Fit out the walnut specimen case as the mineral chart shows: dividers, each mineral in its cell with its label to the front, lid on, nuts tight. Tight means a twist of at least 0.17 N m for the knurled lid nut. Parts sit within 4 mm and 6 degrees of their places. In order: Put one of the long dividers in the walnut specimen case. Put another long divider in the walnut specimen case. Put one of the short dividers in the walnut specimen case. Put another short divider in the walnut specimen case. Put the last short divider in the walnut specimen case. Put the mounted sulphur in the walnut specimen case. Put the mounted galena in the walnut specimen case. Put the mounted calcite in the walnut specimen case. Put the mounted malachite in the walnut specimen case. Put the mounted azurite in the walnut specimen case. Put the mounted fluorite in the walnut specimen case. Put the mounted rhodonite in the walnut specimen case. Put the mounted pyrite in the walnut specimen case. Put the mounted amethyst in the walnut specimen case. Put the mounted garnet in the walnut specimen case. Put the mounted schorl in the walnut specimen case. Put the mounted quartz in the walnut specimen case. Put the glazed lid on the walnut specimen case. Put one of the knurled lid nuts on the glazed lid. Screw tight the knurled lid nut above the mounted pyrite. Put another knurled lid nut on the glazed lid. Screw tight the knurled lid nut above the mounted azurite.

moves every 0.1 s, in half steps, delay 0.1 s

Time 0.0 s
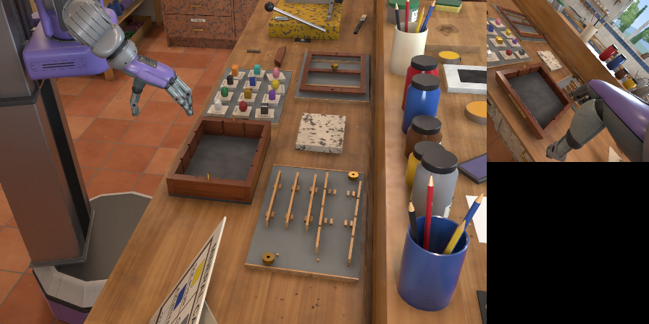C536 R451639494500600500599500511093t515490622i521603619m504605623r487605619l472601598e415592510

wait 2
Ri501500500r500493502l500498501
Ri502500500m501500500r500464501l501481507
Rm502500500r501442485l504457503
Rm502500500r503440464l509440482
Ri501500500r504463462l509453467
Rr503485473l507476471
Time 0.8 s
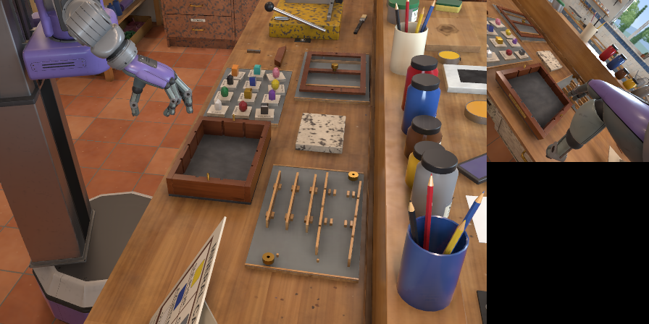C536 R451639494500600500599500511093t515490622i523603619m506605623r490535591l479539587e415592510

Rl502495487
Rr500499495l501499498
Rl501499498 B499498500
Rr500499498 B496494500
R500500500l501499498 B492487500
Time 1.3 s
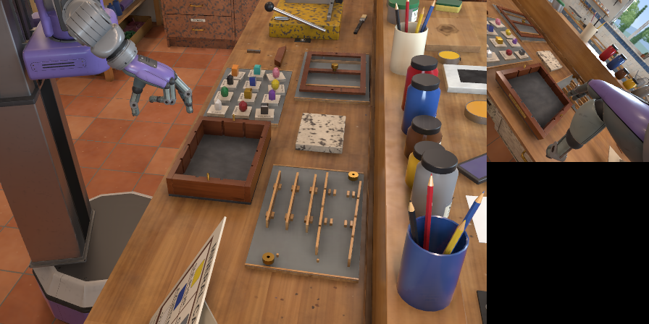C536 R451639493500600500599500511093t515490622i524603619m506605623r491532580l481533573e414592509

Rl501500498 B488480500
Rr500500499 B484473501
B480468501
B477463501
B474458501
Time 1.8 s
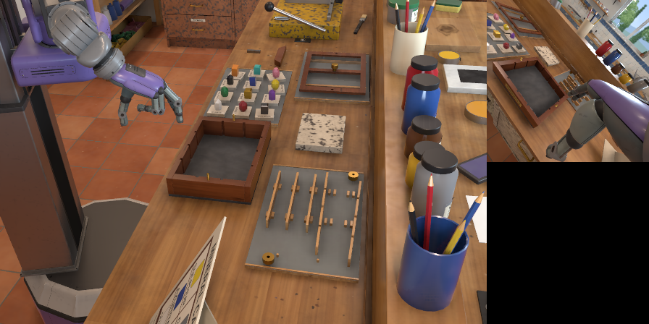C536 R445639480500600500599500511093t515490622i524603619m506605623r491531578l481532570e407592494

B471454501
B469449501
B468448501
B467447501
B466444501
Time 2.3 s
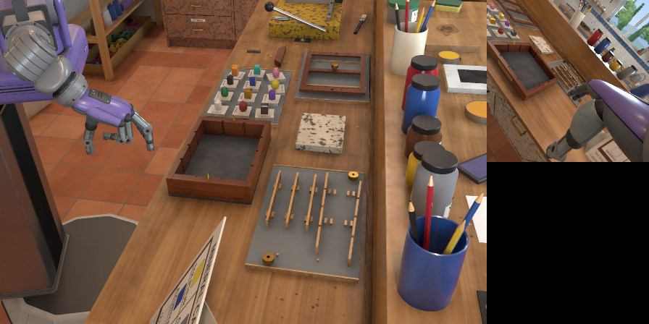C536 R433639453500600500599500511093t515490622i524603619m506605623r491531578l481532570e394592466

B466445500
B467447500
B468448501
B469450501
B472454501
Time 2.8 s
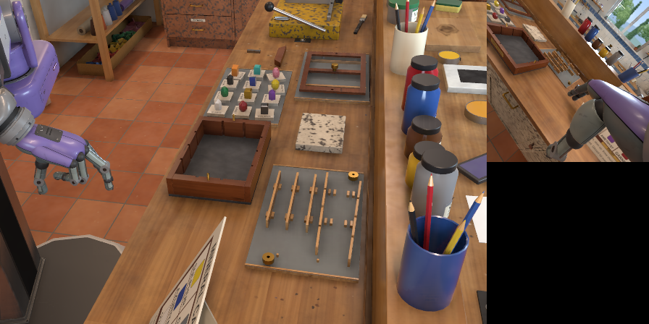C536 R417639421500600500599500511093t515490622i524603619m506605623r491531578l481532570e381592437

B474458501
B478464501
B481469501
B484474500
B488481500
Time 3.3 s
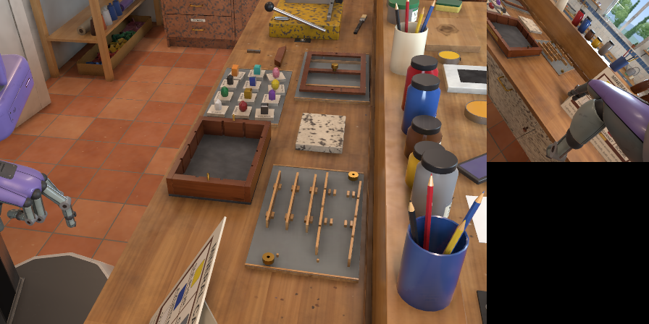C536 R409639402500600500599500512093t515490622i524603619m506605623r491531578l481532570e372592418

R501498503 B492488500
B497494500
hold
hold
hold
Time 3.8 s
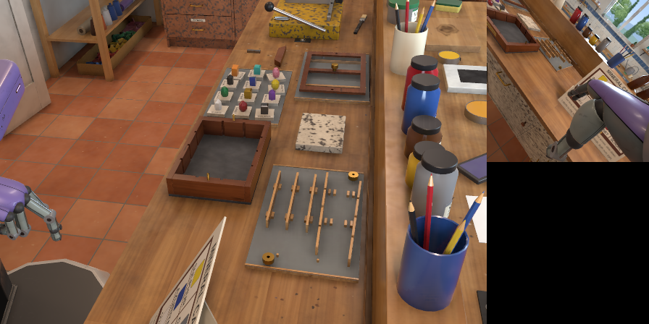C536 R407639398500600500599500512093t515490622i524603619m506605623r491531578l481532570e371592414

hold
R523504509501502498500t500503500i500498501m500497500
R546510517499504497500t500507500i500495502m500493500
R577518526499506494500t500510500i500492502m500491500
R595524532500508493500t500510500i500490503m500490500
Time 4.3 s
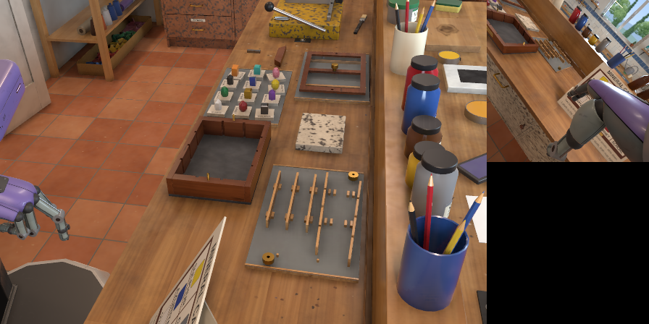C536 R415641401502600500600498509087t515497622i524598621m506599623r491531578l481532570e377594417

R607526535501508491500t500511500i500491502m500489500
R610528538500508490500t500511500i500493501m500489500
R610526538500508490500t500510500i500492501m500489500
R609526536500508490500t500507500i500491500m500489500
R610526538500508490500t500506500i500490500m500489500
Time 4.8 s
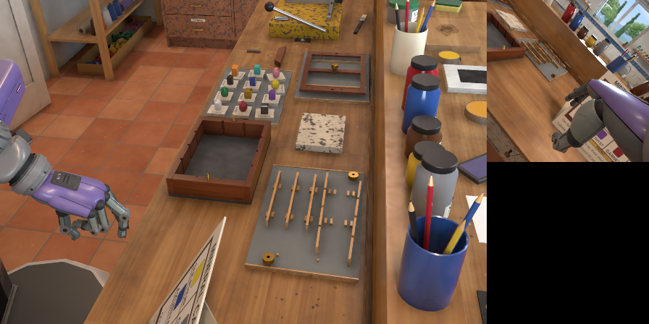C536 R440647409507600501600492503059t515511622i524586623m506583623r491531578l481532570e396602425

R610526538500508490500t500505500i500489500m500489500
R610528538500510490500t500506500i500489500m500489500
R609526536500510490500t500506500i500489500m500489500
R609526536498508489500t500507500i500489500m500494500
R609526536498508489500t500507500i500494500m500495500
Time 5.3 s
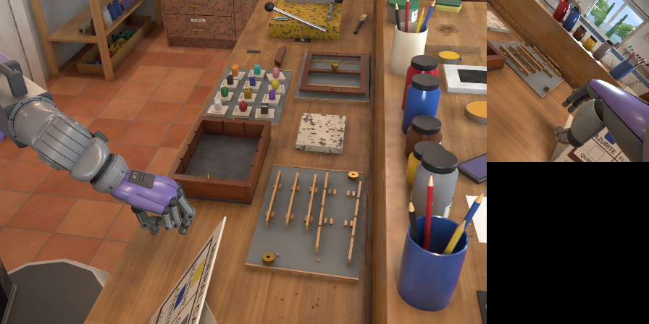C536 R471655419515599500599485495030t515521622i524567623m506565623r491531578l481532570e417610434

R609526536498508492500t500508500i500495500m500497500
R609528536498510492500t500510500
R607526535498510489500t500505500
R607526535498508489500t500503500i500499500m500499500
R609526536498508489500t500506498i499496499m500496499r500500499l501500499
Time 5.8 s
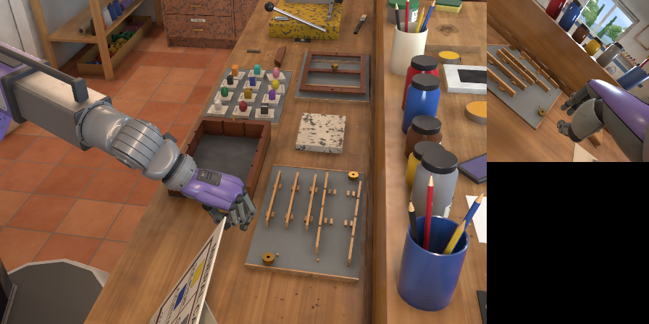C536 R498662428522598497597478488016t515531622i524562623m506562623r491531578l481532570e439618443

R609526536498508492500t500503500i500499500m501500500r500501500l501500500
R609528536498510492500m500501500r499500500
R611528536497510491500r500500501
R609526536498508489500i500501500r500499500
R609526536498508489500
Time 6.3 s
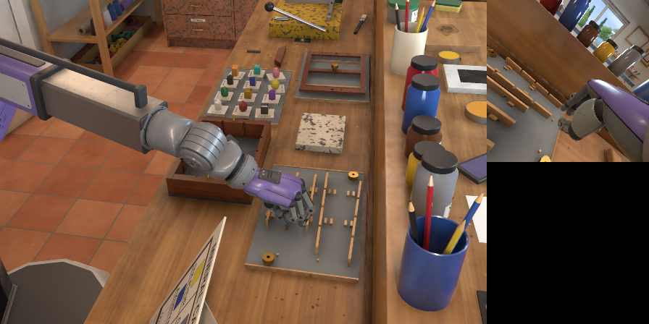C536 R526669437528596494594471482013t515534622i524561623m506562623r491531579l482532570e463626452

R604526536497508491500r500500499
R601524533497508491500
R583524528498506492500
R560524519499506494500
R529518511
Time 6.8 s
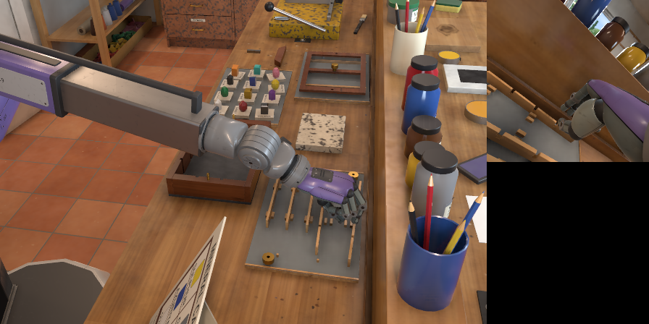C536 R547675444533594492591466477013t515534622i524562623m506562623r491531578l482532570e482635460

R509512504
R498506499
R499504497
hold
R498500499m501501500
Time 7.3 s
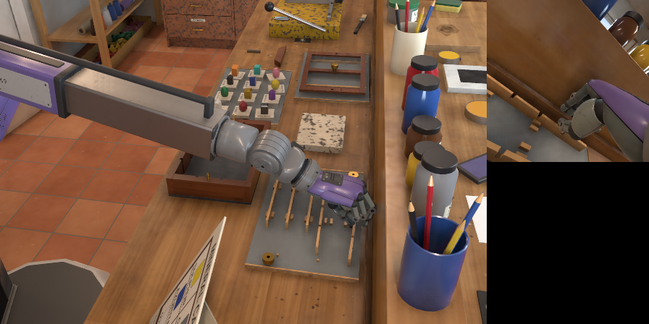C536 R550678444534594491590465476012t515534622i524562623m506561623r491531578l482532570e484637461

hold
hold
Rm500502501
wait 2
R491510499
R482524497500502500500m500501500
R484534499
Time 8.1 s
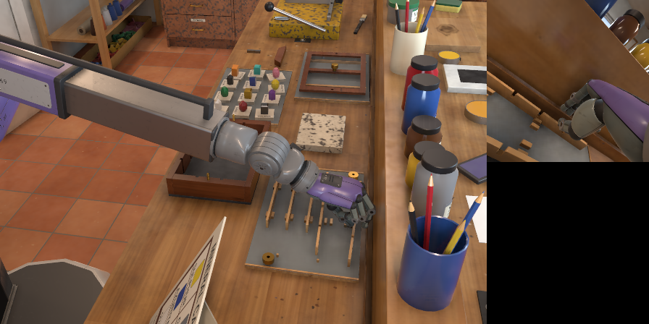C536 R549681444534594491590465476013t515534622i524562623m507563623r491531578l482532570e482639461

R493532500m500499500
R497520501
hold
R497498501
Rm500500499
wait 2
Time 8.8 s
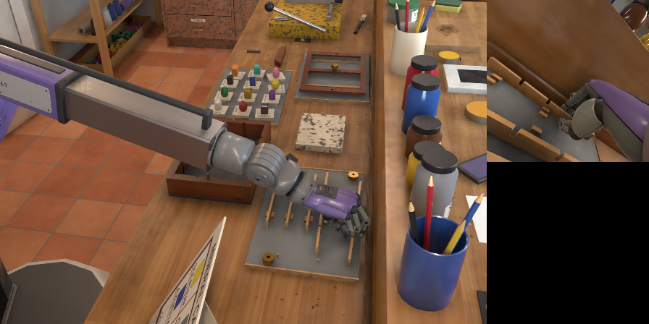C536 R548686444534594490590465475013t515534622i524562623m507562622r491531578l482532570e482643461

hold
R497496501
R496494499
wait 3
R499498502t500506499i498496499m499498500
hold
Rt500506499i499496499m499498500
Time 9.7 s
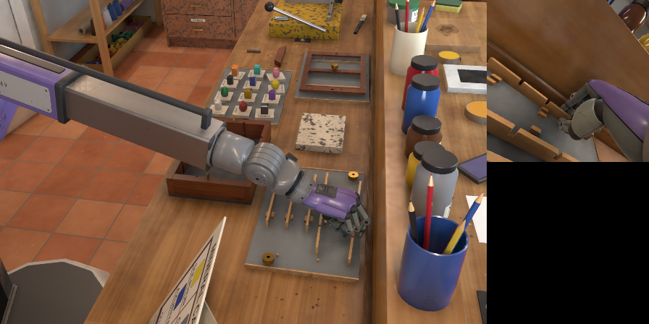C536 R548685444534594490590465475009t515537622i523560622m506561622r491531578l482532570e481643461

Rt501504499i499498499m499498500
Rm499498500
Rt501505499i499498500m499498500
Rt501506499m499498500
Rt500506499
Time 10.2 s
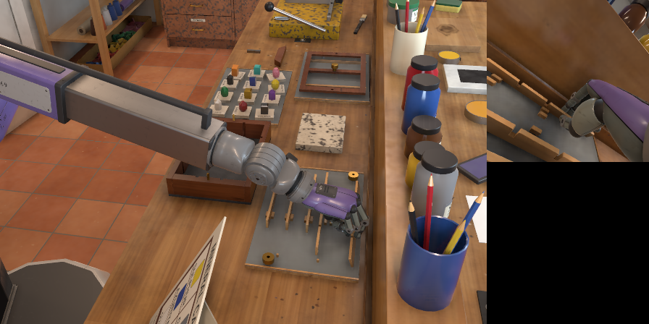C536 R548685444534594490590465475003t516541622i521558622m504559623r491531578l482532570e481643461

Rt500507498i500497499
Ri500496499
Rt500505498
hold
hold
R497494501
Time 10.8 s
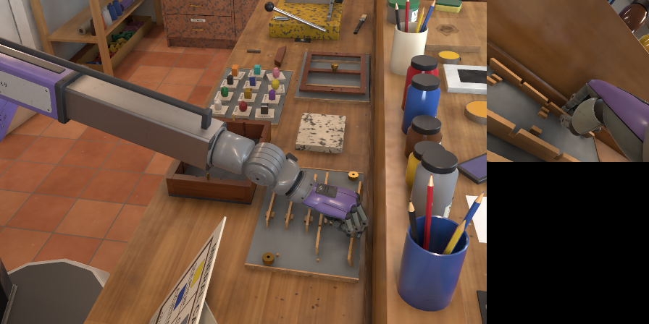C536 R548685444534594490590465475002t515541622i521558622m504559623r491531578l482532570e481643461

R498490499
R498482499
R497480501
R497484501
hold
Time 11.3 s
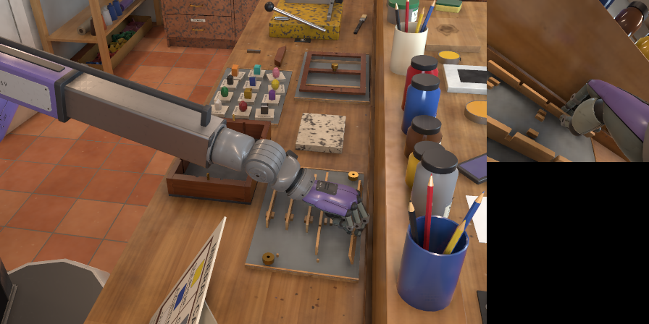C536 R547682444534594490590465475002t515541622i521558622m504559623r491531578l482532570e481640461

hold
R497496501
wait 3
R499472502
R495448504
R476434520502500501500
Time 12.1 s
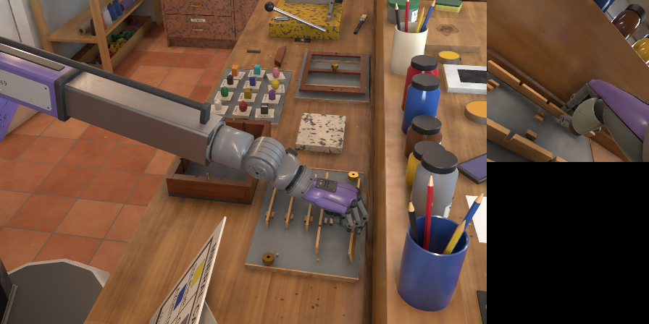C536 R548679444534594490590465475002t515541622i521558622m504559623r491531578l482532570e481636462

R455440540504498505500
R433458561504498508500
R420480573503498509500
R413492580505498511500
R410496581505498511500
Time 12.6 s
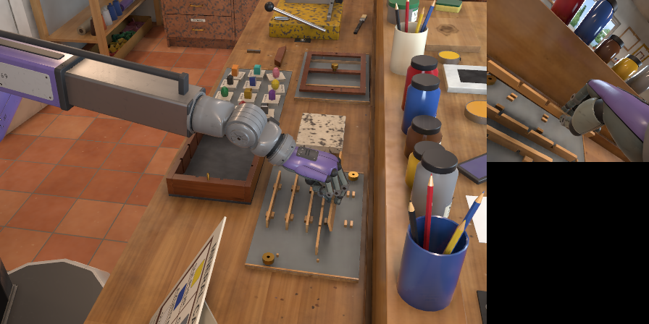C536 R533669457529595493592470475002t515541622i521558622m504559623r491531578l482532570e467626474

R410498581505498511500
R410498584505498511500
R407498584506498512500
R409500583506498512500
R409500583506498512500
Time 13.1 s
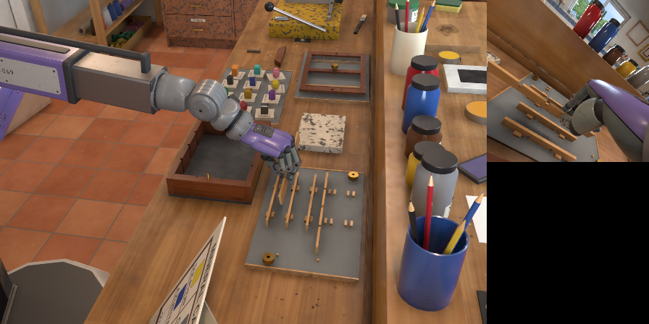C536 R508669480520598498595480476002t515541622i521558622m504559623r491531578l482532570e447623490

R411500582506498512500
R411500582506498512500
R418502577505496511500
R429504563503496509500
R448506547504498508500
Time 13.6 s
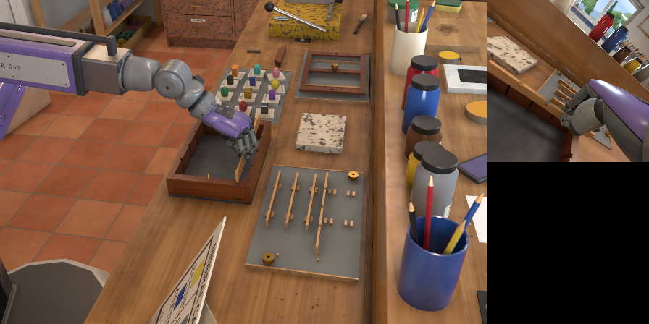C536 R489669497513599501596488477002t515541622i521558622m504559623r491531578l482532570e429620505

R472510527
R489512512
R497508501
hold
R498500499
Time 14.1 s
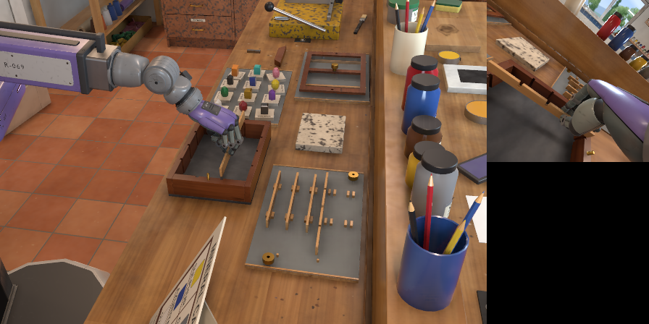C536 R484671502510599503597491477002t515541622i521558622m504559623r491531578l482532570e426622507

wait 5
R499498497
hold
hold
R500500500
hold
hold
R498500499
R500504500
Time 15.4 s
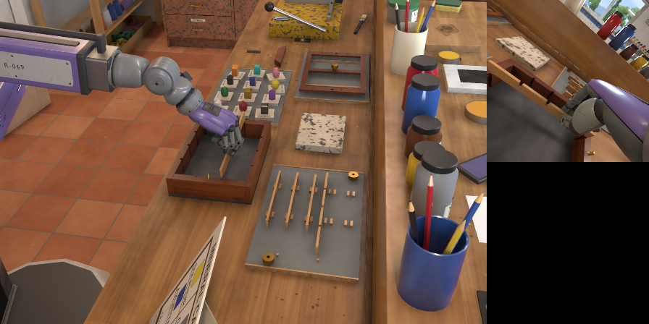C536 R484672502510599503597491477002t515541622i521558622m504559623r491531578l482532570e427622507

R500506500
R499506502
R497506498
R496508495
R496510495
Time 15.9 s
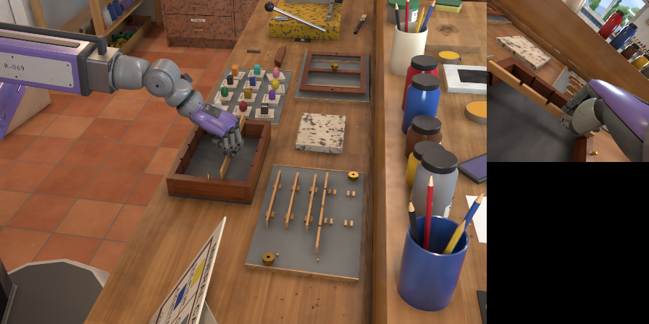C536 R484674502510599503597491477002t515541622i521558622m504559623r491531578l482532570e426623507

R498508499
R498506499
hold
hold
hold
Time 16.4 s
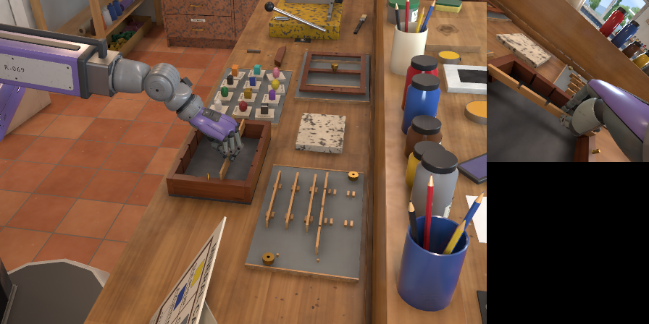C536 R484675502510599503597491477002t515541622i521558622m504559623r491531578l482532570e426625507

hold
R500502500
R500506500
R500514500503500499500
R498518499
R498522499504500498500
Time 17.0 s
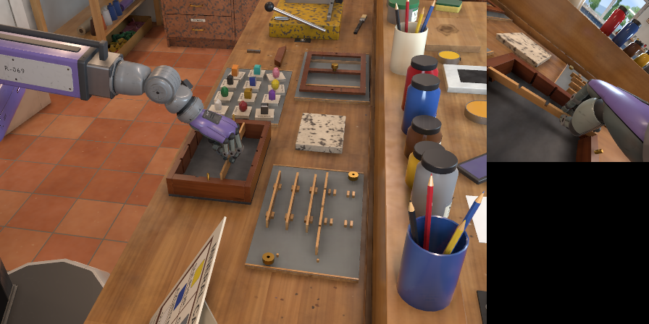C536 R484678502510599504597491477002t515541622i521558622m504559623r491531578l482532570e427627507

R498522499
R499522497503500499500
R498520499
R498520499
R498516499
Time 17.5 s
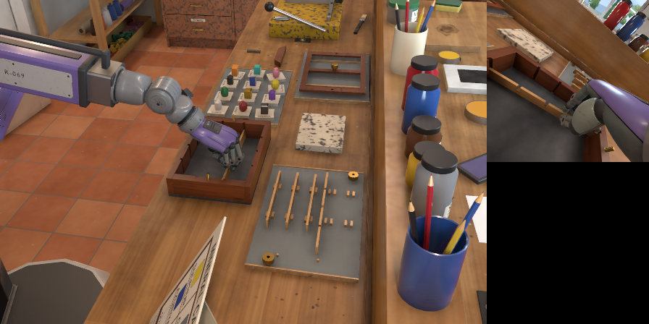C536 R484684502511599506597491477002t515542622i521558622m504559623r491531578l482532570e426631506

R498508499
hold
R500500500
hold
hold
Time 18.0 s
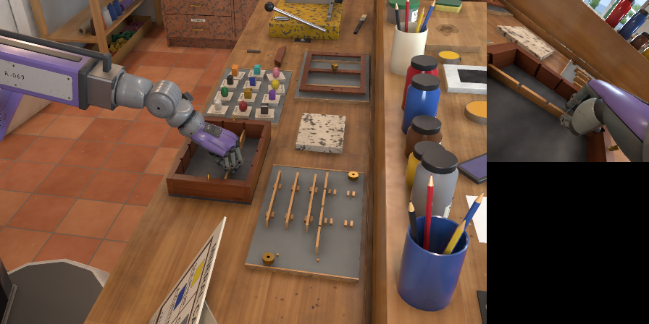C536 R484685502511599506597491477002t515542622i521558622m504559623r491531578l482532570e427633506

hold
R497500501t500500499i500498500m500499500
Rt501500500i501500500m500499500
Rt500499500i500501500m500501500
hold
Rt500499500i499501500m500502500
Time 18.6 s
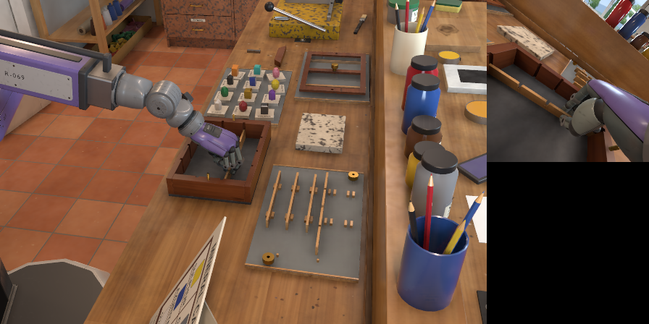C536 R484685502511599506597491477005t515540622i521559622m504560624r491531578l482532570e427633506

Rt500499500i500502500
Rt500496500i500505500m499504500
Rt500496500i500504500m500502500
Rt500494500i501503500m501501499
Rm502500499
Rt500495500i502502500m502501499
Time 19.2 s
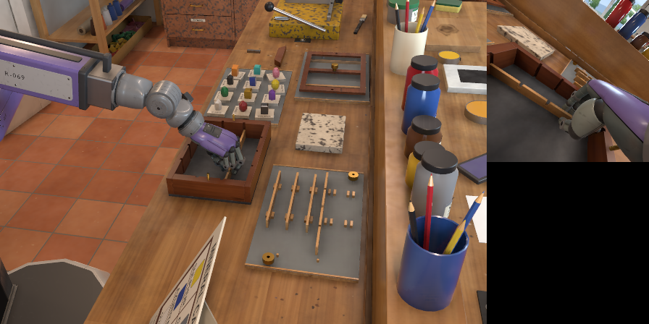C536 R484685502511599506597491477015t515534622i522564622m504563623r491531578l482532570e426633506

hold
Ri501500500m501501500
hold
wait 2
R498476499
R502456497
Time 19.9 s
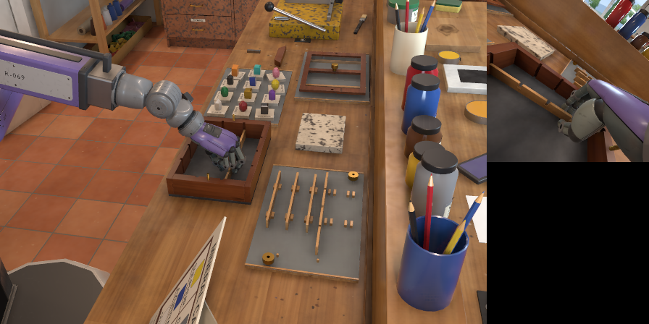C536 R484685502511599506597491477018t515531622i524565622m506564623r491531578l482532570e426632506

R514442480
R529446462499500502500
R549458439498500503500
R561478426498500503500
R567492417498500503500
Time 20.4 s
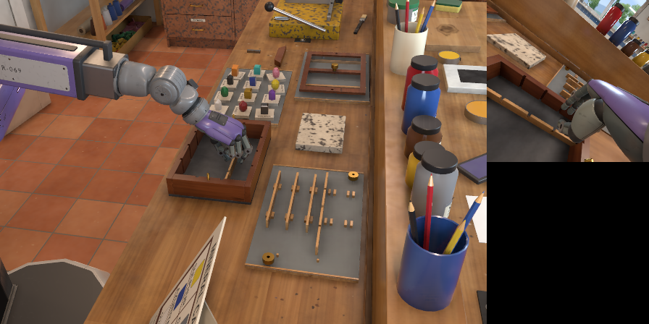C536 R491673494509599505597492477018t515531622i524565622m506564623r491531578l482532570e436623497

R566496415498500503500
R566496415497500505500
R569498414497498505500
R566498415
R566498415496500502500
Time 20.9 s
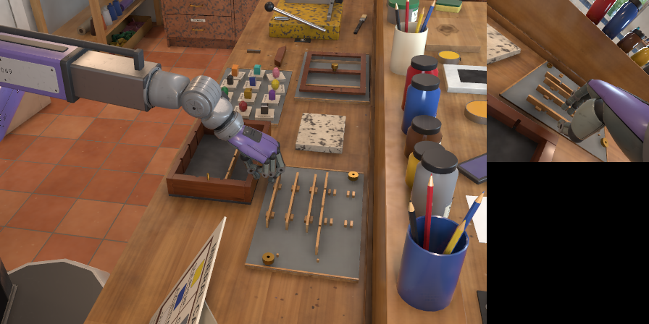C536 R510673470504600503598497478018t515531622i524565622m506564623r491531578l482532570e456622479

R568496413496500502500
R569498414495500504500
R564500418
R560504425498500503500
R547512440
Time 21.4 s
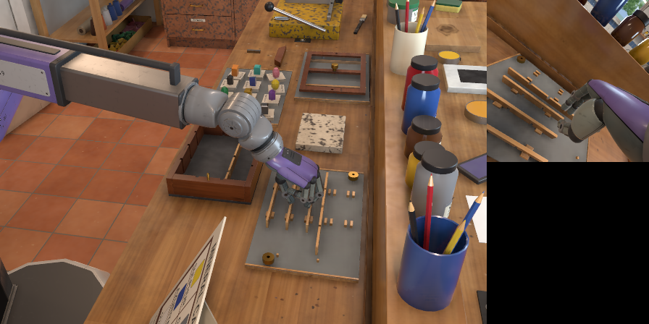C536 R525673451501600501598499479018t515531622i524565622m506564623r491531578l482532570e475621461

R533518460497500501500
R515520479
R505514493
R498506499
hold
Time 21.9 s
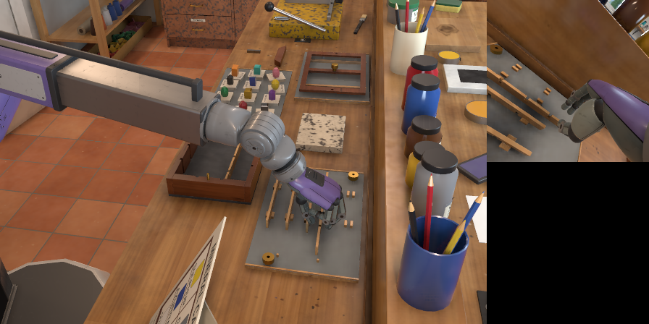C536 R531677444500600500598500479018t515531622i524565622m506564623r491531578l482532570e480625456

R497498501500500500500
hold
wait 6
R496512502t500502500m500499500
R496528502i500502501m501500500
R497536501t501508498i500499500m500497499r500499498l501500499
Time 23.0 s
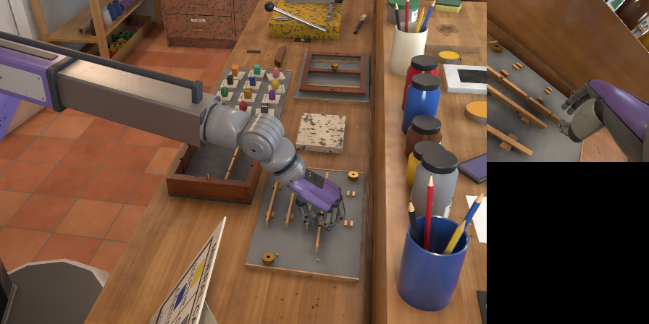C536 R531680444500600500598500479017t515532622i524565623m506564623r491531578l482532570e480627456

R497532501t500501500i500499500m500499500r500500499l500500501
R497518501t500501500i500498500l500500501
Rt500505498i500496499m500498499r500500498l501500500
Rt500498501i500498500m500500501r499500500l500500501
Rr500500501
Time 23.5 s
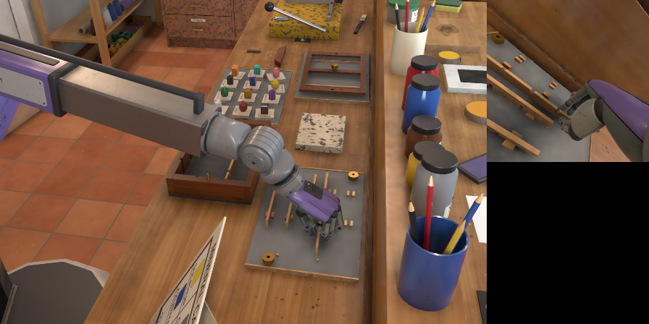C536 R531685444500600500598500479011t516536621i524562623m506562623r491531578l482532570e480632456

Rm500501501r500500501
Rt501511498i498494499m498497500
Ri498493498r500500499
Rt501510498i498493498m499496500
Rt501507498i498494498m499496499
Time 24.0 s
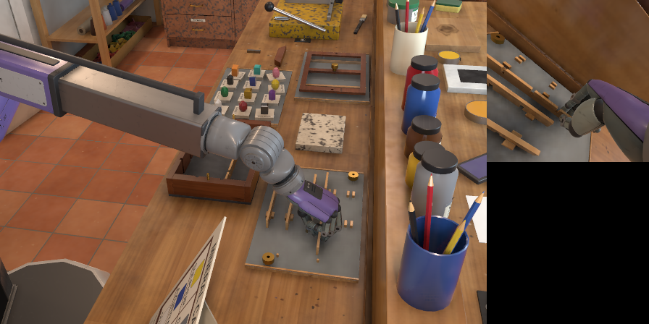C536 R531685444500600500598500479002t516542621i522558622m505559623r491531578l481532571e480632456

Rt502510496i498497499m499495499
hold
Rm500495499
Ri501497499
Rm501494498
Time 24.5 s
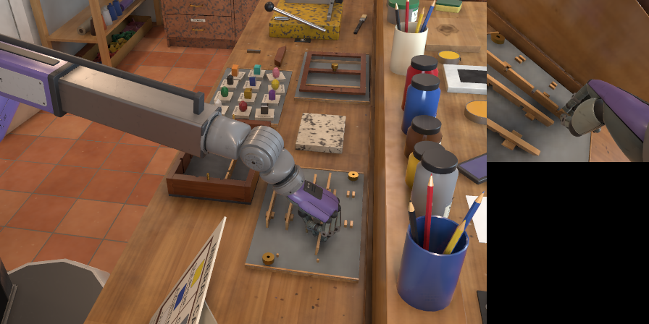C536 R531685444500600500598500479001t516543621i521559622m503558624r491531578l481532571e480632456

hold
hold
R500492500
R500488500
R499482502
R497480501
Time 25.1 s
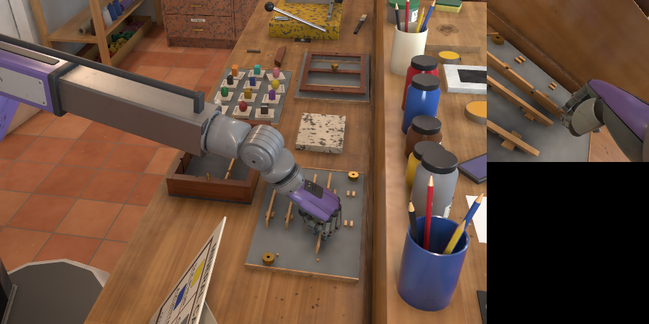C536 R531683444500600500598500479001t516543621i521559622m504558624r491531578l481532571e480630456

R497484501
hold
hold
hold
hold
R498478499
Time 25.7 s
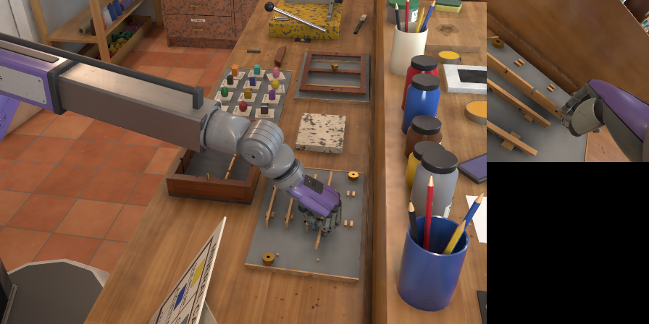C536 R531682444500600500598500479001t516543621i521559622m504558624r491531578l481532571e480629456

R498458499
R497436501
R499430502
R499436502
R497454501
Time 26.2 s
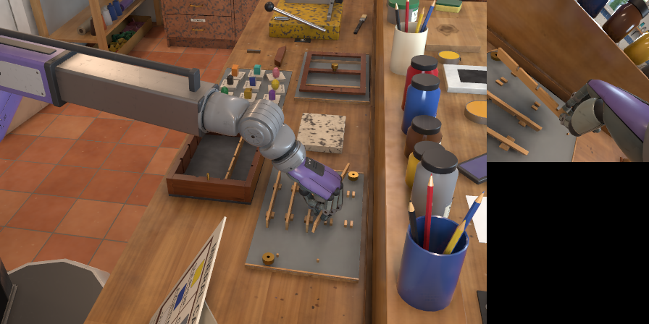C536 R531667444500600500598500479000t517543621i521560622m504556623r491531578l481532571e480617456

R497474501
R498488499
hold
hold
hold
B501503500
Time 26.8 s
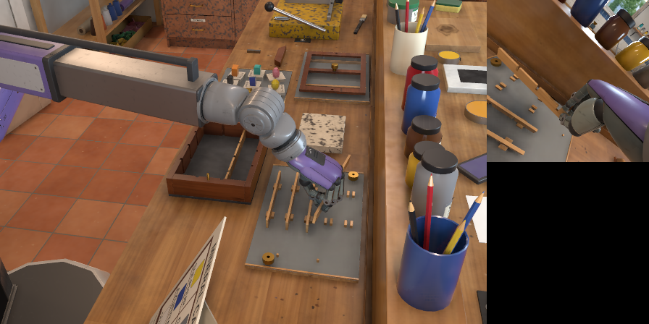C536 R531665444500600500598500479000t517543621i521560622m504556623r491531578l481532571e480614456

B503512500
B506526500
B509540500
B512550499
B513556499
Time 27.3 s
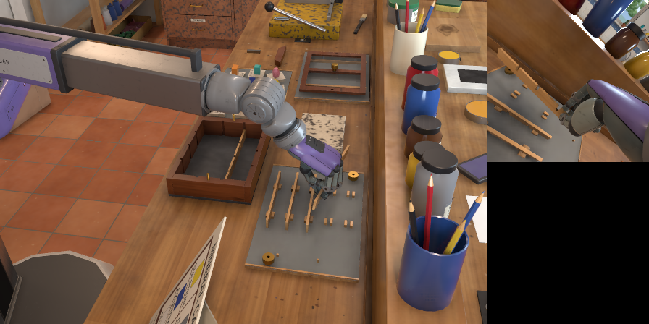C536 R533665460500600500598500479000t517543621i521560622m504556623r491531578l481532571e482614472

B514560499
B514561500
B513557500
B511549500
B509539499
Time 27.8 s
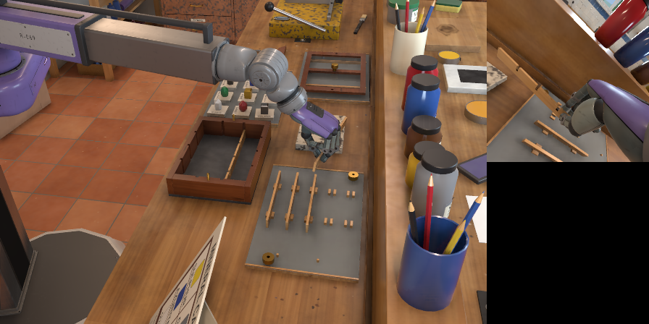C536 R536665492500600499598500478000t517543621i521560622m504556623r491531578l481532571e485614502

B506525500
hold
hold
hold
hold
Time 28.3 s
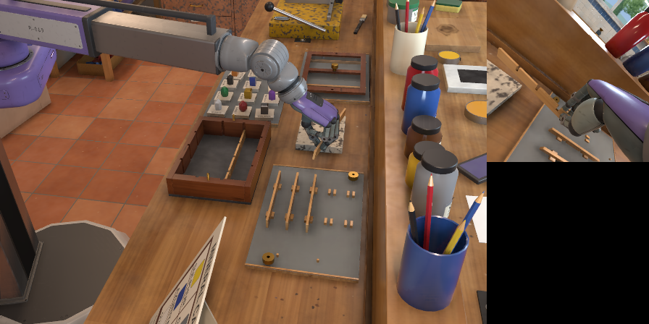C536 R537665495500600500598500478000t517543621i521560622m504556623r491531578l481532571e485614508

hold
R473492501501498498500
R442486499501496496500
R411486499502492494500
R392494501503490492500
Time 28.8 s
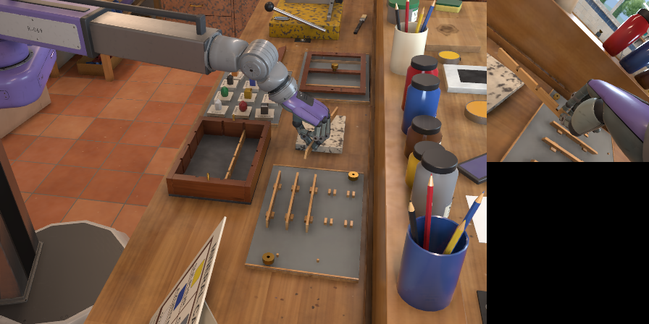C536 R525664495503600500598497482000t517543621i521560622m504556623r491531578l481532571e475613508

R381500500503488492500
R378502501503488492500
R376502499506488492500
R376504499506488492500
R378504501505488493500
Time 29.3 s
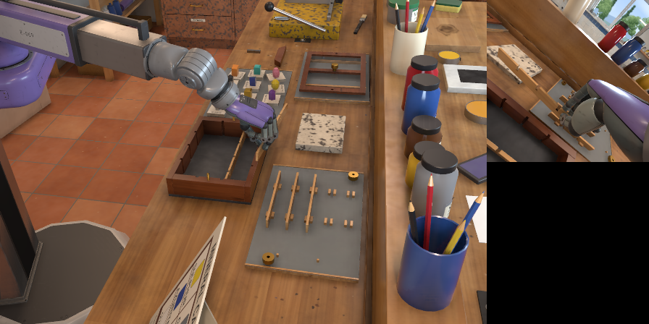C536 R498664495510599503599490491000t517543621i521560622m504556623r491531578l481532571e443616506

R378504501505488493500
R384506500505490493500
R392514498506490495500
R415526500505492496500
R444534500
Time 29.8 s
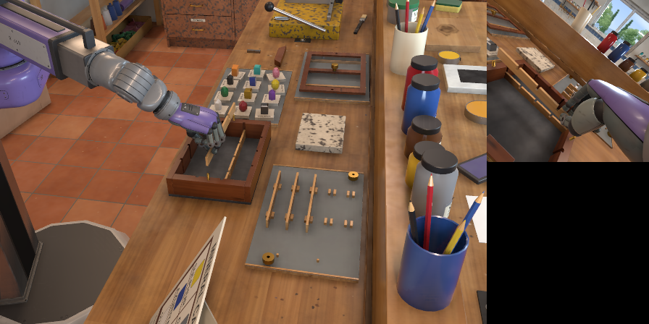C536 R469668495517598508599483499000t517543621i521560622m504556623r491531578l481532571e416620504

R471530499
R490520500502498501500
R498510499
hold
hold
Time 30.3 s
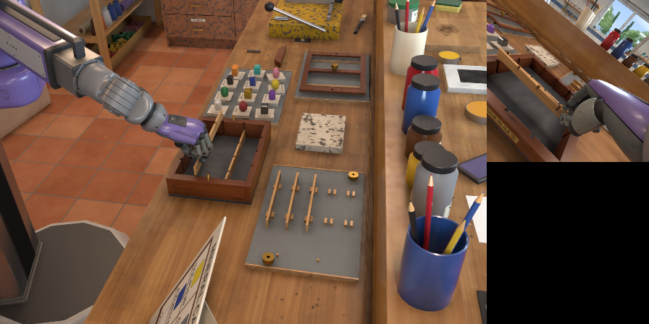C536 R467672495516598509599484500000t517543621i521560622m504556623r491531578l481532571e413624503

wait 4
R502500501
hold
hold
hold
R501500503498500499500
hold
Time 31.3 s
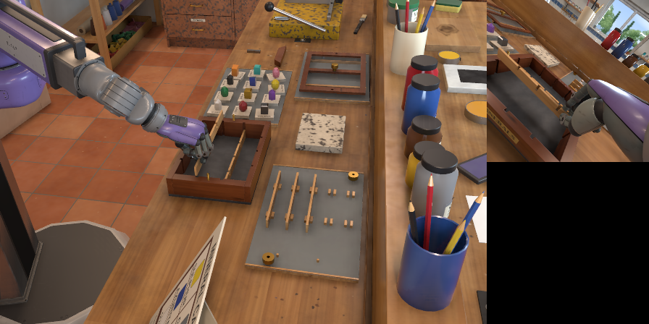C536 R468672495516598509599484500000t517543621i521560622m504556623r491531578l481532571e413624504

R501500503499498497500
R501498503
hold
hold
hold
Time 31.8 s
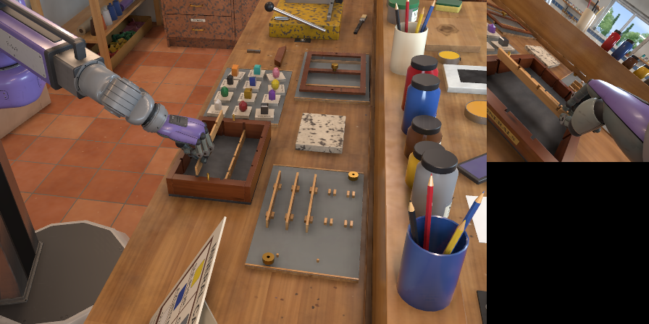C536 R468672496517598509598483501000t517543621i521560622m504556623r491531578l481532571e413625504

R499502502
R501504503
R501506503
R499504502
R498504499
R499506497
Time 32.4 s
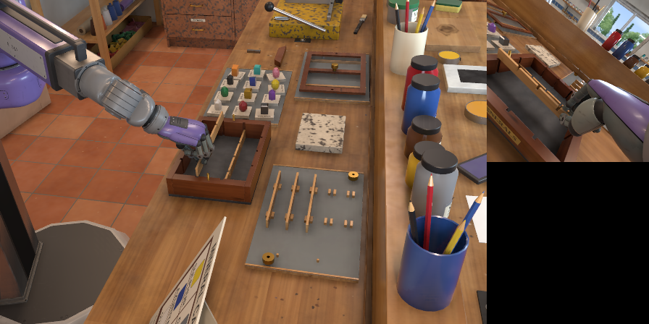C536 R468674496517598509598483501000t517543621i521560622m504556623r491531578l481532571e413626504

R501508496
R499508497
R500506500
hold
hold
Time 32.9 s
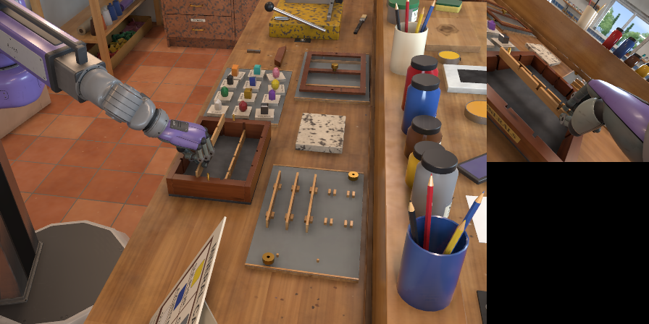C536 R468676496517598509598483501000t518543621i521560622m504556623r491531578l481532571e413628504

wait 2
R497494501
R499488502
R500484500
R500484500
R500488500
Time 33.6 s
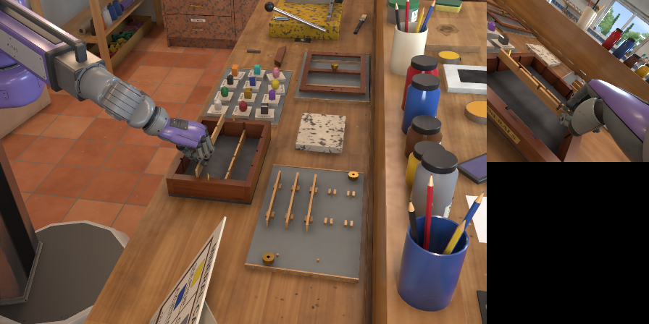C536 R468673496517598509598483501000t518543621i521560622m504556623r491531578l481532571e413626504

hold
hold
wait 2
R497498501
R496498502502498501500
hold
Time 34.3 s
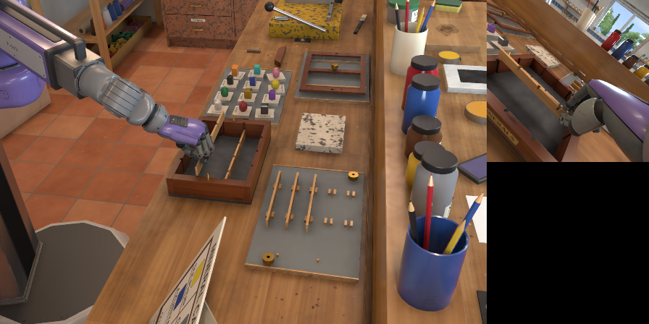C536 R468672496517598509599483502000t518543621i521560622m504556623r491531578l481532571e413625504

hold
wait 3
R502502501
R501504503
R501504503
R499504502
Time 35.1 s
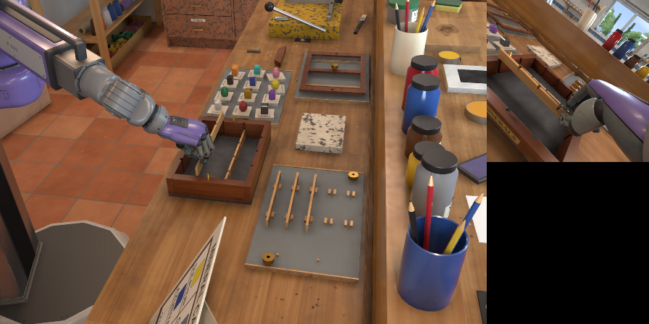C536 R468673496517598509599483502000t518543621i521560622m504556623r491531578l481532571e414626504

R499504497
R498506496
R498508496
R498508499
R500506500
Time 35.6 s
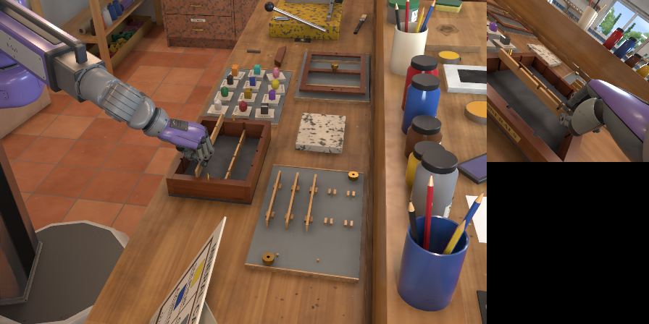C536 R468675496517598509599483502000t518543621i521560622m504556623r491531578l481532571e414627503

hold
hold
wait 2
R499502502
R499506502
R499512502
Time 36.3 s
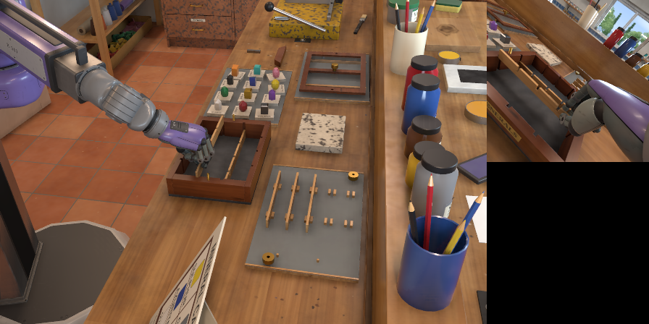C536 R468676496517598509599483502000t518543621i521560622m504556623r491531578l481532571e414628503

R499518502497500501500
R499522502
R499522502
R500522500
R500520500
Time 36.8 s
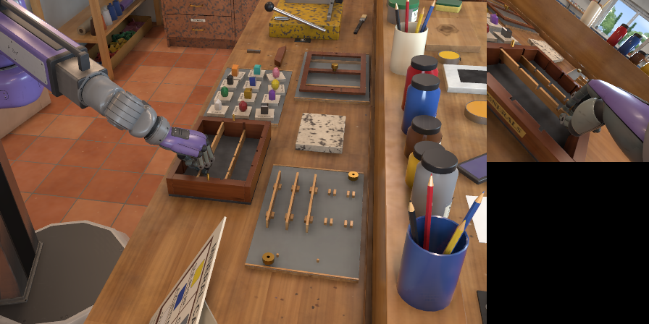C536 R468682496516598508599483502000t518543621i521560622m504556623r491531578l481532571e414632504

R500518500
R499516502
R499510502
hold
R500500500
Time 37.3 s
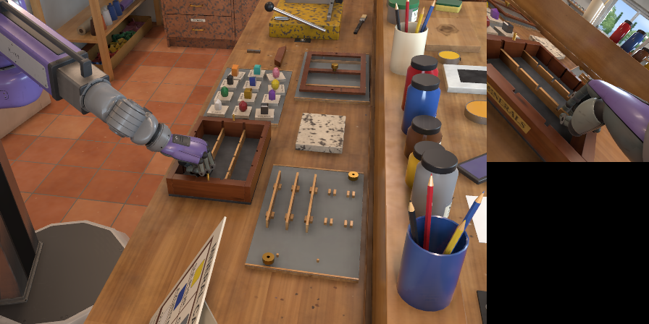C536 R468685496516598508599483502000t518543621i521560622m504556623r491531578l481532571e414635504

hold
hold
Rt500506498i500498500m500497499
Rt500502499i500499500m500499500
Rt500499500i500500499m500501500
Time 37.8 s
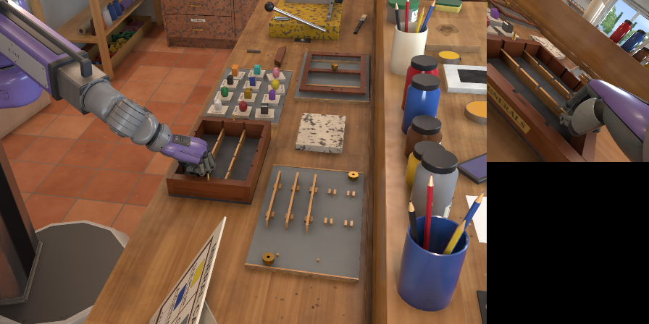C536 R468685496516598508599483502001t518543621i522561622m504557624r491531578l481532571e414635504

Ri500500499
Rt500499500i500501500m500501500
Rt500499500i500501500m500501500
Rt500497500i500503501m500503500
Ri500502500
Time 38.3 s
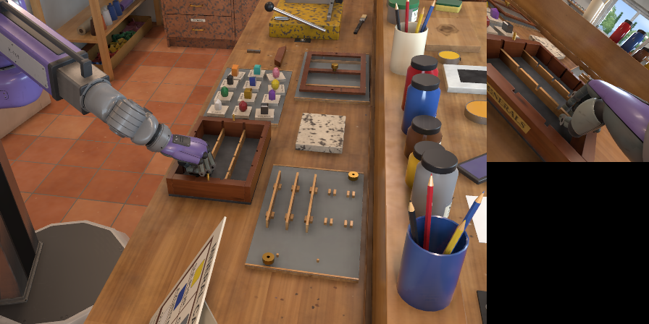C536 R468685496516598508599483502007t518540621i522564622m504559624r491531578l481532571e414635504

Rt499495500i500503500m500504499
R500486500t498495500i501502500m501503499
R500462500t498495501m502502500
R512444494499502502500i502500501
R536438483498506503500
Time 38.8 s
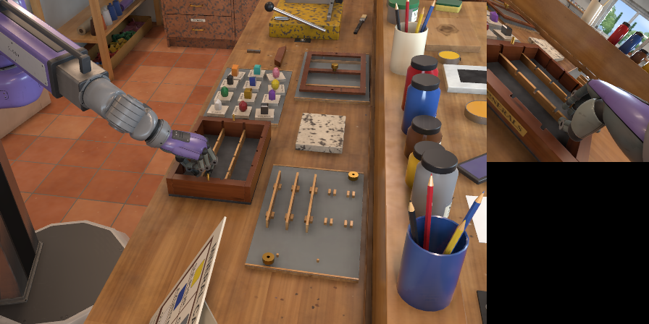C536 R468679495516598508599484501016t516534622i523566623m506563623r491531578l481532571e414630504

R565452470495510507500i501498500
R590470458496514509500i500498500
R603488450495516511500i500497500
R607496448495518511500
R607498448494520513500
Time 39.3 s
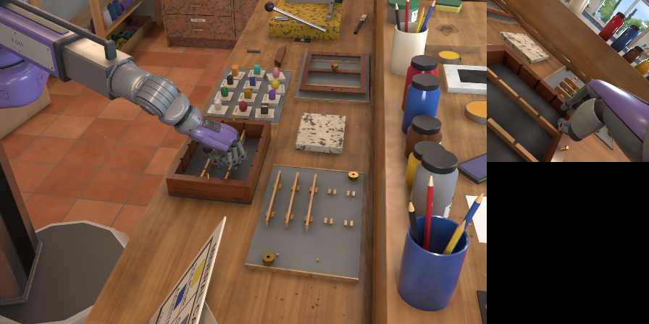C536 R490673485508600503599492490015t516533622i524563623m506563623r491531578l481532571e437623497

R605502451495518511500
R588508457496516509500
R567518466495512507500
R538520480498508503500
R517518493
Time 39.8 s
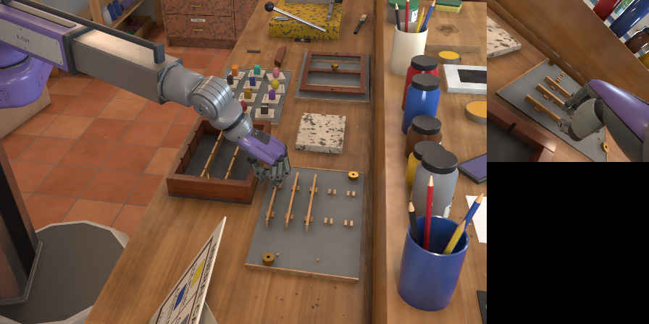C536 R509676475500600500598500479015t516533622i524562623m506563623r491531578l481532571e460623491

R503512499
hold
hold
hold
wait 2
R499516502
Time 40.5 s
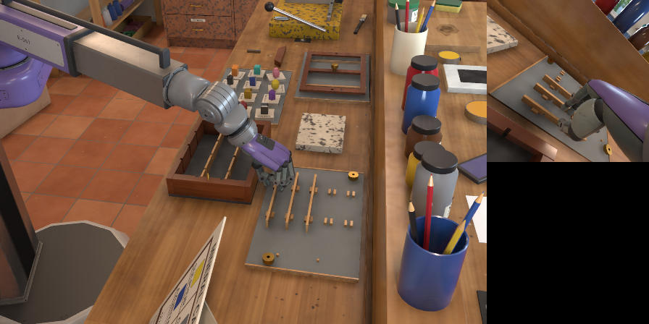C536 R510677475500600500598500478015t516533622i524562623m506563623r491531578l481532571e461625491

R498532503499500502500
R498542503
R499534502
R498522499
hold
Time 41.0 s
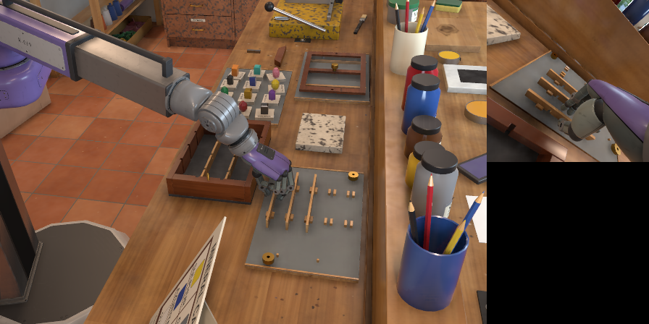C536 R510685475500600500598500478015t516533622i524562623m506563623r491531578l481532571e461632491

R499498502
R499496502
hold
hold
Rt500504500i499497499m499498500
Rt500505500i498496499
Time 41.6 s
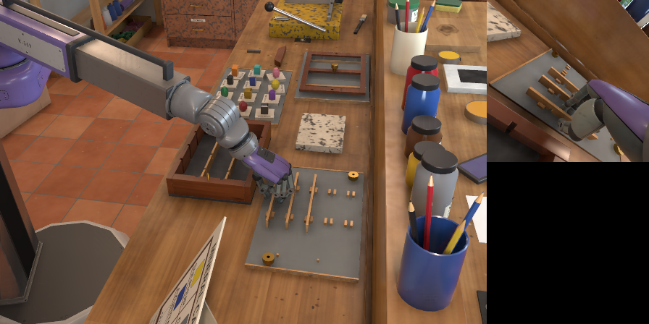C536 R510686475500600500598500478014t516533622i524562623m506563623r491531578l481532571e461632491

Rt500505500m499498500
Rt500506499m499498500
Ri499498499m499498500
Ri499498500m499498500
Rt501504499m500497499
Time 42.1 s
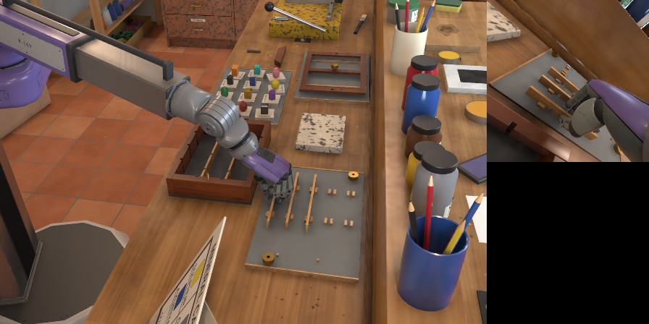C536 R510686475500600500598500478004t516540622i521558622m504559623r491531578l481532571e461632491

Rt501506499
Rt501507498i500497499m500497499
Rt501508498i500496499
Rt500507498m500498500
Rt500506498
hold
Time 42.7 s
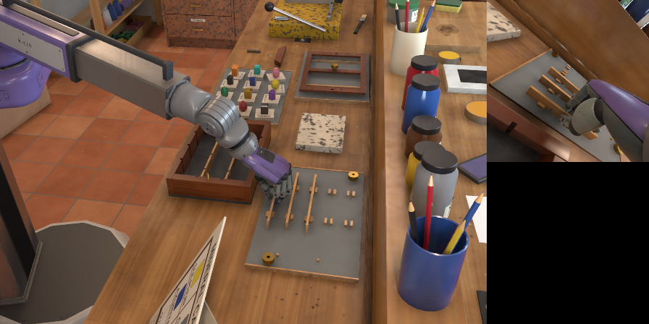C536 R510686475500600500598500478002t516541622i521558622m504558623r491531578l481532571e461632491

R499496502
R499492502
R499488502
R500482500
R498482499
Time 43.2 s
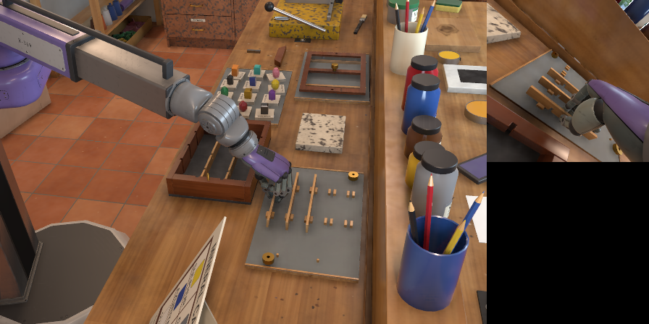C536 R510684475500600500598500478002t515541622i521558622m504558624r491531578l481532571e461630491

hold
hold
R499498502
hold
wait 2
R499474502
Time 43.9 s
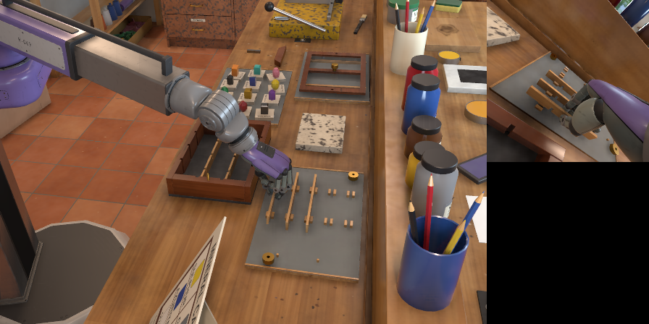C536 R510683475500600500598500478002t515541622i521558622m504558624r491531578l481532571e461629491

R498450503500502500500
R493436517499514497500
R489444534499528497500
R484462555499546497500
R481482570499558497500
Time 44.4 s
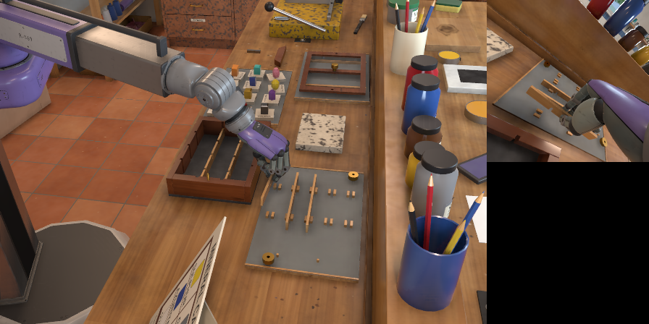C536 R508671483501600500590499456002t515541622i521558622m504558624r491531578l481532571e459619501

R477494579498566496500
R476498581497570498500
R468500578497572498500
R460500572497572498500
R448498561497572498500
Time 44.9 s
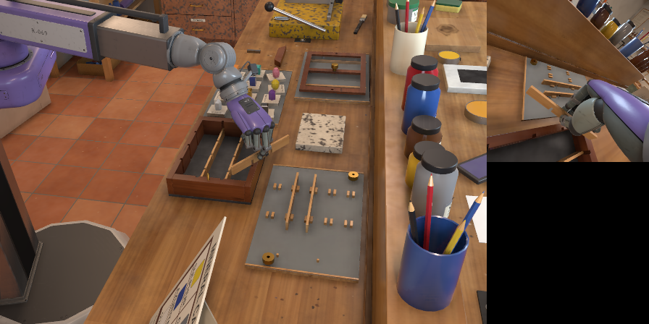C536 R501670500503600497555495417002t515541622i521558622m504558624r491531578l481532571e457620531

R441498557496572499500
R437498549497570501500
R435500545496568502500
R439500538496562502500
R448502532498552503500
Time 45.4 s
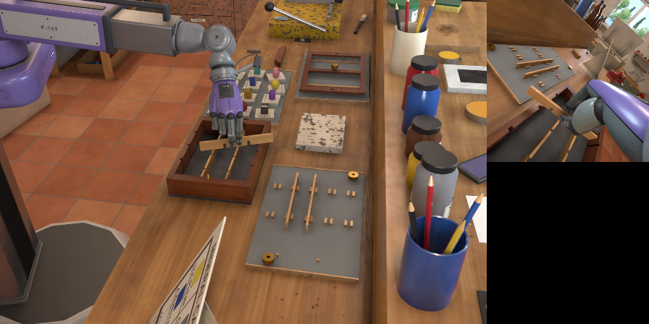C536 R485670512502600491495492401002t515541622i521558622m504558624r491531578l481532571e457620549

R461504524499538502500
R473506515501526503500
R485510507501514503500
R493512503
hold
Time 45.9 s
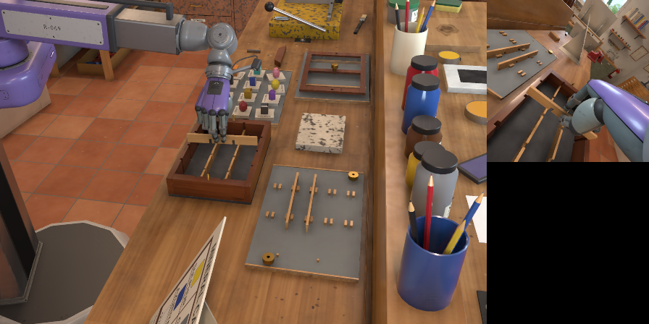C536 R480672515499600491479491403002t515541622i521558622m504558624r491531578l481532571e458622552

R498504499
hold
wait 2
R498500499
R499502497
R499504497
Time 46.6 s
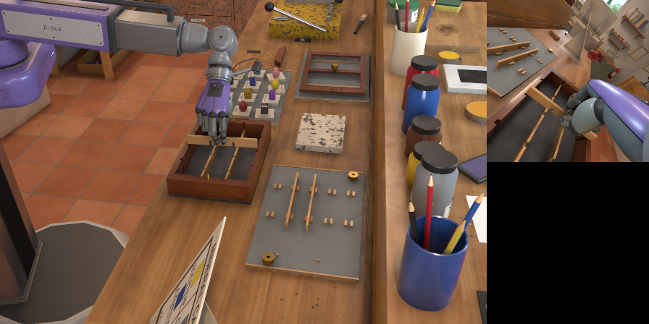C536 R480673515499600491479491403002t515541622i521558622m504558624r491531578l481532571e458623552

R499504497
R496506499
R494506501
R496508499
R498508499
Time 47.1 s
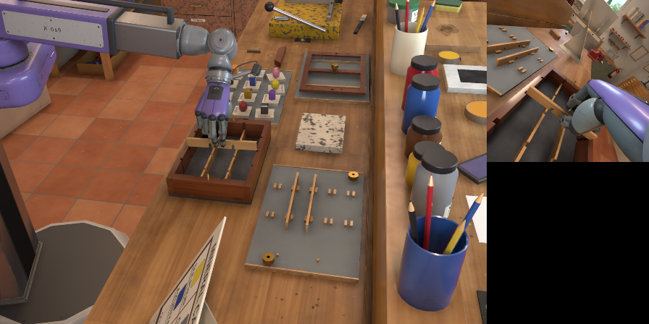C536 R480675515499600491479491403002t516541622i521558622m504558624r491531578l481532571e458625552

R498506499
hold
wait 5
R496498499
hold
hold
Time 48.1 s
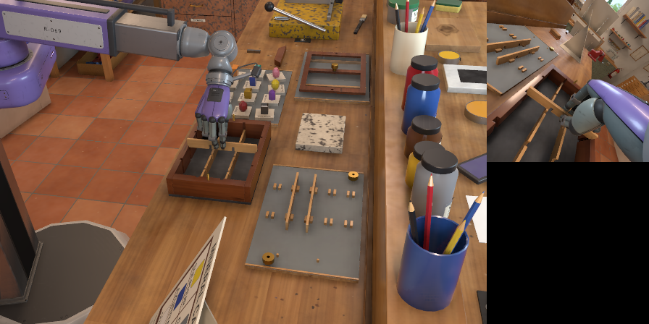C536 R480676515499600491479491403002t516541622i521558622m504558624r491531578l481532571e458625552

hold
R498502499
R498506499
R498514499
R497520501
R497524501499500497500
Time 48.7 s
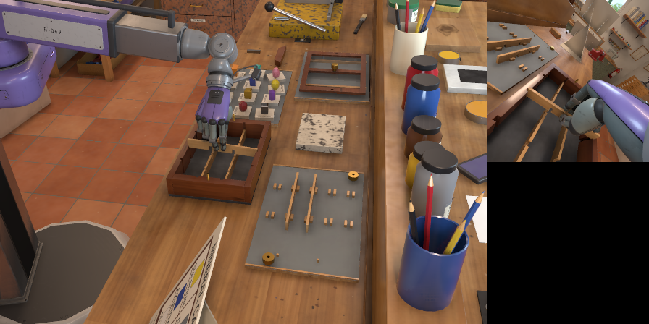C536 R480679515499600491479491403002t516541622i521558622m504558624r491531578l481532571e458628552

R497522501
R498518499
R498514499
R498512499
R498510499
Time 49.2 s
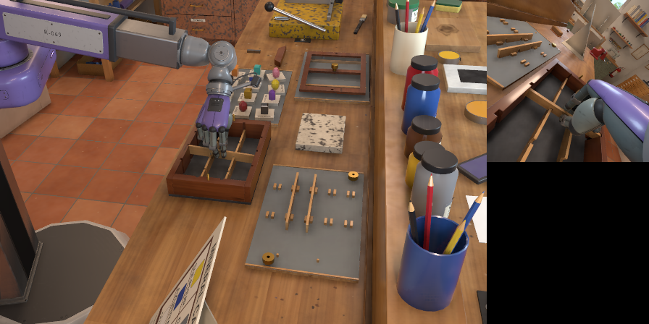C536 R480683515500600491479491403002t516541622i521558622m504558624r491531578l481532571e457631552

R500512500
R500514500
R497510501
hold
R498500499
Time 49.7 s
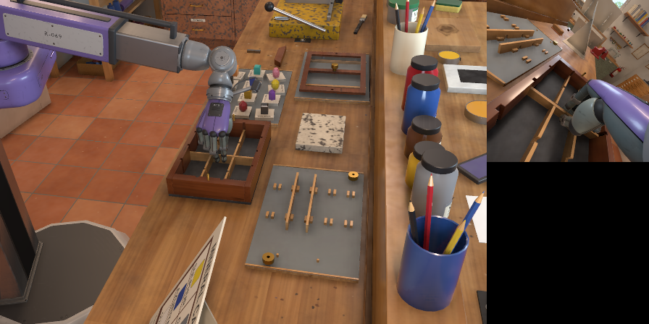C536 R480686515500600491479491403002t516541622i521558622m504558624r491531578l481532571e457634552

hold
hold
hold
Rt499500500i500498500m500499500
Rt499500500i500499500m500499500
Rt500499500i500501500m500501500
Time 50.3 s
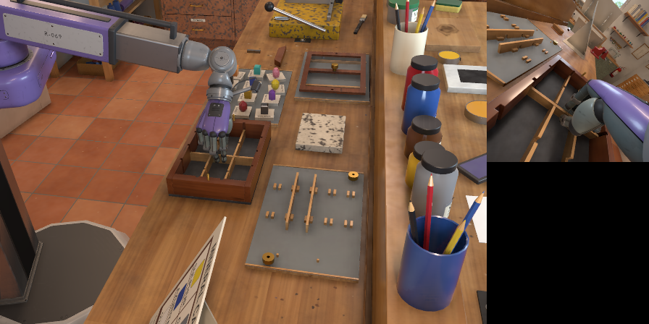C536 R480686515500600491479491403003t515540622i521558622m504558624r491531578l481532571e458634552

hold
Ri500502501m500502500
Rt500499500m500502500
Rt500495500i500505501m500505500
Rt500493500i501505501m501503500
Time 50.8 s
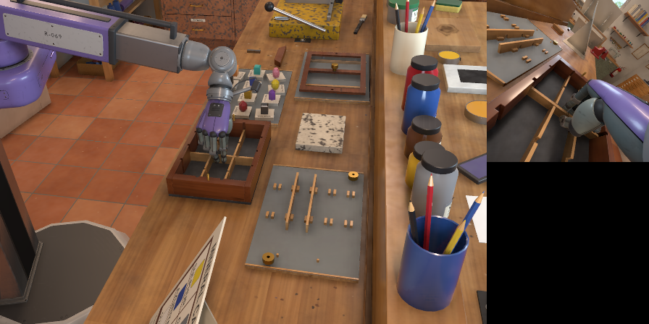C536 R480686515500600491479491403006t515539622i521560622m504561624r491531578l481532571e458634552

Rm502502499
Ri502501500m502500499
R497486501
R497462501i501499500
R505444493500494500500i500498500
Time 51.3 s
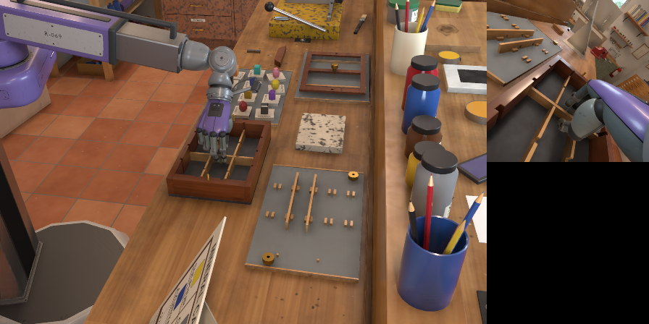C536 R480683515500600491479491403016t515533622i523564623m506563623r491531578l481532571e457631552

R515436481500482500500
R530448467502466501500i500499500
R543470452504450501500
R554488440504438501500
R560498432503430499500
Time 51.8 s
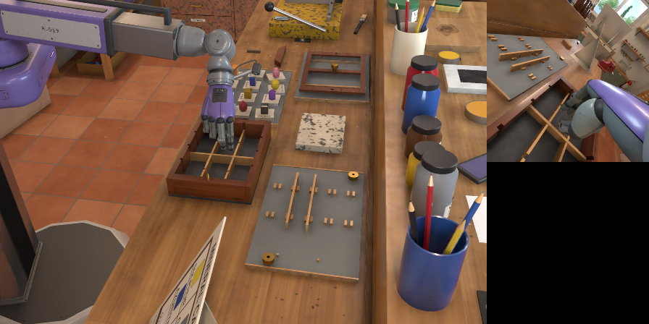C536 R487673508501600493505493400015t515533622i523562623m506563623r491531578l481532571e456622543

R562500431503426499500
R562500431503426499500
R562498431503428499500
R563498430503428499500
R563498430503428499500
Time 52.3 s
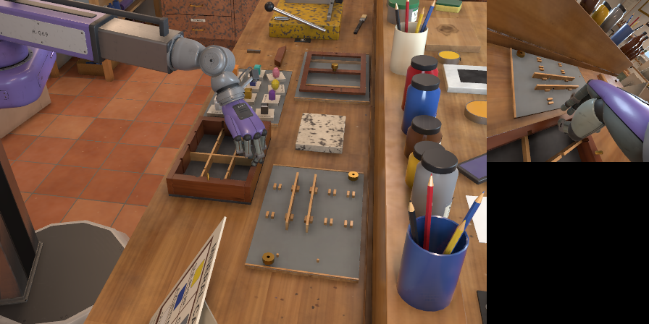C536 R502673491502600498562497422015t515533622i523562623m506563623r491531578l481532571e459621519

R562498431502428501500
R559498436502432501500
R550500445502442501500
R537508457503454499500
R527518472501468498500
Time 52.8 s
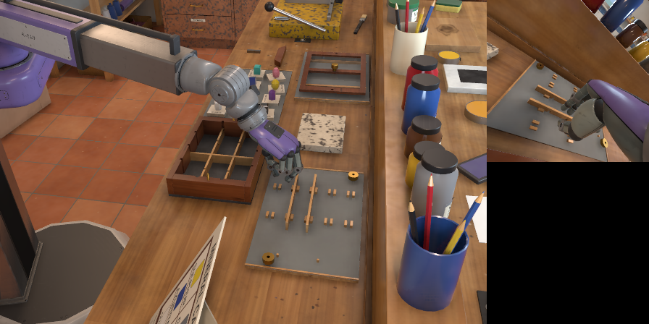C536 R518673475500600500596500470015t515533622i523562623m506563623r491531578l481532571e469621493

R514522483501482498500
R506518495500492500500
R500510500
R499504502
hold
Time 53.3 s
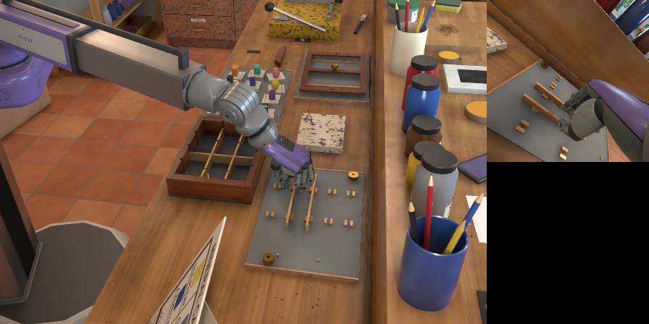C536 R520678473500600500598500479015t515533622i523562623m506563623r491531578l481532571e471625488

hold
hold
hold
R499516502
R499532502
R499540502
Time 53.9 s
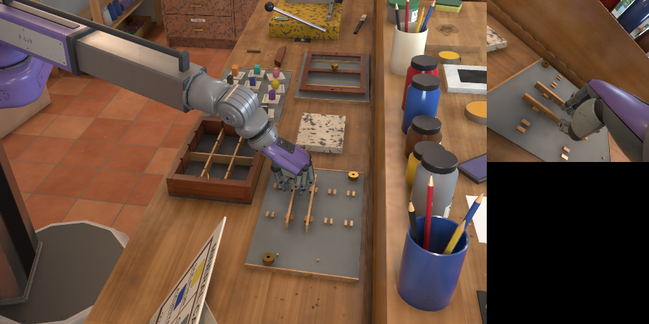C536 R520682473500600500598500479015t515533622i523562623m506563623r491531578l481532571e471628488

R499534502
R499520502
hold
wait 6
Rt500505499i499496499m499498500
hold
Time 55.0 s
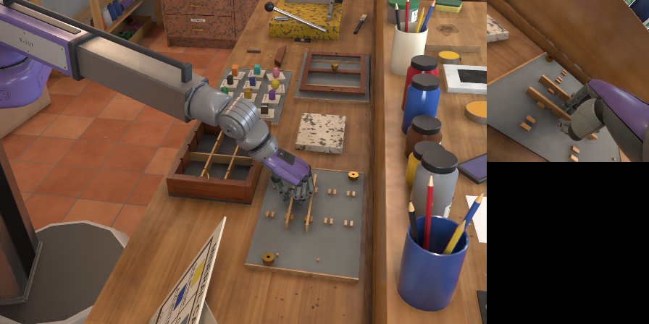C536 R520686473500600500598500479015t515533622i523562623m506563623r491531578l481532571e471632488

Rt500505499i499496499m499498500
Rt500505500i499498500m499498500
Rt501505500i499498500m499498500
Rm499498500
Rt501505499i499496499m500498500
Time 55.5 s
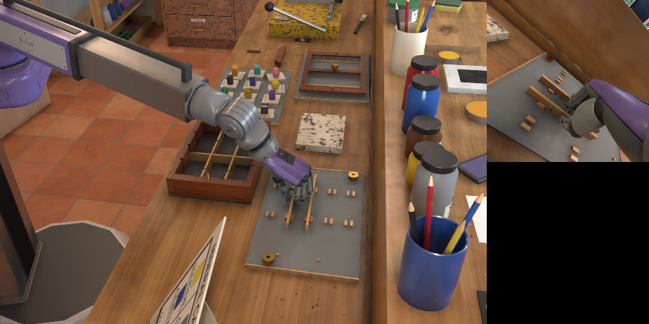C536 R520686473500600500598500479004t516540622i522558622m504559623r491531578l481532571e471632488

R499498502t501507498m500498500
Rt500507498i499496499m500498500
Ri499496499m500497500
Rm500497499
Rt500506498m500496498
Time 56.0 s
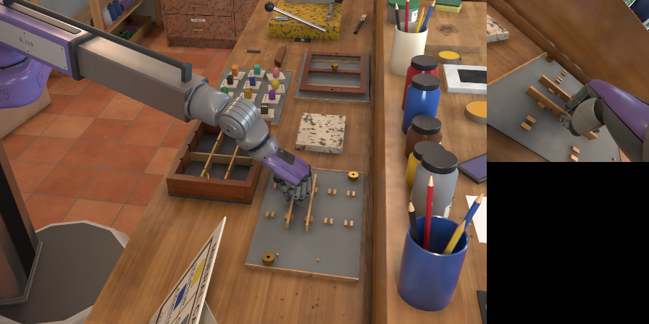C536 R520686473500600500598500479002t515541622i521557622m504558624r491531578l481532571e471632488

hold
R497496501
R497492501
R499486502
R500480500
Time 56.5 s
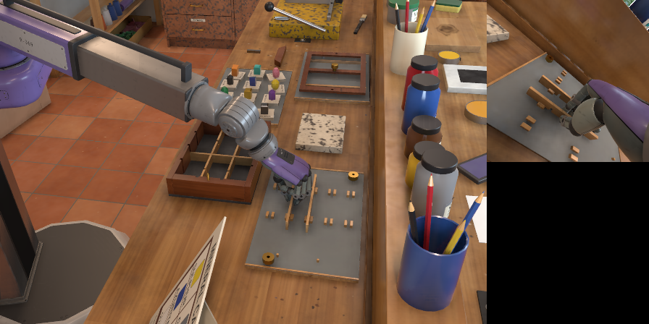C536 R520685473500600500598500479001t515540622i520557621m504557623r491531578l481532571e471631489

R500482500
R497488501
R497494501
hold
hold
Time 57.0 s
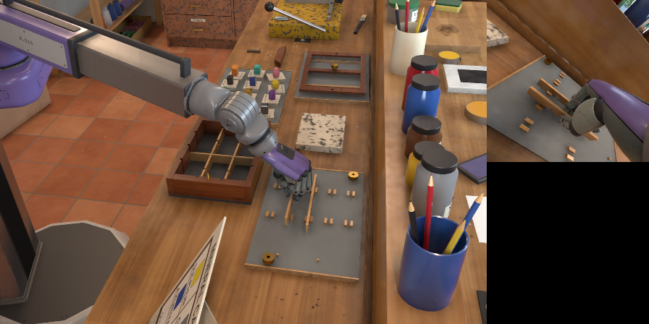C536 R520682473500600500598500479001t515540622i520557621m504557623r491531578l481532571e471629488

hold
R499474502
R497452505501504498500
R487440515501514498500
R478444528500528500500
R465460547502544501500
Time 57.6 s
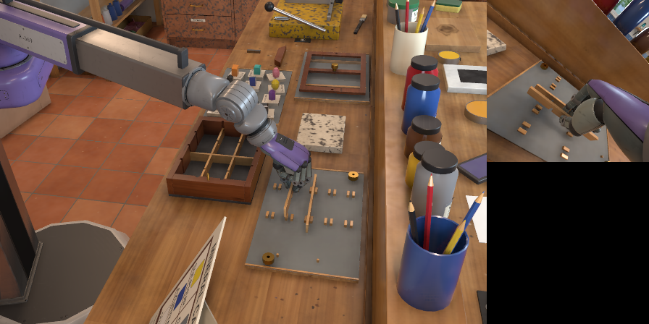C536 R519674475500600500596500473001t515540622i520557621m504557623r491531578l481532571e469621493

R456480560502558501500
R447494566503566499500
R446496564503570499500
R440498558503570499500
R435498552502572501500
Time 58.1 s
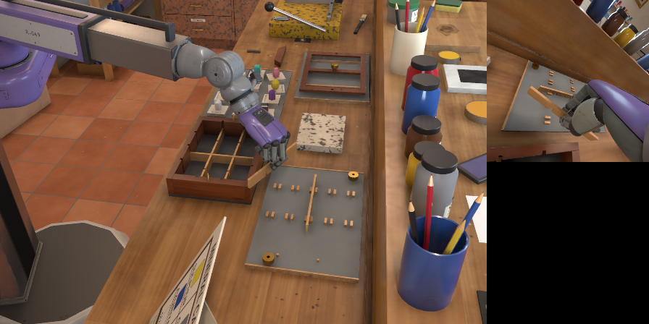C536 R507670489501600503570501428001t515540622i520557621m504557623r491531578l481532571e461618518

R428498540502570501500
R423498530500570500500
R421498523500568500500
R421498519502568501500
R428500513502560501500
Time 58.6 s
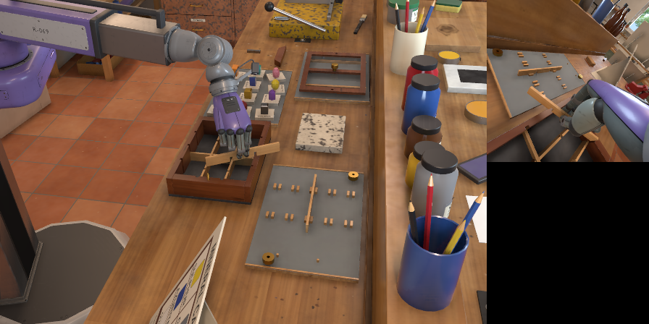C536 R487670498505600502511502401001t515540622i520557621m504557623r491531578l481532571e454618532

R437502510502550501500
R453504509502538501500
R468506507502526501500
R483510503
R494512501
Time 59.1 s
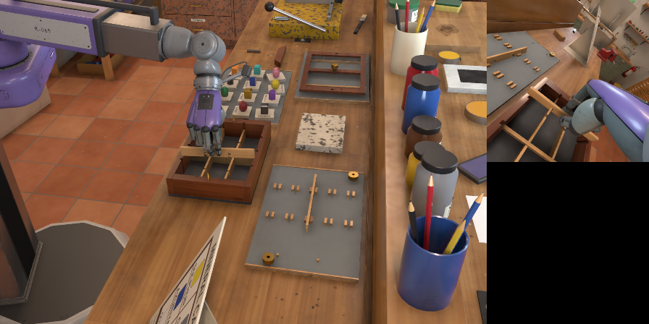C536 R477671500506600501482503402001t515540622i520557621m504557623r491531578l481532571e451619535

R498508499
hold
hold
R499500502500502500500
hold
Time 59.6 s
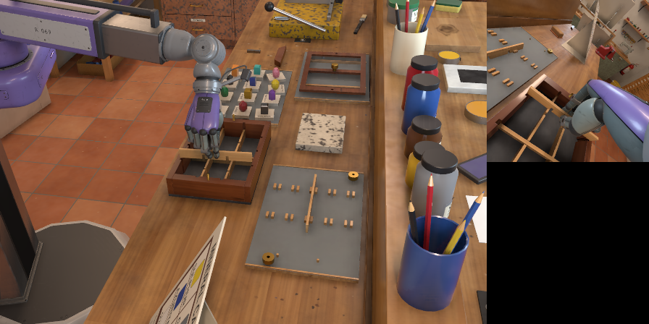C536 R477672500505600502482503402001t515540622i520557621m504557623r491531578l481532571e452620535

hold
R498498499
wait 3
R500502500
R501504498
R499506497
R499504497
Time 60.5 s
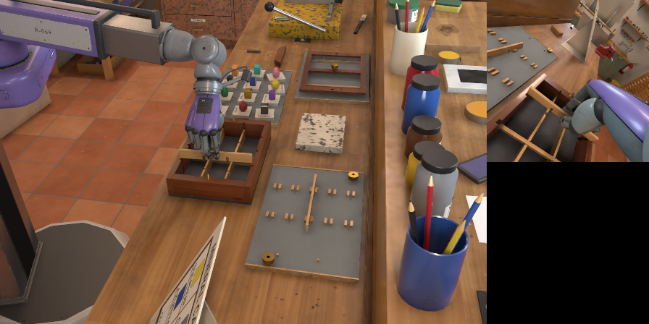C536 R477673499505600502481503402001t515540622i520557621m504557623r491531578l481532571e452621535

R497506501
R496506502
R495508504
R496508502
R497506501
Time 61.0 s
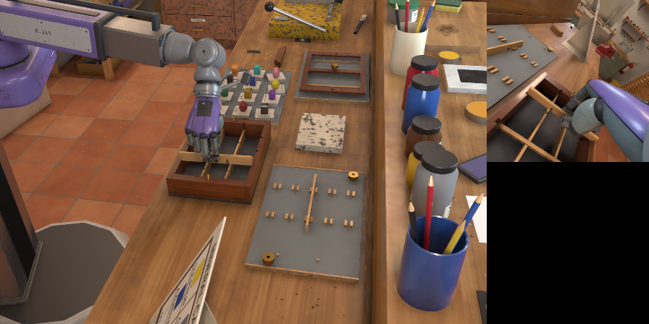C536 R477675500505600501481502402001t515540622i520557621m504557623r491531578l481532571e451622535

R498504499
hold
hold
hold
R500500500
R500504500
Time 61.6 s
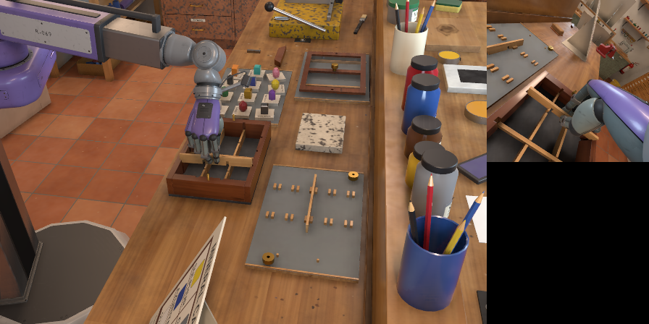C536 R477676500505600502481503402001t515540622i520557621m504557623r491531578l481532571e452623535

R500514500501500503500
R500520500
R500524500501500503500
R500522500501500503500
R500518500
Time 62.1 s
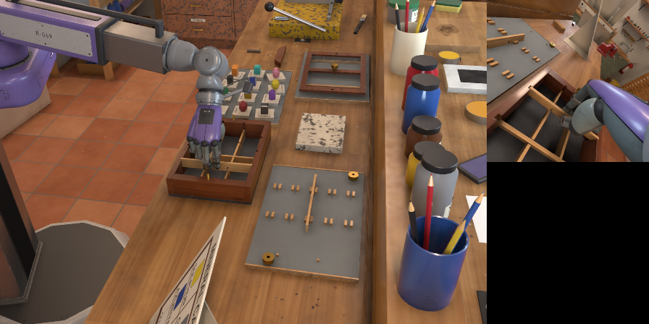C536 R477681500503600502481502402001t515540622i520557621m504557623r491531578l481532571e453627534

R500514500
R497510501
R497510501
R498512499
R500514500
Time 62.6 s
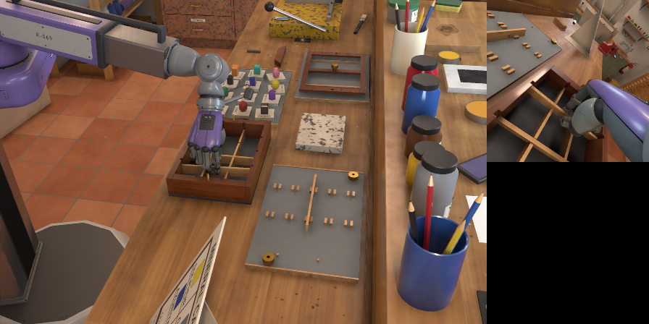C536 R477684500503600502481502402001t515540622i520557621m504557623r491531578l481532571e453630534

R500508500
hold
R497500501
hold
hold
hold
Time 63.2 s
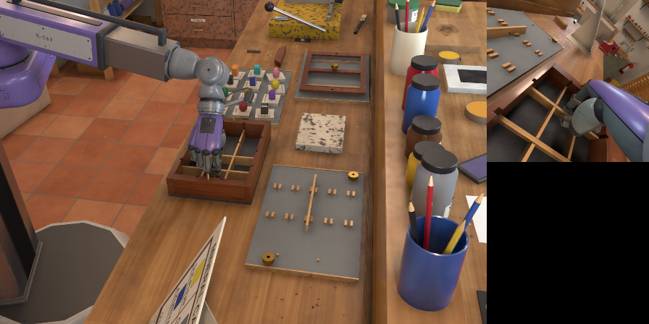C536 R477686500503600502481502402001t515540622i520557621m504557623r491531578l481532571e453631534

hold
hold
R498500499
R498502499
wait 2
Rt500501499i500497499m500498499
R500502500i500499500m500499500
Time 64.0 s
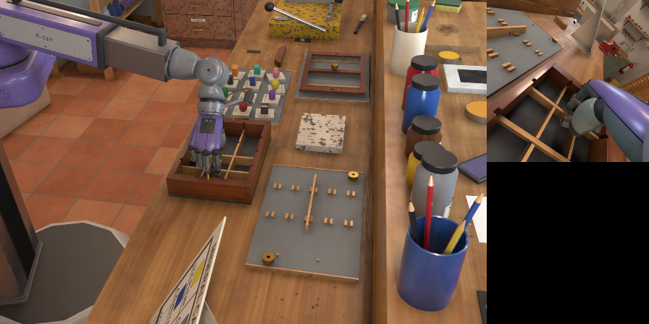C536 R477686499503600502481502402001t515540622i520556621m504556623r491531578l481532571e453631534

Rt500501500i500501500m500501500
Rt500501500
Rt500499500i500501500m500501500
R498498499i500501500m500502500
Rt500497500i499504500m500503500
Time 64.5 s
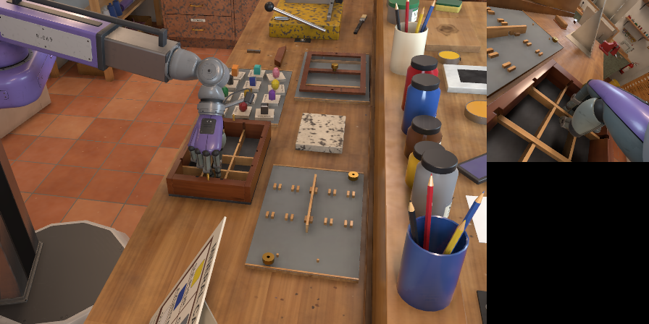C536 R477686499503600502481502402005t515538622i520558622m504559623r491531578l481532571e453631534

Rt500496500i499504500m499504500
Rt500495500i501504501m501502500
R499498502i503503501m502502500
Rt500496500i503504501m502503500
Rm502503500
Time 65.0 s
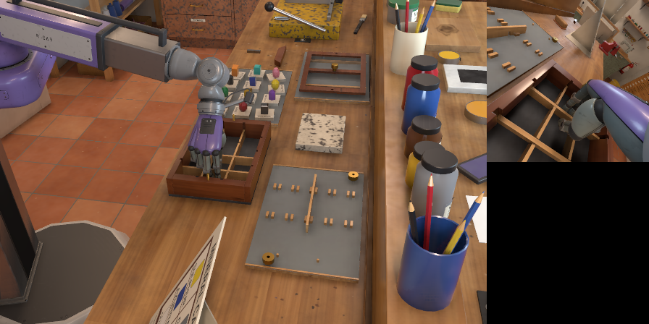C536 R477686500503600502481502402017t515532622i523565623m505563623r491531578l481532571e453631534

R498500499i501501500
Ri501499500
hold
hold
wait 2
R500474500
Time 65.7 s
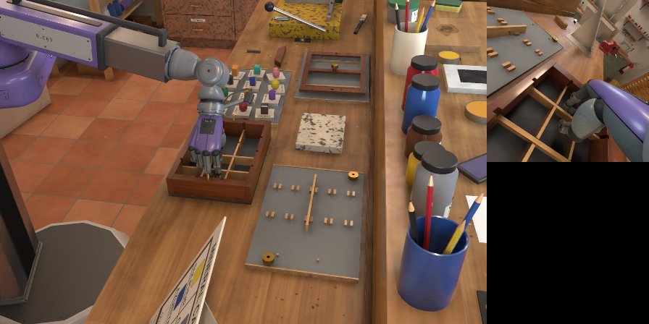C536 R477686499503600502481502402018t515531622i524564623m506564623r491531578l481532571e453631534

R501450498500498500500
R512434494500488500500
R529440483500474500500
R551458472499458502500
R568480462499444502500
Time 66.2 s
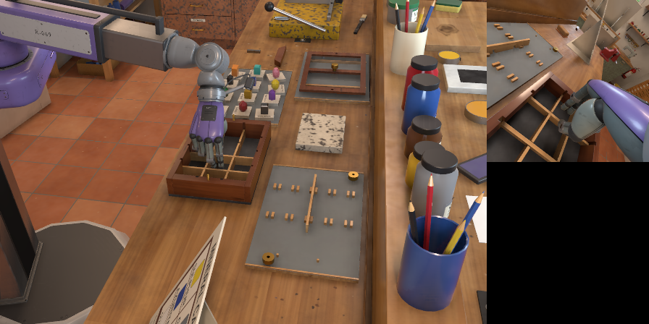C536 R482674497502600502497502400018t515531622i524564623m506564623r491531578l481532571e455621532

R580494455498434499500
R582498452498430499500
R584498453498428499500
R585498452498428499500
R585498452498428496500
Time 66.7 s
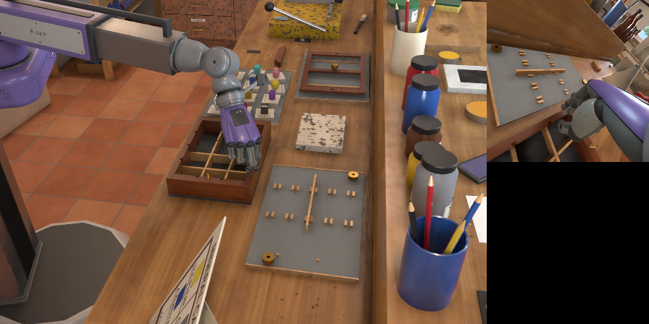C536 R501673487499600502548502412018t515531622i524564623m506565623r491531578l481532571e463620516

R586500453498426496500
R584500453498428496500
R580498455499432497500
R571500457499440497500
R560504466501448496500
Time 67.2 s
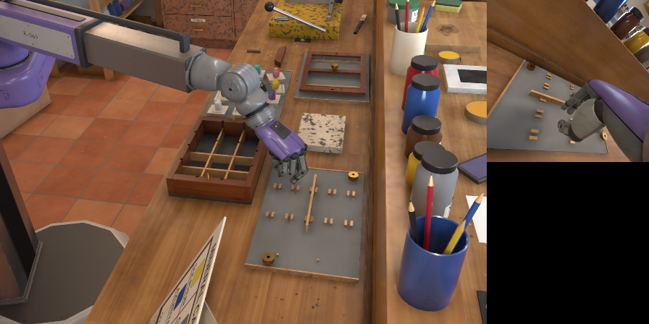C536 R523673474499600500592501460018t515531622i524564623m506565623r491531578l481532571e475621494

R542512475501462496500
R527520485501476498500
R512520494501488498500
R503514499
R497506501
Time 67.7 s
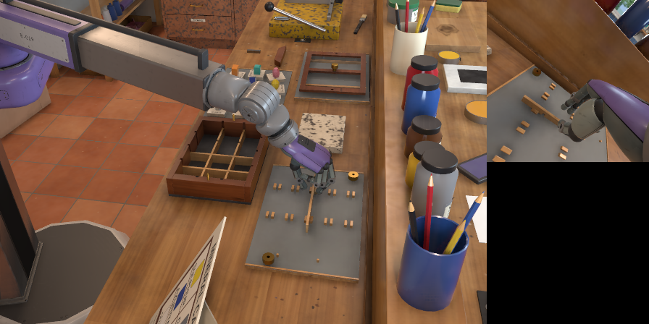C536 R530677470500600500598500479018t515531622i524564623m506565623r491531578l481532571e481625485

R497502501
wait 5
R499496502
hold
hold
hold
R499514502t501503499i500498500
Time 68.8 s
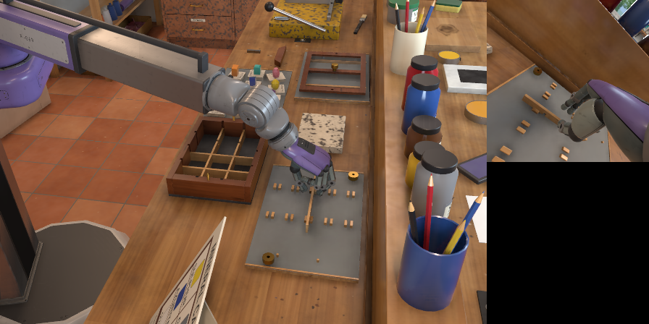C536 R530678471500600500598500479018t515531622i524564623m506565623r491531578l481532571e481625486

R501530503t500502500m500498500
R501540503i500499500
R499536502
R497520501
hold
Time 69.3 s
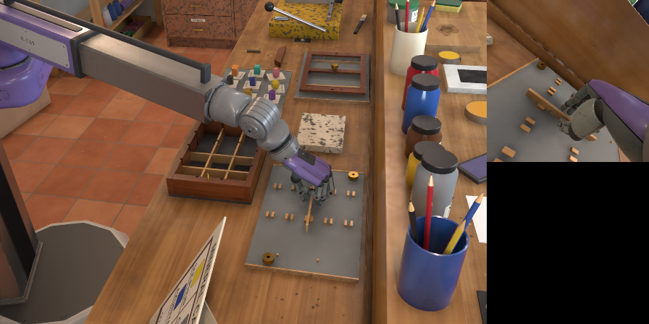C536 R531686471500600500598500479015t515533622i524562623m506563623r491531578l481532571e481632486

hold
hold
Rt501506499i498496499m499498500
hold
Rt501506499i499496499m499498500
Rt501505499i499498499m499498500
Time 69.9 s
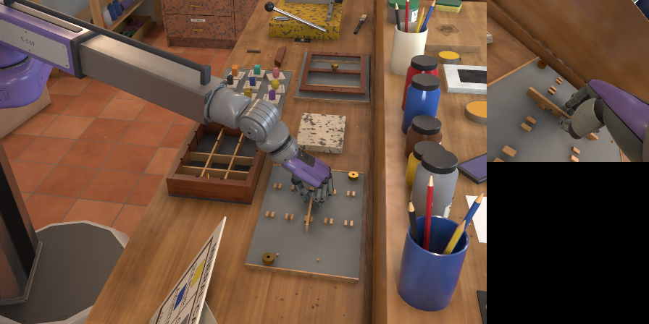C536 R530686471500600500598500479006t516539621i522558622m505560623r491531578l481532571e481632486

Ri499498500m499498500
Rt500504499m499498500
Rt500505499m499498500
R500498500i500497499
Rt500505499i500496499m500498500
Rt500506499i500496499
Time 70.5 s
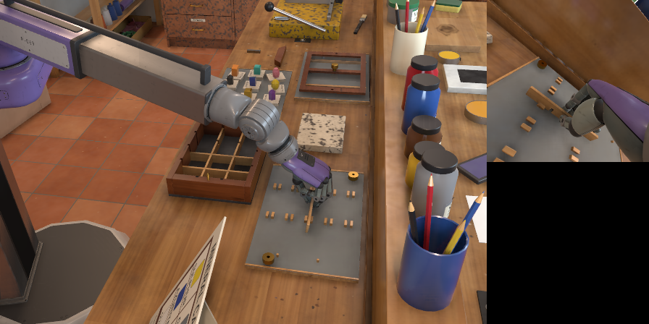C536 R530686471500600500598500479002t516540622i521557622m504558623r491531578l481532571e481632486

Rt499507498m500498500
Ri500496499m500497500
hold
R498496499
R498494499
R497488501
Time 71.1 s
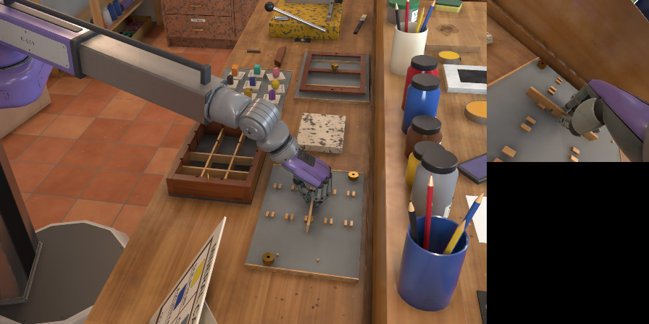C536 R530685471500600500598500479001t515540622i521557622m504557624r491531578l481532571e481632486

R499482502
R499480502
hold
hold
hold
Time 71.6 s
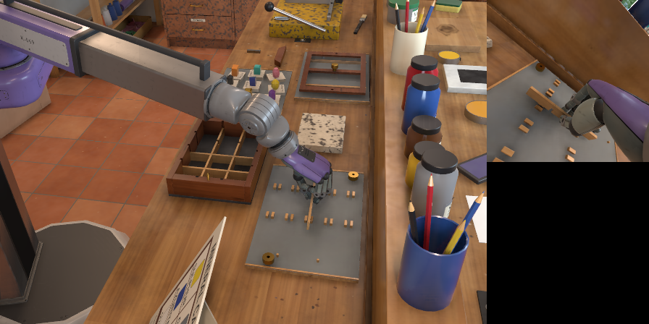C536 R530683471500600500598500479002t515540622i521557622m504557624r491531578l481532571e481630486

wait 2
R497472501
R495448504500504500500
R485434519500514500500
R471442538498528499500
R451460561498544499500
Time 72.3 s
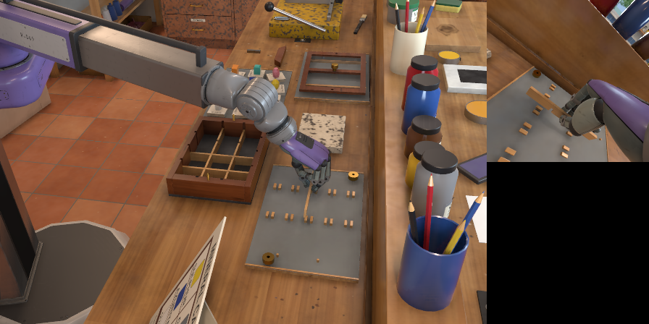C536 R527671475501600500594499466001t515540622i521557622m504557624r491531578l481532571e478620491

R436482578498558499500
R427494591498566499500
R426498597498572499500
R424498598498574499500
R424498596497572498500
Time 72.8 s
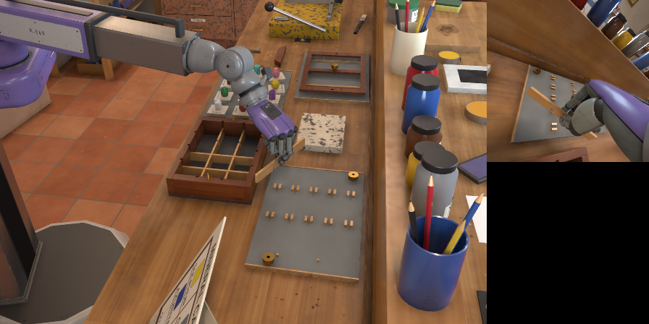C536 R511670495502600499564498424001t515540622i521557622m504557624r491531578l481532571e466619524

R424498596496572499500
R424498596497574501500
R427500595497572501500
R427500591497570501500
R437500580499562502500
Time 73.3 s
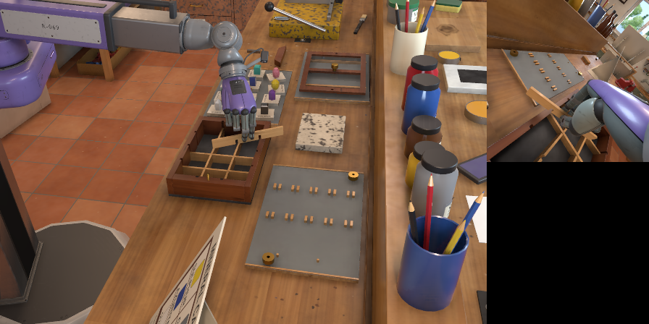C536 R493670518503600494508494401001t515540622i521557622m504557624r491531578l481532571e460619553

R447500566501552503500
R461504549499538504500
R472508534499526504500
R486512517501514503500
R494512505
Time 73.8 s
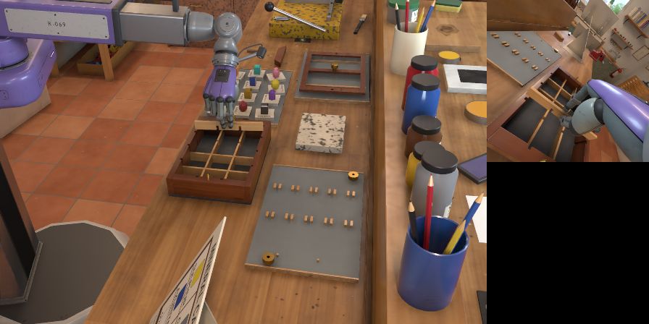C536 R484671530500600493478493403001t515540622i521557622m504557624r491531578l481532571e461621563

hold
R500502500
hold
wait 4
R497500498
hold
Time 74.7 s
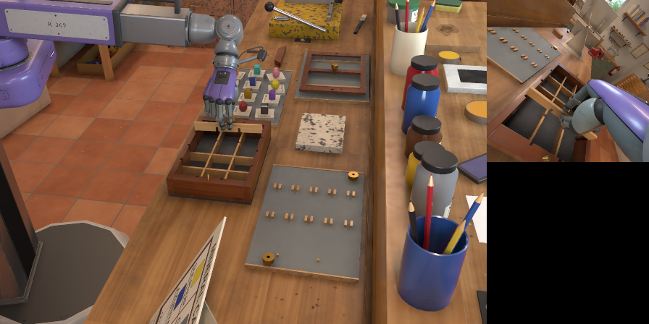C536 R484672530499600493478493403001t515540622i521557622m504557624r491531578l481532571e461622563

hold
hold
R499500497
R499502497
R499504497
R498506499
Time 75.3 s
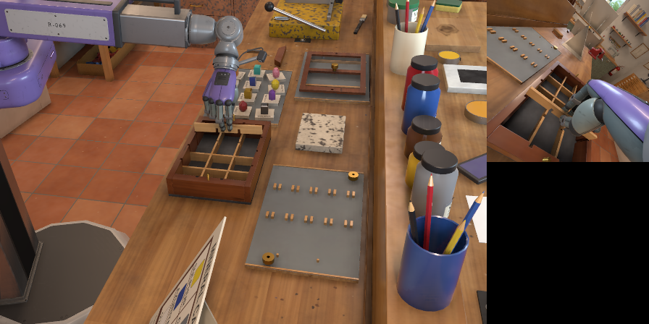C536 R484673529499600493478493403001t515540622i521557622m504557624r491531578l481532571e461622563

R497508498
R496508499
R496508499
R497508501
R498506499
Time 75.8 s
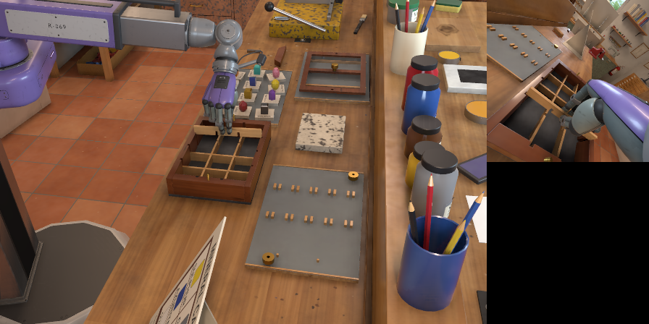C536 R483675529499600493478493403001t515540622i521557622m504557624r491531578l481532571e461624563

R498502499
hold
hold
hold
R500502500
R500506500502500501500
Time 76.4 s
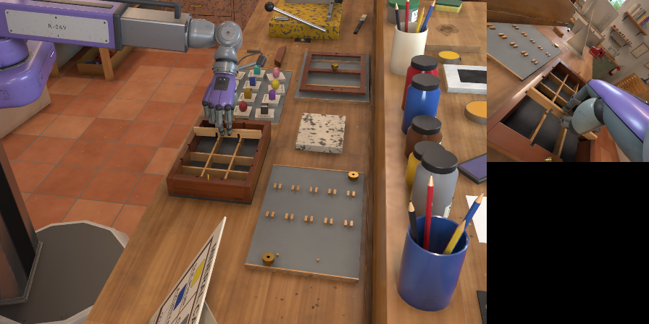C536 R483676529499600493478493403001t515540622i521557622m504557624r491531578l481532571e461625563

R500512500501500503500
R500518500501500503500
R500522500501500503500
R499524497502500504500
R499518497501500503500
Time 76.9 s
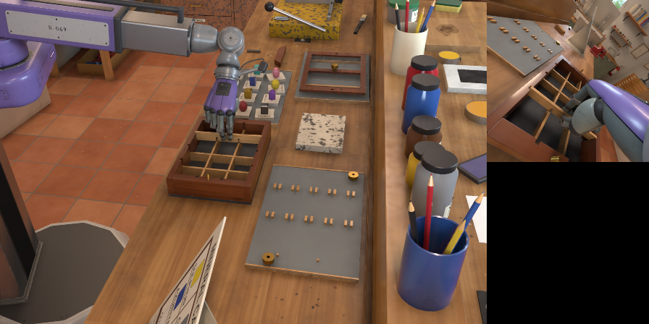C536 R483681529497600494478494403001t515540622i521557622m504557624r491531578l481532571e463629563

R498512499
R499510502
R498510499
R498512499
R498512499
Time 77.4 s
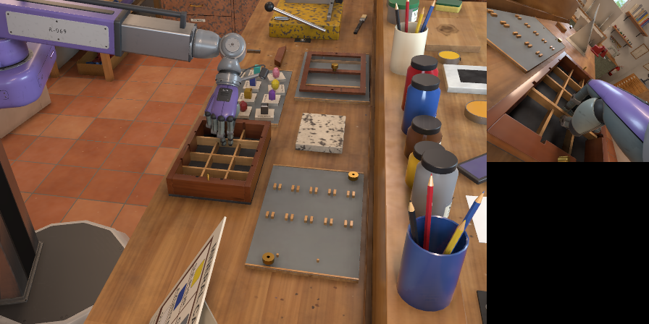C536 R483685529496600494478493403001t515540622i521557622m504557624r491531578l481532571e463632562

R500510500
hold
R498500499
hold
hold
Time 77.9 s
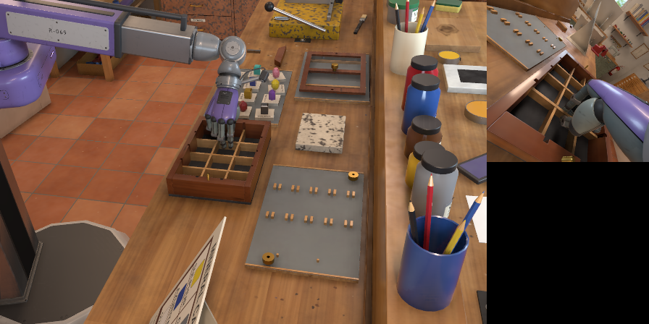C536 R483686529496600494478493403001t515540622i521557622m504557624r491531578l481532571e463633563

Rt500501499i500499499m500499499
Rt499500500i500499500m500501500
Rt500499500i500501500
Rm500501500
Rt500499500i500501500m500501500
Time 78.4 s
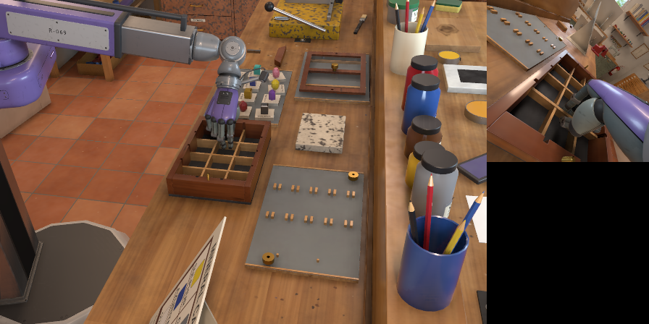C536 R483686529496600494478493403004t515539622i522558622m504558624r491531578l481532571e463633562

Rt500499500i500501500m500502500
Rt500495500i500505501m499505500
Rt500494500i501506501m501505500
Rm502503499
Ri502502500m502500499
R498490499i501500500m502499499
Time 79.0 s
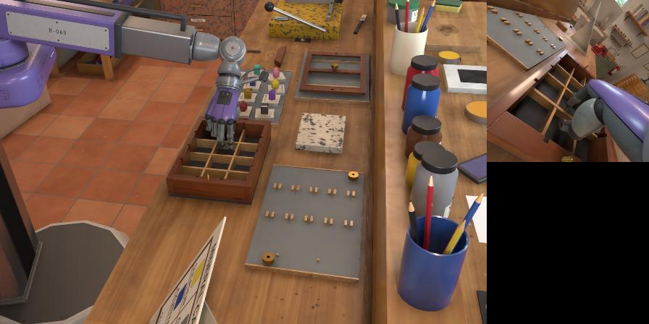C536 R483686529496600494478493403016t515533622i522564623m505564623r491531578l481532571e463633562

R498476499i501498500
R498458499
R498446499i500499500
R497444501
R499456502
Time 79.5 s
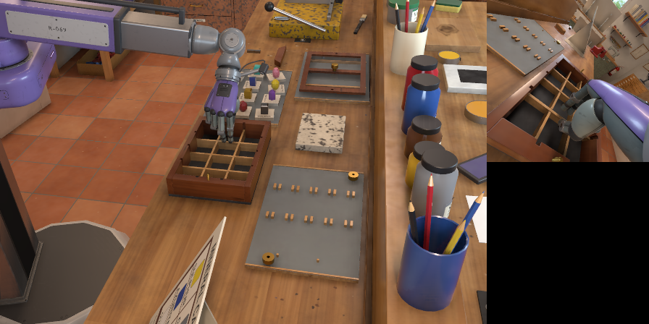C536 R483676529496600494478493403015t515533622i524562623m506563623r491531578l481532571e463625562

R500472500
hold
R498496499
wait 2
Rt500499500i500502500
Rt500490502i499513501m499494497
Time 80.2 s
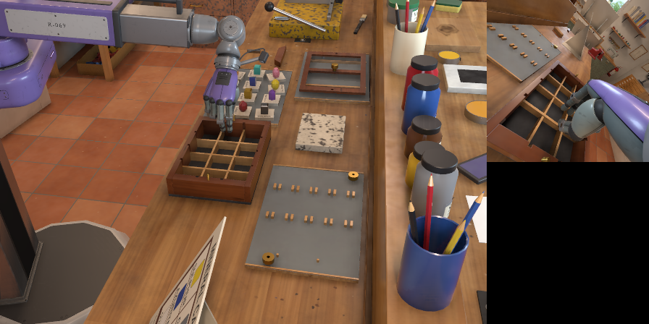C536 R483672529496600494478493403015t515533622i524563623m506563623r491531578l481532571e463622563

Rt500475503i498527500m499484487
Rt500466500i495534496m499477472
Rt500468498i495528495m500482471
Rt500480497i495515496m501492481
Ri496506498m501497489
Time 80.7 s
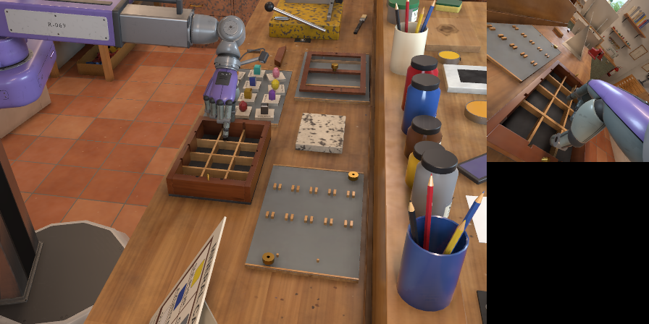C536 R484673529496600494478493403062t515493623i518602619m506538592r491531578l481532571e463622563

hold
hold
R501482506500498500500t501503499i500497501
R506470516502496501500t500507500i500494502
R518472541503490502500t500509500i500491503
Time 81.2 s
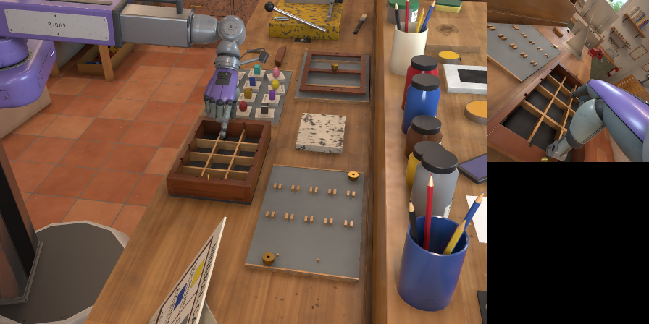C536 R484671530496600494479493402062t515492622i515602619m506537587r491531578l481532571e463619564

R529486564502486504500t500510500i500490503
R536496581501482506500t500511500i500489502
R539500588503480507500t500511500i500489502
R541502589504480505500t500510500i500490501
R541502592504478505500t500507500i500491501
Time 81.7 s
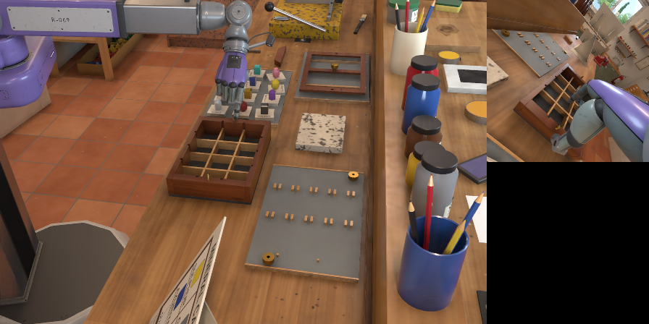C536 R493668550492600495495495400035t515510622i516584623m506537586r491531578l481532571e469618580

R541502592504478505500t500506500i499490500
R540502593504478505500t500505500i499491500
R539502591504480505500t500505500
R539502591504480505500t500507500i500497500
R541502592503480507500t500498499i500496499
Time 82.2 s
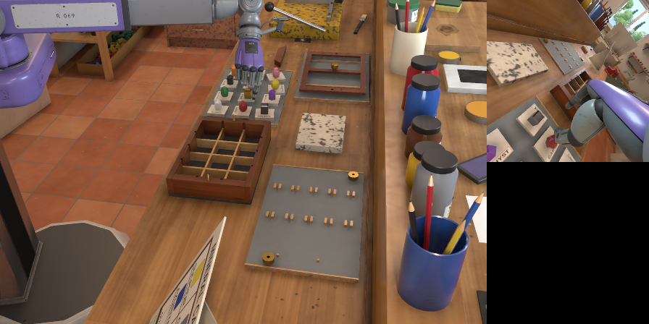C536 R502669571488599495511497401022t515518622i515573623m506537586r491531578l481532571e477618599

R541502592503478507500t501506498i502488498m500499498r500499497l501500498
R541502592501478506500t500498500i500501500m500500501r500500499l501501500
R538500589502480504500t500501501m500500501r500500501
R535502583502482504500t500502501r500500501
R534504574501482506500t500509498i500494499m500499499r500500499l501500500
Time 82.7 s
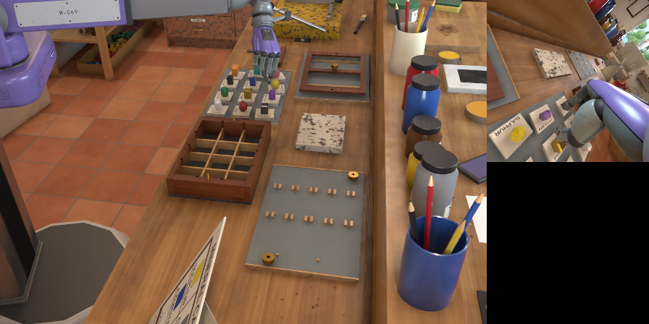C536 R512670595484598493529498404019t515520622i515571623m506537587r491531578l482532570e485619618

R526508557502486504500t500503500i500501500m500500499r500500499l500500501
R517510539501490503500i500502500m501500500
R506510519m500500501l500500501
R501510506t500499500
hold
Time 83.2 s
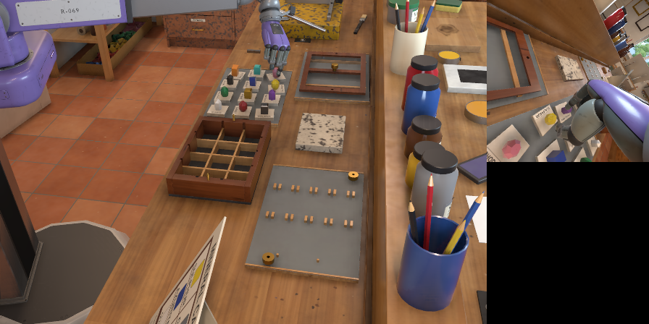C536 R518673606481598492538499407015t515523622i515571623m506536587r491531578l481532571e489621626

R498502496
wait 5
R497496498
hold
hold
hold
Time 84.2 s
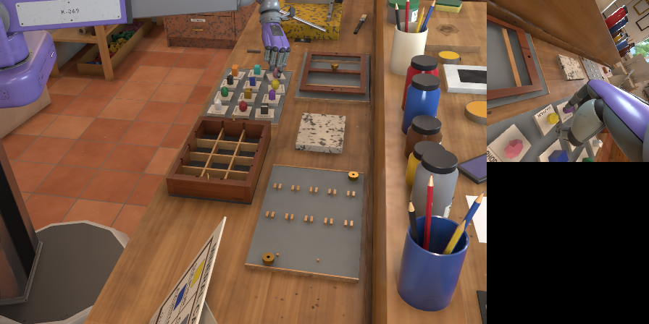C536 R517673606481598492537499407016t515523622i515571623m506536587r491531578l481532571e489622626

R499510497
R498524496
R498530496
R497528498
R498528499
R498524499
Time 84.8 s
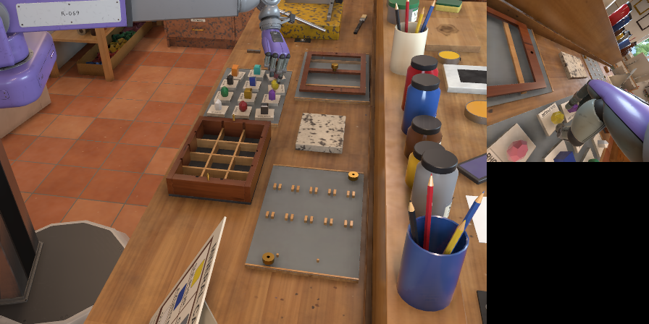C536 R517680605481598492537499407016t515523622i515571623m506536587r491531578l481532571e489628626

R498514499
hold
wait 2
Rt500504500i500498500
Rt500505500i500497500
Rt500505500
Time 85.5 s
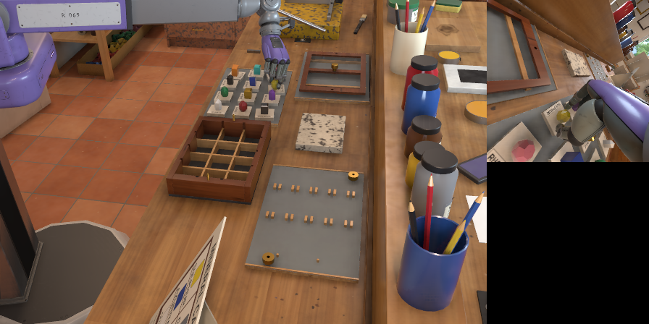C536 R517683606481598492537499407012t515526622i515570623m506536587r491531578l481532571e489630626

Rt500504500i500497500
Rt500504500i500497500
Rt500504500i500496500
Rt500504500i501495499
Rt500502499i500498499
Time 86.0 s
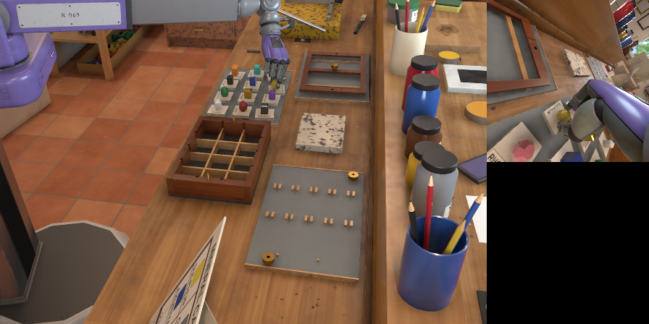C536 R517683606481598492537499407006t515530622i515566623m506536587r491531578l481532571e489630626

Rt501507498i501493499m500499498r500499498l501500499
Rt501512496i501488498m500498496r500499496l502499496
R499496497t501513495i502486497m500498496
R499492497t501514495i502485497m500498496r500499496l502500496
R498488499m501498496r500499496l502500496
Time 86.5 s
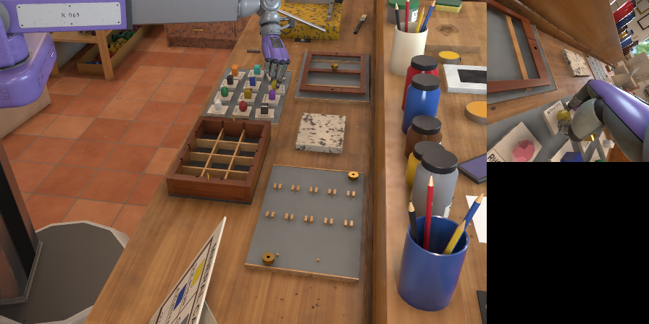C536 R517683606481598492537499407003t515532622i515565623m506534583r492530575l483531567e489629626

R497486498m501498496r500499496l501500496
R497488498i502487497m500499496r500499496l501499496
R499490497m500499496r500499496l501499496
R498494499m500499496r500499496l501500496
Rm500499496r500499496
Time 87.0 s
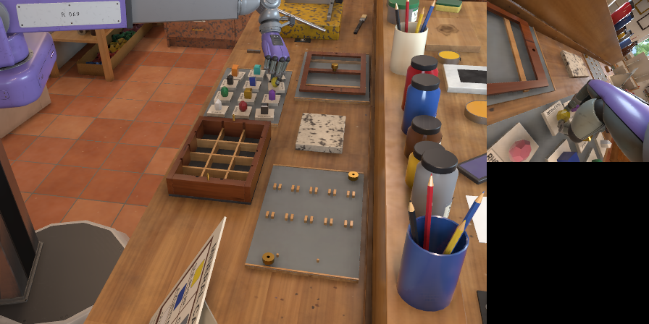C536 R517680605481598492537499407002t515531622i516564622m507532577r492529569l484530560e489628626

Rm500499496r500500496
hold
Rm500500497r500500497l500500499
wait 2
R499474497m500501498r500501497
R498450496501498498500
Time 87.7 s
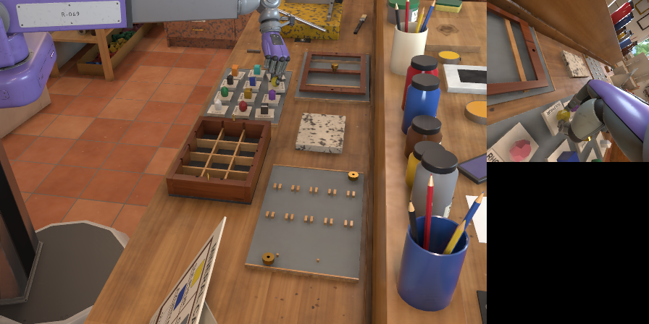C536 R518678606482598492538499407002t515531622i516564622m507532571r492529564l483531556e489627626

R496436492501492498500
R493440485500484500500
R490460469500468500500
R486482454500450500500
R483496444500436500500
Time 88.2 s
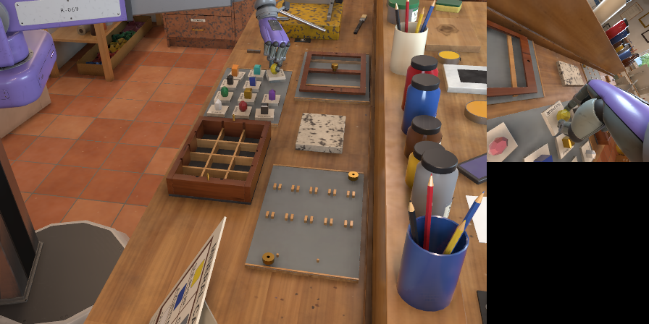C536 R516668600484598489556500417002t515531622i516564622m507532570r492529564l483531556e481617619

R481498440500430500500
R478498436500428500500
R478498436501428498500
R478498436501428498500
R478498436501428498500
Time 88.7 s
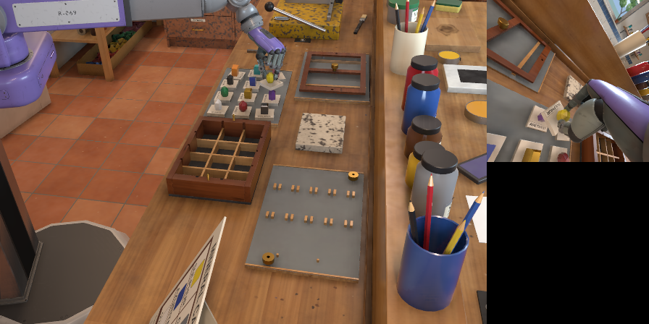C536 R512668585492598481594500465002t515531622i516564622m507532570r492529564l483531556e463617597

R478498436501428498500
R480498435501428498500
R480498435501428498500
R481498436501428498500
R481498433501428498500
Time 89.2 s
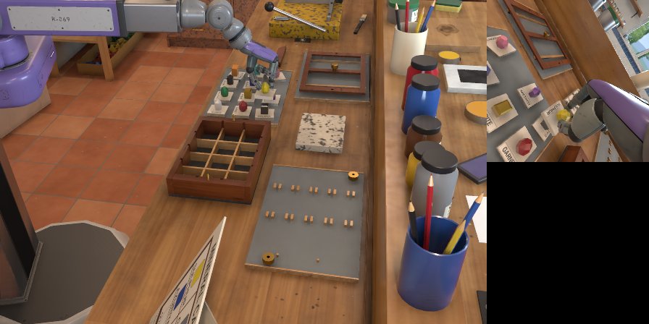C536 R507668568507598480595500532002t515531622i516564622m507532570r492529564l483531556e454617570

R482498434500428500500
R481500436500428500500
R481498436502428501500
R481498433502428501500
R481498433502428501500
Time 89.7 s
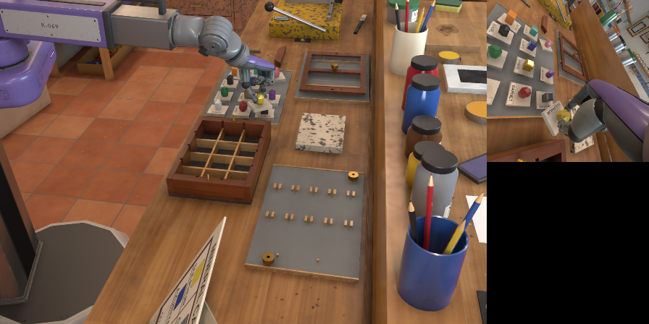C536 R503668552517598487558500581002t515531622i516564622m507532570r492529564l483531556e456617543

R482500434502428501500
R482500434502428501500
R484498435502428501500
R484498438501432503500
R484502445501440503500
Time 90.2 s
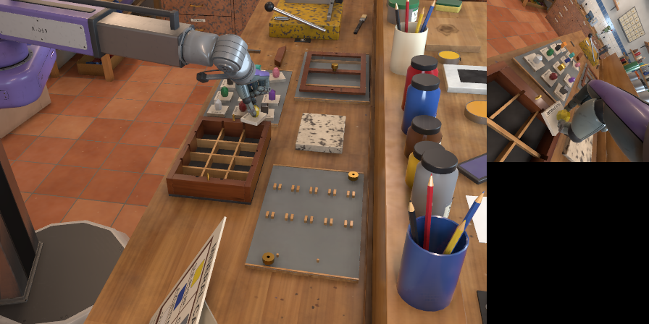C536 R500668538522598498508500600002t515531622i516564622m507532570r492529564l483531556e467617520

R486508456501450503500
R492522473501468503500
R496532488501484503500
R498530496
R498520499
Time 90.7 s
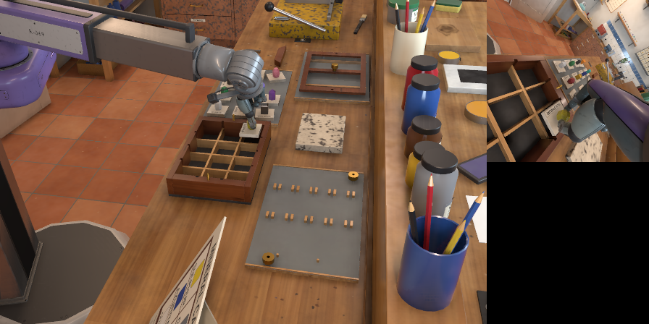C536 R498674532521598504482499598002t515531622i516564622m507532570r492529564l483531556e473622513

R498508499
hold
R497498501
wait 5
R499498502t503515495
hold
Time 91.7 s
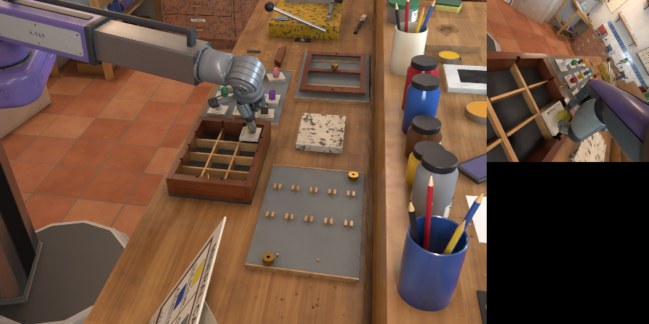C536 R498675532520598504483499598002t515531622i516564622m507532570r492529564l483531556e473623513

hold
hold
R504502505
R508506510
R506506509
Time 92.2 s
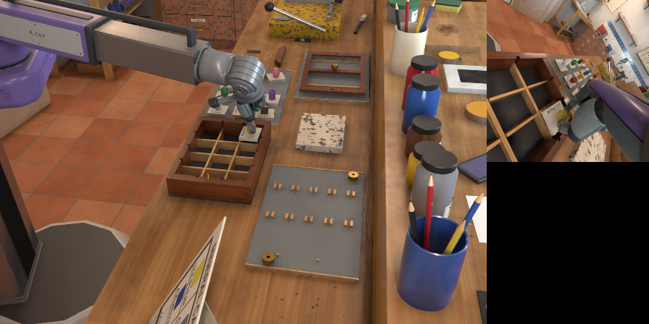C536 R499675533520598504483499598002t516531622i516564622m507532570r492529564l483531556e474624514

R502504504
R499508502
R497514501
R497522501
R498528499t501515495
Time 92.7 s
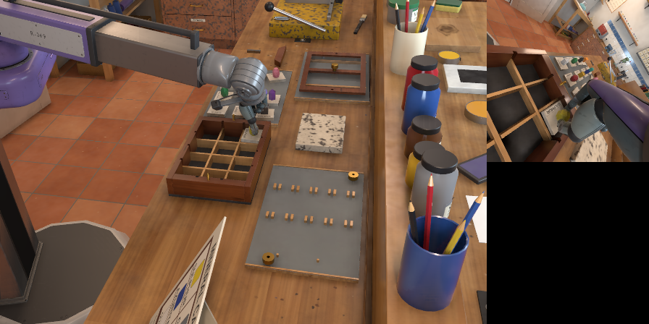C536 R499678534520598504483499598002t516531622i516564622m507532570r492529564l483531556e475627515

R498522499
R498514499
hold
hold
R499500502
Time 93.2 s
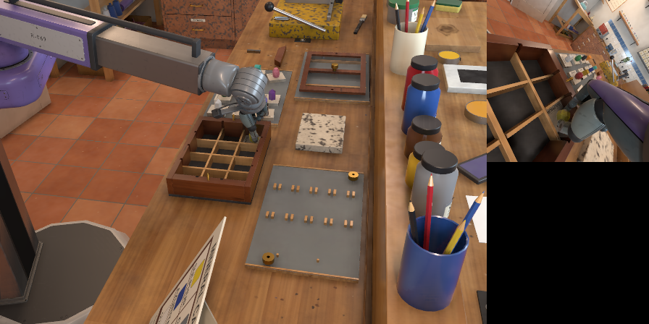C536 R499683534520598504483499598002t516531622i516564622m507532570r492529564l483531556e475630514

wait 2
Rt500511497i501490498
Rt500504499i500497499r500500499
Rt500499500i500501500r500500501
Rr499500500
Ri500501500r500500499
Rt500499500i500501500r500500499
Rt500497499i499503500
Rt500495499i500506500m500500504r500500503l500500503
Rt500496500i500505500m500501507r499501507l500500508
Rm500500509r499501505l500500506
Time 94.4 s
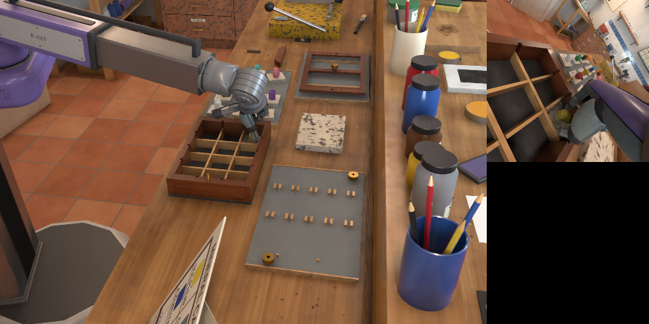C536 R499683534520598504483499598011t516525621i515569623m507532574r492529568l483530559e475630515

Ri500503500m499503510r499500503l500500506
Rt499498500i499505500r500501503l500501507
Ri499506500m500503505r500501503
Rt499497500i499507500m500501503r500501503
Ri499508501m500501503r499501503l500502504
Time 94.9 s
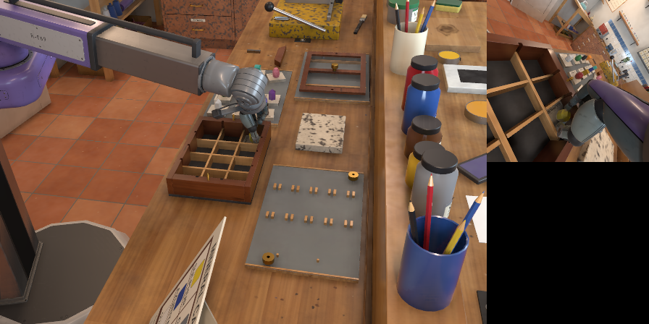C536 R499683534520598504483499598012t515524621i516568622m506536584r492531575l482531567e475630514

Rt500497501i499509501l500501502
Rt500496501i499509500r500500502l500501502
hold
Rt500496501i499509500
R499494502
R499474502t500495501i499510500r500500499
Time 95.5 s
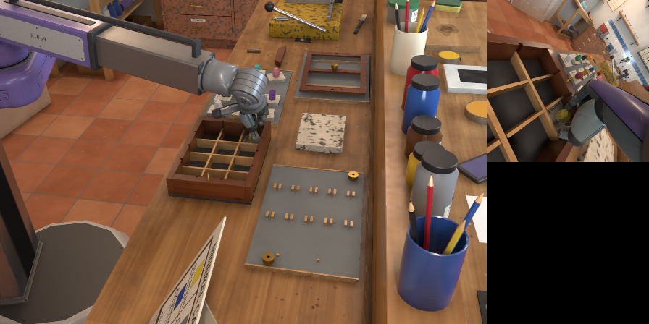C536 R499683534520598504483500598014t515524622i515570623m506536586r491531579l482532570e475630515

R498454503500502500500
R501446513500514500500t501499500i499510499
R503454524501530503500t500502499i498510499
R507472539501548506500
R508486545500560507500t500502500i500497500
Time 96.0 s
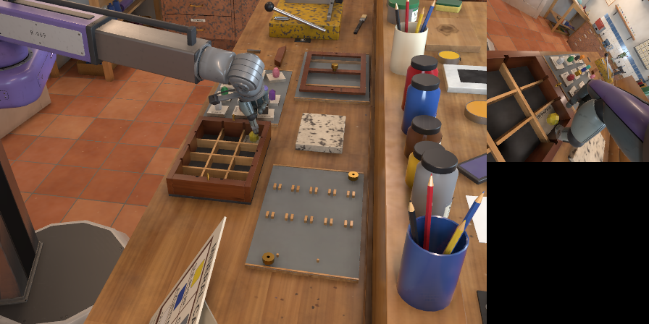C536 R500674536519598501496500600022t515521622i514579622m506536587r491531578l482532570e471621519

R510494548501568506500i501493500
R512494550503570507500
R512494552504572505500i500496500
R511494551504572505500
R509494550504572505500
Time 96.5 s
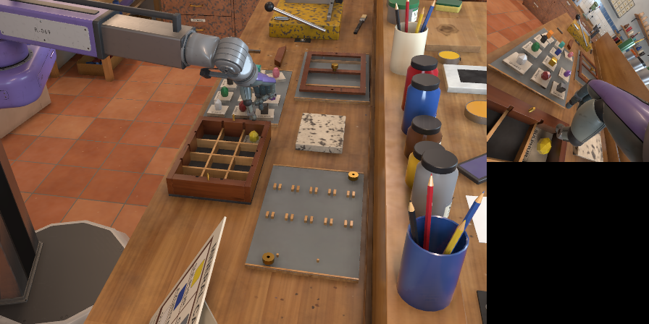C536 R503672548510599494552500586017t515522622i515573622m506536587r491531578l482532570e461620535

R511494551507574505500
R512494550507574505500
R512494550506572502500
R510494548506572502500
R509494547507570500500
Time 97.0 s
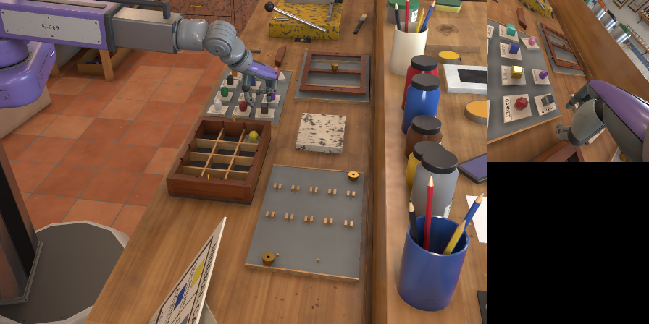C536 R506672561502600495592500539017t515523622i515572623m506536587r491531578l482532570e455619555

R509496543506564499500
R508496537506552499500
R505502528503538499500
R503508517503526499500
R500512507500514500500
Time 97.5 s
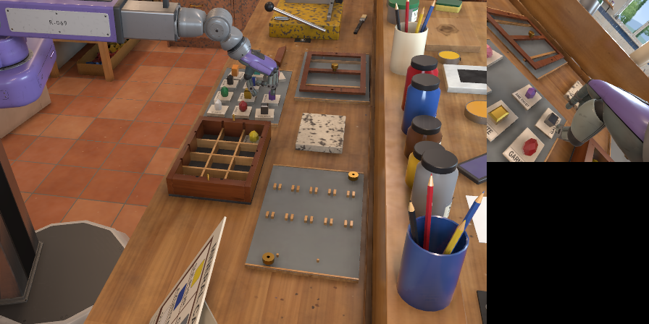C536 R508672570500600500600500494017t515523622i515572623m506536587r491531578l482532570e455620570

R499512502
hold
R498502499
hold
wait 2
R499516497t500502500i500499501
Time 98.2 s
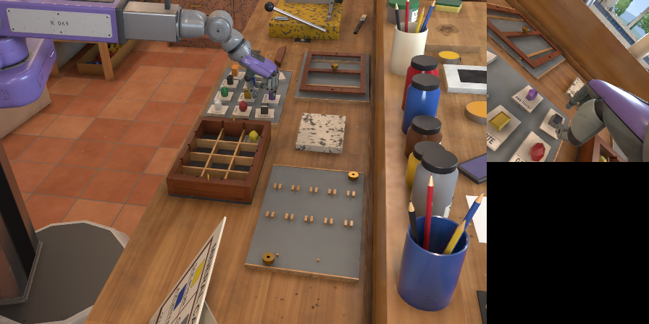C536 R508674571500600500600500490017t515523622i515572623m506536587r491531578l482532570e455621571

R499534497t500503499
R499542497t501512497i501490499m500499498r500499497l501500498
R498536499t500502500i500496500m500500501r500500499l500500501
R498522499t500498501i500501500m500500501
Rr500500501
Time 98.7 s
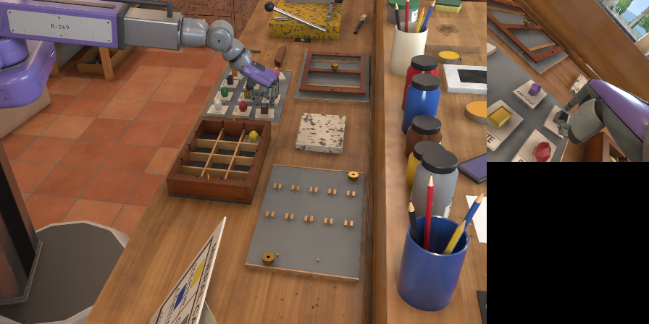C536 R508682570500600500600500490008t515529621i515567623m506536586r492531577l482532570e455628570

hold
hold
Rt500504500i501494499
Rt500506500i501492499
Rt500506500i500495500
Rt500505500i499500500
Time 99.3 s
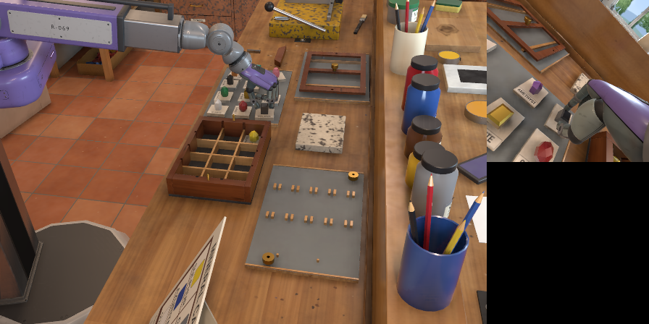C536 R508682570500600500600500490006t515529622i516564622m506536587r492531579l482532571e455628570

Rt500500499i499504501
Rt500505498i500498500m500500499r500500498l501500499
Rt501510496i501492498m500498496r500499496l501500497
Rt501515496i502486497m500498496r500499496l502499496
Rt501513496m500498496r500499496l502499496
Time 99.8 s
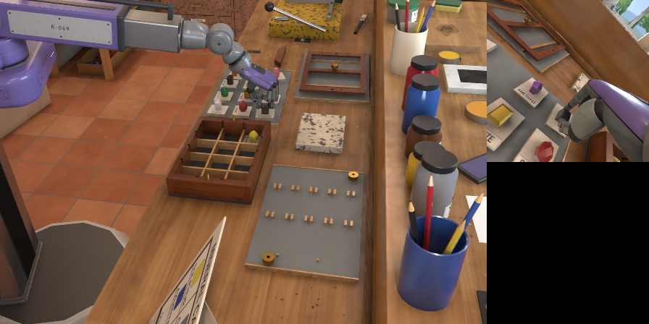C536 R508682570500600500600500490001t515533621i515564622m506535584r492531576l482531568e455628570

Rm500498496r500499496l502500496
R498496499m500498496r500499496l501499496
R498494499m500499496r500499496l501499496
R498490499m500499496r500499496l501499496
R498486499m500499496r500499496
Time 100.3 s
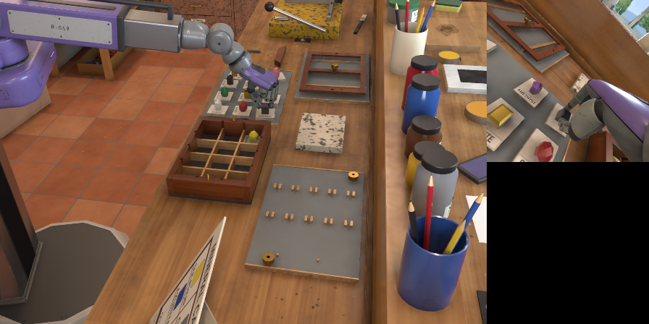C536 R508682570500600500600500490000t515534621i515564622m506533579r492529571l483530562e455628570

R498486499m500499496r500499496l501500498
Rm500499496r500499496l500501498
hold
Rm500500497r500500497l500501499
hold
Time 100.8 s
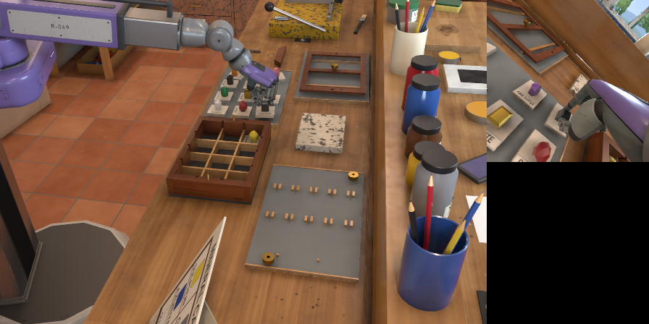C536 R508680570500600500600500490000t515534621i515564622m507532572r492528566l483531557e455627570

hold
R498474499m500501498r500501498
R498450499
R496434492500506500500
R494440481500516500500
R489460463500534500500
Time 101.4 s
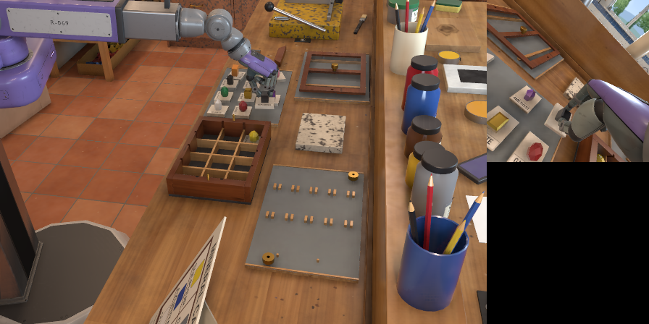C536 R507670569500600500599500486000t515534621i515564622m507533570r492529565l483531557e454618570

R486484446500550500500
R483494433500562500500
R482498427500570500500
R480498423497572501500
R480498423497574501500
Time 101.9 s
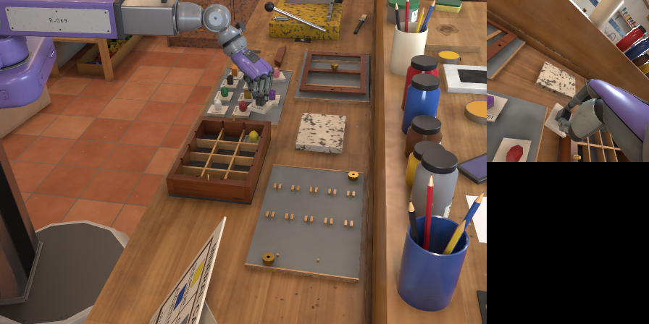C536 R504668553500600501578501438000t515534621i515564622m507533570r492529565l483531557e454616568

R480498423497572501500
R480498423499574502500
R480498423499574502500
R480498423499572502500
R480498423498572503500
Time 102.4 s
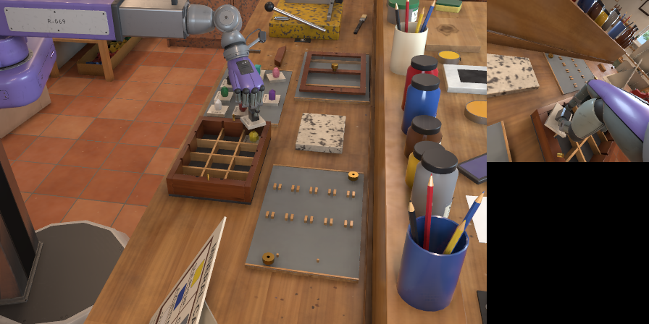C536 R499668534500600501527501404000t515534621i515564622m507533570r492529565l483531557e463616562

R481500426498568503500
R484502435499560502500
R488508448499548502500
R493520468499530502500
R494532484499516502500
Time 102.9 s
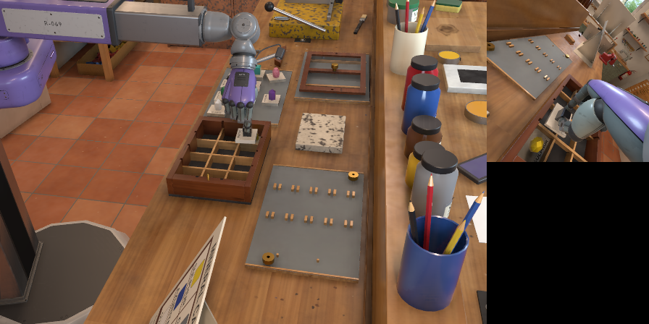C536 R496670520499600501481500402000t515534621i515564622m507533570r492529565l483531557e473618552

R496530495
R498518499
R498506499
R498502499
hold
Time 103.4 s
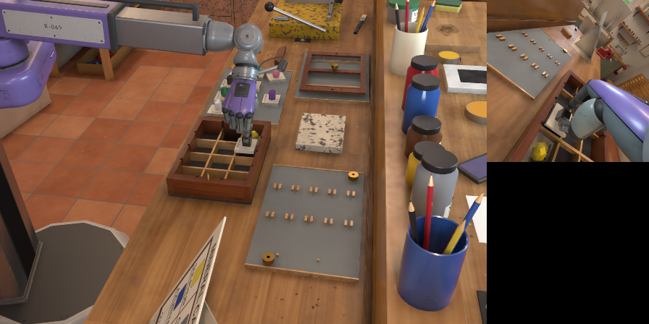C536 R495675519499600500479500402000t515534621i515564622m507533570r492529565l483531557e473622551

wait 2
R503500499
R506502499
R506502499
R501504498
R498508499
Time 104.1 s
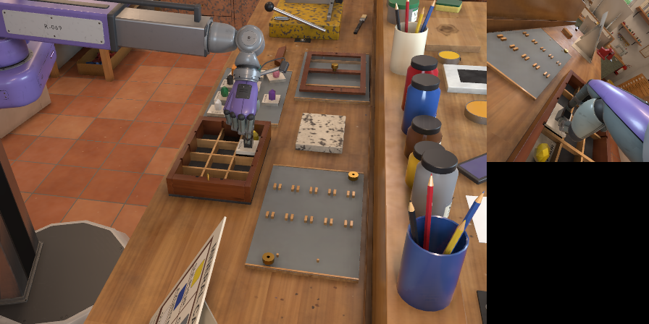C536 R497676519499600500479500402000t515534621i515564622m507533570r492529565l483531557e475623551

R498514499
R497522501
R497528501
R498522499
R498512499
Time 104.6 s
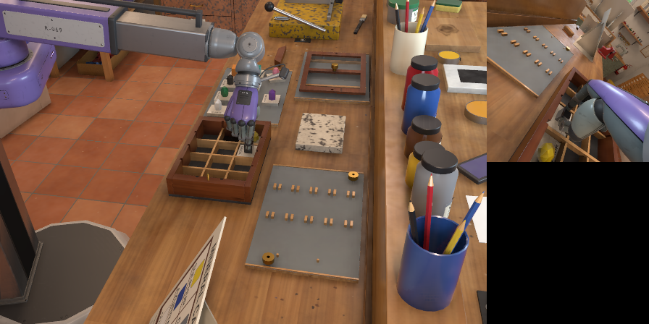C536 R497681519498600500479500402000t515534621i515564622m507533570r492529565l483531557e475628551

R498504499
hold
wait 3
R497500501t501506498i501494499
Rt501500500i500501500r500500501
R498500499t500499500r500499500
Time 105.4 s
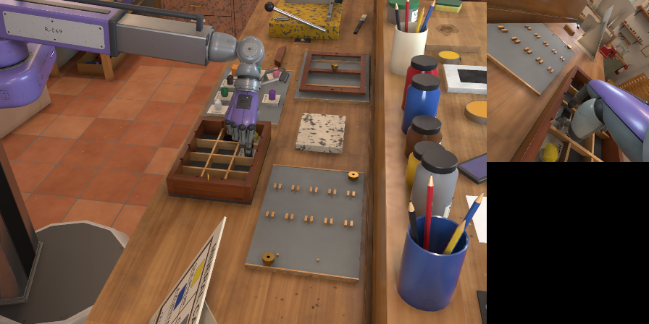C536 R496682519499600500479500402001t515533621i515565623m507533570r492529565l483531557e475629551

Rr500500499
Rt500499500i500501500r500500499
Rt500499500
Rt500497500i500503500
Ri500502500
Rt500497500i500501500m500500503r500500502l500500502
Rt500497500m500500506r499500505l499501505
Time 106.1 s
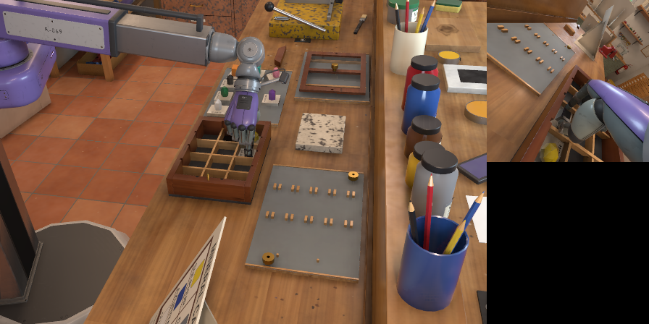C536 R497683519499600500479500402006t515529622i516568623m507533570r493529565l483531557e475629551

Rt500497500m500502511r499502508l500500505
R499496502m500502507r499502507l500501508
Ri500501500m500501505r499502507l500501507
Rm500501503r500501503l500501503
Rm500501503r500501503l500501502
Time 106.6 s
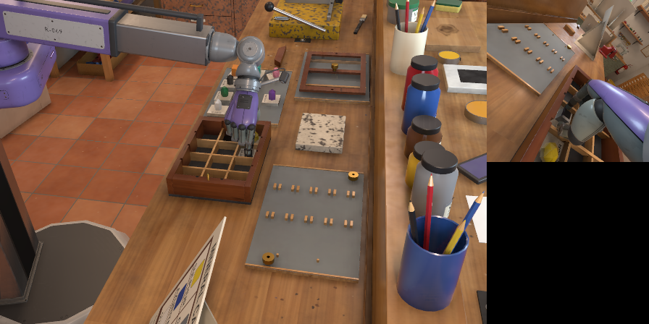C536 R497682519499600500479500402010t515526622i516569623m507534581r491531576l482532567e475629551

R498496499m500501503l500501502
R497478501500498500500m499501503l500500504
R498458506500494500500m499501503
R496450524500480500500
R494456544500466500500i499500500
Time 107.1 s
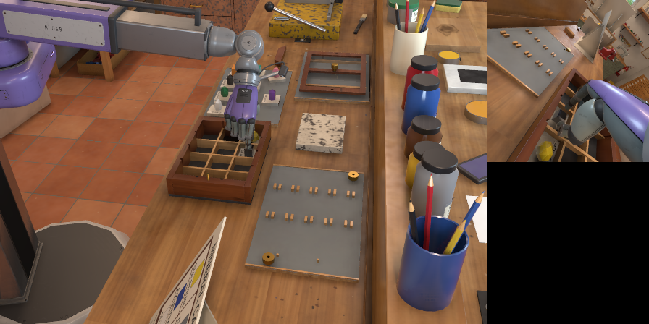C536 R497676521498600500485500401011t515526622i516569623m506536586r491532579l482532570e473623553

R492472565500450500500
R491486579501440498500
R491494586501434498500
R490494588501430498500
R489494590501430498500
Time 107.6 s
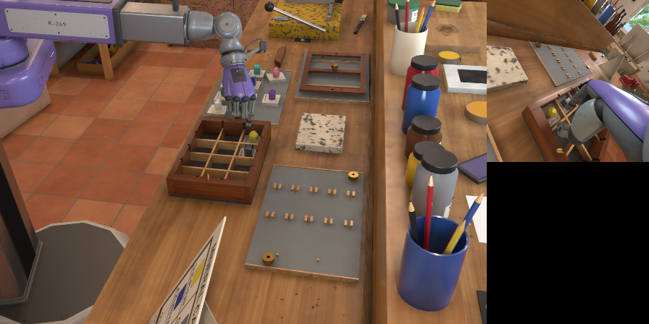C536 R495672540498600499535500406012t515526622i515570623m506536586r491532579l482532570e457620567

R489494590501430498500
R491496591501430498500
R491496591501428498500
R491496591503428499500
R490494588503430499500
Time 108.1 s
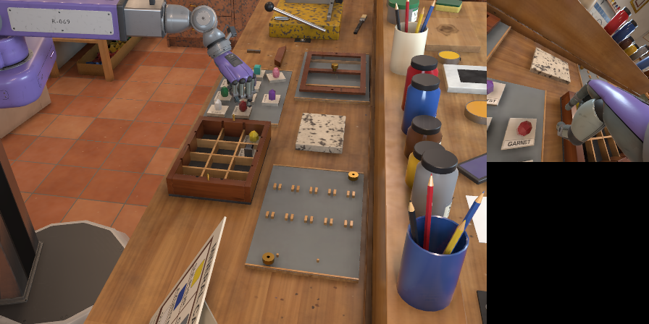C536 R492671565499600498586500449012t515526622i515570623m506536586r491532579l482532570e443619576

R492494589503430499500
R491494591503430499500
R491494591503428499500
R490494588503430499500
R492494589504428501500
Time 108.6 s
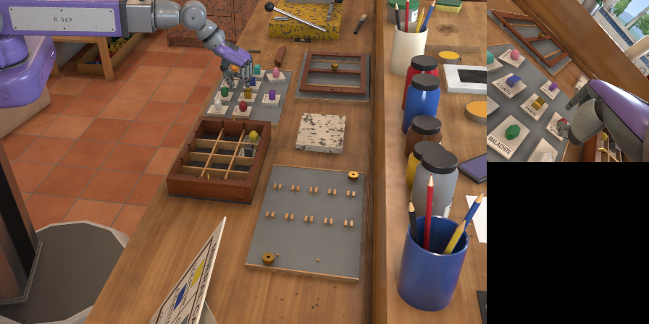C536 R490670585500600498600500501012t515526622i515570623m506536586r491532579l482532570e437618581

R492496589504428501500
R492496589504430501500
R492496589503430499500
R492494589502430501500
R492494589503428502500
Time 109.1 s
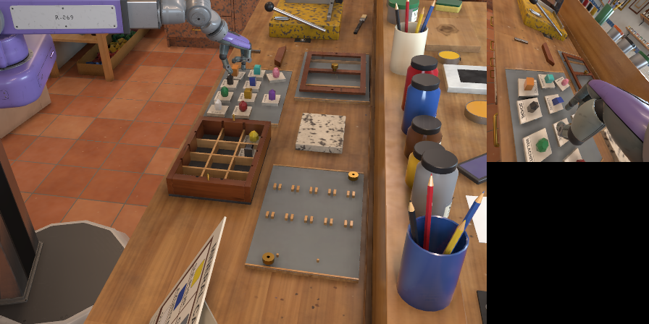C536 R488669610501600498578501562012t515526622i515570623m506536586r491532579l482532570e442617587

R492494589503430502500
R492496585503432502500
R493500573503440502500
R494504561503450502500
R495514543503464502500
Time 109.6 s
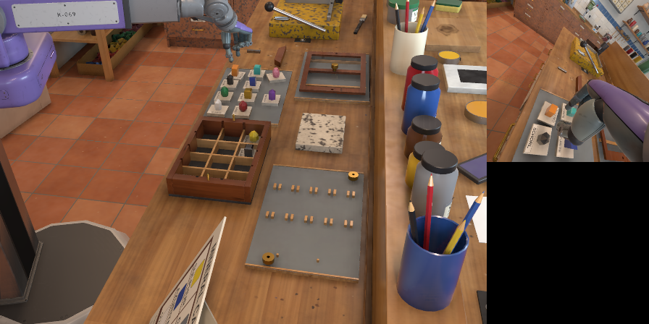C536 R486669628500600499541501591012t515526622i515570623m506536586r491532579l482532570e453617597

R497522529502478501500
R498522513502490501500
R499516502
R499508497
hold
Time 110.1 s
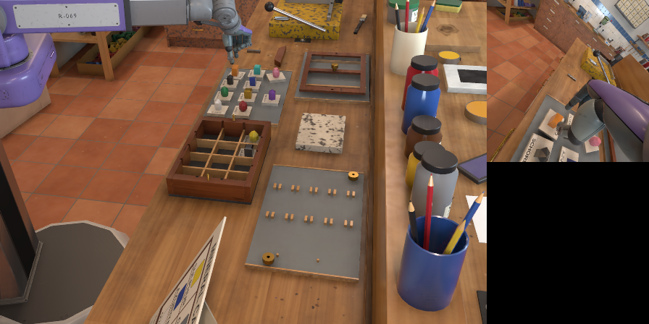C536 R486674632500600500531500595012t515526622i515570623m506536586r491532579l482532570e456621599

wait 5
R498498496
hold
hold
hold
R498516499
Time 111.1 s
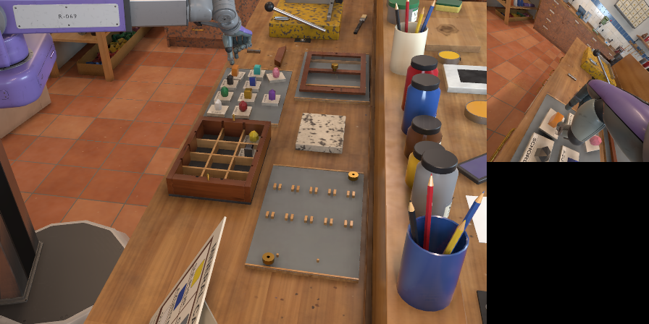C536 R486674631500600500531500595012t515526622i515570623m506536586r491532579l482532570e456621599

R499534497
R499542497
R499536497
R498520499
hold
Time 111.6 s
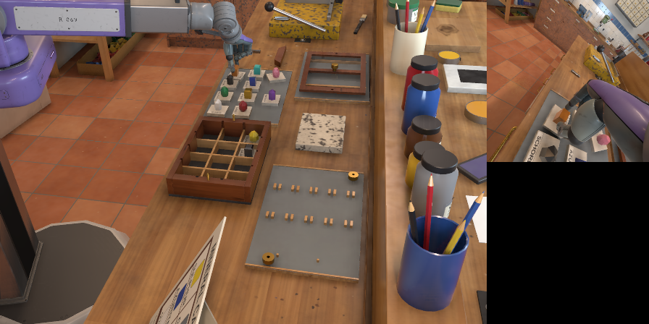C536 R486682631500600500531500595012t515526622i515570623m506536586r491532579l482532570e457628599

R498498499
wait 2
Rt500503500i500499500
Rt500504500i500498500
Ri500498500
Rt500503500i500497500
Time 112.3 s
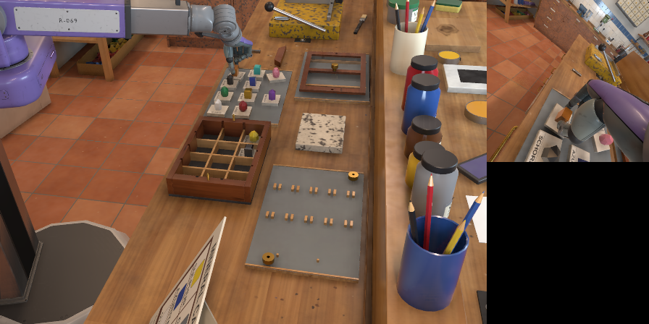C536 R486682631500600500531500595007t515530622i515568623m506536586r491532579l482532570e457628599

Rt500503500
Rt500503501i501497500
Rt500503500i501496499
Rt500504500i501495499
Rt500500499i500501500
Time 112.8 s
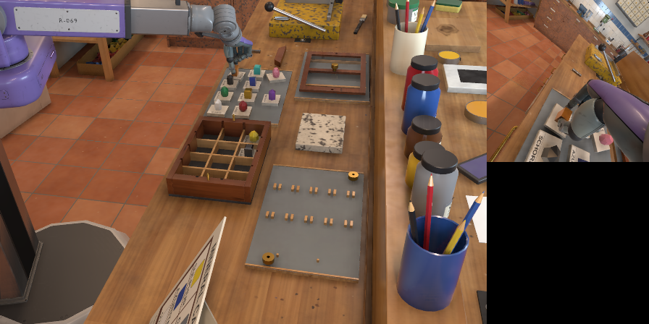C536 R486682631500600500531500595002t515533622i516564622m506536586r491532579l482532570e457628599

Rt500505498i500497500m500500499r500499498l500500499
Rt501510496i501491498m501498496r500499496l501499497
Rt501512496i501487497l502499496
R498496499m501498496r500499496l502499496
R498494499m500498496r500499496l502499496
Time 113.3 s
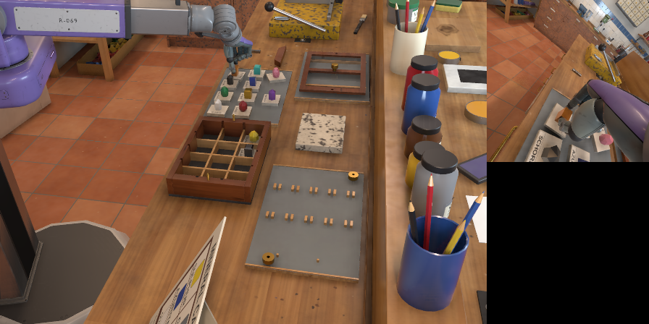C536 R486682631500600500531500595000t515534621i516563622m507534582r492530575l483531565e457628599

R499490497m500499496r500499496l501499496
R499486497m500499496r500499496l501499496
R498486499m500499496r500499496
Rt501512496m500499496r500499496l500500498
Rm500499496r500499496
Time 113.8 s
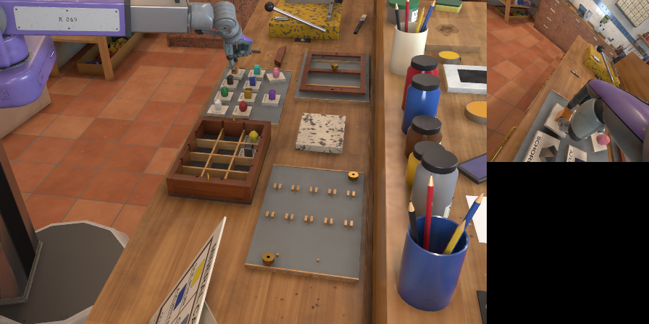C536 R486680631500600500531500595000t515534621i516563622m507532576r492529570l484530560e457627599

Rm500499496r500499496l500501499
hold
Rt501511496m500500497r500500496l500501499
hold
Rm500501498l500501499
hold
R499494497r500501497
R499474497
R498450496
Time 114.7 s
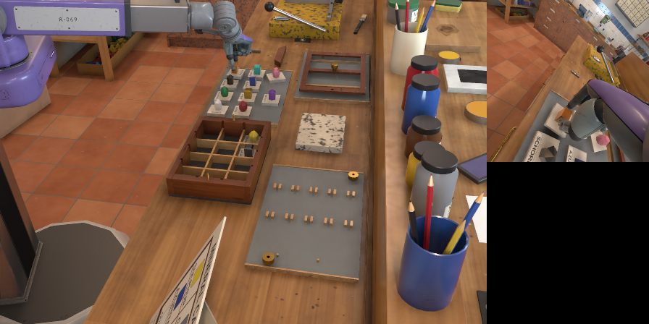C536 R486679631500600500531500595000t515534621i516563622m507533570r492529564l483531557e457625599

R497430493500502500500
R499422487500508500500
R500436466500522500500
R501458440500540500500
R502480416500556500500
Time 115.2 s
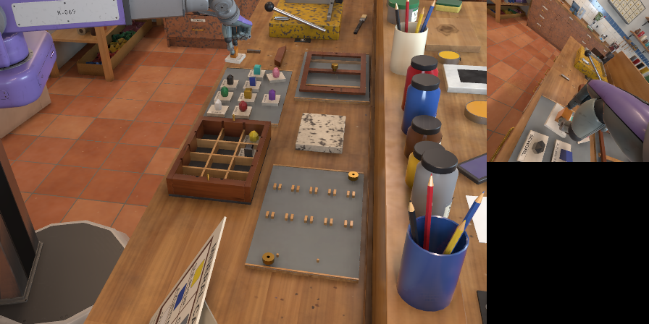C536 R486664625500600500545500589000t515534621i516563622m507533570r492529564l483531557e453613594

R503490405500564500500
R503496397500570500500
R502498395498572499500
R504500393498574499500
R504500393497574501500
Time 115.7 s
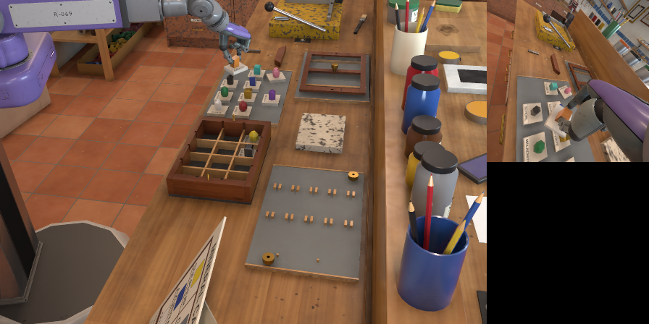C536 R487663600499600501587500549000t515534621i516563622m507533570r492529564l483531557e440612581

R504498393497572501500
R504498393497572501500
R504498393498574499500
R504500393497574501500
R505500394497572501500
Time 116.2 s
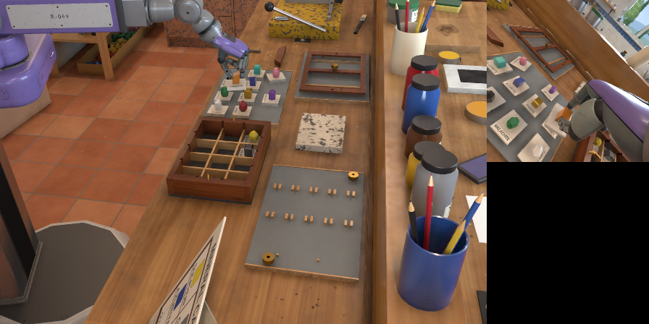C536 R489663574499600502599502489000t515534621i516563622m507533570r492529564l483531557e436612573

R505498394497572501500
R504498393497574501500
R504498393497574501500
R505500394497572501500
R505500394499574502500
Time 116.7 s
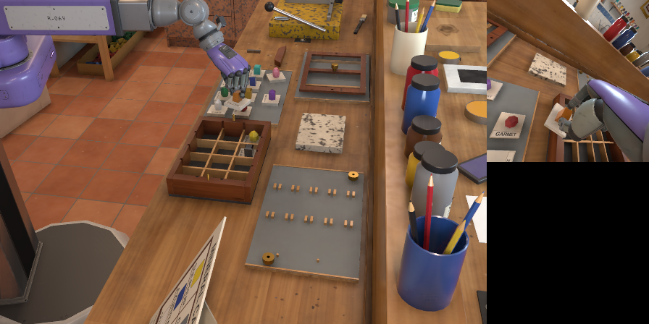C536 R490663548499600502574502433000t515534621i516563622m507533570r492529564l483531557e442612565

R504500393499574502500
R504498393499572502500
R505498391499574502500
R504500396499572502500
R505500399498570503500
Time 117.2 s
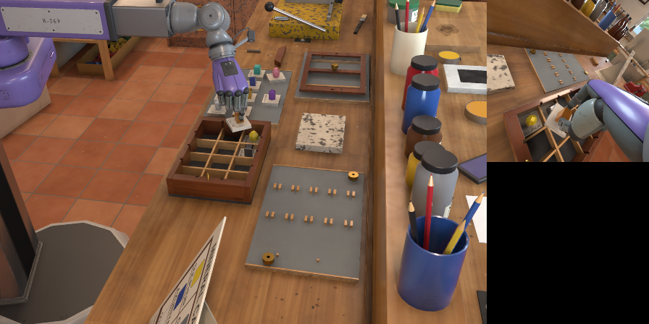C536 R491663522500600504520504402000t515534621i516563622m507533570r492529564l483531557e457611551

R503504405498566503500
R503520422499554502500
R501540442499540502500
R500548468497522501500
R499548487
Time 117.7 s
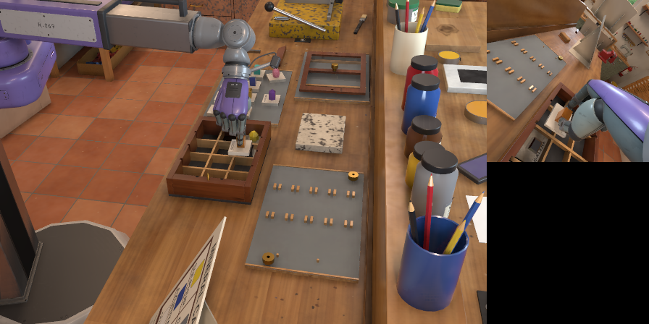C536 R492669504501600503479503402000t515534621i516563622m507533570r492529564l483531557e469617537

R498534499500502500500
R500520500
R500508500
hold
hold
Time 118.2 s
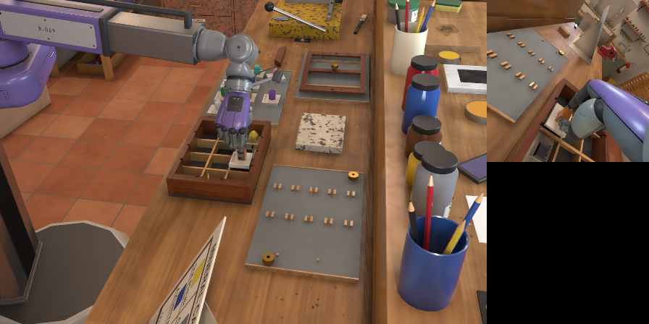C536 R492675504501600503478503402000t515534621i516563622m507533570r492529564l483531557e470622537

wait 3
R497498501
hold
R499498502
R499498502
hold
hold
R501502498
R505504496
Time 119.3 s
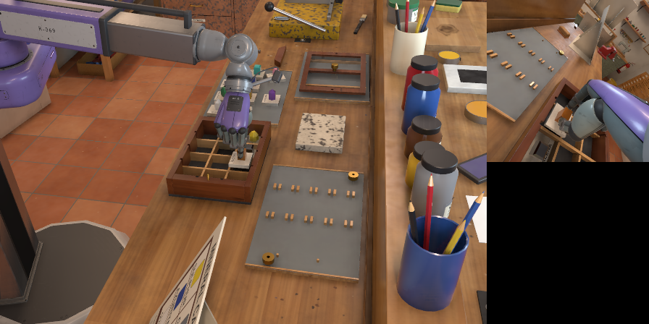C536 R492675504501600503478503402000t515534621i516563622m507533570r492529564l483531557e470622537

R505504496
R501504498
R499508502
R497514501
R497522501
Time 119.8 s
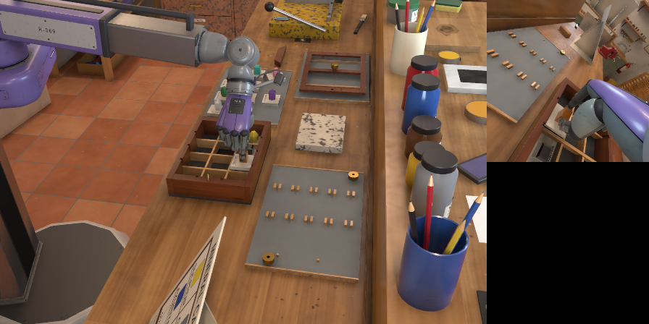C536 R493677504501600503478503402000t515534621i516563622m507533570r492529564l483531557e471624537

R498528499
R500524500
R500514500
hold
R497502501
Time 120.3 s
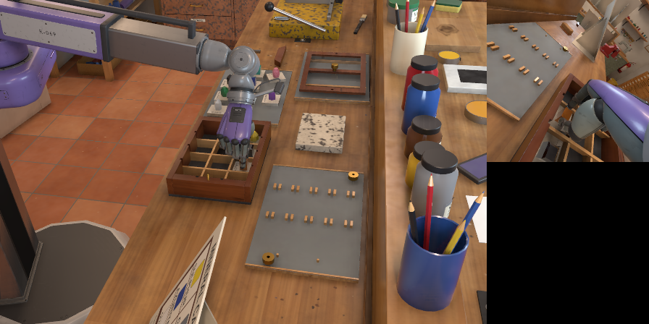C536 R493682504501600503478503402000t515534621i516563622m507533570r492529564l483531557e471628537

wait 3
Rt501505499i501494499r500500499
R498500499t501500500i500499500r500500499
Rt500499500i500501500r499500500
Rr499500500
Rt500499500i500501500r500500499
Ri500501500r500500499
Rt500498500i500503500
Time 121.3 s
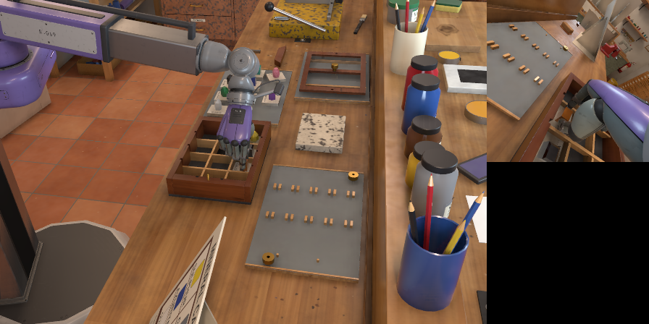C536 R493683504501600503478503402002t515532622i516565622m507533570r492529564l483531557e471628537

Ri500502500
Ri500501500
Rt500496500i500501500m500500506r500501505l500499505
Rt500496500m500501505r500501506l500499507
Ri500502500m499502511l500500506
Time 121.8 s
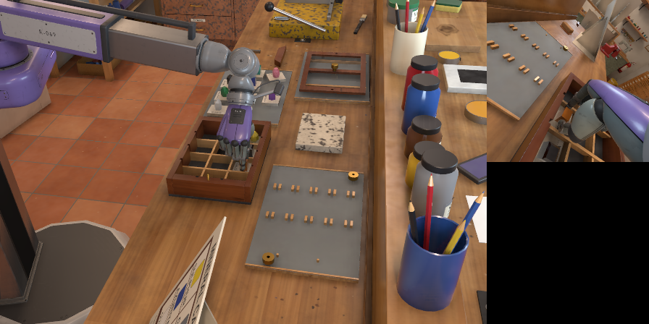C536 R493683504501600503478503402006t515529622i516567622m507532573r492529567l482531559e471628537

Rt500498500i499501500m499502507r499500506l500500506
Ri499501500m500501504r499500505l500502508
Rm500501503r499500505l500502506
Rm500501503r500501503
Rm500501503r500501502l500501502
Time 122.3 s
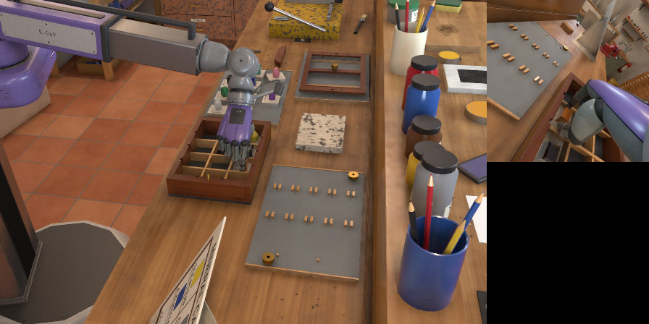C536 R493683504501600503478503402010t515526622i515569623m507535582r491530576l482532569e471628537

R499494502m500501503r500501501
R498474506m500501503
R500454514500498500500
R502450543500492500500
R502460574498488499500
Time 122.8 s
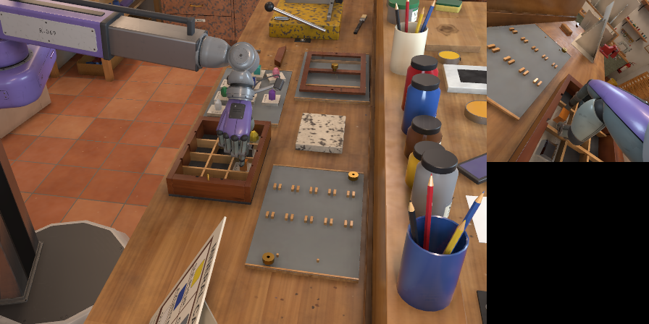C536 R493677506501600503479503402011t515526622i515569623m506536586r491531578l482532570e470623540

R503474597498484499500
R505486608500482500500
R505494613500480500500
R502496616500480500500
R498496615500482500500
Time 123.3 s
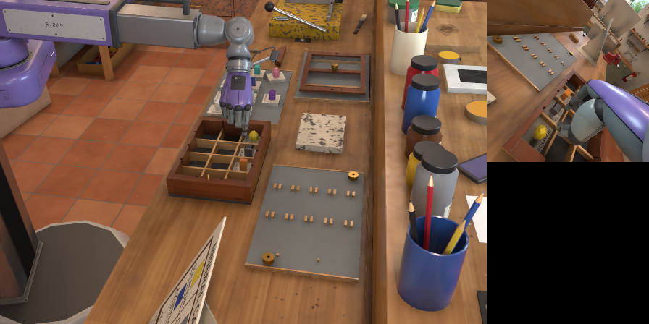C536 R494672531501600501494501400011t515526622i515569623m506536586r491531578l482532570e467620563

R493496615500482500500
R485496613500482500500
R479496612500480500500
R472496610502480501500
R468496609502480501500
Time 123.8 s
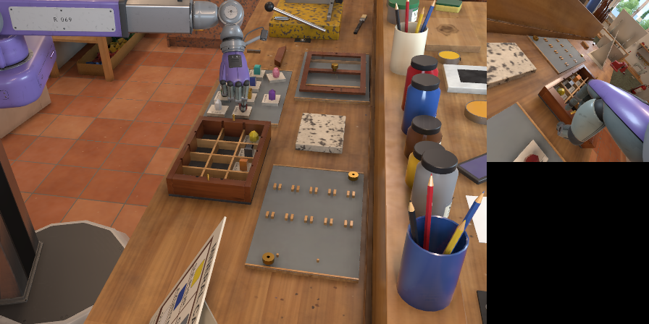C536 R491672563500600500512500401011t515526622i515569623m506536586r491531578l482532570e458620587

R464496609500482500500
R460496606500482500500
R460498604500482500500
R462498597502482501500
R468504578502486501500
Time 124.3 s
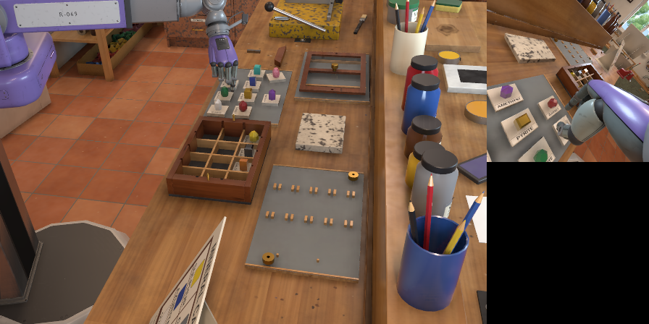C536 R482671587500600499526499404011t515526622i515569623m506536586r491531578l482532570e446619608

R477508554502490501500
R487510530
R495510511
R500508500
hold
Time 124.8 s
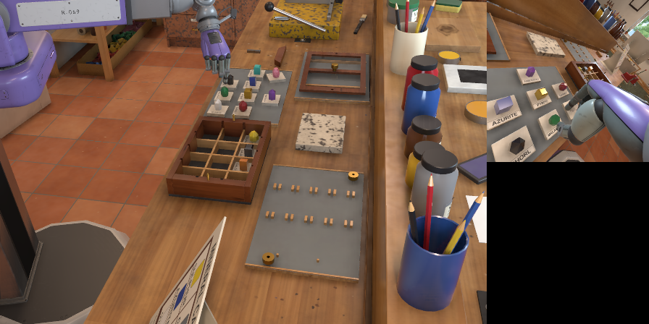C536 R478674597500600500532500405011t515526622i515569623m506536586r491531578l482532570e442621614

hold
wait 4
R498498496
hold
hold
R499500497
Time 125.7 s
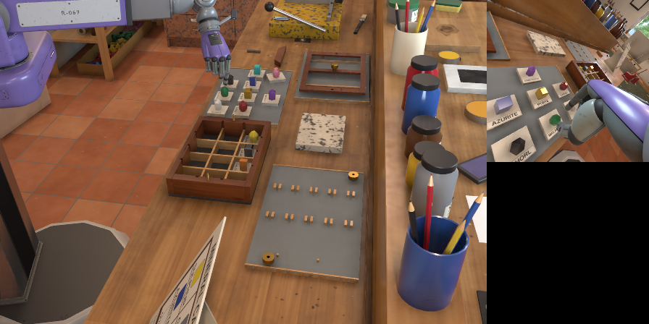C536 R478674597500600500532500405011t515526622i515569623m506536586r491531578l482532570e442621614

hold
hold
R501512498t500498500i500503500
R501524498
R501532498
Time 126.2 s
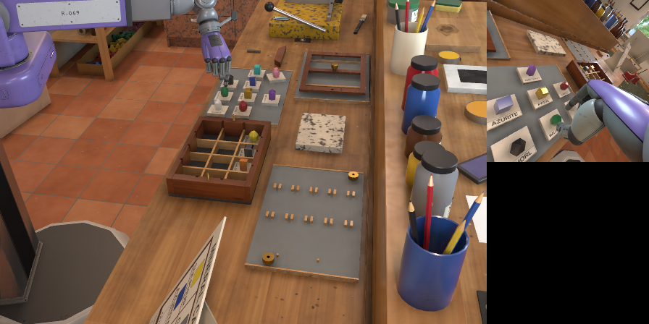C536 R479677597500600500532500405014t515525622i515571623m506536586r491531578l482532570e443624614

R498530499
R498528499
R498526499
R499514497
hold
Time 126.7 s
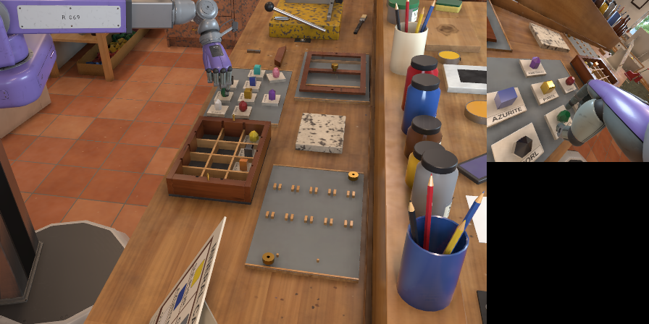C536 R479683597500600500532500405015t515524622i515571623m506536586r491531578l482532570e443629614

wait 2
Rt500504500
Rt500505500i500499500
Rt500505500
Rt500504500
Rt500504500
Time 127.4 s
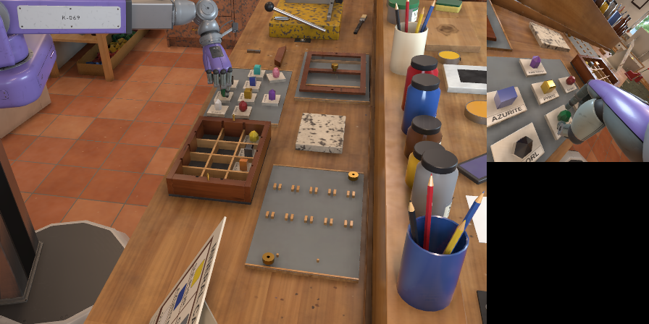C536 R479683597500600500532500405009t515529622i515571623m506536586r491531578l482532570e443629614

Rt500504500i500499500
Rt500504500
Rt500504500
Rt500504500i500499500
Rt500499500
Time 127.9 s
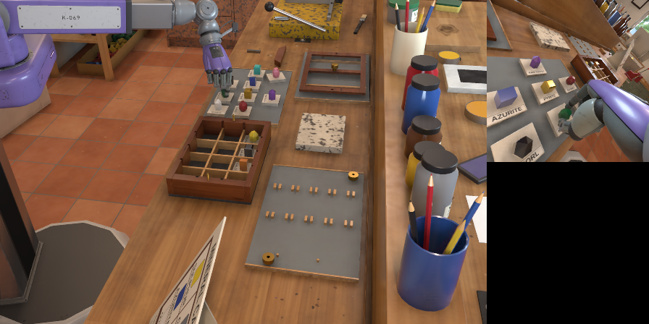C536 R479683597500600500532500405004t515534622i515570623m506536586r491531578l482532570e443629614

Rt500501499i500501500
Rt501506497i501495499m500499498r500500498l501500499
Rt501512496i501490499m500498496r500499496l502499496
Rt501512495i501489498m500498496r500499496
Rt501511496i501489498m500498496r500499496l502499496
R498494499t501511496i502488498m500498496r500499496l501499496
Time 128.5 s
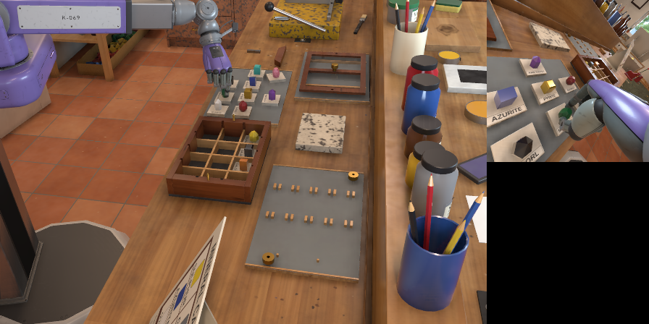C536 R479683597500600500532500405000t515536621i515569623m507534582r492530575l483531566e443629614

R498490499m500499496r500499496l501499496
R498488499m500499496r500499496l501499496
R499488497m500499496r500499496l501500496
Rm500499496r500499496
Rm500499496r500499496
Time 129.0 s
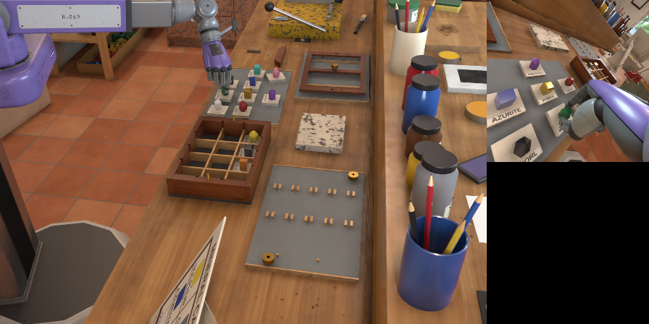C536 R479681597500600500532500405000t515536621i516569623m507532575r492529568l484530559e443627614

Rm500499496r500500496l500501498
hold
Rm500500497r500500497
Rm500501498r500500497
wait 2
R498474499
R498452499
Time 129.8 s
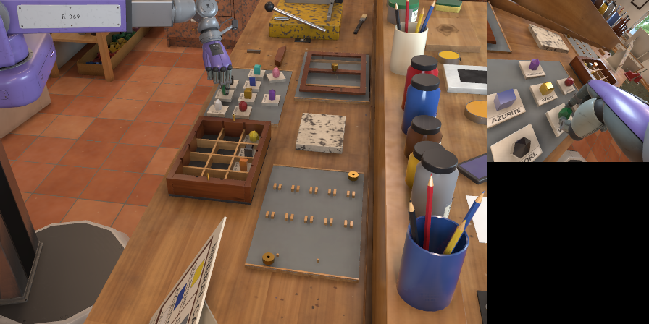C536 R479681597500600500532500405000t515536621i516569623m507532571r492529565l483531557e443626614

R499432494
R500428486
R502436458
R504454427498500499500
R507474402
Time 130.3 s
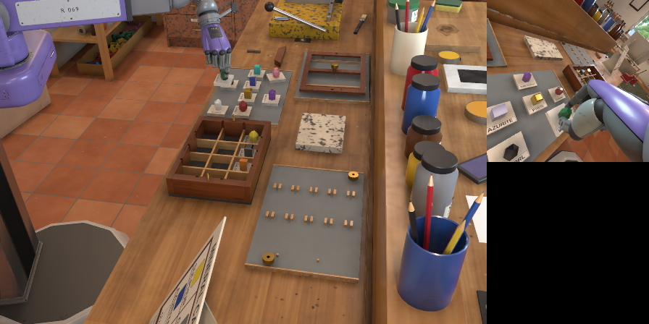C536 R479666592500600500532500405000t515536621i516569623m507532571r492529565l483531557e443614607

R508488391
R510496388497500501500
R509498385
R508498386t502510497m500500499
R509498385497502498500
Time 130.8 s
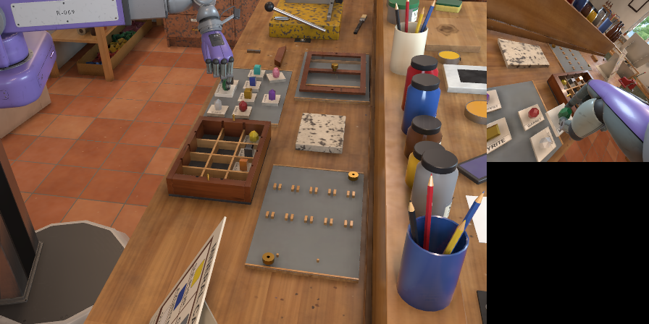C536 R482664562499600499532499405000t515536621i516569623m507532570r492529565l483531557e445613585

R509498385
R510500388496500499500
R509500389
R510498388
R508498386
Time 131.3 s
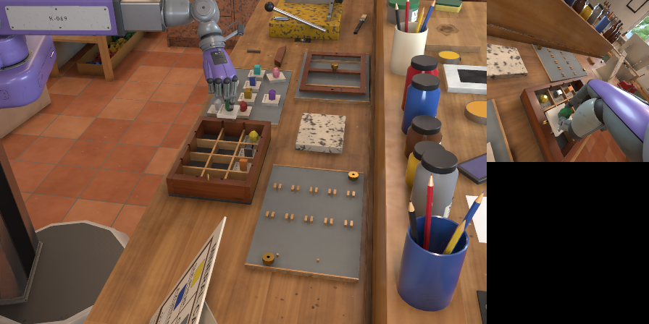C536 R484664537500600497532498405000t516536621i516569623m507532570r492529565l483531557e447613563

R509498385496502499500
R510500388
R510500388
R509504389
R508508394497500498500
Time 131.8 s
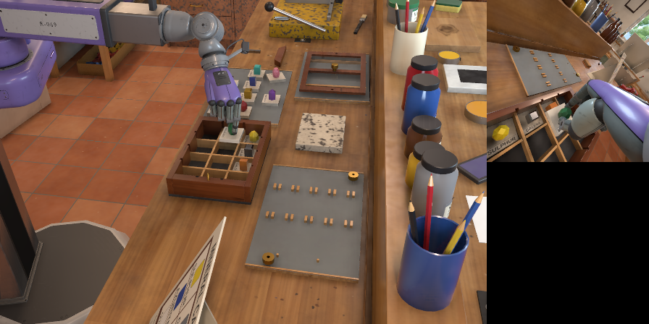C536 R487664509499600496531496405000t516536621i516569623m507532570r492529565l483531557e451614540

R507524412
R506540431
R505548462497500501500
R500544486
R498532499
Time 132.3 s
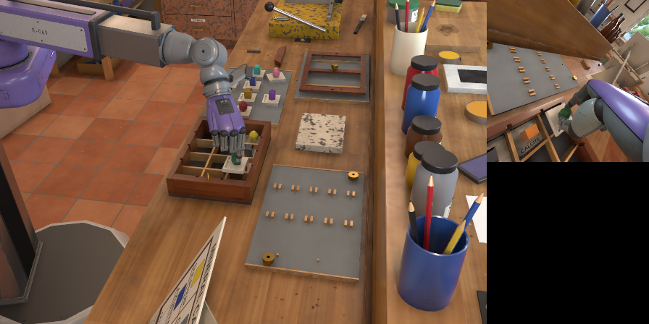C536 R489672491499600495531495405000t516536621i516569623m507532570r492529565l483531557e453622528

R497520501
hold
R499502502
hold
hold
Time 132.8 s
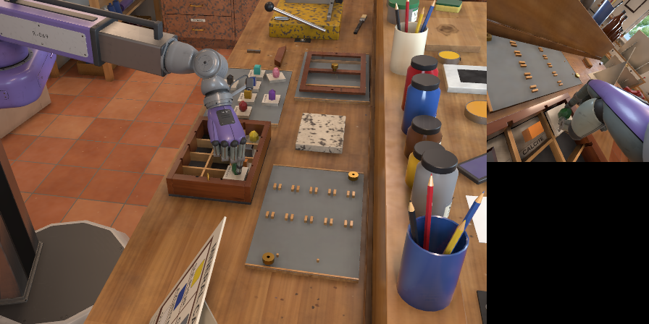C536 R489676491500600494531494405000t516536621i516569623m507532570r492529565l483531557e453624528

hold
hold
hold
R499498502
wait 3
R502500494502498501500
R505504489503496502500
R504504491
R501506496
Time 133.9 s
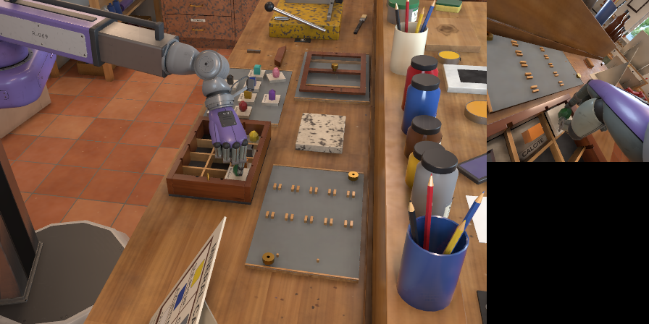C536 R490677490498600495533496406000t516536621i516569623m507532570r492529565l483531557e454625527

R498508499
R498514499
R497522501
R497528501
R499524502
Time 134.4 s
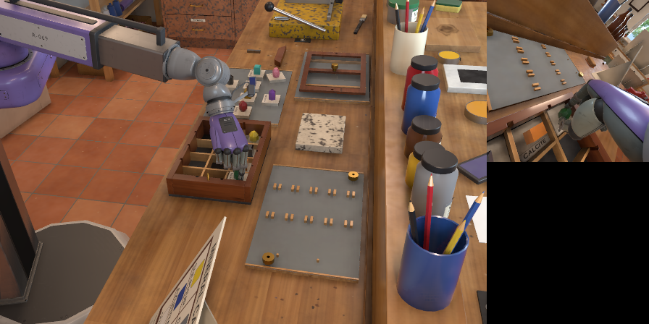C536 R489682490498600495533496406000t516536621i516569623m507532570r492529565l483531557e454629526

R500514500
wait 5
R497500501t500505498i500494499r500500499
Rt500499500i500499500r500500501
Ri500501500r499500500
R500502500t500499500r500500499
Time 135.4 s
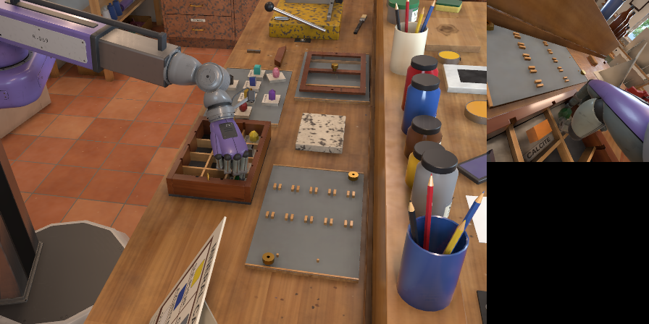C536 R489684490499600495533496406002t516535622i516570623m507532570r492529566l483531557e454631526

Rt500499500i500501500r500500499
Rt500499500i500501500
R497498501t500498500i500502500
hold
Rt500495500m500501507r500500503l500500505
Rt500493500r499501506
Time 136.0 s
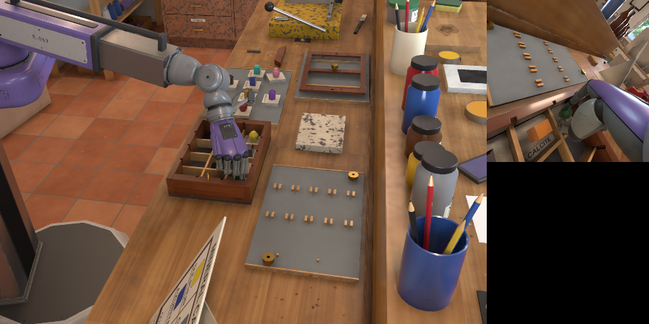C536 R489684490499600495533496406005t516532622i516572623m507532570r492529565l483531557e454631526

Rm500502510l499501509
R500496500t499494501i499499500
Rt500494501i500498500m500502505r500501503l500501505
Rt500494501i500497500m500501503r500501503l500500504
Rt500494501i500498500m499501503r500501503
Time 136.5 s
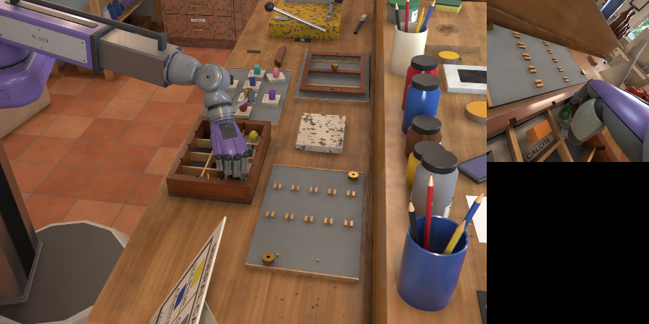C536 R489684490499600495533496406010t515528621i515572623m507535581r491530574l482532566e454631526

Rt501493501
hold
R499494502t501492501
R498476503
R498452506t501492502
R500432514500498500500t501494501
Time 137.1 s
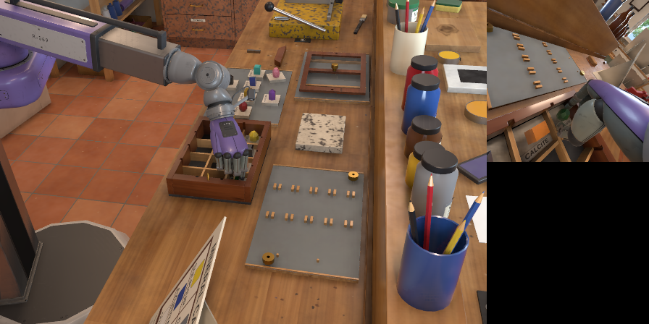C536 R490679490499600495533496406016t515521622i515570623m506535584r491531576l482531568e454627527

R501430527500494500500t500501500m500500501l501501501
R503444558501486498500t500504499m500501502r500500501l500501502
R506466589501478498500m500501502
R510488609502472501500m500501502
R510498616502472501500t499502500
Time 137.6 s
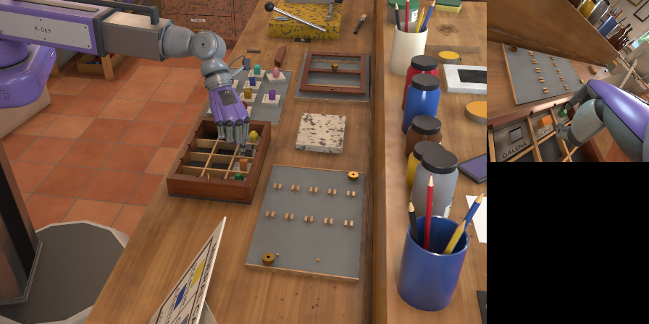C536 R491668507500600495546496411015t516523622i515570623m506536586r491531578l482532570e451617539

R510502616503472499500l501500501
R510502616503472499500
R508502615503470499500
R508502615503470499500
R510502616503470499500
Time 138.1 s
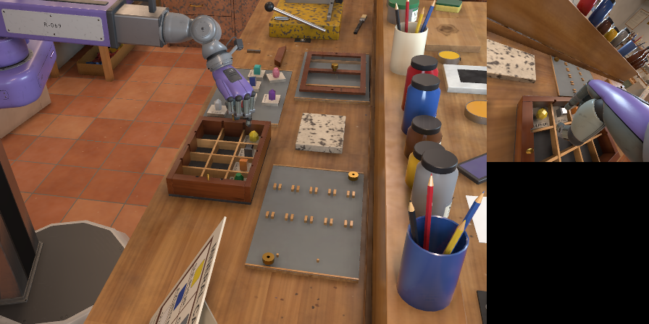C536 R493669536501600496566497425013t515525622i515570623m506536587r491531578l482532570e447618559

R510502616503472499500
R510502619503472499500
R510500616504472501500
R510500616503472502500
R510502616502470501500
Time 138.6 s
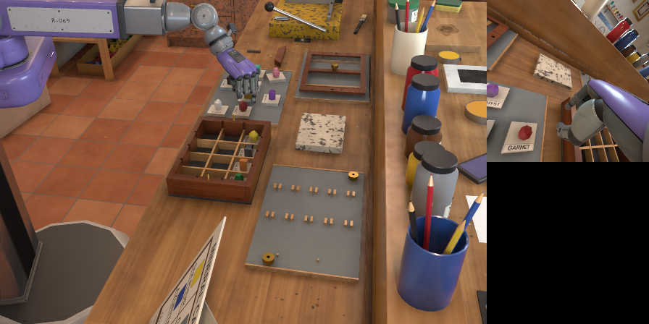C536 R496669565501600498582498443013t515525622i515570623m506536587r491531578l482532570e445618578

R511502614503470499500
R511502614503472499500
R511500614504472501500
R510502616504472501500
R510502612503472499500
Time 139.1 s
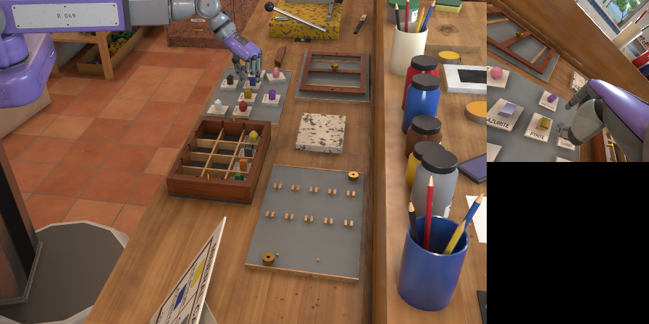C536 R499670597501600499594499467013t515525622i515570623m506536587r491531578l482532570e446618596

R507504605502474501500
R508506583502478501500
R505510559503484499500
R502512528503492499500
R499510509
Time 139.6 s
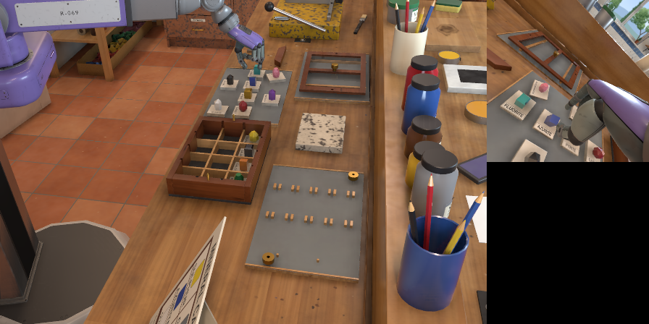C536 R500672613500600499598500481013t515525622i515570623m506536587r491531578l482532570e448620608

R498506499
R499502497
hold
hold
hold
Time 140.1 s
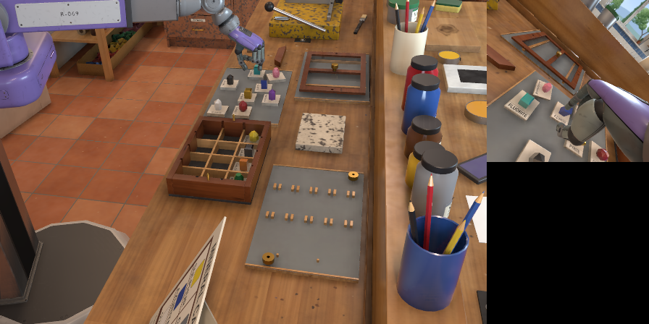C536 R500673613500600500598500481013t515525622i515570623m506536587r491531578l482532570e448621608

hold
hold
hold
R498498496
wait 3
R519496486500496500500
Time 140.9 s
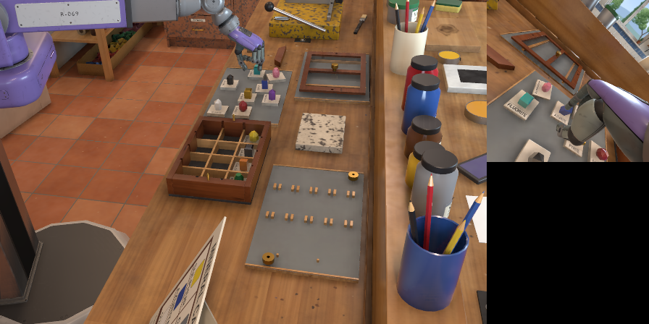C536 R500673613500600500598500481013t515525622i515570623m506536587r491531578l482532570e448621608

R538492473500492500500
R547490467500492500500
R539492471500494500500
R523498482500496500500
R508506491
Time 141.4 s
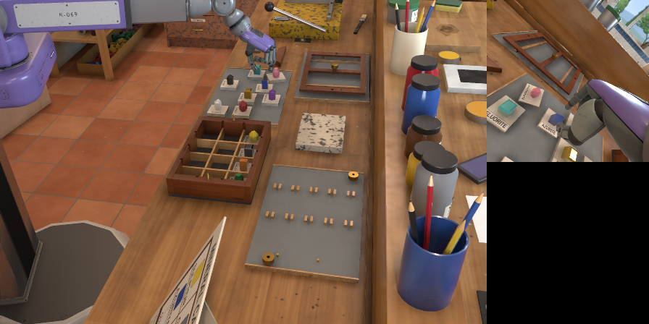C536 R509672607500600500599500486013t515525622i515570623m506536587r491531578l482532570e457620602

R499506497
hold
hold
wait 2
R498516499t501502500i500498500
R498534499t501509498i501491499m500499498r500500498l501500499
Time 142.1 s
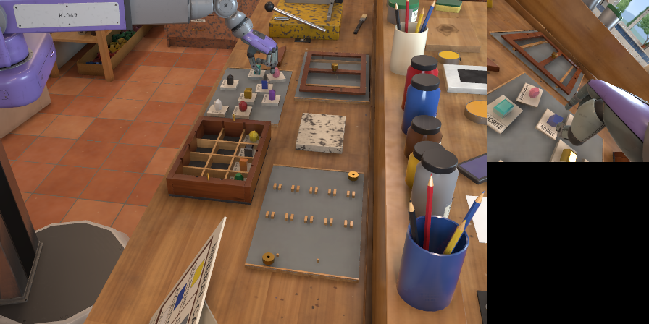C536 R509674607500600500599500486013t515525622i515570623m506536587r491531578l482532570e457622602

R500544500t500502500i500498500m501500500r500501500l500500501
R498538499t499498500i499502500m500500501
R498522499t499496501
hold
R498498499t500499500i500501500r500499500
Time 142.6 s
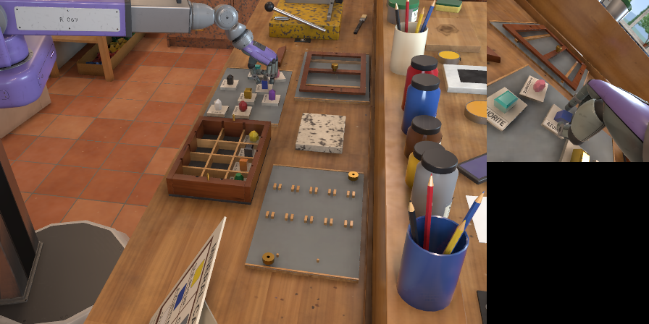C536 R510682607500600500599500486011t515526622i515569623m506536587r491532579l482532571e457628602

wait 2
Rt500504500i500495499
Ri501493499
Rt500504500i500495499
Rt500504500i500500501
Rt500504500
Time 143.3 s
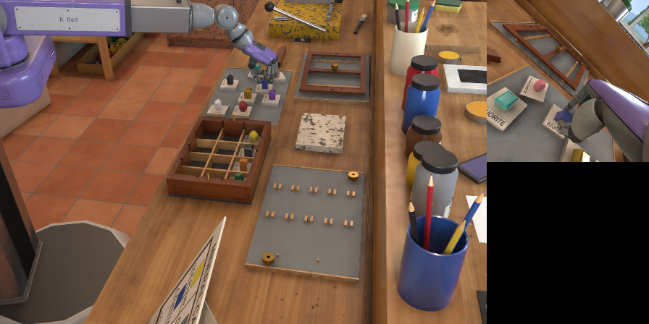C536 R510682607500600500599500486004t515531622i516563622m506536587r492531579l482532571e457628602

Rt500504500
Rt500504500i500497500
Rt500499500i500495499
Rt500501500i500499500
Rt501507498i501495499m500499498r500500498l501500499
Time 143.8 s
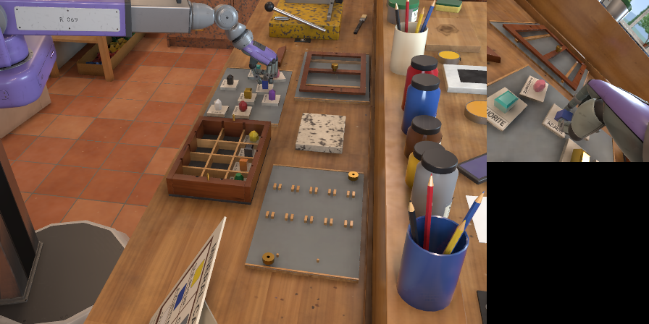C536 R510682607500600500599500486003t515532622i516563622m506536587r492531579l482532571e457628602

Rt501513495i501491498m500498496r500499496l502499497
Rt502514495i502487497m500498496l502499496
R498496499m500498496r500499496l502499496
R498494499m501498496r500499496l502499496
R498490499i502487497m501498496r500499496l501499496
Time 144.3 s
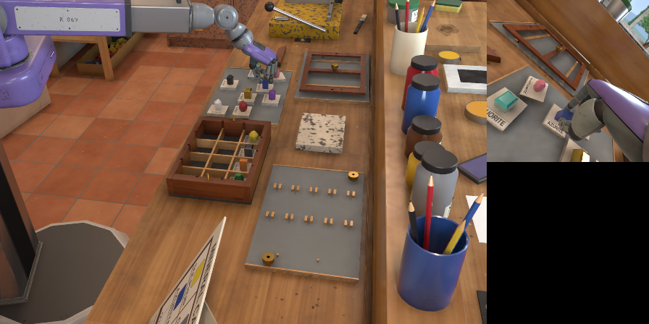C536 R509682607500600500599500486000t515535621i516563622m506533582r492530574l483530565e457628602

R498486499m500499496r500499496l501499496
R498486499m500499496r500499496l501500497
Rm500499496r500499496l501500498
Rm500499496r500499496l500501498
hold
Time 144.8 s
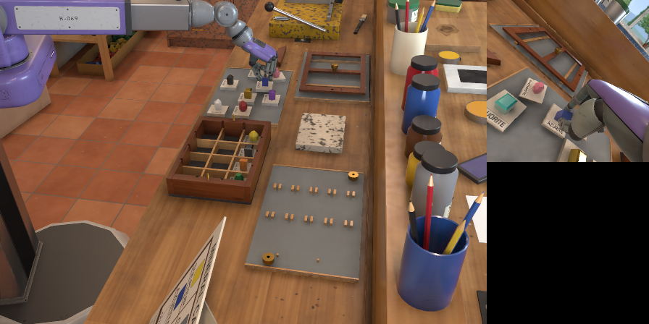C536 R509680607500600500599500486000t515535622i516562622m507531574r492528568l483530559e457626602

Rm500500497r500500496l500501499
hold
Rm500500497r500500497l500501498
hold
Rm500501498r500500497
R499494497
R498474496
R497452493
R488438475
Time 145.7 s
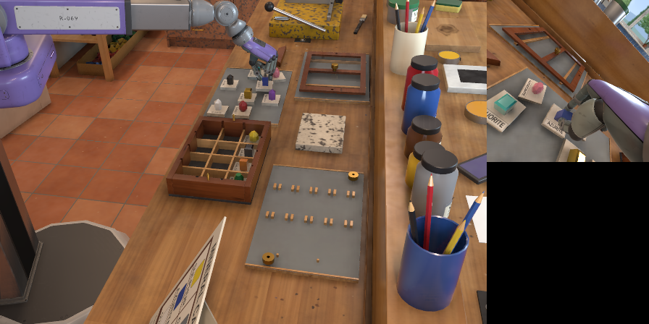C536 R509675607500600500599500486000t515535622i516562622m507533570r492528564l483531556e457623602

R481438450
R471450422501502498500
R465466403500504500500
R463478392498504499500
R461482388498504499500
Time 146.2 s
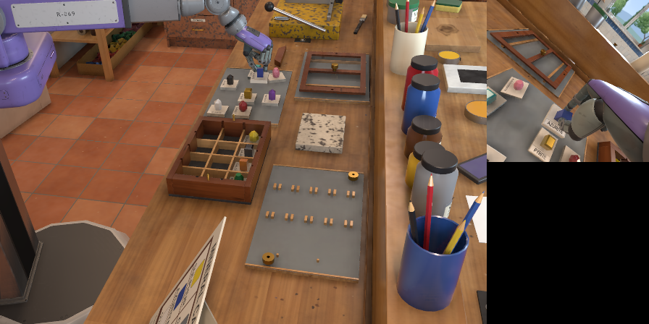C536 R504665591500600500599500485000t515535622i516562622m507533570r492528564l483531556e450614586

R460484389498504499500
R460484389
R462484391497504501500
R463484389497506501500
R460486389
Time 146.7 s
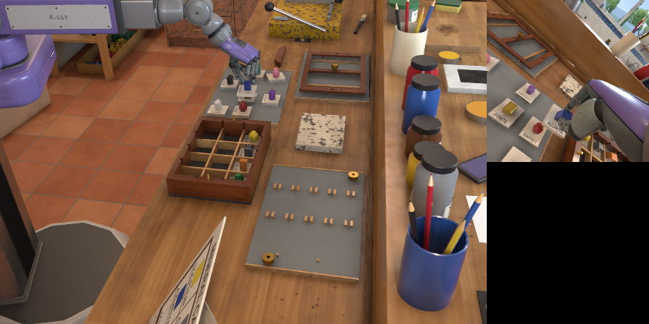C536 R494662564501600499598499482000t515535622i516562622m507533570r492528564l483531556e440611565

R460488392500504500500
R463496396500504500500
R469510408498504499500
R476534432
R485552463
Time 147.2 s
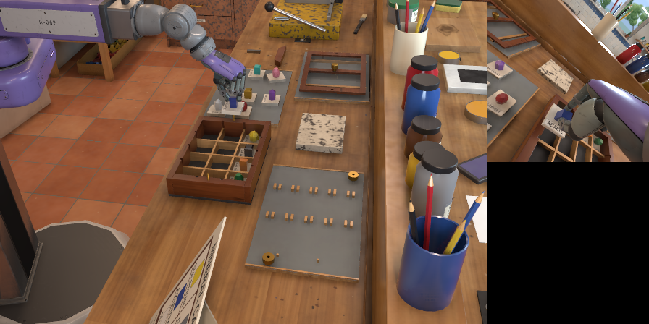C536 R486662538502600499598498478000t515535622i516562622m507533570r492528564l483531556e432613547

R493556485
R498550496
R500534500
R500518500
R498508499
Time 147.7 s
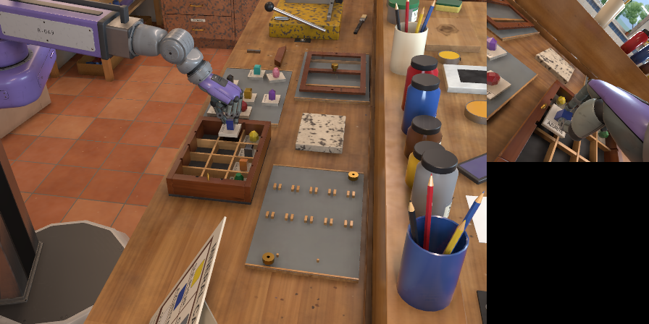C536 R485674535502600498598498478000t515535622i516562622m507533570r492528564l483531556e432622545

hold
hold
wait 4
R499500502
hold
hold
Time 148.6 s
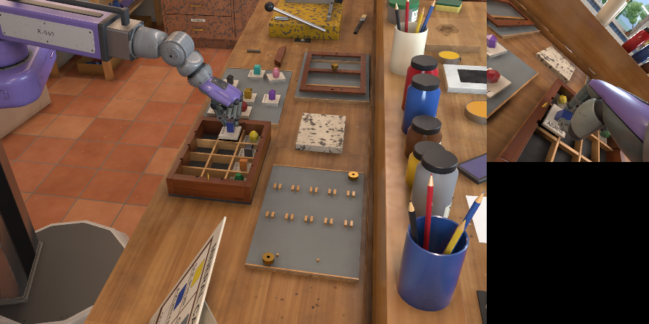C536 R485674535502600498598498478000t515535622i516562622m507533570r492528564l483531556e432622546

hold
R499500504
R500504510
R502504508
R501504503
R500508500
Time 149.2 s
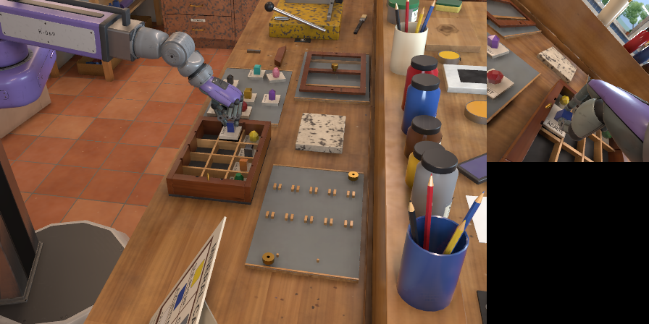C536 R485675537502600498598498478000t515535622i516562622m507533570r492528564l483531556e432623547

R497514501
R497524501
R498530499
R500524500
R500514500
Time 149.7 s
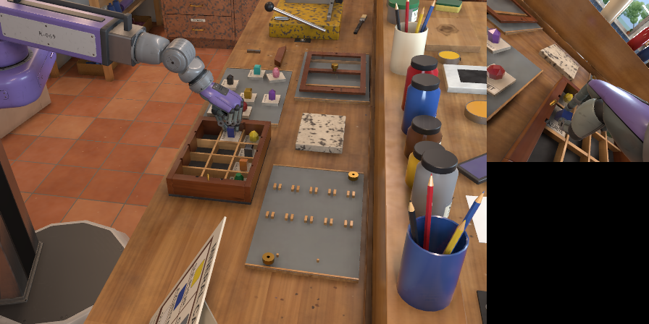C536 R485681537502600498598498478000t515535622i516562622m507533570r492528564l483531556e432627547

hold
R498500499
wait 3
R498500499t501506498i501494499
R498502499t500501500i500501500r500500501
Rt500499500r500500501
Rr500500499
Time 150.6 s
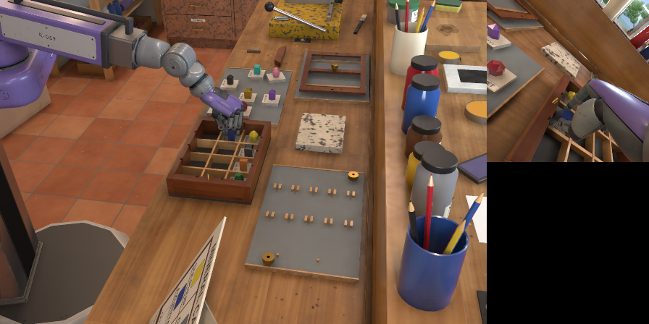C536 R485682537502600498598498478000t515534622i516564623m507533570r492528565l483531556e432628547

Rt500499500i500501500r500500499
Rt500499500
Rt500495500i499505501m500500501r500500501
Rt500495500m500502505r499501506l500500502
Ri499502500m500502510l500500509
Rm500501506r499502509l499501511
R500498500t500499500m499502509r500502507l499501510
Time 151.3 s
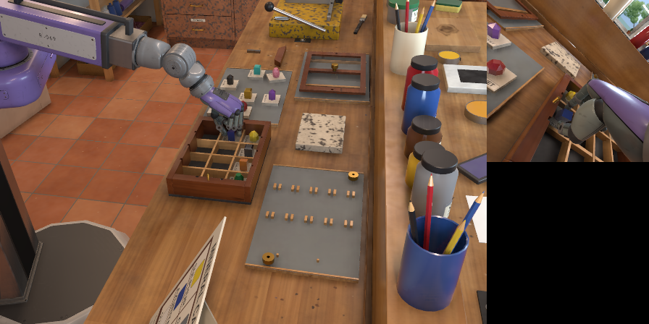C536 R485682537502600498598498478008t515528622i515568623m507534578r492530572l483531564e432628547

Rm500501506
Rm500501506r500501502l500501504
Rm500501503r500500501
Rm500501502
hold
hold
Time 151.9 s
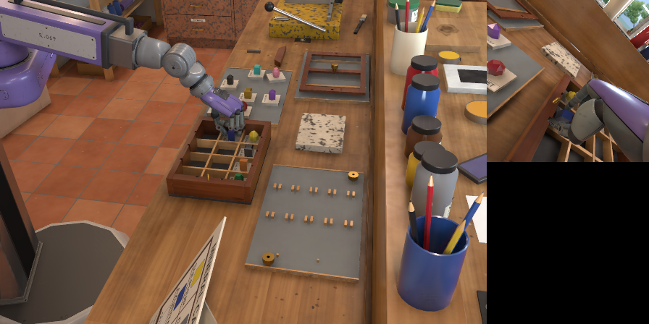C536 R485682537502600498598498478010t515527622i515568623m507536586r492531578l482532570e432628547

R497474501
R499450502500502500500
R501432516500508500500
R506434533500516500500
R513454565500530500500
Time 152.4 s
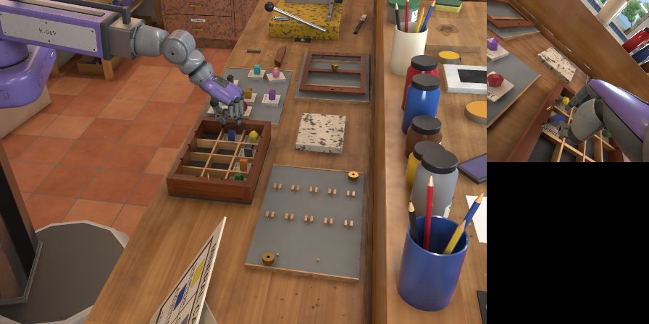C536 R486671540502600498596498473010t515527622i515568623m507536586r492531578l482532570e433619551

R518478590502542501500
R522496608502548501500
R522500612500552500500
R522502615500554500500
R523502614500554500500
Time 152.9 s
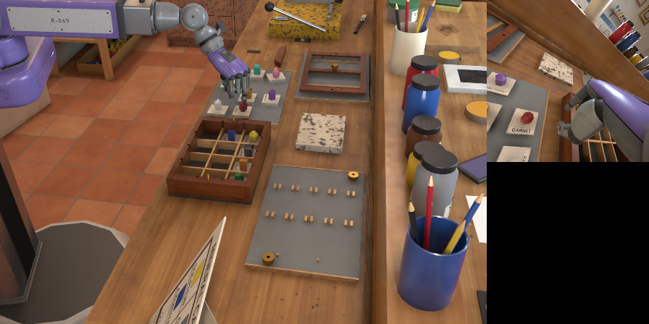C536 R491669565500600498577498437010t515527622i515568623m507536586r492531578l482532570e441617580

R525502615502554501500
R523502614502552501500
R522502615503552499500
R522504615503552499500
R523504614503554499500
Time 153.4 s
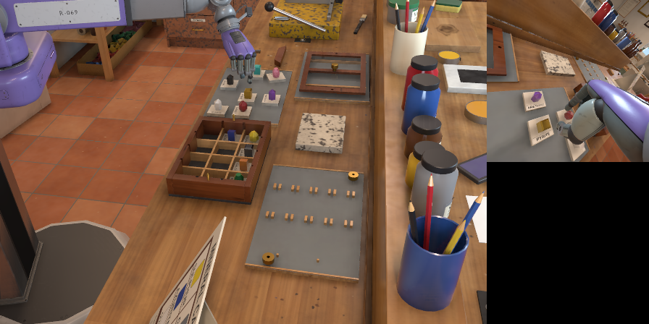C536 R496670594501600498541498409010t515527622i515568623m507536586r492531578l482532570e457618612

R523504614502554501500
R523502611503552502500
R523502611503552502500
R520502601503548499500
R518504590503542499500
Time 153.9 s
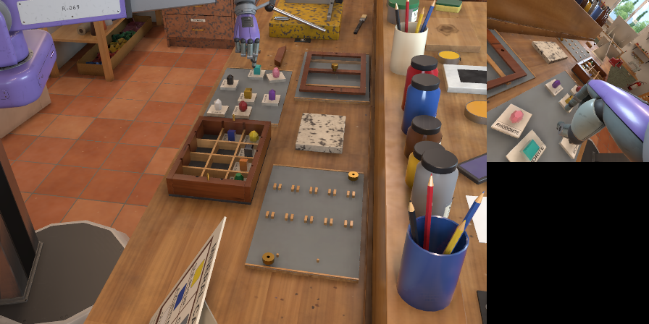C536 R502670623501600499497499400010t515527622i515568623m507536586r492531578l482532570e476619640

R513508565503532502500
R509510543503522502500
R504512519
R501512506
hold
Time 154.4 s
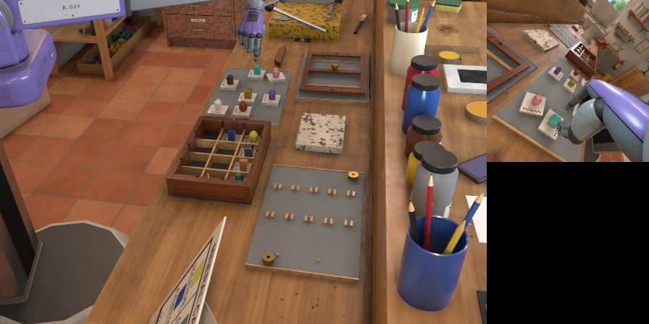C536 R504673633500600499481499402010t515527622i515568623m507536586r492531578l482532570e483621650

R499502497
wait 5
R498498496
hold
hold
hold
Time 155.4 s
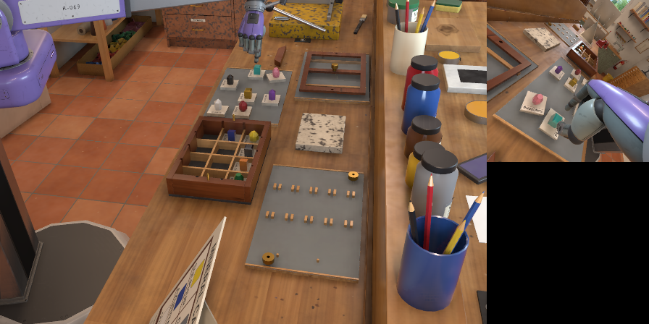C536 R504674633500600500481500402010t515527622i515568623m507536586r492531578l482532570e483622649

R498514496t500497500i500502500
R496532495
R496540495500502500500t500498500i500502500
R497536498
R498522499
hold
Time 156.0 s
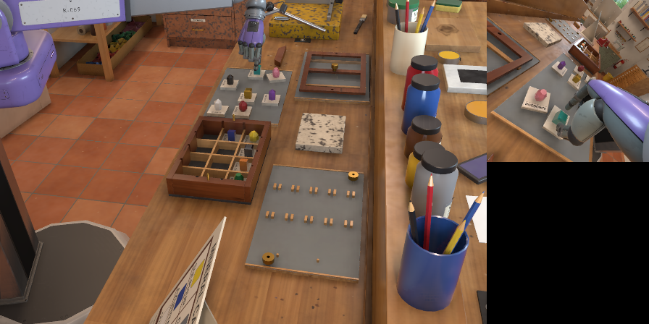C536 R504682632500600500480500402013t515525622i515570623m507536586r492531578l482532570e483629649

hold
hold
Rt500504500i500498500
Rt500505500i500497500
Rt500505500i500497500
Rt500504500i500496500
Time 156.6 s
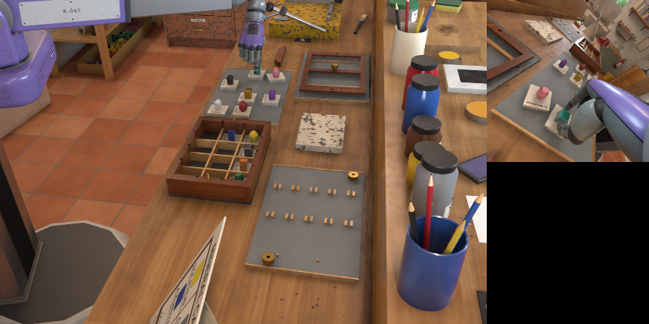C536 R504682632500600500480500402008t515529622i515568623m507536586r492531578l482532570e483629649

Rt500504500i501495499
Rt500504500i501495499
Rt500500499i500501500
Rt500505498i500496500m500500499r500500499l501500500
Rt501510496i501491498m500498496r500499496l501499496
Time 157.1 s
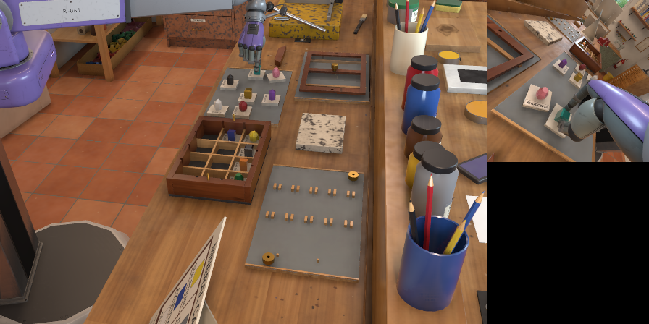C536 R504682632500600500480500402005t515531622i516565622m507536586r492531578l482532570e483629649

Rt501512496i502487497l502499496
R498496496m500498496r500499496l502499496
R499494497m500498496r500499496l502500496
R499490497m500499496r500499496l501499496
R498486499m500499496r500499496l501499496
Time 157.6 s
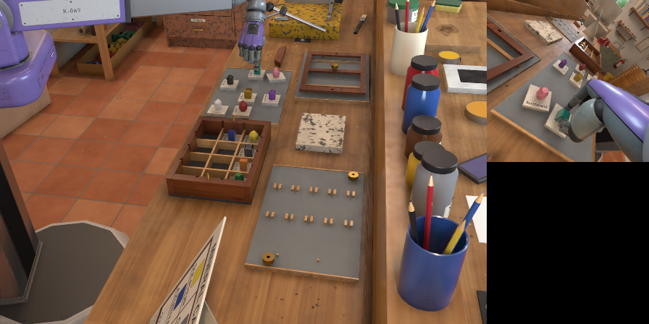C536 R504682632500600500480500402001t515533621i516563622m507533580r492530572l484531563e483629649

R497486498m500499496r500499496l500499496
Rm500499496r500499496
Rm500499496r500499496l500500498
Rt502511496m500499496r500499496l500501498
hold
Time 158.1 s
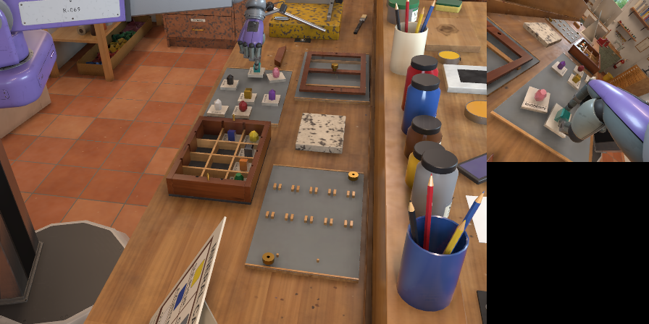C536 R504680632500600500480500402000t515533621i516563622m507532574r492528568l483530559e483627649

R498496499m500500497r500500497
hold
hold
R499498497
R498494496
R496476488
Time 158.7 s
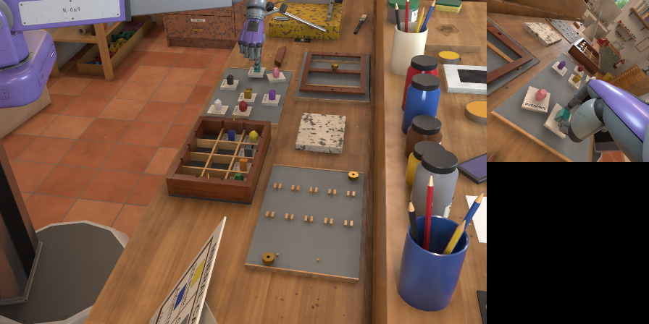C536 R504680632500600500480500402000t516533621i516563622m507532571r492528565l483531557e483627649

R494458477
R489452449
R484456421
R477468399
R475478392
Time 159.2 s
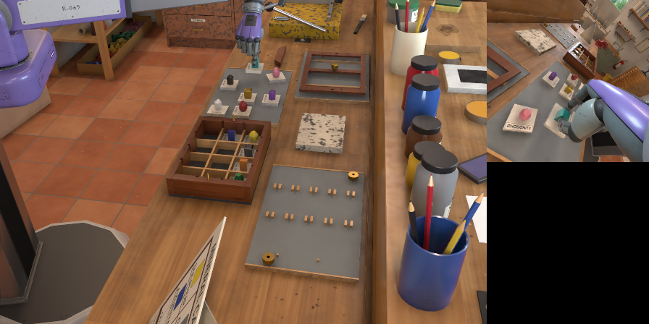C536 R501671618500600500480500402000t516533621i516563622m507532571r492528565l483531557e480619636

R477482389
R478482388499500502500
R477484386
R477484386
R477484389
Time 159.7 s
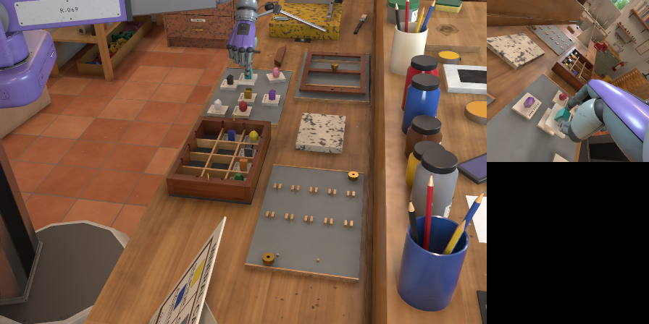C536 R496667591499600500481500402000t516533621i516563622m507532571r492528565l483531557e474616612

R475484388497502501500
R474486390
R476484391
R477484389
R477484389499500502500
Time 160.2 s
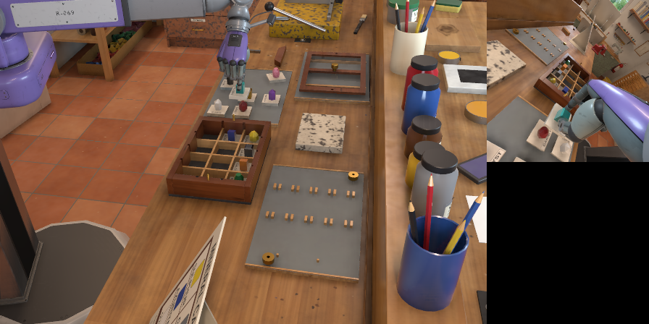C536 R490663563499600500480499402000t516533621i516563622m507532571r492528565l483531557e468613588

R477484389
R477484389
R477484389497500501500
R478488392
R477498399
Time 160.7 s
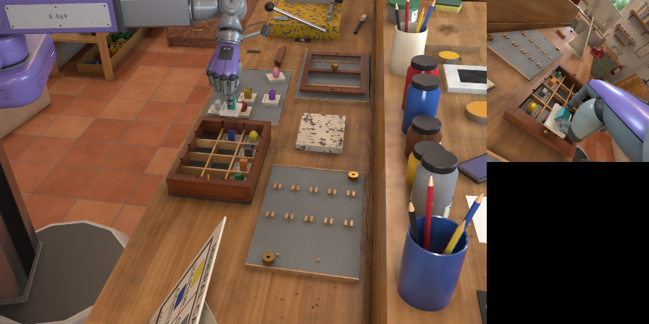C536 R485660535497600499480499402000t516533621i516563622m507532571r492528565l483531557e463610565

R479512410
R486536436
R491554464
R496556488
R498548496
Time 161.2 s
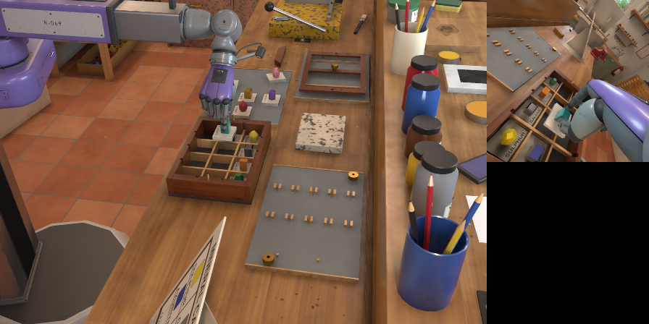C536 R482669521497600499480498402000t516533621i516563622m507532571r492528565l483531557e460618554

R500532500
R497520501t500510497m500500499r500501498
hold
R498502499
hold
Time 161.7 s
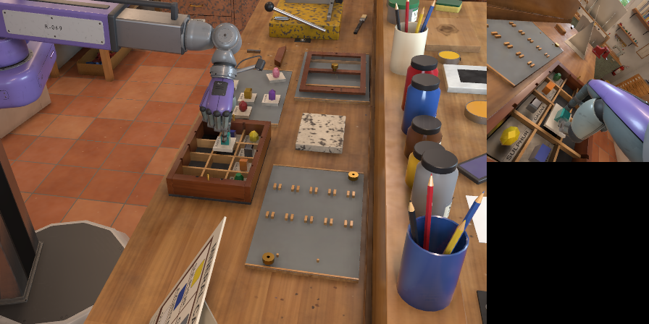C536 R482675521497600499480498402000t515533621i516563622m507532570r492529564l483531557e460622554

hold
hold
hold
R499498502
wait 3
R499502502500504500500
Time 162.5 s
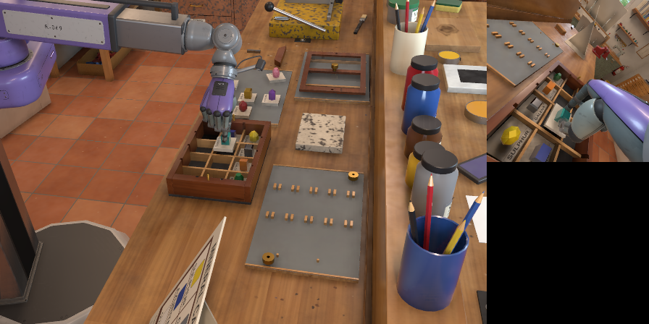C536 R482675522497600499480498402000t515533621i516563622m507532570r492529564l483531557e460622554

R499506502499506502500
R500506500
R498504499
R498508499
R498514499t502511497l501500500
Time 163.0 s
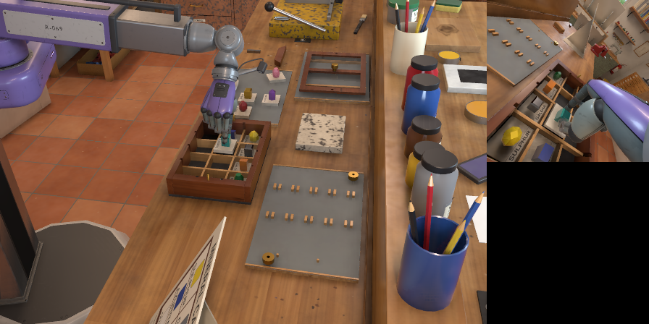C536 R482677522497600498477497403000t515533621i516563622m507532570r492529564l483531557e462624554

R498522499
R498528499
R500524500
R500514500
R497504501
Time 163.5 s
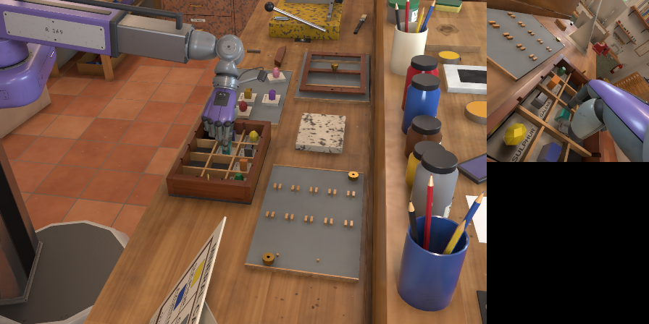C536 R482682522497600498477497403000t516533622i516563622m507532570r493529564l483531556e462629554

hold
R498500499
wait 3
Rt501505498i501494499
R500502500t499500500i500499500r500500501
Rt500499500i500501500r500499500
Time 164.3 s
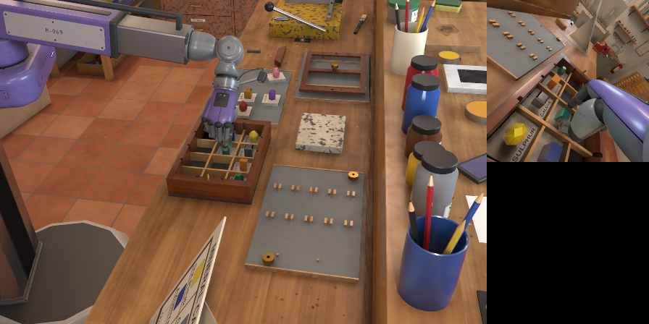C536 R482682522497600498477498403001t516532621i516564623m507532570r493529564l483531556e462629554

Rr500500499
R497500501t500499500i500501500r500500499
Rt500499500
Rt500497500i500502500
Ri500502500
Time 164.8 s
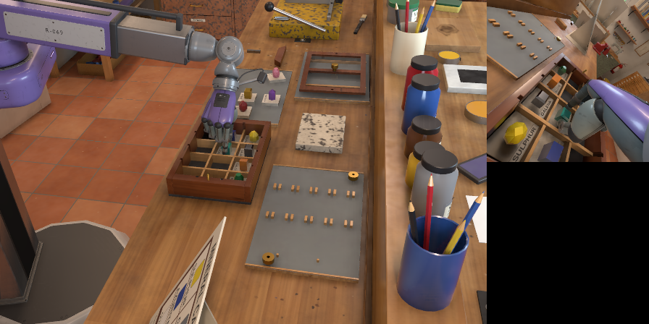C536 R482683522497600498477497403004t515530622i516566623m507532570r493528564l483531556e462630554

hold
Rt500496500i500502500m500501507r499501505l500499504
Rl499500508
R498496499m499503511l499500506
Ri499500500r499502507l500500504
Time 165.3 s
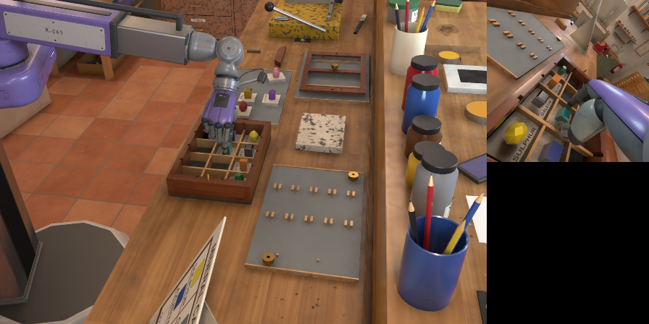C536 R482683522497600498477497403010t515526622i516569623m507533578r492529570l482530562e462629554

Rm500502507r499501506l500501502
Ri499500500m500501504r500501506l500501502
Ri500501500m500501503r500501503l500502506
Rm500501502
R500494500
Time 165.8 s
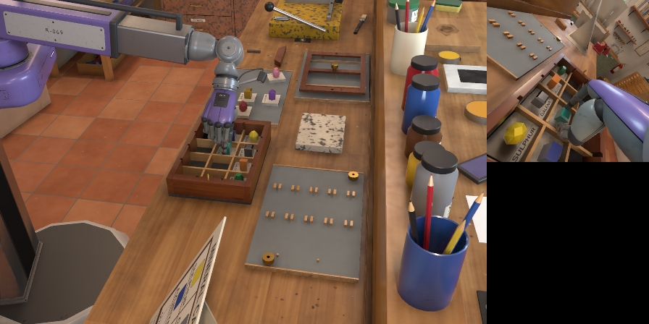C536 R482683522497600498477497403013t515525622i515570623m506536586r491531577l482532569e462629554

R498476499
R499454502l500500501
R503438514501496498500
R512434532501490498500m500500501l500500501
R521452561500480500500
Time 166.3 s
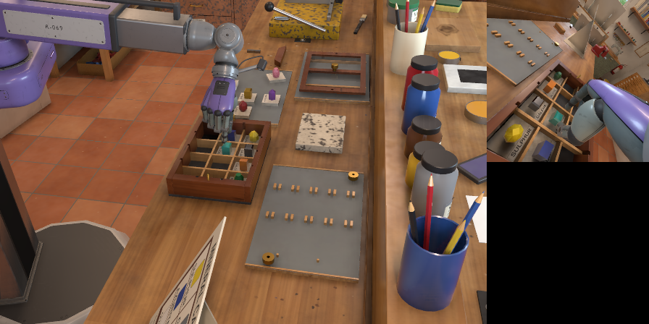C536 R483672525497600499480498402013t515525622i515570623m507536586r491531578l482532570e461620557

R530474587500470500500
R535492604500464500500
R535498607501464498500
R536502606501464498500
R536502606503464499500
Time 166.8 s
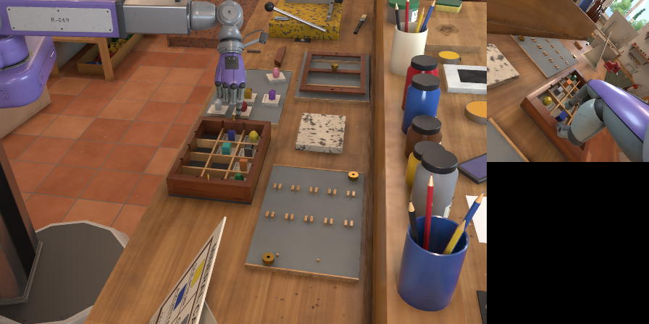C536 R493669552498600497512498401013t515525622i515570623m507536587r491531578l482532570e462618577

R537502608503464499500
R538502609504464498500
R537502608502464497500
R537502608501464498500
R537502608503464499500
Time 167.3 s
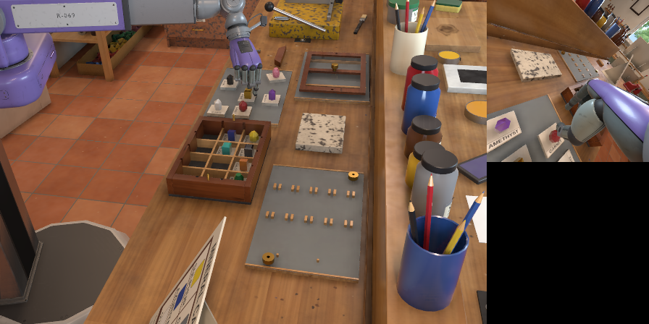C536 R501669577499600498539498408013t515525622i515570623m507536587r491531578l482532570e463618598

R536502606503464499500
R538502607504462498500
R536502606504462498500
R536502606503464499500
R536502606503464499500
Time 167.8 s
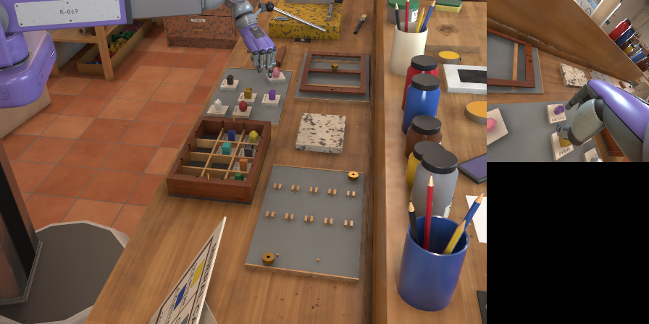C536 R511670604499600499566499424013t515525622i515570623m507536587r491531578l482532570e466619616

R535502600503466499500
R532502590503468499500
R526506571503476499500
R517510549501484498500
R507512525501490498500
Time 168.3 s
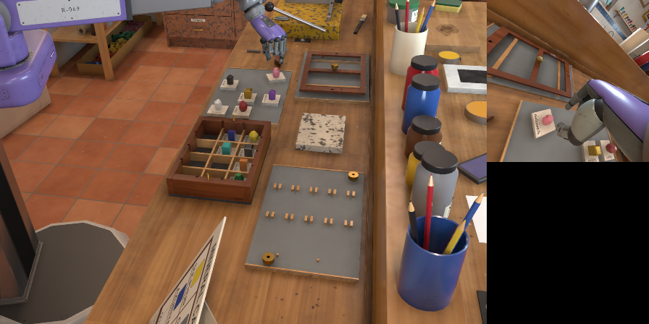C536 R519672626500600499582500443013t515525622i515570623m507536587r491531578l482532570e470620629

R501510506
R499506497
hold
hold
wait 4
R498498496
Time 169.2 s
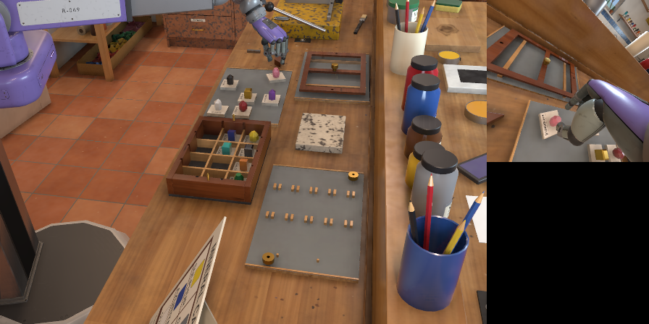C536 R519674626500600500583500444013t515525622i515570623m507536587r491531578l482532570e470621629

hold
hold
hold
R498510496t500499500i500501500
R498524496
R498530496
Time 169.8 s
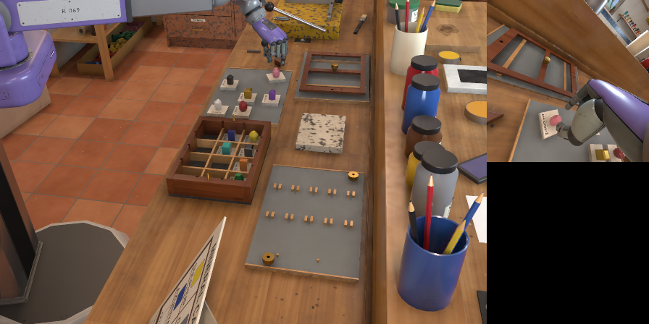C536 R519676625500600500583500444014t515525622i515571623m507536587r491531578l482532570e470624629

R498530496
R497528498
R498526499
R498514499
hold
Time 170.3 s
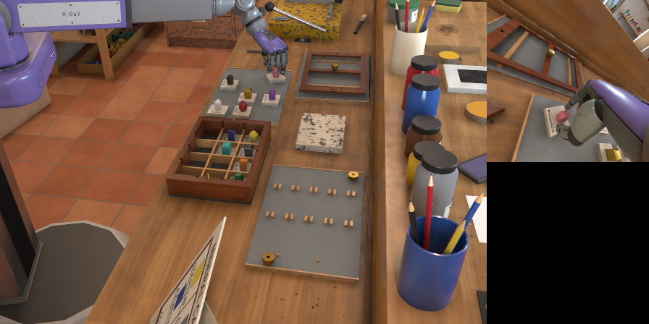C536 R519683625500600500583500444014t515524622i515571623m507536587r491531578l482532570e470630629

hold
Rt500501500i500502500
Rt500505500i500499500
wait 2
Rt500503500i500499500
Rt500503500i500498500
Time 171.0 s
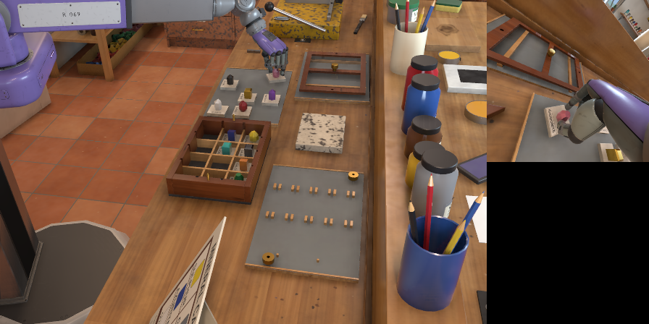C536 R519683625500600500583500444008t515530622i515570623m507536587r491531578l482532570e470630629

Rt500503500
Rt500504500
Ri500498500
Rt500504500
Rt500498500i500498500
Rt500504499m500500499
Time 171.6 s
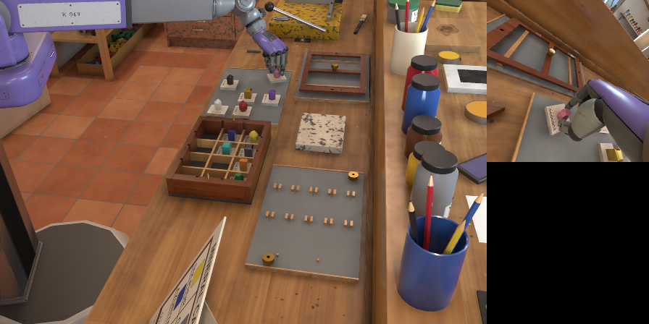C536 R519683625500600500583500444004t515533622i515568623m507536587r491531578l482532570e470630629

Rt501509497i501493499m500499496r500499496l501500498
Rt501514495i502488497m500498496l502499496
Rt501512495m500498496r500499496
R499496497t501512496i502487498m500498496r500499496l502499496
R498492499m500498496r500499496l501499496
R498488499m500499496r500499496l501499496
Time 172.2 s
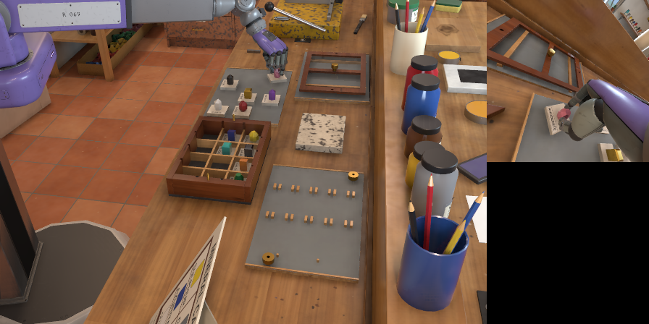C536 R519683625500600500583500444000t515535621i516566623m507533580r492530573l484530563e470629629

R498486499i501488497m500499496r500499496l501500496
R498488496t502514495m500499496r500499496
R498492496t501510497i500494499m500499496r500499496l500500498
Rt501506498i500498499m500499496r500499496l500501499
Rm500500498r500500497l500501500
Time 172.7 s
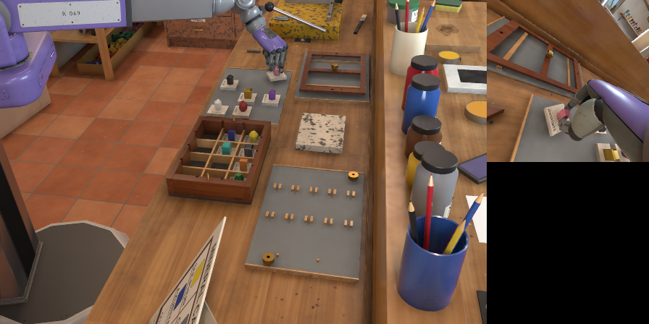C536 R519681625500600500583500444000t515534622i515566623m507532574r492528567l483531558e470628629

Rr500501498l500501502
Rm500501501
hold
hold
R498474499
R498452496
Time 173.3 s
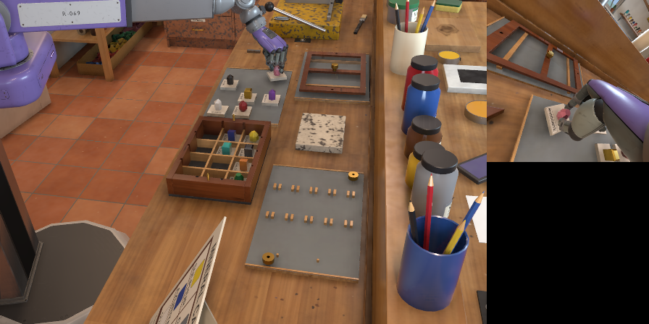C536 R519680625500600500583500444001t515534622i515567623m507533574r492529567l483531559e470627629

R496434488501498498500
R493436471501494498500
R487454438500484500500
R482480407500476500500
R480494389500472500500
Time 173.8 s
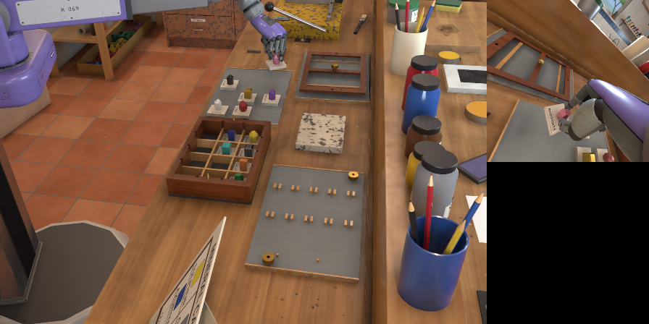C536 R516668612500600500589500454001t515534622i515567623m507533574r492529567l483531559e467617617

R480498384500470500500t501507498i501494499
R479498386501472498500t501508498i501492499m500500499r500500498l501500500
R479498386501472498500t501509497i501491498m500500497r500500497l501500499
R478498385501472498500t501510496i501489498r500500496
R478498385498470499500t501512496i501488498m500500497l500500499
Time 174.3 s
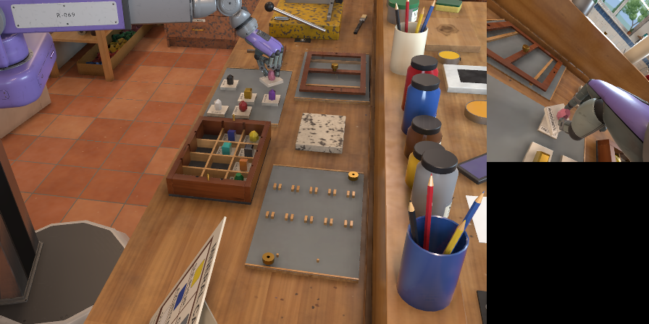C536 R512668587501600501597500475000t515535622i515566623m507533572r492529566l483531558e459617587

R475498385498470499500i502488497
R471498387500470500500t501513495i502486497
R464498390500472500500t502514495l501500500
R459498391500470500500
R455498393500470500500
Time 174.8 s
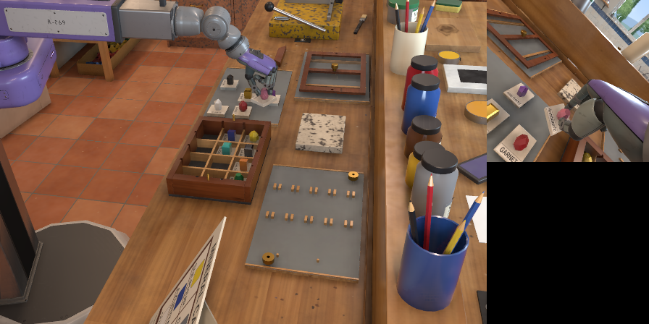C536 R504668556501600501600499504000t515535622i515566623m507533571r492529564l483531557e451617558

R454498395500470500500
R451498395500470500500
R450498397500470500500
R447498397500472500500
R447500397500472500500
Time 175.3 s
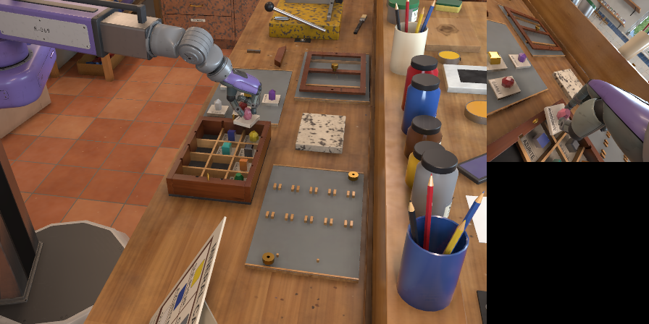C536 R491668530502600501596498528000t515535622i515566623m507533571r492529564l483531557e443617530

R447500397500470500500
R449500399499470502500
R450502407499472502500
R455508418499476502500
R470522445500484500500
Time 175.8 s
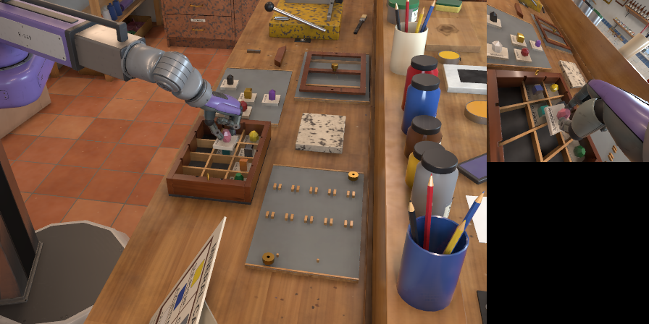C536 R479669507502600501586498550000t515535622i515566623m507533571r492529564l483531557e436618505

R487532474
R496530495499498502500t501509497i502490498m500500499
R498518499t501506498i501494499m500499500l501500501
R499508502m500500502r499500500l501500503
Rm500500503r499500501
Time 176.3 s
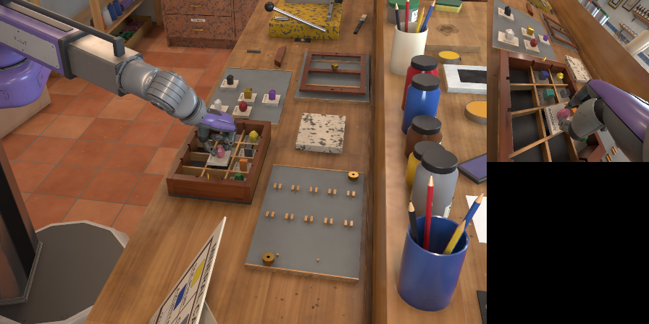C536 R479675505501600501586498552000t515535622i515567623m507533571r492529564l483531557e436623501

R499500502m500500503r499500501l500500503
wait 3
Rm500501501r500501500l501500502
hold
R499498502
hold
R501500503
hold
R499498502
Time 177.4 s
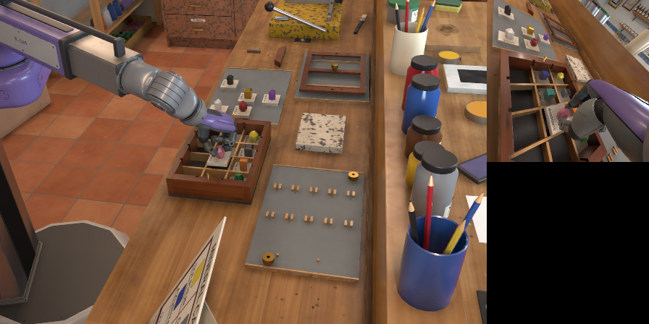C536 R479675506501600501586498552000t515535622i515567623m507533575r492530567l483531560e436623502

hold
R497500501502500501500
R500502500502502504500
R500504500502502504500
R500504500
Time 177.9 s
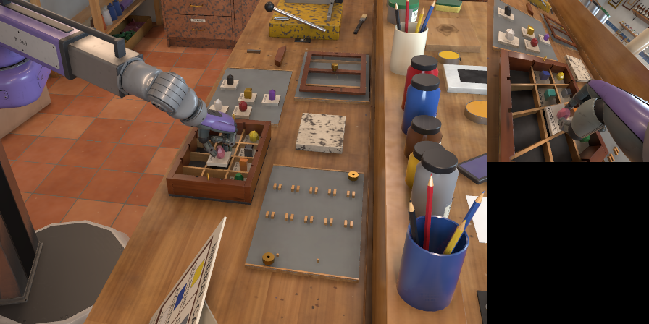C536 R479676506499600502586499551000t515535622i515567623m507533575r492530567l483531560e437623502

R499506502
R499510502
R499518502
R498526499
R498526499
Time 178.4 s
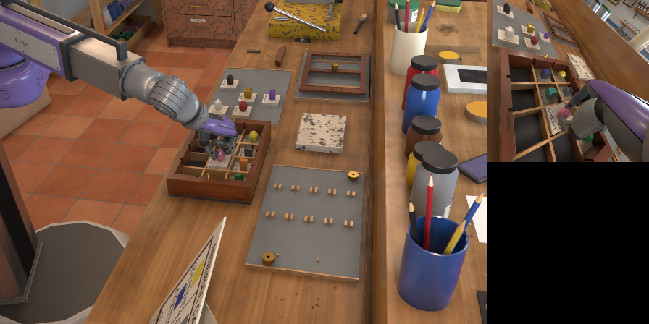C536 R479680506499600503586499551000t515535622i515567623m507533575r492530567l483531560e437627502

R500520500
R500510500
hold
hold
hold
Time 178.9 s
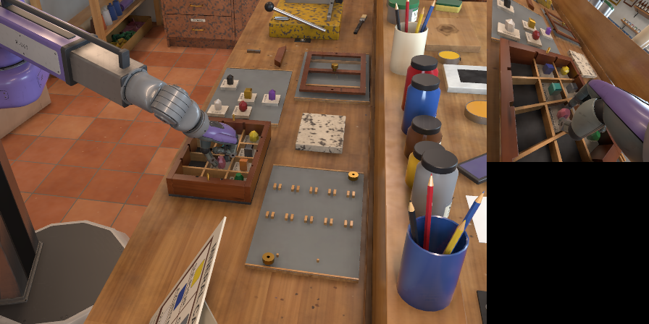C536 R479683506499600503586499551000t515535622i515567623m507533575r492530567l483531560e437629501

hold
Rt500506499
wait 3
R499500502t500504498i500495499
Rt500501500i500498500r500500499
R499502502t500499500i500501500r500499500l501500500
Rr499500500l499500500
Rt500499500i500501500r500501500l499500500
Ri500501500r500501500l501500500
Rt500497500i500503500l501500500
Rt500496500i500503500
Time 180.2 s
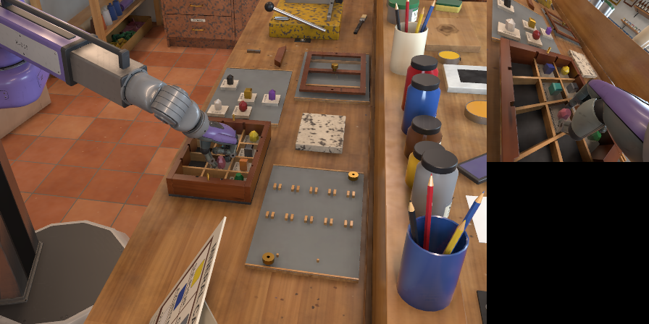C536 R479683506499600503586500551004t515532623i515570623m507533575r492530568l482531560e437630502

Rm500500501r500500501l500500501
Rt500495500m500500505r500500505l501500504
Rt500495500m500501507r500500505l501500505
Ri500499500m499503505r499500505l501500505
Rm499503505r499500505l500500504
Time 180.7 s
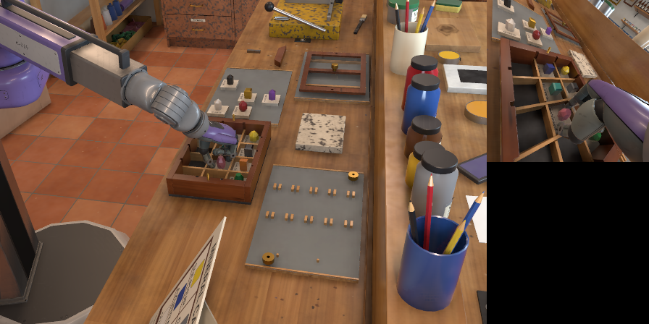C536 R479683506499600503586500551013t515525623i515572623m507535581r492530573l483530565e437630502

Ri500498500m500501503r499501503
Rm500501502r500501503l500501503
Rm500500503
hold
Rl500501502
Rm500500501
hold
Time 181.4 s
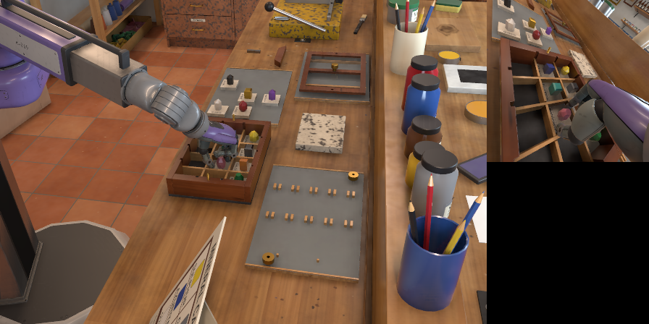C536 R479683506499600503586500551013t515525623i515570623m506536587r491531578l482532570e437630502

Rl500501501
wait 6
R498498499
R498496499
hold
hold
hold
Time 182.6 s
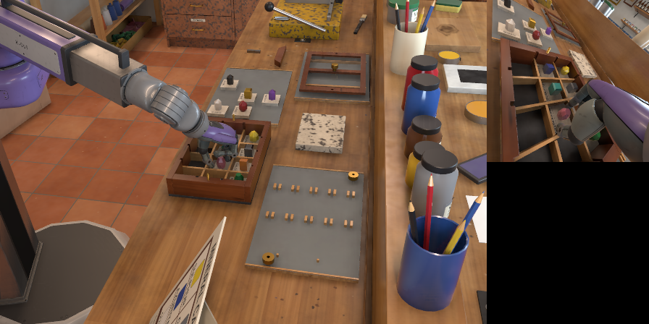C536 R479683506499600503586500551013t515525623i515570623m506536587r491531578l482532570e437629501

R499476502
R499450504
R501432516500504500500
R506432533501508498500
R512450564502516497500
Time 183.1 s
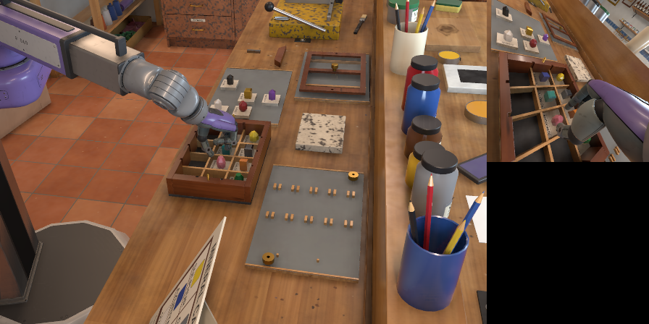C536 R479672509499600503587499549013t515525623i515570623m506536587r491531578l482532570e436620505

R518472590501522496500
R520492609501526496500
R521498614502526494500
R521502614502526494500
R521502617502528494500
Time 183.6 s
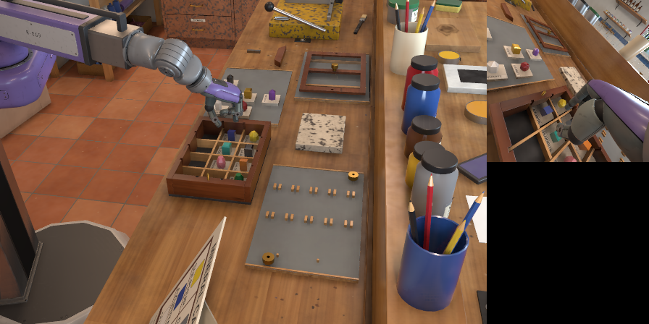C536 R484669534504600503596496529013t515525623i515570623m506536587r491531578l482532570e434618531

R521502617500528493500
R521502614500528493500
R521502614500526493500
R522502615499526494500
R521502617499528494500
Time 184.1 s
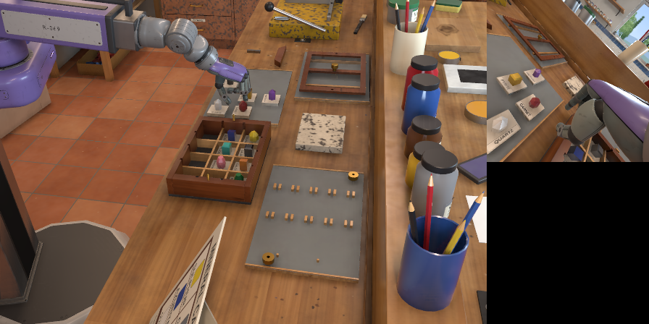C536 R491670566509600500600491503013t515525623i515570623m506536587r491531578l482532570e433620561

R521502617500528493500
R520502611500526493500
R519502603501524496500
R515506583499520497500
R511510558499514497500
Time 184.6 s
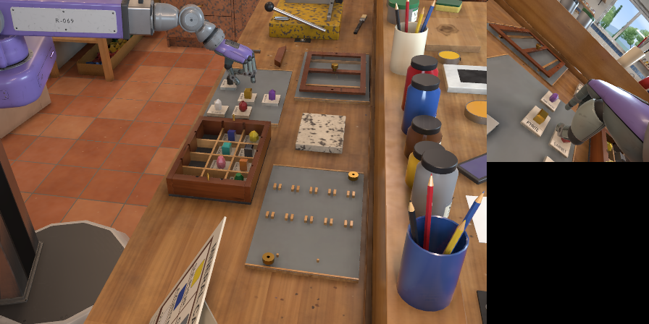C536 R495671590513599498598487484013t515525623i515570623m506536587r491531578l482532570e436622588

R506512531499508497500
R500512510
hold
R499502497
R499500497
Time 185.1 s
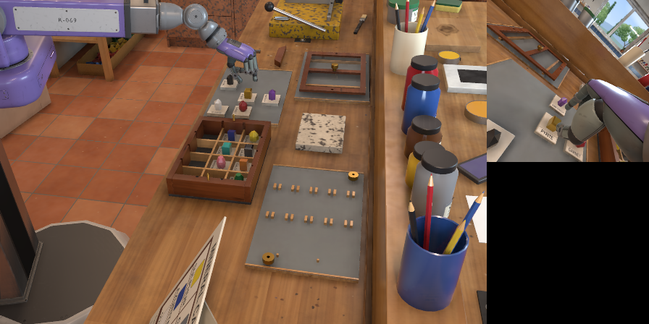C536 R496673594514599497597486481013t515525623i515570623m506536587r491531578l482532570e437624593

hold
hold
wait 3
R498498496
hold
hold
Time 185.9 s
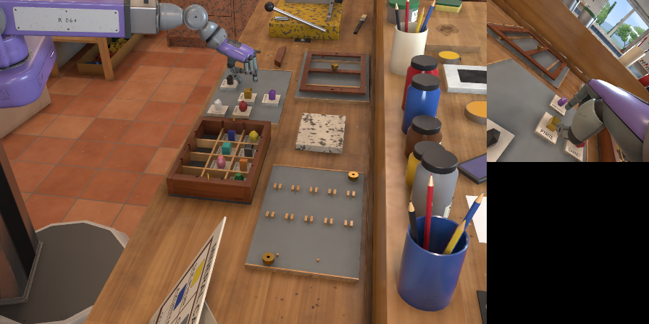C536 R496673594514599497597486481013t515525623i515570623m506536587r491531578l482532570e437624593

hold
R499516497
R498534496
R498542496
R499536497
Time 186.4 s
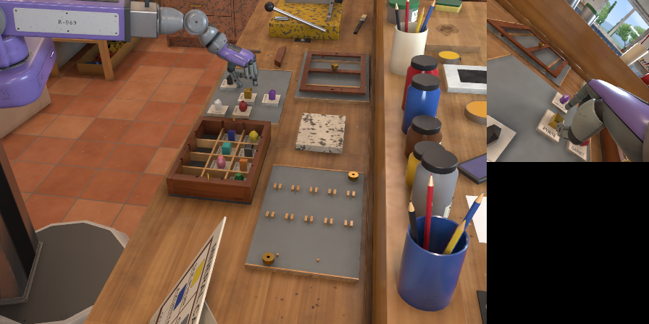C536 R496679593514599497597486481013t515525623i515570623m506536587r491531578l482532570e437629592

R498522499
R498508499
hold
hold
Rt500503500i500495500
Rt501507499i501492499
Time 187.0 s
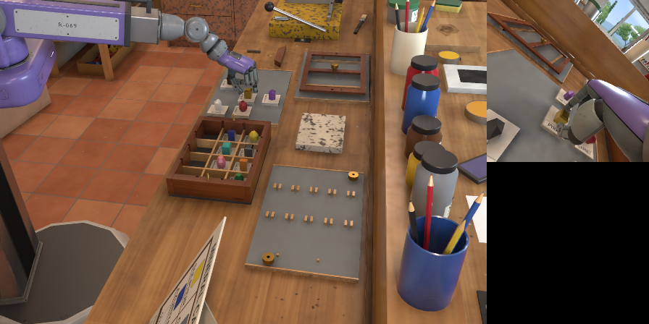C536 R496682593514599497597486481012t515525623i515569623m506536587r491531578l482532570e437631592

hold
Rt500505500
Rt500500499i499503500
Rt500505498i500498500m500500499r500499498l501500499
Rt501510496i501491498m500498496r500499496l501499496
Rt501512496i502488497l502499496
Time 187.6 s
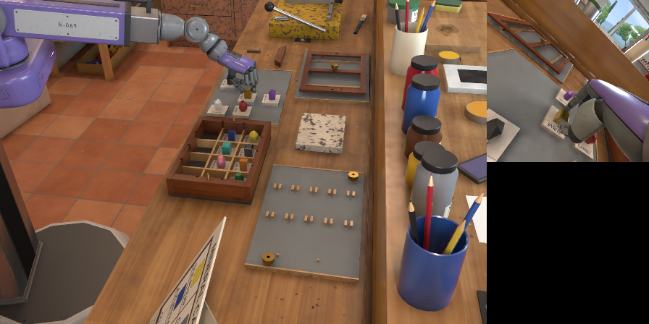C536 R496682593514599497597486481002t515532621i516563622m506535584r492531576l482532568e437631592

Rm500498496r500499496l502499496
R498494499t501511497m500498496r500499496l501500496
R498492499i501490498m500498496r500499496l501499496
R498488499t501512496m500499496r500499496l501499496
R499486497m500499496r500499496l501500496
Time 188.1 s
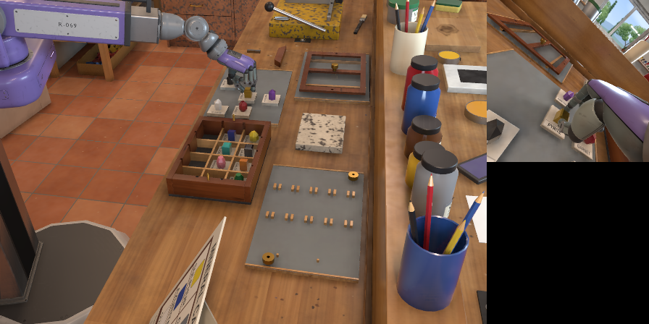C536 R496681593514599497597486481001t515532621i516563622m506533579r492529571l484530562e437630592

Ri502489497m501499496r500499496
R498494499t501512496i502488497m501499496r500499496l500500498
Rm500499496r500499496l500500498
hold
Rm500500497r500500497
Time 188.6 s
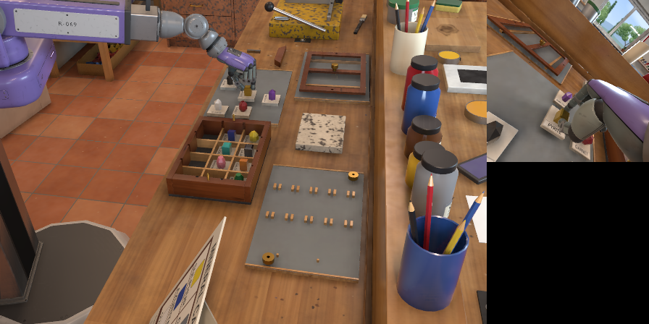C536 R496680593514599497597486481000t515532621i516563622m507532572r492528566l483530557e437629592

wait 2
R499474497t502512496m500501498r500501498
R499448497
R497428491
R495426479
R489438449
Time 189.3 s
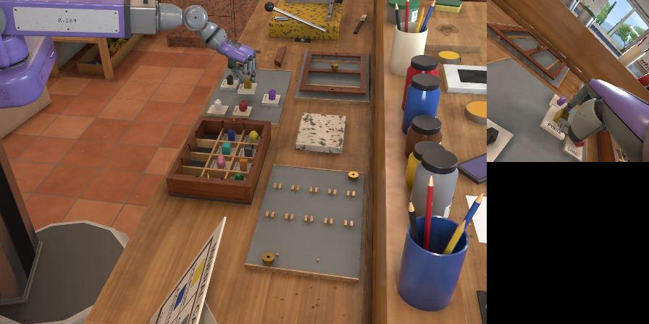C536 R496668592514599497597486481000t516532621i516563622m507533570r492529565l483531557e436620591

R483458420
R477478396502502501500
R475490385
R474496382
R476498384
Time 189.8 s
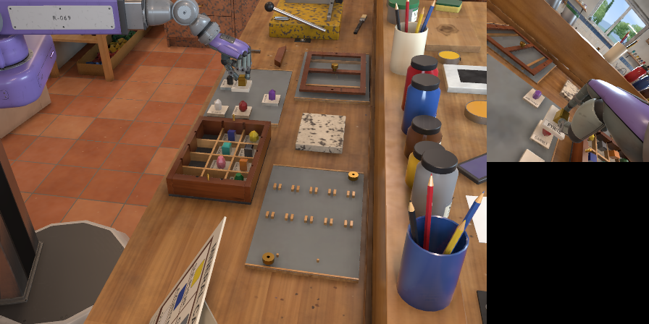C536 R491662567513599498597487480000t516532621i516563622m507533570r492529565l483531557e431615571

R476498381497502501500
R476498384
R474498382499502502500
R474498382
R476500381499502502500
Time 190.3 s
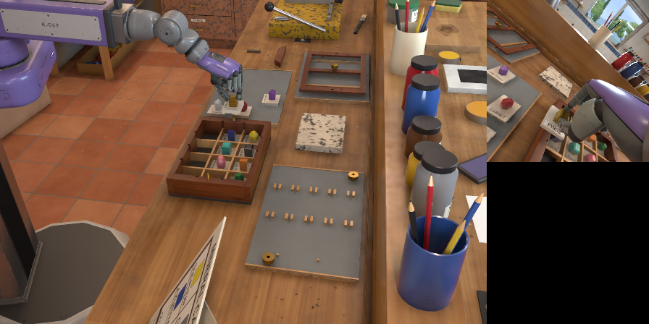C536 R485662541513599497597487479000t516532621i516563622m507533570r492529565l483531557e427615548

R476500384
R474498382
R473498384500502500500
R475500385
R477506389497502501500
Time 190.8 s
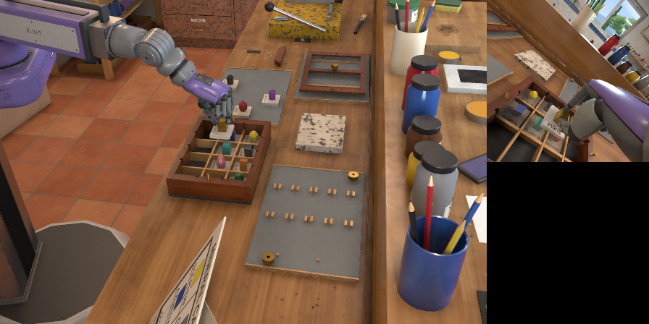C536 R479662509512599498597487478000t516532621i516563622m507533570r492529565l483531557e423615524

R480520403497502501500
R483536423
R490546454
R494546481
R498534499
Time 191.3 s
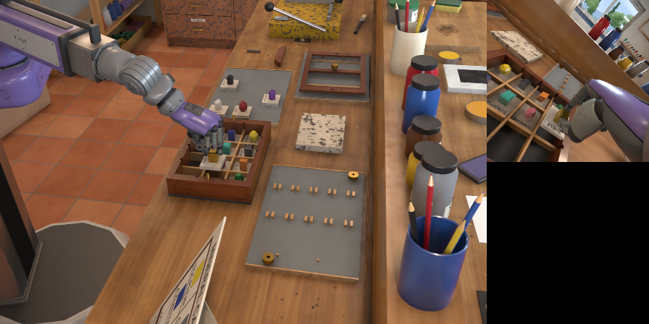C536 R476670492512599497597487478000t516532621i516563622m507533570r492529565l483531557e422622511

R497520501
R500508500
hold
hold
hold
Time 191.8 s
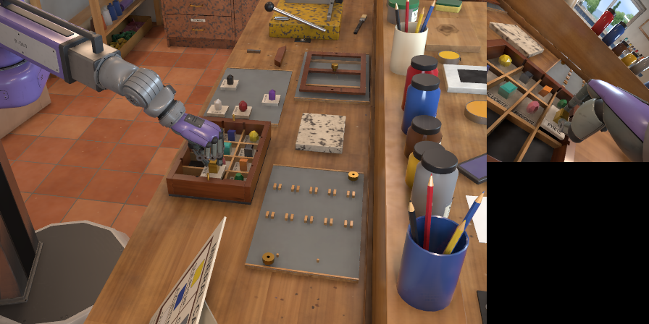C536 R476674492512599496597487478000t516532621i516563622m507533570r492529565l483531557e422625511

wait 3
R499498502
hold
hold
R499498502
hold
hold
R498502496502500501500
R498506492502498501500
R498506492
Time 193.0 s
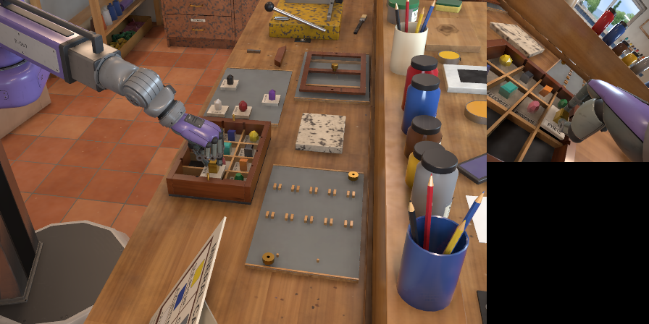C536 R475675492512599497597488478000t516532621i516563622m507533570r492529565l483531557e422625510

R498504496500498500500
R498508499
R500514500
R500522500
R499528502
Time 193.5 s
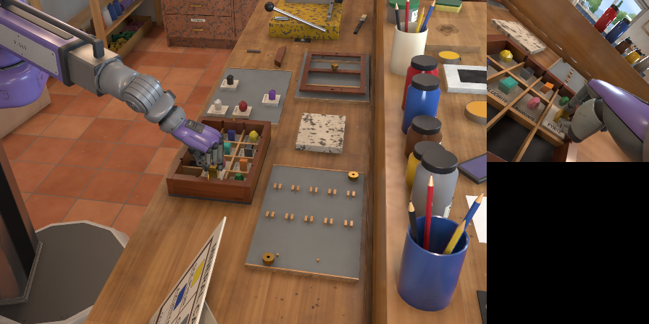C536 R476678491512599497597488479000t516532621i516563622m507533570r492529565l483531557e422628509

R499524502
R500514500
R498504499
hold
hold
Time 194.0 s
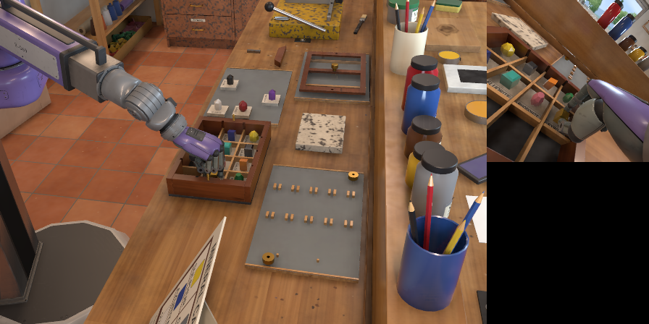C536 R475682491512599497597488479000t516532621i516563622m507533570r492529565l483531557e422631509

R499500502
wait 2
Rt502509497i501491498
R500500500t500503499i500497499r500500499
Rt500499500i500501500r500500501
Rr499500500
Rt500499500i500501500r500500499
Rt500499500i500501500r500500499
Rt500498500i500502500
hold
Rt500498500i500501500m500500501r500500501l500500501
Rt500495500i500504500m500502505r500500504l500500506
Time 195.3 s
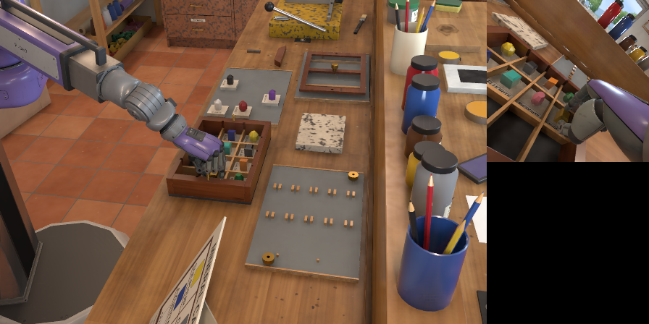C536 R475682491512599497597488479006t515529621i516567622m507533570r492529566l483531557e422631509

Rt500495501m499502508r500499506l500499507
Ri499504501m499502512r499502508l499501509
Rm499501507l499501505
Rt500498500r499502504l500501504
Rm500501503r500501503
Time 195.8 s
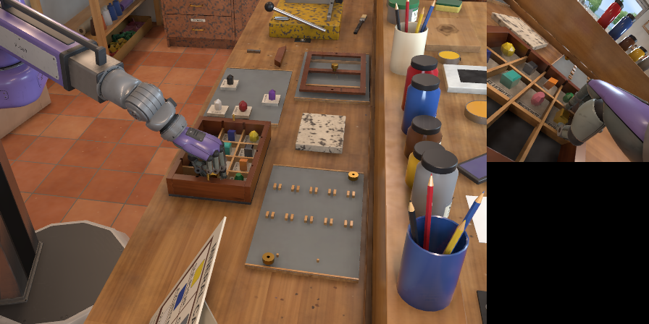C536 R476682491512599497597488479014t515524622i515572623m506535582r491531576l482531567e422631509

Rm500501504l500501502
Rt500498500m500501503l500501502
Rt500497500m500500502l500501502
R499494502m500500501
R499476504
R504456512500496500500
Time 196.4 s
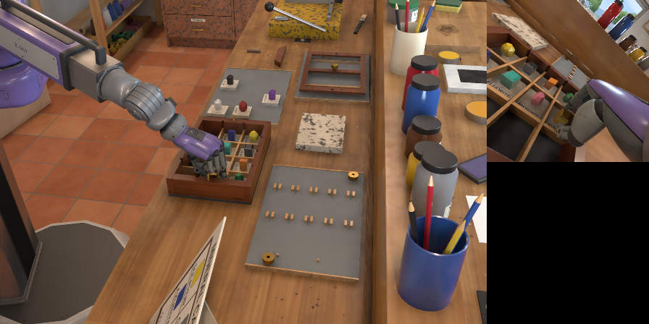C536 R476680492511599497597488479016t515522622i515571623m506536586r492531578l482532569e422630510

R514450539501488503500t500501501l500500501
R525458569501478503500m500500501
R537474594501472503500t500501500
R541488602501468503500m500501501l500501501
R544496606501466503500
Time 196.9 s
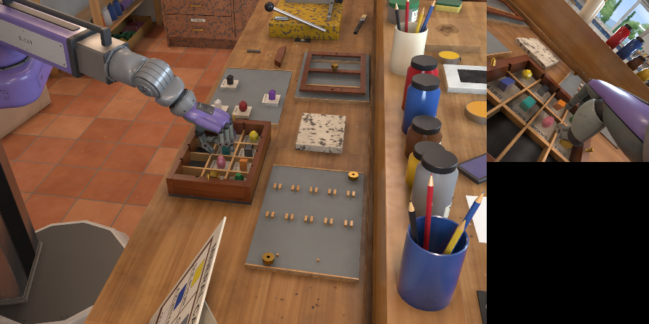C536 R483672511509600499600491500016t515523622i515571623m506536587r492531578l482532570e428622519

R542498607501466503500
R542498607502466504500
R541496609502466504500
R542496607501466503500
R542498607501466503500
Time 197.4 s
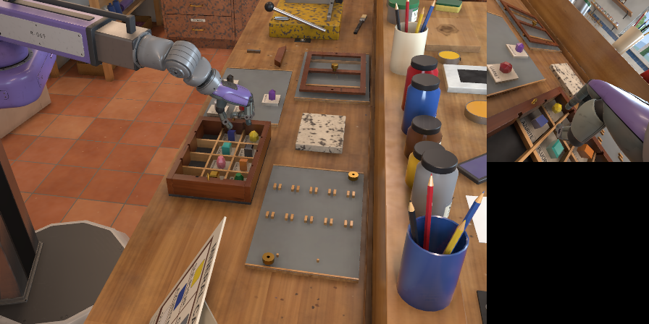C536 R493672536506600501596494526016t515523622i515571623m506537587r492531578l482532570e441621533

R541498606501466503500
R541498606501466503500
R542496607501466503500
R542496607501466503500
R542496607501466503500
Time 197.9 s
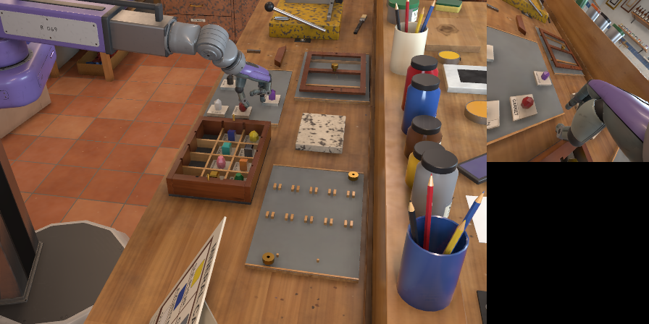C536 R504671565502600501583498555016t515523622i515571623m506537587r492531578l482532570e456620549

R542498607501466503500
R540498603499468502500
R537500594499470502500
R528504575500476500500
R520508553502484501500
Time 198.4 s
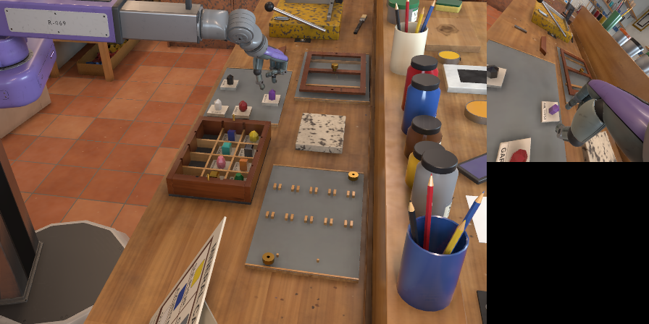C536 R513672587500600499568500573016t515523622i515571623m506537587r492531578l482532570e471619566

R508510527502492501500
R503510507
hold
R498502499
hold
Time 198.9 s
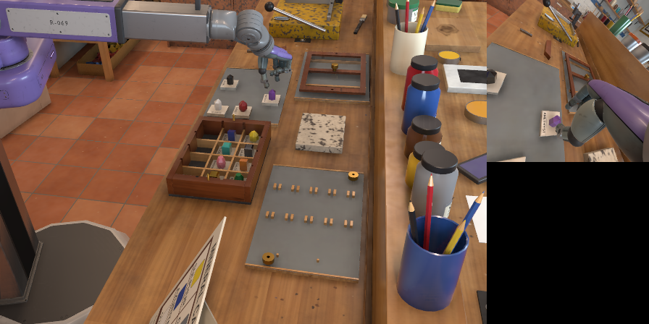C536 R514674590499600500566500575016t515523622i515571623m506537587r492531578l482532570e474622568

R498498499
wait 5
R498498496
hold
hold
hold
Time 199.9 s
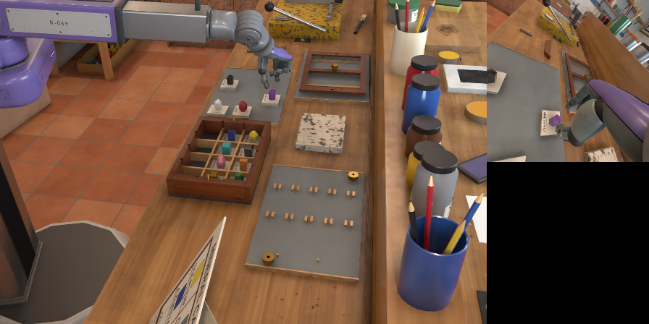C536 R514674590500600500566500575016t515523622i515571623m506537587r492531578l482532570e474622568

R498510499t500503500i500498500
R497522498
R498528496t500502500
R498528496
R498526499
R498522499
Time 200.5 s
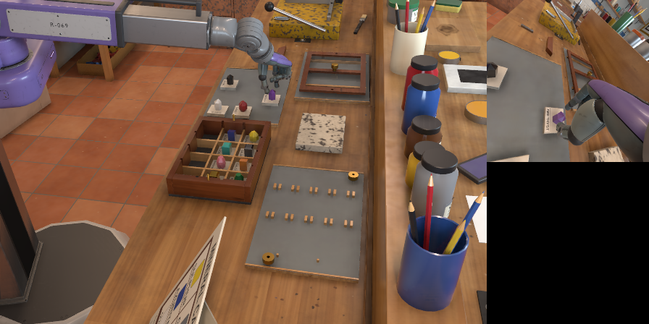C536 R514680590499600500566500575013t515525622i515570623m506537587r492531578l482532570e474627567

R497512501
R498504499
hold
hold
Rt500503500i501494499
Rt500504500i501493499
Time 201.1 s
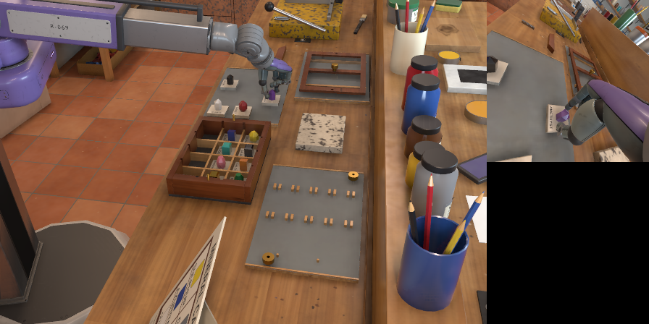C536 R514682590500600500566500575013t515525622i515569623m506537587r492531578l482532570e474629567

Rt500504500
Rt500504500i499500500
Rt500504500i500501500
Rt500504500
Rt500505500
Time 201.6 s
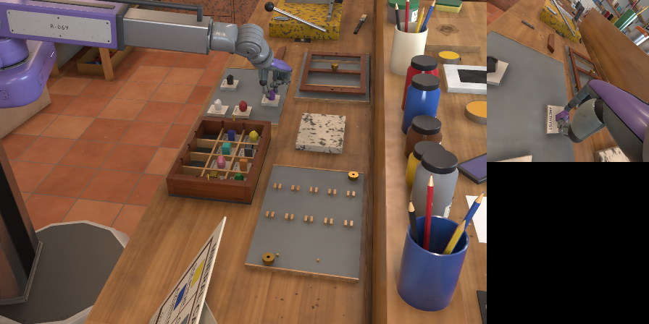C536 R514682590500600500566500575004t515532622i516565622m506537587r492531578l482532570e474629567

Rt499500500i500501500
Rt500502499i500502500
Rt500507497i500496499m500499497r500500498l501499499
Rt501513495i501491498m500498496r500499496l501499496
Ri501490498m500498496l502499496
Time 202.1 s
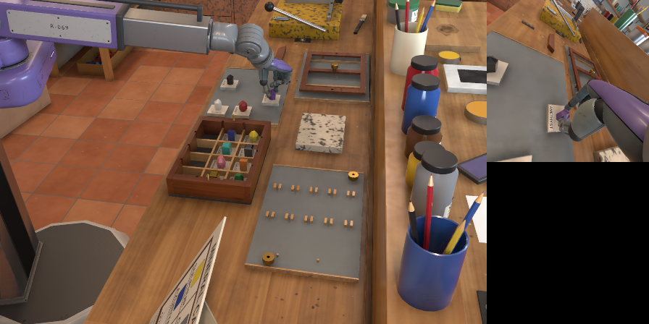C536 R514682590500600500566500575001t515535621i516566622m506536586r492531577l482532569e474629567

Rm500498496r500499496l502499496
R498494499m500498496r500499496l502500496
R498490499m500499496r500499496l501499496
R498486499m500499496r500499496l501499496
R498486499m500499496r500499496l500499496
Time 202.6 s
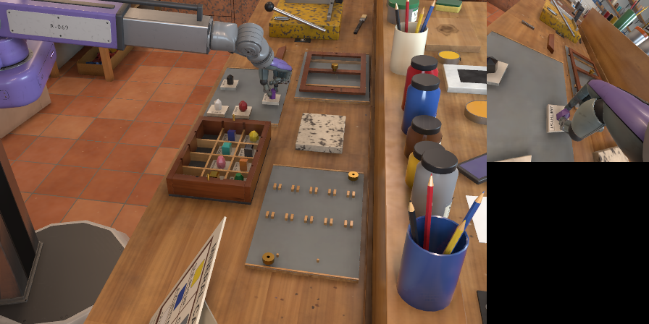C536 R514681590500600500566500575000t515536621i515565622m506534579r492529571l484530562e474628567

Rt501509497m500499496r500499496
Rm500499496r500499496
Rm500499496r500500496l500501499
Rm500499496
hold
Rm500500497r500500497l501501499
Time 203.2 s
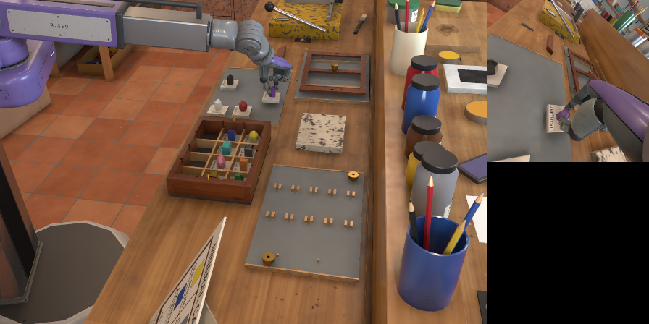C536 R514680590500600500566500575000t515536621i515565622m507532571r492528565l483531557e474627567

hold
hold
R497472501
R497448498
R493428493
R486426481
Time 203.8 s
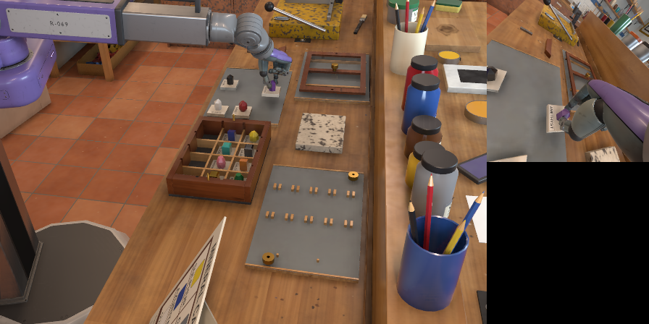C536 R514672589500600500566500575000t515536621i515565622m507532570r493528564l484531556e473620567

R469436457501500498500
R451458430
R438478411501502498500
R434490403503502499500
R430498398
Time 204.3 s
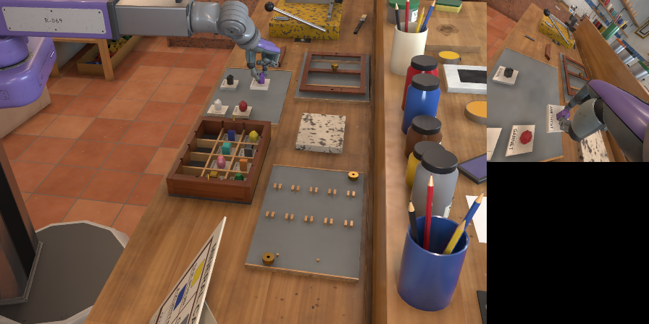C536 R500663570501600502567498575000t515536621i515565622m507532570r493528564l484531556e461612553

R430500398
R430500401500502500500
R430498401502502501500
R430498398502502501500
R431500399
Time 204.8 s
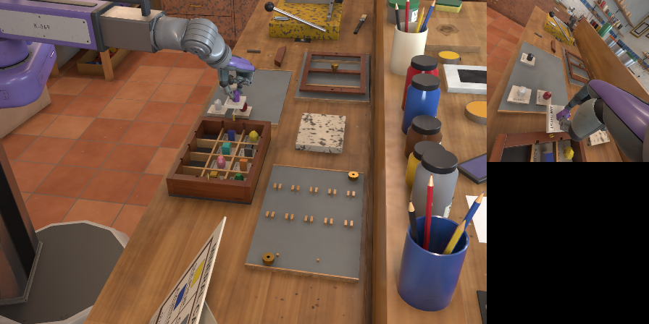C536 R483663545502600503568496573000t515536621i515565622m507532570r493528564l484531556e445613532

R433502400500500500500
R436506407500500500500
R442522416502502501500
R454540434
R472550459
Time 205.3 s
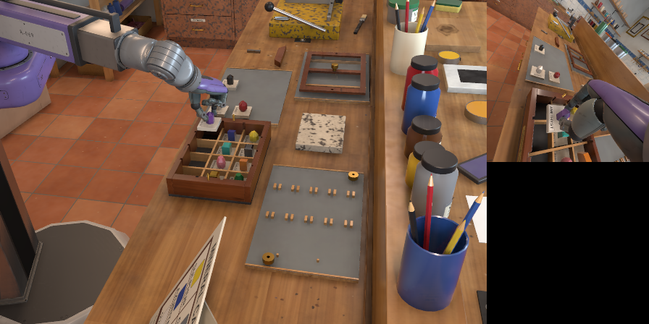C536 R470667525502600505569495573000t515536621i515565622m507532570r493528564l484531556e431617513

R490546483
R498534496
R500520500
R499508502
R499502502
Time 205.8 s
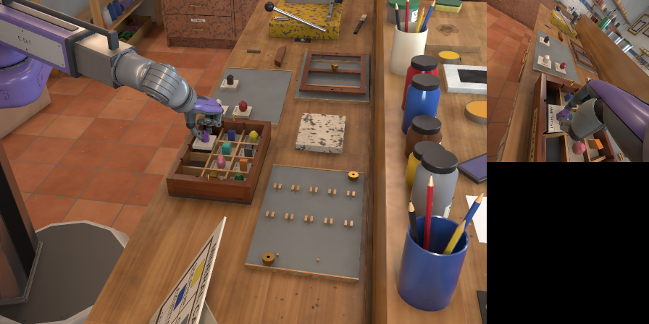C536 R469675523502600504568496573000t515536621i515565622m507532570r493528564l484531556e431623512

hold
Rt501508497i502489498l500500501
hold
hold
hold
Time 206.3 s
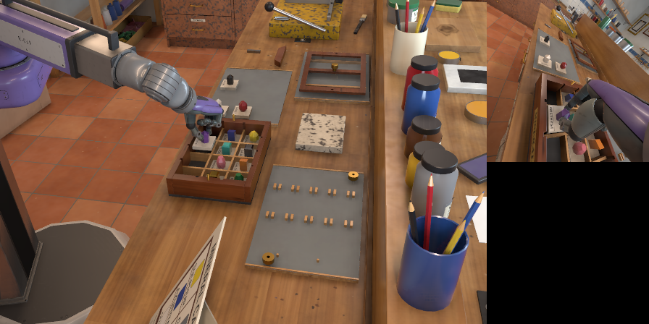C536 R469675523502600504568496573000t515535621i516565622m507532570r492528564l483531556e431623512

Rt501510497
hold
R500500500
hold
hold
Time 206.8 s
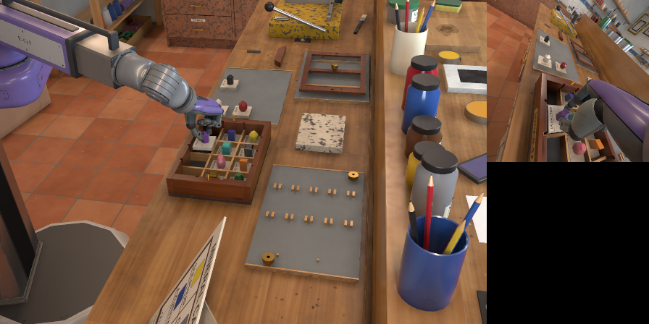C536 R469675523502600504568496573000t515536621i516565622m507532570r492528564l483531556e431623512

hold
R496500502500504500500
R492504504500506500500
R492504504
R496504502500502500500
R498508499
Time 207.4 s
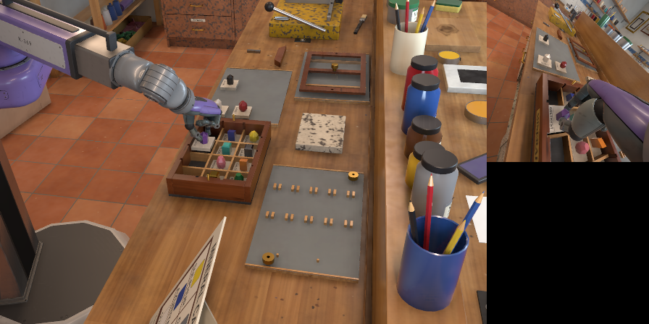C536 R468676524502600504571496571000t515536621i516565622m507532570r492528564l483531556e429624513

R498514499
R500524500
R499528502
R499524502
R498514499
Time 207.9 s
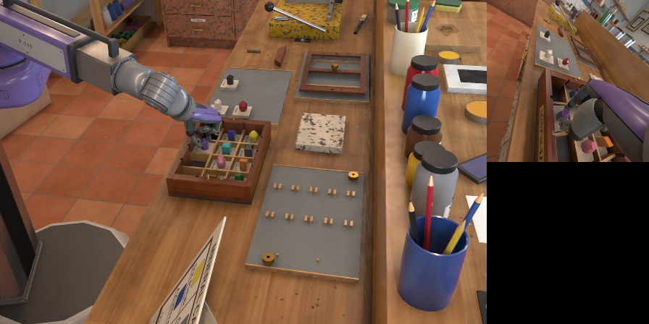C536 R468682524501600504571496571000t515536621i516565622m507532570r492528564l483531556e429629513

R500506500
R500502500
Rt502510497
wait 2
Rt501505499i500494499
Rt499500500i500499500r500500501
R497502501t500499500i500501500r500500501
Rr500500499
R500500500t500499500i500501500r500500499
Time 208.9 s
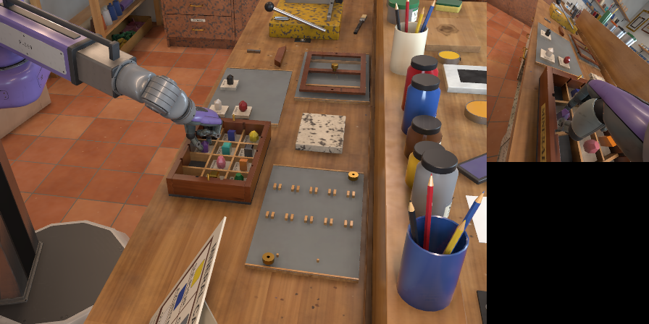C536 R468683524502600504571496571000t515534622i516567623m507532570r493528565l483531557e429630513

Rt500499500i500501500
Rt500498500i500502500
hold
Rt500496500m500500504r500500503l500499503
Rt500494500i499502500m500501507r499500503l499500504
Rm500500509r499502507l499501507
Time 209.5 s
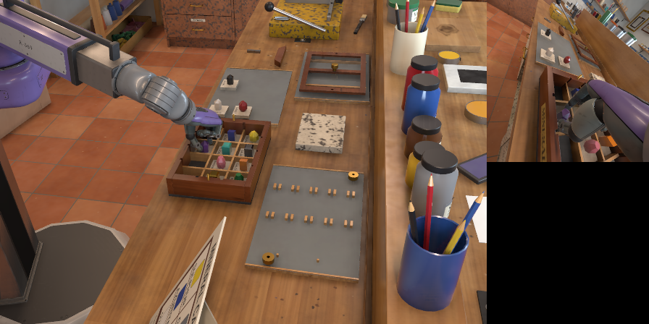C536 R468683524502600504571496571005t515531622i516569623m507532572r493528566l483531558e429630513

Rt500496500i499500500m500503510r499501506l500500505
Rl500501508
Rm500503506r500501503
Rr500501503l500501506
Rm499501503r500501503
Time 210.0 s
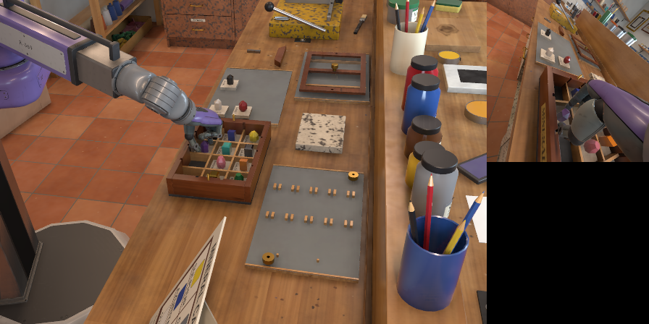C536 R468683524502600504571496571012t514526622i515569623m507536585r492530576l482532569e429630513

hold
R498494499
R498476499
R499454502
R503436507499506502500
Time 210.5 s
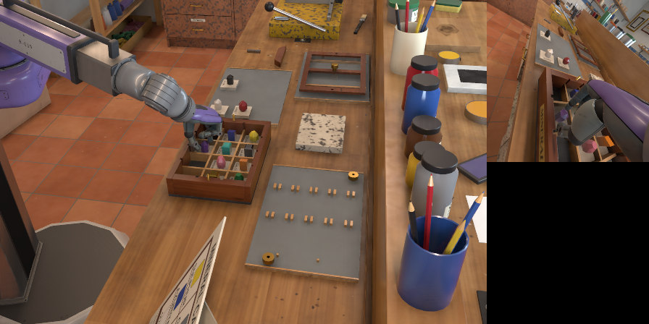C536 R468677524502600504571496570012t514526622i515569623m506536586r492531578l482532570e429626513

R505432513499516502500
R511448527499534502500
R518472541498548503500
R525488552498560503500
R527494555498566503500
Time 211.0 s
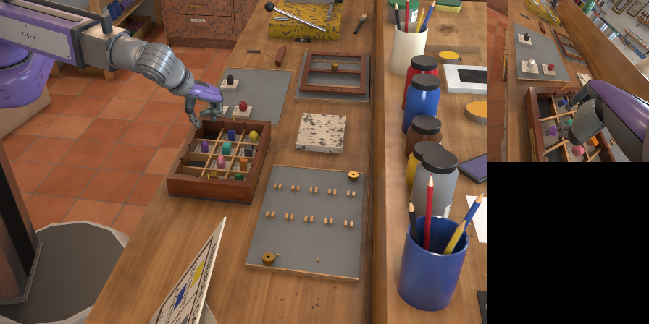C536 R472668532499600502592500540012t514526622i515569623m506536586r492531578l482532570e426617526

R527498555498568503500
R526498557497570505500
R528500558497570505500
R528498558498570503500
R529498557499570504500
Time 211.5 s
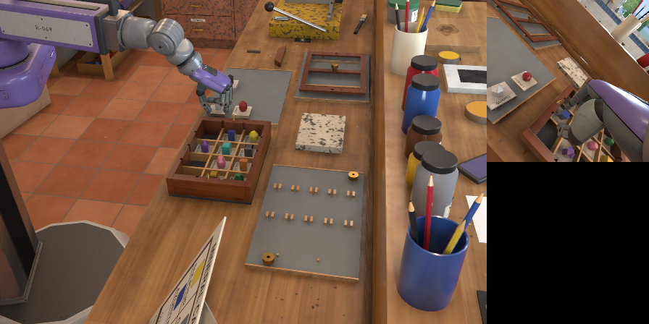C536 R478668545496600502599504487012t514526622i515569623m506536586r492531578l482532570e428615550

R527498555499570504500
R528500554501570506500
R528500554502568504500
R528500554502568504500
R527498555502570504500
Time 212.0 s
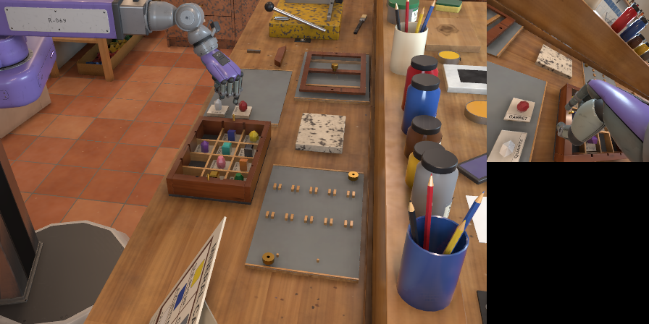C536 R486668560494600507570509429012t514526622i515569623m506536586r492531578l482532570e440615572

R527498553504568505500
R525500552505566503500
R522504545505560503500
R519508540503550502500
R512518528503536502500
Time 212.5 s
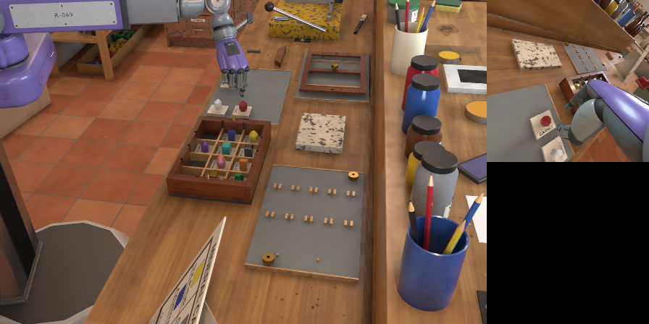C536 R491669572497599512530512405012t514526622i515569623m506536586r492531578l482532570e456614588

R506526516503522502500
R503524507502510501500
R502516501
hold
hold
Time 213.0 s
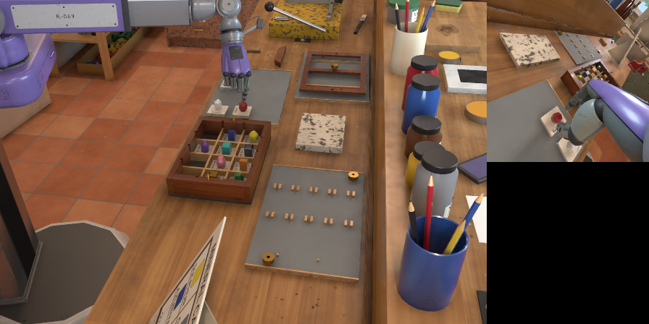C536 R493674574498599513520514403012t514526622i515569623m506536586r492531578l482532570e460618590

R498500499
hold
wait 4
R498498496
hold
hold
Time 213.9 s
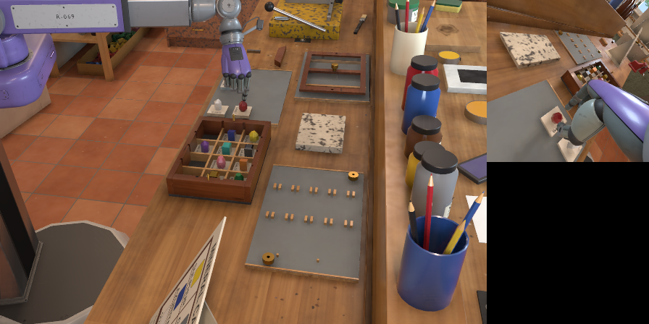C536 R493674574497599513520514403012t514526622i515569623m506536586r492531578l482532570e460619590

hold
R497512498t501497500i500502500
R496524495
R498532496i500502500
R499530497
R498530499
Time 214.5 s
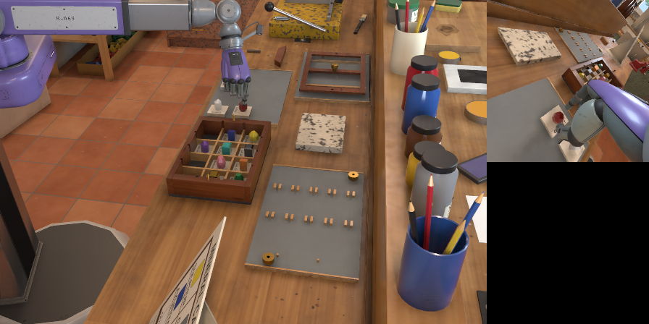C536 R492679573497599513520514403016t515523622i515571623m506536587r492531578l482532570e460623590

R498524499
R498514499
hold
hold
hold
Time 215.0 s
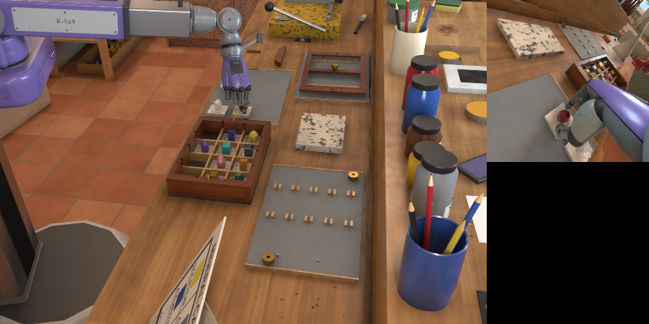C536 R492683573497599513520514403016t515523622i515571623m506536587r492531578l482532570e460626590

Rt500503500i500499500
Rt500505500i500498500
Ri500498500
Rt500504500i500498500
Rt500503500i500498500
Rt500503500i500497500
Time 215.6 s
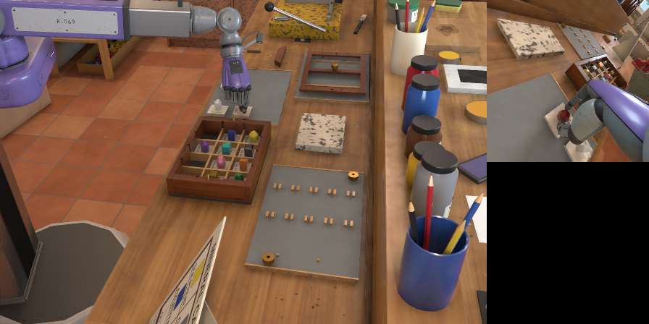C536 R492683573497599513520514403009t515528622i515568623m506536587r492531578l482532570e460626590

Rt500504500
Ri500497500
Rt499499500i500495499
Rt500504499
Rt500509497i501491499m501499496r500499497l501500498
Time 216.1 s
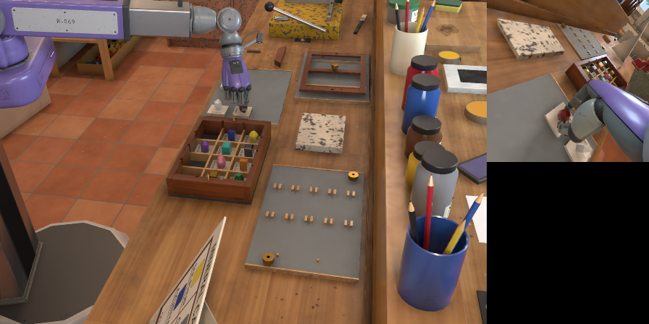C536 R492683573497599513520514403006t515529622i515565622m506536587r492531578l482532570e460626590

Rt502515495i502488498m501498496r500499496l502499496
R498496499m500498496r500499496
R498494499t502515495i502487497m500498496r500499496l502499496
R498490499m500498496r500499496l501499496
R498486499m500499496r500499496l501499496
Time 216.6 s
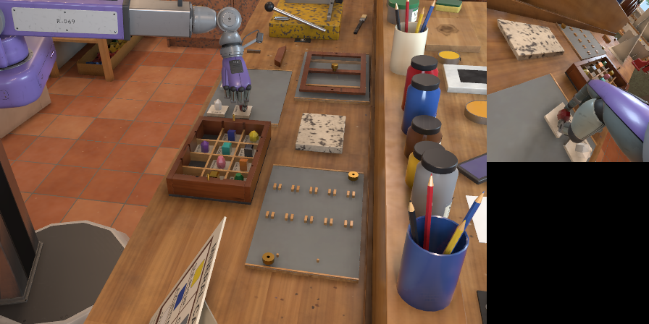C536 R492682573497599513520514403002t516532621i516565623m507533580r492529572l483530563e460626590

R498488499t501514496i502486497m500499496r500499496l501500496
R498492499m500499496r500499496
Rt501513496m500499496r500499496l500500498
Rm500499496r500499496l500500498
hold
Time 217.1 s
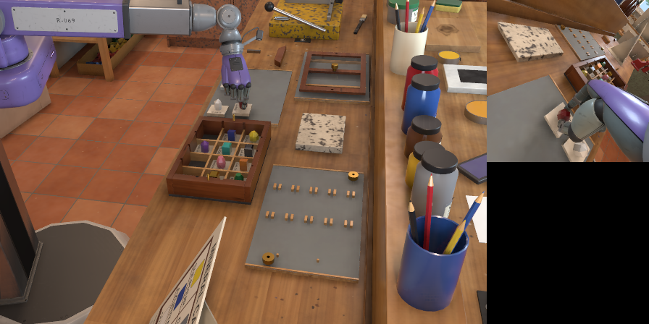C536 R492681573497599513520514403002t515531622i516564623m507532573r492528566l483530558e459625590

Rm500500497r500500497l500501499
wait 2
R498472499t502514495m500501498r500501498l501500500
R499446497
R497426491
R490424479
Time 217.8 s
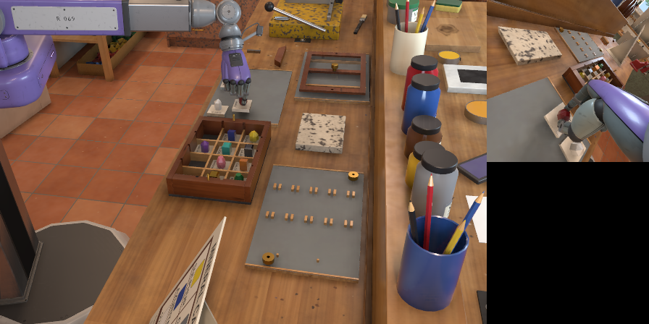C536 R492674573498599513520514403002t516531622i516564623m507533570r492528565l483531557e459617589

R477438450500502500500
R465460420
R457478397499502502500
R453492389
R452498386497502501500
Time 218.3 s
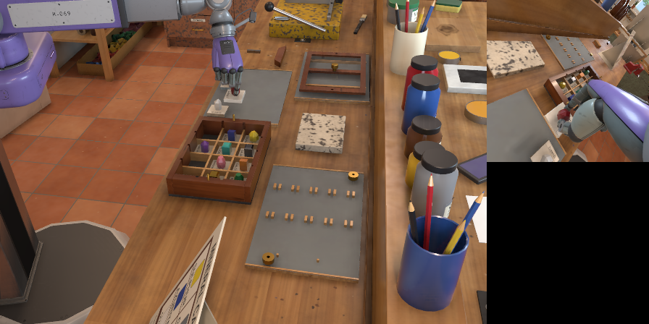C536 R485663556497599513519514403002t516531622i516564623m507533570r493528565l484531557e452610573

R451500385
R451498388497502501500
R451498388497502501500
R454500390
R455506393497502501500
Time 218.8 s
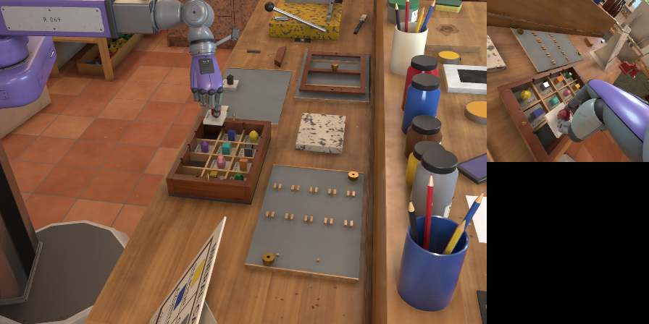C536 R474663528497599513518513402002t516531622i516564623m507533570r493528565l484531557e441610551

R460520407
R466536423497502501500
R479546454
R492546480
R499536497
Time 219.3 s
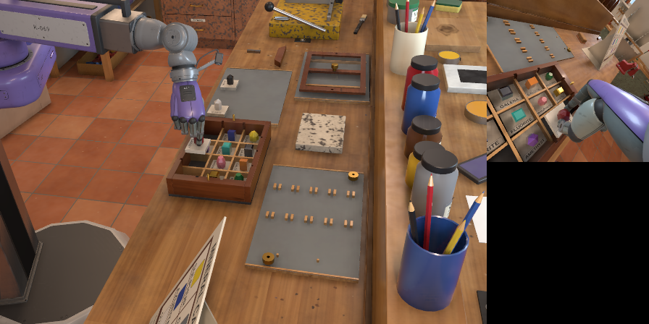C536 R466671509497599512516512402002t516531622i516564623m507533570r493528565l484531557e435617538

R500522500
R500508500498500499500
hold
hold
hold
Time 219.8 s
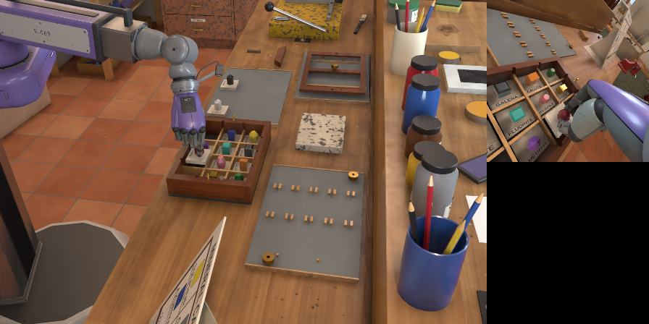C536 R466675509497599511516511402002t516531622i516564623m507533570r493528565l484531557e435620539

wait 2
R493502503500498500500
R489506502497498501500
R491506503
R496506502500498500500
R500508500
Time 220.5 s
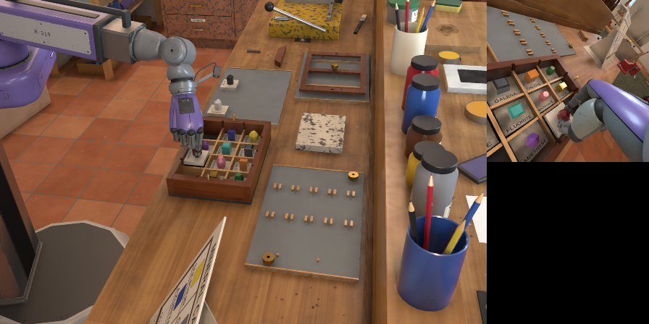C536 R465677510497599510518510402002t516531622i516564623m507533570r493528565l484531557e434621539

R498514499
R498522499
R500528500
R500524500
R500516500
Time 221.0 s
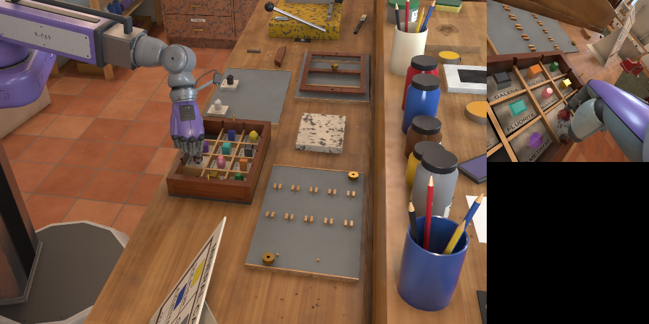C536 R465682509497599510518511402002t516531622i516564623m507533570r493528565l484531557e434626539

hold
hold
R497498501
hold
hold
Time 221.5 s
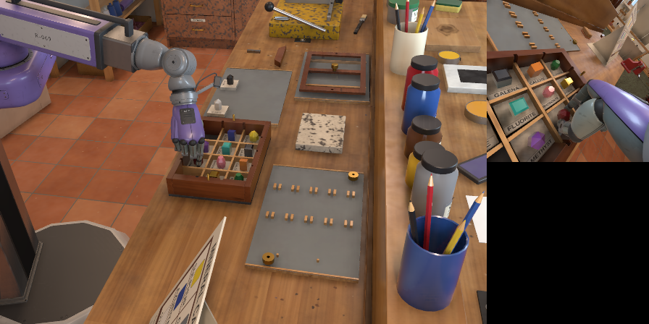C536 R465683510497599510518510402003t516531622i516564623m507533570r493528565l484531557e434627539

hold
R500500500t501507498i501494499
R500502500t501500500i499500500r500499500
R498500499t500499500i500501500r500500499
Rr500501500
Rt500499500i500501500r500501500
R500498500i500501500
Rt500495499i500505500m500500501l500500501
Rm500502505r499500503l499500506
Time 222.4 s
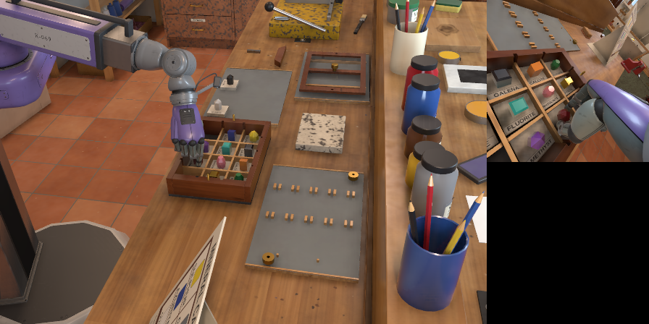C536 R465683509497599510518510402007t516528622i516567623m507533570r493529566l484531557e434627539

Rt499496500i499503500m500501510l500499507
R498488499m500502512r499502509l499501508
R498466499l500501505
R500444507t500501500m500501503r499502506
R502432518t500501500m500501503l500501502
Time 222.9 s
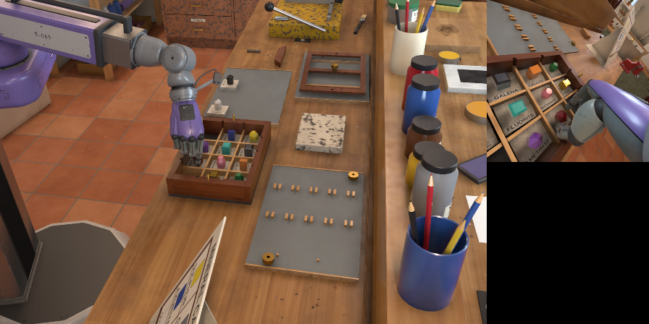C536 R465677510497599510518510402014t515524622i515571623m507535583r492531575l482531566e434622539

R506438541r500500502l500501505
R511458568497498501500m499501503r500500501
R514478595497496501500r500500501l500501502
R518492607497494498500l500501501
R518500610
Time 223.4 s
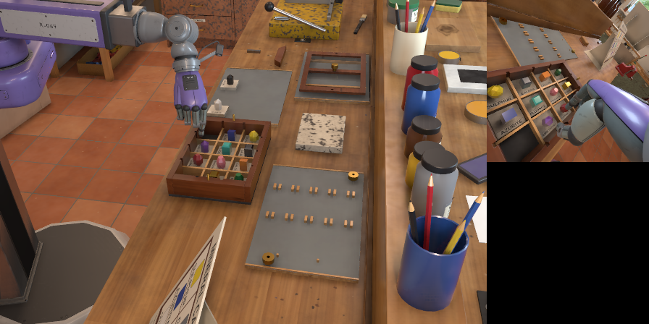C536 R468668530498600507521508402014t515525622i515570623m506536586r491531578l482532570e435615555

R517502612498496499500
R517502612498496499500m500500501
R517502612498494499500
R517504612
R520502611500496500500
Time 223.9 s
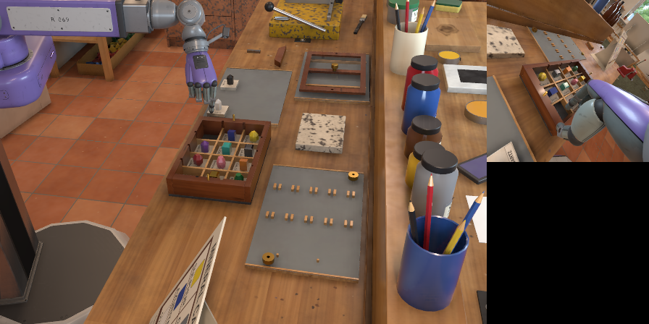C536 R473669559498600505524505403014t515525622i515570623m506536587r491531579l482532570e438616578

R518502610498494499500
R517502612498494499500
R517502612498494499500
R520502611
R520504611498496499500
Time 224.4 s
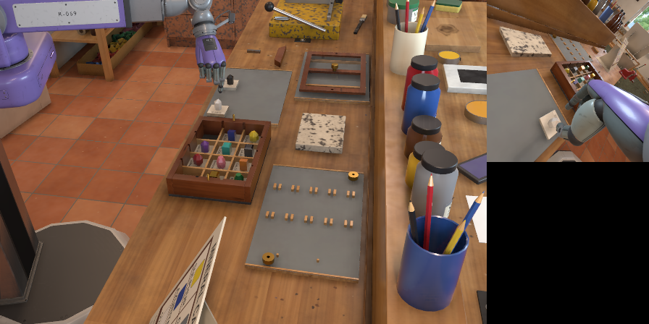C536 R477669584499600502528503404014t515525622i515570623m506536587r491531579l482532570e442617602

R517504612498496499500
R517502609498494499500
R516502603
R515506591500496500500
R511510571
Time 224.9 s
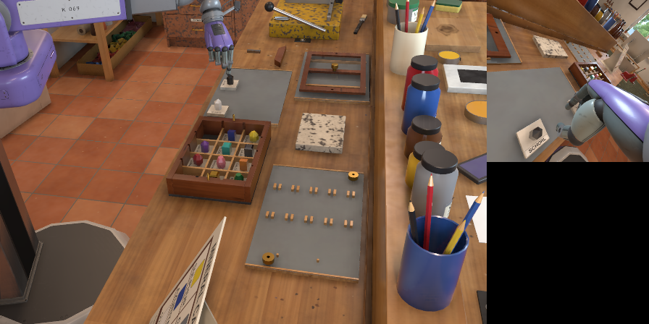C536 R482671613500600500532500405014t515525622i515570623m506536587r491531579l482532570e446619626

R508512545501498498500
R504512519
R499508502
R498504496
hold
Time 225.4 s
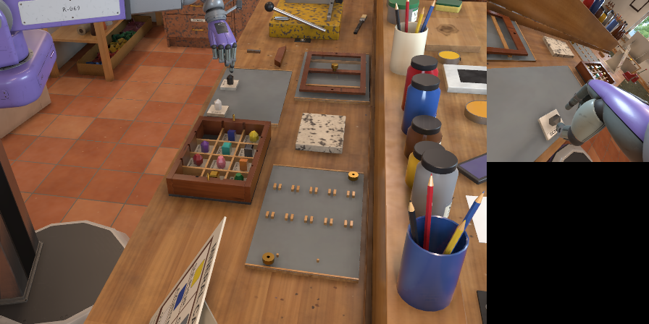C536 R482674617500600500532500405014t515525622i515570623m506536587r491531579l482532570e447621631

hold
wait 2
R499510497
R501522498t501507498i501494499m500500499r500500498
R501530498t500501500i500501500m500501500r500500499
R499530497t500503499i500498500m500500499
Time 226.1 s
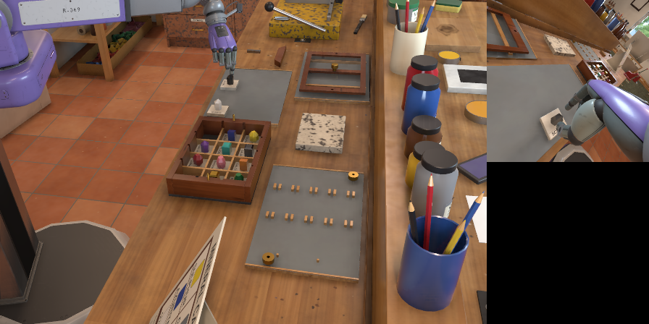C536 R483678617500600500532500405010t515528621i515569623m506536587r491531578l482532570e448624631

R498526496t501511497i502489498m500499497r500499496l501499498
R499522497t502522492i503477494m500498496l501499496
R498514499t499495502i499504501m500500501r500500501l500500501
Rt499490503i499509502r500501502
Rt499488503i499510501
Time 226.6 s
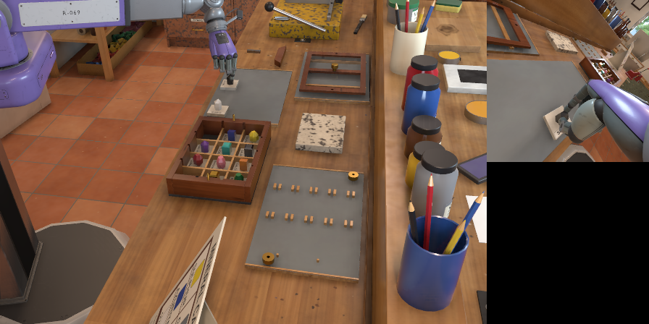C536 R482682617500600500532500405007t515529621i515567623m506536586r491531578l482532569e448628631

R499500497t500495501i500504500
Rt500499500i500501500
Rt500501500i500499500
Rt500504500i500498500
Rt500506500i500494500
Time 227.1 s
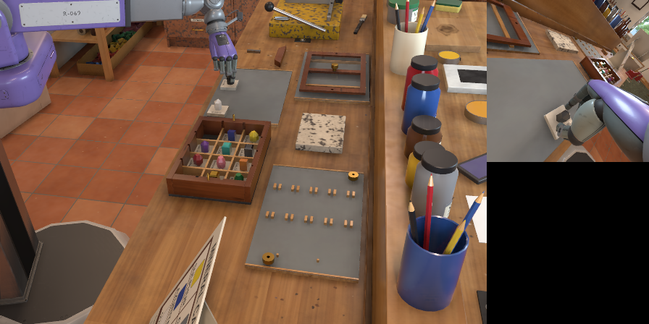C536 R483683617500600500532500405011t515526622i515569623m506536587r491532578l482532570e448629631

Ri500493499
Rt500505500i500494499
Rt500505500
Ri500500501
Rt501503499i500502500
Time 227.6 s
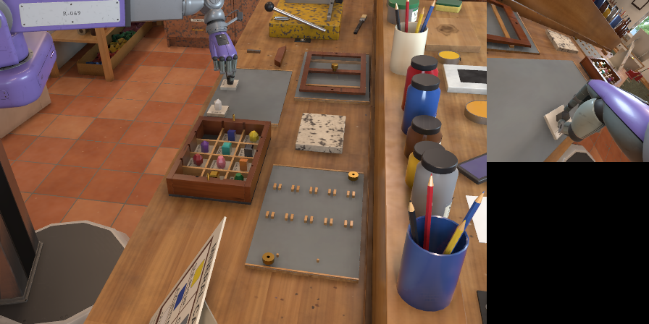C536 R483683617500600500532500405003t515532622i515564622m506536587r491532578l482532570e448629631

Rt501507497i501495499m500499497r500499497l501500498
Rt501511495i502488497m500498496r500499496l502499496
Rt501510496m500498496r500499496
Rt501510496i502488497m501498496r500499496l502499496
R499496497m501498496r500499496l501499496
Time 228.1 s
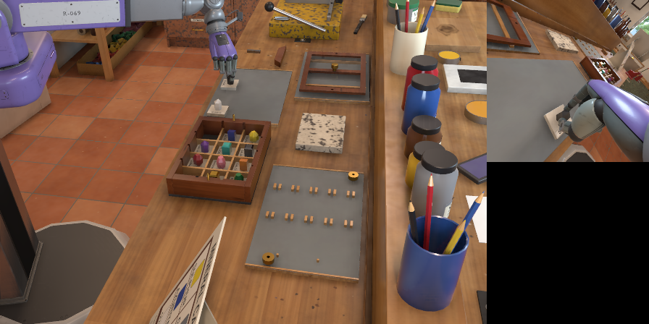C536 R483683617500600500532500405000t515534621i516563622m507534581r492530574l483531565e448629631

R499492497m500499496r500499496l501499496
R499488497m500499496r500499496l501499496
R498486499m500499496r500499496l501500497
R498488499m500499496r500499496
Rm500499496r500499496l500501499
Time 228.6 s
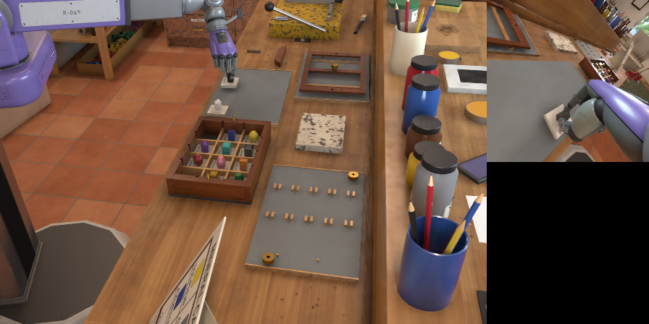C536 R483680617500600500532500405000t515534621i516563622m507532575r492529569l484530559e448627631

hold
Rm500500497r500500496l500501499
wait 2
R498474496t501510497m500501498r500500497
R497452493
R496436481
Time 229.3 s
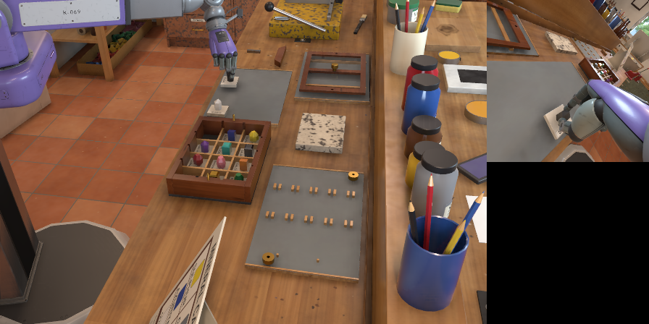C536 R483677617500600500532500405000t515534621i516563622m507532571r492529565l483531557e447623630

R493440461
R487460428499500502500
R482484400
R480496384497502501500
R480498384
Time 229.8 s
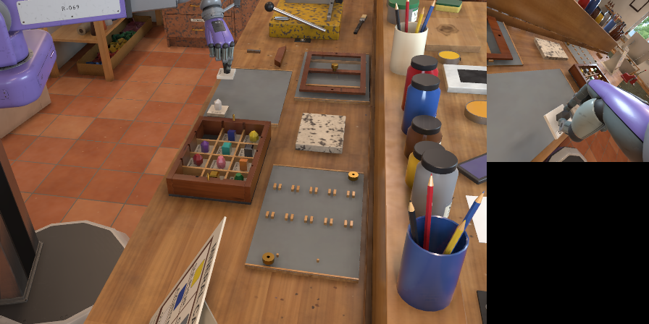C536 R480668601499600500532500405000t515534621i516563622m507533570r492529565l483531557e444616615

R479498383
R480498381
R480498384498502499500
R480498384
R479498383497502501500
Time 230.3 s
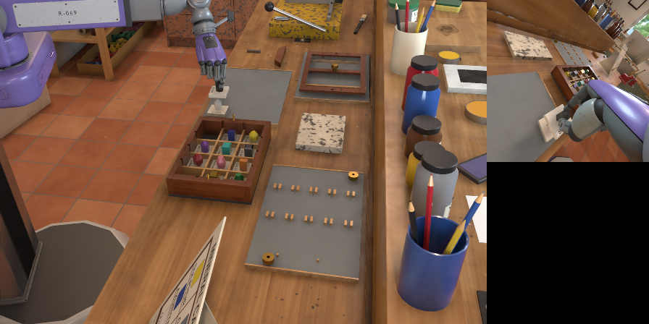C536 R475668572500600500531500405000t515534621i516563622m507533570r492529565l483531557e438616591

R480498381497502501500
R480500384
R480500381497502501500
R480498381
R480498384497502501500
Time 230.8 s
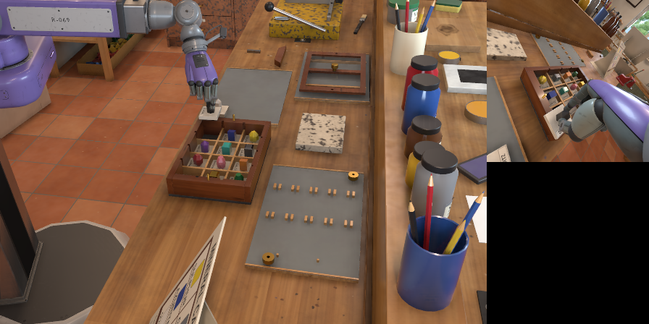C536 R471668543499600499530499405000t515534621i516563622m507533570r492529565l483531557e434616568

R479500386
R480500384498502499500t503510497
R480500384498502499500
R480500384497502501500
R481502387497502501500
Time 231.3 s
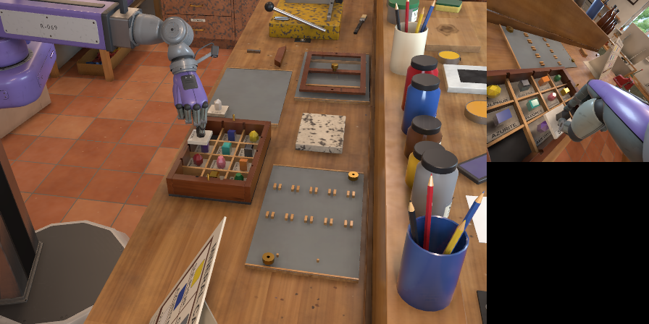C536 R466668514499600498529499404000t517533621i516563622m507533570r492529565l483531557e431617545

R483508395
R489522429
R495534465497502501500t500510497
R498530492
R498520499
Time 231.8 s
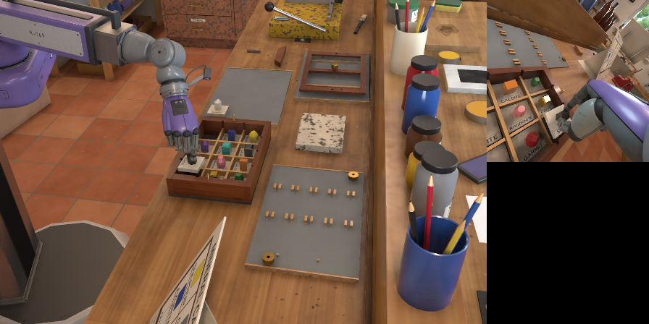C536 R463673496498600497527498404000t516533622i516563622m507533570r492529565l483531557e430621533

hold
R500502500
hold
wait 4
R502500501
hold
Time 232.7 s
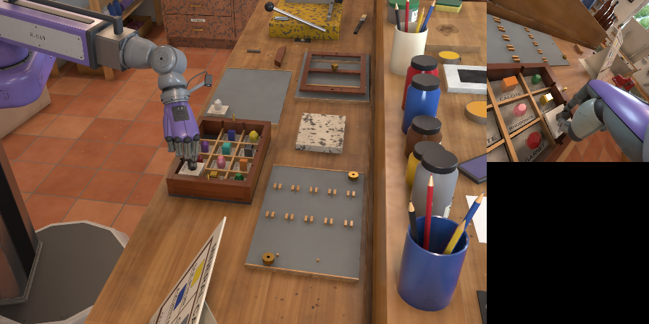C536 R463675496498600497527497404000t516533622i516563622m507533570r492529565l483531557e430623533

hold
R497498501
hold
hold
R493502495503496499500
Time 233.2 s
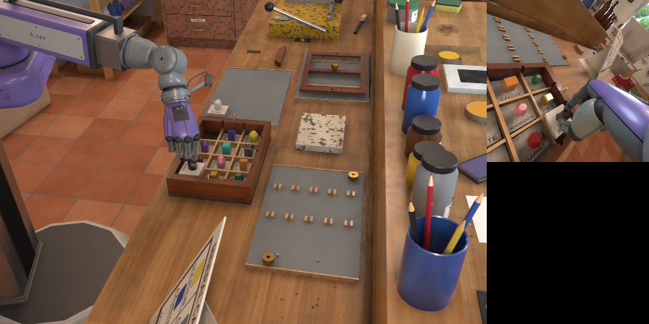C536 R463675496498600497527497404000t516533622i516563622m507533570r492529565l483531557e430623533

R488504492504494501500
R488504492504494501500
R495504497
R500508500
R500514500
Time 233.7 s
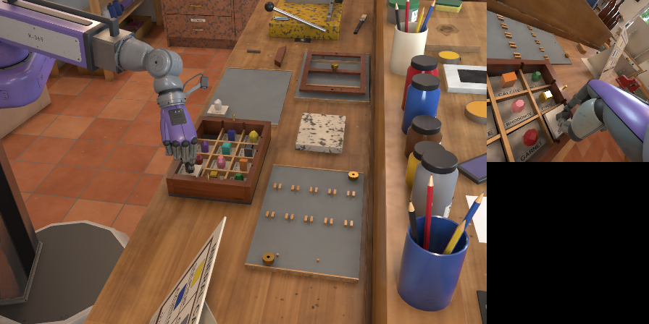C536 R462677495498600499531500405000t516533622i516563622m507533570r492529565l483531557e428623531

R500524500
R497530501
R499524502
R500514500
R500506500
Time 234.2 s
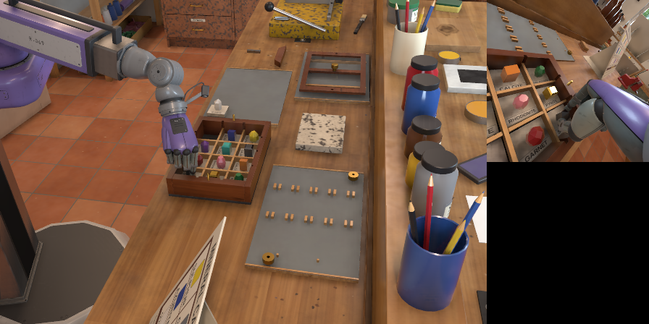C536 R462682495498600499531500405000t516533622i516563622m507533570r492529565l483531557e428628531

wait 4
Rt500505499i500494499r500500499l501500500
R498500499t501500500i500501500r500501500l501500500
R498502499t500499500r499500500l500500501
Rr499500500l500500501
Rt500499500i500501500r500500499
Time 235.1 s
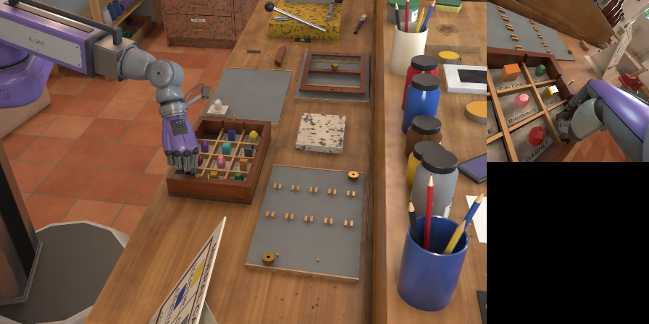C536 R462683495498600499531500405002t516532622i516564622m507533570r492529565l483531557e428629531

Rt500499500
Rt500498500i500502500r500500499
hold
Rt500497500i500502500m500500503r500500503l500500502
Rt499496500i499503501m500501510r500501505l500499506
R499498502m500501507r500501505l499501507
Rm500500507l500500505
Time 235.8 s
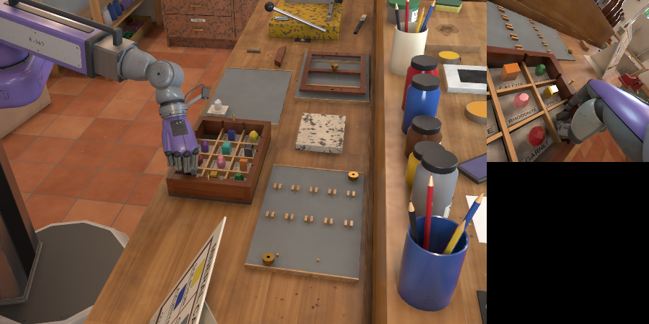C536 R462683495498600499531500405010t515527622i516569623m507534578r492530571l482531563e428629531

R500496500t500499500m500501506r499501503l500502508
Rt500499500r499501503
Rm499503506r499501503
Rr500501503
Rl500501502
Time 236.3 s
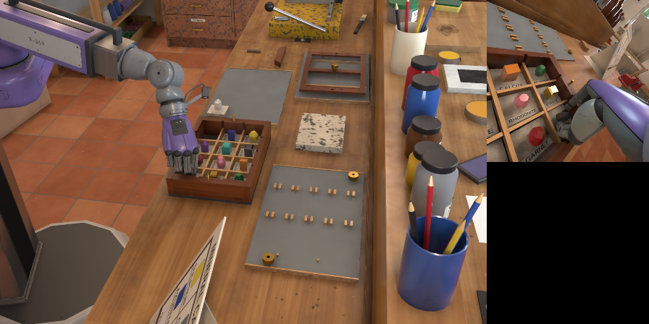C536 R462683495498600499531500405012t515526622i516569623m506536586r491531577l482532569e428628531

R497498501r500500502
R497486501
R500470500
R500452500
R500446500
R497450501
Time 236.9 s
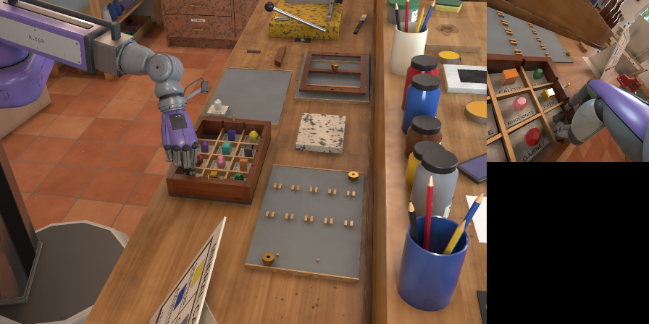C536 R462676495498600499531500405012t515526622i516569623m506536587r491531579l482533570e428622531

R500464500
R500480500
hold
hold
hold
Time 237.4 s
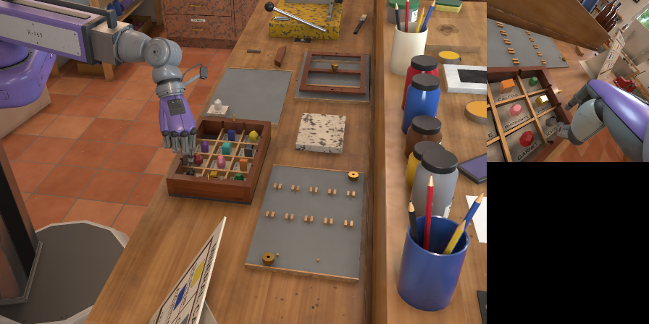C536 R462670495498600499531500405012t515526622i516569623m506536587r491531579l482533570e428618531

B499497500
B496489500
B492477500
B488466501
B485456501
B482448501
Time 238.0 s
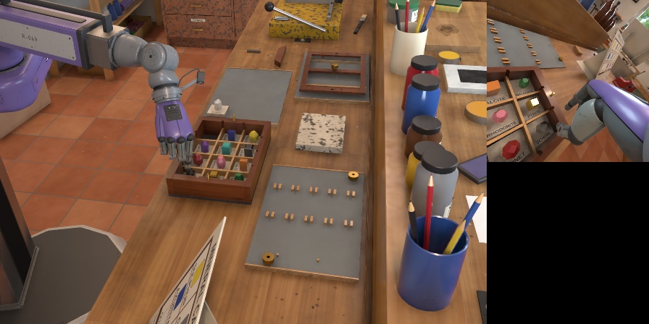C536 R459670482498600499531500405012t515526622i516569623m506536587r491531579l482533570e425618517

B480442501
B480441501
B480442500
B481446500
B483452501
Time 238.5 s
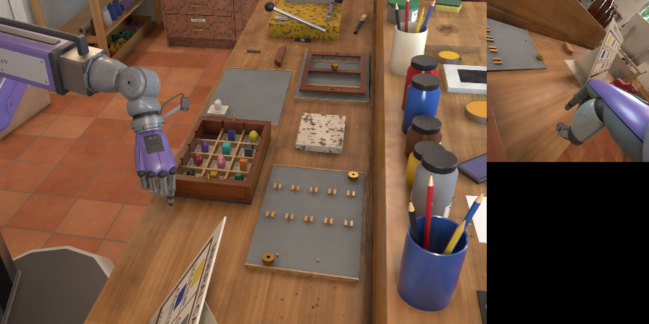C536 R453670454498600499531500405012t515526622i516569623m506536587r491531579l482533570e418618487

B486460501
B490471500
R499498504499500502500 B495483500
R499498504
hold
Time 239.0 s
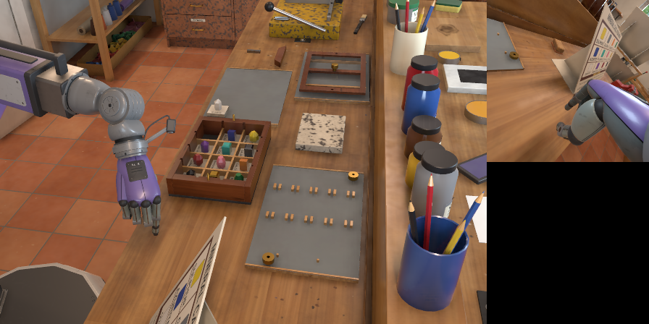C536 R449670438498600499531500405012t515526622i516569623m506536587r491531579l482533570e416618474

hold
hold
R503498509500492500500
R511498522500482500500
R519498540500470500500
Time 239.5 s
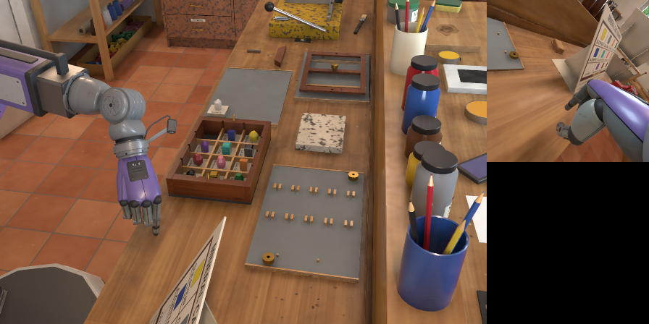C536 R450670440497600499536500407012t515526622i516569623m506536587r491531579l482533570e415618475

R525500552500460500500
R534500567501448498500
R541500577501438498500
R544498587501432498500
R546498588501430498500
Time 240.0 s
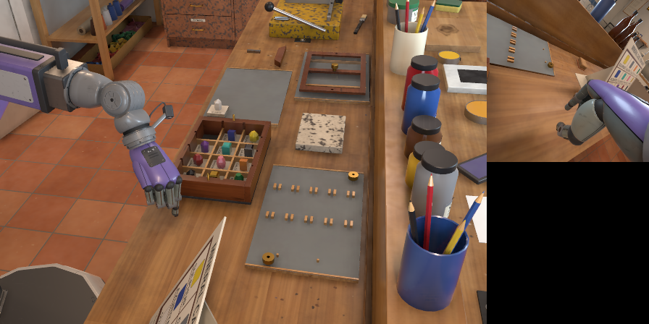C536 R458670454498600498569500428012t515526622i516569623m506536587r491531579l482533570e414618483

R546498588501428498500
R546500588503428499500
R547500591503428499500
R547498591504428498500
R547498591504428498500
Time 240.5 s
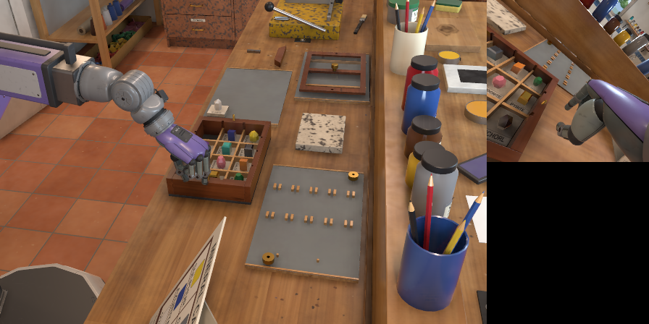C536 R471670479499600497599500487012t515526622i516569623m506536587r491531579l482533570e419618488

R545498590503428499500
R543500588503428499500
R539498591503428499500
R530498594504428501500
R519498596504428501500
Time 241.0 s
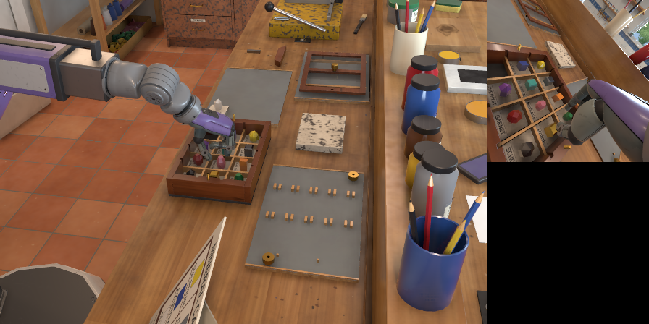C536 R481670502501600497588501547012t515526622i516569623m506536587r491531579l482533570e434618492

R507500595503428499500
R499500599503428499500
R492500599503428502500
R488498601503428502500
R488498599502428501500
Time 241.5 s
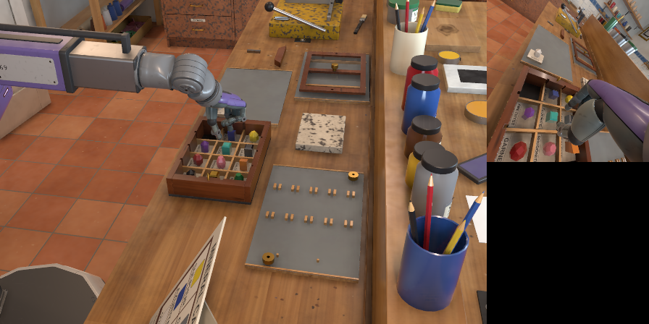C536 R481670527501600499545501589012t515526622i516569623m506536587r491531579l482533570e446618503

R488498599502428501500
R487500600502428501500
R487500600502428504500
R485500599501428503500
R487498600501428503500
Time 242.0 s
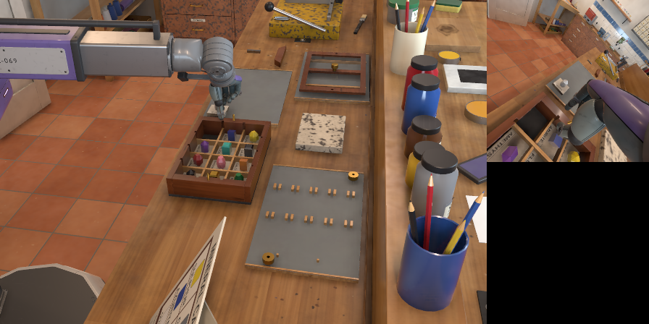C536 R479671549501600499491501600012t515526622i516569623m506536587r491531579l482533570e460619524

R486498597502430501500
R487498593501434503500
R487498581501442503500
R489500568501452503500
R492504550502464501500
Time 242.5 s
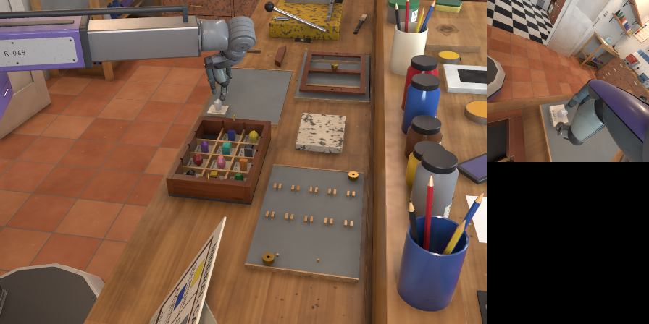C536 R475671572500600500439501579012t515526622i516569623m506536587r491531579l482533570e471619549

R494508533500476500500
R496510517500488500500
R498510503
R498508499
hold
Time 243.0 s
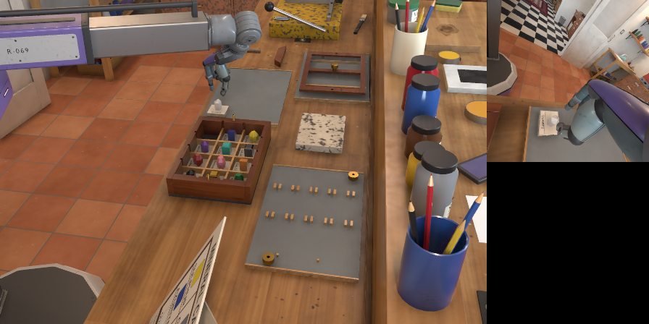C536 R475673578500600500428500569012t515526622i516569623m506536587r491531579l482533570e473621556

hold
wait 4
R496496495
hold
hold
hold
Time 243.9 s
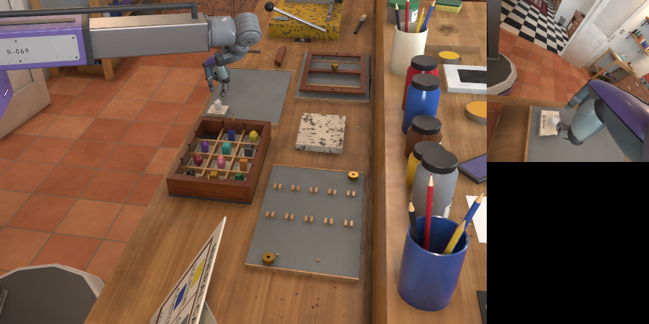C536 R474674578500600500428500570012t515526622i516569623m506536587r491531579l482533570e472621555

R498510496500498500500
R496522495
R496530495
R498528496
R499526497
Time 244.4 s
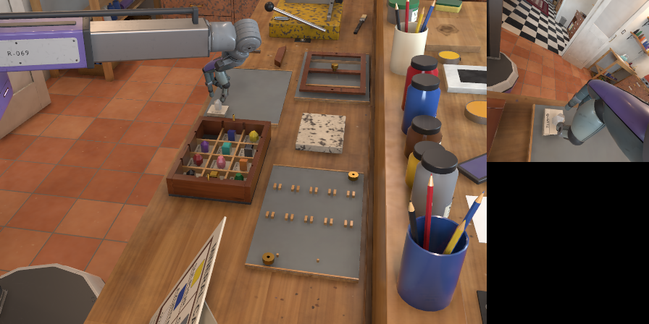C536 R474679577500600500428500569012t515526622i516569623m506536587r491531579l482533570e473626555

R498522499
R497512498
R497504498
hold
hold
hold
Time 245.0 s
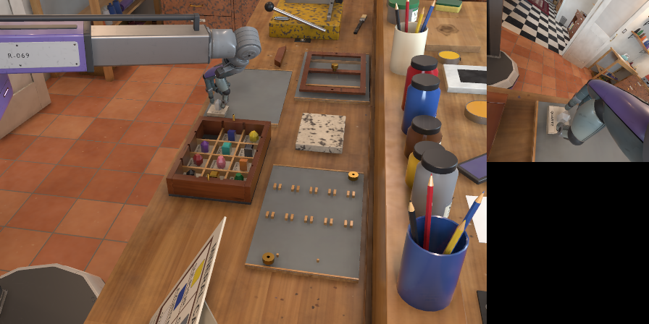C536 R474682577500600500428500569012t515526622i516569623m506536587r491531579l482533570e472629555

Rt500503500i500495499
Rt500505500i500493499
Ri500495499
Rt500504500i500499500
Rt500504500i500501500
Rt500504500
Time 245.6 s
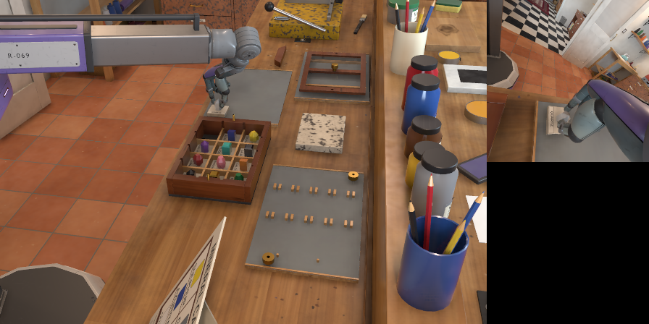C536 R474682577500600500428500569004t515531622i516564622m506536587r491531579l482533570e472629555

Rt500499500
Rt500502499i500501500r500500499
Rt501507497i501496499m500499497r500499497l501499499
Rt501513495i501491498m501498496r500499496l501499496
R498496499t501512496i501489498m501498496r500499496l502499496
R498492499m500498496r500499496l502500496
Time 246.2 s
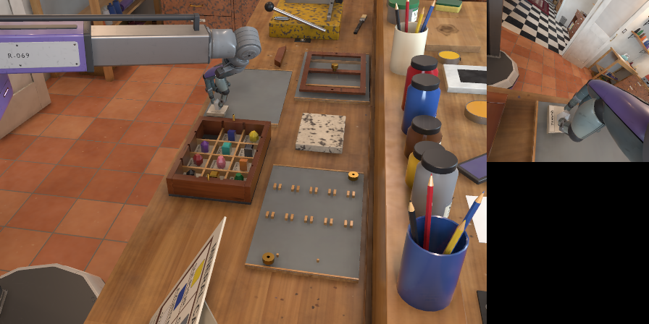C536 R474682577500600500428500569000t515535621i515564622m507535583r491531575l482532567e472629555

R498490499m500498496r500499496l502500496
R499486497i502489498m500499496r500499496l501499496
R499486497t501511497m500499496r500499496l501499496
Ri502487497m500499496r500499496l500499496
Rt501514496m500499496r500499496
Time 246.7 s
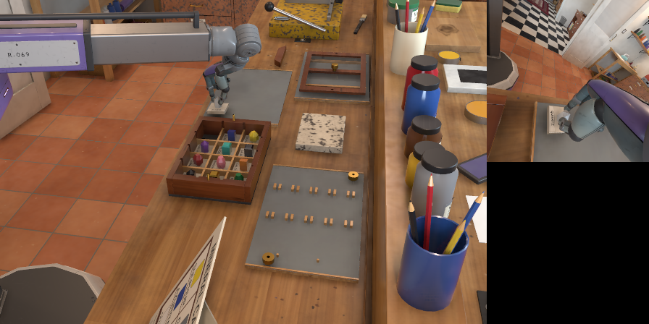C536 R474680577500600500428500569000t515534621i516563622m507533578r492529571l484531561e473627555

Rm500499496r500499496l500500498
Rm500499496r500500496l500501498
hold
Ri502486497m500500497r500500497
hold
Rt502512496m500501498r500500497
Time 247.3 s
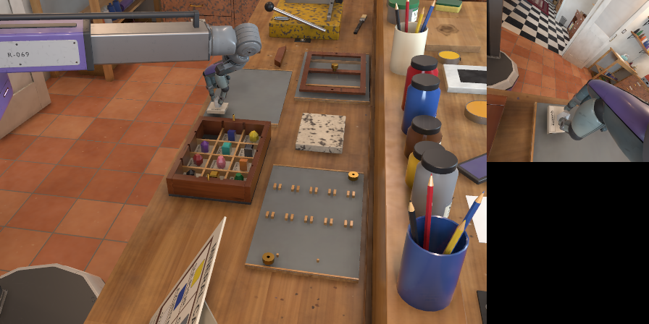C536 R474680577500600500428500569000t515535622i516564623m507532571r492528565l483531557e473627555

R498496499500502500500
R497496498500508500500t502514495i501488497
R498494496500518500500
R498492496502532501500
R499490494502542501500
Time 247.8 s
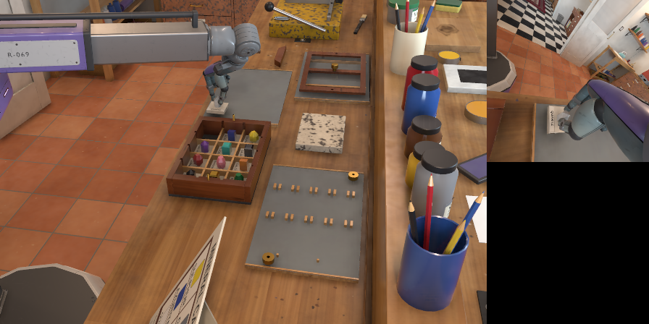C536 R474680577500600499434500575000t515534622i516563622m507533570r492528564l483531556e471627553

R497490493502554501500
R497486493500562500500
R497482491500566500500
R497474486501568498500
R497464476503568499500
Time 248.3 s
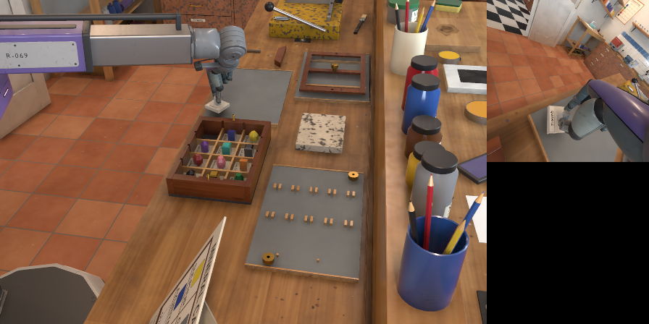C536 R474677576498600500478500597000t515534622i516563622m507533570r492528564l483531556e459624544

R496452468503568499500
R494448457503568499500
R493452447501566498500
R492468424500558500500
R491482404500548500500
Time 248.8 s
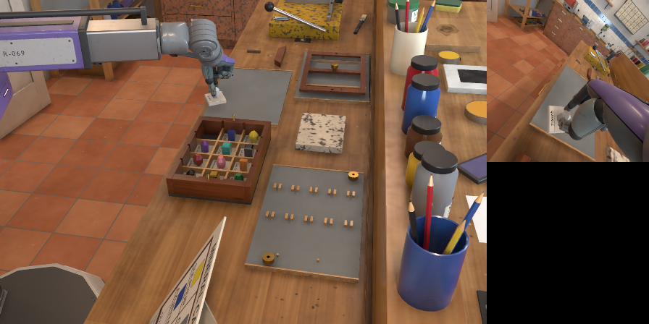C536 R473666566499600502535498594000t515534622i516563622m507533570r492528564l483531556e441615532

R490494391500542500500
R489500390500540500500
R491514404500534500500
R493526422500526500500
R496538453498516499500
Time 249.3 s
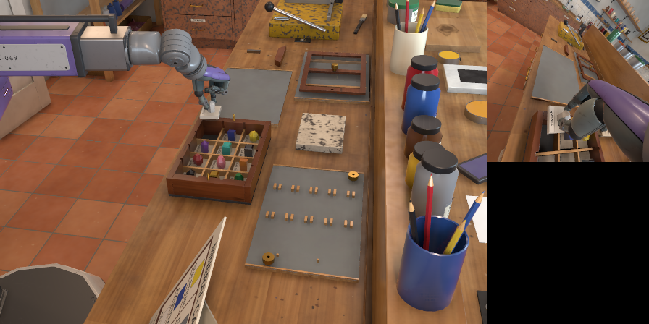C536 R471668540500600504566497575000t515534622i516563622m507533570r492528564l483531556e431617515

R496540481
R498532496
R498518499
R500508500
hold
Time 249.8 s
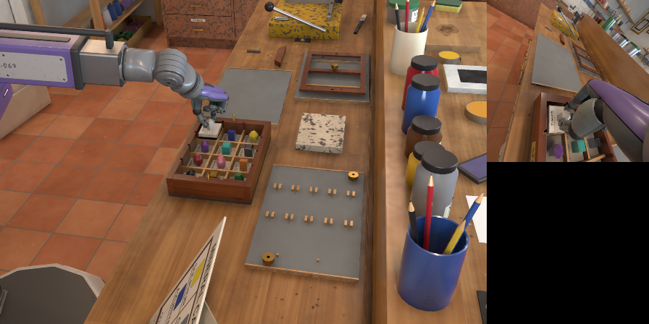C536 R471674537500600503568498573000t515534622i516563622m507533570r492528564l483531556e430622514

hold
R498498499
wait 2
R495502507
R492504512
R493504510
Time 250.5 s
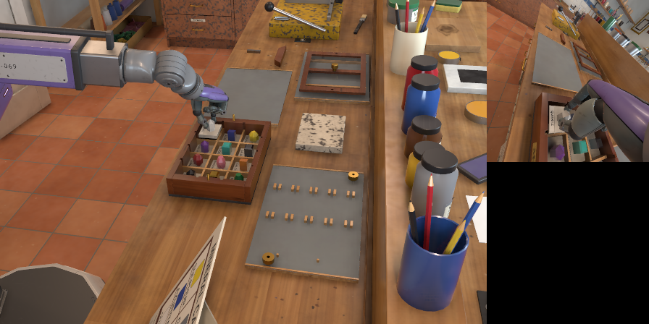C536 R471675539500600503568498573000t515534622i516563622m507533570r492528564l483531556e429623515

R496504502
R498508499
R498514499
R498522499
R498528499
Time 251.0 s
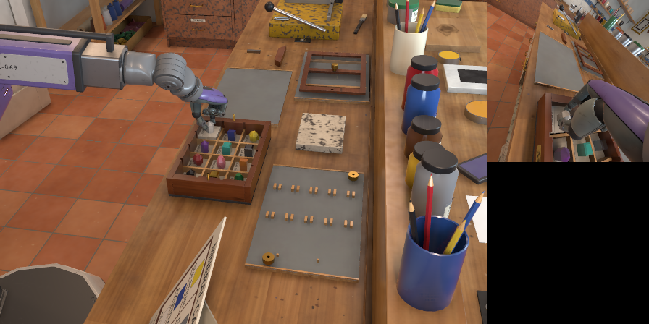C536 R470678539500600503568498573000t515534622i516563622m507533570r492528564l483531556e429626515

R499524497
R498514499
R498506499
hold
hold
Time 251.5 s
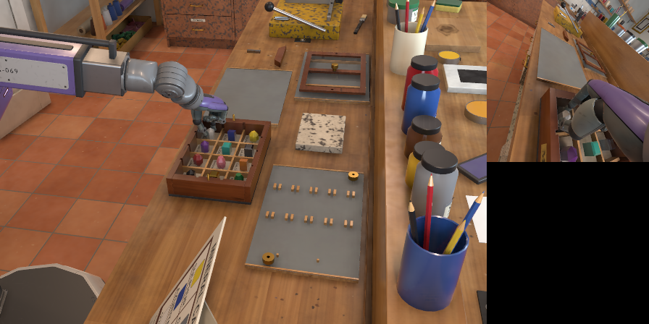C536 R470682539500600503568498573000t515535622i515564622m507533570r492528564l483531556e429629515

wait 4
R500500500
hold
hold
hold
R498500499t501507498i501494499r500500499
R498502499t500499500i500499500r500500501
R498500499i500501500r499500500
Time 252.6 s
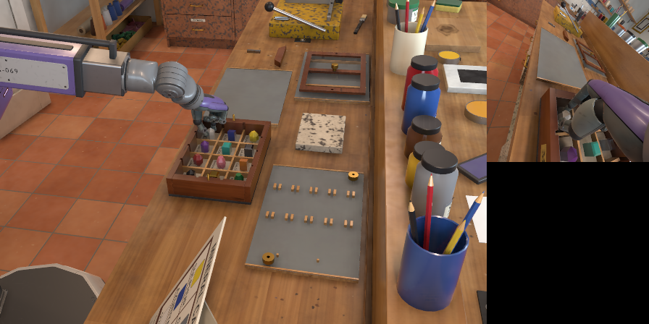C536 R471682539500600503568498573000t515535622i515564622m507533570r492528564l483531556e429629515

Rt500499500r500500499
Ri500501500r500500499
Rt500499500i500501500
Rt500495500i499505501m500500501r500500501
Rt500493499i499506500m500502505r500501506l499501504
Ri500503500m500502510l500500505
Rt500498500i500499500m500501506r499502509l500500509
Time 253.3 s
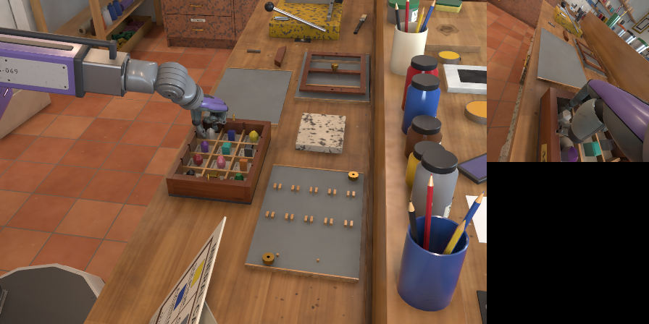C536 R470683539500600503568498573010t515527622i515571623m507534575r492529569l482532560e429629515

R500486500m499502509r499502507l500501507
R498466499r499502506
R498452499m500501506r500501503l500501502
R498452499m500501504l500500504
R500462500l500500504
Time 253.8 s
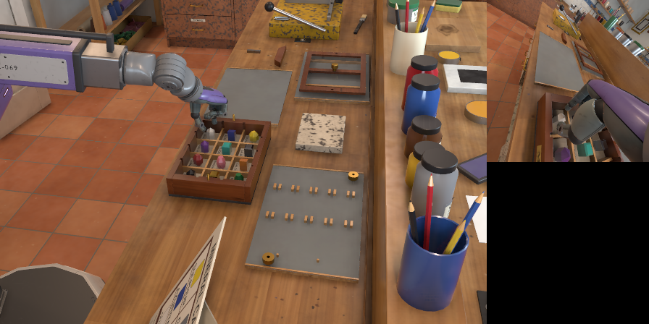C536 R471674539500600503568498573010t515527622i515569623m506536586r491531578l482532569e429623515

R498480499
hold
hold
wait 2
Rt500496501i501505500m500502504
Rt500485502i503517500m499513520
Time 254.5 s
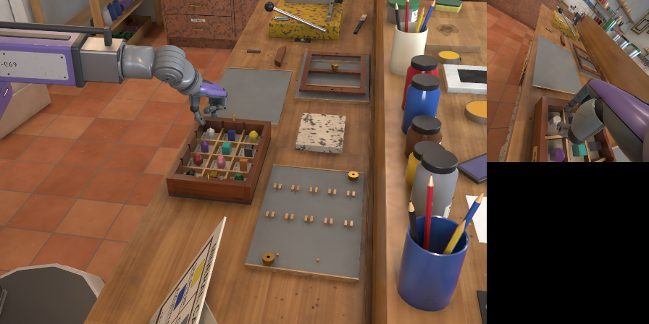C536 R470673539500600503568498573012t515526622i515569623m506537588r491531578l482532570e429621515

Rt500473501i505526498m498536533
Rt500469499i507528496m500556530
Rt500477498i506519496m501549516
Rm502534503
Rm501516499
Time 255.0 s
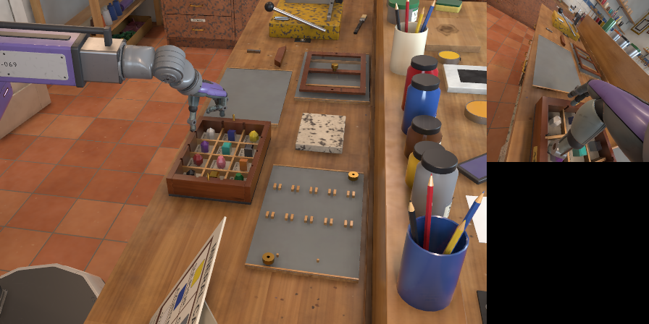C536 R470673539500600503568498573093t515491622i523603619m506598624r491531578l482532570e429621515

hold
R498496499
R498488499
R498480499
R500482500
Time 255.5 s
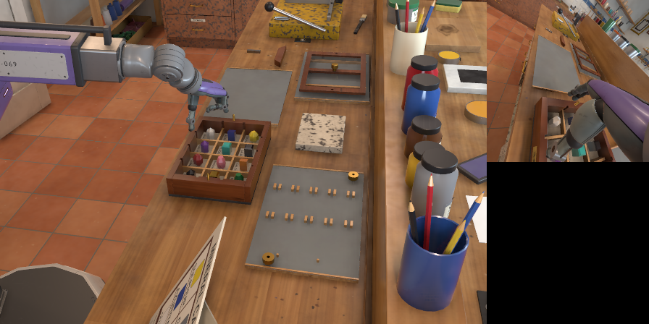C536 R470671539500600503568498573093t514490622i524603619m506605623r491531578l482532570e429619515

hold
hold
hold
B501502500
B506507500
B512515500
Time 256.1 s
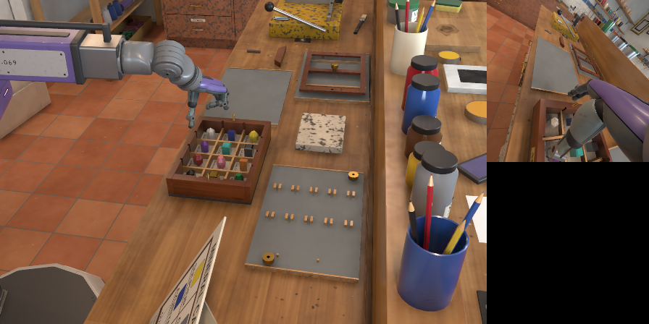C536 R471670540500600503568497573093t514490622i524603619m506605623r491531578l482532570e430619517

B519524500
B524532499
B529539499
B534545499
B538549500
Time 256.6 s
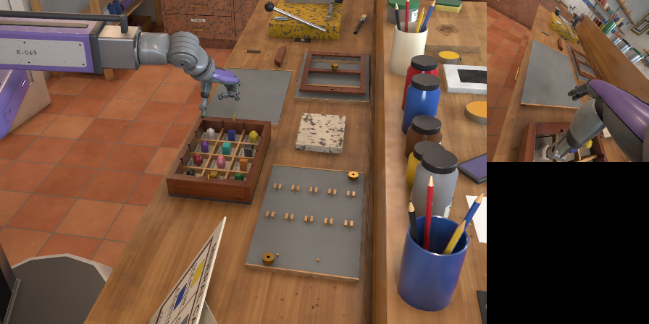C536 R481670556500600503568497573093t514490622i524603619m506605623r491531578l482532570e441619535

R500500500 B541553500
B542555499
B543556499
B543556499
B541554499
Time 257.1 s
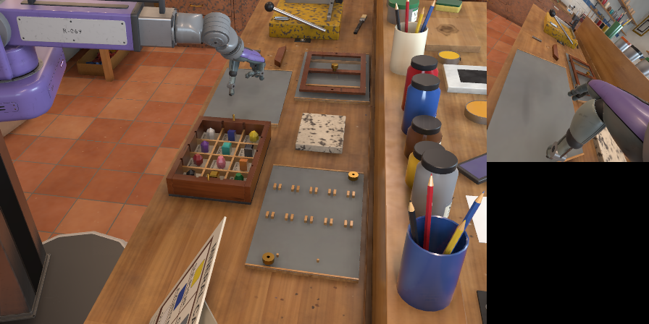C536 R499670587500600503569498573093t514490622i524603619m506605623r491531578l482532570e459619566

B539551499
B535546500
B531541500
B526534499
B520526499
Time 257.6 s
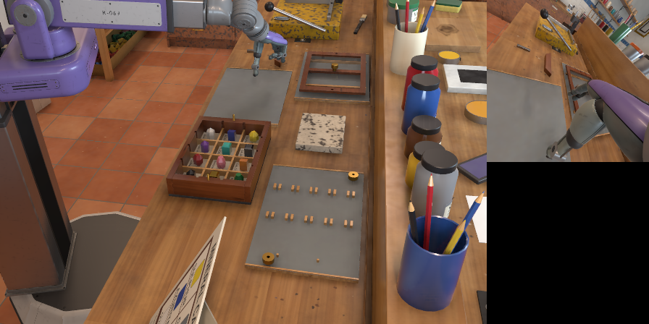C536 R516670614500600503569498573093t514490622i524603619m506605623r491531578l482532570e474619590

B514518500
B507509500
hold
hold
hold
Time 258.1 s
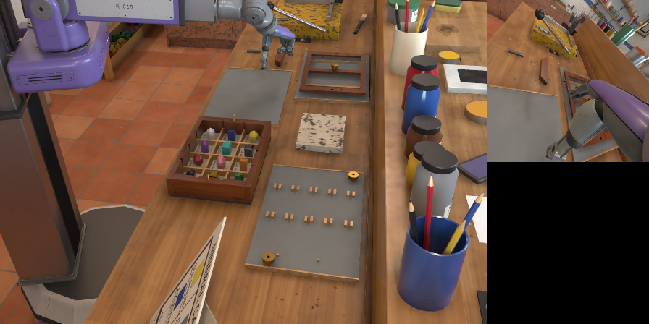C536 R519670619500600503569498572093t514490622i524603619m506605623r491531578l482532570e477619595

hold
R510498502500502500500t501502500i500498501m500498500
R522498503t501506500i500495502m500494500
R533500506500504500500t500509500i500492502m500491500
R539500507500506500500t500510500i500491502m500490500
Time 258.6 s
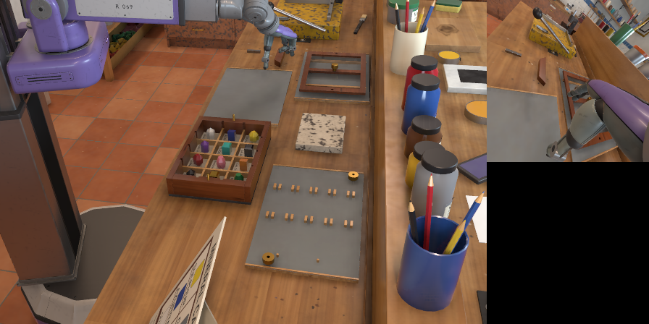C536 R522670620500600503570498572092t515494622i524600620m506601623r491531578l482532570e481619596

R546500510498508499500t500511500i500491502m500489500
R554500513498508499500t500511500i500493502m500489500
R559500514498508499500t500511500i500492501m500489500
R560500512498508499500t500509500i500491500m500489500
R560500515500508500500t500506500i500490500m500489500
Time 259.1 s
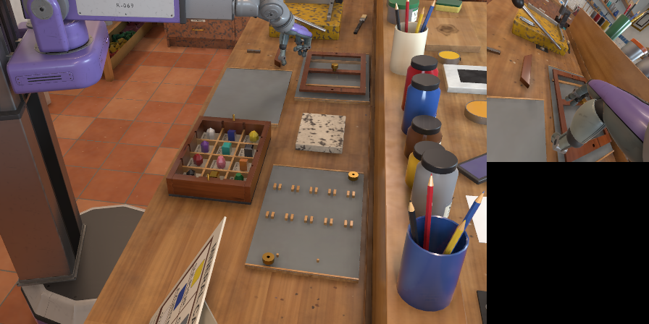C536 R535670623500600502574499567060t515510622i524586623m506584623r491531578l482532570e493619600

R560500515500508500500t500505500i500490500m500495500
R561500513498508499500t500505500i500494500m500495500
R561500513498508499500t500506500i500495500
R560500512498508499500t500498500i500498500
R557500513499508497500t500507498i500493499m500493498r500499497l500500499
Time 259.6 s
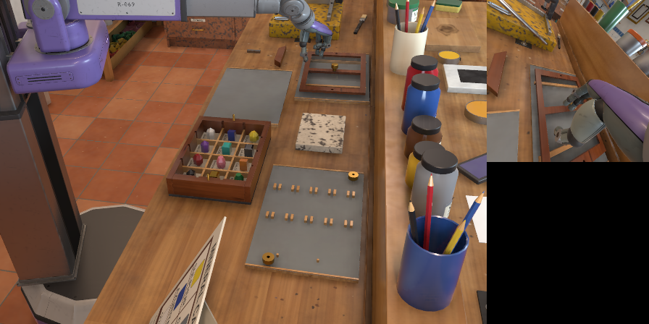C536 R552671627499600501579500561040t515519622i524574623m506574623r491531578l482532570e508619605

R554502513499508497500t500499500i500499500m500499500r500500499l500500501
R551502511500508500500t500502500m500501500
R540504509500506500500t500504499i500500501m500500501l500500501
R528504505498504499500t501515496i499494499m500494498r500499496l501500498
R519506504t500501500i500499500m500501500r499500500l500500501
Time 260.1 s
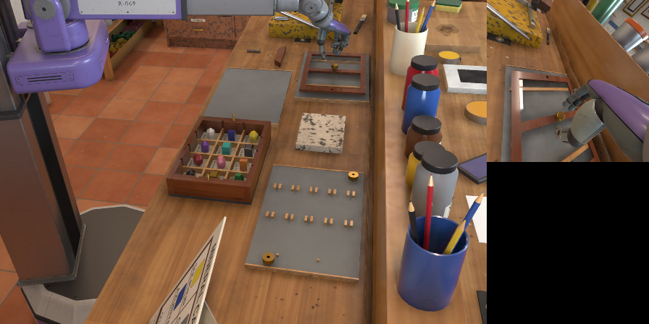C536 R564672630500600500582500557029t516526621i523570623m506570622r491531577l482532569e518620609

R513506502501502498500i500503500r500500501
R504506501
R498506499
hold
R498500499
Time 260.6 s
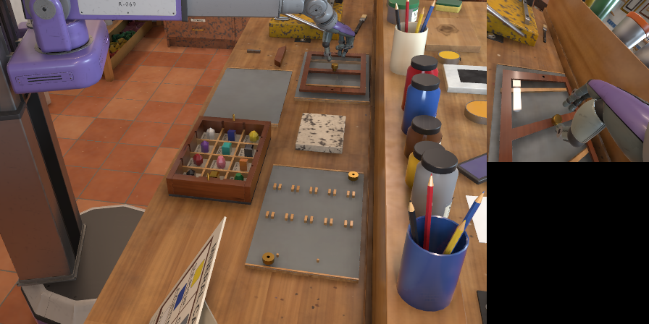C536 R566675630500600500583500556036t515522622i523573623m506573623r491531579l482532571e520622609

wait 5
R498496499
hold
hold
hold
R497512498
R497528498
R498536499
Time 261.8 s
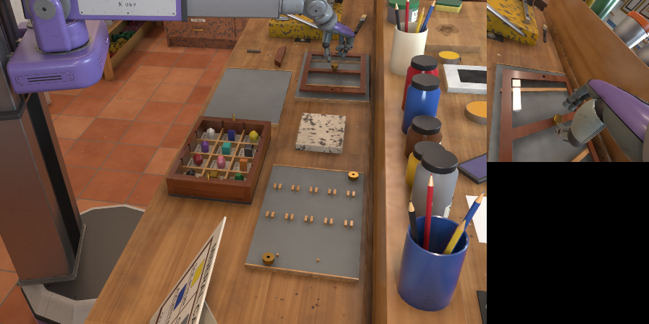C536 R566676630500600500583500556036t515522622i523573623m506573623r491531579l482532571e520625609

R498534499
R498520499
hold
hold
hold
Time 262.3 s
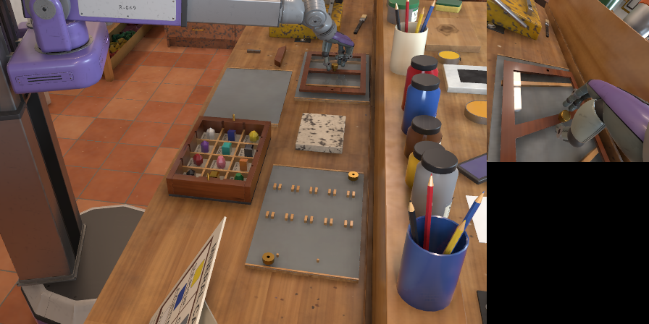C536 R566682630500600500583500556036t515522622i523573623m506573623r491531579l482532571e520629609

Rt500503500i500496500m500497500
Rt500505500i500494500m500496500
Ri500494500m500496500
Rt500504500i500494500m500496500
Rt500503500i500494499m500496500
Rt500503500i500494499m500496500
Rt500503500i500495499m500496500
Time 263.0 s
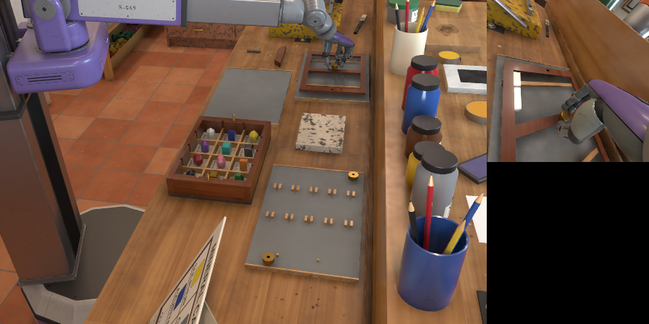C536 R566682630500600500583500556020t515529622i523562622m506565623r491531579l482532571e520629609

Rt500504500i500499500m500496500
Rt500499500i500503500m500496500
Rm500496500
Rt500501500m500499500
Rt500508498i500497500m500498499r500500498l501500499
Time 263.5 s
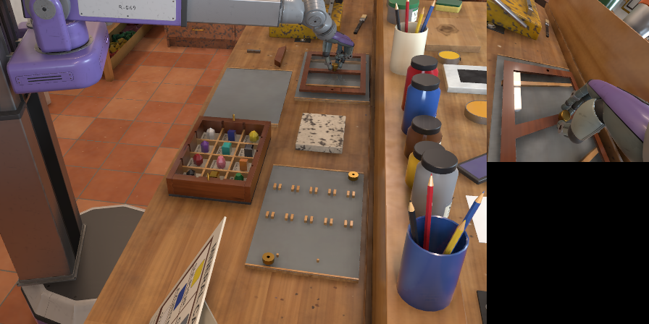C536 R566682630500600500583500556019t515529622i524565622m506561623r491531579l482532571e520629609

Rt501512497i499495500m500496498r500499496l502499496
hold
Rt501511497i499496499m500494498r500499496l502499496
Rt501513496i500495499m500493497r500499496l502499496
Rt501515494i500494498m499492496r500499496l501499496
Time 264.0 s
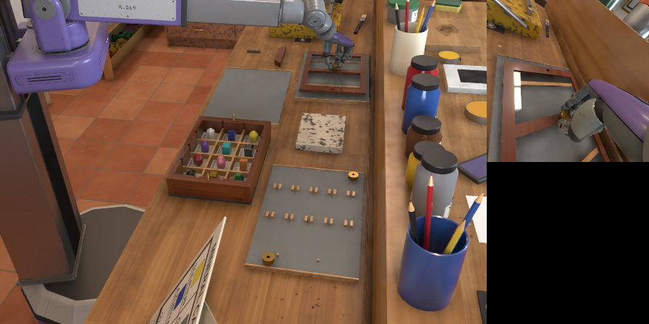C536 R566682630500600500583500556015t515531622i523562623m507561623r492530574l484530565e520629609

Rm499492497r500499496l501499496
Rt501516495i499493499m499492497r500499496
Rr500499496l501500502
hold
hold
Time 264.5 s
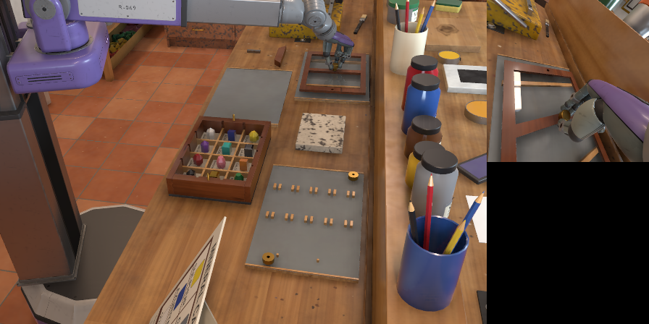C536 R566682630500600500583500556014t515532622i524561623m506560623r492529570l484529562e520629609

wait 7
R498494499
R498490499
R498482499
R497476498
R497480498
R498486499
hold
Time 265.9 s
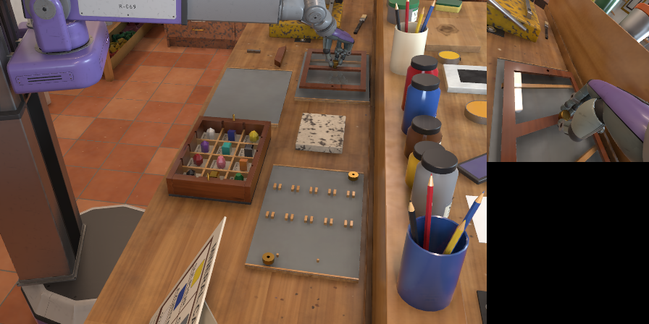C536 R566679630500600500583500556014t515532622i524561623m505561623r492529570l484529562e519626609

hold
hold
R498472499
R495446497
R485428483
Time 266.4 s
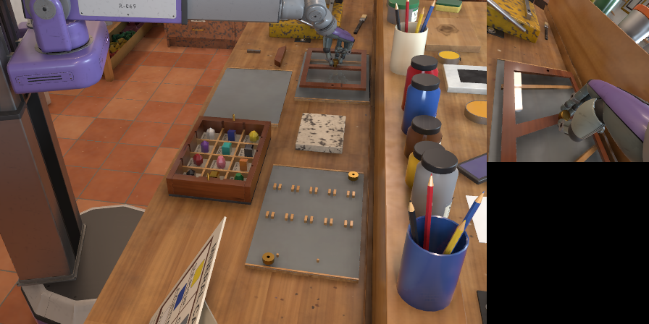C536 R566676630500600500583500556014t515532622i524561623m505561623r492529570l484529562e519622609

R472430463
R454448436499500502500
R440470417
R430488405
R426494403500502500500
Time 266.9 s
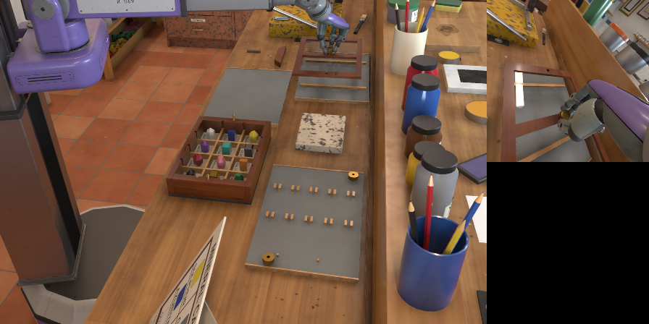C536 R556664617500600500583500556014t515532622i524561623m505561623r492529570l484529562e508613596

R426496400
R426496400
R426496400
R426496400
R426498400
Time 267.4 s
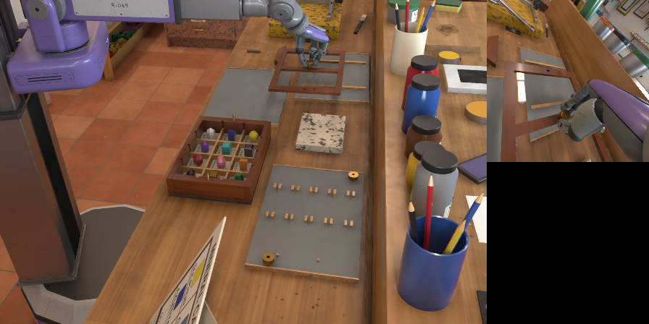C536 R538664593500600500583499555014t515532622i524561623m505561623r492529570l484529562e490613576

R426498403
R425498402
R426496400
R426496400
R426496400
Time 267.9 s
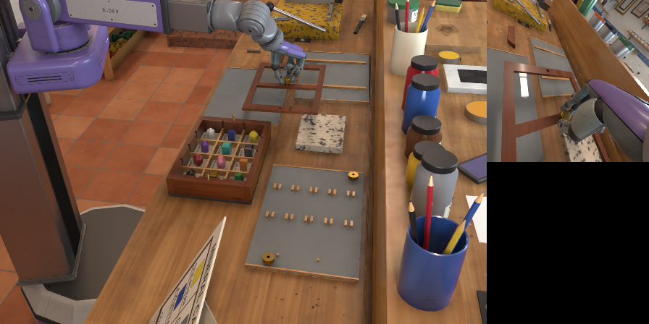C536 R518664566501600500583499555014t515532622i524561623m505561623r492529570l484529562e473613556

R426498400
R426498400
R427498401
R427496401
R427498401
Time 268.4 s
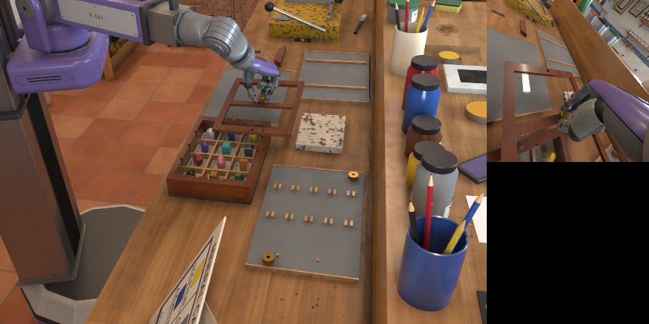C536 R500663541501600500583499555014t515532622i524561623m505561623r492529570l484529562e457613536

R427498401
R428498404
R432498409
R442502423
R458506442
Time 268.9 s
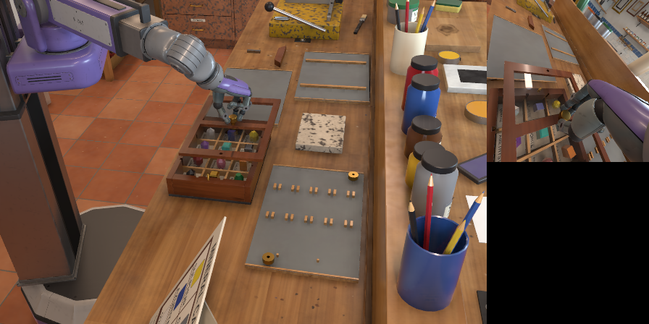C536 R483664518501600500583499555014t515532622i524561623m505561623r492529570l484529562e444613518

R478508468
R492510487502502501500
hold
R499502502500500500500
hold
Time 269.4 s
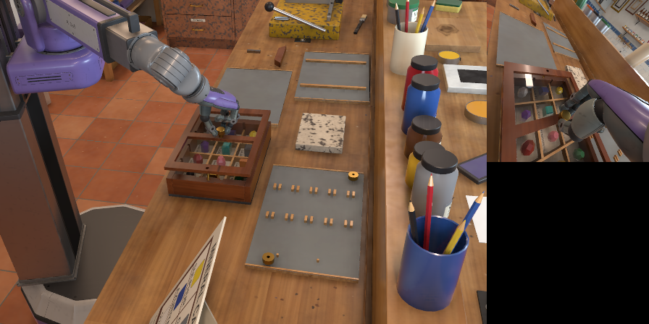C536 R480666514500600501584499555014t515532622i524561623m505561623r492529570l484529562e442615514

hold
hold
hold
hold
R501498503
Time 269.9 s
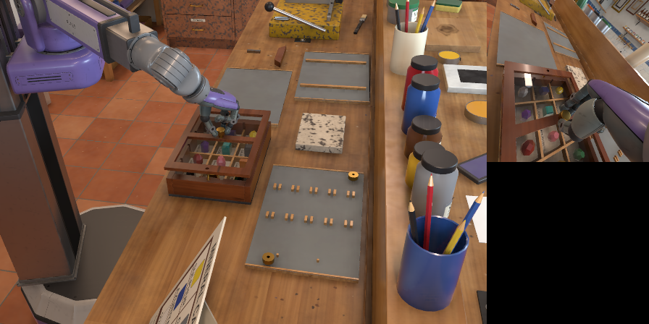C536 R480666514500600501584499555014t515532622i524561623m505561623r492529570l484529562e442615514

hold
hold
hold
R499500502
R499502502
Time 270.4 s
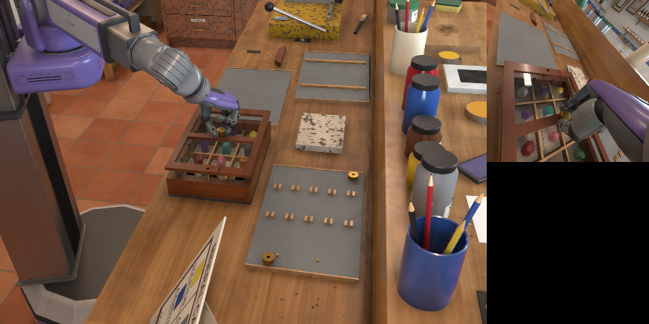C536 R480666514500600501584499555014t515532622i524561623m505561623r492529570l484529562e442615514

R500506500
R500506500
R499506502
R499506502
hold
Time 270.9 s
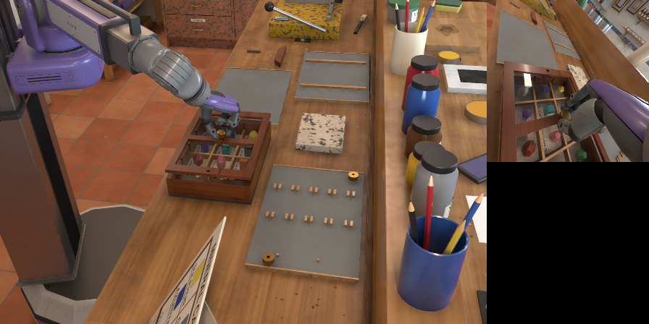C536 R480669514500600501584499555014t515532622i524561623m505561623r492529570l484529562e442617514

hold
R499498502
hold
hold
hold
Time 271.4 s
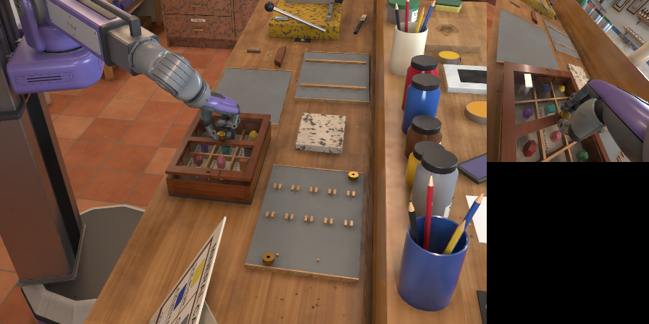C536 R480669514500600501584499555014t515532622i524561623m505561623r492529570l484529562e442618514

R499506502
R499514502
R499514502
R500506500
R498500499
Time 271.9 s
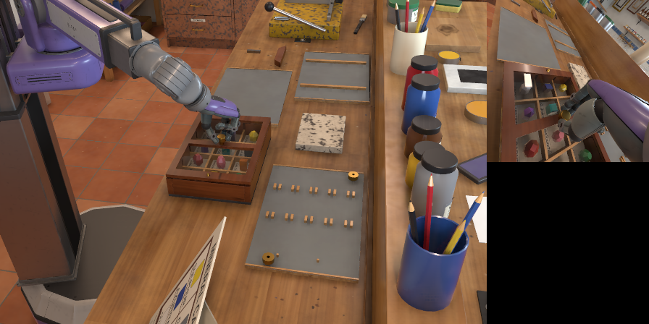C536 R480672514500600501584499555014t515532622i524561623m505561623r492529570l484529562e442620514

hold
R499498502
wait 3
R500500500t501508498i499497500m500496499r500500499l500500501
Rt499500500i500499500m500501500r500500501l501500500
R499502502t500499500i500501500r500500499l501500500
Rr500500499l501500500
Rt500499500i500501500m500501500r500500499l500500501
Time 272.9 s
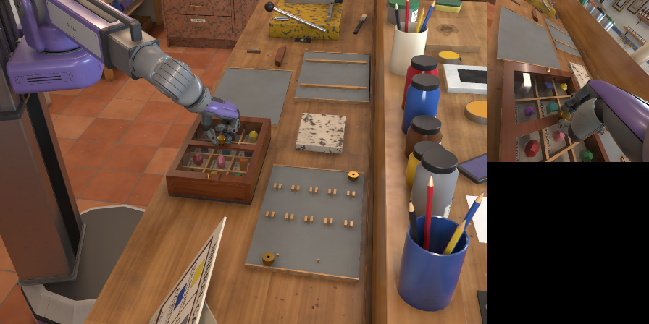C536 R480673514500600501584499555017t515530622i524562623m505562623r492529571l484529562e442620514

Ri500502500m500501500l500500501
Rt500495499i500506500m500505499r499500500
Rt500493500i500508500m500509500r499501503l500500502
R500498500t500494500i500508500r499502505l499502506
Rm501505500r500502505
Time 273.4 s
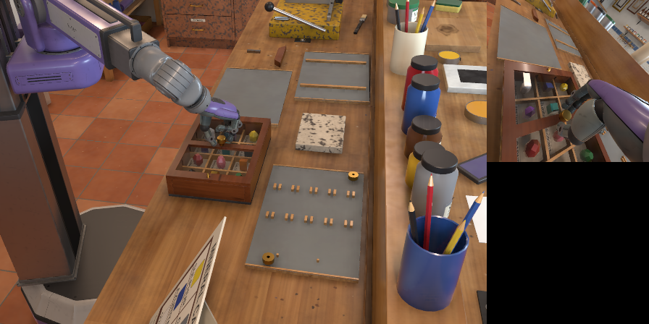C536 R480673514500600501584499555031t515524622i524570623m505570623r491530574l483529564e442620514

Ri500502500r500501503
Rr500501502l500501502
Rl500501502
Rl500501502
R500498500l500501502
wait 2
R499498502l500501501
hold
R500494500
R503478499500502500500
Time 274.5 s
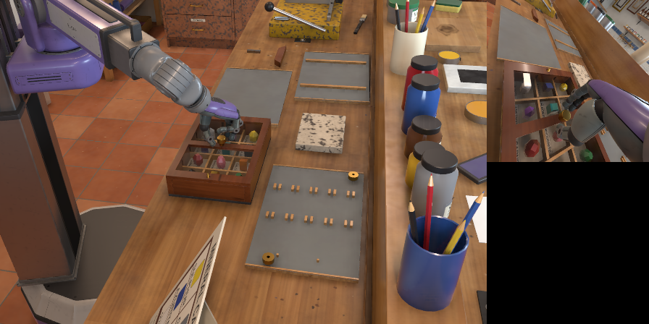C536 R480672514500600501584499555034t515523622i524572623m506572623r491532578l482532570e442620514

R508462498500508500500
R529460493500520500500
R551472487500534500500
R573492482500548500500
R588506478500558500500
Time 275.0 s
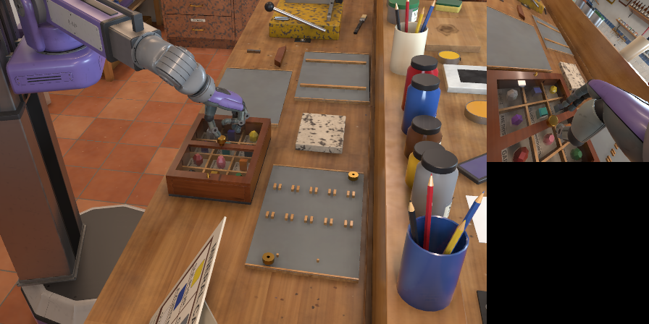C536 R487665512500600501592500540034t515523622i524572623m506572623r491532578l482532570e447614516

R598514475498564499500
R603516474498568499500
R604516473498570499500
R604516473497570498500
R607516472497572498500
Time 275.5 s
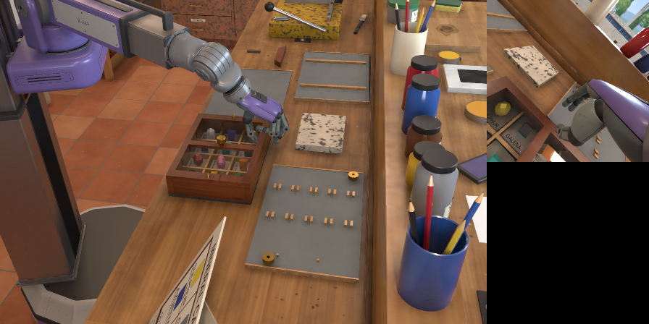C536 R512669506499600502599501485035t515523622i524572623m506572623r491532578l482532570e467618522

R606518474497572498500
R606518474498570499500
R606516474497570501500
R603516474497568501500
R595516476496564499500
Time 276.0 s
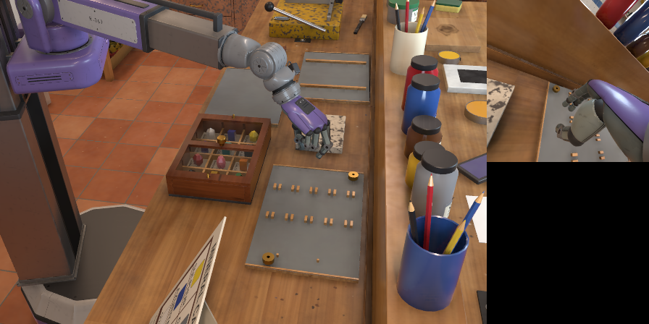C536 R541674498499600501568501427035t515523622i524572623m506572623r491532578l482532570e497621527

R581514478497556498500
R570512483498548499500
R551512487498534499500
R534514490497524501500
R515514496
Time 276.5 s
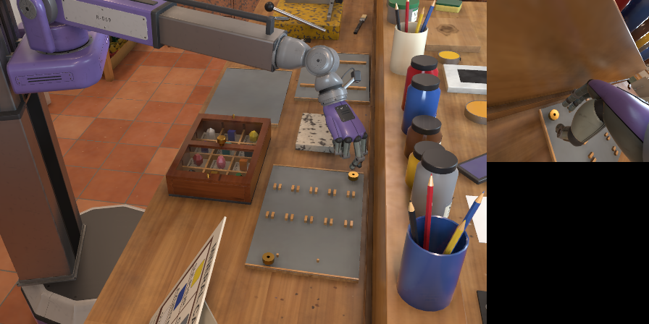C536 R556677494500600500539500408035t515523622i524572623m506572623r491532578l482532570e520625529

R504512501500504500500
R499508502
hold
hold
hold
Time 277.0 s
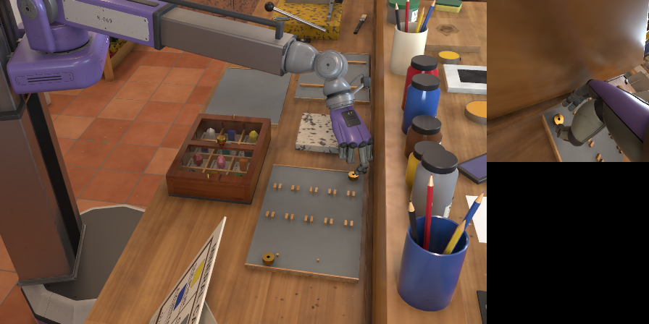C536 R558680494500600500536500407035t515523622i524572623m506572623r491532578l482532570e521627529

hold
hold
hold
R497496501
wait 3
R497512498t500501500i500499500m500499500
R495526497
R495532497
R497526501
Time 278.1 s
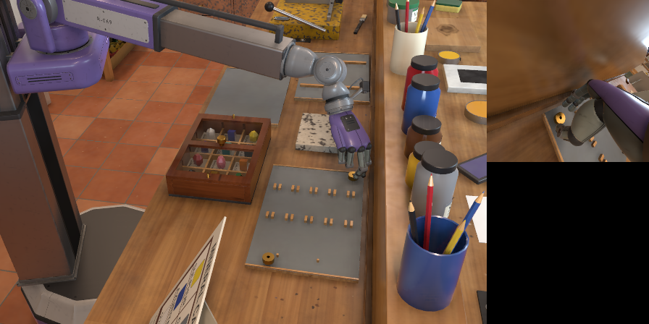C536 R557684493500600500536500407033t515524622i524571623m506571622r491532578l482532570e521631528

R497516501
hold
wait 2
Rt500504500i500496500m500497501
Rt500506500i500495500m500496500
Ri500494500m500495500
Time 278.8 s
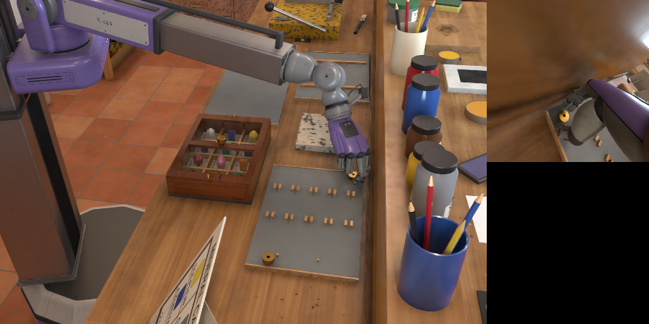C536 R557686493500600500536500407029t515526622i524569623m506570623r491532578l482532570e521633528

Rt500505500i500494500m500495500
Rt500505500i500494500m500495500
Rt500505500i500495499m500495500
Rt500500499i499500500m500495500
Ri499500500m500495500
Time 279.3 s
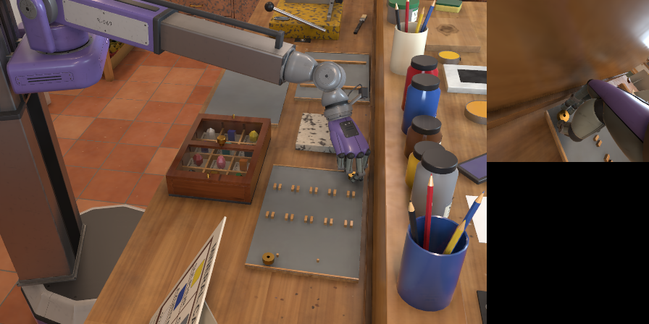C536 R557686493500600500536500407017t514530623i525563623m506562623r491532578l482532570e521633528

Rt501507498i499497500m500498499
Rt502517495i499493498m499496497r500499496l501499498
Rl502499496
Rt502516495i499492498m500493497r500499496
Rt502516495i499490498r500499496l502500496
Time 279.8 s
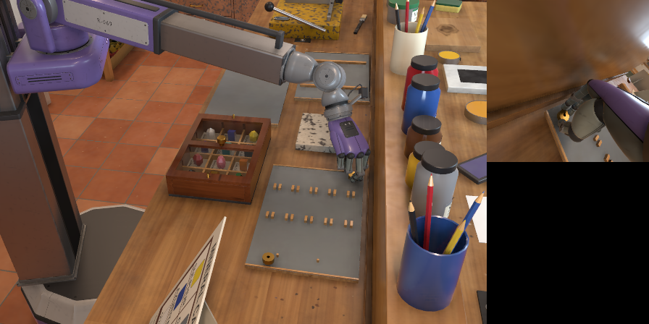C536 R557686493500600500536500407015t515533622i524564623m506561622r492531575l483531567e521633528

Rr500499496l501499496
Ri498490498r500499496l501499496
Rm499492497r500499496l501499496
Rr500499496l501500496
Rt502516494m499493497r500499496l501499502
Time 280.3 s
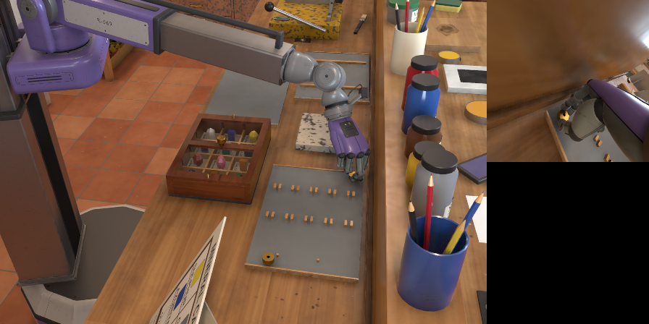C536 R557686493500600500536500407015t514532622i524563623m506561622r492529570l484530560e521633528

hold
Rl501500503
Rl501500503
hold
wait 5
R499494502
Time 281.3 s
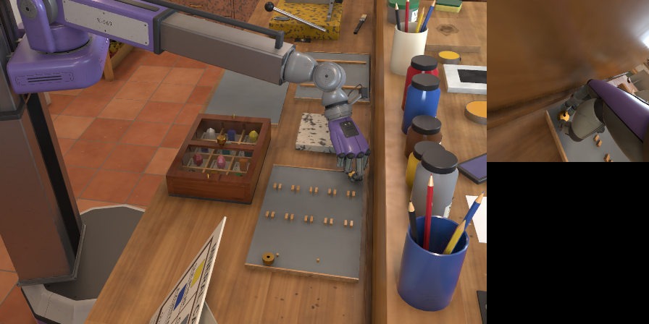C536 R557686493500600500536500407015t514532622i524563623m506561622r492529570l484529562e521633528

R499490502
R497482501
R498478499
R498482499
hold
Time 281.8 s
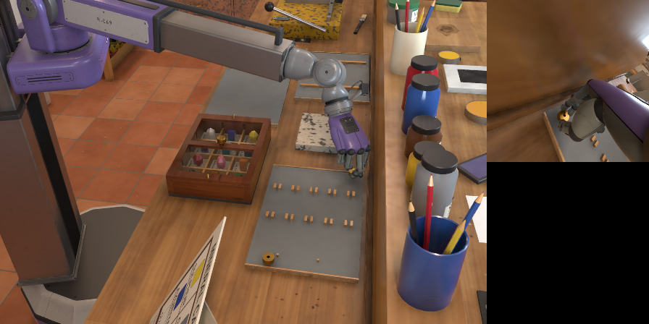C536 R557683493500600500536500407015t514532622i524563623m506561622r492529570l484529562e521630528

hold
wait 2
R488474499500496500500
R472454498500488500500
R443450495500476500500
R418466489500464500500
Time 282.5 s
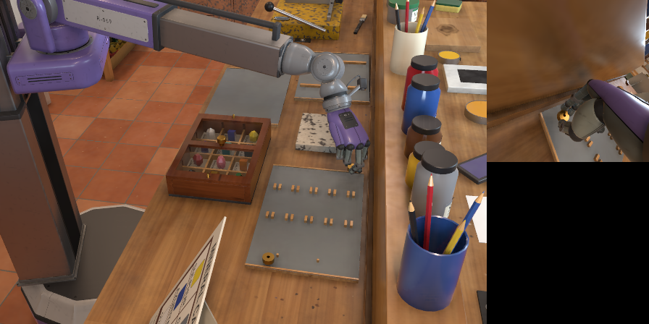C536 R554678493500600500541500409015t514532622i524563623m506561622r492529570l484529562e514624527

R395476486500452500500
R387480485500446500500
R381482486500444500500
R379484484501444498500
R379484484503444499500
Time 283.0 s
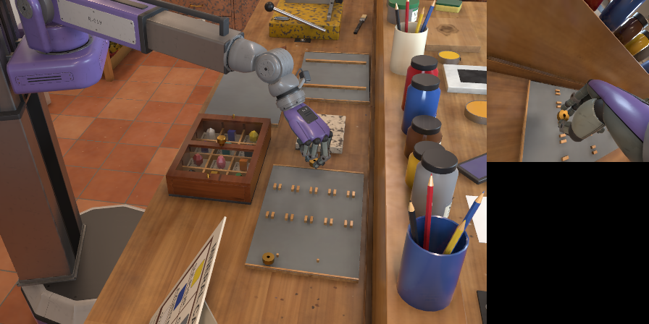C536 R528672490500600499575500434015t514532622i524563623m506561622r492529570l484529562e480620518

R380484483502444501500
R379484484502444501500
R381486486502444501500
R381486486502442501500
R385486483502444501500
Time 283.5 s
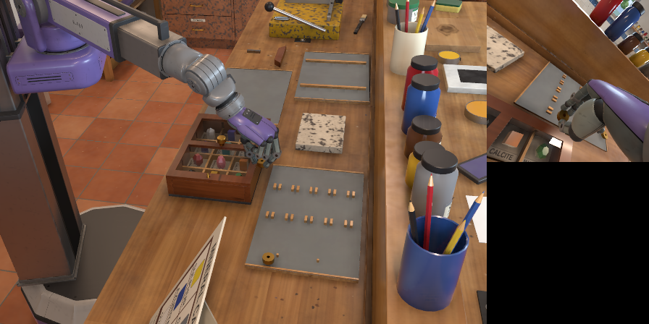C536 R495669485500600499598500482015t514532622i524563623m506561622r492529570l484529562e450617506

R391486485502448501500
R406490488502454501500
R428496491502466501500
R451502493502476501500
R473506496
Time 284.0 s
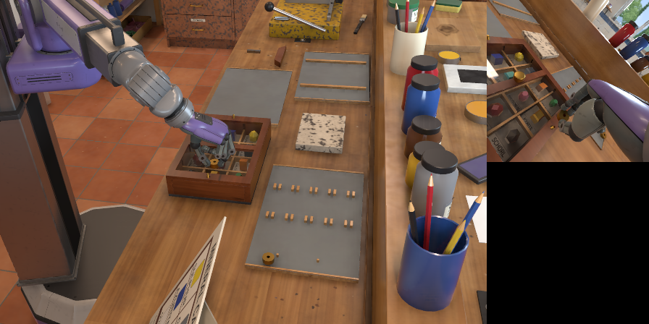C536 R475667483501600499599499515015t514532622i524563623m506561622r492529570l484529562e433616496

R491510499
R498508499501500503500
hold
hold
hold
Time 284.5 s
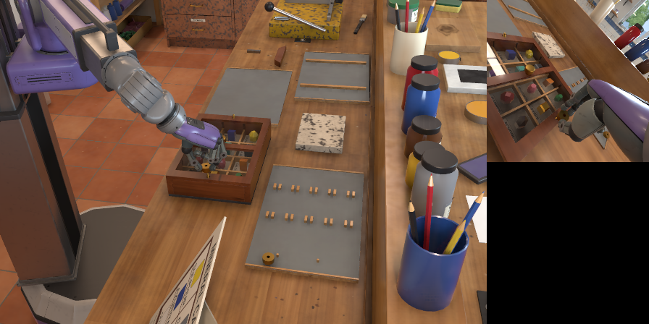C536 R473668482500600500598500518015t514532622i524563623m506561622r492529570l484529562e433617495

hold
hold
R501500503
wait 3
R503502502
R505506503
R505508503
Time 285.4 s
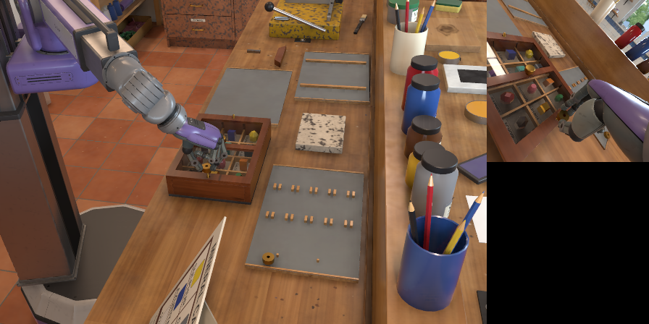C536 R473669482500600500598500518015t514532622i524563623m506561622r492529570l484529562e433618495

R501508503
R499508502
R499508502
R500508500
hold
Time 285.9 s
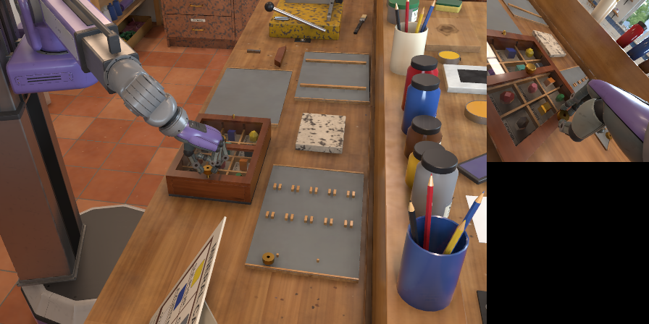C536 R474671483500600500598500518014t514532622i524563623m506560622r492529570l484529562e433619495

hold
hold
hold
R499502502
R499498502
R500496500
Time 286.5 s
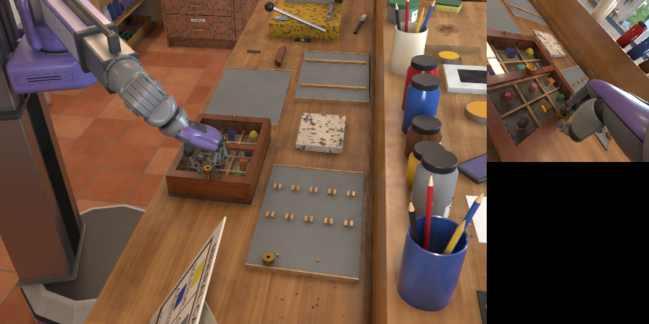C536 R473671483500600500598500518015t514532622i524563623m506560622r492529570l484529562e433619495

hold
hold
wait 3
R498496499
R498500499
R498504499
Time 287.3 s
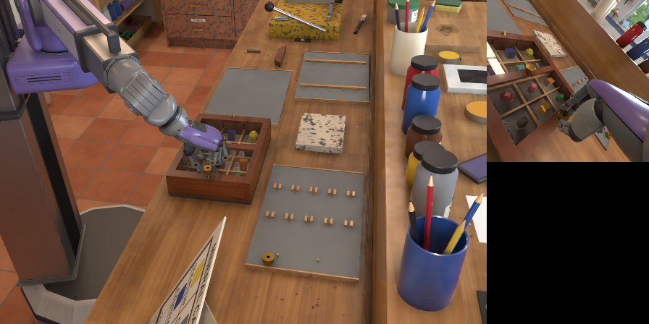C536 R473670482500600500598500518015t514532622i524563623m506560622r492529570l484529562e433618495

R499508502
R499508502
hold
hold
R499500502
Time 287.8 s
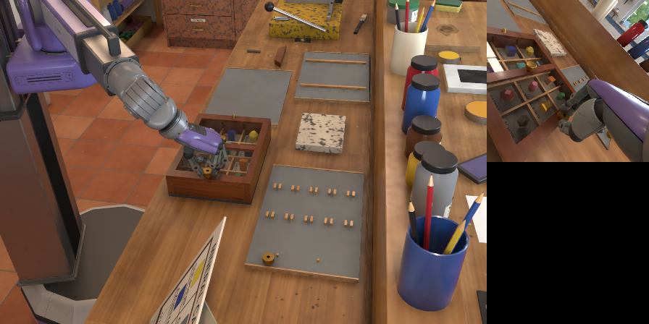C536 R473672482500600500598500518015t513532622i524563623m506561622r492529570l484529562e433620495

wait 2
R501500503500506500500
R501500503500516500500
R501500503500538500500
R501500503500560500500
R501500503500586500500
R501500503500604500500
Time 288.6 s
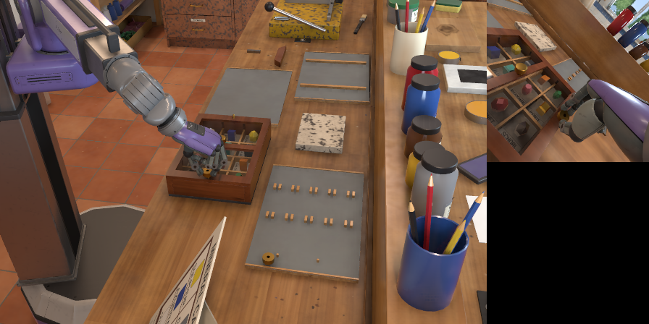C536 R473672482500600501599500488014t512532622i524562623m506561622r492529570l484529562e431620505

R501500503497614501500
R501500503497614501500
R502500504497614501500
R502500504497612501500
R503500502497614501500
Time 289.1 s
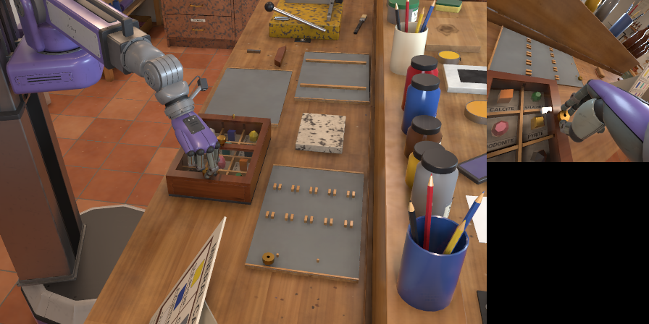C536 R473672482500600501538501408014t512532622i524562623m506561622r492529570l484529562e441619524

R502500501497616501500l500500502
R502498501499618502500
R502498501499620502500
R502500501501620503500
R502500501501618503500
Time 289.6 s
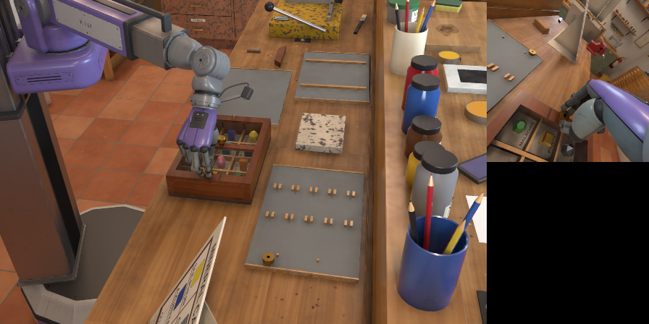C536 R473672483501600500451501413014t512532622i524562623m506561622r492529569l483529562e466620523

R502498501501618503500
R502498501501618503500
R502498501501594503500
R502498501502560501500
R500498500502530501500
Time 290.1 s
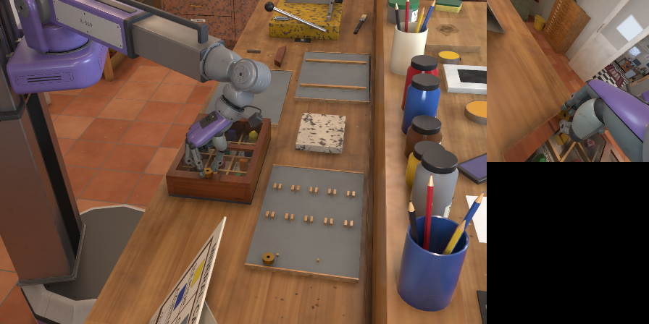C536 R473672483500600499401500485015t512532622i524562623m506561622r492529569l483529562e481620506

hold
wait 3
R500500500t503510497i499495499m500496498r500500499l500500501
Rt500502500i500499500m500499500r500500499l500500501
R500500500500498500500t500499500i500501500m500501500r499500500l501500500
R500500500500490500500r499500500l501500500
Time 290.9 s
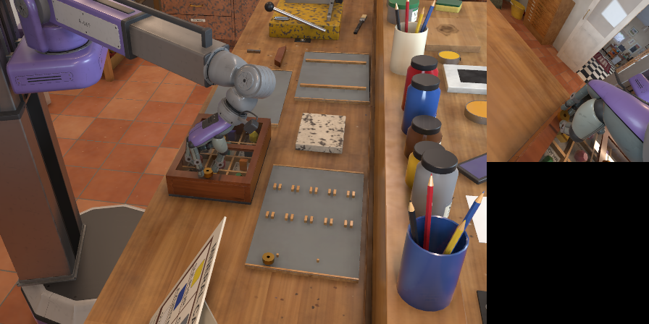C536 R473672482500600500400500493017t511531622i524563623m506563623r492529569l482528562e482620504

R500502500500468500500t501499500i500501500m500501500r501500500
R499500502501442498500i500501500m500501500r501500500
R499500502501414498500t500496500i500504500m500504500
R499498502498396499500t501494500i500507500m500507500r499500503l500501502
R499498502498388499500t502496500i500505500m500508500r499502505l500503506
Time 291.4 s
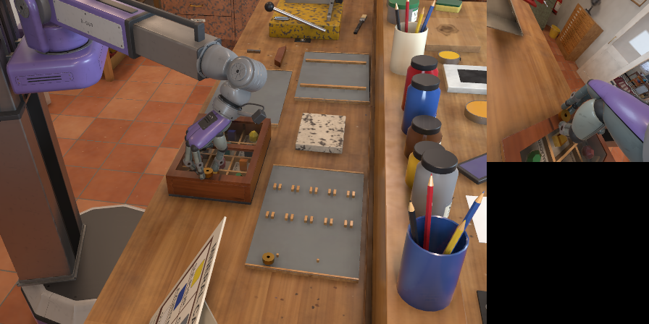C536 R473673482500600501424500435028t512526622i524569623m506569623r492529571l482529563e474620516

R499498502498384499500t503498500i500502500m500503500r499502505
R499498502498384499500r499502505l500501503
R499496502498384499500m500498500l500501502
R499496502499384497500l500501502
R499498502499384497500r500500501
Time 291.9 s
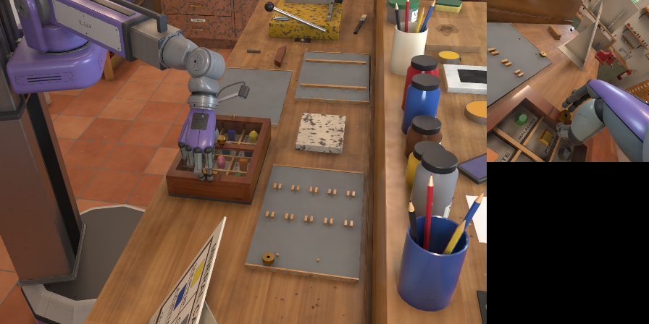C536 R474673483499600501504501400030t515525622i524570623m506570623r491531577l482531568e450620526

R497498501499386497500l500501502
R497498501499388497500
R498498499501386496500
R498498499501386496500
R499496497501386496500
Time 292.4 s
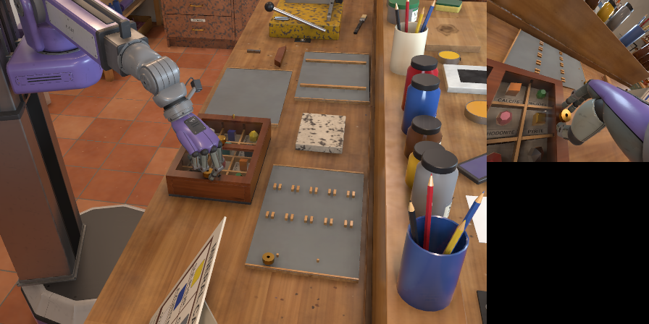C536 R473673483498600500590501457029t515525622i524570623m506570623r491531578l482532570e433620514

R501496498502384497500
R501498498502384497500
R500498500504384498500
R500496500503382499500
R500496500503384499500
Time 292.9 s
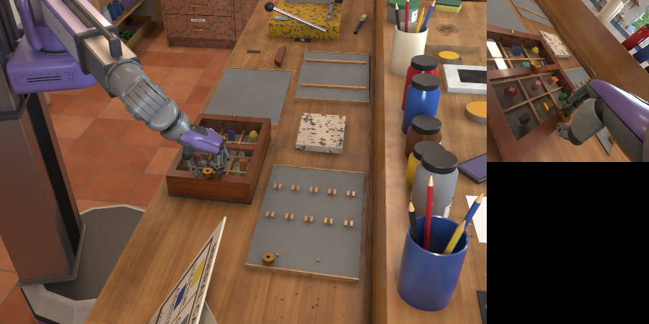C536 R473673483500600499585501552029t515525622i524570623m506569623r491531578l482532570e437620489

R500498500503398499500
R500498500504418501500
R500496500503450502500
R500496500502480501500
hold
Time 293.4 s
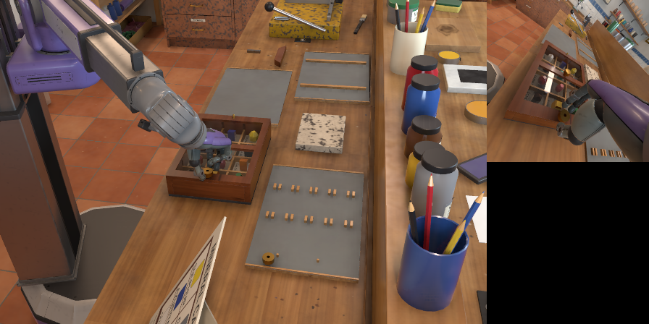C536 R473672482500600500551500586029t515525622i524570623m506569623r491531578l482532570e448620478

hold
Rt500502500i500497500m500499500
Rt500505500i500493500m500495500
Rt500505500i500493500
Rt500505500i500493499m500495500
Rt500505500i500499500m501495500
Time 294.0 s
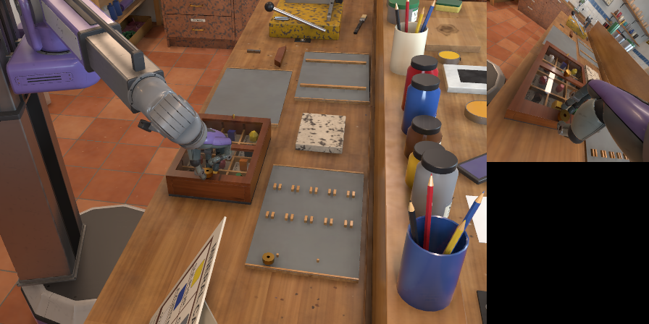C536 R473672482500600500551500586020t515529622i524564623m506565623r491531578l482532570e448620477

Rt500500499m501495500
Rm500495500
Rt501506498i499496499m500498499
R499500502t501511497i499494499m499497498r500499496l501500498
Rt501510498i499496499l502499496
R499498502500502500500t501510498i499495499m500496498r500499496
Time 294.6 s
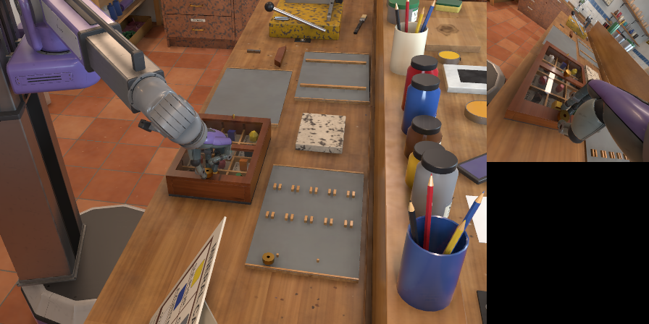C536 R473672482500600500551500586017t515531622i524563623m506562623r491531576l482532568e448620477

R499500502500524500500r500499496l502500496
R499500502500552500500r500499496l502500496
R499500502500582500500t502510497i499494499m500495498r500499496l501500496
R501500503500600500500t503511497m499494498r500499496l500499496
R501500503498610499500t503513496i499493499r500499496l500499496
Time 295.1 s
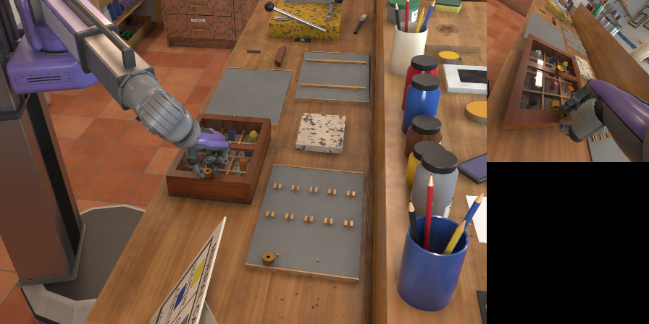C536 R473672482499600501586500552016t514531622i524562623m506562623r492529571l483531561e438620486

R499500502498614499500r500499496l500500497
R499500502498612499500r500500496
R499500502498614499500r500500496l500501499
R501500503497612501500
R501500503497612501500
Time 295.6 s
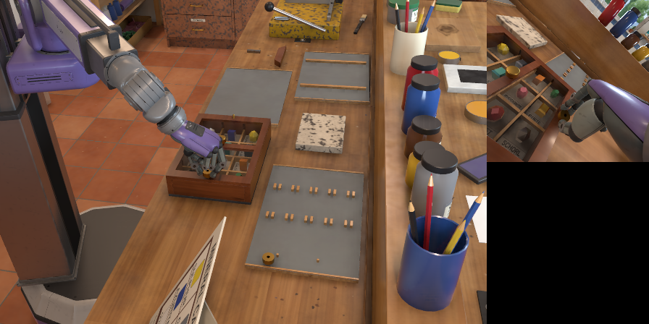C536 R473673482500600501595501467015t514532622i524562623m506562623r492528566l483531557e432620510

R501500503497612501500t504512496m500494497r500500497l501500500
R501500503497612501500
R502500501497612501500
R502498501497612501500
R502498501497614501500
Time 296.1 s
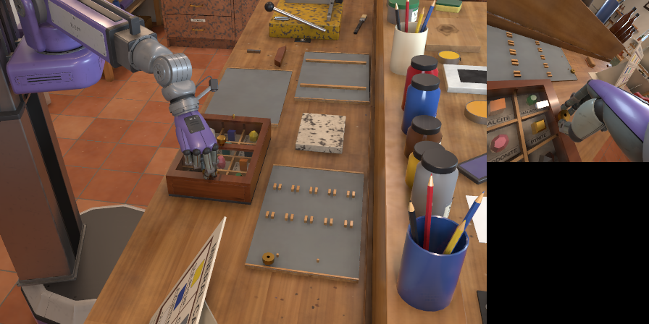C536 R473673483500600501527501404015t514532622i524563623m506562622r492528564l483531556e446620526

R502498501498614503500
R502498501498614503500
R500498500501614503500
R500498500501612503500
R500498500501614503500
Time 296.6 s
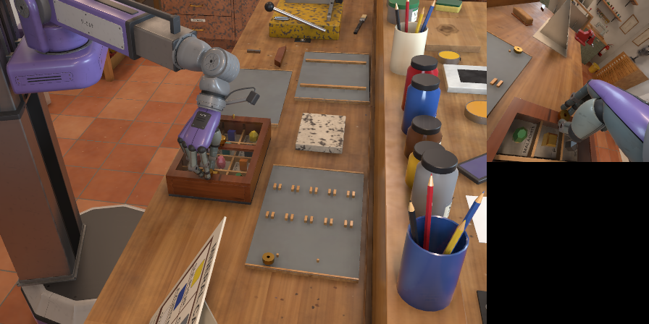C536 R473673483501600500436501423015t515532622i524563623m506561622r492528564l483531556e470620520

R502498501501612503500
R500498500502608501500
R500498500502574501500
hold
hold
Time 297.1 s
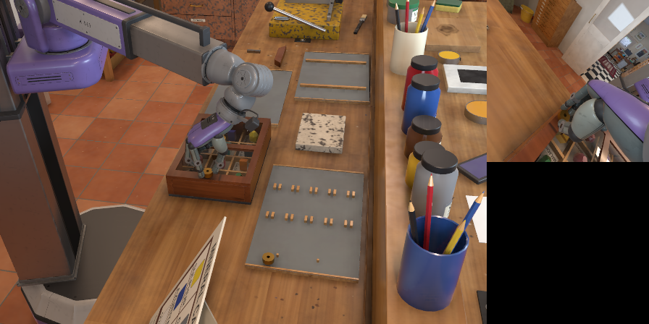C536 R473673483501600500400500493015t515532622i524563623m506561622r492528564l483531556e481620504

R500498500
hold
Rt501507498i499496499m500497499r500500499
Rt500501500i500499500m500499500r500500499l500500501
Rt500499500i500501500m500501500r499500500l499500500
R500500500500498500500r499500500l501500500
R500500500500484500500t501499499i500501500m500501499r500500499l501500500
R499500502500458500500t501499500i500501500m500501500r501500500
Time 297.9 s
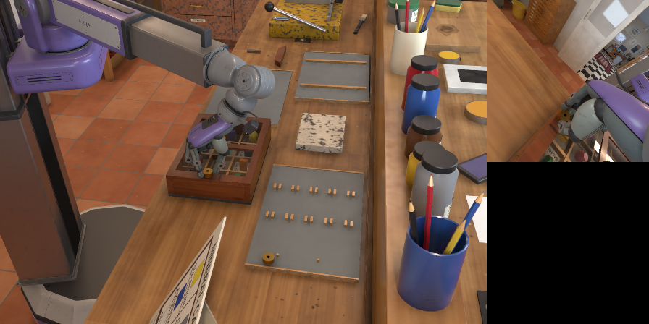C536 R473673482500600500401500490019t514530622i524564623m506563622r492528565l483531556e481621505

R499498502500430500500t500495500i500505500m500505500
R499498502500406500500t500495500i500506500m500507500r500500503l500500502
R499498502498392499500t500497500i499504500r499502507l499500509
R499498502498384499500m500502500r499502507l500499509
R499498502498384499500l499501509
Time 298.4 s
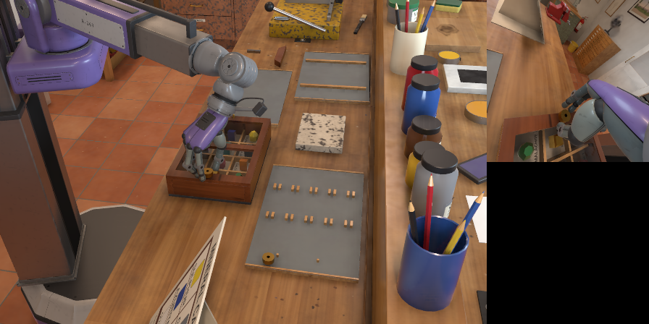C536 R473673482500600501438501422030t515525622i524570623m506570622r492530571l483530563e468620521

R499498502498384499500r500501503
R499498502498386499500r500501503l500502505
R499498502499384497500r500501503
R497498501499384497500r500501503
R497496501501388496500l500501502
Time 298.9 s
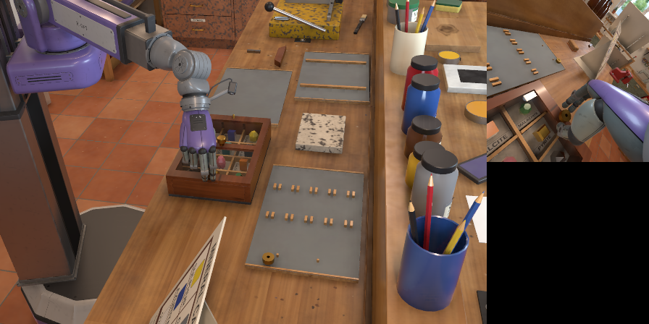C536 R473673483498600501532502405029t515525622i523570623m506570622r492531577l482532569e444620525

R498496499501390496500
R498498499501388496500l500500501
R498498499501386496500
R500498500502386497500
R501498498502384497500
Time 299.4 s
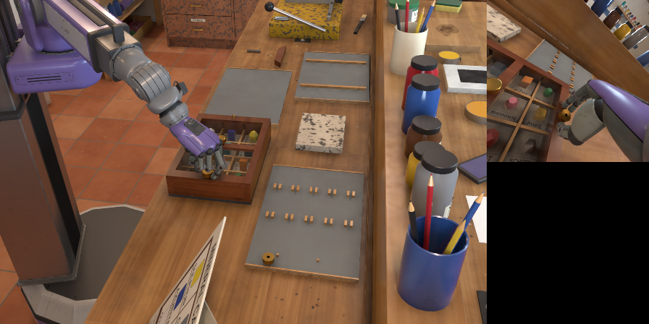C536 R473673483499600499599501483029t515525622i523570623m506570622r492532578l482532570e432620507

R501498498502384497500
R501496498504382498500
R500496500503384499500
R500496500503390499500
R500498500503406499500
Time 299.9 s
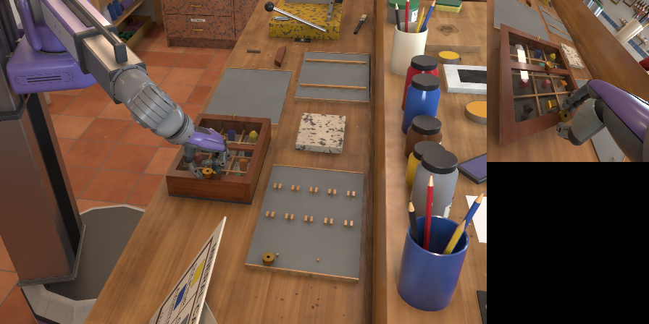C536 R473673483501600499570501572029t515525622i523570623m506570622r492532578l482532570e441620483

R500498500503430502500
R500498500503462502500
hold
hold
Rt500501500i500496499
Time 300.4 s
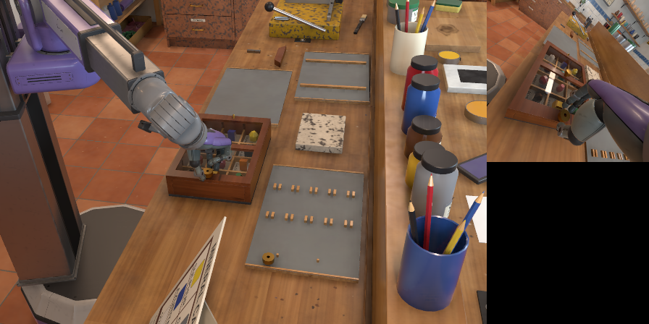C536 R473673482500600500550500586029t515525622i523570623m506570622r492532578l482532570e448621477

Rt500504500i500493499m501497500
Rt500505500m501496501
Rt500505500i500497500
Rt500504500i500502500m500495500
Rt500499500m500494500
Rt500499500m500494500
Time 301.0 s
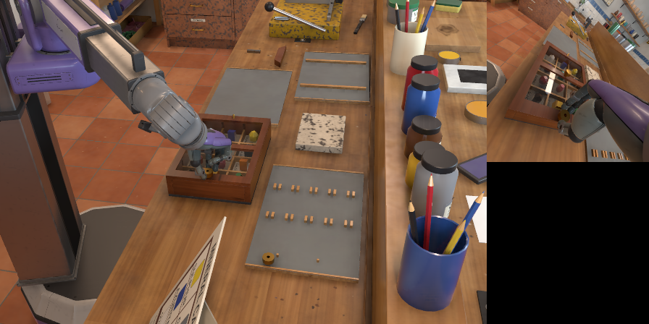C536 R473673482500600500551500586020t515530622i523565623m507564623r492532578l482532570e449621477

Rt501504499i500499500m500498499
Rt501508498i500497500m499497498r500499496l501500498
Rt501507498i500498500m499498498l501499496
R499498502500502500500m500497499r500499496
R501498503500522500500t500505499i500498500m500497499r500499496l501499496
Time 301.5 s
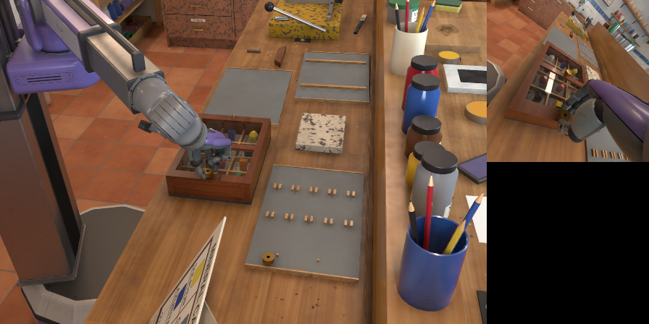C536 R473673482500600500551500586018t515531622i524565623m506563623r492531575l482531567e448621477

R501498503500550500500r500499496l501500496
R499498504498578499500t500506498m500496498r500499496l501500497
R499498504498598499500t502508498i499497499r500499496l501500497
R499498504498610499500t503509497r500499496l501500497
R499498502500612500500t504511497i499497499m500497499r500499496l501500497
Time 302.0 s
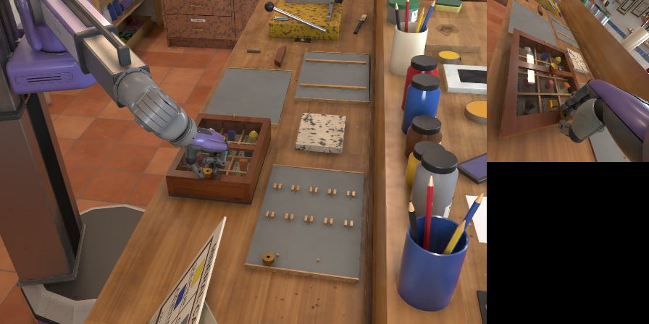C536 R473673482499600500593500536017t513531622i523563623m506562622r492529569l483531561e436620490

R499498502498614499500t504512496i499496499m500496499r500499496l501500497
R501498503498612499500r500500496
R501498506497612501500l500500498
R502498504497612501500i500495499m499495498r499500497
R502498504496612499500
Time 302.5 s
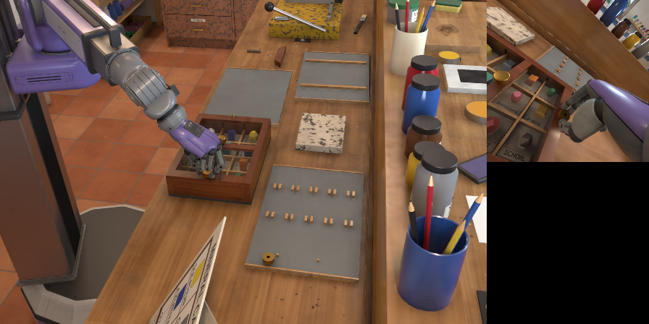C536 R473673482499600502583502444016t514532621i523564623m506562623r492529565l483531557e433620514

R502498504496614499500
R503498502497614501500
R503498502497614501500
R503496499497612501500
R503496499499612502500
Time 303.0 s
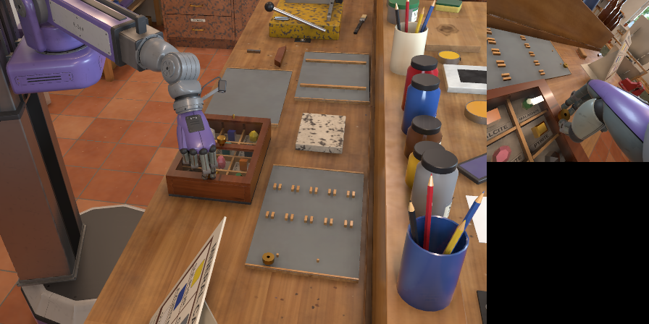C536 R473673483501600501510501401016t514533621i524564623m506562622r492528564l482531557e450620526

R503498499499612502500
R503498499499614504500
R503496499499614504500
R501496498501614503500t504511497i498494499m500496499
R501496498501614503500
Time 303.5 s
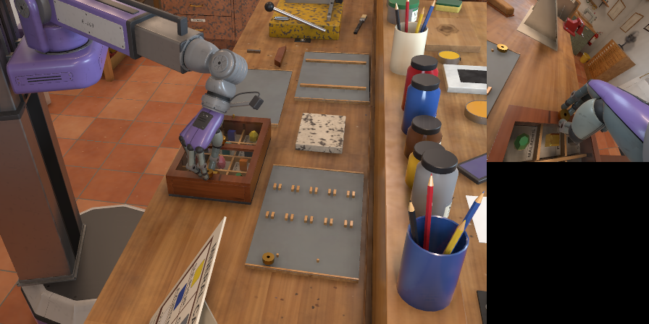C536 R473673483501600500418501443016t514533621i524564623m506562623r492528564l482531557e474621517

R501496498502608501500
R500496500502578501500
R498496499502538501500
hold
Rt504509497m500497499
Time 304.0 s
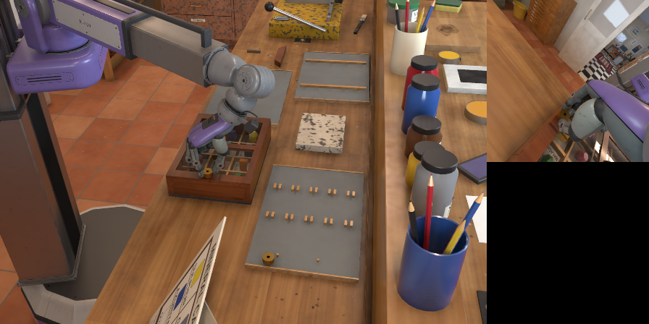C536 R473673483500600500400500494016t514532622i523564623m506562623r492528564l482531557e481621504

Rt504510496
Rt502506498i500496499m500498499r500500499
R498498499t500501500i500499500m500499500r500500499
R498498499500498500500t500499500i500501500m500501500r499500500
R500498500500496500500r499500500
R499498502500484500500t501500500i500501500m500501500r499500500
R499498502500460500500t501500500i500502500m500502500r501500500
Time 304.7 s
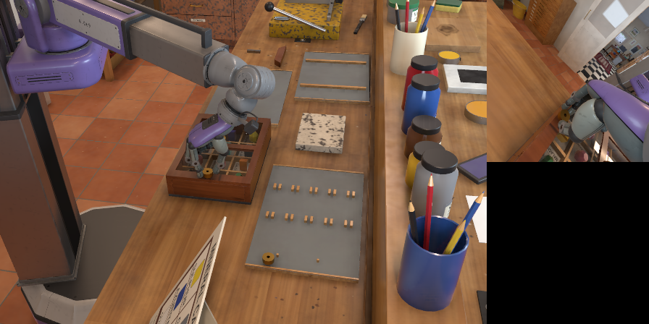C536 R473673482500600500401500486020t514530622i523566623m506564623r491528565l482531557e481621505

R499498502500434500500t501496500i500504500m500505500
R499500502498410499500t501494500i500505500m500506500r500501504l500500502
R499500502498394499500t500495500i500502500r499501506l500500509
R499498502498386499500t500498500l500500506
R499496502498384499500r499502508l500501509
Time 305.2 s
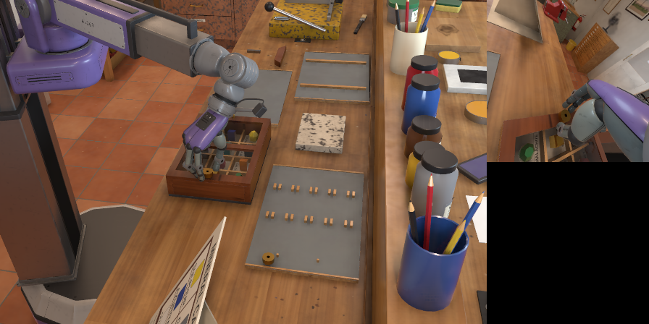C536 R473673482500600501435501424030t515525622i523570623m506570623r492529571l482530563e469621521

R499498502498384499500t500501500i501500500r500502507
R499498502498384499500r500501504l500501506
R499498502499384497500r500501502l500501502
R498498503499386497500r500500501l500501502
R499498502499386497500
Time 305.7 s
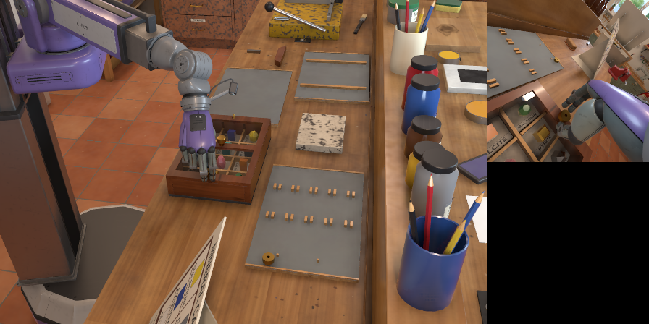C536 R473673483498600501538501407029t515526622i524570623m506570623r491531578l482532570e444620525

R498498499499386497500
R498498499499384497500
R498496499501384496500
R500496500502386497500
R501498498502386497500
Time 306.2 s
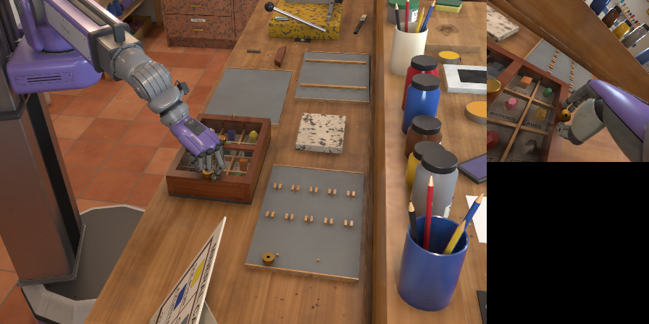C536 R473673483498600499596501471029t515526622i524570623m506570623r491531578l482532570e432620508

R501498498502384497500
R501498498504384498500
R500498500503384499500
R500498500503390499500
R500496500503404499500
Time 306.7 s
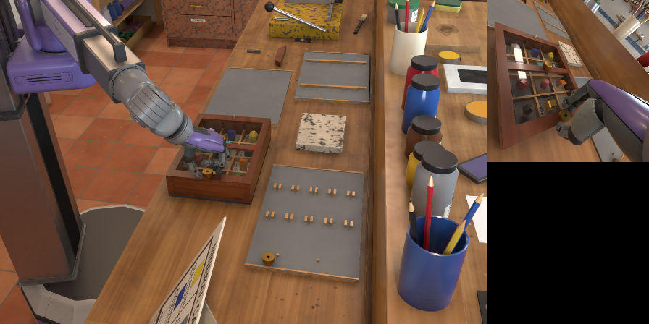C536 R473673483500600499578501563029t515526622i524570623m506570623r491531578l482532570e440621484

R502496501504430501500
R502498501503462502500
R501498503502486501500
R499498502
hold
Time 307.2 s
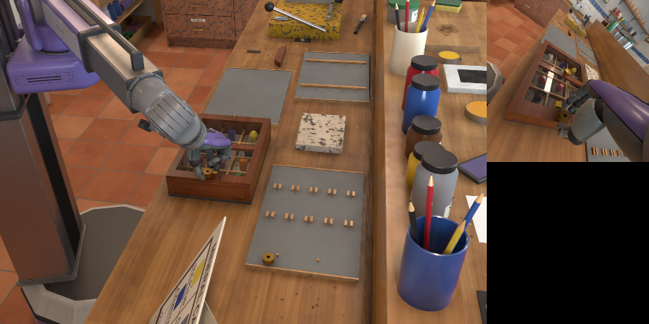C536 R473673483500600500553500585029t515526622i524570623m506570623r491531578l482532570e448621478

Rt500501500i500498500m501498500
Rt500505500i500495500m501495500
Rt500505500i500494500m500494500
Rt500505500i500494500m500494500
Rt500505500i500494499m500494500
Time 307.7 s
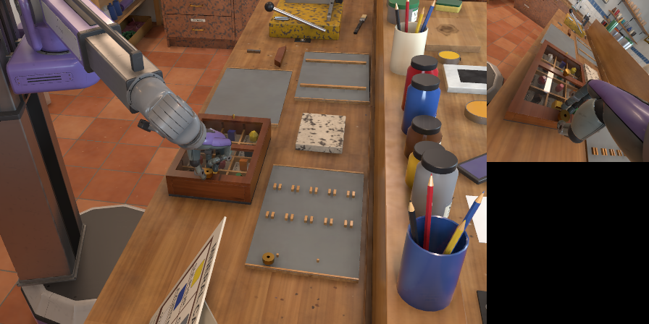C536 R473673482500600500553500585019t515530622i524564623m506564623r491531578l482532570e448621478

Rt500499500i500494499m500494500
Rt500504499i499498500m500498499r500500499
Rt501510496i499497499m500496497r500499497l501500498
R500498500500502500500t502515495i498495499m499495497r500499496l502499496
R500498500500522500500t501513496m499494497r500499496
R499498502500550500500r500499496l502499496
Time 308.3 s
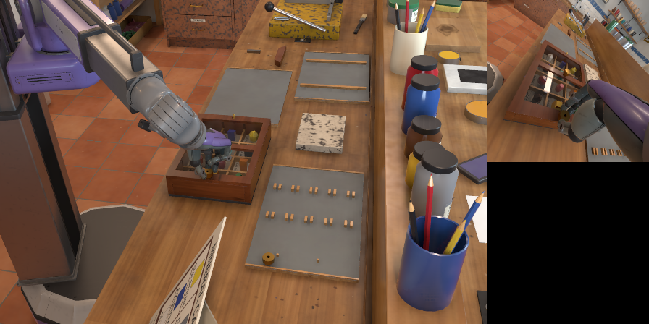C536 R473673482500600500555500584016t515531622i524562623m506562623r492531576l483531567e447621478

R499500502500578500500i499493498r500499496l501499496
R499498502500598500500r500499496l501499496
R499498502498608499500r500499496l501499496
R499498502497614501500i499494499r500499496
R499498502497614501500r500499496l500500498
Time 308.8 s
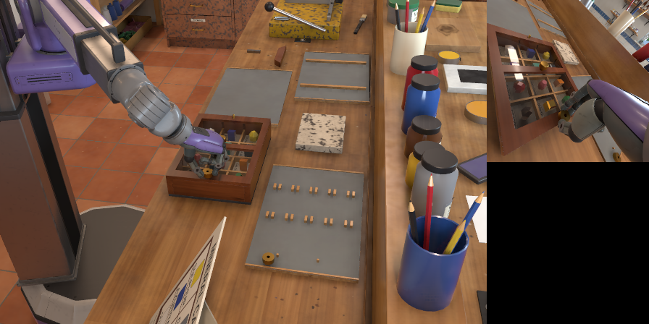C536 R473673482499600501599501514015t514532622i524562623m506562623r492529570l484530560e433620496

R500498500498612499500r500499496
R501498503498610499500
R499498502497614501500t502512496r500500496l500501499
R499498502497612501500
R502498501496612502500
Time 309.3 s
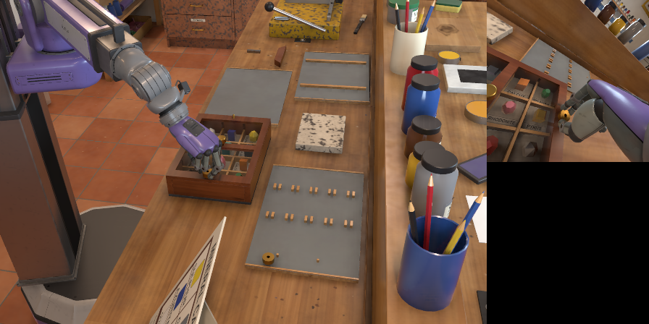C536 R473673483500600502567501426015t514532622i524562623m506562623r492528566l483530558e435620519

R502498501496612502500
R500498500496612502500r500501497l501500500
R500498500497612501500
R500498500499614502500
R500498500499612504500
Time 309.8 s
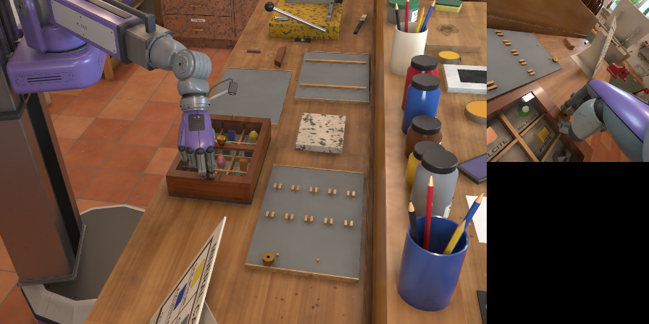C536 R473673483502600501487501401015t514532622i524562623m506562623r492529564l483531557e456620526

R500498500499612504500
R500498500501614503500
R500498500501614503500
R500498500502614501500
R499498502503610502500
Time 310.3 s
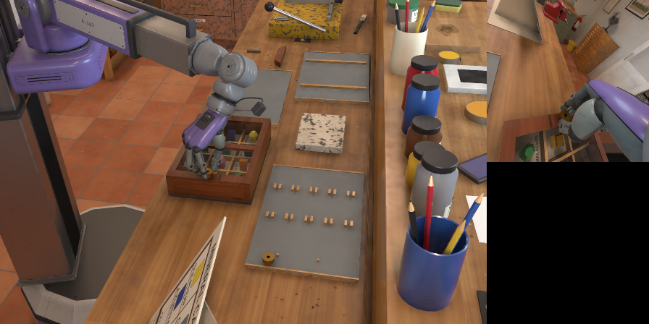C536 R473673482501600499411501455015t514532622i524562623m506562623r492529564l483531557e477621512

R499496502503578502500
hold
R499498502502508501500
hold
hold
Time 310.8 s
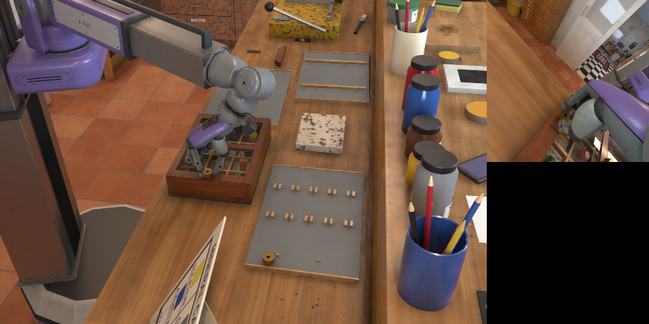C536 R473673482500600500400500497015t514532622i524562623m506562623r492529564l483531557e482621503

Rt502507498i499496499m500497499r500500499
Rt500501500i500499500m500499500r500500499
R499498502500498500500t500499500i500501500m500501500r499500500l499500500
R499498502500490500500r499500500l499500500
R499498502500468500500t500499499i500501500m500501499r500500499l501500500
R499498502500442500500t500499500i500501500m500501500r501500500l501500500
R499498502500414500500t500496500i500504500m500505500
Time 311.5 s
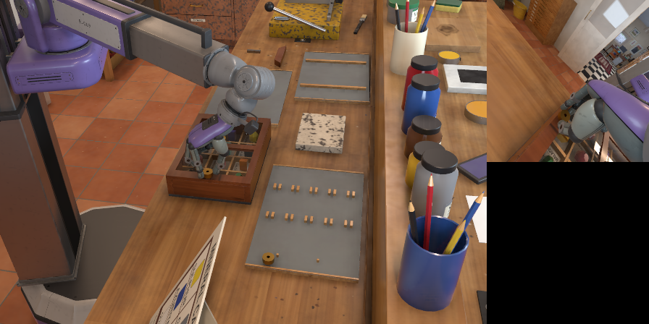C536 R473673482500600500402500483019t514530622i525563623m506564622r492529564l483531556e480621508

R499498502498396499500t500495500i499507500m500507500r499501506l500500506
R499498502498386499500m500505500r499501507l500500505
R499498502498384499500t501499500i500503500m501502500r499500504l500501509
R499498502498386499500r500501503l500501505
R499498502498384499500r500501503
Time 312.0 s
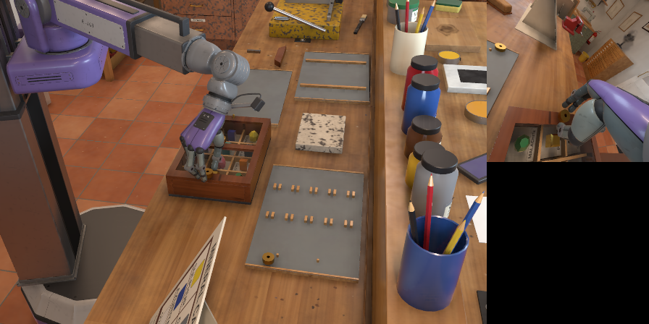C536 R473673482499600501453501411030t515525622i524570623m506570623r492529571l483531563e461620525

R499498502499384497500r500501503l500501502
R499498502499384497500r499501503l500501502
R497498501499386497500r499501503l500501502
R498498499499390497500r500501503l500501502
R498498499501388496500l500501502
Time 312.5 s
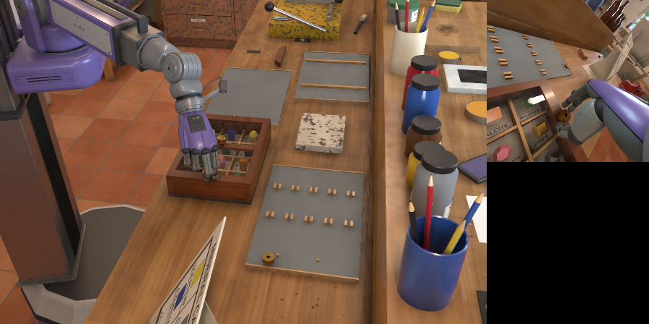C536 R473673483498600501557502418030t515525622i524570623m507570623r491531577l482532567e438620522

R498498499501386496500r500500501l500500504
R499496497501384496500
R501496498502384497500l500500501
R501498498502384497500l500500501
R501498498502382497500
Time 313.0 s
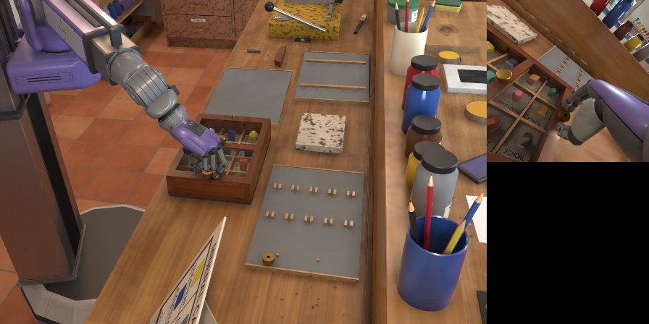C536 R473673483499600499600501491030t515525622i524570623m507570623r491531578l482532570e432620500

R500498500503382499500
R500498500503386499500
R500496500503400499500
R500496500504416501500
R502496501503448502500
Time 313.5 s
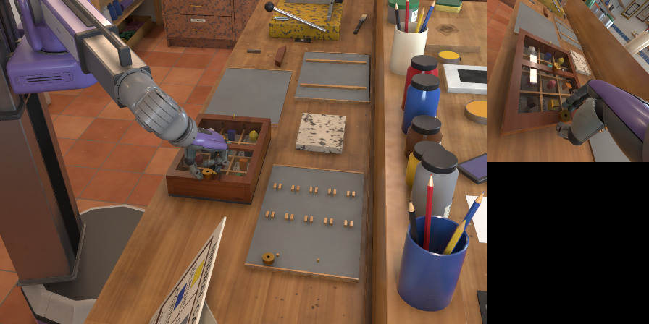C536 R473673482501600499561500579030t515525622i524570623m507570623r491531578l482532570e445621480

hold
hold
hold
Rt500503500i499496500m500498500
Rt500505500i499494500m500496500
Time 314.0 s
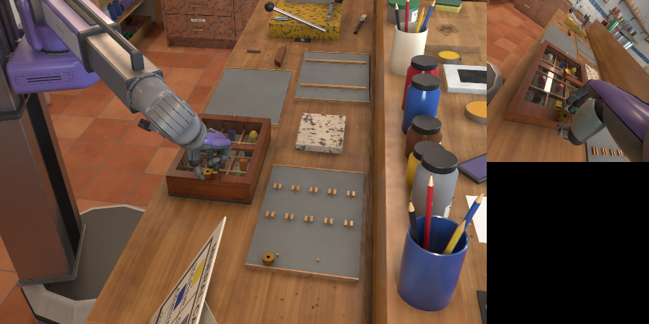C536 R473673482500600500553500585028t515526622i524569623m507570623r491531578l482532570e448621478

Ri500494500m500496500
Rt500504500i500493499m500496500
Rt500499500i500494499m500496500
Ri500498500m500496500
Ri500501500m500496500
Rt500502500i500499500m499500500
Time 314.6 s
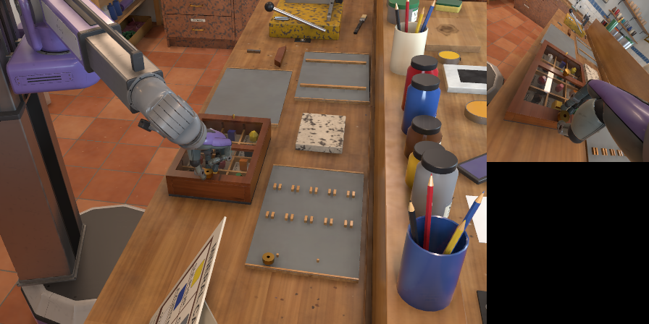C536 R473673483500600500553500585019t515529622i524562623m506563623r491531578l482532570e448621478

Rt500507498i499496499m500498499r500499498l501500499
Rr500499496l501499496
R500500500500512500500m500497499
R500500500500538500500t501506499i499496499m500496499r500499496l501499496
R499500502498568499500t501507498i499495499r500499496l502500496
R499500502498592499500t501508498i499494499m500496498r500499496l502500496
R499500502498606499500r500499496l501500496
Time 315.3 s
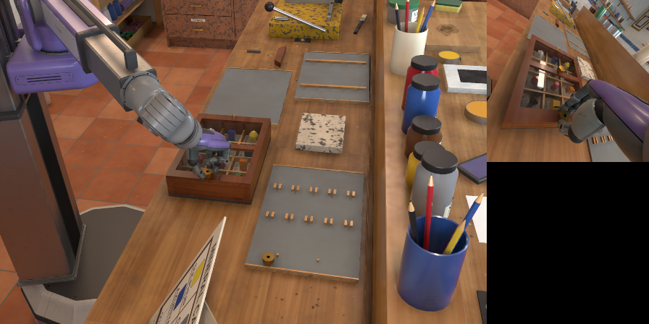C536 R473673482499600500577500563017t515530622i524562623m507563623r492530573l483531564e439621485

R499500502500610500500t501510497i499494499m499495498r500499496l501500496
R499500502498612499500t502511496r500499496
R499500502498612499500i499494498m500494498r500499496l500500497
R499500502497612501500r500500496
R499500502497612501500r500500496
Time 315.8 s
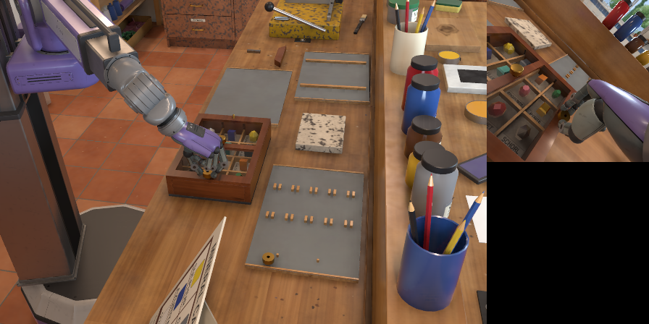C536 R473673482500600501596501473015t514531621i524561623m506562622r492528568l483531558e432620508

R499498502497612501500
R501498503497612501500
R502498501497612501500t503510498i498492499r500500497
R502498501496612502500
R500498500498612503500
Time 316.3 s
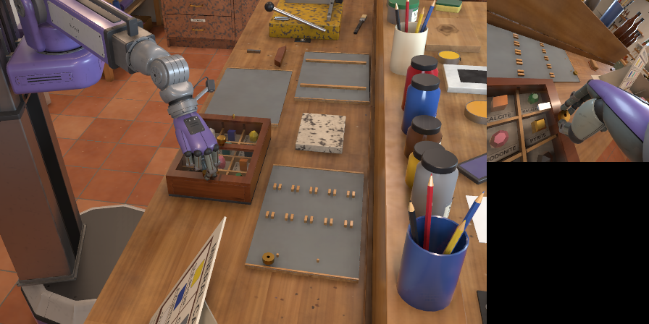C536 R473673482501600501534501406016t514531621i524561623m507562622r492528565l483531557e444620525

R500500500499614502500
R499500502499614502500
R501498503499614504500
R502498501499614504500
R502498501501612503500
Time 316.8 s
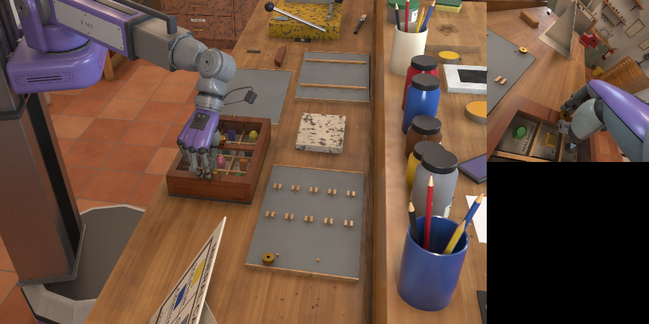C536 R473673482501600500441501419015t515531622i524561623m506562622r492528564l483531557e468621521

R502498501502614501500
R502498501502614501500
R502498501502592504500
R502498501502552504500
hold
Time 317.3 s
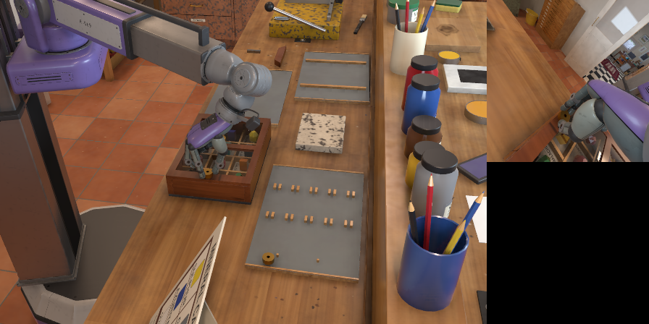C536 R473673482500600499400500493015t514531622i524561623m506562623r492528564l483531557e481621504

Rt504511496
hold
Rt503509497i499495499m499496498
Rt501503499i500498499m500498499r500500499
Rt500499500i499500500m501500500r500500499l500500499
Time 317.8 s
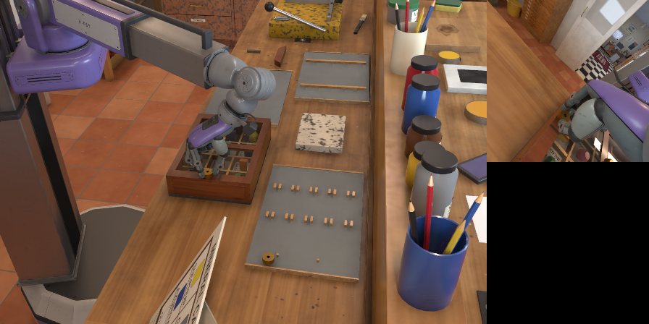C536 R473673482500600500400500497016t515531622i524561623m506563622r492528564l483531557e482621503

R499498502500498500500i500501500m501501500r499500500l500500499
R499500502500494500500t500499500m500501500r499500500l500500501
R500500500500472500500t500499500i500501500r500500501l500500501
R500498500500444500500t500497500i500502500m500502500r501500500
R499498502501416498500t500494500i500509500m500506500r500500503l500500503
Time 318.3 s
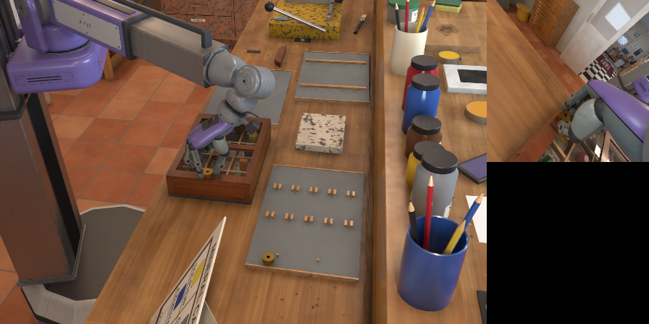C536 R473673482500600500404500471022t514528622i524564623m507566623r492528565l483531557e480621508

R498498503500398500500t500496500i499507500m500506500l500500504
R499498502500386500500i499504500m500503500r499502509l500501509
R499498502498382499500t501500500l500500505
R499498502498384499500r500501505l500501508
R498498503498384499500r500501503l500501506
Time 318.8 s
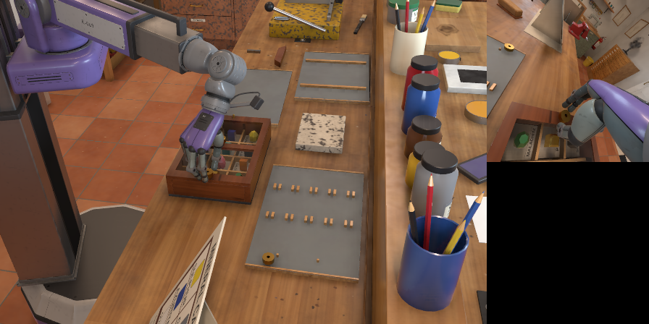C536 R473673482499600501470501405030t515525622i523570623m507570623r492530575l482531567e462621524

R499498502499384497500r500501503l500501502
R499498502499384497500l500501502
R497498501499386497500l500501502
R497498501499388497500
R498498499501388496500
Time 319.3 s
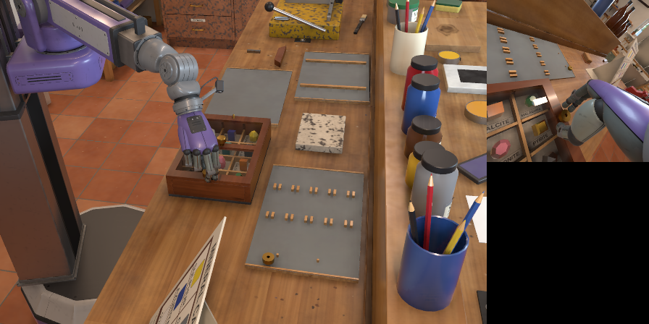C536 R473673483498600501555502416030t515525622i523570623m507570623r491531578l482532569e439620522

R498498499501386496500l500500501
R498498499501384496500
R500498500502382497500
R501498498502382497500
R501498498502384497500
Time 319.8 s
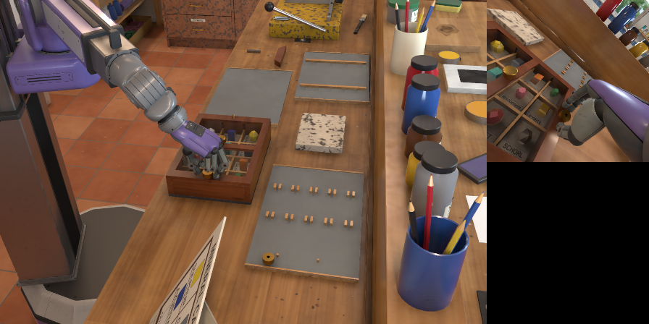C536 R473673483499600499600501510030t515525622i523570623m507570623r491531578l482532570e432621500

R500498500503382499500
R500498500503384499500
R500496500503398499500
R500496500503416499500
R500496500503446502500
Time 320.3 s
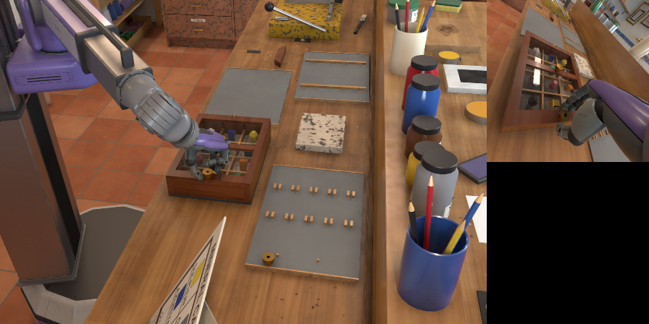C536 R473673482501600499562500579030t515525622i523570623m507570623r491531578l482532570e445621480

R500498500503476502500
R500498500502494501500
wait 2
Rt500502500i500497500m500497500
Rt500505500i500494500m500495500
Rm500495500
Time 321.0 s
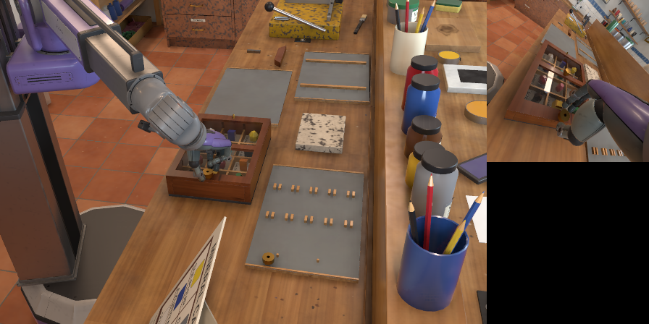C536 R473673482500600500553500585027t515526622i523568623m507568623r491531578l482532570e448621477

Rt500504500i500494499m500495500
Rt500504500i500494499m500495500
Rt500504500i500499500m500497500
Rt500503499i500499500m500498499
Rt501507497i499497499m499496498r500500497l501500498
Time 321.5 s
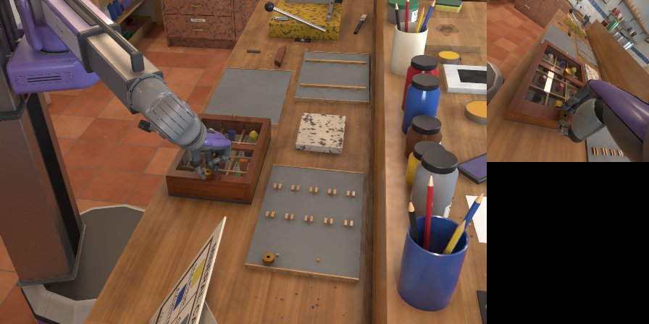C536 R473673482500600500553500585018t515530622i524564623m507564623r491531578l482532570e448621478

Rt501508497i499495499r500499496l502499496
Rr500499496
R499498502500510500500i499495499m500495498r500499496l502499496
R501500503500536500500r500499496l501499496
R501500503500564500500t500508498r500499496l501499496
R499498502500590500500r500499496l501499496
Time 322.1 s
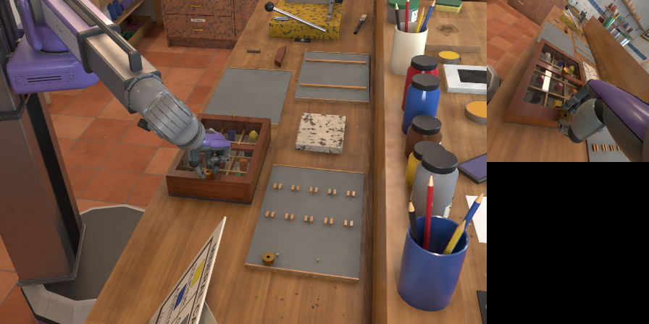C536 R473673482500600500566500575017t515531622i523562623m506563623r492530572l483531563e443621481

R499498502498604499500t501510497r500499496
R499500502498612499500t502511497i499495499m500494498r500499496l500500498
R499500502497612501500t502512496i499494499r500499496l500501498
R499498502497612501500r500500496
R499498502497612501500l500501499
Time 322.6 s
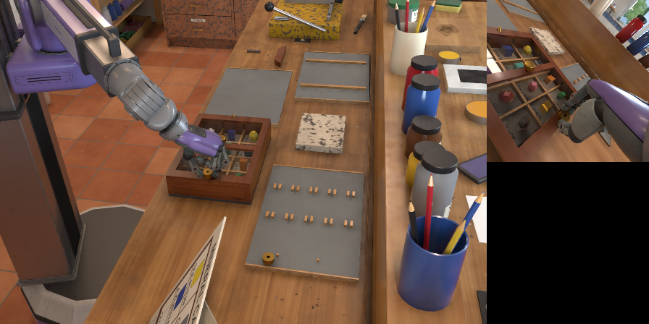C536 R473673482499600501600501495016t515531621i523562623m507563623r492528567l483530558e432620503

R499500502498612499500r500500497
R501500503497612501500
R501498503497614501500
R501498503497614501500
R501500503497614501500
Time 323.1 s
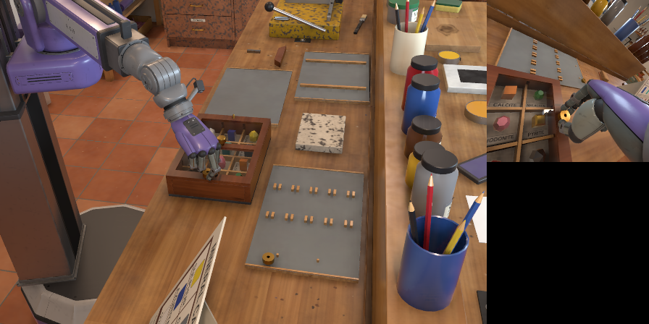C536 R473673482501600502544501410016t514531621i523562623m507563623r492528565l483531557e440620523

R500498500498612503500
R500498500498612503500
R500498500498612503500
R500498500499614504500
R500498500501614503500
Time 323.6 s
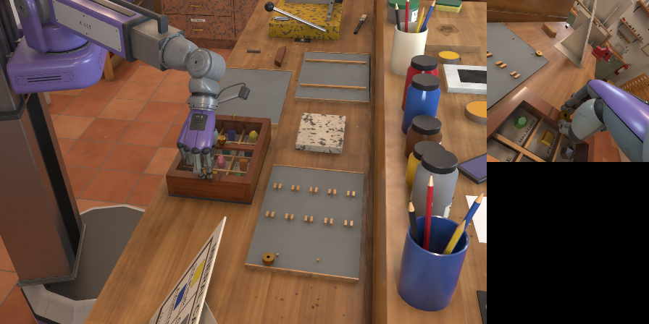C536 R473673482501600500451501413016t514531621i523562623m507563623r492528565l483531557e463621524

R500498500501612503500t504511497r500501498l501500500
R501498503501614503500
R502498501503612502500
R500498500503596502500
R500498500503556502500
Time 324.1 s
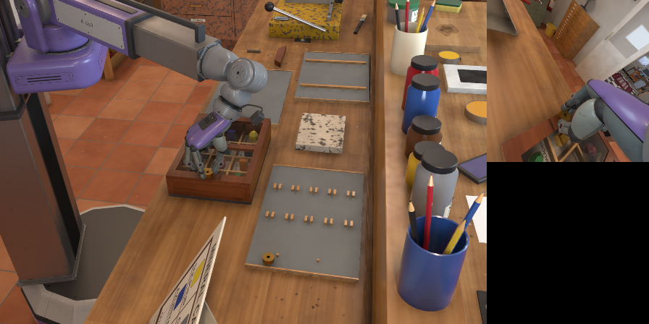C536 R473673482501600499402501481016t515531622i523562623m507563623r492529564l483531556e481621506

hold
R500498500502502501500
hold
Rt502510497i499495499
Rt501504499i500498500m500498499r500500499
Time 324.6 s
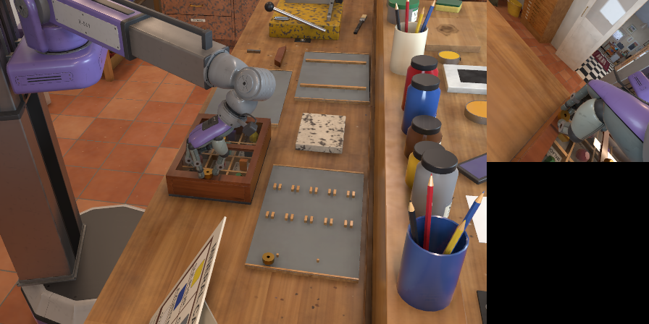C536 R473673482500600500400500496018t515530622i524563623m507564623r493529564l483531556e482621503

Rt500499500i500501500m500501500r500500499
R499498502500498500500r499500500
R499498502500494500500t500499500i500501500r499500500
R499498502500474500500i500501500m500501500r500500499
R500498500500448500500t500498500i500502500m500502500r500500499
R499500502498420499500t500495500i500506500m500506500r500500503l500500502
R499500502498400499500i500505500m500504500r500501506l499500505
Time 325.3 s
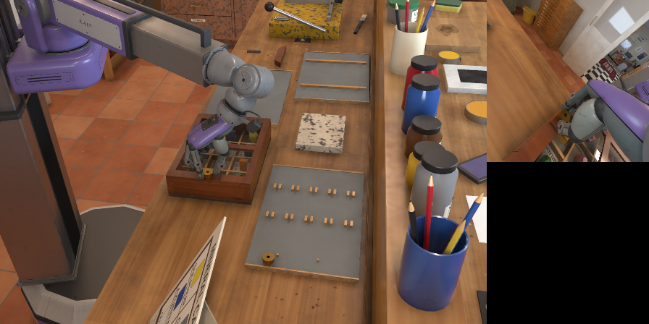C536 R473673482500600501404500472022t515528622i524565623m507566623r492529565l483531556e478621511

R498498503498388499500t500498500l499501510
R499496502500382500500l500500506
R499498502498384499500r499501503l500501505
R499498502498384499500r499501503
R498498503499384497500r499501503
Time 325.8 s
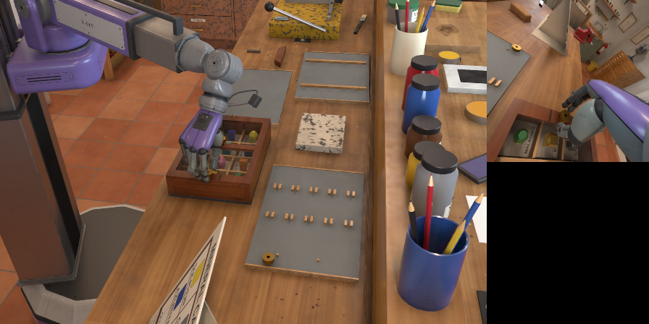C536 R473673482499600501468501405029t515525622i524569623m507569623r492530572l482531565e457621525

R498498503499382497500r500501503l500501502
R497498501499386497500r500501503l500501502
R498498499499388497500l500501502
R498498499499390497500r500500502l500500503
R498498499501390496500
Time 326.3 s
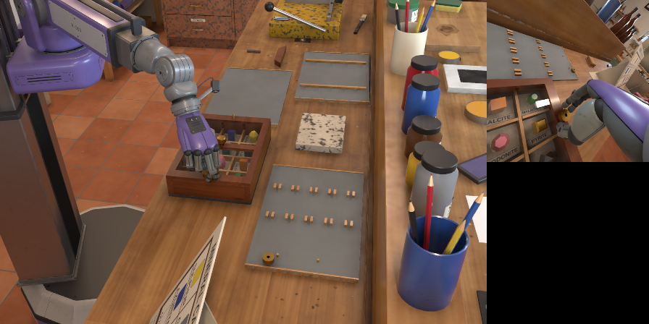C536 R473673483498600501568502427029t515525622i524569623m507569623r492531577l482533569e436620519

R498498499501388496500
R500498500502384497500
R500498500502382497500
R501498498502382497500
R501498498501384498500
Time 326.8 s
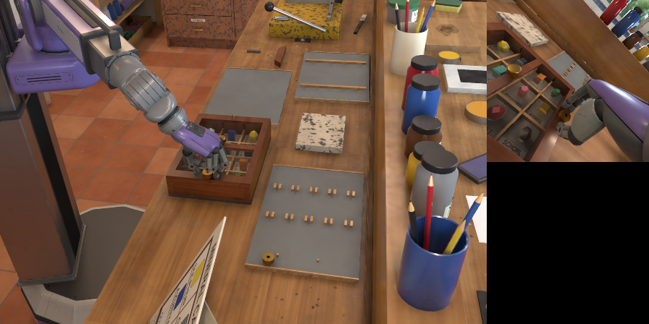C536 R473673483499600499599501516029t515525622i524569623m507569623r492531578l482532570e433621496

R502498501503384499500
R500498500504394501500
R500496500504410501500
R500496500503440499500
R502498501502472501500
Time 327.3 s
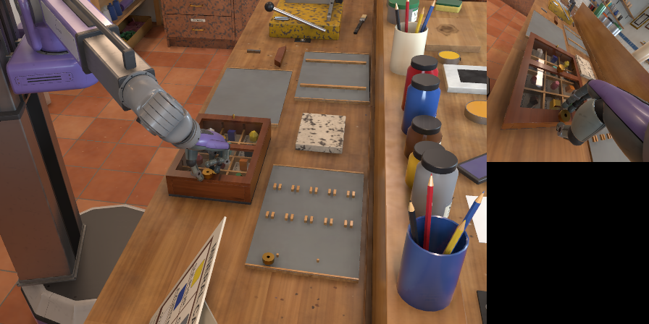C536 R473673482500600499559500581029t515525622i524569623m507569623r492531578l482532570e447621479

hold
R499498502
hold
hold
Ri500499500m500499500
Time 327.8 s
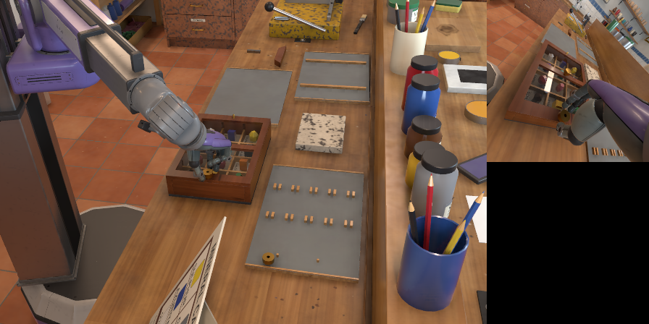C536 R473673482500600500553500585029t515525622i524569623m507569623r492531578l482532570e448621478

Rt500504500i500495500m500495500
Rt500505500i500494500m500494500
Rt500505500i500493499m500494500
Rt500504500i500493499m500494500
Rt500499500m500499500
Rt500504499i499499500m500497499r500500499
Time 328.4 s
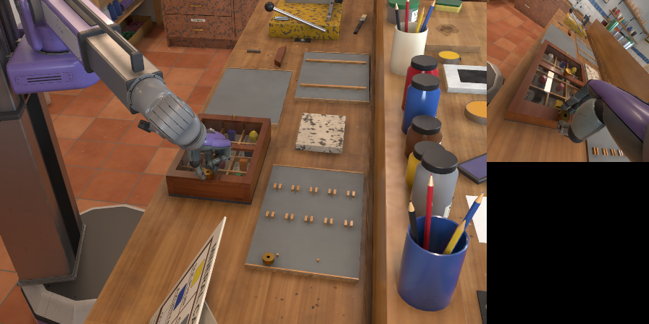C536 R473673483500600500553500585018t515529622i524562623m507563624r492531578l482532570e448621478

Rt501509497i499498500m499496498r500499496l501499498
Rt501514496i499496499m499494497l502499496
R500500500500516500500t501512496i499495499r500499496
R502500501500544500500t501513496i499493498m500492497r500499496l502500496
R501498503500574500500t501512496r500499496l501500496
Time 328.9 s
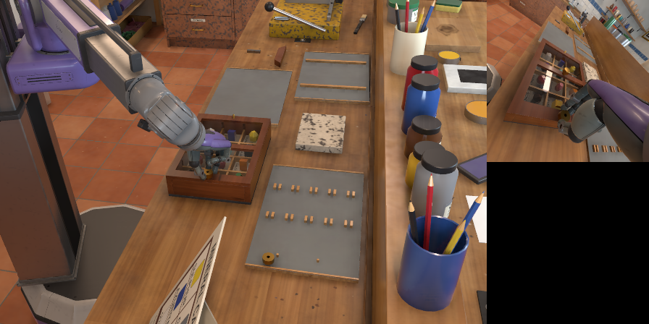C536 R473673482499600500564500577016t515531622i524562623m506562623r492530574l483531566e445621479

R501498503498596499500r500499496l501499496
R500498500498608499500i499495499r500499496l501499496
R500498500498612499500r500499496l501500496
R500500500498612499500r500499496
R499500502498612499500r500499496l500500498
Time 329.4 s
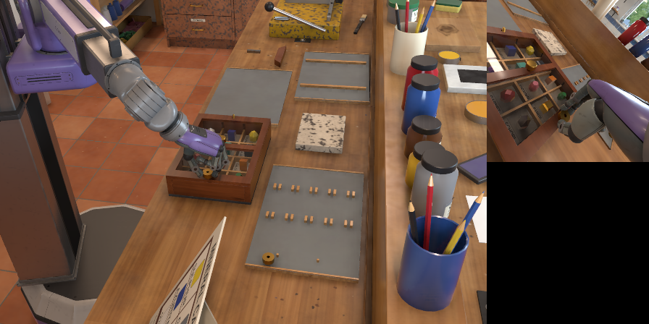C536 R473673482499600501600501498016t515530622i524561623m507562623r492528568l484531559e432621500

R499498502497610501500
R499498502497610501500r500500497l500500499
R499500502497612501500
R499500502497612501500
R501498503499610502500
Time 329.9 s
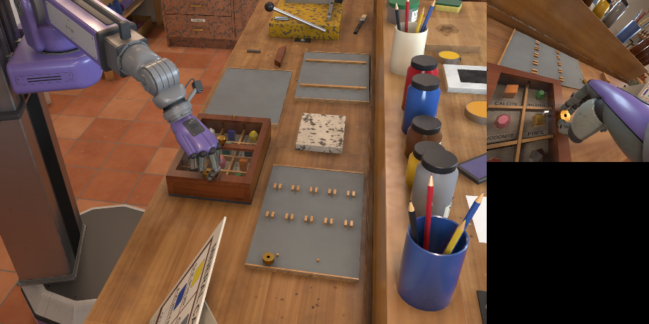C536 R473673482501600501556501417016t515531622i524562623m507562623r492528565l483531557e437621521

R502498501498612503500i499494499r500501498
R500498500498612503500
R500498500498612503500
R499498502498614503500
R499498502499614504500
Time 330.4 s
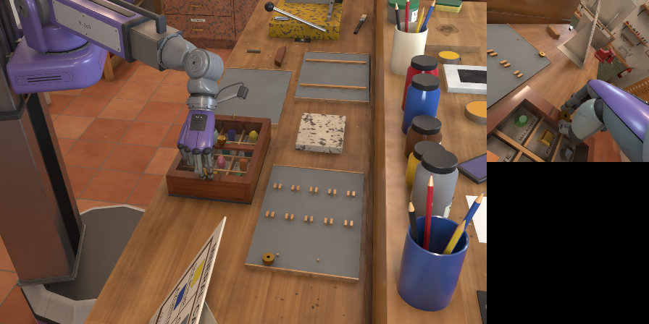C536 R473673482501600500463501407016t513531622i524561623m507563623r493529564l483531557e460621525

R499498502501612503500
R499498502501614503500
R499498502503612502500t506511497i499496499m499490496r499500498
R499498502503614502500
R498498503503584502500t508511497
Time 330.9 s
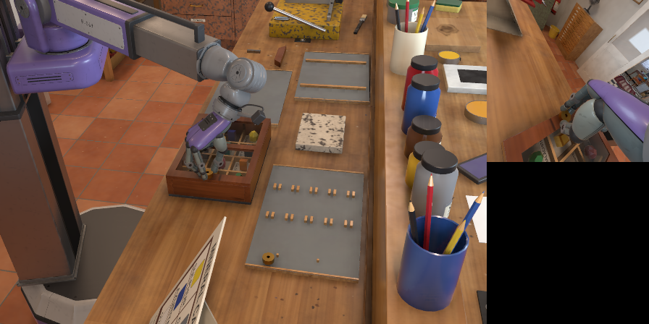C536 R473673482500600499401500486015t510532621i525560622m506563623r492529564l483531557e480621508

R499498504501542503500
R501498503502512501500t511511497i498495499
hold
R500498500
Rt507508498i499495499m500494498r500500499
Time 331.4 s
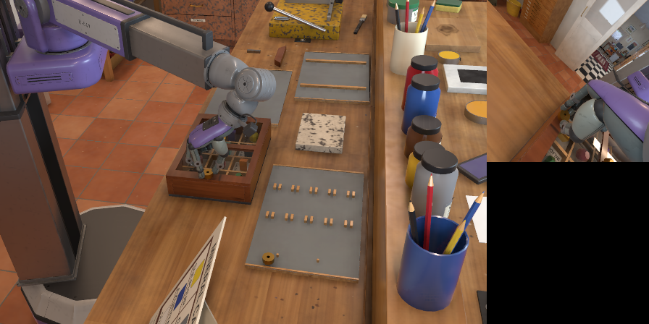C536 R473673483500600501400500497015t511532621i524561623m506562623r492529564l483531557e482621503

Rt502502500i500499500m500498500
Rt500499500i500501500m500501500r499500500
Rr499500500
Ri500501500m500501499r500500499
Rt501499500i500501500r500500499
Rt501497500i500503500m500503500
Rt502492500i500511500m500508500r500500503l500500502
Rt503493500i499509500r500501506l500500508
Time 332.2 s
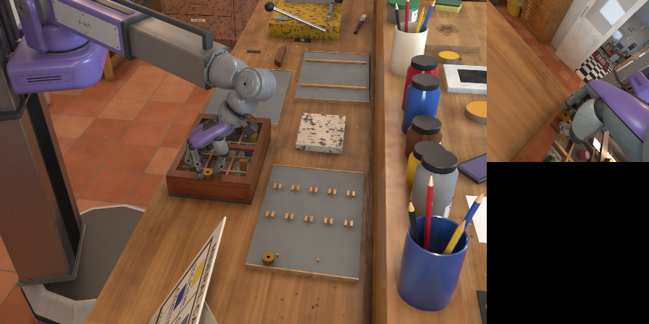C536 R473673482500600500400500497022t511528622i525565623m506566623r492529565l483531557e482621503

Rt503496500i499505499m500504499l500500506
Ri499500500m500501500l500501509
Rr499502505
R499498502498494499500r499502505
R500498500498470499500r499501503l500502504
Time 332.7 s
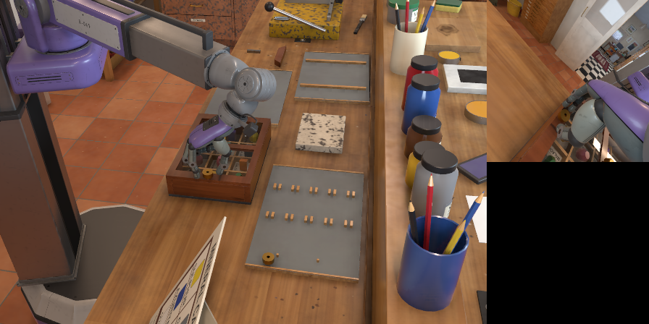C536 R473673482500600500400500496034t514523622i524572623m506572623r492531574l482531567e482621503

R501498498500442500500r500500502l500501502
R502498501500414500500r500500502l500501502
R501498503500396500500
R499498504498388499500
R499498504498386499500
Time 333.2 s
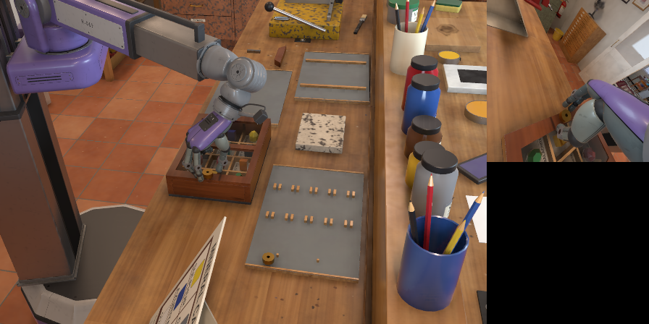C536 R474673482500600501422500438034t514523622i524572623m506572623r491531578l481532570e471621519

R499498504498388499500
R498498503498388499500
R498498503499386497500
R498498503499386497500
R496498502499388497500
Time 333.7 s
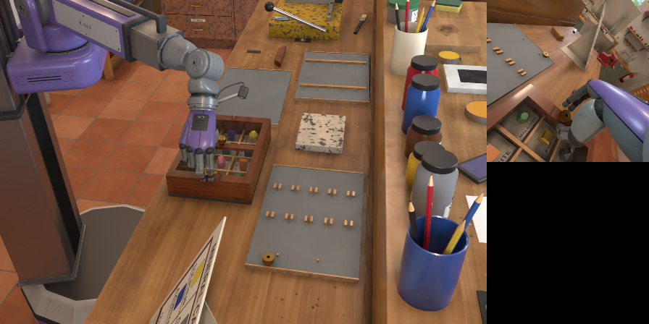C536 R474673483499600501507501400034t514523622i524572623m506572623r491531578l481532570e448620526

R496498502499388497500
R496498499499388497500
R497498498499394497500
R498496499499420494500
R500498500501448496500
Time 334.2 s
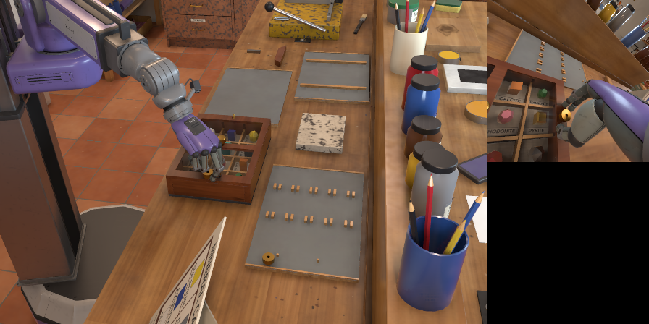C536 R473673483498600500584501446034t514523622i524572623m506572623r491531578l481532570e433620514

R500498500502476497500
R500500500501492498500
hold
hold
hold
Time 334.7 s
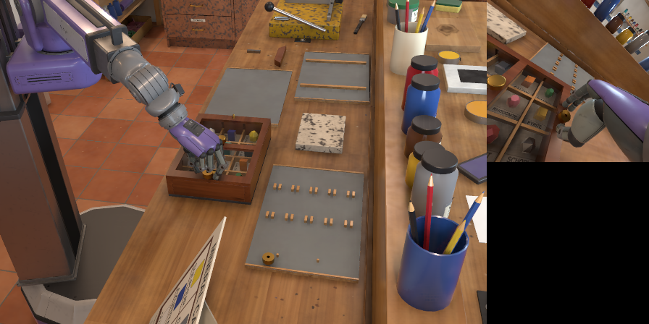C536 R473673483500600500592500460034t514523622i524572623m506572623r491531578l481532570e431621511

Rt501501501i500495500m500497500
Rt501504501i500493500m500494500
Rt501505500i500492499
Rt500506500i500492499m500494500
Rt500505500i500494499m500494500
Rt500505500i500501500m500494500
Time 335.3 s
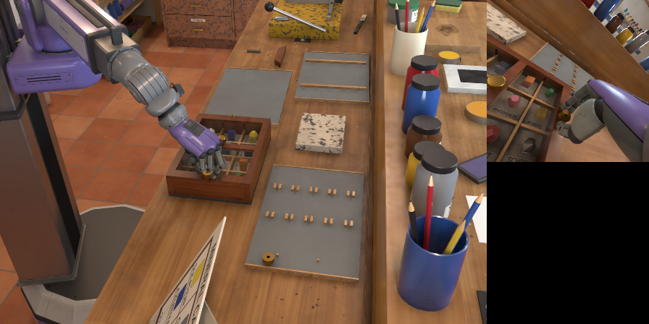C536 R473673483500600500592500460019t515529622i524562623m506564624r491531578l481532570e431621511

R499498502t500505500m500499499
Rt501511496i499495499m500493497r500500499l501500500
Rt502523490i498487497m499486494r500499496l502499497
Rt502520491i498488497m499486494l502499496
R499498502500504500500t503523490i498487497m499485494r500499496
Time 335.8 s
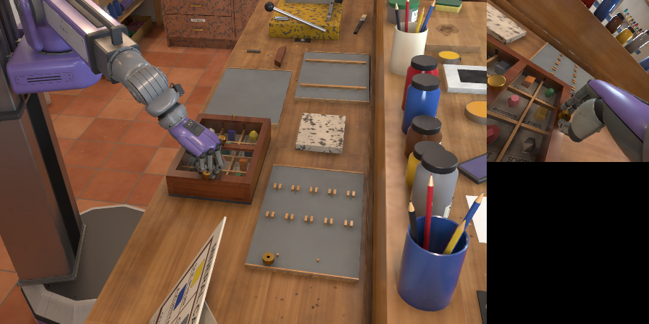C536 R473673483500600500592500460015t514532622i524561623m506563623r492531575l483531567e431621511

R500498500500522500500t504527487i498486496m499483492r500499496l502500496
R502500501500540500500t505531484i497484495m499481491r500499496l501500496
R502500501500552500500t506535481i497482494m500479489r500499496l501499496
R500498500500554500500t508538478i496481493m500477488r500499496l501499496
R499498497499554502500t508539477i496481493m503476487r500499496l501500496
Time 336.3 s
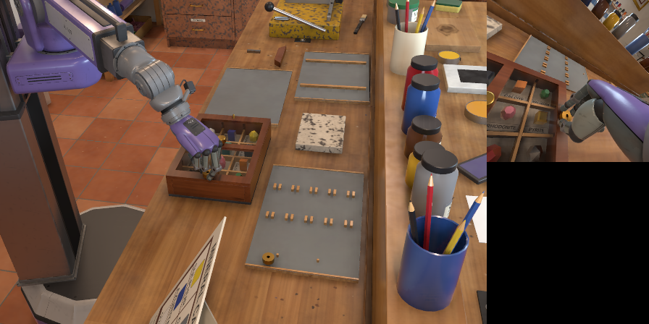C536 R473673483500600500572500430011t514535621i524559622m502563623r492529570l483530560e434621518

R501498498499552502500t507540476i495478491m505476488r500499496
R500498500500552500500m500473486r500500496
R500500500500554500500t507535481i497482494m499476489r500500496l500500498
R500500500500554500500t508533483i495485495m500478490r500500496
R500498500500552500500t510535481i495485494m499476488
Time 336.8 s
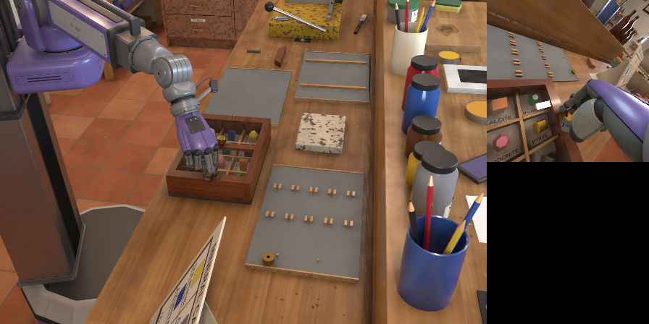C536 R474673483500600500534500406010t509534621i525556622m504563624r492528565l483531556e442621525

R498498499500552500500t513536480
R498498499500548500500t515539477i495483494m501473486
R500498500499532502500t517541474i494483493m498471483
Rt519541474m498470483
R496498499502504501500t521541473
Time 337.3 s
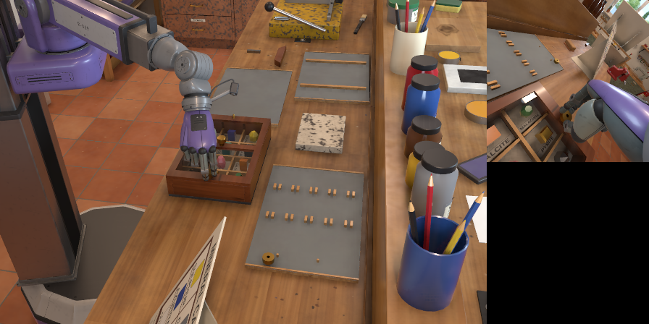C536 R474673483500600499507499400009t505535620i523555621m505564624r492528565l483531556e449621527

Rt522541473
Rt522541474i497485494m499473485
Rt512521492i498493498m500485494r500500499
Rt499500500i499500500m499500500r500500501
Rt499499500i499500500m499500500r499500500
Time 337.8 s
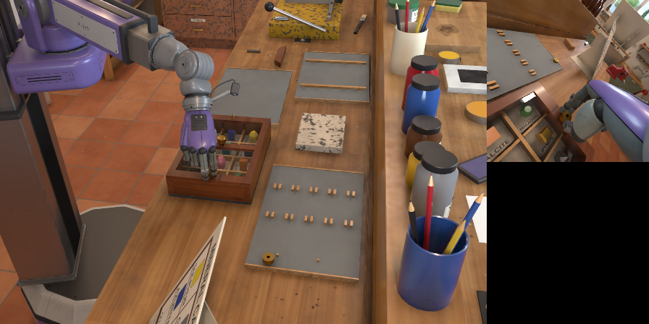C536 R474673483500600499507499400011t505534620i524556621m506565625r492528565l483531556e449621527

Ri499501500m500501500r500500499
Rt502500499r500500499
Rt502499499i499502500m500501499
Rt503495500i500507501m500504499r500500501l500500502
Rt507492501i500513501m500506498r500500504l500499505
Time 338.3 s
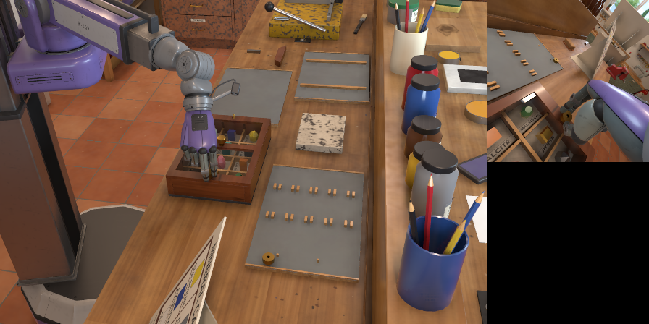C536 R474673483500600500507500400017t505531620i524558622m505568624r492528565l483531557e450621527

Rt508491502i500516501m501508499r499502509l499501507
Rt507495501i499514499m501504499l500500507
Rt504498501i500505500m501500500r500501505l500502508
Ri500499500m500497499r500502505l500502507
R499496502m500498500r500501503
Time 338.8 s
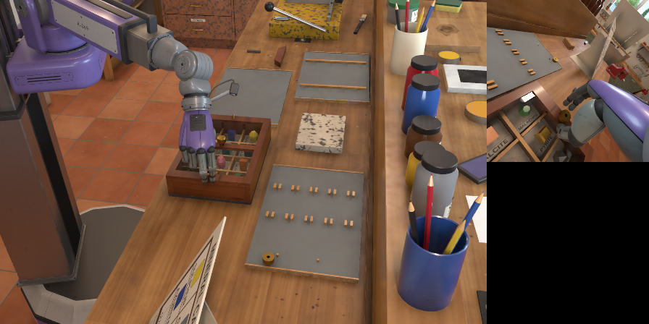C536 R474673483500600500507500400035t514523622i524573623m506573623r492531577l482532568e449621527

R499490502t501500500
R500480500m500499500l500500502
R500472500
R500474500
hold
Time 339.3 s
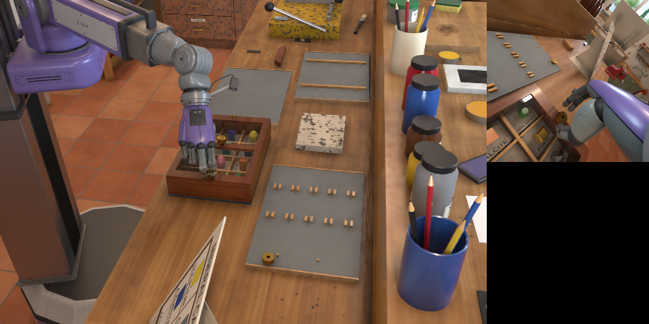C536 R474668483500600500507500400033t515523622i524572623m506572623r491531578l482532570e449617527

hold
hold
hold
B495495500
B486486500
R497498498 B477477500
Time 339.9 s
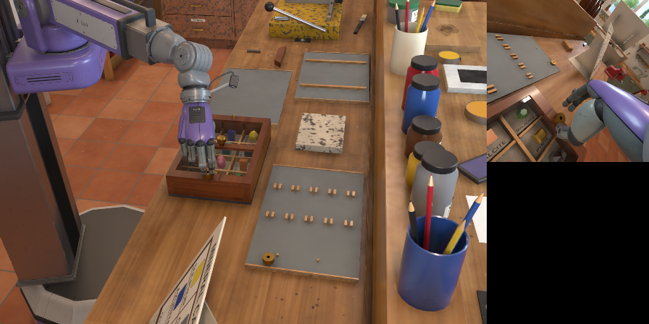C536 R472668481500600500507500400033t515523622i524572623m506571623r491531578l482532570e447617524

B469469499
B463463499
B458458499
B457457499
B457458499
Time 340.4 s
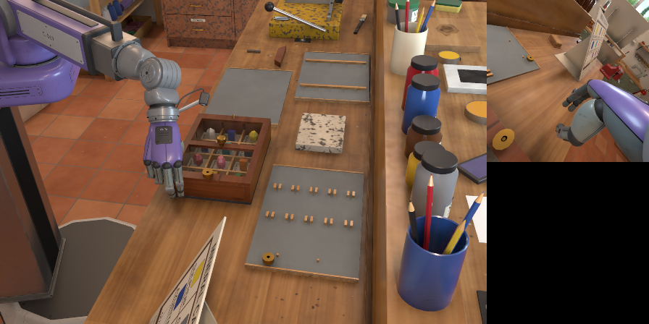C536 R454668459500600500507500400033t515523622i524572623m506572623r491531578l482532570e430617503

B459459500
B464464500
B471471499
B479479499
B488488500
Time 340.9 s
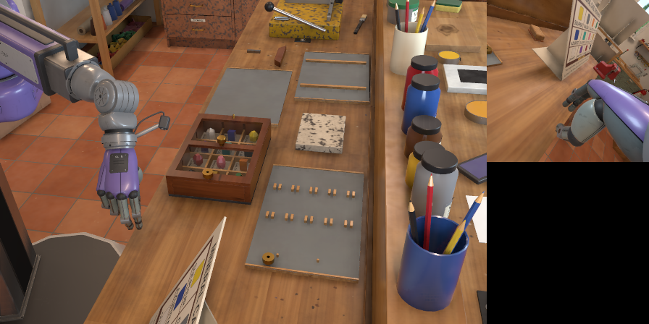C536 R438668439500600500506500400033t515523622i524572623m506572623r491531578l482532570e415617484

hold
hold
hold
hold
hold
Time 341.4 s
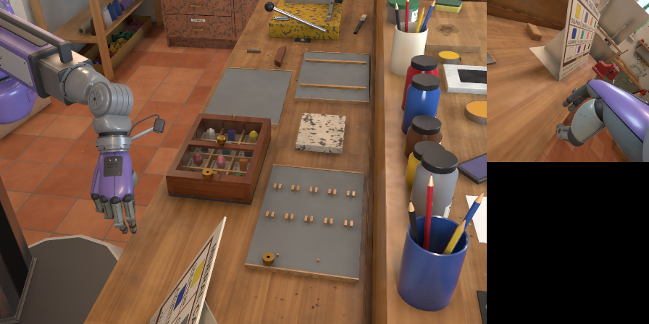C536 R438668439500600500506500400033t515523622i524572623m506572623r491531578l482532570e414617483

hold
R513500499500494500500
R529502496500486500500
R553506493500476500500
R570508490500466500500
R590510489500458500500
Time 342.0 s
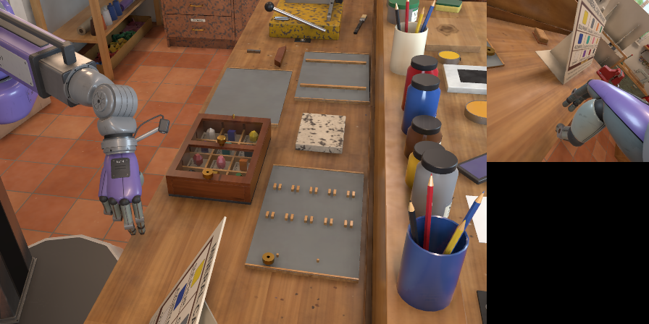C536 R448670437499600500521500402033t515523622i524572623m506572623r491531578l482532570e419618480

R600512486500452500500
R608512485499448497500
R611512484499448497500
R608512485499448497500
R611512484501448498500
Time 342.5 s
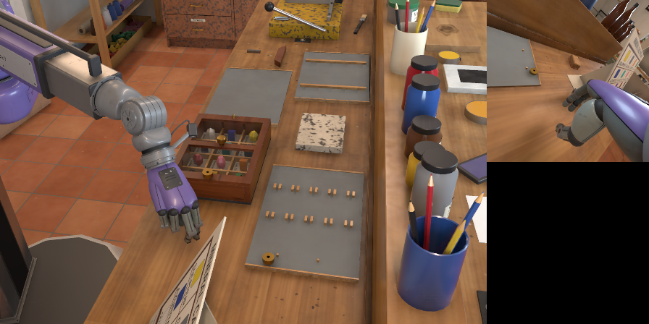C536 R471673434499600500556500417033t515523622i524572623m506571623r491531578l482532570e435621470

R608510485501448498500
R608510485499448497500
R597510487499454497500
R583510489499460497500
R562510492499470497500
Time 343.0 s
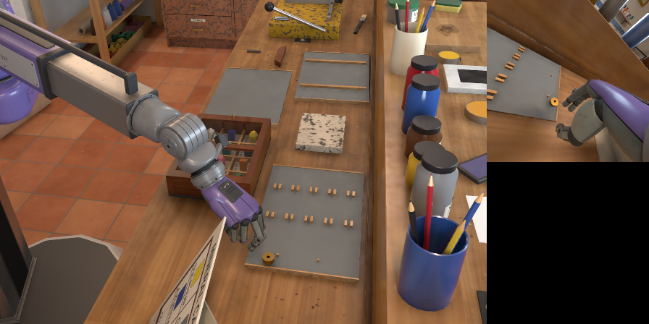C536 R497676430499600500585501448033t515523622i524572623m506571623r491531578l482532570e454624456

R542512495499480497500
R520512499501490498500
R504512501
hold
R497502501
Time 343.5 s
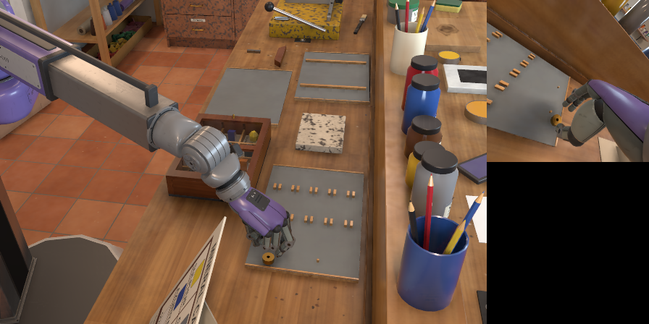C536 R505680429500600500591500459033t515523622i524572623m506571623r491531578l482532570e458627453

hold
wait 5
R498496499
hold
hold
hold
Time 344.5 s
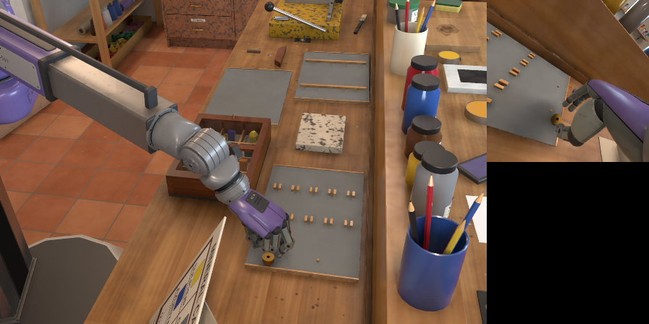C536 R505680429500600500591500459033t515523622i524572623m506571623r491531578l482532570e458627453

R499512502
R499528502
R499534502
R499528502
R499516502
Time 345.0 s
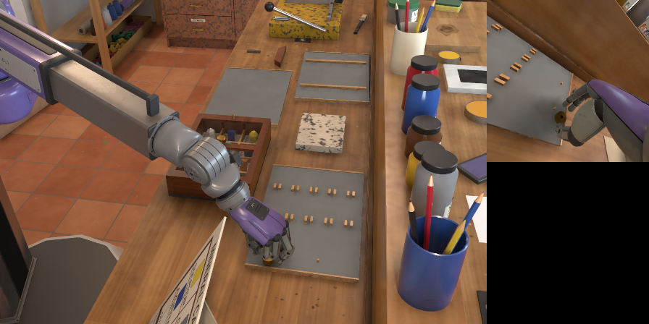C536 R505685429500600500591500459033t515523622i524572623m506571623r491531578l482532570e459632453

hold
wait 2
Rt500503500i500499500m500497500
Rt500505500i500497500m500496500
Rm500496500
Rt500504500i500497500m500496500
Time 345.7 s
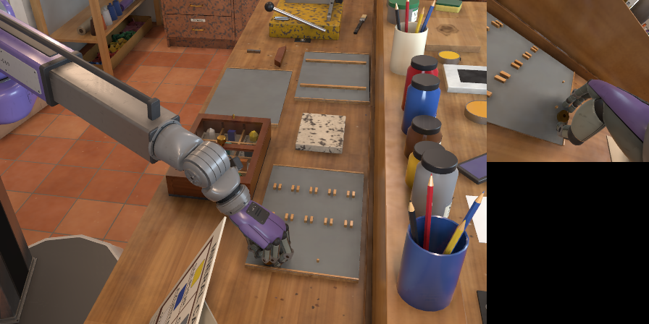C536 R505686429500600500591500459026t515528622i524569623m506567623r491531578l482532570e459633453

Rt500504500i500497500m500496500
Rt500504500i500497500m500496500
Rt500504500i500497500m500496500
Rt500501500i500497500m500495500
Rt500499500i500497500m500501500
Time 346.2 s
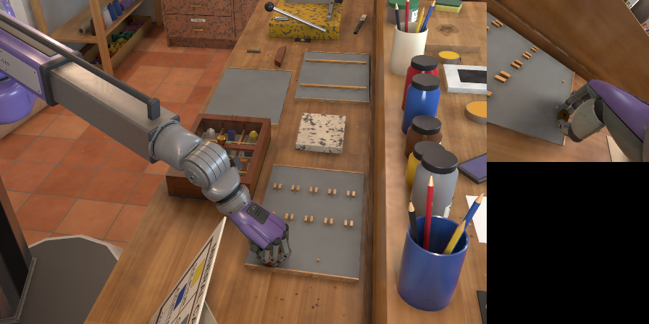C536 R505686429500600500591500459018t515531622i524565623m506563623r491531578l482532570e459633453

Ri500496500m500501500
Rt500501499i500499500m500499499
Rt501510497i499498499m500494498r500500498l501500499
Rt501515495i499496498m500492497r500499496l501499496
Rt501512497i499496499m500494498l502499496
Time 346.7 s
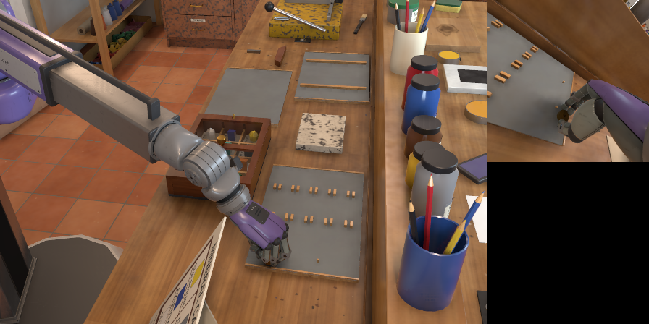C536 R505686429500600500591500459016t515532621i524565622m507562623r492531576l482531568e459633453

Rt501513496i499494499m499493498r500499496l502499496
Rt501514495i499492498m499491497r500499496l502500496
Ri499492498r500499496l501499496
Rt501515495r500499496l501499496
Rr500499496l500500497
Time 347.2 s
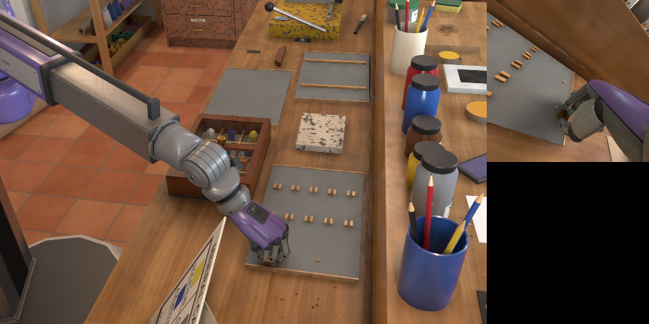C536 R505686429500600500591500459015t515532622i524564622m506561623r492529571l484530561e459633453

Rr500499496l501499502
Rl501500503
hold
Rl501500503
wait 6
R497494501
R497490501
R499482502
R499478502
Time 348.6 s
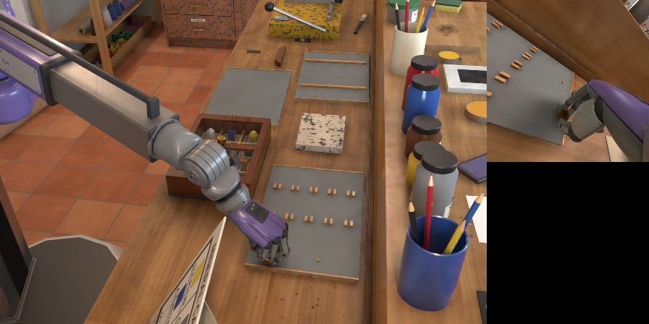C536 R505684429500600500591500459015t515532622i524564622m506561623r492528570l484529562e458631453

R499482502
hold
hold
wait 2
R499474502500498500500
R499450509500496500500
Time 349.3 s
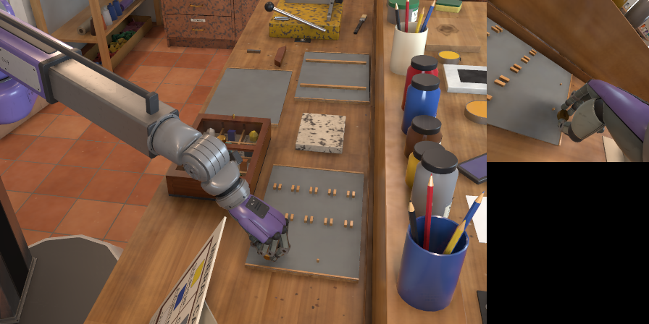C536 R505683429500600500591500459015t515532622i524564622m506561623r492528570l484529562e458628453

R492440536500488500500
R488448567500478500500
R484464593500468500500
R484480608500464500500
R481492616501462498500
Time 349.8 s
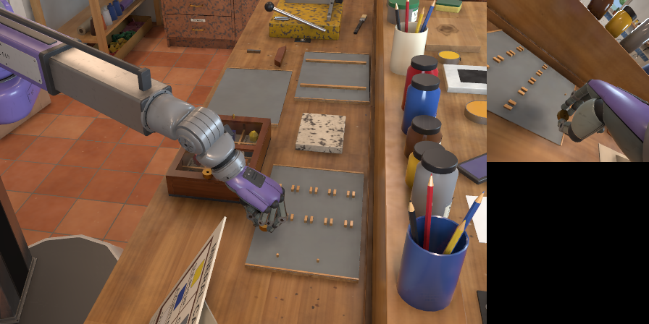C536 R503671443500600499597500475015t515532622i524564622m506561623r492528570l484529562e454619464

R481492618503460499500
R481494618502458501500
R481494618502460501500
R480494617502460501500
R481492618503460499500
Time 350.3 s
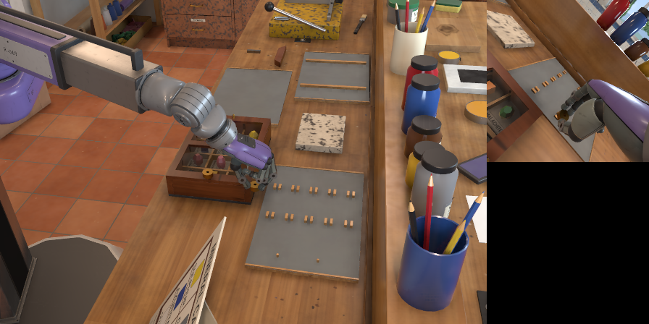C536 R498670475500600499599500512015t515532622i524564622m506561623r492528570l484529562e449618482

R481494618503458499500
R482494617502460501500
R481494618502460501500
R481494618502460501500
R481494616503460499500
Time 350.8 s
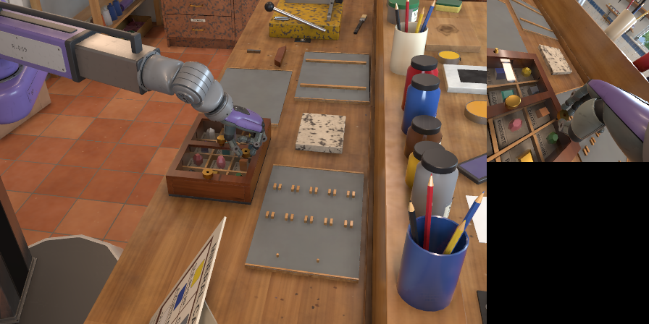C536 R494669501500600499591500542015t515532622i524564622m506561623r492528570l484529562e447617500

R482492617503460499500
R481492618500458500500
R481494618500458500500
R481494611502462501500
R484496601502466501500
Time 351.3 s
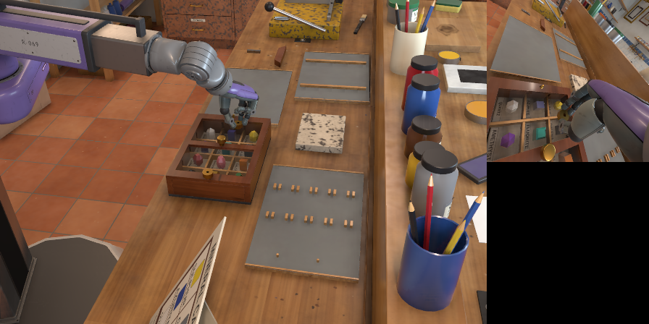C536 R489667530500600499571501570015t515532622i524564622m506561623r492528570l484529562e448616518

R487500579503472499500
R492504558503480499500
R495508528502490501500
R498510510
hold
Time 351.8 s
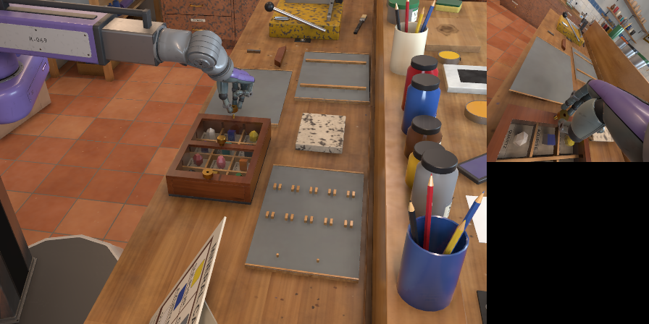C536 R487668545500600499557500582015t515532622i524564622m506561623r492528570l484529562e450617527

R498502499
hold
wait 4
R499500497
hold
hold
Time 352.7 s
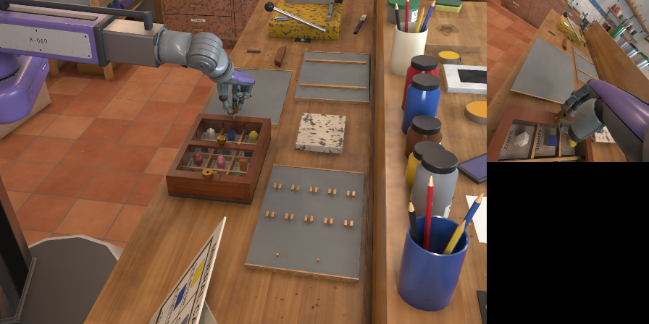C536 R487669545500600500557500582015t515532622i524564622m506561623r492528570l484529562e450618526

hold
R499500502
R498502503
R499504502
R497506501
R498508499
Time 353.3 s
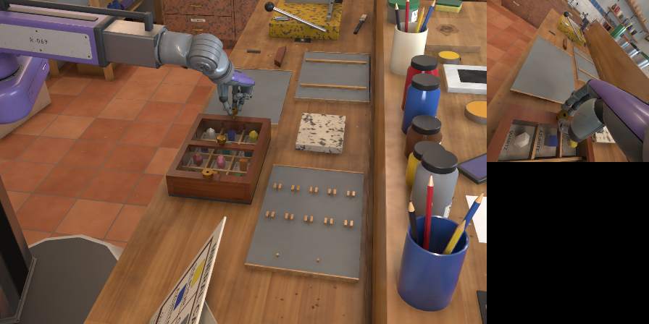C536 R487670546500600500557500582015t515532622i524564622m506561623r492528570l484529562e450618527

R498508499
hold
R498502499
hold
hold
hold
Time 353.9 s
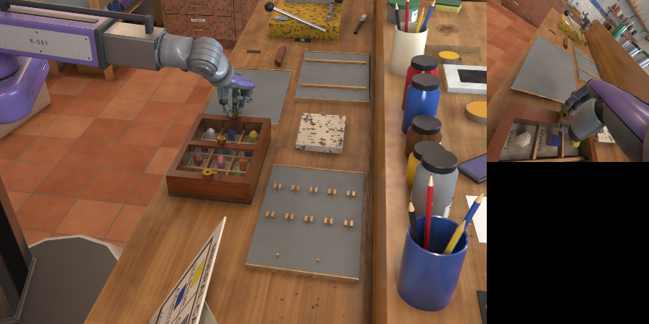C536 R487672546500600500557500582015t515532622i524564623m506561623r492528570l484529562e450620526

R499498502500506500500
R498498503501516498500
R496500502501538498500
R497500501500562500500
R497500501499588502500
R499500502500604500500
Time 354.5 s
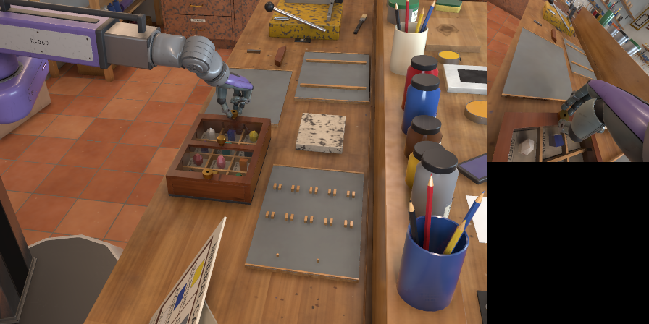C536 R487672546499600500585501553015t514532622i524563622m506561623r492528570l484529562e441620533

R497500501498612499500
R498500503498616499500
R499500502498614499500
R499498502498612499500
R499498502498614499500l499500502
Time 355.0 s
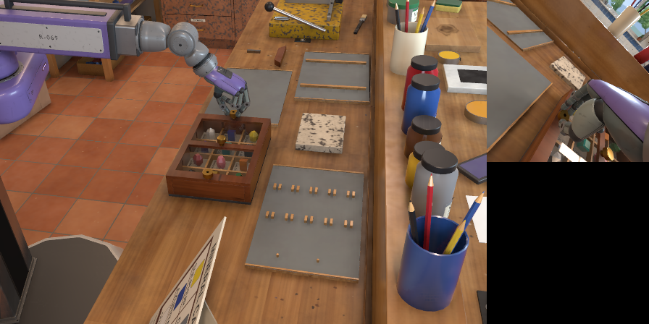C536 R486672546499600501592501460015t514533622i524564622m506561623r492528570l484529562e435619553

R500500500498616499500
R500500500497618501500
R500498500497620501500
R500498500497618501500
R500498500499618502500
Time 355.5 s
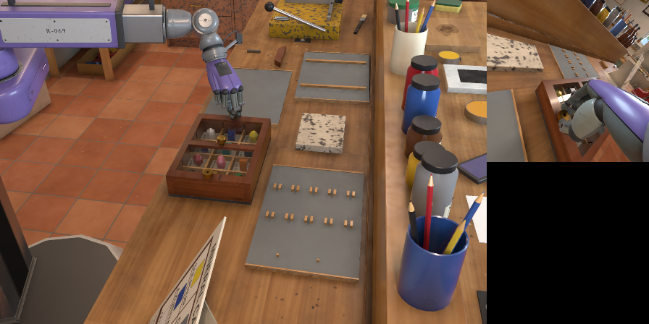C536 R487672546501600501525501403015t514532622i524564622m506561623r492528569l482529563e453620569

R501498498499620502500
R501498498501616503500
R498498499501592503500
R498498499501560503500
R498498499501530503500
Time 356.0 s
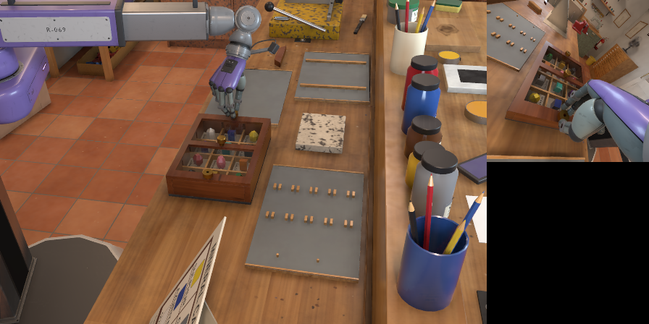C536 R487672546501600500436500423015t514532622i524564622m506561623r492528569l482529563e476620568

hold
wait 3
R498500499t502509497i499496499m500495498r500500499
Rt500502500i500499500m500499500r500500499l501500500
R498500499500498500500t500499500i500501500m500501500r499500500l500500499
R498500499500492500500r499500500l500500501
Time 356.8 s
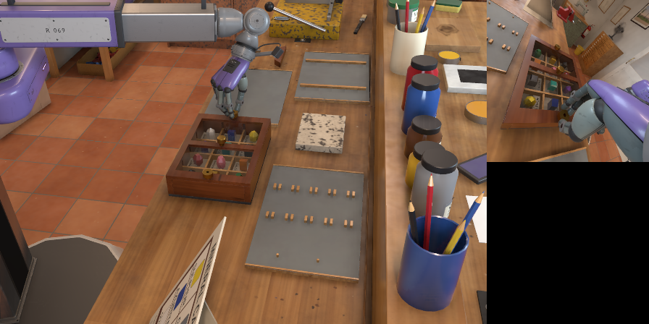C536 R487672546500600500433500426017t514531622i524565623m506562623r492528569l482529563e478620567

R498500499500468500500t500499500i500501500m500501500r501500500l500500501
R498500499501442498500i500501500m500501500r501500500
R497500498499414497500t500496500i500504500m500504500l501500500
R498498499499398497500t501494499i500505500m500508499r499501503l501501502
R498498499498388499500r499502505
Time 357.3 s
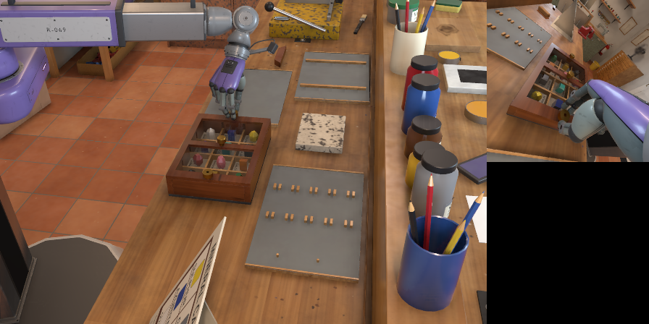C536 R487673546500600501481501402026t514527622i524569623m506567623r493529570l482529563e463620571

R498496499498384499500t501498500m500503500r499502505l500503505
R498498499501382498500i500500501r499502505
R497498498501384498500i500499500m500499500l500502504
R497498498501384498500r500501503
R498496499501384496500l501501502
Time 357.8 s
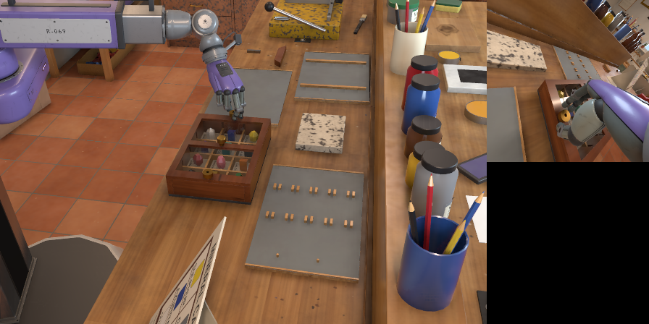C536 R487673546498600500565501424030t515525622i524570623m506570623r491531577l482531569e440620561

R498496499502386497500
R499498497502388497500
R499498497502388497500
R499498497504386498500
R499496497503384499500
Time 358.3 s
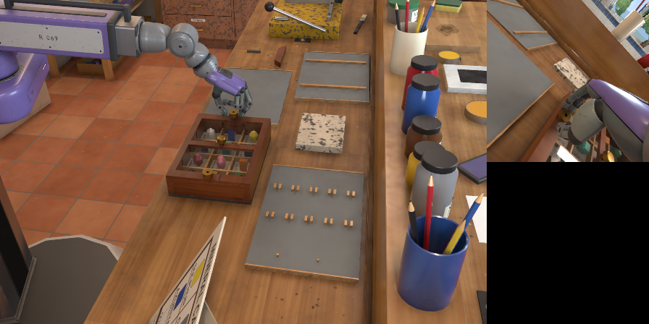C536 R486673546499600499599501512030t515525622i524569623m506570623r492532578l482532570e436620540

R501496498503384499500l500500501
R501496498503384499500
R501498498504382501500
R501498498503384502500
R501496498503386502500
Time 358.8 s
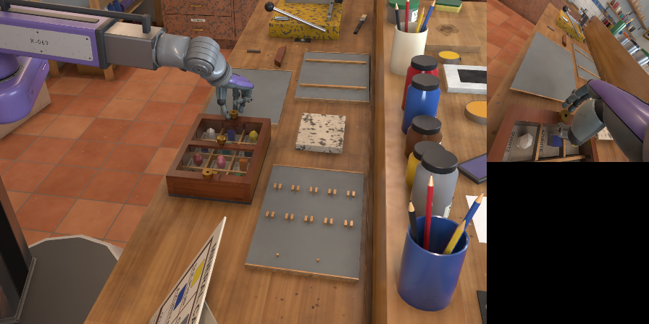C536 R486673546501600499543501590030t515525622i524569623m506570623r492532578l482532570e456620525

R500496500503400502500
R500496500502418504500
R498496499501450503500
hold
hold
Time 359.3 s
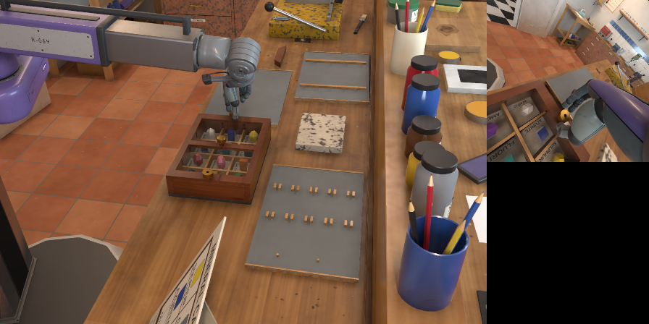C536 R487672546501600500477500597030t515525622i524569623m506570623r492532578l482532570e472620525

hold
Rt500503500i500499500m500498500
Rt500505500i500497500m500496500
Rt500505500
Rt500505500i500497500m500496500
Rt500504500i500497500m500496500
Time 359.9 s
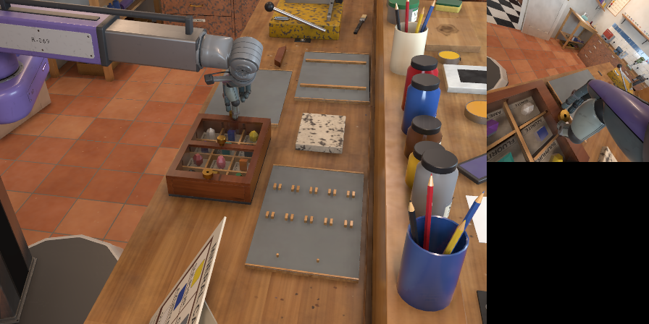C536 R487672546500600500477500597022t515530622i524567623m506566623r492532578l482532570e472620525

Rt500499500i500497500m500496500
Ri500497500m500501500
Ri500497500m500501500
Ri500497500
Ri500496499
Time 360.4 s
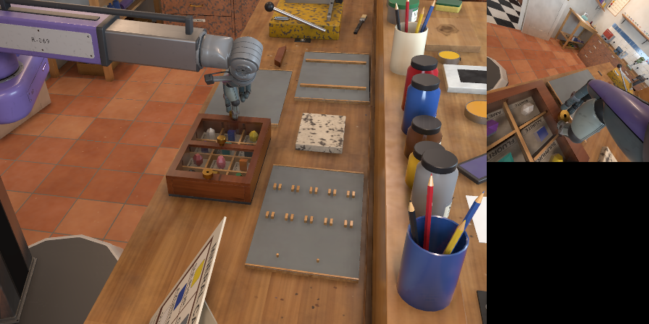C536 R487672546500600500477500597020t515529622i524562623m506565623r492532578l482532570e472620525

Rt500504499i499499500m500499500
Rt501508498i499498500m500497499r500499496l501500497
R500500500500512500500t501506498i499499500l501499496
R500500500500538500500i499497499m500497499r500499496
R500500500500568500500t500506498i499496499m500497499r500499496l501499496
R498500499500592500500t500507498i499495499m500497499r500499496l501500496
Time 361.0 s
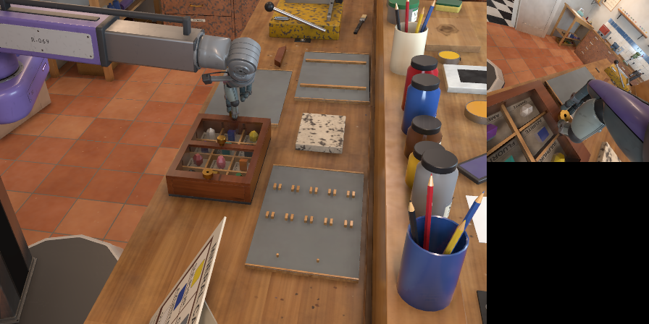C536 R487672546500600500500500600017t515531621i524562623m506563622r492531574l483531566e466620524

R498498499501606498500t500509498m500497499r500499496
R498498499499610497500t501510498i499494499m500496499r500499496l501500496
R498500499499612497500t502511497r500499496l501500496
R498500499498612499500m500495498r500499496
R498500499498612499500t502511496r500499496l501500497
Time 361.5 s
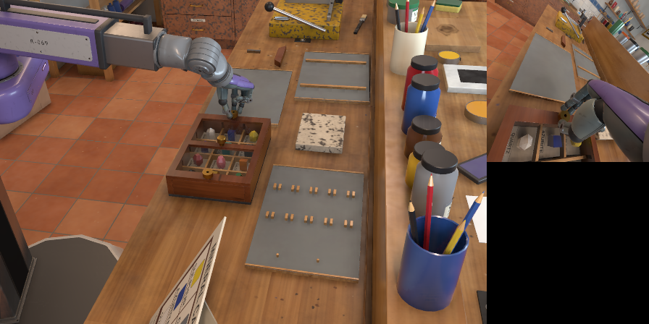C536 R487672546499600500575500566016t514531622i524561623m506563623r492529569l483531560e442620532

R500500500498610499500r500500496l500500498
R498498499498610499500
R498498499497610498500
R498500499497610498500i499494499r500500497
R500500500497612501500
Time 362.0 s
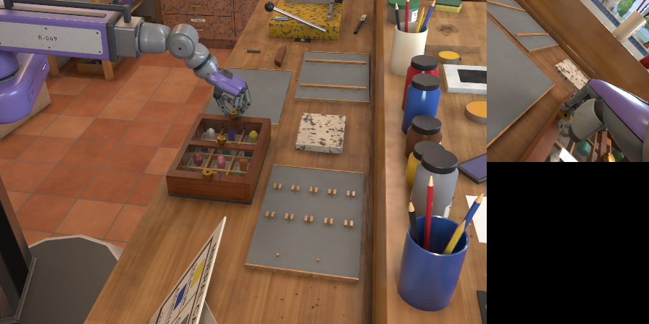C536 R487673546500600501594501467016t514532621i524562623m506563622r492529565l483531557e434620552

R498498499497612501500
R498498499497612501500
R498498499497614501500
R498498499498614503500
R498498499498612503500
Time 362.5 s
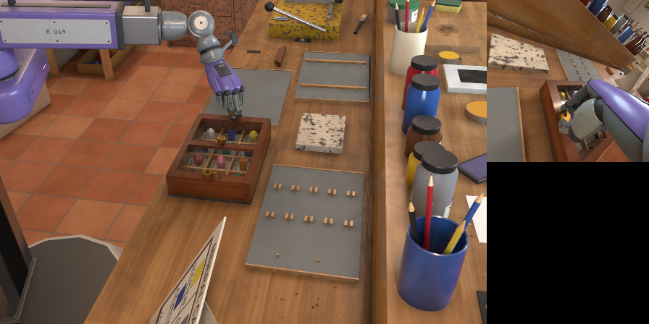C536 R487673546501600501526501404015t514532621i524561623m506563622r492529564l483531557e450620568

R498498499498612503500
R498498499499614504500
R498498499501614503500
R498498499501592503500
R498496499499552504500
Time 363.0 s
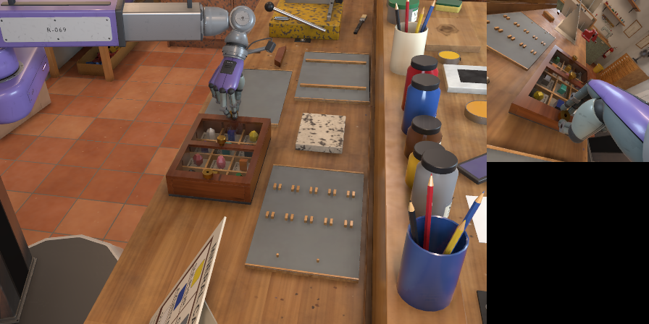C536 R487673546502600500439501421015t514532621i524561623m506563622r492529564l483531557e475620568

Rt503510497
Rt503509498m500496499
R497498501502500501500
hold
hold
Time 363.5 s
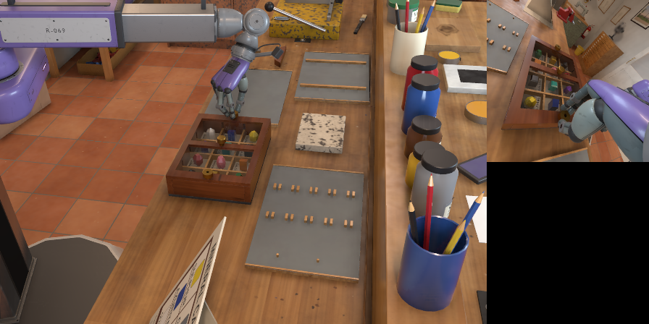C536 R487673546500600500433500426016t515532622i524561623m506563623r492529564l483531557e478620567

Rt502508498i499495499
Rt501503499i500498499m500499499r500500499
R498498499500498500500t500499500i500501500m500501500r500500501
R498498499500492500500r499500500
R498498499500468500500t500499500i499501500m500501500r500500499
R498500499500442500500t500499500i500501500m500501500r500500499
R498498499500414500500t500497500i500503500m500503500
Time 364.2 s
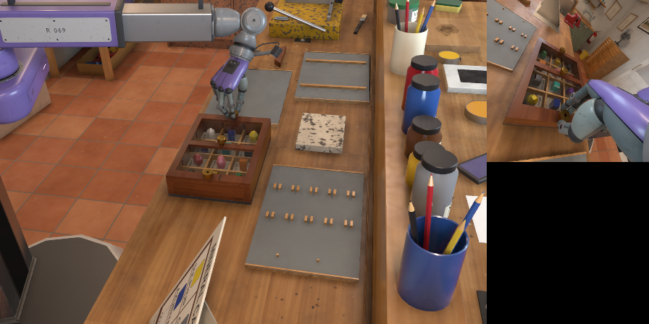C536 R487673546500600500449500414020t515530622i524563623m506565623r492529564l483531557e473620569

R497498501501396498500t500494500i500506500m500505500r500500503l500500502
R496498499499386497500t500495500m500504500r499501505l500499505
R497498498499386497500t500498500r499501505l500501508
R498498499499384497500l500501505
R498496499499384497500t500501500r500502505l500500506
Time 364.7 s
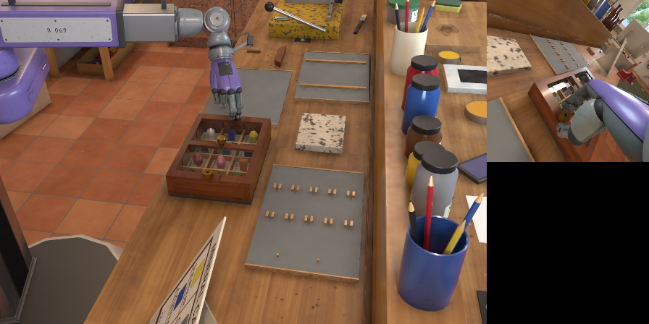C536 R487673546499600500540501408030t515525622i524569623m506570623r492530571l482531563e448620567

R496496499501384498500r500502505l500501507
R497498498501384498500r500501503
R499498497502386497500r499500503l500502504
R499498497502388497500
R499496497502388497500r500500502
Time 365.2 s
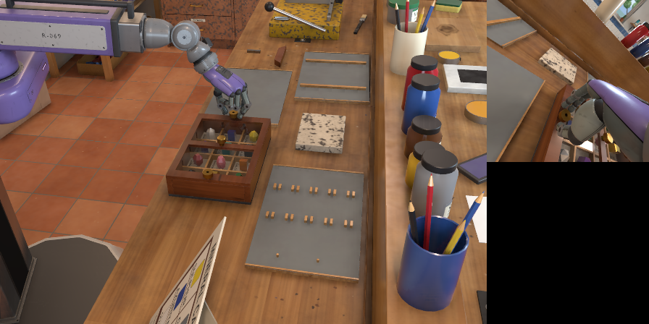C536 R486673546498600500599502484029t515525622i524569623m506570623r491531577l482532570e434620549

R499498497502388497500
R499498497504384498500
R501498498503384499500
R501496498503382499500
R501496498503384499500
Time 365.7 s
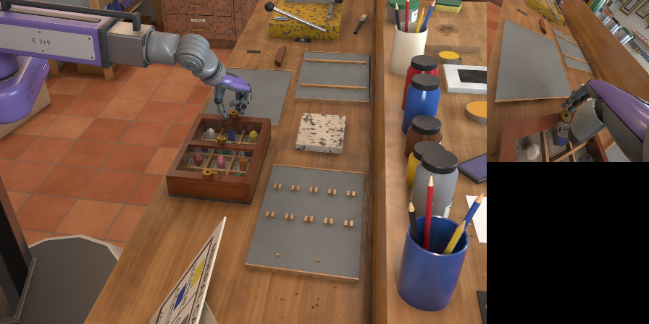C536 R486673546500600498568501573029t515525622i524569623m506570623r492531578l482532570e446620529

R501496498504384501500
R501498498503386502500
R501498498502400501500
R499496497501418503500
R498496499501450503500
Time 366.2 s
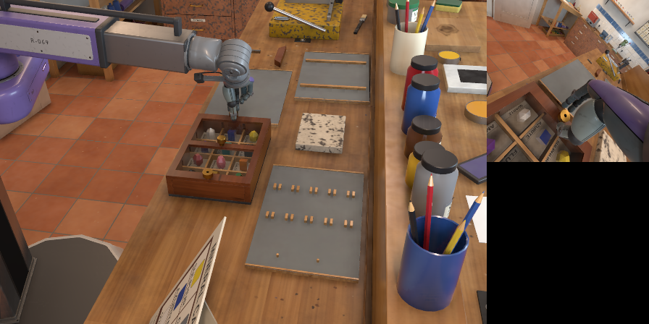C536 R487673546501600500486500599029t515525622i524569623m506570623r492531578l482532570e469620524

R500498500501478503500
hold
R498498499
hold
Rt500503500i500497500m500497500
Rt500505500i500495500m500495500
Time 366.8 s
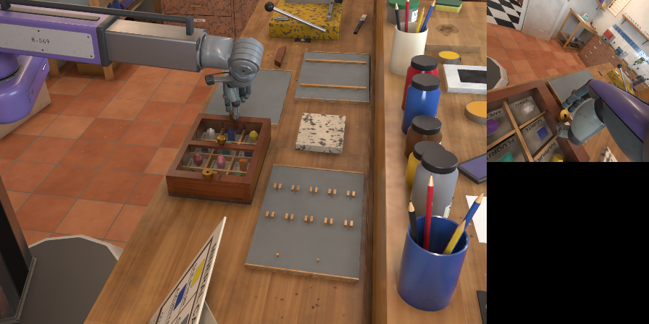C536 R487673546500600500476500597026t515527622i524568623m506568623r492531578l482532570e472620525

Rt500505500i500495500
Rt500505500i500494500m500495500
Rt500499500i500495499m500495500
Rt500499500i500495499m500495500
Rt500504499i499500500m500499499r500500499
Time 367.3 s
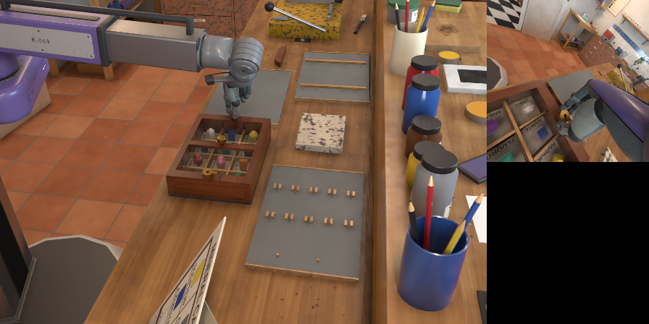C536 R487673546500600500476500597019t515529622i524562623m506563623r492531578l482532570e472620525

Rt501510497i499499500m500498498r500499497l501500498
Rt501514495i499496499m500496497r500499496l501499496
Rt501513496i499494499m500494498r500499496l502499496
R497498501500512500500r500499496l502499496
R497498501500538500500m499494498r500499496l502500496
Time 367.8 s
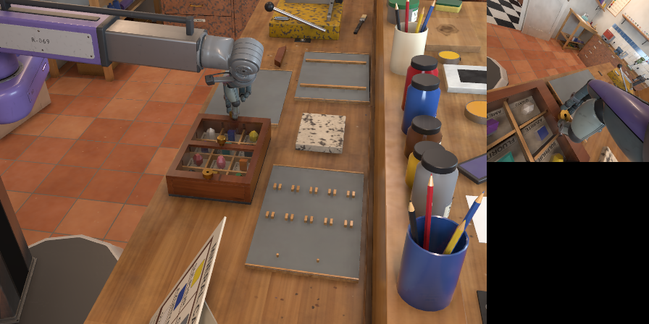C536 R487673546500600500479500598016t515531622i524562623m507563623r492530574l483531566e472621525

R498498499500568500500r500499496l501499496
R498498499501592498500r500499496l501499496
R498498499499606497500r500499496l500499496
R498498499498612499500r500499496
R498498499498614499500r500499496l500500498
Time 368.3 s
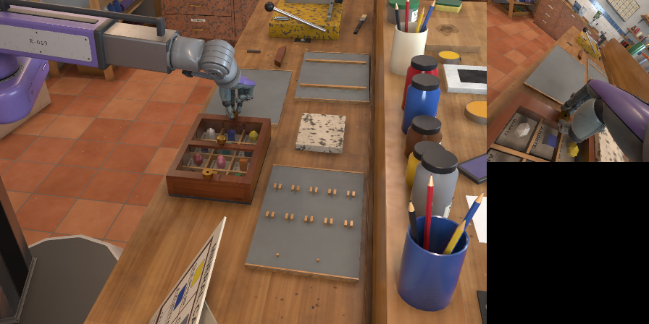C536 R487673546499600500560501580016t514531622i524561623m506563623r492528568l483530559e451620526

R498498499499612497500r500500496l500501498
R498498499499612497500
R498498499498612499500
R498498499498614499500r500500497
R498498499497612498500
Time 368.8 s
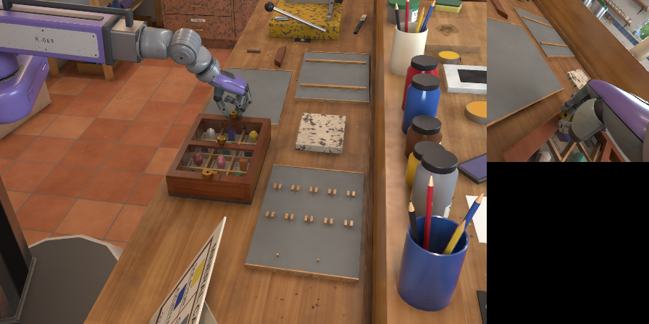C536 R487673546499600501600501505015t514532622i524562623m506563623r492528565l483531557e435620543

R498498499497612498500
R500498500497610501500
R498498499497612501500
R498498499497612501500
R498498499497614501500
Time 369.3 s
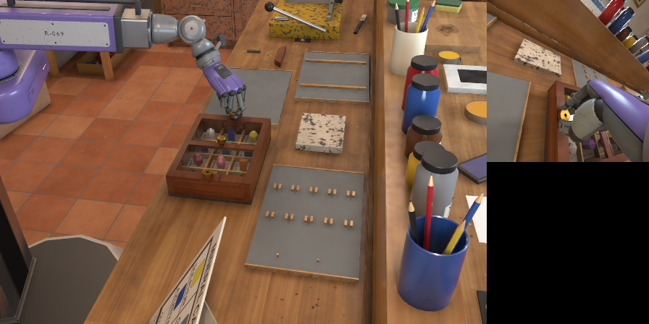C536 R487673546501600502553501415015t514532622i524562623m506563623r492528564l483531556e441620563

R499498497496612502500
R499498497498614503500
R499498497498614503500
R498498499501612503500t503511497
R498498499501612503500
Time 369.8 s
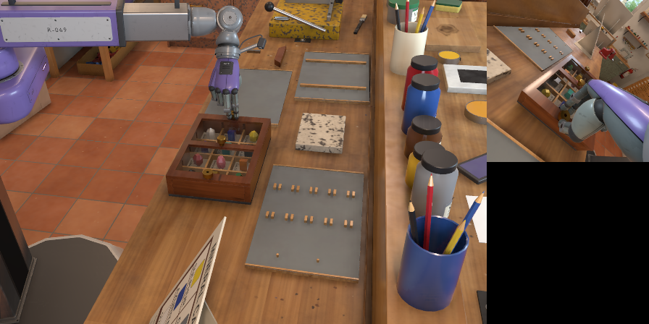C536 R487673546502600500469501405015t514532622i524562623m506563622r492528564l483531556e466620570

R498496499501594503500
R498496499499552504500
hold
hold
hold
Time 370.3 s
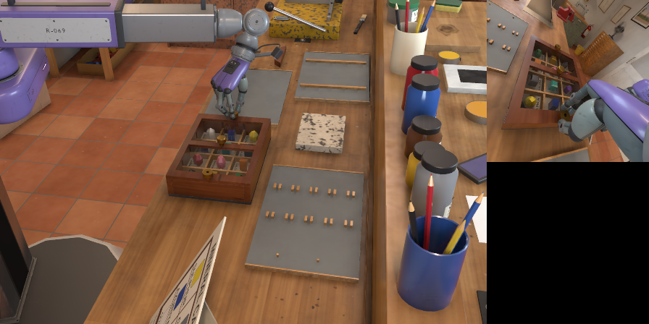C536 R487673546500600500433500426015t515532622i524562623m506563622r492528564l483531556e477621567

hold
hold
R497496498
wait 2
Rt501507498i499497499m500497499r500500499
Rt500501500i500499500m500499500r500500499
R497498498500498500500t500499500i500501500m500501500r499500500
R498498499500492500500r499500500
R497498501500470500500t500500499i500502500m500502499r500500499
R497498501501442498500t500500499m500502500r500500499
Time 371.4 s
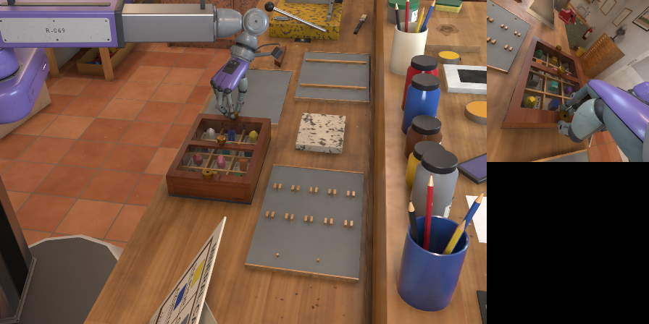C536 R487673546500600500439500420019t514529622i524563623m506564622r492528565l483531557e476621568

R497498498501414498500t500496500i500505500m500505500
R498498499500396500500t500495500i500507500m500505501r500500504l500500506
R497498501498386499500i500505500m500503500r500502509l500500505
R497498501499384497500t500499500l500501509
R497498498499382497500m501500500r499501504l500500504
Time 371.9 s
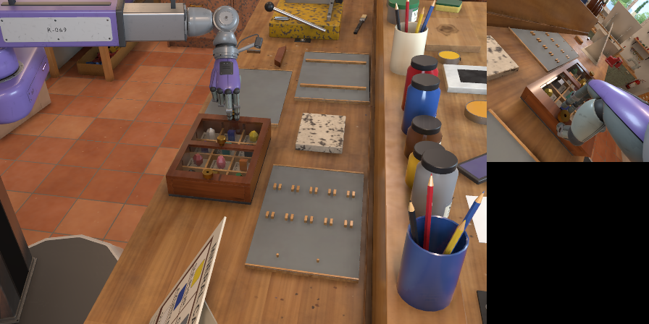C536 R487673546499600500521501402030t515525622i524569623m506569623r492530572l483531563e453620569

R497496498499384497500r499501505l499501507
R498496499501382498500r499501503l500501506
R498498499501384498500r500501503l500501505
R498498499502386497500
R498498499502390497500
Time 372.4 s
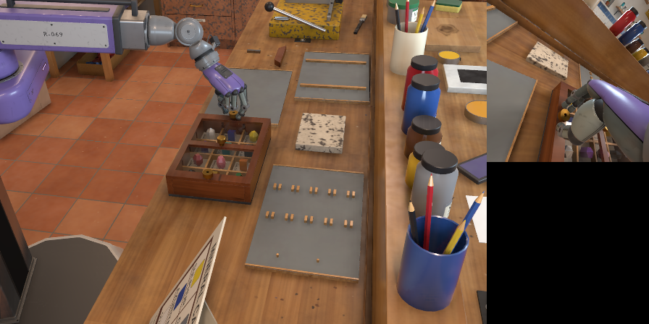C536 R486673546498600500593501464029t515525622i524570623m507569623r491531578l482532570e435620553

R499496497502388497500
R501498496502386497500
R501498496504384498500
R501498498503384499500
R501496498503382499500
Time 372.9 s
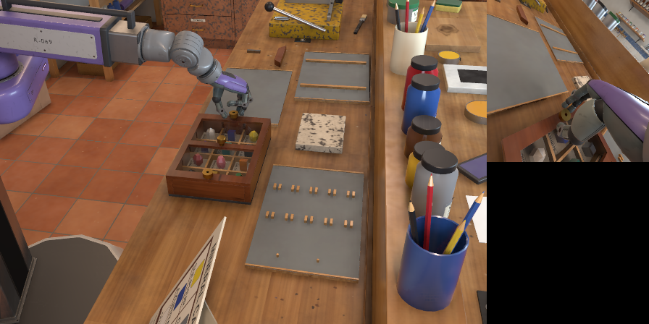C536 R486673546500600499582501558029t515525622i524570623m507569623r492531578l482532570e441620532

R501496498503382499500
R501496498504384501500
R500498500503386502500
R500498500502398501500
R500498500501416503500
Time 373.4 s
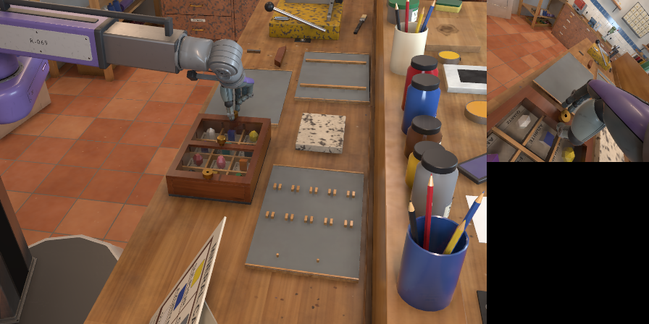C536 R486673546501600500499500600029t515525622i524570623m507569623r492531578l482532570e465620524

R501496498501450503500
hold
R498498499502496501500
R497498501
hold
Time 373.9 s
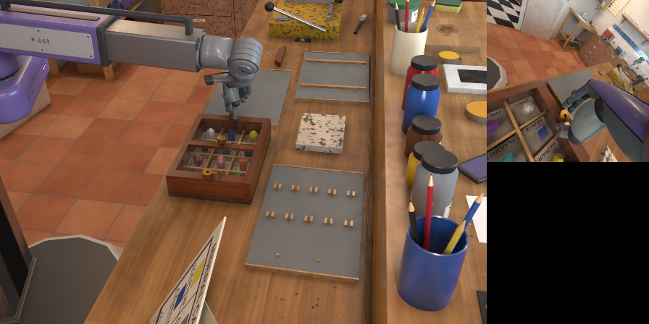C536 R487672546500600500476500597029t515525622i524570623m507569623r492531578l482532570e472620525

hold
hold
R500500500
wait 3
Rt500504500i499495500m500497500
Rt500505500i499493500m500495500
Rt500505500i500493499m500495500
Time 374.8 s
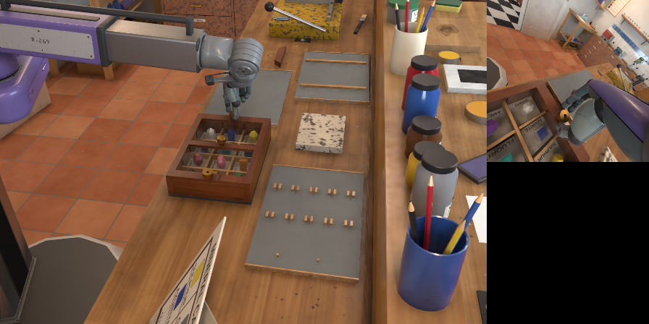C536 R487673546500600500477500597023t515528622i524566623m507567623r492531578l482532570e472621525

Rt500505500i500493499m500495500
Rt501500500m500495500
Ri500501500m500497500
Rt501506498i499500500m499498499
Rt501512496i499498499m499497498r500499496l501500498
Rt500511497i499497499l502499496
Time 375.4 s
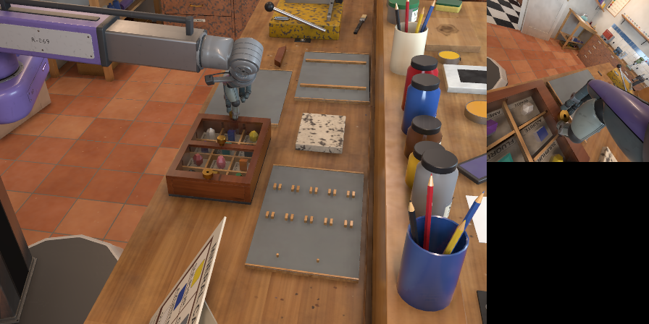C536 R487673546500600500477500597018t515530622i524563623m506563623r492531578l482532570e472621525

Ri500496499m500496498r500499496
R497498501500512500500r500499496l502499496
R497498501500538500500m500495498r500499496l501499496
R497498501500568500500r500499496l501499496
R498498499498592499500t501510497r500499496l501500497
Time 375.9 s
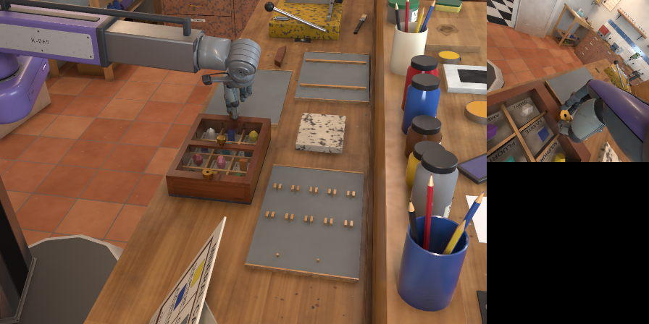C536 R487673546500600500493500600017t514531622i524562623m506563623r492529572l483530563e466621524

R498498499498606499500t502511497i499496499m500494498r500499496l501500497
R498498499501612498500t502512496i499495499r500499496
R498498499501612498500r500499496l500500498
R498498499499612497500r500500496l500501499
R497498501498614499500l500501499
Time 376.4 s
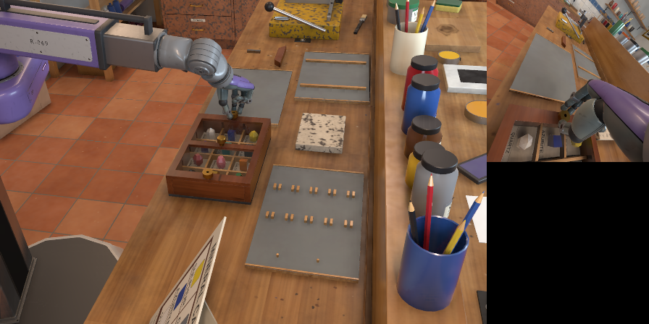C536 R487673546499600501575500567016t514531622i524562623m507563623r492528567l484530558e442620531

R497498501498612499500
R498498499498612499500t503511497m499493497r500500497l500501499
R498498499497610498500
R499498502497612498500
R499498502498612499500
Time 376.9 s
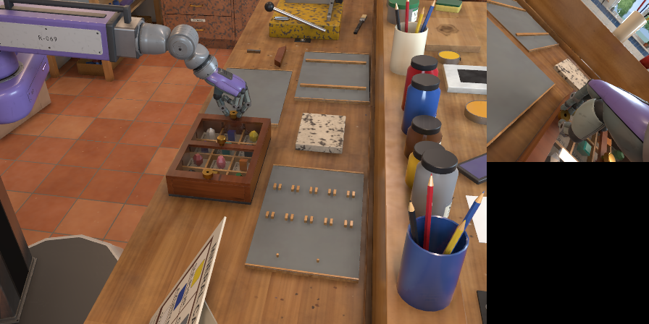C536 R487673546499600501597501477016t515532622i524562623m506563623r492528564l483531556e434620552

R500498500498614499500
R499498497497614501500
R498498499496614502500
R500498500496614502500
R500498500499612502500
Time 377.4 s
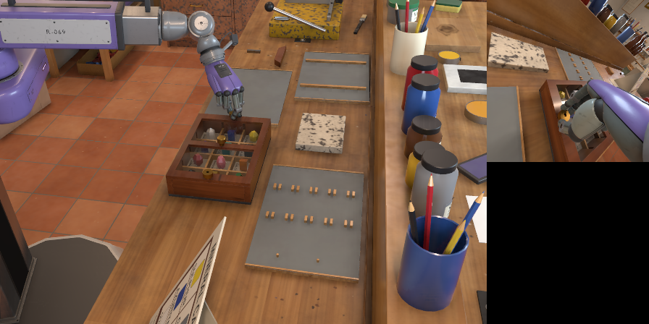C536 R487673546501600501536501407016t515532622i524562623m506563622r492528564l483531556e450620568

R499498497499614502500
R499498497499614502500
R499498497501612503500
R498496499501594503500
R498496499501554503500
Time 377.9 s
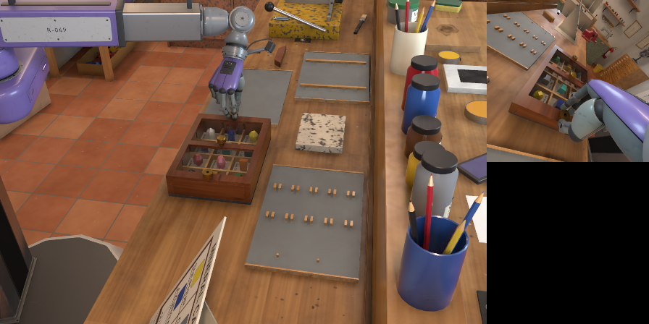C536 R487673546501600500439501421016t515532622i524562623m506563622r492528564l483531556e475620568

hold
Rt502509497m500495498
Rt501507498i498495499m501496499r500501499l501500501
hold
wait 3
R497496498
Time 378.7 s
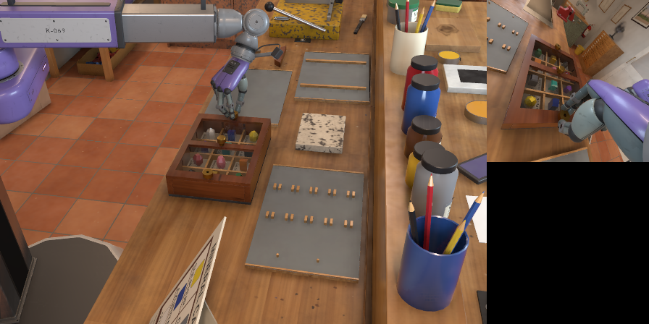C536 R487673546500600500433500426017t514531622i523562623m507563623r492529564l483531556e477621567

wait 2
R498498499t502510497i499496499
Rt502508498i499497500
Rt501503499i500499499m500499499
Rt500499500i500499500m500501500r500499500l500500499
R498498499500498500500i500501500r500499500l500500499
R498498499500492500500t500499500m500501500r500501500l500500501
R498498499500472500500t500499500i500501500m500501500r500501500l500500501
R498498499500446500500t500497500i500503500m500503500
R497498498500418500500t500495500i500507500m500505500r500500503l500500503
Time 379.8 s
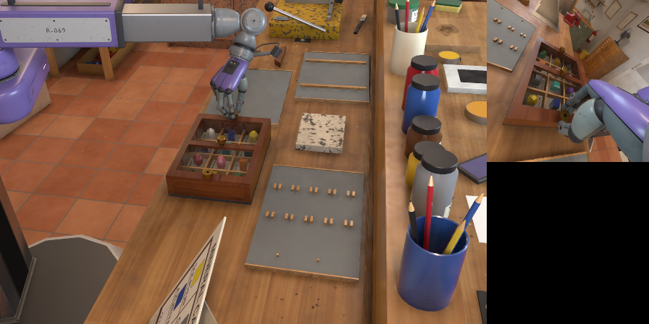C536 R487673546500600500447500415022t514528622i524564623m507565623r493529565l483531556e473621569

R497498501500396500500t501496500i500506500r499501505l500500505
R497498501498386499500t501499500r499500505l500500506
R497498501499382497500i500501500r499500503l500501509
R497498498501382498500r500501503l500500505
R497496498501384498500r500501503
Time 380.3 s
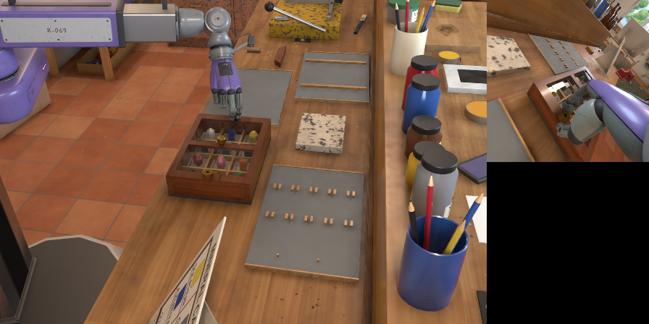C536 R487673546499600500539501408030t515525622i524570623m507570623r492530572l482531565e448620567

R498498499499384497500r500501503l500501502
R498498499501386496500r499501503l500501502
R498498499502386497500r499501503l500501502
R497496498502390497500l500501502
R498498496502388497500r500500502l500500502
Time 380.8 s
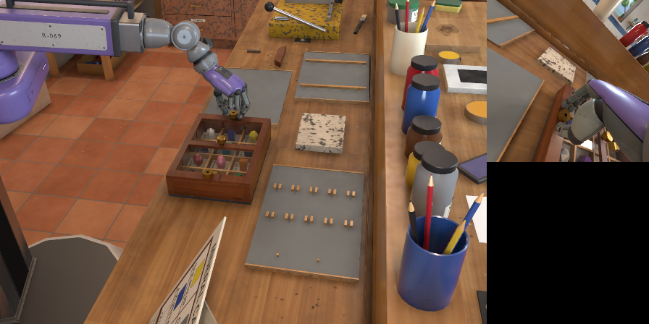C536 R486673546499600499598501481030t515525622i524570623m507570623r491531577l482532567e434620549

R499498497503386499500l500500502
R501498498503384499500
R501496498503384499500l500500502
R501496498504384498500
R501498498504384501500
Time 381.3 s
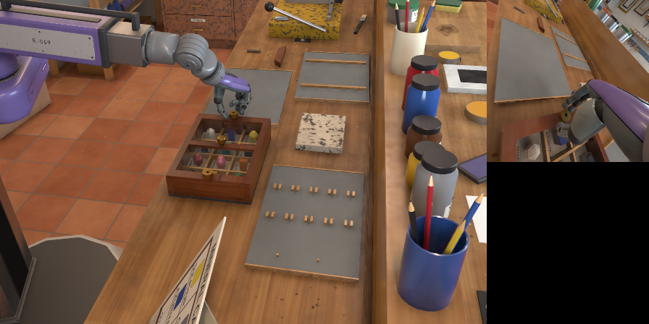C536 R486673546500600498570501571030t515525622i524570623m507570623r491531578l482532570e445620530

R501498498503382502500
R501498498502384501500
R500496500502396501500
R500496500503414502500
R498496499502446504500
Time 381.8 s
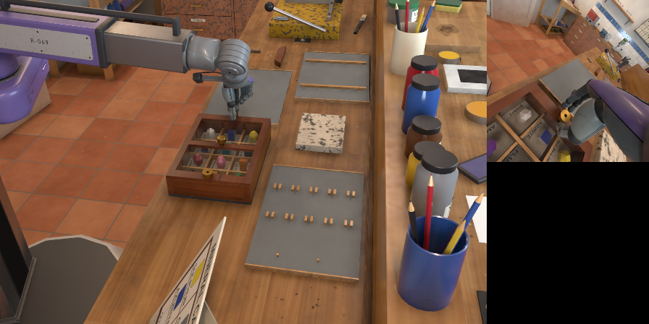C536 R487673546501600500486500599030t515525622i524570623m507570623r491531578l482532570e469620524

hold
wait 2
R500498500500500500500
Rt500502500i500497500m500499500
Rt500506500i500494500m500495500
Ri500493500
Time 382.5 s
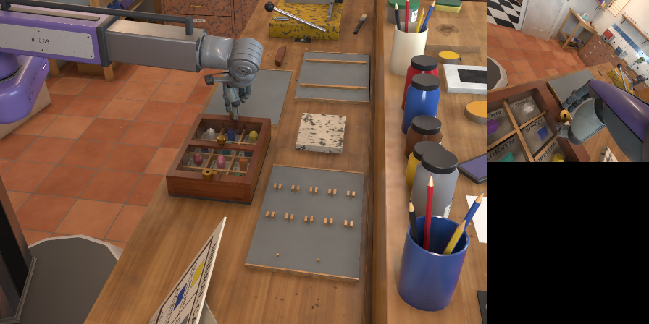C536 R487673546500600500476500597025t515527622i524567623m507568623r491531578l482532570e472621525

Rt500506500i500493499m500495500
Rt500500499i500494499m500495500
Ri500499500m500495500
Rt500504499m499499500
Rt501510498i499498500m499498499r500499497l501500499
R498498499500502500500t501512497i499496499m499497498r500499496l502499496
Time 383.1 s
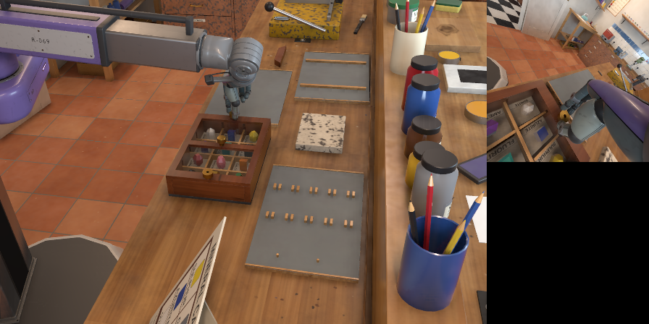C536 R487673546500600500477500597018t515529622i524562623m506563624r491531578l482532570e472621525

R498500499500522500500m500496498r500499496
R500502500500550500500i499495499m500495498r500499496l502499496
R500500500500578500500r500499496l501499496
R500500500500598500500t501511497i499495499r500499496l501499496
R500500500499608497500t501512497i499494499m500494498r500499496l501499496
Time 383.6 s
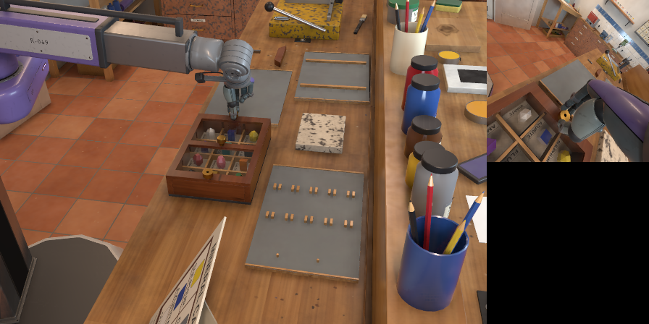C536 R487673546499600500515500599016t515531622i524562623m506563623r491530573l483530563e460621524

R500500500499612497500t501514496r500499496l501500497
R500500500499614497500r500499496
R498500499499612497500r500499496l500501498
R498500499498610499500r500499496
R498500499498612499500
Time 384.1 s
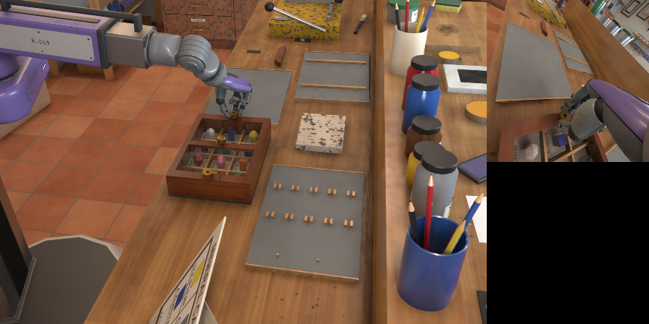C536 R487673546499600500590500544016t515531622i524561623m507563623r492528568l484530559e438620537

R500500500498612499500m499493497r500500497l500501499
R500500500498612499500
R501500498498612499500
R499500497497612501500t502513496r500501498
R499500497497612501500
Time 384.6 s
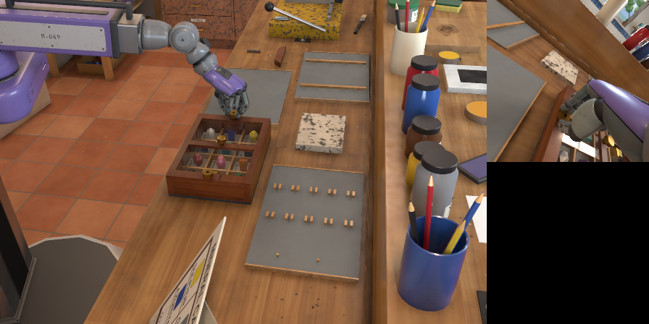C536 R487673546500600501587501451016t514532622i524561623m506563623r492528566l483531557e437620557

R499500497497614501500
R499500497499612502500
R499500497498614503500
R498500499499614504500
R498500499499614504500
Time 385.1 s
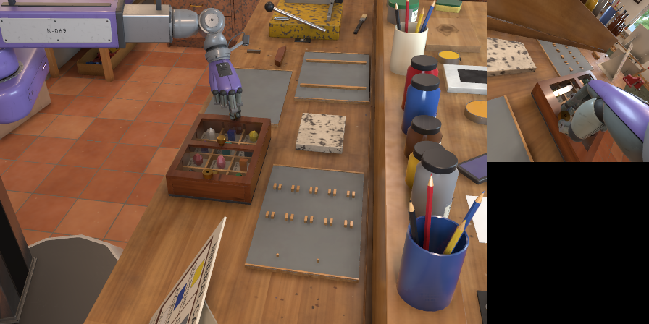C536 R487673546502600501499501400016t514532622i524561623m506563623r492529565l483531557e458620570

R498500499499612504500
R498498499499610504500
R498498499499578504500
R498498499502536504500
hold
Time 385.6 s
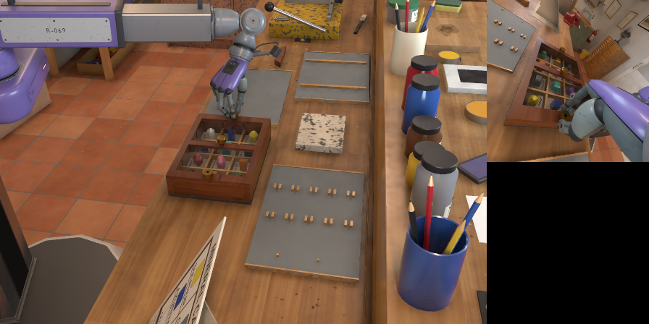C536 R487673546501600499434500425016t514532622i524561623m506563623r492529565l483531557e477621567

hold
Rt503511497m500494498r500500498
R497500501t501505499i500498500m500497499r500500499
R497500501500496500500t499500500i500501500m500501500r500500501
R497500501500490500500t500499500r500500501
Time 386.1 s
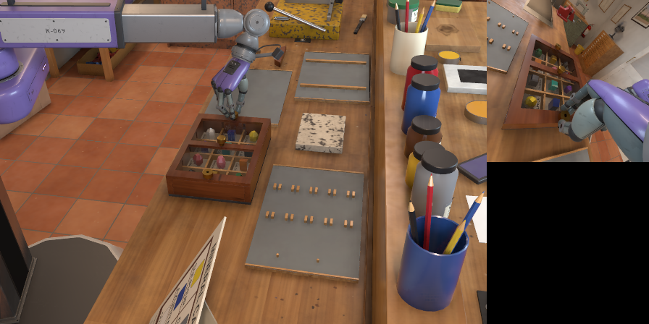C536 R487673546500600500433500426017t514531623i524562623m506564623r492529565l483531557e478621567

R498500499500468500500i500501500m500501500r500500499
R498500499500442500500t500499500m500501500r500500499
R498498499500416500500t500498500i500502500m500502500
R497498501498398499500t500494499i500509500m500506500r500500502l500500502
R496498499498386499500t500495500i499508500m500504500r499501505l500500504
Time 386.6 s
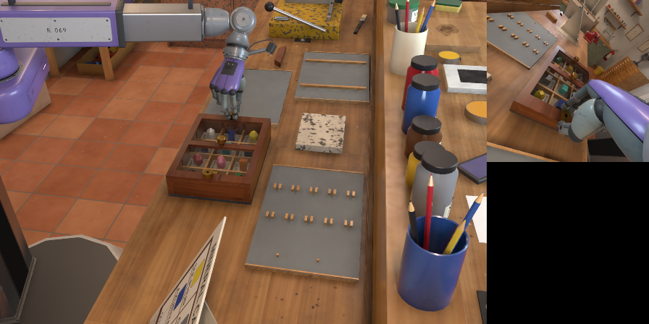C536 R487673546499600501480500402024t514527622i524566623m506568623r492529566l483531557e464621571

R496496499499384497500t501498500i500504500r499501505l499500509
R497496498501386498500t501500500l499500505
R498498499501384498500i500499500r500501503l500501508
R498498499499384497500r500501503
R497498498499386497500r500501503l500501503
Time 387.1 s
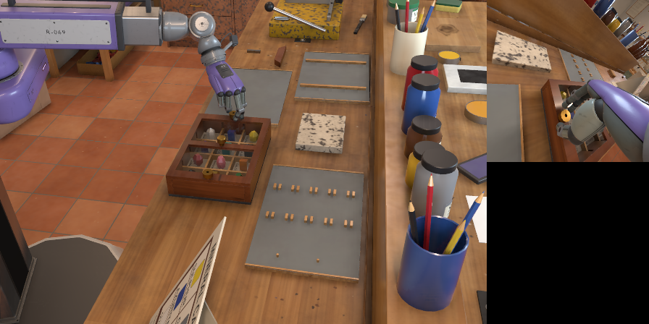C536 R487673546499600500578501438030t515525622i524570623m506570623r491531575l482532567e440620561

R497496498502386497500r500501503l500501502
R499498497502388497500l500501502
R501496496502388497500r500500502l500500503
R501498496501386498500r500500501
R499496497503384499500
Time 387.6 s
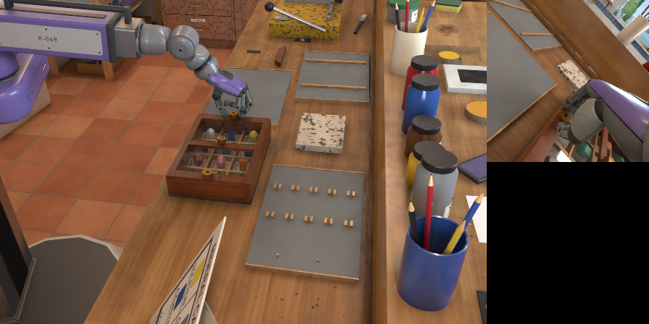C536 R487673546499600499596501529030t515525622i523570623m506570623r491531578l482532570e436620541

R501498498504384498500
R501498498504384498500
R499498497503384499500
R498496499502384501500
R499496497502386501500
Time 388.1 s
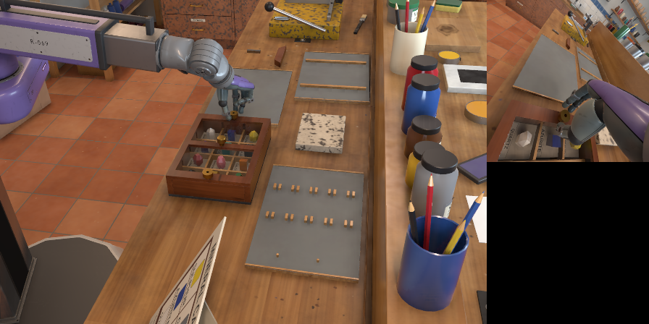C536 R487673546501600499528501596030t515525622i523570623m506570623r491531578l482532570e455621525

R501496498503400502500
R501498498502418504500
R500498500501450503500
hold
hold
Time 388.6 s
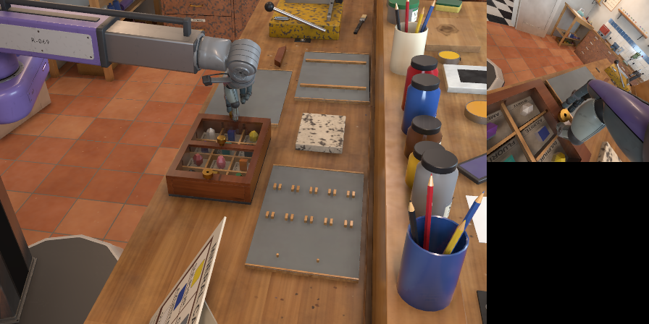C536 R487673546500600500480500598030t515525622i524570623m506570623r491531578l482532570e471621525

hold
Rt500504500i500494500m500496500
Rt500505500i500492500m500495500
Rt500505500i500492499m500495500
Rt500505500i500493499m500494500
Rt500500499i500499500m500495500
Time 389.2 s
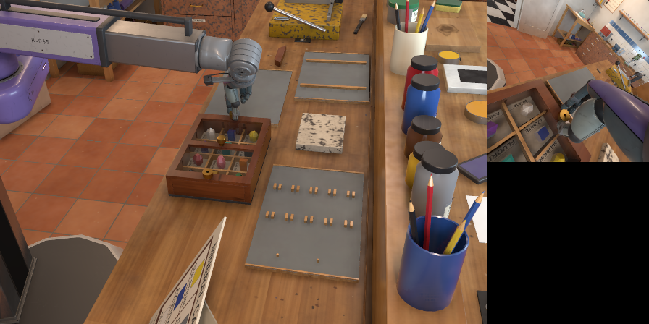C536 R487673546500600500480500598019t515529622i524563623m506564623r491531578l482532570e472621525

Rm500494500
Rt500506499i499498500m500498499
Rt501511497i499496499m500497498r500499497l501500498
Rt501511497r500499496l502499496
Ri500495499m500495498r500499496
R498498499500512500500r500499496l502499496
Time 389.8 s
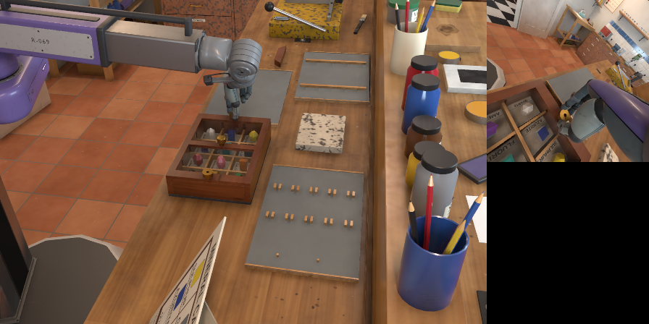C536 R487673546500600500480500598017t515531622i524563623m506563623r492530575l483531567e472621525

R497498501500538500500t501509498r500499496l501499496
R497498501500566500500i499495499r500499496l501499496
R496498499501592498500r500499496l501500496
R498498499501606498500t502511497m499494498r500499496
R498498499498614499500t502513496i499495499m499494497r500499496l501500498
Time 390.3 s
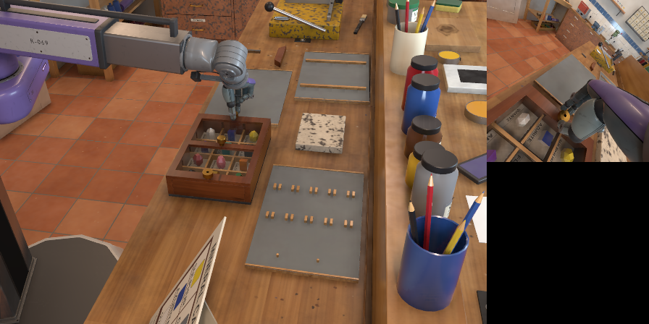C536 R487673546500600500529500596017t514530622i524562623m506562623r492529570l484530561e456621525

R498498499498614499500t503514496i499494499m500493497r500499496l500500498
R497498501499614497500m500493497r500500496
R497498501499612497500l500501499
R497498501499612497500r500500497l500501499
R497498501498612499500
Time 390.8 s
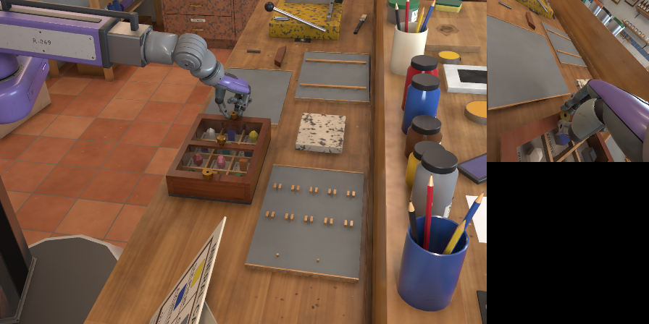C536 R487673546499600501595501530016t514531622i524561623m506562623r492528566l483531558e436620540

R497498501498610499500
R500498500498612499500t503512496r500501498
R500498500497614498500
R500498500496614499500
R500498500497614501500
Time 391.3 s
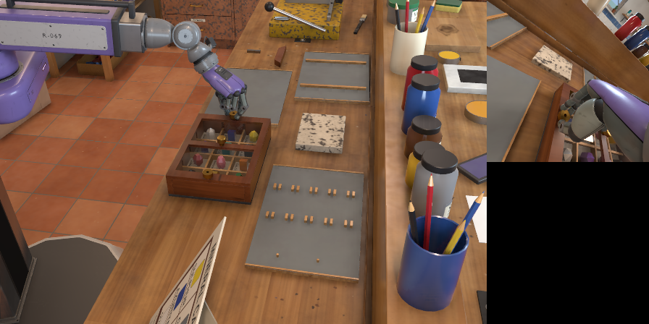C536 R487673546500600501579501439016t515531622i524562623m506563623r492529564l483531557e439620560

R500498500497612501500
R500498500497612501500
R500498500499614502500
R501498498499614502500
R501498498501614503500
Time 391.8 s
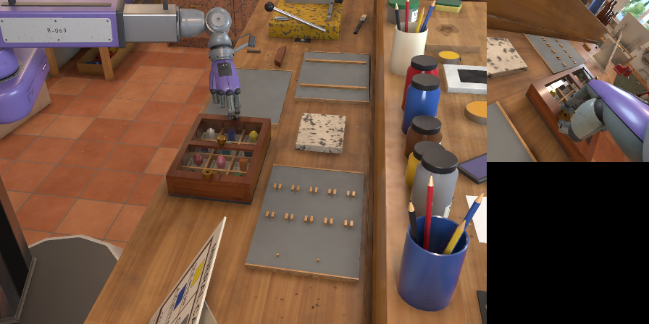C536 R487673546501600501494501400016t515531622i524562623m506563623r492529564l483531557e462621571

R498498499501612503500
R498496499501592503500
R500496500499552504500
hold
hold
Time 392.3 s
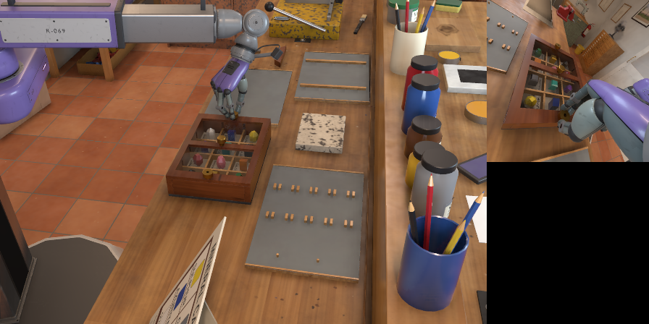C536 R487673546500600500430500428016t515531622i524562623m506563623r492529564l483531557e478621567

R498498499500500500500
Rt503510497i499495499m500494498
Rt501504499i499498500m500498499
Rt500499500i500501500m500501500r500500501
R498498499500498500500r500500501
R498498499500492500500t500499500i500501500m500501500r500500499
R498498499500470500500i500501500r500500499
R498498499500444500500t500497500i500503500m500503500
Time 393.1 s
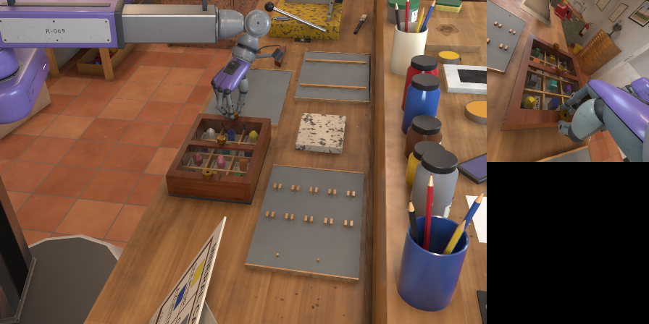C536 R487673546500600500433500426020t515529622i524563623m506565623r492529565l483531557e477621568

R498498499501416498500t500495500i500507500m500506500r500500503l500500502
R498498499501398498500i500506500m500504500l500500508
R497498498500388500500t500498500r499501509l500500506
R497498498498386499500i500501500l500501508
R496498499499382497500t501501500r499502506l500501505
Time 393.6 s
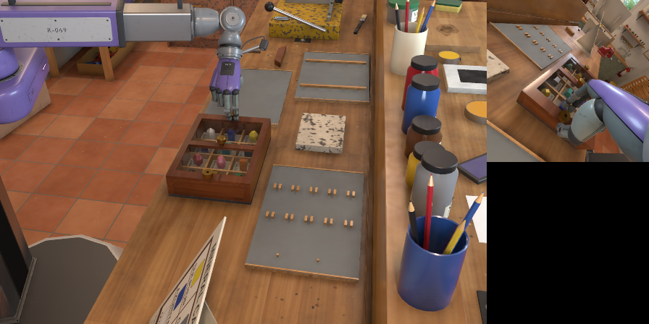C536 R487673546499600501505501400030t514525622i524570623m506569623r492529572l483531563e455621569

R497498501499384497500r500501503l499501504
R498498499501382498500r500501503
R498498499501382498500l500501502
R497498498502386497500l500500503
R497498498502388497500
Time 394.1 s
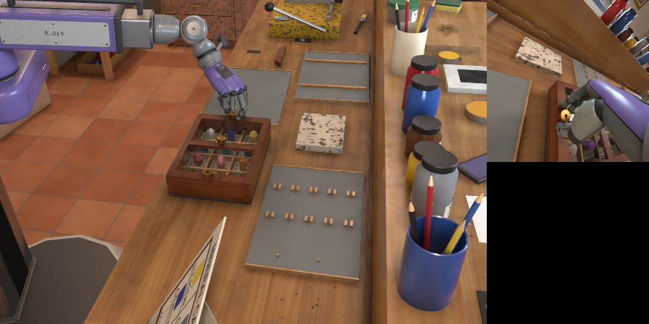C536 R487673546498600500587501451029t515526622i524570623m506569623r492531577l482532568e436620554

R498496496502390497500
R501496496502390497500
R501498496504388498500
R501498498503384499500
R501498498503384499500
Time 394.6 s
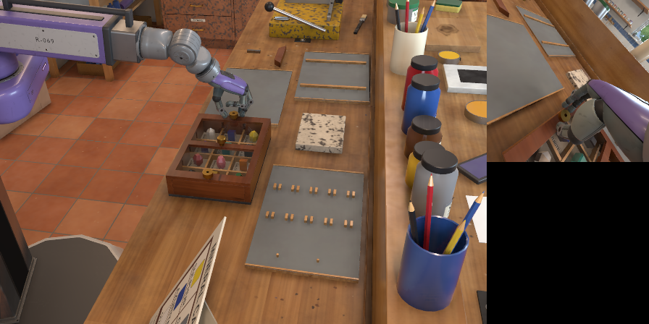C536 R487673546499600499585501552029t515526622i524570623m506569623r492531578l482532570e440620534

R500498500503384499500
R500498500504384501500
R499498497503386502500
R499498497502396501500
R501496498502412501500
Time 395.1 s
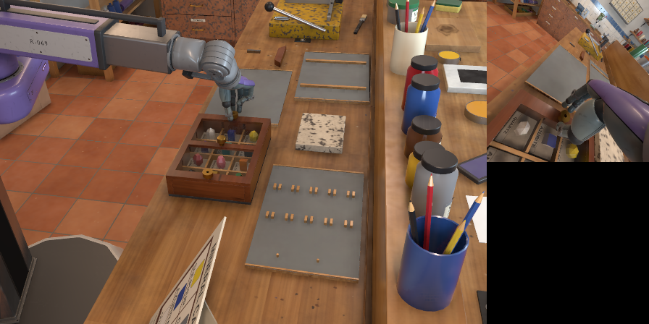C536 R487673546501600499514501599029t515526622i524570623m506569623r492531578l482532570e464621524

R500496500501442503500
R500498500501474503500
R497498501
hold
hold
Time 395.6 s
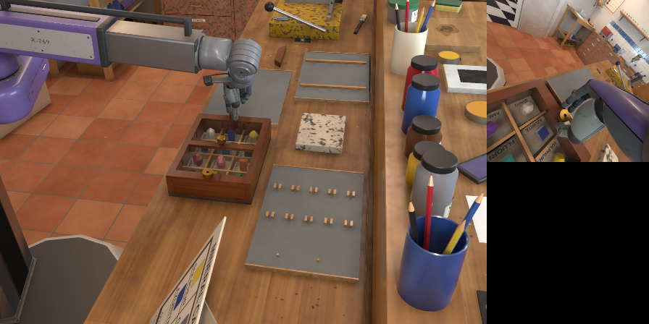C536 R487673546500600500480500598029t515526622i524570623m506569623r492531578l482532570e471621525

Rt500503500i499496500m500496500
Rt500506500i499494500m500494500
Ri500494500m500494500
Rt500506499i500493499m500494499
Rt500500499i500494499m500494500
Rt500502499i500499500m500498499
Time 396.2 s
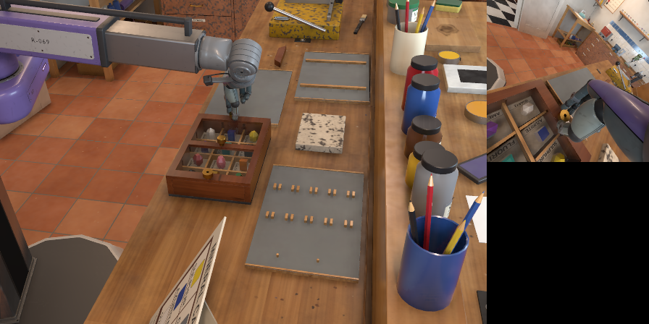C536 R487673546500600500480500598018t515530623i524563623m506563623r492531578l482532570e471621525

Rt500508498i499498500m500497499r500500499l501500500
Rt501513496i499496499m500496497r500499496l501500497
R498498499500508500500t501515495i499494499m499494497l502499496
R498498499500532500500r500499496
R498498499500562500500t501513496m499493498r500499496l502500496
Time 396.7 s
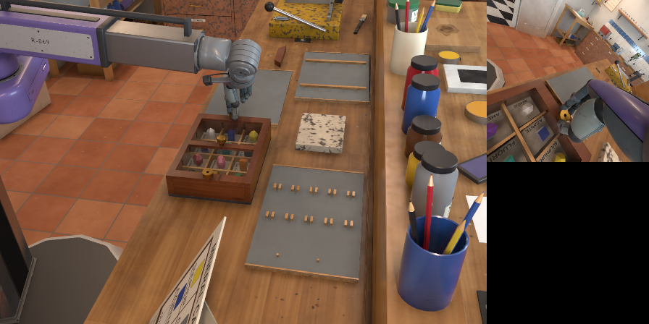C536 R487673546500600500488500599016t515531622i524562623m506562623r492530575l483531566e469621524

R498498499500588500500r500499496l501500496
R498498499501604498500r500499496l501499496
R498498499499610497500t502513496r500499496l501499496
R498498499498614499500r500499496l501500496
R498500499498614499500r500499496
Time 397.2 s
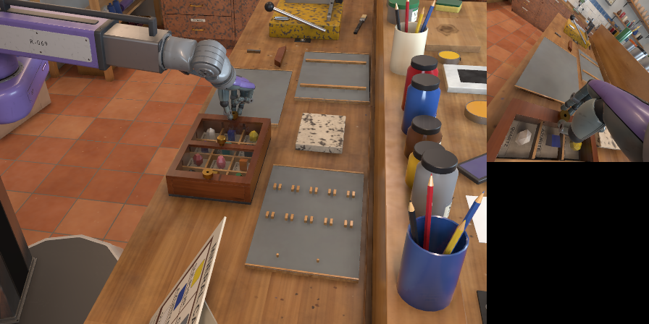C536 R487673546499600500568501574016t515531622i524562623m506562623r492529569l484530560e447621528

R498500499499612497500r500499496l500500498
R497498501499612497500
R497498501498610499500
R498498499498612499500r500501497l500501499
R500498500497612501500
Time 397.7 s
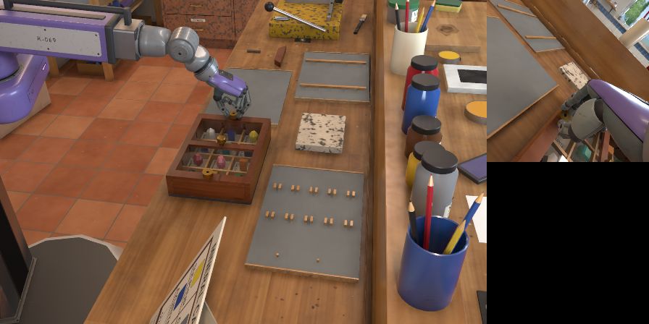C536 R487673546499600502599501486016t515531622i524562623m506562623r492528566l483530557e434620547

R500498500497612501500
R500498500496612499500
R498498499496612499500
R498498499497614501500
R498498499499612502500
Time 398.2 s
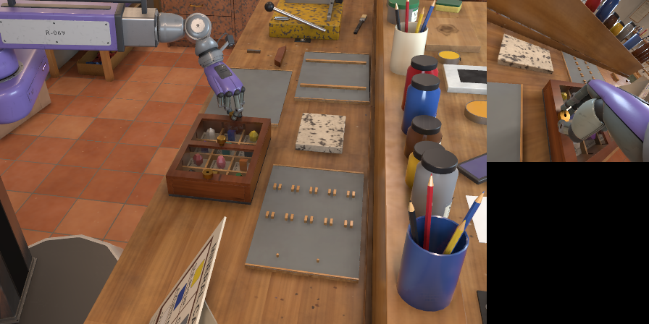C536 R487673546501600501545501411016t514531622i524562623m506562623r492529564l483531556e445621566

R498498499498614503500
R498498499498612503500
R498498499499614504500t505512496m500492496r499500498
R498498499501614503500
R498498499501598503500t507509498i498497499m500493497
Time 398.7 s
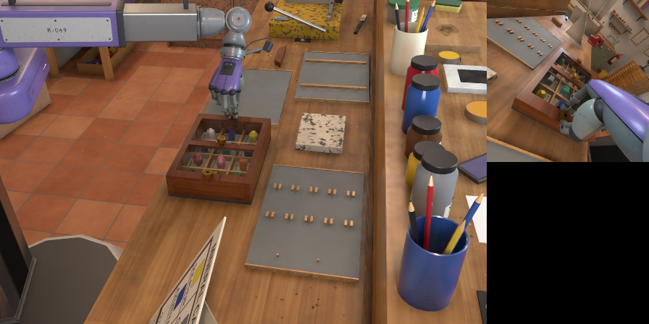C536 R487673546501600500452501412015t512532621i524561623m506562623r492529564l483531556e471621569

R498496499501562503500
Rt508510497i498496499m500491497
R498498499t509512497i499494499m500492497
Rt509512496
Rt508511496m499493497
Rt503505499i499498500m500497499r500500499
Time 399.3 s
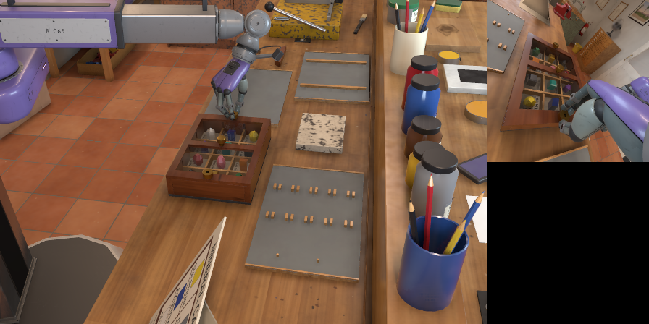C536 R487673546500600500430500428016t512531622i524562623m506562623r492528564l483531556e478621566

Rt499500500i499500500m500501500r501500500
Rt500499500i500501500r499500500
Rt501499500i500501500m500501500r499500500
Rt501499500i500501500m500501500
R498498499t501498500i500502500m500502500
Rt501495500i500506500m500506500r500500502l500500502
Rt502493500i500508500m500507500r500500503l500499505
Rt502495500i500506500r500502509l500499508
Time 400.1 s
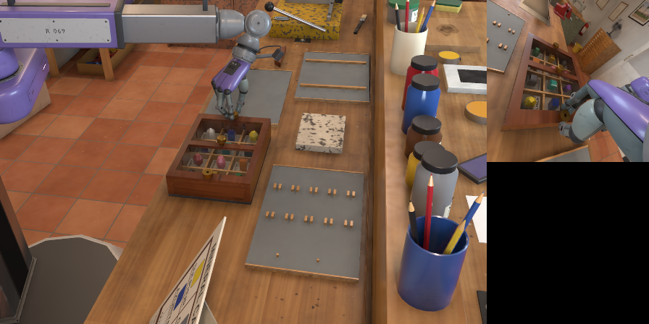C536 R487673546500600500430500428026t512527622i524567623m506568623r492528566l482531557e479621566

Rt502498500l500500506
Rr500501504l500501504
Rr500501503l500501502
R500498500500480500500r500501504l500502506
R501498498500452500500l500501506
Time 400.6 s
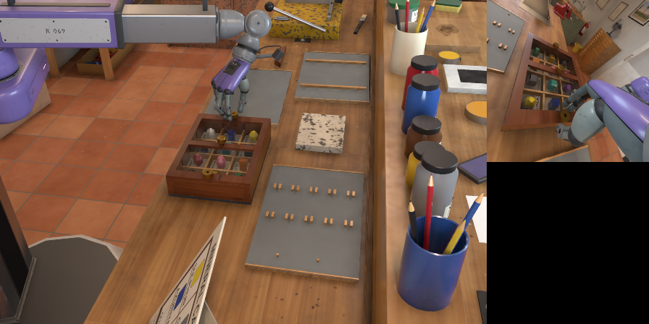C536 R487673546500600500431500428033t514523622i524572623m506572623r492530575l482531565e478621567

R500498500500424500500t501500500
R498498499498404499500
R497498501499394497500
R497498501499390497500
R497498501501390498500
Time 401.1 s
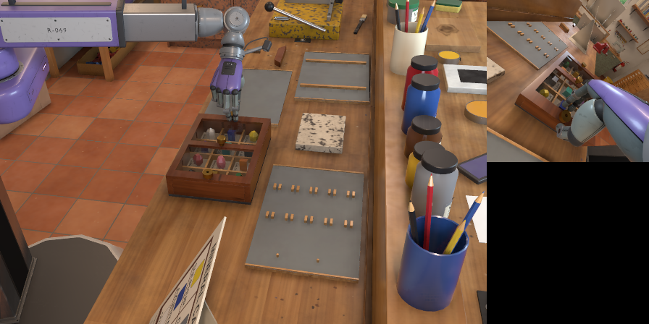C536 R487673546500600501506501400034t515523622i524572623m506572623r492531578l482532570e457621570

R496498499498390499500
R496498499499390497500
R494498501501388498500
R496498499501390498500
R495498497502390497500
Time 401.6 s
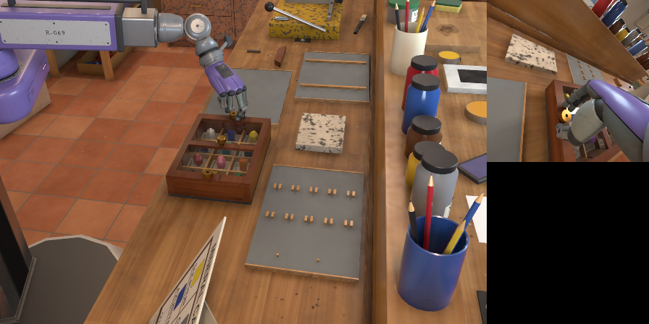C536 R487673547498600500580501440034t515523622i524572623m506572623r492531578l482532570e437620558

R495498497502390497500
R496496495502390497500
R501496496502410497500
R501496496502438497500
R498498499503466499500
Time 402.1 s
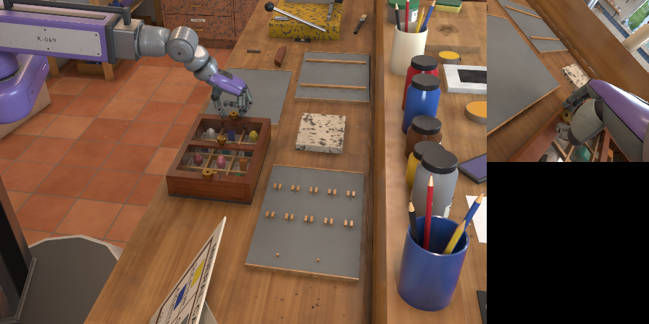C536 R486673546500600499598500521034t515523622i524572623m506572623r492531578l482532570e435620540

R498498499
hold
hold
hold
hold
hold
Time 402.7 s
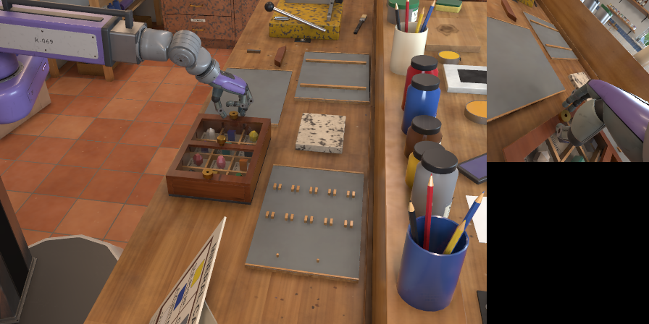C536 R486673546500600500595500530034t515523622i524572623m506572623r492531578l482532570e436620538

R500500500
R500502500
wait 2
R498498499
hold
Rt500503500i500495500m500496500
Rt500505500i500493500m500494500
Rt500505500i500492500m500494500
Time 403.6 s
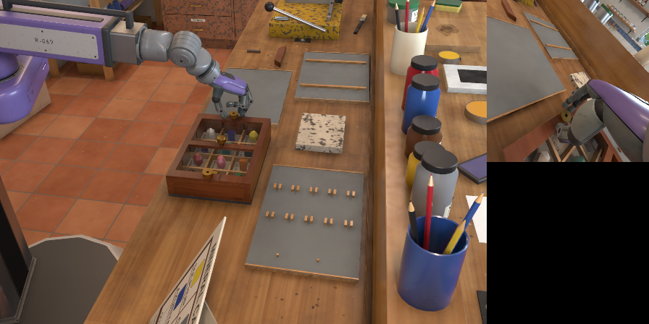C536 R486673546500600500595500530027t515526622i524568623m506568623r492531578l482532570e436621538

Rt500505500i500492499m500494500
Rt500504500i500493499m500494500
Rt500504500i500499500m500498499
Rt500502500i499498500m500496499
Rt502519493i498490498m499488495r500500498l501500499
Rt504534483i497481494m499479491r500499496l501499497
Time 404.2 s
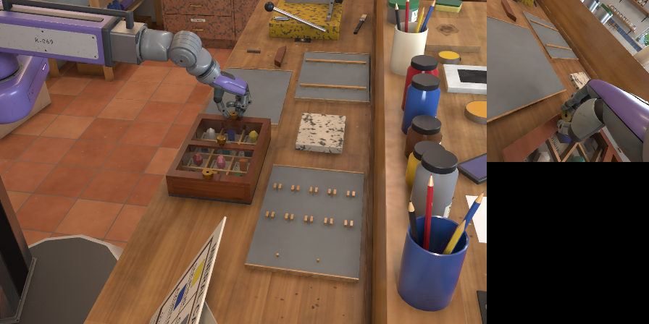C536 R487674546500600500595500530015t515532622i524560622m506563624r492531577l482532569e436621538

Rt506541475i496476491m498475487l502499496
R498498499500506500500m498476487r500499496l502499496
R497498501500524500500t506541475i495476490m497474486r500499496l502500496
R500498500500542500500t507541475r500499496l501499496
R500498500500550500500r500499496l501499496
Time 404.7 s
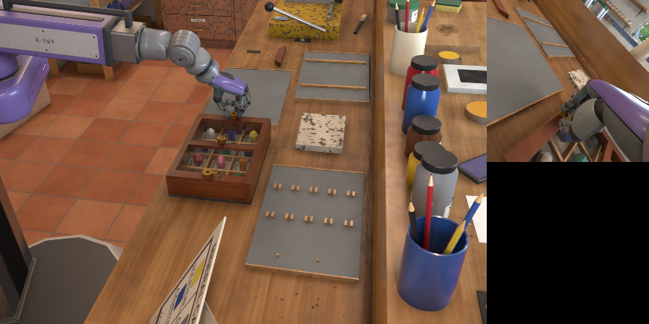C536 R486674547500600500599500516013t512533621i524558622m506563624r492530572l484530563e435621541

R501498498498552499500i496478491r500499496l500500497
R499498497498554499500t513541474r500499496
R501496496500554500500m499473485r500499496l500501498
R499498494500554500500m499472485r500499496
R500498493499554502500
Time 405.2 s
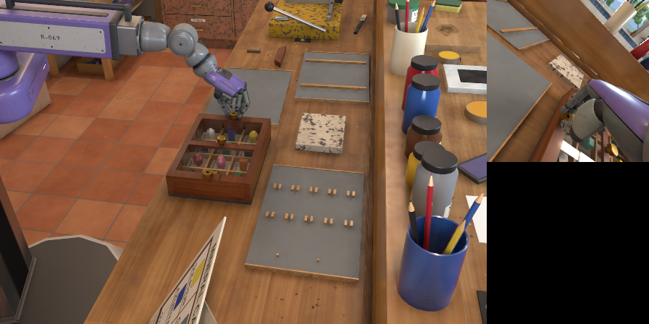C536 R487674548500600501596500472010t513534621i522555621m506564624r492528567l483531558e434621552

R497496491499554502500t510539475i498483493m499471484r500500497l500501499
R497496491500554500500
R497498491500554500500
R497498491499548502500t512540475i497487495m498469483r500501498
R494496491499530502500
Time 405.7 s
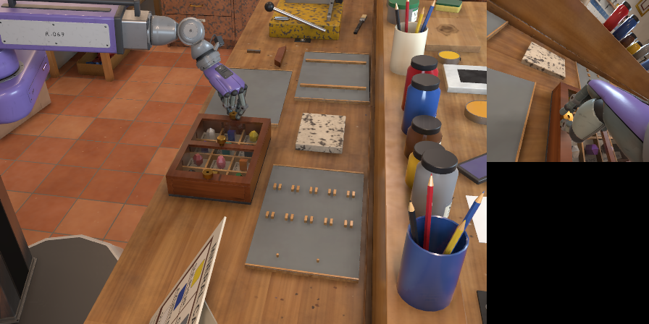C536 R488674548501600500573500432009t510534621i522550620m507565625r492528565l483531557e439621561

R494498491499514502500
R492498490t516541474i499491496m497468481
Rt507537477i498486492m497466481r499500498
Rt505534481i498487493m497472485
Rt501517493i498494497m499485494r500500499
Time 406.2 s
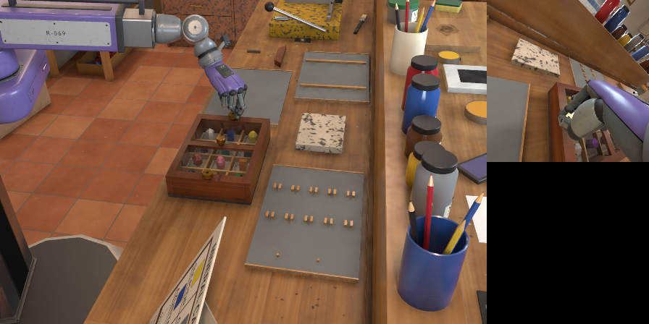C536 R488673547501600500571499430002t519538620i522547618m507563624r492529564l483531557e440621562

Rt499500500i499501501m500501500r501500500
Rt500500499
Rt500500499i500501500m499500499
Rt500500499i500502501m500500499
Rt500499499i500503501m500501499
Rt500496500i500510503m500504499r499500502l500500502
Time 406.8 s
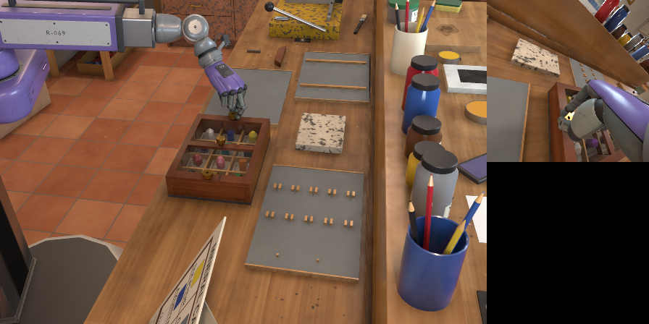C536 R488673548501600500571499429008t518535620i521548619m507567624r493529564l483531557e440621562

Rt499493501i501516504m499506499r499500503l500500507
Rt498490502i501524504m499507499r499501509l500500506
Rt498492501i502532502m499504499l500500508
Ri502532501m500500499l500501505
Ri502520499m500498500r499501503l499501504
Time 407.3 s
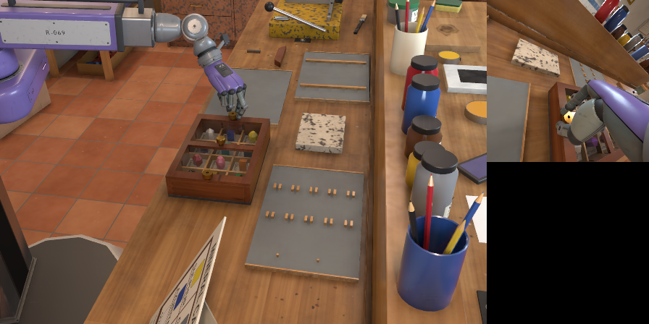C536 R487673547501600500571499429033t516525622i523572623m506574623r492529573l483531565e439621562

Ri501497500r499501503l500501502
Rt499500500i500490501l500501502
R498498499500480500500r500501502l500501502
R497498498500452500500
R495500497502424501500
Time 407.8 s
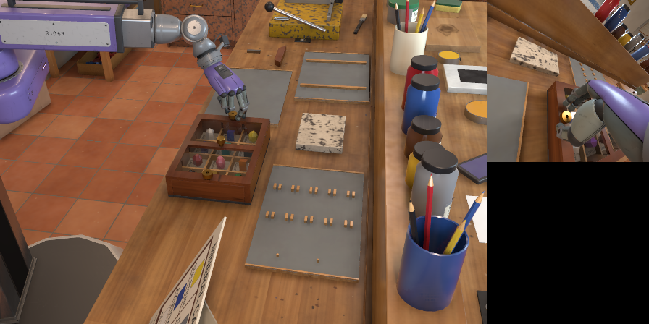C536 R487673547500600500580500440033t515524622i523572623m506572623r491531578l482533569e437621559

R497500498502406501500l500500502
R498498496501400498500
R498496496501398498500l500500501
R498496496501416498500
R499496497502440497500l501500501
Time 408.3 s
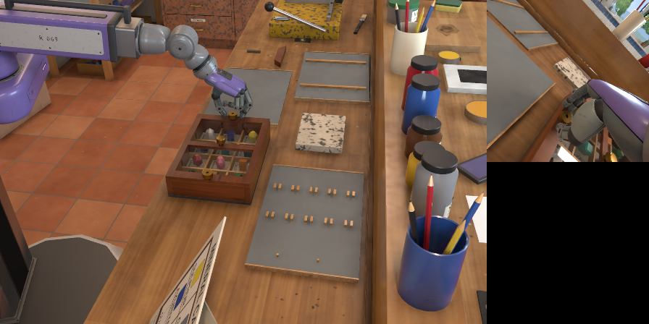C536 R486674546499600499599501510033t515524622i523572623m506572623r491531578l481533570e435621542

R501498498504468498500
R501498498503486499500
hold
hold
hold
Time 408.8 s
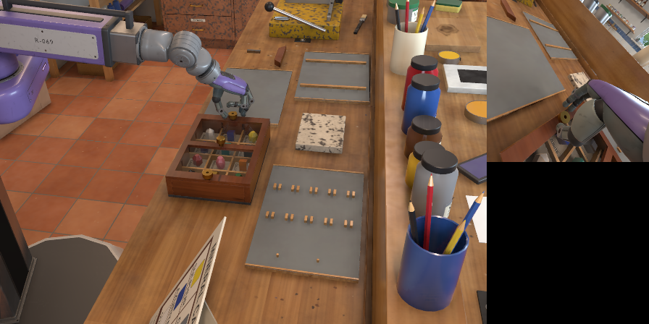C536 R487673546500600500595500530033t515524622i523572623m506572623r491531578l482532570e436621538

R497500498
R495500497
R495498497
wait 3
Rt500503500i500499500m500496500
Rt500504500i500497500m500495500
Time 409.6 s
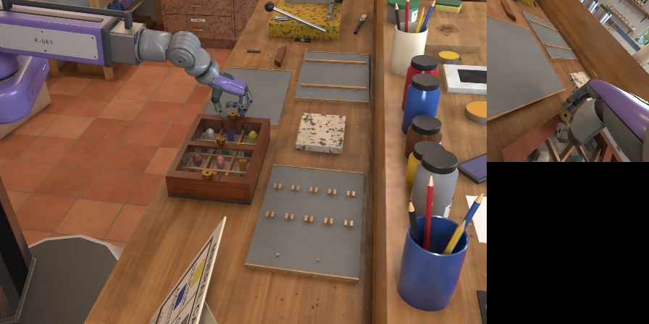C536 R486673546500600500595500530033t515524622i523572623m506572623r491531578l482532570e436621538

Rt500504500m500495500
Rt500504500i500497500m500495500
Rt500503500i500497500m500495500
Rt500503500i500497500m500495500
Rt500503500i500497500m500500499
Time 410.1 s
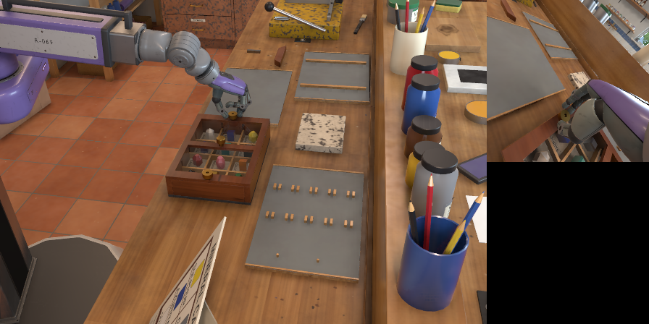C536 R486673546500600500595500530020t515530622i523566623m506564624r491531578l482532570e436621538

Rt500499500i500497500m500500499
Ri500497500
Ri500497500
Ri500497500
Ri500496499
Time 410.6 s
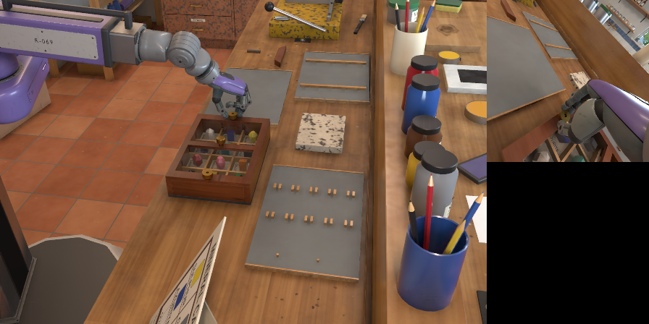C536 R486673546500600500595500530020t515529622i524562623m506565623r491531578l482532570e436621538

Rt501508498m500496499
Rt503525490i498489497m499488495r500499496l501499497
Rt505537481i497482494m499481491l501499496
Rt503529486i498485495m499485493r500499496l502499496
R498498499500510500500t503528487i498485495m499485493r500499496l502500496
R497498501500530500500r500499496l501500496
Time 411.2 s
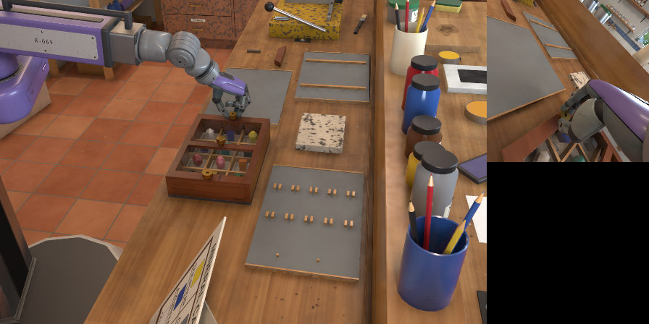C536 R486673546500600500596500528014t516533621i525561622m506563622r492530574l483531565e435621538

R499498502500544500500t503530485i496484495m499484493r500499496l501499496
R499498502500550500500t505533482i496482494m499482491r500499496l501499496
R500498500500550500500t506529485i496484495m499483492r500499496l501500496
R501498498498550499500t508527487i497486495m500484493r500499496l500500497
R499498497498550499500t510527487m500484493r500499496l500500498
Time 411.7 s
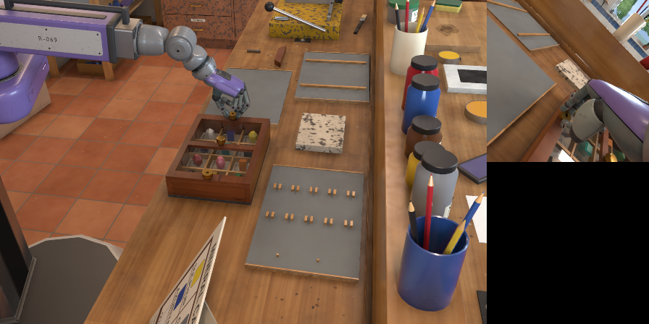C536 R486673546500600501599500488013t509533620i524559622m506563622r492529569l484531559e433621547

R499498497499552502500t513531484i497485495m499482491r500500496l500500498
R499498497499552502500t515535480i496483494m498479489
R499498494500554500500t517538477i496482493m498476487r500500497
R499498494500542500500t520538477r500500497
Rt522538477
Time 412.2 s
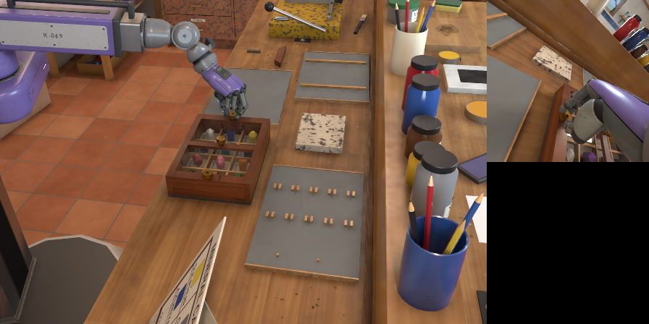C536 R486674547501600500586499449009t504535619i526554621m508564623r492528565l483531556e435621557

R498496496499508502500t523538476m497475486r500501498
hold
Rt524538475
Rt518531484i494488495m498480490
Rt508511497i498496499m500493498r500500499
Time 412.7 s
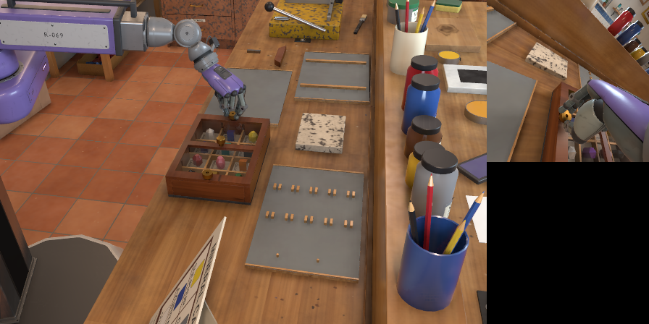C536 R486674547500600500584499446009t504535619i526554621m505564623r492529564l483531556e436621557

Rt500499500i501500500m502500500r500499500
Ri500499500m504502500r500499500
R498498496t501499500i499499500r499500500
Ri499500500m501501500r500501500
Rt501498500i499502501m501503500
Rt505494501i498506501m500507500r500500503l500500503
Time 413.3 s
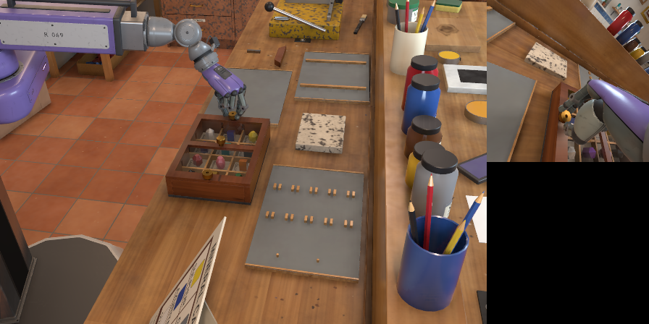C536 R486673546500600500584499446015t503532620i527557622m507567623r492529565l483531556e436621557

Rt509490501i497511501m500509499r499501505l499500508
Rt509491502i497517501m499509500r499501505l499500506
Rt506496501i497513500m499505500r500501504l499501509
Ri499504499m500501500r500501503
R498498499t502501500i500498499m500499500r500501503l500501506
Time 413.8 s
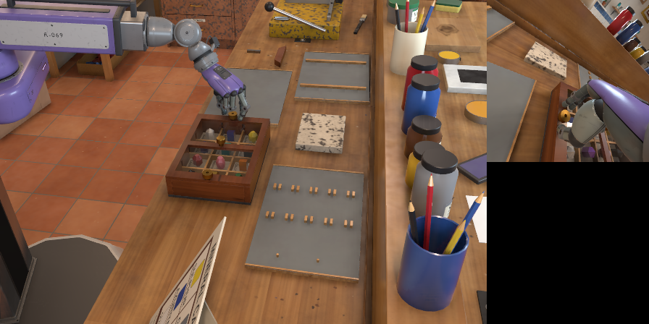C536 R486673546500600500584500446038t513523622i523574624m506577623r492530572l482531565e436621557

R498494499m500498500r499501503
R498486499m500497500r499501503l501501502
R498476499m500497500r500501502l501501502
R498470499m500497500r500500502
R500478500
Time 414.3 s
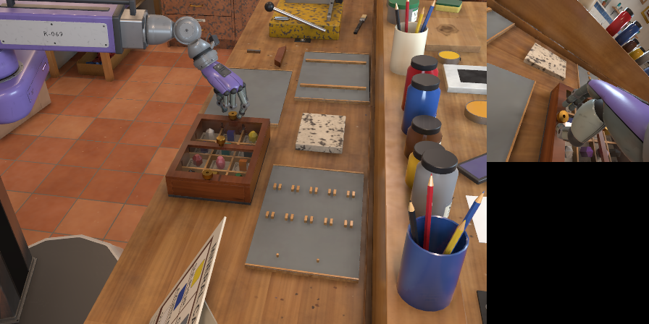C536 R486670546500600500584500446034t515523622i524572623m506574623r491532577l482532570e436617557

hold
Rm500499500
hold
hold
R498482499t500495500i500504500m500505500
R498464499t500492500i500508500m500508500
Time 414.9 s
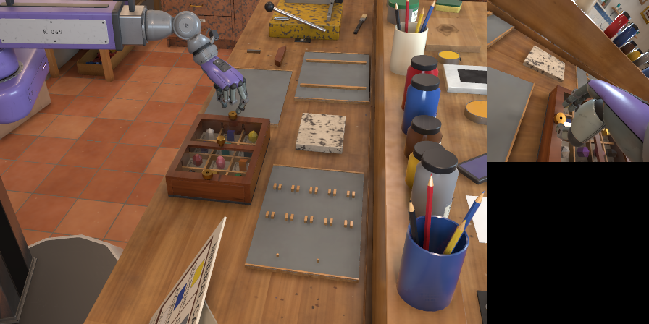C536 R486668546500600500584500446035t515522622i524573623m506573623r491531578l482532570e436616557

R498448499t500489500i500511500m500511500
R499440497t500489500i500511500m500511500
R499446497t500489500i500511500m500511500
R498462499
hold
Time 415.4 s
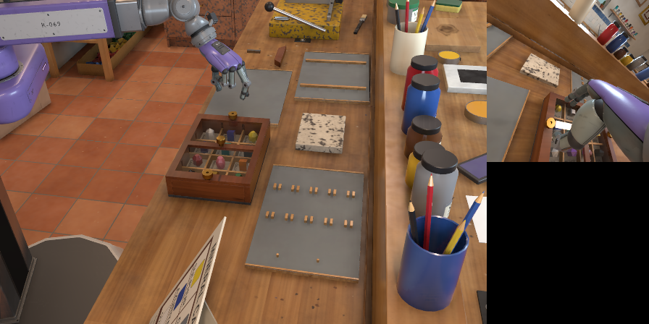C536 R486655546500600500584500446069t515506622i524590623m506590623r491531578l482532570e436606557

R498500499
R499506497
hold
R498500499
hold
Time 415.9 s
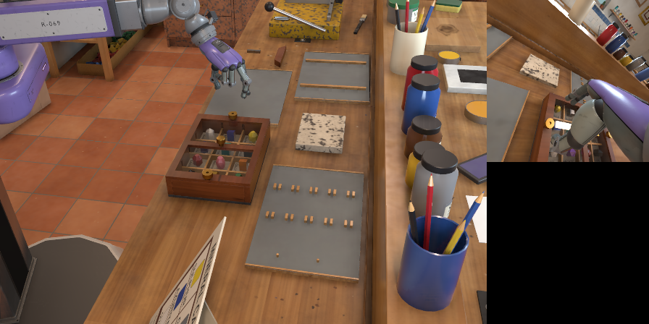C536 R486656546500600500584500446070t515505622i524590623m506590623r491531578l482532570e436606557

hold
hold
hold
hold
hold
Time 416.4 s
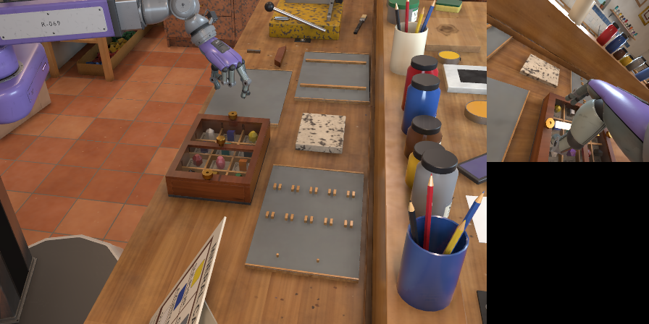C536 R486656546500600500584500446070t515505622i524590623m506590623r491531578l482532570e435607557

hold
hold
hold
hold
hold
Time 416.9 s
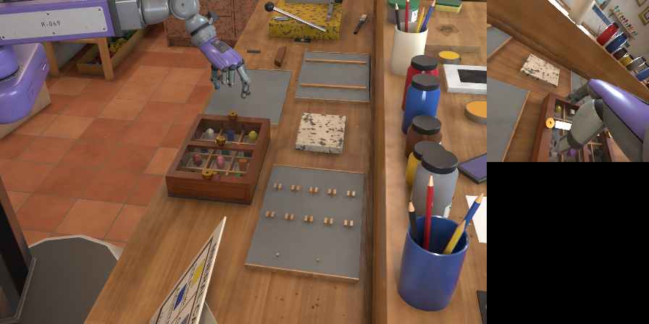C536 R486656546500600500584500446070t515505622i524590623m506590623r491531578l482532570e436607557

done
